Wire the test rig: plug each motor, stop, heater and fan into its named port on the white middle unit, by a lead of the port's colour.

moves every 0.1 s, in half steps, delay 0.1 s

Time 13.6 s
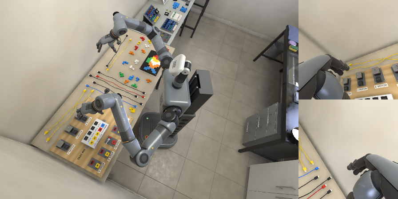C562 R446719458500600500400500503096t517487622i529606624m506607625r482607621e531714507 L436724339500600500600500497096t517513622i529394623m506393625r482393621e510723277

hold
R500496500 L500498500
R500490500e500490500 L500490500e500490500
R500480500e500480500 L500480500e500480500
R501472498e502470501 L502470501e500470500
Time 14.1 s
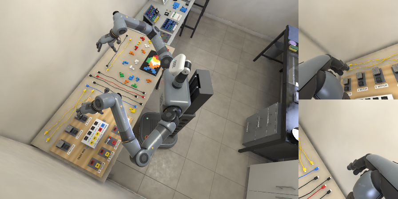C562 R446718458500600500400500503096t517487622i529606624m506607625r482607621e530713507 L436722339500600500600500497096t517513622i529394623m506393625r482393621e510722277

R503464500e502462501 L502464501e500464500
R502454501e500456500 L500454500e500456500
R500448500e497454498 L501448498e499452502
R500450500e495458496 L501450498e499456502
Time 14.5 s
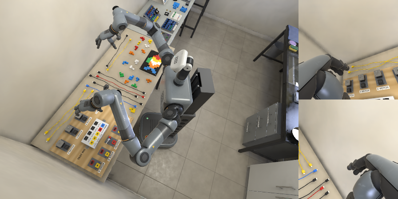C562 R446709458500600500400500503096t517487622i529606624m506607625r482607621e531705507 L436713340500600500600500497096t517513622i529394623m506393625r482393621e509714277

R500460500e498464499 L500460500e499462502
R500466500e500466500 L500466500e499466502
R500466500e500466500 L500466500e500466500
R500464500e500466500 L500464500e500466500
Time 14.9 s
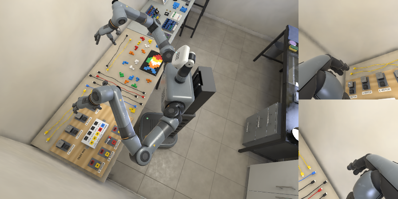C562 R446700458500600500400500503096t517487622i529606624m506607625r482607621e530697507 L436704339500600500600500497096t517513622i529394623m506393625r482393621e509705277

R500466500e500466500 L500466500e500466500
R501466498e500466500 L500466500e500466500
R500468500e502466501 L500468500e501466498
R500466500e502464501 L500466500e501466498
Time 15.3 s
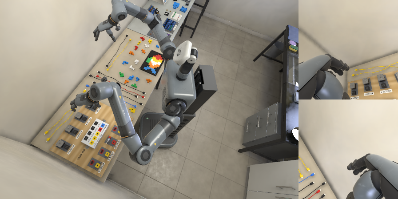C562 R446692458500600500400500503096t517487622i529606624m506607625r482607621e530689507 L436697340500600500600500497096t517513622i529394623m506393625r482393621e509698277

R500462500e500462500 L500460500e500462500
R500460500e498462499 L502460501e499462502
R500464500e500466500 L503466500e500466500
R500466500e500466500 L500466500e500466500
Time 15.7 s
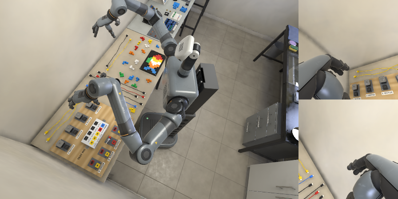C562 R446684458500600500400500503096t517487622i529606624m506607625r482607621e530681507 L436689340500600500600500497096t517513622i529394623m506393625r482393621e509690277

R500464500e500466500 L498464499e500464500
R501468498e500468500 L500468500e500468500
R501470498e502468501 L500470500e501470498
R502468501e502466501 L500466500e500466500
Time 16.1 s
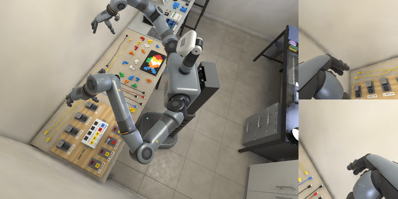C562 R446677458500600500400500503096t517487622i529606624m506607625r482607621e530674507 L436681340500600500600500497096t517513622i529394623m506393625r482393621e509683277

R502462501e500464500 L500462500e500464500
R500464500e500464500 L502464501e501464498
R500464500e500464500 L503464500e501464498
R500462500e500462500 L501464498e500464500
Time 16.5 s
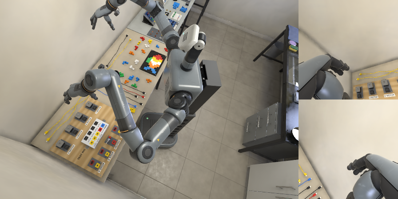C562 R446670458500600500400500503096t517487622i529606624m506607625r482607621e530666507 L436674340500600500600500497096t517513622i529394623m506393625r482393621e509675277

R500462500e500462500 L500464500e500464500
R500464500e500462500 L500464500e500462500
R500466500e502464501 L500466500e501462498
R500472500e505464504 L500472500e502466497
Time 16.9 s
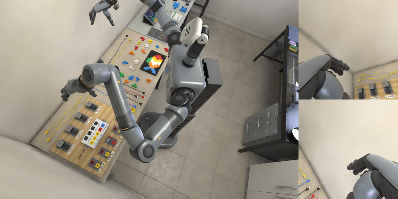C562 R446661458500600500400500503096t517487622i529606624m506607625r482607621e530658507 L436666339500600500600500497096t517513622i529394623m506393625r482393621e509667277

R500482500e505474504 L500482500e504476498
R501492498 L500492500
hold
R500498500
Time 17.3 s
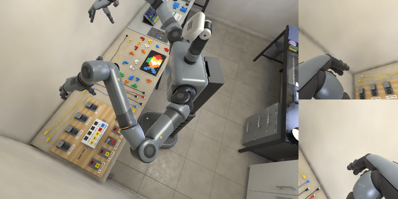C562 R446658458500600500400500503096t517487622i529606623m506607625r482607621e531653507 L436663339500600500600500497096t517513622i529394623m506393625r482393621e510662276

hold
L502498501
hold
L500500500
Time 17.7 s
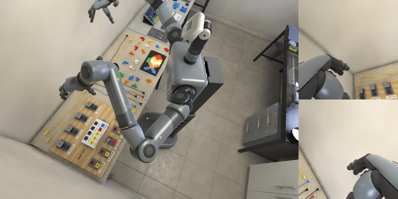C562 R446658458500600500400500503096t517487622i529606624m506607625r482607621e531653507 L436663340500600500600500497096t517513622i529394623m506393625r482393621e510662277

L496506502499502502500
L489514505498504503500
L485522507498508506500e496522502
L478530509497510508500e496530505
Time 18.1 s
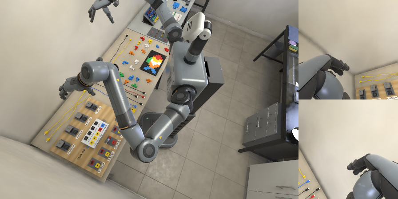C562 R446658458500600500400500503096t517487622i529606624m506607625r482607621e531653507 L434665340498600499600502495096t517513622i529394623m506393625r482393621e509663277

L475540511495512511500e498536503
L472550514493516512500e496542505
L471556519492518514500e498550506
L472562521491520518500e502560507
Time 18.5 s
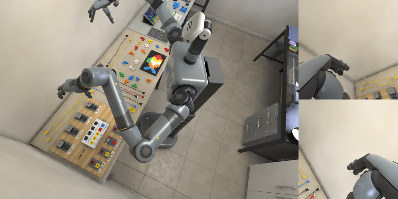C562 R446658458500600500400500503096t517487622i529606624m506607625r482607621e531653507 L429674343490599496598510484096t517513622i529394623m506393625r482393621e508670278

L472560524491524523500e507566508
L473554523487528528500e512568507
L475544517484528533500e517568507
L478534513482530539500e527574507
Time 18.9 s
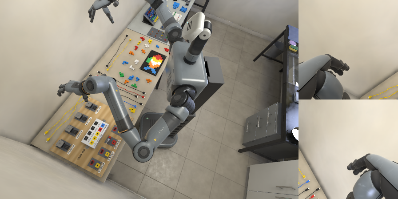C562 R446658458500600500400500503096t517487622i529606624m506607625r482607621e531653507 L422686348470595491590525465096t517513622i529394623m506393625r482393621e510684279

L485530511478530543500e536578509
L493526510472528549500e543580509
L499514504465528554500e552578511
L504492491458524561500e559574511
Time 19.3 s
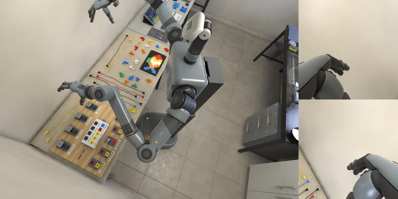C562 R446658458500600500400500503096t517487622i529606624m506607625r482607621e531653507 L418691350438577485568543441096t517513622i529394623m506393625r482393621e517700281

L510464473448518568500e566566509
L520446460436512574500e570560509
L533440455424506576500e577554510
L551444458414498576500e582550513
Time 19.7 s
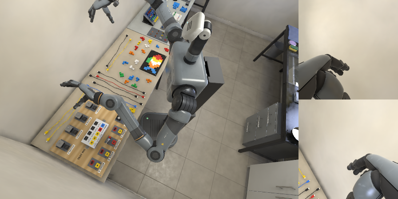C562 R446658458500600500400500503096t517487622i529606623m506607625r482607621e531653507 L420681342408526472537540416096t517513622i529394623m506393625r482393621e531715283

L565450466406492575500e588546515
L575462478399488570500e591540517
L583478492393486565500e593534521
L585500506386484560500
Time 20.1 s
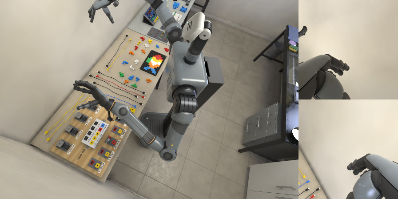C562 R446658458500600500400500503096t517487622i529606624m506607625r482607621e531653507 L434670336415455474533491406096t517513622i529394623m506393625r482393621e549724285

L586524521381484557500
L581550532377486549500e598512532
L576576536377490539500e596504531
L571604535376496531500e595498533
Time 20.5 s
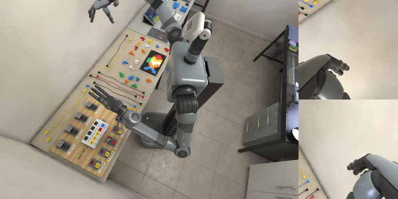C562 R446658458500600500400500503096t517487622i529606624m506607625r482607621e531653507 L453676342441424525556438446096t517513622i529394623m506393625r482393621e571728289

L568628530376502523500e592490533
L567648517381510514500e586482531
L572662500384516502500e582478530
L577668482390520494500e576474531
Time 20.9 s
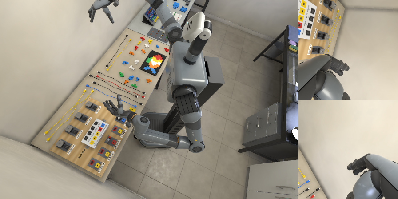C562 R446658458500600500400500503096t517487622i529606623m506607625r482607621e531653507 L469707349452467581567426510096t517513622i529394623m506393625r482393621e591726296

L586666464396526486500e569470531
L597660449405530477500e563466529
L606646436415530470500e557464527
L612628428426530466500e551466525
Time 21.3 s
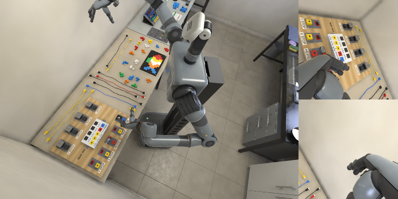C562 R446658458500600500400500503096t517487622i529606623m506607625r482607621e531653507 L489746341469538587564441549096t517513622i529394623m506393625r482393621e607719303

L614608425436530463500e544468525
L614588425446528463500e538468523
L609566429456524462500e532472521
L602550436463522463500e527476517
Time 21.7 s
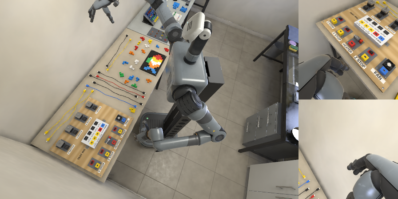C562 R446658458500600500400500503096t517487622i529606624m506607625r482607621e531653507 L515769323502577563561449561096t517513622i529394623m506393625r482393621e618711309

L590536445469518468500e519478514
L576524454476514472500e516480512
L558514465484512478500e511486508
L541508475489508485500e506492505
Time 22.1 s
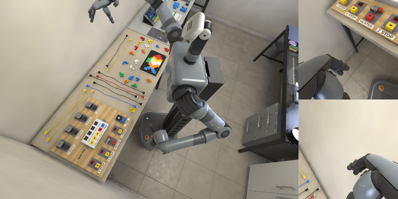C562 R446658458500600500400500503096t517487622i529606624m506607625r482607621e531653507 L535777311528585544557449564096t517513622i529394623m506393625r482393621e624706313

L523504485493504490500e503496502
hold
L500500500
hold
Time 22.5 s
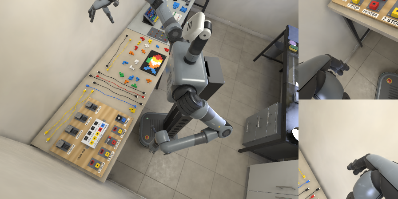C562 R446658458500600500400500503096t517487622i529606624m506607625r482607621e531653507 L540778308534585539555448565096t517513622i529394623m506393625r482393621e625705314

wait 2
R501500496497500500500
R502502491494500498500
R506504485488500496500
R509506477482500494500
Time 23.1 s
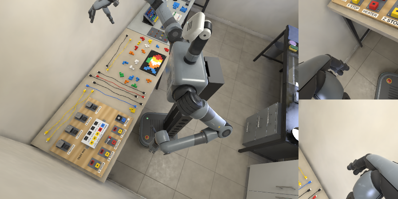C562 R447659457501600497400501503096t517487622i529606624m506607625r482607621e531653507 L540778308534585539555448565096t517513622i529394623m506393625r482393621e625705314

R511506471476502495500e509502504
R514506463472504491500e514496505
R518504459465504490500
R522500454461504486500
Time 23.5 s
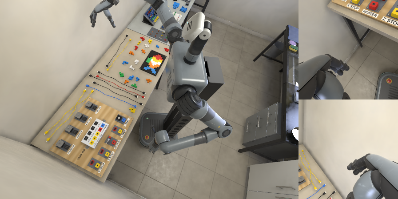C562 R450660449506597478400507504096t517487622i529606623m506607625r482607621e532653508 L540778308534585539555448565096t517513622i529394623m506393625r482393621e625705314

R524496451456506482500e512506507
R527492446451508479500e517502507
R530486445447510474500e517504507
R535478446444512469500e517508507
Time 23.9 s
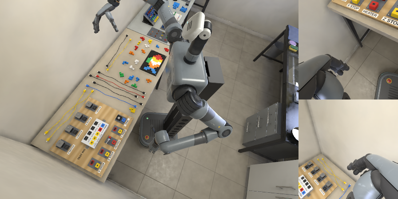C562 R455658436516582446402522504096t517487622i529606623m506607625r482607621e535654509 L540778308534585539555448565096t517513622i529394623m506393625r482393621e625705314

R533470448440514463500e520506507
R530462452438516459500e520506507
R526456457435518453500e521508508
R520450465433520446500e524504508
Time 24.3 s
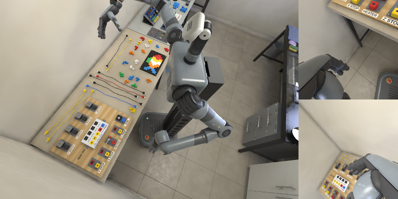C562 R462649424525544414413549499096t517487622i529606623m506607625r482607621e539656511 L540778308534585539555448565096t517513622i529394623m506393625r482393621e625705314

R512446477433520439500e524504508
R501444488432522433500e522506507
R487446501430524426500e525502506
R472452514430526419500e526496505
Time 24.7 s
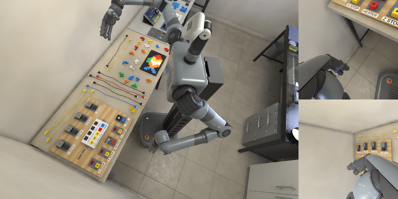C562 R464636419516485402442578478096t517487622i529606623m506607625r482607621e544657512 L540778308534585539555448565096t517513622i529394623m506393625r482393621e625705314

R457464528432526413500e524500505
R444482539433526409500e524500505
R433502548433526406500e522496504
R427526556433526401500e525492503
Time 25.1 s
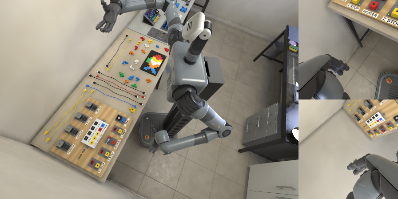C562 R452628427471441424489581442096t517487622i529606623m506607625r482607621e549656513 L540778308534585539555448565096t517513622i529394623m506393625r482393621e625705314

R428552561434526397500e523492502
R432578562434526394500e523492502
R441600561435528395500e522490501
R451624561436528394500e517490500
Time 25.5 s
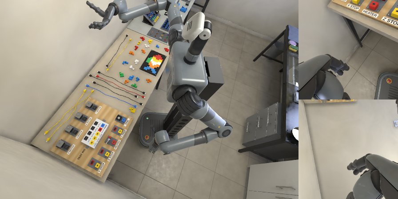C562 R435642442417458464521535409096t517487622i529606623m506607625r482607621e553654513 L540778308534585539555448565096t517513622i529394623m506393625r482393621e625705314

R467644558438530395500e517492500
R486662557441532397500e517492500
R507674552445534400500e513494499
R527682547451536402500
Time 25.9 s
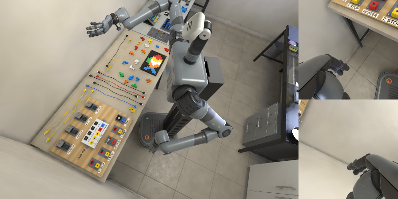C562 R429677456403521492503478403096t517487622i529606623m506607625r482607621e557653513 L540778308534585539555448565096t517513622i529394623m506393625r482393621e625705314

R550688544455536402500
R573686536461534404500
R593674529466532411500e510502500
R612662520469530413500e512506501
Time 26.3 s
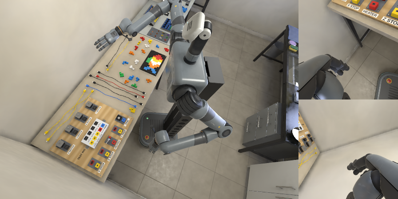C562 R444720464439580497454462420096t517487622i529606623m506607625r482607621e559653513 L540778308534585539555448565096t517513622i529394623m506393625r482393621e625705314

R622640510472526417500e513510502
R630620499472522423500
R630596491473518428500
R626574483474516434500
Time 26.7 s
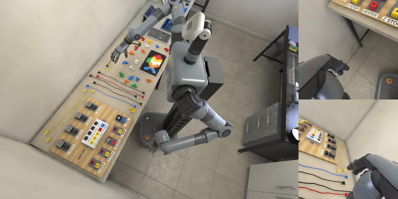C562 R473750465492598483423483438096t517487622i529606623m506607625r482607621e562655514 L540778308534585539555448565096t517513622i529394623m506393625r482393621e625705314

R614554480477514441500
R601536477478510449500
R588524478480510456500
R575514478483508463500
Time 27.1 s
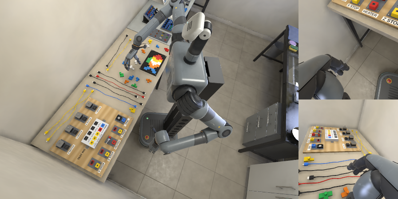C562 R498760459530588464415507447096t517487622i529606623m506607625r482607621e564656514 L540778308534585539555448565096t517513622i529394623m506393625r482393621e625705314

R559506481484506471500e512508501
R543504485487504478500e513510502
R532502491492504484500e507504500
R518500496495502489500
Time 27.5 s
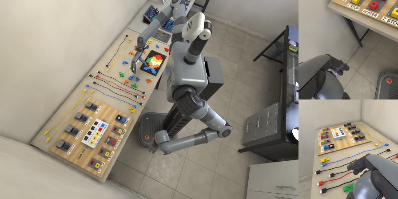C562 R511761454544576453415518450096t517487622i529606623m506607625r482607621e566658514 L540778308534585539555448565096t517513622i529394623m506393625r482393621e625705314

R507500498498500496500
hold
hold
Rm500499500
Rm500488501r501494501
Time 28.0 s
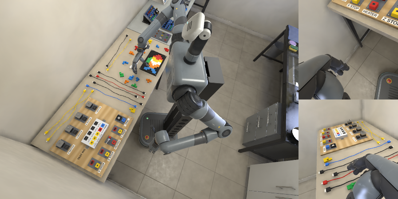C562 R512761454546574452416520450096t517487622i529606623m506607625r482607621e567658514 L540778308534585539555448565096t517513622i529394623m506393625r482393621e625705314

Rm500457489r503467498
Ri500499500m500442465r505439475
Rm500457456r504446454
Rm500481467r502472452
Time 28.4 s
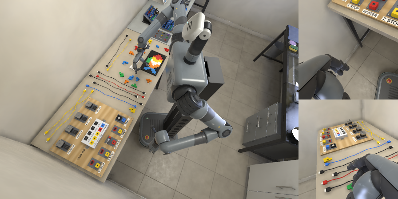C562 R512761454546574452416520450075t517487622i529605624m506553602r486555608e567658514 L540778308534585539555448565096t517513622i529394623m506393625r482393621e625705314

Rr500493474
Rm500498493
Rm500500495r500500495
Rt501512502i499492502m500500497
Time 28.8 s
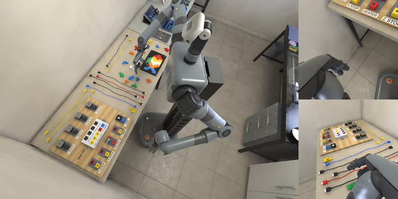C562 R512761454546574452416520450070t517487622i529605624m506544577r487540570e567658514 L540778308534585539555448565096t517513622i529394623m506393625r482393621e625705314

Rt503525502i498480503
Rt504532501i497476503
Rt504524500i498476501
Ri498481498
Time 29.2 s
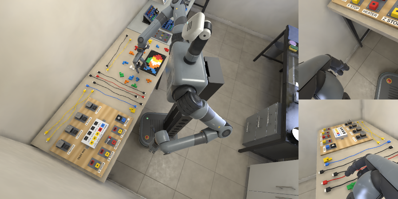C562 R512761454546574452416520450032t520515624i527583627m506544575r487541567e567658514 L540778308534585539555448565096t517513622i529394623m506393625r482393621e625705314

Rt501505500i499487498
hold
hold
hold
hold
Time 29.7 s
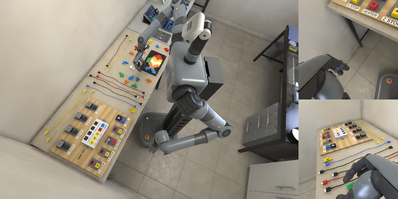C562 R512761454546574452416520450015t522523624i525566625m506544575r487541567e567658514 L540778308534585539555448565096t517513622i529394623m506393625r482393621e625705314

hold
B500500501
B499500505
B498500512
B497500521
L501500498 B497500528
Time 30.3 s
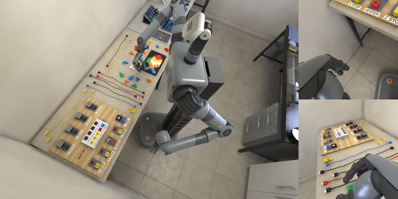C562 R512761453547574453417520448015t522523624i525566625m506544575r487541567e565658514 L542778307533585540554448566096t517513622i529394623m506393625r482393621e626705315

R500498497 L501500498 B496500534
B494500539
B493500545
B493500551
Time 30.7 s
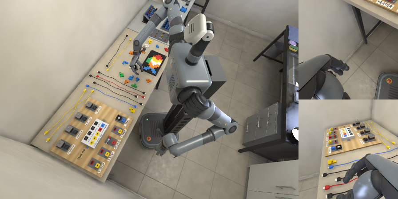C562 R507761445552574458423520440015t522523624i525566625m506544575r487541567e555658512 L553778304529585543546448572096t517513622i529394623m506393625r482393621e635705319

L503500500 B493500556
B491499562
R498500499 B491499567
B490499570
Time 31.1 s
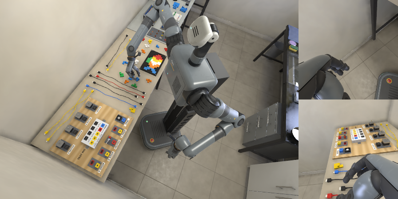C562 R501761431559574468435520427015t522523624i525566625m506544575r487541567e538658506 L572778300521585548533448579096t517513622i529394623m506393625r482393621e649705330

B490499573
R500500500 B489499577
B489499580
B488499582
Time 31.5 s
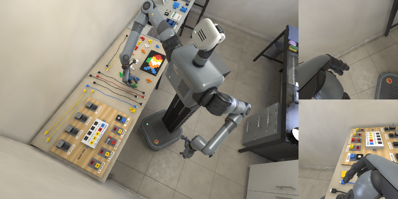C562 R498761413564574482453520414015t522523624i525566625m506544575r487541567e517658494 L596778301510585551515448584096t517513622i529394623m506393625r482393621e664705346

B488499584
B488499585
L502500501 B489499585
B489499585
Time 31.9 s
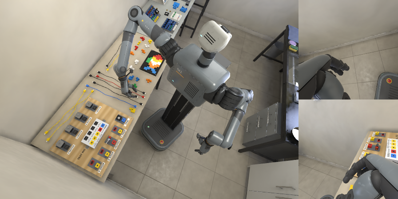C562 R499761392567574499476520405015t522523624i525566625m506544575r487541567e497658476 L622778308496585552493448585096t517513622i529394623m506393625r482393621e676705369

B488499584
B488499583
B489499581
B489499580
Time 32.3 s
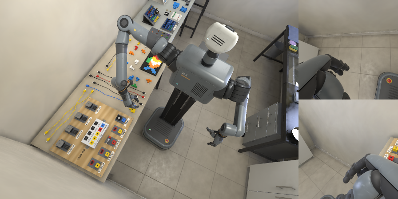C562 R505761371565574515500520402015t522523624i525566625m506544575r487541567e482658452 L645778322483585550472448581096t517513622i529394623m506393625r482393621e683705394

B489499577
B490499573
B491499568
B491499564
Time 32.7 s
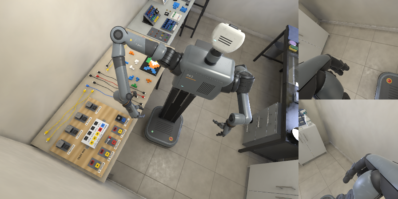C562 R515761355560574530523520405015t522523624i525566625m506544575r487541567e474658428 L663778338473585544454448572096t517513622i529394623m506393625r482393621e683705418

B491499560
B492499555
B493499549
L498500499 B494499543
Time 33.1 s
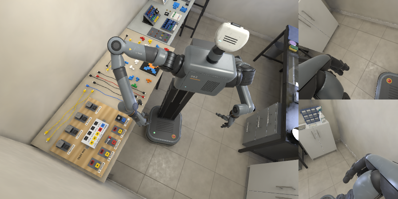C562 R525761345554574540539520410015t522523624i525566625m506544575r487541567e472658408 L674778354465585539442448563096t517513622i529394623m506393625r482393621e679705437

B495499537
R499500502 B496499531
B497499525
B498499518
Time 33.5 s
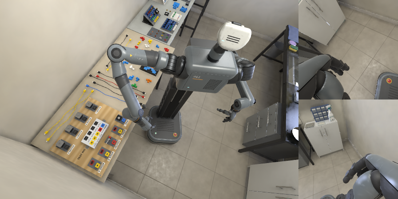C562 R532761339549574545549520415015t522523624i525566625m506544575r487541567e473658395 L678778364461585535436448556096t517513622i529394623m506393625r482393621e674705448

L500500497 B499499511
hold
B502499496
B505499488
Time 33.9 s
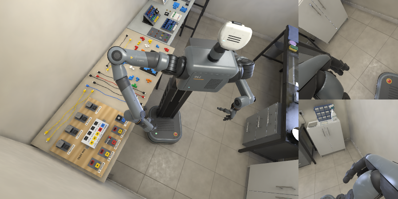C562 R534761338548574547551520416015t522523624i525566625m506544575r487541567e473658391 L680778366460585534434448555096t517513622i529394623m506393625r482393621e673705451

R498502499 L500500500 B510499479
R498502499 B514499471
B518499465
B521499459
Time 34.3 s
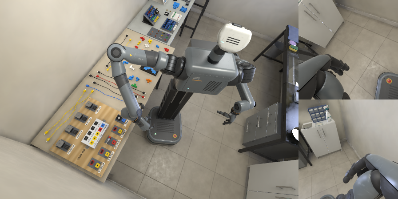C562 R529761339551574543544520412015t522523624i525566625m506544575r487541567e472658396 L676778356463585537439448560096t517513622i529394623m506393625r482393621e675705443

R498500499 L500500497 B525498452
B528498446
L498498499500502500500 B531498441
R498500499 B533498437
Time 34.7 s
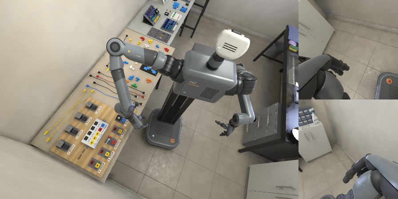C562 R517761340558574534529520407015t522523624i525566625m506544575r487541567e471658405 L666778333469585542449448569096t517513622i529394623m506393625r482393621e679705420

L498500499 B535497429
B536497425
B537497424
B538497423
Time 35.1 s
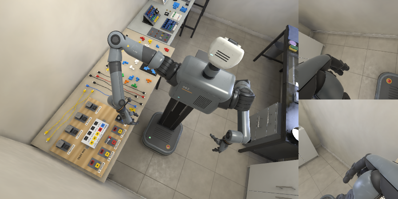C562 R502761345564574520508520402015t522523624i525566625m506544575r487541567e472658418 L645778304480585548467448579096t517513622i529394623m506393625r482393621e679705387

R499500502 B539497421
B539497421
B539497421
B537497423
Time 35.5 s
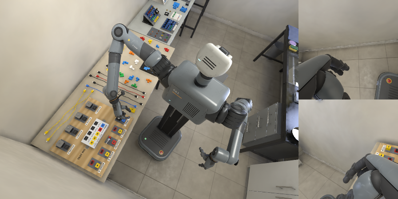C562 R488761354567574504483520403015t522523624i525566625m506544575r487541567e476657432 L617778280492585552487448584096t517513622i529394623m506393625r482393621e669705352

B536497426
B534497430
B533497434
B530498440
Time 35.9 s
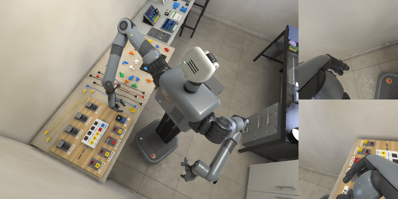C562 R477761366566574488462520410015t522523624i525566625m506544575r487541567e484657444 L585778264505585552507448585096t517513622i529394623m506393625r482393621e653705321

R500500500 B527498447
B524498454
B521498460
B517499468
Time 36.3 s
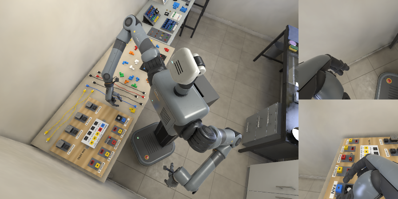C562 R470761375563574477447520418015t522523624i525566625m506544575r487541567e492658453 L560778257514585550521448583096t517513622i529394623m506393625r482393621e635705301

B513499476
B509499482
R502498497 L504500501500498500500 B506499489
hold
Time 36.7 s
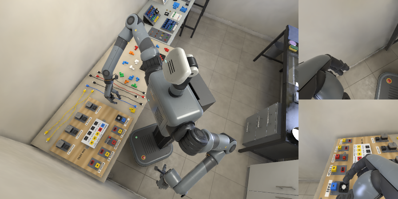C562 R468761380561574473441520422015t522523624i525566625m506544575r487541567e495658456 L549778255517585549527448581096t517513622i529394623m506393625r482393621e626705292

hold
R502500501
hold
hold
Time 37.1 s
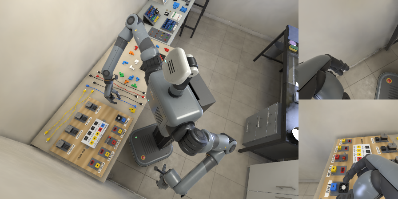C562 R468761379561574473441520422015t522523624i525566625m506544575r487541567e495658455 L549778255517585549526448581096t517513622i529394623m506393625r482393621e625705292

L498500499
hold
hold
hold
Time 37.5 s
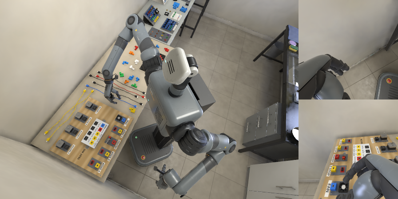C562 R468761380561574473441520422015t522523624i525566625m506544575r487541567e495658456 L548778255517585549526448581096t517513622i529394623m506393625r482393621e625705292

R502488504
R507484508
R515522516500500503500
R522570524502500507500
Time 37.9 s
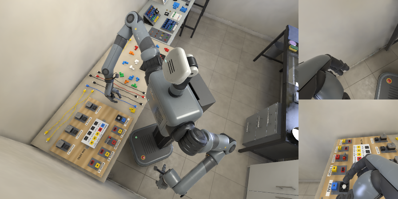C562 R469760381561575473441520422015t522523624i525566625m506544575r487541567e494653454 L548778255517585549526448581096t517513622i529394623m506393625r482393621e625705292

R531592528502500507500
R539596531504498508500
R551584532505498511500
R564570532505500511500
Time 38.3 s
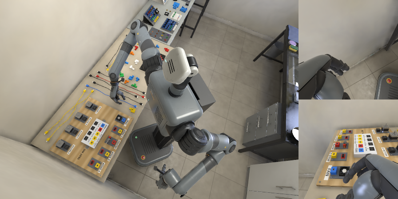C562 R476779387557578475440518422015t522523624i525566625m506544575r487541567e501669459 L548778255517585549526448581096t517513622i529394623m506393625r482393621e625705292

R577556527504500508500
R575544523504500505500
R547540514502500504500
R515538506
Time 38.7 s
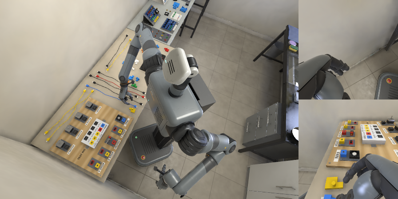C562 R492791392553582477440517422015t522523624i525566625m506544575r487541567e508673460 L548778255517585549526448581096t517513622i529394623m506393625r482393621e625705292

R500524500
hold
hold
hold
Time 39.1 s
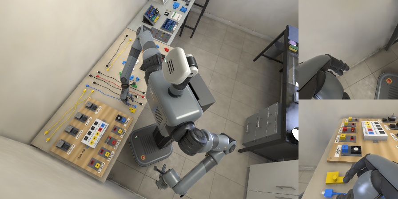C562 R492795393553582477440517422015t522523624i525566625m506544575r487541567e511678460 L548778255517585549526448581096t517513622i529394623m506393625r482393621e625705292

R502500501
hold
R499506504
R498514509
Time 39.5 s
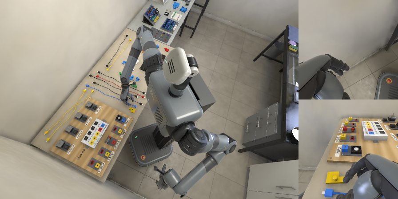C562 R492795393552582477440517422015t522523624i525566625m506544575r487541567e511678460 L548778255517585549526448581096t517513622i529394623m506393625r482393621e625705292

R497520510
R497524508
R499522504e498520496
R502518501
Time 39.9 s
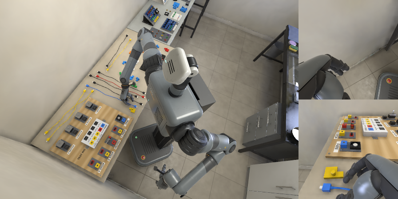C562 R492800395553582477440517422015t522523624i525566625m506544575r487541567e513682460 L548778255517585549526448581096t517513622i529394623m506393625r482393621e625705292

R506512502
R511506505
R517500507
R521500508
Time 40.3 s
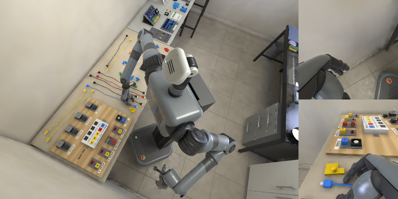C562 R494802395552582477440517422015t522523624i525566625m506544575r487541567e513684460 L548778255517585549526448581096t517513622i529394623m506393625r482393621e625705292

R521500508
R517500507
R514500508
R509500504
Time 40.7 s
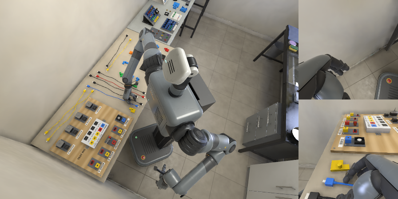C562 R498802397552582477439517422015t522523624i525566625m506544575r487541567e515683460 L548778255517585549526448581096t517513622i529394623m506393625r482393621e625705292

R506498502
R500494500
R494486498
R485476497
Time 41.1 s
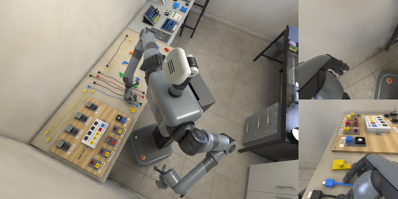C562 R499801398552582477440517422015t522523624i525566625m506544575r487541567e516682460 L548778255517585549526448581096t517513622i529394623m506393625r482393621e625705292

R480470500
R478472503
R486480502
R494490501
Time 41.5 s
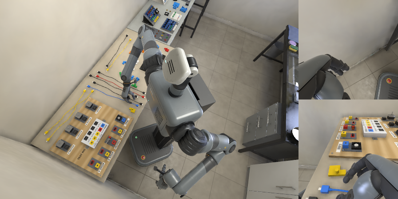C562 R494795398552582477439517422015t522523624i525566625m506544575r487541567e513677461 L548778255517585549526448581096t517513622i529394623m506393625r482393621e625705292

R499498502
hold
hold
R525506483t495503499
R550512469500498500500
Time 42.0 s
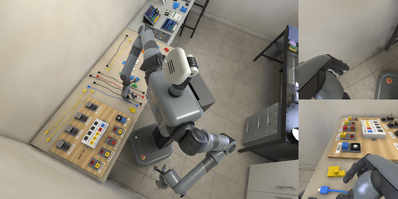C562 R494794398552582477440517422015t522523624i525566625m506544575r487541567e513676461 L548778255517585549526448581096t517513622i529394623m506393625r482393621e625705292

R550512469
R535510479
R522512487
R512512494
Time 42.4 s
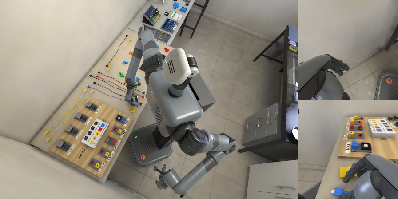C562 R503797392553582478440517422012t517526623i525566625m506544575r487541567e513678461 L548778255517585549526448581096t517513622i529394623m506393625r482393621e625705292

R505516496
R501518498501500498500
R500516500
R500512500
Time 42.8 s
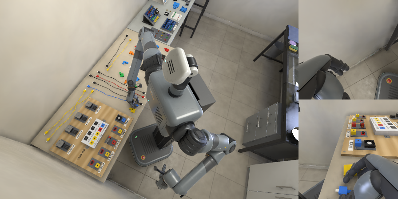C562 R505800391553582478440517422012t517526623i525566625m506544575r487541567e514681460 L548778255517585549526448581096t517513622i529394623m506393625r482393621e625705292

R499510502
R499506502
Ri500501500
hold
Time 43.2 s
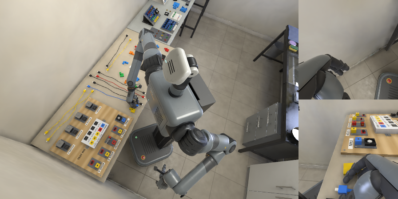C562 R505802391553582478440517422012t517526623i525565625m506544575r487541567e514683460 L548778255517585549526448581096t517513622i529394623m506393625r482393621e625705292

hold
R501502506t500504500i500497500
hold
R501502506t500504500i500496500
Rt500503500i500496500
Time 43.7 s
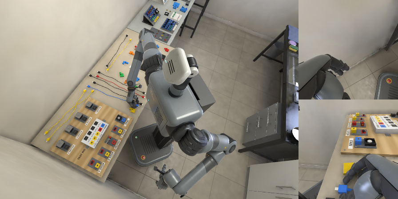C562 R505802391553582478440517422008t517529623i525564625m506544575r487541567e515683460 L548778255517585549526448581096t517513622i529394623m506393625r482393621e625705292

R500500503t500503500i500496500
Rt500503500i500496500
Rt502518494i499482493m500500498r500500499
Rt504533485i497469483m500500497r500500497
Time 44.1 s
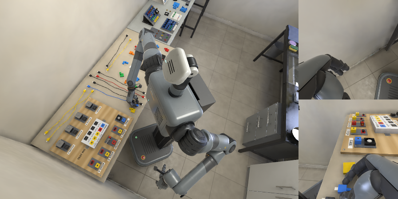C562 R505802391553582478440518422004t517532623i525561625m506544575r487541567e515683460 L548778255517585549526448581096t517513622i529394623m506393625r482393621e625705292

R500494500t504526489i498475487m500500497
R500488500t504518494i498482492m500500497r500500497
R499482502t507515495i499484493m500500497r500500497e487482501
R499478502t507514495i499486494m500500497r500500497
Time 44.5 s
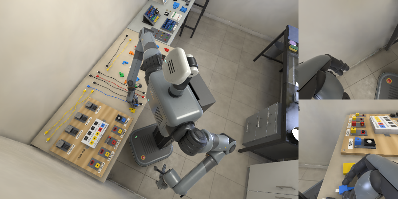C562 R505801392553582478440518422000t513535622i525558624m506544571r487541563e514681460 L548778255517585549526448581096t517513622i529394623m506393625r482393621e625705292

R500474500t507513496i499487495m500500497r500500497
R501476498t505512496i499488495m500500497r500500497
R501486498m500500497
Rm500500497r500501498
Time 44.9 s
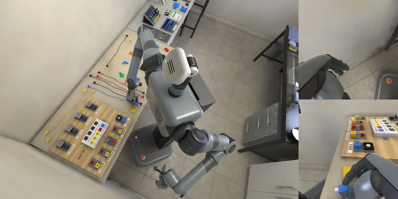C562 R505796392553582478440518422001t516534623i525559624m506544568r487541560e512676461 L548778255517585549526448581096t517513622i529394623m506393625r482393621e625705292

Rt504513496i499486495m500500497r500501498
Rt505516495i499484494m500501498
Ri499484493m500496505r500501499
Rm500500510
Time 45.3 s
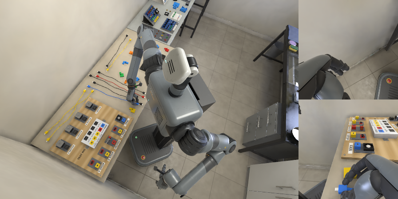C562 R505795392553582478440518422001t516534623i525559624m506544564r487542557e512675461 L548778255517585549526448581096t517513622i529394623m506393625r482393621e625705292

Rm500502512
Rm500504513
Rm500505513
Rt504517494m500507513
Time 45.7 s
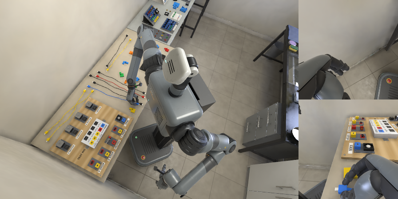C562 R505795392553582478440518422001t516534623i525559624m506544578r486542557e512675461 L548778255517585549526448581096t517513622i529394623m506393625r482393621e625705292

Rm500508513
Rm500510512
Rm500512511
Rm500511510
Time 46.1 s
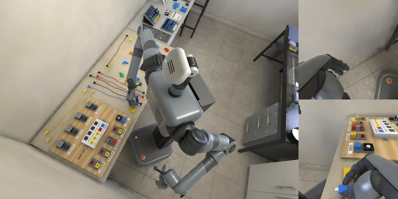C562 R505795392553582478440518422006t516534623i525559624m506554595r486542557e512675461 L548778255517585549526448581096t517513622i529394623m506393625r482393621e625705292

hold
hold
R498478499
R497460498
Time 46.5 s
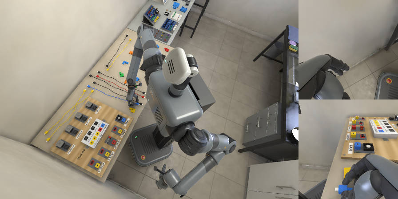C562 R505795392553582478440518422011t516534623i525559624m506564605r486542557e512675461 L548778255517585549526448581096t517513622i529394623m506393625r482393621e625705292

R495468494506498499500
R490480490508498499500e457470491
R483484490511500498500e466476492
R485482487511502498500e479484495
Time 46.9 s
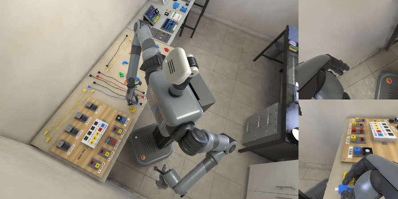C562 R504789391554582481441521422011t516534623i525559624m506565605r486542557e505667460 L548778255517585549526448581096t517513622i529394623m506393625r482393621e625705292

R487480483508500499500e498490499
R489482485508500499500e514496505
R488484486510500500500e515502503
R485484487510500500500e515504503
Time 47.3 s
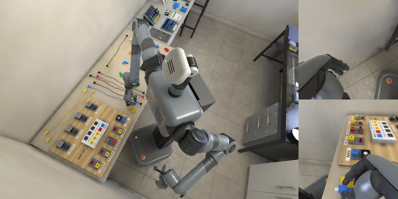C562 R500785388555583488441528424011t516534623i525559624m506565605r486542557e504665459 L548778255517585549526448581096t517513622i529394623m506393625r482393621e625705292

R483486485511500498500
R477484478517498500500
R455480457534492505500
R433478439549488511500
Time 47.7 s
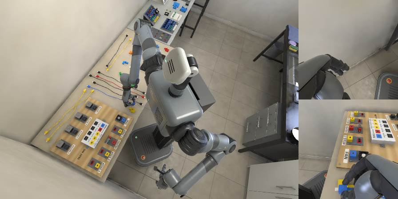C562 R497782385555583496442535426011t516534623i525559624m506565605r486542557e507667460 L548778255517585549526448581096t517513622i529394623m506393625r482393621e625705292

R426478431549484524500e502664470
R428480432540480537500e486654448
R434484434533476546500
R437488437525474558500
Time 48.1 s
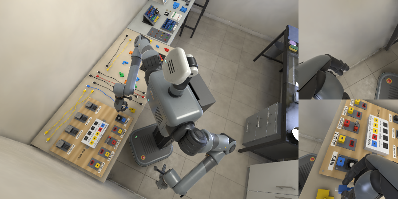C562 R481777372540587530443549435011t516534623i525559624m506565605r486542557e507697454 L548778255517585549526448581096t517513622i529394623m506393625r482393621e625705292

R443492443515476568500
R451496449505480571500
R453498453501484573500
R455502457497486572500
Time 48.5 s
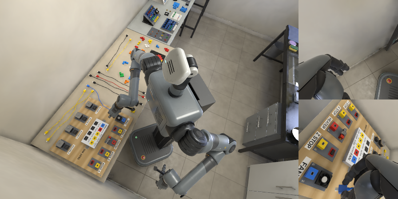C562 R466775360491589545434529430011t516534623i525559624m506565605r486542557e502713443 L548778255517585549526448581096t517513622i529394623m506393625r482393621e625705292

R456506458494490572500e507530473
R456512458491492573500e500532466
R452520455490494567500e492538454
R443532449491496553500e481542441
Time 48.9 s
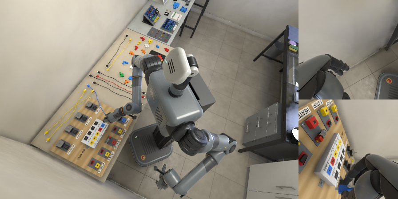C562 R454775351443572540434490426011t516534623i525559624m506565605r486542557e503721436 L548778255517585549526448581096t517513622i529394623m506393625r482393621e625705292

R447538454492498534500
R466544472497500515500
R487538491
R497520500
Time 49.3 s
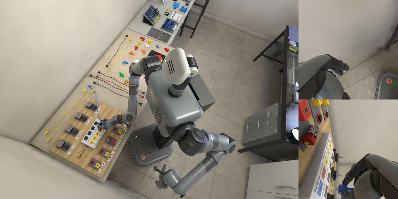C562 R443782341425555537440468426011t516534623i525559624m506565605r486542557e500729425 L548778255517585549526448581096t517513622i529394623m506393625r482393621e625705292

hold
hold
hold
Rm500489502
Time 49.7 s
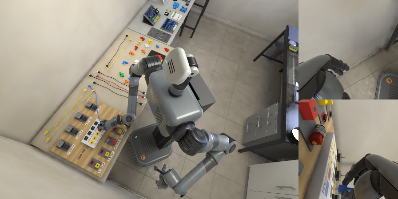C562 R443785342425555537440468426011t516534623i525559624m506565605r486542557e500729424 L548778255517585549526448581096t517513622i529394623m506393625r482393621e625705292

Rm500498505
Rm500501506
Rm500507507
Rm500505506
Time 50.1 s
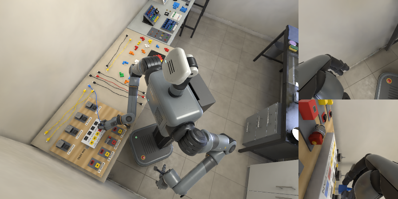C562 R443785342425556537440469426009t516534623i525559624m506561610r486542557e500729424 L548778255517585549526448581096t517513622i529394623m506393625r482393621e625705292

Rm500505506
Rm500504506
hold
hold
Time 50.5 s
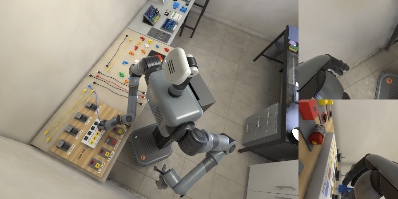C562 R443785342425556537440469426013t516534623i525559624m506568618r486542557e500729424 L548778255517585549526448581096t517513622i529394623m506393625r482393621e625705292

Rm500506505
hold
Rm500504503
hold
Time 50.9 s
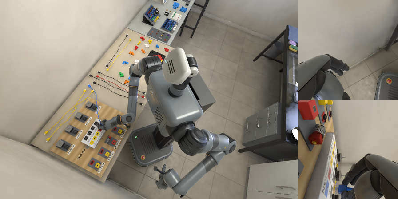C562 R443785342425556537440469426016t516534622i525559624m506575625r486542557e500729424 L548778255517585549526448581096t517513622i529394623m506393625r482393621e625705292

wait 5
Rm500486500
Rm500487501
Rm500486500
Rm500492499
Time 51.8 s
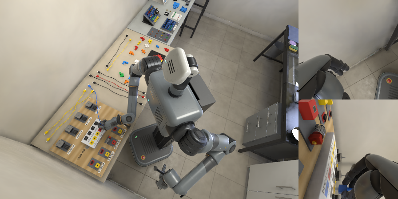C562 R443785342425556537440469426010t516534622i525559624m506563626r486542557e500729424 L548778255517585549526448581096t517513622i529394623m506393625r482393621e625705292

hold
Rm500496499
Rm500494498
hold
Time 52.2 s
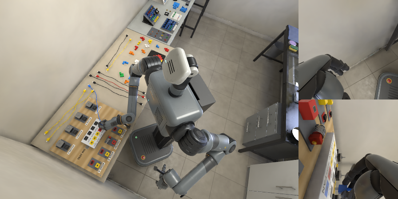C562 R443785342425556537440469426008t516534623i525559624m506558625r486542557e500729424 L548778255517585549526448581096t517513622i529394623m506393625r482393621e625705292

hold
hold
hold
R502506497506500499500
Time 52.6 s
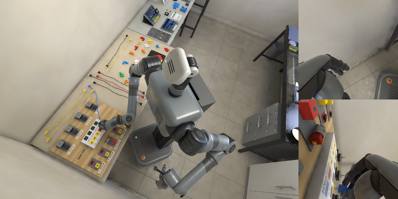C562 R443785342425556537440469426008t517533623i525559624m506557625r486542557e500729424 L548778255517585549526448581096t517513622i529394623m506393625r482393621e625705292

R506510495510500497500
R506512495511500495500
R504514495510500497500
R502512497
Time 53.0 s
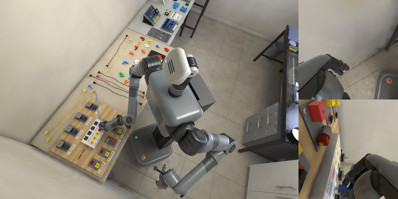C562 R444787341427555540440475424008t517533623i525559624m506557625r486542557e500730422 L548778255517585549526448581096t517513622i529394623m506393625r482393621e625705292

R500510500501500498500
R499508502
R500506500
R500506500
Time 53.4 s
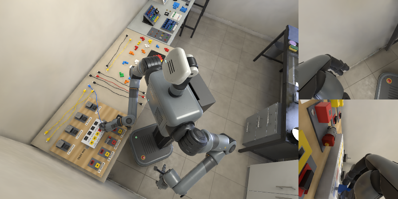C562 R444789340427555541440476424008t517533623i525559624m506557625r486542557e501731421 L548778255517585549526448581096t517513622i529394623m506393625r482393621e625705292

R499506502
R499506502
hold
hold
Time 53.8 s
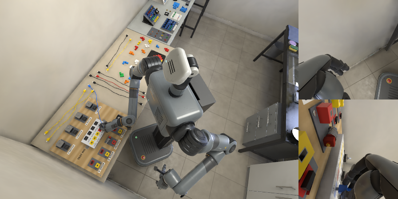C562 R444789340427554541440476424008t516533623i525559624m506557625r486542557e501731421 L549778255517585549526448581096t517513622i529394623m506393625r482393621e625705292

R496506505
R492510507
R492512507m500499499
R495514506
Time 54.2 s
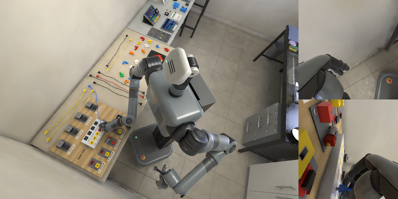C562 R444790341427554541440476424007t516533623i525558624m506557625r486542557e500731421 L549778255517585549526448581096t517513622i529394623m506393625r482393621e625705292

R497516508m500498498
R496518509m500496498
R496516509t506516495m500494497
Rm500492497
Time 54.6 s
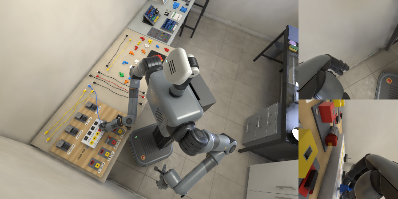C562 R444790341426554540440475424007t514534622i525559624m506558625r486542557e501731421 L549778255517585549526448581096t517513622i529394623m506393625r482393621e625705292

hold
hold
hold
R496516509
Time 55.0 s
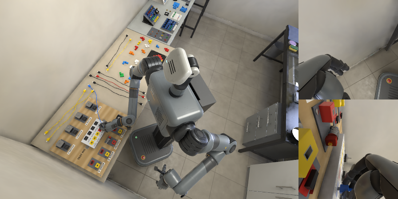C562 R444790341426554540440475424007t514534622i525559623m506557625r486542557e501731421 L549778255517585549526448581096t517513622i529394623m506393625r482393621e625705292

R495516511
R496518512
R496520512m500499500
hold
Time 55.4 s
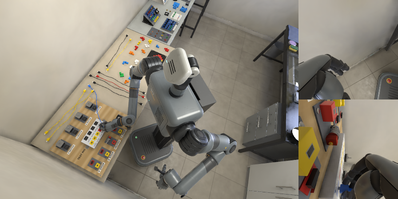C562 R444791341426554540440475424007t515534622i525559623m506557625r486542557e501731421 L549778255517585549526448581096t517513622i529394623m506393625r482393621e625705292

Rm500498500
Rm500496499
Rm500494498
Rm500493497
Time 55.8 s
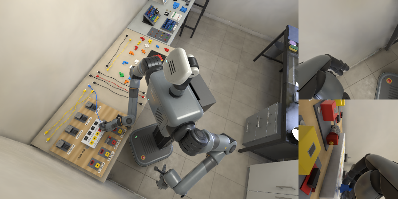C562 R444791341426554540440475424007t515534622i525559624m506558625r486542557e501731421 L549778255517585549526448581096t517513622i529394623m506393625r482393621e625705292

hold
R498518509
hold
R500520510502500497500
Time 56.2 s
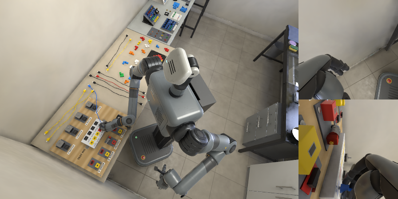C562 R444791341426554540440475424007t515534622i525559624m506557625r486542557e501731421 L549778255517585549526448581096t517513622i529394623m506393625r482393621e625705292

R499522512
hold
Rm500498499
hold
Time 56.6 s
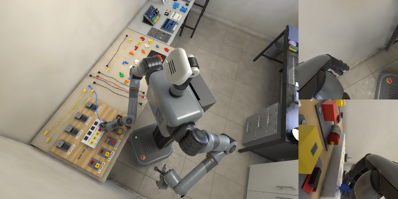C562 R444791341426554540440475424007t515534622i525559624m506557625r486542557e501731421 L549778255517585550526448581096t517513622i529394623m506393625r482393621e625705292

Rm500496498
Rm500495497
R500522510m500493497
Rm500492496
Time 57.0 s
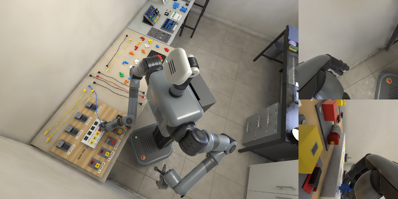C562 R444791341426554540440475424007t515535622i525559624m506558625r486542557e501731421 L549778255517585549526448581096t517513622i529394623m506393625r482393621e625705292

R500524510
R502526511
hold
Rm500498501
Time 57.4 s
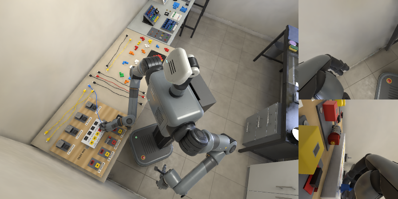C562 R444792341426554540440475424007t515535622i525560624m506558624r486542557e501731421 L549778255517585549526448581096t517513622i529394623m506393625r482393621e625705292

R499520512m500497501
Rm500495501
Rm500493499
R499522514m500492498
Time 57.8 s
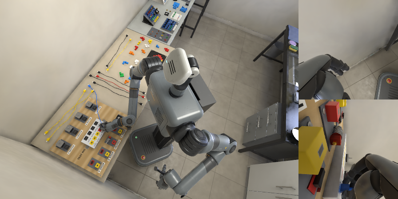C562 R444792341426554540441475424007t515535622i525560624m506558626r486542557e501731421 L549778255517585550526448581096t517513622i529394623m506393625r482393621e625705292

R499524514m500491495
hold
R499522514
R497514510
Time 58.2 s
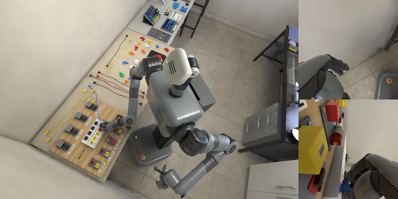C562 R444792341426553540441475424007t515535622i525560624m506558626r486542557e501731421 L549778255517585550526448581096t517513622i529394623m506393625r482393621e625705292

R498506506
R496502502
R497498500
R497496500m500500499
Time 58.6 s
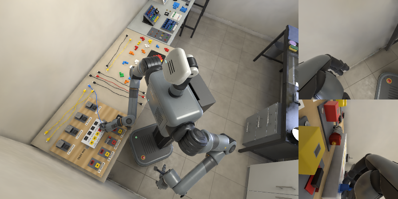C562 R444792341427555541440476424007t516534623i525559624m506556625r486542557e501732421 L548778255517585549526448581096t517513622i529394623m506393625r482393621e625705292

R497496500
R497496498m500500498
hold
Rm500497498
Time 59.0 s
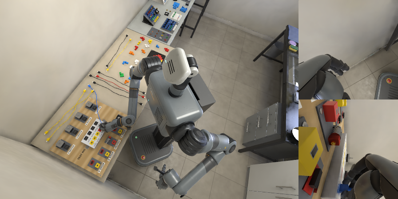C562 R444792341427555541440477424008t516534623i525559624m506558624r486542557e501732421 L548778255517585549526448581096t517513622i529394623m506393625r482393621e625705292

Rt504517494m500496499
Rt501496500i500501499m500506499
Rt499485499i501511499m500511498
Rt498481498m500511498
Rt498485499i501512499m500508501
Rt500499501i500503501m500501502
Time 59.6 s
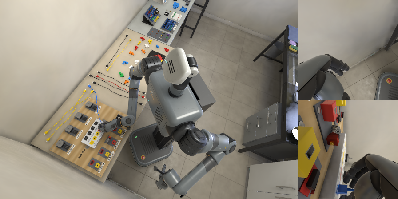C562 R443791341427555541440477424028t515522622i525567623m506567622r486542557e501732420 L548778255517585549526448581096t517513622i529394623m506393625r482393621e625705292

R502500501t501507502i500498502
hold
Rt501505501i500496501m500499501
hold
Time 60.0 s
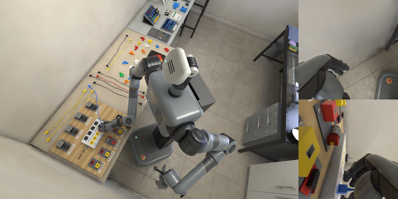C562 R443791341427555541440477424030t515522623i526569624m506568624r486542557e501732421 L548778255517585549526448581096t517513622i529394623m506393625r482393621e625705292

Rm500499500
hold
hold
R507482498
R514460495503498500500e496492512
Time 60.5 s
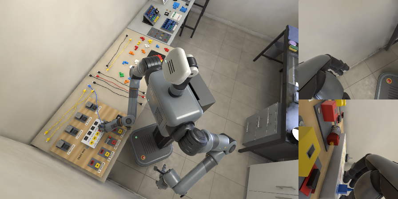C562 R443791341427555541440477424026t516524624i525567625m506567624r486542557e501732421 L548778255517585549526448581096t517513622i529394623m506393625r482393621e625705292

R520428497509492494500e491482528
R519404501518484486500e490470545
R510398517528474476500e479452559
R498406530538464468500e461432566
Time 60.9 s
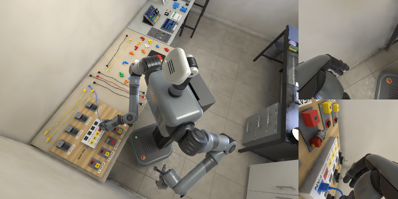C562 R447777340427556540444485419026t516524624i525567625m506567624r486542557e500728427 L548778255517585550526448581096t517513622i529394623m506393625r482393621e625705292

R488420543540458465500e448410568
R479436552542456464500
R473452560542456464500
R473464560539458464500e458376546
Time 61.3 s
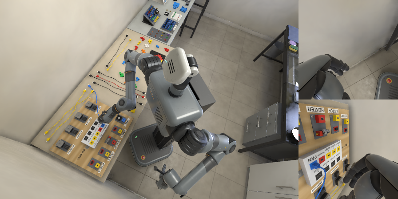C562 R445759349431563536472522407026t516524624i525567625m506567624r486542557e489709441 L548778255517585549526448581096t517513622i529394623m506393625r482393621e625705292

R478476551530466470500e511448533
R482490539521474478500e555528516
R484496538519478481500e550540507
R484496538520478483500e511498505
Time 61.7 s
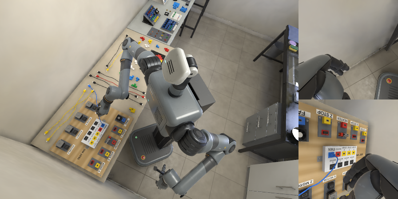C562 R440754360437570533504546411026t516524624i525566625m506567624r486542557e490697449 L548778255517585549526448581096t517513622i529394623m506393625r482393621e625705292

R476496547525470476500e476450509
R465496558532460469500e456428505
R461500566536454464500
R462502569534454463500
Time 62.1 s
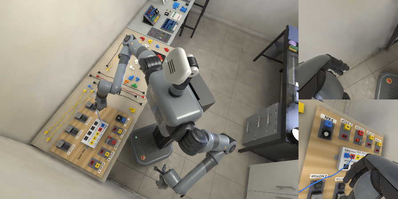C562 R435753370442575532533558425026t516524624i525567625m506567624r486542557e488689451 L548778255517585549526448581096t517513622i529394623m506393625r482393621e625705292

R464504570534452463500
R465508571534450463500
R461514573535448466500
R460520575534448468500
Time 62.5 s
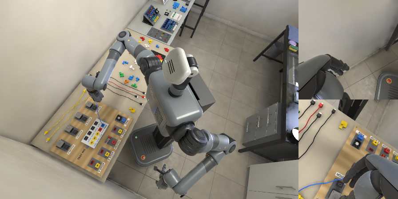C562 R428754385452581532571558460026t516524624i525567625m506567624r486542557e480682448 L548778255517585549526448581096t517513622i529394623m506393625r482393621e625705292

R458528578535448469500
R459534579537448470500
R457544582536446472500
R457556585536444474500
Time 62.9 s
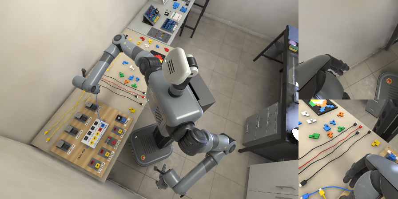C562 R420760402459584535590542505026t516524624i525566625m506567624r486542557e473685442 L548778255517585549526448581096t517513622i529394623m506393625r482393621e625705292

R459574579533446479500
R465590568530452482500
R474602553522468491500
R482606534510486497500
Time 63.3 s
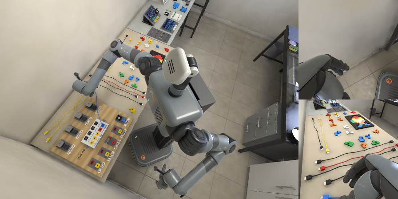C562 R412775419460583538586520547026t516524624i525566625m506567624r486542557e469692436 L548778255517585549526448581096t517513622i529394623m506393625r482393621e625705292

R491590518
R497564508
R499534502
hold
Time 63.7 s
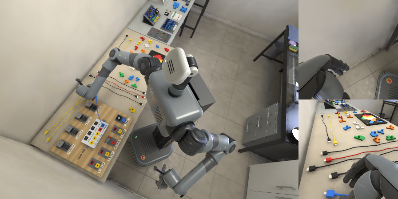C562 R409793424460583539584516552026t516524624i525566625m506567624r486542557e468702429 L548778255517585549526448581096t517513622i529394623m506393625r482393621e625705292

hold
R502500501
Rt501502499m500491493r500498507
R489504512m500476464
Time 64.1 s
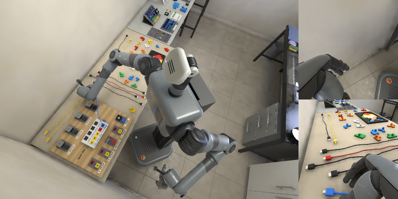C562 R409795424459582539583517553026t516524624i525566625m506567624r486542557e468703429 L548778255517585549526448581096t517513622i529394623m506393625r482393621e625705292

R474508525502500501500t501501500m500480457
R473510527m500492467r500500505
R479508522m500498487
R489508515499500502500m500499494
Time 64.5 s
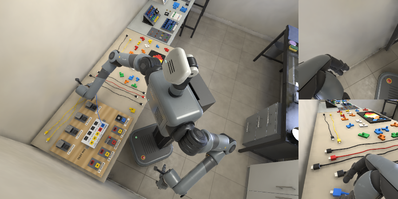C562 R405796428459582540583517553013t517526623i525566625m506544582r487540564e468704427 L548778255517585549526448581096t517513622i529394623m506393625r482393621e625705292

R494510508m500500496
R498514503
R499516502
R500516500
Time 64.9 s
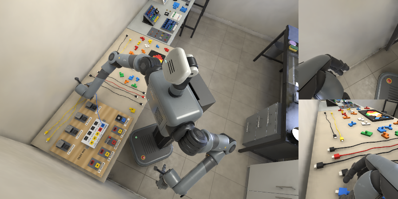C562 R403799430458582539583517552013t517525624i525566625m506544575r487540567e467705425 L548778255517585549526448581096t517513622i529394623m506393625r482393621e625705292

R500514500
R500510500
R500506500
hold
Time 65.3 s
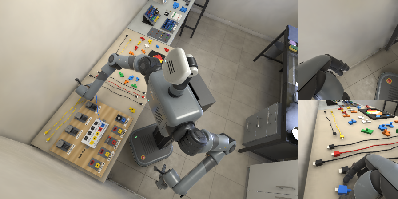C562 R403802431458582539583517553013t517525624i525566625m506544575r487540567e467707423 L548778255517585549526448581096t517513622i529394623m506393625r482393621e625705292

hold
R500502497t500505500i500497500
R501502496i500496500
R502502497500500500500t500505500
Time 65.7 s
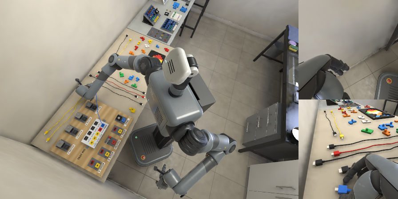C562 R403802430458582539583517553010t517528624i525565625m506544575r487540567e467707423 L548778255517585549526448581096t517513622i529394623m506393625r482393621e625705292

Rt500505500i500496500
Ri500496500
Rt500501500i500499500
Rt502519493i499483493m500500498r500500498
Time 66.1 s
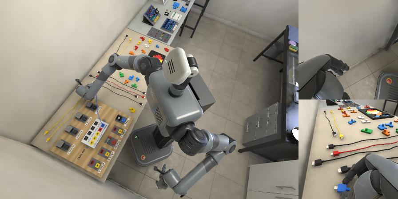C562 R404802430458582540583517553004t517532624i525562625m506544575r487540567e467707423 L548778255517585549526448581096t517513622i529394623m506393625r482393621e625705292

R497500500t504535483i497468482m500500497r500500497
R497494500t504532485i497470484m500500497r500500497
R500488500t505524490i498476489m500500497r500500497
R502482501t509515495i499483493m500500497r500500497
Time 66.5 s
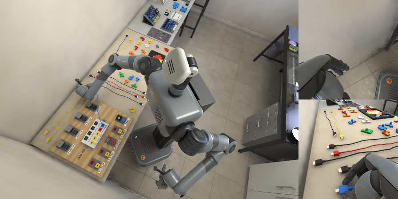C562 R403801430458582539583517553000t511537622i525559624m506544572r487540564e467707423 L548778255517585549526448581096t517513622i529394623m506393625r482393621e625705292

R502476501t510513496i499484494m500500497r500500497
R500474500t509513496i499485494m500500497r500500497
R500476500t507512496i499486495m500500497r500500497
R499484502t505512496i499487495m500500497
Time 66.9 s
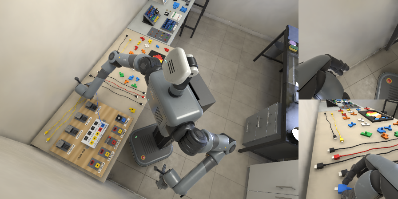C562 R404796430458582539583517553001t516535623i525560624m506544568r487541560e467704426 L548778255517585549526448581096t517513622i529394623m506393625r482393621e625705292

Rt504511496i499488495m500500497r500501498
Rt504512496i499487495m500500497
Rt504514496i499486495r500501499
Rt504515495i499485494m500496505r500501499
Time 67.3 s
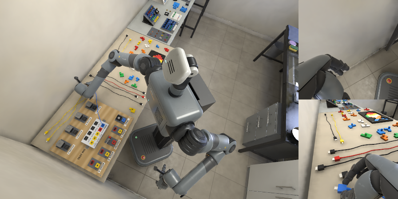C562 R403795430458582539583517553001t517534623i525560624m506544564r487541558e467703427 L548778255517585549526448581096t517513622i529394623m506393625r482393621e625705292

Rm500500510
Rm500502512
Rm500504513
Rm500505513
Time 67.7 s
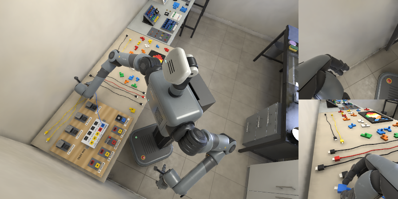C562 R403795430458582539583517553001t517534623i525560624m506544576r486542557e467703427 L548778255517585549526448581096t517513622i529394623m506393625r482393621e625705292

Rm500507513
Rm500508513
Rm500510512
Rm500512511
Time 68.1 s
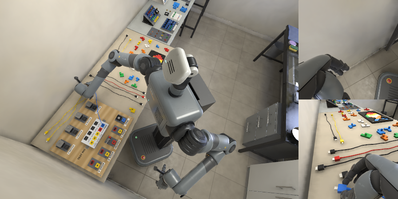C562 R403795430458582539583517553005t517534623i525560624m506552593r486542557e467703427 L548778255517585549526448581096t517513622i529394623m506393625r482393621e625705292

Rm500511510
hold
hold
R503480500
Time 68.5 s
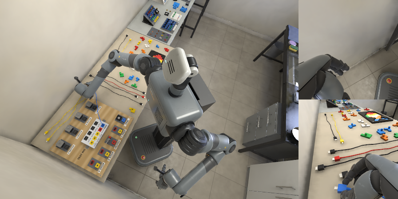C562 R403795430458582539583517553011t517534623i525560624m506564605r486542557e467703427 L548778255517585549526448581096t517513622i529394623m506393625r482393621e625705292

R509458494499502502500
R535440476494512505500
R562432456484526508500
R577438445475542514500
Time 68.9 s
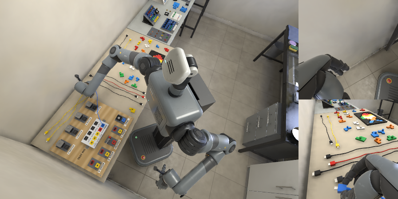C562 R408786426458582539586522547011t517534623i525560624m506565605r486542557e469698433 L548778255517585549526448581096t517513622i529394623m506393625r482393621e625705292

R584448440470554520500
R583460442467558525500
R576468447464558528500
R571474450462558532500
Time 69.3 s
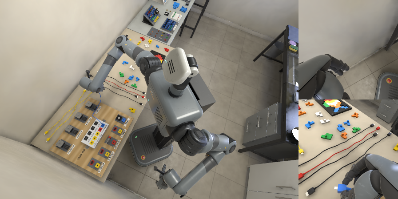C562 R426775414458583536590543505011t517534623i525560624m506565605r486542557e478688445 L548778255517585550526448581096t517513622i529394623m506393625r482393621e625705292

R568476451461556533500
R564480453462554534500
R560482452462554534500
R556486454462550534500
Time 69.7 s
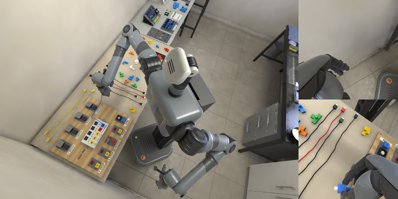C562 R439770403450580534568560458011t517534623i525560624m506565605r486542557e489673454 L548778255517585549526448581096t517513622i529394623m506393625r482393621e625705292

R552490456462546534500
R550492459465542531500e522454501
R550494459466538530500e528486509
R549498457466536530500e561540528
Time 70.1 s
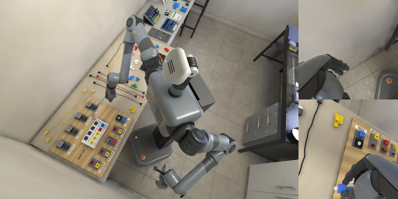C562 R450767394442575533532558425011t517534623i525560624m506565605r486542557e495659456 L548778255517585549526448581096t517513622i529394623m506393625r482393621e625705292

R550500455462540534500e604592534
R552502456459544539500e634618524
R553504452458546541500e646624503
R553510447456546540500e651622474
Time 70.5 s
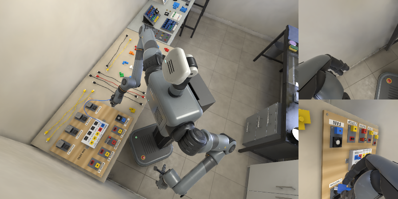C562 R460767384433567532493537407011t517534623i525560624m506565605r486542557e514675461 L548778255517585549526448581096t517513622i529394623m506393625r482393621e625705292

R553516442456544540500e649612448
R552522436456542540500e624600432
R552528432454542538500e584592426
R552536426455536534500e548588421
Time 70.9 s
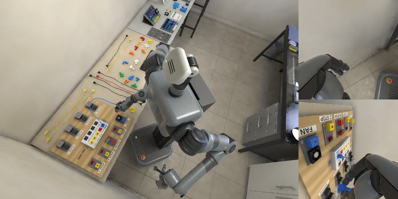C562 R472770371426557537455499411011t517534623i525560624m506565605r486542557e545700451 L548778255517585549526448581096t517513622i529394623m506393625r482393621e625705292

R552548419467524525500
R548558421482512514500
R529556450494504505500
R513546479
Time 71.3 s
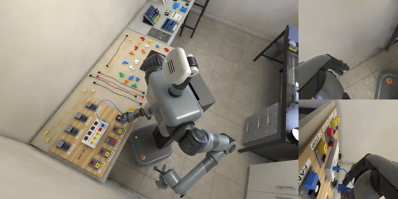C562 R482781355423552538444473422011t517534623i525560624m506565605r486542557e552718433 L548778255517585549526448581096t517513622i529394623m506393625r482393621e625705292

R504524498
hold
R498500503
hold
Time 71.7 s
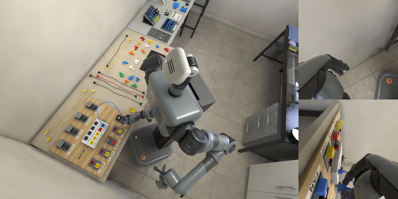C562 R483785354423552538444473422011t517534623i525560624m506565605r486542557e551721430 L548778255517585549526448581096t517513622i529394623m506393625r482393621e625705292

hold
R500500500
Rm500489502
Rm500498505
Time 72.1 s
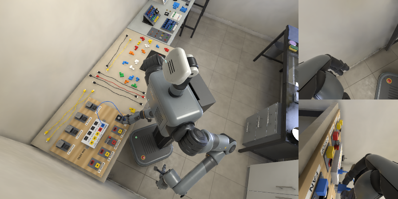C562 R483785354423552538444473422011t517534623i525560624m506564605r486542557e551721430 L548778255517585549526448581096t517513622i529394623m506393625r482393621e625705292

Rm500501506
Rm500507507
Rm500505506
Rm500505506
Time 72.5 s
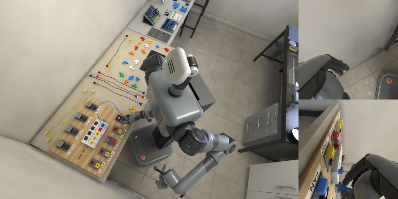C562 R483785354423552538444473422011t517534623i525560624m506564614r486542557e551721430 L548778255517585549526448581096t517513622i529394623m506393625r482393621e625705292

Rm500504506
hold
hold
hold
Rm500489502
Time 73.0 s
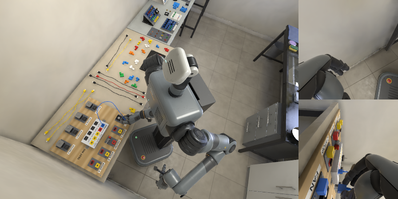C562 R483785354423552538444473422013t517534623i525560624m506569621r486542557e551721430 L548778255517585549526448581096t517513622i529394623m506393625r482393621e625705292

hold
Rm500490502
Rm500496502
hold
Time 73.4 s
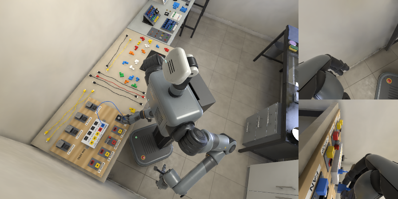C562 R483785354423552538444473422008t517534623i525560624m506559624r486542557e551721430 L548778255517585549526448581096t517513622i529394623m506393625r482393621e625705292

hold
hold
hold
hold
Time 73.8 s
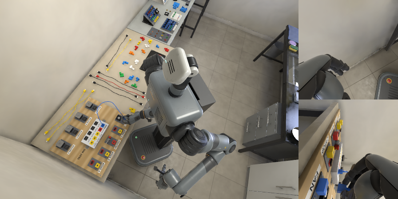C562 R483785354423552538444473422008t517534623i525560624m506559625r486542557e551721430 L548778255517585549526448581096t517513622i529394623m506393625r482393621e625705292

hold
hold
R502514497506498505500
R502524494514498508500
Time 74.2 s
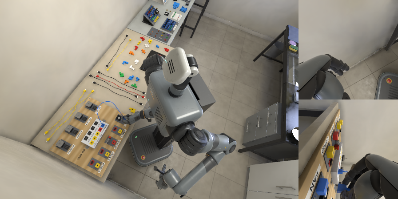C562 R483786354423551538444474422008t517534623i525560624m506559625r486542557e551721430 L548778255517585549526448581096t517513622i529394623m506393625r482393621e625705292

R501520496511500505500
R501512498
R500508500
R499508502
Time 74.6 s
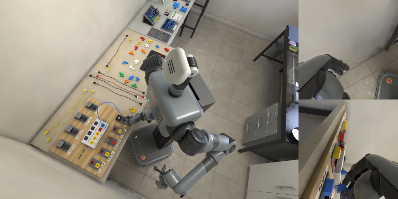C562 R483789353421546540445477420008t517534623i525560624m506559625r486542557e551724427 L548778255517585549526448581096t517513622i529394623m506393625r482393621e625705292

R499506502
R500506500
hold
hold
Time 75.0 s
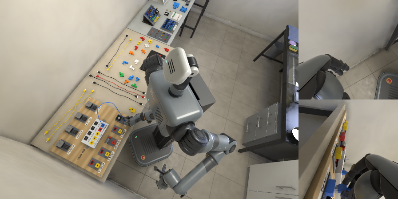C562 R483790353421546540445476420008t516534623i525560624m506559625r486542557e550724427 L548778255517585549526448581096t517513622i529394623m506393625r482393621e625705292

hold
hold
hold
R496508505
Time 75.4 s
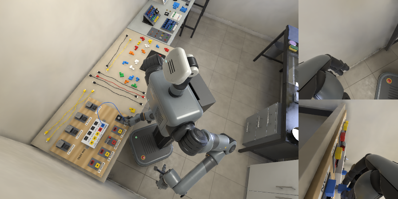C562 R483790353421546540445476420008t516534623i525560624m506559625r486542557e550724426 L548778255517585549526448581096t517513622i529394623m506393625r482393621e625705292

R494510508
R496512509
R497516508
R497518508
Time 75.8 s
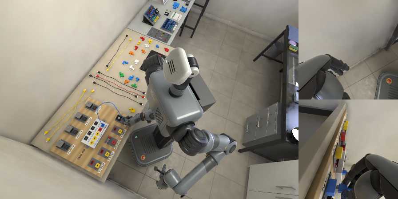C562 R483791354421546540445476420008t516535623i525560624m506559625r486542557e550724427 L549778255517585549526448581096t517513622i529394623m506393625r482393621e625705292

R497518508m500497499
Rm500496498
Rm500494497
Rm500493496
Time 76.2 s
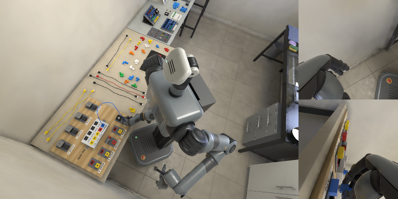C562 R483792354421546540445476420008t515535622i525560624m506559625r486542557e549725426 L549778255517585549526448581096t517513622i529394623m506393625r482393621e625705292

Rm500492496
Rt507514495m500491496
R498512509
R497514510
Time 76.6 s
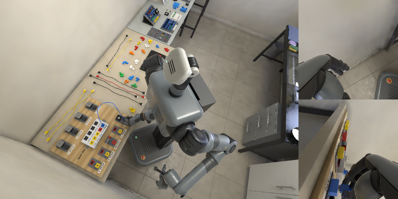C562 R483792354421546540445476420007t515534622i525559624m506558624r486542557e549725426 L549778255517585549526448581096t517513622i529394623m506393625r482393621e625705292

R498516509
R498518509m500501501
R500518510
R499520512
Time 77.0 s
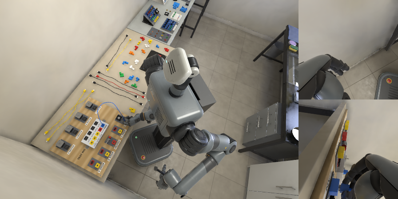C562 R483792354421546540445475420008t515535622i525560624m506558625r486542557e549725426 L549778255517585550526448581096t517513622i529394623m506393625r482393621e625705292

hold
Rm500498500
Rm500496499
hold
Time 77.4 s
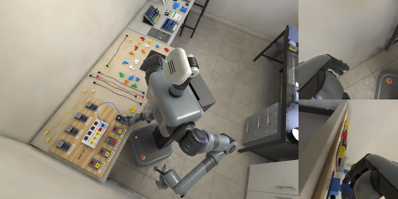C562 R482793354420545540446475420008t516535622i525561624m506560625r486542557e549725427 L549778255517585550526448581096t517513622i529394623m506393625r482393621e625705292

hold
hold
hold
hold
R503518510
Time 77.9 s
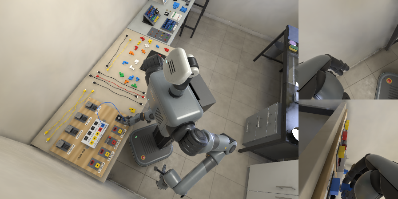C562 R482793354420545540446475420008t516535622i525561624m506559625r486542557e549725427 L549778255517585550526448581096t517513622i529394623m506393625r482393621e625705292

R503520510
R503522510
hold
R503522510m500498499
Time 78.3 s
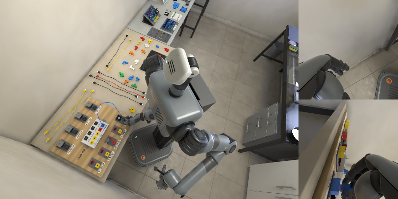C562 R483793354420545540446475420008t516535622i525561624m506559625r486542557e549725426 L549778255517585550526448581096t517513622i529394623m506393625r482393621e625705292

Rm500496498
Rm500494498
Rm500492497
R502516511m500490497
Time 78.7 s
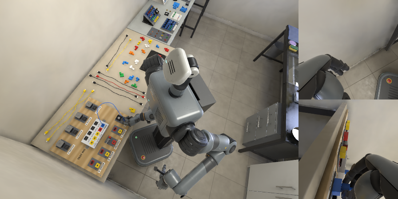C562 R483794354420545540446475420008t516536622i525561624m506560625r486542557e548725426 L549778255517585550526448581096t517513622i529394623m506393625r482393621e625705292

R503518512m500489497
R502520514
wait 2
R502514511
R501506506
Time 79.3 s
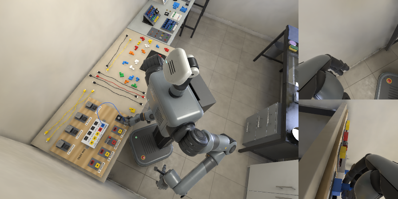C562 R483794354420545540446475420008t516536622i525561624m506559626r486542557e548725426 L549778254517585550526448581096t517513622i529394623m506393625r482393621e625705292

R499500504
R499496502
R500496500m500500499
R500494500m500502498
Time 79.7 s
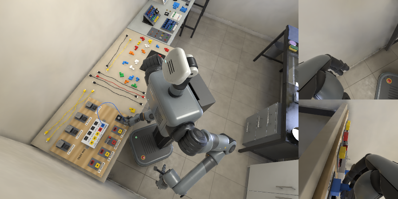C562 R482793354421546540445477420007t517534622i525560624m506557625r486542557e549725426 L548778255517585549526448581096t517513622i529394623m506393625r482393621e625705292

hold
Rm500501498
Rm500499499
Rt503516494m500498500
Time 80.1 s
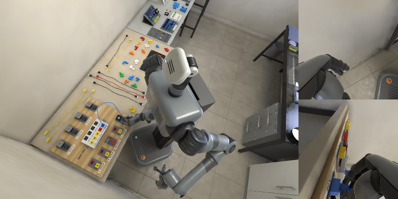C562 R482793354421547540445477420009t518534623i525560624m506559623r486542557e549725426 L548778255517585549526448581096t517513622i529394623m506393625r482393621e625705292

Rt501503499i500496498m500503500
Rt498488500i501511499m500513499
Rt498483499m500511498
Rt497483499i501511499m500507500
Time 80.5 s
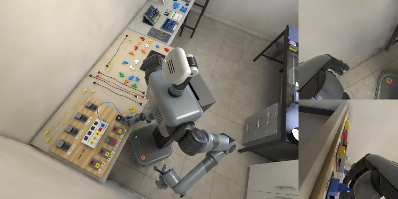C562 R482792354421546540445476420021t518528623i525565623m506567623r486542557e549725426 L548778255517585549526448581096t517513622i529394623m506393625r482393621e625705292

Rt499497501i500503501m500499501
Rt501505501i500498501m500497502
Rt501507501i499496501
Ri500496501
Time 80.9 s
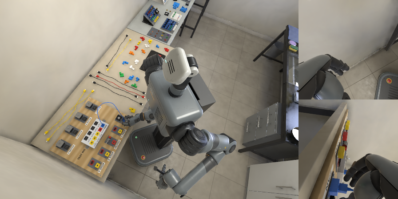C562 R482792354421546540445477420030t517521623i526570624m506568624r486542557e549725426 L548778255517585549526448581096t517513622i529394623m506393625r482393621e625705292

hold
hold
hold
hold
R503484500501500496500
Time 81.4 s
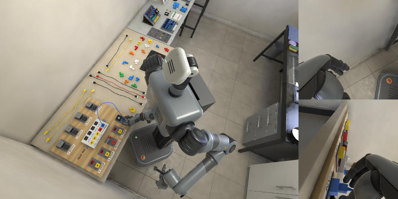C562 R482792354421546540445477420026t517524623i525567625m506567624r486542557e549725426 L548778255517585549526448581096t517513622i529394623m506393625r482393621e625705292

R505468496502500487500
R507458498506502465500
R505450496507504443500
R501446498507506433500
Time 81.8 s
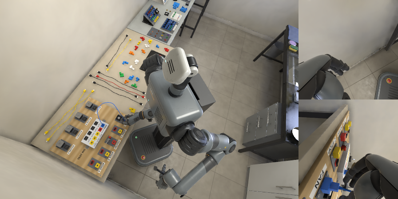C562 R484786354432559543441490420026t517524623i525567625m506567624r486542557e555721428 L548778255517585549526448581096t517513622i529394623m506393625r482393621e625705292

R496448502505508432500e574482440
R494452508502512432500e536510434
R494458515502514430500e500538433
R493466527499516430500e458558452
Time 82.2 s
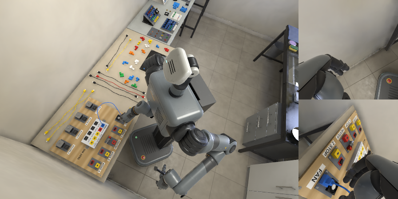C562 R484776355473584548438523425026t517524623i525567625m506567624r486542557e569717417 L549778255517585549526448581096t517513622i529394623m506393625r482393621e625705292

R491474536495520432500e429564472
R487484548489524435500e426554483
R483494560482528437500e432538498
R485502571471532444500e461516509
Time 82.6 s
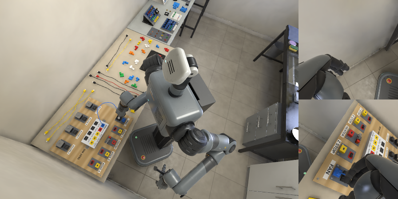C562 R484771363523588541444546431026t517524623i525567625m506567624r486542557e558728411 L548778255517585549526448581096t517513622i529394623m506393625r482393621e625705292

R486510579460532453500e489498519
R496516584446526468500e520480530
R505518588440522483500e539468528
R523518591444514496500e550458527
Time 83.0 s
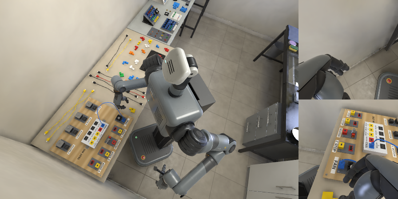C562 R483774379554584503444539427026t517524623i525567625m506567624r486542557e555729414 L548778255517585550526448581096t517513622i529394623m506393625r482393621e625705292

R542518588453508503500e551450528
R571518572473504503500e564444515
R591526552
R579554528e548458495
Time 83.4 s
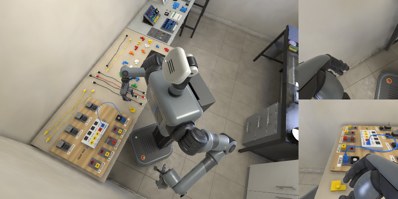C562 R495778396553582477439517423026t517524623i525567625m506567624r486542557e567718419 L548778255517585549526448581096t517513622i529394623m506393625r482393621e625705292

R555582513e517482500
R526578505e497498510
R506554502e489506512
R499528502
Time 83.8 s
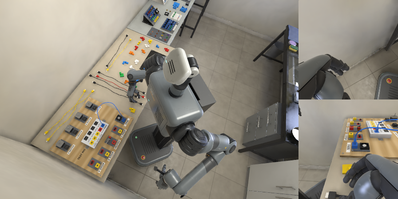C562 R506793398553582477439517423026t517524623i525567625m506567624r486542557e572713419 L548778255517585549526448581096t517513622i529394623m506393625r482393621e625705292

hold
hold
hold
hold
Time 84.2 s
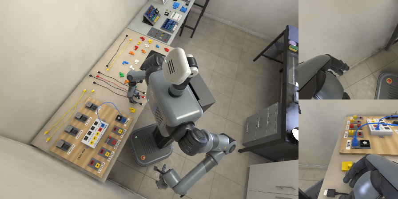C562 R506795398553582477439517422026t517524623i525567625m506567624r486542557e571714420 L548778255517585549526448581096t517513622i529394623m506393625r482393621e625705292

R500500500
R508502496m500477473r500498510
R523506489t500508499i499492498m500477451r500498509
R532508486t500501500i500500501r500499508
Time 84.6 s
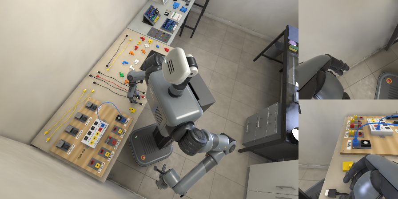C562 R507795397553582477439517423017t517524623i525566625m506550608r487540562e572713419 L548778255517585549526448581096t517513622i529394623m506393625r482393621e625705292

R528510489t500506499i499494499r500500502
R518510493500500503500t500498501i501504501r500500501
R511510495
R504512498500500500500
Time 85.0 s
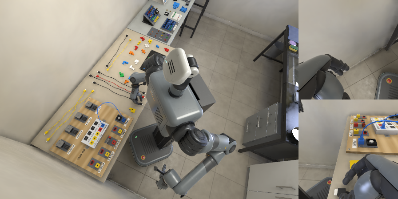C562 R512797395552582477439517423009t517528623i525564625m506544575r487540566e575711417 L548778255517585549526448581096t517513622i529394623m506393625r482393621e625705292

R500516500
R500518500
R500514500
R500510500
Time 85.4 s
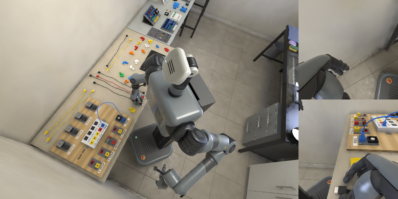C562 R513801395552582477439517423012t517526624i525566625m506544575r487540567e574712417 L548778255517585549526448581096t517513622i529394623m506393625r482393621e625705292

R500508500
hold
hold
Rt500504500i500497500
Rt500506500i500495500
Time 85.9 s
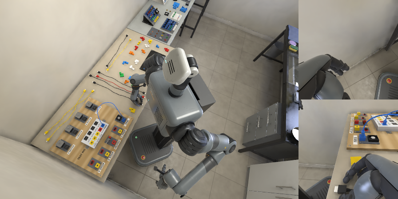C562 R512802395552582477439517423012t517526624i525566625m506544575r487540567e574713417 L548778255517585549526448581096t517513622i529394623m506393625r482393621e625705292

Rt500506500
Rt500505500i500495500
R502500501t501513496i499487496m500500498r500500499
Rt503528488i498473487m500500497r500500497
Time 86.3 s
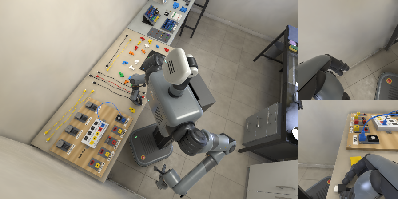C562 R512802395552582477439517423003t517532624i525561625m506544575r487540567e574713417 L548778255517585549526448581096t517513622i529394623m506393625r482393621e625705292

Rt504532485i497469483m500500497
Rt504523491i498477489m500500497r500500497
Rt506516494i499482492m500500497r500500497
Rt507517494m500500497r500500497
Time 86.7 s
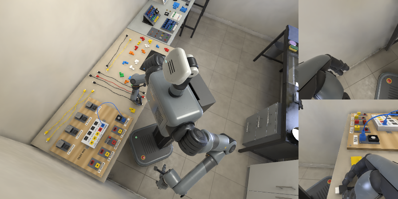C562 R513802395552582477439517423000t513536622i525559625m506544571r487540563e574713417 L548778255517585549526448581096t517513622i529394623m506393625r482393621e625705292

Rm500500497r500500497
Rt506511496i499488495m500500497r500500497
Rt505507498i499492497m500500497
R500494500m500500497r500501498
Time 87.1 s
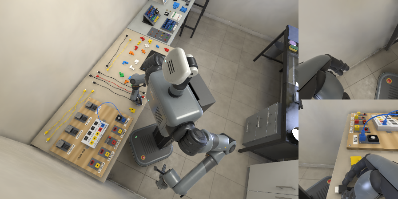C562 R513802395552582477439517423001t515534623i525560624m506544567r487540559e574713417 L548778255517585549526448581096t517513622i529394623m506393625r482393621e625705292

R500488500t504512497i499488496m500500497
R500482500t503514496i499486495r500501499
R500476500m500501498r500501499
R500474500i499485494r500501499
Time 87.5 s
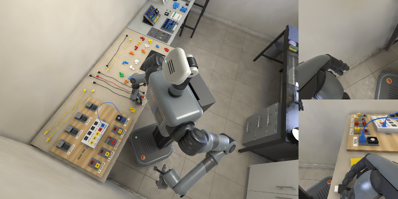C562 R513799395552582477439517423001t517534623i525560625m506544564r487541557e575712417 L548778255517585549526448581096t517513622i529394623m506393625r482393621e625705292

R500476500i499486495r500501499
R500486500
hold
Rt503512496i499487495
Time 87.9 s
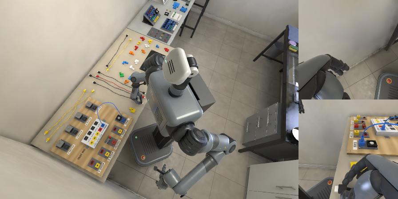C562 R513795395552582477439517423002t516534623i525560625m506545563r486543556e576710417 L548778255517585549526448581096t517513622i529394623m506393625r482393621e625705292

hold
Ri499488496m500496505
Rm500499510
Rt503512497m500501512
Rm500503513
Rm500505513
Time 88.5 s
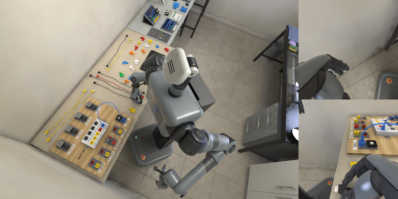C562 R513795395552582477439517423001t516534623i525560625m506544572r486543556e576710417 L548778255517585549526448581096t517513622i529394623m506393625r482393621e625705292

Rm500506513
Rm500508513
Rm500510512
Rm500511512
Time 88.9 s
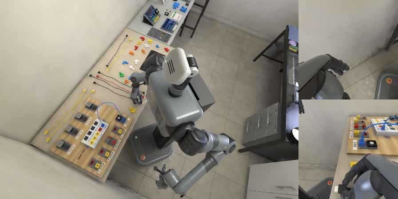C562 R513795395552582477439517423004t516534623i525560625m506550590r486543556e576710417 L548778255517585549526448581096t517513622i529394623m506393625r482393621e625705292

Rm500511510
hold
hold
R500480500
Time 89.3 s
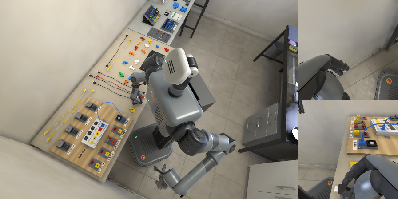C562 R513795395552582477439517423011t516534623i525560625m506563603r486543556e576710417 L548778255517585549526448581096t517513622i529394623m506393625r482393621e625705292

R493458500
R468438496507500498500e498496506
R440426493515500496500
R419424492527498497500
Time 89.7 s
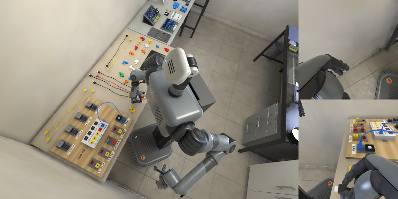C562 R510787395553582479439519423011t516534623i525560625m506564604r486543556e577708418 L548778255517585549526448581096t517513622i529394623m506393625r482393621e625705292

R405430490537496497500
R402436488542494501500e410552541
R401440487544490505500e401592479
R400442484541486512500e395608430
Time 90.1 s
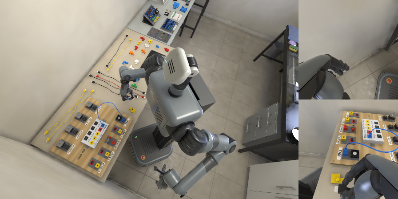C562 R491772394554584501442539429011t516534623i525560625m506564604r486543556e564716426 L548778255517585549526448581096t517513622i529394623m506393625r482393621e625705292

R402442478536484519500e389578456
R403446473531480525500e390540504
R404450472527476535500e398516524
R406456469520476544500e424508516
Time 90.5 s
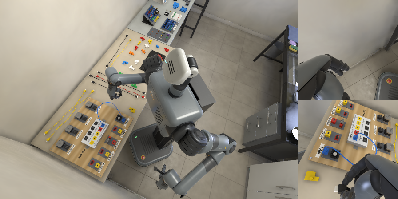C562 R468759391541586531443550435011t516534623i525560625m506564604r486543556e540732419 L548778254517585550526448581096t517513622i529394623m506393625r482393621e625705292

R408462460514476552500e446502513
R416476446508478560500e474496515
R425490433501480566500
R441508425498484568500
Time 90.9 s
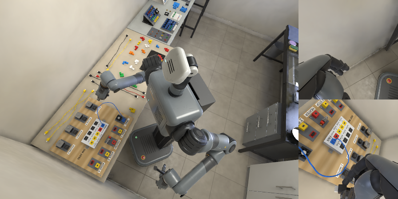C562 R447751383501589546438536430011t516534623i525560625m506564604r486543556e527733423 L548778255517585549526448581096t517513622i529394623m506393625r482393621e625705292

R454526424495488568500
R467542424492490568500
R478552425490492567500
R490556436491494556500
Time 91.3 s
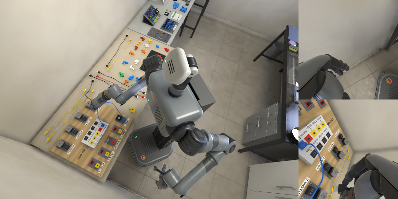C562 R433755367454578543434503424011t516534623i525560625m506564604r486543556e535732423 L548778255517585549526448581096t517513622i529394623m506393625r482393621e625705292

R498556449492496544500e561504448
R501558458494496538500e533502462
R504570458494496528500e497506483
R504590451495496514500
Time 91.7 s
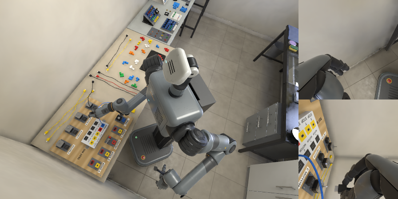C562 R431765355428558538440477423011t516534623i525560625m506564604r486543556e546733412 L548778255517585549526448581096t517513622i529394623m506393625r482393621e625705292

R502590454
R502566467
R501540481
R503516492
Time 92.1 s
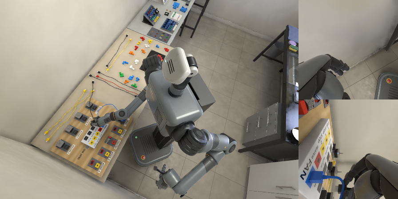C562 R431782346424554536443471423011t516534623i525560625m506564604r486543556e538736410 L548778255517585549526448581096t517513622i529394623m506393625r482393621e625705292

hold
hold
R500500500
Rm500489502
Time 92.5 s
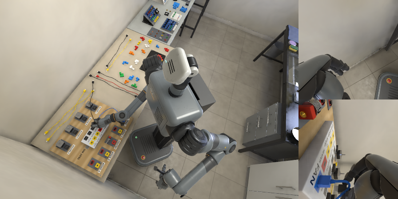C562 R431784345424554536443471423011t516534623i525560625m506564604r486543556e537737409 L548778255517585549526448581096t517513622i529394623m506393625r482393621e625705292

Rm500497505
Rm500501506
Rm500506507
Rm500505507
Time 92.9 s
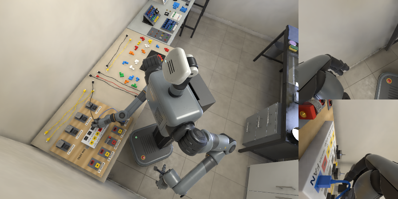C562 R431784345424554536443471423009t516534623i525560625m506560609r486543556e537737409 L548778255517585549526448581096t517513622i529394623m506393625r482393621e625705292

Rm500504506
Rm500505506
Rm500505506
hold
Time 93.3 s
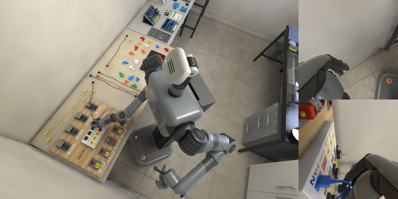C562 R431784345424554536443471423013t516534623i525560625m506567617r486543556e537737409 L548778255517585549526448581096t517513622i529394623m506393625r482393621e625705292

hold
Rm500489502
hold
Rm500491502
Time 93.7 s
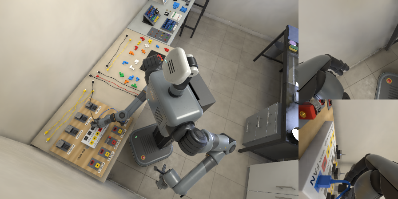C562 R431784345424554536443471423013t516534623i525560625m506568622r486543556e537737409 L548778255517585549526448581096t517513622i529394623m506393625r482393621e625705292

hold
hold
hold
hold
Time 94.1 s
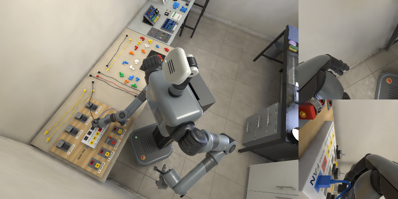C562 R431784345424554536443471423009t516533624i525560625m506560624r486543556e537737409 L548778255517585549526448581096t517513622i529394623m506393625r482393621e625705292

hold
hold
R500506497505500504500
R501514496508502506500
R501518496508502506500
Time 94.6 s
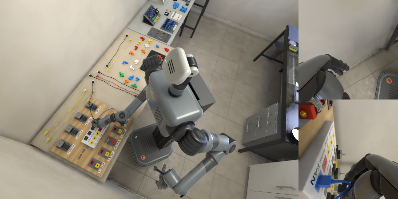C562 R431784345423553537443472423009t516533624i525559625m506560624r486543556e537737409 L548778255517585549526448581096t517513622i529394623m506393625r482393621e625705292

R501518498508502506500
R501514498
R501510498
R500508500
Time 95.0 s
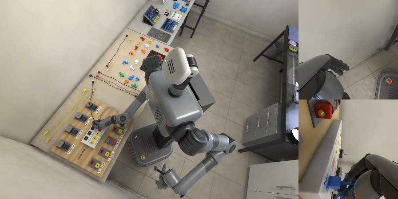C562 R431788344422548540444474422009t516533624i525559625m506560624r486543556e534738408 L548778255517585549526448581096t517513622i529394623m506393625r482393621e625705292

R500508500
R500508500
hold
R499506502
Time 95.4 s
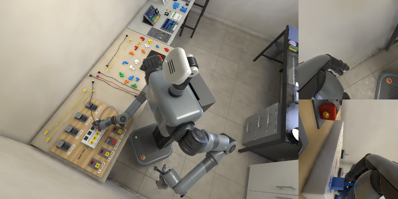C562 R431789344422548540444474422009t516534624i525559625m506560625r486543556e533738408 L548778255517585549526448581096t517513622i529394623m506393625r482393621e625705292

hold
hold
hold
R499500502
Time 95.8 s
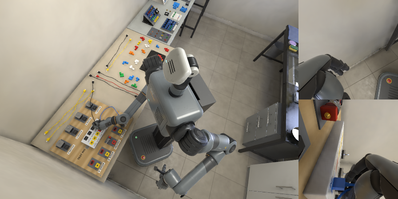C562 R431789344422548540444473422009t516534624i525559625m506560625r486543556e533738408 L549778255517585549526448581096t517513622i529394623m506393625r482393621e625705292

R499498502
R498494503
R499490502
R500490500
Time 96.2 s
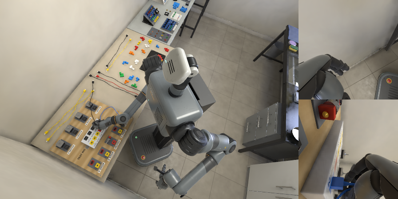C562 R431788344422548540444474422009t516534624i525559625m506560625r486543556e534738408 L548778255517585549526448581096t517513622i529394623m506393625r482393621e625705292

R500490500
hold
hold
hold
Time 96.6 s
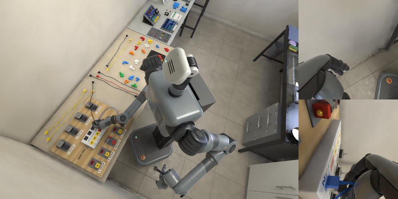C562 R431787344422548540443474422009t516534624i525559625m506560625r486543556e535738408 L548778255517585549526448581096t517513622i529394623m506393625r482393621e625705292

R499502502498500496500
R498504503494500491500
R499506502
R499506502
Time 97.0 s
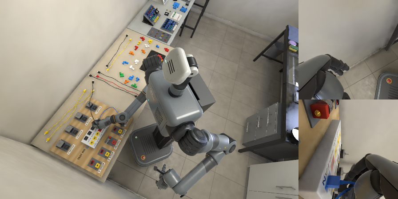C562 R431788345424552539442474422009t516534624i525559625m506560625r486543556e535738408 L548778255517585549526448581096t517513622i529394623m506393625r482393621e625705292

R499506502
R500506500
R503504500
R503502500
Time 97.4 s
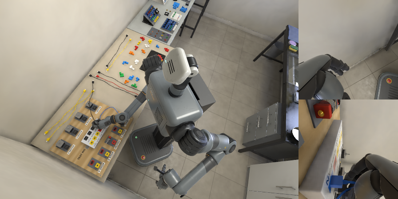C562 R431789345424552539442474422009t516534624i525559625m506560625r486543556e535738408 L548778255517585549526448581096t517513622i529394623m506393625r482393621e625705292

R503502500
hold
R497502500
R493502502
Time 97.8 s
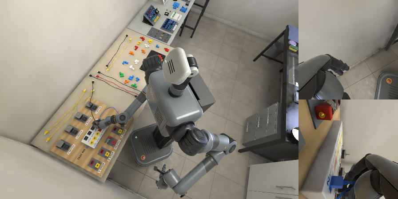C562 R431789345424552539443474422009t516534624i525560625m506560625r486543556e535738408 L548778255517585549526448581096t517513622i529394623m506393625r482393621e625705292

hold
hold
hold
R500504500
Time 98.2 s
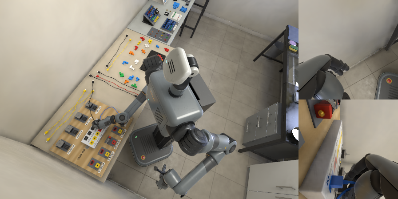C562 R431789345424552539443474422009t516534624i525559625m506560625r486543556e534738408 L549778255517585549526448581096t517513622i529394623m506393625r482393621e625705292

hold
R499506502
hold
hold
R496506502
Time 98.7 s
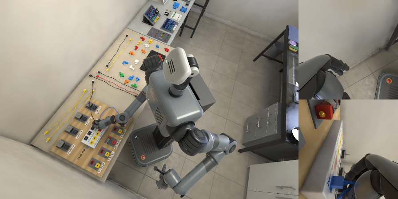C562 R431789345424552539443474422009t516534624i525559625m506560625r486543556e534738408 L549778255517585549526448581096t517513622i529394623m506393625r482393621e625705292

R496508502
R496510502
R495512504
R496512505
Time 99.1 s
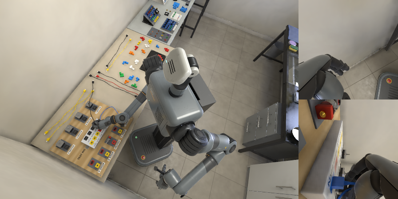C562 R431789344424552539443474422009t515534623i525559625m506561625r486543556e534738408 L549778255517585549526448581096t517513622i529394623m506393625r482393621e625705292

R498512506
hold
R499508504
Rm500498500
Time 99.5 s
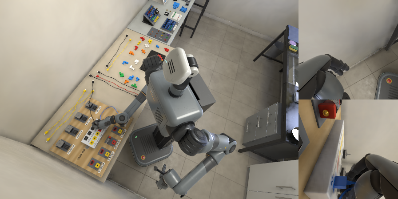C562 R431790345424552539443474422009t515534623i525560625m506560625r486543556e533738408 L548778255517585549526448581096t517513622i529394623m506393625r482393621e625705292

Rm500496500
Rm500495499
hold
R498510506m500496498
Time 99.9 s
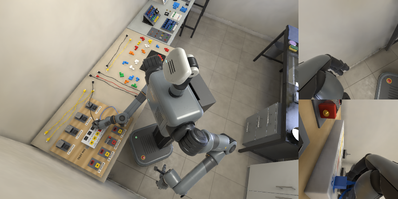C562 R431790345424552539443474422008t515534623i525560625m506559625r486543556e533738408 L549778255517585549526448581096t517513622i529394623m506393625r482393621e625705292

R498512506m500496497
R498514506
R500514507
R498516509
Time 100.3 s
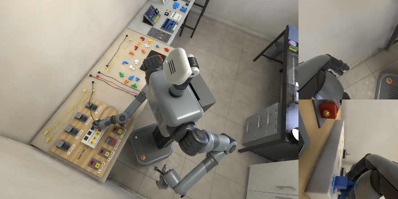C562 R431791344423552539443473422008t515534623i525560625m506559624r486543556e533738408 L549778255517585549526448581096t517513622i529394623m506393625r482393621e625705292

hold
Rm500500501
hold
Rm500499500
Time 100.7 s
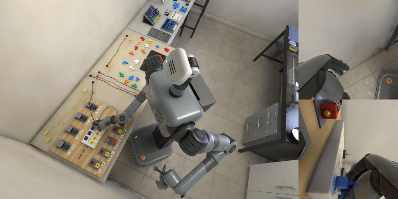C562 R431791345423551539443473422008t514535623i525560625m506560625r486543556e533738409 L549778255517585550526448581096t517513622i529394623m506393625r482393621e625705292

Rm500497499
Rt505510497m500495498
R498516509m500494498
R499518512
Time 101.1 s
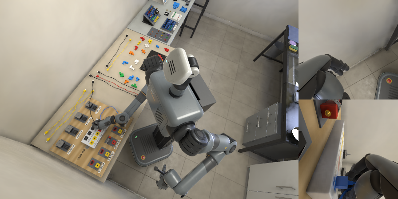C562 R431791345423551539443473422008t514535623i525560625m506560625r486543556e533738409 L549778255517585550526448581096t517513622i529394623m506393625r482393621e625705292

R501520513
R501522513
R501524513m500498499
R501526516m500497498
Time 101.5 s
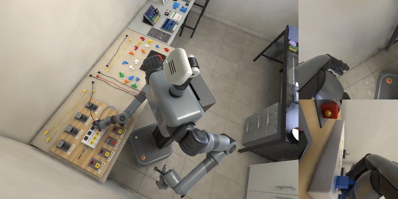C562 R431791345423551538443473422008t514536623i525561625m506560625r486543556e532738409 L549778255517585550526448581096t517513622i529394623m506393625r482393621e625705292

Rm500496498
Rm500494497
Rm500491497
Rm500490497
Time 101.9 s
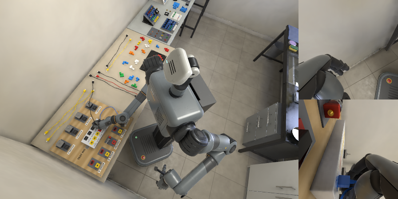C562 R431792345423551538443472422008t514537623i525562625m506561625r486543556e532738409 L549778255517585550526448581096t517513622i529394623m506393625r482393621e625705292

hold
R501524513
R499526514
hold
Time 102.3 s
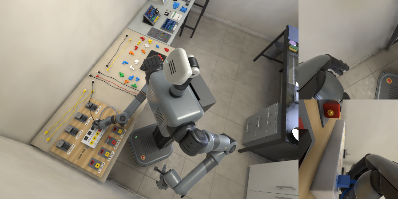C562 R431792345423551538443472422008t515536623i525561625m506560625r486543556e532738409 L549778255517585550526448581096t517513622i529394623m506393625r482393621e625705292

R501528516
hold
hold
R500524517
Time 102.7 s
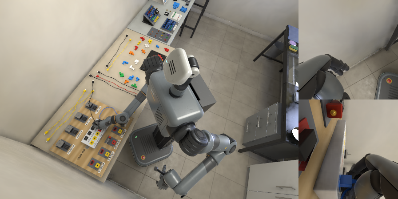C562 R431792345423551538443472422008t515536623i525562625m506560625r486543556e531738410 L549778254517585550526448581096t517513622i529394623m506393625r482393621e625705292

R501526518
hold
hold
R499518512
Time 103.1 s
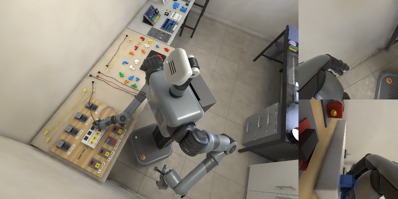C562 R431792345423551538444472422008t515536623i525562625m506560625r486543556e531738410 L549778254517585550526448581096t517513622i529394623m506393625r482393621e625705292

R498510506
R498504503
R497500500
R498500499
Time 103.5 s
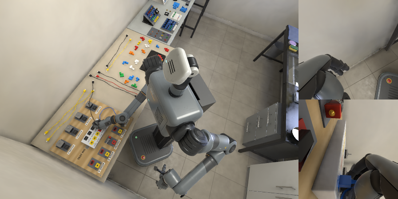C562 R431792345424552538443473422008t516535623i525561625m506559625r486543556e532738409 L548778255517585549526448581096t517513622i529394623m506393625r482393621e625705292

R498498499m500501500
R498498499i499488496
Rm500502499
hold
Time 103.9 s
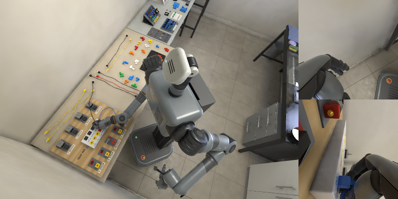C562 R431792345424552539442474422009t516534623i525560625m506560625r486543556e533738408 L548778255517585549527448581096t517513622i529394623m506393625r482393621e625705292

hold
Rt499487500i501509500m500510500
Rt498479499i501511500m500514500
Rt498482497i501511499
Rt499492499i500504500m500501501
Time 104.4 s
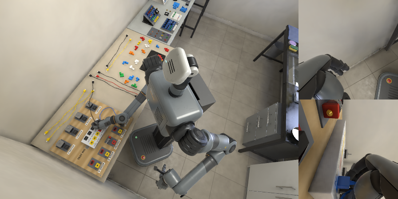C562 R431792345424552539442474422025t515525623i525566625m506569624r486543556e533738408 L548778255517585549526448581096t517513622i529394623m506393625r482393621e625705292

Rt501504501i500498500m500495501
Rt501507502m500494500
R500502500t501507501i499497500
hold
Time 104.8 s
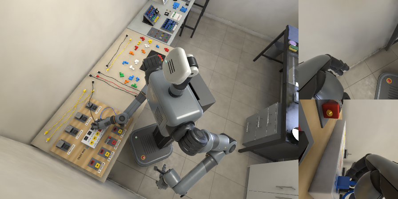C562 R431792345424552539442474422031t514520623i525569625m506568625r486543556e533738408 L548778255517585549526448581096t517513622i529394623m506393625r482393621e625705292

hold
hold
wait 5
R506484495
R517462490501500498500e539496491
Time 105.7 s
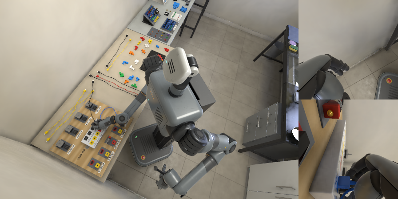C562 R431792345424552539442474422026t515524623i525567625m506567624r486543556e533738408 L548778255517585549526448581096t517513622i529394623m506393625r482393621e625705292

R528428489505496494500e551490498
R532404494511492488500e545484513
R519402504519486481500e517486525
R502414514525480473500e485494531
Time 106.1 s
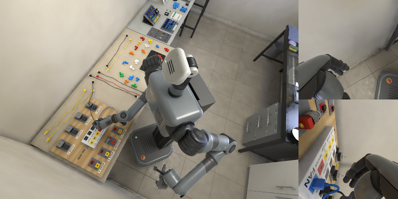C562 R436778343426554539444480420026t515524623i525567625m506567624r486543556e541736408 L548778255517585550526448581096t517513622i529394623m506393625r482393621e625705292

R490420517527478470500e455500534
R484418525530474462500
R482414534532468456500
R483416547535464452500
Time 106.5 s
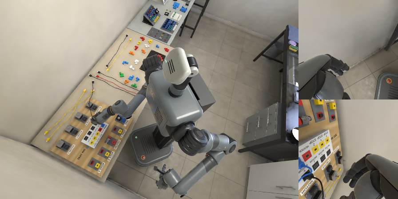C562 R435759347433563538456507411026t515524623i525567625m506567624r486543556e533735416 L548778255517585549526448581096t517513622i529394623m506393625r482393621e625705292

R482422561537464450500
R486440577535464446500
R488462591533464445500
R492486598532464446500e427460536
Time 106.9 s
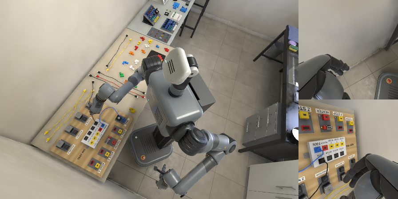C562 R432744360448576539492541409026t515524623i525567625m506567624r486543556e508732423 L548778255517585549526448581096t517513622i529394623m506393625r482393621e625705292

R494506602530464445500e435436561
R496526604527464446500e444418573
R496538606526462445500e452408572
R498550605523460445500e453398565
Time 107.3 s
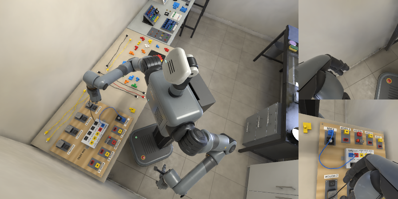C562 R433745381468584544536554424026t515524623i525567625m506567624r486543556e495719434 L548778255517585549526448581096t517513622i529394623m506393625r482393621e625705292

R498558600519460447500e453394550
R500566602518460451500e455402531
R501568600515460456500e456422512
R502570598511462461500e467452501
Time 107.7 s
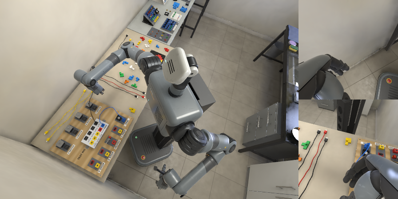C562 R434757403487585551576541450026t515524623i525567625m506567624r486543556e485698445 L548778255517585549526448581096t517513622i529394623m506393625r482393621e625705292

R503574597509462467500e483490493
R506576594506466475500
R505580591505470479500
R504584582502480487500
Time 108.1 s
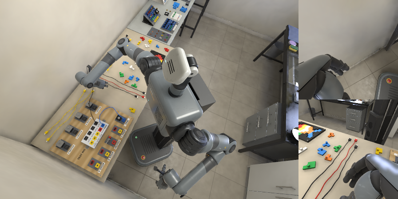C562 R435773425495584554595521476026t515524623i525567625m506567624r486543556e480693444 L548778255517585549526448581096t517513622i529394623m506393625r482393621e625705292

R504588572
R503578547
R501560518500498503500
R500534500
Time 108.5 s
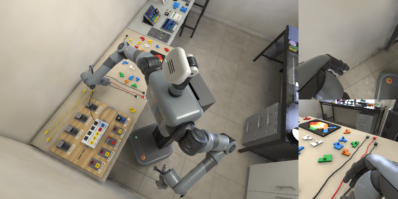C562 R436791441496584554598515484026t515524623i525567625m506567624r486543556e481700441 L548778255517585549526448581096t517513622i529394623m506393625r482393621e625705292

hold
hold
hold
B500500500
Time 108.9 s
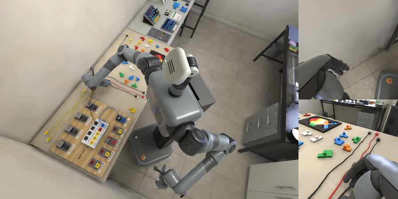C562 R436795441495584554598516485026t515524623i525567625m506567624r486543556e480702440 L548778255517585549526448581096t517513622i529394623m506393625r482393621e625705292

B507500500
B521500500
B537500504
B548501513
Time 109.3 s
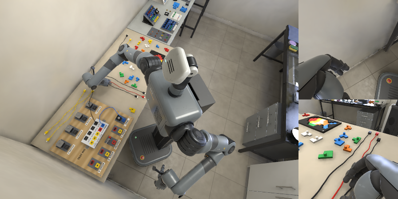C562 R436794443495584554597517483026t515524623i525567625m506567624r486543556e479702440 L544778254517586549529448581096t517513622i529394623m506393625r482393621e620705289

B552502515
B548502513
B538502509
B522502507
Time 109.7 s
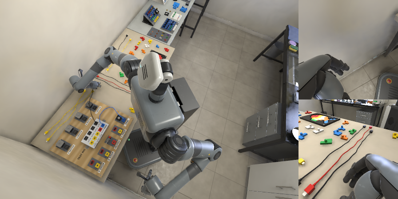C562 R413795434496584554597516484026t515524623i525567625m506567624r486543556e458702432 L523778246518585549527447581096t517513622i529394623m506393625r482393621e601705283

hold
hold
hold
hold
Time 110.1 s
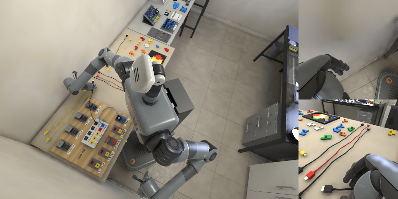C562 R407795430494584554598516485026t515524623i525567625m506567624r486543556e451703429 L520778245517585550526448581096t517513622i529394623m506393625r482393621e596705282

hold
hold
hold
hold
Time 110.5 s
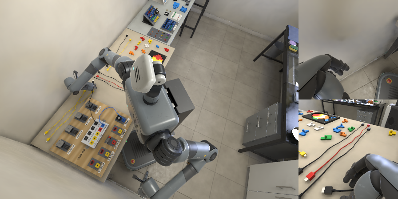C562 R407795430495584554598516485026t515524623i525567625m506567624r486543556e452702430 L520778245517585550526448581096t517513622i529394623m506393625r482393621e596705282

hold
hold
R499504522t502499500m500478476r500498510 B500500500
R499510542t502507499i499492498m500477451r500498509
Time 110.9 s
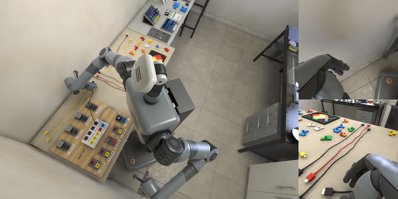C562 R408795431495584554597516485026t515524623i525567625m506567624r486543556e452702430 L520778245517585549526448581096t517513622i529394623m506393625r482393621e596705282

R502510541497498500500t501501500i500499500r500499508
R503510530t501507499i500494498r500500502
R501508518t500498501i500504501m500500495r500500501
R500510510t500498501
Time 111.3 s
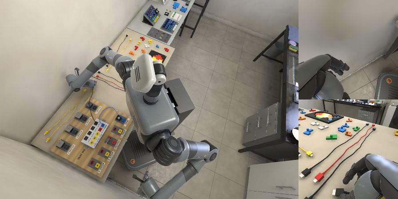C562 R408797439494584553598516485009t517528623i525563624m506544576r487541566e453702431 L520778245517585549526448581096t517513622i529394623m506393625r482393621e596705282

R499514502r500500501
R500518500
R500516500
R500512500
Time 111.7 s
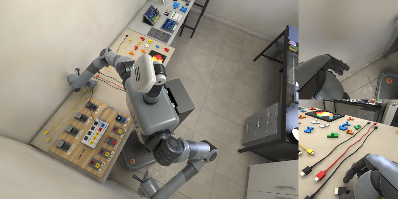C562 R408800440494584553598516485012t517526624i525566625m506544575r487541567e453704429 L520778245517585549526448581096t517513622i529394623m506393625r482393621e596705282

R500508500
R500506500
hold
hold
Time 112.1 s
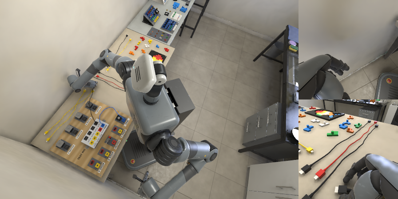C562 R408802440494584553598516485012t517526624i525566625m506544575r487541567e453705428 L520778245517585549526448581096t517513622i529394623m506393625r482393621e596705282

hold
R498502499t500506500i500496500
R498500496
Rt500506500i500496500
Rt500504500i500496500
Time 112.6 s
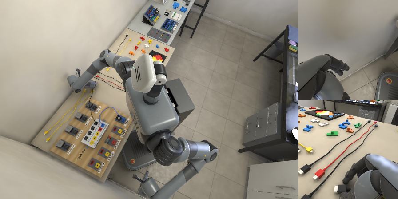C562 R408802440494584553598516485005t517531624i525563625m506544575r487541567e453705428 L520778245517585549526448581096t517513622i529394623m506393625r482393621e596705282

Rt501504499i500496499m500500499
Rt503524491i498477490m500500497r500500498
Rt504533484i497469483r500500497
Rt503525489i498476488m500500497
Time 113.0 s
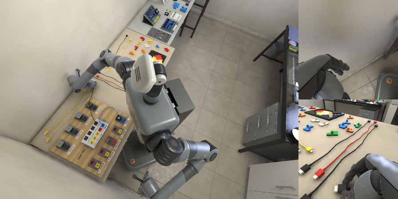C562 R408802439494584553598516485000t515535623i525560624m506544573r487541566e452705428 L520778245517585549526448581096t517513622i529394623m506393625r482393621e596705282

R500494500t504518494i498483493m500500497r500500497
R500488500t506520492i498479491m500500497r500500497
R500480500t506516495i498484494m500500497r500500497
R500476500t506515495i499485494m500500497r500500497
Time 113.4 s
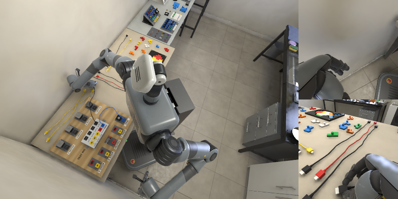C562 R408800440494584553598516485000t512536622i525559624m506544570r487541562e453704429 L520778245517585549526448581096t517513622i529394623m506393625r482393621e596705282

R502474501t506513496i499486495m500500497
R502476501t506512496i499487495m500500497r500501497
R500486500t505512497i499488496m500500497
Rt504511497r500501498
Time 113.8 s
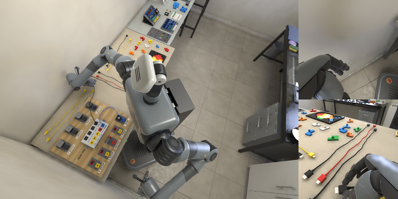C562 R408795440494584553598516485000t514535623i525560624m506544566r487541558e454701432 L520778245517585549526448581096t517513622i529394623m506393625r482393621e596705282

Rm500501498r500501498
Ri499489496r500501499
Rt504511497m500496505
Rm500500510
Rm500502512
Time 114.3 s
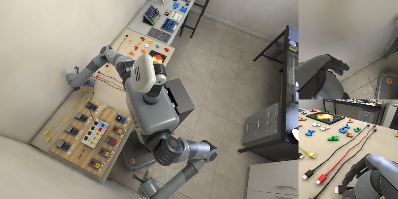C562 R408795440494584553598516485000t514535623i525560625m506542567r486543557e454700432 L520778245517585549526448581096t517513622i529394623m506393625r482393621e596705282

Rm500503513
Rm500505513
Rm500506513
Rm500508513
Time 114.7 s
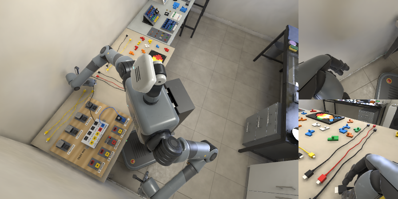C562 R408795440494584553598516485002t514535623i525560624m506547584r486543557e454700432 L520778245517585549526448581096t517513622i529394623m506393625r482393621e596705282

Rm500510512
Rm500512512
Rm500512510
hold
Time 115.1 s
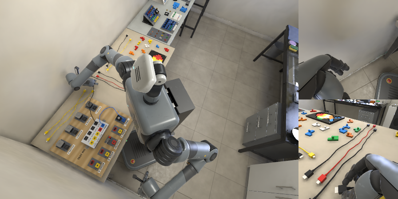C562 R408795440494584553598516485008t514535623i525560624m506559600r486543557e454700432 L520778245517585549526448581096t517513622i529394623m506393625r482393621e596705282

hold
R500478500
R500454497
R501424486
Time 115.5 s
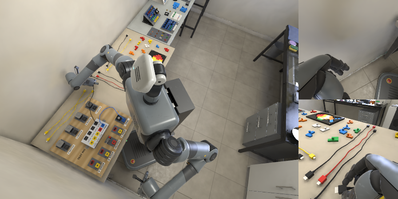C562 R408792439494584553598516485011t514535623i525560624m506565604r486543557e454699433 L520778245517585549526448581096t517513622i529394623m506393625r482393621e596705282

R502404467
R499402437
R498416412
R496430398e473476490
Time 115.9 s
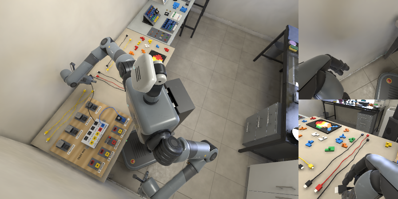C562 R408773430493584553598517486011t514535623i525560624m506565604r486543557e455689438 L520778245517585549526448581096t517513622i529394623m506393625r482393621e596705282

R496438390e454466478
R496444388e445464470
R498446387e444472464
R502452385e447474461
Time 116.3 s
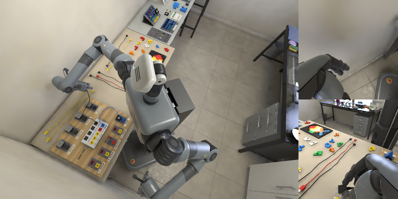C562 R406759406493584554598517486011t514535623i525560624m506565604r486543557e446683434 L520778245517585549526448581096t517513622i529394623m506393625r482393621e596705282

R506458390498500499500e448474457
R508472414e458478462
R510490445e475492474
R507498473e489502487
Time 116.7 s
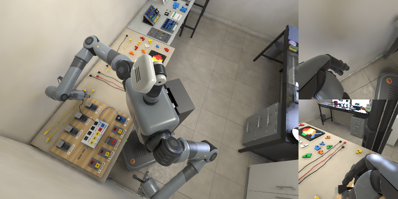C562 R408752385493584553598516486011t514535623i525560624m506565604r486543557e435678426 L520778245517585549526448581096t517513622i529394623m506393625r482393621e596705282

hold
hold
hold
hold
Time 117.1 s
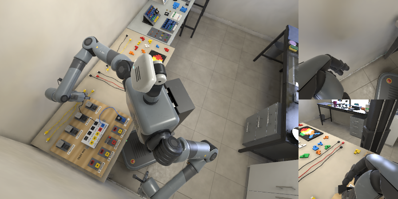C562 R408752383494585553598516486011t514535623i525560624m506565604r486543557e434678424 L520778245517585549526448581096t517513622i529394623m506393625r482393621e596705282

B492500500
B477500500
B462500501
B452500501
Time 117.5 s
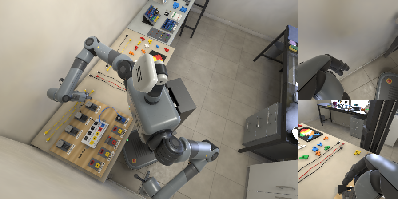C562 R412753385495584553598515486011t514535623i525560624m506565604r486543557e438678426 L524778246518585550526447581096t517513622i529394623m506393625r482393621e600705283

B448500501
B452500501
B462500501
B478500501
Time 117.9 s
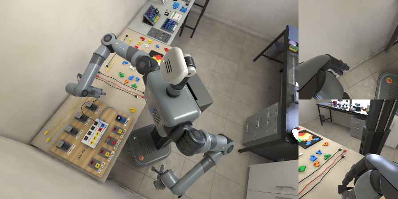C562 R435751394493585553598517486011t514535623i525560624m506565604r486543557e458678433 L547777255516585549527448581096t517513622i529394623m506393625r482393621e620705291

hold
hold
hold
hold
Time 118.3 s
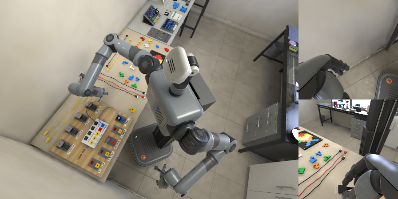C562 R436752394494585553598516486011t514535623i525560624m506565604r486543557e463678435 L549778255517585550526448581096t517513622i529394623m506393625r482393621e625705293

R506496502
hold
hold
hold
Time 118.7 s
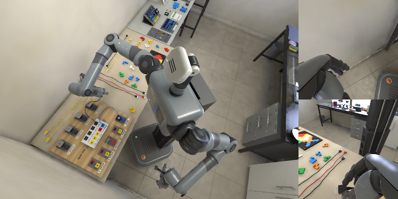C562 R437752394494585553598516486011t514535623i525560624m506565604r486543557e463678435 L549778256517585549526448581096t517513622i529394623m506393625r482393621e625705293

hold
hold
R502498497
R500496483
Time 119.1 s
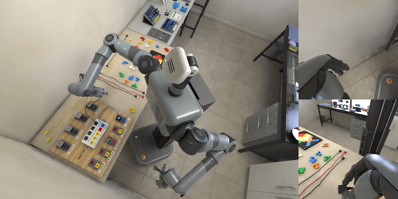C562 R437752394494585553598516486011t514535623i525560624m506565604r486543557e463678435 L549778255517585549526448581096t517513622i529394623m506393625r482393621e625705293

R491494461500504503500e481500476
R473484438498524513500e474490468
R457474426498544526500e479488475
R453478428494554535500e489492487
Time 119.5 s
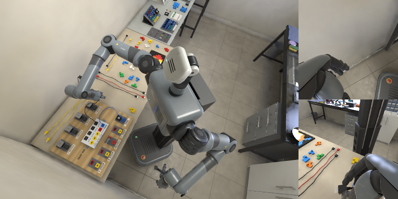C562 R433749384494584553594523474011t514535623i525560624m506565604r486543557e459677431 L549778256517585549526448581096t517513622i529394623m506393625r482393621e625705293

R453486438490556545500e500490503
R458496449486554549500e511498515
R462502454483552550500
R465508460479550552500
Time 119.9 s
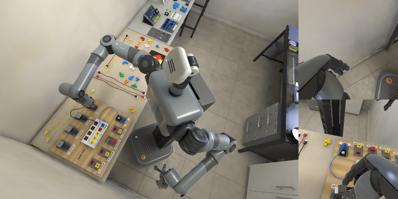C562 R423747371488585551564546439011t514535623i525560624m506565604r486543557e458676429 L549778256517585549526448581096t517513622i529394623m506393625r482393621e625705293

R467512461477548555500
R469516465475544554500
R472520467473542554500
R475526469470542555500
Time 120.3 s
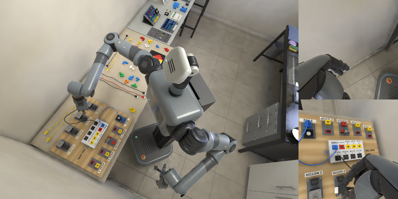C562 R415750363471584545517551416011t514535623i525560624m506565604r486543557e463677435 L549778255517585550526448581096t517513622i529394623m506393625r482393621e625705293

R480532470467540555500
R483538475465538554500
R489544482462538552500
R492550487461538550500
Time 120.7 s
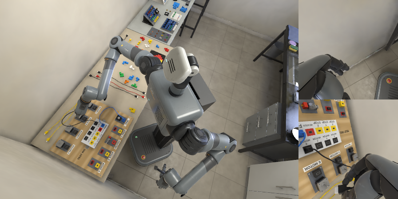C562 R409757357451579538473527408011t514535623i525560624m506565604r486543557e470686440 L549778256517585549526448581096t517513622i529394623m506393625r482393621e625705293

R497554490461540550500
R501556496459540549500
R503562500458538546500e585610466
R503574500463532540500e568588455
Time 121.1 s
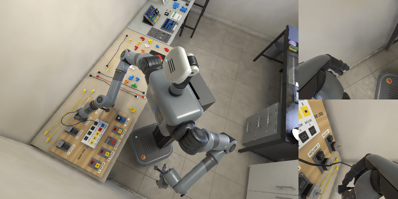C562 R407768354435569533443485419011t514535623i525560624m506565604r486543557e485710438 L549778256517585549526448581096t517513622i529394623m506393625r482393621e625705293

R503586500469526532500e545568449
R503576500481514519500
R503556500
R502530501
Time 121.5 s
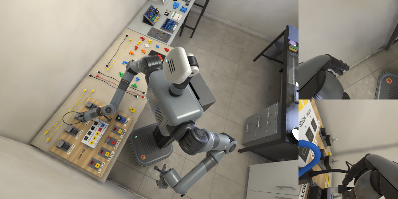C562 R407783354428561531437460433011t514535623i525560624m506565604r486543557e495725428 L549778255517585549526448581096t517513622i529394623m506393625r482393621e625705293

hold
hold
hold
hold
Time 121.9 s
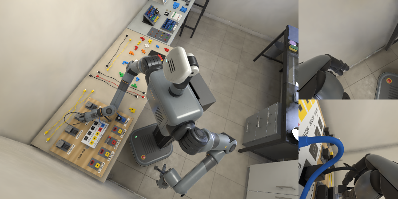C562 R408786354427561531437460433011t514535623i525560624m506565604r486543557e495726426 L549778256517585549526448581096t517513622i529394623m506393625r482393621e625705293

hold
hold
R500498503
R500498503500502500500
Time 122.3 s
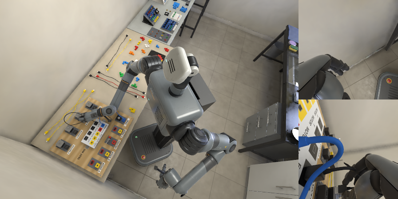C562 R408786354428562531437460433011t514535623i525560624m506565604r486543557e495726427 L549778256517585549526448581096t517513622i529394623m506393625r482393621e625705293

hold
hold
hold
Rm500489502
Rm500497505
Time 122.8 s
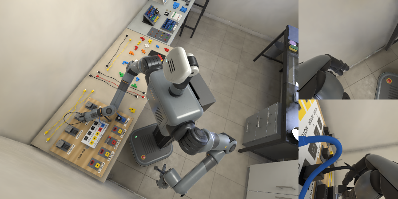C562 R408786354428562532437460434011t514535623i525560624m506565605r486543557e495726427 L549778256517585549526448581096t517513622i529394623m506393625r482393621e625705293

Rm500500506
Rm500506507
Rm500505506
Rm500505506
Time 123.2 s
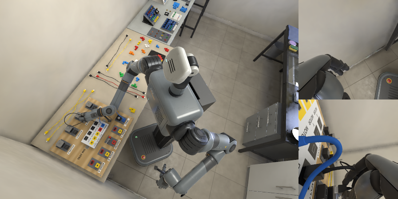C562 R408786354428562532437460434010t514535623i525560624m506563612r486543557e495726427 L549778256517585549526448581096t517513622i529394623m506393625r482393621e625705293

Rm500505506
hold
hold
Rm500505505
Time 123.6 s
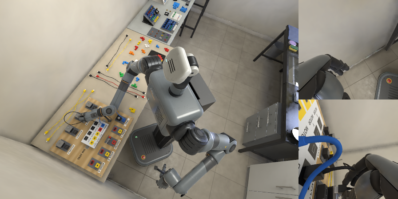C562 R408786354428562532437460434013t514535623i525560624m506569619r486543557e495726427 L549778256517585549526448581096t517513622i529394623m506393625r482393621e625705293

Rm500505505
hold
hold
hold
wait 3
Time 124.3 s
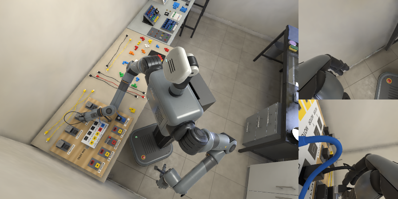C562 R408786354428562532437460434015t514535623i525560624m506574624r486543557e495726427 L549778256517585549526448581096t517513622i529394623m506393625r482393621e625705293

hold
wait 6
Rm500491500
Rm500487501
Rm500487500
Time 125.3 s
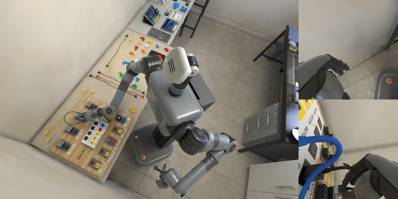C562 R408786354428562532437460434014t514535623i525560624m506572625r486543557e495726427 L549778256517585549526448581096t517513622i529394623m506393625r482393621e625705293

Rm500491500
hold
hold
hold
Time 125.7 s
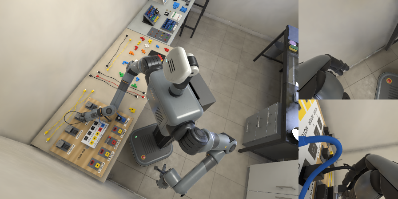C562 R408786354428562532437460434008t514534623i525560624m506559625r486543557e495726427 L549778256517585549526448581096t517513622i529394623m506393625r482393621e625705293

hold
hold
R500508497506498505500
R500516497513496509500
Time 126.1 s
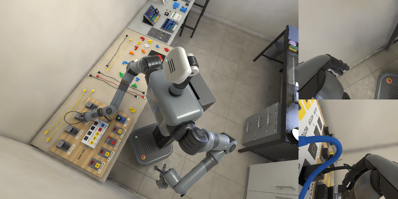C562 R408786354428561532437460433008t514534623i525560624m506559626r486543557e495726427 L549778256517585549526448581096t517513622i529394623m506393625r482393621e625705293

R501518498515494513500
R501516498513494512500
R501514498510498507500
R500510500
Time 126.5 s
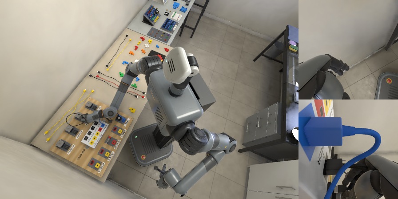C562 R408789354422551535443462427008t514534623i525560624m506559626r486543557e494727424 L549778256517585549526448581096t517513622i529394623m506393625r482393621e625705293

R500508500
R500506500
R500506500
R500506500
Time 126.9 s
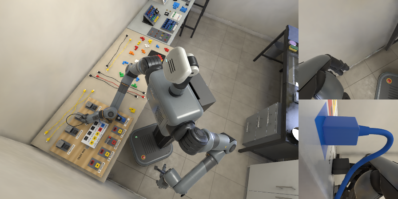C562 R408790354421550536443463427008t514534623i525560624m506559626r486543557e494728423 L549778256517585549526448581096t517513622i529394623m506393625r482393621e625705293

R500506500
hold
hold
R500506503
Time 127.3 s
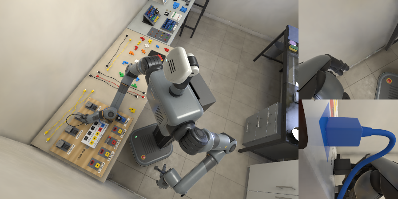C562 R408791354421550536443463427008t514534623i525560624m506559626r486543557e494728422 L549778256517585549526448581096t517513622i529394623m506393625r482393621e625705293

R499510504
R498512506
R499512504
R499514504
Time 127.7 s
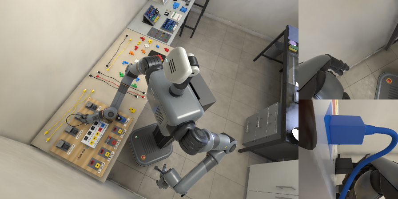C562 R407791354421550536443462427008t514535623i525560624m506560626r486543557e494728422 L549778255517585549526448581096t517513622i529394623m506393625r482393621e625705293

R501516506
hold
hold
hold
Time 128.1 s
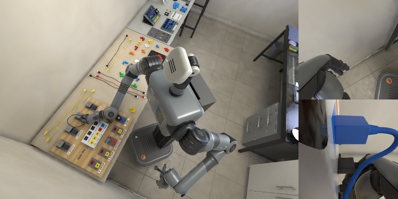C562 R408792354421550535443462427007t513535623i525560624m506560626r486543557e494728422 L549778255517585549526448581096t517513622i529394623m506393625r482393621e625705293

R498514506
R498516506
R498516506
R502516507m500497498
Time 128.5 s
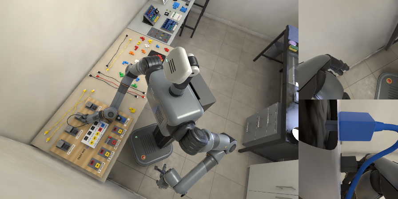C562 R407793355421551536443462427007t513536623i525560624m506560626r486543557e494728422 L549778255517585549526448581096t517513622i529394623m506393625r482393621e625705293

R505518506m500495497
R504520508m500493495
Rm500491495
R504518508m500490495
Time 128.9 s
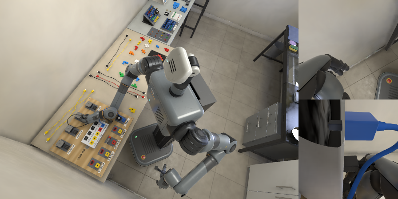C562 R407793355421550535443462427007t512536623i525560624m506560624r486543557e493728422 L549778255517585550526448581096t517513622i529394623m506393625r482393621e625705293

Rm500488495
hold
hold
R504520508
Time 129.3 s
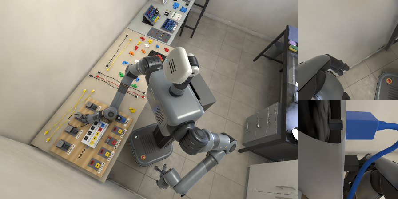C562 R407793355421550535443462427007t513536623i525560624m506558624r486543557e494728422 L549778255517585549526448581096t517513622i529394623m506393625r482393621e625705293

R504522508
R505524506
R506526509
Rm500499500
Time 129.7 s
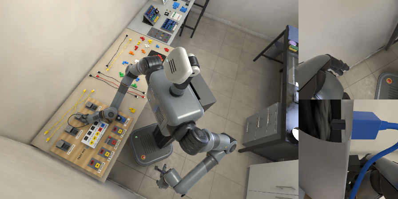C562 R407793355421550535443461427007t513536623i525560624m506558624r486543557e493728421 L549778255517585549526448581096t517513622i529394623m506393625r482393621e625705293

hold
Rm500498500
Rm500495499
Rm500493498
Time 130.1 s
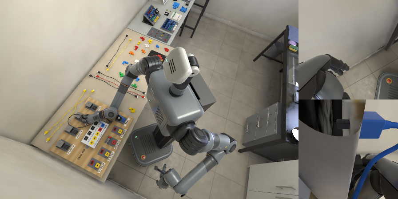C562 R407794355421551535443462427007t513537623i525561625m506560626r486543557e494728421 L549778255517585550526448581096t517513622i529394623m506393625r482393621e625705293

R506520509m500491497
R506522509m500489496
hold
hold
R505516506
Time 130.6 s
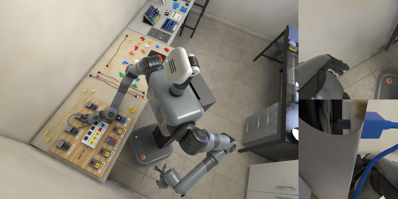C562 R407794355421550535443461427007t513537623i525561625m506559626r486543557e493728421 L549778255517585550526448581096t517513622i529394623m506393625r482393621e625705293

R503508502
R503504500
R501500498
R501498498
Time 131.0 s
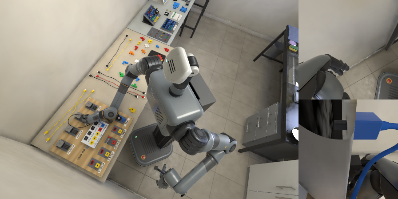C562 R407794355422551535443462427007t514535623i525560624m506557625r486543557e494728422 L549778256517585549526448581096t517513622i529394623m506393625r482393621e625705293

R501498498
R503498500
hold
hold
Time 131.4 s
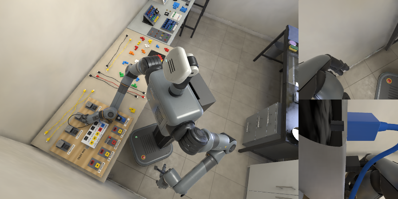C562 R407794355422551535443463427006t514534623i525559624m506556625r486543557e494728422 L549778256517585549526448581096t517513622i529394623m506393625r482393621e625705293

Rt499488500i501511500m500512500
Rt497480498i501511499m500512499
Ri501511499m500512498
R501500498t499492499i501505500m500507500
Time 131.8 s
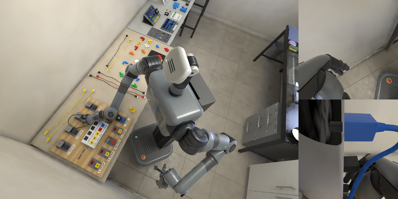C562 R407793355422551535443463427029t513521623i525568624m506565624r486543557e494728422 L549778256517585549526448581096t517513622i529394623m506393625r482393621e625705293

Rt501504501i500499501m500501501
Rt501508501i499497501
Rt501507501i500496501m500498501
hold
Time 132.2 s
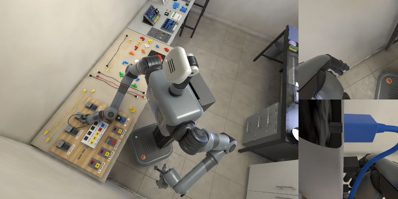C562 R407793354422551536443463427029t513522623i525568624m506568624r486543557e494728422 L549778256517585549526448581096t517513622i529394623m506393625r482393621e625705293

Rm500499500
hold
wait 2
R510484497
R520462493500500500500
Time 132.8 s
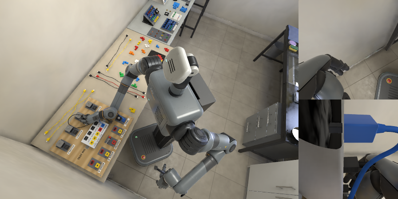C562 R408793354422551535443463427026t513524623i525567625m506567625r486543557e494728422 L549778256517585549526448581096t517513622i529394623m506393625r482393621e625705293

R528430489503500492500e515486533
R533404489504500481500
R521394498506502465500e534488535
R504394508508502452500e518490523
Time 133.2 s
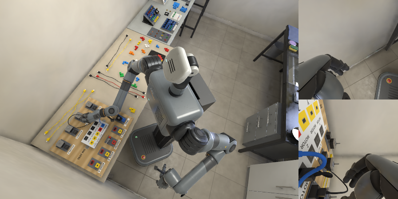C562 R414777352428559537439471426026t513524623i525567625m506567625r486543557e497726428 L549778256517585550526448581096t517513622i529394623m506393625r482393621e625705293

R502398514509502444500
R513402519509502437500
R535416523507506433500
R563432529506510430500
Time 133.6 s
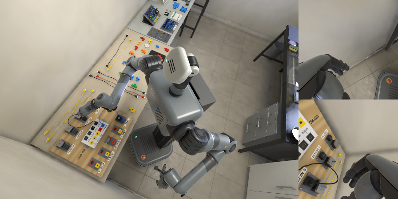C562 R417756356459582541432503427026t513524623i525567625m506567625r486543557e495721433 L549778255517585550526448581096t517513622i529394623m506393625r482393621e625705293

R587456534505512429500
R601480535501516431500
R606500535497520436500
R603514539493522442500
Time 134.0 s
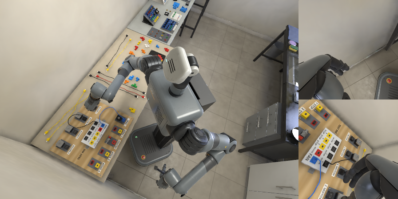C562 R438749363507590542436537433026t513524623i525567625m506567625r486543557e492719433 L549778255517585550526448581096t517513622i529394623m506393625r482393621e625705293

R598528545488522449500e586526511
R597542551482522457500e613520518
R590556556477522463500e634504527
R579564561473520473500e644488524
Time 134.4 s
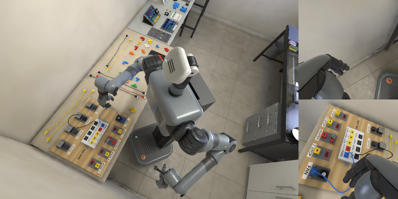C562 R461755372544586528442550436026t513524623i525567625m506567625r486543557e510723436 L549778255517585550526448581096t517513622i529394623m506393625r482393621e625705293

R569574568469516482500e648474514
R559580575465514490500e639468503
R551580579464510496500
R546580583463506500500
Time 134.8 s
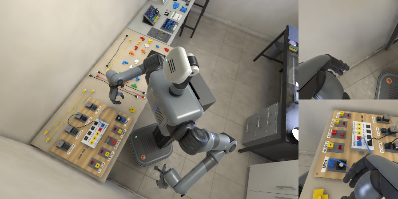C562 R476771386556583500440541431026t513524623i525567625m506567625r486543557e541719439 L549778256517585549526448581096t517513622i529394623m506393625r482393621e625705293

R547572589462504504500
R551558597467502508500
R553546596478500506500
R555538590490498503500
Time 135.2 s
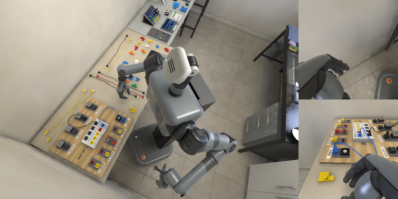C562 R487785405552582477436519425026t513524623i525567625m506567625r486543557e557712436 L549778256517585549526448581096t517513622i529394623m506393625r482393621e625705293

R541538565497498500500
R519542531
R502534507
R498516499
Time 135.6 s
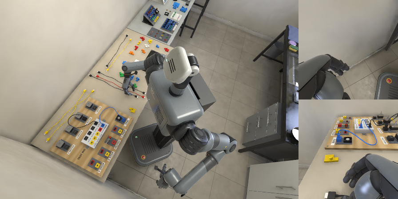C562 R494794416552582475437517424026t513524623i525567625m506567625r486543557e560710436 L549778256517585549526448581096t517513622i529394623m506393625r482393621e625705293

R500504500
hold
hold
R516504492t504502500i500498500m500477473r500498510
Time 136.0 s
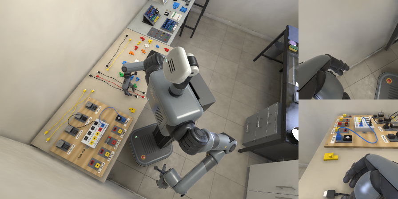C562 R494795416552582475437517424026t513524623i525567625m506567625r486543557e559711436 L549778256517585549526448581096t517513622i529394623m506393625r482393621e625705293

R532508486500498500500t504508499i499493498m500477450r500498509
R532510486t503501500i500501500m500485460r500499508e523496485
R523508489502498501500i500503501m500500481
R515508493t500497501m500500494
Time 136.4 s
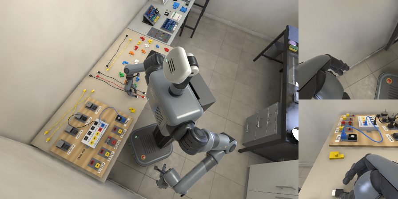C562 R500797413552582476438517424009t517528623i525564624m506544579r487541566e563710434 L549778256517585549526448581096t517513622i529394623m506393625r482393621e625705293

R508510499500498500500i500501500m500500497
R503516500
R500518500
R500516500
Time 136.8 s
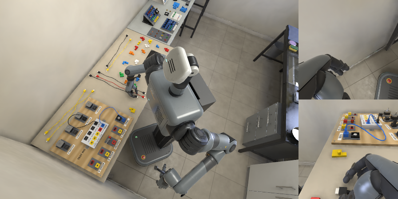C562 R501799413552582476439517423013t517526624i525567625m506544575r487541567e563711433 L549778256517585549526448581096t517513622i529394623m506393625r482393621e625705293

R500512500
R498508499
R500506500
hold
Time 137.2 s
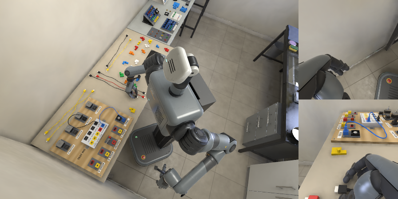C562 R501802413552582477439517423013t517526624i525567625m506544575r487541567e562712433 L549778256517585549526448581096t517513622i529394623m506393625r482393621e625705293

hold
Rt500504500i500498500
R500502500t500506500i500496500
Rt500506500
Rt500505500i500496500
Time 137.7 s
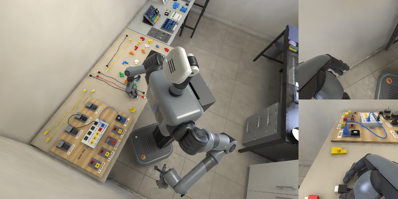C562 R501802413552582476438517423009t517529624i525565625m506544575r487541567e562712433 L549778256517585549526448581096t517513622i529394623m506393625r482393621e625705293

Ri500495500
Rt500500499i500497500
Rt502518494i499483494m500500498r500500498
Rt504533485i497470484m500500497r500500497
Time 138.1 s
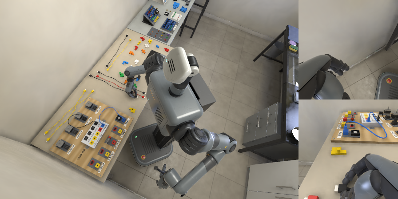C562 R501802413552582476438517423004t517532624i525562625m506544575r487541567e562712433 L549778255517585549526448581096t517513622i529394623m506393625r482393621e625705293

Rt505536482i497467481m500500497
Rt505528487i498474486m500500497r500500497
Rm500500497r500500497
Rt508528487i498473485m500500497r500500497
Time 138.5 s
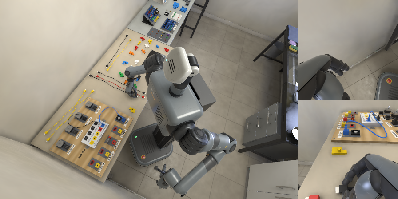C562 R502802413552582477438517423000t513536622i525559624m506544572r487541563e562712433 L549778255517585549526448581096t517513622i529394623m506393625r482393621e625705293

Rt508527488i498473486m500500497r500500497
Rt508526489i498475487m500500497
Rt508525490i498476488m500500497r500501497
R498496499t507524490m500500497
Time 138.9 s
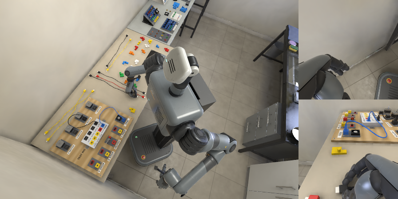C562 R502802413552582477438517423000t514536622i525560624m506544568r487541560e562712433 L549778255517585549526448581096t517513622i529394623m506393625r482393621e625705293

R498490499i498477489m500500497r500501498
R500482500t507520492i498480491m500501498r500501498
R500476500t507513496i499487495m500501498
R500474500t507509498i499491497r500501499
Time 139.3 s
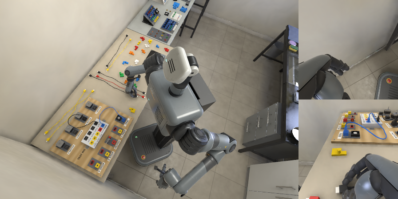C562 R501800413552582477438517423000t514536622i525560624m506544564r487542557e563711433 L549778256517585549526448581096t517513622i529394623m506393625r482393621e625705293

R500476500i499490496
R500484500t505511497
Rt503512496i499489496
Rt503514495i499487495
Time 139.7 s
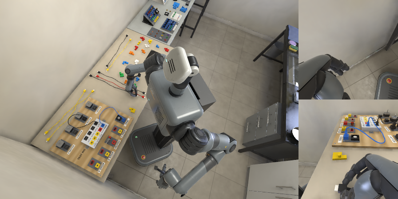C562 R501795413552582477438517423002t518534623i525560624m506545563r486543556e565709434 L549778256517585549526448581096t517513622i529394623m506393625r482393621e625705293

Rt503516494i499485494
Rt503517494i499484494
Rm500496505
Ri499484493m500500510
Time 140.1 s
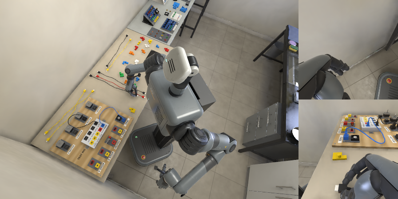C562 R501795413552582476438517423001t517535623i525560624m506545563r486543556e565709434 L549778256517585549526448581096t517513622i529394623m506393625r482393621e625705293

Rm500501512
Rm500503513
Rt505517494m500505513
Rm500506513
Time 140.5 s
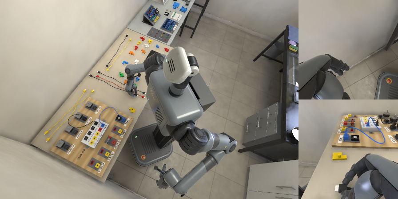C562 R501795413552582476438517423001t516535623i525560624m506544576r486543556e565709434 L549778256517585549526448581096t517513622i529394623m506393625r482393621e625705293

Rm500508513
Rm500510512
Rm500511512
Rm500511510
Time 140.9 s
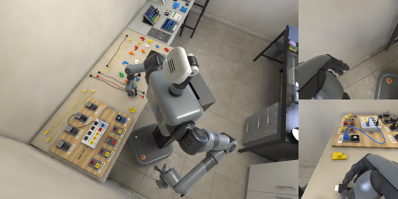C562 R501795413552582477438517423005t517535623i525560624m506553594r486543556e565709434 L549778256517585549526448581096t517513622i529394623m506393625r482393621e625705293

hold
hold
R500480500
R502458494
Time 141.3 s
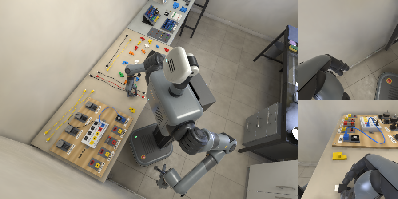C562 R501795413552582477438517423010t517535623i525560624m506564604r486543556e565709434 L549778256517585549526448581096t517513622i529394623m506393625r482393621e625705293

R507440470
R515432442
R521452411
R522480389
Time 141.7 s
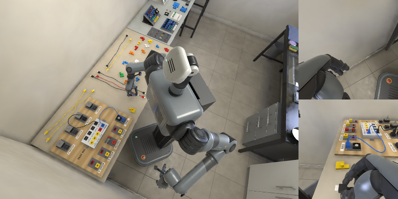C562 R503783407552582477438517423011t517535623i525560624m506564604r486543556e570703433 L549778256517585549526448581096t517513622i529394623m506393625r482393621e625705293

R516496380e515512469
R504500379e505526469
R486490383e487538473
R466478391500500500500e471550479
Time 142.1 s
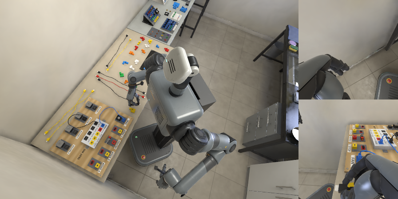C562 R506781382552582477439517423011t517535623i525560624m506564604r486543556e574705427 L549778255517585549526448581096t517513622i529394623m506393625r482393621e625705293

R445462405506500499500e450564483
R430448419511500498500e433578476
R423442436522498497500e427598424
R419438445534496498500e400600417
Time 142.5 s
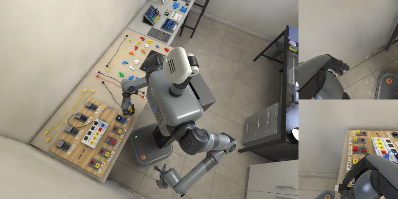C562 R495773361553583481439521424011t517535623i525560624m506564604r486543556e564718423 L549778256517585549526448581096t517513622i529394623m506393625r482393621e625705293

R417436447540494500500e357586445
R412436451544490505500e325568458
R407438454542486511500
R407440454537482517500e303508487
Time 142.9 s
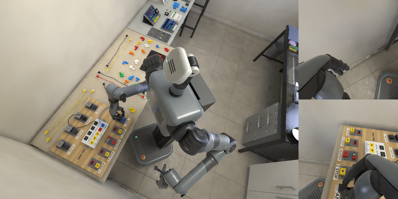C562 R476760351553584507443543430011t517535623i525560624m506564604r486543556e535737409 L549778255517585549526448581096t517513622i529394623m506393625r482393621e625705293

R406446456534478528500e298472515
R404454459528476536500e325454508
R400466457521476545500e355440508
R400482454515474553500e390440508
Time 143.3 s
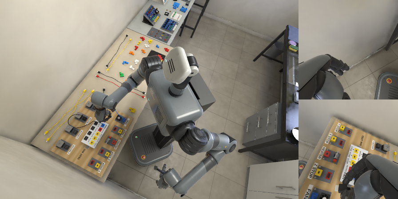C562 R455749343534586537444550434011t517535623i525560624m506564604r486543556e494734408 L549778256517585549526448581096t517513622i529394623m506393625r482393621e625705293

R403504456509476562500e430454511
R410524457503478567500
R424546459498482568500e501494513
R438564459495484571500e519508511
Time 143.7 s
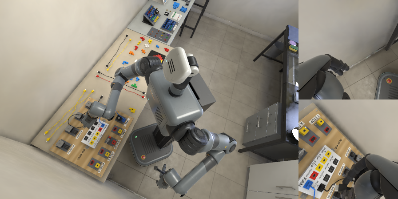C562 R432749334488587549437531428011t517535623i525560624m506564604r486543556e477724410 L549778255517585549526448581096t517513622i529394623m506393625r482393621e625705293

R456580458492488571500
R472594457491490570500
R487604453491492563500
R498612452492494551500e519526447
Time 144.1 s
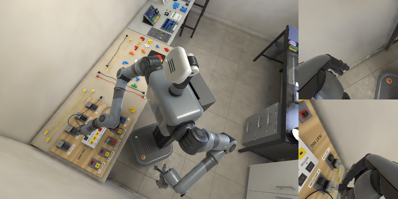C562 R419764325443569544436496423011t517535623i525560624m506564604r486543556e481727410 L549778256517585549526448581096t517513622i529394623m506393625r482393621e625705293

R504594458494496532500
R504564468
R504536481
hold
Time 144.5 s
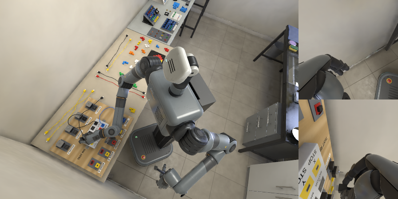C562 R417782317426553541441477422011t517535623i525560624m506564604r486543556e483731399 L549778255517585549526448581096t517513622i529394623m506393625r482393621e625704293

hold
R502502501500498500500
hold
R500500500
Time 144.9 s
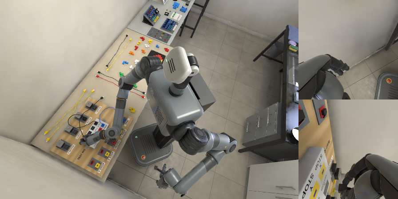C562 R418784316425553540442477422011t517535623i525560624m506564604r486543556e484731398 L549778256517585549526448581096t517513622i529394623m506393625r482393621e625705293

Rm500489502
Rm500498505
Rm500501506
Rm500506507
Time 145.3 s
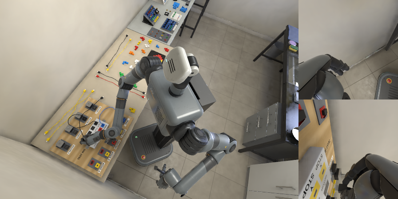C562 R418784316425553540442477422008t517535623i525560624m506558607r486543556e484731398 L549778255517585549526448581096t517513622i529394623m506393625r482393621e625705293

Rm500504506
Rm500504506
Rm500504506
hold
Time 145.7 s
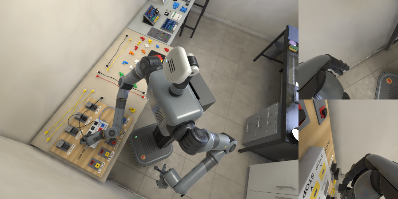C562 R418784316425553540442477422011t517535623i525560624m506565615r486543556e484731398 L549778256517585549526448581096t517513622i529394623m506393625r482393621e625705293

hold
hold
Rm500506505
hold
Rm500505504
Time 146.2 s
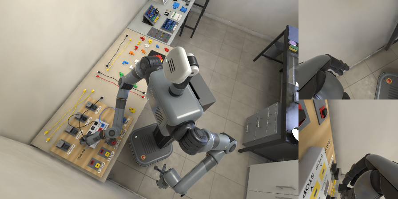C562 R418784316425553540442477422014t517535623i525560624m506572622r486543556e484731398 L549778256517585549526448581096t517513622i529394623m506393625r482393621e625705293

hold
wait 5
Rm500486500
Rm500487501
Rm500486500
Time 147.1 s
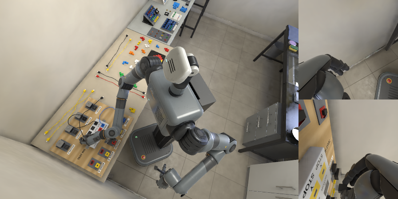C562 R418784316425553540442477422012t517535623i525560624m506567625r486543556e484731398 L549778256517585549526448581096t517513622i529394623m506393625r482393621e625705293

Rm500493499
hold
Rm500498499
Rm500497499
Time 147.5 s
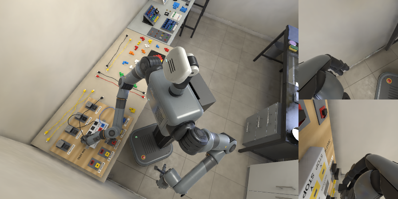C562 R418784316425553540442477422008t517535623i525560624m506559625r486543556e484731398 L549778256517585549526448581096t517513622i529394623m506393625r482393621e625705293

hold
hold
R499508502
R499514502498502499500
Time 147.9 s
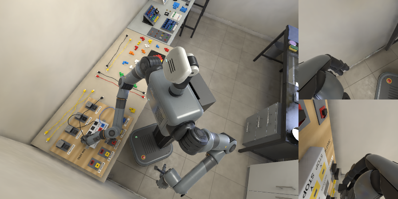C562 R418784316425553540442477422008t517534623i525560624m506558625r486543556e484731398 L549778256517585549526448581096t517513622i529394623m506393625r482393621e625705293

R499516502
R500516500
R500514500
R500508500
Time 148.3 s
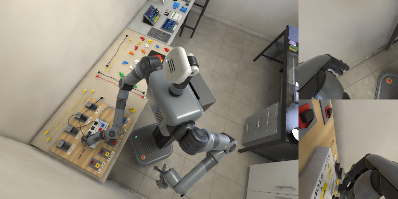C562 R418788316426554540441477422008t517534623i525560624m506558625r486543556e484732397 L549778256517585549526448581096t517513622i529394623m506393625r482393621e625705293

R500506500
R500506500
R500506500
R500506500
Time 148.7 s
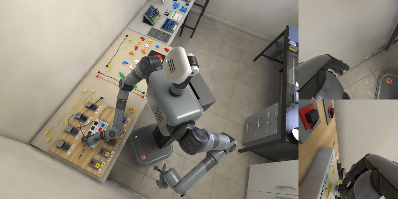C562 R418789316426554540441477422008t517534623i525560624m506558625r486543556e484732396 L549778256517585549526448581096t517513622i529394623m506393625r482393621e625705293

hold
R499504502
hold
hold
R496506505
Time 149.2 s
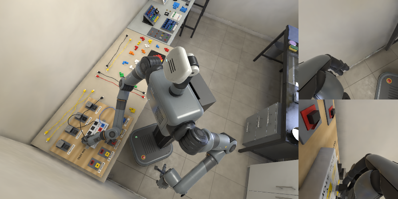C562 R418790316426554540442476422008t517535623i525560624m506558625r486543556e484732396 L549778256517585549526448581096t517513622i529394623m506393625r482393621e625705293

R492510507
R492512507
R495514506
R497516508
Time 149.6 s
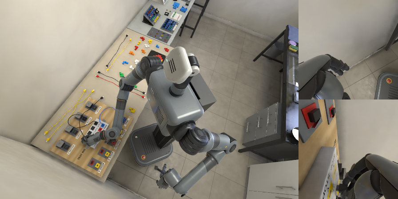C562 R417790316425554539442476422008t516535623i525560624m506558625r486543556e484732396 L549778256517585549526448581096t517513622i529394623m506393625r482393621e625705293

R497516508
hold
hold
hold
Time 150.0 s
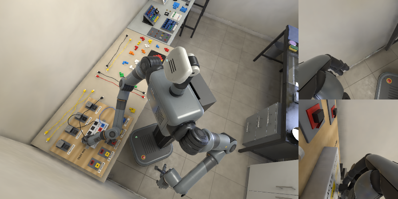C562 R418791316425554539442476422007t516535623i525560624m506559625r486543556e484732396 L549778255517585549526448581096t517513622i529394623m506393625r482393621e625705293

R495510506
R496512509
hold
R495510506
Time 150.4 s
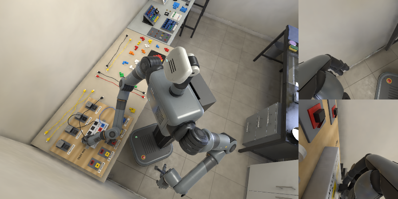C562 R417791316425554539442476422007t516535623i525560624m506559625r486543556e484732396 L549778255517585549526448581096t517513622i529394623m506393625r482393621e625705293

R495506506
R495500504
R496498502
R496496502
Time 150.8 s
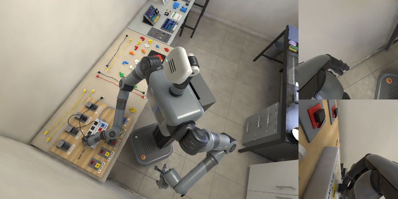C562 R417791316426554539442476422008t517535623i525560624m506559625r486543556e485732396 L549778255517585549526448581096t517513622i529394623m506393625r482393621e625705293

R496496502
hold
R497496500
hold
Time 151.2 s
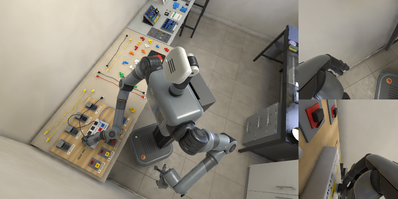C562 R417791316426554540441477422008t517535623i525560624m506558625r486543556e485732396 L549778255517585549526448581096t517513622i529394623m506393625r482393621e625705293

hold
Rt498487499i501511499m500510500
Rt497479498m500513499
Rt498482498i501511499m500513500
Rt499491500i501505501m500502500
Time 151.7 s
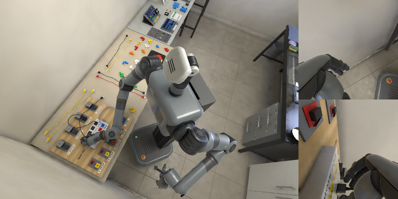C562 R417790316426554540441477422030t516521622i526569623m506568624r486543556e484732396 L549778255517585549526448581096t517513622i529394623m506393625r482393621e625705293

Rt501503502i500498502m500497500
Rt501507502i500496502
Rt501507501m500498500
Ri500498500
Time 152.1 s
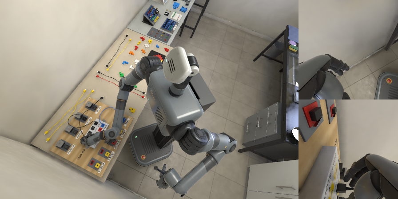C562 R417790316426554540441477422030t516521623i525569624m506567624r486543556e484732396 L549778255517585549526448581096t517513622i529394623m506393625r482393621e625705293

Ri500499500
Ri500499500
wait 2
R510482497
R519460491501500498500
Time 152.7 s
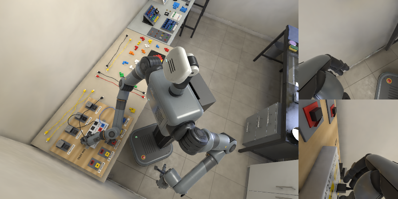C562 R417790316426554540441477422026t516524623i525567625m506567625r486543556e484732396 L549778255517585549526448581096t517513622i529394623m506393625r482393621e625705293

R527428490507496488500e494494525
R529400491515492476500e486488532
R513384502522486459500e476480532
R495384516529482444500e460472520
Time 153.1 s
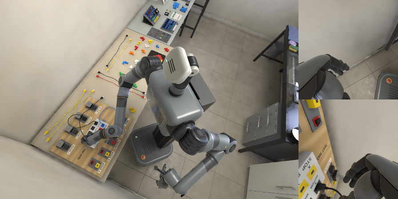C562 R423773315432561541443490419026t516524623i525567625m506567625r486543556e484731401 L549778256517585550526448581096t517513622i529394623m506393625r482393621e625705293

R484388525529480437500e447462508
R478398533526480435500
R476408549522480432500
R479420566521482431500
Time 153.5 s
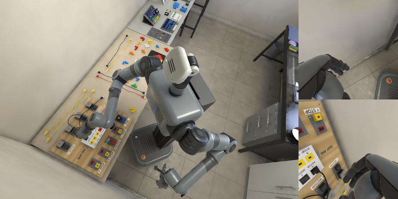C562 R420751322458578546460530413026t516524623i525567625m506567625r486543556e474723404 L549778255517585549526448581096t517513622i529394623m506393625r482393621e625705293

R486438587516482430500
R493462604510482428500e472460531
R497480619504482431500e474442565
R498492625499482434500e477424585
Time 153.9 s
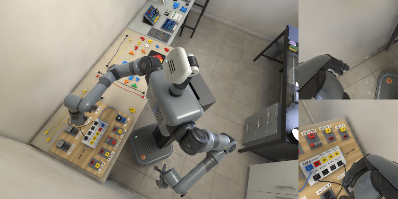C562 R419740341494586550495550414026t516524623i525567625m506567625r486543556e466715407 L549778255517585550526448581096t517513622i529394623m506393625r482393621e625705293

R501504627492482440500e488414591
R504514627487482443500e500414584
R504530620483482453500e511442563
R504550610478482462500e519482539
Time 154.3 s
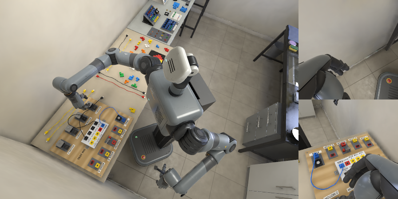C562 R422742368523586546528539412026t516524623i525567625m506567625r486543556e463698426 L549778256517585549526448581096t517513622i529394623m506393625r482393621e625705293

R503574597478480469500
R503592584479480477500
R505604568487486488500
R504604555
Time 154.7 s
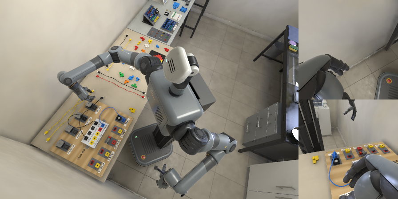C562 R423759387535587535547517413026t516524623i525567625m506567625r486543556e467698431 L549778256517585549526448581096t517513622i529394623m506393625r482393621e625705293

R503580537500498500500
R502552524
R502526511
hold
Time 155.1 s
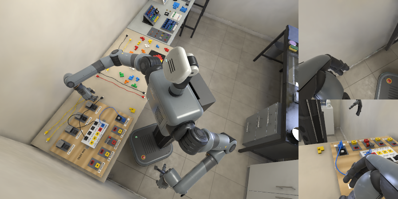C562 R424775395536586535548515414026t516524623i525567625m506567625r486543556e469703429 L549778256517585549526448581096t517513622i529394623m506393625r482393621e625705293

hold
hold
hold
R500510500e497508500 L500510500e500510500
R500526500e497524500 L500526500e500528500
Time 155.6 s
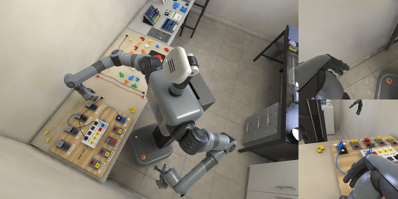C562 R424775395535587536548516414026t516524623i525567625m506567625r486543556e469703429 L549778256517585549526448581096t517513622i529394623m506393625r482393621e625705293

R500540500e498540499 L500540500e500540500
R498544499e498544499 L500544500e500542500
R500540500e500542500 L500540500e500542500
R500526500e500530503 L500528500e500532500
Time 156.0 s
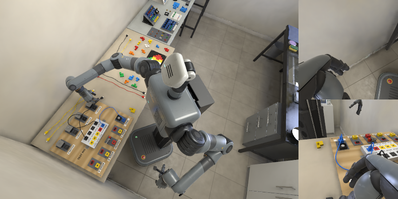C562 R424784395535586536548516414026t516524623i525567625m506567625r486543556e469711429 L549787256517585549526448581096t517513622i529394623m506393625r482393621e625712293

hold
hold
hold
R501502498
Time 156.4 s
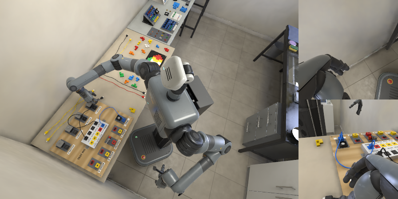C562 R424786395535587536548516414026t516524623i525567625m506567625r486543556e469714429 L549789256517585549526448581096t517513622i529394623m506393625r482393621e625716293

hold
R504506505i500501500m500482482r500497511
R517520520497494500500t501509498i499492498m500476452r500497510
R526532532496490502500t500502500i500500501m500483455r500499508
R525536531496490502500t501511498i499490497r500500501
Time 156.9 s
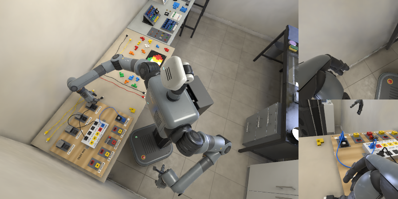C562 R426788397535587535550515415013t517526623i525565624m506547602r487540564e470715430 L549789255517585550526448581096t517513622i529394623m506393625r482393621e625716293

R518538523495488504500t500497501i500504501m500500495r500500501
R511538513496488505500m500500498
R506534505498490503500m500500499
R503528502
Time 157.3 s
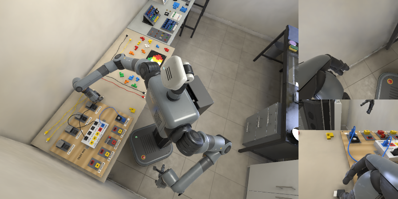C562 R430796402529589535556514418009t517528623i525565624m506544576r487540566e473717432 L549789256517585549526448581096t517513622i529394623m506393625r482393621e625716293

R500520500
R500516500
R500512500
R500508500
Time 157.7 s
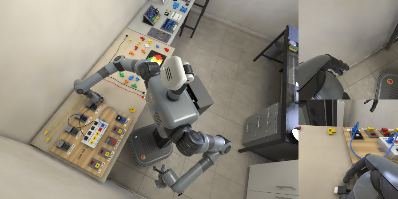C562 R430801402528589536558513420012t517526623i525567625m506544575r487540566e473719430 L549789256517585549526448581096t517513622i529394623m506393625r482393621e625716293

R498504499
hold
hold
R497500500t500501500i500499500
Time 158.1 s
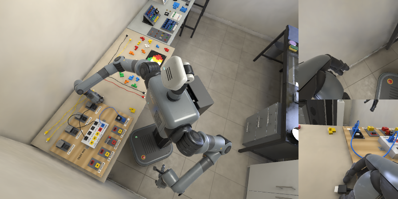C562 R430802402528589536558514420012t517526623i525566625m506544575r487540566e473719429 L549789256517585549526448581096t517513622i529394623m506393625r482393621e625716293

Rt500505500i500496500
hold
R500498500t500504500i500495500
Rt500503500i500495500
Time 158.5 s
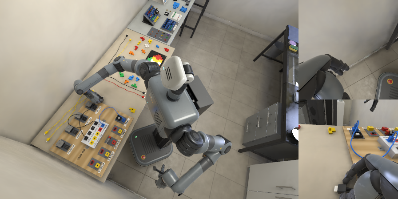C562 R430802402528589536558514420006t517530623i525563625m506544575r487540566e473719429 L549789256517585549526448581096t517513622i529394623m506393625r482393621e625716293

Rt500503500
Rt501508498i499491497m500500499
Rt503528488i498473486m500500497r500500498
R500494500t506542477i497461474r500500497
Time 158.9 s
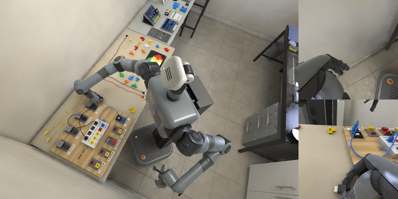C562 R430802402528589536558514420002t516533623i525559625m506544575r487540566e473719429 L549789256517585549526448581096t517513622i529394623m506393625r482393621e625716293

R500488500t507538479i497464476m500500497r500500497
R500482500t511536481i497464477m500500497r500500497
R502476501t515532484i497468480m500500497r500500497
R500474500t517528487i498471483m500500497r500500497
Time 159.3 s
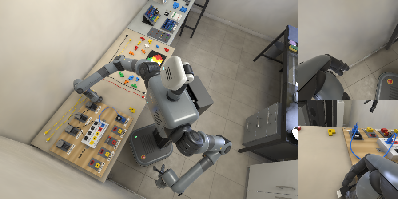C562 R430799402528589536558514420000t507538620i524556623m506544570r487540562e473718430 L549789256517585549526448581096t517513622i529394623m506393625r482393621e625716293

R500476500t517524490i498475487m500500497r500500497
R500486500t516521492i498478489m500500497
R500496500t514518494i498481491m500500497r500501497
Rt511516495i499483493m500500497
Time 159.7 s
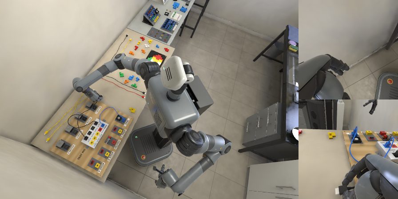C562 R430795402528589536558514420000t514535622i524558624m506544567r487540559e474716433 L549789256517585549526448581096t517513622i529394623m506393625r482393621e625716293

Rt508514496i499485494
Rt506514496i499487495m500501498r500501499
Rt504514496
Rt503518494i498484493r500501499
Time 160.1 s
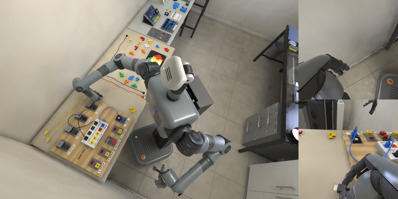C562 R430795402528589536558514420002t519532623i525559625m506545564r487542557e474716433 L549789256517585549526448581096t517513622i529394623m506393625r482393621e625716293

Rt503520493i499482492m500496505
Rm500499510r500501500
Rm500502512
Rm500503513
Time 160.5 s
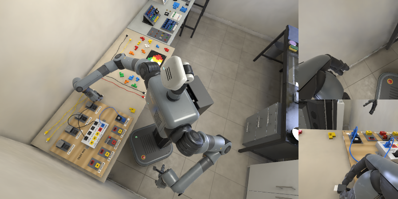C562 R430795402528589536558514420001t518533623i525558624m506543571r486543556e474716433 L549789256517585549526448581096t517513622i529394623m506393625r482393621e625716293

Rm500505513
Rt505519493m500506513
Rm500508513
Rm500510512
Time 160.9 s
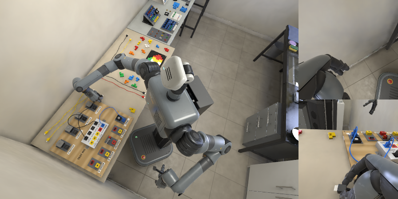C562 R430795402528589536558514420004t518533623i525558624m506549588r486543556e474716433 L549789256517585549526448581096t517513622i529394623m506393625r482393621e625716293

Rm500511512
Rm500511510
hold
hold
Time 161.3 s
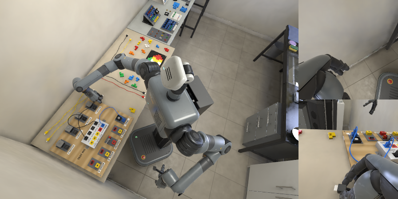C562 R430795402528589536558514420011t518533623i525558624m506562603r486543556e474716433 L549789256517585549526448581096t517513622i529394623m506393625r482393621e625716293

R501494498 L500494500
R501480498e499478502 L500482500e500482500
R500466500e498462499 L500466500e500464500
R499458502e498454499 L500458500e500456500
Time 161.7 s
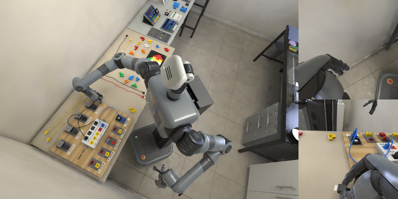C562 R430792402528589536558514420012t518533623i525558624m506564604r486543556e474715433 L549786256517585549526448581096t517513622i529394623m506393625r482393621e625715293

R500462500e498460499 L500462500e500460500
R500470500e500470500 L500472500e500470500
hold
hold
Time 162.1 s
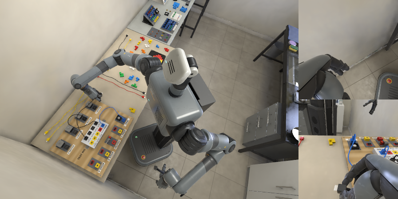C562 R430785402528589536558514420012t518533623i525558624m506564604r486543556e474706433 L549779256517585549526448581096t517513622i529394623m506393625r482393621e625706293

hold
hold
hold
R503480500
R506456495
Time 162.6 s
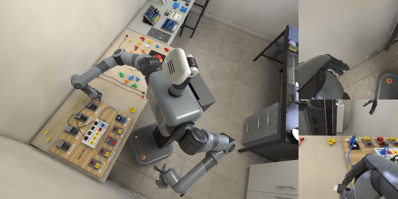C562 R430785402528589536558514420012t518533623i525558624m506564604r486543556e474706433 L549779256517585549526448581096t517513622i529394623m506393625r482393621e625706293

R508424486505504504500
R506402475510510507500
R497396453514516515500
R484402434518522523500
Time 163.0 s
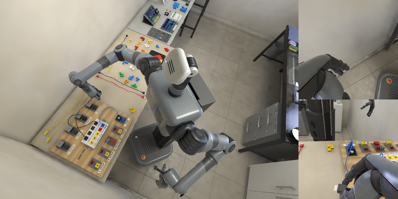C562 R431770399527589538555518418012t518533623i525558624m506564604r486543556e475699439 L549779256517585549526448581096t517513622i529394623m506393625r482393621e625706293

R470418419519524529500
R462430410517524537500
R457442404512524544500
R456452401508522550500
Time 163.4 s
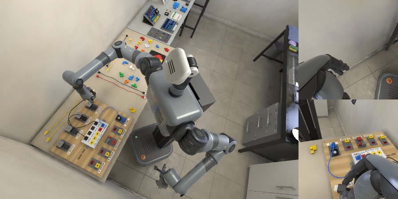C562 R424751383514587547534540415012t518533623i525558624m506564604r486543556e472694438 L549779256517585549526448581096t517513622i529394623m506393625r482393621e625706293

R456466398502522558500
R453478398495520564500
R453492398489520566500
R455506402484520565500
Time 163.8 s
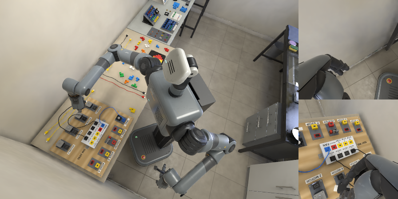C562 R413743361485586550500550413012t518533623i525558624m506564604r486543556e466696431 L549779256517585549526448581096t517513622i529394623m506393625r482393621e625706293

R457522406479520566500 L500500500
R458536412476518567500
R462554420473520564500
R466572431469520562500
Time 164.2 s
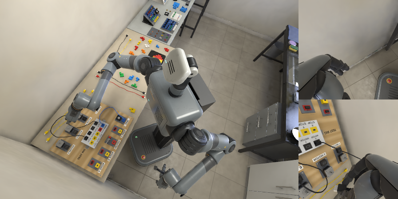C562 R402746341452576543466529411012t518533623i525558624m506564604r486543556e466707423 L549779256517585549526448581096t517513622i529394623m506393625r482393621e625706293

R478594449469520559500
R488614466471518553500e563578452
R497624480481510536500e546554457
R502624491493504517500e527532463
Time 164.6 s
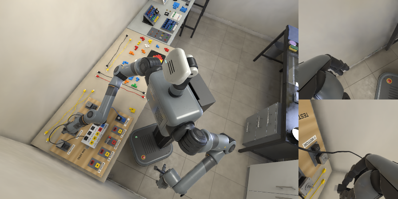C562 R395763328429560538447491416012t518533623i525558624m506564604r486543556e477724412 L549779255517585549526448581096t517513622i529394623m506393625r482393621e625706293

R502600501498500506500
R501568506
R502536504
R502512501
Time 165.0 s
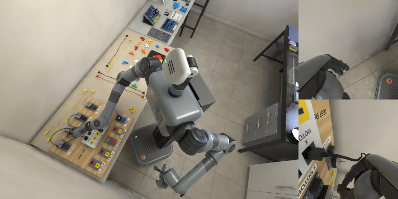C562 R395784327425555537447483417012t518533623i525558624m506564604r486543556e480729405 L549779255517585549526448581096t517513622i529394623m506393625r482393621e625706293

hold
R499500502
Rm500500506
Rm500493504
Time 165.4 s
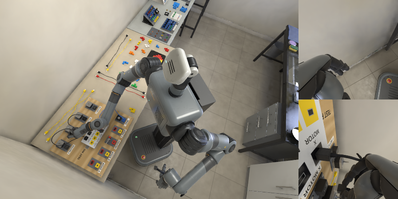C562 R395785327425555537447483417012t518533623i525558624m506564604r486543556e480730404 L549779256517585549526448581096t517513622i529394623m506393625r482393621e625706293

Rm500499505
Rm500502506
Rm500505506
Rm500504506
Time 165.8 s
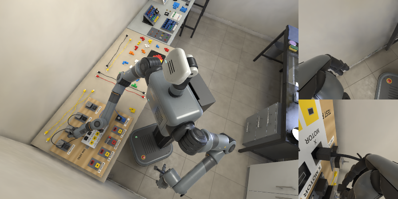C562 R395785327425555537447483417011t518533623i525558624m506563611r486543556e480730404 L549779256517585549526448581096t517513622i529394623m506393625r482393621e625706293

Rm500505506
Rm500505505
hold
hold
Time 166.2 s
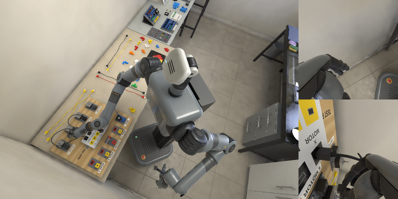C562 R395785327425555537447483417014t518533623i525558624m506569620r486543556e480730404 L549779256517585549526448581096t517513622i529394623m506393625r482393621e625706293

hold
Rm500489502
hold
Rm500489502
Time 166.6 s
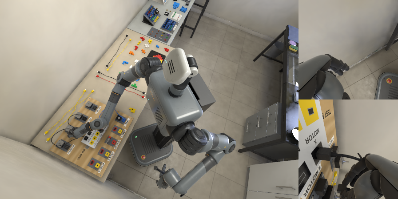C562 R395785327425555537447483417012t518533623i525559624m506565622r486543556e480730404 L549779256517585549526448581096t517513622i529394623m506393625r482393621e625706293

Rm500492502
hold
hold
Rm500499500
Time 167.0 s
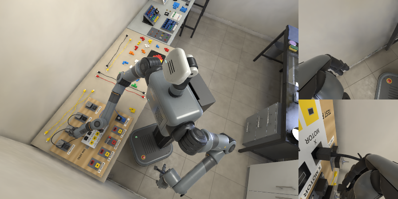C562 R395785327425555537447483417007t518533623i525559624m506556625r486543556e480730404 L549779256517585549526448581096t517513622i529394623m506393625r482393621e625706293

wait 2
R500506503498500499500
R500514503496502499500
R500518503494502498500
R500516503495500496500
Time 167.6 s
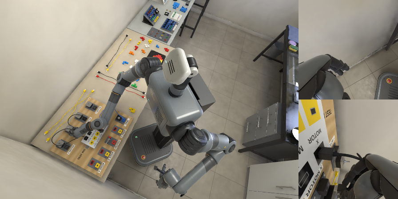C562 R395787328426556536446482417007t518533623i525559624m506555625r486543556e481730404 L549779256517585549526448581096t517513622i529394623m506393625r482393621e625706293

R499512502
R499510502
R500508500
R501506498
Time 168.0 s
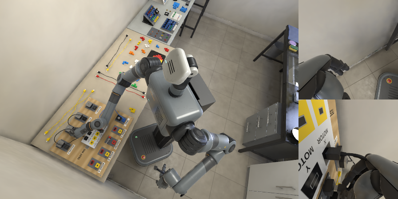C562 R395790328426558535446481418007t518533623i525559624m506555625r486543556e481730404 L549779256517585549526448581096t517513622i529394623m506393625r482393621e625706293

R501506498
hold
R500504500
hold
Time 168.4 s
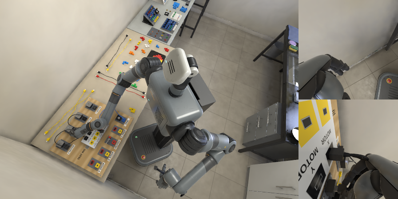C562 R395791328426558535446481418007t518533623i525559624m506555625r486543556e481730403 L549779256517585549526448581096t517513622i529394623m506393625r482393621e625706293

hold
R498508503
R496512505
R498514506
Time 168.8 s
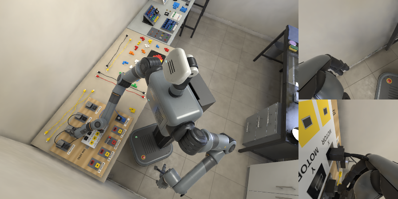C562 R395791328426558535446481418007t517533623i525559624m506556625r486543556e481730403 L549779256517585549526448581096t517513622i529394623m506393625r482393621e625706293

R498516506
R498520509
R498520509
R498520509
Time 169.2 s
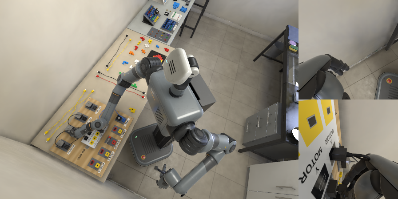C562 R395792328426558535446481418007t516534623i525559624m506556625r486543556e481730402 L549779255517585549526448581096t517513622i529394623m506393625r482393621e625706293

hold
hold
R498512509
hold
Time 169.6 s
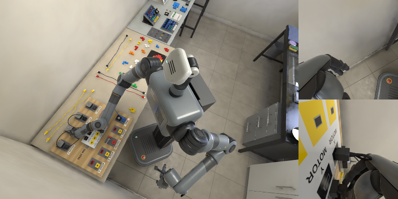C562 R395793328426558535446481418007t517534623i525559624m506556625r486543556e481730402 L549779255517585549526448581096t517513622i529394623m506393625r482393621e625706293

hold
R497514510
hold
R498514509
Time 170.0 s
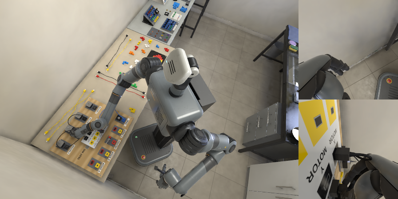C562 R395793328426558535446481418007t517534623i525559624m506556625r486543556e481730402 L549779255517585550526448581096t517513622i529394623m506393625r482393621e625706293

R498510506
R498506503
R498502503
R499500502
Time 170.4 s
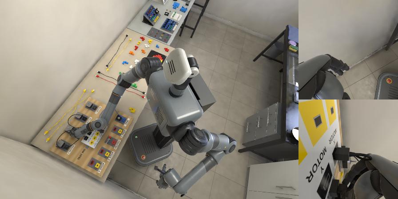C562 R395792328426558535446481418007t517534623i525559624m506556625r486543556e481731402 L549779256517585549526448581096t517513622i529394623m506393625r482393621e625706293

R499500502
R499500502
hold
R499500502
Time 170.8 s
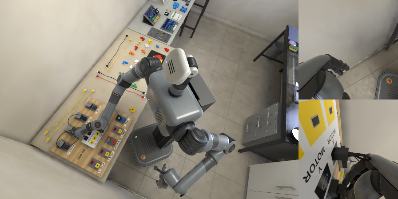C562 R395792328427558535446481418007t518534623i525559624m506556625r486543556e481731402 L549779256517585549526448581096t517513622i529394623m506393625r482393621e625706293

hold
hold
Rt500488500i501511500m500513500
Rt499481499i501511499m500512499
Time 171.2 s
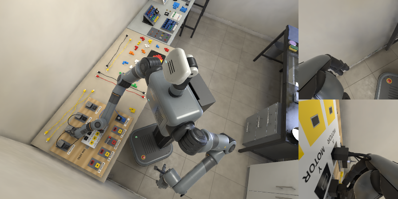C562 R395792328426558535446481418007t518533623i525559624m506556625r486543556e481731402 L549779256517585549526448581096t517513622i529394623m506393625r482393621e625706293

Rt499483498i501511499m500513499
Rt499492500i501506500m500503500
Rt500503501i500499501
Rt501507502i500497501m500498501
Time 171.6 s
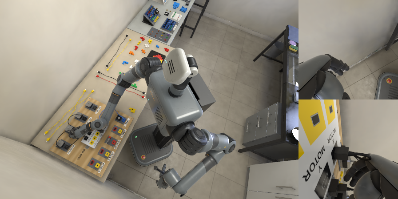C562 R395792328426558535446481418036t517517622i526571624m506569624r486543556e481731402 L549779256517585549526448581096t517513622i529394623m506393625r482393621e625706293

Rm500498500
Ri500498501
Ri500499500
hold
hold
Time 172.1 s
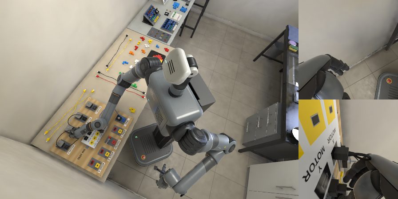C562 R395792328426558535446481418026t518524624i525567625m506567625r486543556e481731402 L549779256517585549526448581096t517513622i529394623m506393625r482393621e625706293

R510482497
R520460493
R529430487500500497500e505496526
R533402489502502491500e500490530
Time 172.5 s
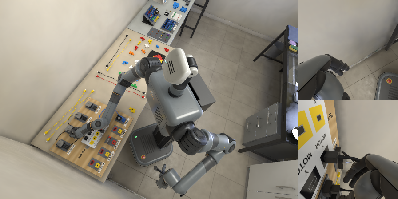C562 R397786327427558535446482418026t518524624i525567624m506567625r486543556e482731404 L549779256517585549526448581096t517513622i529394623m506393625r482393621e625706293

R522384501505504476500e488482531
R512380514508504459500e469472525
R519388531509504450500
R536402546509506444500
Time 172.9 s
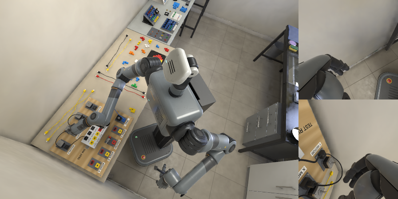C562 R403762328442572539442496419026t518524624i525567624m506567625r486543556e479727411 L549779256517585550526448581096t517513622i529394623m506393625r482393621e625706293

R560426557508508442500
R581452562507512443500
R591474565506514445500
R596488565503516445500
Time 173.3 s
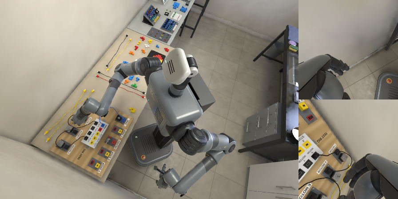C562 R418749341478587544441524423026t518524624i525567624m506567625r486543556e477722416 L549779256517585550526448581096t517513622i529394623m506393625r482393621e625706293

R595500567502520447500
R593508566498522452500
R594516569495522456500
R594522571491524461500e579504558
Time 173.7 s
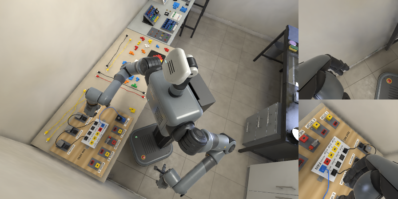C562 R440749354516589543444544430026t518524624i525567624m506567625r486543556e486725422 L549779255517585550526448581096t517513622i529394623m506393625r482393621e625706293

R593530573488524466500e593488573
R589538575482522470500
R582548578479520475500
R576554578477520481500
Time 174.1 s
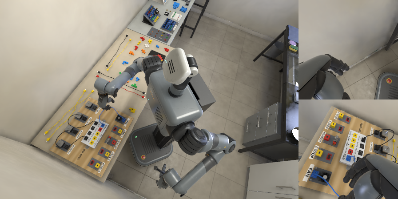C562 R461756369542586528444549433026t518524624i525567624m506567625r486543556e507724436 L549779256517585550526448581096t517513622i529394623m506393625r482393621e625706293

R568562580473518485500e661478514
R563570583471514489500e656476493
R560574584470512493500
R557574584468510496500
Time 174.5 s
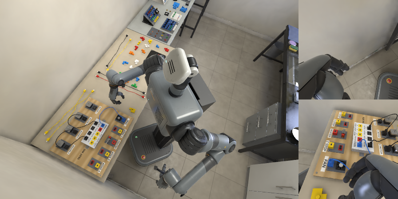C562 R476770386553585504441540430026t518524624i525567624m506567625r486543556e541720439 L549779256517585550526448581096t517513622i529394623m506393625r482393621e625706293

R560570584468508499500
R567560584469506502500
R580544581476502502500
R590530573483500503500e559464481
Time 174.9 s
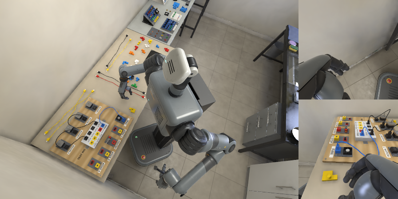C562 R491784403552583480436523426026t518524624i525567624m506567625r486543556e561711436 L549779256517585549526448581096t517513622i529394623m506393625r482393621e625706293

R594528564489500502500
R585532553
R552538531
R519540511
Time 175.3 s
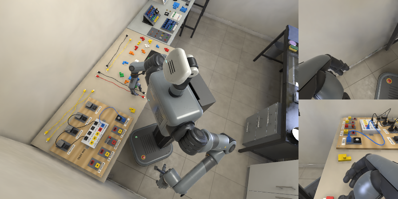C562 R510790415551582475436517425026t518524624i525567624m506567625r486543556e572704432 L549779256517585549526448581096t517513622i529394623m506393625r482393621e625706293

R502528501
hold
hold
hold
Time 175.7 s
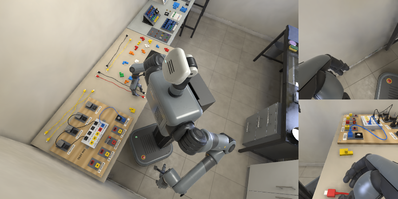C562 R511795416551582475436517425026t518524624i525567624m506567625r486543556e572705431 L549779256517585549526448581096t517513622i529394623m506393625r482393621e625706293

R516504492t499502500m500486488r500497510
R529508484503498500500t500508499i500494499m500476458
R527510483501496498500t499502500i500500501m500481453
R519508487500496500500t500510498i499491498r500500501
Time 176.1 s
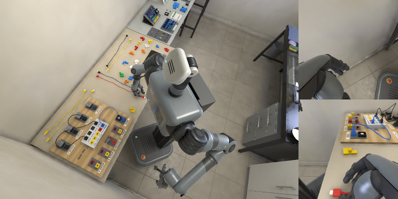C562 R515796414552582476437518424010t517528623i525564624m506545595r487540565e573704430 L549779256517585549526448581096t517513622i529394623m506393625r482393621e625706293

R513510492t499498501i500503501m500499491r500500501
R508510496500498500500m500500498
R503514500t500495501m500501499
R500518500
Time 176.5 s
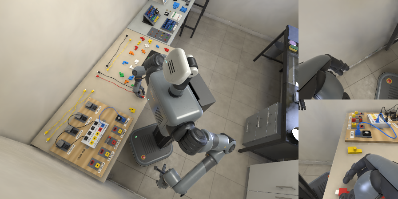C562 R517798412552582477438518423010t517528624i525566625m506543576r487540567e574704429 L549779256517585549526448581096t517513622i529394623m506393625r482393621e625706293

R500516500
R500512500
R500508500
R500506500
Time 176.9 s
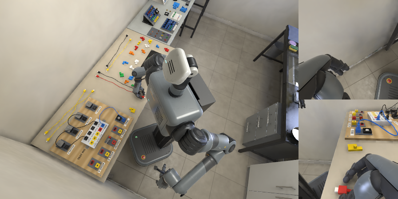C562 R517801412552582477438518423012t517527624i525567625m506544575r487540567e573706429 L549779256517585549526448581096t517513622i529394623m506393625r482393621e625706293

hold
hold
Rt500504500i500497500
Rt500506500i500495500
Ri500494500
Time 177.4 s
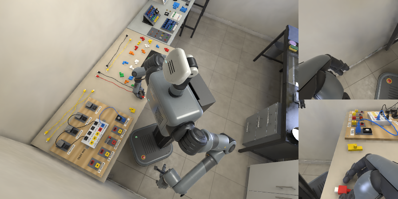C562 R517802412552582477438517423009t517528624i525566625m506544575r487540567e573706429 L549779255517585549526448581096t517513622i529394623m506393625r482393621e625706293

Rt500502500
Rt501513496i499486495m500500499r500500499
Rt503527489i498473487m500500497r500500497
R500500500t504531487i498471485
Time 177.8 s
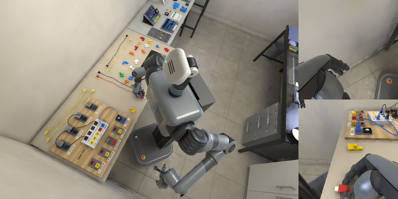C562 R517802412552582477438518423002t516533623i525559625m506544574r487540566e573706429 L549779256517585549526448581096t517513622i529394623m506393625r482393621e625706293

Rt504523491i498479490m500500497r500500497
Rt505521492i498480491m500500497r500500497
Rt506522492i498478490m500500497r500500497
Rt507523491i498477489m500500497r500500497
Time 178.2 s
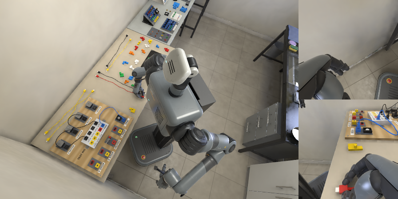C562 R517802412552582477438518423000t514535623i525559624m506544570r487540562e573706429 L549779256517585549526448581096t517513622i529394623m506393625r482393621e625706293

Rt507524490m500500497r500500497
Rt507523491m500500497
R500494500t506516494i499484493m500500497r500501498
R500488500t505509498i499491497m500500497r500501498
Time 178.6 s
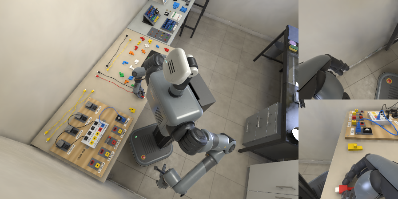C562 R517802412552582477438518423000t514535623i525559624m506544566r487540559e573706429 L549779256517585549526448581096t517513622i529394623m506393625r482393621e625706293

R500482500t505508498i499492497
R500476500i499491497m500501498r500501499
R500474500m500501499
R500476500
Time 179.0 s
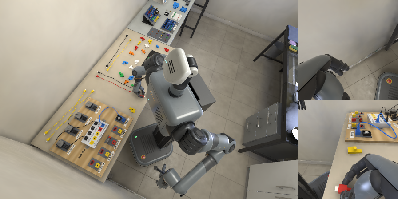C562 R517797412552582477438518423002t517533623i525560625m506545563r487542557e574704429 L549779256517585549526448581096t517513622i529394623m506393625r482393621e625706293

R500486500t503511497i499490496r500501499
Ri499489496
Rr500501500
R500500500t503512496i499488496
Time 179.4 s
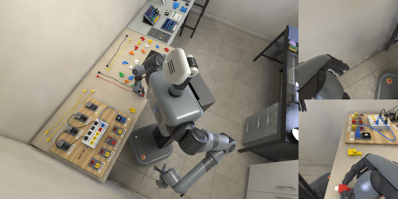C562 R517795412552582477438518423002t517533623i525560624m506545563r486543556e575702429 L549779256517585549526448581096t517513622i529394623m506393625r482393621e625706293

Rm500496505
Rm500500510
Rm500501512
Rm500503513
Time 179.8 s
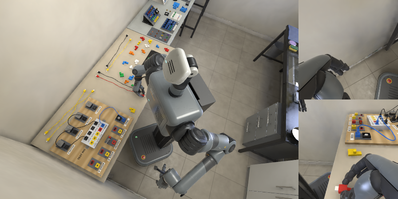C562 R517795412552582477438518423001t517534623i525560625m506543570r486543556e575702429 L549779256517585549526448581096t517513622i529394623m506393625r482393621e625706293

Rm500505513
Rm500506513
Rm500508513
Rm500510512
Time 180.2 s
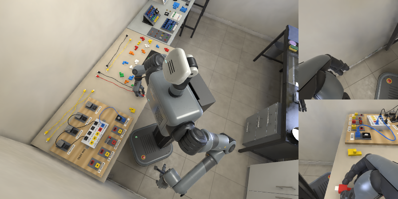C562 R517795412552582477438518423004t517534623i525560625m506549587r486543556e575702429 L549779256517585549526448581096t517513622i529394623m506393625r482393621e625706293

Rm500511512
Rm500511510
hold
hold
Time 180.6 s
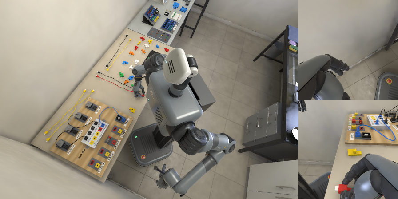C562 R517795412552582477438518423010t517534623i525560625m506562602r486543556e575702429 L549779256517585549526448581096t517513622i529394623m506393625r482393621e625706293

R500480500
R498456499
R494426498e526490472
R486400499e531514441
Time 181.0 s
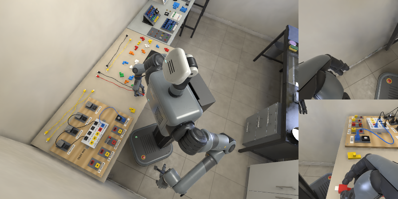C562 R517788412552582477439518423011t517534623i525560625m506564604r486543557e577700429 L549779256517585549526448581096t517513622i529394623m506393625r482393621e625706293

R472392497e518530441
R455396494e494526481
R429414492e465530524
R407436491
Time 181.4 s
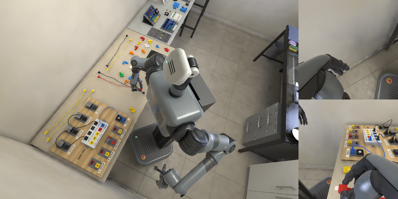C562 R509766411552583478438518423011t517534623i525560625m506564604r486543556e580703420 L549779255517585550526448581096t517513622i529394623m506393625r482393621e625706293

R392456488498498499500
R387468482e403540565
R389470473e399534557
R394462462503502500500
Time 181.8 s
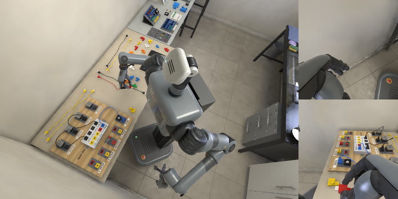C562 R486757408553582478439518423011t517534623i525560625m506564604r486543557e564712432 L549779256517585549526448581096t517513622i529394623m506393625r482393621e625706293

R405448453514500498500
R419436445527500497500
R432428438536498499500e378478552
R444424431539494501500e364442564
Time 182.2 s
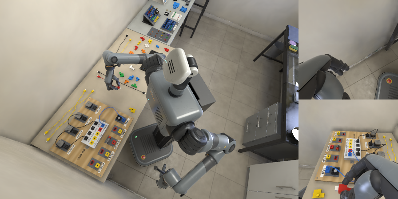C562 R466745399555583490440530426011t517534623i525560625m506564604r486543556e540716443 L549779256517585549526448581096t517513622i529394623m506393625r482393621e625706293

R452424423539490504500e349428550
R457428416537488510500e340430522
R461440414533486516500e349424503
R467456416526486519500e367416489
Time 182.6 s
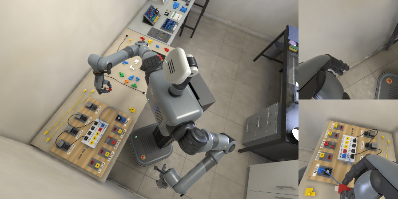C562 R455729383550584519444549433011t517534623i525560625m506564604r486543556e507703453 L549779256517585549526448581096t517513622i529394623m506393625r482393621e625706293

R470472416521484523500
R467496409519482531500
R465520402518480540500e402508428
R469548403513478549500e431548425
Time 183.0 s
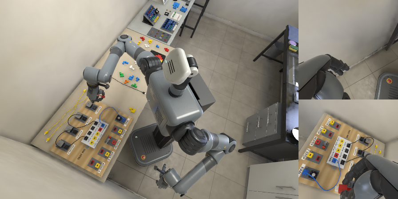C562 R446725365529587540442549435011t517534623i525560625m506564604r486543556e480688447 L549779256517585549526448581096t517513622i529394623m506393625r482393621e625706293

R479572410507476558500e463560436
R492588427502478561500
R499594444498482563500
R505596456497484565500
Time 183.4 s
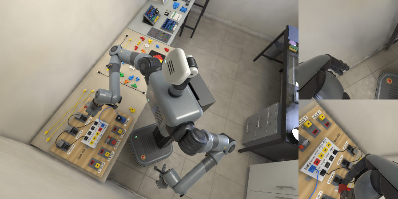C562 R439741348486587548436529429011t517534623i525560625m506565604r486543556e469698433 L549779255517585549526448581096t517513622i529394623m506393625r482393621e625706293

R509600464494488565500
R510606465491490566500
R513614465491492566500e532570459
R516618462493494557500e527570443
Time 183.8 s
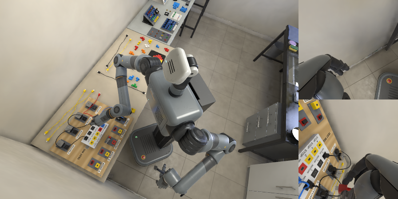C562 R439762341443570543435494424011t517534623i525560625m506565604r486543556e475712428 L549779256517585549526448581096t517513622i529394623m506393625r482393621e625706293

R517614460494496542500e526566435
R512586467496496522500
R508556476
R504528488
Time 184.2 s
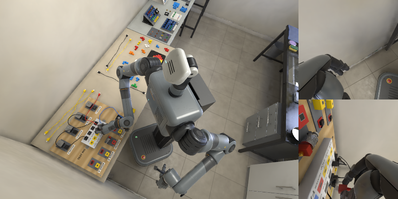C562 R440782333425553540442475423011t517534623i525560625m506565604r486543556e479725416 L549779255517585549526448581096t517513622i529394623m506393625r482393621e625706293

R502510497
hold
R500500500500500500500
hold
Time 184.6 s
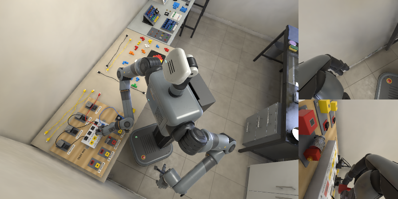C562 R441784332425554539442475423011t517534623i525560625m506565604r486543556e480726413 L549779256517585549526448581096t517513622i529394623m506393625r482393621e625706293

Rm500500506
Rm500491503
Rm500498505
Rm500502506
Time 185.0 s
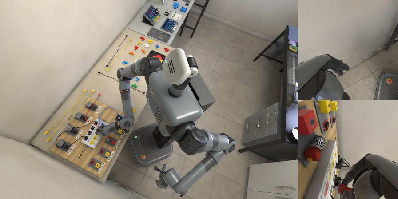C562 R441784332425553539442475423009t517534623i525560625m506560608r486543556e480726413 L549779256517585549526448581096t517513622i529394623m506393625r482393621e625706293

Rm500506507
Rm500505506
Rm500505506
Rm500505505
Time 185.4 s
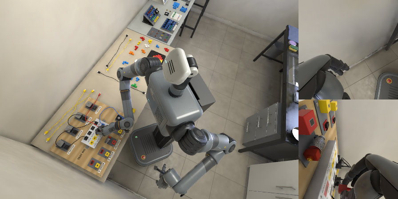C562 R441784332425553539442475423012t517534623i525560625m506566616r486543556e480726413 L549779256517585549526448581096t517513622i529394623m506393625r482393621e625706293

hold
hold
Rm500489502
hold
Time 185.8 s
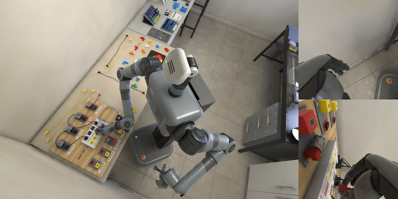C562 R441784332425553539442475423014t517534623i525560625m506570621r486543556e480726413 L549779256517585549526448581096t517513622i529394623m506393625r482393621e625706293

Rm500489502
Rm500496502
hold
Rm500497501
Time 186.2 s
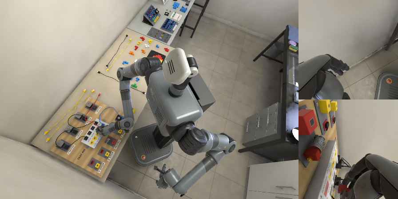C562 R441784332425553539442475423009t517533623i525560625m506560624r486543556e480726413 L549779256517585549526448581096t517513622i529394623m506393625r482393621e625706293

Rm500498500
hold
hold
R502506501503498502500
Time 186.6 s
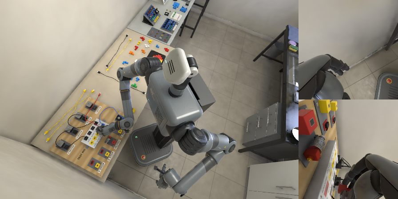C562 R441784332425553539442475423009t517533623i525560625m506559625r486543556e480726413 L549779256517585549526448581096t517513622i529394623m506393625r482393621e625706293

R502514501506496505500
R500518500506496505500
R500516500506496505500
R500512500
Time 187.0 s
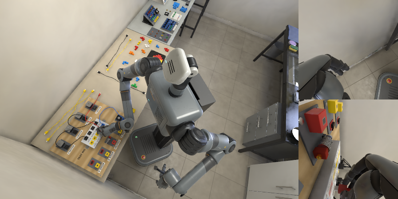C562 R441787332423550540444477420009t517533623i525560625m506559625r486543556e480727412 L549779256517585549526448581096t517513622i529394623m506393625r482393621e625706293

R499510502502498501500
R500508500
R500506500
R500506500
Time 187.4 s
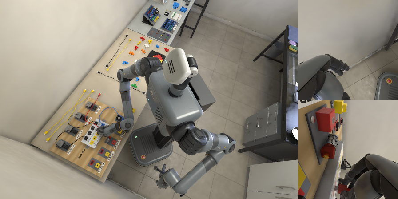C562 R441789332422548539446477419009t517533623i525560625m506559625r486543556e481727411 L549779256517585549526448581096t517513622i529394623m506393625r482393621e625706293

R500506500
hold
hold
hold
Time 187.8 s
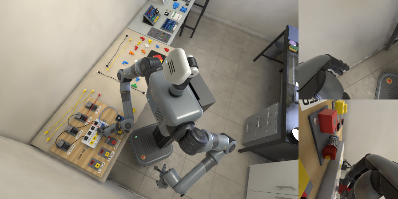C562 R441789332422548539446477419009t517534623i525560625m506559625r486543556e481728411 L549779255517585549526448581096t517513622i529394623m506393625r482393621e625706293

hold
hold
hold
hold
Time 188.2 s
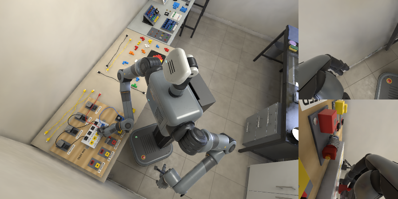C562 R441789332422548539446477419009t517534623i525560625m506559625r486543556e481728411 L549779256517585549526448581096t517513622i529394623m506393625r482393621e625706293

hold
hold
R496504505
R494508508
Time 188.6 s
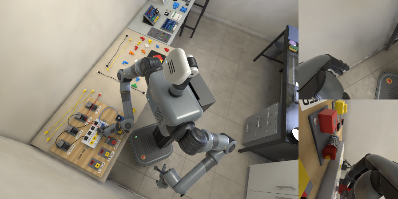C562 R441789332422548539446477419009t517534623i525560625m506559625r486543556e481728411 L549779256517585549526448581096t517513622i529394623m506393625r482393621e625706293

R494510508
R495510506
R495512506
R497514508
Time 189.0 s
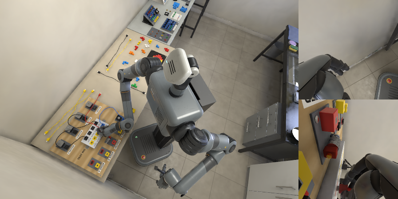C562 R440790333421548539446477419008t516534623i525560625m506559625r486543556e481728411 L549779255517585550526448581096t517513622i529394623m506393625r482393621e625706293

hold
Rm500498499
Rm500497499
Rm500495498
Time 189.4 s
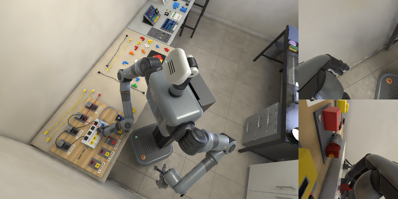C562 R440791333421548539446477419008t516534623i525560625m506559625r486543556e481728411 L549779255517585550526448581096t517513622i529394623m506393625r482393621e625706293

Rm500494498
R498510506m500493497
R498512509m500493497
R500514510
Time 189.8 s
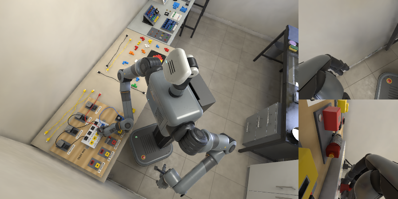C562 R440791333421548539446476419008t516534623i525560625m506558625r486543556e481728411 L549779255517585549526448581096t517513622i529394623m506393625r482393621e625706293

R500516510
R500516510
R500516510m500499500
hold
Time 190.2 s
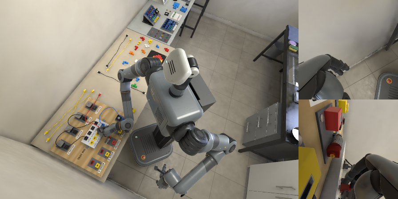C562 R440791333421547538446476419008t516534623i525560625m506558625r486543556e481728411 L549779255517585550526448581096t517513622i529394623m506393625r482393621e625706293

hold
Rm500497498
R500516510t504510497m500495497
R500518510m500494497
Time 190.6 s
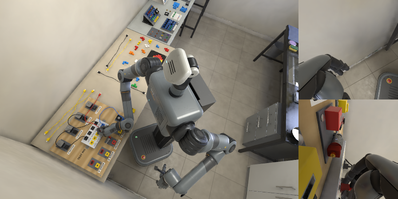C562 R440791333421547539446476419008t516535622i525561625m506559625r486543556e481728411 L549779255517585550526448581096t517513622i529394623m506393625r482393621e625706293

hold
R499520512
R499516512
hold
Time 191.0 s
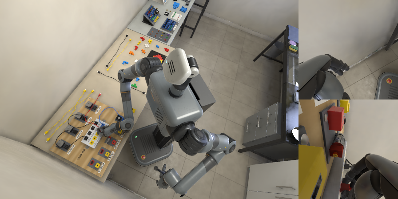C562 R440792333421548538446476419008t516535622i525561625m506559624r486543556e481728411 L549779255517585550526448581096t517513622i529394623m506393625r482393621e625706293

hold
R501516513
R501518513
hold
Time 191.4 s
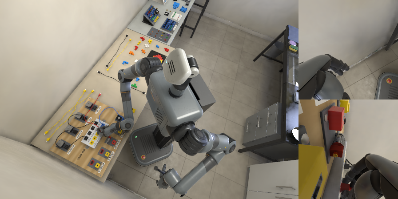C562 R440792333421548538446476419008t516535622i525561625m506559625r486543556e482728411 L549779255517585550526448581096t517513622i529394623m506393625r482393621e625706293

R501516513
R500510510
R499504504
R499500502
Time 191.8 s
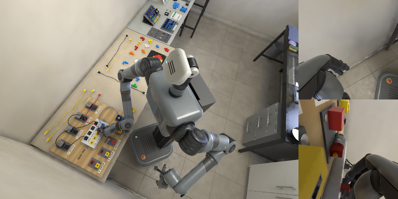C562 R440792333421548538446476419008t516535622i525561625m506559625r486543556e482728411 L549779255517585550526448581096t517513622i529394623m506393625r482393621e625706293

R500498500
R500496500m500498500
R500496500
Rm500497500
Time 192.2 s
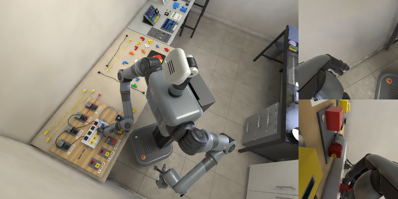C562 R440792333422548539446477419008t517534623i525560625m506558625r486543556e482728411 L549779255517585549526448581096t517513622i529394623m506393625r482393621e625706293

hold
Rm500496499
Rm500497498
Rt499492500i500504500m500506499
Rt498485499i501511499m500512499
Rt497481498m500513499
Ri501508500m500506501
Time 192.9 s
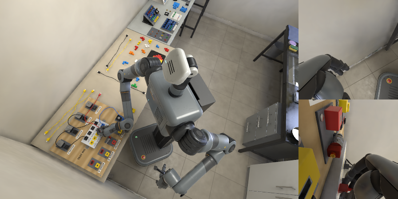C562 R440791333422548539446477419017t517529622i525564624m506563624r486543556e481728411 L549779255517585549526448581096t517513622i529394623m506393625r482393621e625706293

Rt497484501i500500501m500499502
Rt497486503i499497501m500496501
Ri500496500
Rm500498500
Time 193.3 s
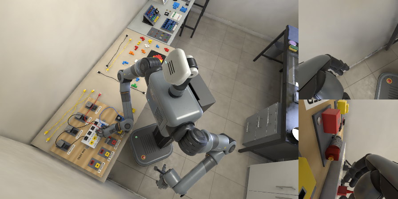C562 R440791332421548539446477419029t517523621i526569625m506567626r486543556e481728411 L549779255517585550526448581096t517513622i529394623m506393625r482393621e625706293

hold
hold
R507486508e495494504
R518466503501500498500e493490510
R530434497507496490500e488482523
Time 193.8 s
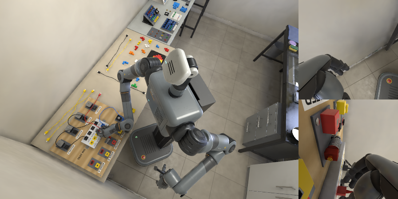C562 R440790332422548539446477419027t517522623i525567625m506566626r486543556e481728411 L549779255517585550526448581096t517513622i529394623m506393625r482393621e625706293

R532406494515490479500e480472535
R517390500525482466500m500501499e467452545
R499392512532476454500e458434551
R486398519533474448500t500499500e453422547
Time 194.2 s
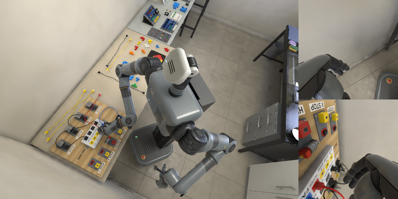C562 R446772332427556539450494414039t514511623i525567624m506566625r486543556e477721418 L549779256517585549526448581096t517513622i529394623m506393625r482393621e625706293

R481402526531474444500e452412539 L500500500
R481414536529476444500e464414536
R482424541527476446500e474418535
R485438554524476443500
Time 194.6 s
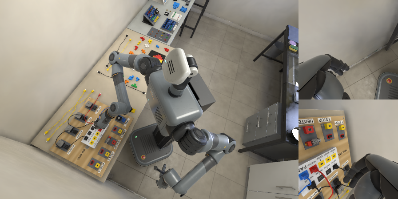C562 R443752338446573542472531409040t514510623i525567624m506566625r486543556e467703428 L549779255517585549526448581096t517513622i529394623m506393625r482393621e625706293

R486452569523478442500
R487478585521478441500
R491504593518478439500
R493528597515476436500
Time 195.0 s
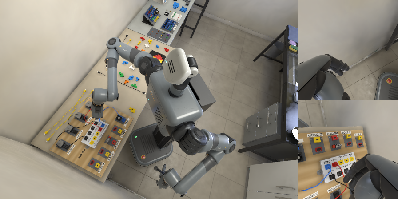C562 R441742352471583547507551414040t514510623i525567624m506566625r486543556e466684437 L549779255517585550526448581096t517513622i529394623m506393625r482393621e625706293

R495546598511474434500
R496560596507472436500
R496570596504472441500
R499576596501470448500
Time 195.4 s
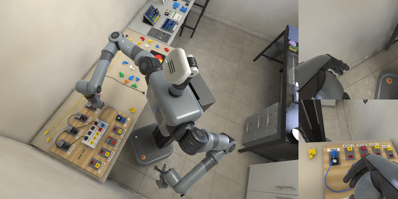C562 R442750373501586550547544424040t514510623i525567624m506566625r486543556e469679441 L549779256517585549526448581096t517513622i529394623m506393625r482393621e625706293

R500578594496470455500
R501580590494472464500
R502582586494472471500 L500500500
R503588577494480481500
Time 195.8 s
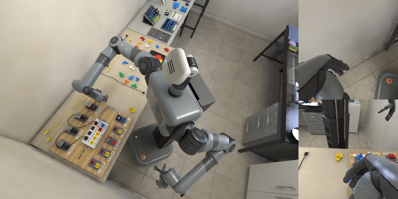C562 R443767393520584550574520436040t514510623i525567624m506566625r486543556e469687439 L549779256517585549526448581096t517513622i529394623m506393625r482393621e625706293

R502590568498490493500
R503578547
R502558521
R499534504
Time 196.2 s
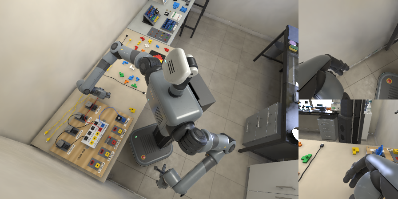C562 R444785407523584549581511443040t514510623i525567624m506566625r486543556e470695436 L549779256517585549526448581096t517513622i529394623m506393625r482393621e625706293

R498512499500500500500
hold
hold
R500500500
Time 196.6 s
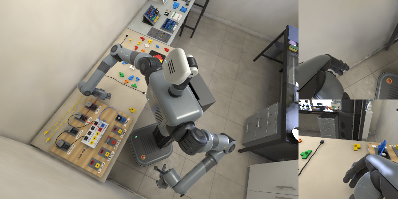C562 R444789408523584550582511443040t514510623i525567624m506566625r486543556e470698435 L549779255517585549526448581096t517513622i529394623m506393625r482393621e625706293

B506500500
B520500500
B535500500
B545500501
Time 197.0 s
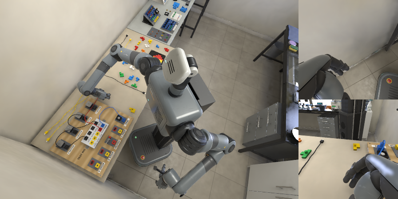C562 R442789407522584549581512443040t514510623i525567624m506566625r486543556e467698434 L547779255516586549527448581096t517513622i529394623m506393625r482393621e622706291

B544500501
B535500501
B518500500
hold
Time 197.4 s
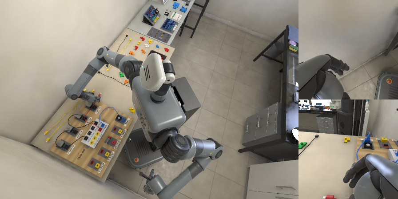C562 R422790400524583550582511443040t514510623i525567624m506566625r486543556e450698427 L527779247517585550526447581096t517513622i529394623m506393625r482393621e605706285

hold
hold
hold
hold
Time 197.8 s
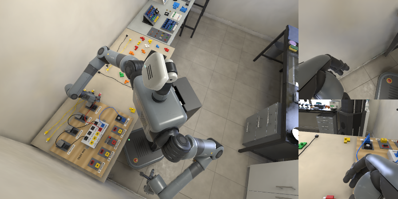C562 R424789401522584549581512443040t514510623i525567624m506566625r486543556e449698427 L530779248516585549526448581096t517513622i529394623m506393625r482393621e604706285

hold
hold
hold
hold
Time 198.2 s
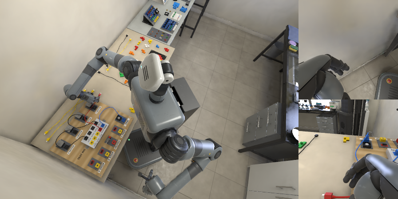C562 R422790400523584550582511443040t514510623i525567624m506566625r486543556e449698427 L527779247517585550526448581096t517513622i529394623m506393625r482393621e604706285

R505512521499500504500t503505500m500494496r500498505
R509524539500500507500t503511500m500476467r500497510
R512526541498500509500t502515500m500479451
R512524531497500508500t501514498i499488497r500500504
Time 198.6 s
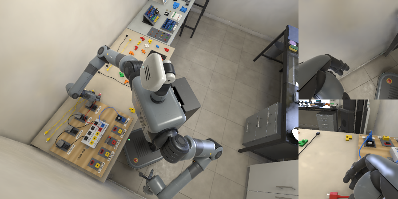C562 R424792404521584550581514443029t516515623i525567624m506554614r487541562e451697429 L528779247517585550526448581096t517513622i529394623m506393625r482393621e604706285

R509524522498500509500t500501500i500500501r500500502
R506524509498500509500t500502501i500503501r500500501
R502522501t501517497i499488496m500500498r500500499
R498520499t500502500i500502500m500499500r500500501
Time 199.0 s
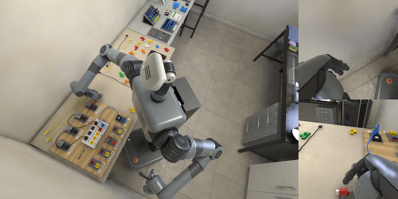C562 R426797409515586548580518443014t517524623i525565625m506544575r487540567e454697432 L528779248517585549526448581096t517513622i529394623m506393625r482393621e604706285

R500518500m500500501r500500501
R500512500m500500501r500500501
R502508501
R500506500
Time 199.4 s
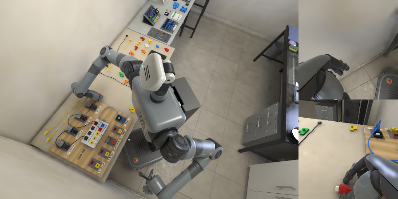C562 R426801409515586548580518443011t517527623i525566625m506544575r487540567e454700430 L528779248517585549526448581096t517513622i529394623m506393625r482393621e604706285

hold
hold
hold
Rt500505500i499496500
R498502499t500508500i499493500
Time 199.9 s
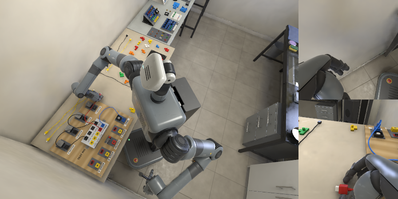C562 R426802409515586548580518443012t517526623i525566625m506544575r487540567e454700430 L528779248517585549526448581096t517513622i529394623m506393625r482393621e604706285

Rt501504499i500496499m500500499r500500499
Rt501510498i499490497m500500497r500500497
Rt501514496i499486495
Rt500508498i499493498m500500497r500500497
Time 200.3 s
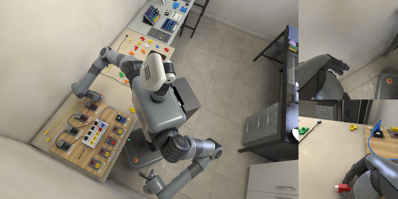C562 R426802409515586548580518443002t517533622i525559624m506544574r487540566e454700430 L528779248517585549526448581096t517513622i529394623m506393625r482393621e604706285

Rt501504499i500497499m500500497r500500497
Rt502505499i500497499m500500497r500500497
Rm500500497r500500497
Ri500496499m500500497r500500497
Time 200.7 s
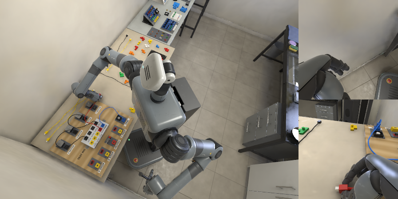C562 R426802409515586548580518443000t516534623i524558623m506544570r487540562e454700430 L528779248517585549526448581096t517513622i529394623m506393625r482393621e604706285

hold
Rm500500497r500501497
R500496500
R500490500
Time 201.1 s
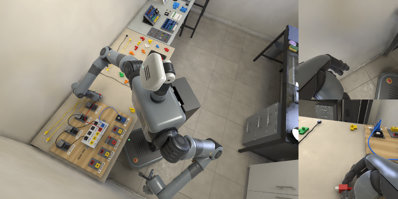C562 R426802409515586548580518443000t516535623i525558624m506544567r487541559e454700430 L528779248517585549526448581096t517513622i529394623m506393625r482393621e604706285

R500484500i499495499m500501498r500501499
R501480498
R500476500
R500474500t501506499i499494498r500501500
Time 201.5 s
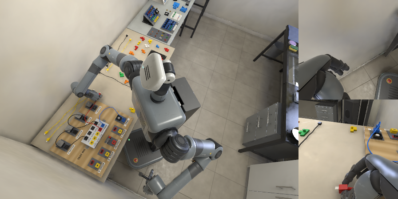C562 R425799409514586548580518443000t516535623i524558624m506545564r487542557e454698431 L528779248517585549526448581096t517513622i529394623m506393625r482393621e604706285

R500480500
hold
Rt502507498
hold
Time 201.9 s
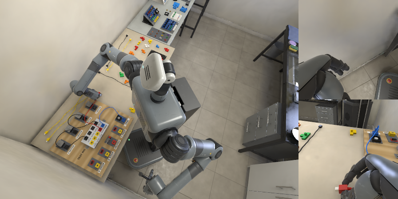C562 R425795409515586548580518443000t516535623i524558624m506545564r486543557e455695433 L528779248517585549526448581096t517513622i529394623m506393625r482393621e604706285

hold
R501496498t502512496i499489496
R501494498t503515495i499486494
R500492500t503515495i499485494
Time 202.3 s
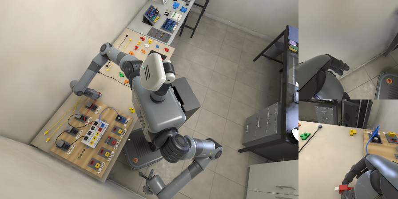C562 R425794409515586548580518443000t515535623i524557624m506545564r486543557e455695433 L528779248517585549526448581096t517513622i529394623m506393625r482393621e604706285

R500494500
R500494500t504515495
R502494501
hold
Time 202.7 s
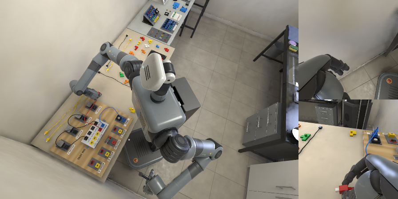C562 R426793409515586548580518443000t515536623i524556624m506545564r486543557e455695434 L528779248517585549526448581096t517513622i529394623m506393625r482393621e604706285

Rt505514495i499488495
hold
hold
Rt505514496m500498507
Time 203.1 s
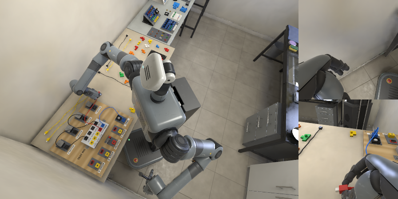C562 R426793409515586548580518443000t515536623i524557624m506545564r486543557e455694434 L528779248517585549526448581096t517513622i529394623m506393625r482393621e604706285

Rm500501511
Rm500502512
Rm500504513
Rm500505512
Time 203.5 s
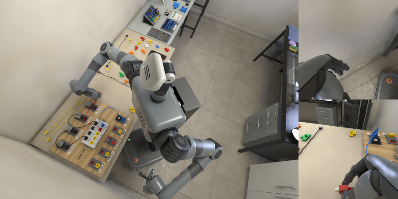C562 R426793409515586548580518443000t515536623i524557624m506545576r486543557e455694434 L528779248517585549526448581096t517513622i529394623m506393625r482393621e604706285

Rt504514495m500507512
Rm500508512
Rm500510512
Rm500511511
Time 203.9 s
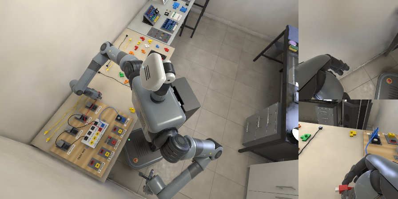C562 R426793409515586548580518443003t515536623i524557624m506554592r486543557e455694434 L528779248517585549526448581096t517513622i529394623m506393625r482393621e604706285

Rm500509510
hold
hold
R500484500
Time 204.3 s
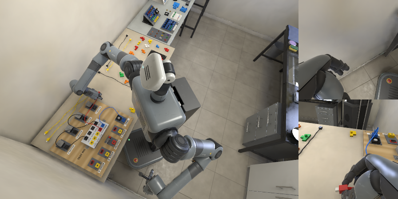C562 R426793409515586548580518443008t515536623i524557624m506564604r486543557e455694434 L528779248517585549526448581096t517513622i529394623m506393625r482393621e604706285

R498462499
R497434498
R495412494
R485404479
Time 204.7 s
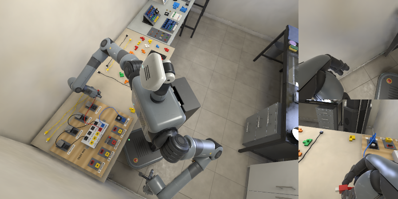C562 R425782408514587548580518443008t515536623i524557624m506564604r486543557e455689436 L528779248517585549526448581096t517513622i529394623m506393625r482393621e604706285

R476408465
R470414453
R464420444e475480484
R466428438
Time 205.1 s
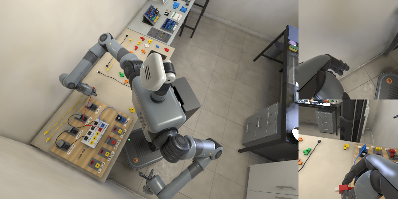C562 R420763400514587548580519443008t515536623i524557624m506564604r486543557e454681437 L528779248517585549526448581096t517513622i529394623m506393625r482393621e604706285

R474440434
R488462442
R504486458
R507498478
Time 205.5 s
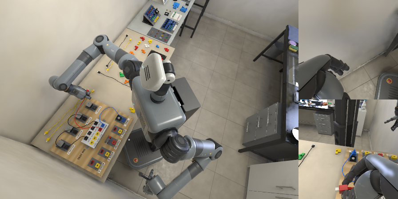C562 R415752388515586548580518443008t515536623i524557624m506564604r486543557e448680433 L528779248517585549526448581096t517513622i529394623m506393625r482393621e604706285

hold
hold
hold
hold
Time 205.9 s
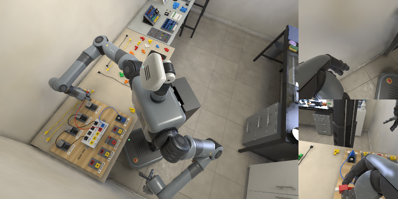C562 R416752386515586548580518443008t515536623i524557624m506564604r486543557e447681432 L528779248517585549526448581096t517513622i529394623m506393625r482393621e604706285

B493500500
B478500500
B463500500
B456500500
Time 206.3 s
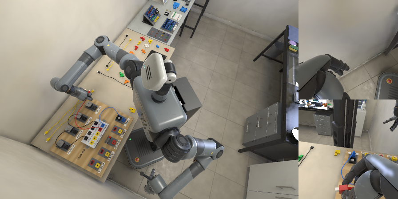C562 R419753387515586548580518443008t515536623i524557624m506564604r486543557e451681433 L532779249518585550526447581096t517513622i529394623m506393625r482393621e608706286

B458500500
B468500500
B485500500
hold
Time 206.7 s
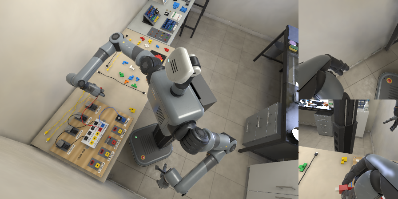C562 R439751395514587548580519443008t515536623i524557624m506564604r486543557e467681439 L551779256516586549527448581096t517513622i529394623m506393625r482393621e624706292

hold
hold
hold
hold
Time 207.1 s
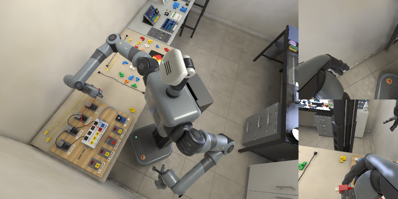C562 R434753393515586548580518443008t515536623i524557624m506564604r486543557e467681439 L547779255517585550526447581096t517513622i529394623m506393625r482393621e624706292

hold
hold
hold
hold
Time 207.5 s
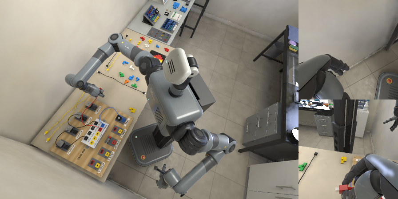C562 R436752394515586548580518443008t515536623i524557624m506564604r486543557e467681439 L549779255517585549526448581096t517513622i529394623m506393625r482393621e625706293

hold
R505494484
R506492458500500503500
R514484423503500512500
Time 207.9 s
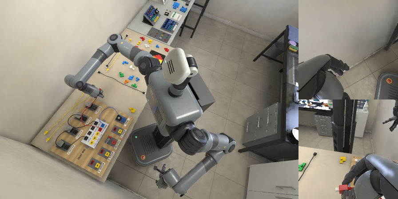C562 R436751391514587548580519443008t515536623i524557624m506564604r486543557e467681439 L549779256517585549526448581096t517513622i529394623m506393625r482393621e625706292

R529478397507500525500
R544470386504500538500
R553468387500498547500
R558470391493492547500
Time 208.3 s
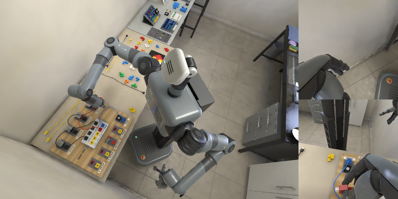C562 R442746369495586552574538444008t515536623i524557624m506564604r486543557e463684434 L548779255517585550526448581096t517513622i529394623m506393625r482393621e625706293

R556476390484488543500
R553488390471484533500
R551498393458482524500
R549510399443480513500
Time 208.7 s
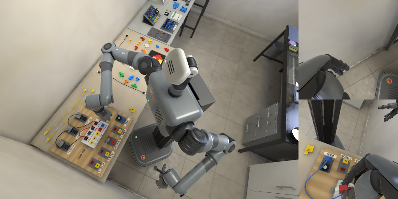C562 R452742344465587536566550444008t515536623i524557624m506564604r486543557e459688427 L548779255517585549526448581096t517513622i529394623m506393625r482393621e625706292

R547522405433480503500
R542534419430484494500
R534546430428486487500
R524560443427490484500
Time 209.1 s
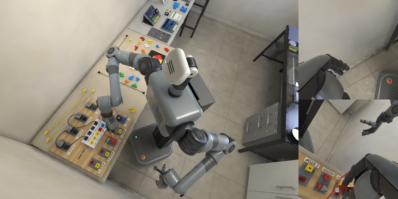C562 R462747323463592488573521435008t515536623i524557624m506564604r486543557e464698429 L549779255517585549526448581096t517513622i529394623m506393625r482393621e625706292

R516570455429494482500
R510574473436498483500
R501576488445500484500
R496580495453502486500e556554499
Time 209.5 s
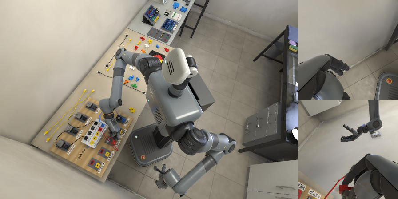C562 R467761312475579443576479438008t515536623i524557624m506564604r486543557e477707436 L548779255517585549526448581096t517513622i529394623m506393625r482393621e625706292

R494596498465504490500
R500606500476502492500
R502588501
R500558500497500500500
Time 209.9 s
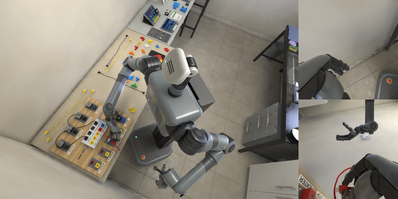C562 R467781311479565427572460444008t515536623i524557624m506564604r486543557e490721432 L548779255517585549526448581096t517513622i529394623m506393625r482393621e625706293

R497528500
hold
hold
R502500501
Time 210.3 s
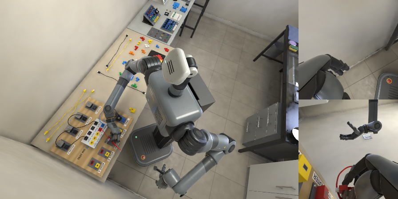C562 R466786311479564426573460444008t515536623i524557624m506564604r486543557e493725429 L548779255517585549526448581096t517513622i529394623m506393625r482393621e625706293

hold
hold
Rm500489502
Rm500498505
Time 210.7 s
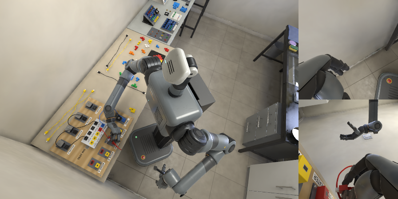C562 R467786311479564426573460444008t515536623i524557624m506564604r486543557e493725429 L548779255517585549526448581096t517513622i529394623m506393625r482393621e625706293

Rm500501506
Rm500506507
Rm500505506
Rm500505506
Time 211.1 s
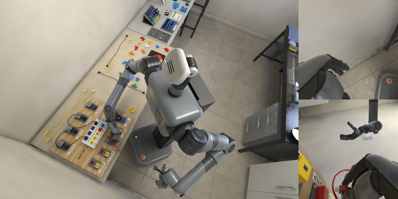C562 R467786311479564426573460444007t515536623i524557624m506563612r486543557e493725429 L548779255517585549526448581096t517513622i529394623m506393625r482393621e625706293

Rm500505506
hold
hold
Rm500505505
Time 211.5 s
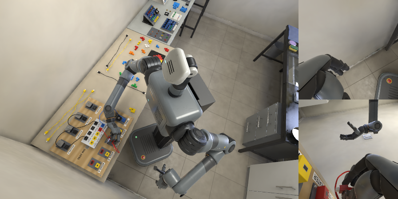C562 R467786311479564426573460444009t515536623i524557624m506568619r486543557e493725429 L548779255517585549526448581096t517513622i529394623m506393625r482393621e625706292

Rm500506505
Rm500505504
hold
hold
hold
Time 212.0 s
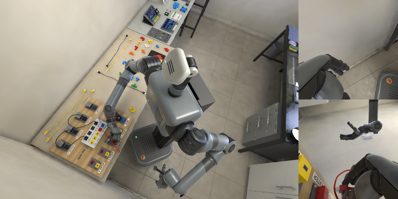C562 R467786311479564426573460444012t515536622i524557624m506574624r486543557e493725429 L548779255517585549526448581096t517513622i529394623m506393625r482393621e625706292

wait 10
Rm500492500
Rm500487500
hold
hold
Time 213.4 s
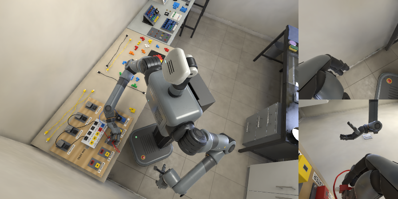C562 R467786311479564426573460444009t515536622i524557624m506567625r486543557e493725429 L548779255517585549526448581096t517513622i529394623m506393625r482393621e625706293

hold
hold
hold
hold
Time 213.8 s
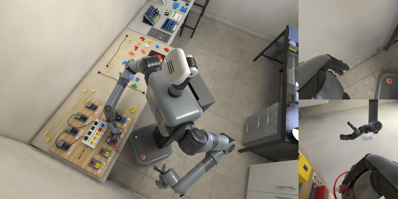C562 R467786311479564426573460444006t515536623i524557624m506562624r486543557e493725429 L548779255517585549526448581096t517513622i529394623m506393625r482393621e625706293

hold
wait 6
R497506500499502502500
R496514502498504503500
R496518502499504504500
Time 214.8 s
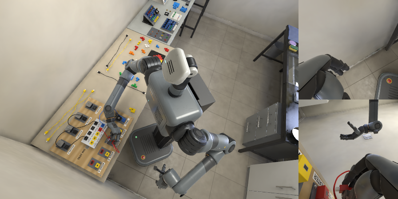C562 R466787311478564426573460444006t515536623i524557624m506562624r486543557e494725429 L548779255517585549526448581096t517513622i529394623m506393625r482393621e625706293

R498516503498504506500
R499512502
R500510500
R498508499
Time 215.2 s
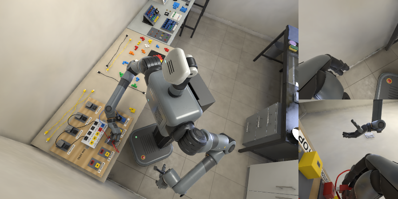C562 R466790311474562426572462443006t515536623i524557624m506562624r486543557e496727428 L548779255517585549526448581096t517513622i529394623m506393625r482393621e625706292

R500506500
R500506500
R500506500
hold
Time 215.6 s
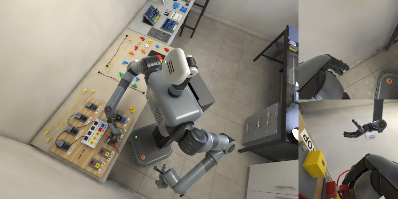C562 R466792311474562426572462443006t515536622i524557624m506562624r486543557e497728427 L548779255517585549526448581096t517513622i529394623m506393625r482393621e625706293

hold
R499502504
R501502506
R502502507
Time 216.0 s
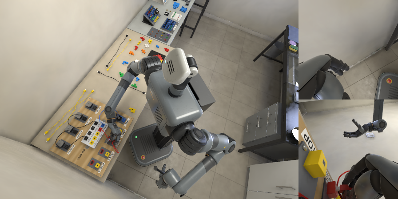C562 R466792311474562426572462443006t515536622i524557624m506562624r486543557e497728427 L548779255517585549526448581096t517513622i529394623m506393625r482393621e625706293

R502502507
R501504508
R501504508e495496506
hold
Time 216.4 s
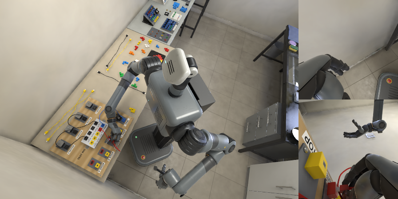C562 R466792312474562426572462443006t514537622i524557624m506562624r486543557e497727428 L548779255517585550526448581096t517513622i529394623m506393625r482393621e625706293

hold
hold
hold
hold
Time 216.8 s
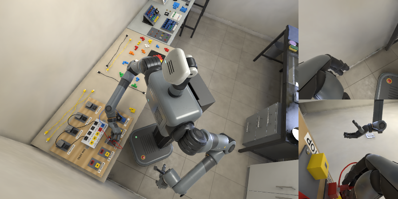C562 R466792312474562426572462443006t514537622i524557624m506562624r486543557e497727428 L548779255517585549526448581096t517513622i529394623m506393625r482393621e625706293

hold
Rm500500501
hold
hold
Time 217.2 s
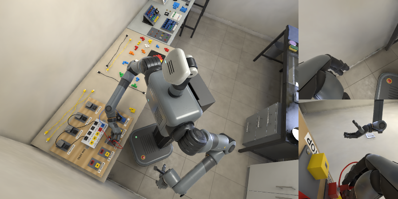C562 R466792312474562426572462443006t514537622i524557624m506562625r486543557e497727428 L548779255517585549526448581096t517513622i529394623m506393625r482393621e625706292

hold
hold
R498502499
R498502496
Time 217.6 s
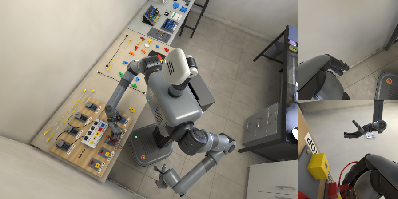C562 R466792312474562426572462442006t514537622i524557624m506562626r486543557e497727428 L548779255517585549526448581096t517513622i529394623m506393625r482393621e625706292

hold
R498504499
Rm500499498
hold
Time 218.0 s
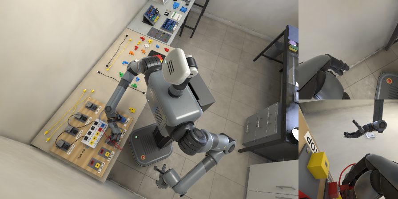C562 R466792312474562426572462443006t514537622i524557624m506562625r486543557e496727428 L548779255517585549526448581096t517513622i529394623m506393625r482393621e625706292

Rm500498497
hold
Rm500499500
Rm500501502
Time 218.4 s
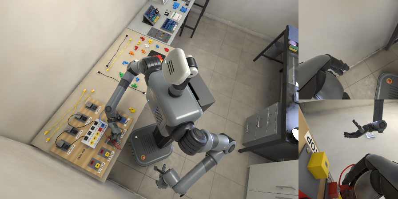C562 R466792312474562426572462443005t514537622i524557624m506560622r486543557e496727428 L549779255517585549526448581096t517513622i529394623m506393625r482393621e625706292

hold
hold
Rm500500501
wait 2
R497504500
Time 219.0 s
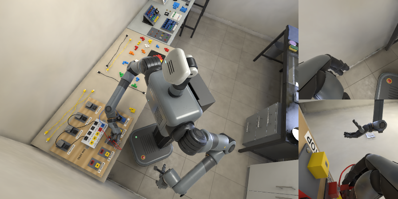C562 R466792312474562426572462443006t514537622i524557624m506562625r486543557e496727428 L549779255517585549526448581096t517513622i529394623m506393625r482393621e625706292

R497506500m500499499
R497508500
R497510500
R497510500
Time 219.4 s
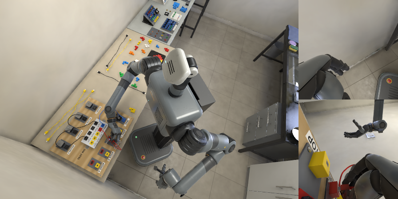C562 R466793312474562426573462443006t514537622i524558624m506562625r486543557e496728427 L549779255517585549526448581096t517513622i529394623m506393625r482393621e625706293

hold
hold
R496510502
R498512503
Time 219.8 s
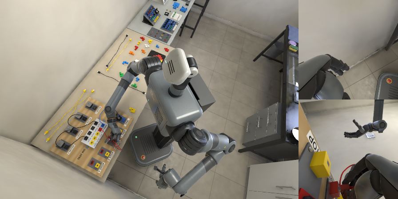C562 R466793312474562426573462443006t514538622i524558624m506562625r486543557e497728427 L549779255517585549526448581096t517513622i529394623m506393625r482393621e625706293

R496514502
R495516504
R495516504m500497499
R493516502m500496499
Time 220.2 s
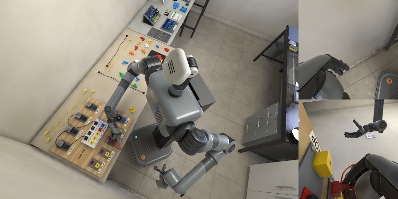C562 R466794312474562426573462443006t514538622i525559624m506563625r486543557e497728427 L549779255517585549526448581096t517513622i529394623m506393625r482393621e625706293

Rm500495498
Rm500494498
Rm500493497
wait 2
R492512504
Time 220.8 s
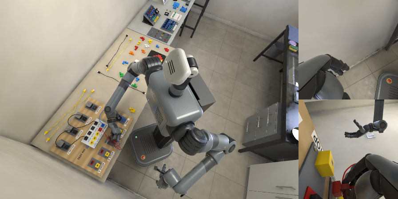C562 R466794312474562426573461443005t514539622i525559625m506562624r486543557e497728426 L549779255517585549526448581096t517513622i529394623m506393625r482393621e625706293

R492514504
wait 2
R495508504
R499504502
R500500500
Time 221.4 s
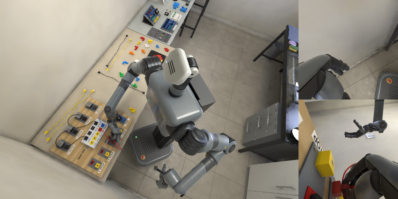C562 R466794312474562426573461443005t514539622i525559625m506562624r486543557e497728426 L549779255517585549526448581096t517513622i529394623m506393625r482393621e625706293

R500498500
R500496500
R501496498
hold
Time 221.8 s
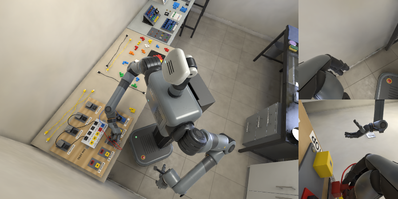C562 R466794312474562426572462442004t515538622i525558624m506559623r486543557e497728427 L548779255517585549526448581096t517513622i529394623m506393625r482393621e625706292

Rm500503502
Rm500506503
Rm500508503
Rt501494500i500503499m500510501
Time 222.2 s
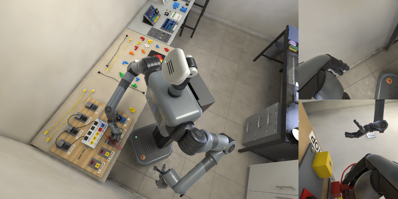C562 R466794312474562426572462442006t515537622i524558624m506563625r486543557e497728427 L548779255517585549526448581096t517513622i529394623m506393625r482393621e625706292

Rt499482499i501511499m500505499
Rt499481498m500500498
R500500503t498484499i501512500
Rt499498501i500503501
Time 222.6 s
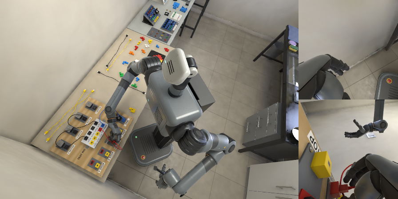C562 R466793312474562426572462442030t514521621i525568623m506568625r486543557e497728427 L548779255517585549526448581096t517513622i529394623m506393625r482393621e625706292

Rt501505502i500498501m500499500
Rt502511503
Rt501506501
Rt500502500
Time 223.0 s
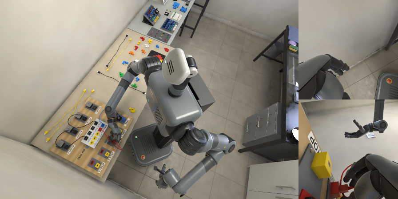C562 R466793312474562426572462442025t515525624i525568624m506567624r486543557e497728427 L548779255517585549526448581096t517513622i529394623m506393625r482393621e625706292

Rt500498500
Ri500499500
Rt500499500
hold
R500496500
R502482504
R506464509503500500500e488476526
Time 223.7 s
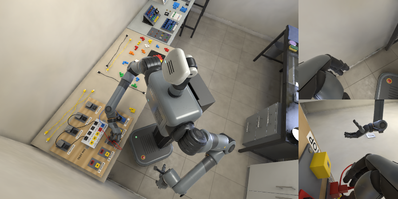C562 R466792312474562426572462442025t515525623i525566624m506567624r486543557e497728427 L548779255517585549526448581096t517513622i529394623m506393625r482393621e625706293

R506456509515504496500e454450536
R505454506526508492500e425428534
R505452506531510488500e421422524
R506452505531510488500e449444515
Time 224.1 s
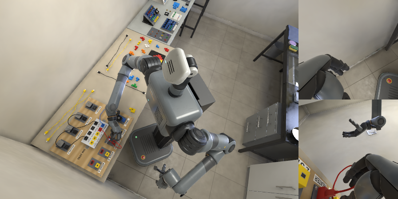C562 R467783314474573436569468435025t515525623i525566624m506567624r486543557e488718434 L548779255517585549526448581096t517513622i529394623m506393625r482393621e625706292

R507450500533512489500e487482508
R507452498535514489500e513514499
R504454498535516489500
R501446498543520489500
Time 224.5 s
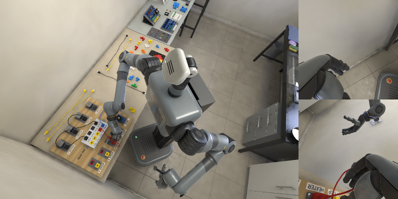C562 R469773315477588459560480423025t515525623i525566624m506567624r486543557e483712436 L548779255517585549526448581096t517513622i529394623m506393625r482393621e625706292

R500436497554528487500
R500428503559536487500
R500426510559540487500
R497434528555544489500
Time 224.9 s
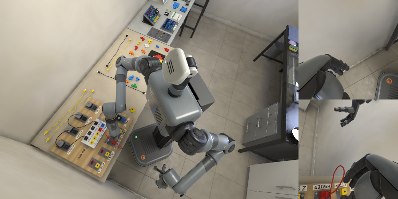C562 R469760317481598501541509409025t515525623i525566624m506567624r486543557e478716427 L548779255517585549526448581096t517513622i529394623m506393625r482393621e625706292

R495446548553548492500
R489462569548554493500
R486476584540558492500
R485492588528556493500
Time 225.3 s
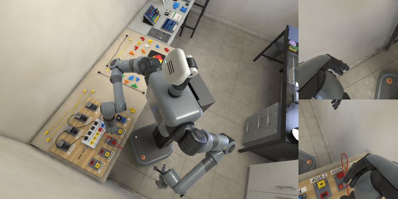C562 R468749330496591540507541409025t515525623i525566624m506567624r486543557e469714419 L548779255517585550526448581096t517513622i529394623m506393625r482393621e625706293

R487502582515550493500e538490560
R490506575506546495500e573528549
R489506569498542493500e638596512
R490512567490538490500e684628469
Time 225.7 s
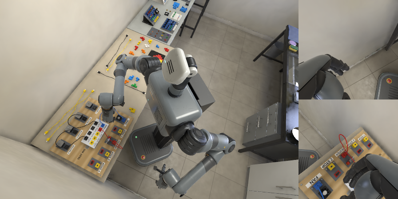C562 R466749347517587546476549416025t515525623i525566624m506567624r486543557e478715429 L548779255517585549526448581096t517513622i529394623m506393625r482393621e625706292

R492516571487538491500e687604441
R492520578484540488500e664562442
R491530590471544482500e637516486
R491542600459544475500e611480532
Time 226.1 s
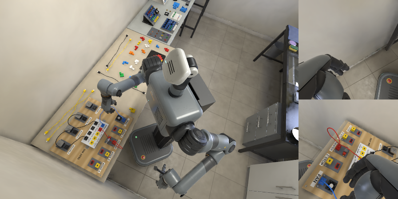C562 R465752363537589526455541421025t515525623i525566624m506567624r486543557e516736420 L549779255517585550526448581096t517513622i529394623m506393625r482393621e625706292

R495548605451538472500e590470539
R499552606451532472500e570470529
R505560601456526475500e548482513
R512564595469516482500e530490502
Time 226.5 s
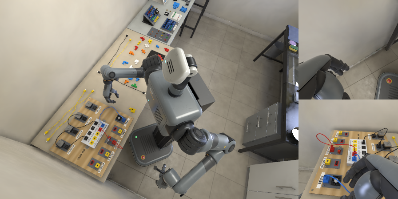C562 R465763384556581482440525424025t515525623i525566624m506567624r486543557e537731426 L548779256517585549526448581096t517513622i529394623m506393625r482393621e625706292

R521568593484508491500
R534570592
R549568588
R564556582
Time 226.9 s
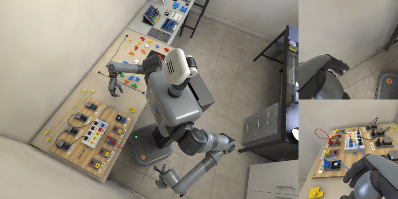C562 R472777404559574469437520425025t515525623i525566624m506567624r486543557e543728427 L548779255517585550526448581096t517513622i529394623m506393625r482393621e625706292

R582544575
R594530564
R604518554
R607514546
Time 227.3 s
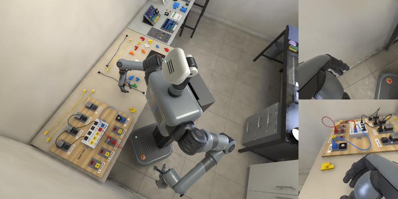C562 R490786419559575470437519425025t515525623i525566624m506567624r486543557e554723428 L548779255517585549526448581096t517513622i529394623m506393625r482393621e625706293

R604520541
R586530531e540480482
R548540515
R514538505
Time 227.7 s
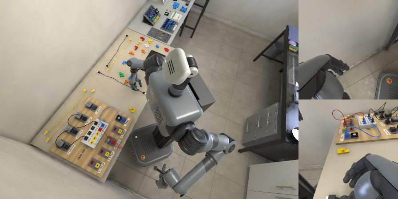C562 R511791426559575470437519425025t515525623i525566624m506567624r486543557e566716425 L549779255517585549526448581096t517513622i529394623m506393625r482393621e625706292

R498522499
hold
hold
hold
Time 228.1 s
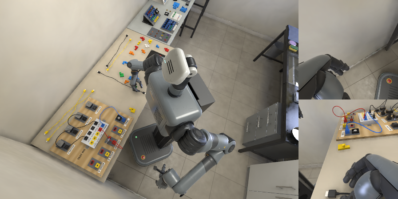C562 R511795426559575470437520425025t515525623i525566624m506567624r486543557e565717424 L548779255517585549526448581096t517513622i529394623m506393625r482393621e625706292

hold
R516504492500498500500t502501500m500491493r500498508
R529510484t502504500i500499500m500476464r500497510
R529510484501496498500t502510498i499492498m500479452r500498506
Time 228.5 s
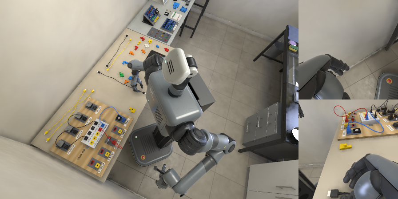C562 R514796425560575471438520424021t516525623i525566624m506560619r487541561e566716424 L548779255517585549526448581096t517513622i529394623m506393625r482393621e625706293

R523510489t501503500i500499500r500500503
R515510493500496500500t500497501i500503501m500499488
R508512496m500501497
R502514497500498500500
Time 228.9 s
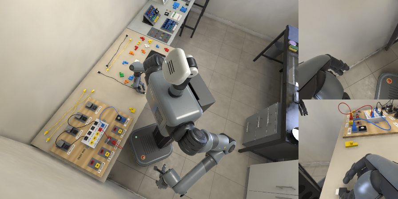C562 R518798423561575472440520423009t517528624i525566625m506543577r487540566e569715422 L549779255517585549526448581096t517513622i529394623m506393625r482393621e625706293

R498518499
R500516500
R500512500
R500508500
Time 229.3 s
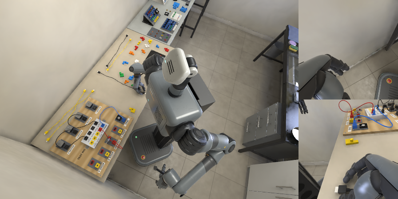C562 R518801423561574473440520422012t516526624i525567625m506544575r487541566e568717422 L548779255517585549526448581096t517513622i529394623m506393625r482393621e625706293

R500506500
hold
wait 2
R500502503t501507499i500496500
R500500503
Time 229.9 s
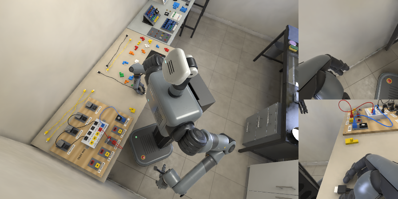C562 R518802423561574472440520422012t516526624i525566625m506544575r487541566e567717422 L548779255517585550526448581096t517513622i529394623m506393625r482393621e625706293

Rt500506500
Rt500503500i500496500
Rt500499500i500499500
Rt502514495i499485495m500500498r500500499
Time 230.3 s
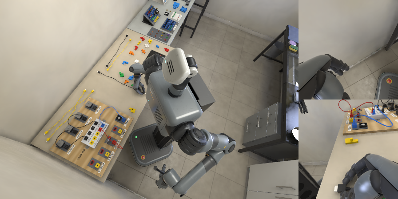C562 R518802423561575473440520422004t517533624i525562625m506544575r487541566e567717422 L548779255517585549526448581096t517513622i529394623m506393625r482393621e625706292

Rt503526489i498475488m500500497r500500497
Rt502521492i498481491m500500497
R500494500t504520493i499481492m500500497r500500497
R500488500t505522492i498479491m500500497r500500497
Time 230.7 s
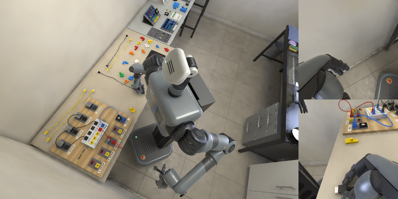C562 R518802423561575473440520422000t515535622i525559624m506544572r487541564e567717422 L548779255517585549526448581096t517513622i529394623m506393625r482393621e625706293

R500482500t505519493i498481492m500500497
R500476500i499482492m500500497r500500497
R500474500t505516494i499483493m500500497
R500476500t505515495i499484494m500500497r500501497
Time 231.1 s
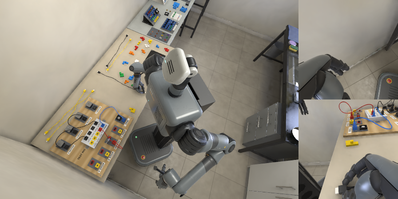C562 R518798423561575473440520422000t514536622i525560624m506544569r487541561e569715422 L548779255517585549526448581096t517513622i529394623m506393625r482393621e625706293

R500486500m500500497
Rt505514495i499485494m500500497r500501498
R500500500498500499500t505514496m500501498r500501499
Rt505513496i499486495r500501499
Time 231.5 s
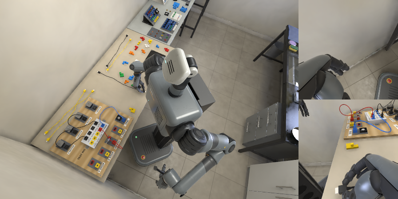C562 R518795423561575473440520422000t514535622i525560624m506544565r487542558e570714422 L548779255517585549526448581096t517513622i529394623m506393625r482393621e625706292

Rm500496505
Rm500499509
Rm500502512
Rm500503513
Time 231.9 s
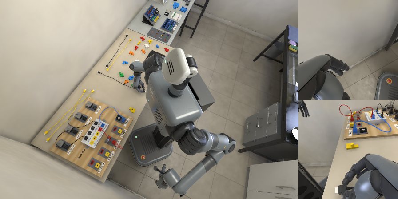C562 R518795423561574472440520422000t514535623i525560624m506542569r486543557e570714422 L548779255517585549526448581096t517513622i529394623m506393625r482393621e625706293

Rm500505513
Rm500506513
Rm500508513
Rm500510512
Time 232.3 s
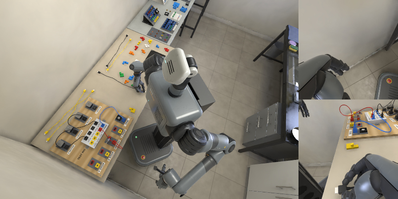C562 R518795423561574472440520422002t514535623i525560625m506548586r486543557e570714422 L548779255517585549526448581096t517513622i529394623m506393625r482393621e625706293

Rm500511512
Rm500511510
hold
hold
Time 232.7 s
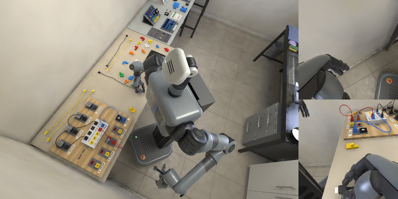C562 R518795423561574472440520422009t514535623i525560624m506561602r486543557e570714422 L548779255517585549526448581096t517513622i529394623m506393625r482393621e625706293

R500480500
R497456498
R488426493
R475404484
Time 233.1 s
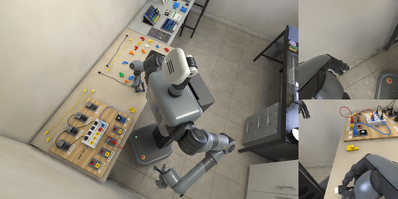C562 R518791423561574473440520422010t514535623i525560625m506564604r486543557e571712422 L548779255517585549526448581096t517513622i529394623m506393625r482393621e625706293

R456398475e506490505
R442404467
R427414461
R418422457
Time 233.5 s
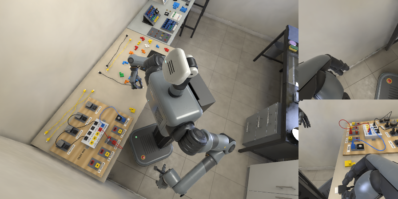C562 R509770418561575473440520422010t514535623i525560625m506564604r486543557e573710424 L549779255517585549526448581096t517513622i529394623m506393625r482393621e625706292

R411428452e443520540
R409436451e434508556
R409442448503500500500e421510556
R409444445510502500500e411496564
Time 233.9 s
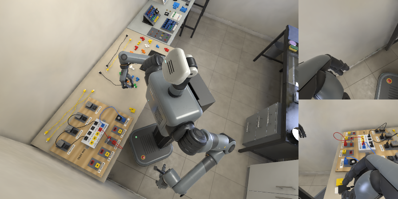C562 R490754409561574473441521422010t514535623i525560625m506564604r486543557e561713433 L548779255517585549526448581096t517513622i529394623m506393625r482393621e625706293

R407448441524502501500e394488566
R407452437537500500500
R406456431544498505500
R406458429547496510500
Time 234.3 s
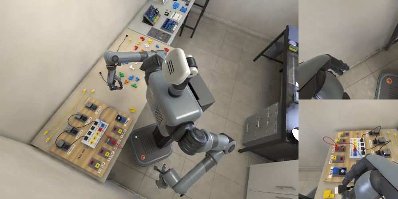C562 R470743397562577487441535427010t514535623i525560625m506564604r486543557e537712447 L549779255517585549526448581096t517513622i529394623m506393625r482393621e625706292

R408462425545492516500
R412470423541490522500
R417478417534486532500e354462470
R422488410526484539500e376476453
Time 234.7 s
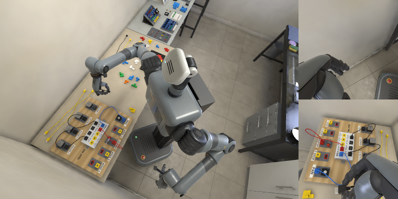C562 R450735382554582518441552438010t514535623i525560625m506564604r486543557e500703451 L548779255517585549526448581096t517513622i529394623m506393625r482393621e625706293

R431506405518482546500e403492446
R443526406513480554500e437520444
R457550409505482561500e473540455
R473572415497484565500e502546470
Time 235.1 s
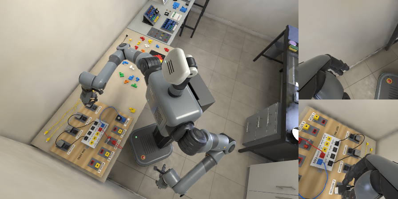C562 R433736364522590537433542438010t514535623i525560625m506564604r486543557e478702440 L548779255517585549526448581096t517513622i529394623m506393625r482393621e625706293

R485586429492486568500
R495594446488490568500
R502600457484492565500
R507604460483494564500
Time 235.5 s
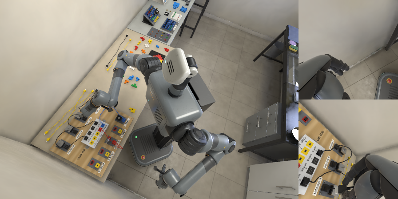C562 R426753349474590534427505432010t514535623i525560625m506564604r486543557e482712435 L548779255517585549526448581096t517513622i529394623m506393625r482393621e625706293

R510608460485496558500e558564471
R512614457487498545500e539558454
R508596462491498528500
R507568470
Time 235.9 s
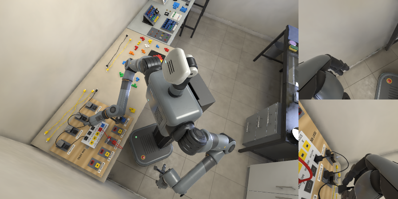C562 R426775340439575525434468432010t515535623i525560625m506564604r486543557e493725429 L548779255517585549526448581096t517513622i529394623m506393625r482393621e625706292

R505538484
hold
hold
hold
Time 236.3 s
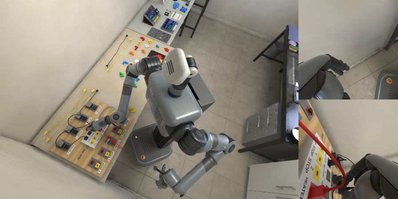C562 R426784336434572524436464432010t515535623i525560625m506564604r486543557e495729423 L548779255517585549526448581096t517513622i529394623m506393625r482393621e625706293

hold
Rm500489502
Rm500498505
Rm500501506
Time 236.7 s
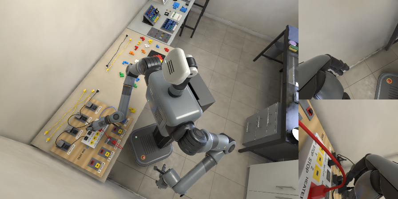C562 R426784336435572523436464432009t515535623i525560625m506562605r486543557e495729423 L548779255517585549526448581096t517513622i529394623m506393625r482393621e625706293

Rm500506507
Rm500505506
Rm500505506
Rm500506506
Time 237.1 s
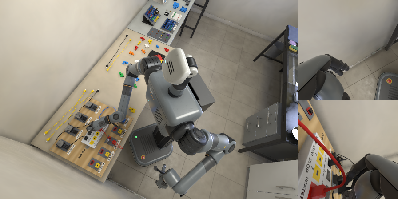C562 R426784336435572523436464432009t514535623i525560625m506562612r486543557e495729423 L548779255517585549526448581096t517513622i529394623m506393625r482393621e625706293

hold
hold
Rm500501505
Rm500507506
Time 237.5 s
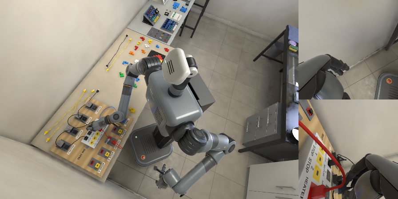C562 R426784336435572523436464432009t514536622i525561625m506564616r486543557e495729423 L548779255517585549526448581096t517513622i529394623m506393625r482393621e625706292

Rm500509506
Rm500508504
hold
hold
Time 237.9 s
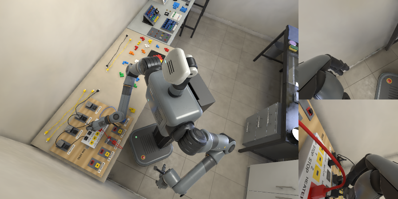C562 R426784336435572523436464432003t516542621i524552622m506572623r486543557e495729423 L548779255517585549526448581096t517513622i529394623m506393625r482393621e625706292

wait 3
Rt497482503i501515503m500492500
hold
Rm500494500
hold
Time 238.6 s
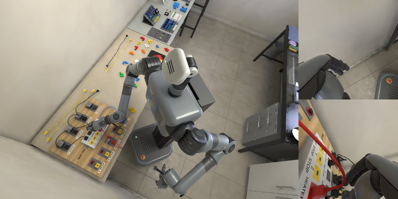C562 R426784336435572523436464432018t515531623i525562624m506568624r486543557e495729423 L548779255517585549526448581096t517513622i529394623m506393625r482393621e625706292

Rt500498500
hold
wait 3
R500496500498498496500
R500492500496496492500
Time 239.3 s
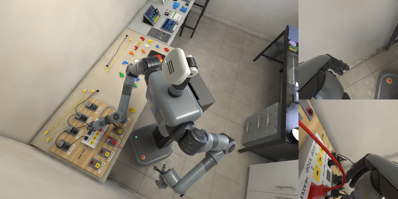C562 R426784336435572523436464432025t514525623i525567625m506567624r486543557e495729423 L548779255517585549526448581096t517513622i529394623m506393625r482393621e625706292

R499488502493494485500
R498486503491492478500
R496486505488490476500
R496488505486490475500
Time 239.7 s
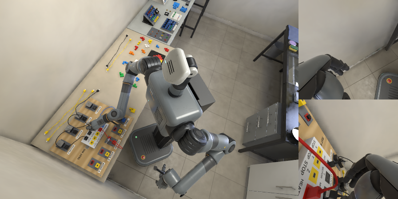C562 R426782336442579517435468431025t514525623i525567625m506567624r486543557e494726427 L548779255517585550526448581096t517513622i529394623m506393625r482393621e625706292

R495490506487490473500
R492490507487490473500
R491492506487488473500
R490496507487488473500
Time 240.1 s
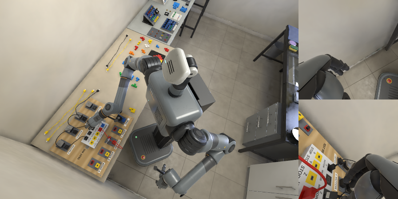C562 R426780337458590505435473429025t514525623i525567625m506567624r486543557e491720433 L548779255517585549526448581096t517513622i529394623m506393625r482393621e625706292

R488500509489490475500
R490504507489490477500
R492506504492494484500
R493508502495496489500
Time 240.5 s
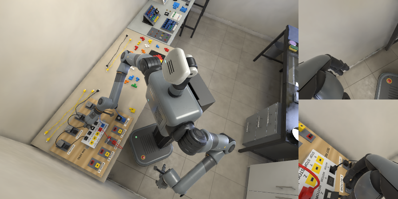C562 R424781338475597494436479426025t514525623i525567625m506567624r486543557e485712437 L548779255517585549526448581096t517513622i529394623m506393625r482393621e625706292

R496506502
hold
hold
R499504502500500497500t503501500m500486488r500498507
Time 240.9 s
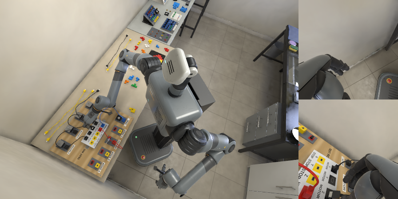C562 R423782338480598491437480425025t514525623i525567625m506567624r486543557e483710438 L548779255517585549526448581096t517513622i529394623m506393625r482393621e625706293

R497510500499496494500m500476458
R493518500503492490500m500481458
R490524500503490485500m500494472r500500505
R487526501501492488500m500499491
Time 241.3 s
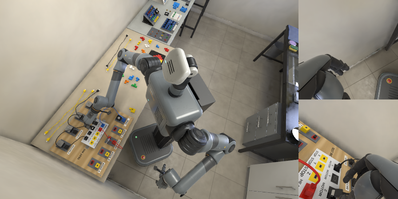C562 R423785338486599491439485422013t516525623i525567625m506543583r487541564e480708437 L549779255517585549526448581096t517513622i529394623m506393625r482393621e625706292

R491524498500494493500m500500495
R496520499m500501496
R499516502m500501497
hold
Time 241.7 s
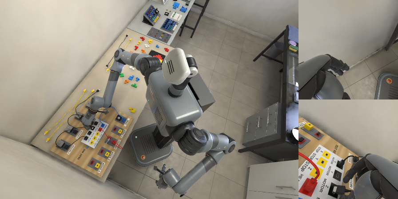C562 R421789338491599491441488420013t516526623i525567625m506544576r487541567e475706434 L548779255517585549526448581096t517513622i529394623m506393625r482393621e625706293

R500508500
Rt502501501
hold
hold
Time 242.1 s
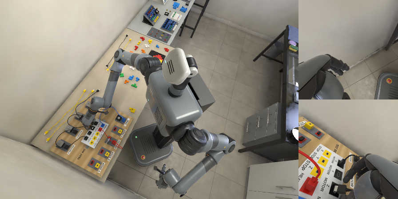C562 R421790338492599491441488420012t517526624i525567625m506544575r487541567e475707434 L548779255517585549526448581096t517513622i529394623m506393625r482393621e625706292

Rt501500500
hold
Rt500506500i500495500
R500502500t499506500
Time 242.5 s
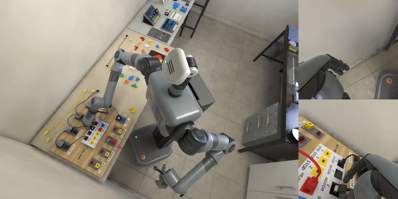C562 R421790338491599491441488420011t518527624i525567625m506544575r487541567e476707434 L548779255517585549526448581096t517513622i529394623m506393625r482393621e625706293

Rt499506500i499495500
Rt500502499i500498499
R500500500t501512496i499488496m500500499r500500499
Rt503524490i498477490m500500497r500500497
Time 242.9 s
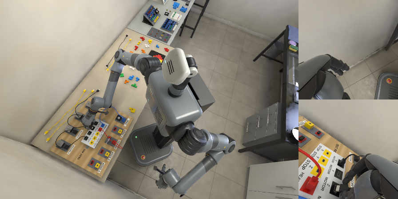C562 R421790338491599491441488420003t517533624i525562625m506544575r487541567e476707434 L548779255517585549526448581096t517513622i529394623m506393625r482393621e625706293

Rt505535483i497467482
Rt507538479i497463477m500500497r500500497
R500498500t509536481i497464478m500500497r500500497
R497494500t513534483i497467480m500500497r500500497
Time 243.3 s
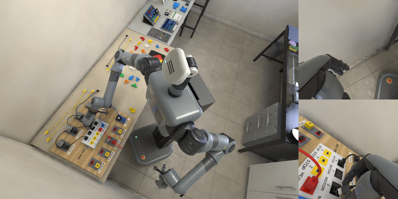C562 R421790338491599491441488420000t509538621i524558624m506544571r487541563e476707434 L548779255517585549526448581096t517513622i529394623m506393625r482393621e625706292

R496488502t516529487i498472484m500500497r500500497
R496482502t517524490i498478488m500500497r500500497
R496480502t517519493i499483492m500500497
R497480500t516515495i499487494m500500497r500501497
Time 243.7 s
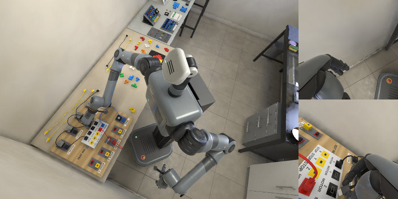C562 R420787339491599491441488420000t510537622i524558624m506544567r487541559e475706435 L548779255517585549526448581096t517513622i529394623m506393625r482393621e625706292

R499486502t512513496i499487495m500500497
R499494502t507514496
Rt504520493i498479491m500501498r500501499
Rt503524490i498476489m500501499
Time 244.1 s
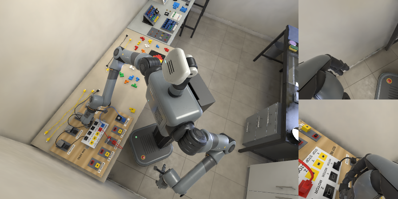C562 R420785339491599491441488420001t519534623i525561624m506544564r487542557e474703436 L548779255517585549526448581096t517513622i529394623m506393625r482393621e625706292

Rt504526489i498474488
hold
Rt506526489i498474487
hold
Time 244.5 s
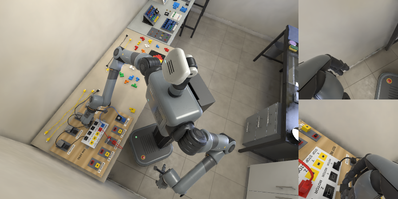C562 R420785339491599491441488420001t516535623i525560624m506545563r486543556e474703436 L548779255517585549526448581096t517513622i529394623m506393625r482393621e625706292

Rm500498507
Ri498475488m500501511
Rm500502512
Rm500503512
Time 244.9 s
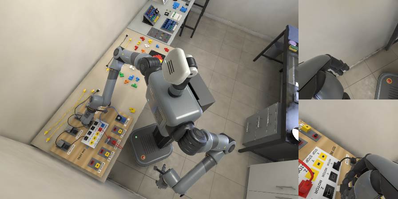C562 R420785339491599491441488420001t516535623i525560624m506545572r486543556e474703436 L548779255517585549526448581096t517513622i529394623m506393625r482393621e625706292

Rm500505512
Rm500506512
Rm500508512
Rm500510512
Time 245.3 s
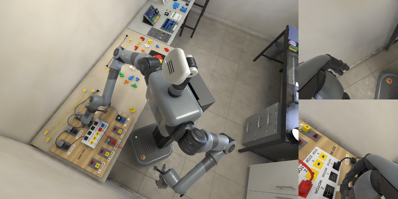C562 R420785339491599491441488420003t516535623i525560624m506550587r486543556e474703436 L548779255517585549526448581096t517513622i529394623m506393625r482393621e625706292

Rm500511511
Rm500510510
hold
hold
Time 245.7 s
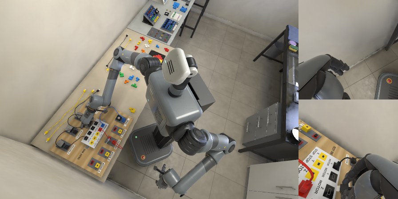C562 R420785339491599491441488420009t516535623i525560624m506563602r486543556e474703436 L548779255517585549526448581096t517513622i529394623m506393625r482393621e625706292

R503496500502502504500
R507494498506502509500
R511496495510502517500e514520498
R512496494514504525500e521530495
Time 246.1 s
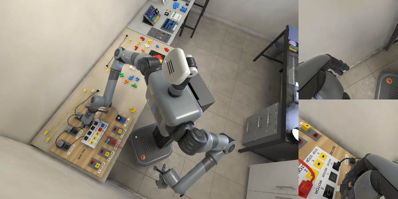C562 R421784339486599494441487420010t516535623i525560624m506565603r486543556e476705436 L548779255517585549526448581096t517513622i529394623m506393625r482393621e625706292

R512498494518506530500e526538492
R510500493516506532500
R510502493516506532500
R512502494518506530500
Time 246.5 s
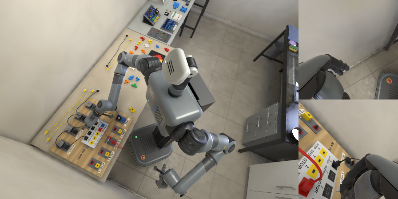C562 R422784338465593507441484421010t516535623i525560624m506565603r486543556e481712434 L548779255517585549526448581096t517513622i529394623m506393625r482393621e625706293

R512502494518506530500
R509502494519506531500
R509504494519506531500
R510504493518506530500
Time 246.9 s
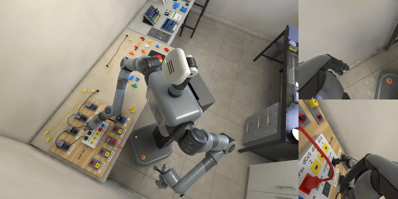C562 R424784337445581521441481421010t516535623i525560624m506565603r486543556e485720429 L548779255517585549526448581096t517513622i529394623m506393625r482393621e625706292

R512506494516506529500e507524470
R512506494516504529500
R509508494512502521500
R506510495506502512500
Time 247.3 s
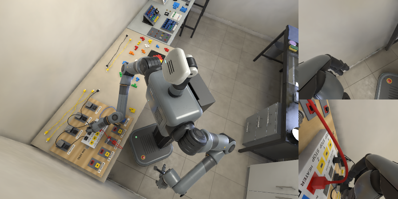C562 R426784336431564532443478421010t516535623i525560624m506565603r486543556e487726423 L548779255517585549526448581096t517513622i529394623m506393625r482393621e625706293

R504506498
hold
hold
hold
Rm500489502
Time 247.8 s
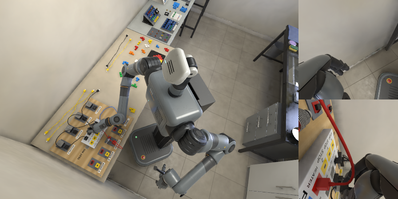C562 R426785335429561534443478421010t516535623i525560624m506565603r486543556e488727421 L548779255517585549526448581096t517513622i529394623m506393625r482393621e625706292

Rm500497505
Rm500500506
Rm500506507
Rm500505507
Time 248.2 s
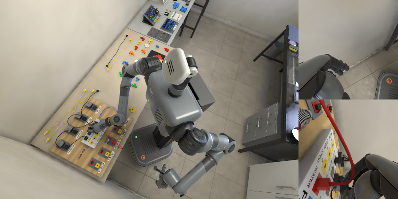C562 R426785335429561534443478421008t516535623i525560624m506560608r486543556e488727421 L548779255517585549526448581096t517513622i529394623m506393625r482393621e625706292

Rm500505506
Rm500506506
Rm500507506
hold
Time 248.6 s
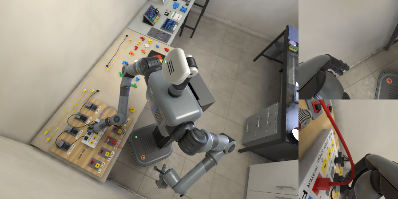C562 R426785335429562534443478421008t515536623i525560624m506562613r486543556e488727421 L548779255517585549526448581096t517513622i529394623m506393625r482393621e625706292

Rm500505505
Rm500504505
Rm500505505
hold
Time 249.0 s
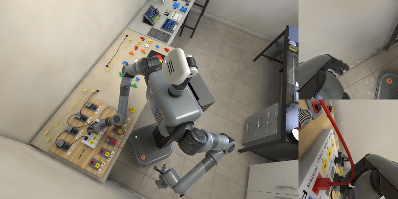C562 R426785335429562534443478421013t515536623i525560624m506571621r486543556e488727421 L548779255517585549526448581096t517513622i529394623m506393625r482393621e625706292

Rm500502502
hold
hold
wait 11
Rm500495500
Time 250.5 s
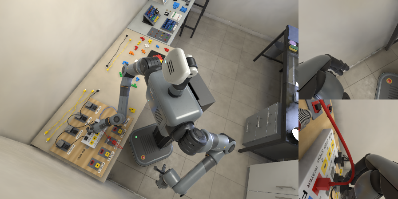C562 R426785335429562534443478421015t515536623i525560624m506574625r486543556e488727421 L548779255517585549526448581096t517513622i529394623m506393625r482393621e625706292

Rm500488502
Rm500488501
Rm500486499
hold
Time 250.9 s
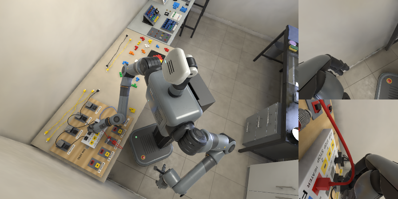C562 R426785335429562534443478421009t515536623i525560624m506563626r486543556e488727421 L548779255517585549526448581096t517513622i529394623m506393625r482393621e625706292

Rm500491498
Rm500489496
hold
hold
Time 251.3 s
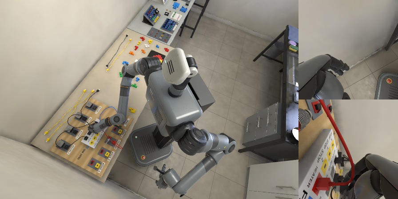C562 R426785335429562534443478421006t516534623i525559624m506556625r486543556e488727421 L548779255517585549526448581096t517513622i529394623m506393625r482393621e625706292

hold
hold
hold
hold
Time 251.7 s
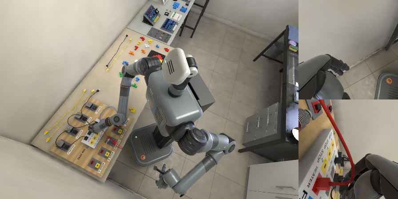C562 R426785335429562534443478421006t517534623i525559624m506554625r486543556e488727421 L548779255517585549526448581096t517513622i529394623m506393625r482393621e625706292

hold
hold
hold
R497512500
R497524500500498500500
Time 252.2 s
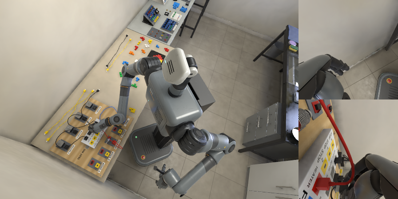C562 R426785335429562534443478421006t517534624i525559624m506554625r486543556e488727421 L548779255517585549526448581096t517513622i529394623m506393625r482393621e625706292

R498520499
R500512500
R500508500
R500506500
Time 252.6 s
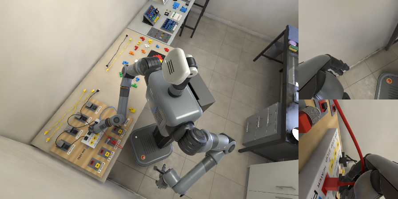C562 R426789335428561533444478420006t517534624i525559624m506554625r486543556e488728420 L548779255517585549526448581096t517513622i529394623m506393625r482393621e625706293

R503502500
R506502499
hold
hold
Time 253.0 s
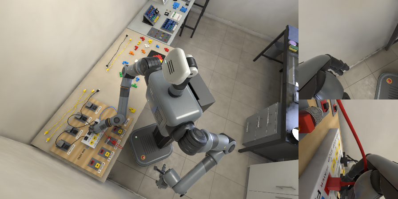C562 R426790335428561533444478420006t517534623i525559624m506554625r486543556e488728419 L548779255517585549526448581096t517513622i529394623m506393625r482393621e625706292

R497502500
R494502501
hold
hold
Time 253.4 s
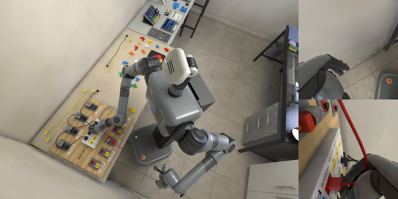C562 R426790335428561533444478420006t517534623i525559624m506554625r486543556e488728419 L548779255517585549526448581096t517513622i529394623m506393625r482393621e625706292

hold
R500502500
R501504498
hold
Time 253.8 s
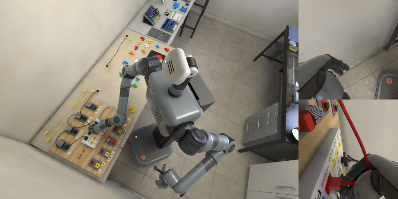C562 R426790336429562533444478420006t517534623i525559624m506554625r486543556e488728419 L548779255517585549526448581096t517513622i529394623m506393625r482393621e625706292

R500504500
hold
hold
R503504500
R504504498
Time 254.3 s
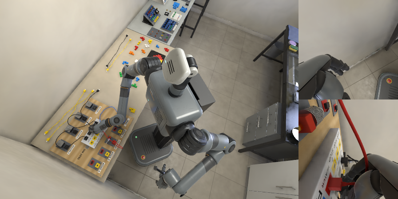C562 R426790335428561533444477420006t517534623i525559624m506554625r486543556e488728419 L549779255517585549526448581096t517513622i529394623m506393625r482393621e625706292

hold
hold
R502506501
R500508503
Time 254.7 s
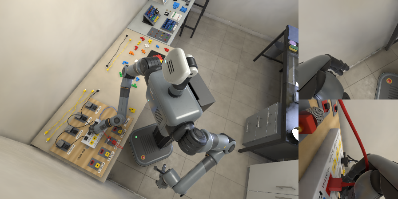C562 R426790335428561533444477420006t517534623i525559624m506554625r486543556e488728419 L548779255517585549526448581096t517513622i529394623m506393625r482393621e625706292

R499510504
R499512504
R499514504
R498514506
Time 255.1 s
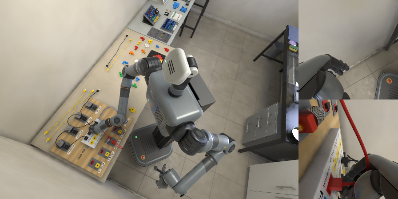C562 R426790335428561533444477420005t516534623i525559624m506554625r486543556e488728419 L549779255517585549526448581096t517513622i529394623m506393625r482393621e625706293

hold
hold
R500514507
R500516510
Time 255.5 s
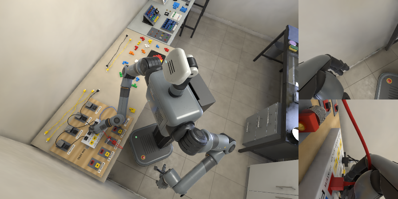C562 R426791335428561533444477420005t516534623i525559624m506554625r486543556e488728419 L549779255517585549526448581096t517513622i529394623m506393625r482393621e625706293

R502518511
R502518511
hold
hold
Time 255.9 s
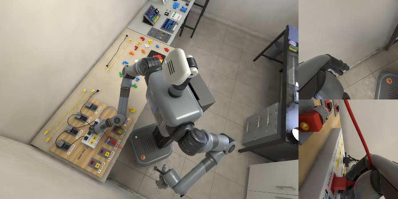C562 R426792336428561532444476420005t517535623i525559624m506555625r486543556e488728419 L549779255517585550526448581096t517513622i529394623m506393625r482393621e625706293

hold
R501516513
R501518516
hold
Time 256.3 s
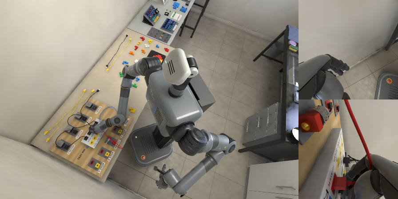C562 R426792336428561532444476420005t516535623i525560624m506555625r486543556e488728419 L549779255517585550526448581096t517513622i529394623m506393625r482393621e625706293

R501518513
R501512508
R499504504
R499500502
R500498500
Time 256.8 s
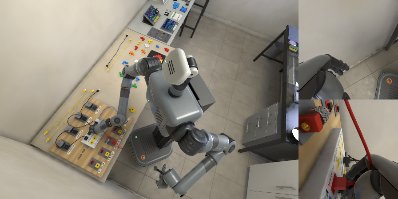C562 R426792336428561533444477420005t517535623i525560624m506555625r486543556e488729419 L549779255517585550526448581096t517513622i529394623m506393625r482393621e625706293

R500496500
R500494500
hold
hold
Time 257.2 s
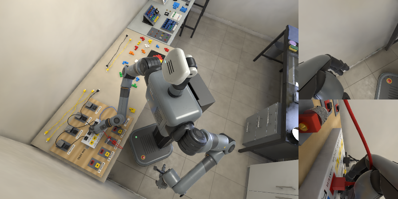C562 R426791336429562533444478420005t517535623i525559624m506554625r486543556e489729419 L548779255517585549526448581096t517513622i529394623m506393625r482393621e625706292

Rt498488500i501508500m500512500
Rt497480498i501511499m500512499
Rt497482498m500512499
Rt498489499i501508500m500508500
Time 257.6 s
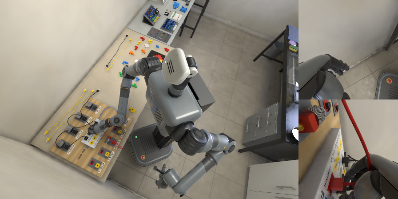C562 R426791335428561533444477420026t516523622i525567623m506564624r486543556e488729419 L548779255517585549526448581096t517513622i529394623m506393625r482393621e625706292

Rt499498502i500500501m500502501
Ri500497501m500499501
hold
hold
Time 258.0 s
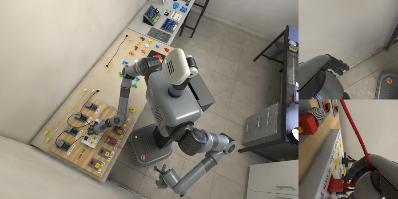C562 R426791335428561533444478420030t516521623i525568624m506567625r486543556e488729419 L548779255517585550526448581096t517513622i529394623m506393625r482393621e625706293

Rt499498501i500499500
hold
Rt499498501
Rt499498501
R502498501
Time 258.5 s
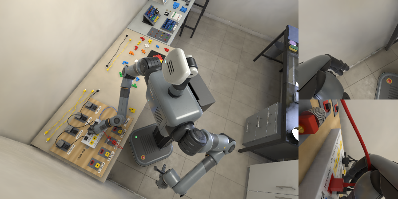C562 R426791335429562533444478420028t515522624i525567624m506567625r486543556e489729419 L548779255517585550526448581096t517513622i529394623m506393625r482393621e625706293

R510484497e495496504
R518464493
R527430490505496494500
R532402491512492484500
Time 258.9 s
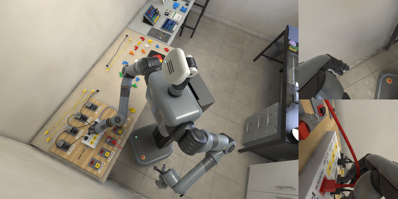C562 R428785334429562533444478420029t515521625i525567624m506567625r486543556e488728420 L548779255517585549526448581096t517513622i529394623m506393625r482393621e625706292

R516386502520488470500e471462533
R498384516528484459500e448444531
R486388529529480450500e448440527
R482396539529478447500e446436523
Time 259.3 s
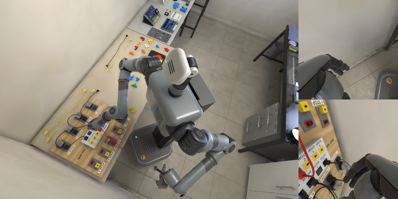C562 R431761336442573537450505413030t515520625i525567624m506567625r486543556e483720427 L549779255517585550526448581096t517513622i529394623m506393625r482393621e625706292

R484410553526480445500
R488422568524482443500
R493444587522482439500
R500476604519482437500
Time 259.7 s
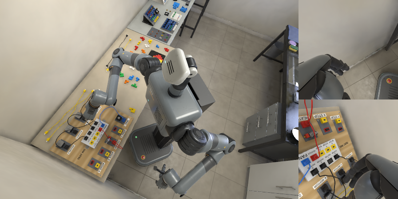C562 R429744349469584545474538411030t515520625i525567624m506567625r486543556e473704434 L548779255517585550526448581096t517513622i529394623m506393625r482393621e625706292

R506506614515482436500
R509530613509482437500
R507548609504482441500
R508560605501482444500
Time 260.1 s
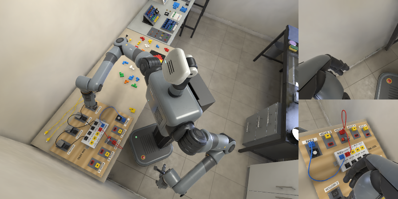C562 R433747373501587550508550414030t515520625i525567624m506567625r486543556e475691443 L548779255517585549526448581096t517513622i529394623m506393625r482393621e625706292

R508568600498482449500
R511572597492482454500
R512576595487480461500
R512578595488478466500
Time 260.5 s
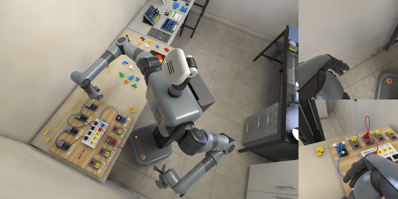C562 R436762395526584548537537415030t515520625i525567624m506567625r486543556e478692445 L548779255517585550526448581096t517513622i529394623m506393625r482393621e625706293

R513578591486478472500
R513580587487480478500
R514586579491486486500
R511588570
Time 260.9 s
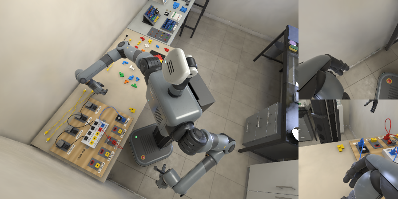C562 R440779414536583543555518419030t515520625i525567624m506567625r486543556e479698443 L548779255517585549526448581096t517513622i529394623m506393625r482393621e625706293

R508578550
R504560525
R500536507
R498514499
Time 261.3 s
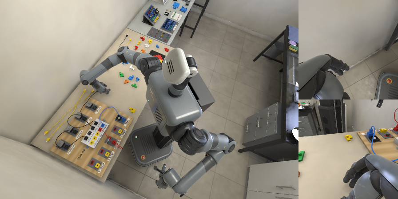C562 R442794423537583543556517419030t515520625i525567624m506567625r486543556e480705439 L548779255517585549526448581096t517513622i529394623m506393625r482393621e625706293

R500502497499498502500
hold
R500498500500500500500
B505500500
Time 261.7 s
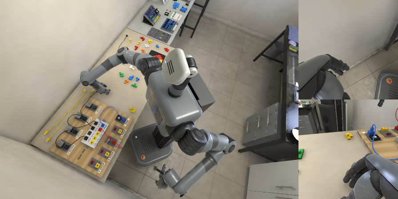C562 R442795423536583543557517420030t515520625i525567624m506567625r486543556e480706438 L548779255517585549526448581096t517513622i529394623m506393625r482393621e625706292

B518500500
B534500500
R491504496 B546500500
B551500500
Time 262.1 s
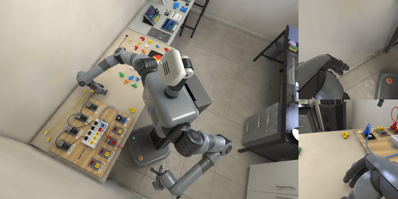C562 R434794420535583543557517419030t515520625i525567624m506567625r486543556e473706435 L540779252516586549527448581096t517513622i529394623m506393625r482393621e618706290

B549500500
B539500500
B524500500
hold
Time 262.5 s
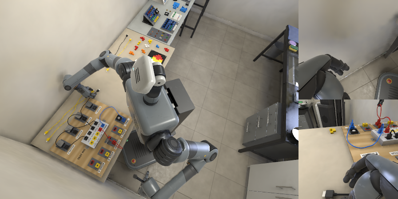C562 R413796412536583543557517419030t515520625i525567624m506567625r486543556e453706428 L520779245517585550526447581096t517513622i529394623m506393625r482393621e599706283

hold
hold
hold
hold
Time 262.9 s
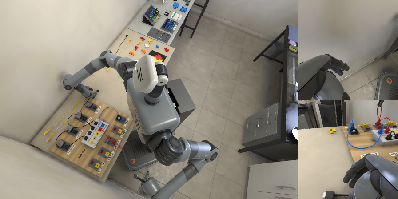C562 R415795413536583543557517419030t515520625i525567624m506567625r486543556e452706428 L522779245517585549526448581096t517513622i529394623m506393625r482393621e597706282

R505506514t502506499m500491493r500498507
R519510531m500476464
R524510532499498502500m500480457
R518508523m500492467r500500505
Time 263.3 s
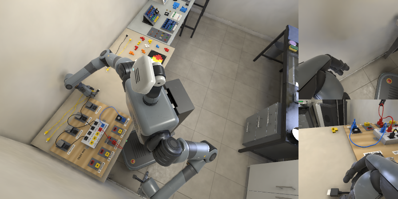C562 R417797416536583543557517420015t516525624i525567624m506547601r487541562e453706429 L520779245517585550526448581096t517513622i529394623m506393625r482393621e597706282

R508508513497500500500m500499487
R502512507m500499494r500500503
R500516503m500500495
R502518501m500500497
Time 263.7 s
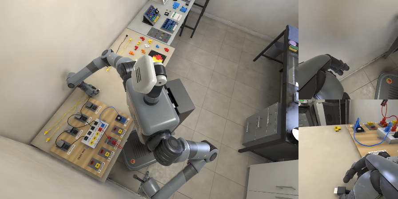C562 R418799419535584542557516419012t516526624i525567624m506543577r487541567e455706430 L521779245517585549526448581096t517513622i529394623m506393625r482393621e597706282

R500516500
R500512500
R500508500
R500506500
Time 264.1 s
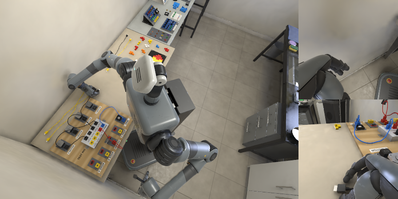C562 R419802419535584542557516419012t516526624i525567624m506544575r487541567e454708428 L521779245517585549526448581096t517513622i529394623m506393625r482393621e597706282

Ri500500501
hold
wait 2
R500502503t501504500i500498500
Rt500506500i499495500
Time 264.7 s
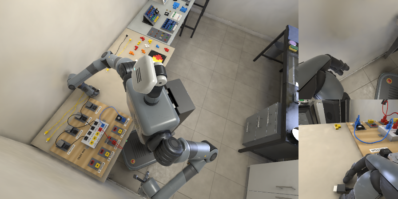C562 R419802419536584542557516419012t516526624i525566625m506544575r487541567e454708428 L521779245517585550526448581096t517513622i529394623m506393625r482393621e597706282

R500500503
Rt500505500i500494500
Rt501506498i500494498m500500499r500500499
Rt502521492i498480491m500500497r500500497
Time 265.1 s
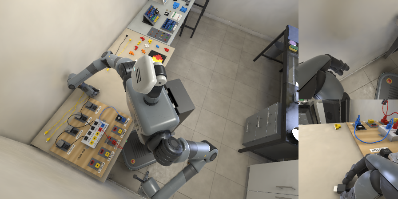C562 R419802419535584542557516419004t517532624i525561625m506544575r487541567e454708428 L521779245517585549526448581096t517513622i529394623m506393625r482393621e597706282

Rt504529487i498473486
Rt503521492i498480491m500500497r500500497
R500494500t504514495i499486494m500500497r500500497
R500488500m500500497r500500497
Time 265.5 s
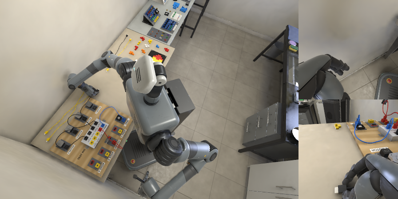C562 R419802419535584542557516419000t514535622i525559624m506544572r487541564e454708428 L521779245517585549526448581096t517513622i529394623m506393625r482393621e597706282

R500482500t505514496i499486495m500500497r500500497
R503478500m500500497r500500497
R501474498
R500476500m500500497r500501497
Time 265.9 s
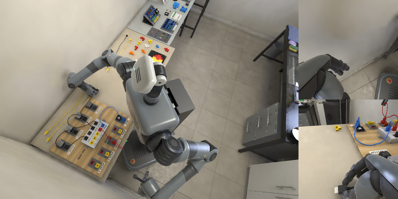C562 R419798419535584542557516419000t514535623i525560624m506544568r487541560e455706430 L521779245517585549526448581096t517513622i529394623m506393625r482393621e597706282

R500486500t504513496i499487495m500500497
R500494500t504511497i499488496
Ri499489496m500501498r500501499
Rt504510497
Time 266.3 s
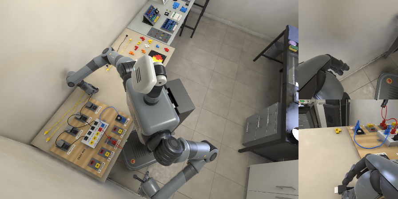C562 R419795419535584542557516420001t514535623i525560625m506544565r487542557e456704432 L521779245517585549526448581096t517513622i529394623m506393625r482393621e597706282

Ri499490496m500496505
Rm500499510
Rm500502512
Rm500503513
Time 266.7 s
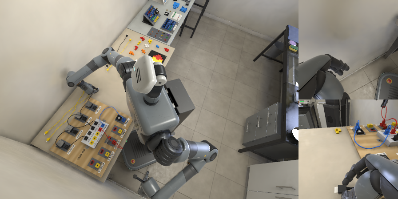C562 R419795419535584542557516419000t514534623i525560624m506542569r486542556e456704432 L521779245517585549526448581096t517513622i529394623m506393625r482393621e597706282

Rm500505513
Rm500506513
Rm500508513
Rm500510512
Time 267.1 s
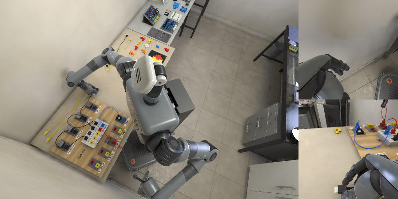C562 R419795419535584542557516419002t515534623i525560624m506547586r486542556e456704432 L521779245517585549526448581096t517513622i529394623m506393625r482393621e597706282

Rm500512512
Rm500512511
hold
hold
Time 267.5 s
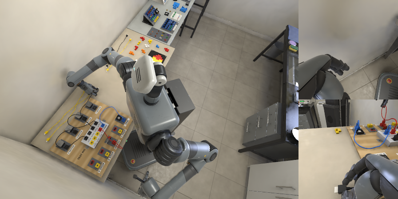C562 R419795419535584542557516419009t515534623i525560624m506561602r486542556e456704432 L521779245517585549526448581096t517513622i529394623m506393625r482393621e597706282

R500480500
R500456500
R496424492
R493400480
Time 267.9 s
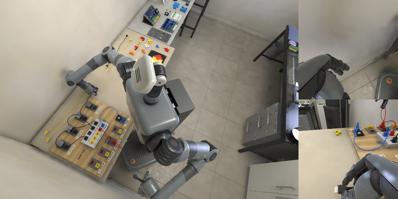C562 R419791419535584542557516420011t515535623i525560624m506565606r486542556e457701434 L521779245517585549526448581096t517513622i529394623m506393625r482393621e597706282

R485396457
R476404435
R468414419
R467424414e465494480
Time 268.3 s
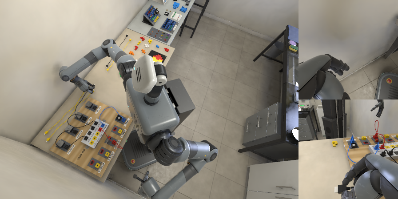C562 R415769410535584542557516420011t515535623i525560624m506565606r486542556e456692438 L521779245517585549526448581096t517513622i529394623m506393625r482393621e597706282

R470430409e457490474
R479440407e456486472
R493462425e471496479
R505484449e485504487
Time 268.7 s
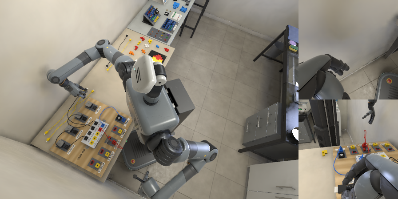C562 R408754391535584542557516420011t515535623i525560624m506565606r486542556e447689433 L521779245517585549526448581096t517513622i529394623m506393625r482393621e597706282

R508496476
hold
hold
hold
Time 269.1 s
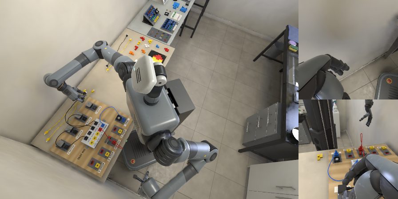C562 R409752384535584542557516420011t515535623i525560624m506565606r486542556e445690431 L521779245517585549526448581096t517513622i529394623m506393625r482393621e597706282

hold
B492500500
B477500500
R506498502 B462500500
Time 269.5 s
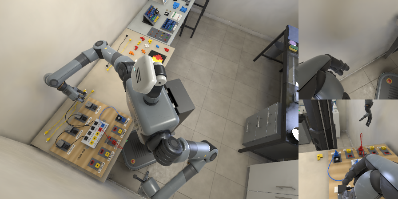C562 R409752384536584542557516419011t515535623i525560624m506565606r486542556e446690432 L521779245517585550526448581096t517513622i529394623m506393625r482393621e598706282

B452500501
B449500501
B454500501
B466500500
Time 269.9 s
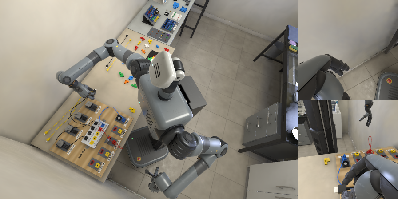C562 R428752391535584542557516419011t515535623i525560624m506565606r486542556e464690438 L540779252517585549526448581096t517513622i529394623m506393625r482393621e616706289

B483500500
hold
hold
hold
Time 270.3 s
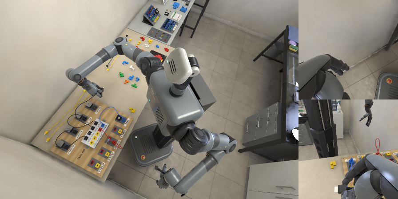C562 R437752395535584542557516420011t515535623i525560624m506565606r486542556e473690442 L549779255516585549526448581096t517513622i529394623m506393625r482393621e624706293

hold
hold
hold
R496498482502502501500
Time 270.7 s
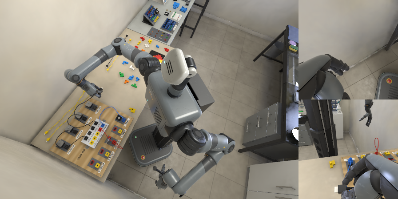C562 R436752394535584542557516420011t515535623i525560624m506565606r486542556e472690441 L548779255517585549526448581096t517513622i529394623m506393625r482393621e624706292

R486498462505506504500
R475498449516522519500
R467500446526538536500
R466506455525542551500
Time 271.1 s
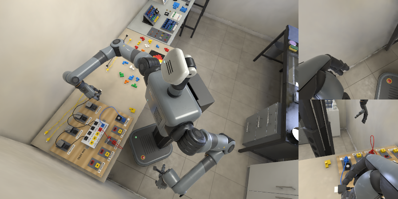C562 R433752388533583544550524417011t515535623i525560624m506565606r486542556e470691439 L548779255517585549526448581096t517513622i529394623m506393625r482393621e624706292

R468514466521538560500
R475526479511534565500
R485538489503530567500
R495542496495526568500
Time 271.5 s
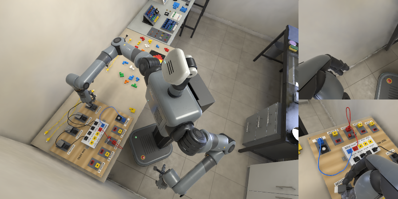C562 R426755380512585551508550414011t515535623i525560624m506565606r486542556e473689442 L548779255517585550526448581096t517513622i529394623m506393625r482393621e624706292

R501540498489524569500
R507536498484522565500
R507534498481520563500
R506534499479518559500
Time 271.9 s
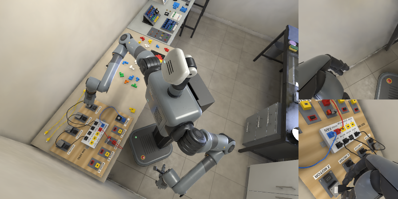C562 R424763379479586547468540414011t515535623i525560624m506565606r486542556e486689450 L548779255517585550526448581096t517513622i529394623m506393625r482393621e624706292

R507536500477518558500e618596502
R506534502476520557500
R508532506475522551500
R506532505475520548500
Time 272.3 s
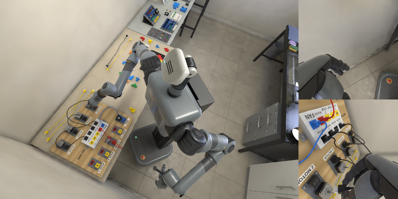C562 R423770379450577539445506417011t515535623i525560624m506565606r486542556e508707451 L548779255517585549526448581096t517513622i529394623m506393625r482393621e624706292

R505536504477518545500e624580429
R506542505479518539500e581554440
R506544505480516535500e533530462
R503546502485510524500e501516481
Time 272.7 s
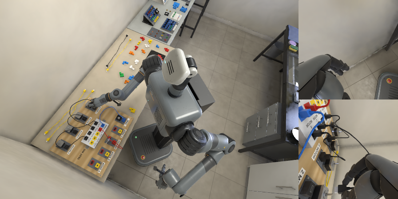C562 R424776379432564535437472428011t515535623i525560624m506565606r486542556e532723438 L548779255517585549526448581096t517513622i529394623m506393625r482393621e624706292

R500546500
R500532500
R501512498
hold
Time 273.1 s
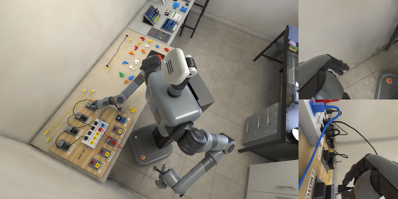C562 R424785379426558534437461433011t515535623i525560624m506565606r486542556e531726435 L548779255517585549526448581096t517513622i529394623m506393625r482393621e624706292

hold
hold
Rm500491503
Rm500498505
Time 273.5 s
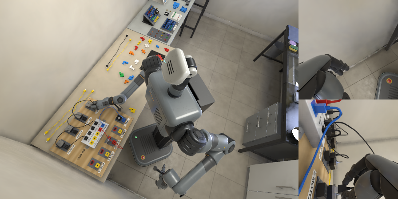C562 R424785379427559534437461433011t515535623i525560624m506565606r486542556e531726435 L548779255517585550526448581096t517513622i529394623m506393625r482393621e624706292

Rm500501506
R500500500m500505507
Rm500505506
Rm500505506
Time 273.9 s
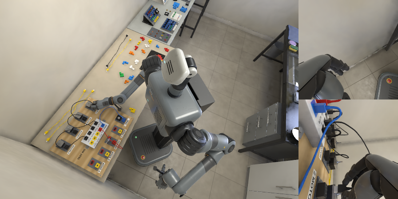C562 R424785379427559534437461432010t515534623i525560624m506563613r486542556e531726435 L548779255517585549526448581096t517513622i529394623m506393625r482393621e624706292

Rm500505506
hold
hold
hold
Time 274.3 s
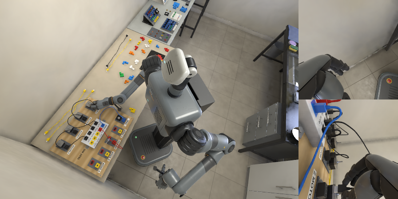C562 R424785379427559534437461432014t515534623i525560624m506570621r486542556e531726435 L548779255517585549526448581096t517513622i529394623m506393625r482393621e624706292

hold
hold
hold
hold
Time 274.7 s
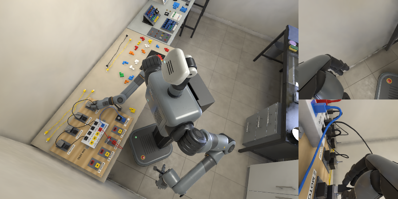C562 R424785379427559534437461432014t515534623i525560624m506570621r486542556e531726435 L548779255517585549526448581096t517513622i529394623m506393625r482393621e624706292

hold
Rm500489502
hold
Rm500489502
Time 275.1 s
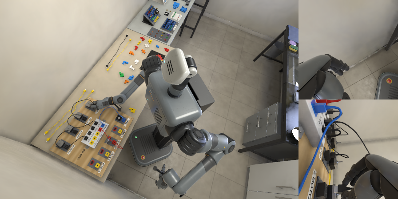C562 R424785379427559534437461432013t515534623i525560624m506568622r486542556e531726435 L548779255517585549526448581096t517513622i529394623m506393625r482393621e624706292

Rm500495501
hold
hold
hold
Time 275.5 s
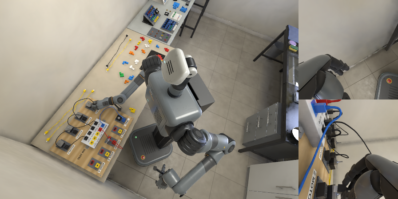C562 R424785379427559534437461432009t516534623i525560624m506559625r486542556e531726435 L548779255517585549526448581096t517513622i529394623m506393625r482393621e624706292

hold
hold
hold
R498508496509498504500
R496516495520496507500
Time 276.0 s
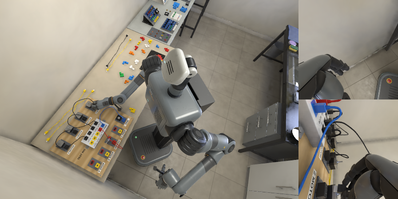C562 R424785379427559534437461432009t516534623i525560624m506559625r486542556e531726435 L548779255517585549526448581096t517513622i529394623m506393625r482393621e624706292

R496518495523494509500
R498518496523494509500
R498514499
R498510499504500501500
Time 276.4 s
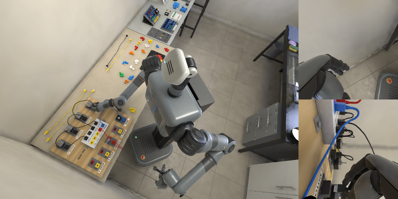C562 R423789378422548540442469425009t516534623i525560624m506559625r486542556e528728433 L548779255517585549526448581096t517513622i529394623m506393625r482393621e624706292

R501508498
R500506500
R500506500
R500506500
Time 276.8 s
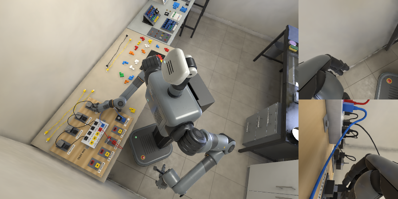C562 R423790378422547541442470424009t516534623i525560624m506559625r486542556e527728432 L548779255517585549526448581096t517513622i529394623m506393625r482393621e624706292

hold
hold
R498506503
R495508506
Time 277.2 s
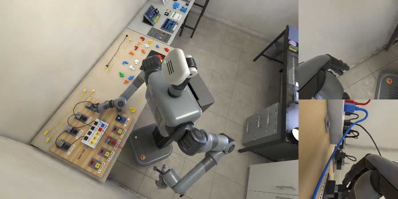C562 R423791378422547541442470424009t515534623i525560624m506559625r486542556e527728432 L548779255517585550526448581096t517513622i529394623m506393625r482393621e624706292

R495510506500500500500
R496514505
R498516506
R498512503
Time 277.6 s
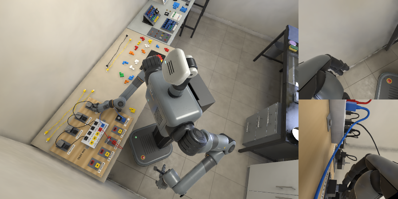C562 R423792378421546541443470424008t514534623i525560624m506559625r486542556e526729432 L548779255517585550526448581096t517513622i529394623m506393625r482393621e624706292

R499508504m500497499
Rm500496499
Rm500495498
Rm500494498
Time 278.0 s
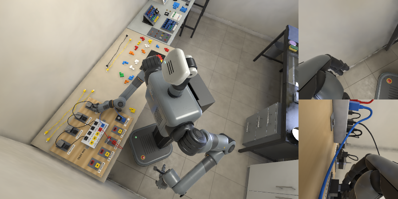C562 R423793379421546541443469424008t514535623i525560624m506559625r486542556e525729432 L548779255517585550526448581096t517513622i529394623m506393625r482393621e624706292

Rm500494497
R499508504
R501512506
R502514507
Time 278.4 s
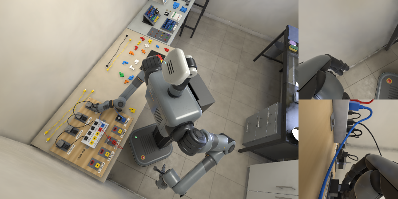C562 R423793379421546541443469424007t514535623i525560624m506557625r486542556e525729432 L548779255517585550526448581096t517513622i529394623m506393625r482393621e624706292

R501516508
Rm500501500
hold
hold
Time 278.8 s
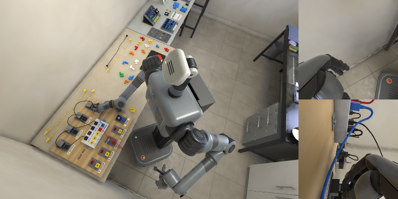C562 R423793379421546541443469424007t514535623i525560624m506558625r486542556e525729432 L548779255517585550526448581096t517513622i529394623m506393625r482393621e624706292

Rt504509498m500498500
Rt504508498i499488496m500496500
R501514506m500495499
R502516507
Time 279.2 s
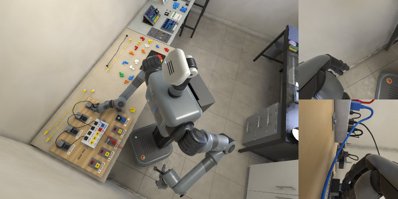C562 R423793379421546541443469424007t514536623i525561624m506559625r486542556e525729432 L548779255517585550526448581096t517513622i529394623m506393625r482393621e624706292

R502518507
R502518507
R504516508
hold
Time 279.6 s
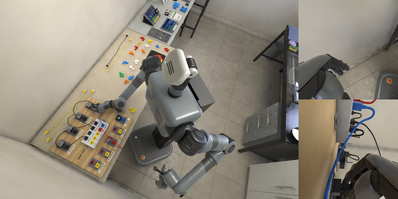C562 R423794379421546541443469424007t514536623i525561624m506559625r486542556e524729432 L548779255517585550526448581096t517513622i529394623m506393625r482393621e624706292

hold
R503518510
hold
R503518510
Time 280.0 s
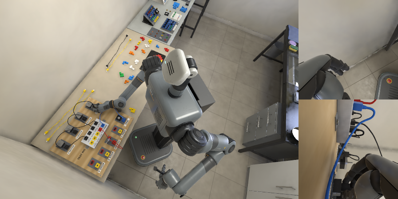C562 R423794379421545540443469424007t514536623i525561624m506559626r486542556e524729432 L548779255517585550526448581096t517513622i529394623m506393625r482393621e624706292

Rm500497498
R502512507m500496497
R500506503m500494496
R500502500m500493496
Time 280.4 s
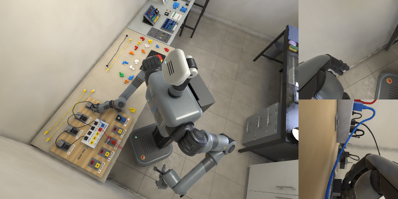C562 R423794379421546540443469424008t514536623i525561624m506560625r486542556e524729432 L548779255517585550526448581096t517513622i529394623m506393625r482393621e624706292

R501498498m500491496
R501498498m500491496
R501498498
hold
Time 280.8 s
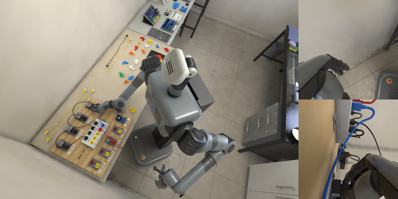C562 R423794379422547541443470424007t515534623i525560624m506557624r486542556e525729432 L548779255517585549526448581096t517513622i529394623m506393625r482393621e624706292

R502498501
hold
hold
Rt499489500i501510500m500511500
Rt498481498i501511499m500511498
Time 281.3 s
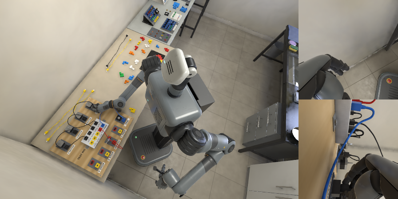C562 R423794378422547541442470424007t515534623i525559624m506557624r486542556e525729432 L548779255517585549526448581096t517513622i529394623m506393625r482393621e624706292

Ri501511499m500511498
Rt499492500i500505500m500507500
Rt501503501i500499501m500502502
Rt501507501i500497501m500499502
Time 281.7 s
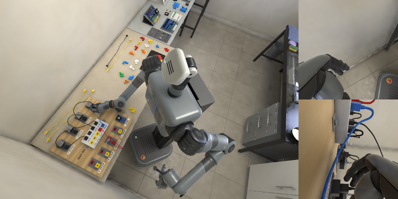C562 R423793379422547541443470424036t513517622i526571623m506569622r486542556e525729432 L548779255517585549526448581096t517513622i529394623m506393625r482393621e624706292

Rt501507501i500497501m500497501
Rm500498501
Ri500499500
Ri500499500
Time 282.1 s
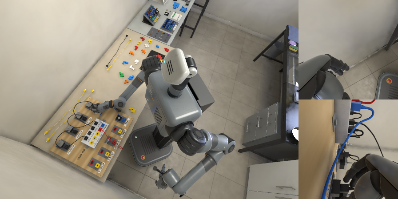C562 R423793379422547541443470424027t514524623i525568625m506567624r486542556e525729432 L548779255517585549526448581096t517513622i529394623m506393625r482393621e624706292

hold
hold
R510484497
R519462491498500499500
R527432490494502491500
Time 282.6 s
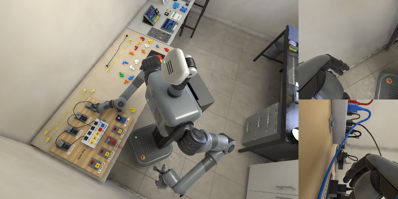C562 R424791378422547541442470424026t514524623i525567625m506567625r486542556e526729432 L548779255517585549526448581096t517513622i529394623m506393625r482393621e624706292

R532410491491506481500
R520414497489510472500e586498471
R502428507485512467500
R495436511482514464500
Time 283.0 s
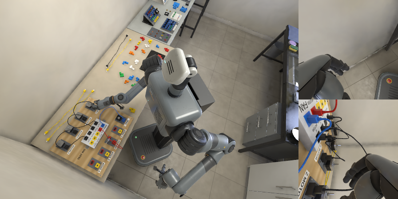C562 R429774377433562540434474430026t514525623i525567625m506567625r486542556e541726431 L548779255517585549526448581096t517513622i529394623m506393625r482393621e624706292

R490440517481516459500
R487440528479520450500
R486440539479524445500
R487444552480528443500
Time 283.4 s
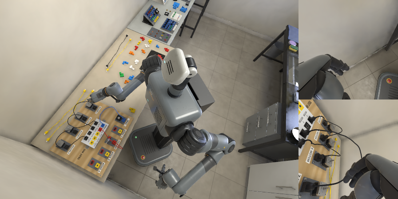C562 R428762382463586535419488443026t514525623i525567625m506567625r486542556e535724436 L548779255517585550526448581096t517513622i529394623m506393625r482393621e624706292

R488454563480534443500
R490468577480538443500
R491486590483542445500
R493500597486546448500
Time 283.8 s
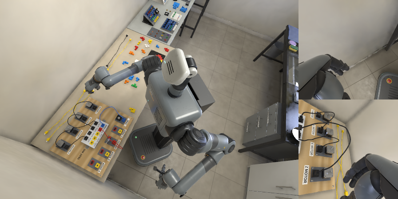C562 R427753396508597524408517464025t514525623i525567625m506567625r486542556e521722439 L548779255517585550526448581096t517513622i529394623m506393625r482393621e624706292

R499512603488552452500
R502520608489558457500
R506528614491560468500
R509534616491562481500
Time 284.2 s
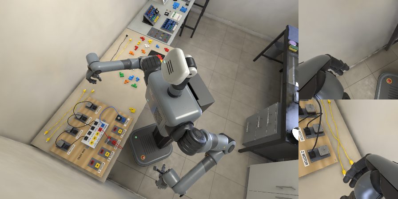C562 R429756418546589503411546498025t514525623i525567625m506567625r486542556e513723438 L548779255517585550526448581096t517513622i529394623m506393625r482393621e624706292

R515540618492562494500
R520542619492560507500
R521542617490558520500
R522544615486554532500
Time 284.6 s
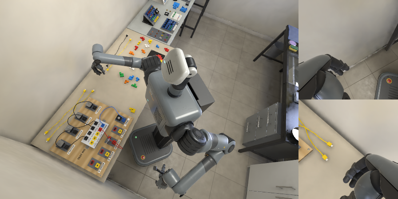C562 R433765442542587475419549533025t514525623i525567625m506567625r486542556e519725437 L548779255517585550526448581096t517513622i529394623m506393625r482393621e624706292

R523548614484548543500
R526550613481544550500
R527552612481536553500
R526556611482528551500
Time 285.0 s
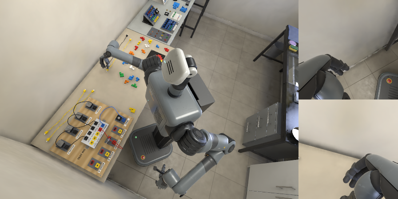C562 R437775466501588453422530555025t514525623i525567625m506567625r486542556e532729430 L548779255517585550526448581096t517513622i529394623m506393625r482393621e624706292

R522562605486518539500
R516568596
R507564572501504506500
R502554538
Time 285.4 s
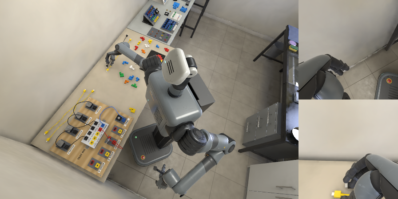C562 R441788487476581447423518562025t514525623i525567625m506567625r486542556e530729430 L548779255517585549526448581096t517513622i529394623m506393625r482393621e624706292

R501536513
R500514500
R501502498
hold
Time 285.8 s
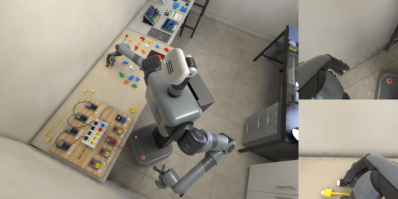C562 R441795490476582448424517562025t514525623i525567625m506567625r486542556e524728433 L548779255517585550526448581096t517513622i529394623m506393625r482393621e624706292

hold
R490506480500498500500t503503500i500499500m500477473r500498510
R480510460t503509498i499493498m500477450r500498509
R480510460t502504500i500498500r500499508
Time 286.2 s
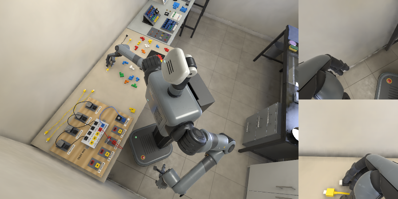C562 R440796487476582447423517562015t516526623i525566625m506550608r487541562e525729432 L548779255517585549526448581096t517513622i529394623m506393625r482393621e624706292

R484510471t500498501i500502501m500500481
R490510483501498498500m500500495
R494512491t500497500
R498516496
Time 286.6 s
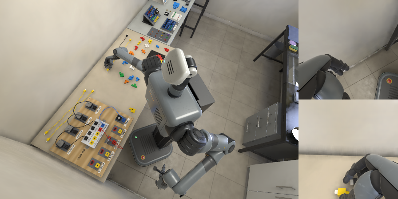C562 R437798481477582448423517561011t516527624i525566625m506544576r487540567e524731429 L548779255517585550526448581096t517513622i529394623m506393625r482393621e624706292

R500518497
R500516500
R500512500
R500508500
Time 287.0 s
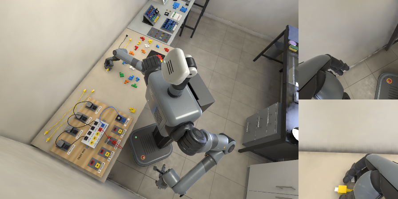C562 R437802481477582448423518561012t517526623i525566625m506544575r487540567e523731428 L548779255517585549526448581096t517513622i529394623m506393625r482393621e624706292

R500506500
hold
hold
Rt500503500i500498500
Rt500505500i499495500
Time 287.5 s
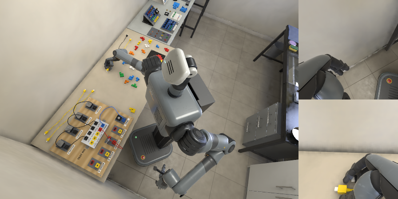C562 R436802481477582448423517561012t517526623i525566625m506544575r487540567e522731428 L548779255517585550526448581096t517513622i529394623m506393625r482393621e624706292

R503502500t500505500
Rt500504500i499494500
Rt500504500
R501502498t501508498i499491497
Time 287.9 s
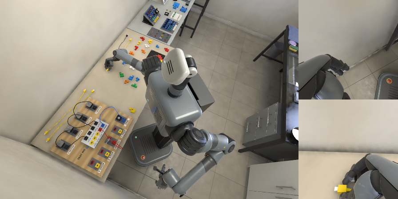C562 R437802481477582448423517561005t517531623i525561625m506544575r487540567e522731428 L548779255517585549526448581096t517513622i529394623m506393625r482393621e624706292

Rt503525490i498474487m500500497r500500498
Rt505537481i497464477r500500497
Rt505530487i498471484m500500497
Rt506524490i498476488m500500497r500500497
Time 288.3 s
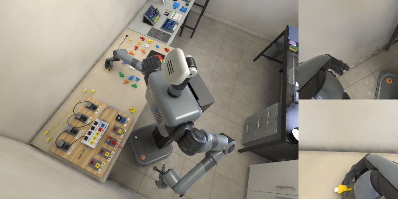C562 R437802481477582448423517561000t515534623i524558624m506544572r487540565e523731428 L548779255517585550526448581096t517513622i529394623m506393625r482393621e624706292

Rt508524490i498475487m500500497r500500497
Rm500500497r500500497
Rt508521492i498478489m500500497r500500497
Rt508520492i498479490m500500497
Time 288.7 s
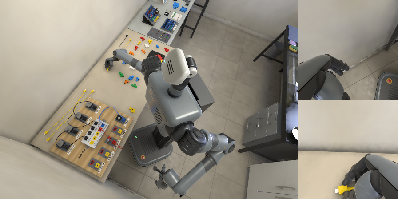C562 R437802481477582448423518561000t513535622i524558624m506544569r487541561e522731428 L548779255517585550526448581096t517513622i529394623m506393625r482393621e624706292

R500502500t508519493i499480491m500500497r500501497
R500496500t507518493i498481491m500500497
R500490500m500501498
R500480500t507513496i499486494m500501498r500501499
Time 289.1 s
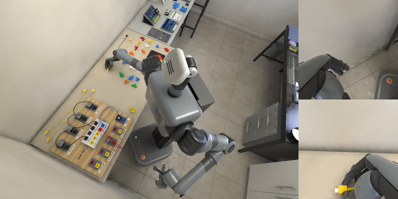C562 R437802481477582448423518561001t514534622i525558624m506544565r487541558e523731428 L548779255517585549526448581096t517513622i529394623m506393625r482393621e624706292

R500476500t506508498i499492497
R500474500i499491497r500501499
R500476500t504510497i499489496
R500486500t503512496i499487495
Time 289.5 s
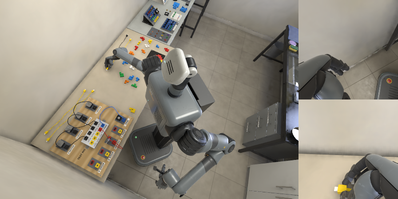C562 R437797481477582448423517561003t517533623i525559624m506545563r486542557e525731428 L548779255517585549526448581096t517513622i529394623m506393625r482393621e624706292

Rt503513496i499486494
R500500500t503515496i499485494
Rt503516495i499484493
Rt503517494i499483493
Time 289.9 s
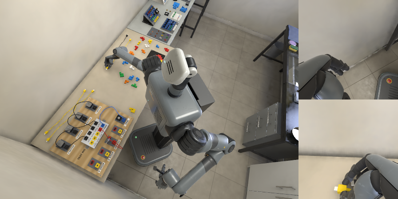C562 R437796481477582448423518561002t517533623i525559624m506545563r486543556e526731428 L548779255517585549526448581096t517513622i529394623m506393625r482393621e624706292

Ri499484493
Rt503516495
hold
Rt504515495m500498508
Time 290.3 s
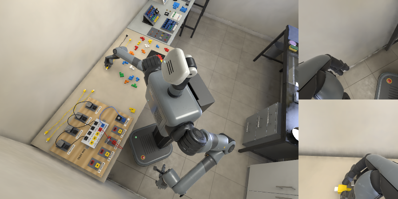C562 R437796481477582448423518561002t516533623i525559624m506545563r486543556e526731428 L548779255517585549526448581096t517513622i529394623m506393625r482393621e624706292

Rm500501511
Ri499485494m500502512
Rm500504512
Rm500505512
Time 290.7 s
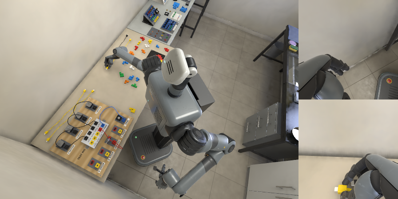C562 R437796481477582448423518561002t516533623i525558624m506545574r486543556e526731428 L548779255517585549526448581096t517513622i529394623m506393625r482393621e624706292

Rm500506512
Rm500508512
Rm500510512
Rm500511511
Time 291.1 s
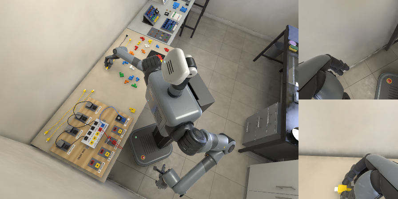C562 R437796481477582448423518561005t516533623i525559624m506552589r486543556e526731428 L548779255517585549526448581096t517513622i529394623m506393625r482393621e624706292

Rm500509510
hold
hold
R498480499
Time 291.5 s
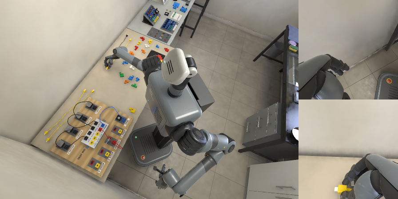C562 R437796481477582448423518561011t516533623i525559624m506563603r486543556e526731428 L548779255517585549526448581096t517513622i529394623m506393625r482393621e624706292

R496460492
R484452461
R468458425
R452476400
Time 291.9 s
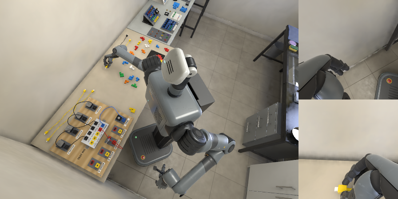C562 R435789478477582448423517561011t516533623i525559624m506564603r486543556e529731427 L548779255517585549526448581096t517513622i529394623m506393625r482393621e624706292

R446494391
R444500387
R446498388
R455494385e502514467
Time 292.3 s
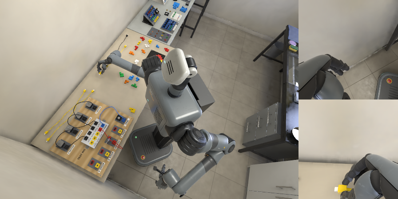C562 R424786455477582448423517561011t516533623i525559624m506564603r486543556e529737417 L548779255517585549526448581096t517513622i529394623m506393625r482393621e624706292

R475490385e528500493
R512486389e559486511
R547484395e583472522
R576486407e597464517
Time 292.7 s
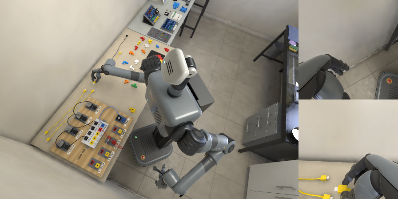C562 R418784431477583449423517562011t516533623i525559624m506564603r486543556e535737414 L548779255517585549526448581096t517513622i529394623m506393625r482393621e624706292

R592484419500496497500e599456518
R597482425507490480500e575458520
R595482428516480465500e541468522
R591480430520472455500e515476531
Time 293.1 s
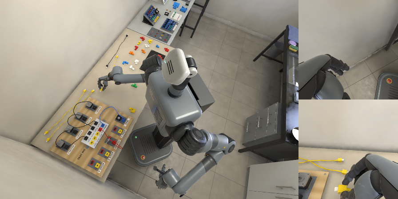C562 R437780412483585450422520560011t516533623i525559624m506564603r486543556e554729417 L548779255517585549526448581096t517513622i529394623m506393625r482393621e624706292

R588478431523466452500e494482538
R588474428522460454500e479486542
R582470422518454459500
R564464420515454469500 L500500500
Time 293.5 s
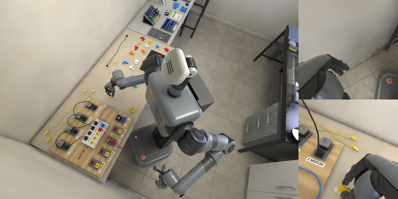C562 R458775396522591465419537546011t516533623i525559624m506564603r486543556e555724423 L548779255517585549526448581096t517513622i529394623m506393625r482393621e624706292

R545460422512456477500e451532489
R522452417509452482500e446562435
R495442405508446489500e414568432
R470436396507442500500
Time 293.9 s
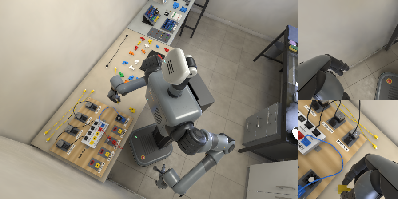C562 R469766379546587485416549522011t516533623i525559624m506564603r486543556e546731421 L548779255517585549526448581096t517513622i529394623m506393625r482393621e624706292

R449440401507442510500
R437450407506442522500
R433458406506442532500
R434470407509446542500
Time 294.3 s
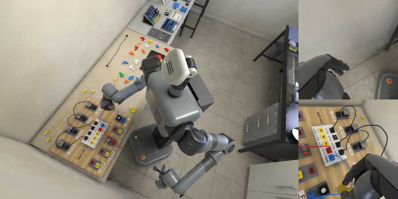C562 R459754358541591510410542487011t516533623i525559624m506564603r486543556e519739414 L548779255517585549526448581096t517513622i529394623m506393625r482393621e624706292

R435486410511450550500
R437502414513454554500
R442518417516458556500
R446534421518460560500
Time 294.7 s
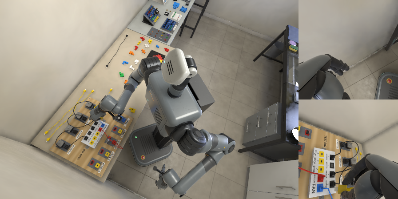C562 R443750340501596527411513455011t516533623i525559624m506564603r486543556e498736413 L548779255517585549526448581096t517513622i529394623m506393625r482393621e624706292

R451548425519464561500
R460564426521470563500
R470580429523472564500
R484596434521476555500
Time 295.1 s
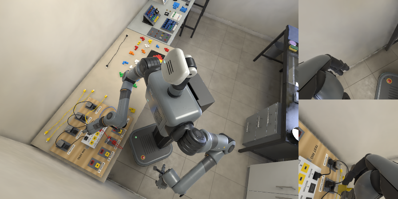C562 R431759323452580536426486434011t516533623i525559624m506564603r486543556e488733410 L548779255517585549526448581096t517513622i529394623m506393625r482393621e624706292

R494606441516484542500e488508442
R498594452509490524500e494508441
R498570466e500506453
R499542482499498502500
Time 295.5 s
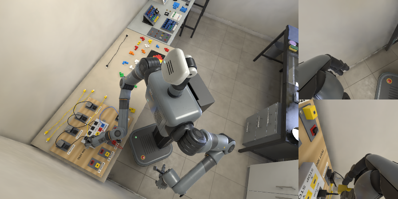C562 R428779310426555538442475423011t516533623i525559624m506564603r486543556e485735398 L548779255517585549526448581096t517513622i529394623m506393625r482393621e624706292

hold
hold
hold
hold
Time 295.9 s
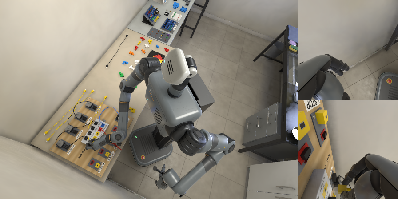C562 R428784308425555537443474422011t516533623i525559624m506564603r486543556e486735394 L548779255517585549526448581096t517513622i529394623m506393625r482393621e624706292

Rm500489502
Rm500498505
Rm500501506
Rm500506507
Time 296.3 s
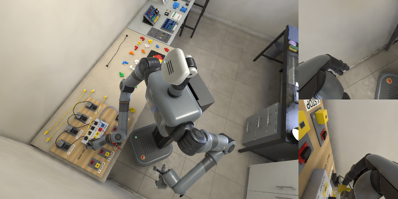C562 R428784308425555537443474422008t516533623i525559624m506558606r486543556e486735394 L548779255517585550526448581096t517513622i529394623m506393625r482393621e624706292

Rm500505507
Rm500504506
Rm500505506
Rm500505506
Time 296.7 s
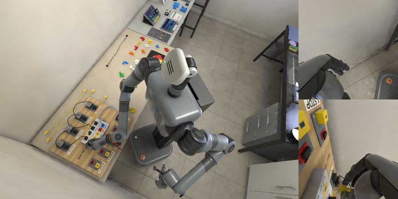C562 R428784308425555537443474422012t516533623i525559624m506565615r486543556e486735394 L548779255517585549526448581096t517513622i529394623m506393625r482393621e624706292

hold
hold
Rm500489502
hold
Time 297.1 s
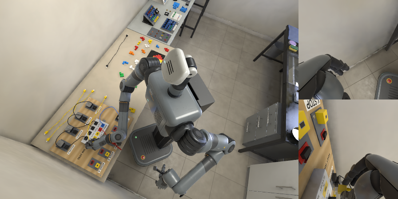C562 R428784308425555537443474422014t516533623i525559624m506570621r486543556e486735394 L548779255517585549526448581096t517513622i529394623m506393625r482393621e624706292

Rm500489502
hold
Rm500497501
hold
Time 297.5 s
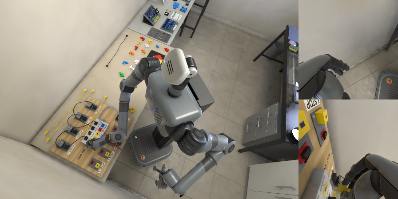C562 R428784308425555537443474422009t517533623i525559624m506559624r486543556e486735394 L548779255517585549526448581096t517513622i529394623m506393625r482393621e624706292

hold
hold
hold
R503508500503502502500
R503516500505502504500
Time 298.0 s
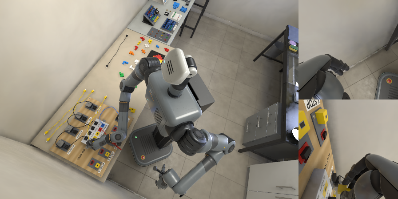C562 R428784308425555537443474422008t517533623i525559624m506558625r486543556e486735394 L548779255517585549526448581096t517513622i529394623m506393625r482393621e624706292

R503518500505502504500
R501516498503502502500
R501514498
R501510498502500501500
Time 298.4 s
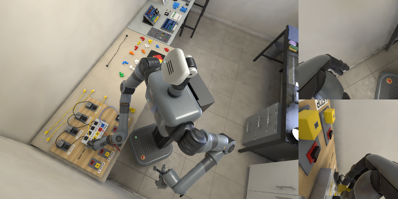C562 R429787308424552540442475422008t517533623i525559624m506558625r486543556e487736391 L548779255517585549526448581096t517513622i529394623m506393625r482393621e624706292

R500508500
R500506500
R500506500
R499506502
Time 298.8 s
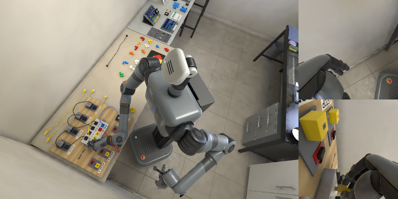C562 R429789308424551540442475422008t517533623i525559624m506558625r486543556e487736390 L548779255517585549526448581096t517513622i529394623m506393625r482393621e624706292

R499506502
hold
hold
R498504503
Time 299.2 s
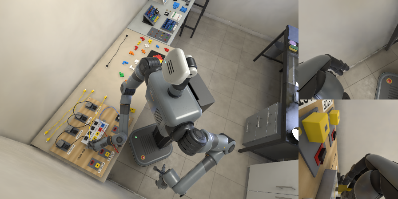C562 R429789308424551540442475422008t516533623i525559624m506558625r486543556e487736390 L548779255517585549526448581096t517513622i529394623m506393625r482393621e624706292

hold
R495506506
R493510510
R493512510
R494516508
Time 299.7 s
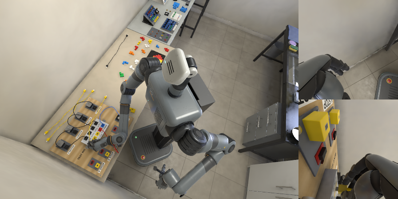C562 R429789308424551540443475422008t516534623i525559624m506558625r486543556e487736390 L548779255517585550526448581096t517513622i529394623m506393625r482393621e624706292

R494518508
R496518509
hold
Rm500497499
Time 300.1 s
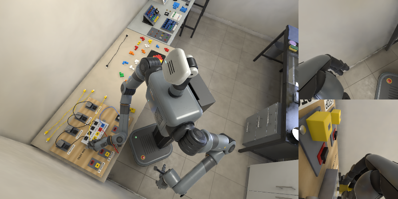C562 R429790308423551539443474422008t515534622i525559624m506558625r486543556e487736390 L548779255517585550526448581096t517513622i529394623m506393625r482393621e624706292

Rm500495499
Rm500494498
R493514510m500493497
R492516511m500492496
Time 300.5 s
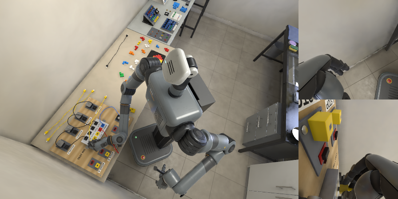C562 R429790308423551539443474422007t515534622i525559624m506557625r486543556e487736390 L548779255517585550526448581096t517513622i529394623m506393625r482393621e624706292

R491518513
R492518514
R493520512
R493520512
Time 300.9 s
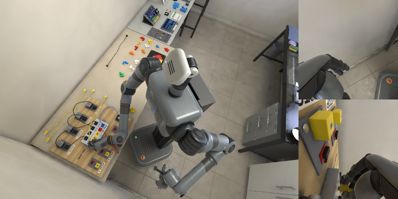C562 R429791308423551539443474422007t515534622i525559624m506557625r486543556e487736390 L548779255517585550526448581096t517513622i529394623m506393625r482393621e624706292

Rm500499500
hold
Rm500499500
Rm500498499
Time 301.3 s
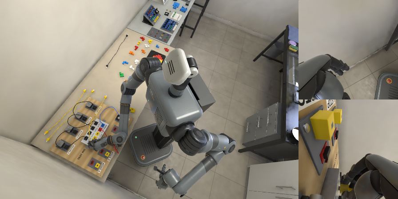C562 R429791308423551539443474422007t515534622i525559624m506557625r486543556e487736390 L548779255517585550526448581096t517513622i529394623m506393625r482393621e624706292

Rm500497498
R493520512m500496498
hold
R493522512
R494522515
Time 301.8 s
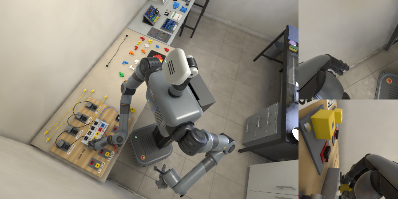C562 R429791309423550539443474422007t515534622i525559624m506558625r486543556e487736390 L548779255517585550526448581096t517513622i529394623m506393625r482393621e624706292

R495522514
R495522514m500498500
Rm500497500
Rm500495499
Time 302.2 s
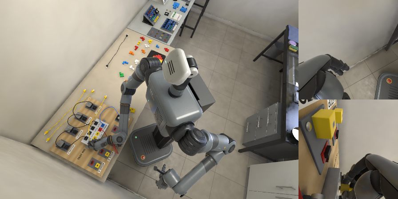C562 R429791309423550539443474422007t515535622i525559624m506558625r486543556e487736390 L548779255517585550526448581096t517513622i529394623m506393625r482393621e624706292

Rm500494498
R496518512m500493497
R496520512m500492496
R495522514
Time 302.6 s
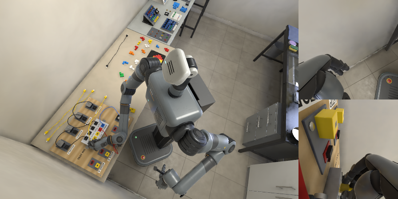C562 R429792309423551539443474422007t515535622i525560624m506558625r486543556e487736390 L548779255517585550526448581096t517513622i529394623m506393625r482393621e624706292

R497522515
R497522515
hold
Rm500498499
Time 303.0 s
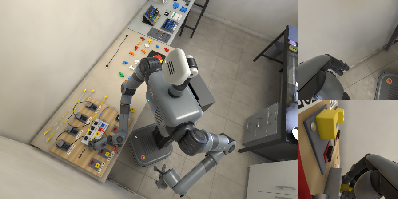C562 R429792309423550539443474422007t515535622i525560624m506558625r486543556e487736390 L548779255517585550526448581096t517513622i529394623m506393625r482393621e624706292

Rm500497499
Rm500495498
R496516512m500493498
R497510508m500491497
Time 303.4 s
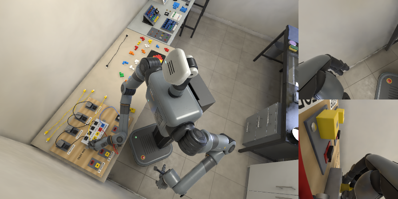C562 R429792309423550539443474422007t515535622i525560624m506558625r486543556e487736390 L548779255517585550526448581096t517513622i529394623m506393625r482393621e624706292

R496506505m500490497
R496500502
R496498502
R499498502
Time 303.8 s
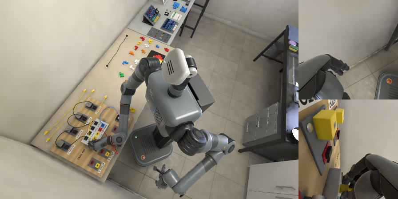C562 R428792308424551540443475422007t516534622i525559624m506556625r486543556e488736390 L548779255517585550526448581096t517513622i529394623m506393625r482393621e624706292

Rm500501499
Rm500502498
Rm500502497
hold
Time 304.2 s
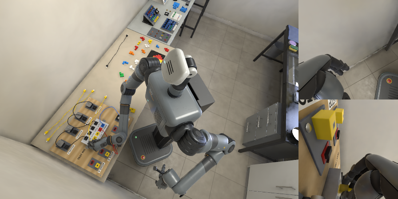C562 R428792308424551540442475422008t516533623i525559624m506558624r486543556e488736390 L548779255517585550526448581096t517513622i529394623m506393625r482393621e624706292

Rt501499500i500499499m500507498
Rt500487500i501511500m500512499
Rt499482499i501511499m500514500
R499500502t499486499i501511499m500505502
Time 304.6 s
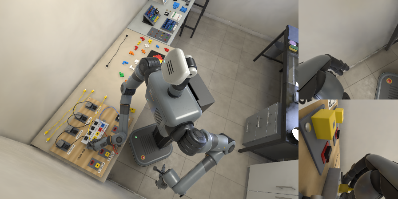C562 R428792309424551540442475422022t516527623i525564624m506567622r486543556e488736390 L548779255517585550526448581096t517513622i529394623m506393625r482393621e624706292

Rt500499500i500503500m500498502
Rt501506501i500498501
Rm500497501
Ri500497501
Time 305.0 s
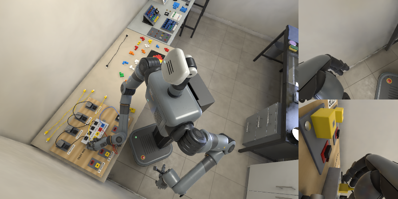C562 R428792309424551540442475422030t516522623i526569624m506568624r486543556e488736390 L548779255517585549526448581096t517513622i529394623m506393625r482393621e624706292

Rm500499500
hold
hold
hold
R508484496
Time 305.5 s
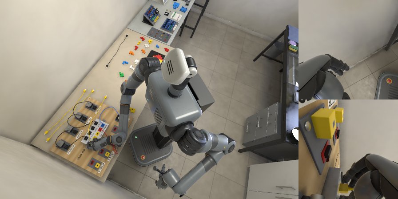C562 R428792309424551540442475422026t516524623i525567625m506567625r486543556e488736390 L548779255517585549526448581096t517513622i529394623m506393625r482393621e624706292

R519462491501500498500
R527430490505498494500e496498519
R532406491509492487500e491496528
R518388503519486474500e486490537
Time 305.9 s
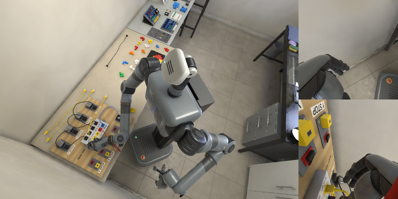C562 R433780307425553540443479421026t516524623i525567625m506567625r486543556e487736392 L548779255517585550526448581096t517513622i529394623m506393625r482393621e624706292

R499384519528480459500e474482535
R485386531532476449500e463476527
R478392541532474446500e455472514
R478402553531472444500
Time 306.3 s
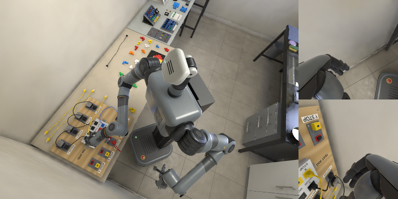C562 R432757312438567541455513412026t516524623i525567625m506567625r486543556e482733400 L548779255517585550526448581096t517513622i529394623m506393625r482393621e624706292

R482418569530474442500
R486438587527474440500
R491460600525474439500
R497478612521474438500e471456556
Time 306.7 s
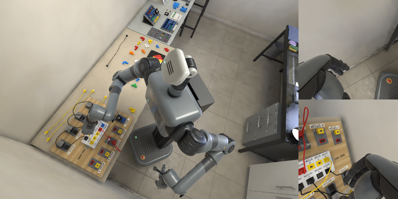C562 R430742328462580545487544411026t516524623i525567625m506567625r486543556e474726404 L548779255517585550526448581096t517513622i529394623m506393625r482393621e624706292

R499492616518474439500e463428584
R500500619515474439500e467410595
R500508619511474441500e479404593
R502518616506476445500e491400587
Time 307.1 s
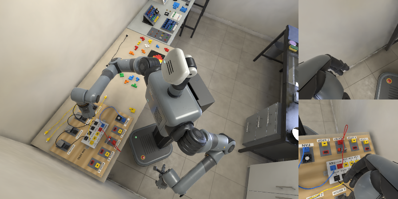C562 R432740353488586550527551418026t516524623i525567625m506567625r486543556e468713420 L548779255517585550526448581096t517513622i529394623m506393625r482393621e624706292

R503532614502476450500e497402572
R502554606499476454500e506438546
R499574593497476460500e510486520
R499592579493474465500
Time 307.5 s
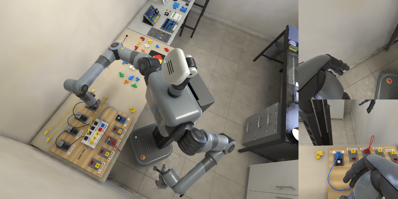C562 R434749376510586550559535427026t516524623i525567625m506567625r486543556e468695435 L548779255517585550526448581096t517513622i529394623m506393625r482393621e624706292

R500600564493474472500
R503606554493476480500
R504608545493480485500
R503610537496488492500
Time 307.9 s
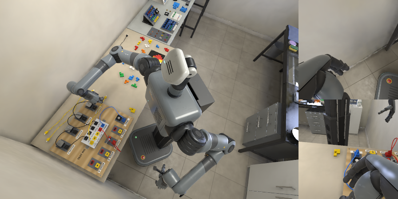C562 R435771390518586547577518438026t516524623i525567625m506567625r486543556e469700433 L548779255517585549526448581096t517513622i529394623m506393625r482393621e624706292

R501606528
R500584517
R498554506
R500526500
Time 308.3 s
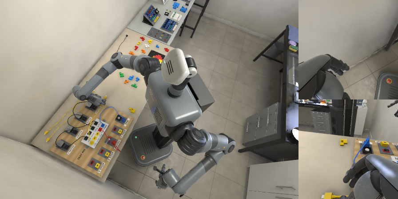C562 R435791395519587547579515441026t516524623i525567625m506567625r486543556e470709428 L548779255517585549526448581096t517513622i529394623m506393625r482393621e624706292

hold
hold
hold
hold
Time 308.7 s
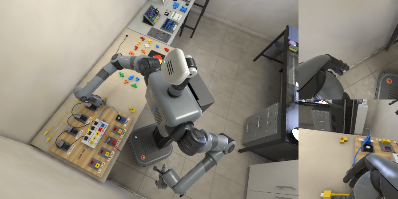C562 R435793395518587547579515441026t516524623i525567625m506567625r486543556e470710426 L548779255517585550526448581096t517513622i529394623m506393625r482393621e624706292

hold
R506506519500498500500t501501501m500486488r500498510
R512514538500496500500t501503500i500496499m500475458
R512516538500496500500t502512497i499487496m500481453r500499506
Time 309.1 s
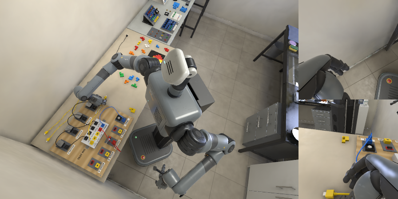C562 R436794398518587547580515442021t516524623i525567625m506557616r487541562e471710427 L548779255517585550526448581096t517513622i529394623m506393625r482393621e624706292

R509516529501496498500t500501500i500501500m500494471r500500503
R507516518501496498500m500499492
R504516508500496500500m500500497
R502516504
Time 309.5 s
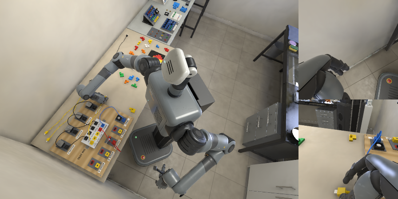C562 R438798403517586547581515444010t517527623i525566624m506543578r487540567e473710429 L548779255517585549526448581096t517513622i529394623m506393625r482393621e624706292

R502518501m500501498
R500516500
R498512499
R500508500
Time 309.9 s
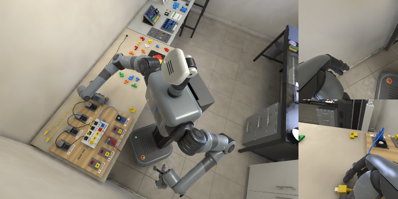C562 R438801403516586548582515444012t517526623i525567625m506544575r487541567e473711428 L548779255517585549526448581096t517513622i529394623m506393625r482393621e624706292

R500506500
hold
hold
hold
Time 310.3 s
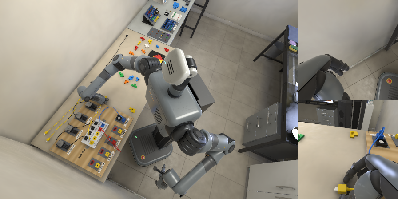C562 R438802403516586548582515444012t517526623i525566624m506544575r487541567e473712427 L548779255517585550526448581096t517513622i529394623m506393625r482393621e624706292

R498500499t500503500i500499501
Rt500505500i500497500
Rt500505500i499496500
R499500502t500504500i499495500
Rt500504500i499496500
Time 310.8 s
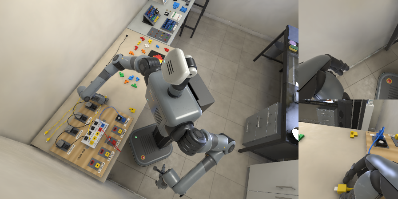C562 R438802403516586548582515444007t517530624i525564625m506544575r487541567e473712427 L548779255517585549526448581096t517513622i529394623m506393625r482393621e624706292

Rt501504499i500496499
Rt503523491i498478490m500500498r500500498
R500498500t505538480i497463478m500500497r500500497
R501494498t507540478i497461475m500500497
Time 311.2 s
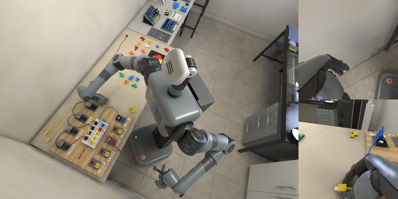C562 R438802403516586548582515444001t516534623i525560624m506544575r487541566e473712427 L548779255517585549526448581096t517513622i529394623m506393625r482393621e624706292

R501488498t509538479m500500497r500500497
R500480500t512535482i497465478m500500497r500500497
R500476500t513530486i497471483m500500497r500500497
R500476500t514523491i498478488m500500497r500500497
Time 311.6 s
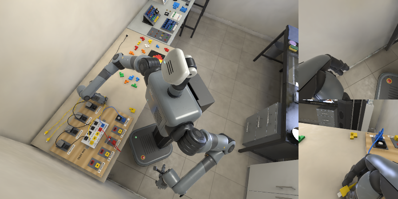C562 R438799403516586548582515444000t505539620i524555623m506544570r487541562e473711429 L548779255517585550526448581096t517513622i529394623m506393625r482393621e624706292

R502476501t515518495i499483492m500500497
R500484500501500498500t514512498i499489496m500500497r500501497
Rt513509499i499492497m500500497
Rt510508499i500494498m500500497r500501498
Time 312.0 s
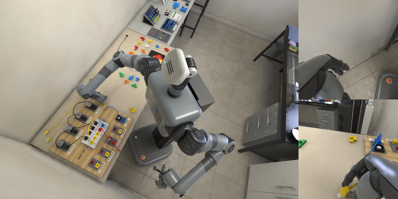C562 R438795403516586548582515445000t507536622i524556624m506544567r487541559e473709431 L548779255517585549526448581096t517513622i529394623m506393625r482393621e624706292

Rt506507499i500495498m500501498r500501499
Rt503506499i500496499m500501500
Rt503505499i500496499m500500502r500500501
Rt503504499i500497499m500500503r500499503
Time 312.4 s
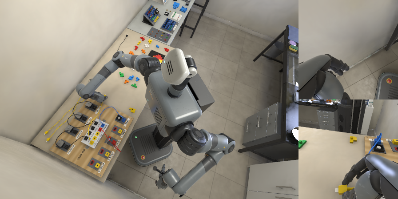C562 R438795403517586548582515445001t512534623i525559625m506545564r487542557e473709431 L548779255517585549526448581096t517513622i529394623m506393625r482393621e624706292

Ri500496499m500497507
Rm500501511
Rm500503512
Rm500504513
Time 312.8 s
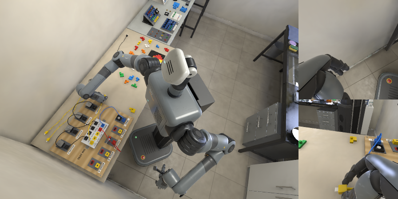C562 R438795403517586548582515445001t514533623i525560625m506543572r487541560e473709430 L548779255517585549526448581096t517513622i529394623m506393625r482393621e624706292

Ri500495498m500506513
Rm500508513
Rm500509512
Rt501505499m500511512
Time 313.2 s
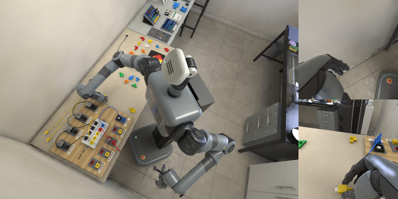C562 R438795403517586548582515445005t514533623i525560625m506550589r487541560e473709430 L548779255517585549526448581096t517513622i529394623m506393625r482393621e624706292

Rm500512511
Rm500509509
hold
hold
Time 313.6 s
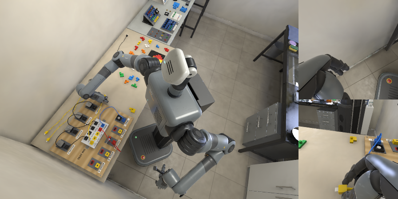C562 R438795403517586548582515445011t513533623i525560625m506564604r487541560e473709430 L548779255517585549526448581096t517513622i529394623m506393625r482393621e624706292

R500480500
R504458498
R521432488502502501500e508464536
R540414472502506504500e515452548
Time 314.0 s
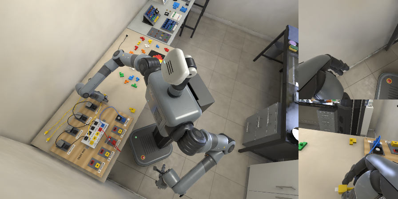C562 R438790403516586548582515445012t513533623i525560625m506565606r487541560e473707433 L548779255517585550526448581096t517513622i529394623m506393625r482393621e624706292

R555412459506514509500
R563418445509522514500
R560424432509528519500
R552428422508530523500
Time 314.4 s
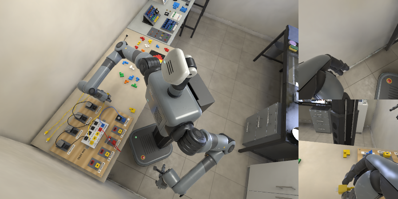C562 R448772394514585550575524438012t513533623i525560625m506565606r487541560e477697443 L548779255517585549526448581096t517513622i529394623m506393625r482393621e624706292

R544434413506532529500
R533440405505532534500
R525446399502530538500
R519452397499530542500
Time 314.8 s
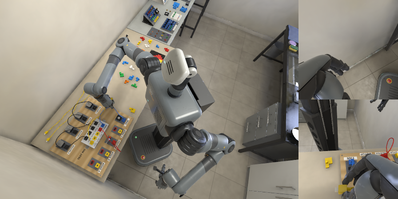C562 R457758376507585552552542425012t513533623i525560625m506565606r487541560e478693445 L548779255517585549526448581096t517513622i529394623m506393625r482393621e624706292

R512464417496524536500
R507478440493516527500e490530473
R504484451493512522500e510568465
R503486455496512522500e542624439
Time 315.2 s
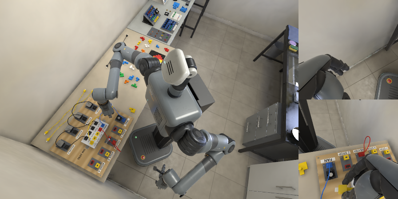C562 R459750357493586551526551418012t513533623i525560625m506565606r487541560e474699439 L548779255517585550526448581096t517513622i529394623m506393625r482393621e624706292

R501484448494514528500e567648412
R502480430490520537500e557618403
R505478412487524545500e516564415
R505482399482524551500e480524429
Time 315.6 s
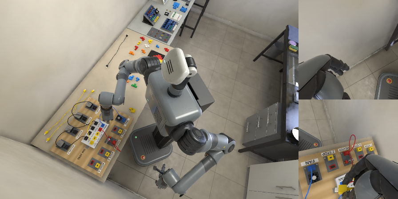C562 R459746345481586548504549413012t513533623i525560625m506565606r487541560e484725422 L548779255517585549526448581096t517513622i529394623m506393625r482393621e624706292

R502490392476526557500
R501500394473528557500
R502510392470528558500
R502524392467526555500
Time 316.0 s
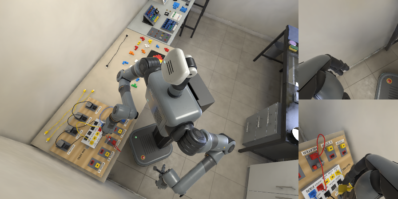C562 R458743323456580541469530410012t513533623i525560625m506565606r487541560e480729406 L548779255517585549526448581096t517513622i529394623m506393625r482393621e624706292

R504536394465526554500
R502556402465526551500
R502576412463526547500e522512427
R500598436466522540500e526512437
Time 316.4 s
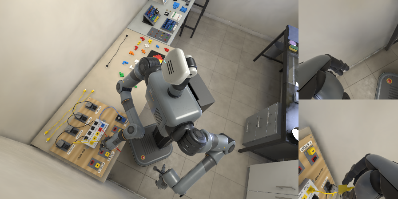C562 R458750300434567535446490416012t513533623i525560625m506565606r487541560e481733389 L548779255517585549526448581096t517513622i529394623m506393625r482393621e624706292

R498612459474516533500e534512450
R497620480484510518500e535512466
R496618495e531508475
R497594500e521506485
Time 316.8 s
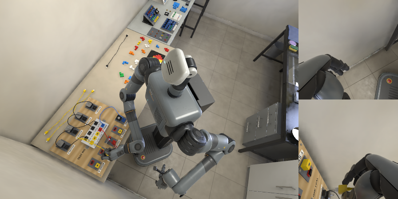C562 R458771289424556532441461429012t513533623i525560625m506565606r487541560e488736376 L548779255517585549526448581096t517513622i529394623m506393625r482393621e624706292

R499562502
R499532502
hold
hold
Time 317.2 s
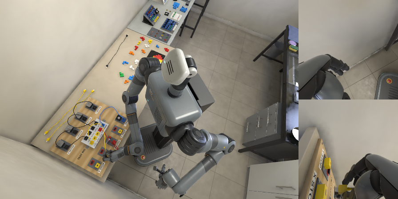C562 R458786289424556532441461429012t513533623i525560625m506565606r487541560e492737373 L548779255517585549526448581096t517513622i529394623m506393625r482393621e624706292

hold
Rm500489502
Rm500498505
Rm500501506
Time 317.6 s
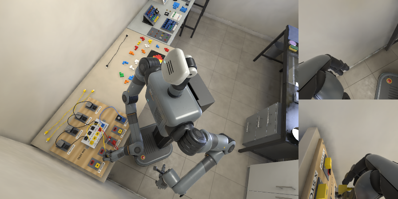C562 R458786289424556532441461429011t513533623i525560625m506563607r487541560e492737374 L548779255517585549526448581096t517513622i529394623m506393625r482393621e624706292

Rm500507507
Rm500505506
Rm500505506
Rm500505505
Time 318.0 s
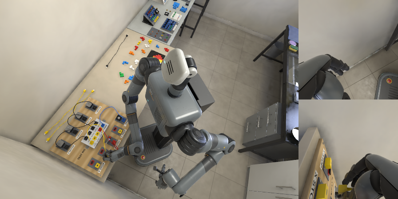C562 R458786289424556532441461429013t513533623i525560625m506566616r487541560e492737374 L548779255517585549526448581096t517513622i529394623m506393625r482393621e624706292

hold
hold
Rm500504504
Rm500504504
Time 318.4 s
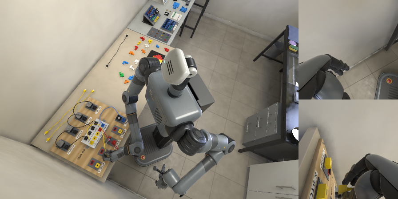C562 R458786289424556532441461429015t513533623i525560625m506570620r487541560e492737374 L548779255517585549526448581096t517513622i529394623m506393625r482393621e624706292

hold
hold
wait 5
Rm500487501
hold
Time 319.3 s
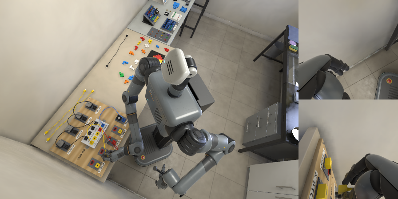C562 R458786289424556532441461429017t513533623i525560625m506574625r487541560e492737374 L548779255517585549526448581096t517513622i529394623m506393625r482393621e624706292

Rm500486500
hold
Rm500496499
hold
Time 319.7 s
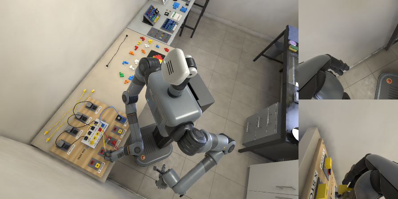C562 R458786289424556532441461429009t513533623i525559625m506558625r487541560e492737374 L548779255517585550526448581096t517513622i529394623m506393625r482393621e624706292

hold
hold
hold
R500506500504498498500
R500512500508498496500
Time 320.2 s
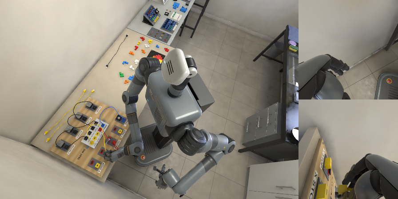C562 R458786289424556532441462429009t513533623i525559625m506558625r487541560e492737374 L548779255517585549526448581096t517513622i529394623m506393625r482393621e624706292

R499516502511498495500
R499514502511498495500
R500512500
R501508498
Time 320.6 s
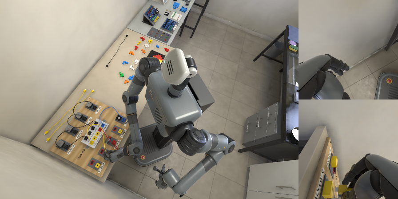C562 R458789289425556535441469425009t513533623i525559625m506558625r487541560e492737373 L548779255517585549526448581096t517513622i529394623m506393625r482393621e624706292

R500508500501500498500
R500508500
R500506500
R500506500
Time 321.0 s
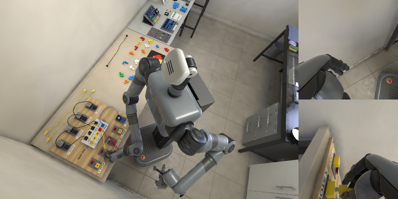C562 R458791289425557535441469425008t513533623i525559625m506558625r487541560e493737372 L548779255517585549526448581096t517513622i529394623m506393625r482393621e624706292

hold
hold
hold
hold
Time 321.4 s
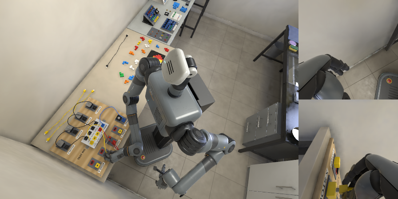C562 R458791289425557535441469425008t513534623i525559625m506558625r487541560e493737372 L548779255517585549526448581096t517513622i529394623m506393625r482393621e624706292

hold
R496504505
R492508507
R495510506
R498508506500500500500
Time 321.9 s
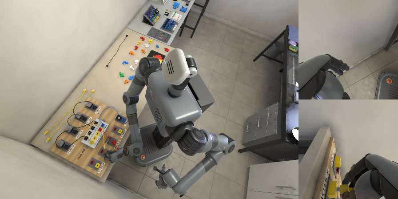C562 R457791289425557535441469425008t513534623i525560625m506558625r487541560e493737372 L548779255517585549526448581096t517513622i529394623m506393625r482393621e624706292

R501508506
R501510506m500498499
R499510504
Rm500496499
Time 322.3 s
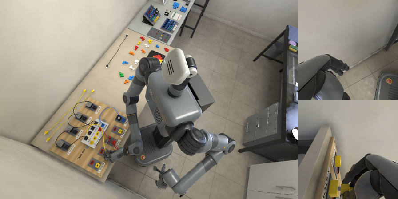C562 R458792290425556535442469425008t513534623i525560625m506559625r487541560e493737373 L548779255517585549526448581096t517513622i529394623m506393625r482393621e624706292

Rt502503499m500495499
Rm500494499
R499508504
R499510504
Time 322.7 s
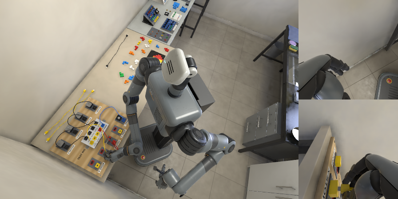C562 R457792290425556535442469425008t513534623i525560625m506558625r487541560e493737373 L548779255517585549526448581096t517513622i529394623m506393625r482393621e624706292

R500512507
R500514507
hold
R501514506m500499499
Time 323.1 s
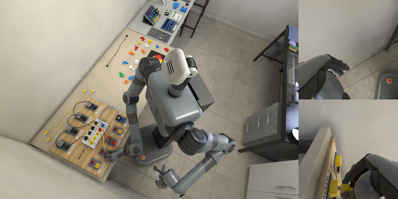C562 R457792290425556535442468425008t513534623i525561625m506558626r487541560e493737373 L548779255517585549526448581096t517513622i529394623m506393625r482393621e624706292

Rm500499498
Rm500497497
R502512507t501502500m500494496
Rm500491496
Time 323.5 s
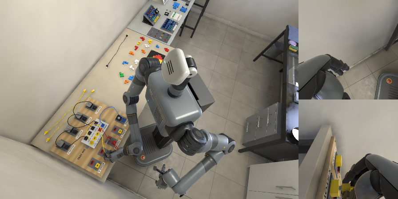C562 R457793290425556535442468425009t513535623i525561625m506561625r487541560e493737373 L548779255517585549526448581096t517513622i529394623m506393625r482393621e624706292

R502512507m500488496
R502514507
R504516508
R503518510
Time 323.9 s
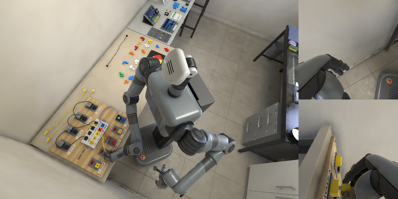C562 R457793290425556535442468425009t513535623i525561625m506560625r487541560e493737373 L548779255517585549526448581096t517513622i529394623m506393625r482393621e624706292

R503520510
Rm500496500
Rm500495500
Rm500492499
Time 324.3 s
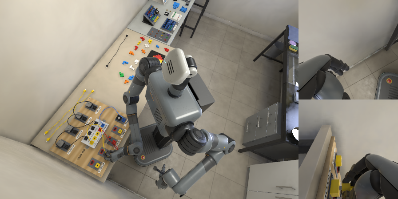C562 R457793290424556534442468425010t514535623i525562625m506561626r487541560e493737373 L548779255517585549526448581096t517513622i529394623m506393625r482393621e624706292

Rm500487496
hold
hold
hold
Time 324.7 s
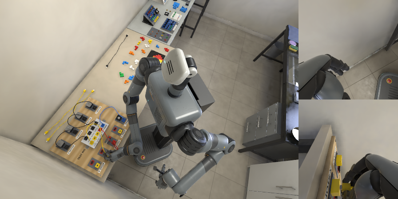C562 R457793290424556535442468425009t514536623i525563625m506561627r487541560e493737373 L548779255517585549526448581096t517513622i529394623m506393625r482393621e624706292

R504518508
R506520509
hold
R506522509
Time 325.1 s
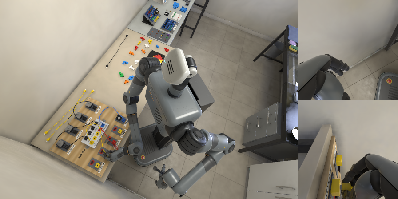C562 R457793290424555534442467425009t514536623i525563625m506561627r487541560e493737373 L548779255517585549526448581096t517513622i529394623m506393625r482393621e624706292

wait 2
R508522509
R508524509
R507526510
R509526512
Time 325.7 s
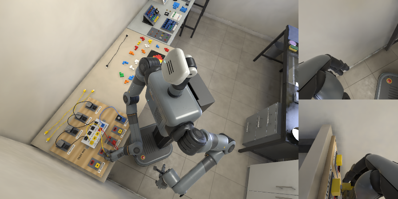C562 R457793290424555534442467425010t514536623i525563626m506562627r487541560e493737373 L548779255517585549526448581096t517513622i529394623m506393625r482393621e624706292

hold
hold
hold
R506516505
R504506501
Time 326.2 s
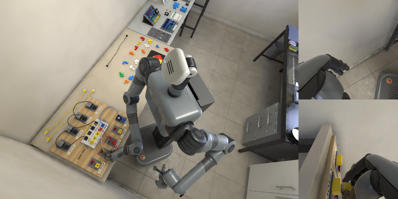C562 R457793291424555534442467426010t514537623i525564626m506563628r487541560e493737373 L548779255517585549526448581096t517513622i529394623m506393625r482393621e624706292

R501500498
R500494497
R502492497t501503499m500491497
R502494497t501506499i500496499m500494498
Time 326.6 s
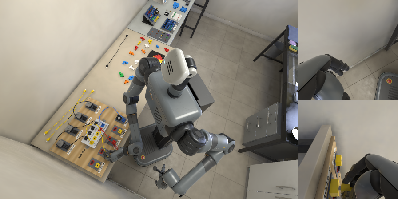C562 R457792290425556535442469425008t514533623i525560625m506557626r487541560e493737373 L548779255517585550526448581096t517513622i529394623m506393625r482393621e624706292

R501496498i500498499m500497499
Rt500507498
Ri500497499m500498500
hold
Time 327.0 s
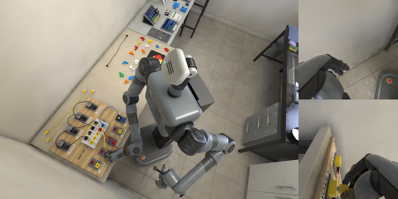C562 R457792290425557535441469425007t514533624i525560625m506554625r487541560e493737373 L548779255517585549526448581096t517513622i529394623m506393625r482393621e624706292

R500500500
hold
hold
R500504500
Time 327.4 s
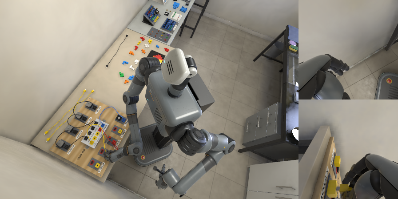C562 R457791290425557535441469425007t514534623i525560625m506555626r487541560e493737373 L548779255517585549526448581096t517513622i529394623m506393625r482393621e624706292

R502506501
R503510502
R503512502m500495498
R503512502m500493497
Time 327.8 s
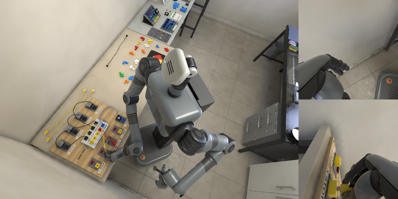C562 R457792290425556535442469425007t513534623i525560625m506555626r487541560e493737373 L548779255517585549526448581096t517513622i529394623m506393625r482393621e624706292

R502512504m500492497
Rm500495498
Rm500498500
Rt502504499m500502501
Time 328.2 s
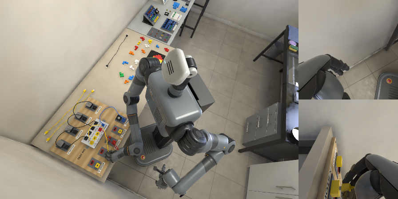C562 R458793290425556535442469425003t513535623i525561625m506549624r487541560e494737373 L548779255517585550526448581096t517513622i529394623m506393625r482393621e624706292

hold
hold
hold
R498500503
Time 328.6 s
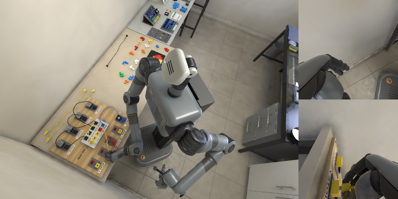C562 R458793290425557535442469425004t513535623i525561625m506551625r487541560e494737373 L548779255517585549526448581096t517513622i529394623m506393625r482393621e624706292

R496496505
R495492504
R496486502
R497480500
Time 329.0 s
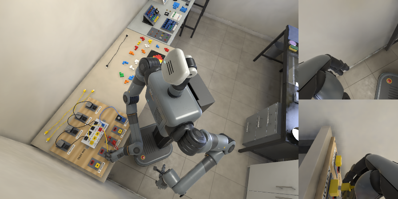C562 R458792290425557535441469425005t513535623i525561625m506551625r487541560e493737374 L548779255517585550526448581096t517513622i529394623m506393625r482393621e624706292

R499476502
R499478502
R499482502e488496503
R500488500
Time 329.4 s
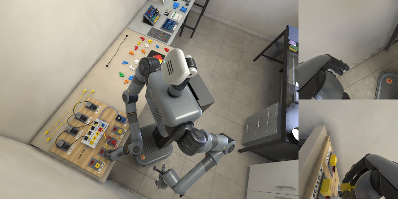C562 R457787290426557535441469425005t513535623i525561625m506551625r487541560e492737375 L548779255517585550526448581096t517513622i529394623m506393625r482393621e624706292

hold
hold
hold
hold
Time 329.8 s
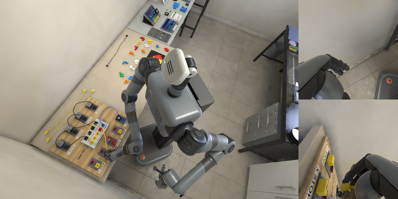C562 R457786290425557535441469425005t513535623i525561625m506551625r487541560e490736375 L548779255517585549526448581096t517513622i529394623m506393625r482393621e624706292

hold
hold
R500480500
R500454500501498498500
R498422506508494493500
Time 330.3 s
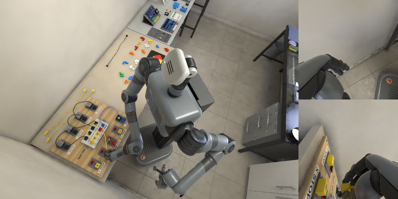C562 R457784290425557535441469425005t513535623i525561625m506551625r487541560e490736376 L548779255517585550526448581096t517513622i529394623m506393625r482393621e624706292

R497400518517490483500
R492402548528482469500e458484564
R488420578538474456500e455478586
R485444595539470450500e465476596
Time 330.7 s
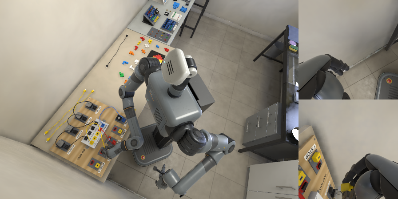C562 R457766295431563536445487418005t513535623i525561625m506551625r487541560e484734385 L548779255517585550526448581096t517513622i529394623m506393625r482393621e624706292

R484464603537468446500e474472593
R484478603536468444500
R484484603534470443500
R485492605531470441500
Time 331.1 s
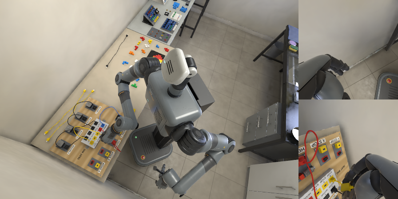C562 R454757317450576541470529409005t513535623i525561625m506551625r487541560e477728406 L548779255517585550526448581096t517513622i529394623m506393625r482393621e624706292

R482496609526468437500
R482500616522468437500
R482504619518468439500
R483508624512466439500
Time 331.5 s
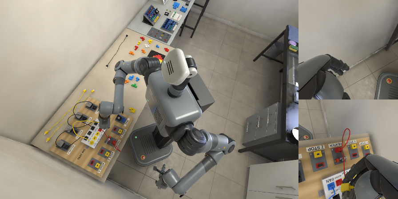C562 R452756341475585547511551414005t513535623i525561625m506551625r487541560e477719423 L548779255517585550526448581096t517513622i529394623m506393625r482393621e624706292

R485514625504466444500e521460560
R486522624499466450500e527466555
R489532623495466456500e526468546
R494544620492466464500
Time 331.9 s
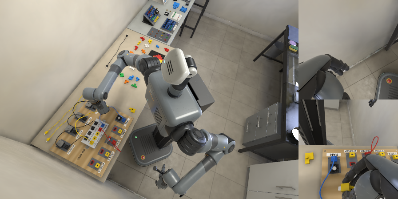C562 R450759367498588547552541425005t513535623i525561625m506551625r487541560e481710437 L548779255517585550526448581096t517513622i529394623m506393625r482393621e624706292

R499560613490466470500
R505578598488468479500
R511594580488470486500
R515604558493482492500
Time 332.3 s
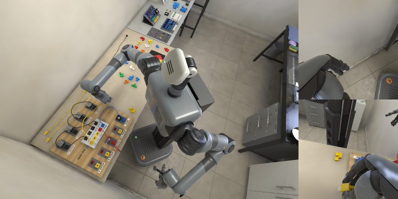C562 R450771391507592539577520439005t513535623i525561625m506551625r487541560e487705444 L548779255517585549526448581096t517513622i529394623m506393625r482393621e624706292

R514606538
R509588519500498500500
R502558507
R500528500
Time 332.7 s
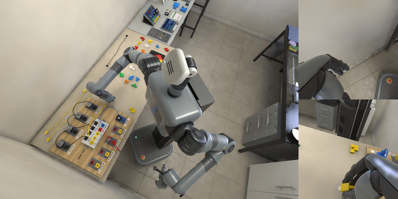C562 R453793400508593537582515445005t513535623i525561625m506551625r487541560e490710442 L548779255517585549526448581096t517513622i529394623m506393625r482393621e624706292

hold
hold
hold
R500504500
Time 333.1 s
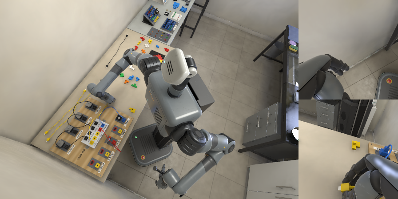C562 R453797400507593537582515445005t513535623i525561625m506551625r487541560e490712441 L548779255517585549526448581096t517513622i529394623m506393625r482393621e624706292

R500510500
R500510500
R500508500
hold
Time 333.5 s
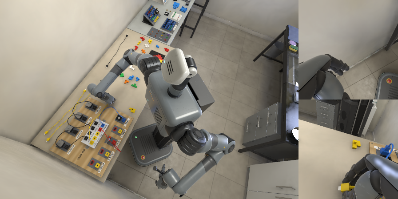C562 R453798400507593537582515445005t513535623i525561625m506551625r487541560e490712440 L548779255517585549526448581096t517513622i529394623m506393625r482393621e624706292

R498502499
hold
R500500500
Rt499492500i501508500m500508501
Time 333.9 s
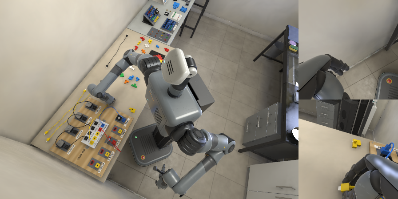C562 R453799400507593537582515445005t513535623i525561625m506551625r487541560e490713440 L548779255517585549526448581096t517513622i529394623m506393625r482393621e624706292

Rt496476499i501514500m500512500
Rt496476499m500515502
Ri502516500m500522505
Rt499495500i501509500m500522504
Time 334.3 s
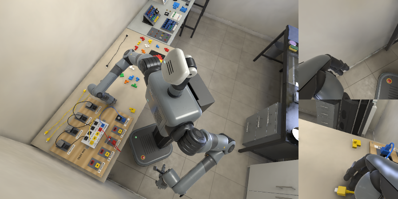C562 R453799400507593537582515445040t510513622i526574625m506566627r487541560e490713440 L548779255517585549526448581096t517513622i529394623m506393625r482393621e624706292

Rt500501501i500504500m500519501
Rt501503501m500519500
Rm500520499
Rm500522499
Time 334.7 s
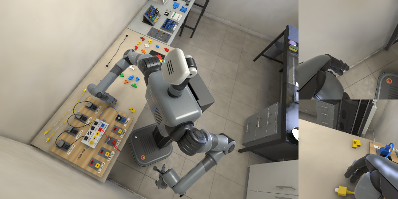C562 R453798400507593537582515445052t510513623i527581625m506583629r487541560e490712440 L548779255517585549526448581096t517513622i529394623m506393625r482393621e624706292

Rt500501500m500523498
Rm500524497
Rm500524495
Rm500522494
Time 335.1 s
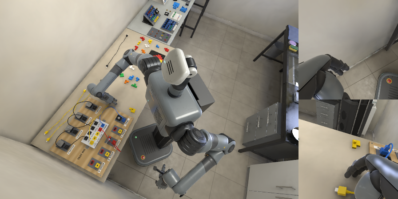C562 R453798400507593536582515445061t510514623i527581625m506603627r487541560e490712440 L548779255517585549526448581096t517513622i529394623m506393625r482393621e624706292

R503504500m500517492
R505496496m500506495
R509484492m500492501
R513474489m500487504
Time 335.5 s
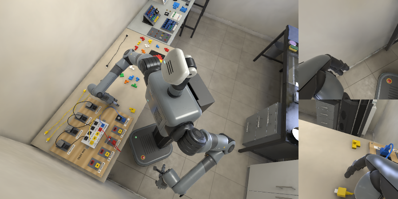C562 R454798400507593537582515445070t510514623i527581625m506621620r487541560e490712440 L548779255517585549526448581096t517513622i529394623m506393625r482393621e624706292

R515466486m500488504
R516464485
R516464485m500497501
R514472488
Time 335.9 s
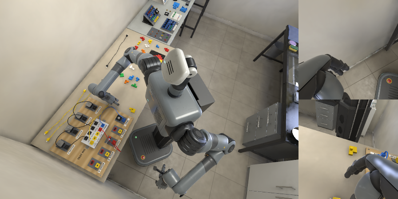C562 R457790396507593537582515445063t510514623i527581625m506608624r487541560e491710443 L548779255517585549526448581096t517513622i529394623m506393625r482393621e624706292

R510480493
R505490496
R501496498
hold
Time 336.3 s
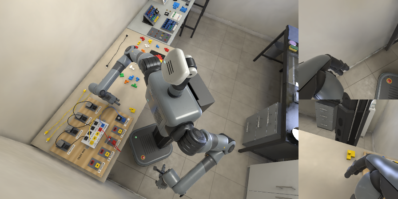C562 R459787395507593537582515445063t510514623i527581625m506607624r487541560e492708444 L548779255517585549526448581096t517513622i529394623m506393625r482393621e624706292

hold
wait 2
Rt507503501i500494500m500453486r500499507
Rt507509501i499489500m500437452
Rt505509501i499488500m500451451
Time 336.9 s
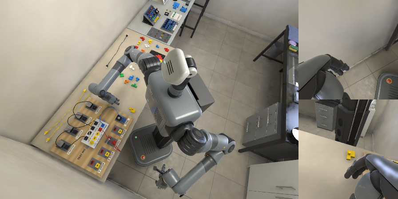C562 R459787395507593537582515445044t514515624i526577625m506575619r487540564e492708444 L548779255517585549526448581096t517513622i529394623m506393625r482393621e624706292

Rt502508500i500494500
Rt501502499i500494499
Rt502520494i498477492m500499497r500500498
Rt500503499i500496499m500500499r500500499
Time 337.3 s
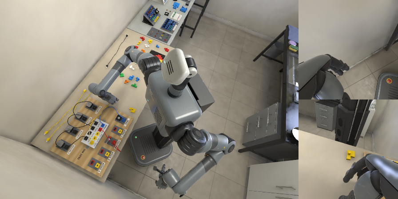C562 R459787395507593537582515445013t517525623i525566624m506544575r487540567e492708444 L548779255517585549526448581096t517513622i529394623m506393625r482393621e624706292

Rt501516496i499488496m500500498r500500498
Rt499492503i501512504m500500501r500500501
hold
hold
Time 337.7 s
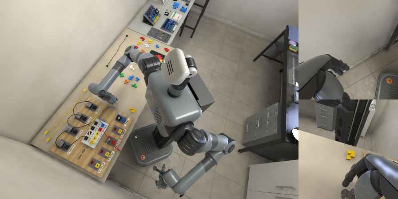C562 R459787395507593537582515445002t517533622i525560623m506544574r487540566e492708444 L548779255517585549526448581096t517513622i529394623m506393625r482393621e624706292

hold
Rt500499500
hold
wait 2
R486494495500502500500
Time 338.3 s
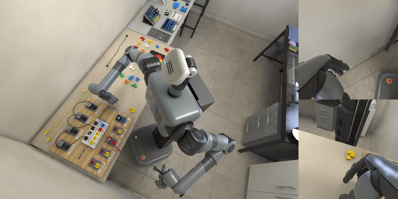C562 R459787395507593537582515445012t517526624i525566625m506544575r487540566e492708444 L548779255517585549526448581096t517513622i529394623m506393625r482393621e624706292

R471494489501504498500
R455512484505510494500
R449532482507516490500
R465540487506512492500
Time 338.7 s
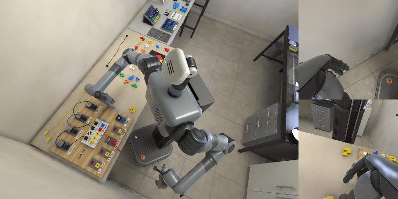C562 R452788393512592538580514441012t517526624i525567625m506544575r487540566e488711441 L548779255517585549526448581096t517513622i529394623m506393625r482393621e624706292

R488536496502506497500
R500522500
hold
hold
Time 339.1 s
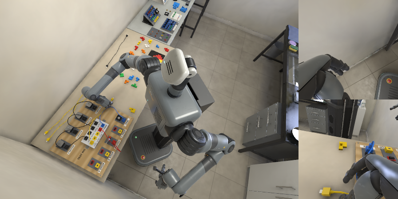C562 R449794392517590539577513438012t517526624i525567625m506544575r487540566e484715434 L548779255517585549526448581096t517513622i529394623m506393625r482393621e624706292

hold
hold
hold
R511506525
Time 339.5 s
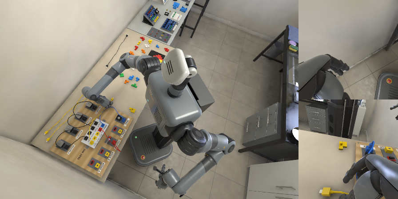C562 R449794392516591539577513438012t517526624i525567625m506544575r487540566e484715434 L548779255517585550526448581096t517513622i529394623m506393625r482393621e624706292

R522514548
R520518544500498500500
R510516527
R503518510
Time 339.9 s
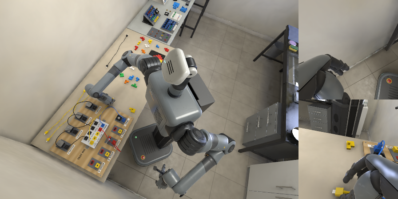C562 R452797399516591539578513438012t517526624i525567625m506544575r487540566e487714438 L548779255517585549526448581096t517513622i529394623m506393625r482393621e624706292

R500520500
R500516497
R500512500
R502508501
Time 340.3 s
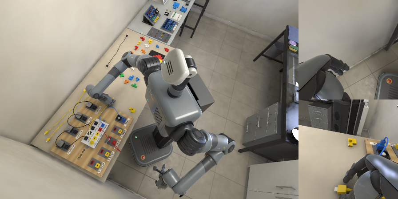C562 R452801400516590539578513439012t517526624i525567625m506544575r487540566e487715437 L548779255517585550526448581096t517513622i529394623m506393625r482393621e624706292

R500506500
hold
hold
R500500497t500504500i500497500
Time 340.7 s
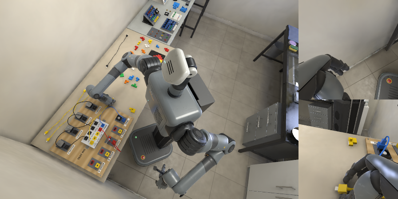C562 R453802400516590540578513439012t517526624i525567625m506544575r487540566e487715436 L548779255517585549526448581096t517513622i529394623m506393625r482393621e624706292

R501498498t500506500i499495500
R500498500i499494500
hold
Rt501513496i499487495m500500498r500500499
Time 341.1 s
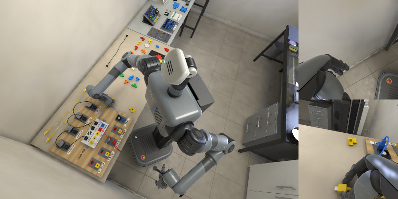C562 R453801400516590539578513439004t517531624i525562625m506544575r487540566e487715436 L548779255517585549526448581096t517513622i529394623m506393625r482393621e624706292

Rt503527489i498475488m500500497r500500497
Rt505533485i498469483m500500497
R500498500t506532485m500500497r500500497
R500494500t509531486m500500497r500500497
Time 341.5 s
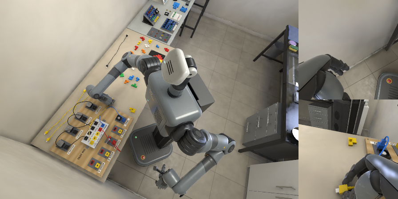C562 R452801400516590539578513439000t512536622i525558624m506544572r487540564e487715436 L548779255517585549526448581096t517513622i529394623m506393625r482393621e624706292

R500488500t511528488i498472485m500500497r500500497
R502480501t512525490i498475487m500500497r500500497
R502476501t511522492i498478490m500500497r500500497
R500476500t510519493i498481491m500500497
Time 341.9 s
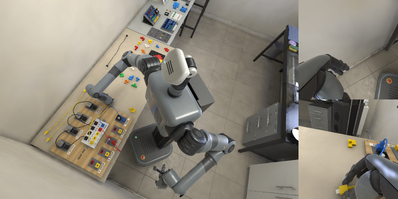C562 R453798400516590540578513439000t512536622i525558624m506544568r487540560e488714438 L548779255517585550526448581096t517513622i529394623m506393625r482393621e624706292

R500476500t509517494i498483493m500500497r500501498
R500484500t508515495i498485494m500500497
Rt507514495i499485494m500501498r500501499
Rt506514496i499485494r500501499
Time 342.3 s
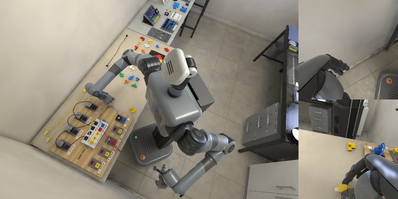C562 R453794400516590540578513439001t516534623i525559625m506544564r487541558e488712440 L548779255517585549526448581096t517513622i529394623m506393625r482393621e624706292

Rt505515495i499484493r500501499
Rt504520493i498480491r500501499
Rt504522492i498480491
Rm500498507
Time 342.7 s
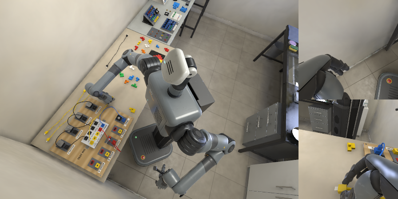C562 R453794400516590540578513439001t516534623i525559624m506545564r486543556e488712439 L548779255517585549526448581096t517513622i529394623m506393625r482393621e624706292

Rt506521492m500501512
Rm500502512
Rm500504513
Rm500505513
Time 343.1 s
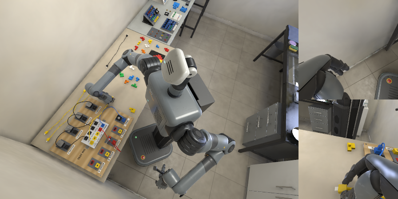C562 R453794400516590539578513439001t516534623i525559624m506545576r486543556e488712439 L548779255517585549526448581096t517513622i529394623m506393625r482393621e624706292

Rm500507513
Rm500509512
Rm500510512
Rm500512511
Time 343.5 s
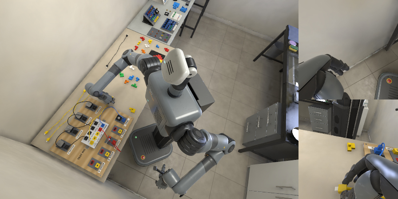C562 R453794400516590539578513439006t516534623i525559624m506554593r486543556e488712439 L548779255517585549526448581096t517513622i529394623m506393625r482393621e624706292

Rm500509509
hold
hold
R500480500
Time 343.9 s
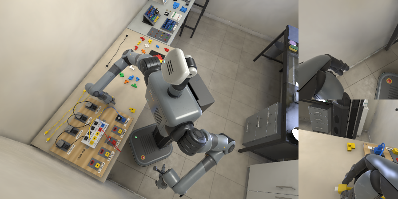C562 R453794400516590539578513439011t516534623i525559624m506564604r486543556e488712439 L548779255517585549526448581096t517513622i529394623m506393625r482393621e624706292

R502456497
R509426487502504501500
R519404474505508504500
R524400453508514509500
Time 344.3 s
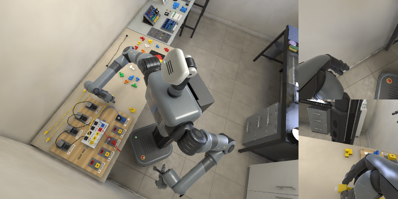C562 R454782398516590540576515437011t516534623i525559624m506565604r486543556e489708443 L548779255517585549526448581096t517513622i529394623m506393625r482393621e624706292

R529404434512522514500
R525414419512528521500e499496502
R520426408511528525500e489510487
R515434399510528530500e476520472
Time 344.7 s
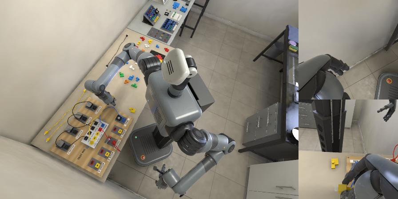C562 R459763383511589545562530427011t516534623i525559624m506565604r486543556e489704446 L548779255517585549526448581096t517513622i529394623m506393625r482393621e624706292

R508442394508530536500
R506450390503530540500
R506456388500530544500
R504462386495530548500
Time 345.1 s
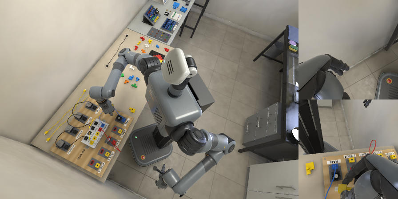C562 R460750360496587549535548419011t516534623i525559624m506565604r486543556e482709438 L548779255517585549526448581096t517513622i529394623m506393625r482393621e624706292

R502466385489528552500e457538416
R504474384486528557500
R503482381482528559500
R500494381476528559500
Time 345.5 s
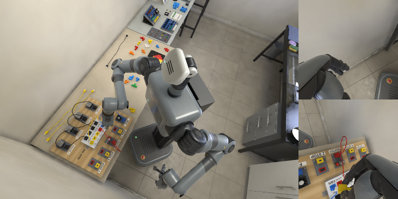C562 R459743334472584547496548412011t516534623i525559624m506565604r486543556e471716420 L548779255517585549526448581096t517513622i529394623m506393625r482393621e624706292

R501506384473528557500
R502522385469528556500
R501536387467528555500
R501556397465528554500
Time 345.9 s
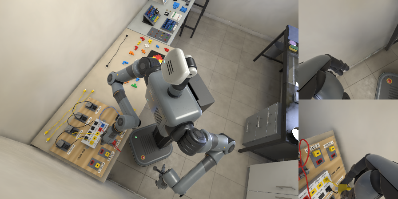C562 R458745309447575540461520410011t516534623i525559624m506565604r486543556e467721397 L548779255517585549526448581096t517513622i529394623m506393625r482393621e624706292

R500578408466526550500
R500600433469522542500e537524436
R499616457472518534500e541524451
R499622482483510520500e541524471
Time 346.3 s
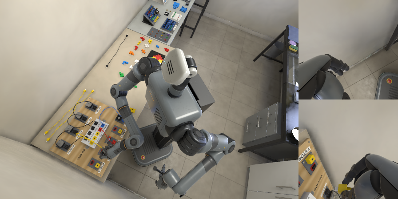C562 R458762291430562535444482419011t516534623i525559624m506565604r486543556e473727379 L548779255517585549526448581096t517513622i529394623m506393625r482393621e624706292

R498618496494504505500e536520484
R496594502e527514490
R496562505e516508495
R499532504
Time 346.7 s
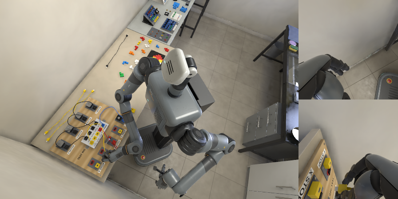C562 R457783289427560534443475422011t517534623i525559624m506565604r486543556e481731373 L548779255517585549526448581096t517513622i529394623m506393625r482393621e624706292

R499512502
hold
hold
Rm500497505
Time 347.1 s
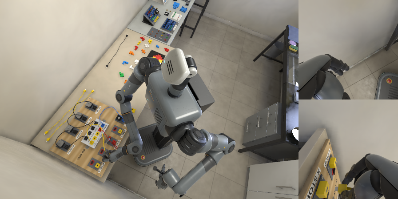C562 R457786289428560534443475422011t517534623i525559624m506565604r486543556e482732373 L548779255517585549526448581096t517513622i529394623m506393625r482393621e624706292

Rm500494504
Rm500499505
Rm500503506
Rm500505506
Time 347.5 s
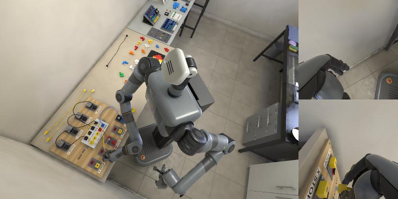C562 R457786289428560534443475422009t517534623i525559624m506562610r486543556e482732373 L548779255517585550526448581096t517513622i529394623m506393625r482393621e624706292

Rm500504506
Rm500504506
Rm500505505
hold
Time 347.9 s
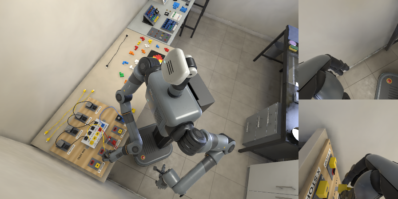C562 R457786289428560534443475422013t517534623i525559624m506568619r486543556e482732373 L548779255517585549526448581096t517513622i529394623m506393625r482393621e624706292

hold
hold
Rm500489502
hold
Rm500489502
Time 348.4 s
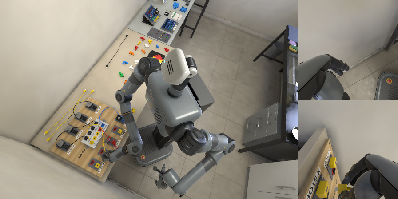C562 R457786289428560534443475422013t517534623i525559624m506568621r486543556e482732373 L548779255517585549526448581096t517513622i529394623m506393625r482393621e624706292

Rm500492502
Rm500495502
hold
hold
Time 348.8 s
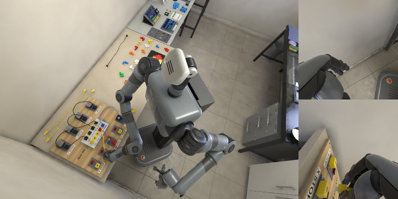C562 R457786289428560534443475422007t517534623i525559624m506556625r486543556e482732373 L548779255517585550526448581096t517513622i529394623m506393625r482393621e624706292

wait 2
R502506501500498500500
R502512504497496500500
R502514504497494500500
R502514504497494500500
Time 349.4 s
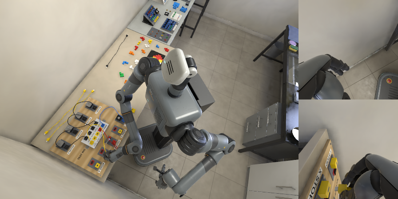C562 R458787289427560533444475421006t517534623i525559624m506556625r486543556e482732373 L548779255517585550526448581096t517513622i529394623m506393625r482393621e624706292

R500512503
R500510500
R500508500
R500508500
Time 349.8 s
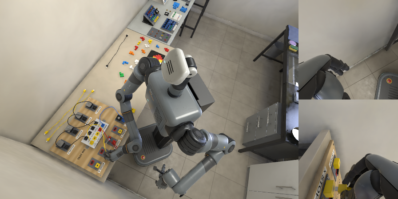C562 R458789290426560530446473420006t517534623i525559624m506556625r486543556e482732374 L548779255517585549526448581096t517513622i529394623m506393625r482393621e624706292

R500506500
R500506500
hold
hold
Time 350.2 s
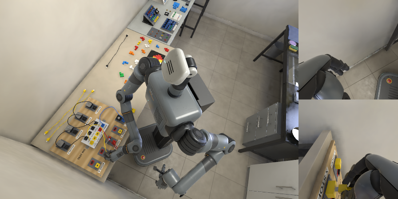C562 R458791289426560530446473420006t516534623i525559624m506555625r486543556e482732374 L548779255517585549526448581096t517513622i529394623m506393625r482393621e624706292

R498506503
R494510505
R492512507
R494514508
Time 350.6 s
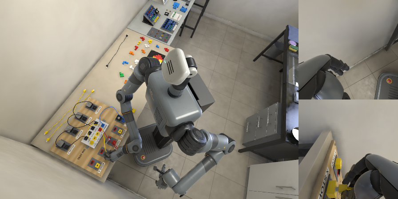C562 R458791289426560530446473420006t516535623i525559624m506556625r486543556e482732374 L548779255517585549526448581096t517513622i529394623m506393625r482393621e624706292

R495516506
R495518506
R495518506
Rm500498499
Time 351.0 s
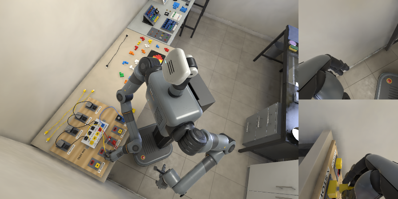C562 R458791290426560529447472420005t515536622i525560625m506556625r486543556e482732374 L548779255517585549526448581096t517513622i529394623m506393625r482393621e624706292

Rm500497498
Rm500495497
Rm500494497
R493516510m500493497
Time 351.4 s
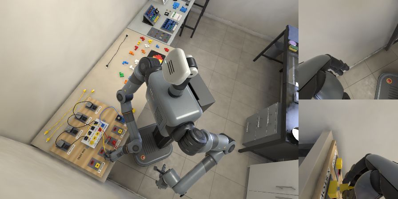C562 R458792289425560529447472420005t514536622i525560625m506556625r486543556e483732374 L548779255517585549526448581096t517513622i529394623m506393625r482393621e624706292

R492518511
R493520512
R493520512
R493520512
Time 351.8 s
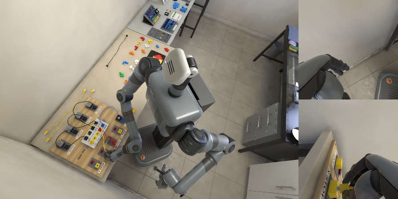C562 R458792290425560529447472420005t514536622i525560625m506556625r486543556e482732374 L548779255517585549526448581096t517513622i529394623m506393625r482393621e624706292

hold
Rm500499500
hold
Rm500497499
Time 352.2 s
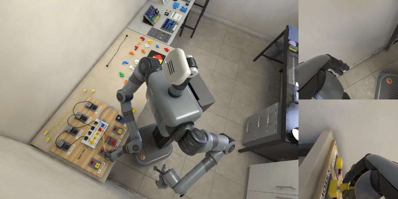C562 R458792290425560529447472420005t515537622i525561625m506556625r486543556e482732374 L548779255517585549526448581096t517513622i529394623m506393625r482393621e624706292

R492522511m500496498
R492522514m500494498
R493522512m500493497
R493522512
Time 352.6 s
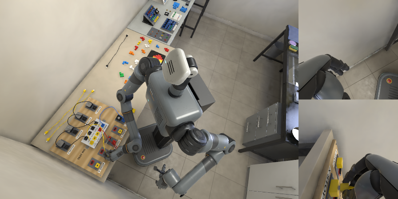C562 R457792290425560529447472420005t515537622i525561625m506556625r486543556e482732375 L548779255517585549526448581096t517513622i529394623m506393625r482393621e624706292

hold
hold
R493524512
hold
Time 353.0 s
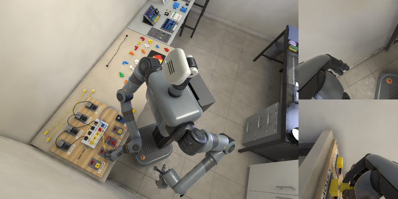C562 R457792290425560529447472420005t515537622i525561625m506556625r486543556e483732375 L548779255517585549526448581096t517513622i529394623m506393625r482393621e624706292

R495526514m500499499
R496524512m500499499
Rm500498499
Rm500495499
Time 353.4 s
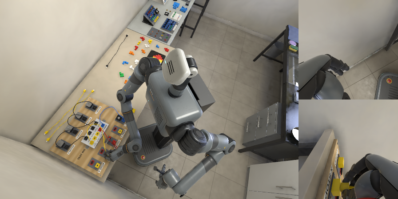C562 R458793290425560529447472420005t515538622i525562625m506557625r486543556e483733375 L548779255517585550526448581096t517513622i529394623m506393625r482393621e624706292

Rm500493498
Rm500491497
hold
R494522515
R493524517
hold
R494524515
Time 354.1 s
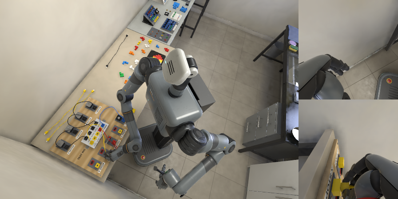C562 R458794290425560528447471420004t515538621i525563625m506556625r486543556e483733375 L548779255517585550526448581096t517513622i529394623m506393625r482393621e624706292

R495516511
R496508505
R497502500
R497498498
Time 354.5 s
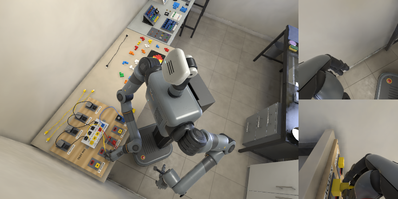C562 R457793290426560529446473420004t516538622i525562625m506555625r486543556e483733375 L548779255517585550526448581096t517513622i529394623m506393625r482393621e624706292

R497498498
R500496497
Rm500502499
Rm500503499
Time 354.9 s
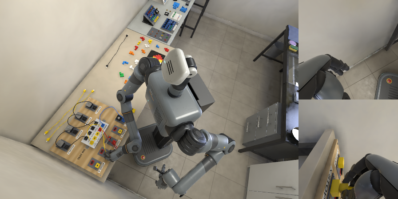C562 R457793290426561530446474420004t516536622i525561625m506554625r486543556e483733374 L548779255517585549526448581096t517513622i529394623m506393625r482393621e624706292

Rm500504499
Rm500502499
Rt502500499i500497498m500509499
Rt499483500i501511500m500512499
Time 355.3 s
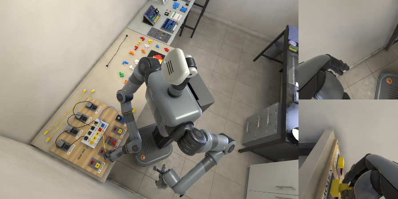C562 R457793290426560530446474420007t516535622i525560625m506558624r486543556e483733374 L548779255517585549526448581096t517513622i529394623m506393625r482393621e624706292

Rt499482498i501511499m500511500
Ri501513500m500503501
Rt500496500i500501500m500498501
Rt501504502i500496501m500497501
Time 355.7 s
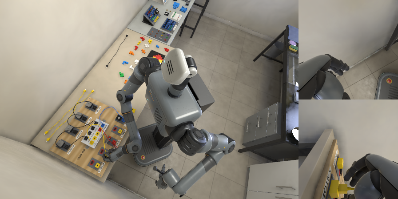C562 R457792290426560530446473420035t515518621i526573624m506569624r486543556e483733374 L548779255517585549526448581096t517513622i529394623m506393625r482393621e624706292

hold
Rt501505501i500497500
hold
Rt500501501i500499500
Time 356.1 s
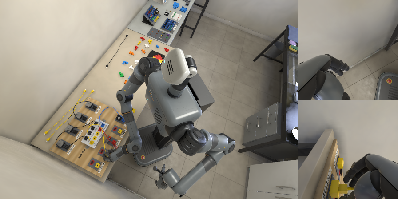C562 R457793290426560530446473420026t516524623i525567625m506567625r486543556e483733374 L548779255517585550526448581096t517513622i529394623m506393625r482393621e624706292

hold
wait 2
R504482498
R510456497e485492504
R513424499e475488511
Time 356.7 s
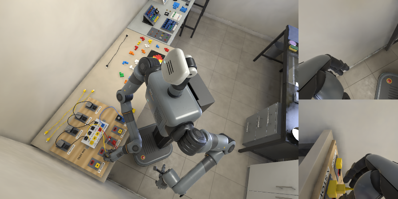C562 R458790289426560530446473420026t516524624i525567625m506567625r486543556e483732374 L548779255517585550526448581096t517513622i529394623m506393625r482393621e624706292

R514398508500502497500e470488520
R504384525495506484500e468488541
R491384543492510467500e472488559
R481390560490516456500e481490570
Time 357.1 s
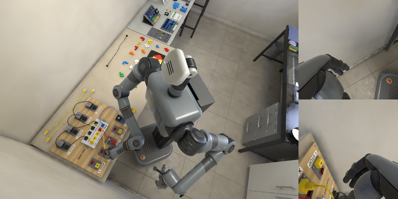C562 R460768293433568530442476422026t516524624i525567625m506567625r486543556e476730380 L548779255517585550526448581096t517513622i529394623m506393625r482393621e624706292

R476400574487520451500e494496572
R473414587486524448500e506500576
R474428600486526448500
R474446610488530449500
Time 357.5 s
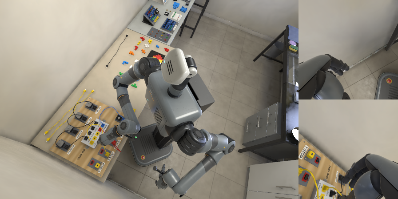C562 R456748310468590529425494434026t516524624i525567625m506567625r486543556e475728396 L548779255517585550526448581096t517513622i529394623m506393625r482393621e624706292

R474464617491534448500
R474478623492536450500
R478490625493538455500
R479498626495540459500
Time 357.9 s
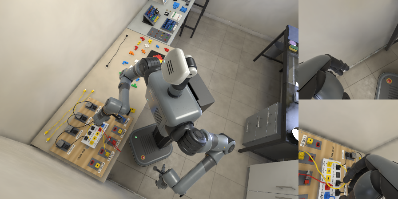C562 R453741335509597523414519453026t516524624i525567625m506567625r486543556e485730412 L548779255517585550526448581096t517513622i529394623m506393625r482393621e624706292

R479506626496540462500e563504546
R479512626496542468500e557494554
R481516627499544472500e553480563
R484518627498544479500e550460581
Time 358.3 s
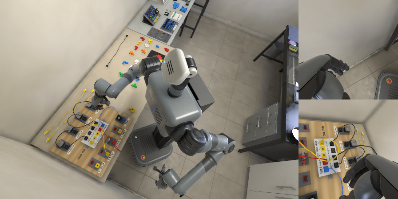C562 R450742361540591511411541479026t516524624i525567625m506567625r486543556e499731423 L548779255517585550526448581096t517513622i529394623m506393625r482393621e624706292

R485520625499542484500e551438597
R486522624497542490500e560426594
R486522624495542496500e576444566
R487524622493542502500e588476529
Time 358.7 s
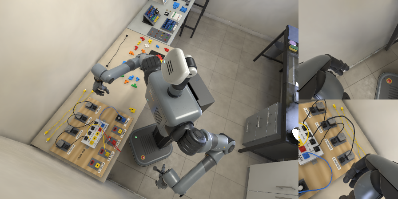C562 R447746388550586493414550506026t516524624i525567625m506567625r486543556e511719442 L548779255517585550526448581096t517513622i529394623m506393625r482393621e624706292

R490526622491540508500
R492526623491540513500
R492528623490538517500
R492530623486536522500
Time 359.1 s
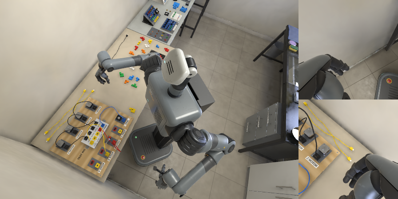C562 R445752414539588473416546528026t516524624i525567625m506567625r486543556e531717444 L548779255517585550526448581096t517513622i529394623m506393625r482393621e624706292

R492532623484534525500
R493532621482532529500
R494532620479528529500
R494534620478526531500
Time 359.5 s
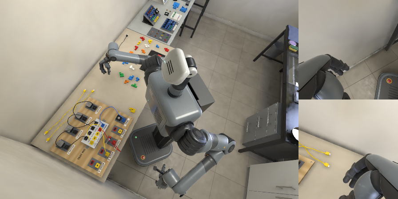C562 R443758440513588454417535544026t516524624i525567625m506567625r486543556e545719437 L548779255517585550526448581096t517513622i529394623m506393625r482393621e624706292

R492536618478524533500
R492538618478520533500
R491540620479516532500
R488538618487510521500
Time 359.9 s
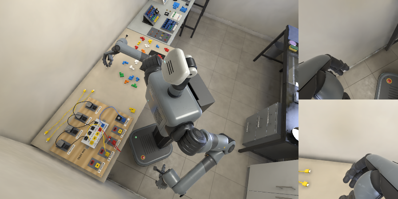C562 R441765466484578440418523552026t516524624i525567625m506567625r486543556e545723433 L548779255517585550526448581096t517513622i529394623m506393625r482393621e624706292

R486536614494504508500
R485534608
R485532601
R490526582
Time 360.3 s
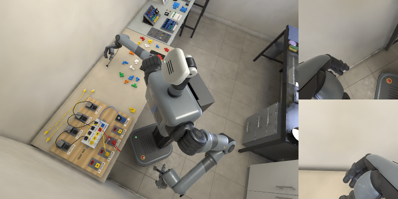C562 R439773491477574436418520554026t516524624i525567625m506567625r486543556e530721441 L548779255517585550526448581096t517513622i529394623m506393625r482393621e624706292

R494520555
R497512528
hold
R500500500
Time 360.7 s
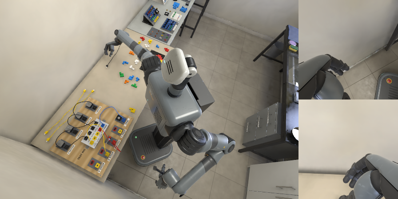C562 R438776502477574437418520554026t516524624i525567625m506567625r486543556e515714447 L548779255517585549526448581096t517513622i529394623m506393625r482393621e624706292

hold
hold
R500508500e503508500 L500508500e500508500
R500522500e503524500 L500522500e500522500
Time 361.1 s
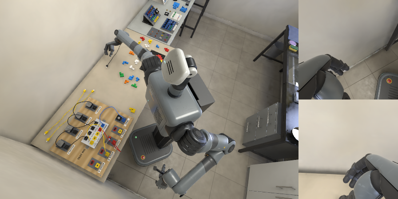C562 R438776502477574437418520554026t516524624i525567625m506567625r486543556e515714447 L548779255517585549526448581096t517513622i529394623m506393625r482393621e624706292

R500538500e501538498 L500538500e500538500
R498548499e498544499 L500548500e500544500
R498554499e494544498 L500554500e498546499
R500550500e496544499 L500550500e498544499
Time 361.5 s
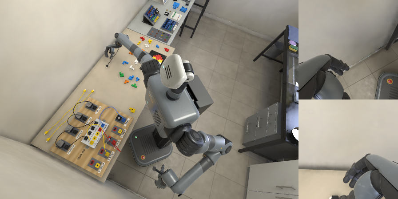C562 R438786501477574437418520554026t516524624i525567625m506567625r486543556e515721447 L548788255517585550526448581096t517513622i529394623m506393625r482393621e624713292

R500542500e500542500 L500542500e500542500
R502536501e504542501 L500536500e500540500
R502524501e510538500 L500524500e502536501
hold
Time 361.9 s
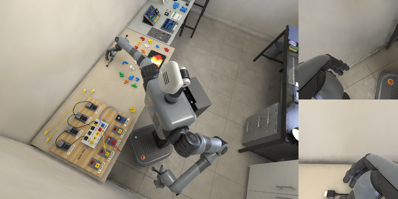C562 R438795501477574437418520554026t516524624i525567625m506567625r486543556e514730447 L548798255517585550526448581096t517513622i529394623m506393625r482393621e624723292

hold
hold
hold
hold
R491506478t501502500m500480479r500497510
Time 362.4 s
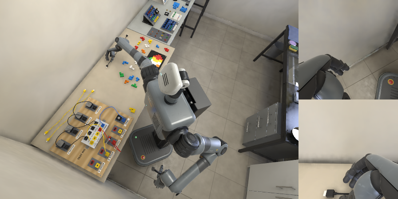C562 R438795501477574437418520554026t516524624i525567625m506567625r486543556e515733447 L548798255517585549526448581096t517513622i529394623m506393625r482393621e624725292

R482512460m500478452
R482514460m500485460r500499508
R489512472t500501500m500498476
R493512482m500500492
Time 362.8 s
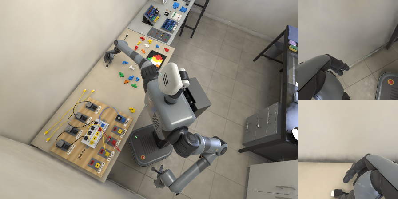C562 R435797495477574437418520554013t517526624i525567625m506544583r487540566e518737444 L548798255517585549526448581096t517513622i529394623m506393625r482393621e624725292

R497514490m500499496
R498516496
R500518497
R498516499502500501500
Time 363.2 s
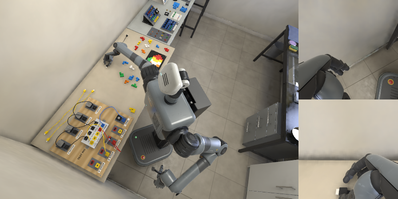C562 R434800493477574437418520554012t517526624i525567625m506544575r487540566e518738443 L548798255517585549526448581096t517513622i529394623m506393625r482393621e624725292

R500514500
R500510500
hold
R502506501
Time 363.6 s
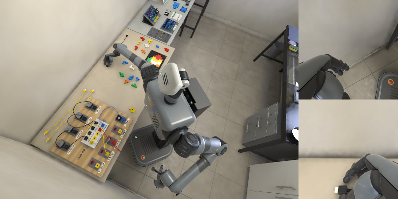C562 R434803493476575438418519554012t517526624i525566625m506544575r487540566e517739442 L548798255517585550526448581096t517513622i529394623m506393625r482393621e624725292

hold
hold
R504504501t500504500i500499501
R507502500t500506500i500497501
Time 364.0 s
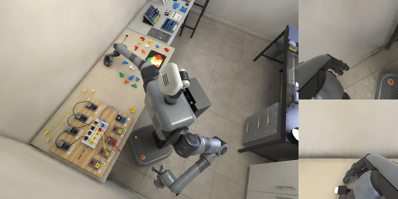C562 R433803493476575438418519554012t517526624i525566625m506544575r487540566e517739442 L548798255517585550526448581096t517513622i529394623m506393625r482393621e624725292

Rt500506500i500495500
Rt500503499 L500500500
Rt501513496i499485495m500500499r500500499
Rt503527489i498473487m500500497r500500497
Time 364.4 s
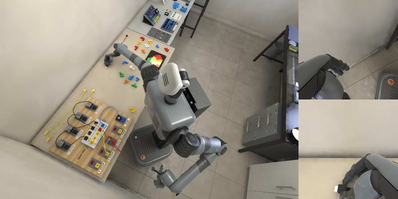C562 R434803493476575438418519554004t517532623i525562625m506544575r487540566e517739442 L548798255517585550526448581096t517513622i529394623m506393625r482393621e624725292

Rt505535483i497466481
Rt506539479i497464477m500500497r500500497
R500498503t507540478i497463476m500500497r500500497
R500492503t508537480i497464477m500500497r500500497
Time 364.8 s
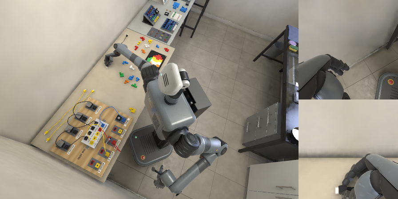C562 R434802492477574437418519554000t513536622i525558624m506544571r487541563e517739442 L548798255517585550526448581096t517513622i529394623m506393625r482393621e624725292

R500484503t509534483i497466480m500500497r500500497
R500478500t512528488i498471485m500500497r500500497
R500474500t513521493i498479490m500500497
R501474498t514514497i499488495m500500497r500501497
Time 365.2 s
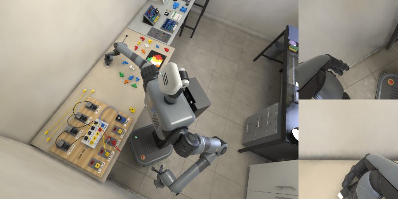C562 R434799493477575438418520554000t504538620i524554623m506544567r487541559e520738442 L548798255517585549526448581096t517513622i529394623m506393625r482393621e624725292

R501484498t514507500i500495498m500500497
R500496500t512503501i500501500m500500497r500501497
Rt508503500m500501499r500501500
Rt503504499i500497499m500501502r500500502
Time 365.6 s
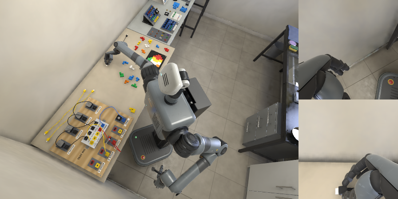C562 R435796493477575438418520554001t513533623i525559625m506544564r487542556e521738443 L548798255517585549526448581096t517513622i529394623m506393625r482393621e624725292

Rm500500503r500500504
Rm500500503
Rt500507499i500493498r500500501
R498498499t499508498i499491497m500500499r500500499
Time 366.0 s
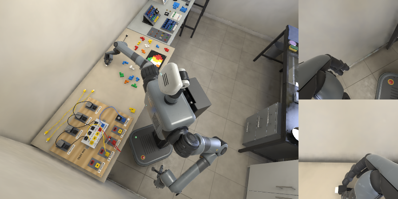C562 R434796493477575438418520554002t514533623i525560625m506544567r487542560e521738443 L548798255517585549526448581096t517513622i529394623m506393625r482393621e624725292

Rm500500498r500501498
Rt501507498i499493498m500500497r500501498
Rt503505498i500495498
Rt504504499m500500501
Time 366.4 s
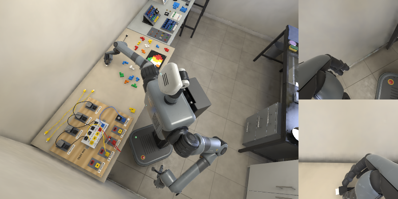C562 R434796493477575438418520554001t511534623i525559625m506545564r486543557e521738443 L548798255517585549526448581096t517513622i529394623m506393625r482393621e624725292

R502508501i500496499r500499501
R503520502498502499500t502506499i500494498r500499502
R502526501t500510498i499490497r500500501
R500526500m500500499r500501499
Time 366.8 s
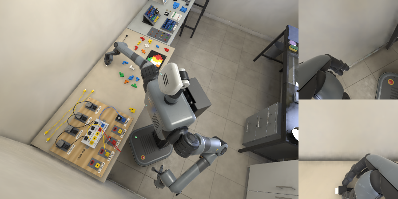C562 R435799493477574437419520554001t512533623i525559625m506545566r487542559e520738443 L548798255517585549526448581096t517513622i529394623m506393625r482393621e624725292

R500520500t501508498i499491497m500500498
R500516500t504506498i500494498
R500510500t504504499i500496499
Ri500497499m500500501r500499501
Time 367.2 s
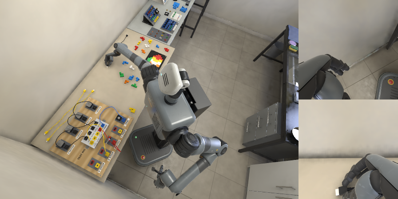C562 R435802493476574437419520555001t511534623i525558625m506545564r486543557e518738442 L548798255517585550526448581096t517513622i529394623m506393625r482393621e624725292

Ri500495498m500500502
Rt502506499i500494498
Rt504509498i499492497
Rt501487500i501510500
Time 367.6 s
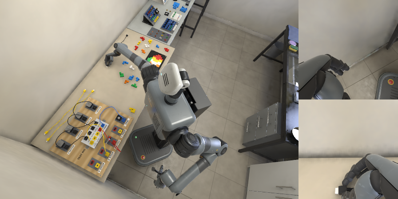C562 R435802493477574437419520554002t513533623i525559625m506545566r487542558e517738442 L548798255517585550526448581096t517513622i529394623m506393625r482393621e624725292

Rt499479498i501511499
Rt499483497i501511499
Rt498488499i501511501
Rt501502501i501509502
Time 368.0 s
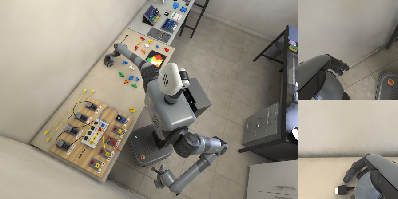C562 R435803493477574437419520554023t513517621i525568623m506545566r487542558e517739442 L548798255517585550526448581096t517513622i529394623m506393625r482393621e624725292

Rt501507502i500501502
Rt501509501i499493501
Ri499489501
Ri499489500
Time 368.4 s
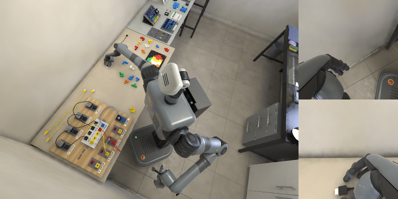C562 R435802493476574437419520555017t514522623i525568625m506545566r487542558e517739442 L548798255517585550526448581096t517513622i529394623m506393625r482393621e624725292

Ri499490499
Ri499495498
Ri500504499
Ri501511500
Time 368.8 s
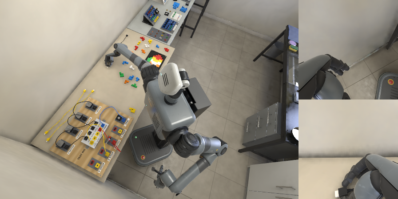C562 R434803493476574437419520554010t514524623i524557624m506545566r487542558e517739442 L548798255517585550526448581096t517513622i529394623m506393625r482393621e624725292

R502496501i501508500
R502482507i501509501
R504462518i500505501
R510442537t500501500i500501500
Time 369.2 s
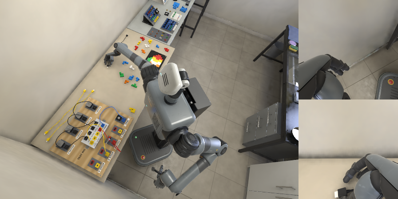C562 R435800494477574437419520554016t514524623i525568625m506545566r487542558e518738442 L548798255517585549526448581096t517513622i529394623m506393625r482393621e624725292

R514444545i500498500
R510484530
R503522510i500498500
R500524500
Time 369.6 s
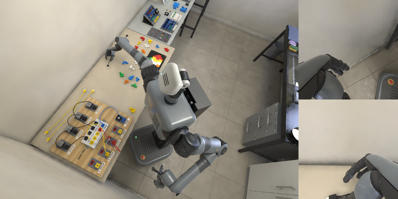C562 R438793501476574437419520555015t514525623i525568625m506545566r487542558e517733447 L548798255517585549526448581096t517513622i529394623m506393625r482393621e624725292

R498510499
hold
hold
R497502483500490500500t503501501m500499509r500498508
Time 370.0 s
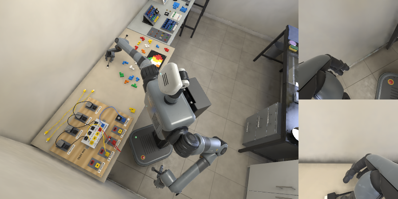C562 R437796501477574437419520554014t514525623i525567625m506545566r487542558e515734446 L548798255517585549526448581096t517513622i529394623m506393625r482393621e624725292

R492508467500480500500t503504500i500495499m500499508
R489510467502476501500t502501500i500501500m500500507
R492510477502478501500i500501500
R495508484500478500500
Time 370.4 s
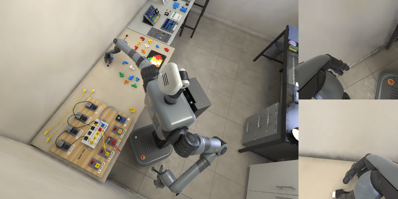C562 R436797495485575435412520543011t517527623i525565625m506544574r487540566e513733446 L548798255517585549526448581096t517513622i529394623m506393625r482393621e624725292

R497510490500478500500
R497512498500486500500
R498518499
R500516500
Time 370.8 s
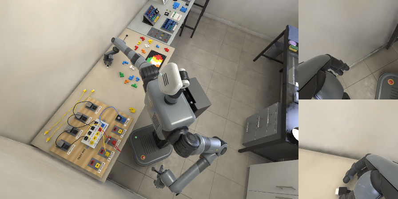C562 R435800494493574433407520532012t517526623i525566625m506544575r487540566e502728448 L548798255517585549526448581096t517513622i529394623m506393625r482393621e624725292

R500512500
R501508498e474482501
R501504498e485488504
Re495494504
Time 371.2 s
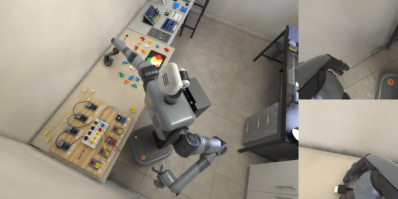C562 R436802493493574433407520532012t517526623i525566625m506544575r487540566e496725448 L548798255517585549526448581096t517513622i529394623m506393625r482393621e624725292

hold
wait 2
Ri500501501
R500502500
R501504498
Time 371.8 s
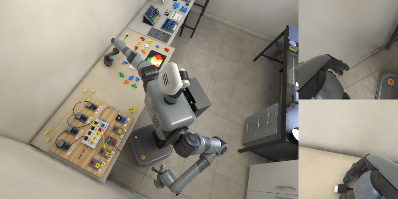C562 R436802493493574433407520532012t517526623i525566625m506544575r487540566e496724448 L548798255517585549526448581096t517513622i529394623m506393625r482393621e624725292

hold
hold
hold
Ri500502500
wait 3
Rt500504500i500496500
Ri500495500
hold
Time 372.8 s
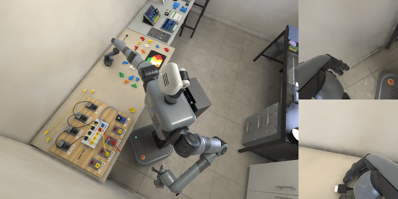C562 R436802493493574434407519532011t517527623i525566625m506544575r487540566e496724448 L548798255517585550526448581096t517513622i529394623m506393625r482393621e624725292

Rt500503501i499495500
hold
Rt500504500
Rt499493499i501505500
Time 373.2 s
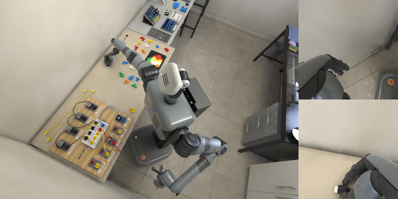C562 R436802493493574434407519532005t517531624i525561625m506544575r487540566e496724448 L548798255517585550526448581096t517513622i529394623m506393625r482393621e624725292

Rt498486498i501509500
Rt498485498i501511499
Rt499496500i501514500
Rt500503501i501512501
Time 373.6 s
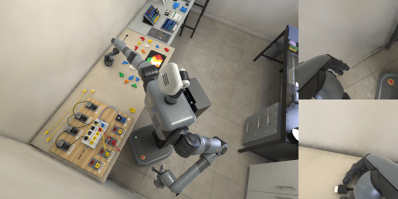C562 R436803493493574433407519532018t515520622i525565624m506544575r487540566e496724448 L548798255517585550526448581096t517513622i529394623m506393625r482393621e624725292

Rt501506501i500505502
Ri499493501
Ri499489500
Ri499489500
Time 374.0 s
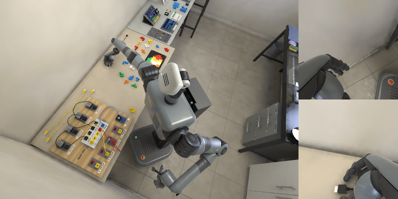C562 R436802493493574434407519532017t515523623i526570625m506544575r487540566e496724448 L548798255517585550526448581096t517513622i529394623m506393625r482393621e624725292

Ri499489499
Ri499494500
Ri500500501
Ri501509501
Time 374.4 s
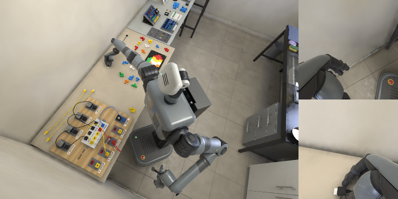C562 R436803493493574433407519532009t516524623i524557625m506544575r487540566e496724448 L548798255517585550526448581096t517513622i529394623m506393625r482393621e624725292

Ri501511500
R499490504i501511500e525512503
R500472507i501511499
R503444517i500505499
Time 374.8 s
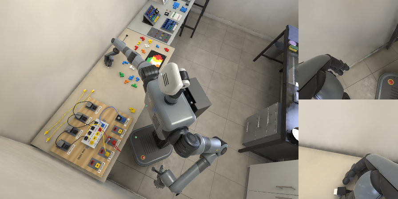C562 R436802493493574434407520532014t516524623i525565625m506544575r487540566e498725448 L548798255517585550526448581096t517513622i529394623m506393625r482393621e624725292

R505420524i500499500
R504406528
R503408530498500499500
R501426526
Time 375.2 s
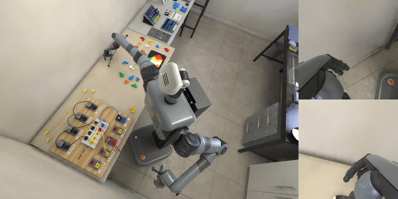C562 R437787498493575434407520532015t516524623i525568625m506544575r487540566e508725451 L548798255517585549526448581096t517513622i529394623m506393625r482393621e624725292

R501452516i500499500
R501476508
hold
hold
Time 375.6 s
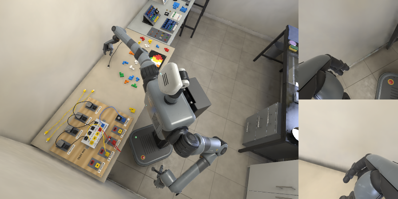C562 R437775502494574433407521532014t516524623i525567625m506544575r487540566e509720454 L548798255517585549526448581096t517513622i529394623m506393625r482393621e624725292

hold
hold
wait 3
R500504500 L500502500
R500514500e502510501 L500514500e500514500
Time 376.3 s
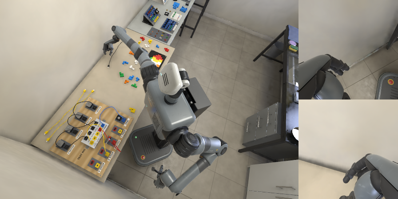C562 R437775502494574433407521532014t516524623i525567625m506544575r487540566e508720454 L548798255517585549526448581096t517513622i529394623m506393625r482393621e624725292

R500528500e503528502 L500530500e500530500
R500542500e500540500 L500542500e500542500
R500552500e494544498 L500550500e498544499
R500550500e496542499 L500550500e498544499
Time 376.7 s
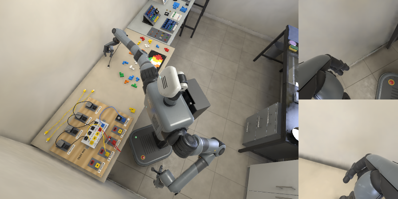C562 R437782502494574433407520532014t516524623i525567625m506544575r487540566e508725454 L548805255517585550526448581096t517513622i529394623m506393625r482393621e624730292

R500546500e498542499 L500544500e500542500
R502542501e500542500 L500542500e500542500
R500540500e500542500 L500540500e500542500
R500532500e506542502 L500534500e502540501
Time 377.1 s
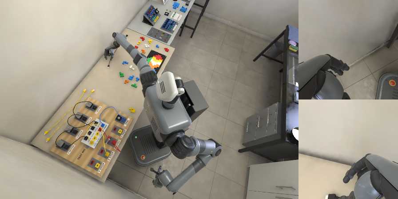C562 R437793502494574433407521532014t516524623i525567625m506544575r487540566e507734454 L548815255517585550526448581096t517513622i529394623m506393625r482393621e624740292

R500518500e510532503 L500518500e502530501
Re506514502
hold
hold
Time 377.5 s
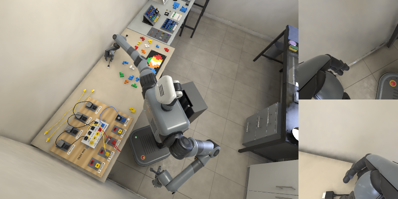C562 R437796502494574433407521532014t516524623i525567625m506544575r487540566e509741454 L548818255517585549526448581096t517513622i529394623m506393625r482393621e624746292

hold
R499502494t501500500
R499508472500498500500t501502500i500498500
R499514450500496500500t501509499i499492498m500500498r500500499
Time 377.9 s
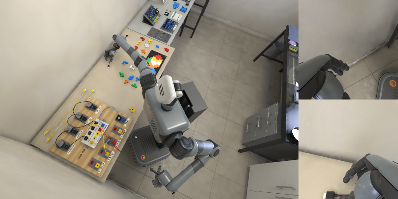C562 R437796501494574433407521531014t516524623i525567625m506544575r487540566e509741454 L548819255517585549526448581096t517513622i529394623m506393625r482393621e624746292

R502514454500496503500t501503500i500498500m500500499r500500501
R501512471500496503500t500499500i500503500m500500501r500500501
R499516487m500500501
R498520496
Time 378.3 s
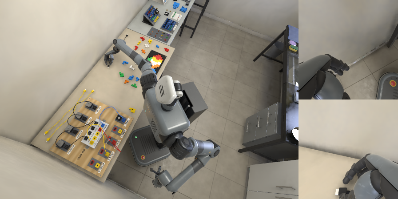C562 R437799493495574433406519529010t517527623i525565624m506544575r487540567e518747452 L548819255517585549526448581096t517513622i529394623m506393625r482393621e624746292

R497518500
R500514500
R502508501
R500506500
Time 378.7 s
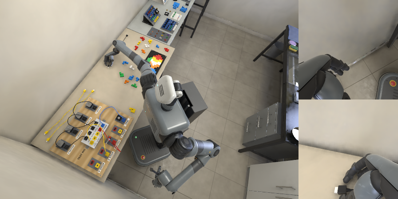C562 R436803493495574433406519529012t517526623i525566624m506544575r487540567e516748451 L548819255517585549526448581096t517513622i529394623m506393625r482393621e624746292

Ri500500501
hold
Ri500501501
R503506500
Rt500502500i500498500
R506504502t500504500i499495500
R506504505
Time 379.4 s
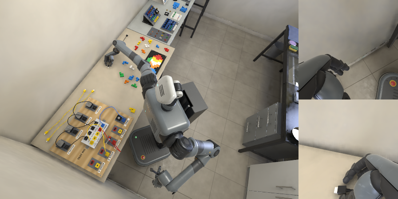C562 R436803493495574433406519529012t517526623i525565625m506544575r487540567e516748451 L548819255517585550526448581096t517513622i529394623m506393625r482393621e624746292

R505502504t500504501i499494500 L500500500
hold
R503502500t500504500
Rt501504499i500495498r500500499
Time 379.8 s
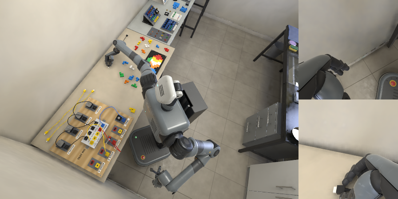C562 R437803494495574433406519529005t517530624i525560626m506544575r487540567e516748451 L548819255517585550526448581096t517513622i529394623m506393625r482393621e624746292

Rt501510497i499488496m500500497r500500497
Rt502514495i499484493
R500496500t501511497i499488496m500500497r500500497
R500488500t501509497i499490496m500500497r500500497
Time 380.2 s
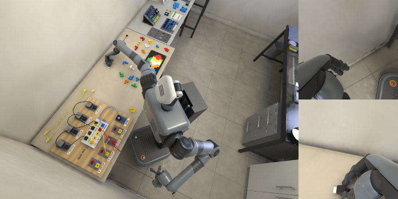C562 R437803494495574433406519529002t517532623i524558625m506544573r487540565e516748451 L548819255517585550526448581096t517513622i529394623m506393625r482393621e624746292

R500480500t502507498i499493498m500500497r500500497
R500476500m500500497r500500497
R500474500m500500497r500500497
R500476500m500500497
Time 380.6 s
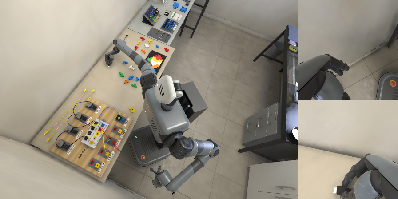C562 R437799494495574433406520529003t516532623i524558625m506544569r487540561e518747452 L548819255517585549526448581096t517513622i529394623m506393625r482393621e624746292

R500486500m500500497r500501498
R500494500
Ri499492497m500501498r500501498
hold
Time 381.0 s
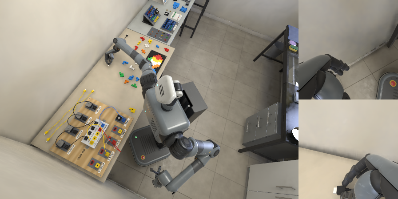C562 R437796494495574433406520529003t516532623i524558625m506544565r487541558e519747452 L548819255517585549526448581096t517513622i529394623m506393625r482393621e624746292

hold
R500498500t503509498i499491497m500500499r500502499
R500494500
R500492500i499491496
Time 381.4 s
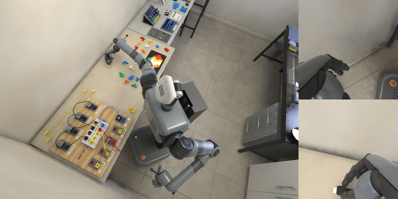C562 R437796494495574433406520529003t516531623i524558625m506545564r487542557e519747452 L548819255517585549526448581096t517513622i529394623m506393625r482393621e624746292

R500492500
R500494500
R500496500t502511497i499490497
Rt503513496i499488496
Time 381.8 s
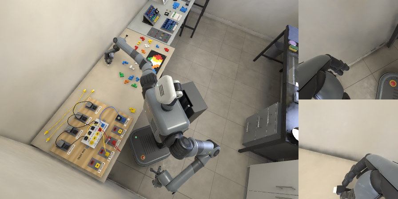C562 R437794494495574433406520529003t516531623i524558624m506545563r486543556e519746452 L548819255517585549526448581096t517513622i529394623m506393625r482393621e624746292

Rt503514496i499487495
Rt503513496
Rt503511497i499488496
Ri499489496m500496505
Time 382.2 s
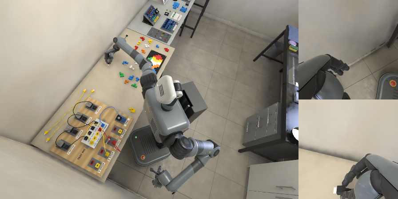C562 R437794494495574433406520529002t516532623i524558625m506545563r486543556e520746452 L548819255517585549526448581096t517513622i529394623m506393625r482393621e624746292

Rm500500510
Rm500502512
Rm500503513
Rm500505513
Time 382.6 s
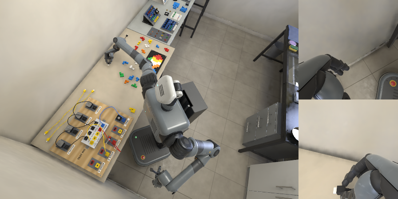C562 R437794494495574433406520529002t516532623i524558625m506544573r486543556e519746452 L548819255517585549526448581096t517513622i529394623m506393625r482393621e624746292

Rm500506513
Rm500508513
Rm500510512
Rm500511512
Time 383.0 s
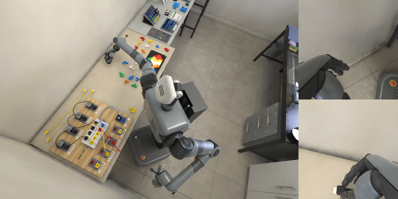C562 R437794494495574433406520529005t516532623i524558625m506550590r486543556e519746452 L548819255517585549526448581096t517513622i529394623m506393625r482393621e624746292

Rm500511510
hold
hold
R500496500 L500498500
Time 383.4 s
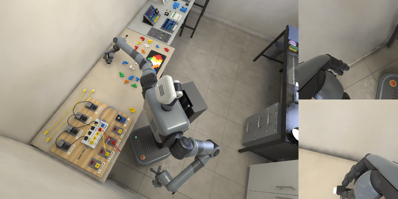C562 R437794494495574433406520529012t516532623i524558625m506563604r486543556e519746452 L548819255517585549526448581096t517513622i529394623m506393625r482393621e624746292

R500488500e500484503 L500488500e500488500
R500474500e499470502 L500476500e500474500
R500464500e499460502 L500464500e500462500
R501454498e502458501 L500454500e500458500
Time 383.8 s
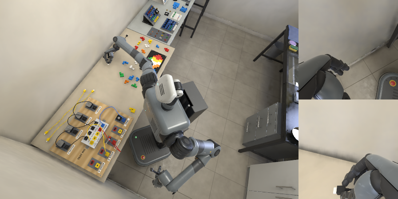C562 R437791494495574433406520529012t516532623i524558625m506564604r486543556e520743453 L548816255517585549526448581096t517513622i529394623m506393625r482393621e624743292

R501448498e502456501 L501448498e501456498
R500450500e502456501 L500450500e501454498
R500456500e499456502 L500456500e501458498
R500458500e500458500 L500460500e500460500
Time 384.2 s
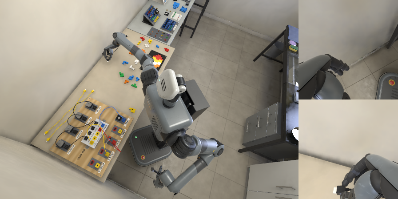C562 R437780494495574433406519529012t516532623i524558625m506564604r486543556e520733453 L548805255517585549526448581096t517513622i529394623m506393625r482393621e624733292

R500458500e500458500 L500460500e500460500
R500458500e498460499 L500460500e500460500
R500460500e498460499 L500458500e500460500
R501460498e500458500 L500460500e500460500
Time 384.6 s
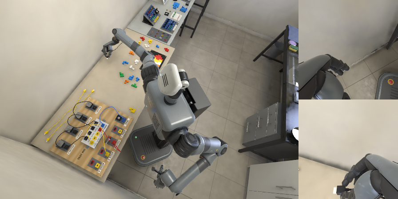C562 R437771494495574433406520529012t516532623i524558625m506564604r486543556e520724453 L548796255517585549526448581096t517513622i529394623m506393625r482393621e624724292

R501460498e500458500 L500462500e500458500
R500458500e498458499 L500458500e500458500
R500458500e497458500 L500456500e500458500
R500458500e499458502 L500460500e500458500
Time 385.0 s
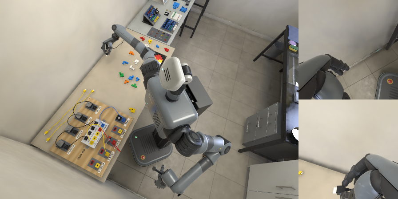C562 R437762494495574433406520529012t516532623i524558625m506564604r486543556e520715453 L548787255517585549526448581096t517513622i529394623m506393625r482393621e624715292

R500464500e497458500 L500464500e498460499
R500474500e496462499 L501472498e497464500
R498484499e496476499 L500484497e497478500
Re498494499
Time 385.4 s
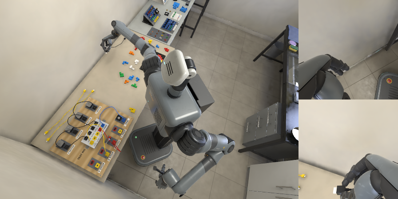C562 R437755494495574433406520529012t516532623i524558625m506564604r486543556e520706453 L548779255517585549526448581096t517513622i529394623m506393625r482393621e624707292

L500500500
hold
hold
hold
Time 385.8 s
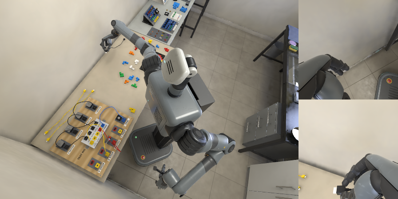C562 R437754494495574433406520529012t516532623i524558625m506564604r486543556e519706452 L548779255517585549526448581096t517513622i529394623m506393625r482393621e624706292

R495484489
R488480476502498497500
R475514452512494487500
R460556429524488478500
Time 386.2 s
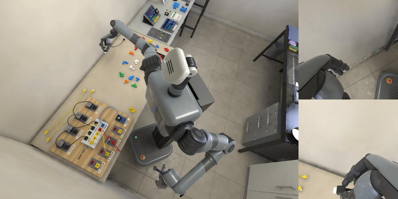C562 R436752491497576435406521528012t516532623i524558625m506564604r486543556e521706452 L548779255517585549526448581096t517513622i529394623m506393625r482393621e624706292

R450576416531482471500
R448580412535476466500
R448570405536470467500
R454554394536464472500
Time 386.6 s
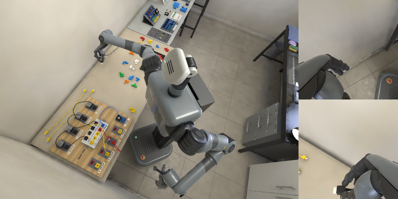C562 R426769473525586455409537520012t516532623i524558625m506564604r486543556e517708451 L548779255517585549526448581096t517513622i529394623m506393625r482393621e624706292

R472528383532458476500
R495506375529456481500
R525492375524452491500
R550488381520450497500
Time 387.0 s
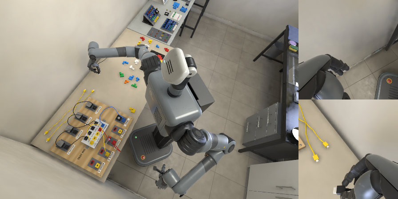C562 R422774449549587488413549502012t516532623i524558625m506564604r486543556e508708450 L548779255517585549526448581096t517513622i529394623m506393625r482393621e624706292

R567486388515450506500
R575484394511450515500
R583486400510448527500
R587484402508450536500
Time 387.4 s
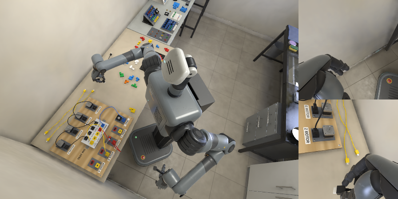C562 R436771426541590517414544474012t516532623i524558625m506564604r486543556e519706452 L548779255517585549526448581096t517513622i529394623m506393625r482393621e624706292

R593482404507452545500
R591482410505456551500
R575482428505466548500e618466478
R560482445505474544500e565430506
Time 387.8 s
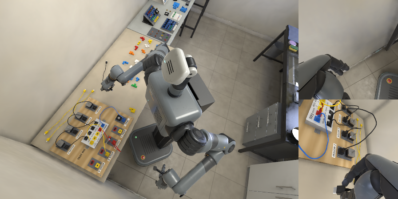C562 R453768406500595530417517447012t516532623i524558625m506565604r486543556e544702451 L548779255517585549526448581096t517513622i529394623m506393625r482393621e624706292

R554488450506476539500e556438501
R545494459503480530500
R531492471502488524500e557490470
R525492476503492520500e498466513
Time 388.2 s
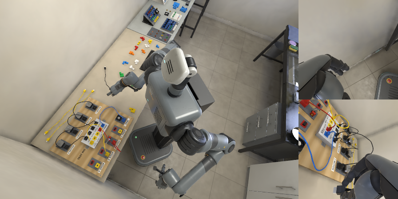C562 R463764396471590532424498435012t516532623i524558625m506565604r486543556e560692448 L548779255517585549526448581096t517513622i529394623m506393625r482393621e624706292

R525494476504494518500e415434564
R521496478503492520500e403436565
R515494479500492520500e454472526
R518490476501492518500e497498500
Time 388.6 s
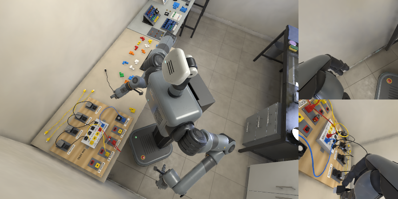C562 R467762391456584532429489430012t516532623i524558625m506565604r486543556e550681456 L548779255517585549526448581096t517513622i529394623m506393625r482393621e624706292

R524472451505490531500e500518497
R522448422509486549500e470542500
R492434412506488542500e455566497
R453432418e470586480
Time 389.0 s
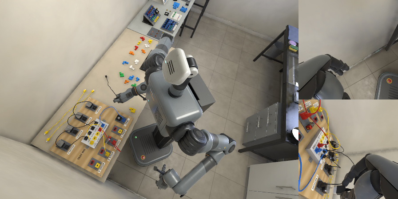C562 R471754378433567531440475424012t516532623i524558625m506565604r486543556e547685456 L548779255517585550526448581096t517513622i529394623m506393625r482393621e624706292

R424438424e492612454
R412448428500500500500e480628436
R408464425e446630425
R405482423e416616421
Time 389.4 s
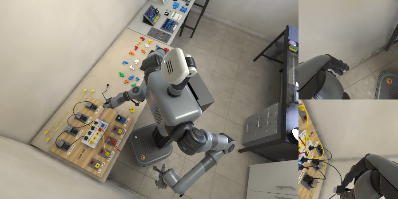C562 R454741362430564531441473424012t516532623i524558625m506565604r486543556e542709447 L548779255517585549526448581096t517513622i529394623m506393625r482393621e624706292

R402506423e406596419
R404530427498498499500
R416554431
R431574435
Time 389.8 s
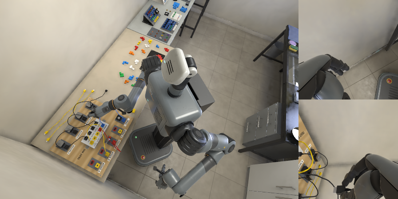C562 R433745346430564531442473423012t516532623i524558625m506565604r486543556e523730430 L548779255517585549526448581096t517513622i529394623m506393625r482393621e624706292

R449592441
R466606448
R481614451e479516455
R490614456e479514457
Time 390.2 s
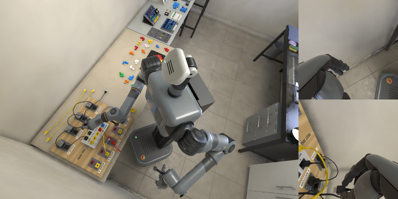C562 R423765333430564531442473423012t516532623i524558625m506565604r486543556e514737416 L548779255517585549526448581096t517513622i529394623m506393625r482393621e624706292

R496594465
R499566474
R502536487
R502514497
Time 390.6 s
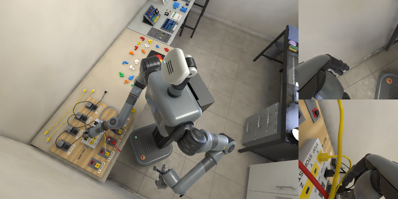C562 R422782325430564531442473423012t516532623i524558625m506565604r486543556e510740407 L548779255517585549526448581096t517513622i529394623m506393625r482393621e624706292

R500502500
hold
hold
hold
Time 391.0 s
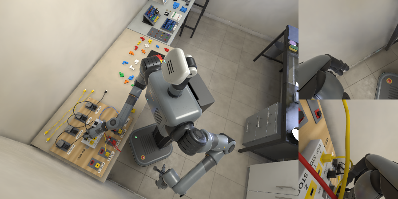C562 R422783325430564530442473423012t516532623i524558625m506565604r486543556e510740407 L548779255517585549526448581096t517513622i529394623m506393625r482393621e624706292

Rm500489502
Rm500498505
Rm500501506
Rm500506507
Rm500505506
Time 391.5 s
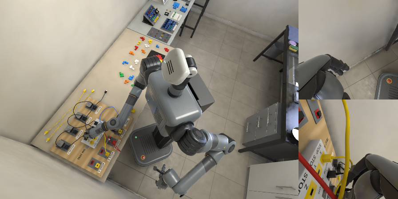C562 R422783325430564530442473423011t516532623i524558625m506561609r486543556e510740407 L548779255517585549526448581096t517513622i529394623m506393625r482393621e624706292

Rm500504506
Rm500504506
hold
hold
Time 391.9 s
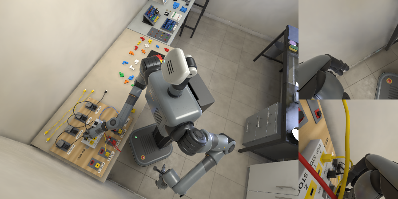C562 R422783325430564530442473423014t516532623i524558625m506568619r486543556e510740407 L548779255517585549526448581096t517513622i529394623m506393625r482393621e624706292

Rm500506505
hold
hold
hold
hold
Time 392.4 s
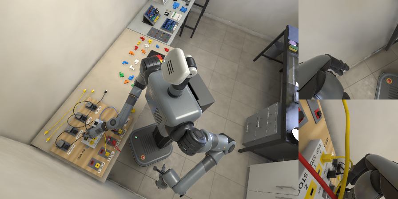C562 R422783325430564530442473423017t516532623i524558625m506574624r486543556e510740407 L548779255517585549526448581096t517513622i529394623m506393625r482393621e624706292

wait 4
R493488502
R485476507
R476470512
R469470515
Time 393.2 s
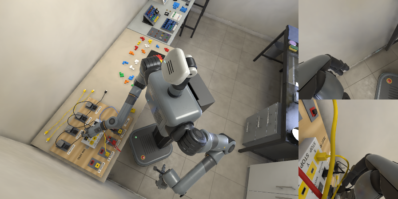C562 R420780326430564530442473423017t516532623i524558625m506574624r486543556e510740407 L548779255517585550526448581096t517513622i529394623m506393625r482393621e624706292

R467474515
R468484516
R472496514
R478506509
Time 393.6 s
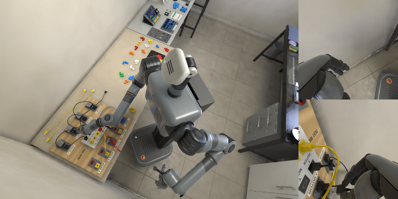C562 R413775330430564530442473423017t516532623i524558625m506574624r486543556e507739409 L548779255517585549526448581096t517513622i529394623m506393625r482393621e624706292

R492516504
R504522498
R516526492
R525522489
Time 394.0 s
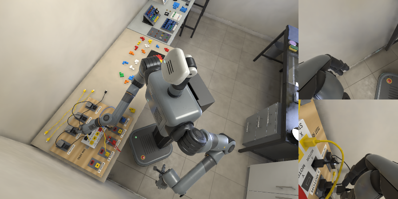C562 R412779330430564530442473423017t516532623i524558625m506574624r486543556e506739409 L548779255517585549526448581096t517513622i529394623m506393625r482393621e624706292

R529516487
R531512485
R529508487
R525506489
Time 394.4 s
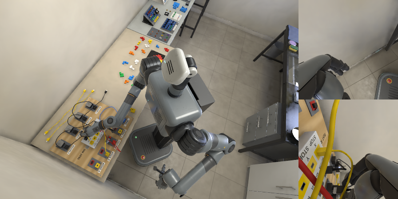C562 R418782327430564530442473423017t516532623i524558625m506574624r486543556e509740407 L548779255517585549526448581096t517513622i529394623m506393625r482393621e624706292

R519504491
R515502493
R508500496
hold
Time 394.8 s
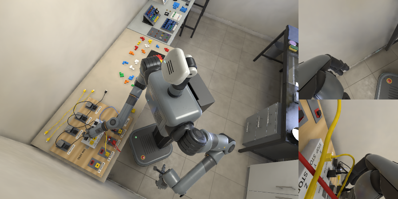C562 R422783325430564530442473423017t516532623i524558625m506574624r486543556e511740406 L548779255517585549526448581096t517513622i529394623m506393625r482393621e624706292

hold
Rm500487501
Rm500489502
Rm500487501
Rm500490499
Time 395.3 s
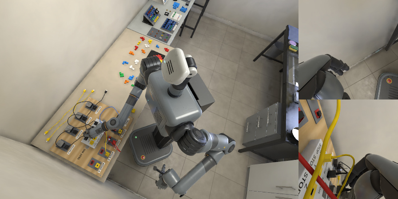C562 R422783325430564530442473423013t516532623i524558625m506565626r486543556e511740406 L548779255517585549526448581096t517513622i529394623m506393625r482393621e624706292

hold
hold
hold
hold
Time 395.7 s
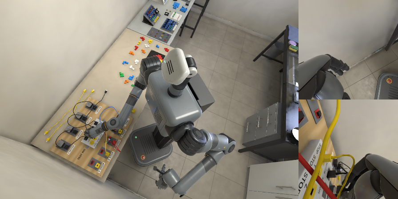C562 R422783325430564530442473423008t516532623i524558625m506556625r486543556e511740406 L548779255517585549526448581096t517513622i529394623m506393625r482393621e624706292

hold
R500506500
R501514498503500500500
R501518498
R500516500502498501500
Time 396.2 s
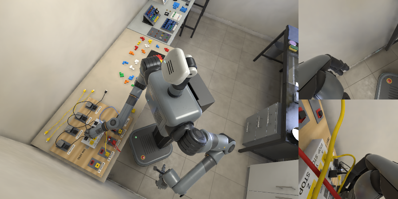C562 R422784325430564531442473423008t516532623i524558625m506556625r486543556e511740406 L548779255517585549526448581096t517513622i529394623m506393625r482393621e624706292

R500512500
R500510500
R501508498
R501508498
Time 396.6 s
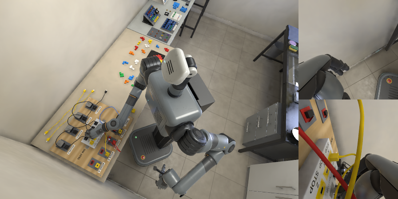C562 R422787325429564530443473422008t516532623i524558625m506556625r486543556e510740406 L548779255517585549526448581096t517513622i529394623m506393625r482393621e624706292

R500506500
R500506500
Re492498501
hold
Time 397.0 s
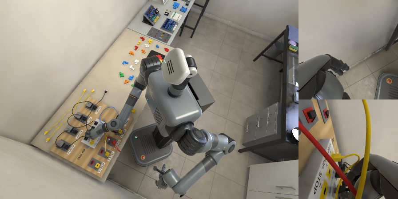C562 R422788325429564530443473422008t516532623i524558625m506556625r486543556e510740405 L548779255517585549526448581096t517513622i529394623m506393625r482393621e624706292

hold
hold
R498506503
R495508504
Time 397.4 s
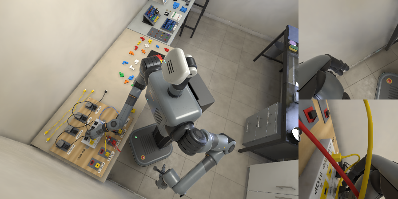C562 R422788325429564530443473422008t516532623i524558625m506556625r486543556e509740406 L548779255517585549526448581096t517513622i529394623m506393625r482393621e624706292

R495510504
R498514503
R499516504
R498516506
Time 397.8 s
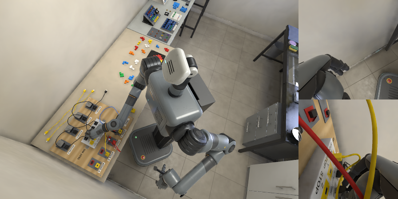C562 R422789325429564530443473422008t515532623i524558625m506556625r486543556e509740406 L548779255517585549526448581096t517513622i529394623m506393625r482393621e624706292

Rm500499499
Rm500498499
Rm500497499
Rm500496498
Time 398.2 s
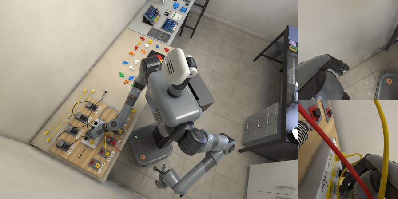C562 R422791325429564530443473422008t515532623i524558625m506556625r486543556e508740406 L548779255517585550526448581096t517513622i529394623m506393625r482393621e624706292

hold
R498506503
R496508505
hold
R495510506
R495512506
R497514508
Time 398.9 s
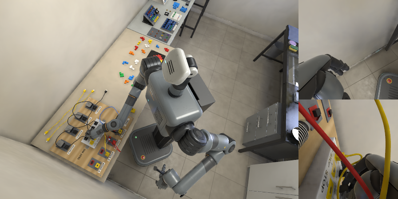C562 R422791325429564530443473422007t515532623i524558625m506555624r486543556e508740406 L548779255517585550526448581096t517513622i529394623m506393625r482393621e624706292

R497516508
hold
Rm500500501
Rm500501501
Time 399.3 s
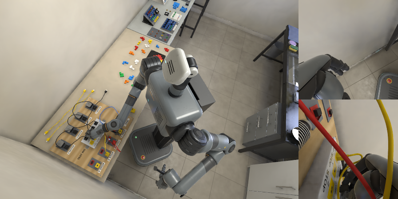C562 R422791326429563530443473422007t515533623i524558625m506555624r486543556e508740406 L548779255517585550526448581096t517513622i529394623m506393625r482393621e624706292

hold
R498512506
R496508505m500499499
R498504503m500498498
R499502502
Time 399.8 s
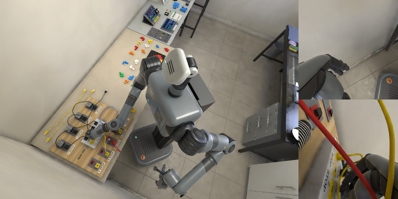C562 R422791326429564530443473422007t515533623i525558625m506556625r486543556e508740406 L548779255517585550526448581096t517513622i529394623m506393625r482393621e624706292

R500500500
R501498498
hold
hold
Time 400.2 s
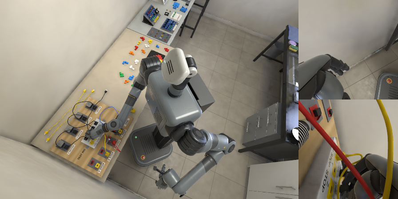C562 R422791326429564530443473422007t516533623i525558625m506556624r486543556e509740405 L548779255517585549526448581096t517513622i529394623m506393625r482393621e624706292

hold
R500502500
hold
hold
R500502500501500498500
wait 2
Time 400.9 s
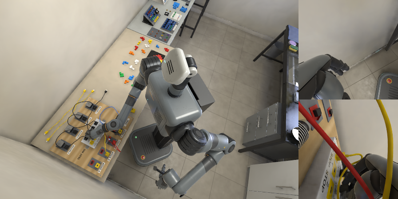C562 R422791325430564531443474422007t516532623i524558625m506555624r486543556e508740405 L548779255517585549526448581096t517513622i529394623m506393625r482393621e624706292

R500506500
R499510502
R499512502
R499516502
R499518504
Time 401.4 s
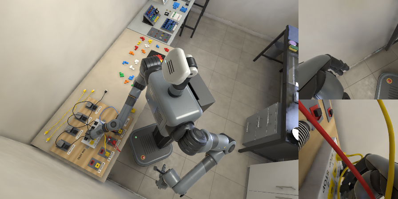C562 R422791325429564530443474422007t515533623i524558625m506556624r486543556e508740405 L548779255517585549526448581096t517513622i529394623m506393625r482393621e624706292

R499520504
Rm500499501
R499514504
Rm500497501
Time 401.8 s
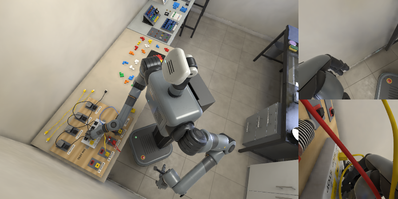C562 R422792325429564530443473422007t515533623i524558625m506556625r486543556e508740405 L548779255517585549526448581096t517513622i529394623m506393625r482393621e624706292

hold
Rm500496498
R500510503m500496497
R500506503
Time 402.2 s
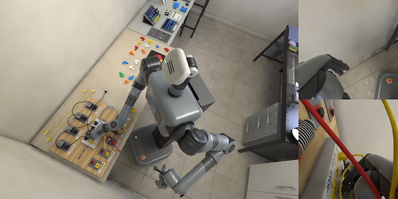C562 R422792325429564530443473422007t515533623i524558625m506555626r486543556e508740405 L548779255517585549526448581096t517513622i529394623m506393625r482393621e624706292

R500504500
R500500500
hold
R500500500
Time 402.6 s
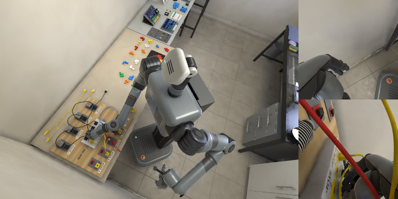C562 R422792325430564531443474422007t515533623i524558625m506554625r486543556e508740405 L548779255517585549526448581096t517513622i529394623m506393625r482393621e624706292

hold
hold
R501496498
R503492500
R503488500
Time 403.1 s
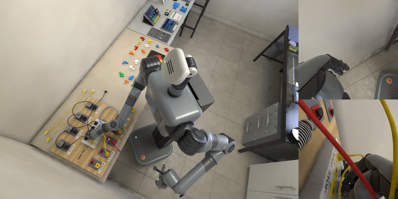C562 R422792325430564531442474422007t516532623i524558625m506554625r486543556e508740405 L548779255517585549526448581096t517513622i529394623m506393625r482393621e624706292

R501484498
R503478500
R502472501
R500466500
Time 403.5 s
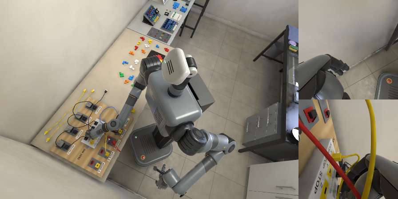C562 R422788325430564531443474422007t516532623i524558625m506553624r486543556e509740406 L548779255517585549526448581096t517513622i529394623m506393625r482393621e624706292

R500464500
R500476500
hold
hold
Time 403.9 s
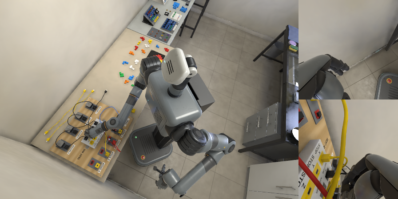C562 R422782325430564531443474422006t516532623i524558625m506553624r486543556e511740407 L548779255517585550526448581096t517513622i529394623m506393625r482393621e624706292

hold
hold
hold
R500480500
R502456501
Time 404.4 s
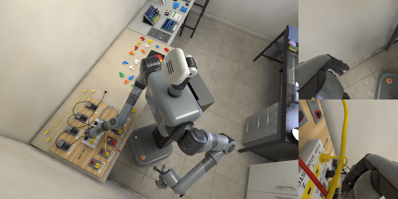C562 R422782325430564531443474422006t516532623i524558625m506553624r486543556e511740407 L548779255517585549526448581096t517513622i529394623m506393625r482393621e624706292

R506422505505498494500e502498514
R513396512510494483500e497496515
R524388528519492467500e487494511
R539398541527488453500e473496500
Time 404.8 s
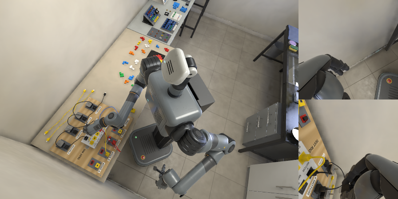C562 R424763327435569532443483420006t516532623i524558625m506553624r486543556e511739409 L548779255517585550526448581096t517513622i529394623m506393625r482393621e624706292

R559422555530486442500e474498495
R572448568529486437500
R579472578526488435500
R580492584521490434500
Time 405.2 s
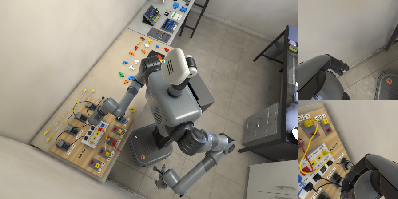C562 R438749340464584542453523414006t516532623i524558625m506553624r486543556e507739409 L548779255517585550526448581096t517513622i529394623m506393625r482393621e624706292

R578508587517492436500
R575520587511494438500
R572532588503496442500e546492539
R568544590497496446500e544476572
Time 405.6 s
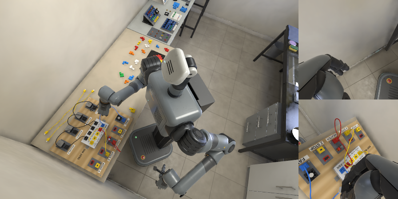C562 R457751359501588548477546415006t516532623i524558625m506553624r486543556e512739410 L548779255517585550526448581096t517513622i529394623m506393625r482393621e624706292

R563558591491494451500e546458596
R557568589485494457500e548438607
R552576585478492462500e545424608
R547580582474490468500e550434577
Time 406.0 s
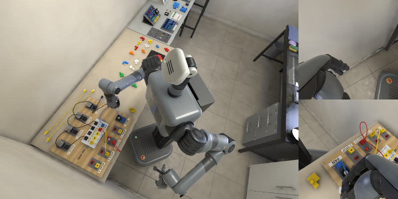C562 R471764377528587541498543410006t516532623i524558625m506553624r486543556e523731429 L548779255517585550526448581096t517513622i529394623m506393625r482393621e624706292

R546582579471490476500
R550582577471488482500
R563570576472488487500
R576556576474488491500
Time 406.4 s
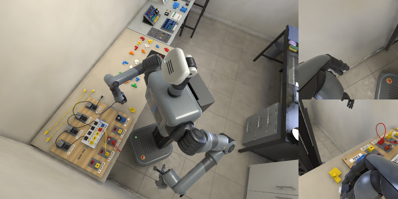C562 R483782393540588524512521403006t516532623i524558625m506553624r486543556e535720440 L548779255517585550526448581096t517513622i529394623m506393625r482393621e624706292

R584546569484492495500
R580542556
R549544531e535488493 L500500500
R520544510
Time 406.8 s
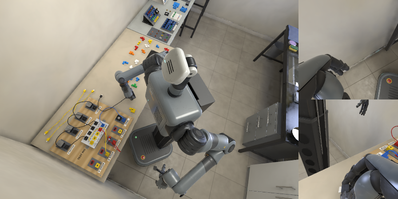C562 R500792406542589517516511402006t516532623i524558625m506553624r486543556e549711442 L548779255517585549526448581096t517513622i529394623m506393625r482393621e624706292

R501526498
R496508499
hold
hold
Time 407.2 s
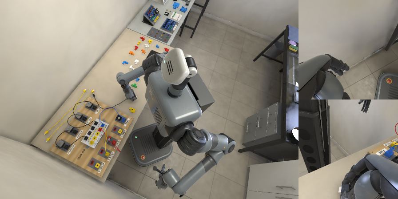C562 R501797407542589517516511402006t516532623i524558625m506553624r486543556e549713441 L548779255517585550526448581096t517513622i529394623m506393625r482393621e624706292

hold
hold
hold
hold
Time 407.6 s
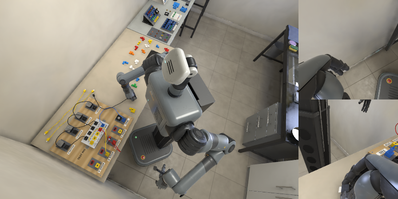C562 R501796407542589517516511402006t516532623i524558625m506553624r486543556e549713441 L548779255517585549526448581096t517513622i529394623m506393625r482393621e624706292

R500498500
hold
hold
hold
R500506500
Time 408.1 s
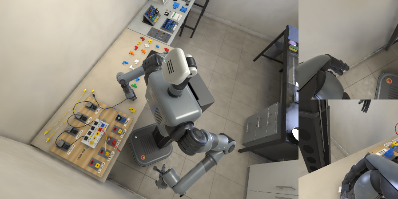C562 R501796407542589517516511402006t516532623i524558625m506553624r486543556e549712441 L548779255517585549526448581096t517513622i529394623m506393625r482393621e624706292

R500510500
R500510500
R500508500
R500506500
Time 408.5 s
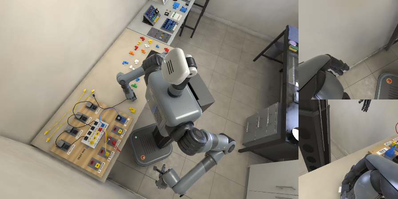C562 R501798407542589517517511402006t516532623i524558625m506553624r486543556e549713441 L548779255517585549526448581096t517513622i529394623m506393625r482393621e624706292

hold
hold
hold
Rt498483500i501512500m500513500
Rt497475499i501511500m500512500
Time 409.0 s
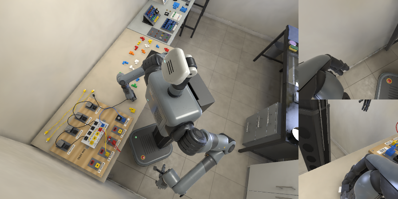C562 R501799407542589517516511402006t516532623i524558625m506553624r486543556e549713440 L548779255517585549526448581096t517513622i529394623m506393625r482393621e624706292

Ri501511499m500518504
Ri501514500m500523505
Rt499498500i501514500m500523504
Rt500503501i501510501m500520500
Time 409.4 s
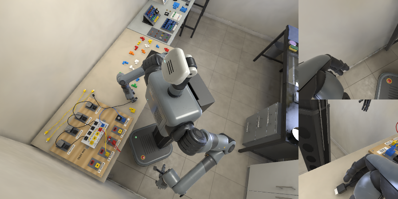C562 R501799407542589517516511402047t513509622i526571624m506574628r486543556e549713440 L548779255517585549526448581096t517513622i529394623m506393625r482393621e624706292

Rt501505501m500521499
Rm500521498
Ri500499500m500522496
Rm500521495
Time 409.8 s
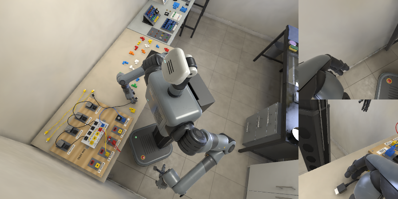C562 R501798407542589517516511402060t514512623i527582625m506596627r486543556e549713441 L548779255517585549526448581096t517513622i529394623m506393625r482393621e624706292

Rm500519493
Rm500506497
Rm500494501
R499494494m500489503
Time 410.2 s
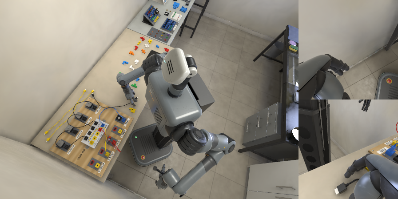C562 R501799407542589517516511402070t514513623i527581625m506619621r486543556e549713440 L548779255517585549526448581096t517513622i529394623m506393625r482393621e624706292

R500484490m500491503
R501474486
R499468482
R498464479
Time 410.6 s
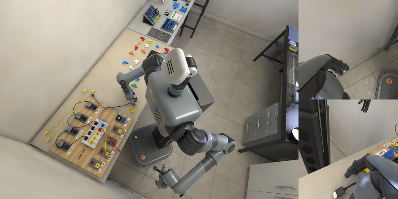C562 R501795405542589517516511402064t514513623i527581625m506608624r486543556e549713441 L548779255517585549526448581096t517513622i529394623m506393625r482393621e624706292

R499464477
R500470480
R499478487
R500488493
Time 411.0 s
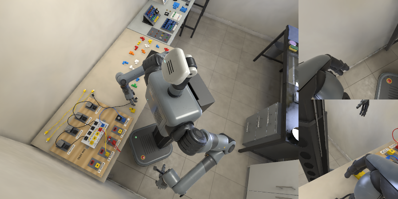C562 R501788400542589517516511402064t514513623i527581625m506607625r486543556e550711441 L548779255517585549526448581096t517513622i529394623m506393625r482393621e624706292

R500496497
hold
hold
hold
Rt503499500i500498500m500484500r500497508
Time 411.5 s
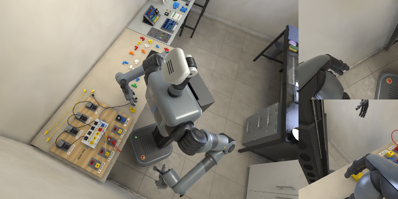C562 R501786399542589517516511402064t514513623i527581625m506607625r486543556e551711441 L548779255517585549526448581096t517513622i529394623m506393625r482393621e624706292

Rt503505500i499493500m500444476r501497511
Rt502510500i499488500m500441450
Ri499489500
Rt500509500i499495500
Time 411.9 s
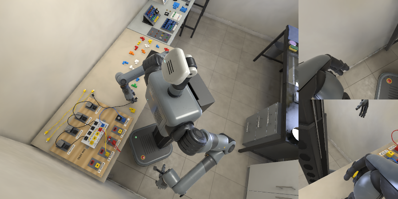C562 R501787399542589517516511402023t517519624i526572625m506547588r487540567e551711441 L548779255517585549526448581096t517513622i529394623m506393625r482393621e624706292

Rt501500500i500496499
Rt502517496i499480494m500499497r500500498
Rt500502500i500499500m500499500r500500499
Rt500512497i499491497m500500499r500500499
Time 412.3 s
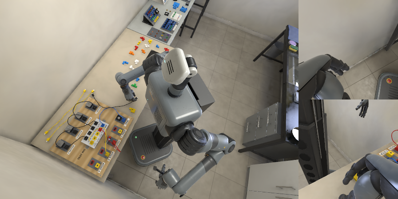C562 R501787399542589517516511402003t518530622i524557622m506544574r487540566e551711441 L548779255517585549526448581096t517513622i529394623m506393625r482393621e624706292

Rt499495502i501510503m500500501r500500501
hold
hold
Rt500497500
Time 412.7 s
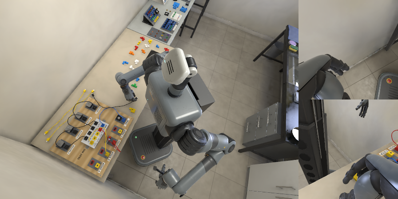C562 R501787399542589517516511402010t517528624i525566625m506544575r487540567e551711441 L548779255517585549526448581096t517513622i529394623m506393625r482393621e624706292

hold
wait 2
R495492496499492502500
R492488491496484505500
R490498490495468511500
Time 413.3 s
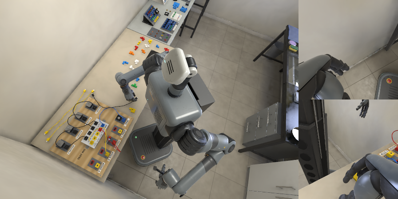C562 R500786399541589518519511402012t517526623i525567625m506544575r487540567e550711442 L548779255517585549526448581096t517513622i529394623m506393625r482393621e624706292

R490512490492452514500e467508511
R495522494491446516500
R501528496492448514500
R503528500495462511500
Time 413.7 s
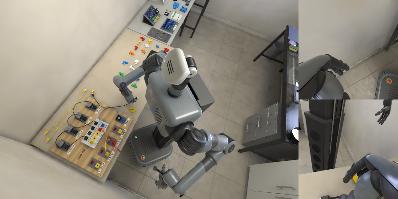C562 R498788397526594523547509412012t517526623i525567625m506544575r487540567e544712444 L548779255517585549526448581096t517513622i529394623m506393625r482393621e624706292

R502524501495480506500
R500516500498492503500
hold
hold
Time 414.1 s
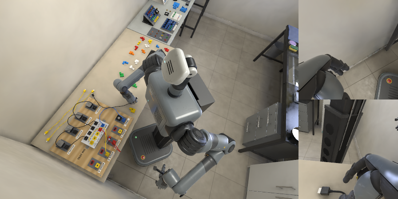C562 R498793397516596524562509422012t517526623i525567625m506544575r487540567e540712445 L548779255517585549526448581096t517513622i529394623m506393625r482393621e624706292

hold
R518506523
R532512541
R529516538
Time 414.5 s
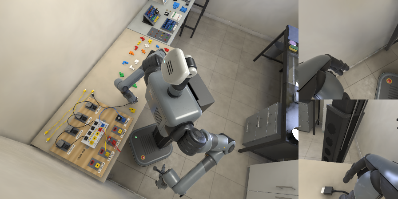C562 R500794400516596524563509423012t517526623i525567625m506544575r487540567e541711446 L548779255517585550526448581096t517513622i529394623m506393625r482393621e624706292

R518516523
R507518510
R502518501
R498516499
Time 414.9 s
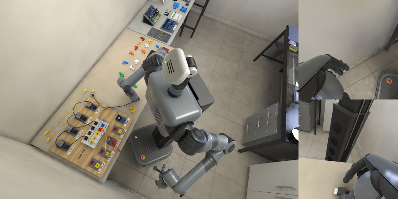C562 R504798405516596524562509422012t517526623i525567625m506544575r487540567e545708447 L548779255517585549526448581096t517513622i529394623m506393625r482393621e624706292

R498514499
R500508500
R500504500
R500502500
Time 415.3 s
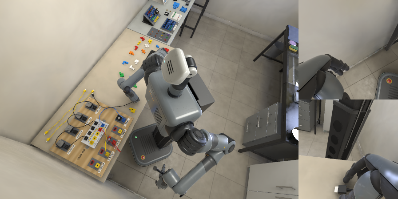C562 R504800405516596524562509422012t517526623i525567625m506544575r487540567e544709446 L548779255517585549526448581096t517513622i529394623m506393625r482393621e624706292

hold
hold
Rt500505500i499494499
R498498499
Ri499494500
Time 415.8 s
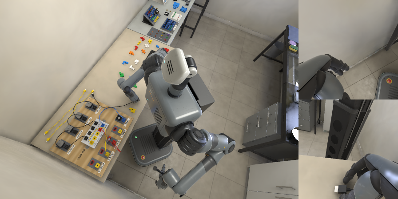C562 R503800404516596524562509422008t517528623i525564625m506544575r487540567e544709446 L548779255517585549526448581096t517513622i529394623m506393625r482393621e624706292

R500498500t500504500i500496500
hold
Rt501500500
Rt501506498i499492497m500500498r500500499
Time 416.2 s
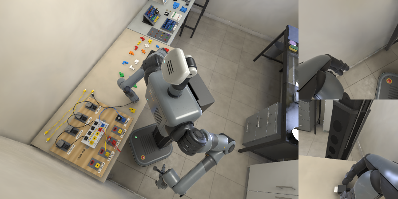C562 R503800404516596524562509422004t517531624i525560625m506544575r487540567e544709446 L548779255517585549526448581096t517513622i529394623m506393625r482393621e624706292

Rt502513496i499486495m500500497r500500497
R500494500t502518494i499483493m500500497
R500488500m500500497r500500497e502500497
R500482500m500500497r500500497e506496499
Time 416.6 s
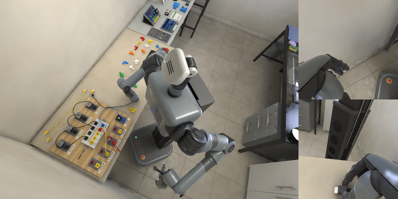C562 R503799404516596524562509422001t515533623i524558624m506544572r487540564e544709446 L548779255517585549526448581096t517513622i529394623m506393625r482393621e624706292

R500476500m500500497r500500497e506492502
R500474500m500500497r500500497
R500476500
R500486500t505516495i499484493m500500497r500501497
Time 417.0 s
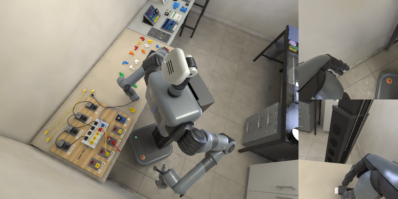C562 R503794404515596524562510423001t515533623i524558624m506544568r487540560e546707447 L548779255517585549526448581096t517513622i529394623m506393625r482393621e624706292

R500496500500500497500
R500500500m500500497r500501498
hold
Rm500498502r500501499
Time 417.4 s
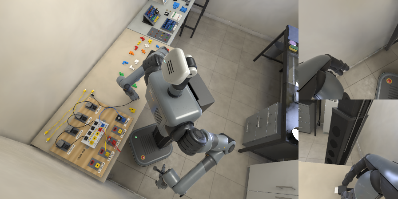C562 R503793404517596524563509422001t515533623i524558624m506544565r487541557e545707447 L548779255517585549526448581096t517513622i529394623m506393625r482393621e624706292

Rm500500504
Rm500500504
Rm500500504
Rm500500504
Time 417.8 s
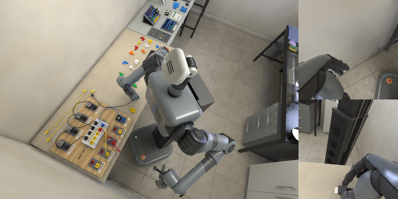C562 R503793404517596524563509422001t515533623i524558624m506543569r486542557e545707447 L548779255517585549526448581096t517513622i529394623m506393625r482393621e624706292

Rm500501504
Rm500501504
Rm500501504
Rm500501504
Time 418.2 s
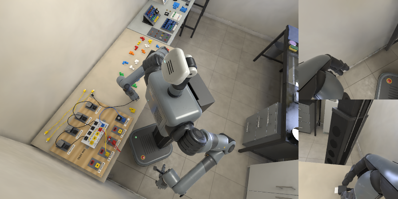C562 R503793404517596524563509422001t515533623i524558624m506544574r486542557e545707447 L548779255517585549526448581096t517513622i529394623m506393625r482393621e624706292

Rm500501504
hold
hold
R507484508m500507513
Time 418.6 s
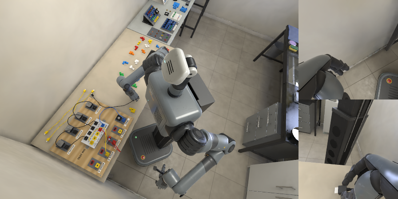C562 R503793404517596524563509422002t515533623i524558624m506545578r486542557e545707447 L548779255517585549526448581096t517513622i529394623m506393625r482393621e624706292

R517468517
R541466545m500508513
R564472569m500511512
R560480564m500512511
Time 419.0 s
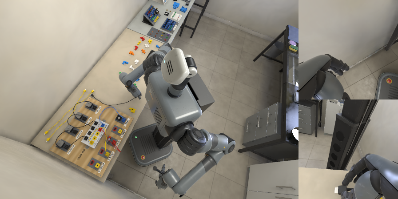C562 R510787411517596524562509422006t515533623i524558624m506553593r486542557e550700449 L548779255517585550526448581096t517513622i529394623m506393625r482393621e624706292

R543488546m500511510e545458493
R533492536e558492468
R528492536502500501500e586534424
R533492539e597560385
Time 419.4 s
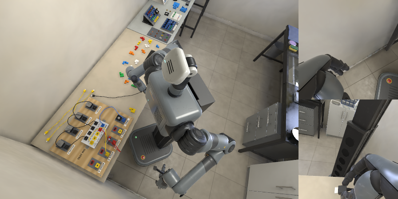C562 R519784422516596524562509422012t515533623i524558624m506565605r486542557e562690447 L548779255517585549526448581096t517513622i529394623m506393625r482393621e624706292

R549490551e586562362
R561488565e564550366
R566486576e540536388
R566482586e522520422
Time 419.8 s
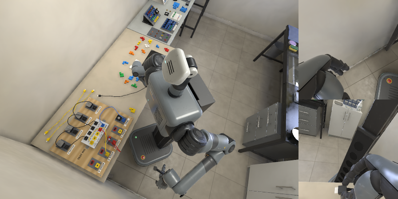C562 R530782433515596523562509422012t515533623i524558624m506565606r486542557e580702420 L548779255517585550526448581096t517513622i529394623m506393625r482393621e624706292

R529476558e505506476
R460472500e483498540
R410472454e465510564
R398474433e449532552
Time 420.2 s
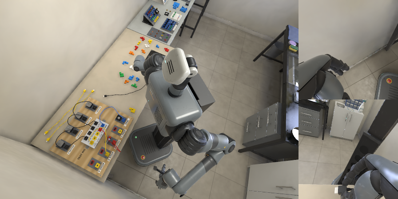C562 R530776440516596524562509422012t515533623i524558624m506565606r486542557e582703414 L548779255517585549526448581096t517513622i529394623m506393625r482393621e624706292

R399476428e439532557
R400474429e427522573
R402470431498500499500e416520577
R402466433e402520572
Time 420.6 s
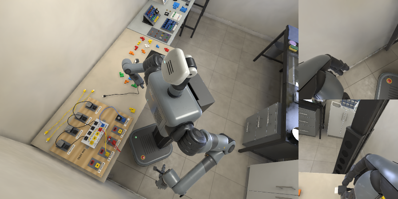C562 R508771425516595525563510423012t515533623i524558624m506565606r486542557e570709428 L548779255517585550526448581096t517513622i529394623m506393625r482393621e624706292

R402464433502504501500e392508572
R404462432508510503500e380490576
R403458429515518506500e370474573
R404456427522526511500e362460563
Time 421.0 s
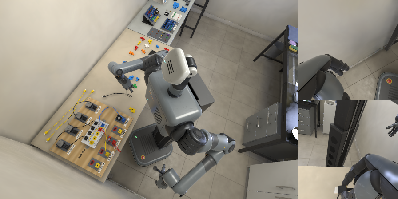C562 R487763411517594529559514420012t515533623i524558624m506565606r486542557e547710444 L548779255517585549526448581096t517513622i529394623m506393625r482393621e624706292

R407456427524530518500e359444550
R408458425524532525500e365442532
R411462425519532531500e386470503
R412464421516530539500e406500483
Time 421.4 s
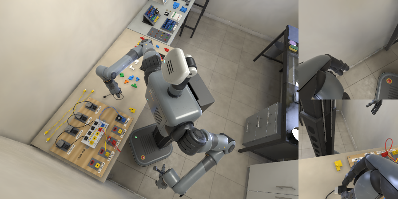C562 R467754396511589544537537415012t515533623i524558624m506565606r486542557e516700455 L548779255517585549526448581096t517513622i529394623m506393625r482393621e624706292

R416470416511528545500
R418476412504528552500
R420484409496528559500e451542459
R424492407489526562500e475570447
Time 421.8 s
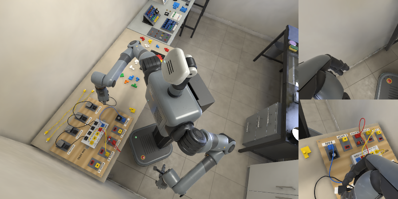C562 R448748379491586551503551414012t515533623i524558624m506565606r486542557e497701450 L548779255517585549526448581096t517513622i529394623m506393625r482393621e624706292

R431500408483526564500e489568447
R437508407478526568500e499558454
R443514409471526566500
R449522411468524564500
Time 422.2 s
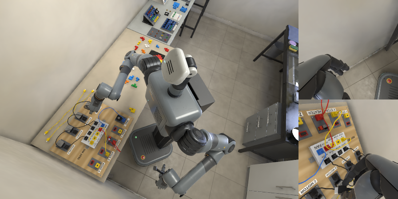C562 R432748359462580545465533412012t515533623i524558624m506565606r486542557e493715439 L548779255517585549526448581096t517513622i529394623m506393625r482393621e624706292

R453532411465524561500
R457542409462526559500
R466560411463524554500e540562422
R480582419466520547500e531550424
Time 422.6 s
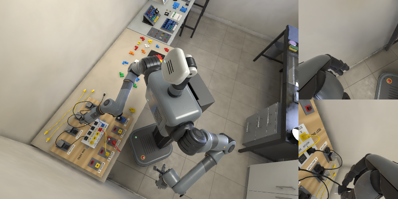C562 R421755340437569537441490420012t515533623i524558624m506565606r486542557e498729426 L548779255517585549526448581096t517513622i529394623m506393625r482393621e624706292

R495600432474514533500e520536433
R509612450488504516500e509522447
R516600467496498505500e502512464
R516574482
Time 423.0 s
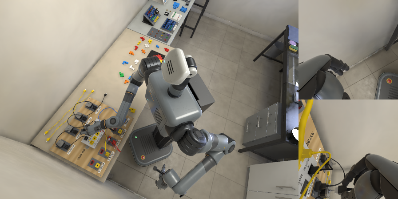C562 R420776327428560534439467428012t515533623i524558624m506565606r486542557e502737411 L548779255517585549526448581096t517513622i529394623m506393625r482393621e624706292

R509542492
R504518498
hold
hold
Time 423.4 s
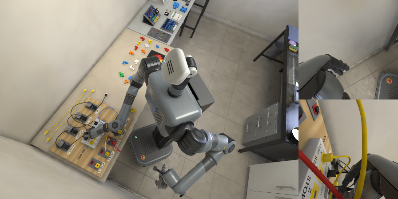C562 R422784325427560533440467427012t515533623i524558624m506565606r486542557e502738408 L548779255517585549526448581096t517513622i529394623m506393625r482393621e624706292

hold
hold
hold
R498500496
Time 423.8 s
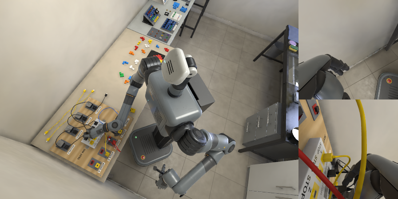C562 R422784326427560533440467427012t515533623i524558624m506565606r486542557e502738408 L548779255517585549526448581096t517513622i529394623m506393625r482393621e624706292

R496500492
R497500490
R498500493
R498500496
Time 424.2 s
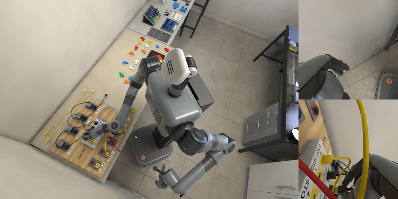C562 R421784324427560533440467427012t515533623i524558624m506565606r486542557e502738407 L548779255517585549526448581096t517513622i529394623m506393625r482393621e624706292

hold
hold
Rm500489502
Rm500497505
Rm500501506
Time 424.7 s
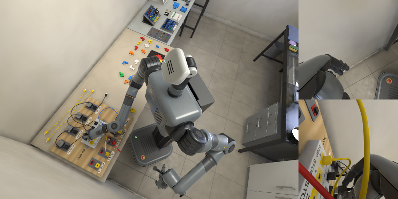C562 R421784324427560533440467427011t515533623i524558624m506563607r486542557e502738406 L548779255517585549526448581096t517513622i529394623m506393625r482393621e624706292

Rm500506507
Rm500505506
Rm500505506
Rm500505506
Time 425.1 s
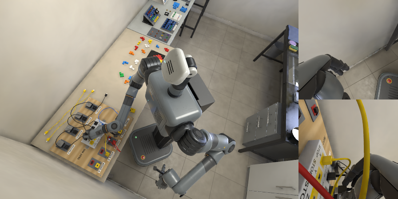C562 R421784324427560533440467427012t515533623i524558624m506565615r486542557e502738406 L548779255517585549526448581096t517513622i529394623m506393625r482393621e624706292

Rm500505505
hold
hold
Rm500489502
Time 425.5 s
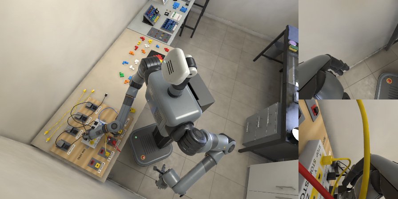C562 R421784324427560533440467427015t515533623i524558624m506571622r486542557e502738406 L548779255517585549526448581096t517513622i529394623m506393625r482393621e624706292

hold
Rm500489502
Rm500492501
hold
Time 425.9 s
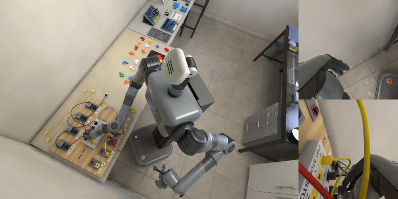C562 R421784324427560533440467427009t515533623i524558624m506560624r486542557e502738406 L548779255517585549526448581096t517513622i529394623m506393625r482393621e624706292

hold
hold
hold
hold
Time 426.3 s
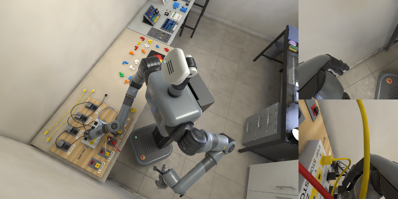C562 R421784324427560533440467427008t516532623i524558624m506557625r486542557e502738406 L548779255517585549526448581096t517513622i529394623m506393625r482393621e624706292

R502506504503502500500
R504512505
R504516505503502500500
R504516505503500500500
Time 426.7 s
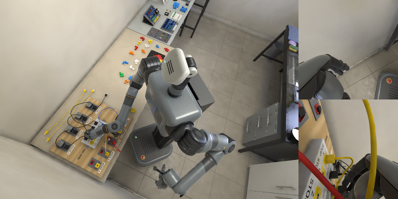C562 R422786325428560534439468428008t516532623i524558624m506557625r486542557e502739406 L548779255517585549526448581096t517513622i529394623m506393625r482393621e624706292

R502514504503500500500
R500510503
R500506500
R500506500
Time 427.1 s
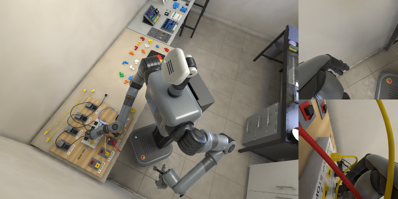C562 R422788325428560535439469427008t516532623i524558624m506557625r486542557e502739405 L548779255517585549526448581096t517513622i529394623m506393625r482393621e624706292

R500506500
R500506500
hold
hold
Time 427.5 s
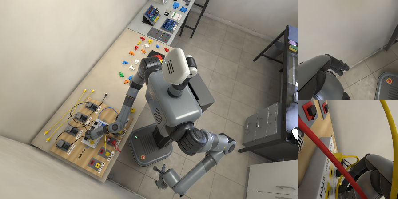C562 R422789325428560535439469427008t515533623i524558624m506557625r486542557e502739405 L548779255517585549526448581096t517513622i529394623m506393625r482393621e624706292

R496508502
R492512504500500497500
R494514505
R494516505
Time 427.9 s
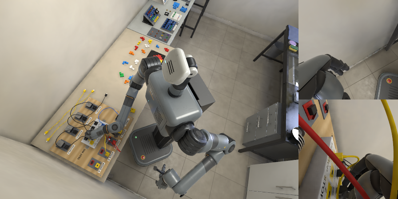C562 R422790325428560535439469427008t515533623i524558624m506557625r486542557e502739405 L548779255517585549526448581096t517513622i529394623m506393625r482393621e624706292

R495518506
R497518508
R497518508
hold
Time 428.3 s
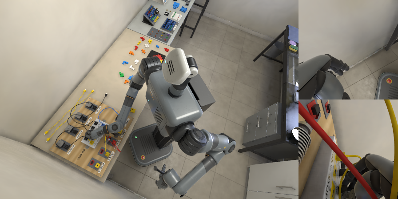C562 R422791325428560535439469427007t514533623i524558624m506557625r486542557e502739405 L548779255517585550526448581096t517513622i529394623m506393625r482393621e624706292

hold
R495512506
R495514506
hold
R495512506
R495508504
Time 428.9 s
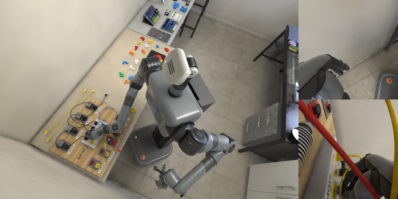C562 R422791325428560535439469427007t514533623i524558624m506557625r486542557e502739405 L548779255517585550526448581096t517513622i529394623m506393625r482393621e624706292

R495502504
R494500501
R494498501
R496496499
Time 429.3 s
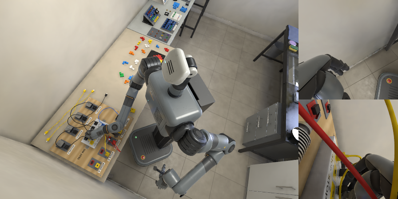C562 R422791325429561535438470427008t515533623i524558624m506557625r486542557e502739405 L548779255517585549526448581096t517513622i529394623m506393625r482393621e624706292

hold
hold
Rt500490500i501511500m500511500
Rt499484499m500512499
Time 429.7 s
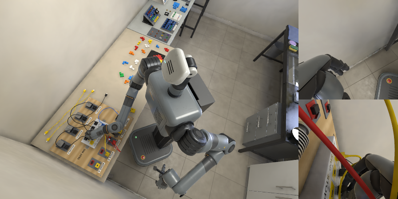C562 R422791325429561535438470427008t515532623i524558624m506557625r486542557e502739405 L548779255517585549526448581096t517513622i529394623m506393625r482393621e624706292

R497498500t498482498i501511499m500513499
Rt499492500i501508500m500503500
Rt500503501i500501500m500499501
Rt501508503i500499502m500496501
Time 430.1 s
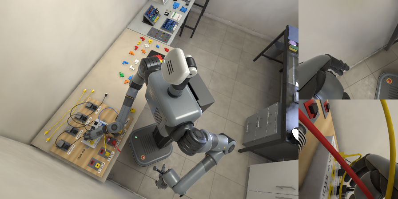C562 R421790325429561535438470427033t515519622i526569623m506569625r486542557e502739405 L548779255517585550526448581096t517513622i529394623m506393625r482393621e624706292

Ri500496502
Ri500498501
Rm500500499
hold
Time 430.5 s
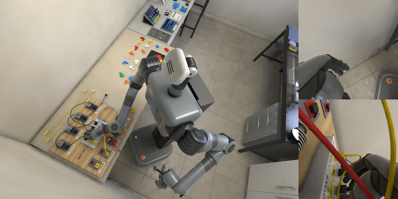C562 R421791325429561535438470427023t515527624i525566625m506566625r486542557e502739405 L548779255517585549526448581096t517513622i529394623m506393625r482393621e624706292

hold
R508482496
R519460491501500498500
R530426490508496493500
R532398491513490485500e515498521
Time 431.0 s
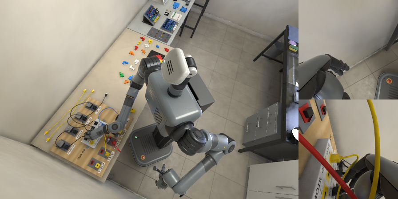C562 R423786324429561535438470427023t515527624i525567625m506566624r486542557e503739405 L548779255517585549526448581096t517513622i529394623m506393625r482393621e624706292

R515380503522482469500e492492521
R496380519533474455500e462486514
R484386533536468447500e433480503
R479394542534468443500
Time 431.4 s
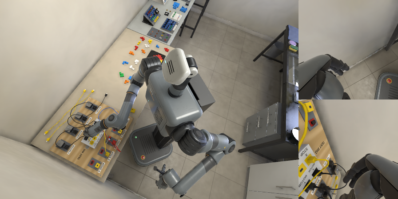C562 R427763325439570537444495417023t515527624i525567625m506566624r486542557e502737410 L548779255517585550526448581096t517513622i529394623m506393625r482393621e624706292

R485410558533468442500
R490424575532468439500
R500450592528468439500
R508470605525468436500e449456532
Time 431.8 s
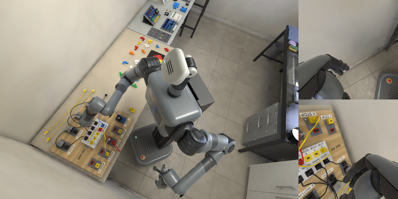C562 R424744338462582543473535410023t515527624i525567625m506566624r486542557e485731409 L548779255517585550526448581096t517513622i529394623m506393625r482393621e624706292

R512488613522468437500e449434567
R512498615522468437500e453418585
R512512618516468437500e467408590
R514526619512468437500e480404585
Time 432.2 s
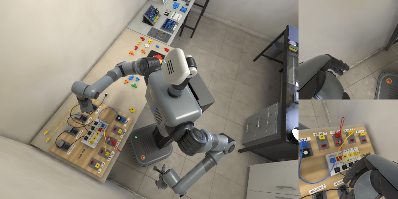C562 R429741361489586550517551416023t515527624i525567625m506566624r486542557e476719422 L548779255517585550526448581096t517513622i529394623m506393625r482393621e624706292

R512550608507468443500e484412563
R512576595503466448500e483426540
R509596579500468456500e478448513
R505606564498468462500e470466490
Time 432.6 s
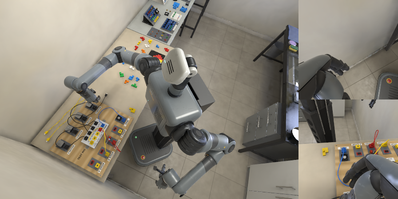C562 R433751384511583555559539429023t515527624i525567625m506566624r486542557e472700436 L548779255517585549526448581096t517513622i529394623m506393625r482393621e624706292

R505614551495470469500e469488475
R505616544495474476500e480520466
R507616535497484488500
R507612528
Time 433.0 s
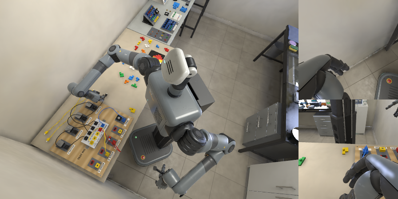C562 R435775396520581556580520443023t515527624i525567625m506566624r486542557e466698431 L548779255517585549526448581096t517513622i529394623m506393625r482393621e624706292

R505588516
R501558506
R500528500
hold
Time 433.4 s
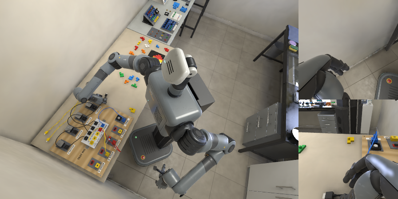C562 R436794400520581556582518445023t515527624i525567625m506566624r486542557e467707424 L548779255517585549526448581096t517513622i529394623m506393625r482393621e624706292

hold
R500500500
hold
R500500503t501499499m500486488r500498507
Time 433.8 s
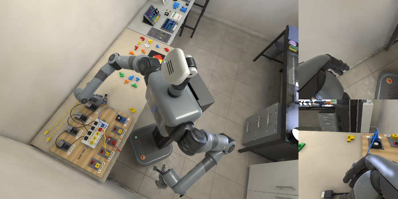C562 R436795400519581556582518445023t515527624i525567625m506566624r486542557e467708424 L548779255517585549526448581096t517513622i529394623m506393625r482393621e624706292

R505504521497498500500m500476458
R510508537494496501500m500481457
R513508539494496501500m500495470r500500505
R509506532494496501500m500501488
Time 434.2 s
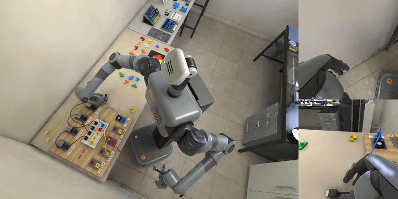C562 R437797404518582554583517446012t516526624i525567625m506543587r487540563e468707427 L548779255517585550526448581096t517513622i529394623m506393625r482393621e624706292

R506508519494496501500
R503510510496496502500
R500514503
R500518500
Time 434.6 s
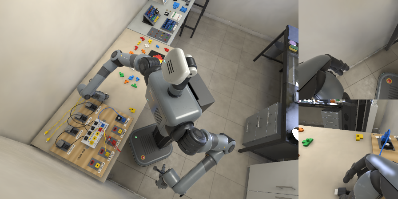C562 R439798409516584552584516448013t516526623i525567625m506544575r487540567e470706430 L548779255517585549526448581096t517513622i529394623m506393625r482393621e624706292

R500516500
R499512502
R500508500
R500506500
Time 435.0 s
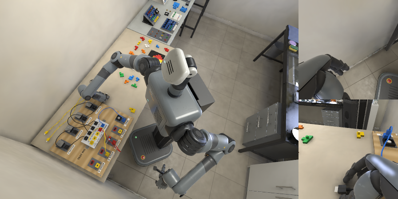C562 R438802409516584552584516448013t516526623i525567625m506544575r487540567e470708428 L548779255517585549526448581096t517513622i529394623m506393625r482393621e624706292

hold
R500504500
hold
hold
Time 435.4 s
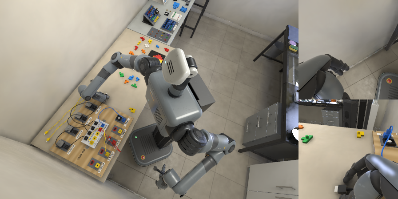C562 R439802409516584552584516448012t516526623i525566625m506544575r487540567e470708428 L548779255517585550526448581096t517513622i529394623m506393625r482393621e624706292

R498502499t501505500i500496500
R498498499
hold
Rt500504500i500496500
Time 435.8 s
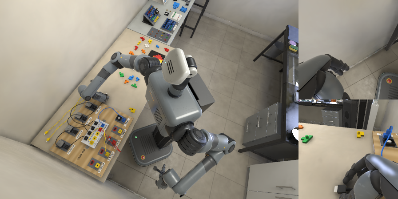C562 R439802409516584552584516448007t517529623i525563625m506544575r487540567e470708428 L548779255517585550526448581096t517513622i529394623m506393625r482393621e624706292

Rt500504500i500496500
Rt500509497i499491497m500500499r500500499
Rt504528488i498473486m500500497r500500497
Rt507542476i497460473
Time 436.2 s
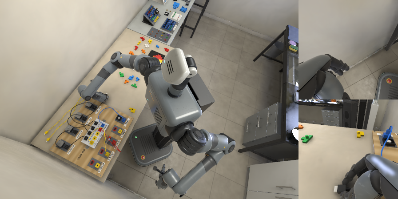C562 R438802409516584552584516448003t517532623i525560625m506544575r487540567e470708428 L548779255517585549526448581096t517513622i529394623m506393625r482393621e624706292

R500494500t508540478i497462475m500500497r500500497
R500488500t510540478i497462475m500500497r500500497
R500482500t512537480i497464476m500500497r500500497
R500476500t513532484i497468480m500500497r500500497
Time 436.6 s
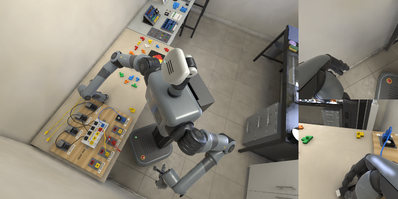C562 R438800409516584552584516448000t508538621i524557623m506544571r487541563e470707429 L548779255517585549526448581096t517513622i529394623m506393625r482393621e624706292

R500474500t515526489i498474486m500500497r500500497
R500476500t515519494i498481491m500500497
R500486500t515514497i499486494m500500497r500501497
Rt514510499i499490496m500500497
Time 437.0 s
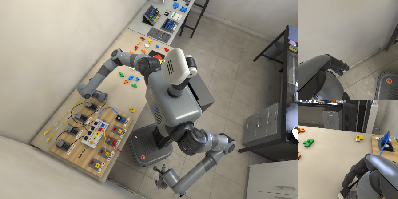C562 R438795409515584552584516448000t504539620i524555623m506544567r487541559e471705432 L548779255517585549526448581096t517513622i529394623m506393625r482393621e624706292

Rt511508499i499492497m500500497
Rt507508499i499494498m500501498r500501499
Rt504507499i500495499m500501500
R500498500t503506499i500496499m500500502r500500501
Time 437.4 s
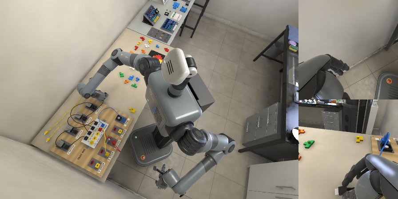C562 R438795409516584552584516448001t512533623i524558625m506545563r487542557e471704432 L548779255517585549526448581096t517513622i529394623m506393625r482393621e624706292

Rt504505499i500496499m500499503r500500503
Rt504504500m500495504
Rt503504499m500499509r500500502
Rm500502512
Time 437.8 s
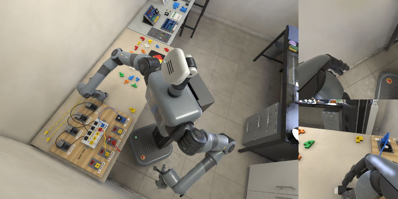C562 R438795409516584552584516448001t514533624i525559625m506543567r487542559e471704432 L548779255517585549526448581096t517513622i529394623m506393625r482393621e624706292

Rm500504513
Rt501505499m500505513
Rm500507513
Rm500509513
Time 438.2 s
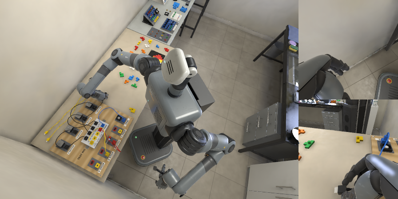C562 R438795409516584552584516448003t514533624i525559625m506545583r487542560e471704432 L548779255517585549526448581096t517513622i529394623m506393625r482393621e624706292

Rm500510512
Rt501506499m500512511
Rm500511510
hold
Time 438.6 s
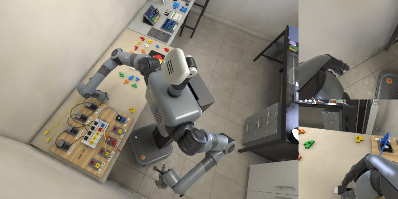C562 R438795409516584552584516448009t513533624i525559625m506558599r487542560e471704432 L548779255517585549526448581096t517513622i529394623m506393625r482393621e624706292

hold
R500514500
R500528500
R501530498
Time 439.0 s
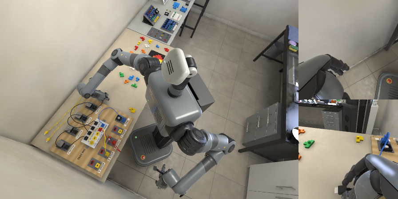C562 R438796409516584552584516448012t513533624i525559625m506565605r487542560e471705431 L548779255517585549526448581096t517513622i529394623m506393625r482393621e624706292

R500524500
R500518500
R500510500
R500504500
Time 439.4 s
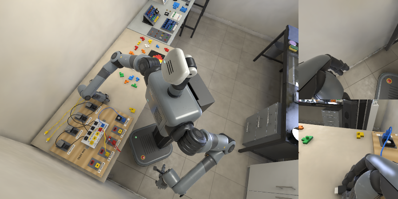C562 R438801409516584552584516448012t513533624i525559625m506565605r487542560e470708428 L548779255517585549526448581096t517513622i529394623m506393625r482393621e624706292

R500502500
hold
hold
hold
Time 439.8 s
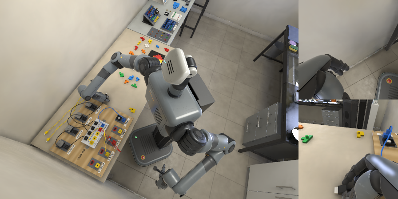C562 R438802409516584552584516448012t513533624i525559625m506565605r487542560e470708428 L548779255517585550526448581096t517513622i529394623m506393625r482393621e624706292

Rt499492499i501506500m500489502
Rt497480498i501511500m500499505
Rt497482497i501512500m500507507
Rt498490499i500506500m500512508
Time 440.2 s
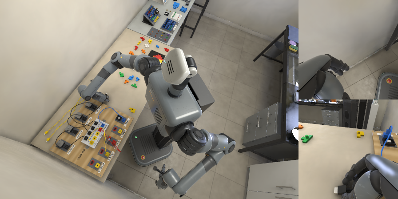C562 R438802409515584552584516448019t512526623i525564625m506559608r487542560e470708428 L548779255517585549526448581096t517513622i529394623m506393625r482393621e624706292

Rt500502501i500502501m500509507
Rt501506502i500497501m500507506
Rt501507501i499496500m500508506
Ri500495499
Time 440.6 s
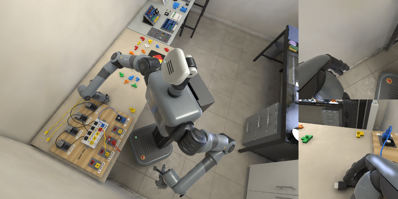C562 R438801409515584552584516448032t511519623i526570626m506567615r487542560e470708428 L548779255517585550526448581096t517513622i529394623m506393625r482393621e624706292

Ri499494498m500509506
Ri499493497m500510506
Ri499493497
Rm500511506
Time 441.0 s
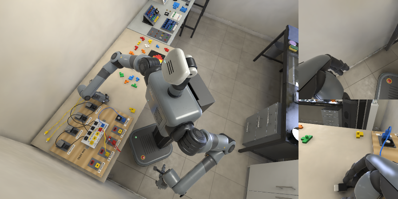C562 R438801408515584551584516448025t511523623i525565624m506567617r487542560e470708428 L548779255517585550526448581096t517513622i529394623m506393625r482393621e624706292

Ri500499500
R503504502i500503502m500512506
R504490501500496500500i500503503
R505470496501492498500i500503502m500512505
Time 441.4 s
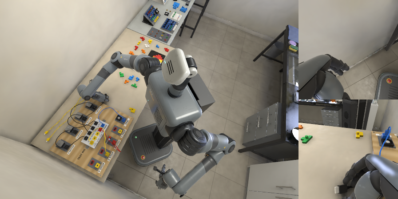C562 R438801408515584551584516448025t512524623i525564624m506567618r487542560e470708428 L548779255517585550526448581096t517513622i529394623m506393625r482393621e624706292

R505442484501484498500i500504502m500511504
R501428468500474500500i500501500
R500462460500468500500t500501500i500500499m500502501e485484494
R501504461500472500500i500498498
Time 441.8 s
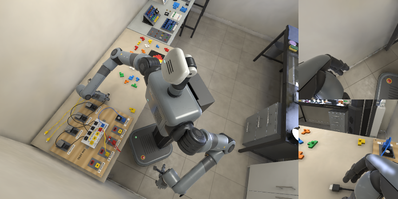C562 R438790405509585553590516458034t512524623i525568627m506581624r487542560e470703432 L548779255517585549526448581096t517513622i529394623m506393625r482393621e624706292

R501528476501484498500
R498534493500494500500i500500499
R499522502
hold
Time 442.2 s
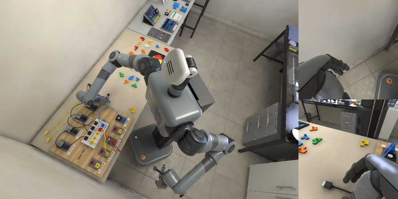C562 R438794399502584554594516471032t512525623i525566625m506581624r487542560e468705427 L548779255517585550526448581096t517513622i529394623m506393625r482393621e624706292

R502498501500500500500
hold
R502500504t505500500i500501500m500477487r500498507
R514506525503506500500t506507499i500494499m500462454r500498506
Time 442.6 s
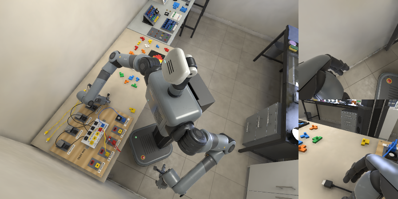C562 R438794400502584554594516471032t512525623i525567624m506581624r487542560e468706427 L548779255517585549526448581096t517513622i529394623m506393625r482393621e624706292

R524512545506512499500t504500500i500501500m500470453r500499505
R524514545507514500500t502510498i499491498r500501500
R516512532508514499500t500497501i500502501m500499491r500500501
R510512517507512498500t501507499i500493498m500499497r500500499
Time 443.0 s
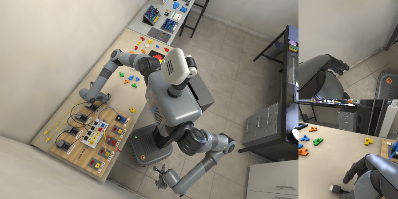C562 R442796407506582556592517465009t517528623i525564624m506544577r487540566e471705431 L548779255517585549526448581096t517513622i529394623m506393625r482393621e624706292

R504514508506512499500t500495501i501505501m500499500r500500501
R502516504
R500518503
R502516501
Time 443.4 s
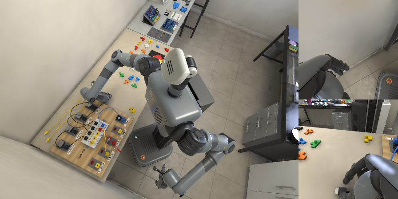C562 R444799410511580559589518459009t517528623i525565624m506543575r487540566e471707430 L548779255517585550526448581096t517513622i529394623m506393625r482393621e624706292

R500512500
R498508499
R498504499
hold
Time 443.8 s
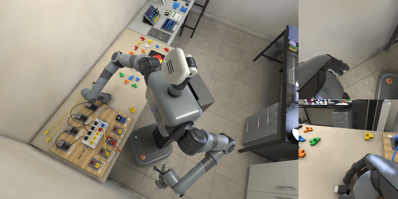C562 R444802410511580559589518459012t517526623i525566625m506543575r487541567e471708429 L548779255517585549526448581096t517513622i529394623m506393625r482393621e624706292

hold
Rt500503500i500498500
Rt500505500i500496500
hold
Rt500504500i500496500
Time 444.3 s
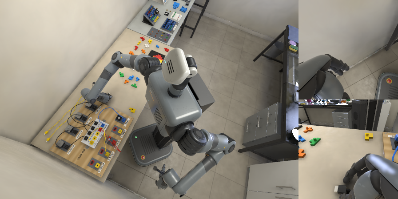C562 R444802410511580559589518459009t517528623i525565625m506543575r487541567e471708429 L548779255517585549526448581096t517513622i529394623m506393625r482393621e624706292

Rt500504500i500496500
Ri500496500
Rt500504499i499495499m500501499
R500502500t501511497i499489496m500500497r500500497
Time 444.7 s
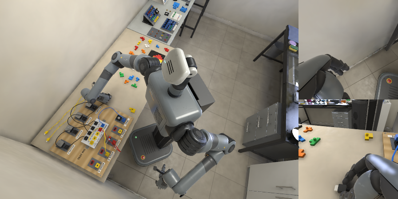C562 R444802410511580559589518459003t517532624i525561625m506543575r487541567e471708429 L548779255517585550526448581096t517513622i529394623m506393625r482393621e624706292

Rt502514495i499486494
Rt501512496i499489495m500500497r500500497
R500500500t501505498i499495498m500500497r500500497
Rm500500497r500500497
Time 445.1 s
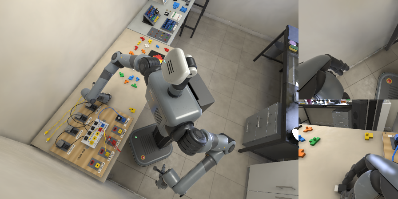C562 R444802410511580559589518459001t516534623i525560624m506543572r487541564e471708429 L548779255517585549526448581096t517513622i529394623m506393625r482393621e624706292

Rm500500497r500500497
Rt502506499m500500497r500500497
Rm500500497
Rm500500497r500501498
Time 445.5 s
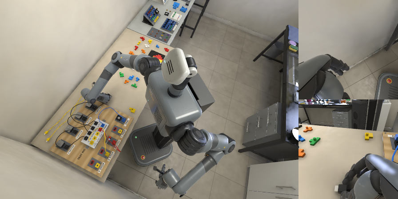C562 R444802410511580559589518459002t516533623i525560624m506544568r487541560e471708429 L548779255517585549526448581096t517513622i529394623m506393625r482393621e624706292

R500498500
R500494500m500501498r500501498
R500488500
R500480500
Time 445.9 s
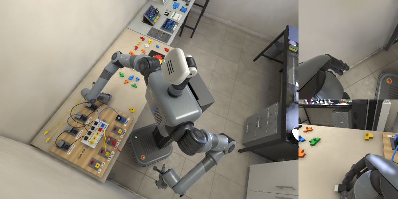C562 R444802410511580559589518459002t517533623i525560624m506544565r487542558e471708429 L548779255517585549526448581096t517513622i529394623m506393625r482393621e624706292

R500476500
R500474500
R502478501
R502488501
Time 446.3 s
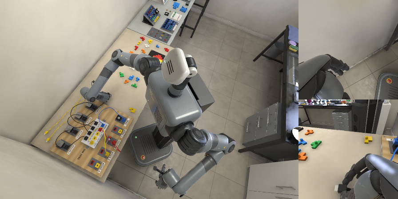C562 R444797410511580559589518459003t517533623i525560624m506545564r487542557e471705432 L548779255517585550526448581096t517513622i529394623m506393625r482393621e624706292

R500496500
hold
hold
R500496500t502509497i499492497r500501500
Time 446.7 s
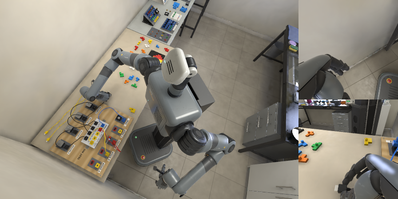C562 R444795410511580559589518459003t517533623i525560624m506545564r487542557e472704432 L548779255517585549526448581096t517513622i529394623m506393625r482393621e624706292

R500494500t503516494i499485494r500501501
R500492500t503522492i498479491
R500494500i498478490
R500494500t505522492i498477490r500500499
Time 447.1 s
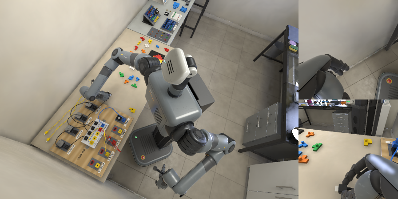C562 R444794410511580559589518459001t515535622i525559624m506545564r486543557e472704433 L548779255517585549526448581096t517513622i529394623m506393625r482393621e624706292

R500496500i498478490m500500499
Rt507520492i498480491
Rt507519493i498481492
Rt507517494i499482493
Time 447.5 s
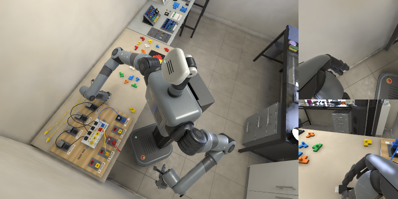C562 R444793410511580559589518459000t514535622i525559624m506545563r486543556e472703433 L548779255517585549526448581096t517513622i529394623m506393625r482393621e624706292

Ri499483493
R500502500t506515495i499484493
R502518501t505514495
R502536501503500500500i499485494
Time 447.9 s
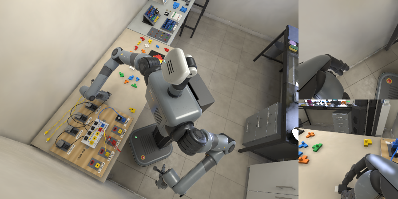C562 R444794410511580559589518459001t516535623i525560624m506545563r486543556e472704433 L548779255517585549526448581096t517513622i529394623m506393625r482393621e624706292

R502538501
R500528500t505515495i499484494
R498518499499500502500t505516494
R500512497i499483493
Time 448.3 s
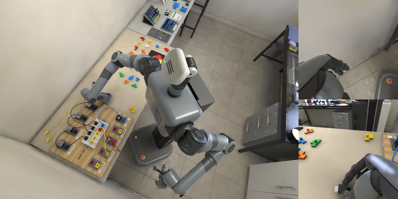C562 R444801410512579560589518459001t516534623i525560624m506545563r486543556e471708429 L548779255517585549526448581096t517513622i529394623m506393625r482393621e624706292

R500506500t505516495
hold
hold
Rt500488500i501510500
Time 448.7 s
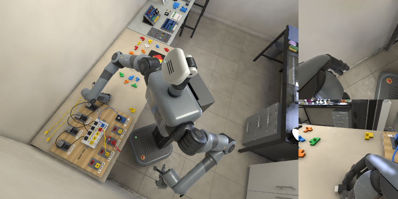C562 R444802410511580559589518459001t517534623i525560624m506545563r486543556e471708429 L548779255517585549526448581096t517513622i529394623m506393625r482393621e624706292

Rt499482498i501511499
Rt498484498
Rt499493499i501512499
Rt501504501i501508501
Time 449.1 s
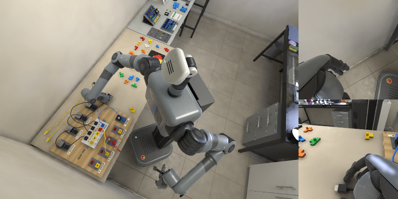C562 R444802410511580559589518459021t516519621i526569623m506545563r486543556e471708429 L548779255517585549526448581096t517513622i529394623m506393625r482393621e624706292

Rt501507502i500503503
Rt501507501i499490501
Ri499489501
Ri499489500
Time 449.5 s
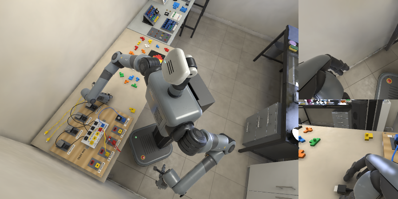C562 R444802410511580559589518459014t517525623i525568625m506545563r486543556e471708429 L548779255517585550526448581096t517513622i529394623m506393625r482393621e624706292

Ri499490499
Ri500494499
Ri500501499
Ri501507500
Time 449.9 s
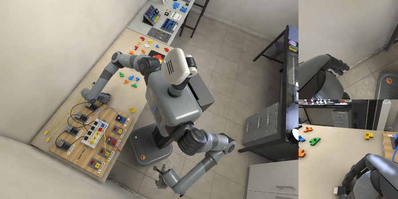C562 R444802410511580559589518459008t517526623i524558624m506545563r486543556e471708429 L548779255517585549526448581096t517513622i529394623m506393625r482393621e624706292

R500494497i501507500
R499476492i501507501
R495458479t499499501
R491442461t499498501
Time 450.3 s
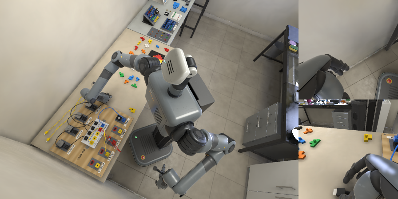C562 R443799409511580559589518459012t517527623i525566625m506545563r486543556e471708430 L548779255517585549526448581096t517513622i529394623m506393625r482393621e624706292

R490446453
R492488470t500499500i500499500
R497524490
R498524499
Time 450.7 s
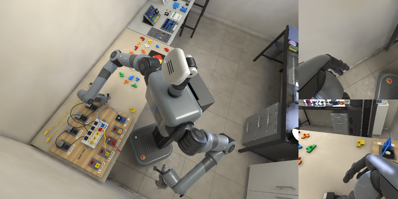C562 R442793401511580559589518459014t516525623i525567625m506545563r486543556e469705429 L548779255517585550526448581096t517513622i529394623m506393625r482393621e624706292

hold
hold
hold
R507506528500496500500t501501500i500499500m500499512r500497510
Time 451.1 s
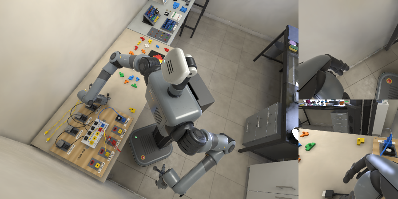C562 R441795401511580559589518459014t516525623i525566625m506545563r486543556e469707427 L548779255517585549526448581096t517513622i529394623m506393625r482393621e624706292

R509514552500492500500i500501500m500499508r500498507
R510518547500488500500i500501500m500500506r500499506
R507518528500488500500t500501500m500501504r500500504
R502518511r500500503
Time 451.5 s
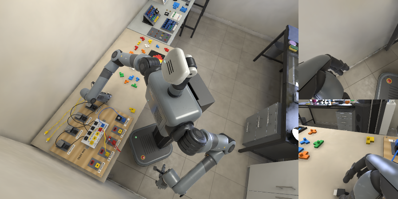C562 R443798410507580560592518465013t517525623i525567625m506544572r487540564e471706431 L548779255517585549526448581096t517513622i529394623m506393625r482393621e624706292

R499518502500498500500m500500502
R500516497
R501512498
R502508501
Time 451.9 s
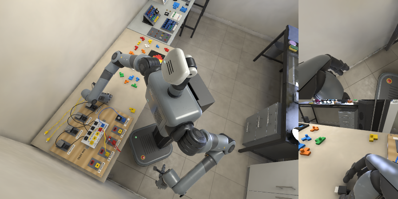C562 R443801410506580560593518467013t517526623i525567625m506544575r487540567e472708429 L548779255517585550526448581096t517513622i529394623m506393625r482393621e624706292

R500506503
hold
hold
R497502498t500504500i500496500
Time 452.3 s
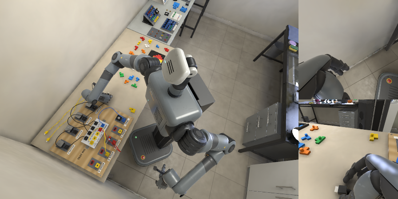C562 R444802410506580560592518466012t517526623i525567625m506544575r487540567e471708429 L548779255517585550526448581096t517513622i529394623m506393625r482393621e624706292

R496500495
Rt500504500i500495500
Rt500504500i500496500
Ri500496500
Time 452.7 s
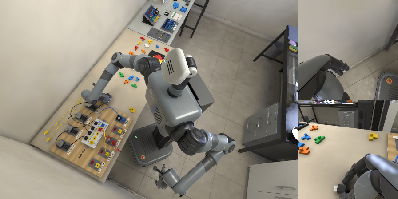C562 R443802410506580560593518466006t517530623i525562625m506544575r487540567e471709428 L548779255517585549526448581096t517513622i529394623m506393625r482393621e624706292

Rt500503500
Rt501504499i500495498m500500499r500500499
Rt501511496i499489495m500500497r500500497
R500494500t502517494i499484493
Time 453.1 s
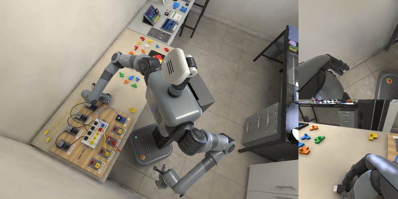C562 R443802410506580560592518466003t517532623i525560624m506544574r487540566e471709428 L548779255517585549526448581096t517513622i529394623m506393625r482393621e624706292

R500488500m500500497r500500497
R500482500m500500497r500500497
R500476500i499485494m500500497r500500497
R500474500m500500497r500500497
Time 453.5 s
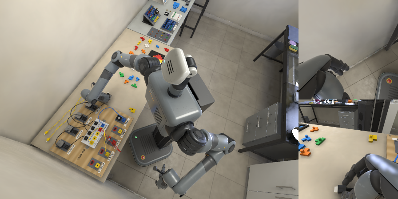C562 R443799410506580560592518467001t515534622i525559624m506544570r487540562e471707430 L548779255517585549526448581096t517513622i529394623m506393625r482393621e624706292

R500476500
R500486500t505515495m500500497r500501497
R500496500
Rm500500497r500501498
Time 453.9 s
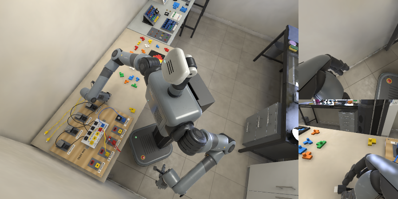C562 R443795409506580560592518466001t515534622i525559624m506544567r487541559e471705432 L548779255517585549526448581096t517513622i529394623m506393625r482393621e624706292

hold
Rm500498502r500501499
Rm500500504
Rm500500504
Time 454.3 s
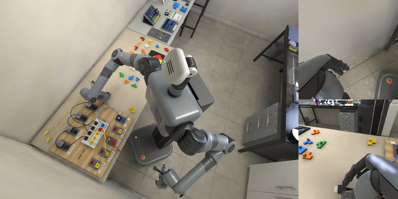C562 R443795410506580560592518466001t515534622i525559624m506543566r487542557e471705432 L548779255517585549526448581096t517513622i529394623m506393625r482393621e624706292

Rm500500504
Rm500501504
Rm500501504
Rm500501504
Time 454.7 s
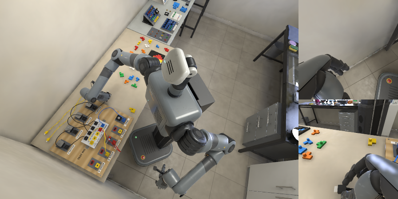C562 R443795410506580560592518466001t515534622i525559624m506544571r486542557e471705432 L548779255517585549526448581096t517513622i529394623m506393625r482393621e624706292

Rm500501504
Rm500501504
Rm500501504
hold
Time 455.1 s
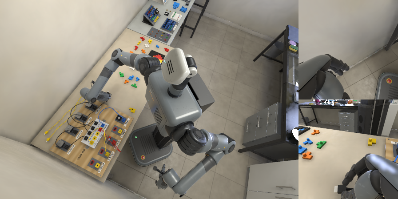C562 R443795410506580560592518466001t515534622i525559624m506545577r486542557e471705432 L548779255517585549526448581096t517513622i529394623m506393625r482393621e624706292

hold
R500480500m500507513e496482509
R498456499
R490424490499502502500m500508512
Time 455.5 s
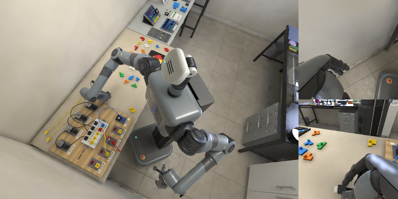C562 R443792410506580560592518467003t515534622i525559624m506548586r486542557e471704432 L548779255517585549526448581096t517513622i529394623m506393625r482393621e624706292

R482402477499508504500m500511512
R471396462499516512500m500512511
R463402446499524519500m500510510
R455412430497530525500
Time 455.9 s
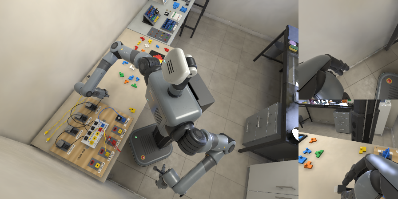C562 R438772403505581559588524459010t515534622i525559624m506561601r486542557e470695437 L548779255517585549526448581096t517513622i529394623m506393625r482393621e624706292

R455428420497532528500
R452438410495532534500
R453446406492534538500
R454452404489536542500
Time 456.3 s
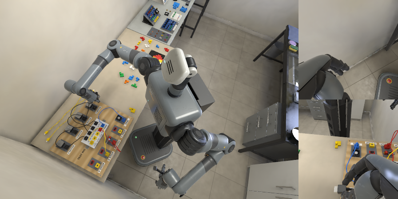C562 R427757385499583556568541439011t515534622i525559624m506565605r486542557e466690435 L548779255517585549526448581096t517513622i529394623m506393625r482393621e624706292

R453456401488536546500
R453460398485536551500
R454466397481536553500
R454472397479536556500
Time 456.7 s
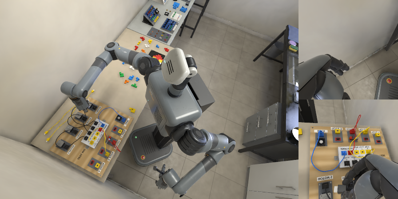C562 R416748364484585550531553421011t515534622i525559624m506565605r486542557e463691431 L548779255517585549526448581096t517513622i529394623m506393625r482393621e624706292

R457478396477534558500
R457484396475534558500
R456490398473534557500
R456500398473534557500
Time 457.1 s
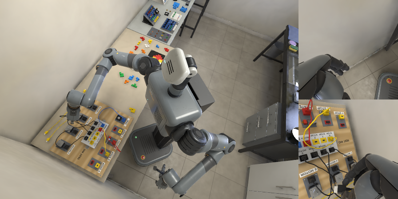C562 R405743341461581544487542410011t516534622i525559624m506565605r486542557e460697424 L548779255517585549526448581096t517513622i529394623m506393625r482393621e624706292

R456508398471532556500
R455522395469532556500
R457536396467532555500
R462556403468530554500
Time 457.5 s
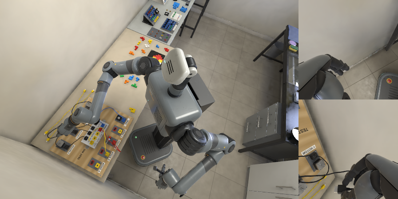C562 R394745319441570540452510413011t516534622i525559624m506565605r486542557e460709408 L548779255517585549526448581096t517513622i529394623m506393625r482393621e624706292

R467576414470528548500e526548397
R477600436474522538500e527536409
R485614459479516532500e530528418
R493620482489508519500
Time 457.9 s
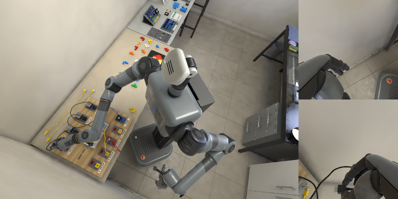C562 R387762302429558540438476425011t516534622i525559624m506565605r486542557e464720386 L548779255517585549526448581096t517513622i529394623m506393625r482393621e624706292

R499618494
R502592501
R500560503
R500530503
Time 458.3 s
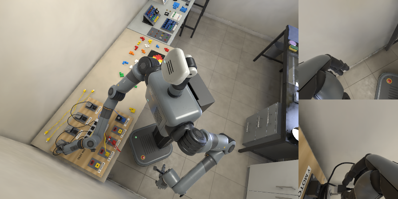C562 R386783301426554540438469428011t516534622i525559624m506565605r486542557e470724373 L548779255517585549526448581096t517513622i529394623m506393625r482393621e624706292

hold
hold
hold
hold
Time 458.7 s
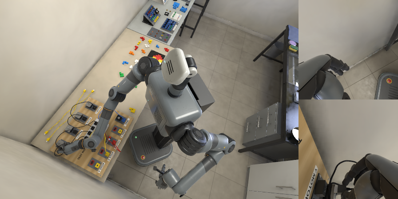C562 R386785301426555540438470428011t516534622i525559624m506565605r486542557e471724371 L548779255517585549526448581096t517513622i529394623m506393625r482393621e624706292

hold
hold
hold
Rm500492503
Rm500498505
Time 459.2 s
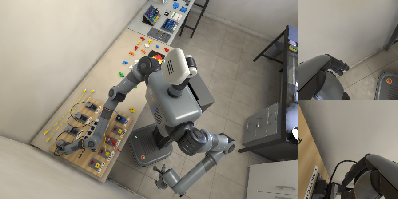C562 R386785301426555540438470428011t516534622i525559624m506565605r486542557e471724371 L548779255517585550526448581096t517513622i529394623m506393625r482393621e624706292

Rm500500506
Rm500505507
Rm500505506
Rm500505506
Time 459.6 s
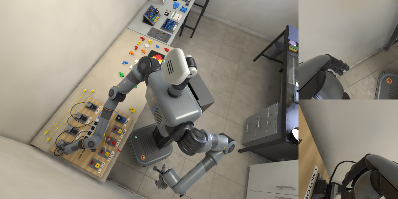C562 R386785301426555540438470428011t516534622i525559624m506564614r486542557e471724371 L548779255517585549526448581096t517513622i529394623m506393625r482393621e624706292

Rm500505506
hold
hold
Rm500505504
hold
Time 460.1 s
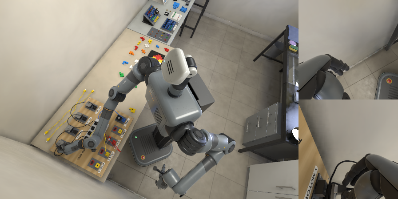C562 R386785301426555540438470428014t516534622i525559624m506570621r486542557e471724371 L548779255517585549526448581096t517513622i529394623m506393625r482393621e624706292

hold
hold
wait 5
Rm500487501
Rm500488502
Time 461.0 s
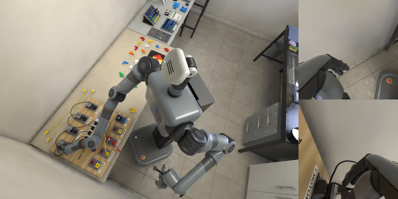C562 R386785301426555540438470428016t516534622i525559624m506574625r486542557e471724371 L548779255517585549526448581096t517513622i529394623m506393625r482393621e624706292

Rm500486500
Rm500491499
hold
hold
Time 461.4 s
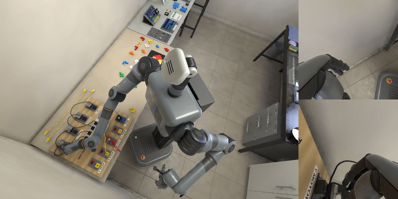C562 R386785301426555540438470428008t516534622i525559624m506559625r486542557e471724371 L548779255517585549526448581096t517513622i529394623m506393625r482393621e624706292

Rm500497499
hold
hold
R497500500
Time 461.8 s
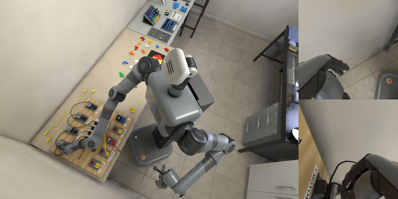C562 R386785301426555540438470428008t516533623i525559624m506558625r486542557e471724371 L548779255517585549526448581096t517513622i529394623m506393625r482393621e624706292

R495502504501500498500
R492504507502498497500
R490508510
R492512507501498498500
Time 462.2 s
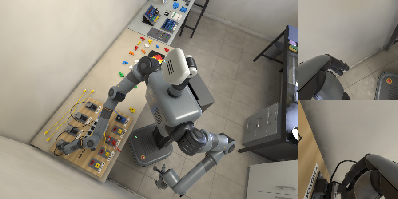C562 R385786302427555540438471427008t516533623i525559624m506558625r486542557e471724371 L548779255517585550526448581096t517513622i529394623m506393625r482393621e624706292

R496514502
R498512499
R501510498
R504506495
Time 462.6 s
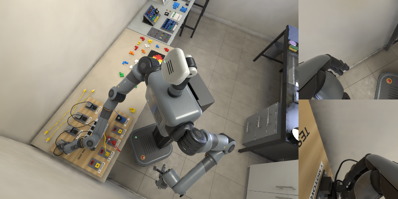C562 R384789302427556540439472426008t516533623i525559624m506558625r486542557e471723370 L548779255517585549526448581096t517513622i529394623m506393625r482393621e624706292

R506504492
R509502487
R512500484
R512500484
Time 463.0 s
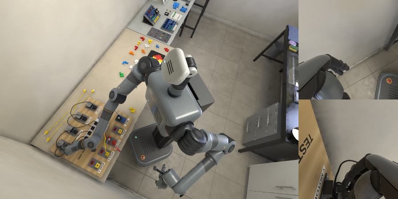C562 R386790300427556540439472426008t516533623i525559624m506558625r486542557e472724368 L548779255517585549526448581096t517513622i529394623m506393625r482393621e624706292

R510500483
R509500484
R508500486
R508500489
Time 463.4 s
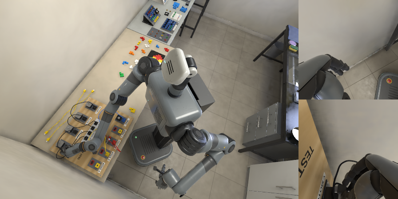C562 R388789297427556540439472426008t516533623i525559624m506558625r486542557e474723364 L548779255517585549526448581096t517513622i529394623m506393625r482393621e624706292

R504500495
R498500506
R495500514
R491500518
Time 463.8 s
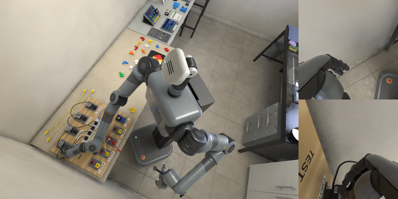C562 R388789296427556540439472426008t516533623i525559624m506558625r486542557e474723364 L548779255517585550526448581096t517513622i529394623m506393625r482393621e624706292

R493500517
R495500514
R496500509
R496500505
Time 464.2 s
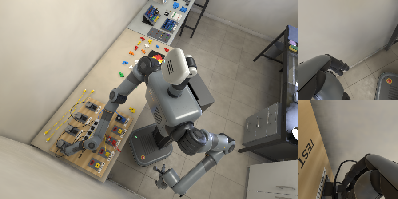C562 R387790300427556540439472426008t516533623i525559624m506558625r486542557e473724367 L548779255517585549526448581096t517513622i529394623m506393625r482393621e624706292

hold
hold
hold
R504498495
R508498489
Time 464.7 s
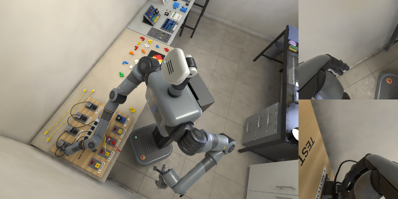C562 R387790300427556540439472426008t516533623i525559624m506558625r486542557e473724368 L548779255517585549526448581096t517513622i529394623m506393625r482393621e624706292

R512498484
R513500482
R513500482
R512502484
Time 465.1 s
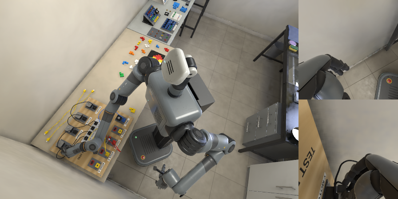C562 R389789297427556540439472426008t516533623i525559624m506558625r486542557e474724365 L548779255517585549526448581096t517513622i529394623m506393625r482393621e624706292

R508510486
R503516490
R498516489
R494512488
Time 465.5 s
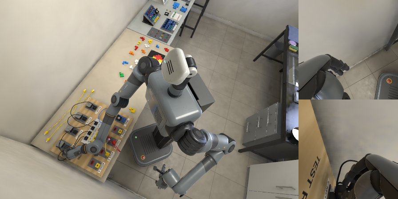C562 R390792294427555540439472426008t516533623i525559624m506558625r486542557e476723360 L548779255517585549526448581096t517513622i529394623m506393625r482393621e624706292

R487504491
R482500497
R480496503498500499500
R480498507e495492494
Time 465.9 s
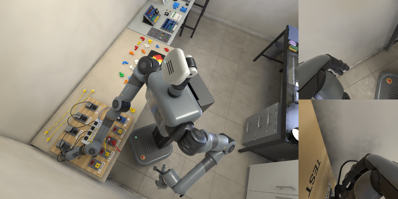C562 R387793293427555540439472426008t516533623i525559624m506558625r486542557e479721352 L548779255517585549526448581096t517513622i529394623m506393625r482393621e624706292

R480504510501500498500e502494491
R481500509500500500500e507496488
R486496505e504498495
Re494498505
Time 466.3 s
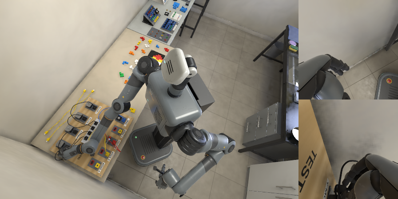C562 R383793294427556539438472426008t516533623i525559624m506558625r486542557e479719350 L548779255517585549526448581096t517513622i529394623m506393625r482393621e624706292

R500498503
R500490503
R500480503
R505478504
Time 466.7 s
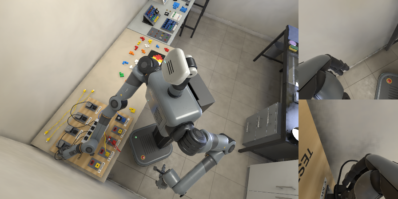C562 R383791295427556539438472426008t516533623i525559624m506558625r486542557e475719354 L548779255517585550526448581096t517513622i529394623m506393625r482393621e624706292

R510482510e474502543
R513488517
R513494519
R510500520
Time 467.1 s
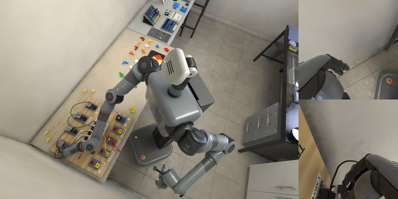C562 R385788297427556539438472426008t516533623i525559624m506558625r486542557e468718364 L548779255517585550526448581096t517513622i529394623m506393625r482393621e624706292

R508504516
R505504511
R502504504
hold
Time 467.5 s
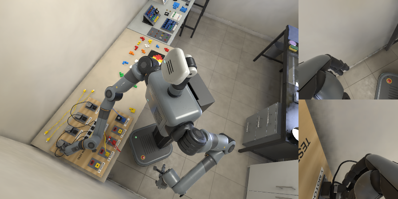C562 R387788300427556539438472426008t516533623i525559624m506558625r486542557e467719369 L548779255517585549526448581096t517513622i529394623m506393625r482393621e624706292

hold
hold
R498500506
R495500511
R489500512
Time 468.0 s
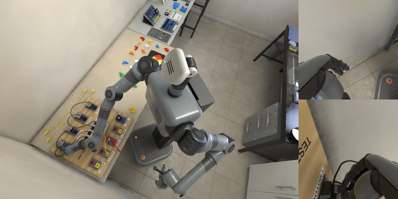C562 R386788301427556539438472426008t516533623i525559624m506558625r486542557e467719369 L548779255517585550526448581096t517513622i529394623m506393625r482393621e624706292

R490502510
R494504505
R499506502
R504504495
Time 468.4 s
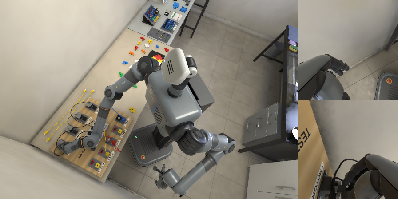C562 R385789303427556540438472426008t516533623i525559624m506558625r486542557e466719370 L548779255517585549526448581096t517513622i529394623m506393625r482393621e624706292

R508502489
R512502484
R515500483
R517500480
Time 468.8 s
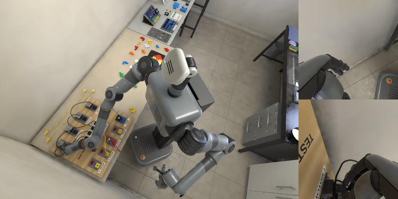C562 R386790301427556539438472426008t516533623i525559624m506558625r486542557e467719368 L548779255517585549526448581096t517513622i529394623m506393625r482393621e624706292

R517500480
R515500483
R513502485
R508508486
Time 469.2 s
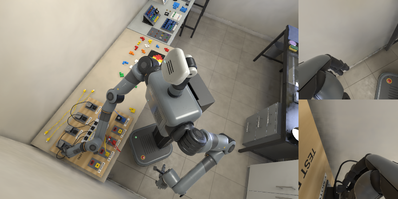C562 R389790297427556539438472426008t516533623i525559624m506558625r486542557e469720365 L548779255517585549526448581096t517513622i529394623m506393625r482393621e624706292

R504516488
R497516488
R492512487
R487506491
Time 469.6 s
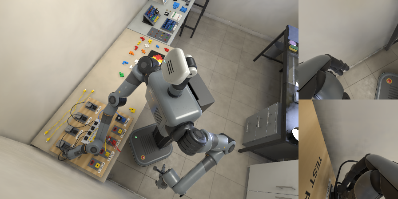C562 R390792294427556540438472426008t516533623i525559624m506558625r486542557e473720359 L548779255517585549526448581096t517513622i529394623m506393625r482393621e624706292

R484500495
R480496503
R480496507e495494496
R477498511e500496493
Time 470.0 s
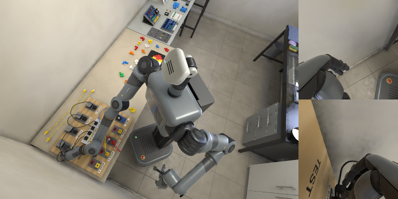C562 R387793293427556540438472426008t516533623i525559624m506558625r486542557e477720353 L548779255517585550526448581096t517513622i529394623m506393625r482393621e624706292

R480500510e509498487
R488500506e510500490
Re502500497
hold
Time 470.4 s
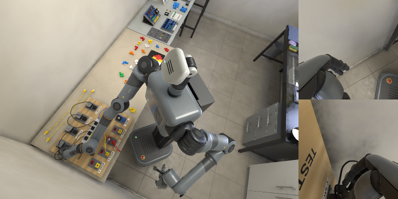C562 R383793295427556539439472426008t516533623i525559624m506558625r486542557e478719351 L548779255517585549526448581096t517513622i529394623m506393625r482393621e624706292

hold
hold
R496498502502498501500
R494498505
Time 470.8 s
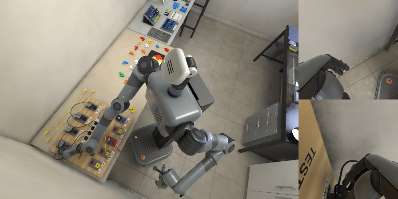C562 R383793295427556539439472426008t516533623i525559624m506558625r486542557e478719351 L548779255517585549526448581096t517513622i529394623m506393625r482393621e624706292

R495498506
R496492505
R499486502
R502484504
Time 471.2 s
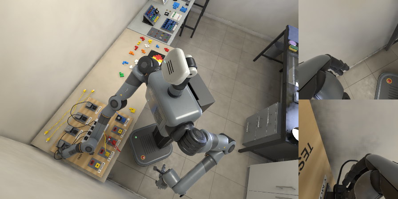C562 R382791296427555539439472426008t516533623i525559624m506558625r486542557e474718355 L548779255517585550526448581096t517513622i529394623m506393625r482393621e624706292

R508492509
R513496512
R515500516
R515500516
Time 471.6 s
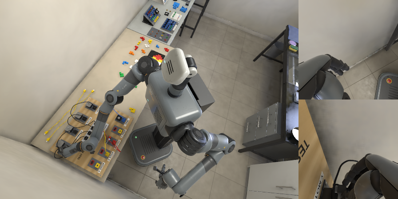C562 R384790298426555539439472426008t516533623i525559624m506558625r486542557e468717362 L548779255517585550526448581096t517513622i529394623m506393625r482393621e624706292

R513500512
R508500509
R504500505
R504500501
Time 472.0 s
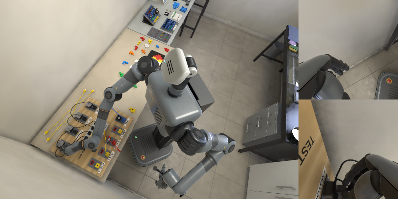C562 R386790300427555539439472426008t516533623i525559624m506558625r486542557e466717367 L548779255517585549526448581096t517513622i529394623m506393625r482393621e624706292

hold
hold
hold
R499502502500502500500
R499504502
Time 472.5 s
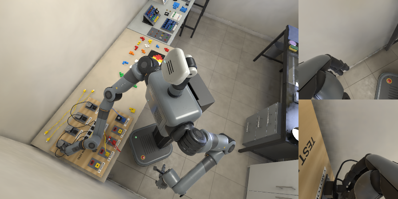C562 R387790300427555539439472426008t516533623i525559624m506558625r486542557e466717368 L548779255517585549526448581096t517513622i529394623m506393625r482393621e624706292

R500504500
R501504498498500499500
R500506500
hold
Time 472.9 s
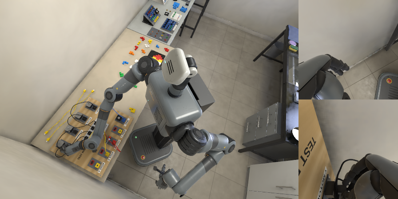C562 R387790300427556540438472426008t516533623i525559624m506558625r486542557e466718367 L548779255517585549526448581096t517513622i529394623m506393625r482393621e624706292

hold
R499504502500500500500
hold
hold
R498508503
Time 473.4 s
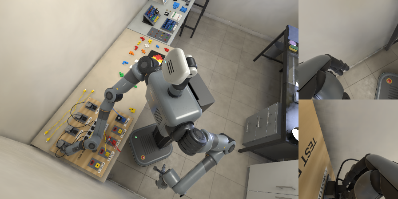C562 R387790300427556539439472426008t515534622i525559624m506558625r486542557e466718366 L548779255517585549526448581096t517513622i529394623m506393625r482393621e624706292

R495510504
R495510504
R496512505
hold
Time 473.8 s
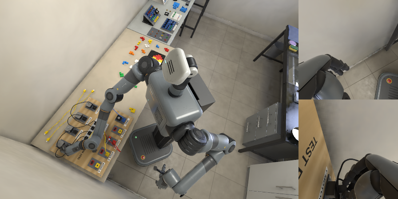C562 R386791300427555539439471426007t515534622i525559624m506558625r486542557e467718366 L548779255517585549526448581096t517513622i529394623m506393625r482393621e624706292

R496510505501500498500m500496498
Rm500495497
Rm500494497
Rm500494496
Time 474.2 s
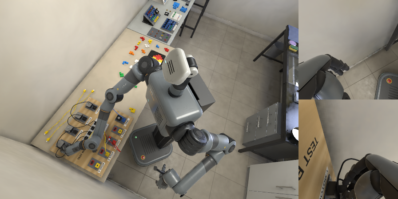C562 R387791300427555539439472426007t515534622i525559624m506557625r486542557e467718366 L548779255517585549526448581096t517513622i529394623m506393625r482393621e624706292

Rm500493497
hold
R494510508
R492514511
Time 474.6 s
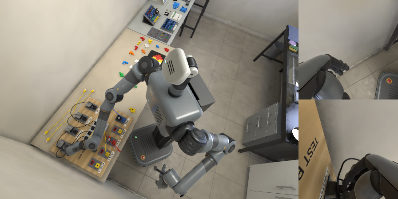C562 R387791300427555539439472426007t515534622i525558624m506557624r486542557e467718366 L548779255517585550526448581096t517513622i529394623m506393625r482393621e624706292

R493516512
R496516512
R496518512
R496520512
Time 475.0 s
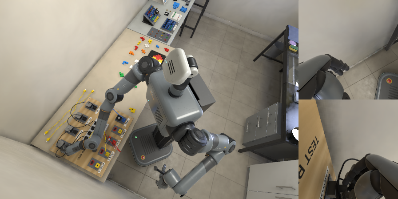C562 R387791300426555539439471426007t515534622i525559624m506556624r486542557e467718366 L549779255516585550526448581096t517513622i529394623m506393625r482393621e624706292

R496518512
Rm500502501
Rm500503501
Rm500503501
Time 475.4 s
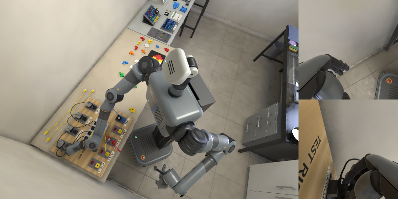C562 R387792301426555539439471426006t515534622i525559624m506556624r486542557e467719366 L548779255517585550526448581096t517513622i529394623m506393625r482393621e624706292

hold
R493516510
Rm500499500
R496516509
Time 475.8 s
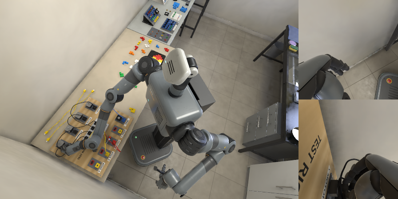C562 R386792301426555539439471426008t515535622i525560624m506559625r486542557e468719366 L548779255517585550526448581096t517513622i529394623m506393625r482393621e624706292

R497516510
R500516510
Rm500495498
Rm500492496
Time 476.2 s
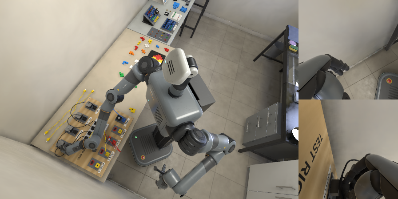C562 R386793301426555539439471426008t515535622i525560624m506559626r486542557e468719365 L548779255517585550526448581096t517513622i529394623m506393625r482393621e624706292

Rm500490495
Rm500489494
R498518509m500487494
Rm500487493
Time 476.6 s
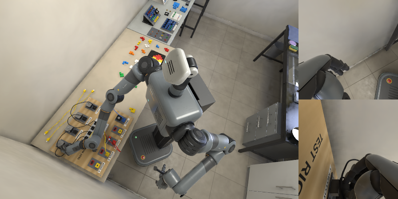C562 R386793301426555539439471426007t515535622i525560624m506558625r486542557e468719365 L548779255517585550526448581096t517513622i529394623m506393625r482393621e624706292

R500520510
R500522510
hold
Rm500500501
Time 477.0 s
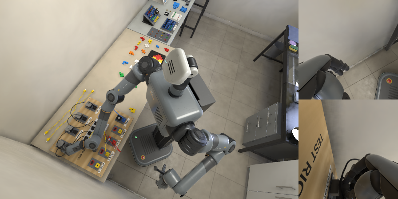C562 R386793301426555539439471426006t515535622i525560624m506556624r486542557e469719364 L548779255517585550526448581096t517513622i529394623m506393625r482393621e624706292

hold
Rm500499501
Rm500497500
Rm500495498
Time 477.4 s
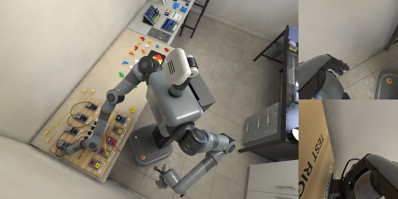C562 R386793301426555539439471426007t514535622i525560624m506559626r486542557e469719364 L548779255516585550526448581096t517513622i529394623m506393625r482393621e624706292

R499520512m500493496
R499522512
R499522512
R499522512
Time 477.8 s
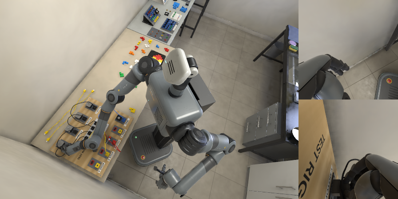C562 R386794301426555539439471426007t514536622i525560624m506558625r486542557e469719364 L548779255517585550526448581096t517513622i529394623m506393625r482393621e624706292

hold
hold
R501522513
R501522516
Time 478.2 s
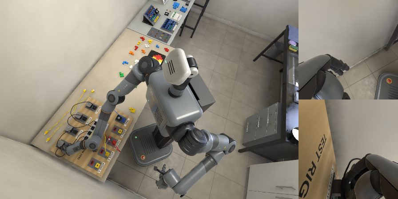C562 R386794301426555539439471426007t514536622i525560624m506558625r486542557e470719364 L548779255517585550526448581096t517513622i529394623m506393625r482393621e624706292

R501522516m500497498
R501522513m500494497
R498514509m500492496
R499508504m500489495
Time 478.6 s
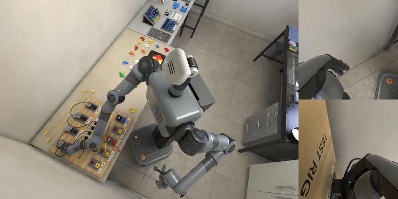C562 R386794301426555539439471426007t514537621i525561624m506559625r486542557e470720364 L548779255516585550526448581096t517513622i529394623m506393625r482393621e624706292

R498502499m500487494
R500500497m500486494
R501498498
R501498498
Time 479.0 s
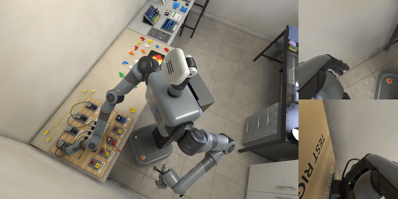C562 R386794301427556540439472426006t515534622i525559624m506555625r486542557e469719364 L548779255517585549526448581096t517513622i529394623m506393625r482393621e624706292

R501498498
hold
hold
Rt500490500i501511499m500512500
Rt499484499m500512499
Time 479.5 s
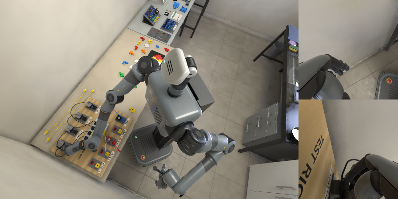C562 R386794301427556540438472426007t515533622i525558624m506554624r486542557e469719364 L548779255517585549526448581096t517513622i529394623m506393625r482393621e624706292

Rt498483499i501511499m500512499
Rt499493500i501507500m500512499
Rt500503501i500500501m500504501
Rt501507502i500497502m500499501
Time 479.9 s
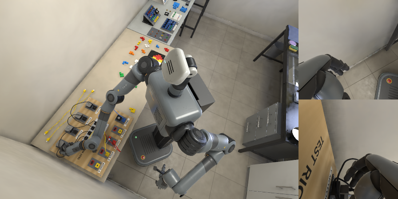C562 R386793300427556540439472426035t514518622i526571623m506570623r486542557e469719364 L548779255517585550526448581096t517513622i529394623m506393625r482393621e624706292

Rm500496501
R500500503
hold
hold
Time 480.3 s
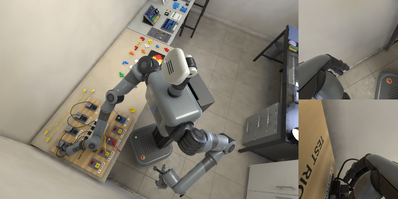C562 R386793301427556540439472426026t515524624i525567624m506567624r486542557e469719364 L548779255517585550526448581096t517513622i529394623m506393625r482393621e624706292

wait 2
R515488493
R531472485
R545444483498502496500e463480540
R549416487494504491500e454470556
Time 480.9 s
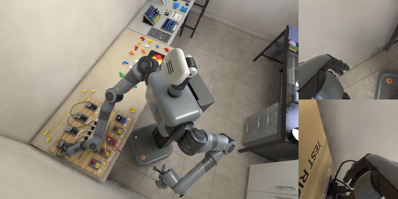C562 R389791299427556540439472426026t515525624i525567624m506567624r486542557e467718367 L548779255517585550526448581096t517513622i529394623m506393625r482393621e624706292

R526394505486510472500e450462572
R495380524477520451500e452456579
R473380540471526442500e458452574
R465386551471530439500
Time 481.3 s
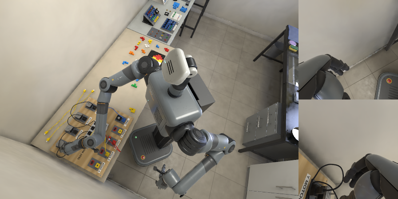C562 R395770300443573538428478434025t515525624i525567624m506567624r486542557e457711382 L548779255517585550526448581096t517513622i529394623m506393625r482393621e624706292

R463398564475532437500
R467408575476534438500
R473426591479538440500
R480442609484542441500e492466548
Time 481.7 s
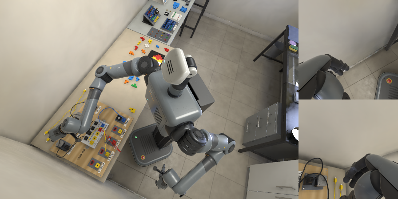C562 R390749313490596528410504456025t515525624i525567624m506567624r486542557e451702395 L548779255517585550526448581096t517513622i529394623m506393625r482393621e624706292

R486464621487544446500
R492480626493544452500
R499494630497546460500
R504498630501546468500
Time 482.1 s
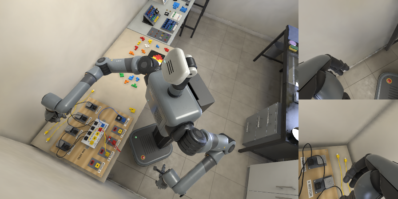C562 R389740337535593513409537483025t515525624i525567624m506567624r486542557e452697406 L548779255517585550526448581096t517513622i529394623m506393625r482393621e624706292

R507502632504548478500
R510502629504546488500e532490575
R510506629504546498500
R510512629505544506500
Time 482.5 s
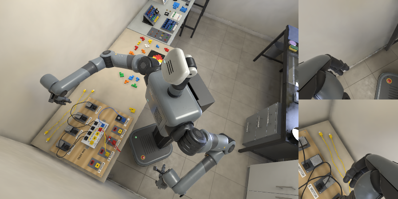C562 R391740365552586498415551514025t515525624i525567624m506567624r486542557e457695421 L548779255517585550526448581096t517513622i529394623m506393625r482393621e624706292

R512522625505542516500
R514530622504542525500
R515544615502538531500
R516560606501536536500
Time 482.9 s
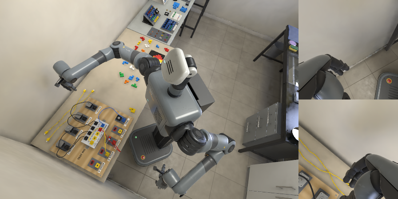C562 R394744392538591485419541543025t515525624i525567624m506567624r486542557e472693439 L548779255517585550526448581096t517513622i529394623m506393625r482393621e624706292

R516578596499532542500
R515590588498528543500
R515600578497522538500e577528524
R511608570496516529500
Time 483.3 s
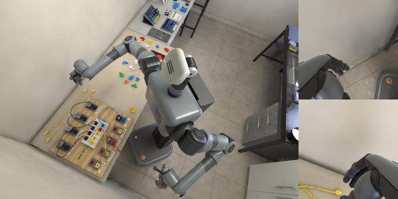C562 R396760413506598479423518562025t515525624i525567624m506567624r486542557e491694452 L548779255517585550526448581096t517513622i529394623m506393625r482393621e624706292

R506612559497508518500
R505614548500504507500
R504592528
R503566510
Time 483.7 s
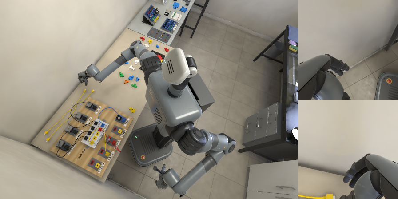C562 R397783426490597477426508567025t515525624i525567624m506567624r486542557e501704450 L548779255517585549526448581096t517513622i529394623m506393625r482393621e624706292

R500534500e494516488
R501512498
hold
hold
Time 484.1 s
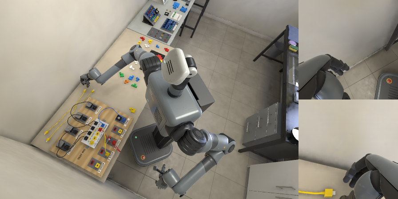C562 R398792427490597478426508567025t515525624i525567624m506567624r486542557e500708448 L548779255517585549526448581096t517513622i529394623m506393625r482393621e624706292

R496502495500498500500t502501500m500488491r500498510
R493504490500494500500t502507499i499495499m500475461r500498509
R489508485501486498500t501501500i500500501m500480453r500499508
R488514479501482498500t501508498i499494498r500500502
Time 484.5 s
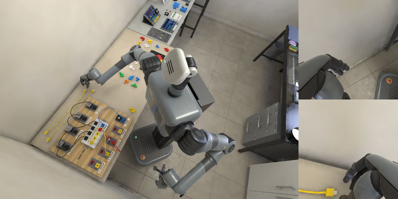C562 R397792426490597478425508566015t516526624i525566624m506551609r487540564e500709447 L548779255517585549526448581096t517513622i529394623m506393625r482393621e624706292

R488520479500480500500t500498500i500502500m500499489r500500501
R490524483500484500500i500502501m500501497
R494526488500490500500m500501499
R496528492
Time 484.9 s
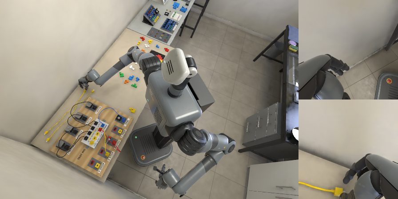C562 R395796422494597477417508555009t517528623i525565624m506543576r487540566e496710445 L548779255517585549526448581096t517513622i529394623m506393625r482393621e624706292

R498524496
R500516500
hold
hold
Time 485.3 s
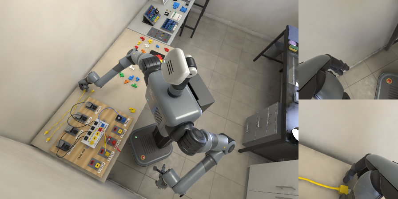C562 R394801421494597477416508554012t517527623i525567625m506544575r487540567e496713442 L548779255517585549526448581096t517513622i529394623m506393625r482393621e624706292

hold
Rt500505500i499493499
hold
hold
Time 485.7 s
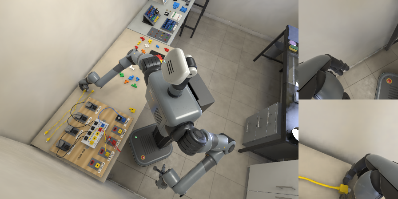C562 R394802421494597477416508554008t517529623i525563625m506544575r487540567e496713442 L548779255517585549526448581096t517513622i529394623m506393625r482393621e624706292

Rt500503500i500497500
Rt501507498i499493498m500500499
Rt504527489i498474487m500500497r500500498
Rt507543476i497460472r500500497
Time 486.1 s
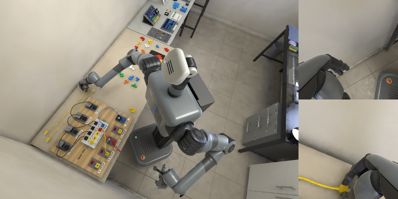C562 R394802421494597477416508554002t516532623i525559624m506544575r487540567e496713442 L548779255517585549526448581096t517513622i529394623m506393625r482393621e624706292

Rt508543475i497460471m500500497
Ri497461472m500500497r500500497
Rt512535480i498468478m500500497r500500497
Rt513530485i498476484m500500497r500500497
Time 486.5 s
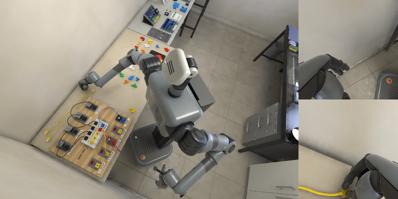C562 R394800421494597477416507554000t507539620i524549620m506544570r487540563e496713443 L548779255517585550526448581096t517513622i529394623m506393625r482393621e624706292

Rt514523490i499484490m500500497r500500497
Rt514516494i499491495m500500497
Rt513509498i500498499m500500497r500501497
R502508501t512503500i500503501m500500497
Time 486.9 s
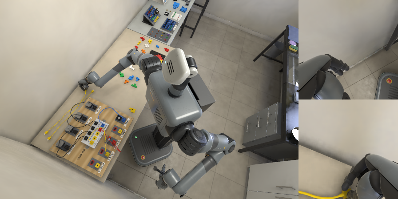C562 R394800421494597477416508554000t505540620i524548620m506544567r487541559e495713443 L548779255517585550526448581096t517513622i529394623m506393625r482393621e624706292

R502504501t510500501i500503501m500500497r500501498
R500496500t507498502i500502501m500501498r500501499
R500488500t504501500i500498499
R500486497t502510497i499490496m500500501
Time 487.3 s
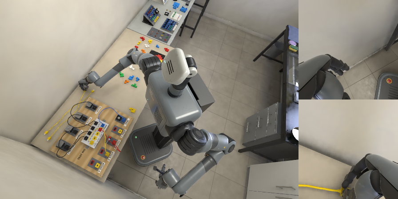C562 R394800421494597477416508554000t516538622i524553623m506545563r487542557e496712443 L548779255517585549526448581096t517513622i529394623m506393625r482393621e624706292

R501492498t502512496i499488495m500500501
Rt500494502i501508503m500499511r500498510
Ri501508503
Rt500494502m500499508
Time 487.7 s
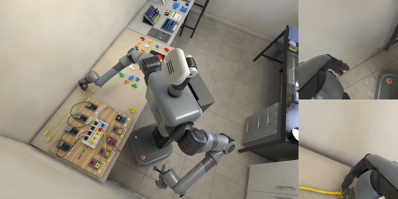C562 R394798421494597477416508554000t517539622i524554623m506544570r487540562e496711444 L548779255517585549526448581096t517513622i529394623m506393625r482393621e624706292

Rt500496501i500504501m500500503
R500496500t500492501i501508501
R502490501t500492500i501508500
R504482508
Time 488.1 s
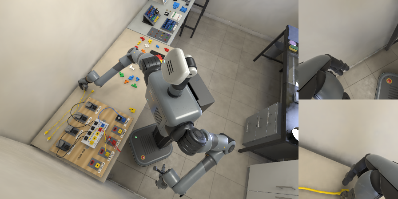C562 R394798421494597477416508554006t517531624i525563625m506543575r487540567e496711444 L548779255517585549526448581096t517513622i529394623m506393625r482393621e624706292

R505478516t500497500
R507478525
R507480528
R508488523
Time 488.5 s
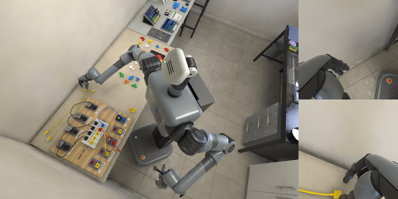C562 R395793425494597477416508554012t517526623i525566625m506543575r487540567e498708447 L548779255517585550526448581096t517513622i529394623m506393625r482393621e624706292

R505492516
R504496508
hold
hold
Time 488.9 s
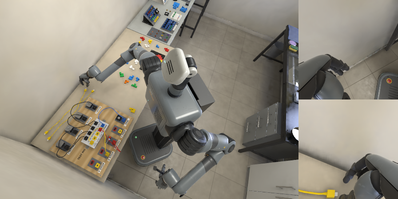C562 R397792428494597477416508554012t517526624i525566625m506543575r487540567e499705449 L548779255517585549526448581096t517513622i529394623m506393625r482393621e624706292

R498502496499498502500
R496506492499496502500
R496512485500490500500
R495516479500486500500
R494522481500486500500
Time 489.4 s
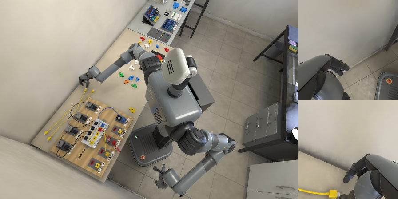C562 R396793426495597476414508550012t517526624i525566625m506543575r487540567e498706448 L548779255517585549526448581096t517513622i529394623m506393625r482393621e624706292

R496526485500488500500
R497528490500492500500
R498528496
R501522498
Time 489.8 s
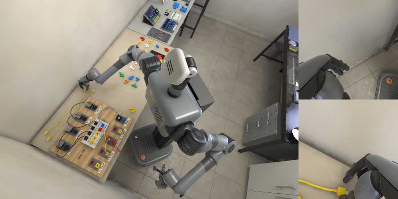C562 R395798423497597476410508543012t517526624i525566625m506543575r487540567e496709446 L548779255517585549526448581096t517513622i529394623m506393625r482393621e624706292

R501514498
R500506500
hold
hold
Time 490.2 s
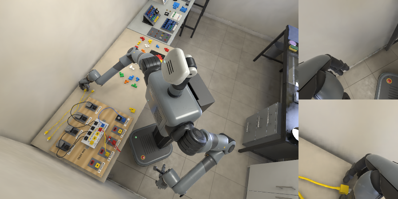C562 R395802423497597476410508542012t517526624i525566625m506543575r487540567e496711444 L548779255517585549526448581096t517513622i529394623m506393625r482393621e624706292

hold
hold
hold
R502500501
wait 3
R500502500
R500504500
hold
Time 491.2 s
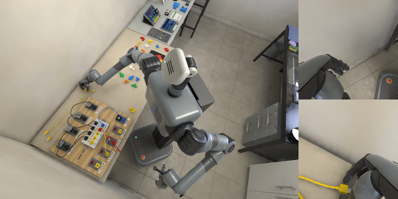C562 R395802423497597476410508543012t517526624i525566625m506543575r487540567e496711444 L548779255517585549526448581096t517513622i529394623m506393625r482393621e624706292

R500504500
hold
Ri500501500
Ri500502501
hold
Rt500503500i500500501
Rt500505500i499495500
R500504500t500505500
Rt500504500i499494500
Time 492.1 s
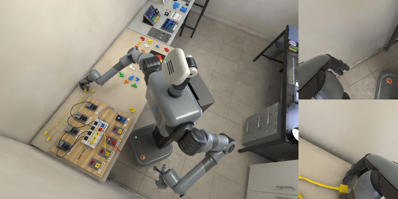C562 R395802423496597476410507543008t517529624i525564625m506543575r487540567e496711444 L548779255517585549526448581096t517513622i529394623m506393625r482393621e624706292

Rt500504500
Rt500504499i499494498m500500499
Rt501510497i499488495m500500497r500500498
Rt502516495i499483493r500500497
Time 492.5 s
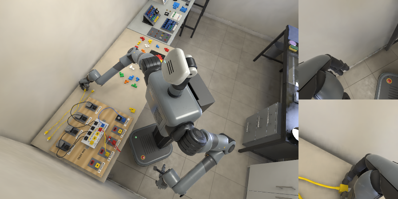C562 R395802423497597476410507543003t516532623i525560625m506544574r487540567e496711444 L548779255517585549526448581096t517513622i529394623m506393625r482393621e624706292

Rt503517494i499483493m500500497r500500497
Rt503517494m500500497r500500497
R501500498m500500497r500500497
R500496500m500500497r500500497
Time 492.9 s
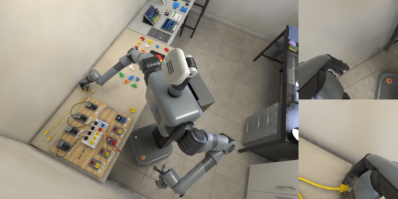C562 R395802423497597476410508543001t515534623i525559624m506544570r487540563e496711444 L548779255517585549526448581096t517513622i529394623m506393625r482393621e624706292

R500490500t505513496i499486495m500500497r500500497
R500484500t504508498i499491497m500500497r500500497
R501480498t504506499i499492498m500500497
R500486500m500500497r500501498
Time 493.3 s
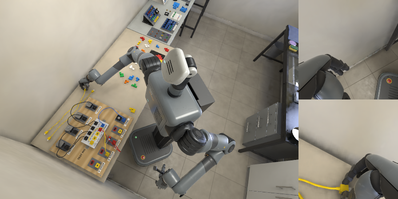C562 R395800423497597476410508543001t516534623i525560625m506544566r487540559e496710445 L548779255517585549526448581096t517513622i529394623m506393625r482393621e624706292

R500494500m500501498
Ri499492497r500501499
hold
R500498503i500494498r500501499
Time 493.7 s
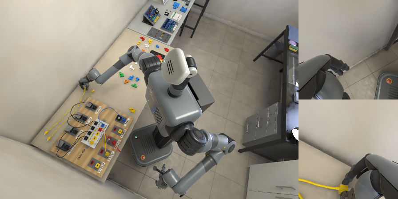C562 R395799423497597476410508543003t517532624i525559625m506545564r487541557e496709446 L548779255517585549526448581096t517513622i529394623m506393625r482393621e624706292

R503492512
R510484527i499493498
R519480551i499492497r500501500e513460529
R529480576500502500500t501508498m500500499e520450534
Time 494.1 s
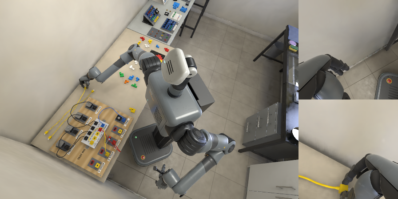C562 R397796427497597476410508543003t517533624i525560625m506545564r486542556e497707448 L548779255517585550526448581096t517513622i529394623m506393625r482393621e624706292

R533484586500506500500t501507498i499493497
R537490589500510500500t501508498
R539496586498512499500
R541496587500512500500
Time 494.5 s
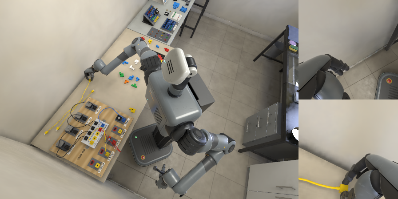C562 R405793445496597476412508547002t516533623i525560625m506545563r486543556e503697454 L548779255517585549526448581096t517513622i529394623m506393625r482393621e624706292

R542498585500514500500
R544500585500514500500
R548500583500514500500
R550500581500516500500
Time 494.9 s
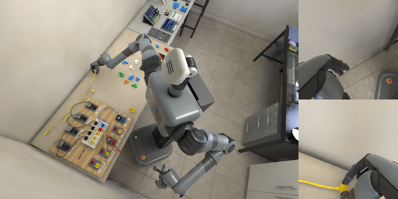C562 R414793464493597476417508556002t516533623i525560625m506545563r486543556e510692457 L548779255517585550526448581096t517513622i529394623m506393625r482393621e624706292

R552502581500516500500
R555502577500516500500
R559502575500516500500
R562504575500514500500
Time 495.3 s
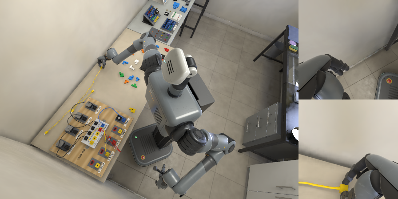C562 R426793481490597477425508565002t516533623i525560625m506545563r486543556e517690459 L548779255517585550526448581096t517513622i529394623m506393625r482393621e624706292

R563504573500514500500
R564506569500514500500
R566508569503512500500
R568512567503510500500
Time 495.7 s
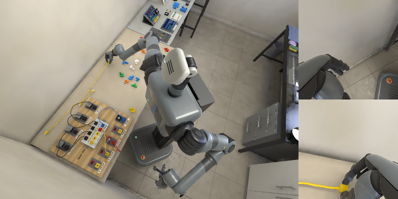C562 R440794496488597478432508573002t516533623i525560625m506545563r486543556e523688460 L548779255517585549526448581096t517513622i529394623m506393625r482393621e624706292

R561520565500508500500
R554528562
R534530545t503510497i499491497
R518528523t503512496i499489496
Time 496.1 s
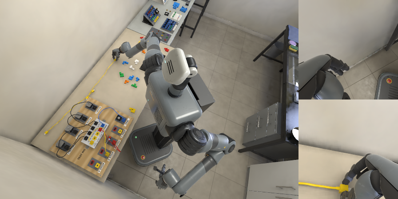C562 R453799510487597479435508576002t516533623i525560625m506545563r486543556e525689459 L548779255517585549526448581096t517513622i529394623m506393625r482393621e624706292

R507518508t503513496i499487496
Rt503511497i499489497
Rt503507498i500492498
hold
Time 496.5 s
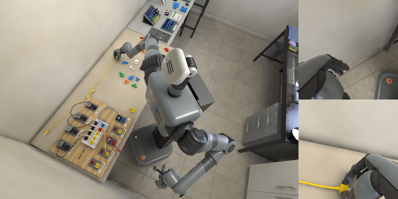C562 R454802512487597479435508576002t516534623i525560625m506545563r486543556e522692458 L548779255517585550526448581096t517513622i529394623m506393625r482393621e624706292

R499502502
Rt502507498i499492497
R500498503t502509498
R503492510t502511497i499490497
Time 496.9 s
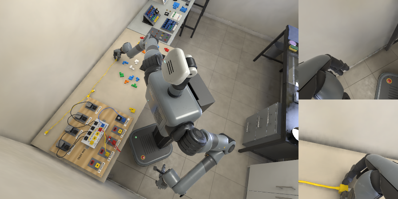C562 R454802512487597479435508576002t517533623i525559625m506545563r486543556e522692458 L548779255517585550526448581096t517513622i529394623m506393625r482393621e624706292

R507486520501502498500t502508498i499493498
R512480531502504497500
R516478539505508496500
R521482543506510495500t502507498
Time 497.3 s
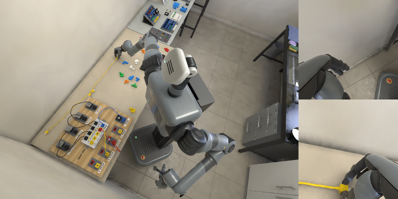C562 R456798517488597481437508577002t517533623i525560625m506545563r486543556e521689459 L548779255517585549526448581096t517513622i529394623m506393625r482393621e624706292

R524488545508512493500
R524490545509514494500t502506498m500500501
R524494545510516493500
R527498545509514492500t502507498
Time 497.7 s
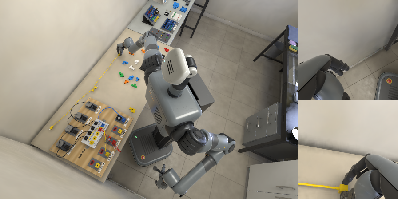C562 R462796527491599487445506583002t517533623i525560625m506545564r486543556e520688460 L548779255517585549526448581096t517513622i529394623m506393625r482393621e624706292

R525502543509514492500
R527506545509514492500t501508498
R529514541508512493500t501509498i499491497
R529520538506510495500t502509498m500500499
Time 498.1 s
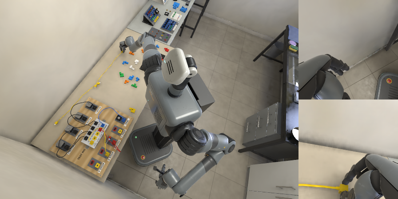C562 R468797536496600494454503589002t517533623i525560625m506545564r486543556e517690459 L548779255517585549526448581096t517513622i529394623m506393625r482393621e624706292

R523524529e467544478
R509518519503502500500e474546478
R501512506t502507498i499493497
R500506500
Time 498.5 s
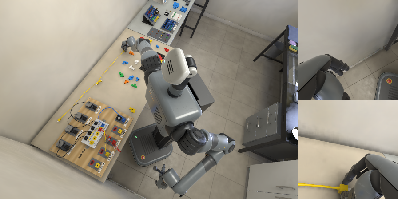C562 R472801542497600497458502591002t516533623i525560625m506545563r486543556e510698455 L548779255517585549526448581096t517513622i529394623m506393625r482393621e624706292

hold
hold
hold
hold
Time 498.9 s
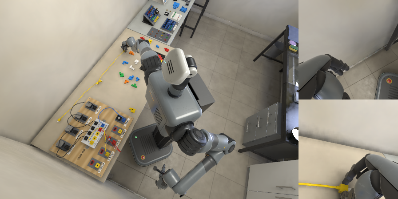C562 R472801542497600497458502591002t516533623i525560625m506545563r486543556e509700455 L548779255517585550526448581096t517513622i529394623m506393625r482393621e624706292

R500502500t499492500i500504500
Rt499491500
Rt499491500
Rt499494500i500504500
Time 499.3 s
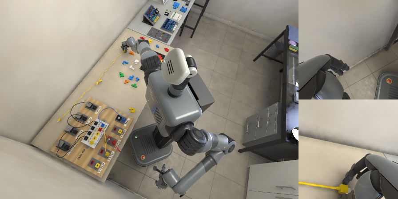C562 R472801542497600497458502591010t516526623i525562624m506545563r486543556e509700454 L548779255517585549526448581096t517513622i529394623m506393625r482393621e624706292

Rt500499500
Rt501501500i501504500
Rt501502500
Ri500501500
hold
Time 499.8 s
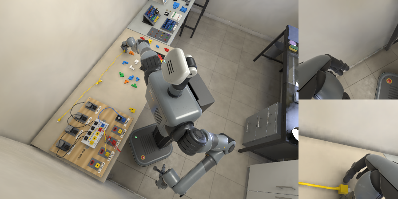C562 R472801542498600497458502591014t516525623i525567624m506545563r486543556e509700454 L548779255517585549526448581096t517513622i529394623m506393625r482393621e624706292

hold
R503484500
R501466496
R485456477496496499500
R471458452494492498500
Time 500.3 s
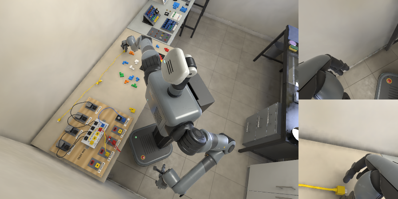C562 R472797541498600496458502591014t516525623i525567624m506545563r486543556e513694457 L548779255517585549526448581096t517513622i529394623m506393625r482393621e624706292

R461460434491490498500
R450468419486486499500
R441478402478480499500
R441488395474476501500
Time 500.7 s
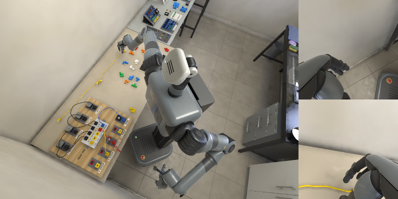C562 R463790526500599488449510586014t516525623i525567624m506545563r486543556e518679461 L548779255517585549526448581096t517513622i529394623m506393625r482393621e624706292

R442490396472474504500e448452497
R444492397471474506500e453468493
R444490397470472510500
R445492395471472513500
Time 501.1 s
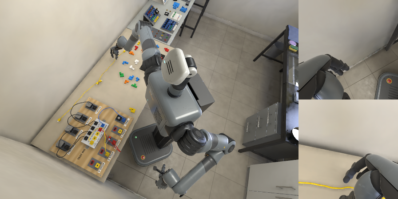C562 R450788502501595469433524571014t516525623i525567624m506545563r486543556e508669461 L548779255517585549526448581096t517513622i529394623m506393625r482393621e624706292

R444494397473472517500
R442496396476474519500
R442500396479476522500
R441500395481476523500
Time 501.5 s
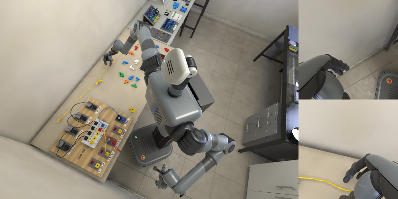C562 R437787479498588452418525551014t516525623i525567624m506545563r486543556e506670460 L548779255517585549526448581096t517513622i529394623m506393625r482393621e624706292

R444504397485478521500
R446512398491486516500
R450522406494494508500
R468534439498498503500
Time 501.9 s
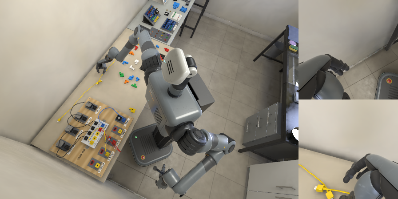C562 R425789457493582443409518537014t516525623i525567624m506545563r486543556e506678460 L548779255517585549526448581096t517513622i529394623m506393625r482393621e624706292

R485538477
R496526495500500500500
hold
hold
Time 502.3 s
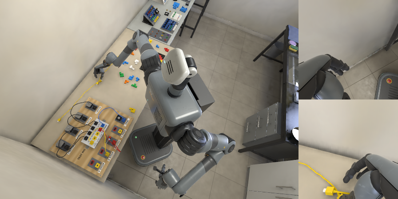C562 R421795451493582443408517536014t516525623i525567624m506545563r486543556e505686458 L548779255517585549526448581096t517513622i529394623m506393625r482393621e624706292

hold
R495506474t501501501i500500501m500499512r500497510
R487512451t501507499i499495499m500499511
R488514456t501501500i500500501m500500509
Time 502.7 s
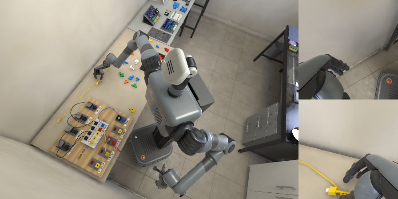C562 R420796447493582443408517536013t516525624i525567625m506543570r487541562e505687458 L548779255517585549526448581096t517513622i529394623m506393625r482393621e624706292

R493514475i500501500
R498518489
R500520497
R500518500
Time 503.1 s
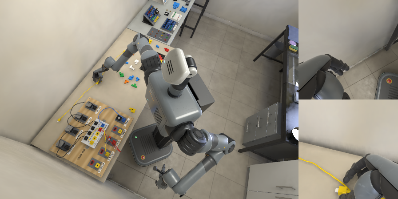C562 R419799443493582443408517536012t517526623i525566625m506544575r487540566e505691457 L548779255517585549526448581096t517513622i529394623m506393625r482393621e624706292

R499512502
R500508500
R500506500
hold
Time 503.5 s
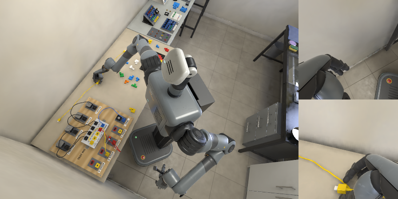C562 R419802443493582443408517536012t517526623i525566625m506544575r487540566e505694456 L548779255517585549526448581096t517513622i529394623m506393625r482393621e624706292

hold
hold
R500502500
hold
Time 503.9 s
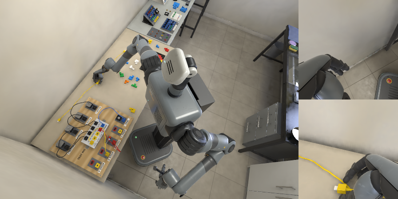C562 R419802443493582443408517536012t517526623i525566625m506544575r487540566e504694456 L548779255517585549526448581096t517513622i529394623m506393625r482393621e624706292

R500502500
hold
R501502498
hold
hold
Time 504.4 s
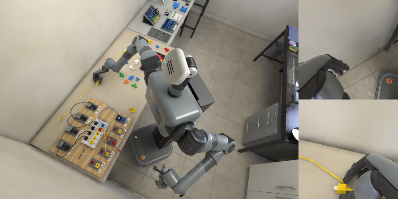C562 R419802443493582443408517536012t517526623i525566625m506544575r487540566e504695456 L548779255517585549526448581096t517513622i529394623m506393625r482393621e624706292

R500498500t500504500i500497500
R498494499
Rt500504500i500496500
Rt500504500i500496500
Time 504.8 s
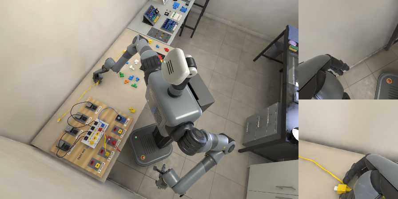C562 R419802443493582443408517536007t517529623i525564625m506544575r487540566e505694456 L548779255517585549526448581096t517513622i529394623m506393625r482393621e624706292

Ri500496500
Rt500503500i500496500
Rt500506498i499494498m500500499
R500498500t501514496i499487495m500500497r500500497
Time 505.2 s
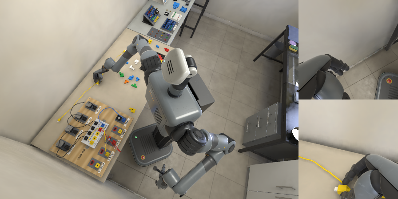C562 R419802443493582443408517536004t517532624i525561625m506544575r487540566e504694456 L548779255517585549526448581096t517513622i529394623m506393625r482393621e624706292

R500494500t502519494i499482493
R500488500m500500497r500500497
R502482501m500500497r500500497
R503476500m500500497r500500497
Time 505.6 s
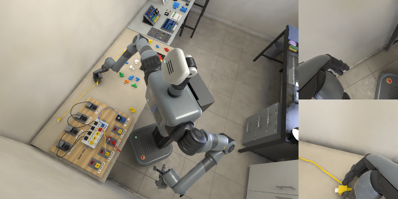C562 R418800443493582443408517536001t514534623i525559624m506544571r487540563e505693456 L548779255517585549526448581096t517513622i529394623m506393625r482393621e624706292

R500474500m500500497r500500497
R501476498
Rm500500497r500501497
R500496500
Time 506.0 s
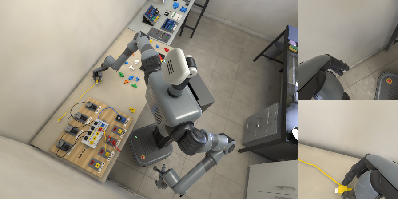C562 R419795443493582443408517536001t514534623i525558624m506544568r487540560e506688458 L548779255517585549526448581096t517513622i529394623m506393625r482393621e624706292

Rm500500497
Rr500501499
Rm500498502
Rm500500504r500501499
Rm500500504
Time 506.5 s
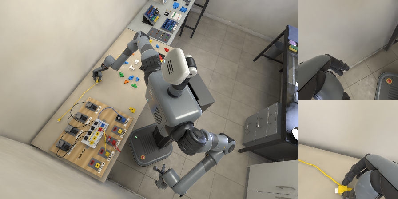C562 R419795443493582443408517536000t514534623i525558624m506543566r487542557e506688458 L548779255517585549526448581096t517513622i529394623m506393625r482393621e624706292

Rm500500504
Rm500501504
Rm500501504
Rm500501504
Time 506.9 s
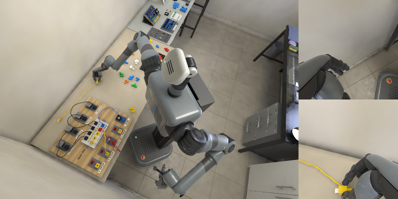C562 R419795443493582443408517536001t514534623i525558624m506543571r486542557e506688458 L548779255517585549526448581096t517513622i529394623m506393625r482393621e624706292

Rm500501504
Rm500501504
Rm500501504
hold
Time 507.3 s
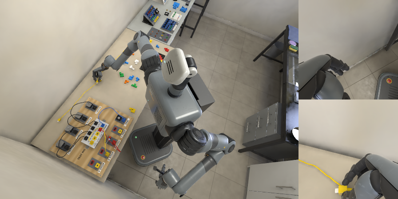C562 R419795443493582443408517536001t514534623i525558624m506545577r486542557e506688458 L548779255517585549526448581096t517513622i529394623m506393625r482393621e624706292

hold
R501480498m500507513
R504460491
R522446464m500508513
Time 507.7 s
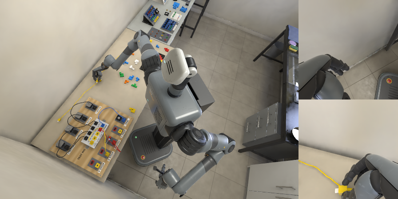C562 R419792442493582443408517536002t514534623i525558624m506548586r486542557e507687458 L548779255517585549526448581096t517513622i529394623m506393625r482393621e624706292

R541444434m500511512
R557454413m500512511
R562466402m500510510
R565474399
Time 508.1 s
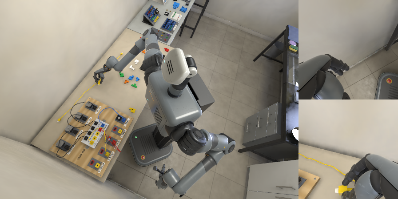C562 R428782427493582443409517537009t514534623i525558624m506561601r486542557e521684461 L548779255517585549526448581096t517513622i529394623m506393625r482393621e624706292

R565474401e580532482
R567472402e573524479
R567468402502498497500
R559462402514490481500
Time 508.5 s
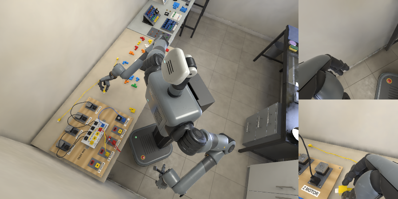C562 R442775406493582444409517537011t514534623i525558624m506565606r486542557e540691456 L548779255517585549526448581096t517513622i529394623m506393625r482393621e624706292

R549458402526480462500
R532460412528474459500
R516466430527474463500
R509466440525474466500e401530489
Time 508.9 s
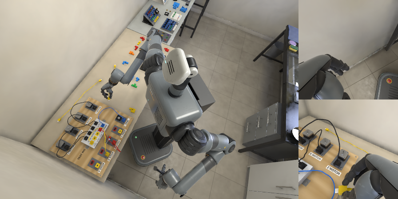C562 R452767387520589459410533529011t514534623i525558624m506565606r486542557e528685460 L548779255517585549526448581096t517513622i529394623m506393625r482393621e624706292

R502462437524468471500e436604465
R496456430519460474500e422610450
R486456425518456479500e397588437
R468460412520448490500e374568422
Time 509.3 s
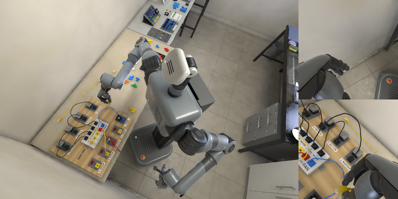C562 R453758374545588482413547513011t514534623i525558624m506565606r486542557e509699455 L548779255517585549526448581096t517513622i529394623m506393625r482393621e624706292

R453464398519438501500e363542412
R451478395514436518500
R457492396509440532500
R467506409507446545500e448518442
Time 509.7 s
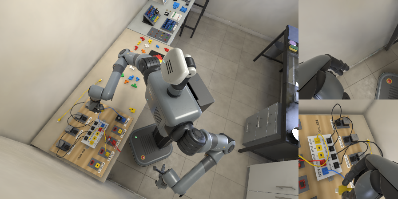C562 R443753353541590514412543480011t514534623i525558624m506565606r486542557e483710437 L547779255517585549526448581096t517513622i529394623m506393625r482393621e624706292

R474516421505452554500e472520454
R478526429506458559500
R480534433507462562500
R486544438508466563500
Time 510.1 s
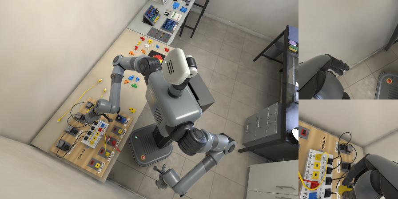C562 R435757337496596528414511451011t514534623i525558624m506565606r486542557e473713426 L548779255517585549526448581096t517513622i529394623m506393625r482393621e624706292

R491552444509470566500
R500560453510474567500
R505568456511478565500e507532453
R506580458511482560500e508536442
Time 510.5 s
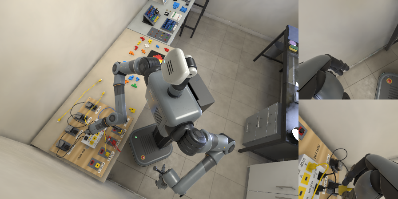C562 R432767325446579531429478433011t514534623i525558624m506565606r486542557e473719417 L548779255517585549526448581096t517513622i529394623m506393625r482393621e624706292

R508584459509486549500e513538435
R506570465504490528500
R503548475
R503526490
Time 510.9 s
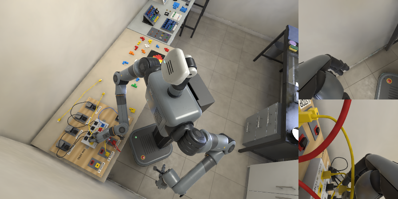C562 R432782317423557529445463425011t514534623i525558624m506565606r486542557e475727404 L548779255517585549526448581096t517513622i529394623m506393625r482393621e624706292

hold
hold
R499500502
hold
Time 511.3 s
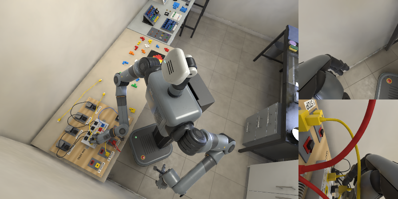C562 R433784316423557529445463425011t514534623i525558624m506565606r486542557e476728402 L548779255517585549526448581096t517513622i529394623m506393625r482393621e624706292

hold
Rm500490503
Rm500498505
Rm500501506
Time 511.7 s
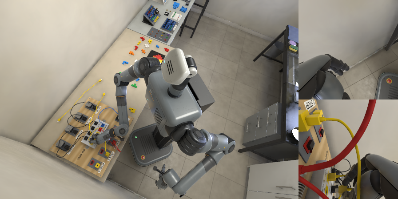C562 R433784316423558529445463425008t514534623i525558624m506560608r486542557e476728402 L548779255517585550526448581096t517513622i529394623m506393625r482393621e624706292

Rm500507507
Rm500505506
Rm500505506
Rm500505505
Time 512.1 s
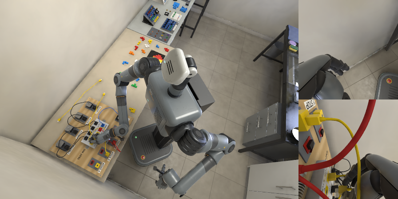C562 R433784316423558529445463425011t514534623i525558624m506566616r486542557e476728402 L548779255517585549526448581096t517513622i529394623m506393625r482393621e624706292

Rm500505505
hold
hold
Rm500489502
hold
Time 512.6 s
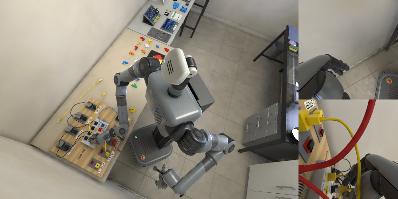C562 R433784316423558529445463425014t514534623i525558624m506572622r486542557e476728402 L548779255517585549526448581096t517513622i529394623m506393625r482393621e624706292

Rm500489502
Rm500493501
hold
Rm500495499
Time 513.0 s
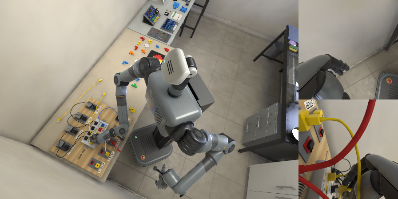C562 R433784316423558529445463425008t514534623i525558624m506560625r486542557e476728402 L548779255517585549526448581096t517513622i529394623m506393625r482393621e624706292

hold
hold
hold
R500508500502502501500
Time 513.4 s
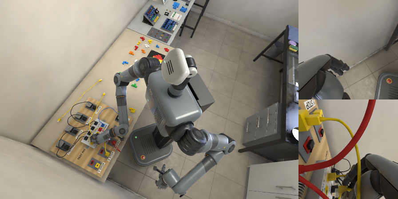C562 R433784316423558529445463425008t514533623i524558624m506558625r486542557e476728402 L548779255517585549526448581096t517513622i529394623m506393625r482393621e624706292

R499514502503502502500
R500516500505502504500
R500516500
R500514500502502501500
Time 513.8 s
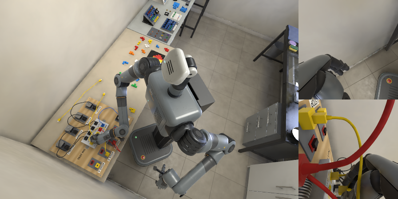C562 R432787316423556531444464425008t514533623i524558624m506558625r486542557e477729401 L548779255517585549526448581096t517513622i529394623m506393625r482393621e624706292

R500510500
R500506500
R499506502
R499506502
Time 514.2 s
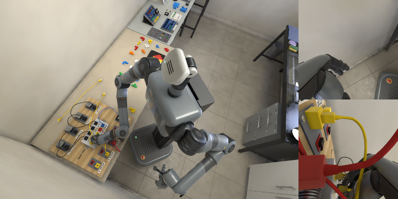C562 R433789316423555532444464425008t514533623i524558624m506558625r486542557e478730399 L548779255517585549526448581096t517513622i529394623m506393625r482393621e624706292

R499506502
R499506502
hold
R499504502500500500500
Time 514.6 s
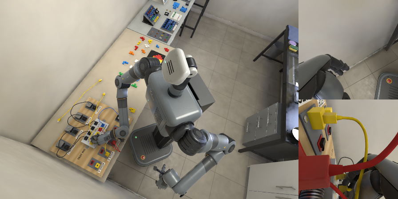C562 R433789316423555532444464425007t514534623i524558624m506558625r486542557e478730399 L548779255517585549526448581096t517513622i529394623m506393625r482393621e624706292

hold
hold
R496506502
R495506504
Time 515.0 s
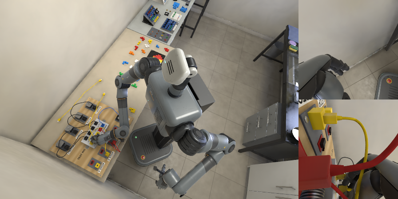C562 R433789316423555532444464425007t513534623i524558624m506558625r486542557e478730399 L548779255517585550526448581096t517513622i529394623m506393625r482393621e624706292

R495506504
R496508505
Rm500498499
Rm500497498
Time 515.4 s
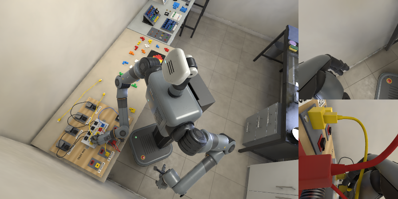C562 R433790316422555531444464425007t513534623i524558624m506558625r486542557e478730399 L548779255517585550526448581096t517513622i529394623m506393625r482393621e624706292

Rm500496497
Rm500494496
Rm500493496
R494510505m500492497
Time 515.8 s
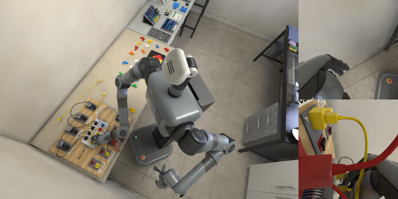C562 R433790316422555531444464425007t513534623i524558624m506558624r486542557e478730399 L548779255517585550526448581096t517513622i529394623m506393625r482393621e624706292

R494512508
R494514508
R496514509
R494514508
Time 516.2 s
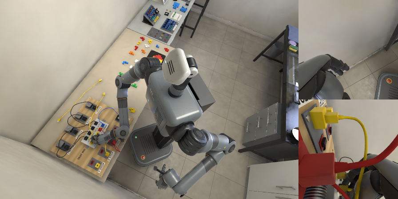C562 R433790317422555531444463425006t513534623i524558624m506557624r486542557e478730399 L548779255517585549526448581096t517513622i529394623m506393625r482393621e624706292

hold
hold
hold
R494514505
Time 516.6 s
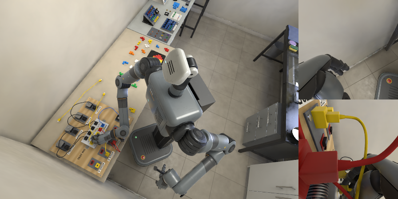C562 R433790317422555531444463426006t513534623i524558624m506556624r486542557e478730399 L548779255517585550526448581096t517513622i529394623m506393625r482393621e624706292

R492516507
R494518508
R496520509
Rm500500501
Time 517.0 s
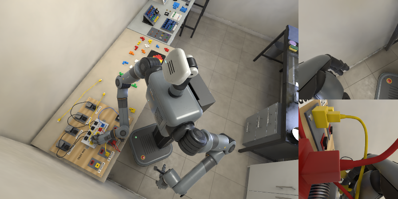C562 R433791317422554531444463426006t513534623i524558624m506556624r486542557e478730399 L548779255517585549526448581096t517513622i529394623m506393625r482393621e624706292

hold
hold
Rt506516495m500498498
Rm500496497
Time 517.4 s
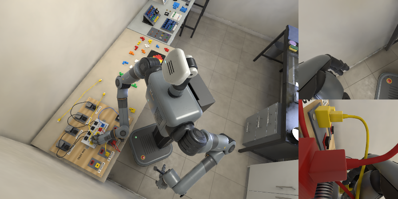C562 R433792317422554531444463425007t513535623i525559624m506558626r486542557e478730399 L548779255517585550526448581096t517513622i529394623m506393625r482393621e624706292

R496514509m500494495
R496516509
hold
Rm500497500
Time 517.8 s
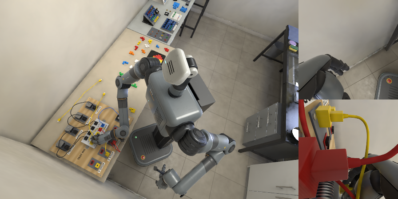C562 R433792317422554531444463426006t512536622i525559624m506558624r486542557e479730399 L548779255517585550526448581096t517513622i529394623m506393625r482393621e624706292

R495510506m500495501
R495504504m500493500
R496500502m500491498
R496498499m500491496
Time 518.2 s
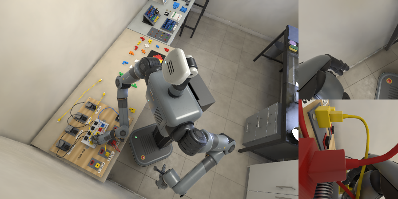C562 R433792317422555531444464425006t513535623i525559624m506557626r486542557e478730399 L548779255517585550526448581096t517513622i529394623m506393625r482393621e624706292

R497498498m500491494
R498496499
hold
hold
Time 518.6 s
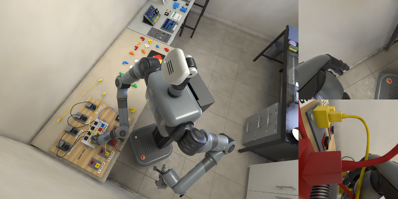C562 R432791317423555532444464425006t513534623i524558624m506555625r486542557e478730399 L548779255517585549526448581096t517513622i529394623m506393625r482393621e624706292

Rt503505498i500495498m500505500
Rt499485499i501511499m500512499
Rt498481498
Rt498484498i501511499m500511499
Rt499495500i501514501m500503501
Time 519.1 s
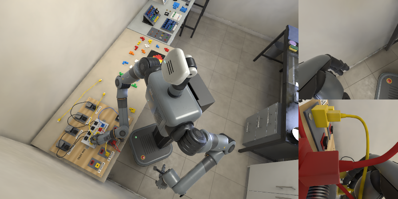C562 R432791317423555532444464425024t513523622i525563623m506565624r486542557e478730399 L548779255517585549526448581096t517513622i529394623m506393625r482393621e624706292

Rt501505501i501515502m500499501
R498502496t502508502i501512503
Ri500505503
Ri500500502
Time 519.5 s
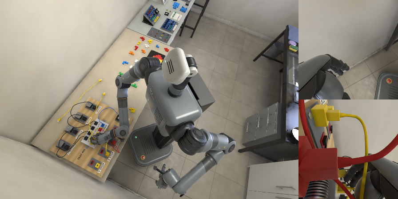C562 R433791317423555532444464426030t512521623i526569623m506567625r486542557e478730399 L548779255517585549526448581096t517513622i529394623m506393625r482393621e624706292

Ri500497502
Rt500501500
Ri500499501
Ri500502500
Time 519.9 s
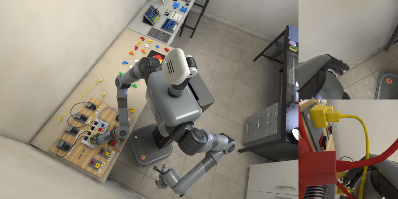C562 R432790317422555531444463426025t513524623i525565625m506566625r486542557e478730399 L548779255517585549526448581096t517513622i529394623m506393625r482393621e624706292

R504488498i501505498e492494501
R511468495i501511499
R518436493506496495500i501505499
R523406492511492488500i500499500
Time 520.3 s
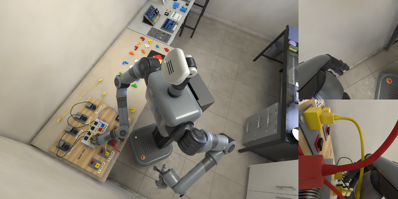C562 R433787316422555531444464425026t513524623i526569624m506566625r486542557e477729400 L548779255517585550526448581096t517513622i529394623m506393625r482393621e624706292

R516384499521486475500i500495500e466462542
R503380512533478462500e450444548
R489384525539472454500e445428551
R481394536539470450500e447420548
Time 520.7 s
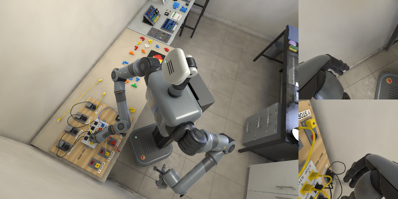C562 R436765316430564533448486416026t513525623i525568624m506566625r486542557e470721409 L548779255517585550526448581096t517513622i529394623m506393625r482393621e624706292

R479406552536470447500e455410551
R481420566535470446500
R485442581533470445500
R487462595533470442500
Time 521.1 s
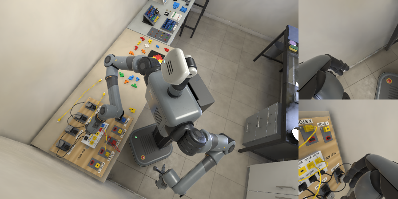C562 R433745327450578538472527408025t513525623i525567624m506566625r486542557e461702421 L548779255517585550526448581096t517513622i529394623m506393625r482393621e624706292

R489480606529472440500
R490492609527472440500
R490500615522470439500
R491504617519470440500
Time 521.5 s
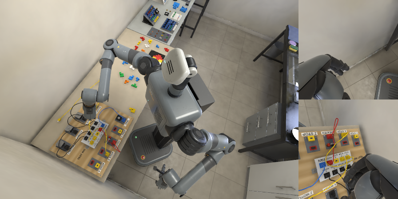C562 R432740350476585547510550414025t513525623i525567624m506566625r486542557e462684433 L548779255517585550526448581096t517513622i529394623m506393625r482393621e624706292

R491516617515470442500
R490532615511468444500
R492556606507468450500
R493578594505468456500
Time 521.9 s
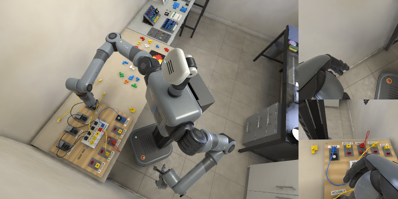C562 R432743374500585553551545427025t513525623i525567624m506566625r486542557e465678438 L548779255517585550526448581096t517513622i529394623m506393625r482393621e624706292

R495596581503468462500
R498606568500470466500
R497610555499472474500
R498614546497474480500
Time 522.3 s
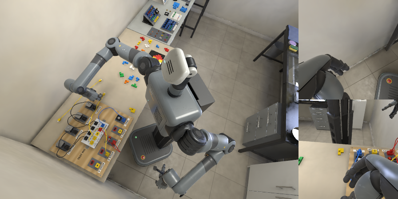C562 R432762392512583554578526443025t513525623i525567624m506566625r486542557e464687434 L548779255517585549526448581096t517513622i529394623m506393625r482393621e624706292

R500616540498484489500
R501614533
R499592522
R500566510
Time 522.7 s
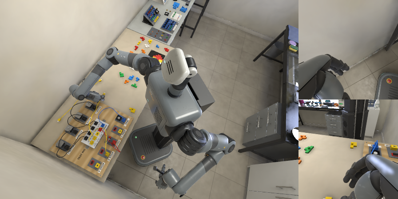C562 R432786401514583554587516452025t513525623i525567624m506566625r486542557e464700427 L548779255517585549526448581096t517513622i529394623m506393625r482393621e624706292

R500536503
hold
hold
hold
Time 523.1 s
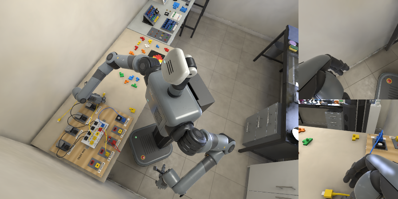C562 R432795402514583554586517453025t513525623i525567624m506566625r486542557e464704423 L548779255517585549526448581096t517513622i529394623m506393625r482393621e624706292

R503504520500498500500t503501501i500501501m500491493r500498507
R508508540499496502500t504504500i500499500m500476464r500498510
R509510542t504516496i499487496m500480452r500499506
R508510530500498500500t501500500i500499500m500491466r500500504
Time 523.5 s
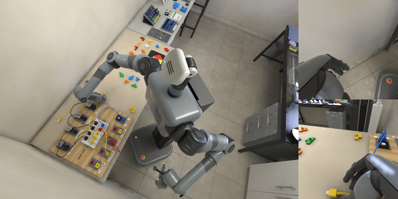C562 R433796406513583554587517454017t516526624i525568625m506552612r487540563e465704425 L548779255517585550526448581096t517513622i529394623m506393625r482393621e624706292

R504510518498496499500m500500485
R501510508
R500514503
R500518500
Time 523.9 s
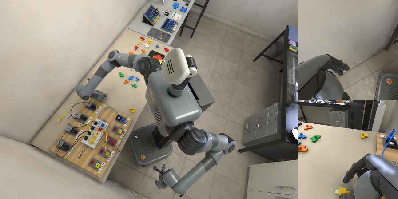C562 R434798411512583554588517455011t517527623i525566625m506543576r487540566e466704427 L548779255517585549526448581096t517513622i529394623m506393625r482393621e624706292

R500516500e496502492
R499512502
R500508500
hold
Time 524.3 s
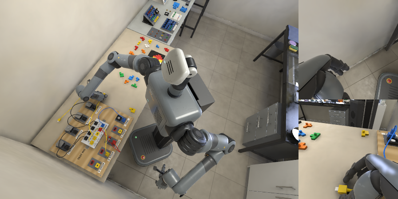C562 R434801411512583554588517455012t517526624i525566625m506543575r487540567e466705425 L548779255517585549526448581096t517513622i529394623m506393625r482393621e624706292

R500502500
hold
hold
Rt500506500i500496500
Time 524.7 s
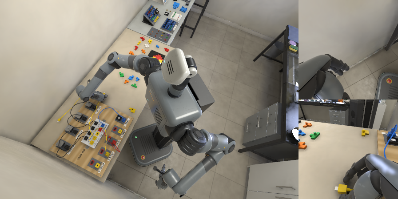C562 R434802411512583554588517455012t517526624i525566625m506543575r487540567e466706425 L548779255517585550526448581096t517513622i529394623m506393625r482393621e624706292

hold
R501502498t500506500i500496500
Rt500504500i500496500
R500500500i500496500
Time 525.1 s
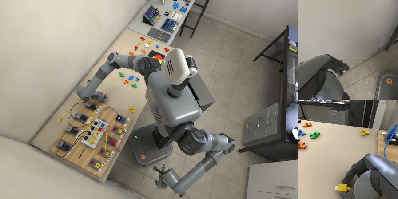C562 R434802411512583554588516455004t517532624i525562625m506543575r487540567e466706425 L548779255517585549526448581096t517513622i529394623m506393625r482393621e624706292

Rt502519493i499483493m500500498r500500499
Rt505535483i497468482m500500497r500500497
Rt505529487i498474486m500500497
Rt505520492i499481491m500500497r500500497
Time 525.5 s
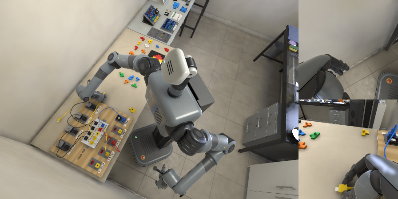C562 R434802411512583554588517455000t514536623i525559624m506543573r487540565e466706425 L548779255517585549526448581096t517513622i529394623m506393625r482393621e624706292

Rm500500497r500500497
Rt507521491i498479490m500500497r500500497
Rt507514495i499485494m500500497r500500497
Rt506512496i499488495m500500497r500500497
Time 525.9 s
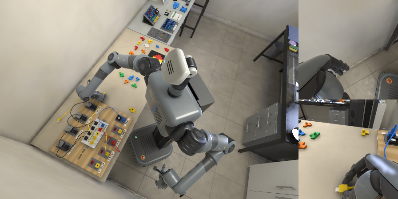C562 R434802411512583554588517455000t514536622i525560624m506544569r487540561e466706425 L548779255517585549526448581096t517513622i529394623m506393625r482393621e624706292

Ri499487495m500500497
R500496500t505514495m500500497r500501498
R500490500t505516495i499484494m500500497
R500484500t505517494i499483493m500501498r500501499
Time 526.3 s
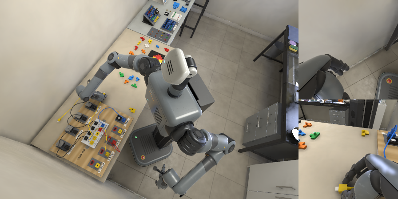C562 R434802411512583554588517455000t516535623i525560624m506544565r487541558e466705425 L548779255517585549526448581096t517513622i529394623m506393625r482393621e624706292

R502480501i499482492r500501499
R502476501t505518494m500501499r500501499
R500474500r500501499
R500480500
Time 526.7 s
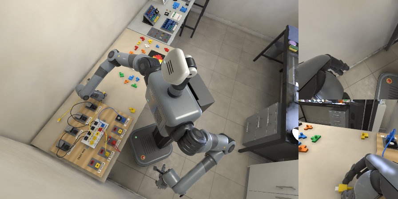C562 R434797411511583554588517456001t516535623i525560624m506545563r486542557e466703428 L548779255517585549526448581096t517513622i529394623m506393625r482393621e624706292

R500490500
R500498500
hold
hold
Rt505518493m500498508
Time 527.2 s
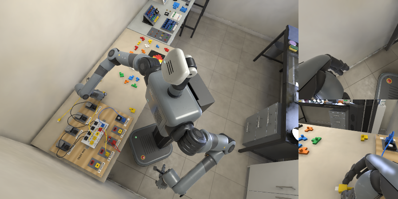C562 R434795411512583554588517455001t516535623i525560624m506545563r486543556e466702429 L548779255517585549526448581096t517513622i529394623m506393625r482393621e624706292

Rm500501511
Rm500502512
Rm500504513
Rm500505512
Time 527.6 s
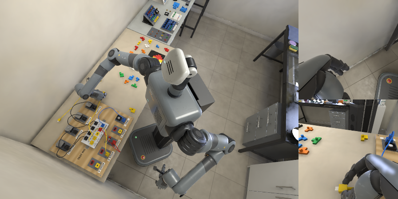C562 R434795411512583554588517455001t516535623i525560624m506545574r486543556e466702429 L548779255517585549526448581096t517513622i529394623m506393625r482393621e624706292

Rm500507512
Rm500508512
Rm500510512
Rm500511511
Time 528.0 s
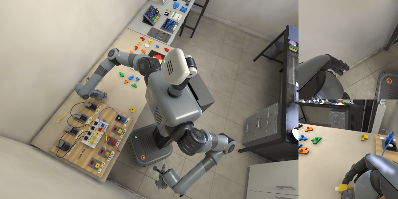C562 R434795411512583554588517455004t516535623i525560624m506552590r486543556e466702429 L548779255517585549526448581096t517513622i529394623m506393625r482393621e624706292

Rm500509509
hold
hold
R501480498
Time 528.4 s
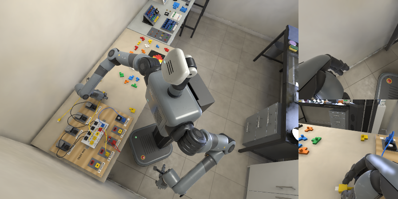C562 R434795411512583554588517455010t516535623i525560624m506564603r486543556e466702429 L548779255517585549526448581096t517513622i529394623m506393625r482393621e624706292

R505456496
R523432482500500503500
R544416463500504503500
R560414445501512508500
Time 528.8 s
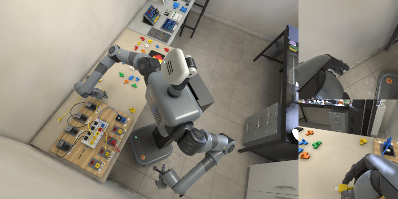C562 R436787409511584554588517456010t516535623i525560624m506564603r486543556e467697434 L548779255517585550526448581096t517513622i529394623m506393625r482393621e624706292

R566422430502520514500
R563430417503526520500
R552434409503528522500e504462515
R541440401501530526500
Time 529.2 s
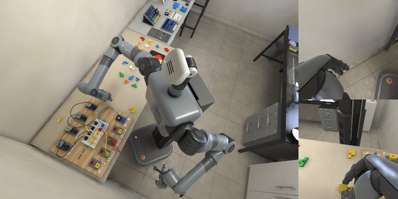C562 R449770395508584554579528446010t516535623i525560624m506564603r486543556e471686442 L548779255517585550526448581096t517513622i529394623m506393625r482393621e624706292

R529446392499530529500
R520450388497530535500
R511454387494530538500
R505458385490530540500
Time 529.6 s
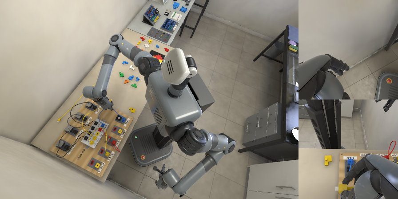C562 R455757372500584554557544431010t516535623i525560624m506564603r486543556e469684440 L548779255517585549526448581096t517513622i529394623m506393625r482393621e624706292

R501462384488530543500
R495466385487530548500
R492468382483530550500
R492472380481530550500
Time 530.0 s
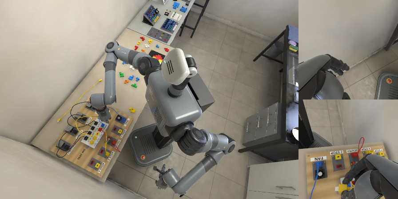C562 R454749347484585550524552418010t516535623i525560624m506564603r486543556e462692430 L548779255517585549526448581096t517513622i529394623m506393625r482393621e624706292

R490478381478530551500
R489484380475530554500
R488490382474530553500
R486498381471530553500
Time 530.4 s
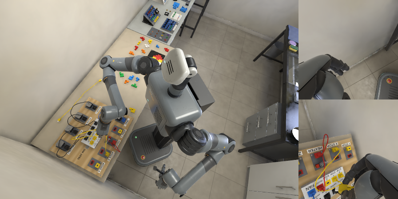C562 R451744320462582543486540410010t516535623i525560624m506564603r486543556e456703409 L548779255517585549526448581096t517513622i529394623m506393625r482393621e624706292

R486508381469528552500
R489520380469528549500
R488534385468528546500e528522381
R488556392470526545500e540522388
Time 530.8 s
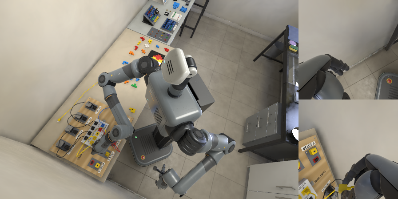C562 R447744294442573537455509411010t516535623i525560624m506564603r486543556e456710383 L548779255517585549526448581096t517513622i529394623m506393625r482393621e624706292

R487576406472524539500e553526400
R489598430475518531500e562530419
R492614457482512521500e565532439
R494622481492506511500e562532459
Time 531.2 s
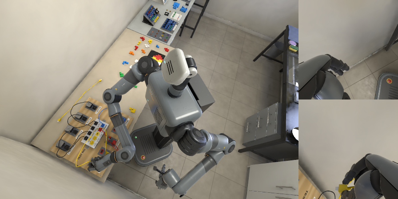C562 R444759273429561535442477422010t516535623i525560624m506564603r486543556e467715361 L548779255517585549526448581096t517513622i529394623m506393625r482393621e624706292

R496620495496502505500e558530471
R496594502e544522480
R496562505
R498532503
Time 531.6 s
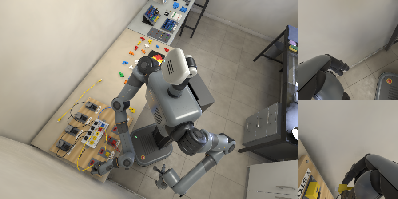C562 R444782270426558534441470425010t516535623i525560624m506564603r486543556e479721353 L548779255517585549526448581096t517513622i529394623m506393625r482393621e624706292

hold
hold
hold
hold
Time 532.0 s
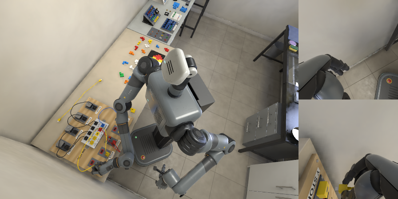C562 R444786271427559534441470425010t516535623i525560624m506564603r486543556e481722352 L548779255517585549526448581096t517513622i529394623m506393625r482393621e624706292

hold
L500504500
R500498500e492508504 L500510500e500510500
Re485516507 L500520500e500522500
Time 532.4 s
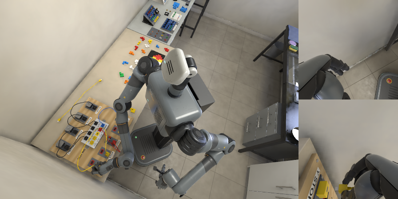C562 R443786271427559534441470425010t516535623i525560624m506564603r486543556e481722352 L548780255517585550526448581096t517513622i529394623m506393625r482393621e624706292

Re481524509 L500528500e500530500
Re481526509 L500532500e500534500
Re481526509 L500532500e500534500
Re484524505 L500530500e500532500
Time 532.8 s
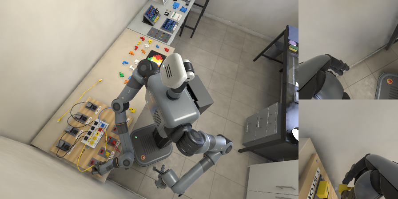C562 R443786271427559534441470425010t516535623i525560624m506564603r486543556e478727354 L548786255517585550526448581096t517513622i529394623m506393625r482393621e624712292

R500500500e486522505 L500528500e500528500
Re492518504 L500520500e500522500
L500510500
hold
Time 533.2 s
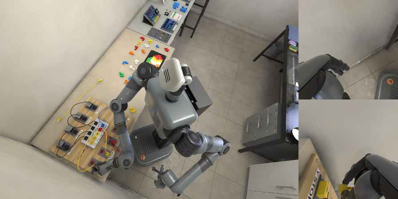C562 R444786271427559534441470425010t516535623i525560624m506564603r486543556e475732355 L548791255517585550526448581096t517513622i529394623m506393625r482393621e624718292

hold
hold
Rm500489502
Rm500498505
Rm500501506
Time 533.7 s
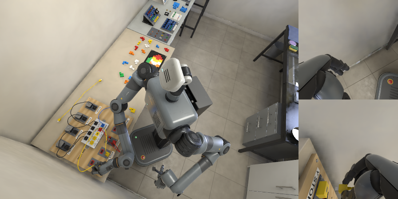C562 R443786271427559534441470425009t516535623i525560624m506562604r486543556e475732355 L548791255517585550526448581096t517513622i529394623m506393625r482393621e624718292

Rm500506507
Rm500505507
Rm500505506
Rm500505506
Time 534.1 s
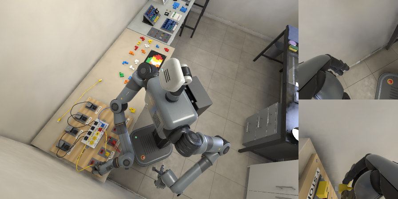C562 R443786271427559534441470425009t515535622i525560624m506562611r486543556e475732355 L548791255517585550526448581096t517513622i529394623m506393625r482393621e624718292

Rm500506506
hold
hold
Rm500501505
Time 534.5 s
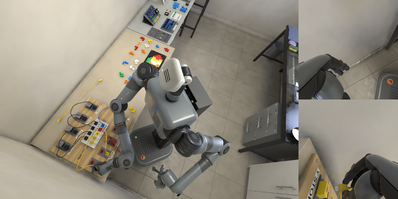C562 R443786271427559534441470425009t515536622i525561624m506563615r486543556e475732355 L548791255517585550526448581096t517513622i529394623m506393625r482393621e624718292

Rm500508506
Rm500510506
Rm500512506
hold
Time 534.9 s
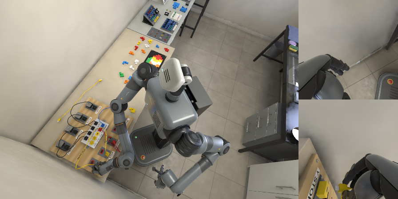C562 R443786271427559534441470425009t515536622i525561624m506563618r486543556e475732355 L548791255517585550526448581096t517513622i529394623m506393625r482393621e624718292

Rm500511505
hold
hold
hold
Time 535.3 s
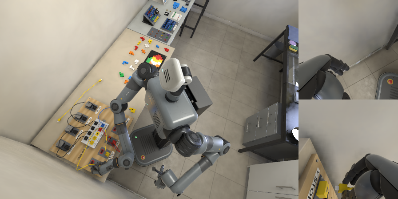C562 R443786271427559534441470425015t515536622i525561624m506574624r486543556e475732355 L548791255517585550526448581096t517513622i529394623m506393625r482393621e624718292

hold
hold
hold
Rm500487501
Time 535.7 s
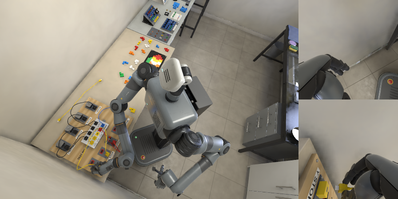C562 R443786271427559534441470425015t515536622i525561624m506575624r486543556e475732355 L548791255517585550526448581096t517513622i529394623m506393625r482393621e624718292

hold
Rm500490500
hold
hold
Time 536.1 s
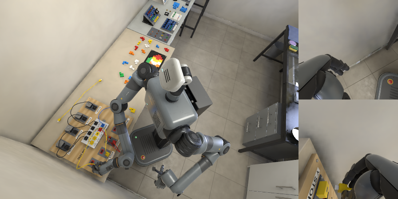C562 R443786271427559534441470425010t516536622i525561624m506564625r486543556e475732355 L548791255517585550526448581096t517513622i529394623m506393625r482393621e624718292

hold
hold
hold
hold
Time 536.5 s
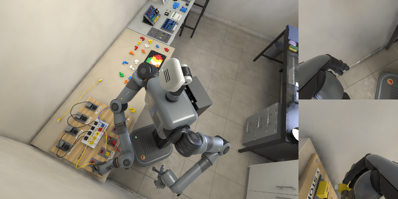C562 R443786271427559534441470425010t516535622i525560624m506564625r486543556e475732355 L548791255517585550526448581096t517513622i529394623m506393625r482393621e624718292

hold
R496508502504500505500
R495516504510502510500
R496518502512502514500
R497516500511500513500
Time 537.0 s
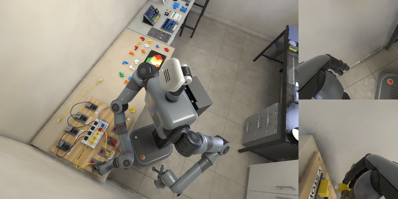C562 R443787271425555537442471424010t516535622i525560624m506564625r486543556e476732354 L548791255517585549526448581096t517513622i529394623m506393625r482393621e624718292

R497512500507500508500
R499510502
R500508500
R500506500
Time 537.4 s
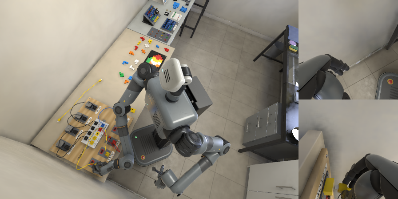C562 R442790271422548540443472423010t516535622i525560624m506564625r486543556e480733351 L548791255517585550526448581096t517513622i529394623m506393625r482393621e624718292

R500506500
R500506500
hold
hold
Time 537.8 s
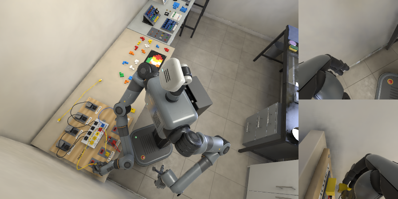C562 R442791271422548540443471423010t516535622i525560624m506564625r486543556e481733351 L548791255517585549526448581096t517513622i529394623m506393625r482393621e624718292

R503504500 L499500502
R506504499
R507502498 L500500500
R508502496
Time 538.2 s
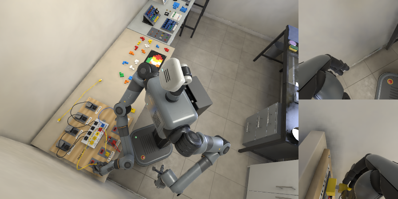C562 R442791271422548540443471423010t516536622i525561624m506564625r486543556e481733350 L548791255517585549526448581096t517513622i529394623m506393625r482393621e624718292

hold
R506502499
hold
hold
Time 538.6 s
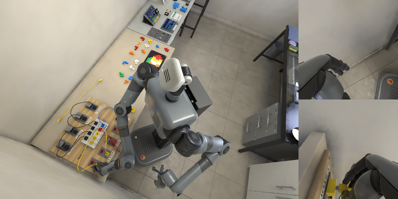C562 R443791271422548540443471423009t516536622i525561624m506563625r486543556e481733350 L548791255517585549526448581096t517513622i529394623m506393625r482393621e624718292

hold
R502506501
R500510503
R502512504
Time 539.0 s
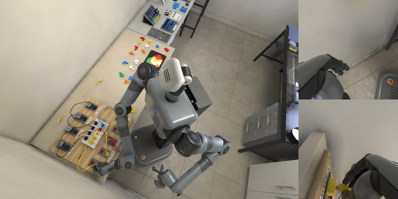C562 R443791271422548540443471423009t516536622i525561624m506563625r486543556e481733350 L548791255517585549526448581096t517513622i529394623m506393625r482393621e624718292

R501516506
R499518504
R498518506
R497516508
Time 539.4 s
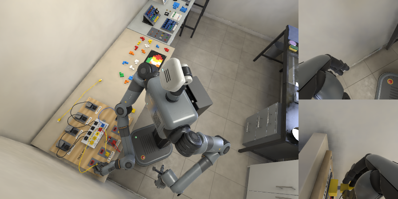C562 R444792271421547539444471423008t514537622i525561624m506563625r486543556e482734350 L548791255517585549526448581096t517513622i529394623m506393625r482393621e624718292

R497514508
Rm500497499
Rm500496499
Rm500495498
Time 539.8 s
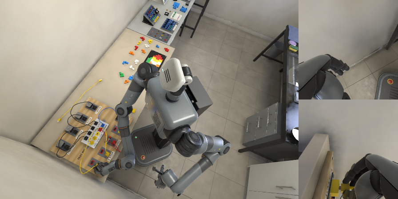C562 R444793271421547539444471423008t514537621i525561624m506563625r486543556e483734350 L548791255517585550526448581096t517513622i529394623m506393625r482393621e624718292

R493514510m500494498
R490516510
R492516511
R493518512
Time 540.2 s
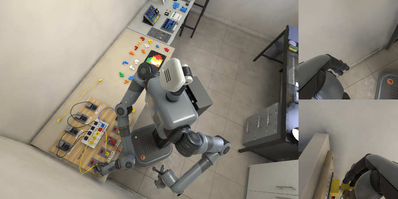C562 R444793271421547539444470423007t514537621i525561624m506562625r486543556e483734350 L548791255517585549526448581096t517513622i529394623m506393625r482393621e624718292

R493520512
R493520512
hold
hold
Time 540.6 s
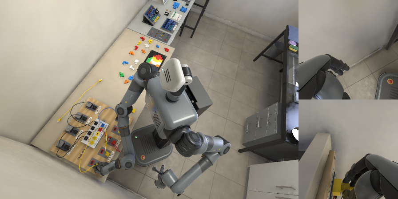C562 R444794271421548539444470422007t514538621i525562624m506562625r486543556e483734350 L548791255517585550526448581096t517513622i529394623m506393625r482393621e624718292

R493516512
R494518515
hold
R493516512m500499499
R494510508m500498499
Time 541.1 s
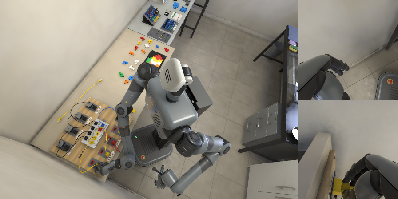C562 R444794271421547538444470422007t514538621i525563624m506562625r486543556e483734350 L548791255517585550526448581096t517513622i529394623m506393625r482393621e624718292

R495504504
R496500502m500496498
R496498499m500495498
R497496498m500494498
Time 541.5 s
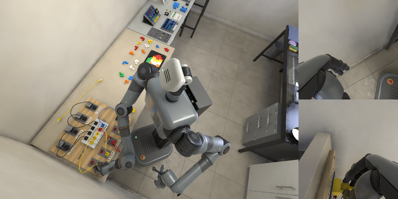C562 R444794271421548539444471423008t515538621i525562624m506562625r486543556e483734350 L548791255517585549526448581096t517513622i529394623m506393625r482393621e624718292

R498496499
hold
hold
Rt500488500i501511499m500510500
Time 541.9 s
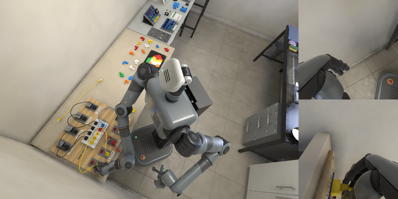C562 R443793271422548540443472423008t515536622i525560624m506560624r486543556e483734350 L548791255517585550526448581096t517513622i529394623m506393625r482393621e624718292

Rt499482499m500512499
Rt499482499i501511499m500513499
Rt499491500i500505500m500503500
Rt501502502i500498502m500497501
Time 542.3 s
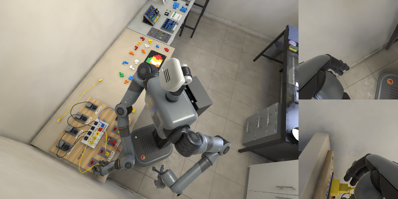C562 R443793271422548540443472423036t515519621i526571622m506572623r486543556e483734350 L548791255517585549526448581096t517513622i529394623m506393625r482393621e624718292

Rt501506502i500496502m500495501
Rm500496501
Ri500497500m500498500
hold
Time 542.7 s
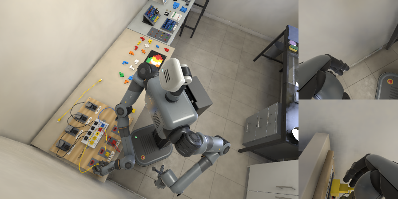C562 R443793271422548540443472423027t515524623i525567624m506567625r486543556e483734350 L548791255517585549526448581096t517513622i529394623m506393625r482393621e624718292

hold
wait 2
Re490490493
Re484482488
R500496500
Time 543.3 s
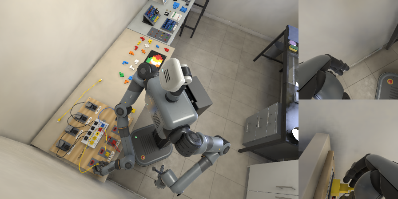C562 R443793271422548540443471423026t515524623i525567624m506567624r486543556e482733349 L548791255517585549526448581096t517513622i529394623m506393625r482393621e624718292

R505480496
R511458495
R518426496
R522398497497502498500
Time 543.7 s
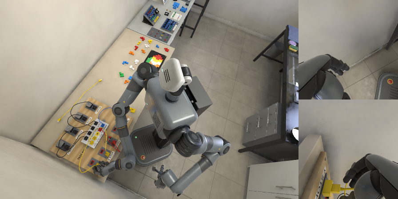C562 R445787270422548540443472423026t515524623i525567624m506567624r486543556e479731349 L548791255517585550526448581096t517513622i529394623m506393625r482393621e624718292

R514384508486510482500
R501378523473518463500
R484382545465524452500
R473390567463528448500
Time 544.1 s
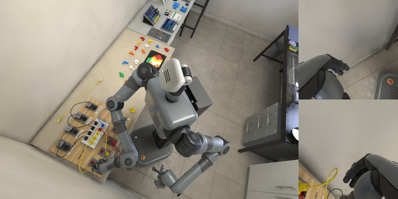C562 R448762273436567537432473432026t515524623i525566624m506567624r486543556e469727355 L548791255517585550526448581096t517513622i529394623m506393625r482393621e624718292

R467410585466532448500e480518577
R469430594469534448500e494524572
R473452587476530455500
R479472576483526463500e507518552
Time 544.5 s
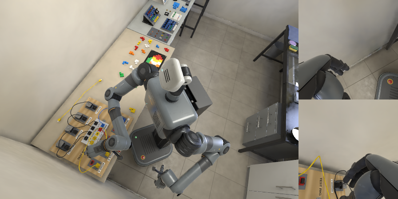C562 R443745291475593526411489455026t515524623i525566624m506567624r486543556e464730372 L548791255517585550526448581096t517513622i529394623m506393625r482393621e624718292

R482482571485524467500e479488562
R482488586486530462500e451454591
R478490611484538454500e460452612
R478498625487542451500e487464622
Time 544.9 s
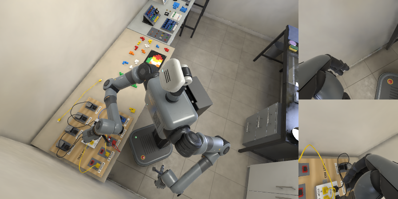C562 R440742308507599516404510475026t515524623i525566624m506567624r486543556e460728387 L548791255517585550526448581096t517513622i529394623m506393625r482393621e624718292

R481506627490542453500e504462627
R483514624495544459500e511446630
R484520623500544463500e517426629
R486524621502544470500e530422618
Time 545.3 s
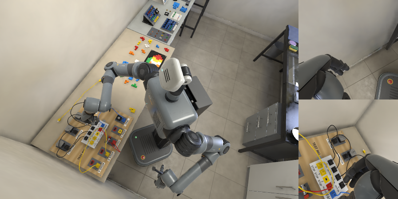C562 R438743335540591501409540504026t515524623i525566624m506567624r486543556e460719415 L548791255517585550526448581096t517513622i529394623m506393625r482393621e624718292

R484526623505544476500e545442600
R487530622509544484500
R490534622512544491500
R491534620513542499500
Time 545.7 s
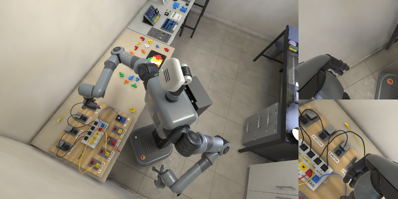C562 R436749361552584488422553534026t515524623i525566624m506567624r486543556e470706437 L548791255517585550526448581096t517513622i529394623m506393625r482393621e624718292

R491534617512542507500
R492536616512542514500
R495538615512540521500
R496538614513538527500
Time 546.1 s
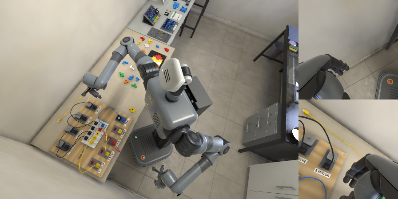C562 R434757386542589480435544561026t515524623i525566624m506567624r486543556e485696451 L548791255517585550526448581096t517513622i529394623m506393625r482393621e624718292

R497540609510536530500e582488533
R497542609508534533500e594522527
R498544615507532538500e605528522
R499546616508530540500e605524515
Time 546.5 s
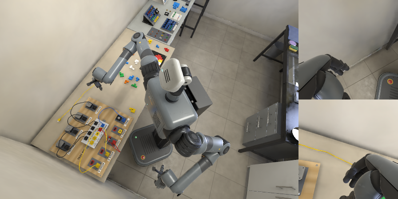C562 R432765410514597479445526580026t515524623i525566624m506567624r486543556e503691459 L548791255517585550526448581096t517513622i529394623m506393625r482393621e624719292

R499548616506528542500e602528506
R496550614504520532500e584522500
R496554611503512520500e560518497
R494560607502506511500e538516496
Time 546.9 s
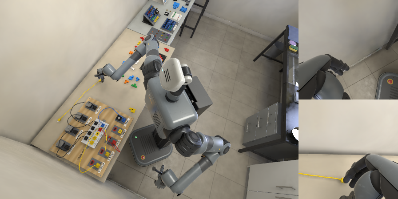C562 R431775435486597482455510589026t515524623i525566624m506567624r486543556e524696461 L548791255517585550526448581096t517513622i529394623m506393625r482393621e624718292

R493568601e518516496
R496566574
R498556536
R502538511
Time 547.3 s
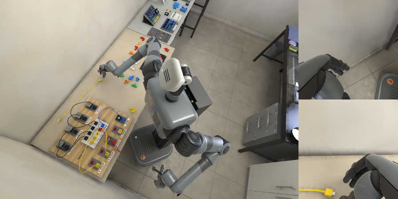C562 R430789453483597483456508589026t515524623i525566624m506567624r486543556e528699460 L548791255517585549526448581096t517513622i529394623m506393625r482393621e624718292

hold
hold
hold
R498502499t501500500i500502500m500496498r500499502
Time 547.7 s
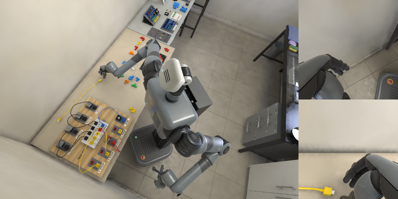C562 R430792454482597483456508589026t515524623i525566624m506567624r486543556e528702459 L548791255517585550526448581096t517513622i529394623m506393625r482393621e624718292

R495502496t502503500i500499500m500476470r500497510
R492504494t502514497i499488497m500478451r500498508
R487508491t501504500i500498500r500499507
R484510488t501514496i499488496r500500501
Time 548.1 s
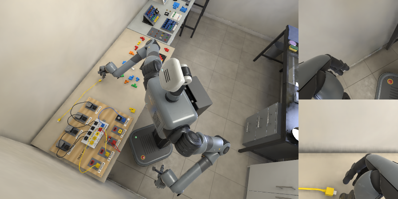C562 R429793453482597483456508589003t517532622i525560623m506543584r487540564e527703459 L548791255517585549526448581096t517513622i529394623m506393625r482393621e624718292

R483514485500498500500t500493502i501507502r500500502
R482518487
R485522489
R489522492e482514494
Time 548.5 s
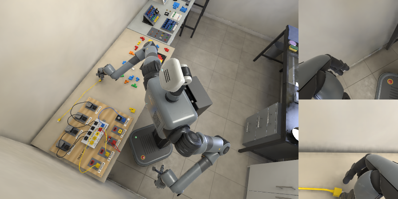C562 R425796450483597483455508589010t517528624i525566625m506544575r487540567e524707458 L548791255517585549526448581096t517513622i529394623m506393625r482393621e624718292

R495524494
R495524496
R498520499
R500512500
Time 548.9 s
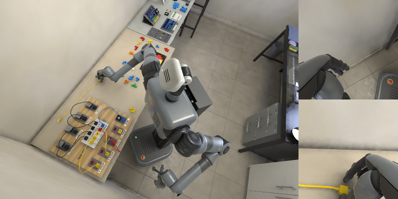C562 R423801449483597483455508589013t517526624i525567625m506544575r487540567e521711456 L548791255517585549526448581096t517513622i529394623m506393625r482393621e624718292

hold
R501506498
R501506498500500497500
hold
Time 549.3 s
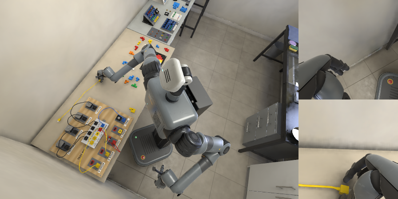C562 R423802449482597483455507589013t517526624i525567625m506544575r487540567e521712456 L548791255517585550526448581096t517513622i529394623m506393625r482393621e624718292

Ri500499500
Rt500505499i500498500
R503504500t500507499i500496500
R503502500
Ri500495500
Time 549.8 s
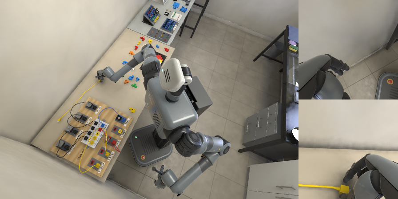C562 R423802449483597483455507589009t517529623i525566625m506544575r487540567e520712456 L548791255517585550526448581096t517513622i529394623m506393625r482393621e624718292

Rt500503500i500495500
R501502498i500495500
Rt500504499i499494498m500500499r500500499
Rt501511496i499488495m500500497r500500497
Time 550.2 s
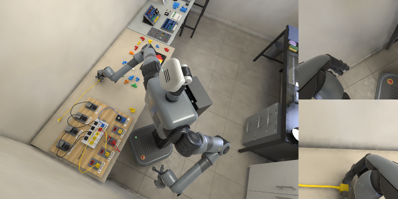C562 R423802449483597483455508589003t517533623i525562625m506544575r487540567e521712456 L548791255517585549526448581096t517513622i529394623m506393625r482393621e624718292

Rt502516494i499483493
Rt501510497i499490497m500500497r500500497
R500500500t502505499i500495498m500500497r500500497
R500496500m500500497r500500497
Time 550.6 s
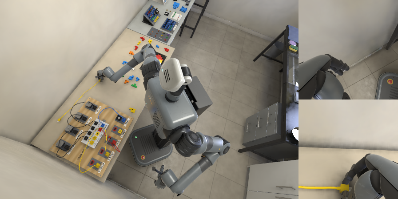C562 R423802449483597483455508589001t516534623i525560624m506544572r487540564e520712456 L548791255517585549526448581096t517513622i529394623m506393625r482393621e624718292

R500490500m500500497r500500497
R500482500i500493498m500500497r500500497
R500480500m500500497
R500486500m500500497r500501498
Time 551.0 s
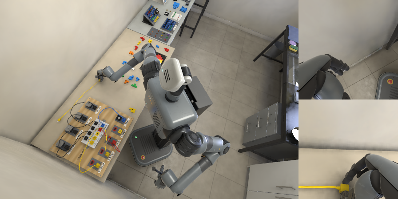C562 R424800449483597483455508589002t517534623i525561624m506544568r487540560e521710456 L548791255517585549526448581096t517513622i529394623m506393625r482393621e624718292

hold
Rt502507498m500500497r500501498
hold
R500498503
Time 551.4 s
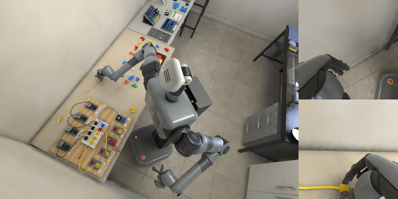C562 R424798449483597483455508589002t517533623i525561624m506544565r487541558e521709457 L548791255517585549526448581096t517513622i529394623m506393625r482393621e624718292

R503490512m500501500r500501499
R507482528
R513480554e515462513
R518480577e517454515
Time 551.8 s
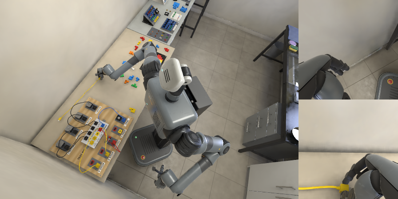C562 R424796452484597483455508589002t517534623i525561624m506545563r486542556e522707458 L548791255517585550526448581096t517513622i529394623m506393625r482393621e624718292

R521486593501498498500e519460511
R523492594e518466509
R526496593503498500500e512472507
R528498590504498498500t501508498e511472505
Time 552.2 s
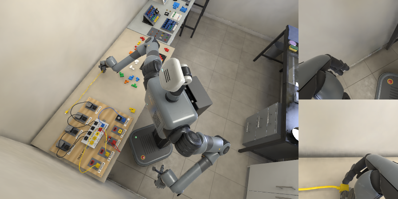C562 R429793470484597483454508589002t517534623i525561624m506545564r486542556e526698460 L548791255517585549526448581096t517513622i529394623m506393625r482393621e624718292

R533500591504498498500e506476505
R535500590503496500500t502509497i499491497
R541500590503496500500t502507498i499493498
R543502586504498498500t502509497i499491497
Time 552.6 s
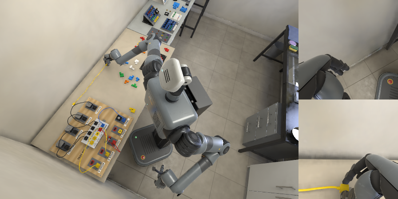C562 R436793490486598484452507588002t516534623i525561624m506545564r486542556e528693461 L548791255517585550526448581096t517513622i529394623m506393625r482393621e624718292

R546502583502498497500t502511497i499489496
R550504581502498497500t503512496i499487495
R554508579t503514496i499485495
R556512579503498500500t504516495i499484494
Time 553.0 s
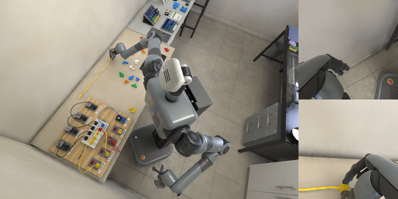C562 R447793508488598486451507587002t516535623i525561624m506545564r486542556e528690462 L548791255517585549526448581096t517513622i529394623m506393625r482393621e624718292

R554522575
R549530568
R532532548501500498500
R514528525
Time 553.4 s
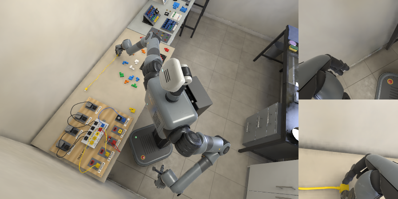C562 R459798524488598486450506586001t516535623i525560624m506545564r486542556e525691461 L548791255517585549526448581096t517513622i529394623m506393625r482393621e624718292

R506518509
R503506502t503510497i499489496
Rt503509497i499492497
Rt503507498i499493498
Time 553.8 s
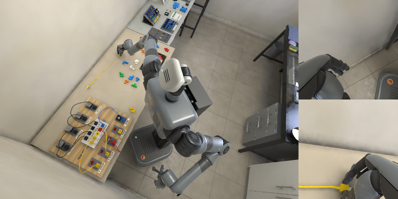C562 R461802528489598487450506586001t516535623i525560624m506545564r486542556e521694461 L548791255517585550526448581096t517513622i529394623m506393625r482393621e624718292

Rt500492500i500504500
Rt500492500
Rt499492500
Rt499492500i500504500
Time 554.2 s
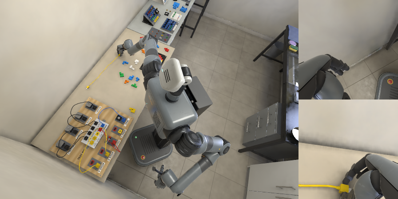C562 R461802528489599487450506586007t517529623i525562624m506545564r486542556e521694461 L548791255517585550526448581096t517513622i529394623m506393625r482393621e624718292

Rt500497500
Rt500501500i500504500
Ri500505500
Ri500507501
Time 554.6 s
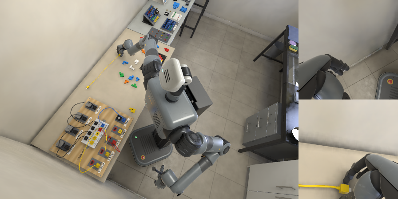C562 R461802528489599487450506586014t516524623i525564624m506545564r486542556e521694461 L548791255517585549526448581096t517513622i529394623m506393625r482393621e624718292

Ri500507501
Ri500503501
Ri500500501
Ri500496500
Ri500496500
R501500498i499495500
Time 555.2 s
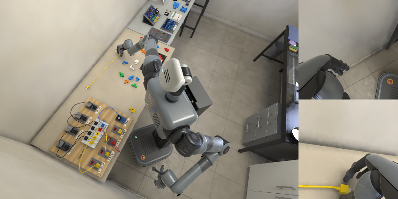C562 R461802528489599487450506586014t516526623i525568624m506545564r486542556e521694461 L548791255517585550526448581096t517513622i529394623m506393625r482393621e624718292

R500482497
R495464489
R475452459496496502500t500499500i500502500
R456450428494494505500i500503500
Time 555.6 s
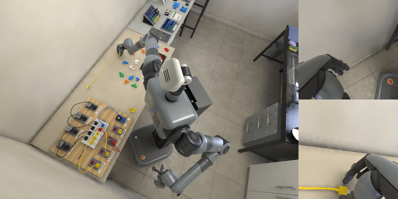C562 R460798527489599487450506586012t516526623i525563624m506545564r486542556e523691462 L548791255517585549526448581096t517513622i529394623m506393625r482393621e624718292

R441460407491492506500
R439474401488492506500
R436486398486490509500e503490500
R437492399485488511500t500500501e497502500
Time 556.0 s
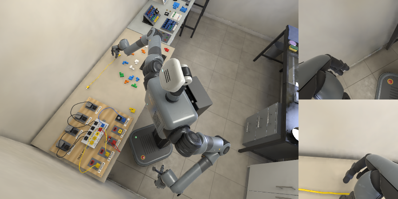C562 R449789509486597480445509583014t516525623i525566625m506545564r486542556e528684462 L548791255517585549526448581096t517513622i529394623m506393625r482393621e624718292

R437492397483488513500e492508501
R439492398482488511500e490510500
R439494398483486510500e486516499
R437496397485486511500e481522499
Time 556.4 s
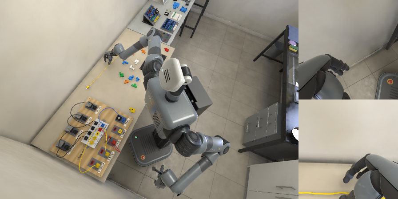C562 R435788486480593468437513577014t516525624i525566625m506545564r486542556e527685462 L548791255517585549526448581096t517513622i529394623m506393625r482393621e624719292

R436498398485488511500e480530497
R436498398485490511500e478534496
R437500397486490509500e475542494
R439504398487490508500
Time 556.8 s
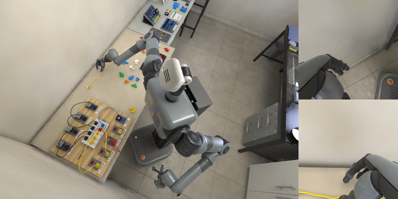C562 R420787464476586456430516569014t516525624i525566625m506545564r486542556e523691461 L548791255517585549526448581096t517513622i529394623m506393625r482393621e624718292

R437512399491494506500
R443522409
R462534440499498502500
R485538474
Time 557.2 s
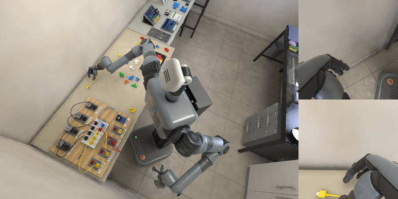C562 R407790442475582449426518565014t516525624i525566625m506545564r486542556e517705458 L548791255517585549526448581096t517513622i529394623m506393625r482393621e624718292

R498526496
R502508501
hold
hold
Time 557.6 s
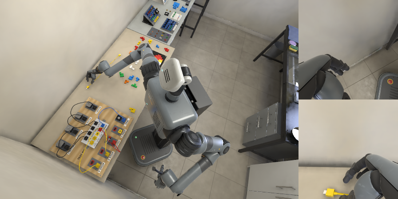C562 R404795439475582449425517564014t516525624i525566625m506545564r486542556e515711456 L548791255517585549526448581096t517513622i529394623m506393625r482393621e624718292

R487508478t501502499i500501500m500499511r500498511
R476516458t501501500m500499508r500498508
R478518462m500500506
R488516479m500500504r500500503
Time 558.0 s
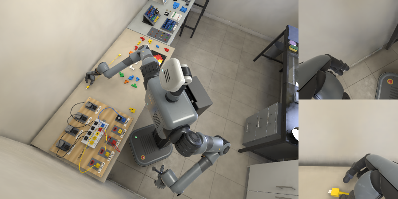C562 R402797435475582448425517564012t517526623i525567625m506544571r487540564e513715454 L548791255517585549526448581096t517513622i529394623m506393625r482393621e624718292

R496518492i500499500
R500520497
R500516500
R500512500
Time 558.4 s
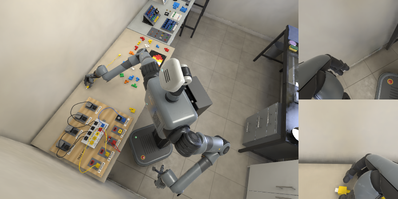C562 R400801432475582449425517564013t517526624i525567625m506544575r487540566e512719451 L548791255517585549526448581096t517513622i529394623m506393625r482393621e624718292

R500508500
R500506500
hold
Ri500501501
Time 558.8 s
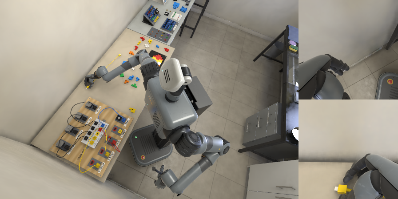C562 R400803432475582449425517564012t517526624i525566624m506544575r487540567e511721450 L548791255517585549526448581096t517513622i529394623m506393625r482393621e624718292

hold
hold
Rt500503500i500498500
Rt500506500i500495500
R500502500
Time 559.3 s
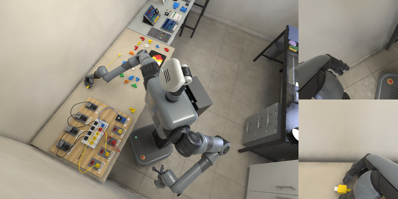C562 R400802432475582449425517564010t517527624i525565625m506544575r487540567e512721450 L548791255517585549526448581096t517513622i529394623m506393625r482393621e624718292

Rt500505500i500494500
Rt500507498i499493498m500500499
Rt502520493i499480492m500500497r500500498
Rt504532485i497469483r500500497
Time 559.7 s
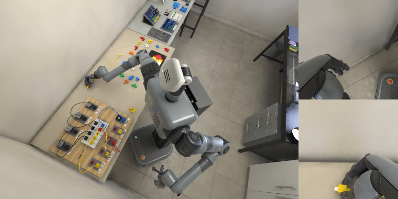C562 R400803432475582449425517564002t517533623i525560625m506544575r487540567e512721450 L548791255517585549526448581096t517513622i529394623m506393625r482393621e624718292

Rt504525490i498475488m500500497r500500497
Rt504517494i499482492m500500497r500500497
R502502501t506517494i499481492m500500497r500500497
Ri498480491m500500497r500500497
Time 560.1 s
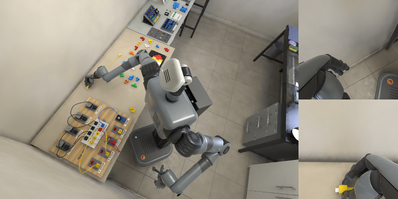C562 R400802432475582449425517564000t514535623i525559625m506544570r487540563e511721450 L548791255517585550526448581096t517513622i529394623m506393625r482393621e624718292

Rt506518493m500500497r500500497
R500500500t506519493m500500497
R500496500t506518493i499481491m500500497r500501497
R500488500t505512497i499487495m500500497e500488507
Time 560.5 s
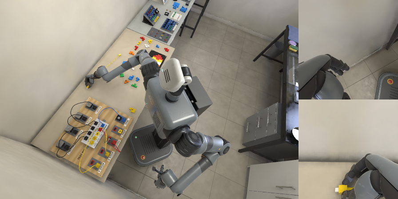C562 R400802432475582449425517564000t515535623i525559625m506544567r487540559e512721450 L548791255517585549526448581096t517513622i529394623m506393625r482393621e624718292

R500480500t505506499i499492497e500482510
R500476500t505508498i499491497m500501498r500501499e500482510
R500474500e500482510
R498476499r500501499
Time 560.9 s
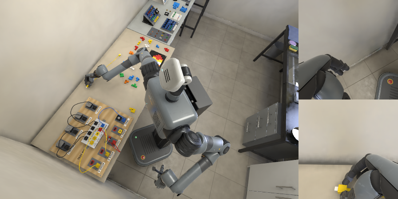C562 R400798432475582449425517564002t517533623i525559625m506545564r487542557e512718452 L548791255517585549526448581096t517513622i529394623m506393625r482393621e624718292

R500486500t502510497
R500494500
hold
hold
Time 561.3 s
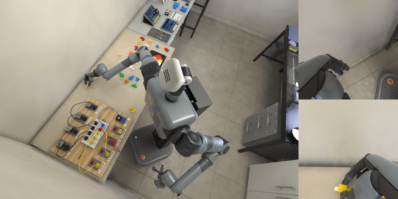C562 R400796432475582449425517564002t517533623i525559625m506545563r486543556e512715453 L548791255517585549526448581096t517513622i529394623m506393625r482393621e624718292

Ri499490496m500496505
Rm500499510
Rm500502512
Rm500503513
Rm500505513
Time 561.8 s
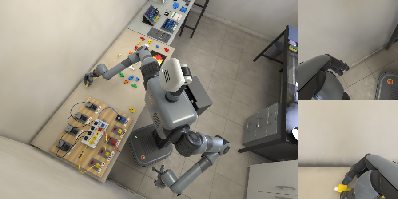C562 R400796432475582449425517564002t517533623i525559624m506544573r486543556e512715453 L548791255517585549526448581096t517513622i529394623m506393625r482393621e624718292

Rm500506513
Rm500508513
Rm500510512
Rm500511512
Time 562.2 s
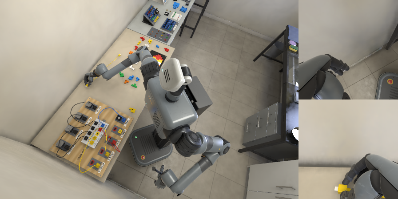C562 R400796432475582449425517564005t517533623i525559624m506550590r486543556e512715453 L548791255517585549526448581096t517513622i529394623m506393625r482393621e624718292

Rm500511510
hold
hold
R500494500 L500496500
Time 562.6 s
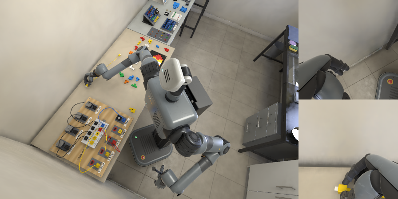C562 R400796432475582449425517564012t517533623i525559624m506563603r486543556e512715453 L548791255517585549526448581096t517513622i529394623m506393625r482393621e624718292

R500482500e500482500 L500482500e500482500
R500466500e500464500 L500464500e500464500
R500454500e500456500 L500454500e500456500
R500454500e502456501 L500454500e500458500
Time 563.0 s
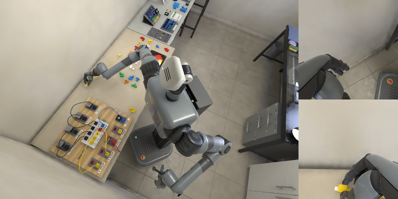C562 R400791432475582449425517564012t517533623i525559624m506564604r486543556e512711454 L548787255517585549526448581096t517513622i529394623m506393625r482393621e624714292

R500460500e500460500 L500462500e500460500
R500476500e500472497 L500476500e498470499
hold
hold
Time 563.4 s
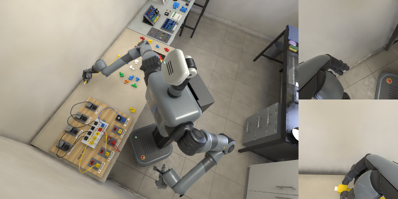C562 R400783432475582449425517564012t517533623i525559624m506564604r486543556e512703453 L548779255517585549526448581096t517513622i529394623m506393625r482393621e624706292

hold
hold
hold
R507480498
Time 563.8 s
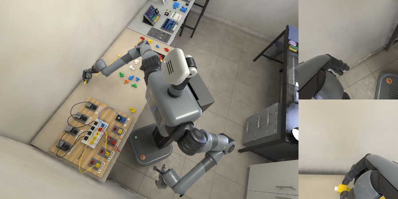C562 R400783432475582449425517564012t517533623i525559624m506564604r486543556e512703453 L548779255517585549526448581096t517513622i529394623m506393625r482393621e624706292

R517462490
R545452476502496494500
R572448463506492485500
R588456451515484469500
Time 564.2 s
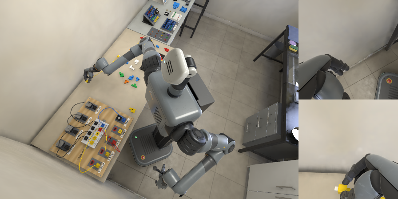C562 R407775428479583449425519563012t517533623i525559624m506564604r486543556e516698456 L548779255517585549526448581096t517513622i529394623m506393625r482393621e624706292

R593470441522474457500e455370524
R591478433524462451500
R588482428522456449500
R587480422520450455500
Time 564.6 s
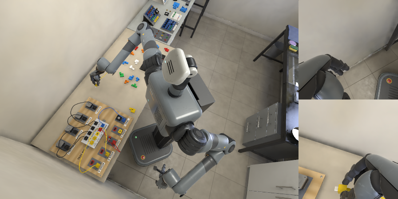C562 R428769416515591462421534550012t517533623i525559624m506564604r486543556e511674461 L548779255517585549526448581096t517513622i529394623m506393625r482393621e624706292

R584476420516446465500
R580470415512442474500
R572470416510444483500e462478484
R545478442506460492500e487512498
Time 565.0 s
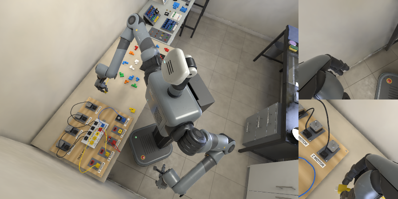C562 R446763399546587485416549522012t517533623i525559624m506564604r486543556e496658456 L548779255517585549526448581096t517513622i529394623m506393625r482393621e624706292

R518488469501478498500e497518500
R509496484500490500500e502512504
R507494488500492500500e502508504
R505494486500492500500e497504500
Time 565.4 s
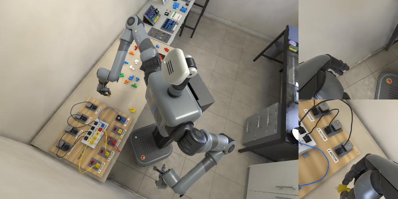C562 R451761392549587495414550510012t517533623i525559624m506564604r486543556e495660456 L548779255517585549526448581096t517513622i529394623m506393625r482393621e624706292

R508496486502492501500e496504499
R507494483500492503500
R507494483500492503500
R508496486500490503500e505522504
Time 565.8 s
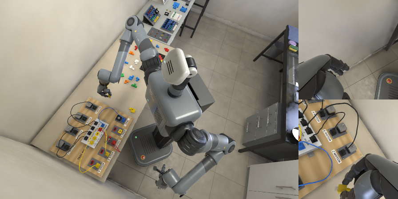C562 R452760389549587498413549504012t517533623i525559624m506564604r486543556e494661456 L548779255517585550526448581096t517513622i529394623m506393625r482393621e624706292

R506496485499490502500e527568515
R506496485499492502500e545608516
R507494488500492503500e561638505
R504494488502490504500e575666483
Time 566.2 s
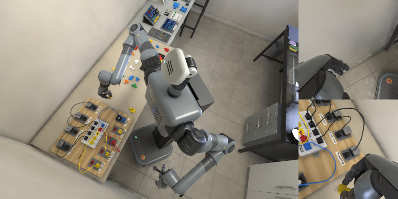C562 R453759386547588501412547498012t517533623i525559624m506564604r486543556e500675459 L548779255517585549526448581096t517513622i529394623m506393625r482393621e624706292

R505494486502490504500e584686450
R508494479502488504500e581686413
R506490462504482508500e562666385
R497486446504474515500e538624381
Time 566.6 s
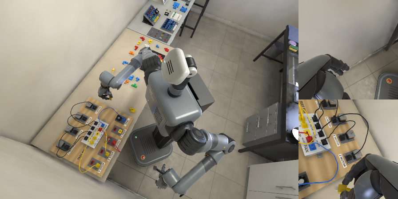C562 R454757382544590506411544491012t517533623i525559624m506564604r486543556e517712448 L548779255517585549526448581096t517513622i529394623m506393625r482393621e624706292

R494484441504470518500e517580403
R487482436507466525500e493544438
R476480425510458537500e464514478
R467482416513454547500
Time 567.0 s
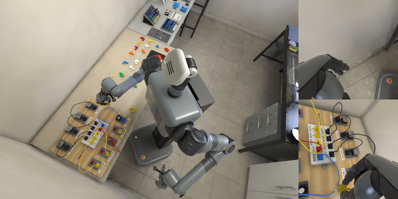C562 R451754369526595519409530471012t517533623i525559624m506564604r486543556e521731428 L548779255517585550526448581096t517513622i529394623m506393625r482393621e624706292

R467486414515456551500
R468494415515460553500
R472504417519464556500
R474520421520468557500
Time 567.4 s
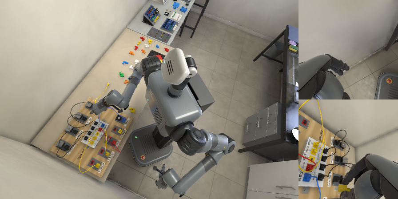C562 R442751351480593533417502445012t517533623i525559624m506564604r486543556e508731428 L548779255517585549526448581096t517513622i529394623m506393625r482393621e624706292

R478542425522470558500
R485564432523474557500
R494586441523478554500
R499602447516484542500e482514460
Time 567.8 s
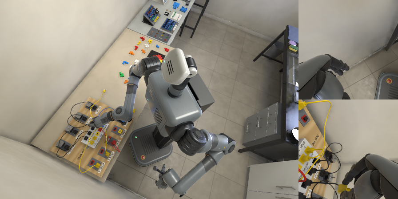C562 R437760336438568539434482427012t517533623i525559624m506564604r486543556e500732423 L548779255517585549526448581096t517513622i529394623m506393625r482393621e624706292

R501608451509490522500
R502596460
R504572471
R502542484
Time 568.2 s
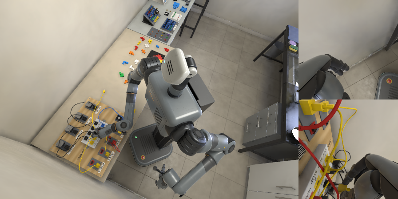C562 R437780326426555540441477422012t517533623i525559624m506564604r486543556e498736413 L548779255517585549526448581096t517513622i529394623m506393625r482393621e624706292

R499518494
R500504500498500499500
hold
hold
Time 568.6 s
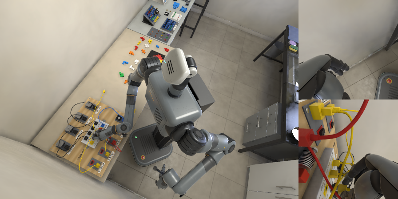C562 R437784324427556539441477422012t517533623i525559624m506564604r486543556e498737409 L548779255517585549526448581096t517513622i529394623m506393625r482393621e624706292

Rm500489502
Rm500498505
Rm500501506
Rm500506507
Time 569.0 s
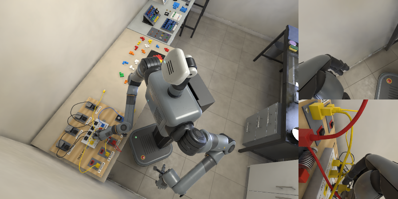C562 R437784324427556539441477422010t517533623i525559624m506560608r486543556e498737409 L548779255517585550526448581096t517513622i529394623m506393625r482393621e624706292

Rm500505506
Rm500504506
Rm500504506
hold
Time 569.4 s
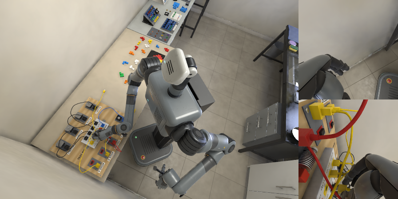C562 R437784324427556539441477422013t517533623i525559624m506567616r486543556e498737409 L548779255517585549526448581096t517513622i529394623m506393625r482393621e624706292

hold
Rm500506505
hold
hold
hold
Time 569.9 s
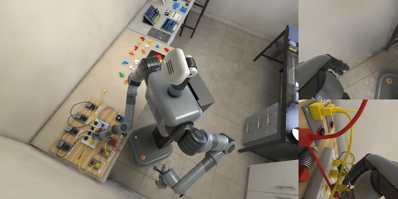C562 R437784324427556539441477422017t517533623i525559624m506574624r486543556e498737409 L548779255517585549526448581096t517513622i529394623m506393625r482393621e624706292

Rm500501501
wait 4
Rm500486500
Rm500487501
Rm500486500
Rm500491499
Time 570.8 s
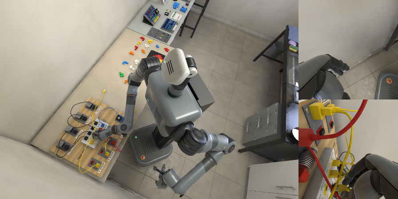C562 R437784324427556539441477422012t517533623i525559624m506565626r486543556e498737409 L548779255517585549526448581096t517513622i529394623m506393625r482393621e624706292

hold
hold
Rm500498499
hold
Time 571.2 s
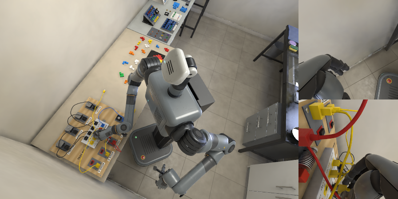C562 R437784324427556539441477422009t517533623i525559624m506557625r486543556e498737409 L548779255517585549526448581096t517513622i529394623m506393625r482393621e624706292

hold
R497508500503500500500
R496516499504500501500
R497518498504502501500
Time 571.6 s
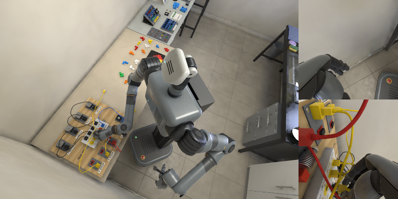C562 R437784324427556540441478422009t517533623i525559624m506557625r486543556e498737409 L548779255517585549526448581096t517513622i529394623m506393625r482393621e624706292

R498518499504502501500
R499514502
R499510502
R500508500
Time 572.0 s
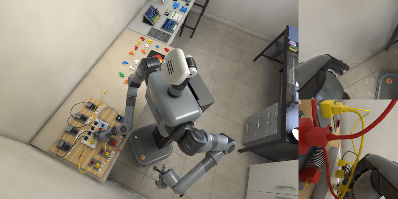C562 R436788324427554542440480422009t517533623i525559624m506557625r486543556e498738407 L548779255517585550526448581096t517513622i529394623m506393625r482393621e624706292

R500506500 L500500500
R500504500
R503502500
R503502500
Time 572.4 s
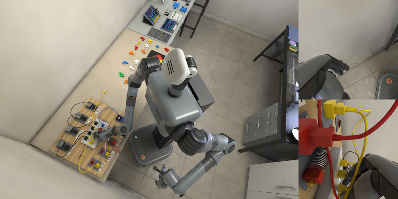C562 R436789324427554542440480422009t517533623i525559624m506557625r486543556e498738406 L548779255517585549526448581096t517513622i529394623m506393625r482393621e624706292

hold
R496502502
R493502502
R493502502
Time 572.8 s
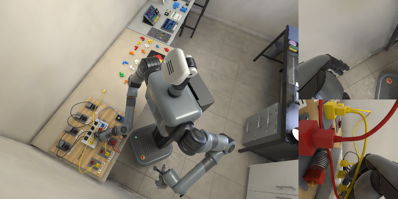C562 R437789324427554542441480422008t517533623i525559624m506557625r486543556e498738406 L548779255517585549526448581096t517513622i529394623m506393625r482393621e624706292

hold
R497502500
R500504500
hold
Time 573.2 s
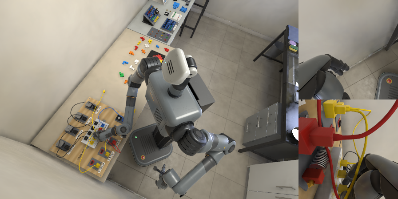C562 R436789324427554542440480422009t517533623i525559624m506557625r486543556e498738406 L548779255517585549526448581096t517513622i529394623m506393625r482393621e624706292

R499504502
hold
hold
R496506505
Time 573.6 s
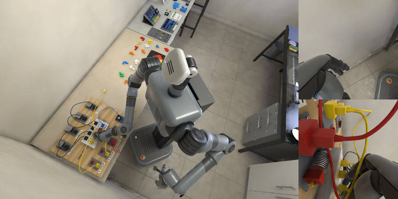C562 R436789324427554542441480422008t516533623i525559624m506557625r486543556e498738406 L548779255517585549526448581096t517513622i529394623m506393625r482393621e624706292

R494508508
R494510505501500498500
R494512505
R495514506
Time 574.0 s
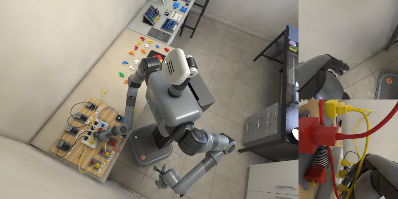C562 R436790324427554542441480422008t516533623i525559624m506557625r486543556e498738406 L548779255517585550526448581096t517513622i529394623m506393625r482393621e624706292

R497514508
hold
hold
hold
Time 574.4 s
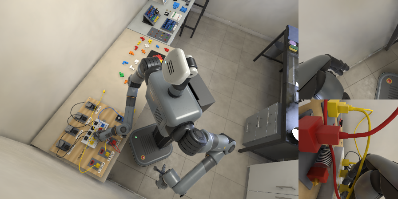C562 R436790325427554542441480422008t516533623i525559624m506557625r486543556e498738406 L548779255517585550526448581096t517513622i529394623m506393625r482393621e624706292

R498512506m500497499
R497514508m500496499
R497516508m500495499
R498518509m500494498
R500518510
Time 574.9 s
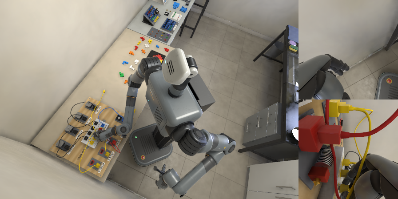C562 R436791325427554541441479422008t515533623i525559624m506557625r486543556e498738406 L548779255517585550526448581096t517513622i529394623m506393625r482393621e624706292

R500516510
R500516510
hold
hold
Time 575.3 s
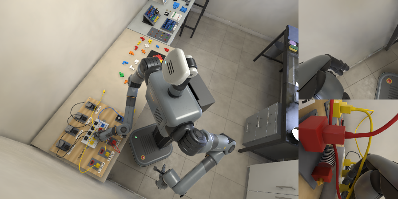C562 R436792325426554541441479422008t516533623i525559624m506557625r486543556e498738407 L548779255517585550526448581096t517513622i529394623m506393625r482393621e624706292

hold
R499516512
R499518512
hold
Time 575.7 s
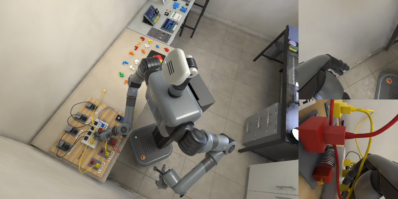C562 R436792325426554541441479422008t516533623i525559624m506557625r486543556e498738407 L548779255517585550526448581096t517513622i529394623m506393625r482393621e624706292

Rm500500499
R498510509m500499499
R496504505
R495500504m500496498
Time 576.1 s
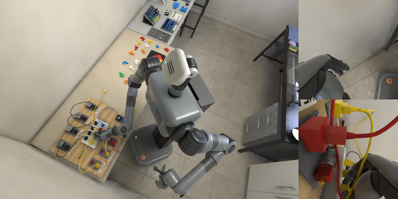C562 R436792325426554541441479422008t516534623i525560624m506558625r486543556e498738406 L548779255517585550526448581096t517513622i529394623m506393625r482393621e624706292

R496496502m500494498
R496496502m500493498
R496496499
R497496500
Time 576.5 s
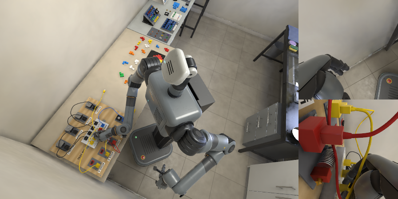C562 R436791325427554542441480422008t516533623i525559624m506556625r486543556e498738406 L548779255517585550526448581096t517513622i529394623m506393625r482393621e624706292

hold
hold
Rt499492500i501506500m500508500
Rt498485499i501511499m500512499
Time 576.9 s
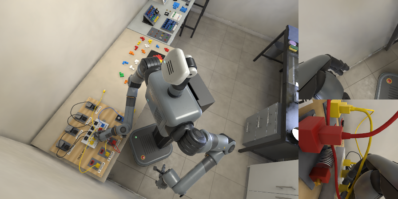C562 R436791324427554542441481422008t517532623i525558624m506555625r486543556e498738406 L548779255517585550526448581096t517513622i529394623m506393625r482393621e624706292

Rt497482498m500512499
Rt498484499i501511499m500508500
Rt497483501i501515501m500502501
Rt497484503i502519503m500500502
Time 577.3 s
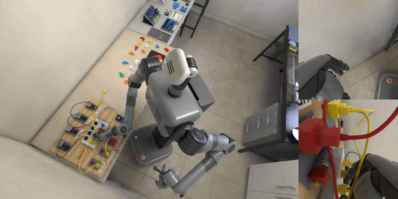C562 R436791324427554542441480422022t516525621i525562621m506566623r486543556e498738406 L548779255517585550526448581096t517513622i529394623m506393625r482393621e624706292

Ri502520504
hold
hold
Ri501516503
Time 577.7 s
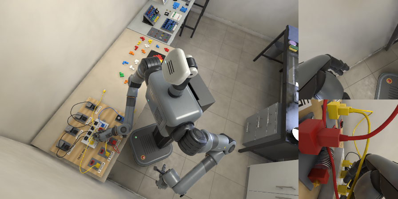C562 R437791324427554541441480422024t516525623i525565622m506566625r486543556e498738406 L548779255517585550526448581096t517513622i529394623m506393625r482393621e624706292

Ri501515503
Ri501514503
hold
R492502504i501515503
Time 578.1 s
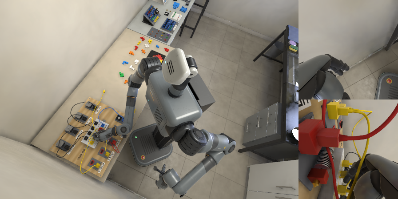C562 R437790324427554541441480422025t516524623i525565623m506566625r486543556e498738406 L548779255517585550526448581096t517513622i529394623m506393625r482393621e624706292

R495488504i501516503e493496502
R499468502i501518503e494496508
R506432499504500498500i502518502e498494516
R511404498509494492500t497488500i501508500e499494524
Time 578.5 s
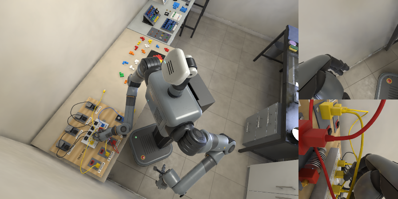C562 R437786324427554542441481422039t515516624i526577626m506566625r486543556e498737407 L548779255517585550526448581096t517513622i529394623m506393625r482393621e624706292

R510386503517486477500i499492499e493488530
R505382511524480463500i499486499e479484525
R495382521529474454500i499488499e463478517
R485388534532470449500m500501499
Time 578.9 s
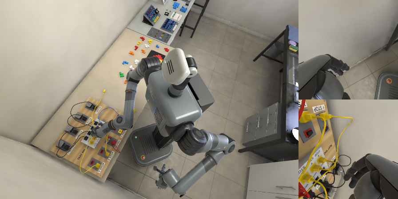C562 R438762326435563541449503414044t513508624i526571625m506566625r486543556e496735413 L548779255517585550526448581096t517513622i529394623m506393625r482393621e624706292

R481404553532468446500
R481420570530468445500i500499500
R485444588529470444500i500499500
R487466599527470443500
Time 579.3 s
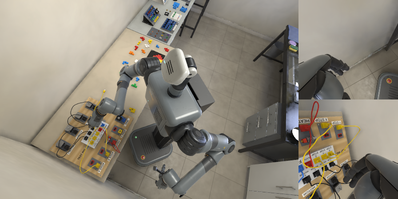C562 R435743338453577543479538410042t513508624i525567625m506567624r486543556e485728417 L548779255517585550526448581096t517513622i529394623m506393625r482393621e624706292

R486484607523470442500
R486494611521470441500e474446553
R488502615521468441500e464412576
R486506617518468441500e465390578
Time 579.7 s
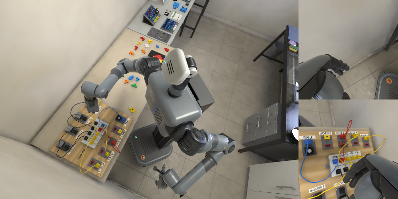C562 R434740361476585547521552417042t513508624i525567625m506567624r486543556e480720426 L548779255517585550526448581096t517513622i529394623m506393625r482393621e624706292

R488518615514468443500e473388567
R487534612512468447500e476392549
R489556599510470453500e477416525
R491574587506470458500e474448501
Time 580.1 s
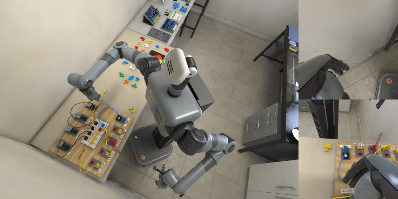C562 R433746386498585553561543433042t513508624i525567625m506567624r486543556e474697440 L548779255517585549526448581096t517513622i529394623m506393625r482393621e624706292

R491592573504470464500e475486484
R492602561502472467500e474510471
R497608552500474473500e479534465
R497608545500476480500
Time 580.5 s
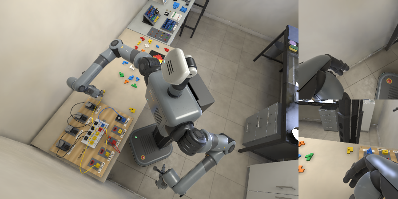C562 R432766401510583555583523449042t513508624i525567625m506567624r486543556e469691438 L548779255517585549526448581096t517513622i529394623m506393625r482393621e624706292

R500610534501484488500
R498608526
R500588517
R501560506
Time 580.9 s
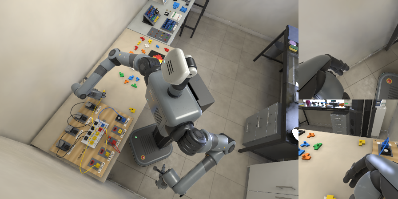C562 R432789409512582556589516457042t513508624i525567625m506567624r486543556e467702429 L548779255517585549526448581096t517513622i529394623m506393625r482393621e624706292

R500534500
hold
hold
hold
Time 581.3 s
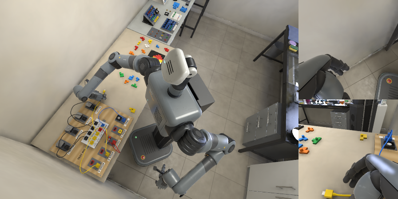C562 R432795409511582556589517457042t513508624i525567625m506567624r486543556e467707426 L548779255517585549526448581096t517513622i529394623m506393625r482393621e624706292

R505504521t503504500m500491494r500498507
R506508539t503510500m500476464r500498511
R506510539499498502500t503515500m500479452
R503510530t501511500r500500504
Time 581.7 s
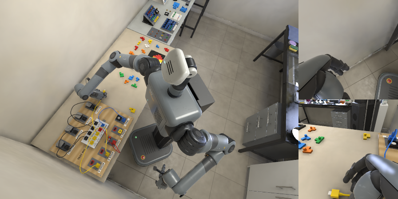C562 R433796414511582556589517457026t516514624i525567625m506546600r487540565e468706428 L548779255517585550526448581096t517513622i529394623m506393625r482393621e624706292

R504510518t502514498i499487496r500500499
R503510510t500502500i500500501r500499500
R500512503t500505499i500498499r500500501
R500516500500498500500t499500501i500507502r500500501
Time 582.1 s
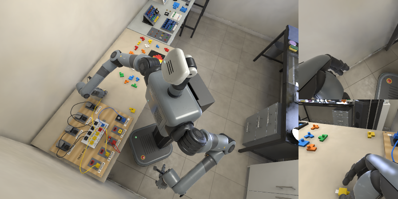C562 R434798418510582556589518458010t517526623i525562624m506544575r487540566e470706429 L548779255517585549526448581096t517513622i529394623m506393625r482393621e624706292

R500516500
R500514500
R498510499i500501500
hold
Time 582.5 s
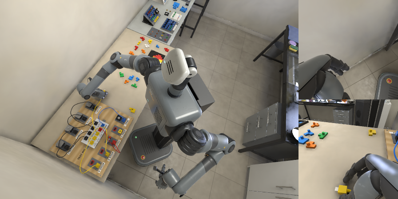C562 R434802418510582556589518459012t517526624i525567625m506543575r487540567e469708427 L548779255517585549526448581096t517513622i529394623m506393625r482393621e624706292

R500502500
hold
R500502500
hold
Rt501504500i500497500
Rt500506500i499495500
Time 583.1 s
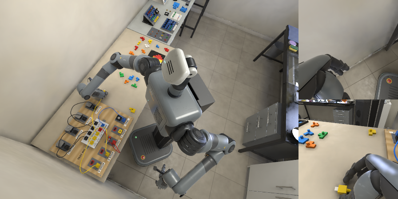C562 R434802418510582556589518459012t517526624i525566625m506543575r487540567e469708427 L548779255517585550526448581096t517513622i529394623m506393625r482393621e624706292

R498502499t500506500
Rt500505500i500494500
Rt501513496i499487496m500500499r500500499
Rt504528488i498472487m500500497r500500497
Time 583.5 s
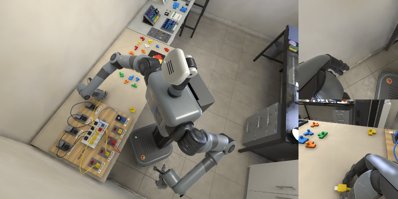C562 R434802417510582556589518459003t517533624i525561625m506543575r487540567e469708427 L548779255517585550526448581096t517513622i529394623m506393625r482393621e624706292

Rt504532485i497469483
Rt504523490i498477488m500500497r500500497
Rt505515495i499483493m500500497r500500497
Rt507516494i499482492m500500497r500500497
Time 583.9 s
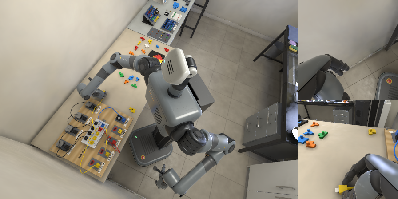C562 R434802418510582556589518459000t513536622i525559624m506544571r487540563e469708427 L548779255517585549526448581096t517513622i529394623m506393625r482393621e624706292

Rt507518493i499481491m500500497r500500497
Rt506512497i499487495m500500497r500500497
R500498500t505508498i499490497m500500497
R500494500t505510497i499488496m500500497r500501498
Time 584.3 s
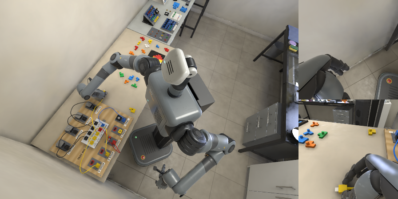C562 R434802417510582556589518459001t515534623i525560624m506544567r487540559e469708427 L548779255517585550526448581096t517513622i529394623m506393625r482393621e624706292

R499488502m500500497r500501498
R500482500t503511497i499489496m500501498
R502476501t503510497r500501499
R502474501
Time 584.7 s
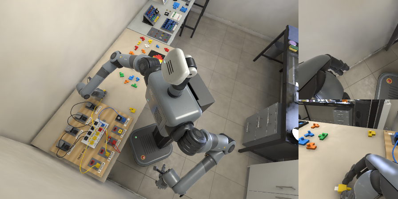C562 R434799417510582556589518459001t516534623i525560625m506544564r487541557e469707428 L548779255517585549526448581096t517513622i529394623m506393625r482393621e624706292

R500476500
R500486500
hold
R500500500
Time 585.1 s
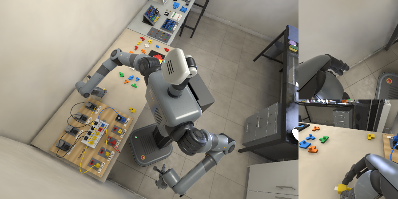C562 R434795417510582556589518459001t517534623i525560625m506545564r487542557e470705431 L548779255517585549526448581096t517513622i529394623m506393625r482393621e624706292

hold
Rt503511497m500496505r500501500
Rm500500510
Rm500502512
Rm500503513
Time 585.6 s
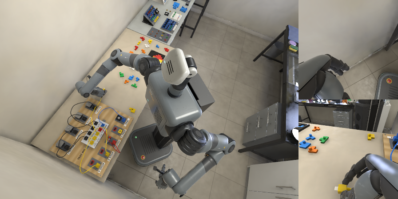C562 R434795418510582556589518459001t516534623i525560625m506543571r486543557e470705431 L548779255517585549526448581096t517513622i529394623m506393625r482393621e624706292

Rm500505513
Rm500506513
Rm500508513
Rm500510512
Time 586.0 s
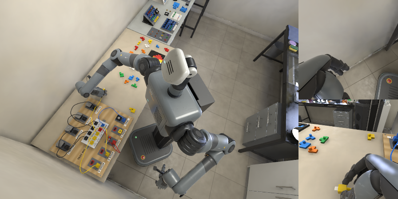C562 R434795418510582556589518459004t516534623i525560625m506549588r486543557e470705431 L548779255517585549526448581096t517513622i529394623m506393625r482393621e624706292

Rm500512512
Rm500512510
hold
hold
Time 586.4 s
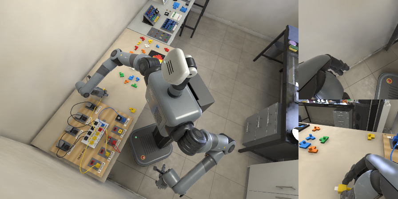C562 R434795417510582556589518459011t516534623i525560625m506563603r486543557e470705431 L548779255517585549526448581096t517513622i529394623m506393625r482393621e624706292

R501480498500502500500
R506458495499506504500
R527442473500522520500e523448557
R552438449500540537500
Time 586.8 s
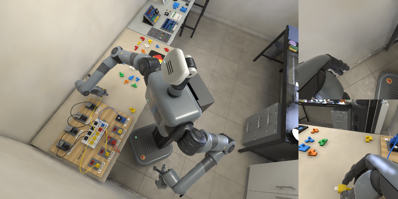C562 R435789416509583556587521455012t516534623i525560625m506565604r486543557e471702434 L548779255517585550526448581096t517513622i529394623m506393625r482393621e624706292

R565448439497548548500
R567464435494548552500
R563474435490546557500
R557480440485542558500
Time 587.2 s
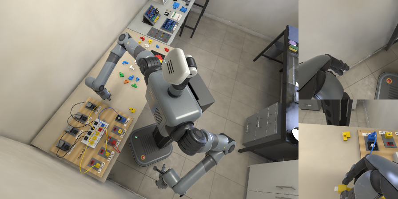C562 R447779403496584553554547430012t516534623i525560625m506565604r486543557e482687449 L548779255517585550526448581096t517513622i529394623m506393625r482393621e624706292

R547486445481536556500
R542490449481530550500
R540492452480526547500e559506524
R537492453477526548500e581542522
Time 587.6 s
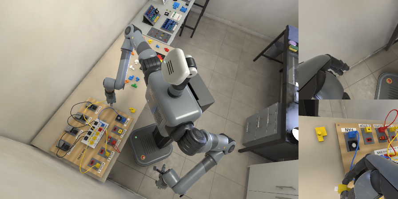C562 R456776391475585547514551415012t516534623i525560625m506565604r486543557e492676456 L548779255517585550526448581096t517513622i529394623m506393625r482393621e624706292

R534494453476528549500
R530494452474528553500
R529494450473530554500
R529492447471532556500e656596463
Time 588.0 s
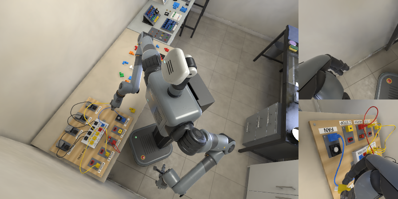C562 R462775380454579540479533408012t516534623i525560625m506565604r486543557e513689459 L548779255517585549526448581096t517513622i529394623m506393625r482393621e624706292

R527490443469532556500e649582443
R526488437465532554500e630570431
R527484433464532553500e592562429
R529474420468526544500
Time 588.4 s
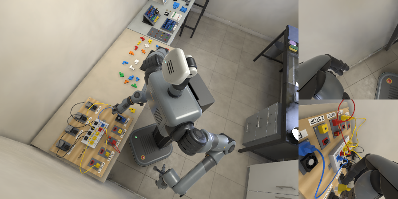C562 R467771367434565537449497414012t516534623i525560625m506565604r486543557e544707448 L548779255517585549526448581096t517513622i529394623m506393625r482393621e624706292

R531462406476518532500
R531456396486510519500
R532456392494504508500
R530488398
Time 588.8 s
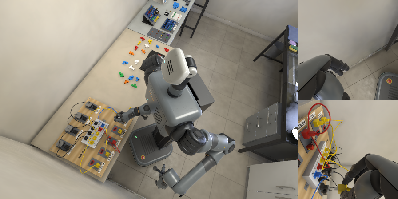C562 R473762347425556536442473423012t516534623i525560625m506565604r486543557e553720432 L548779255517585549526448581096t517513622i529394623m506393625r482393621e624706292

R526536415
R517582446
R506608475
R500600497
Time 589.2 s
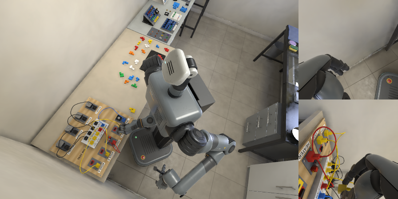C562 R478772331425555537442473423012t517534623i525560625m506565604r486543557e553729416 L548779255517585550526448581096t517513622i529394623m506393625r482393621e624706292

R499572502
R502538501
hold
hold
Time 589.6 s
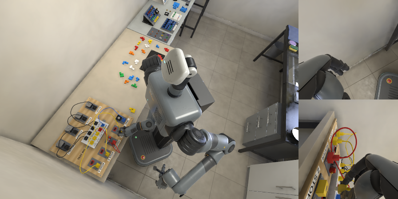C562 R478785331425555536442473423012t517534623i525560625m506565604r486543557e548733413 L548779255517585549526448581096t517513622i529394623m506393625r482393621e624706292

R499500502
hold
hold
hold
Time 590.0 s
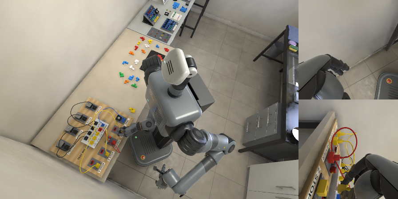C562 R478785331425556536442473423012t517534623i525560625m506565604r486543557e548733413 L548779255517585549526448581096t517513622i529394623m506393625r482393621e624706292

hold
hold
hold
Rm500491503
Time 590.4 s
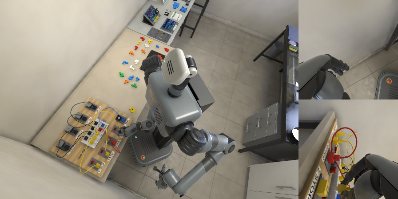C562 R478785331425556536442473423012t517534623i525560625m506565604r486543557e548733413 L548779255517585550526448581096t517513622i529394623m506393625r482393621e624706292

Rm500497505
Rm500500506
Rm500505507
Rm500504506
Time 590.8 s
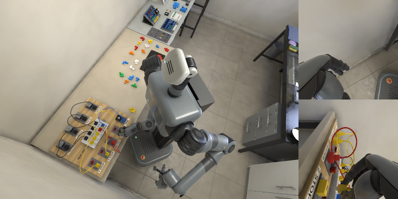C562 R478785331425556536442473423010t517534623i525560625m506562611r486543557e548733413 L548779255517585549526448581096t517513622i529394623m506393625r482393621e624706292

Rm500504506
Rm500505506
Rm500505505
hold
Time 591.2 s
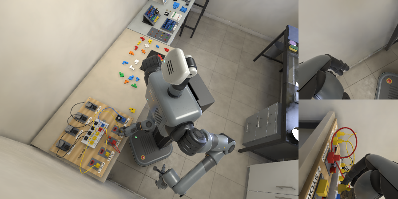C562 R478785331425556536442473423014t517534623i525560625m506569619r486543557e548733413 L548779255517585549526448581096t517513622i529394623m506393625r482393621e624706292

hold
Rm500489502
hold
Rm500489502
Rm500495502
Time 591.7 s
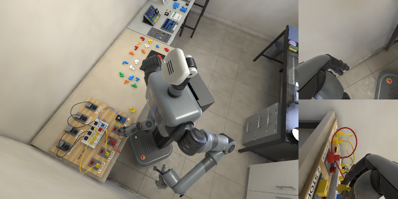C562 R478785331425556536442473423011t517534623i525560625m506563623r486543557e548733413 L548779255517585549526448581096t517513622i529394623m506393625r482393621e624706292

hold
hold
hold
hold
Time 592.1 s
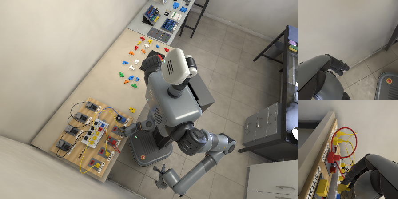C562 R478785331425556536442473423009t517533623i525560625m506559625r486543557e548733413 L548779255517585549526448581096t517513622i529394623m506393625r482393621e624706292

hold
R500512497509500504500
R501524496514500508500
R501522496511500505500
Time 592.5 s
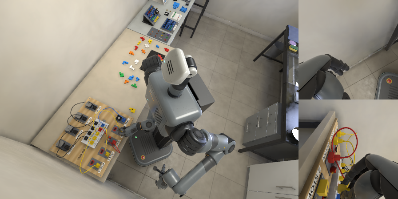C562 R478786331425554538443474422009t517533623i525560625m506559625r486543557e548734413 L548779255517585549526448581096t517513622i529394623m506393625r482393621e624706292

R500514497
R499508502
R499506502
R500506500
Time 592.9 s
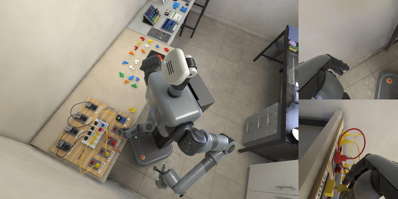C562 R478790330423550540443477421009t517533623i525560625m506559625r486543557e546735410 L548779255517585550526448581096t517513622i529394623m506393625r482393621e624706292

R500506500
hold
hold
hold
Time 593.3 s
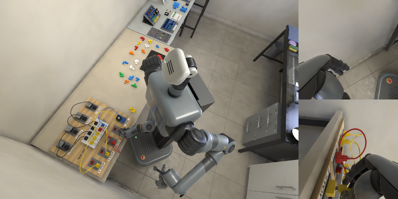C562 R478790330423550540443476421009t517534623i525560625m506559625r486543557e546735410 L548779255517585550526448581096t517513622i529394623m506393625r482393621e624706292

hold
hold
hold
R498506503
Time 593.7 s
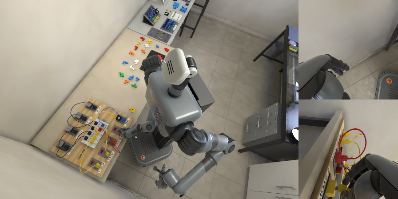C562 R478790330423550540443476421009t517534623i525560625m506559625r486543557e546735410 L548779255517585549526448581096t517513622i529394623m506393625r482393621e624706292

R495508506
R494510505
R494512505
R496512505
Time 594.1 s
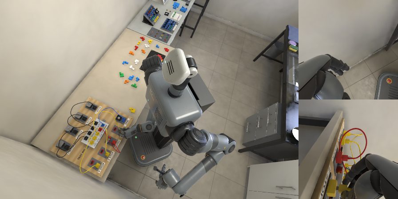C562 R478791330423550540444476421008t516534623i525560625m506559625r486543557e546735410 L548779255517585550526448581096t517513622i529394623m506393625r482393621e624706292

R498512506
R498512506
hold
Rm500498499
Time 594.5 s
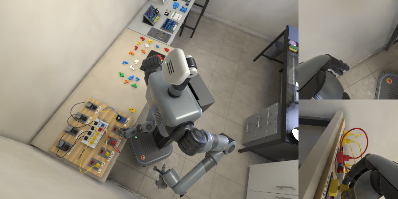C562 R478792331423550540444476421008t515534623i525560625m506559625r486543557e545735410 L548779255517585550526448581096t517513622i529394623m506393625r482393621e624706292

Rm500497498
Rm500496497
R498510506m500495497
R497512508m500494497
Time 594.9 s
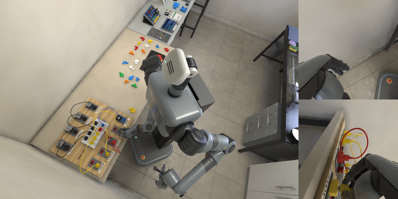C562 R478792331423550540444476421008t515534623i525560625m506559624r486543557e545735410 L548779255517585550526448581096t517513622i529394623m506393625r482393621e624706292

R497514508m500494497
R498514509
R500516510
R499518512501502498500
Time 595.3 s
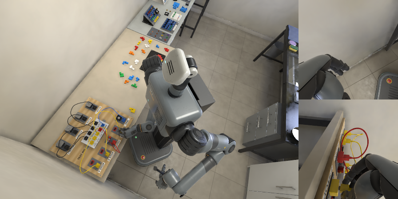C562 R478792331423550540444475421008t515534623i525560625m506558624r486543557e545735410 L548779255517585550526448581096t517513622i529394623m506393625r482393621e624706292

Rm500499501
Rm500499502
Rm500498502
Ri499488496m500496501
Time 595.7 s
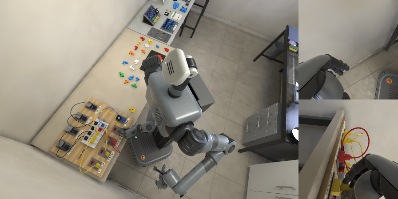C562 R478793331423549540443475421008t516535623i525561625m506559626r486543557e545735410 L548779255517585550526448581096t517513622i529394623m506393625r482393621e624706292

Rm500495499
R500514510m500494496
hold
R499516512
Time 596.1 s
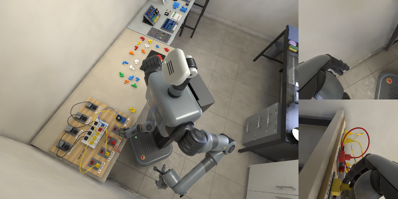C562 R478793331423549540443475421008t516535623i525561625m506558626r486543557e545735410 L548779255517585550526448581096t517513622i529394623m506393625r482393621e624706292

hold
R500510510
R499504504m500498499
R499500502m500497498
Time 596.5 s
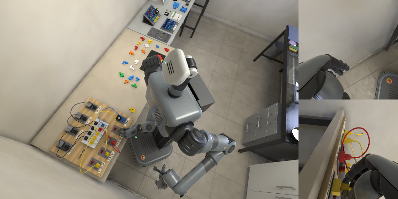C562 R478793331423550540443475421008t516535623i525561625m506559625r486543557e545735410 L548779255517585550526448581096t517513622i529394623m506393625r482393621e624706292

R500498500m500497497
R498496499m500496497
R498494499m500495497
Rm500494497
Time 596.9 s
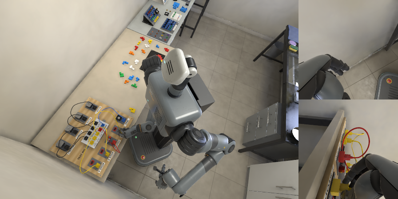C562 R477793331424550540443477421008t517534623i525560625m506558624r486543557e545735410 L548779255517585549526448581096t517513622i529394623m506393625r482393621e624706292

R498496499
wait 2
Rt499493500i501505500m500508500
Rt497483499i501511499m500511498
Rt497482498m500511498
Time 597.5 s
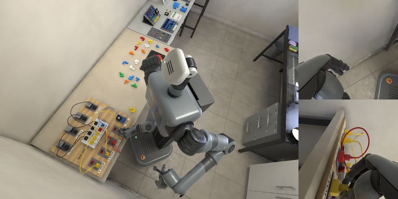C562 R477792331424550541443476421010t517532624i525560624m506558623r486543557e545735410 L548779255517585549526448581096t517513622i529394623m506393625r482393621e624706292

Rt498489499i501508500m500508500
Rt500502501i500501501m500502502
Rt501507501i500497501m500499503
Rt501507501m500497502
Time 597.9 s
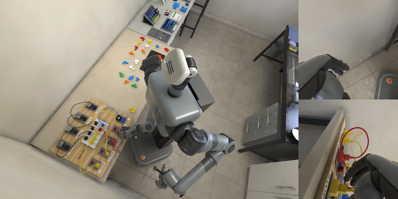C562 R477792331423550541443476421037t515517623i526571624m506570623r486543557e545735410 L548779255517585549526448581096t517513622i529394623m506393625r482393621e624706292

hold
Rt500502500
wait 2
R500502500 L500498500
Re502490494 L500490500e499490502
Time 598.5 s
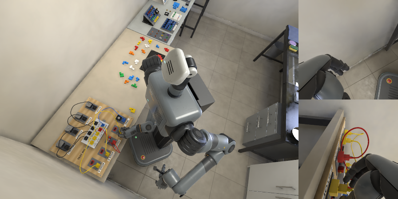C562 R477792331423550541443476421026t516524623i525567625m506567625r486543557e545735410 L548779255517585549526448581096t517513622i529394623m506393625r482393621e624706292

Re499482492 L500480500e499480502
Re492478491 L500474500e500472500
Re487476491 L500470500e500468500
Re487472488 L500466500e500464500
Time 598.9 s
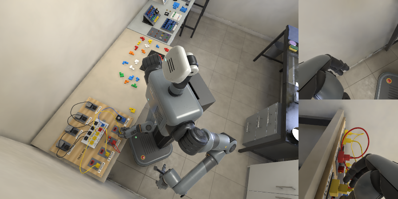C562 R477792331423550541443476421026t516524623i525567625m506567625r486543557e544732408 L548775255517585549526448581096t517513622i529394623m506393625r482393621e624702292

Re488472486 L500468500e500466500
R500500500e491476488 L500472500e500470500
Re493482492 L500478500e500478500
L500486500e500488500
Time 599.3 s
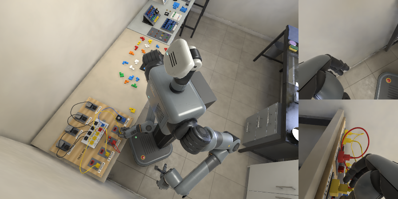C562 R477792331423550541443476421026t516524623i525567625m506567625r486543557e542727405 L548768255517585549526448581096t517513622i529394623m506393625r482393621e624695292

hold
hold
hold
hold
R503480500
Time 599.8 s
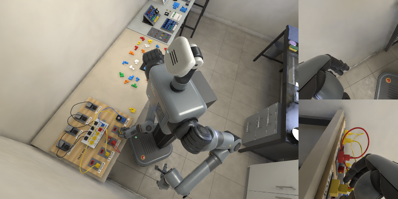C562 R477792331423550541443476421026t516524623i525567625m506567625r486543557e541725405 L548766255517585549526448581096t517513622i529394623m506393625r482393621e624694292

R507456498
R514426495
R519402491
R522388491
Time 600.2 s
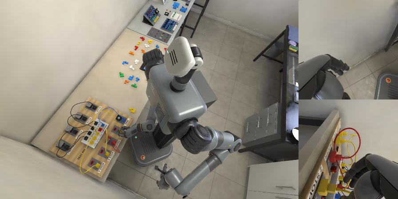C562 R479783330424550540443476421026t516524623i525567625m506567625r486543557e545723408 L548766255517585550526448581096t517513622i529394623m506393625r482393621e624694292

R522384491
R521384495
R521386505e543468519
R517400535500500503500e536460542
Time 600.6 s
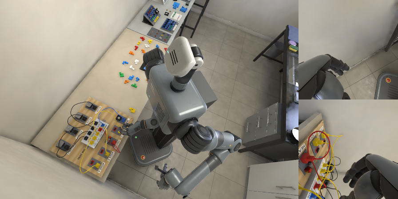C562 R483759328424551540443477421026t516524623i525567625m506567625r486543557e554718412 L548766255517585550526448581096t517513622i529394623m506393625r482393621e624694292

R513416564
R507434589
R500450594502500501500
R497456565 L499500502
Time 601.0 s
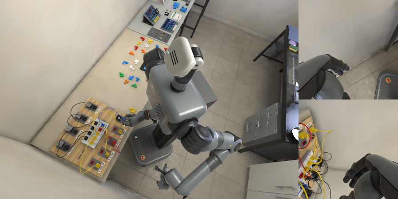C562 R486740340423550540443476421026t516524623i525567625m506567625r486543557e560708425 L548766255517585550526448581096t517513622i529394623m506393625r482393621e624694292

R498460526
R500474503
hold
hold
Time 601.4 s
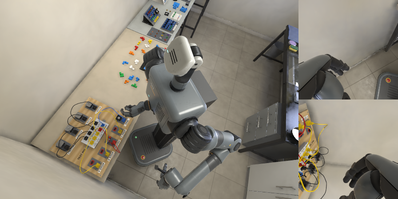C562 R486732349423550540443477421026t516524623i525567625m506567625r486543557e560700434 L548766255517585549526448581096t517513622i529394623m506393625r482393621e624694292

hold
hold
hold
hold
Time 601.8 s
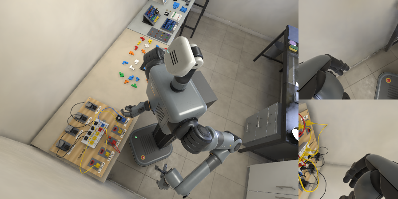C562 R486732349423550540443477421026t516524623i525567625m506567625r486543557e560701434 L548766255517585549526448581096t517513622i529394623m506393625r482393621e624693292

hold
hold
hold
hold
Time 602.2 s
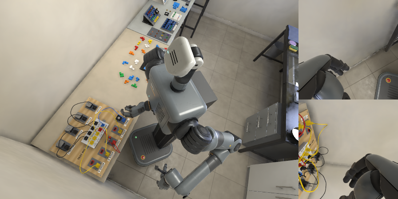C562 R486732349423550541443477421026t516524623i525567625m506567625r486543557e560701434 L548767255517585550526448581096t517513622i529394623m506393625r482393621e624693292

hold
hold
R500500500
hold
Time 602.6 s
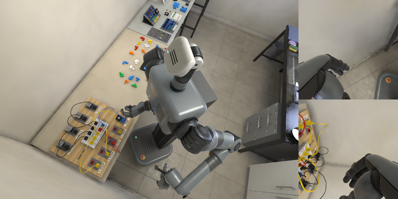C562 R486732349423550541443476421026t516524623i525567625m506567625r486543557e560701433 L548766255517585549526448581096t517513622i529394623m506393625r482393621e624693292

hold
hold
hold
hold
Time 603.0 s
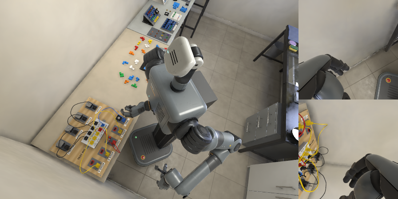C562 R486732349423550541443477421026t516524623i525567625m506567625r486543557e560701434 L548766255517585550526448581096t517513622i529394623m506393625r482393621e624693292

done
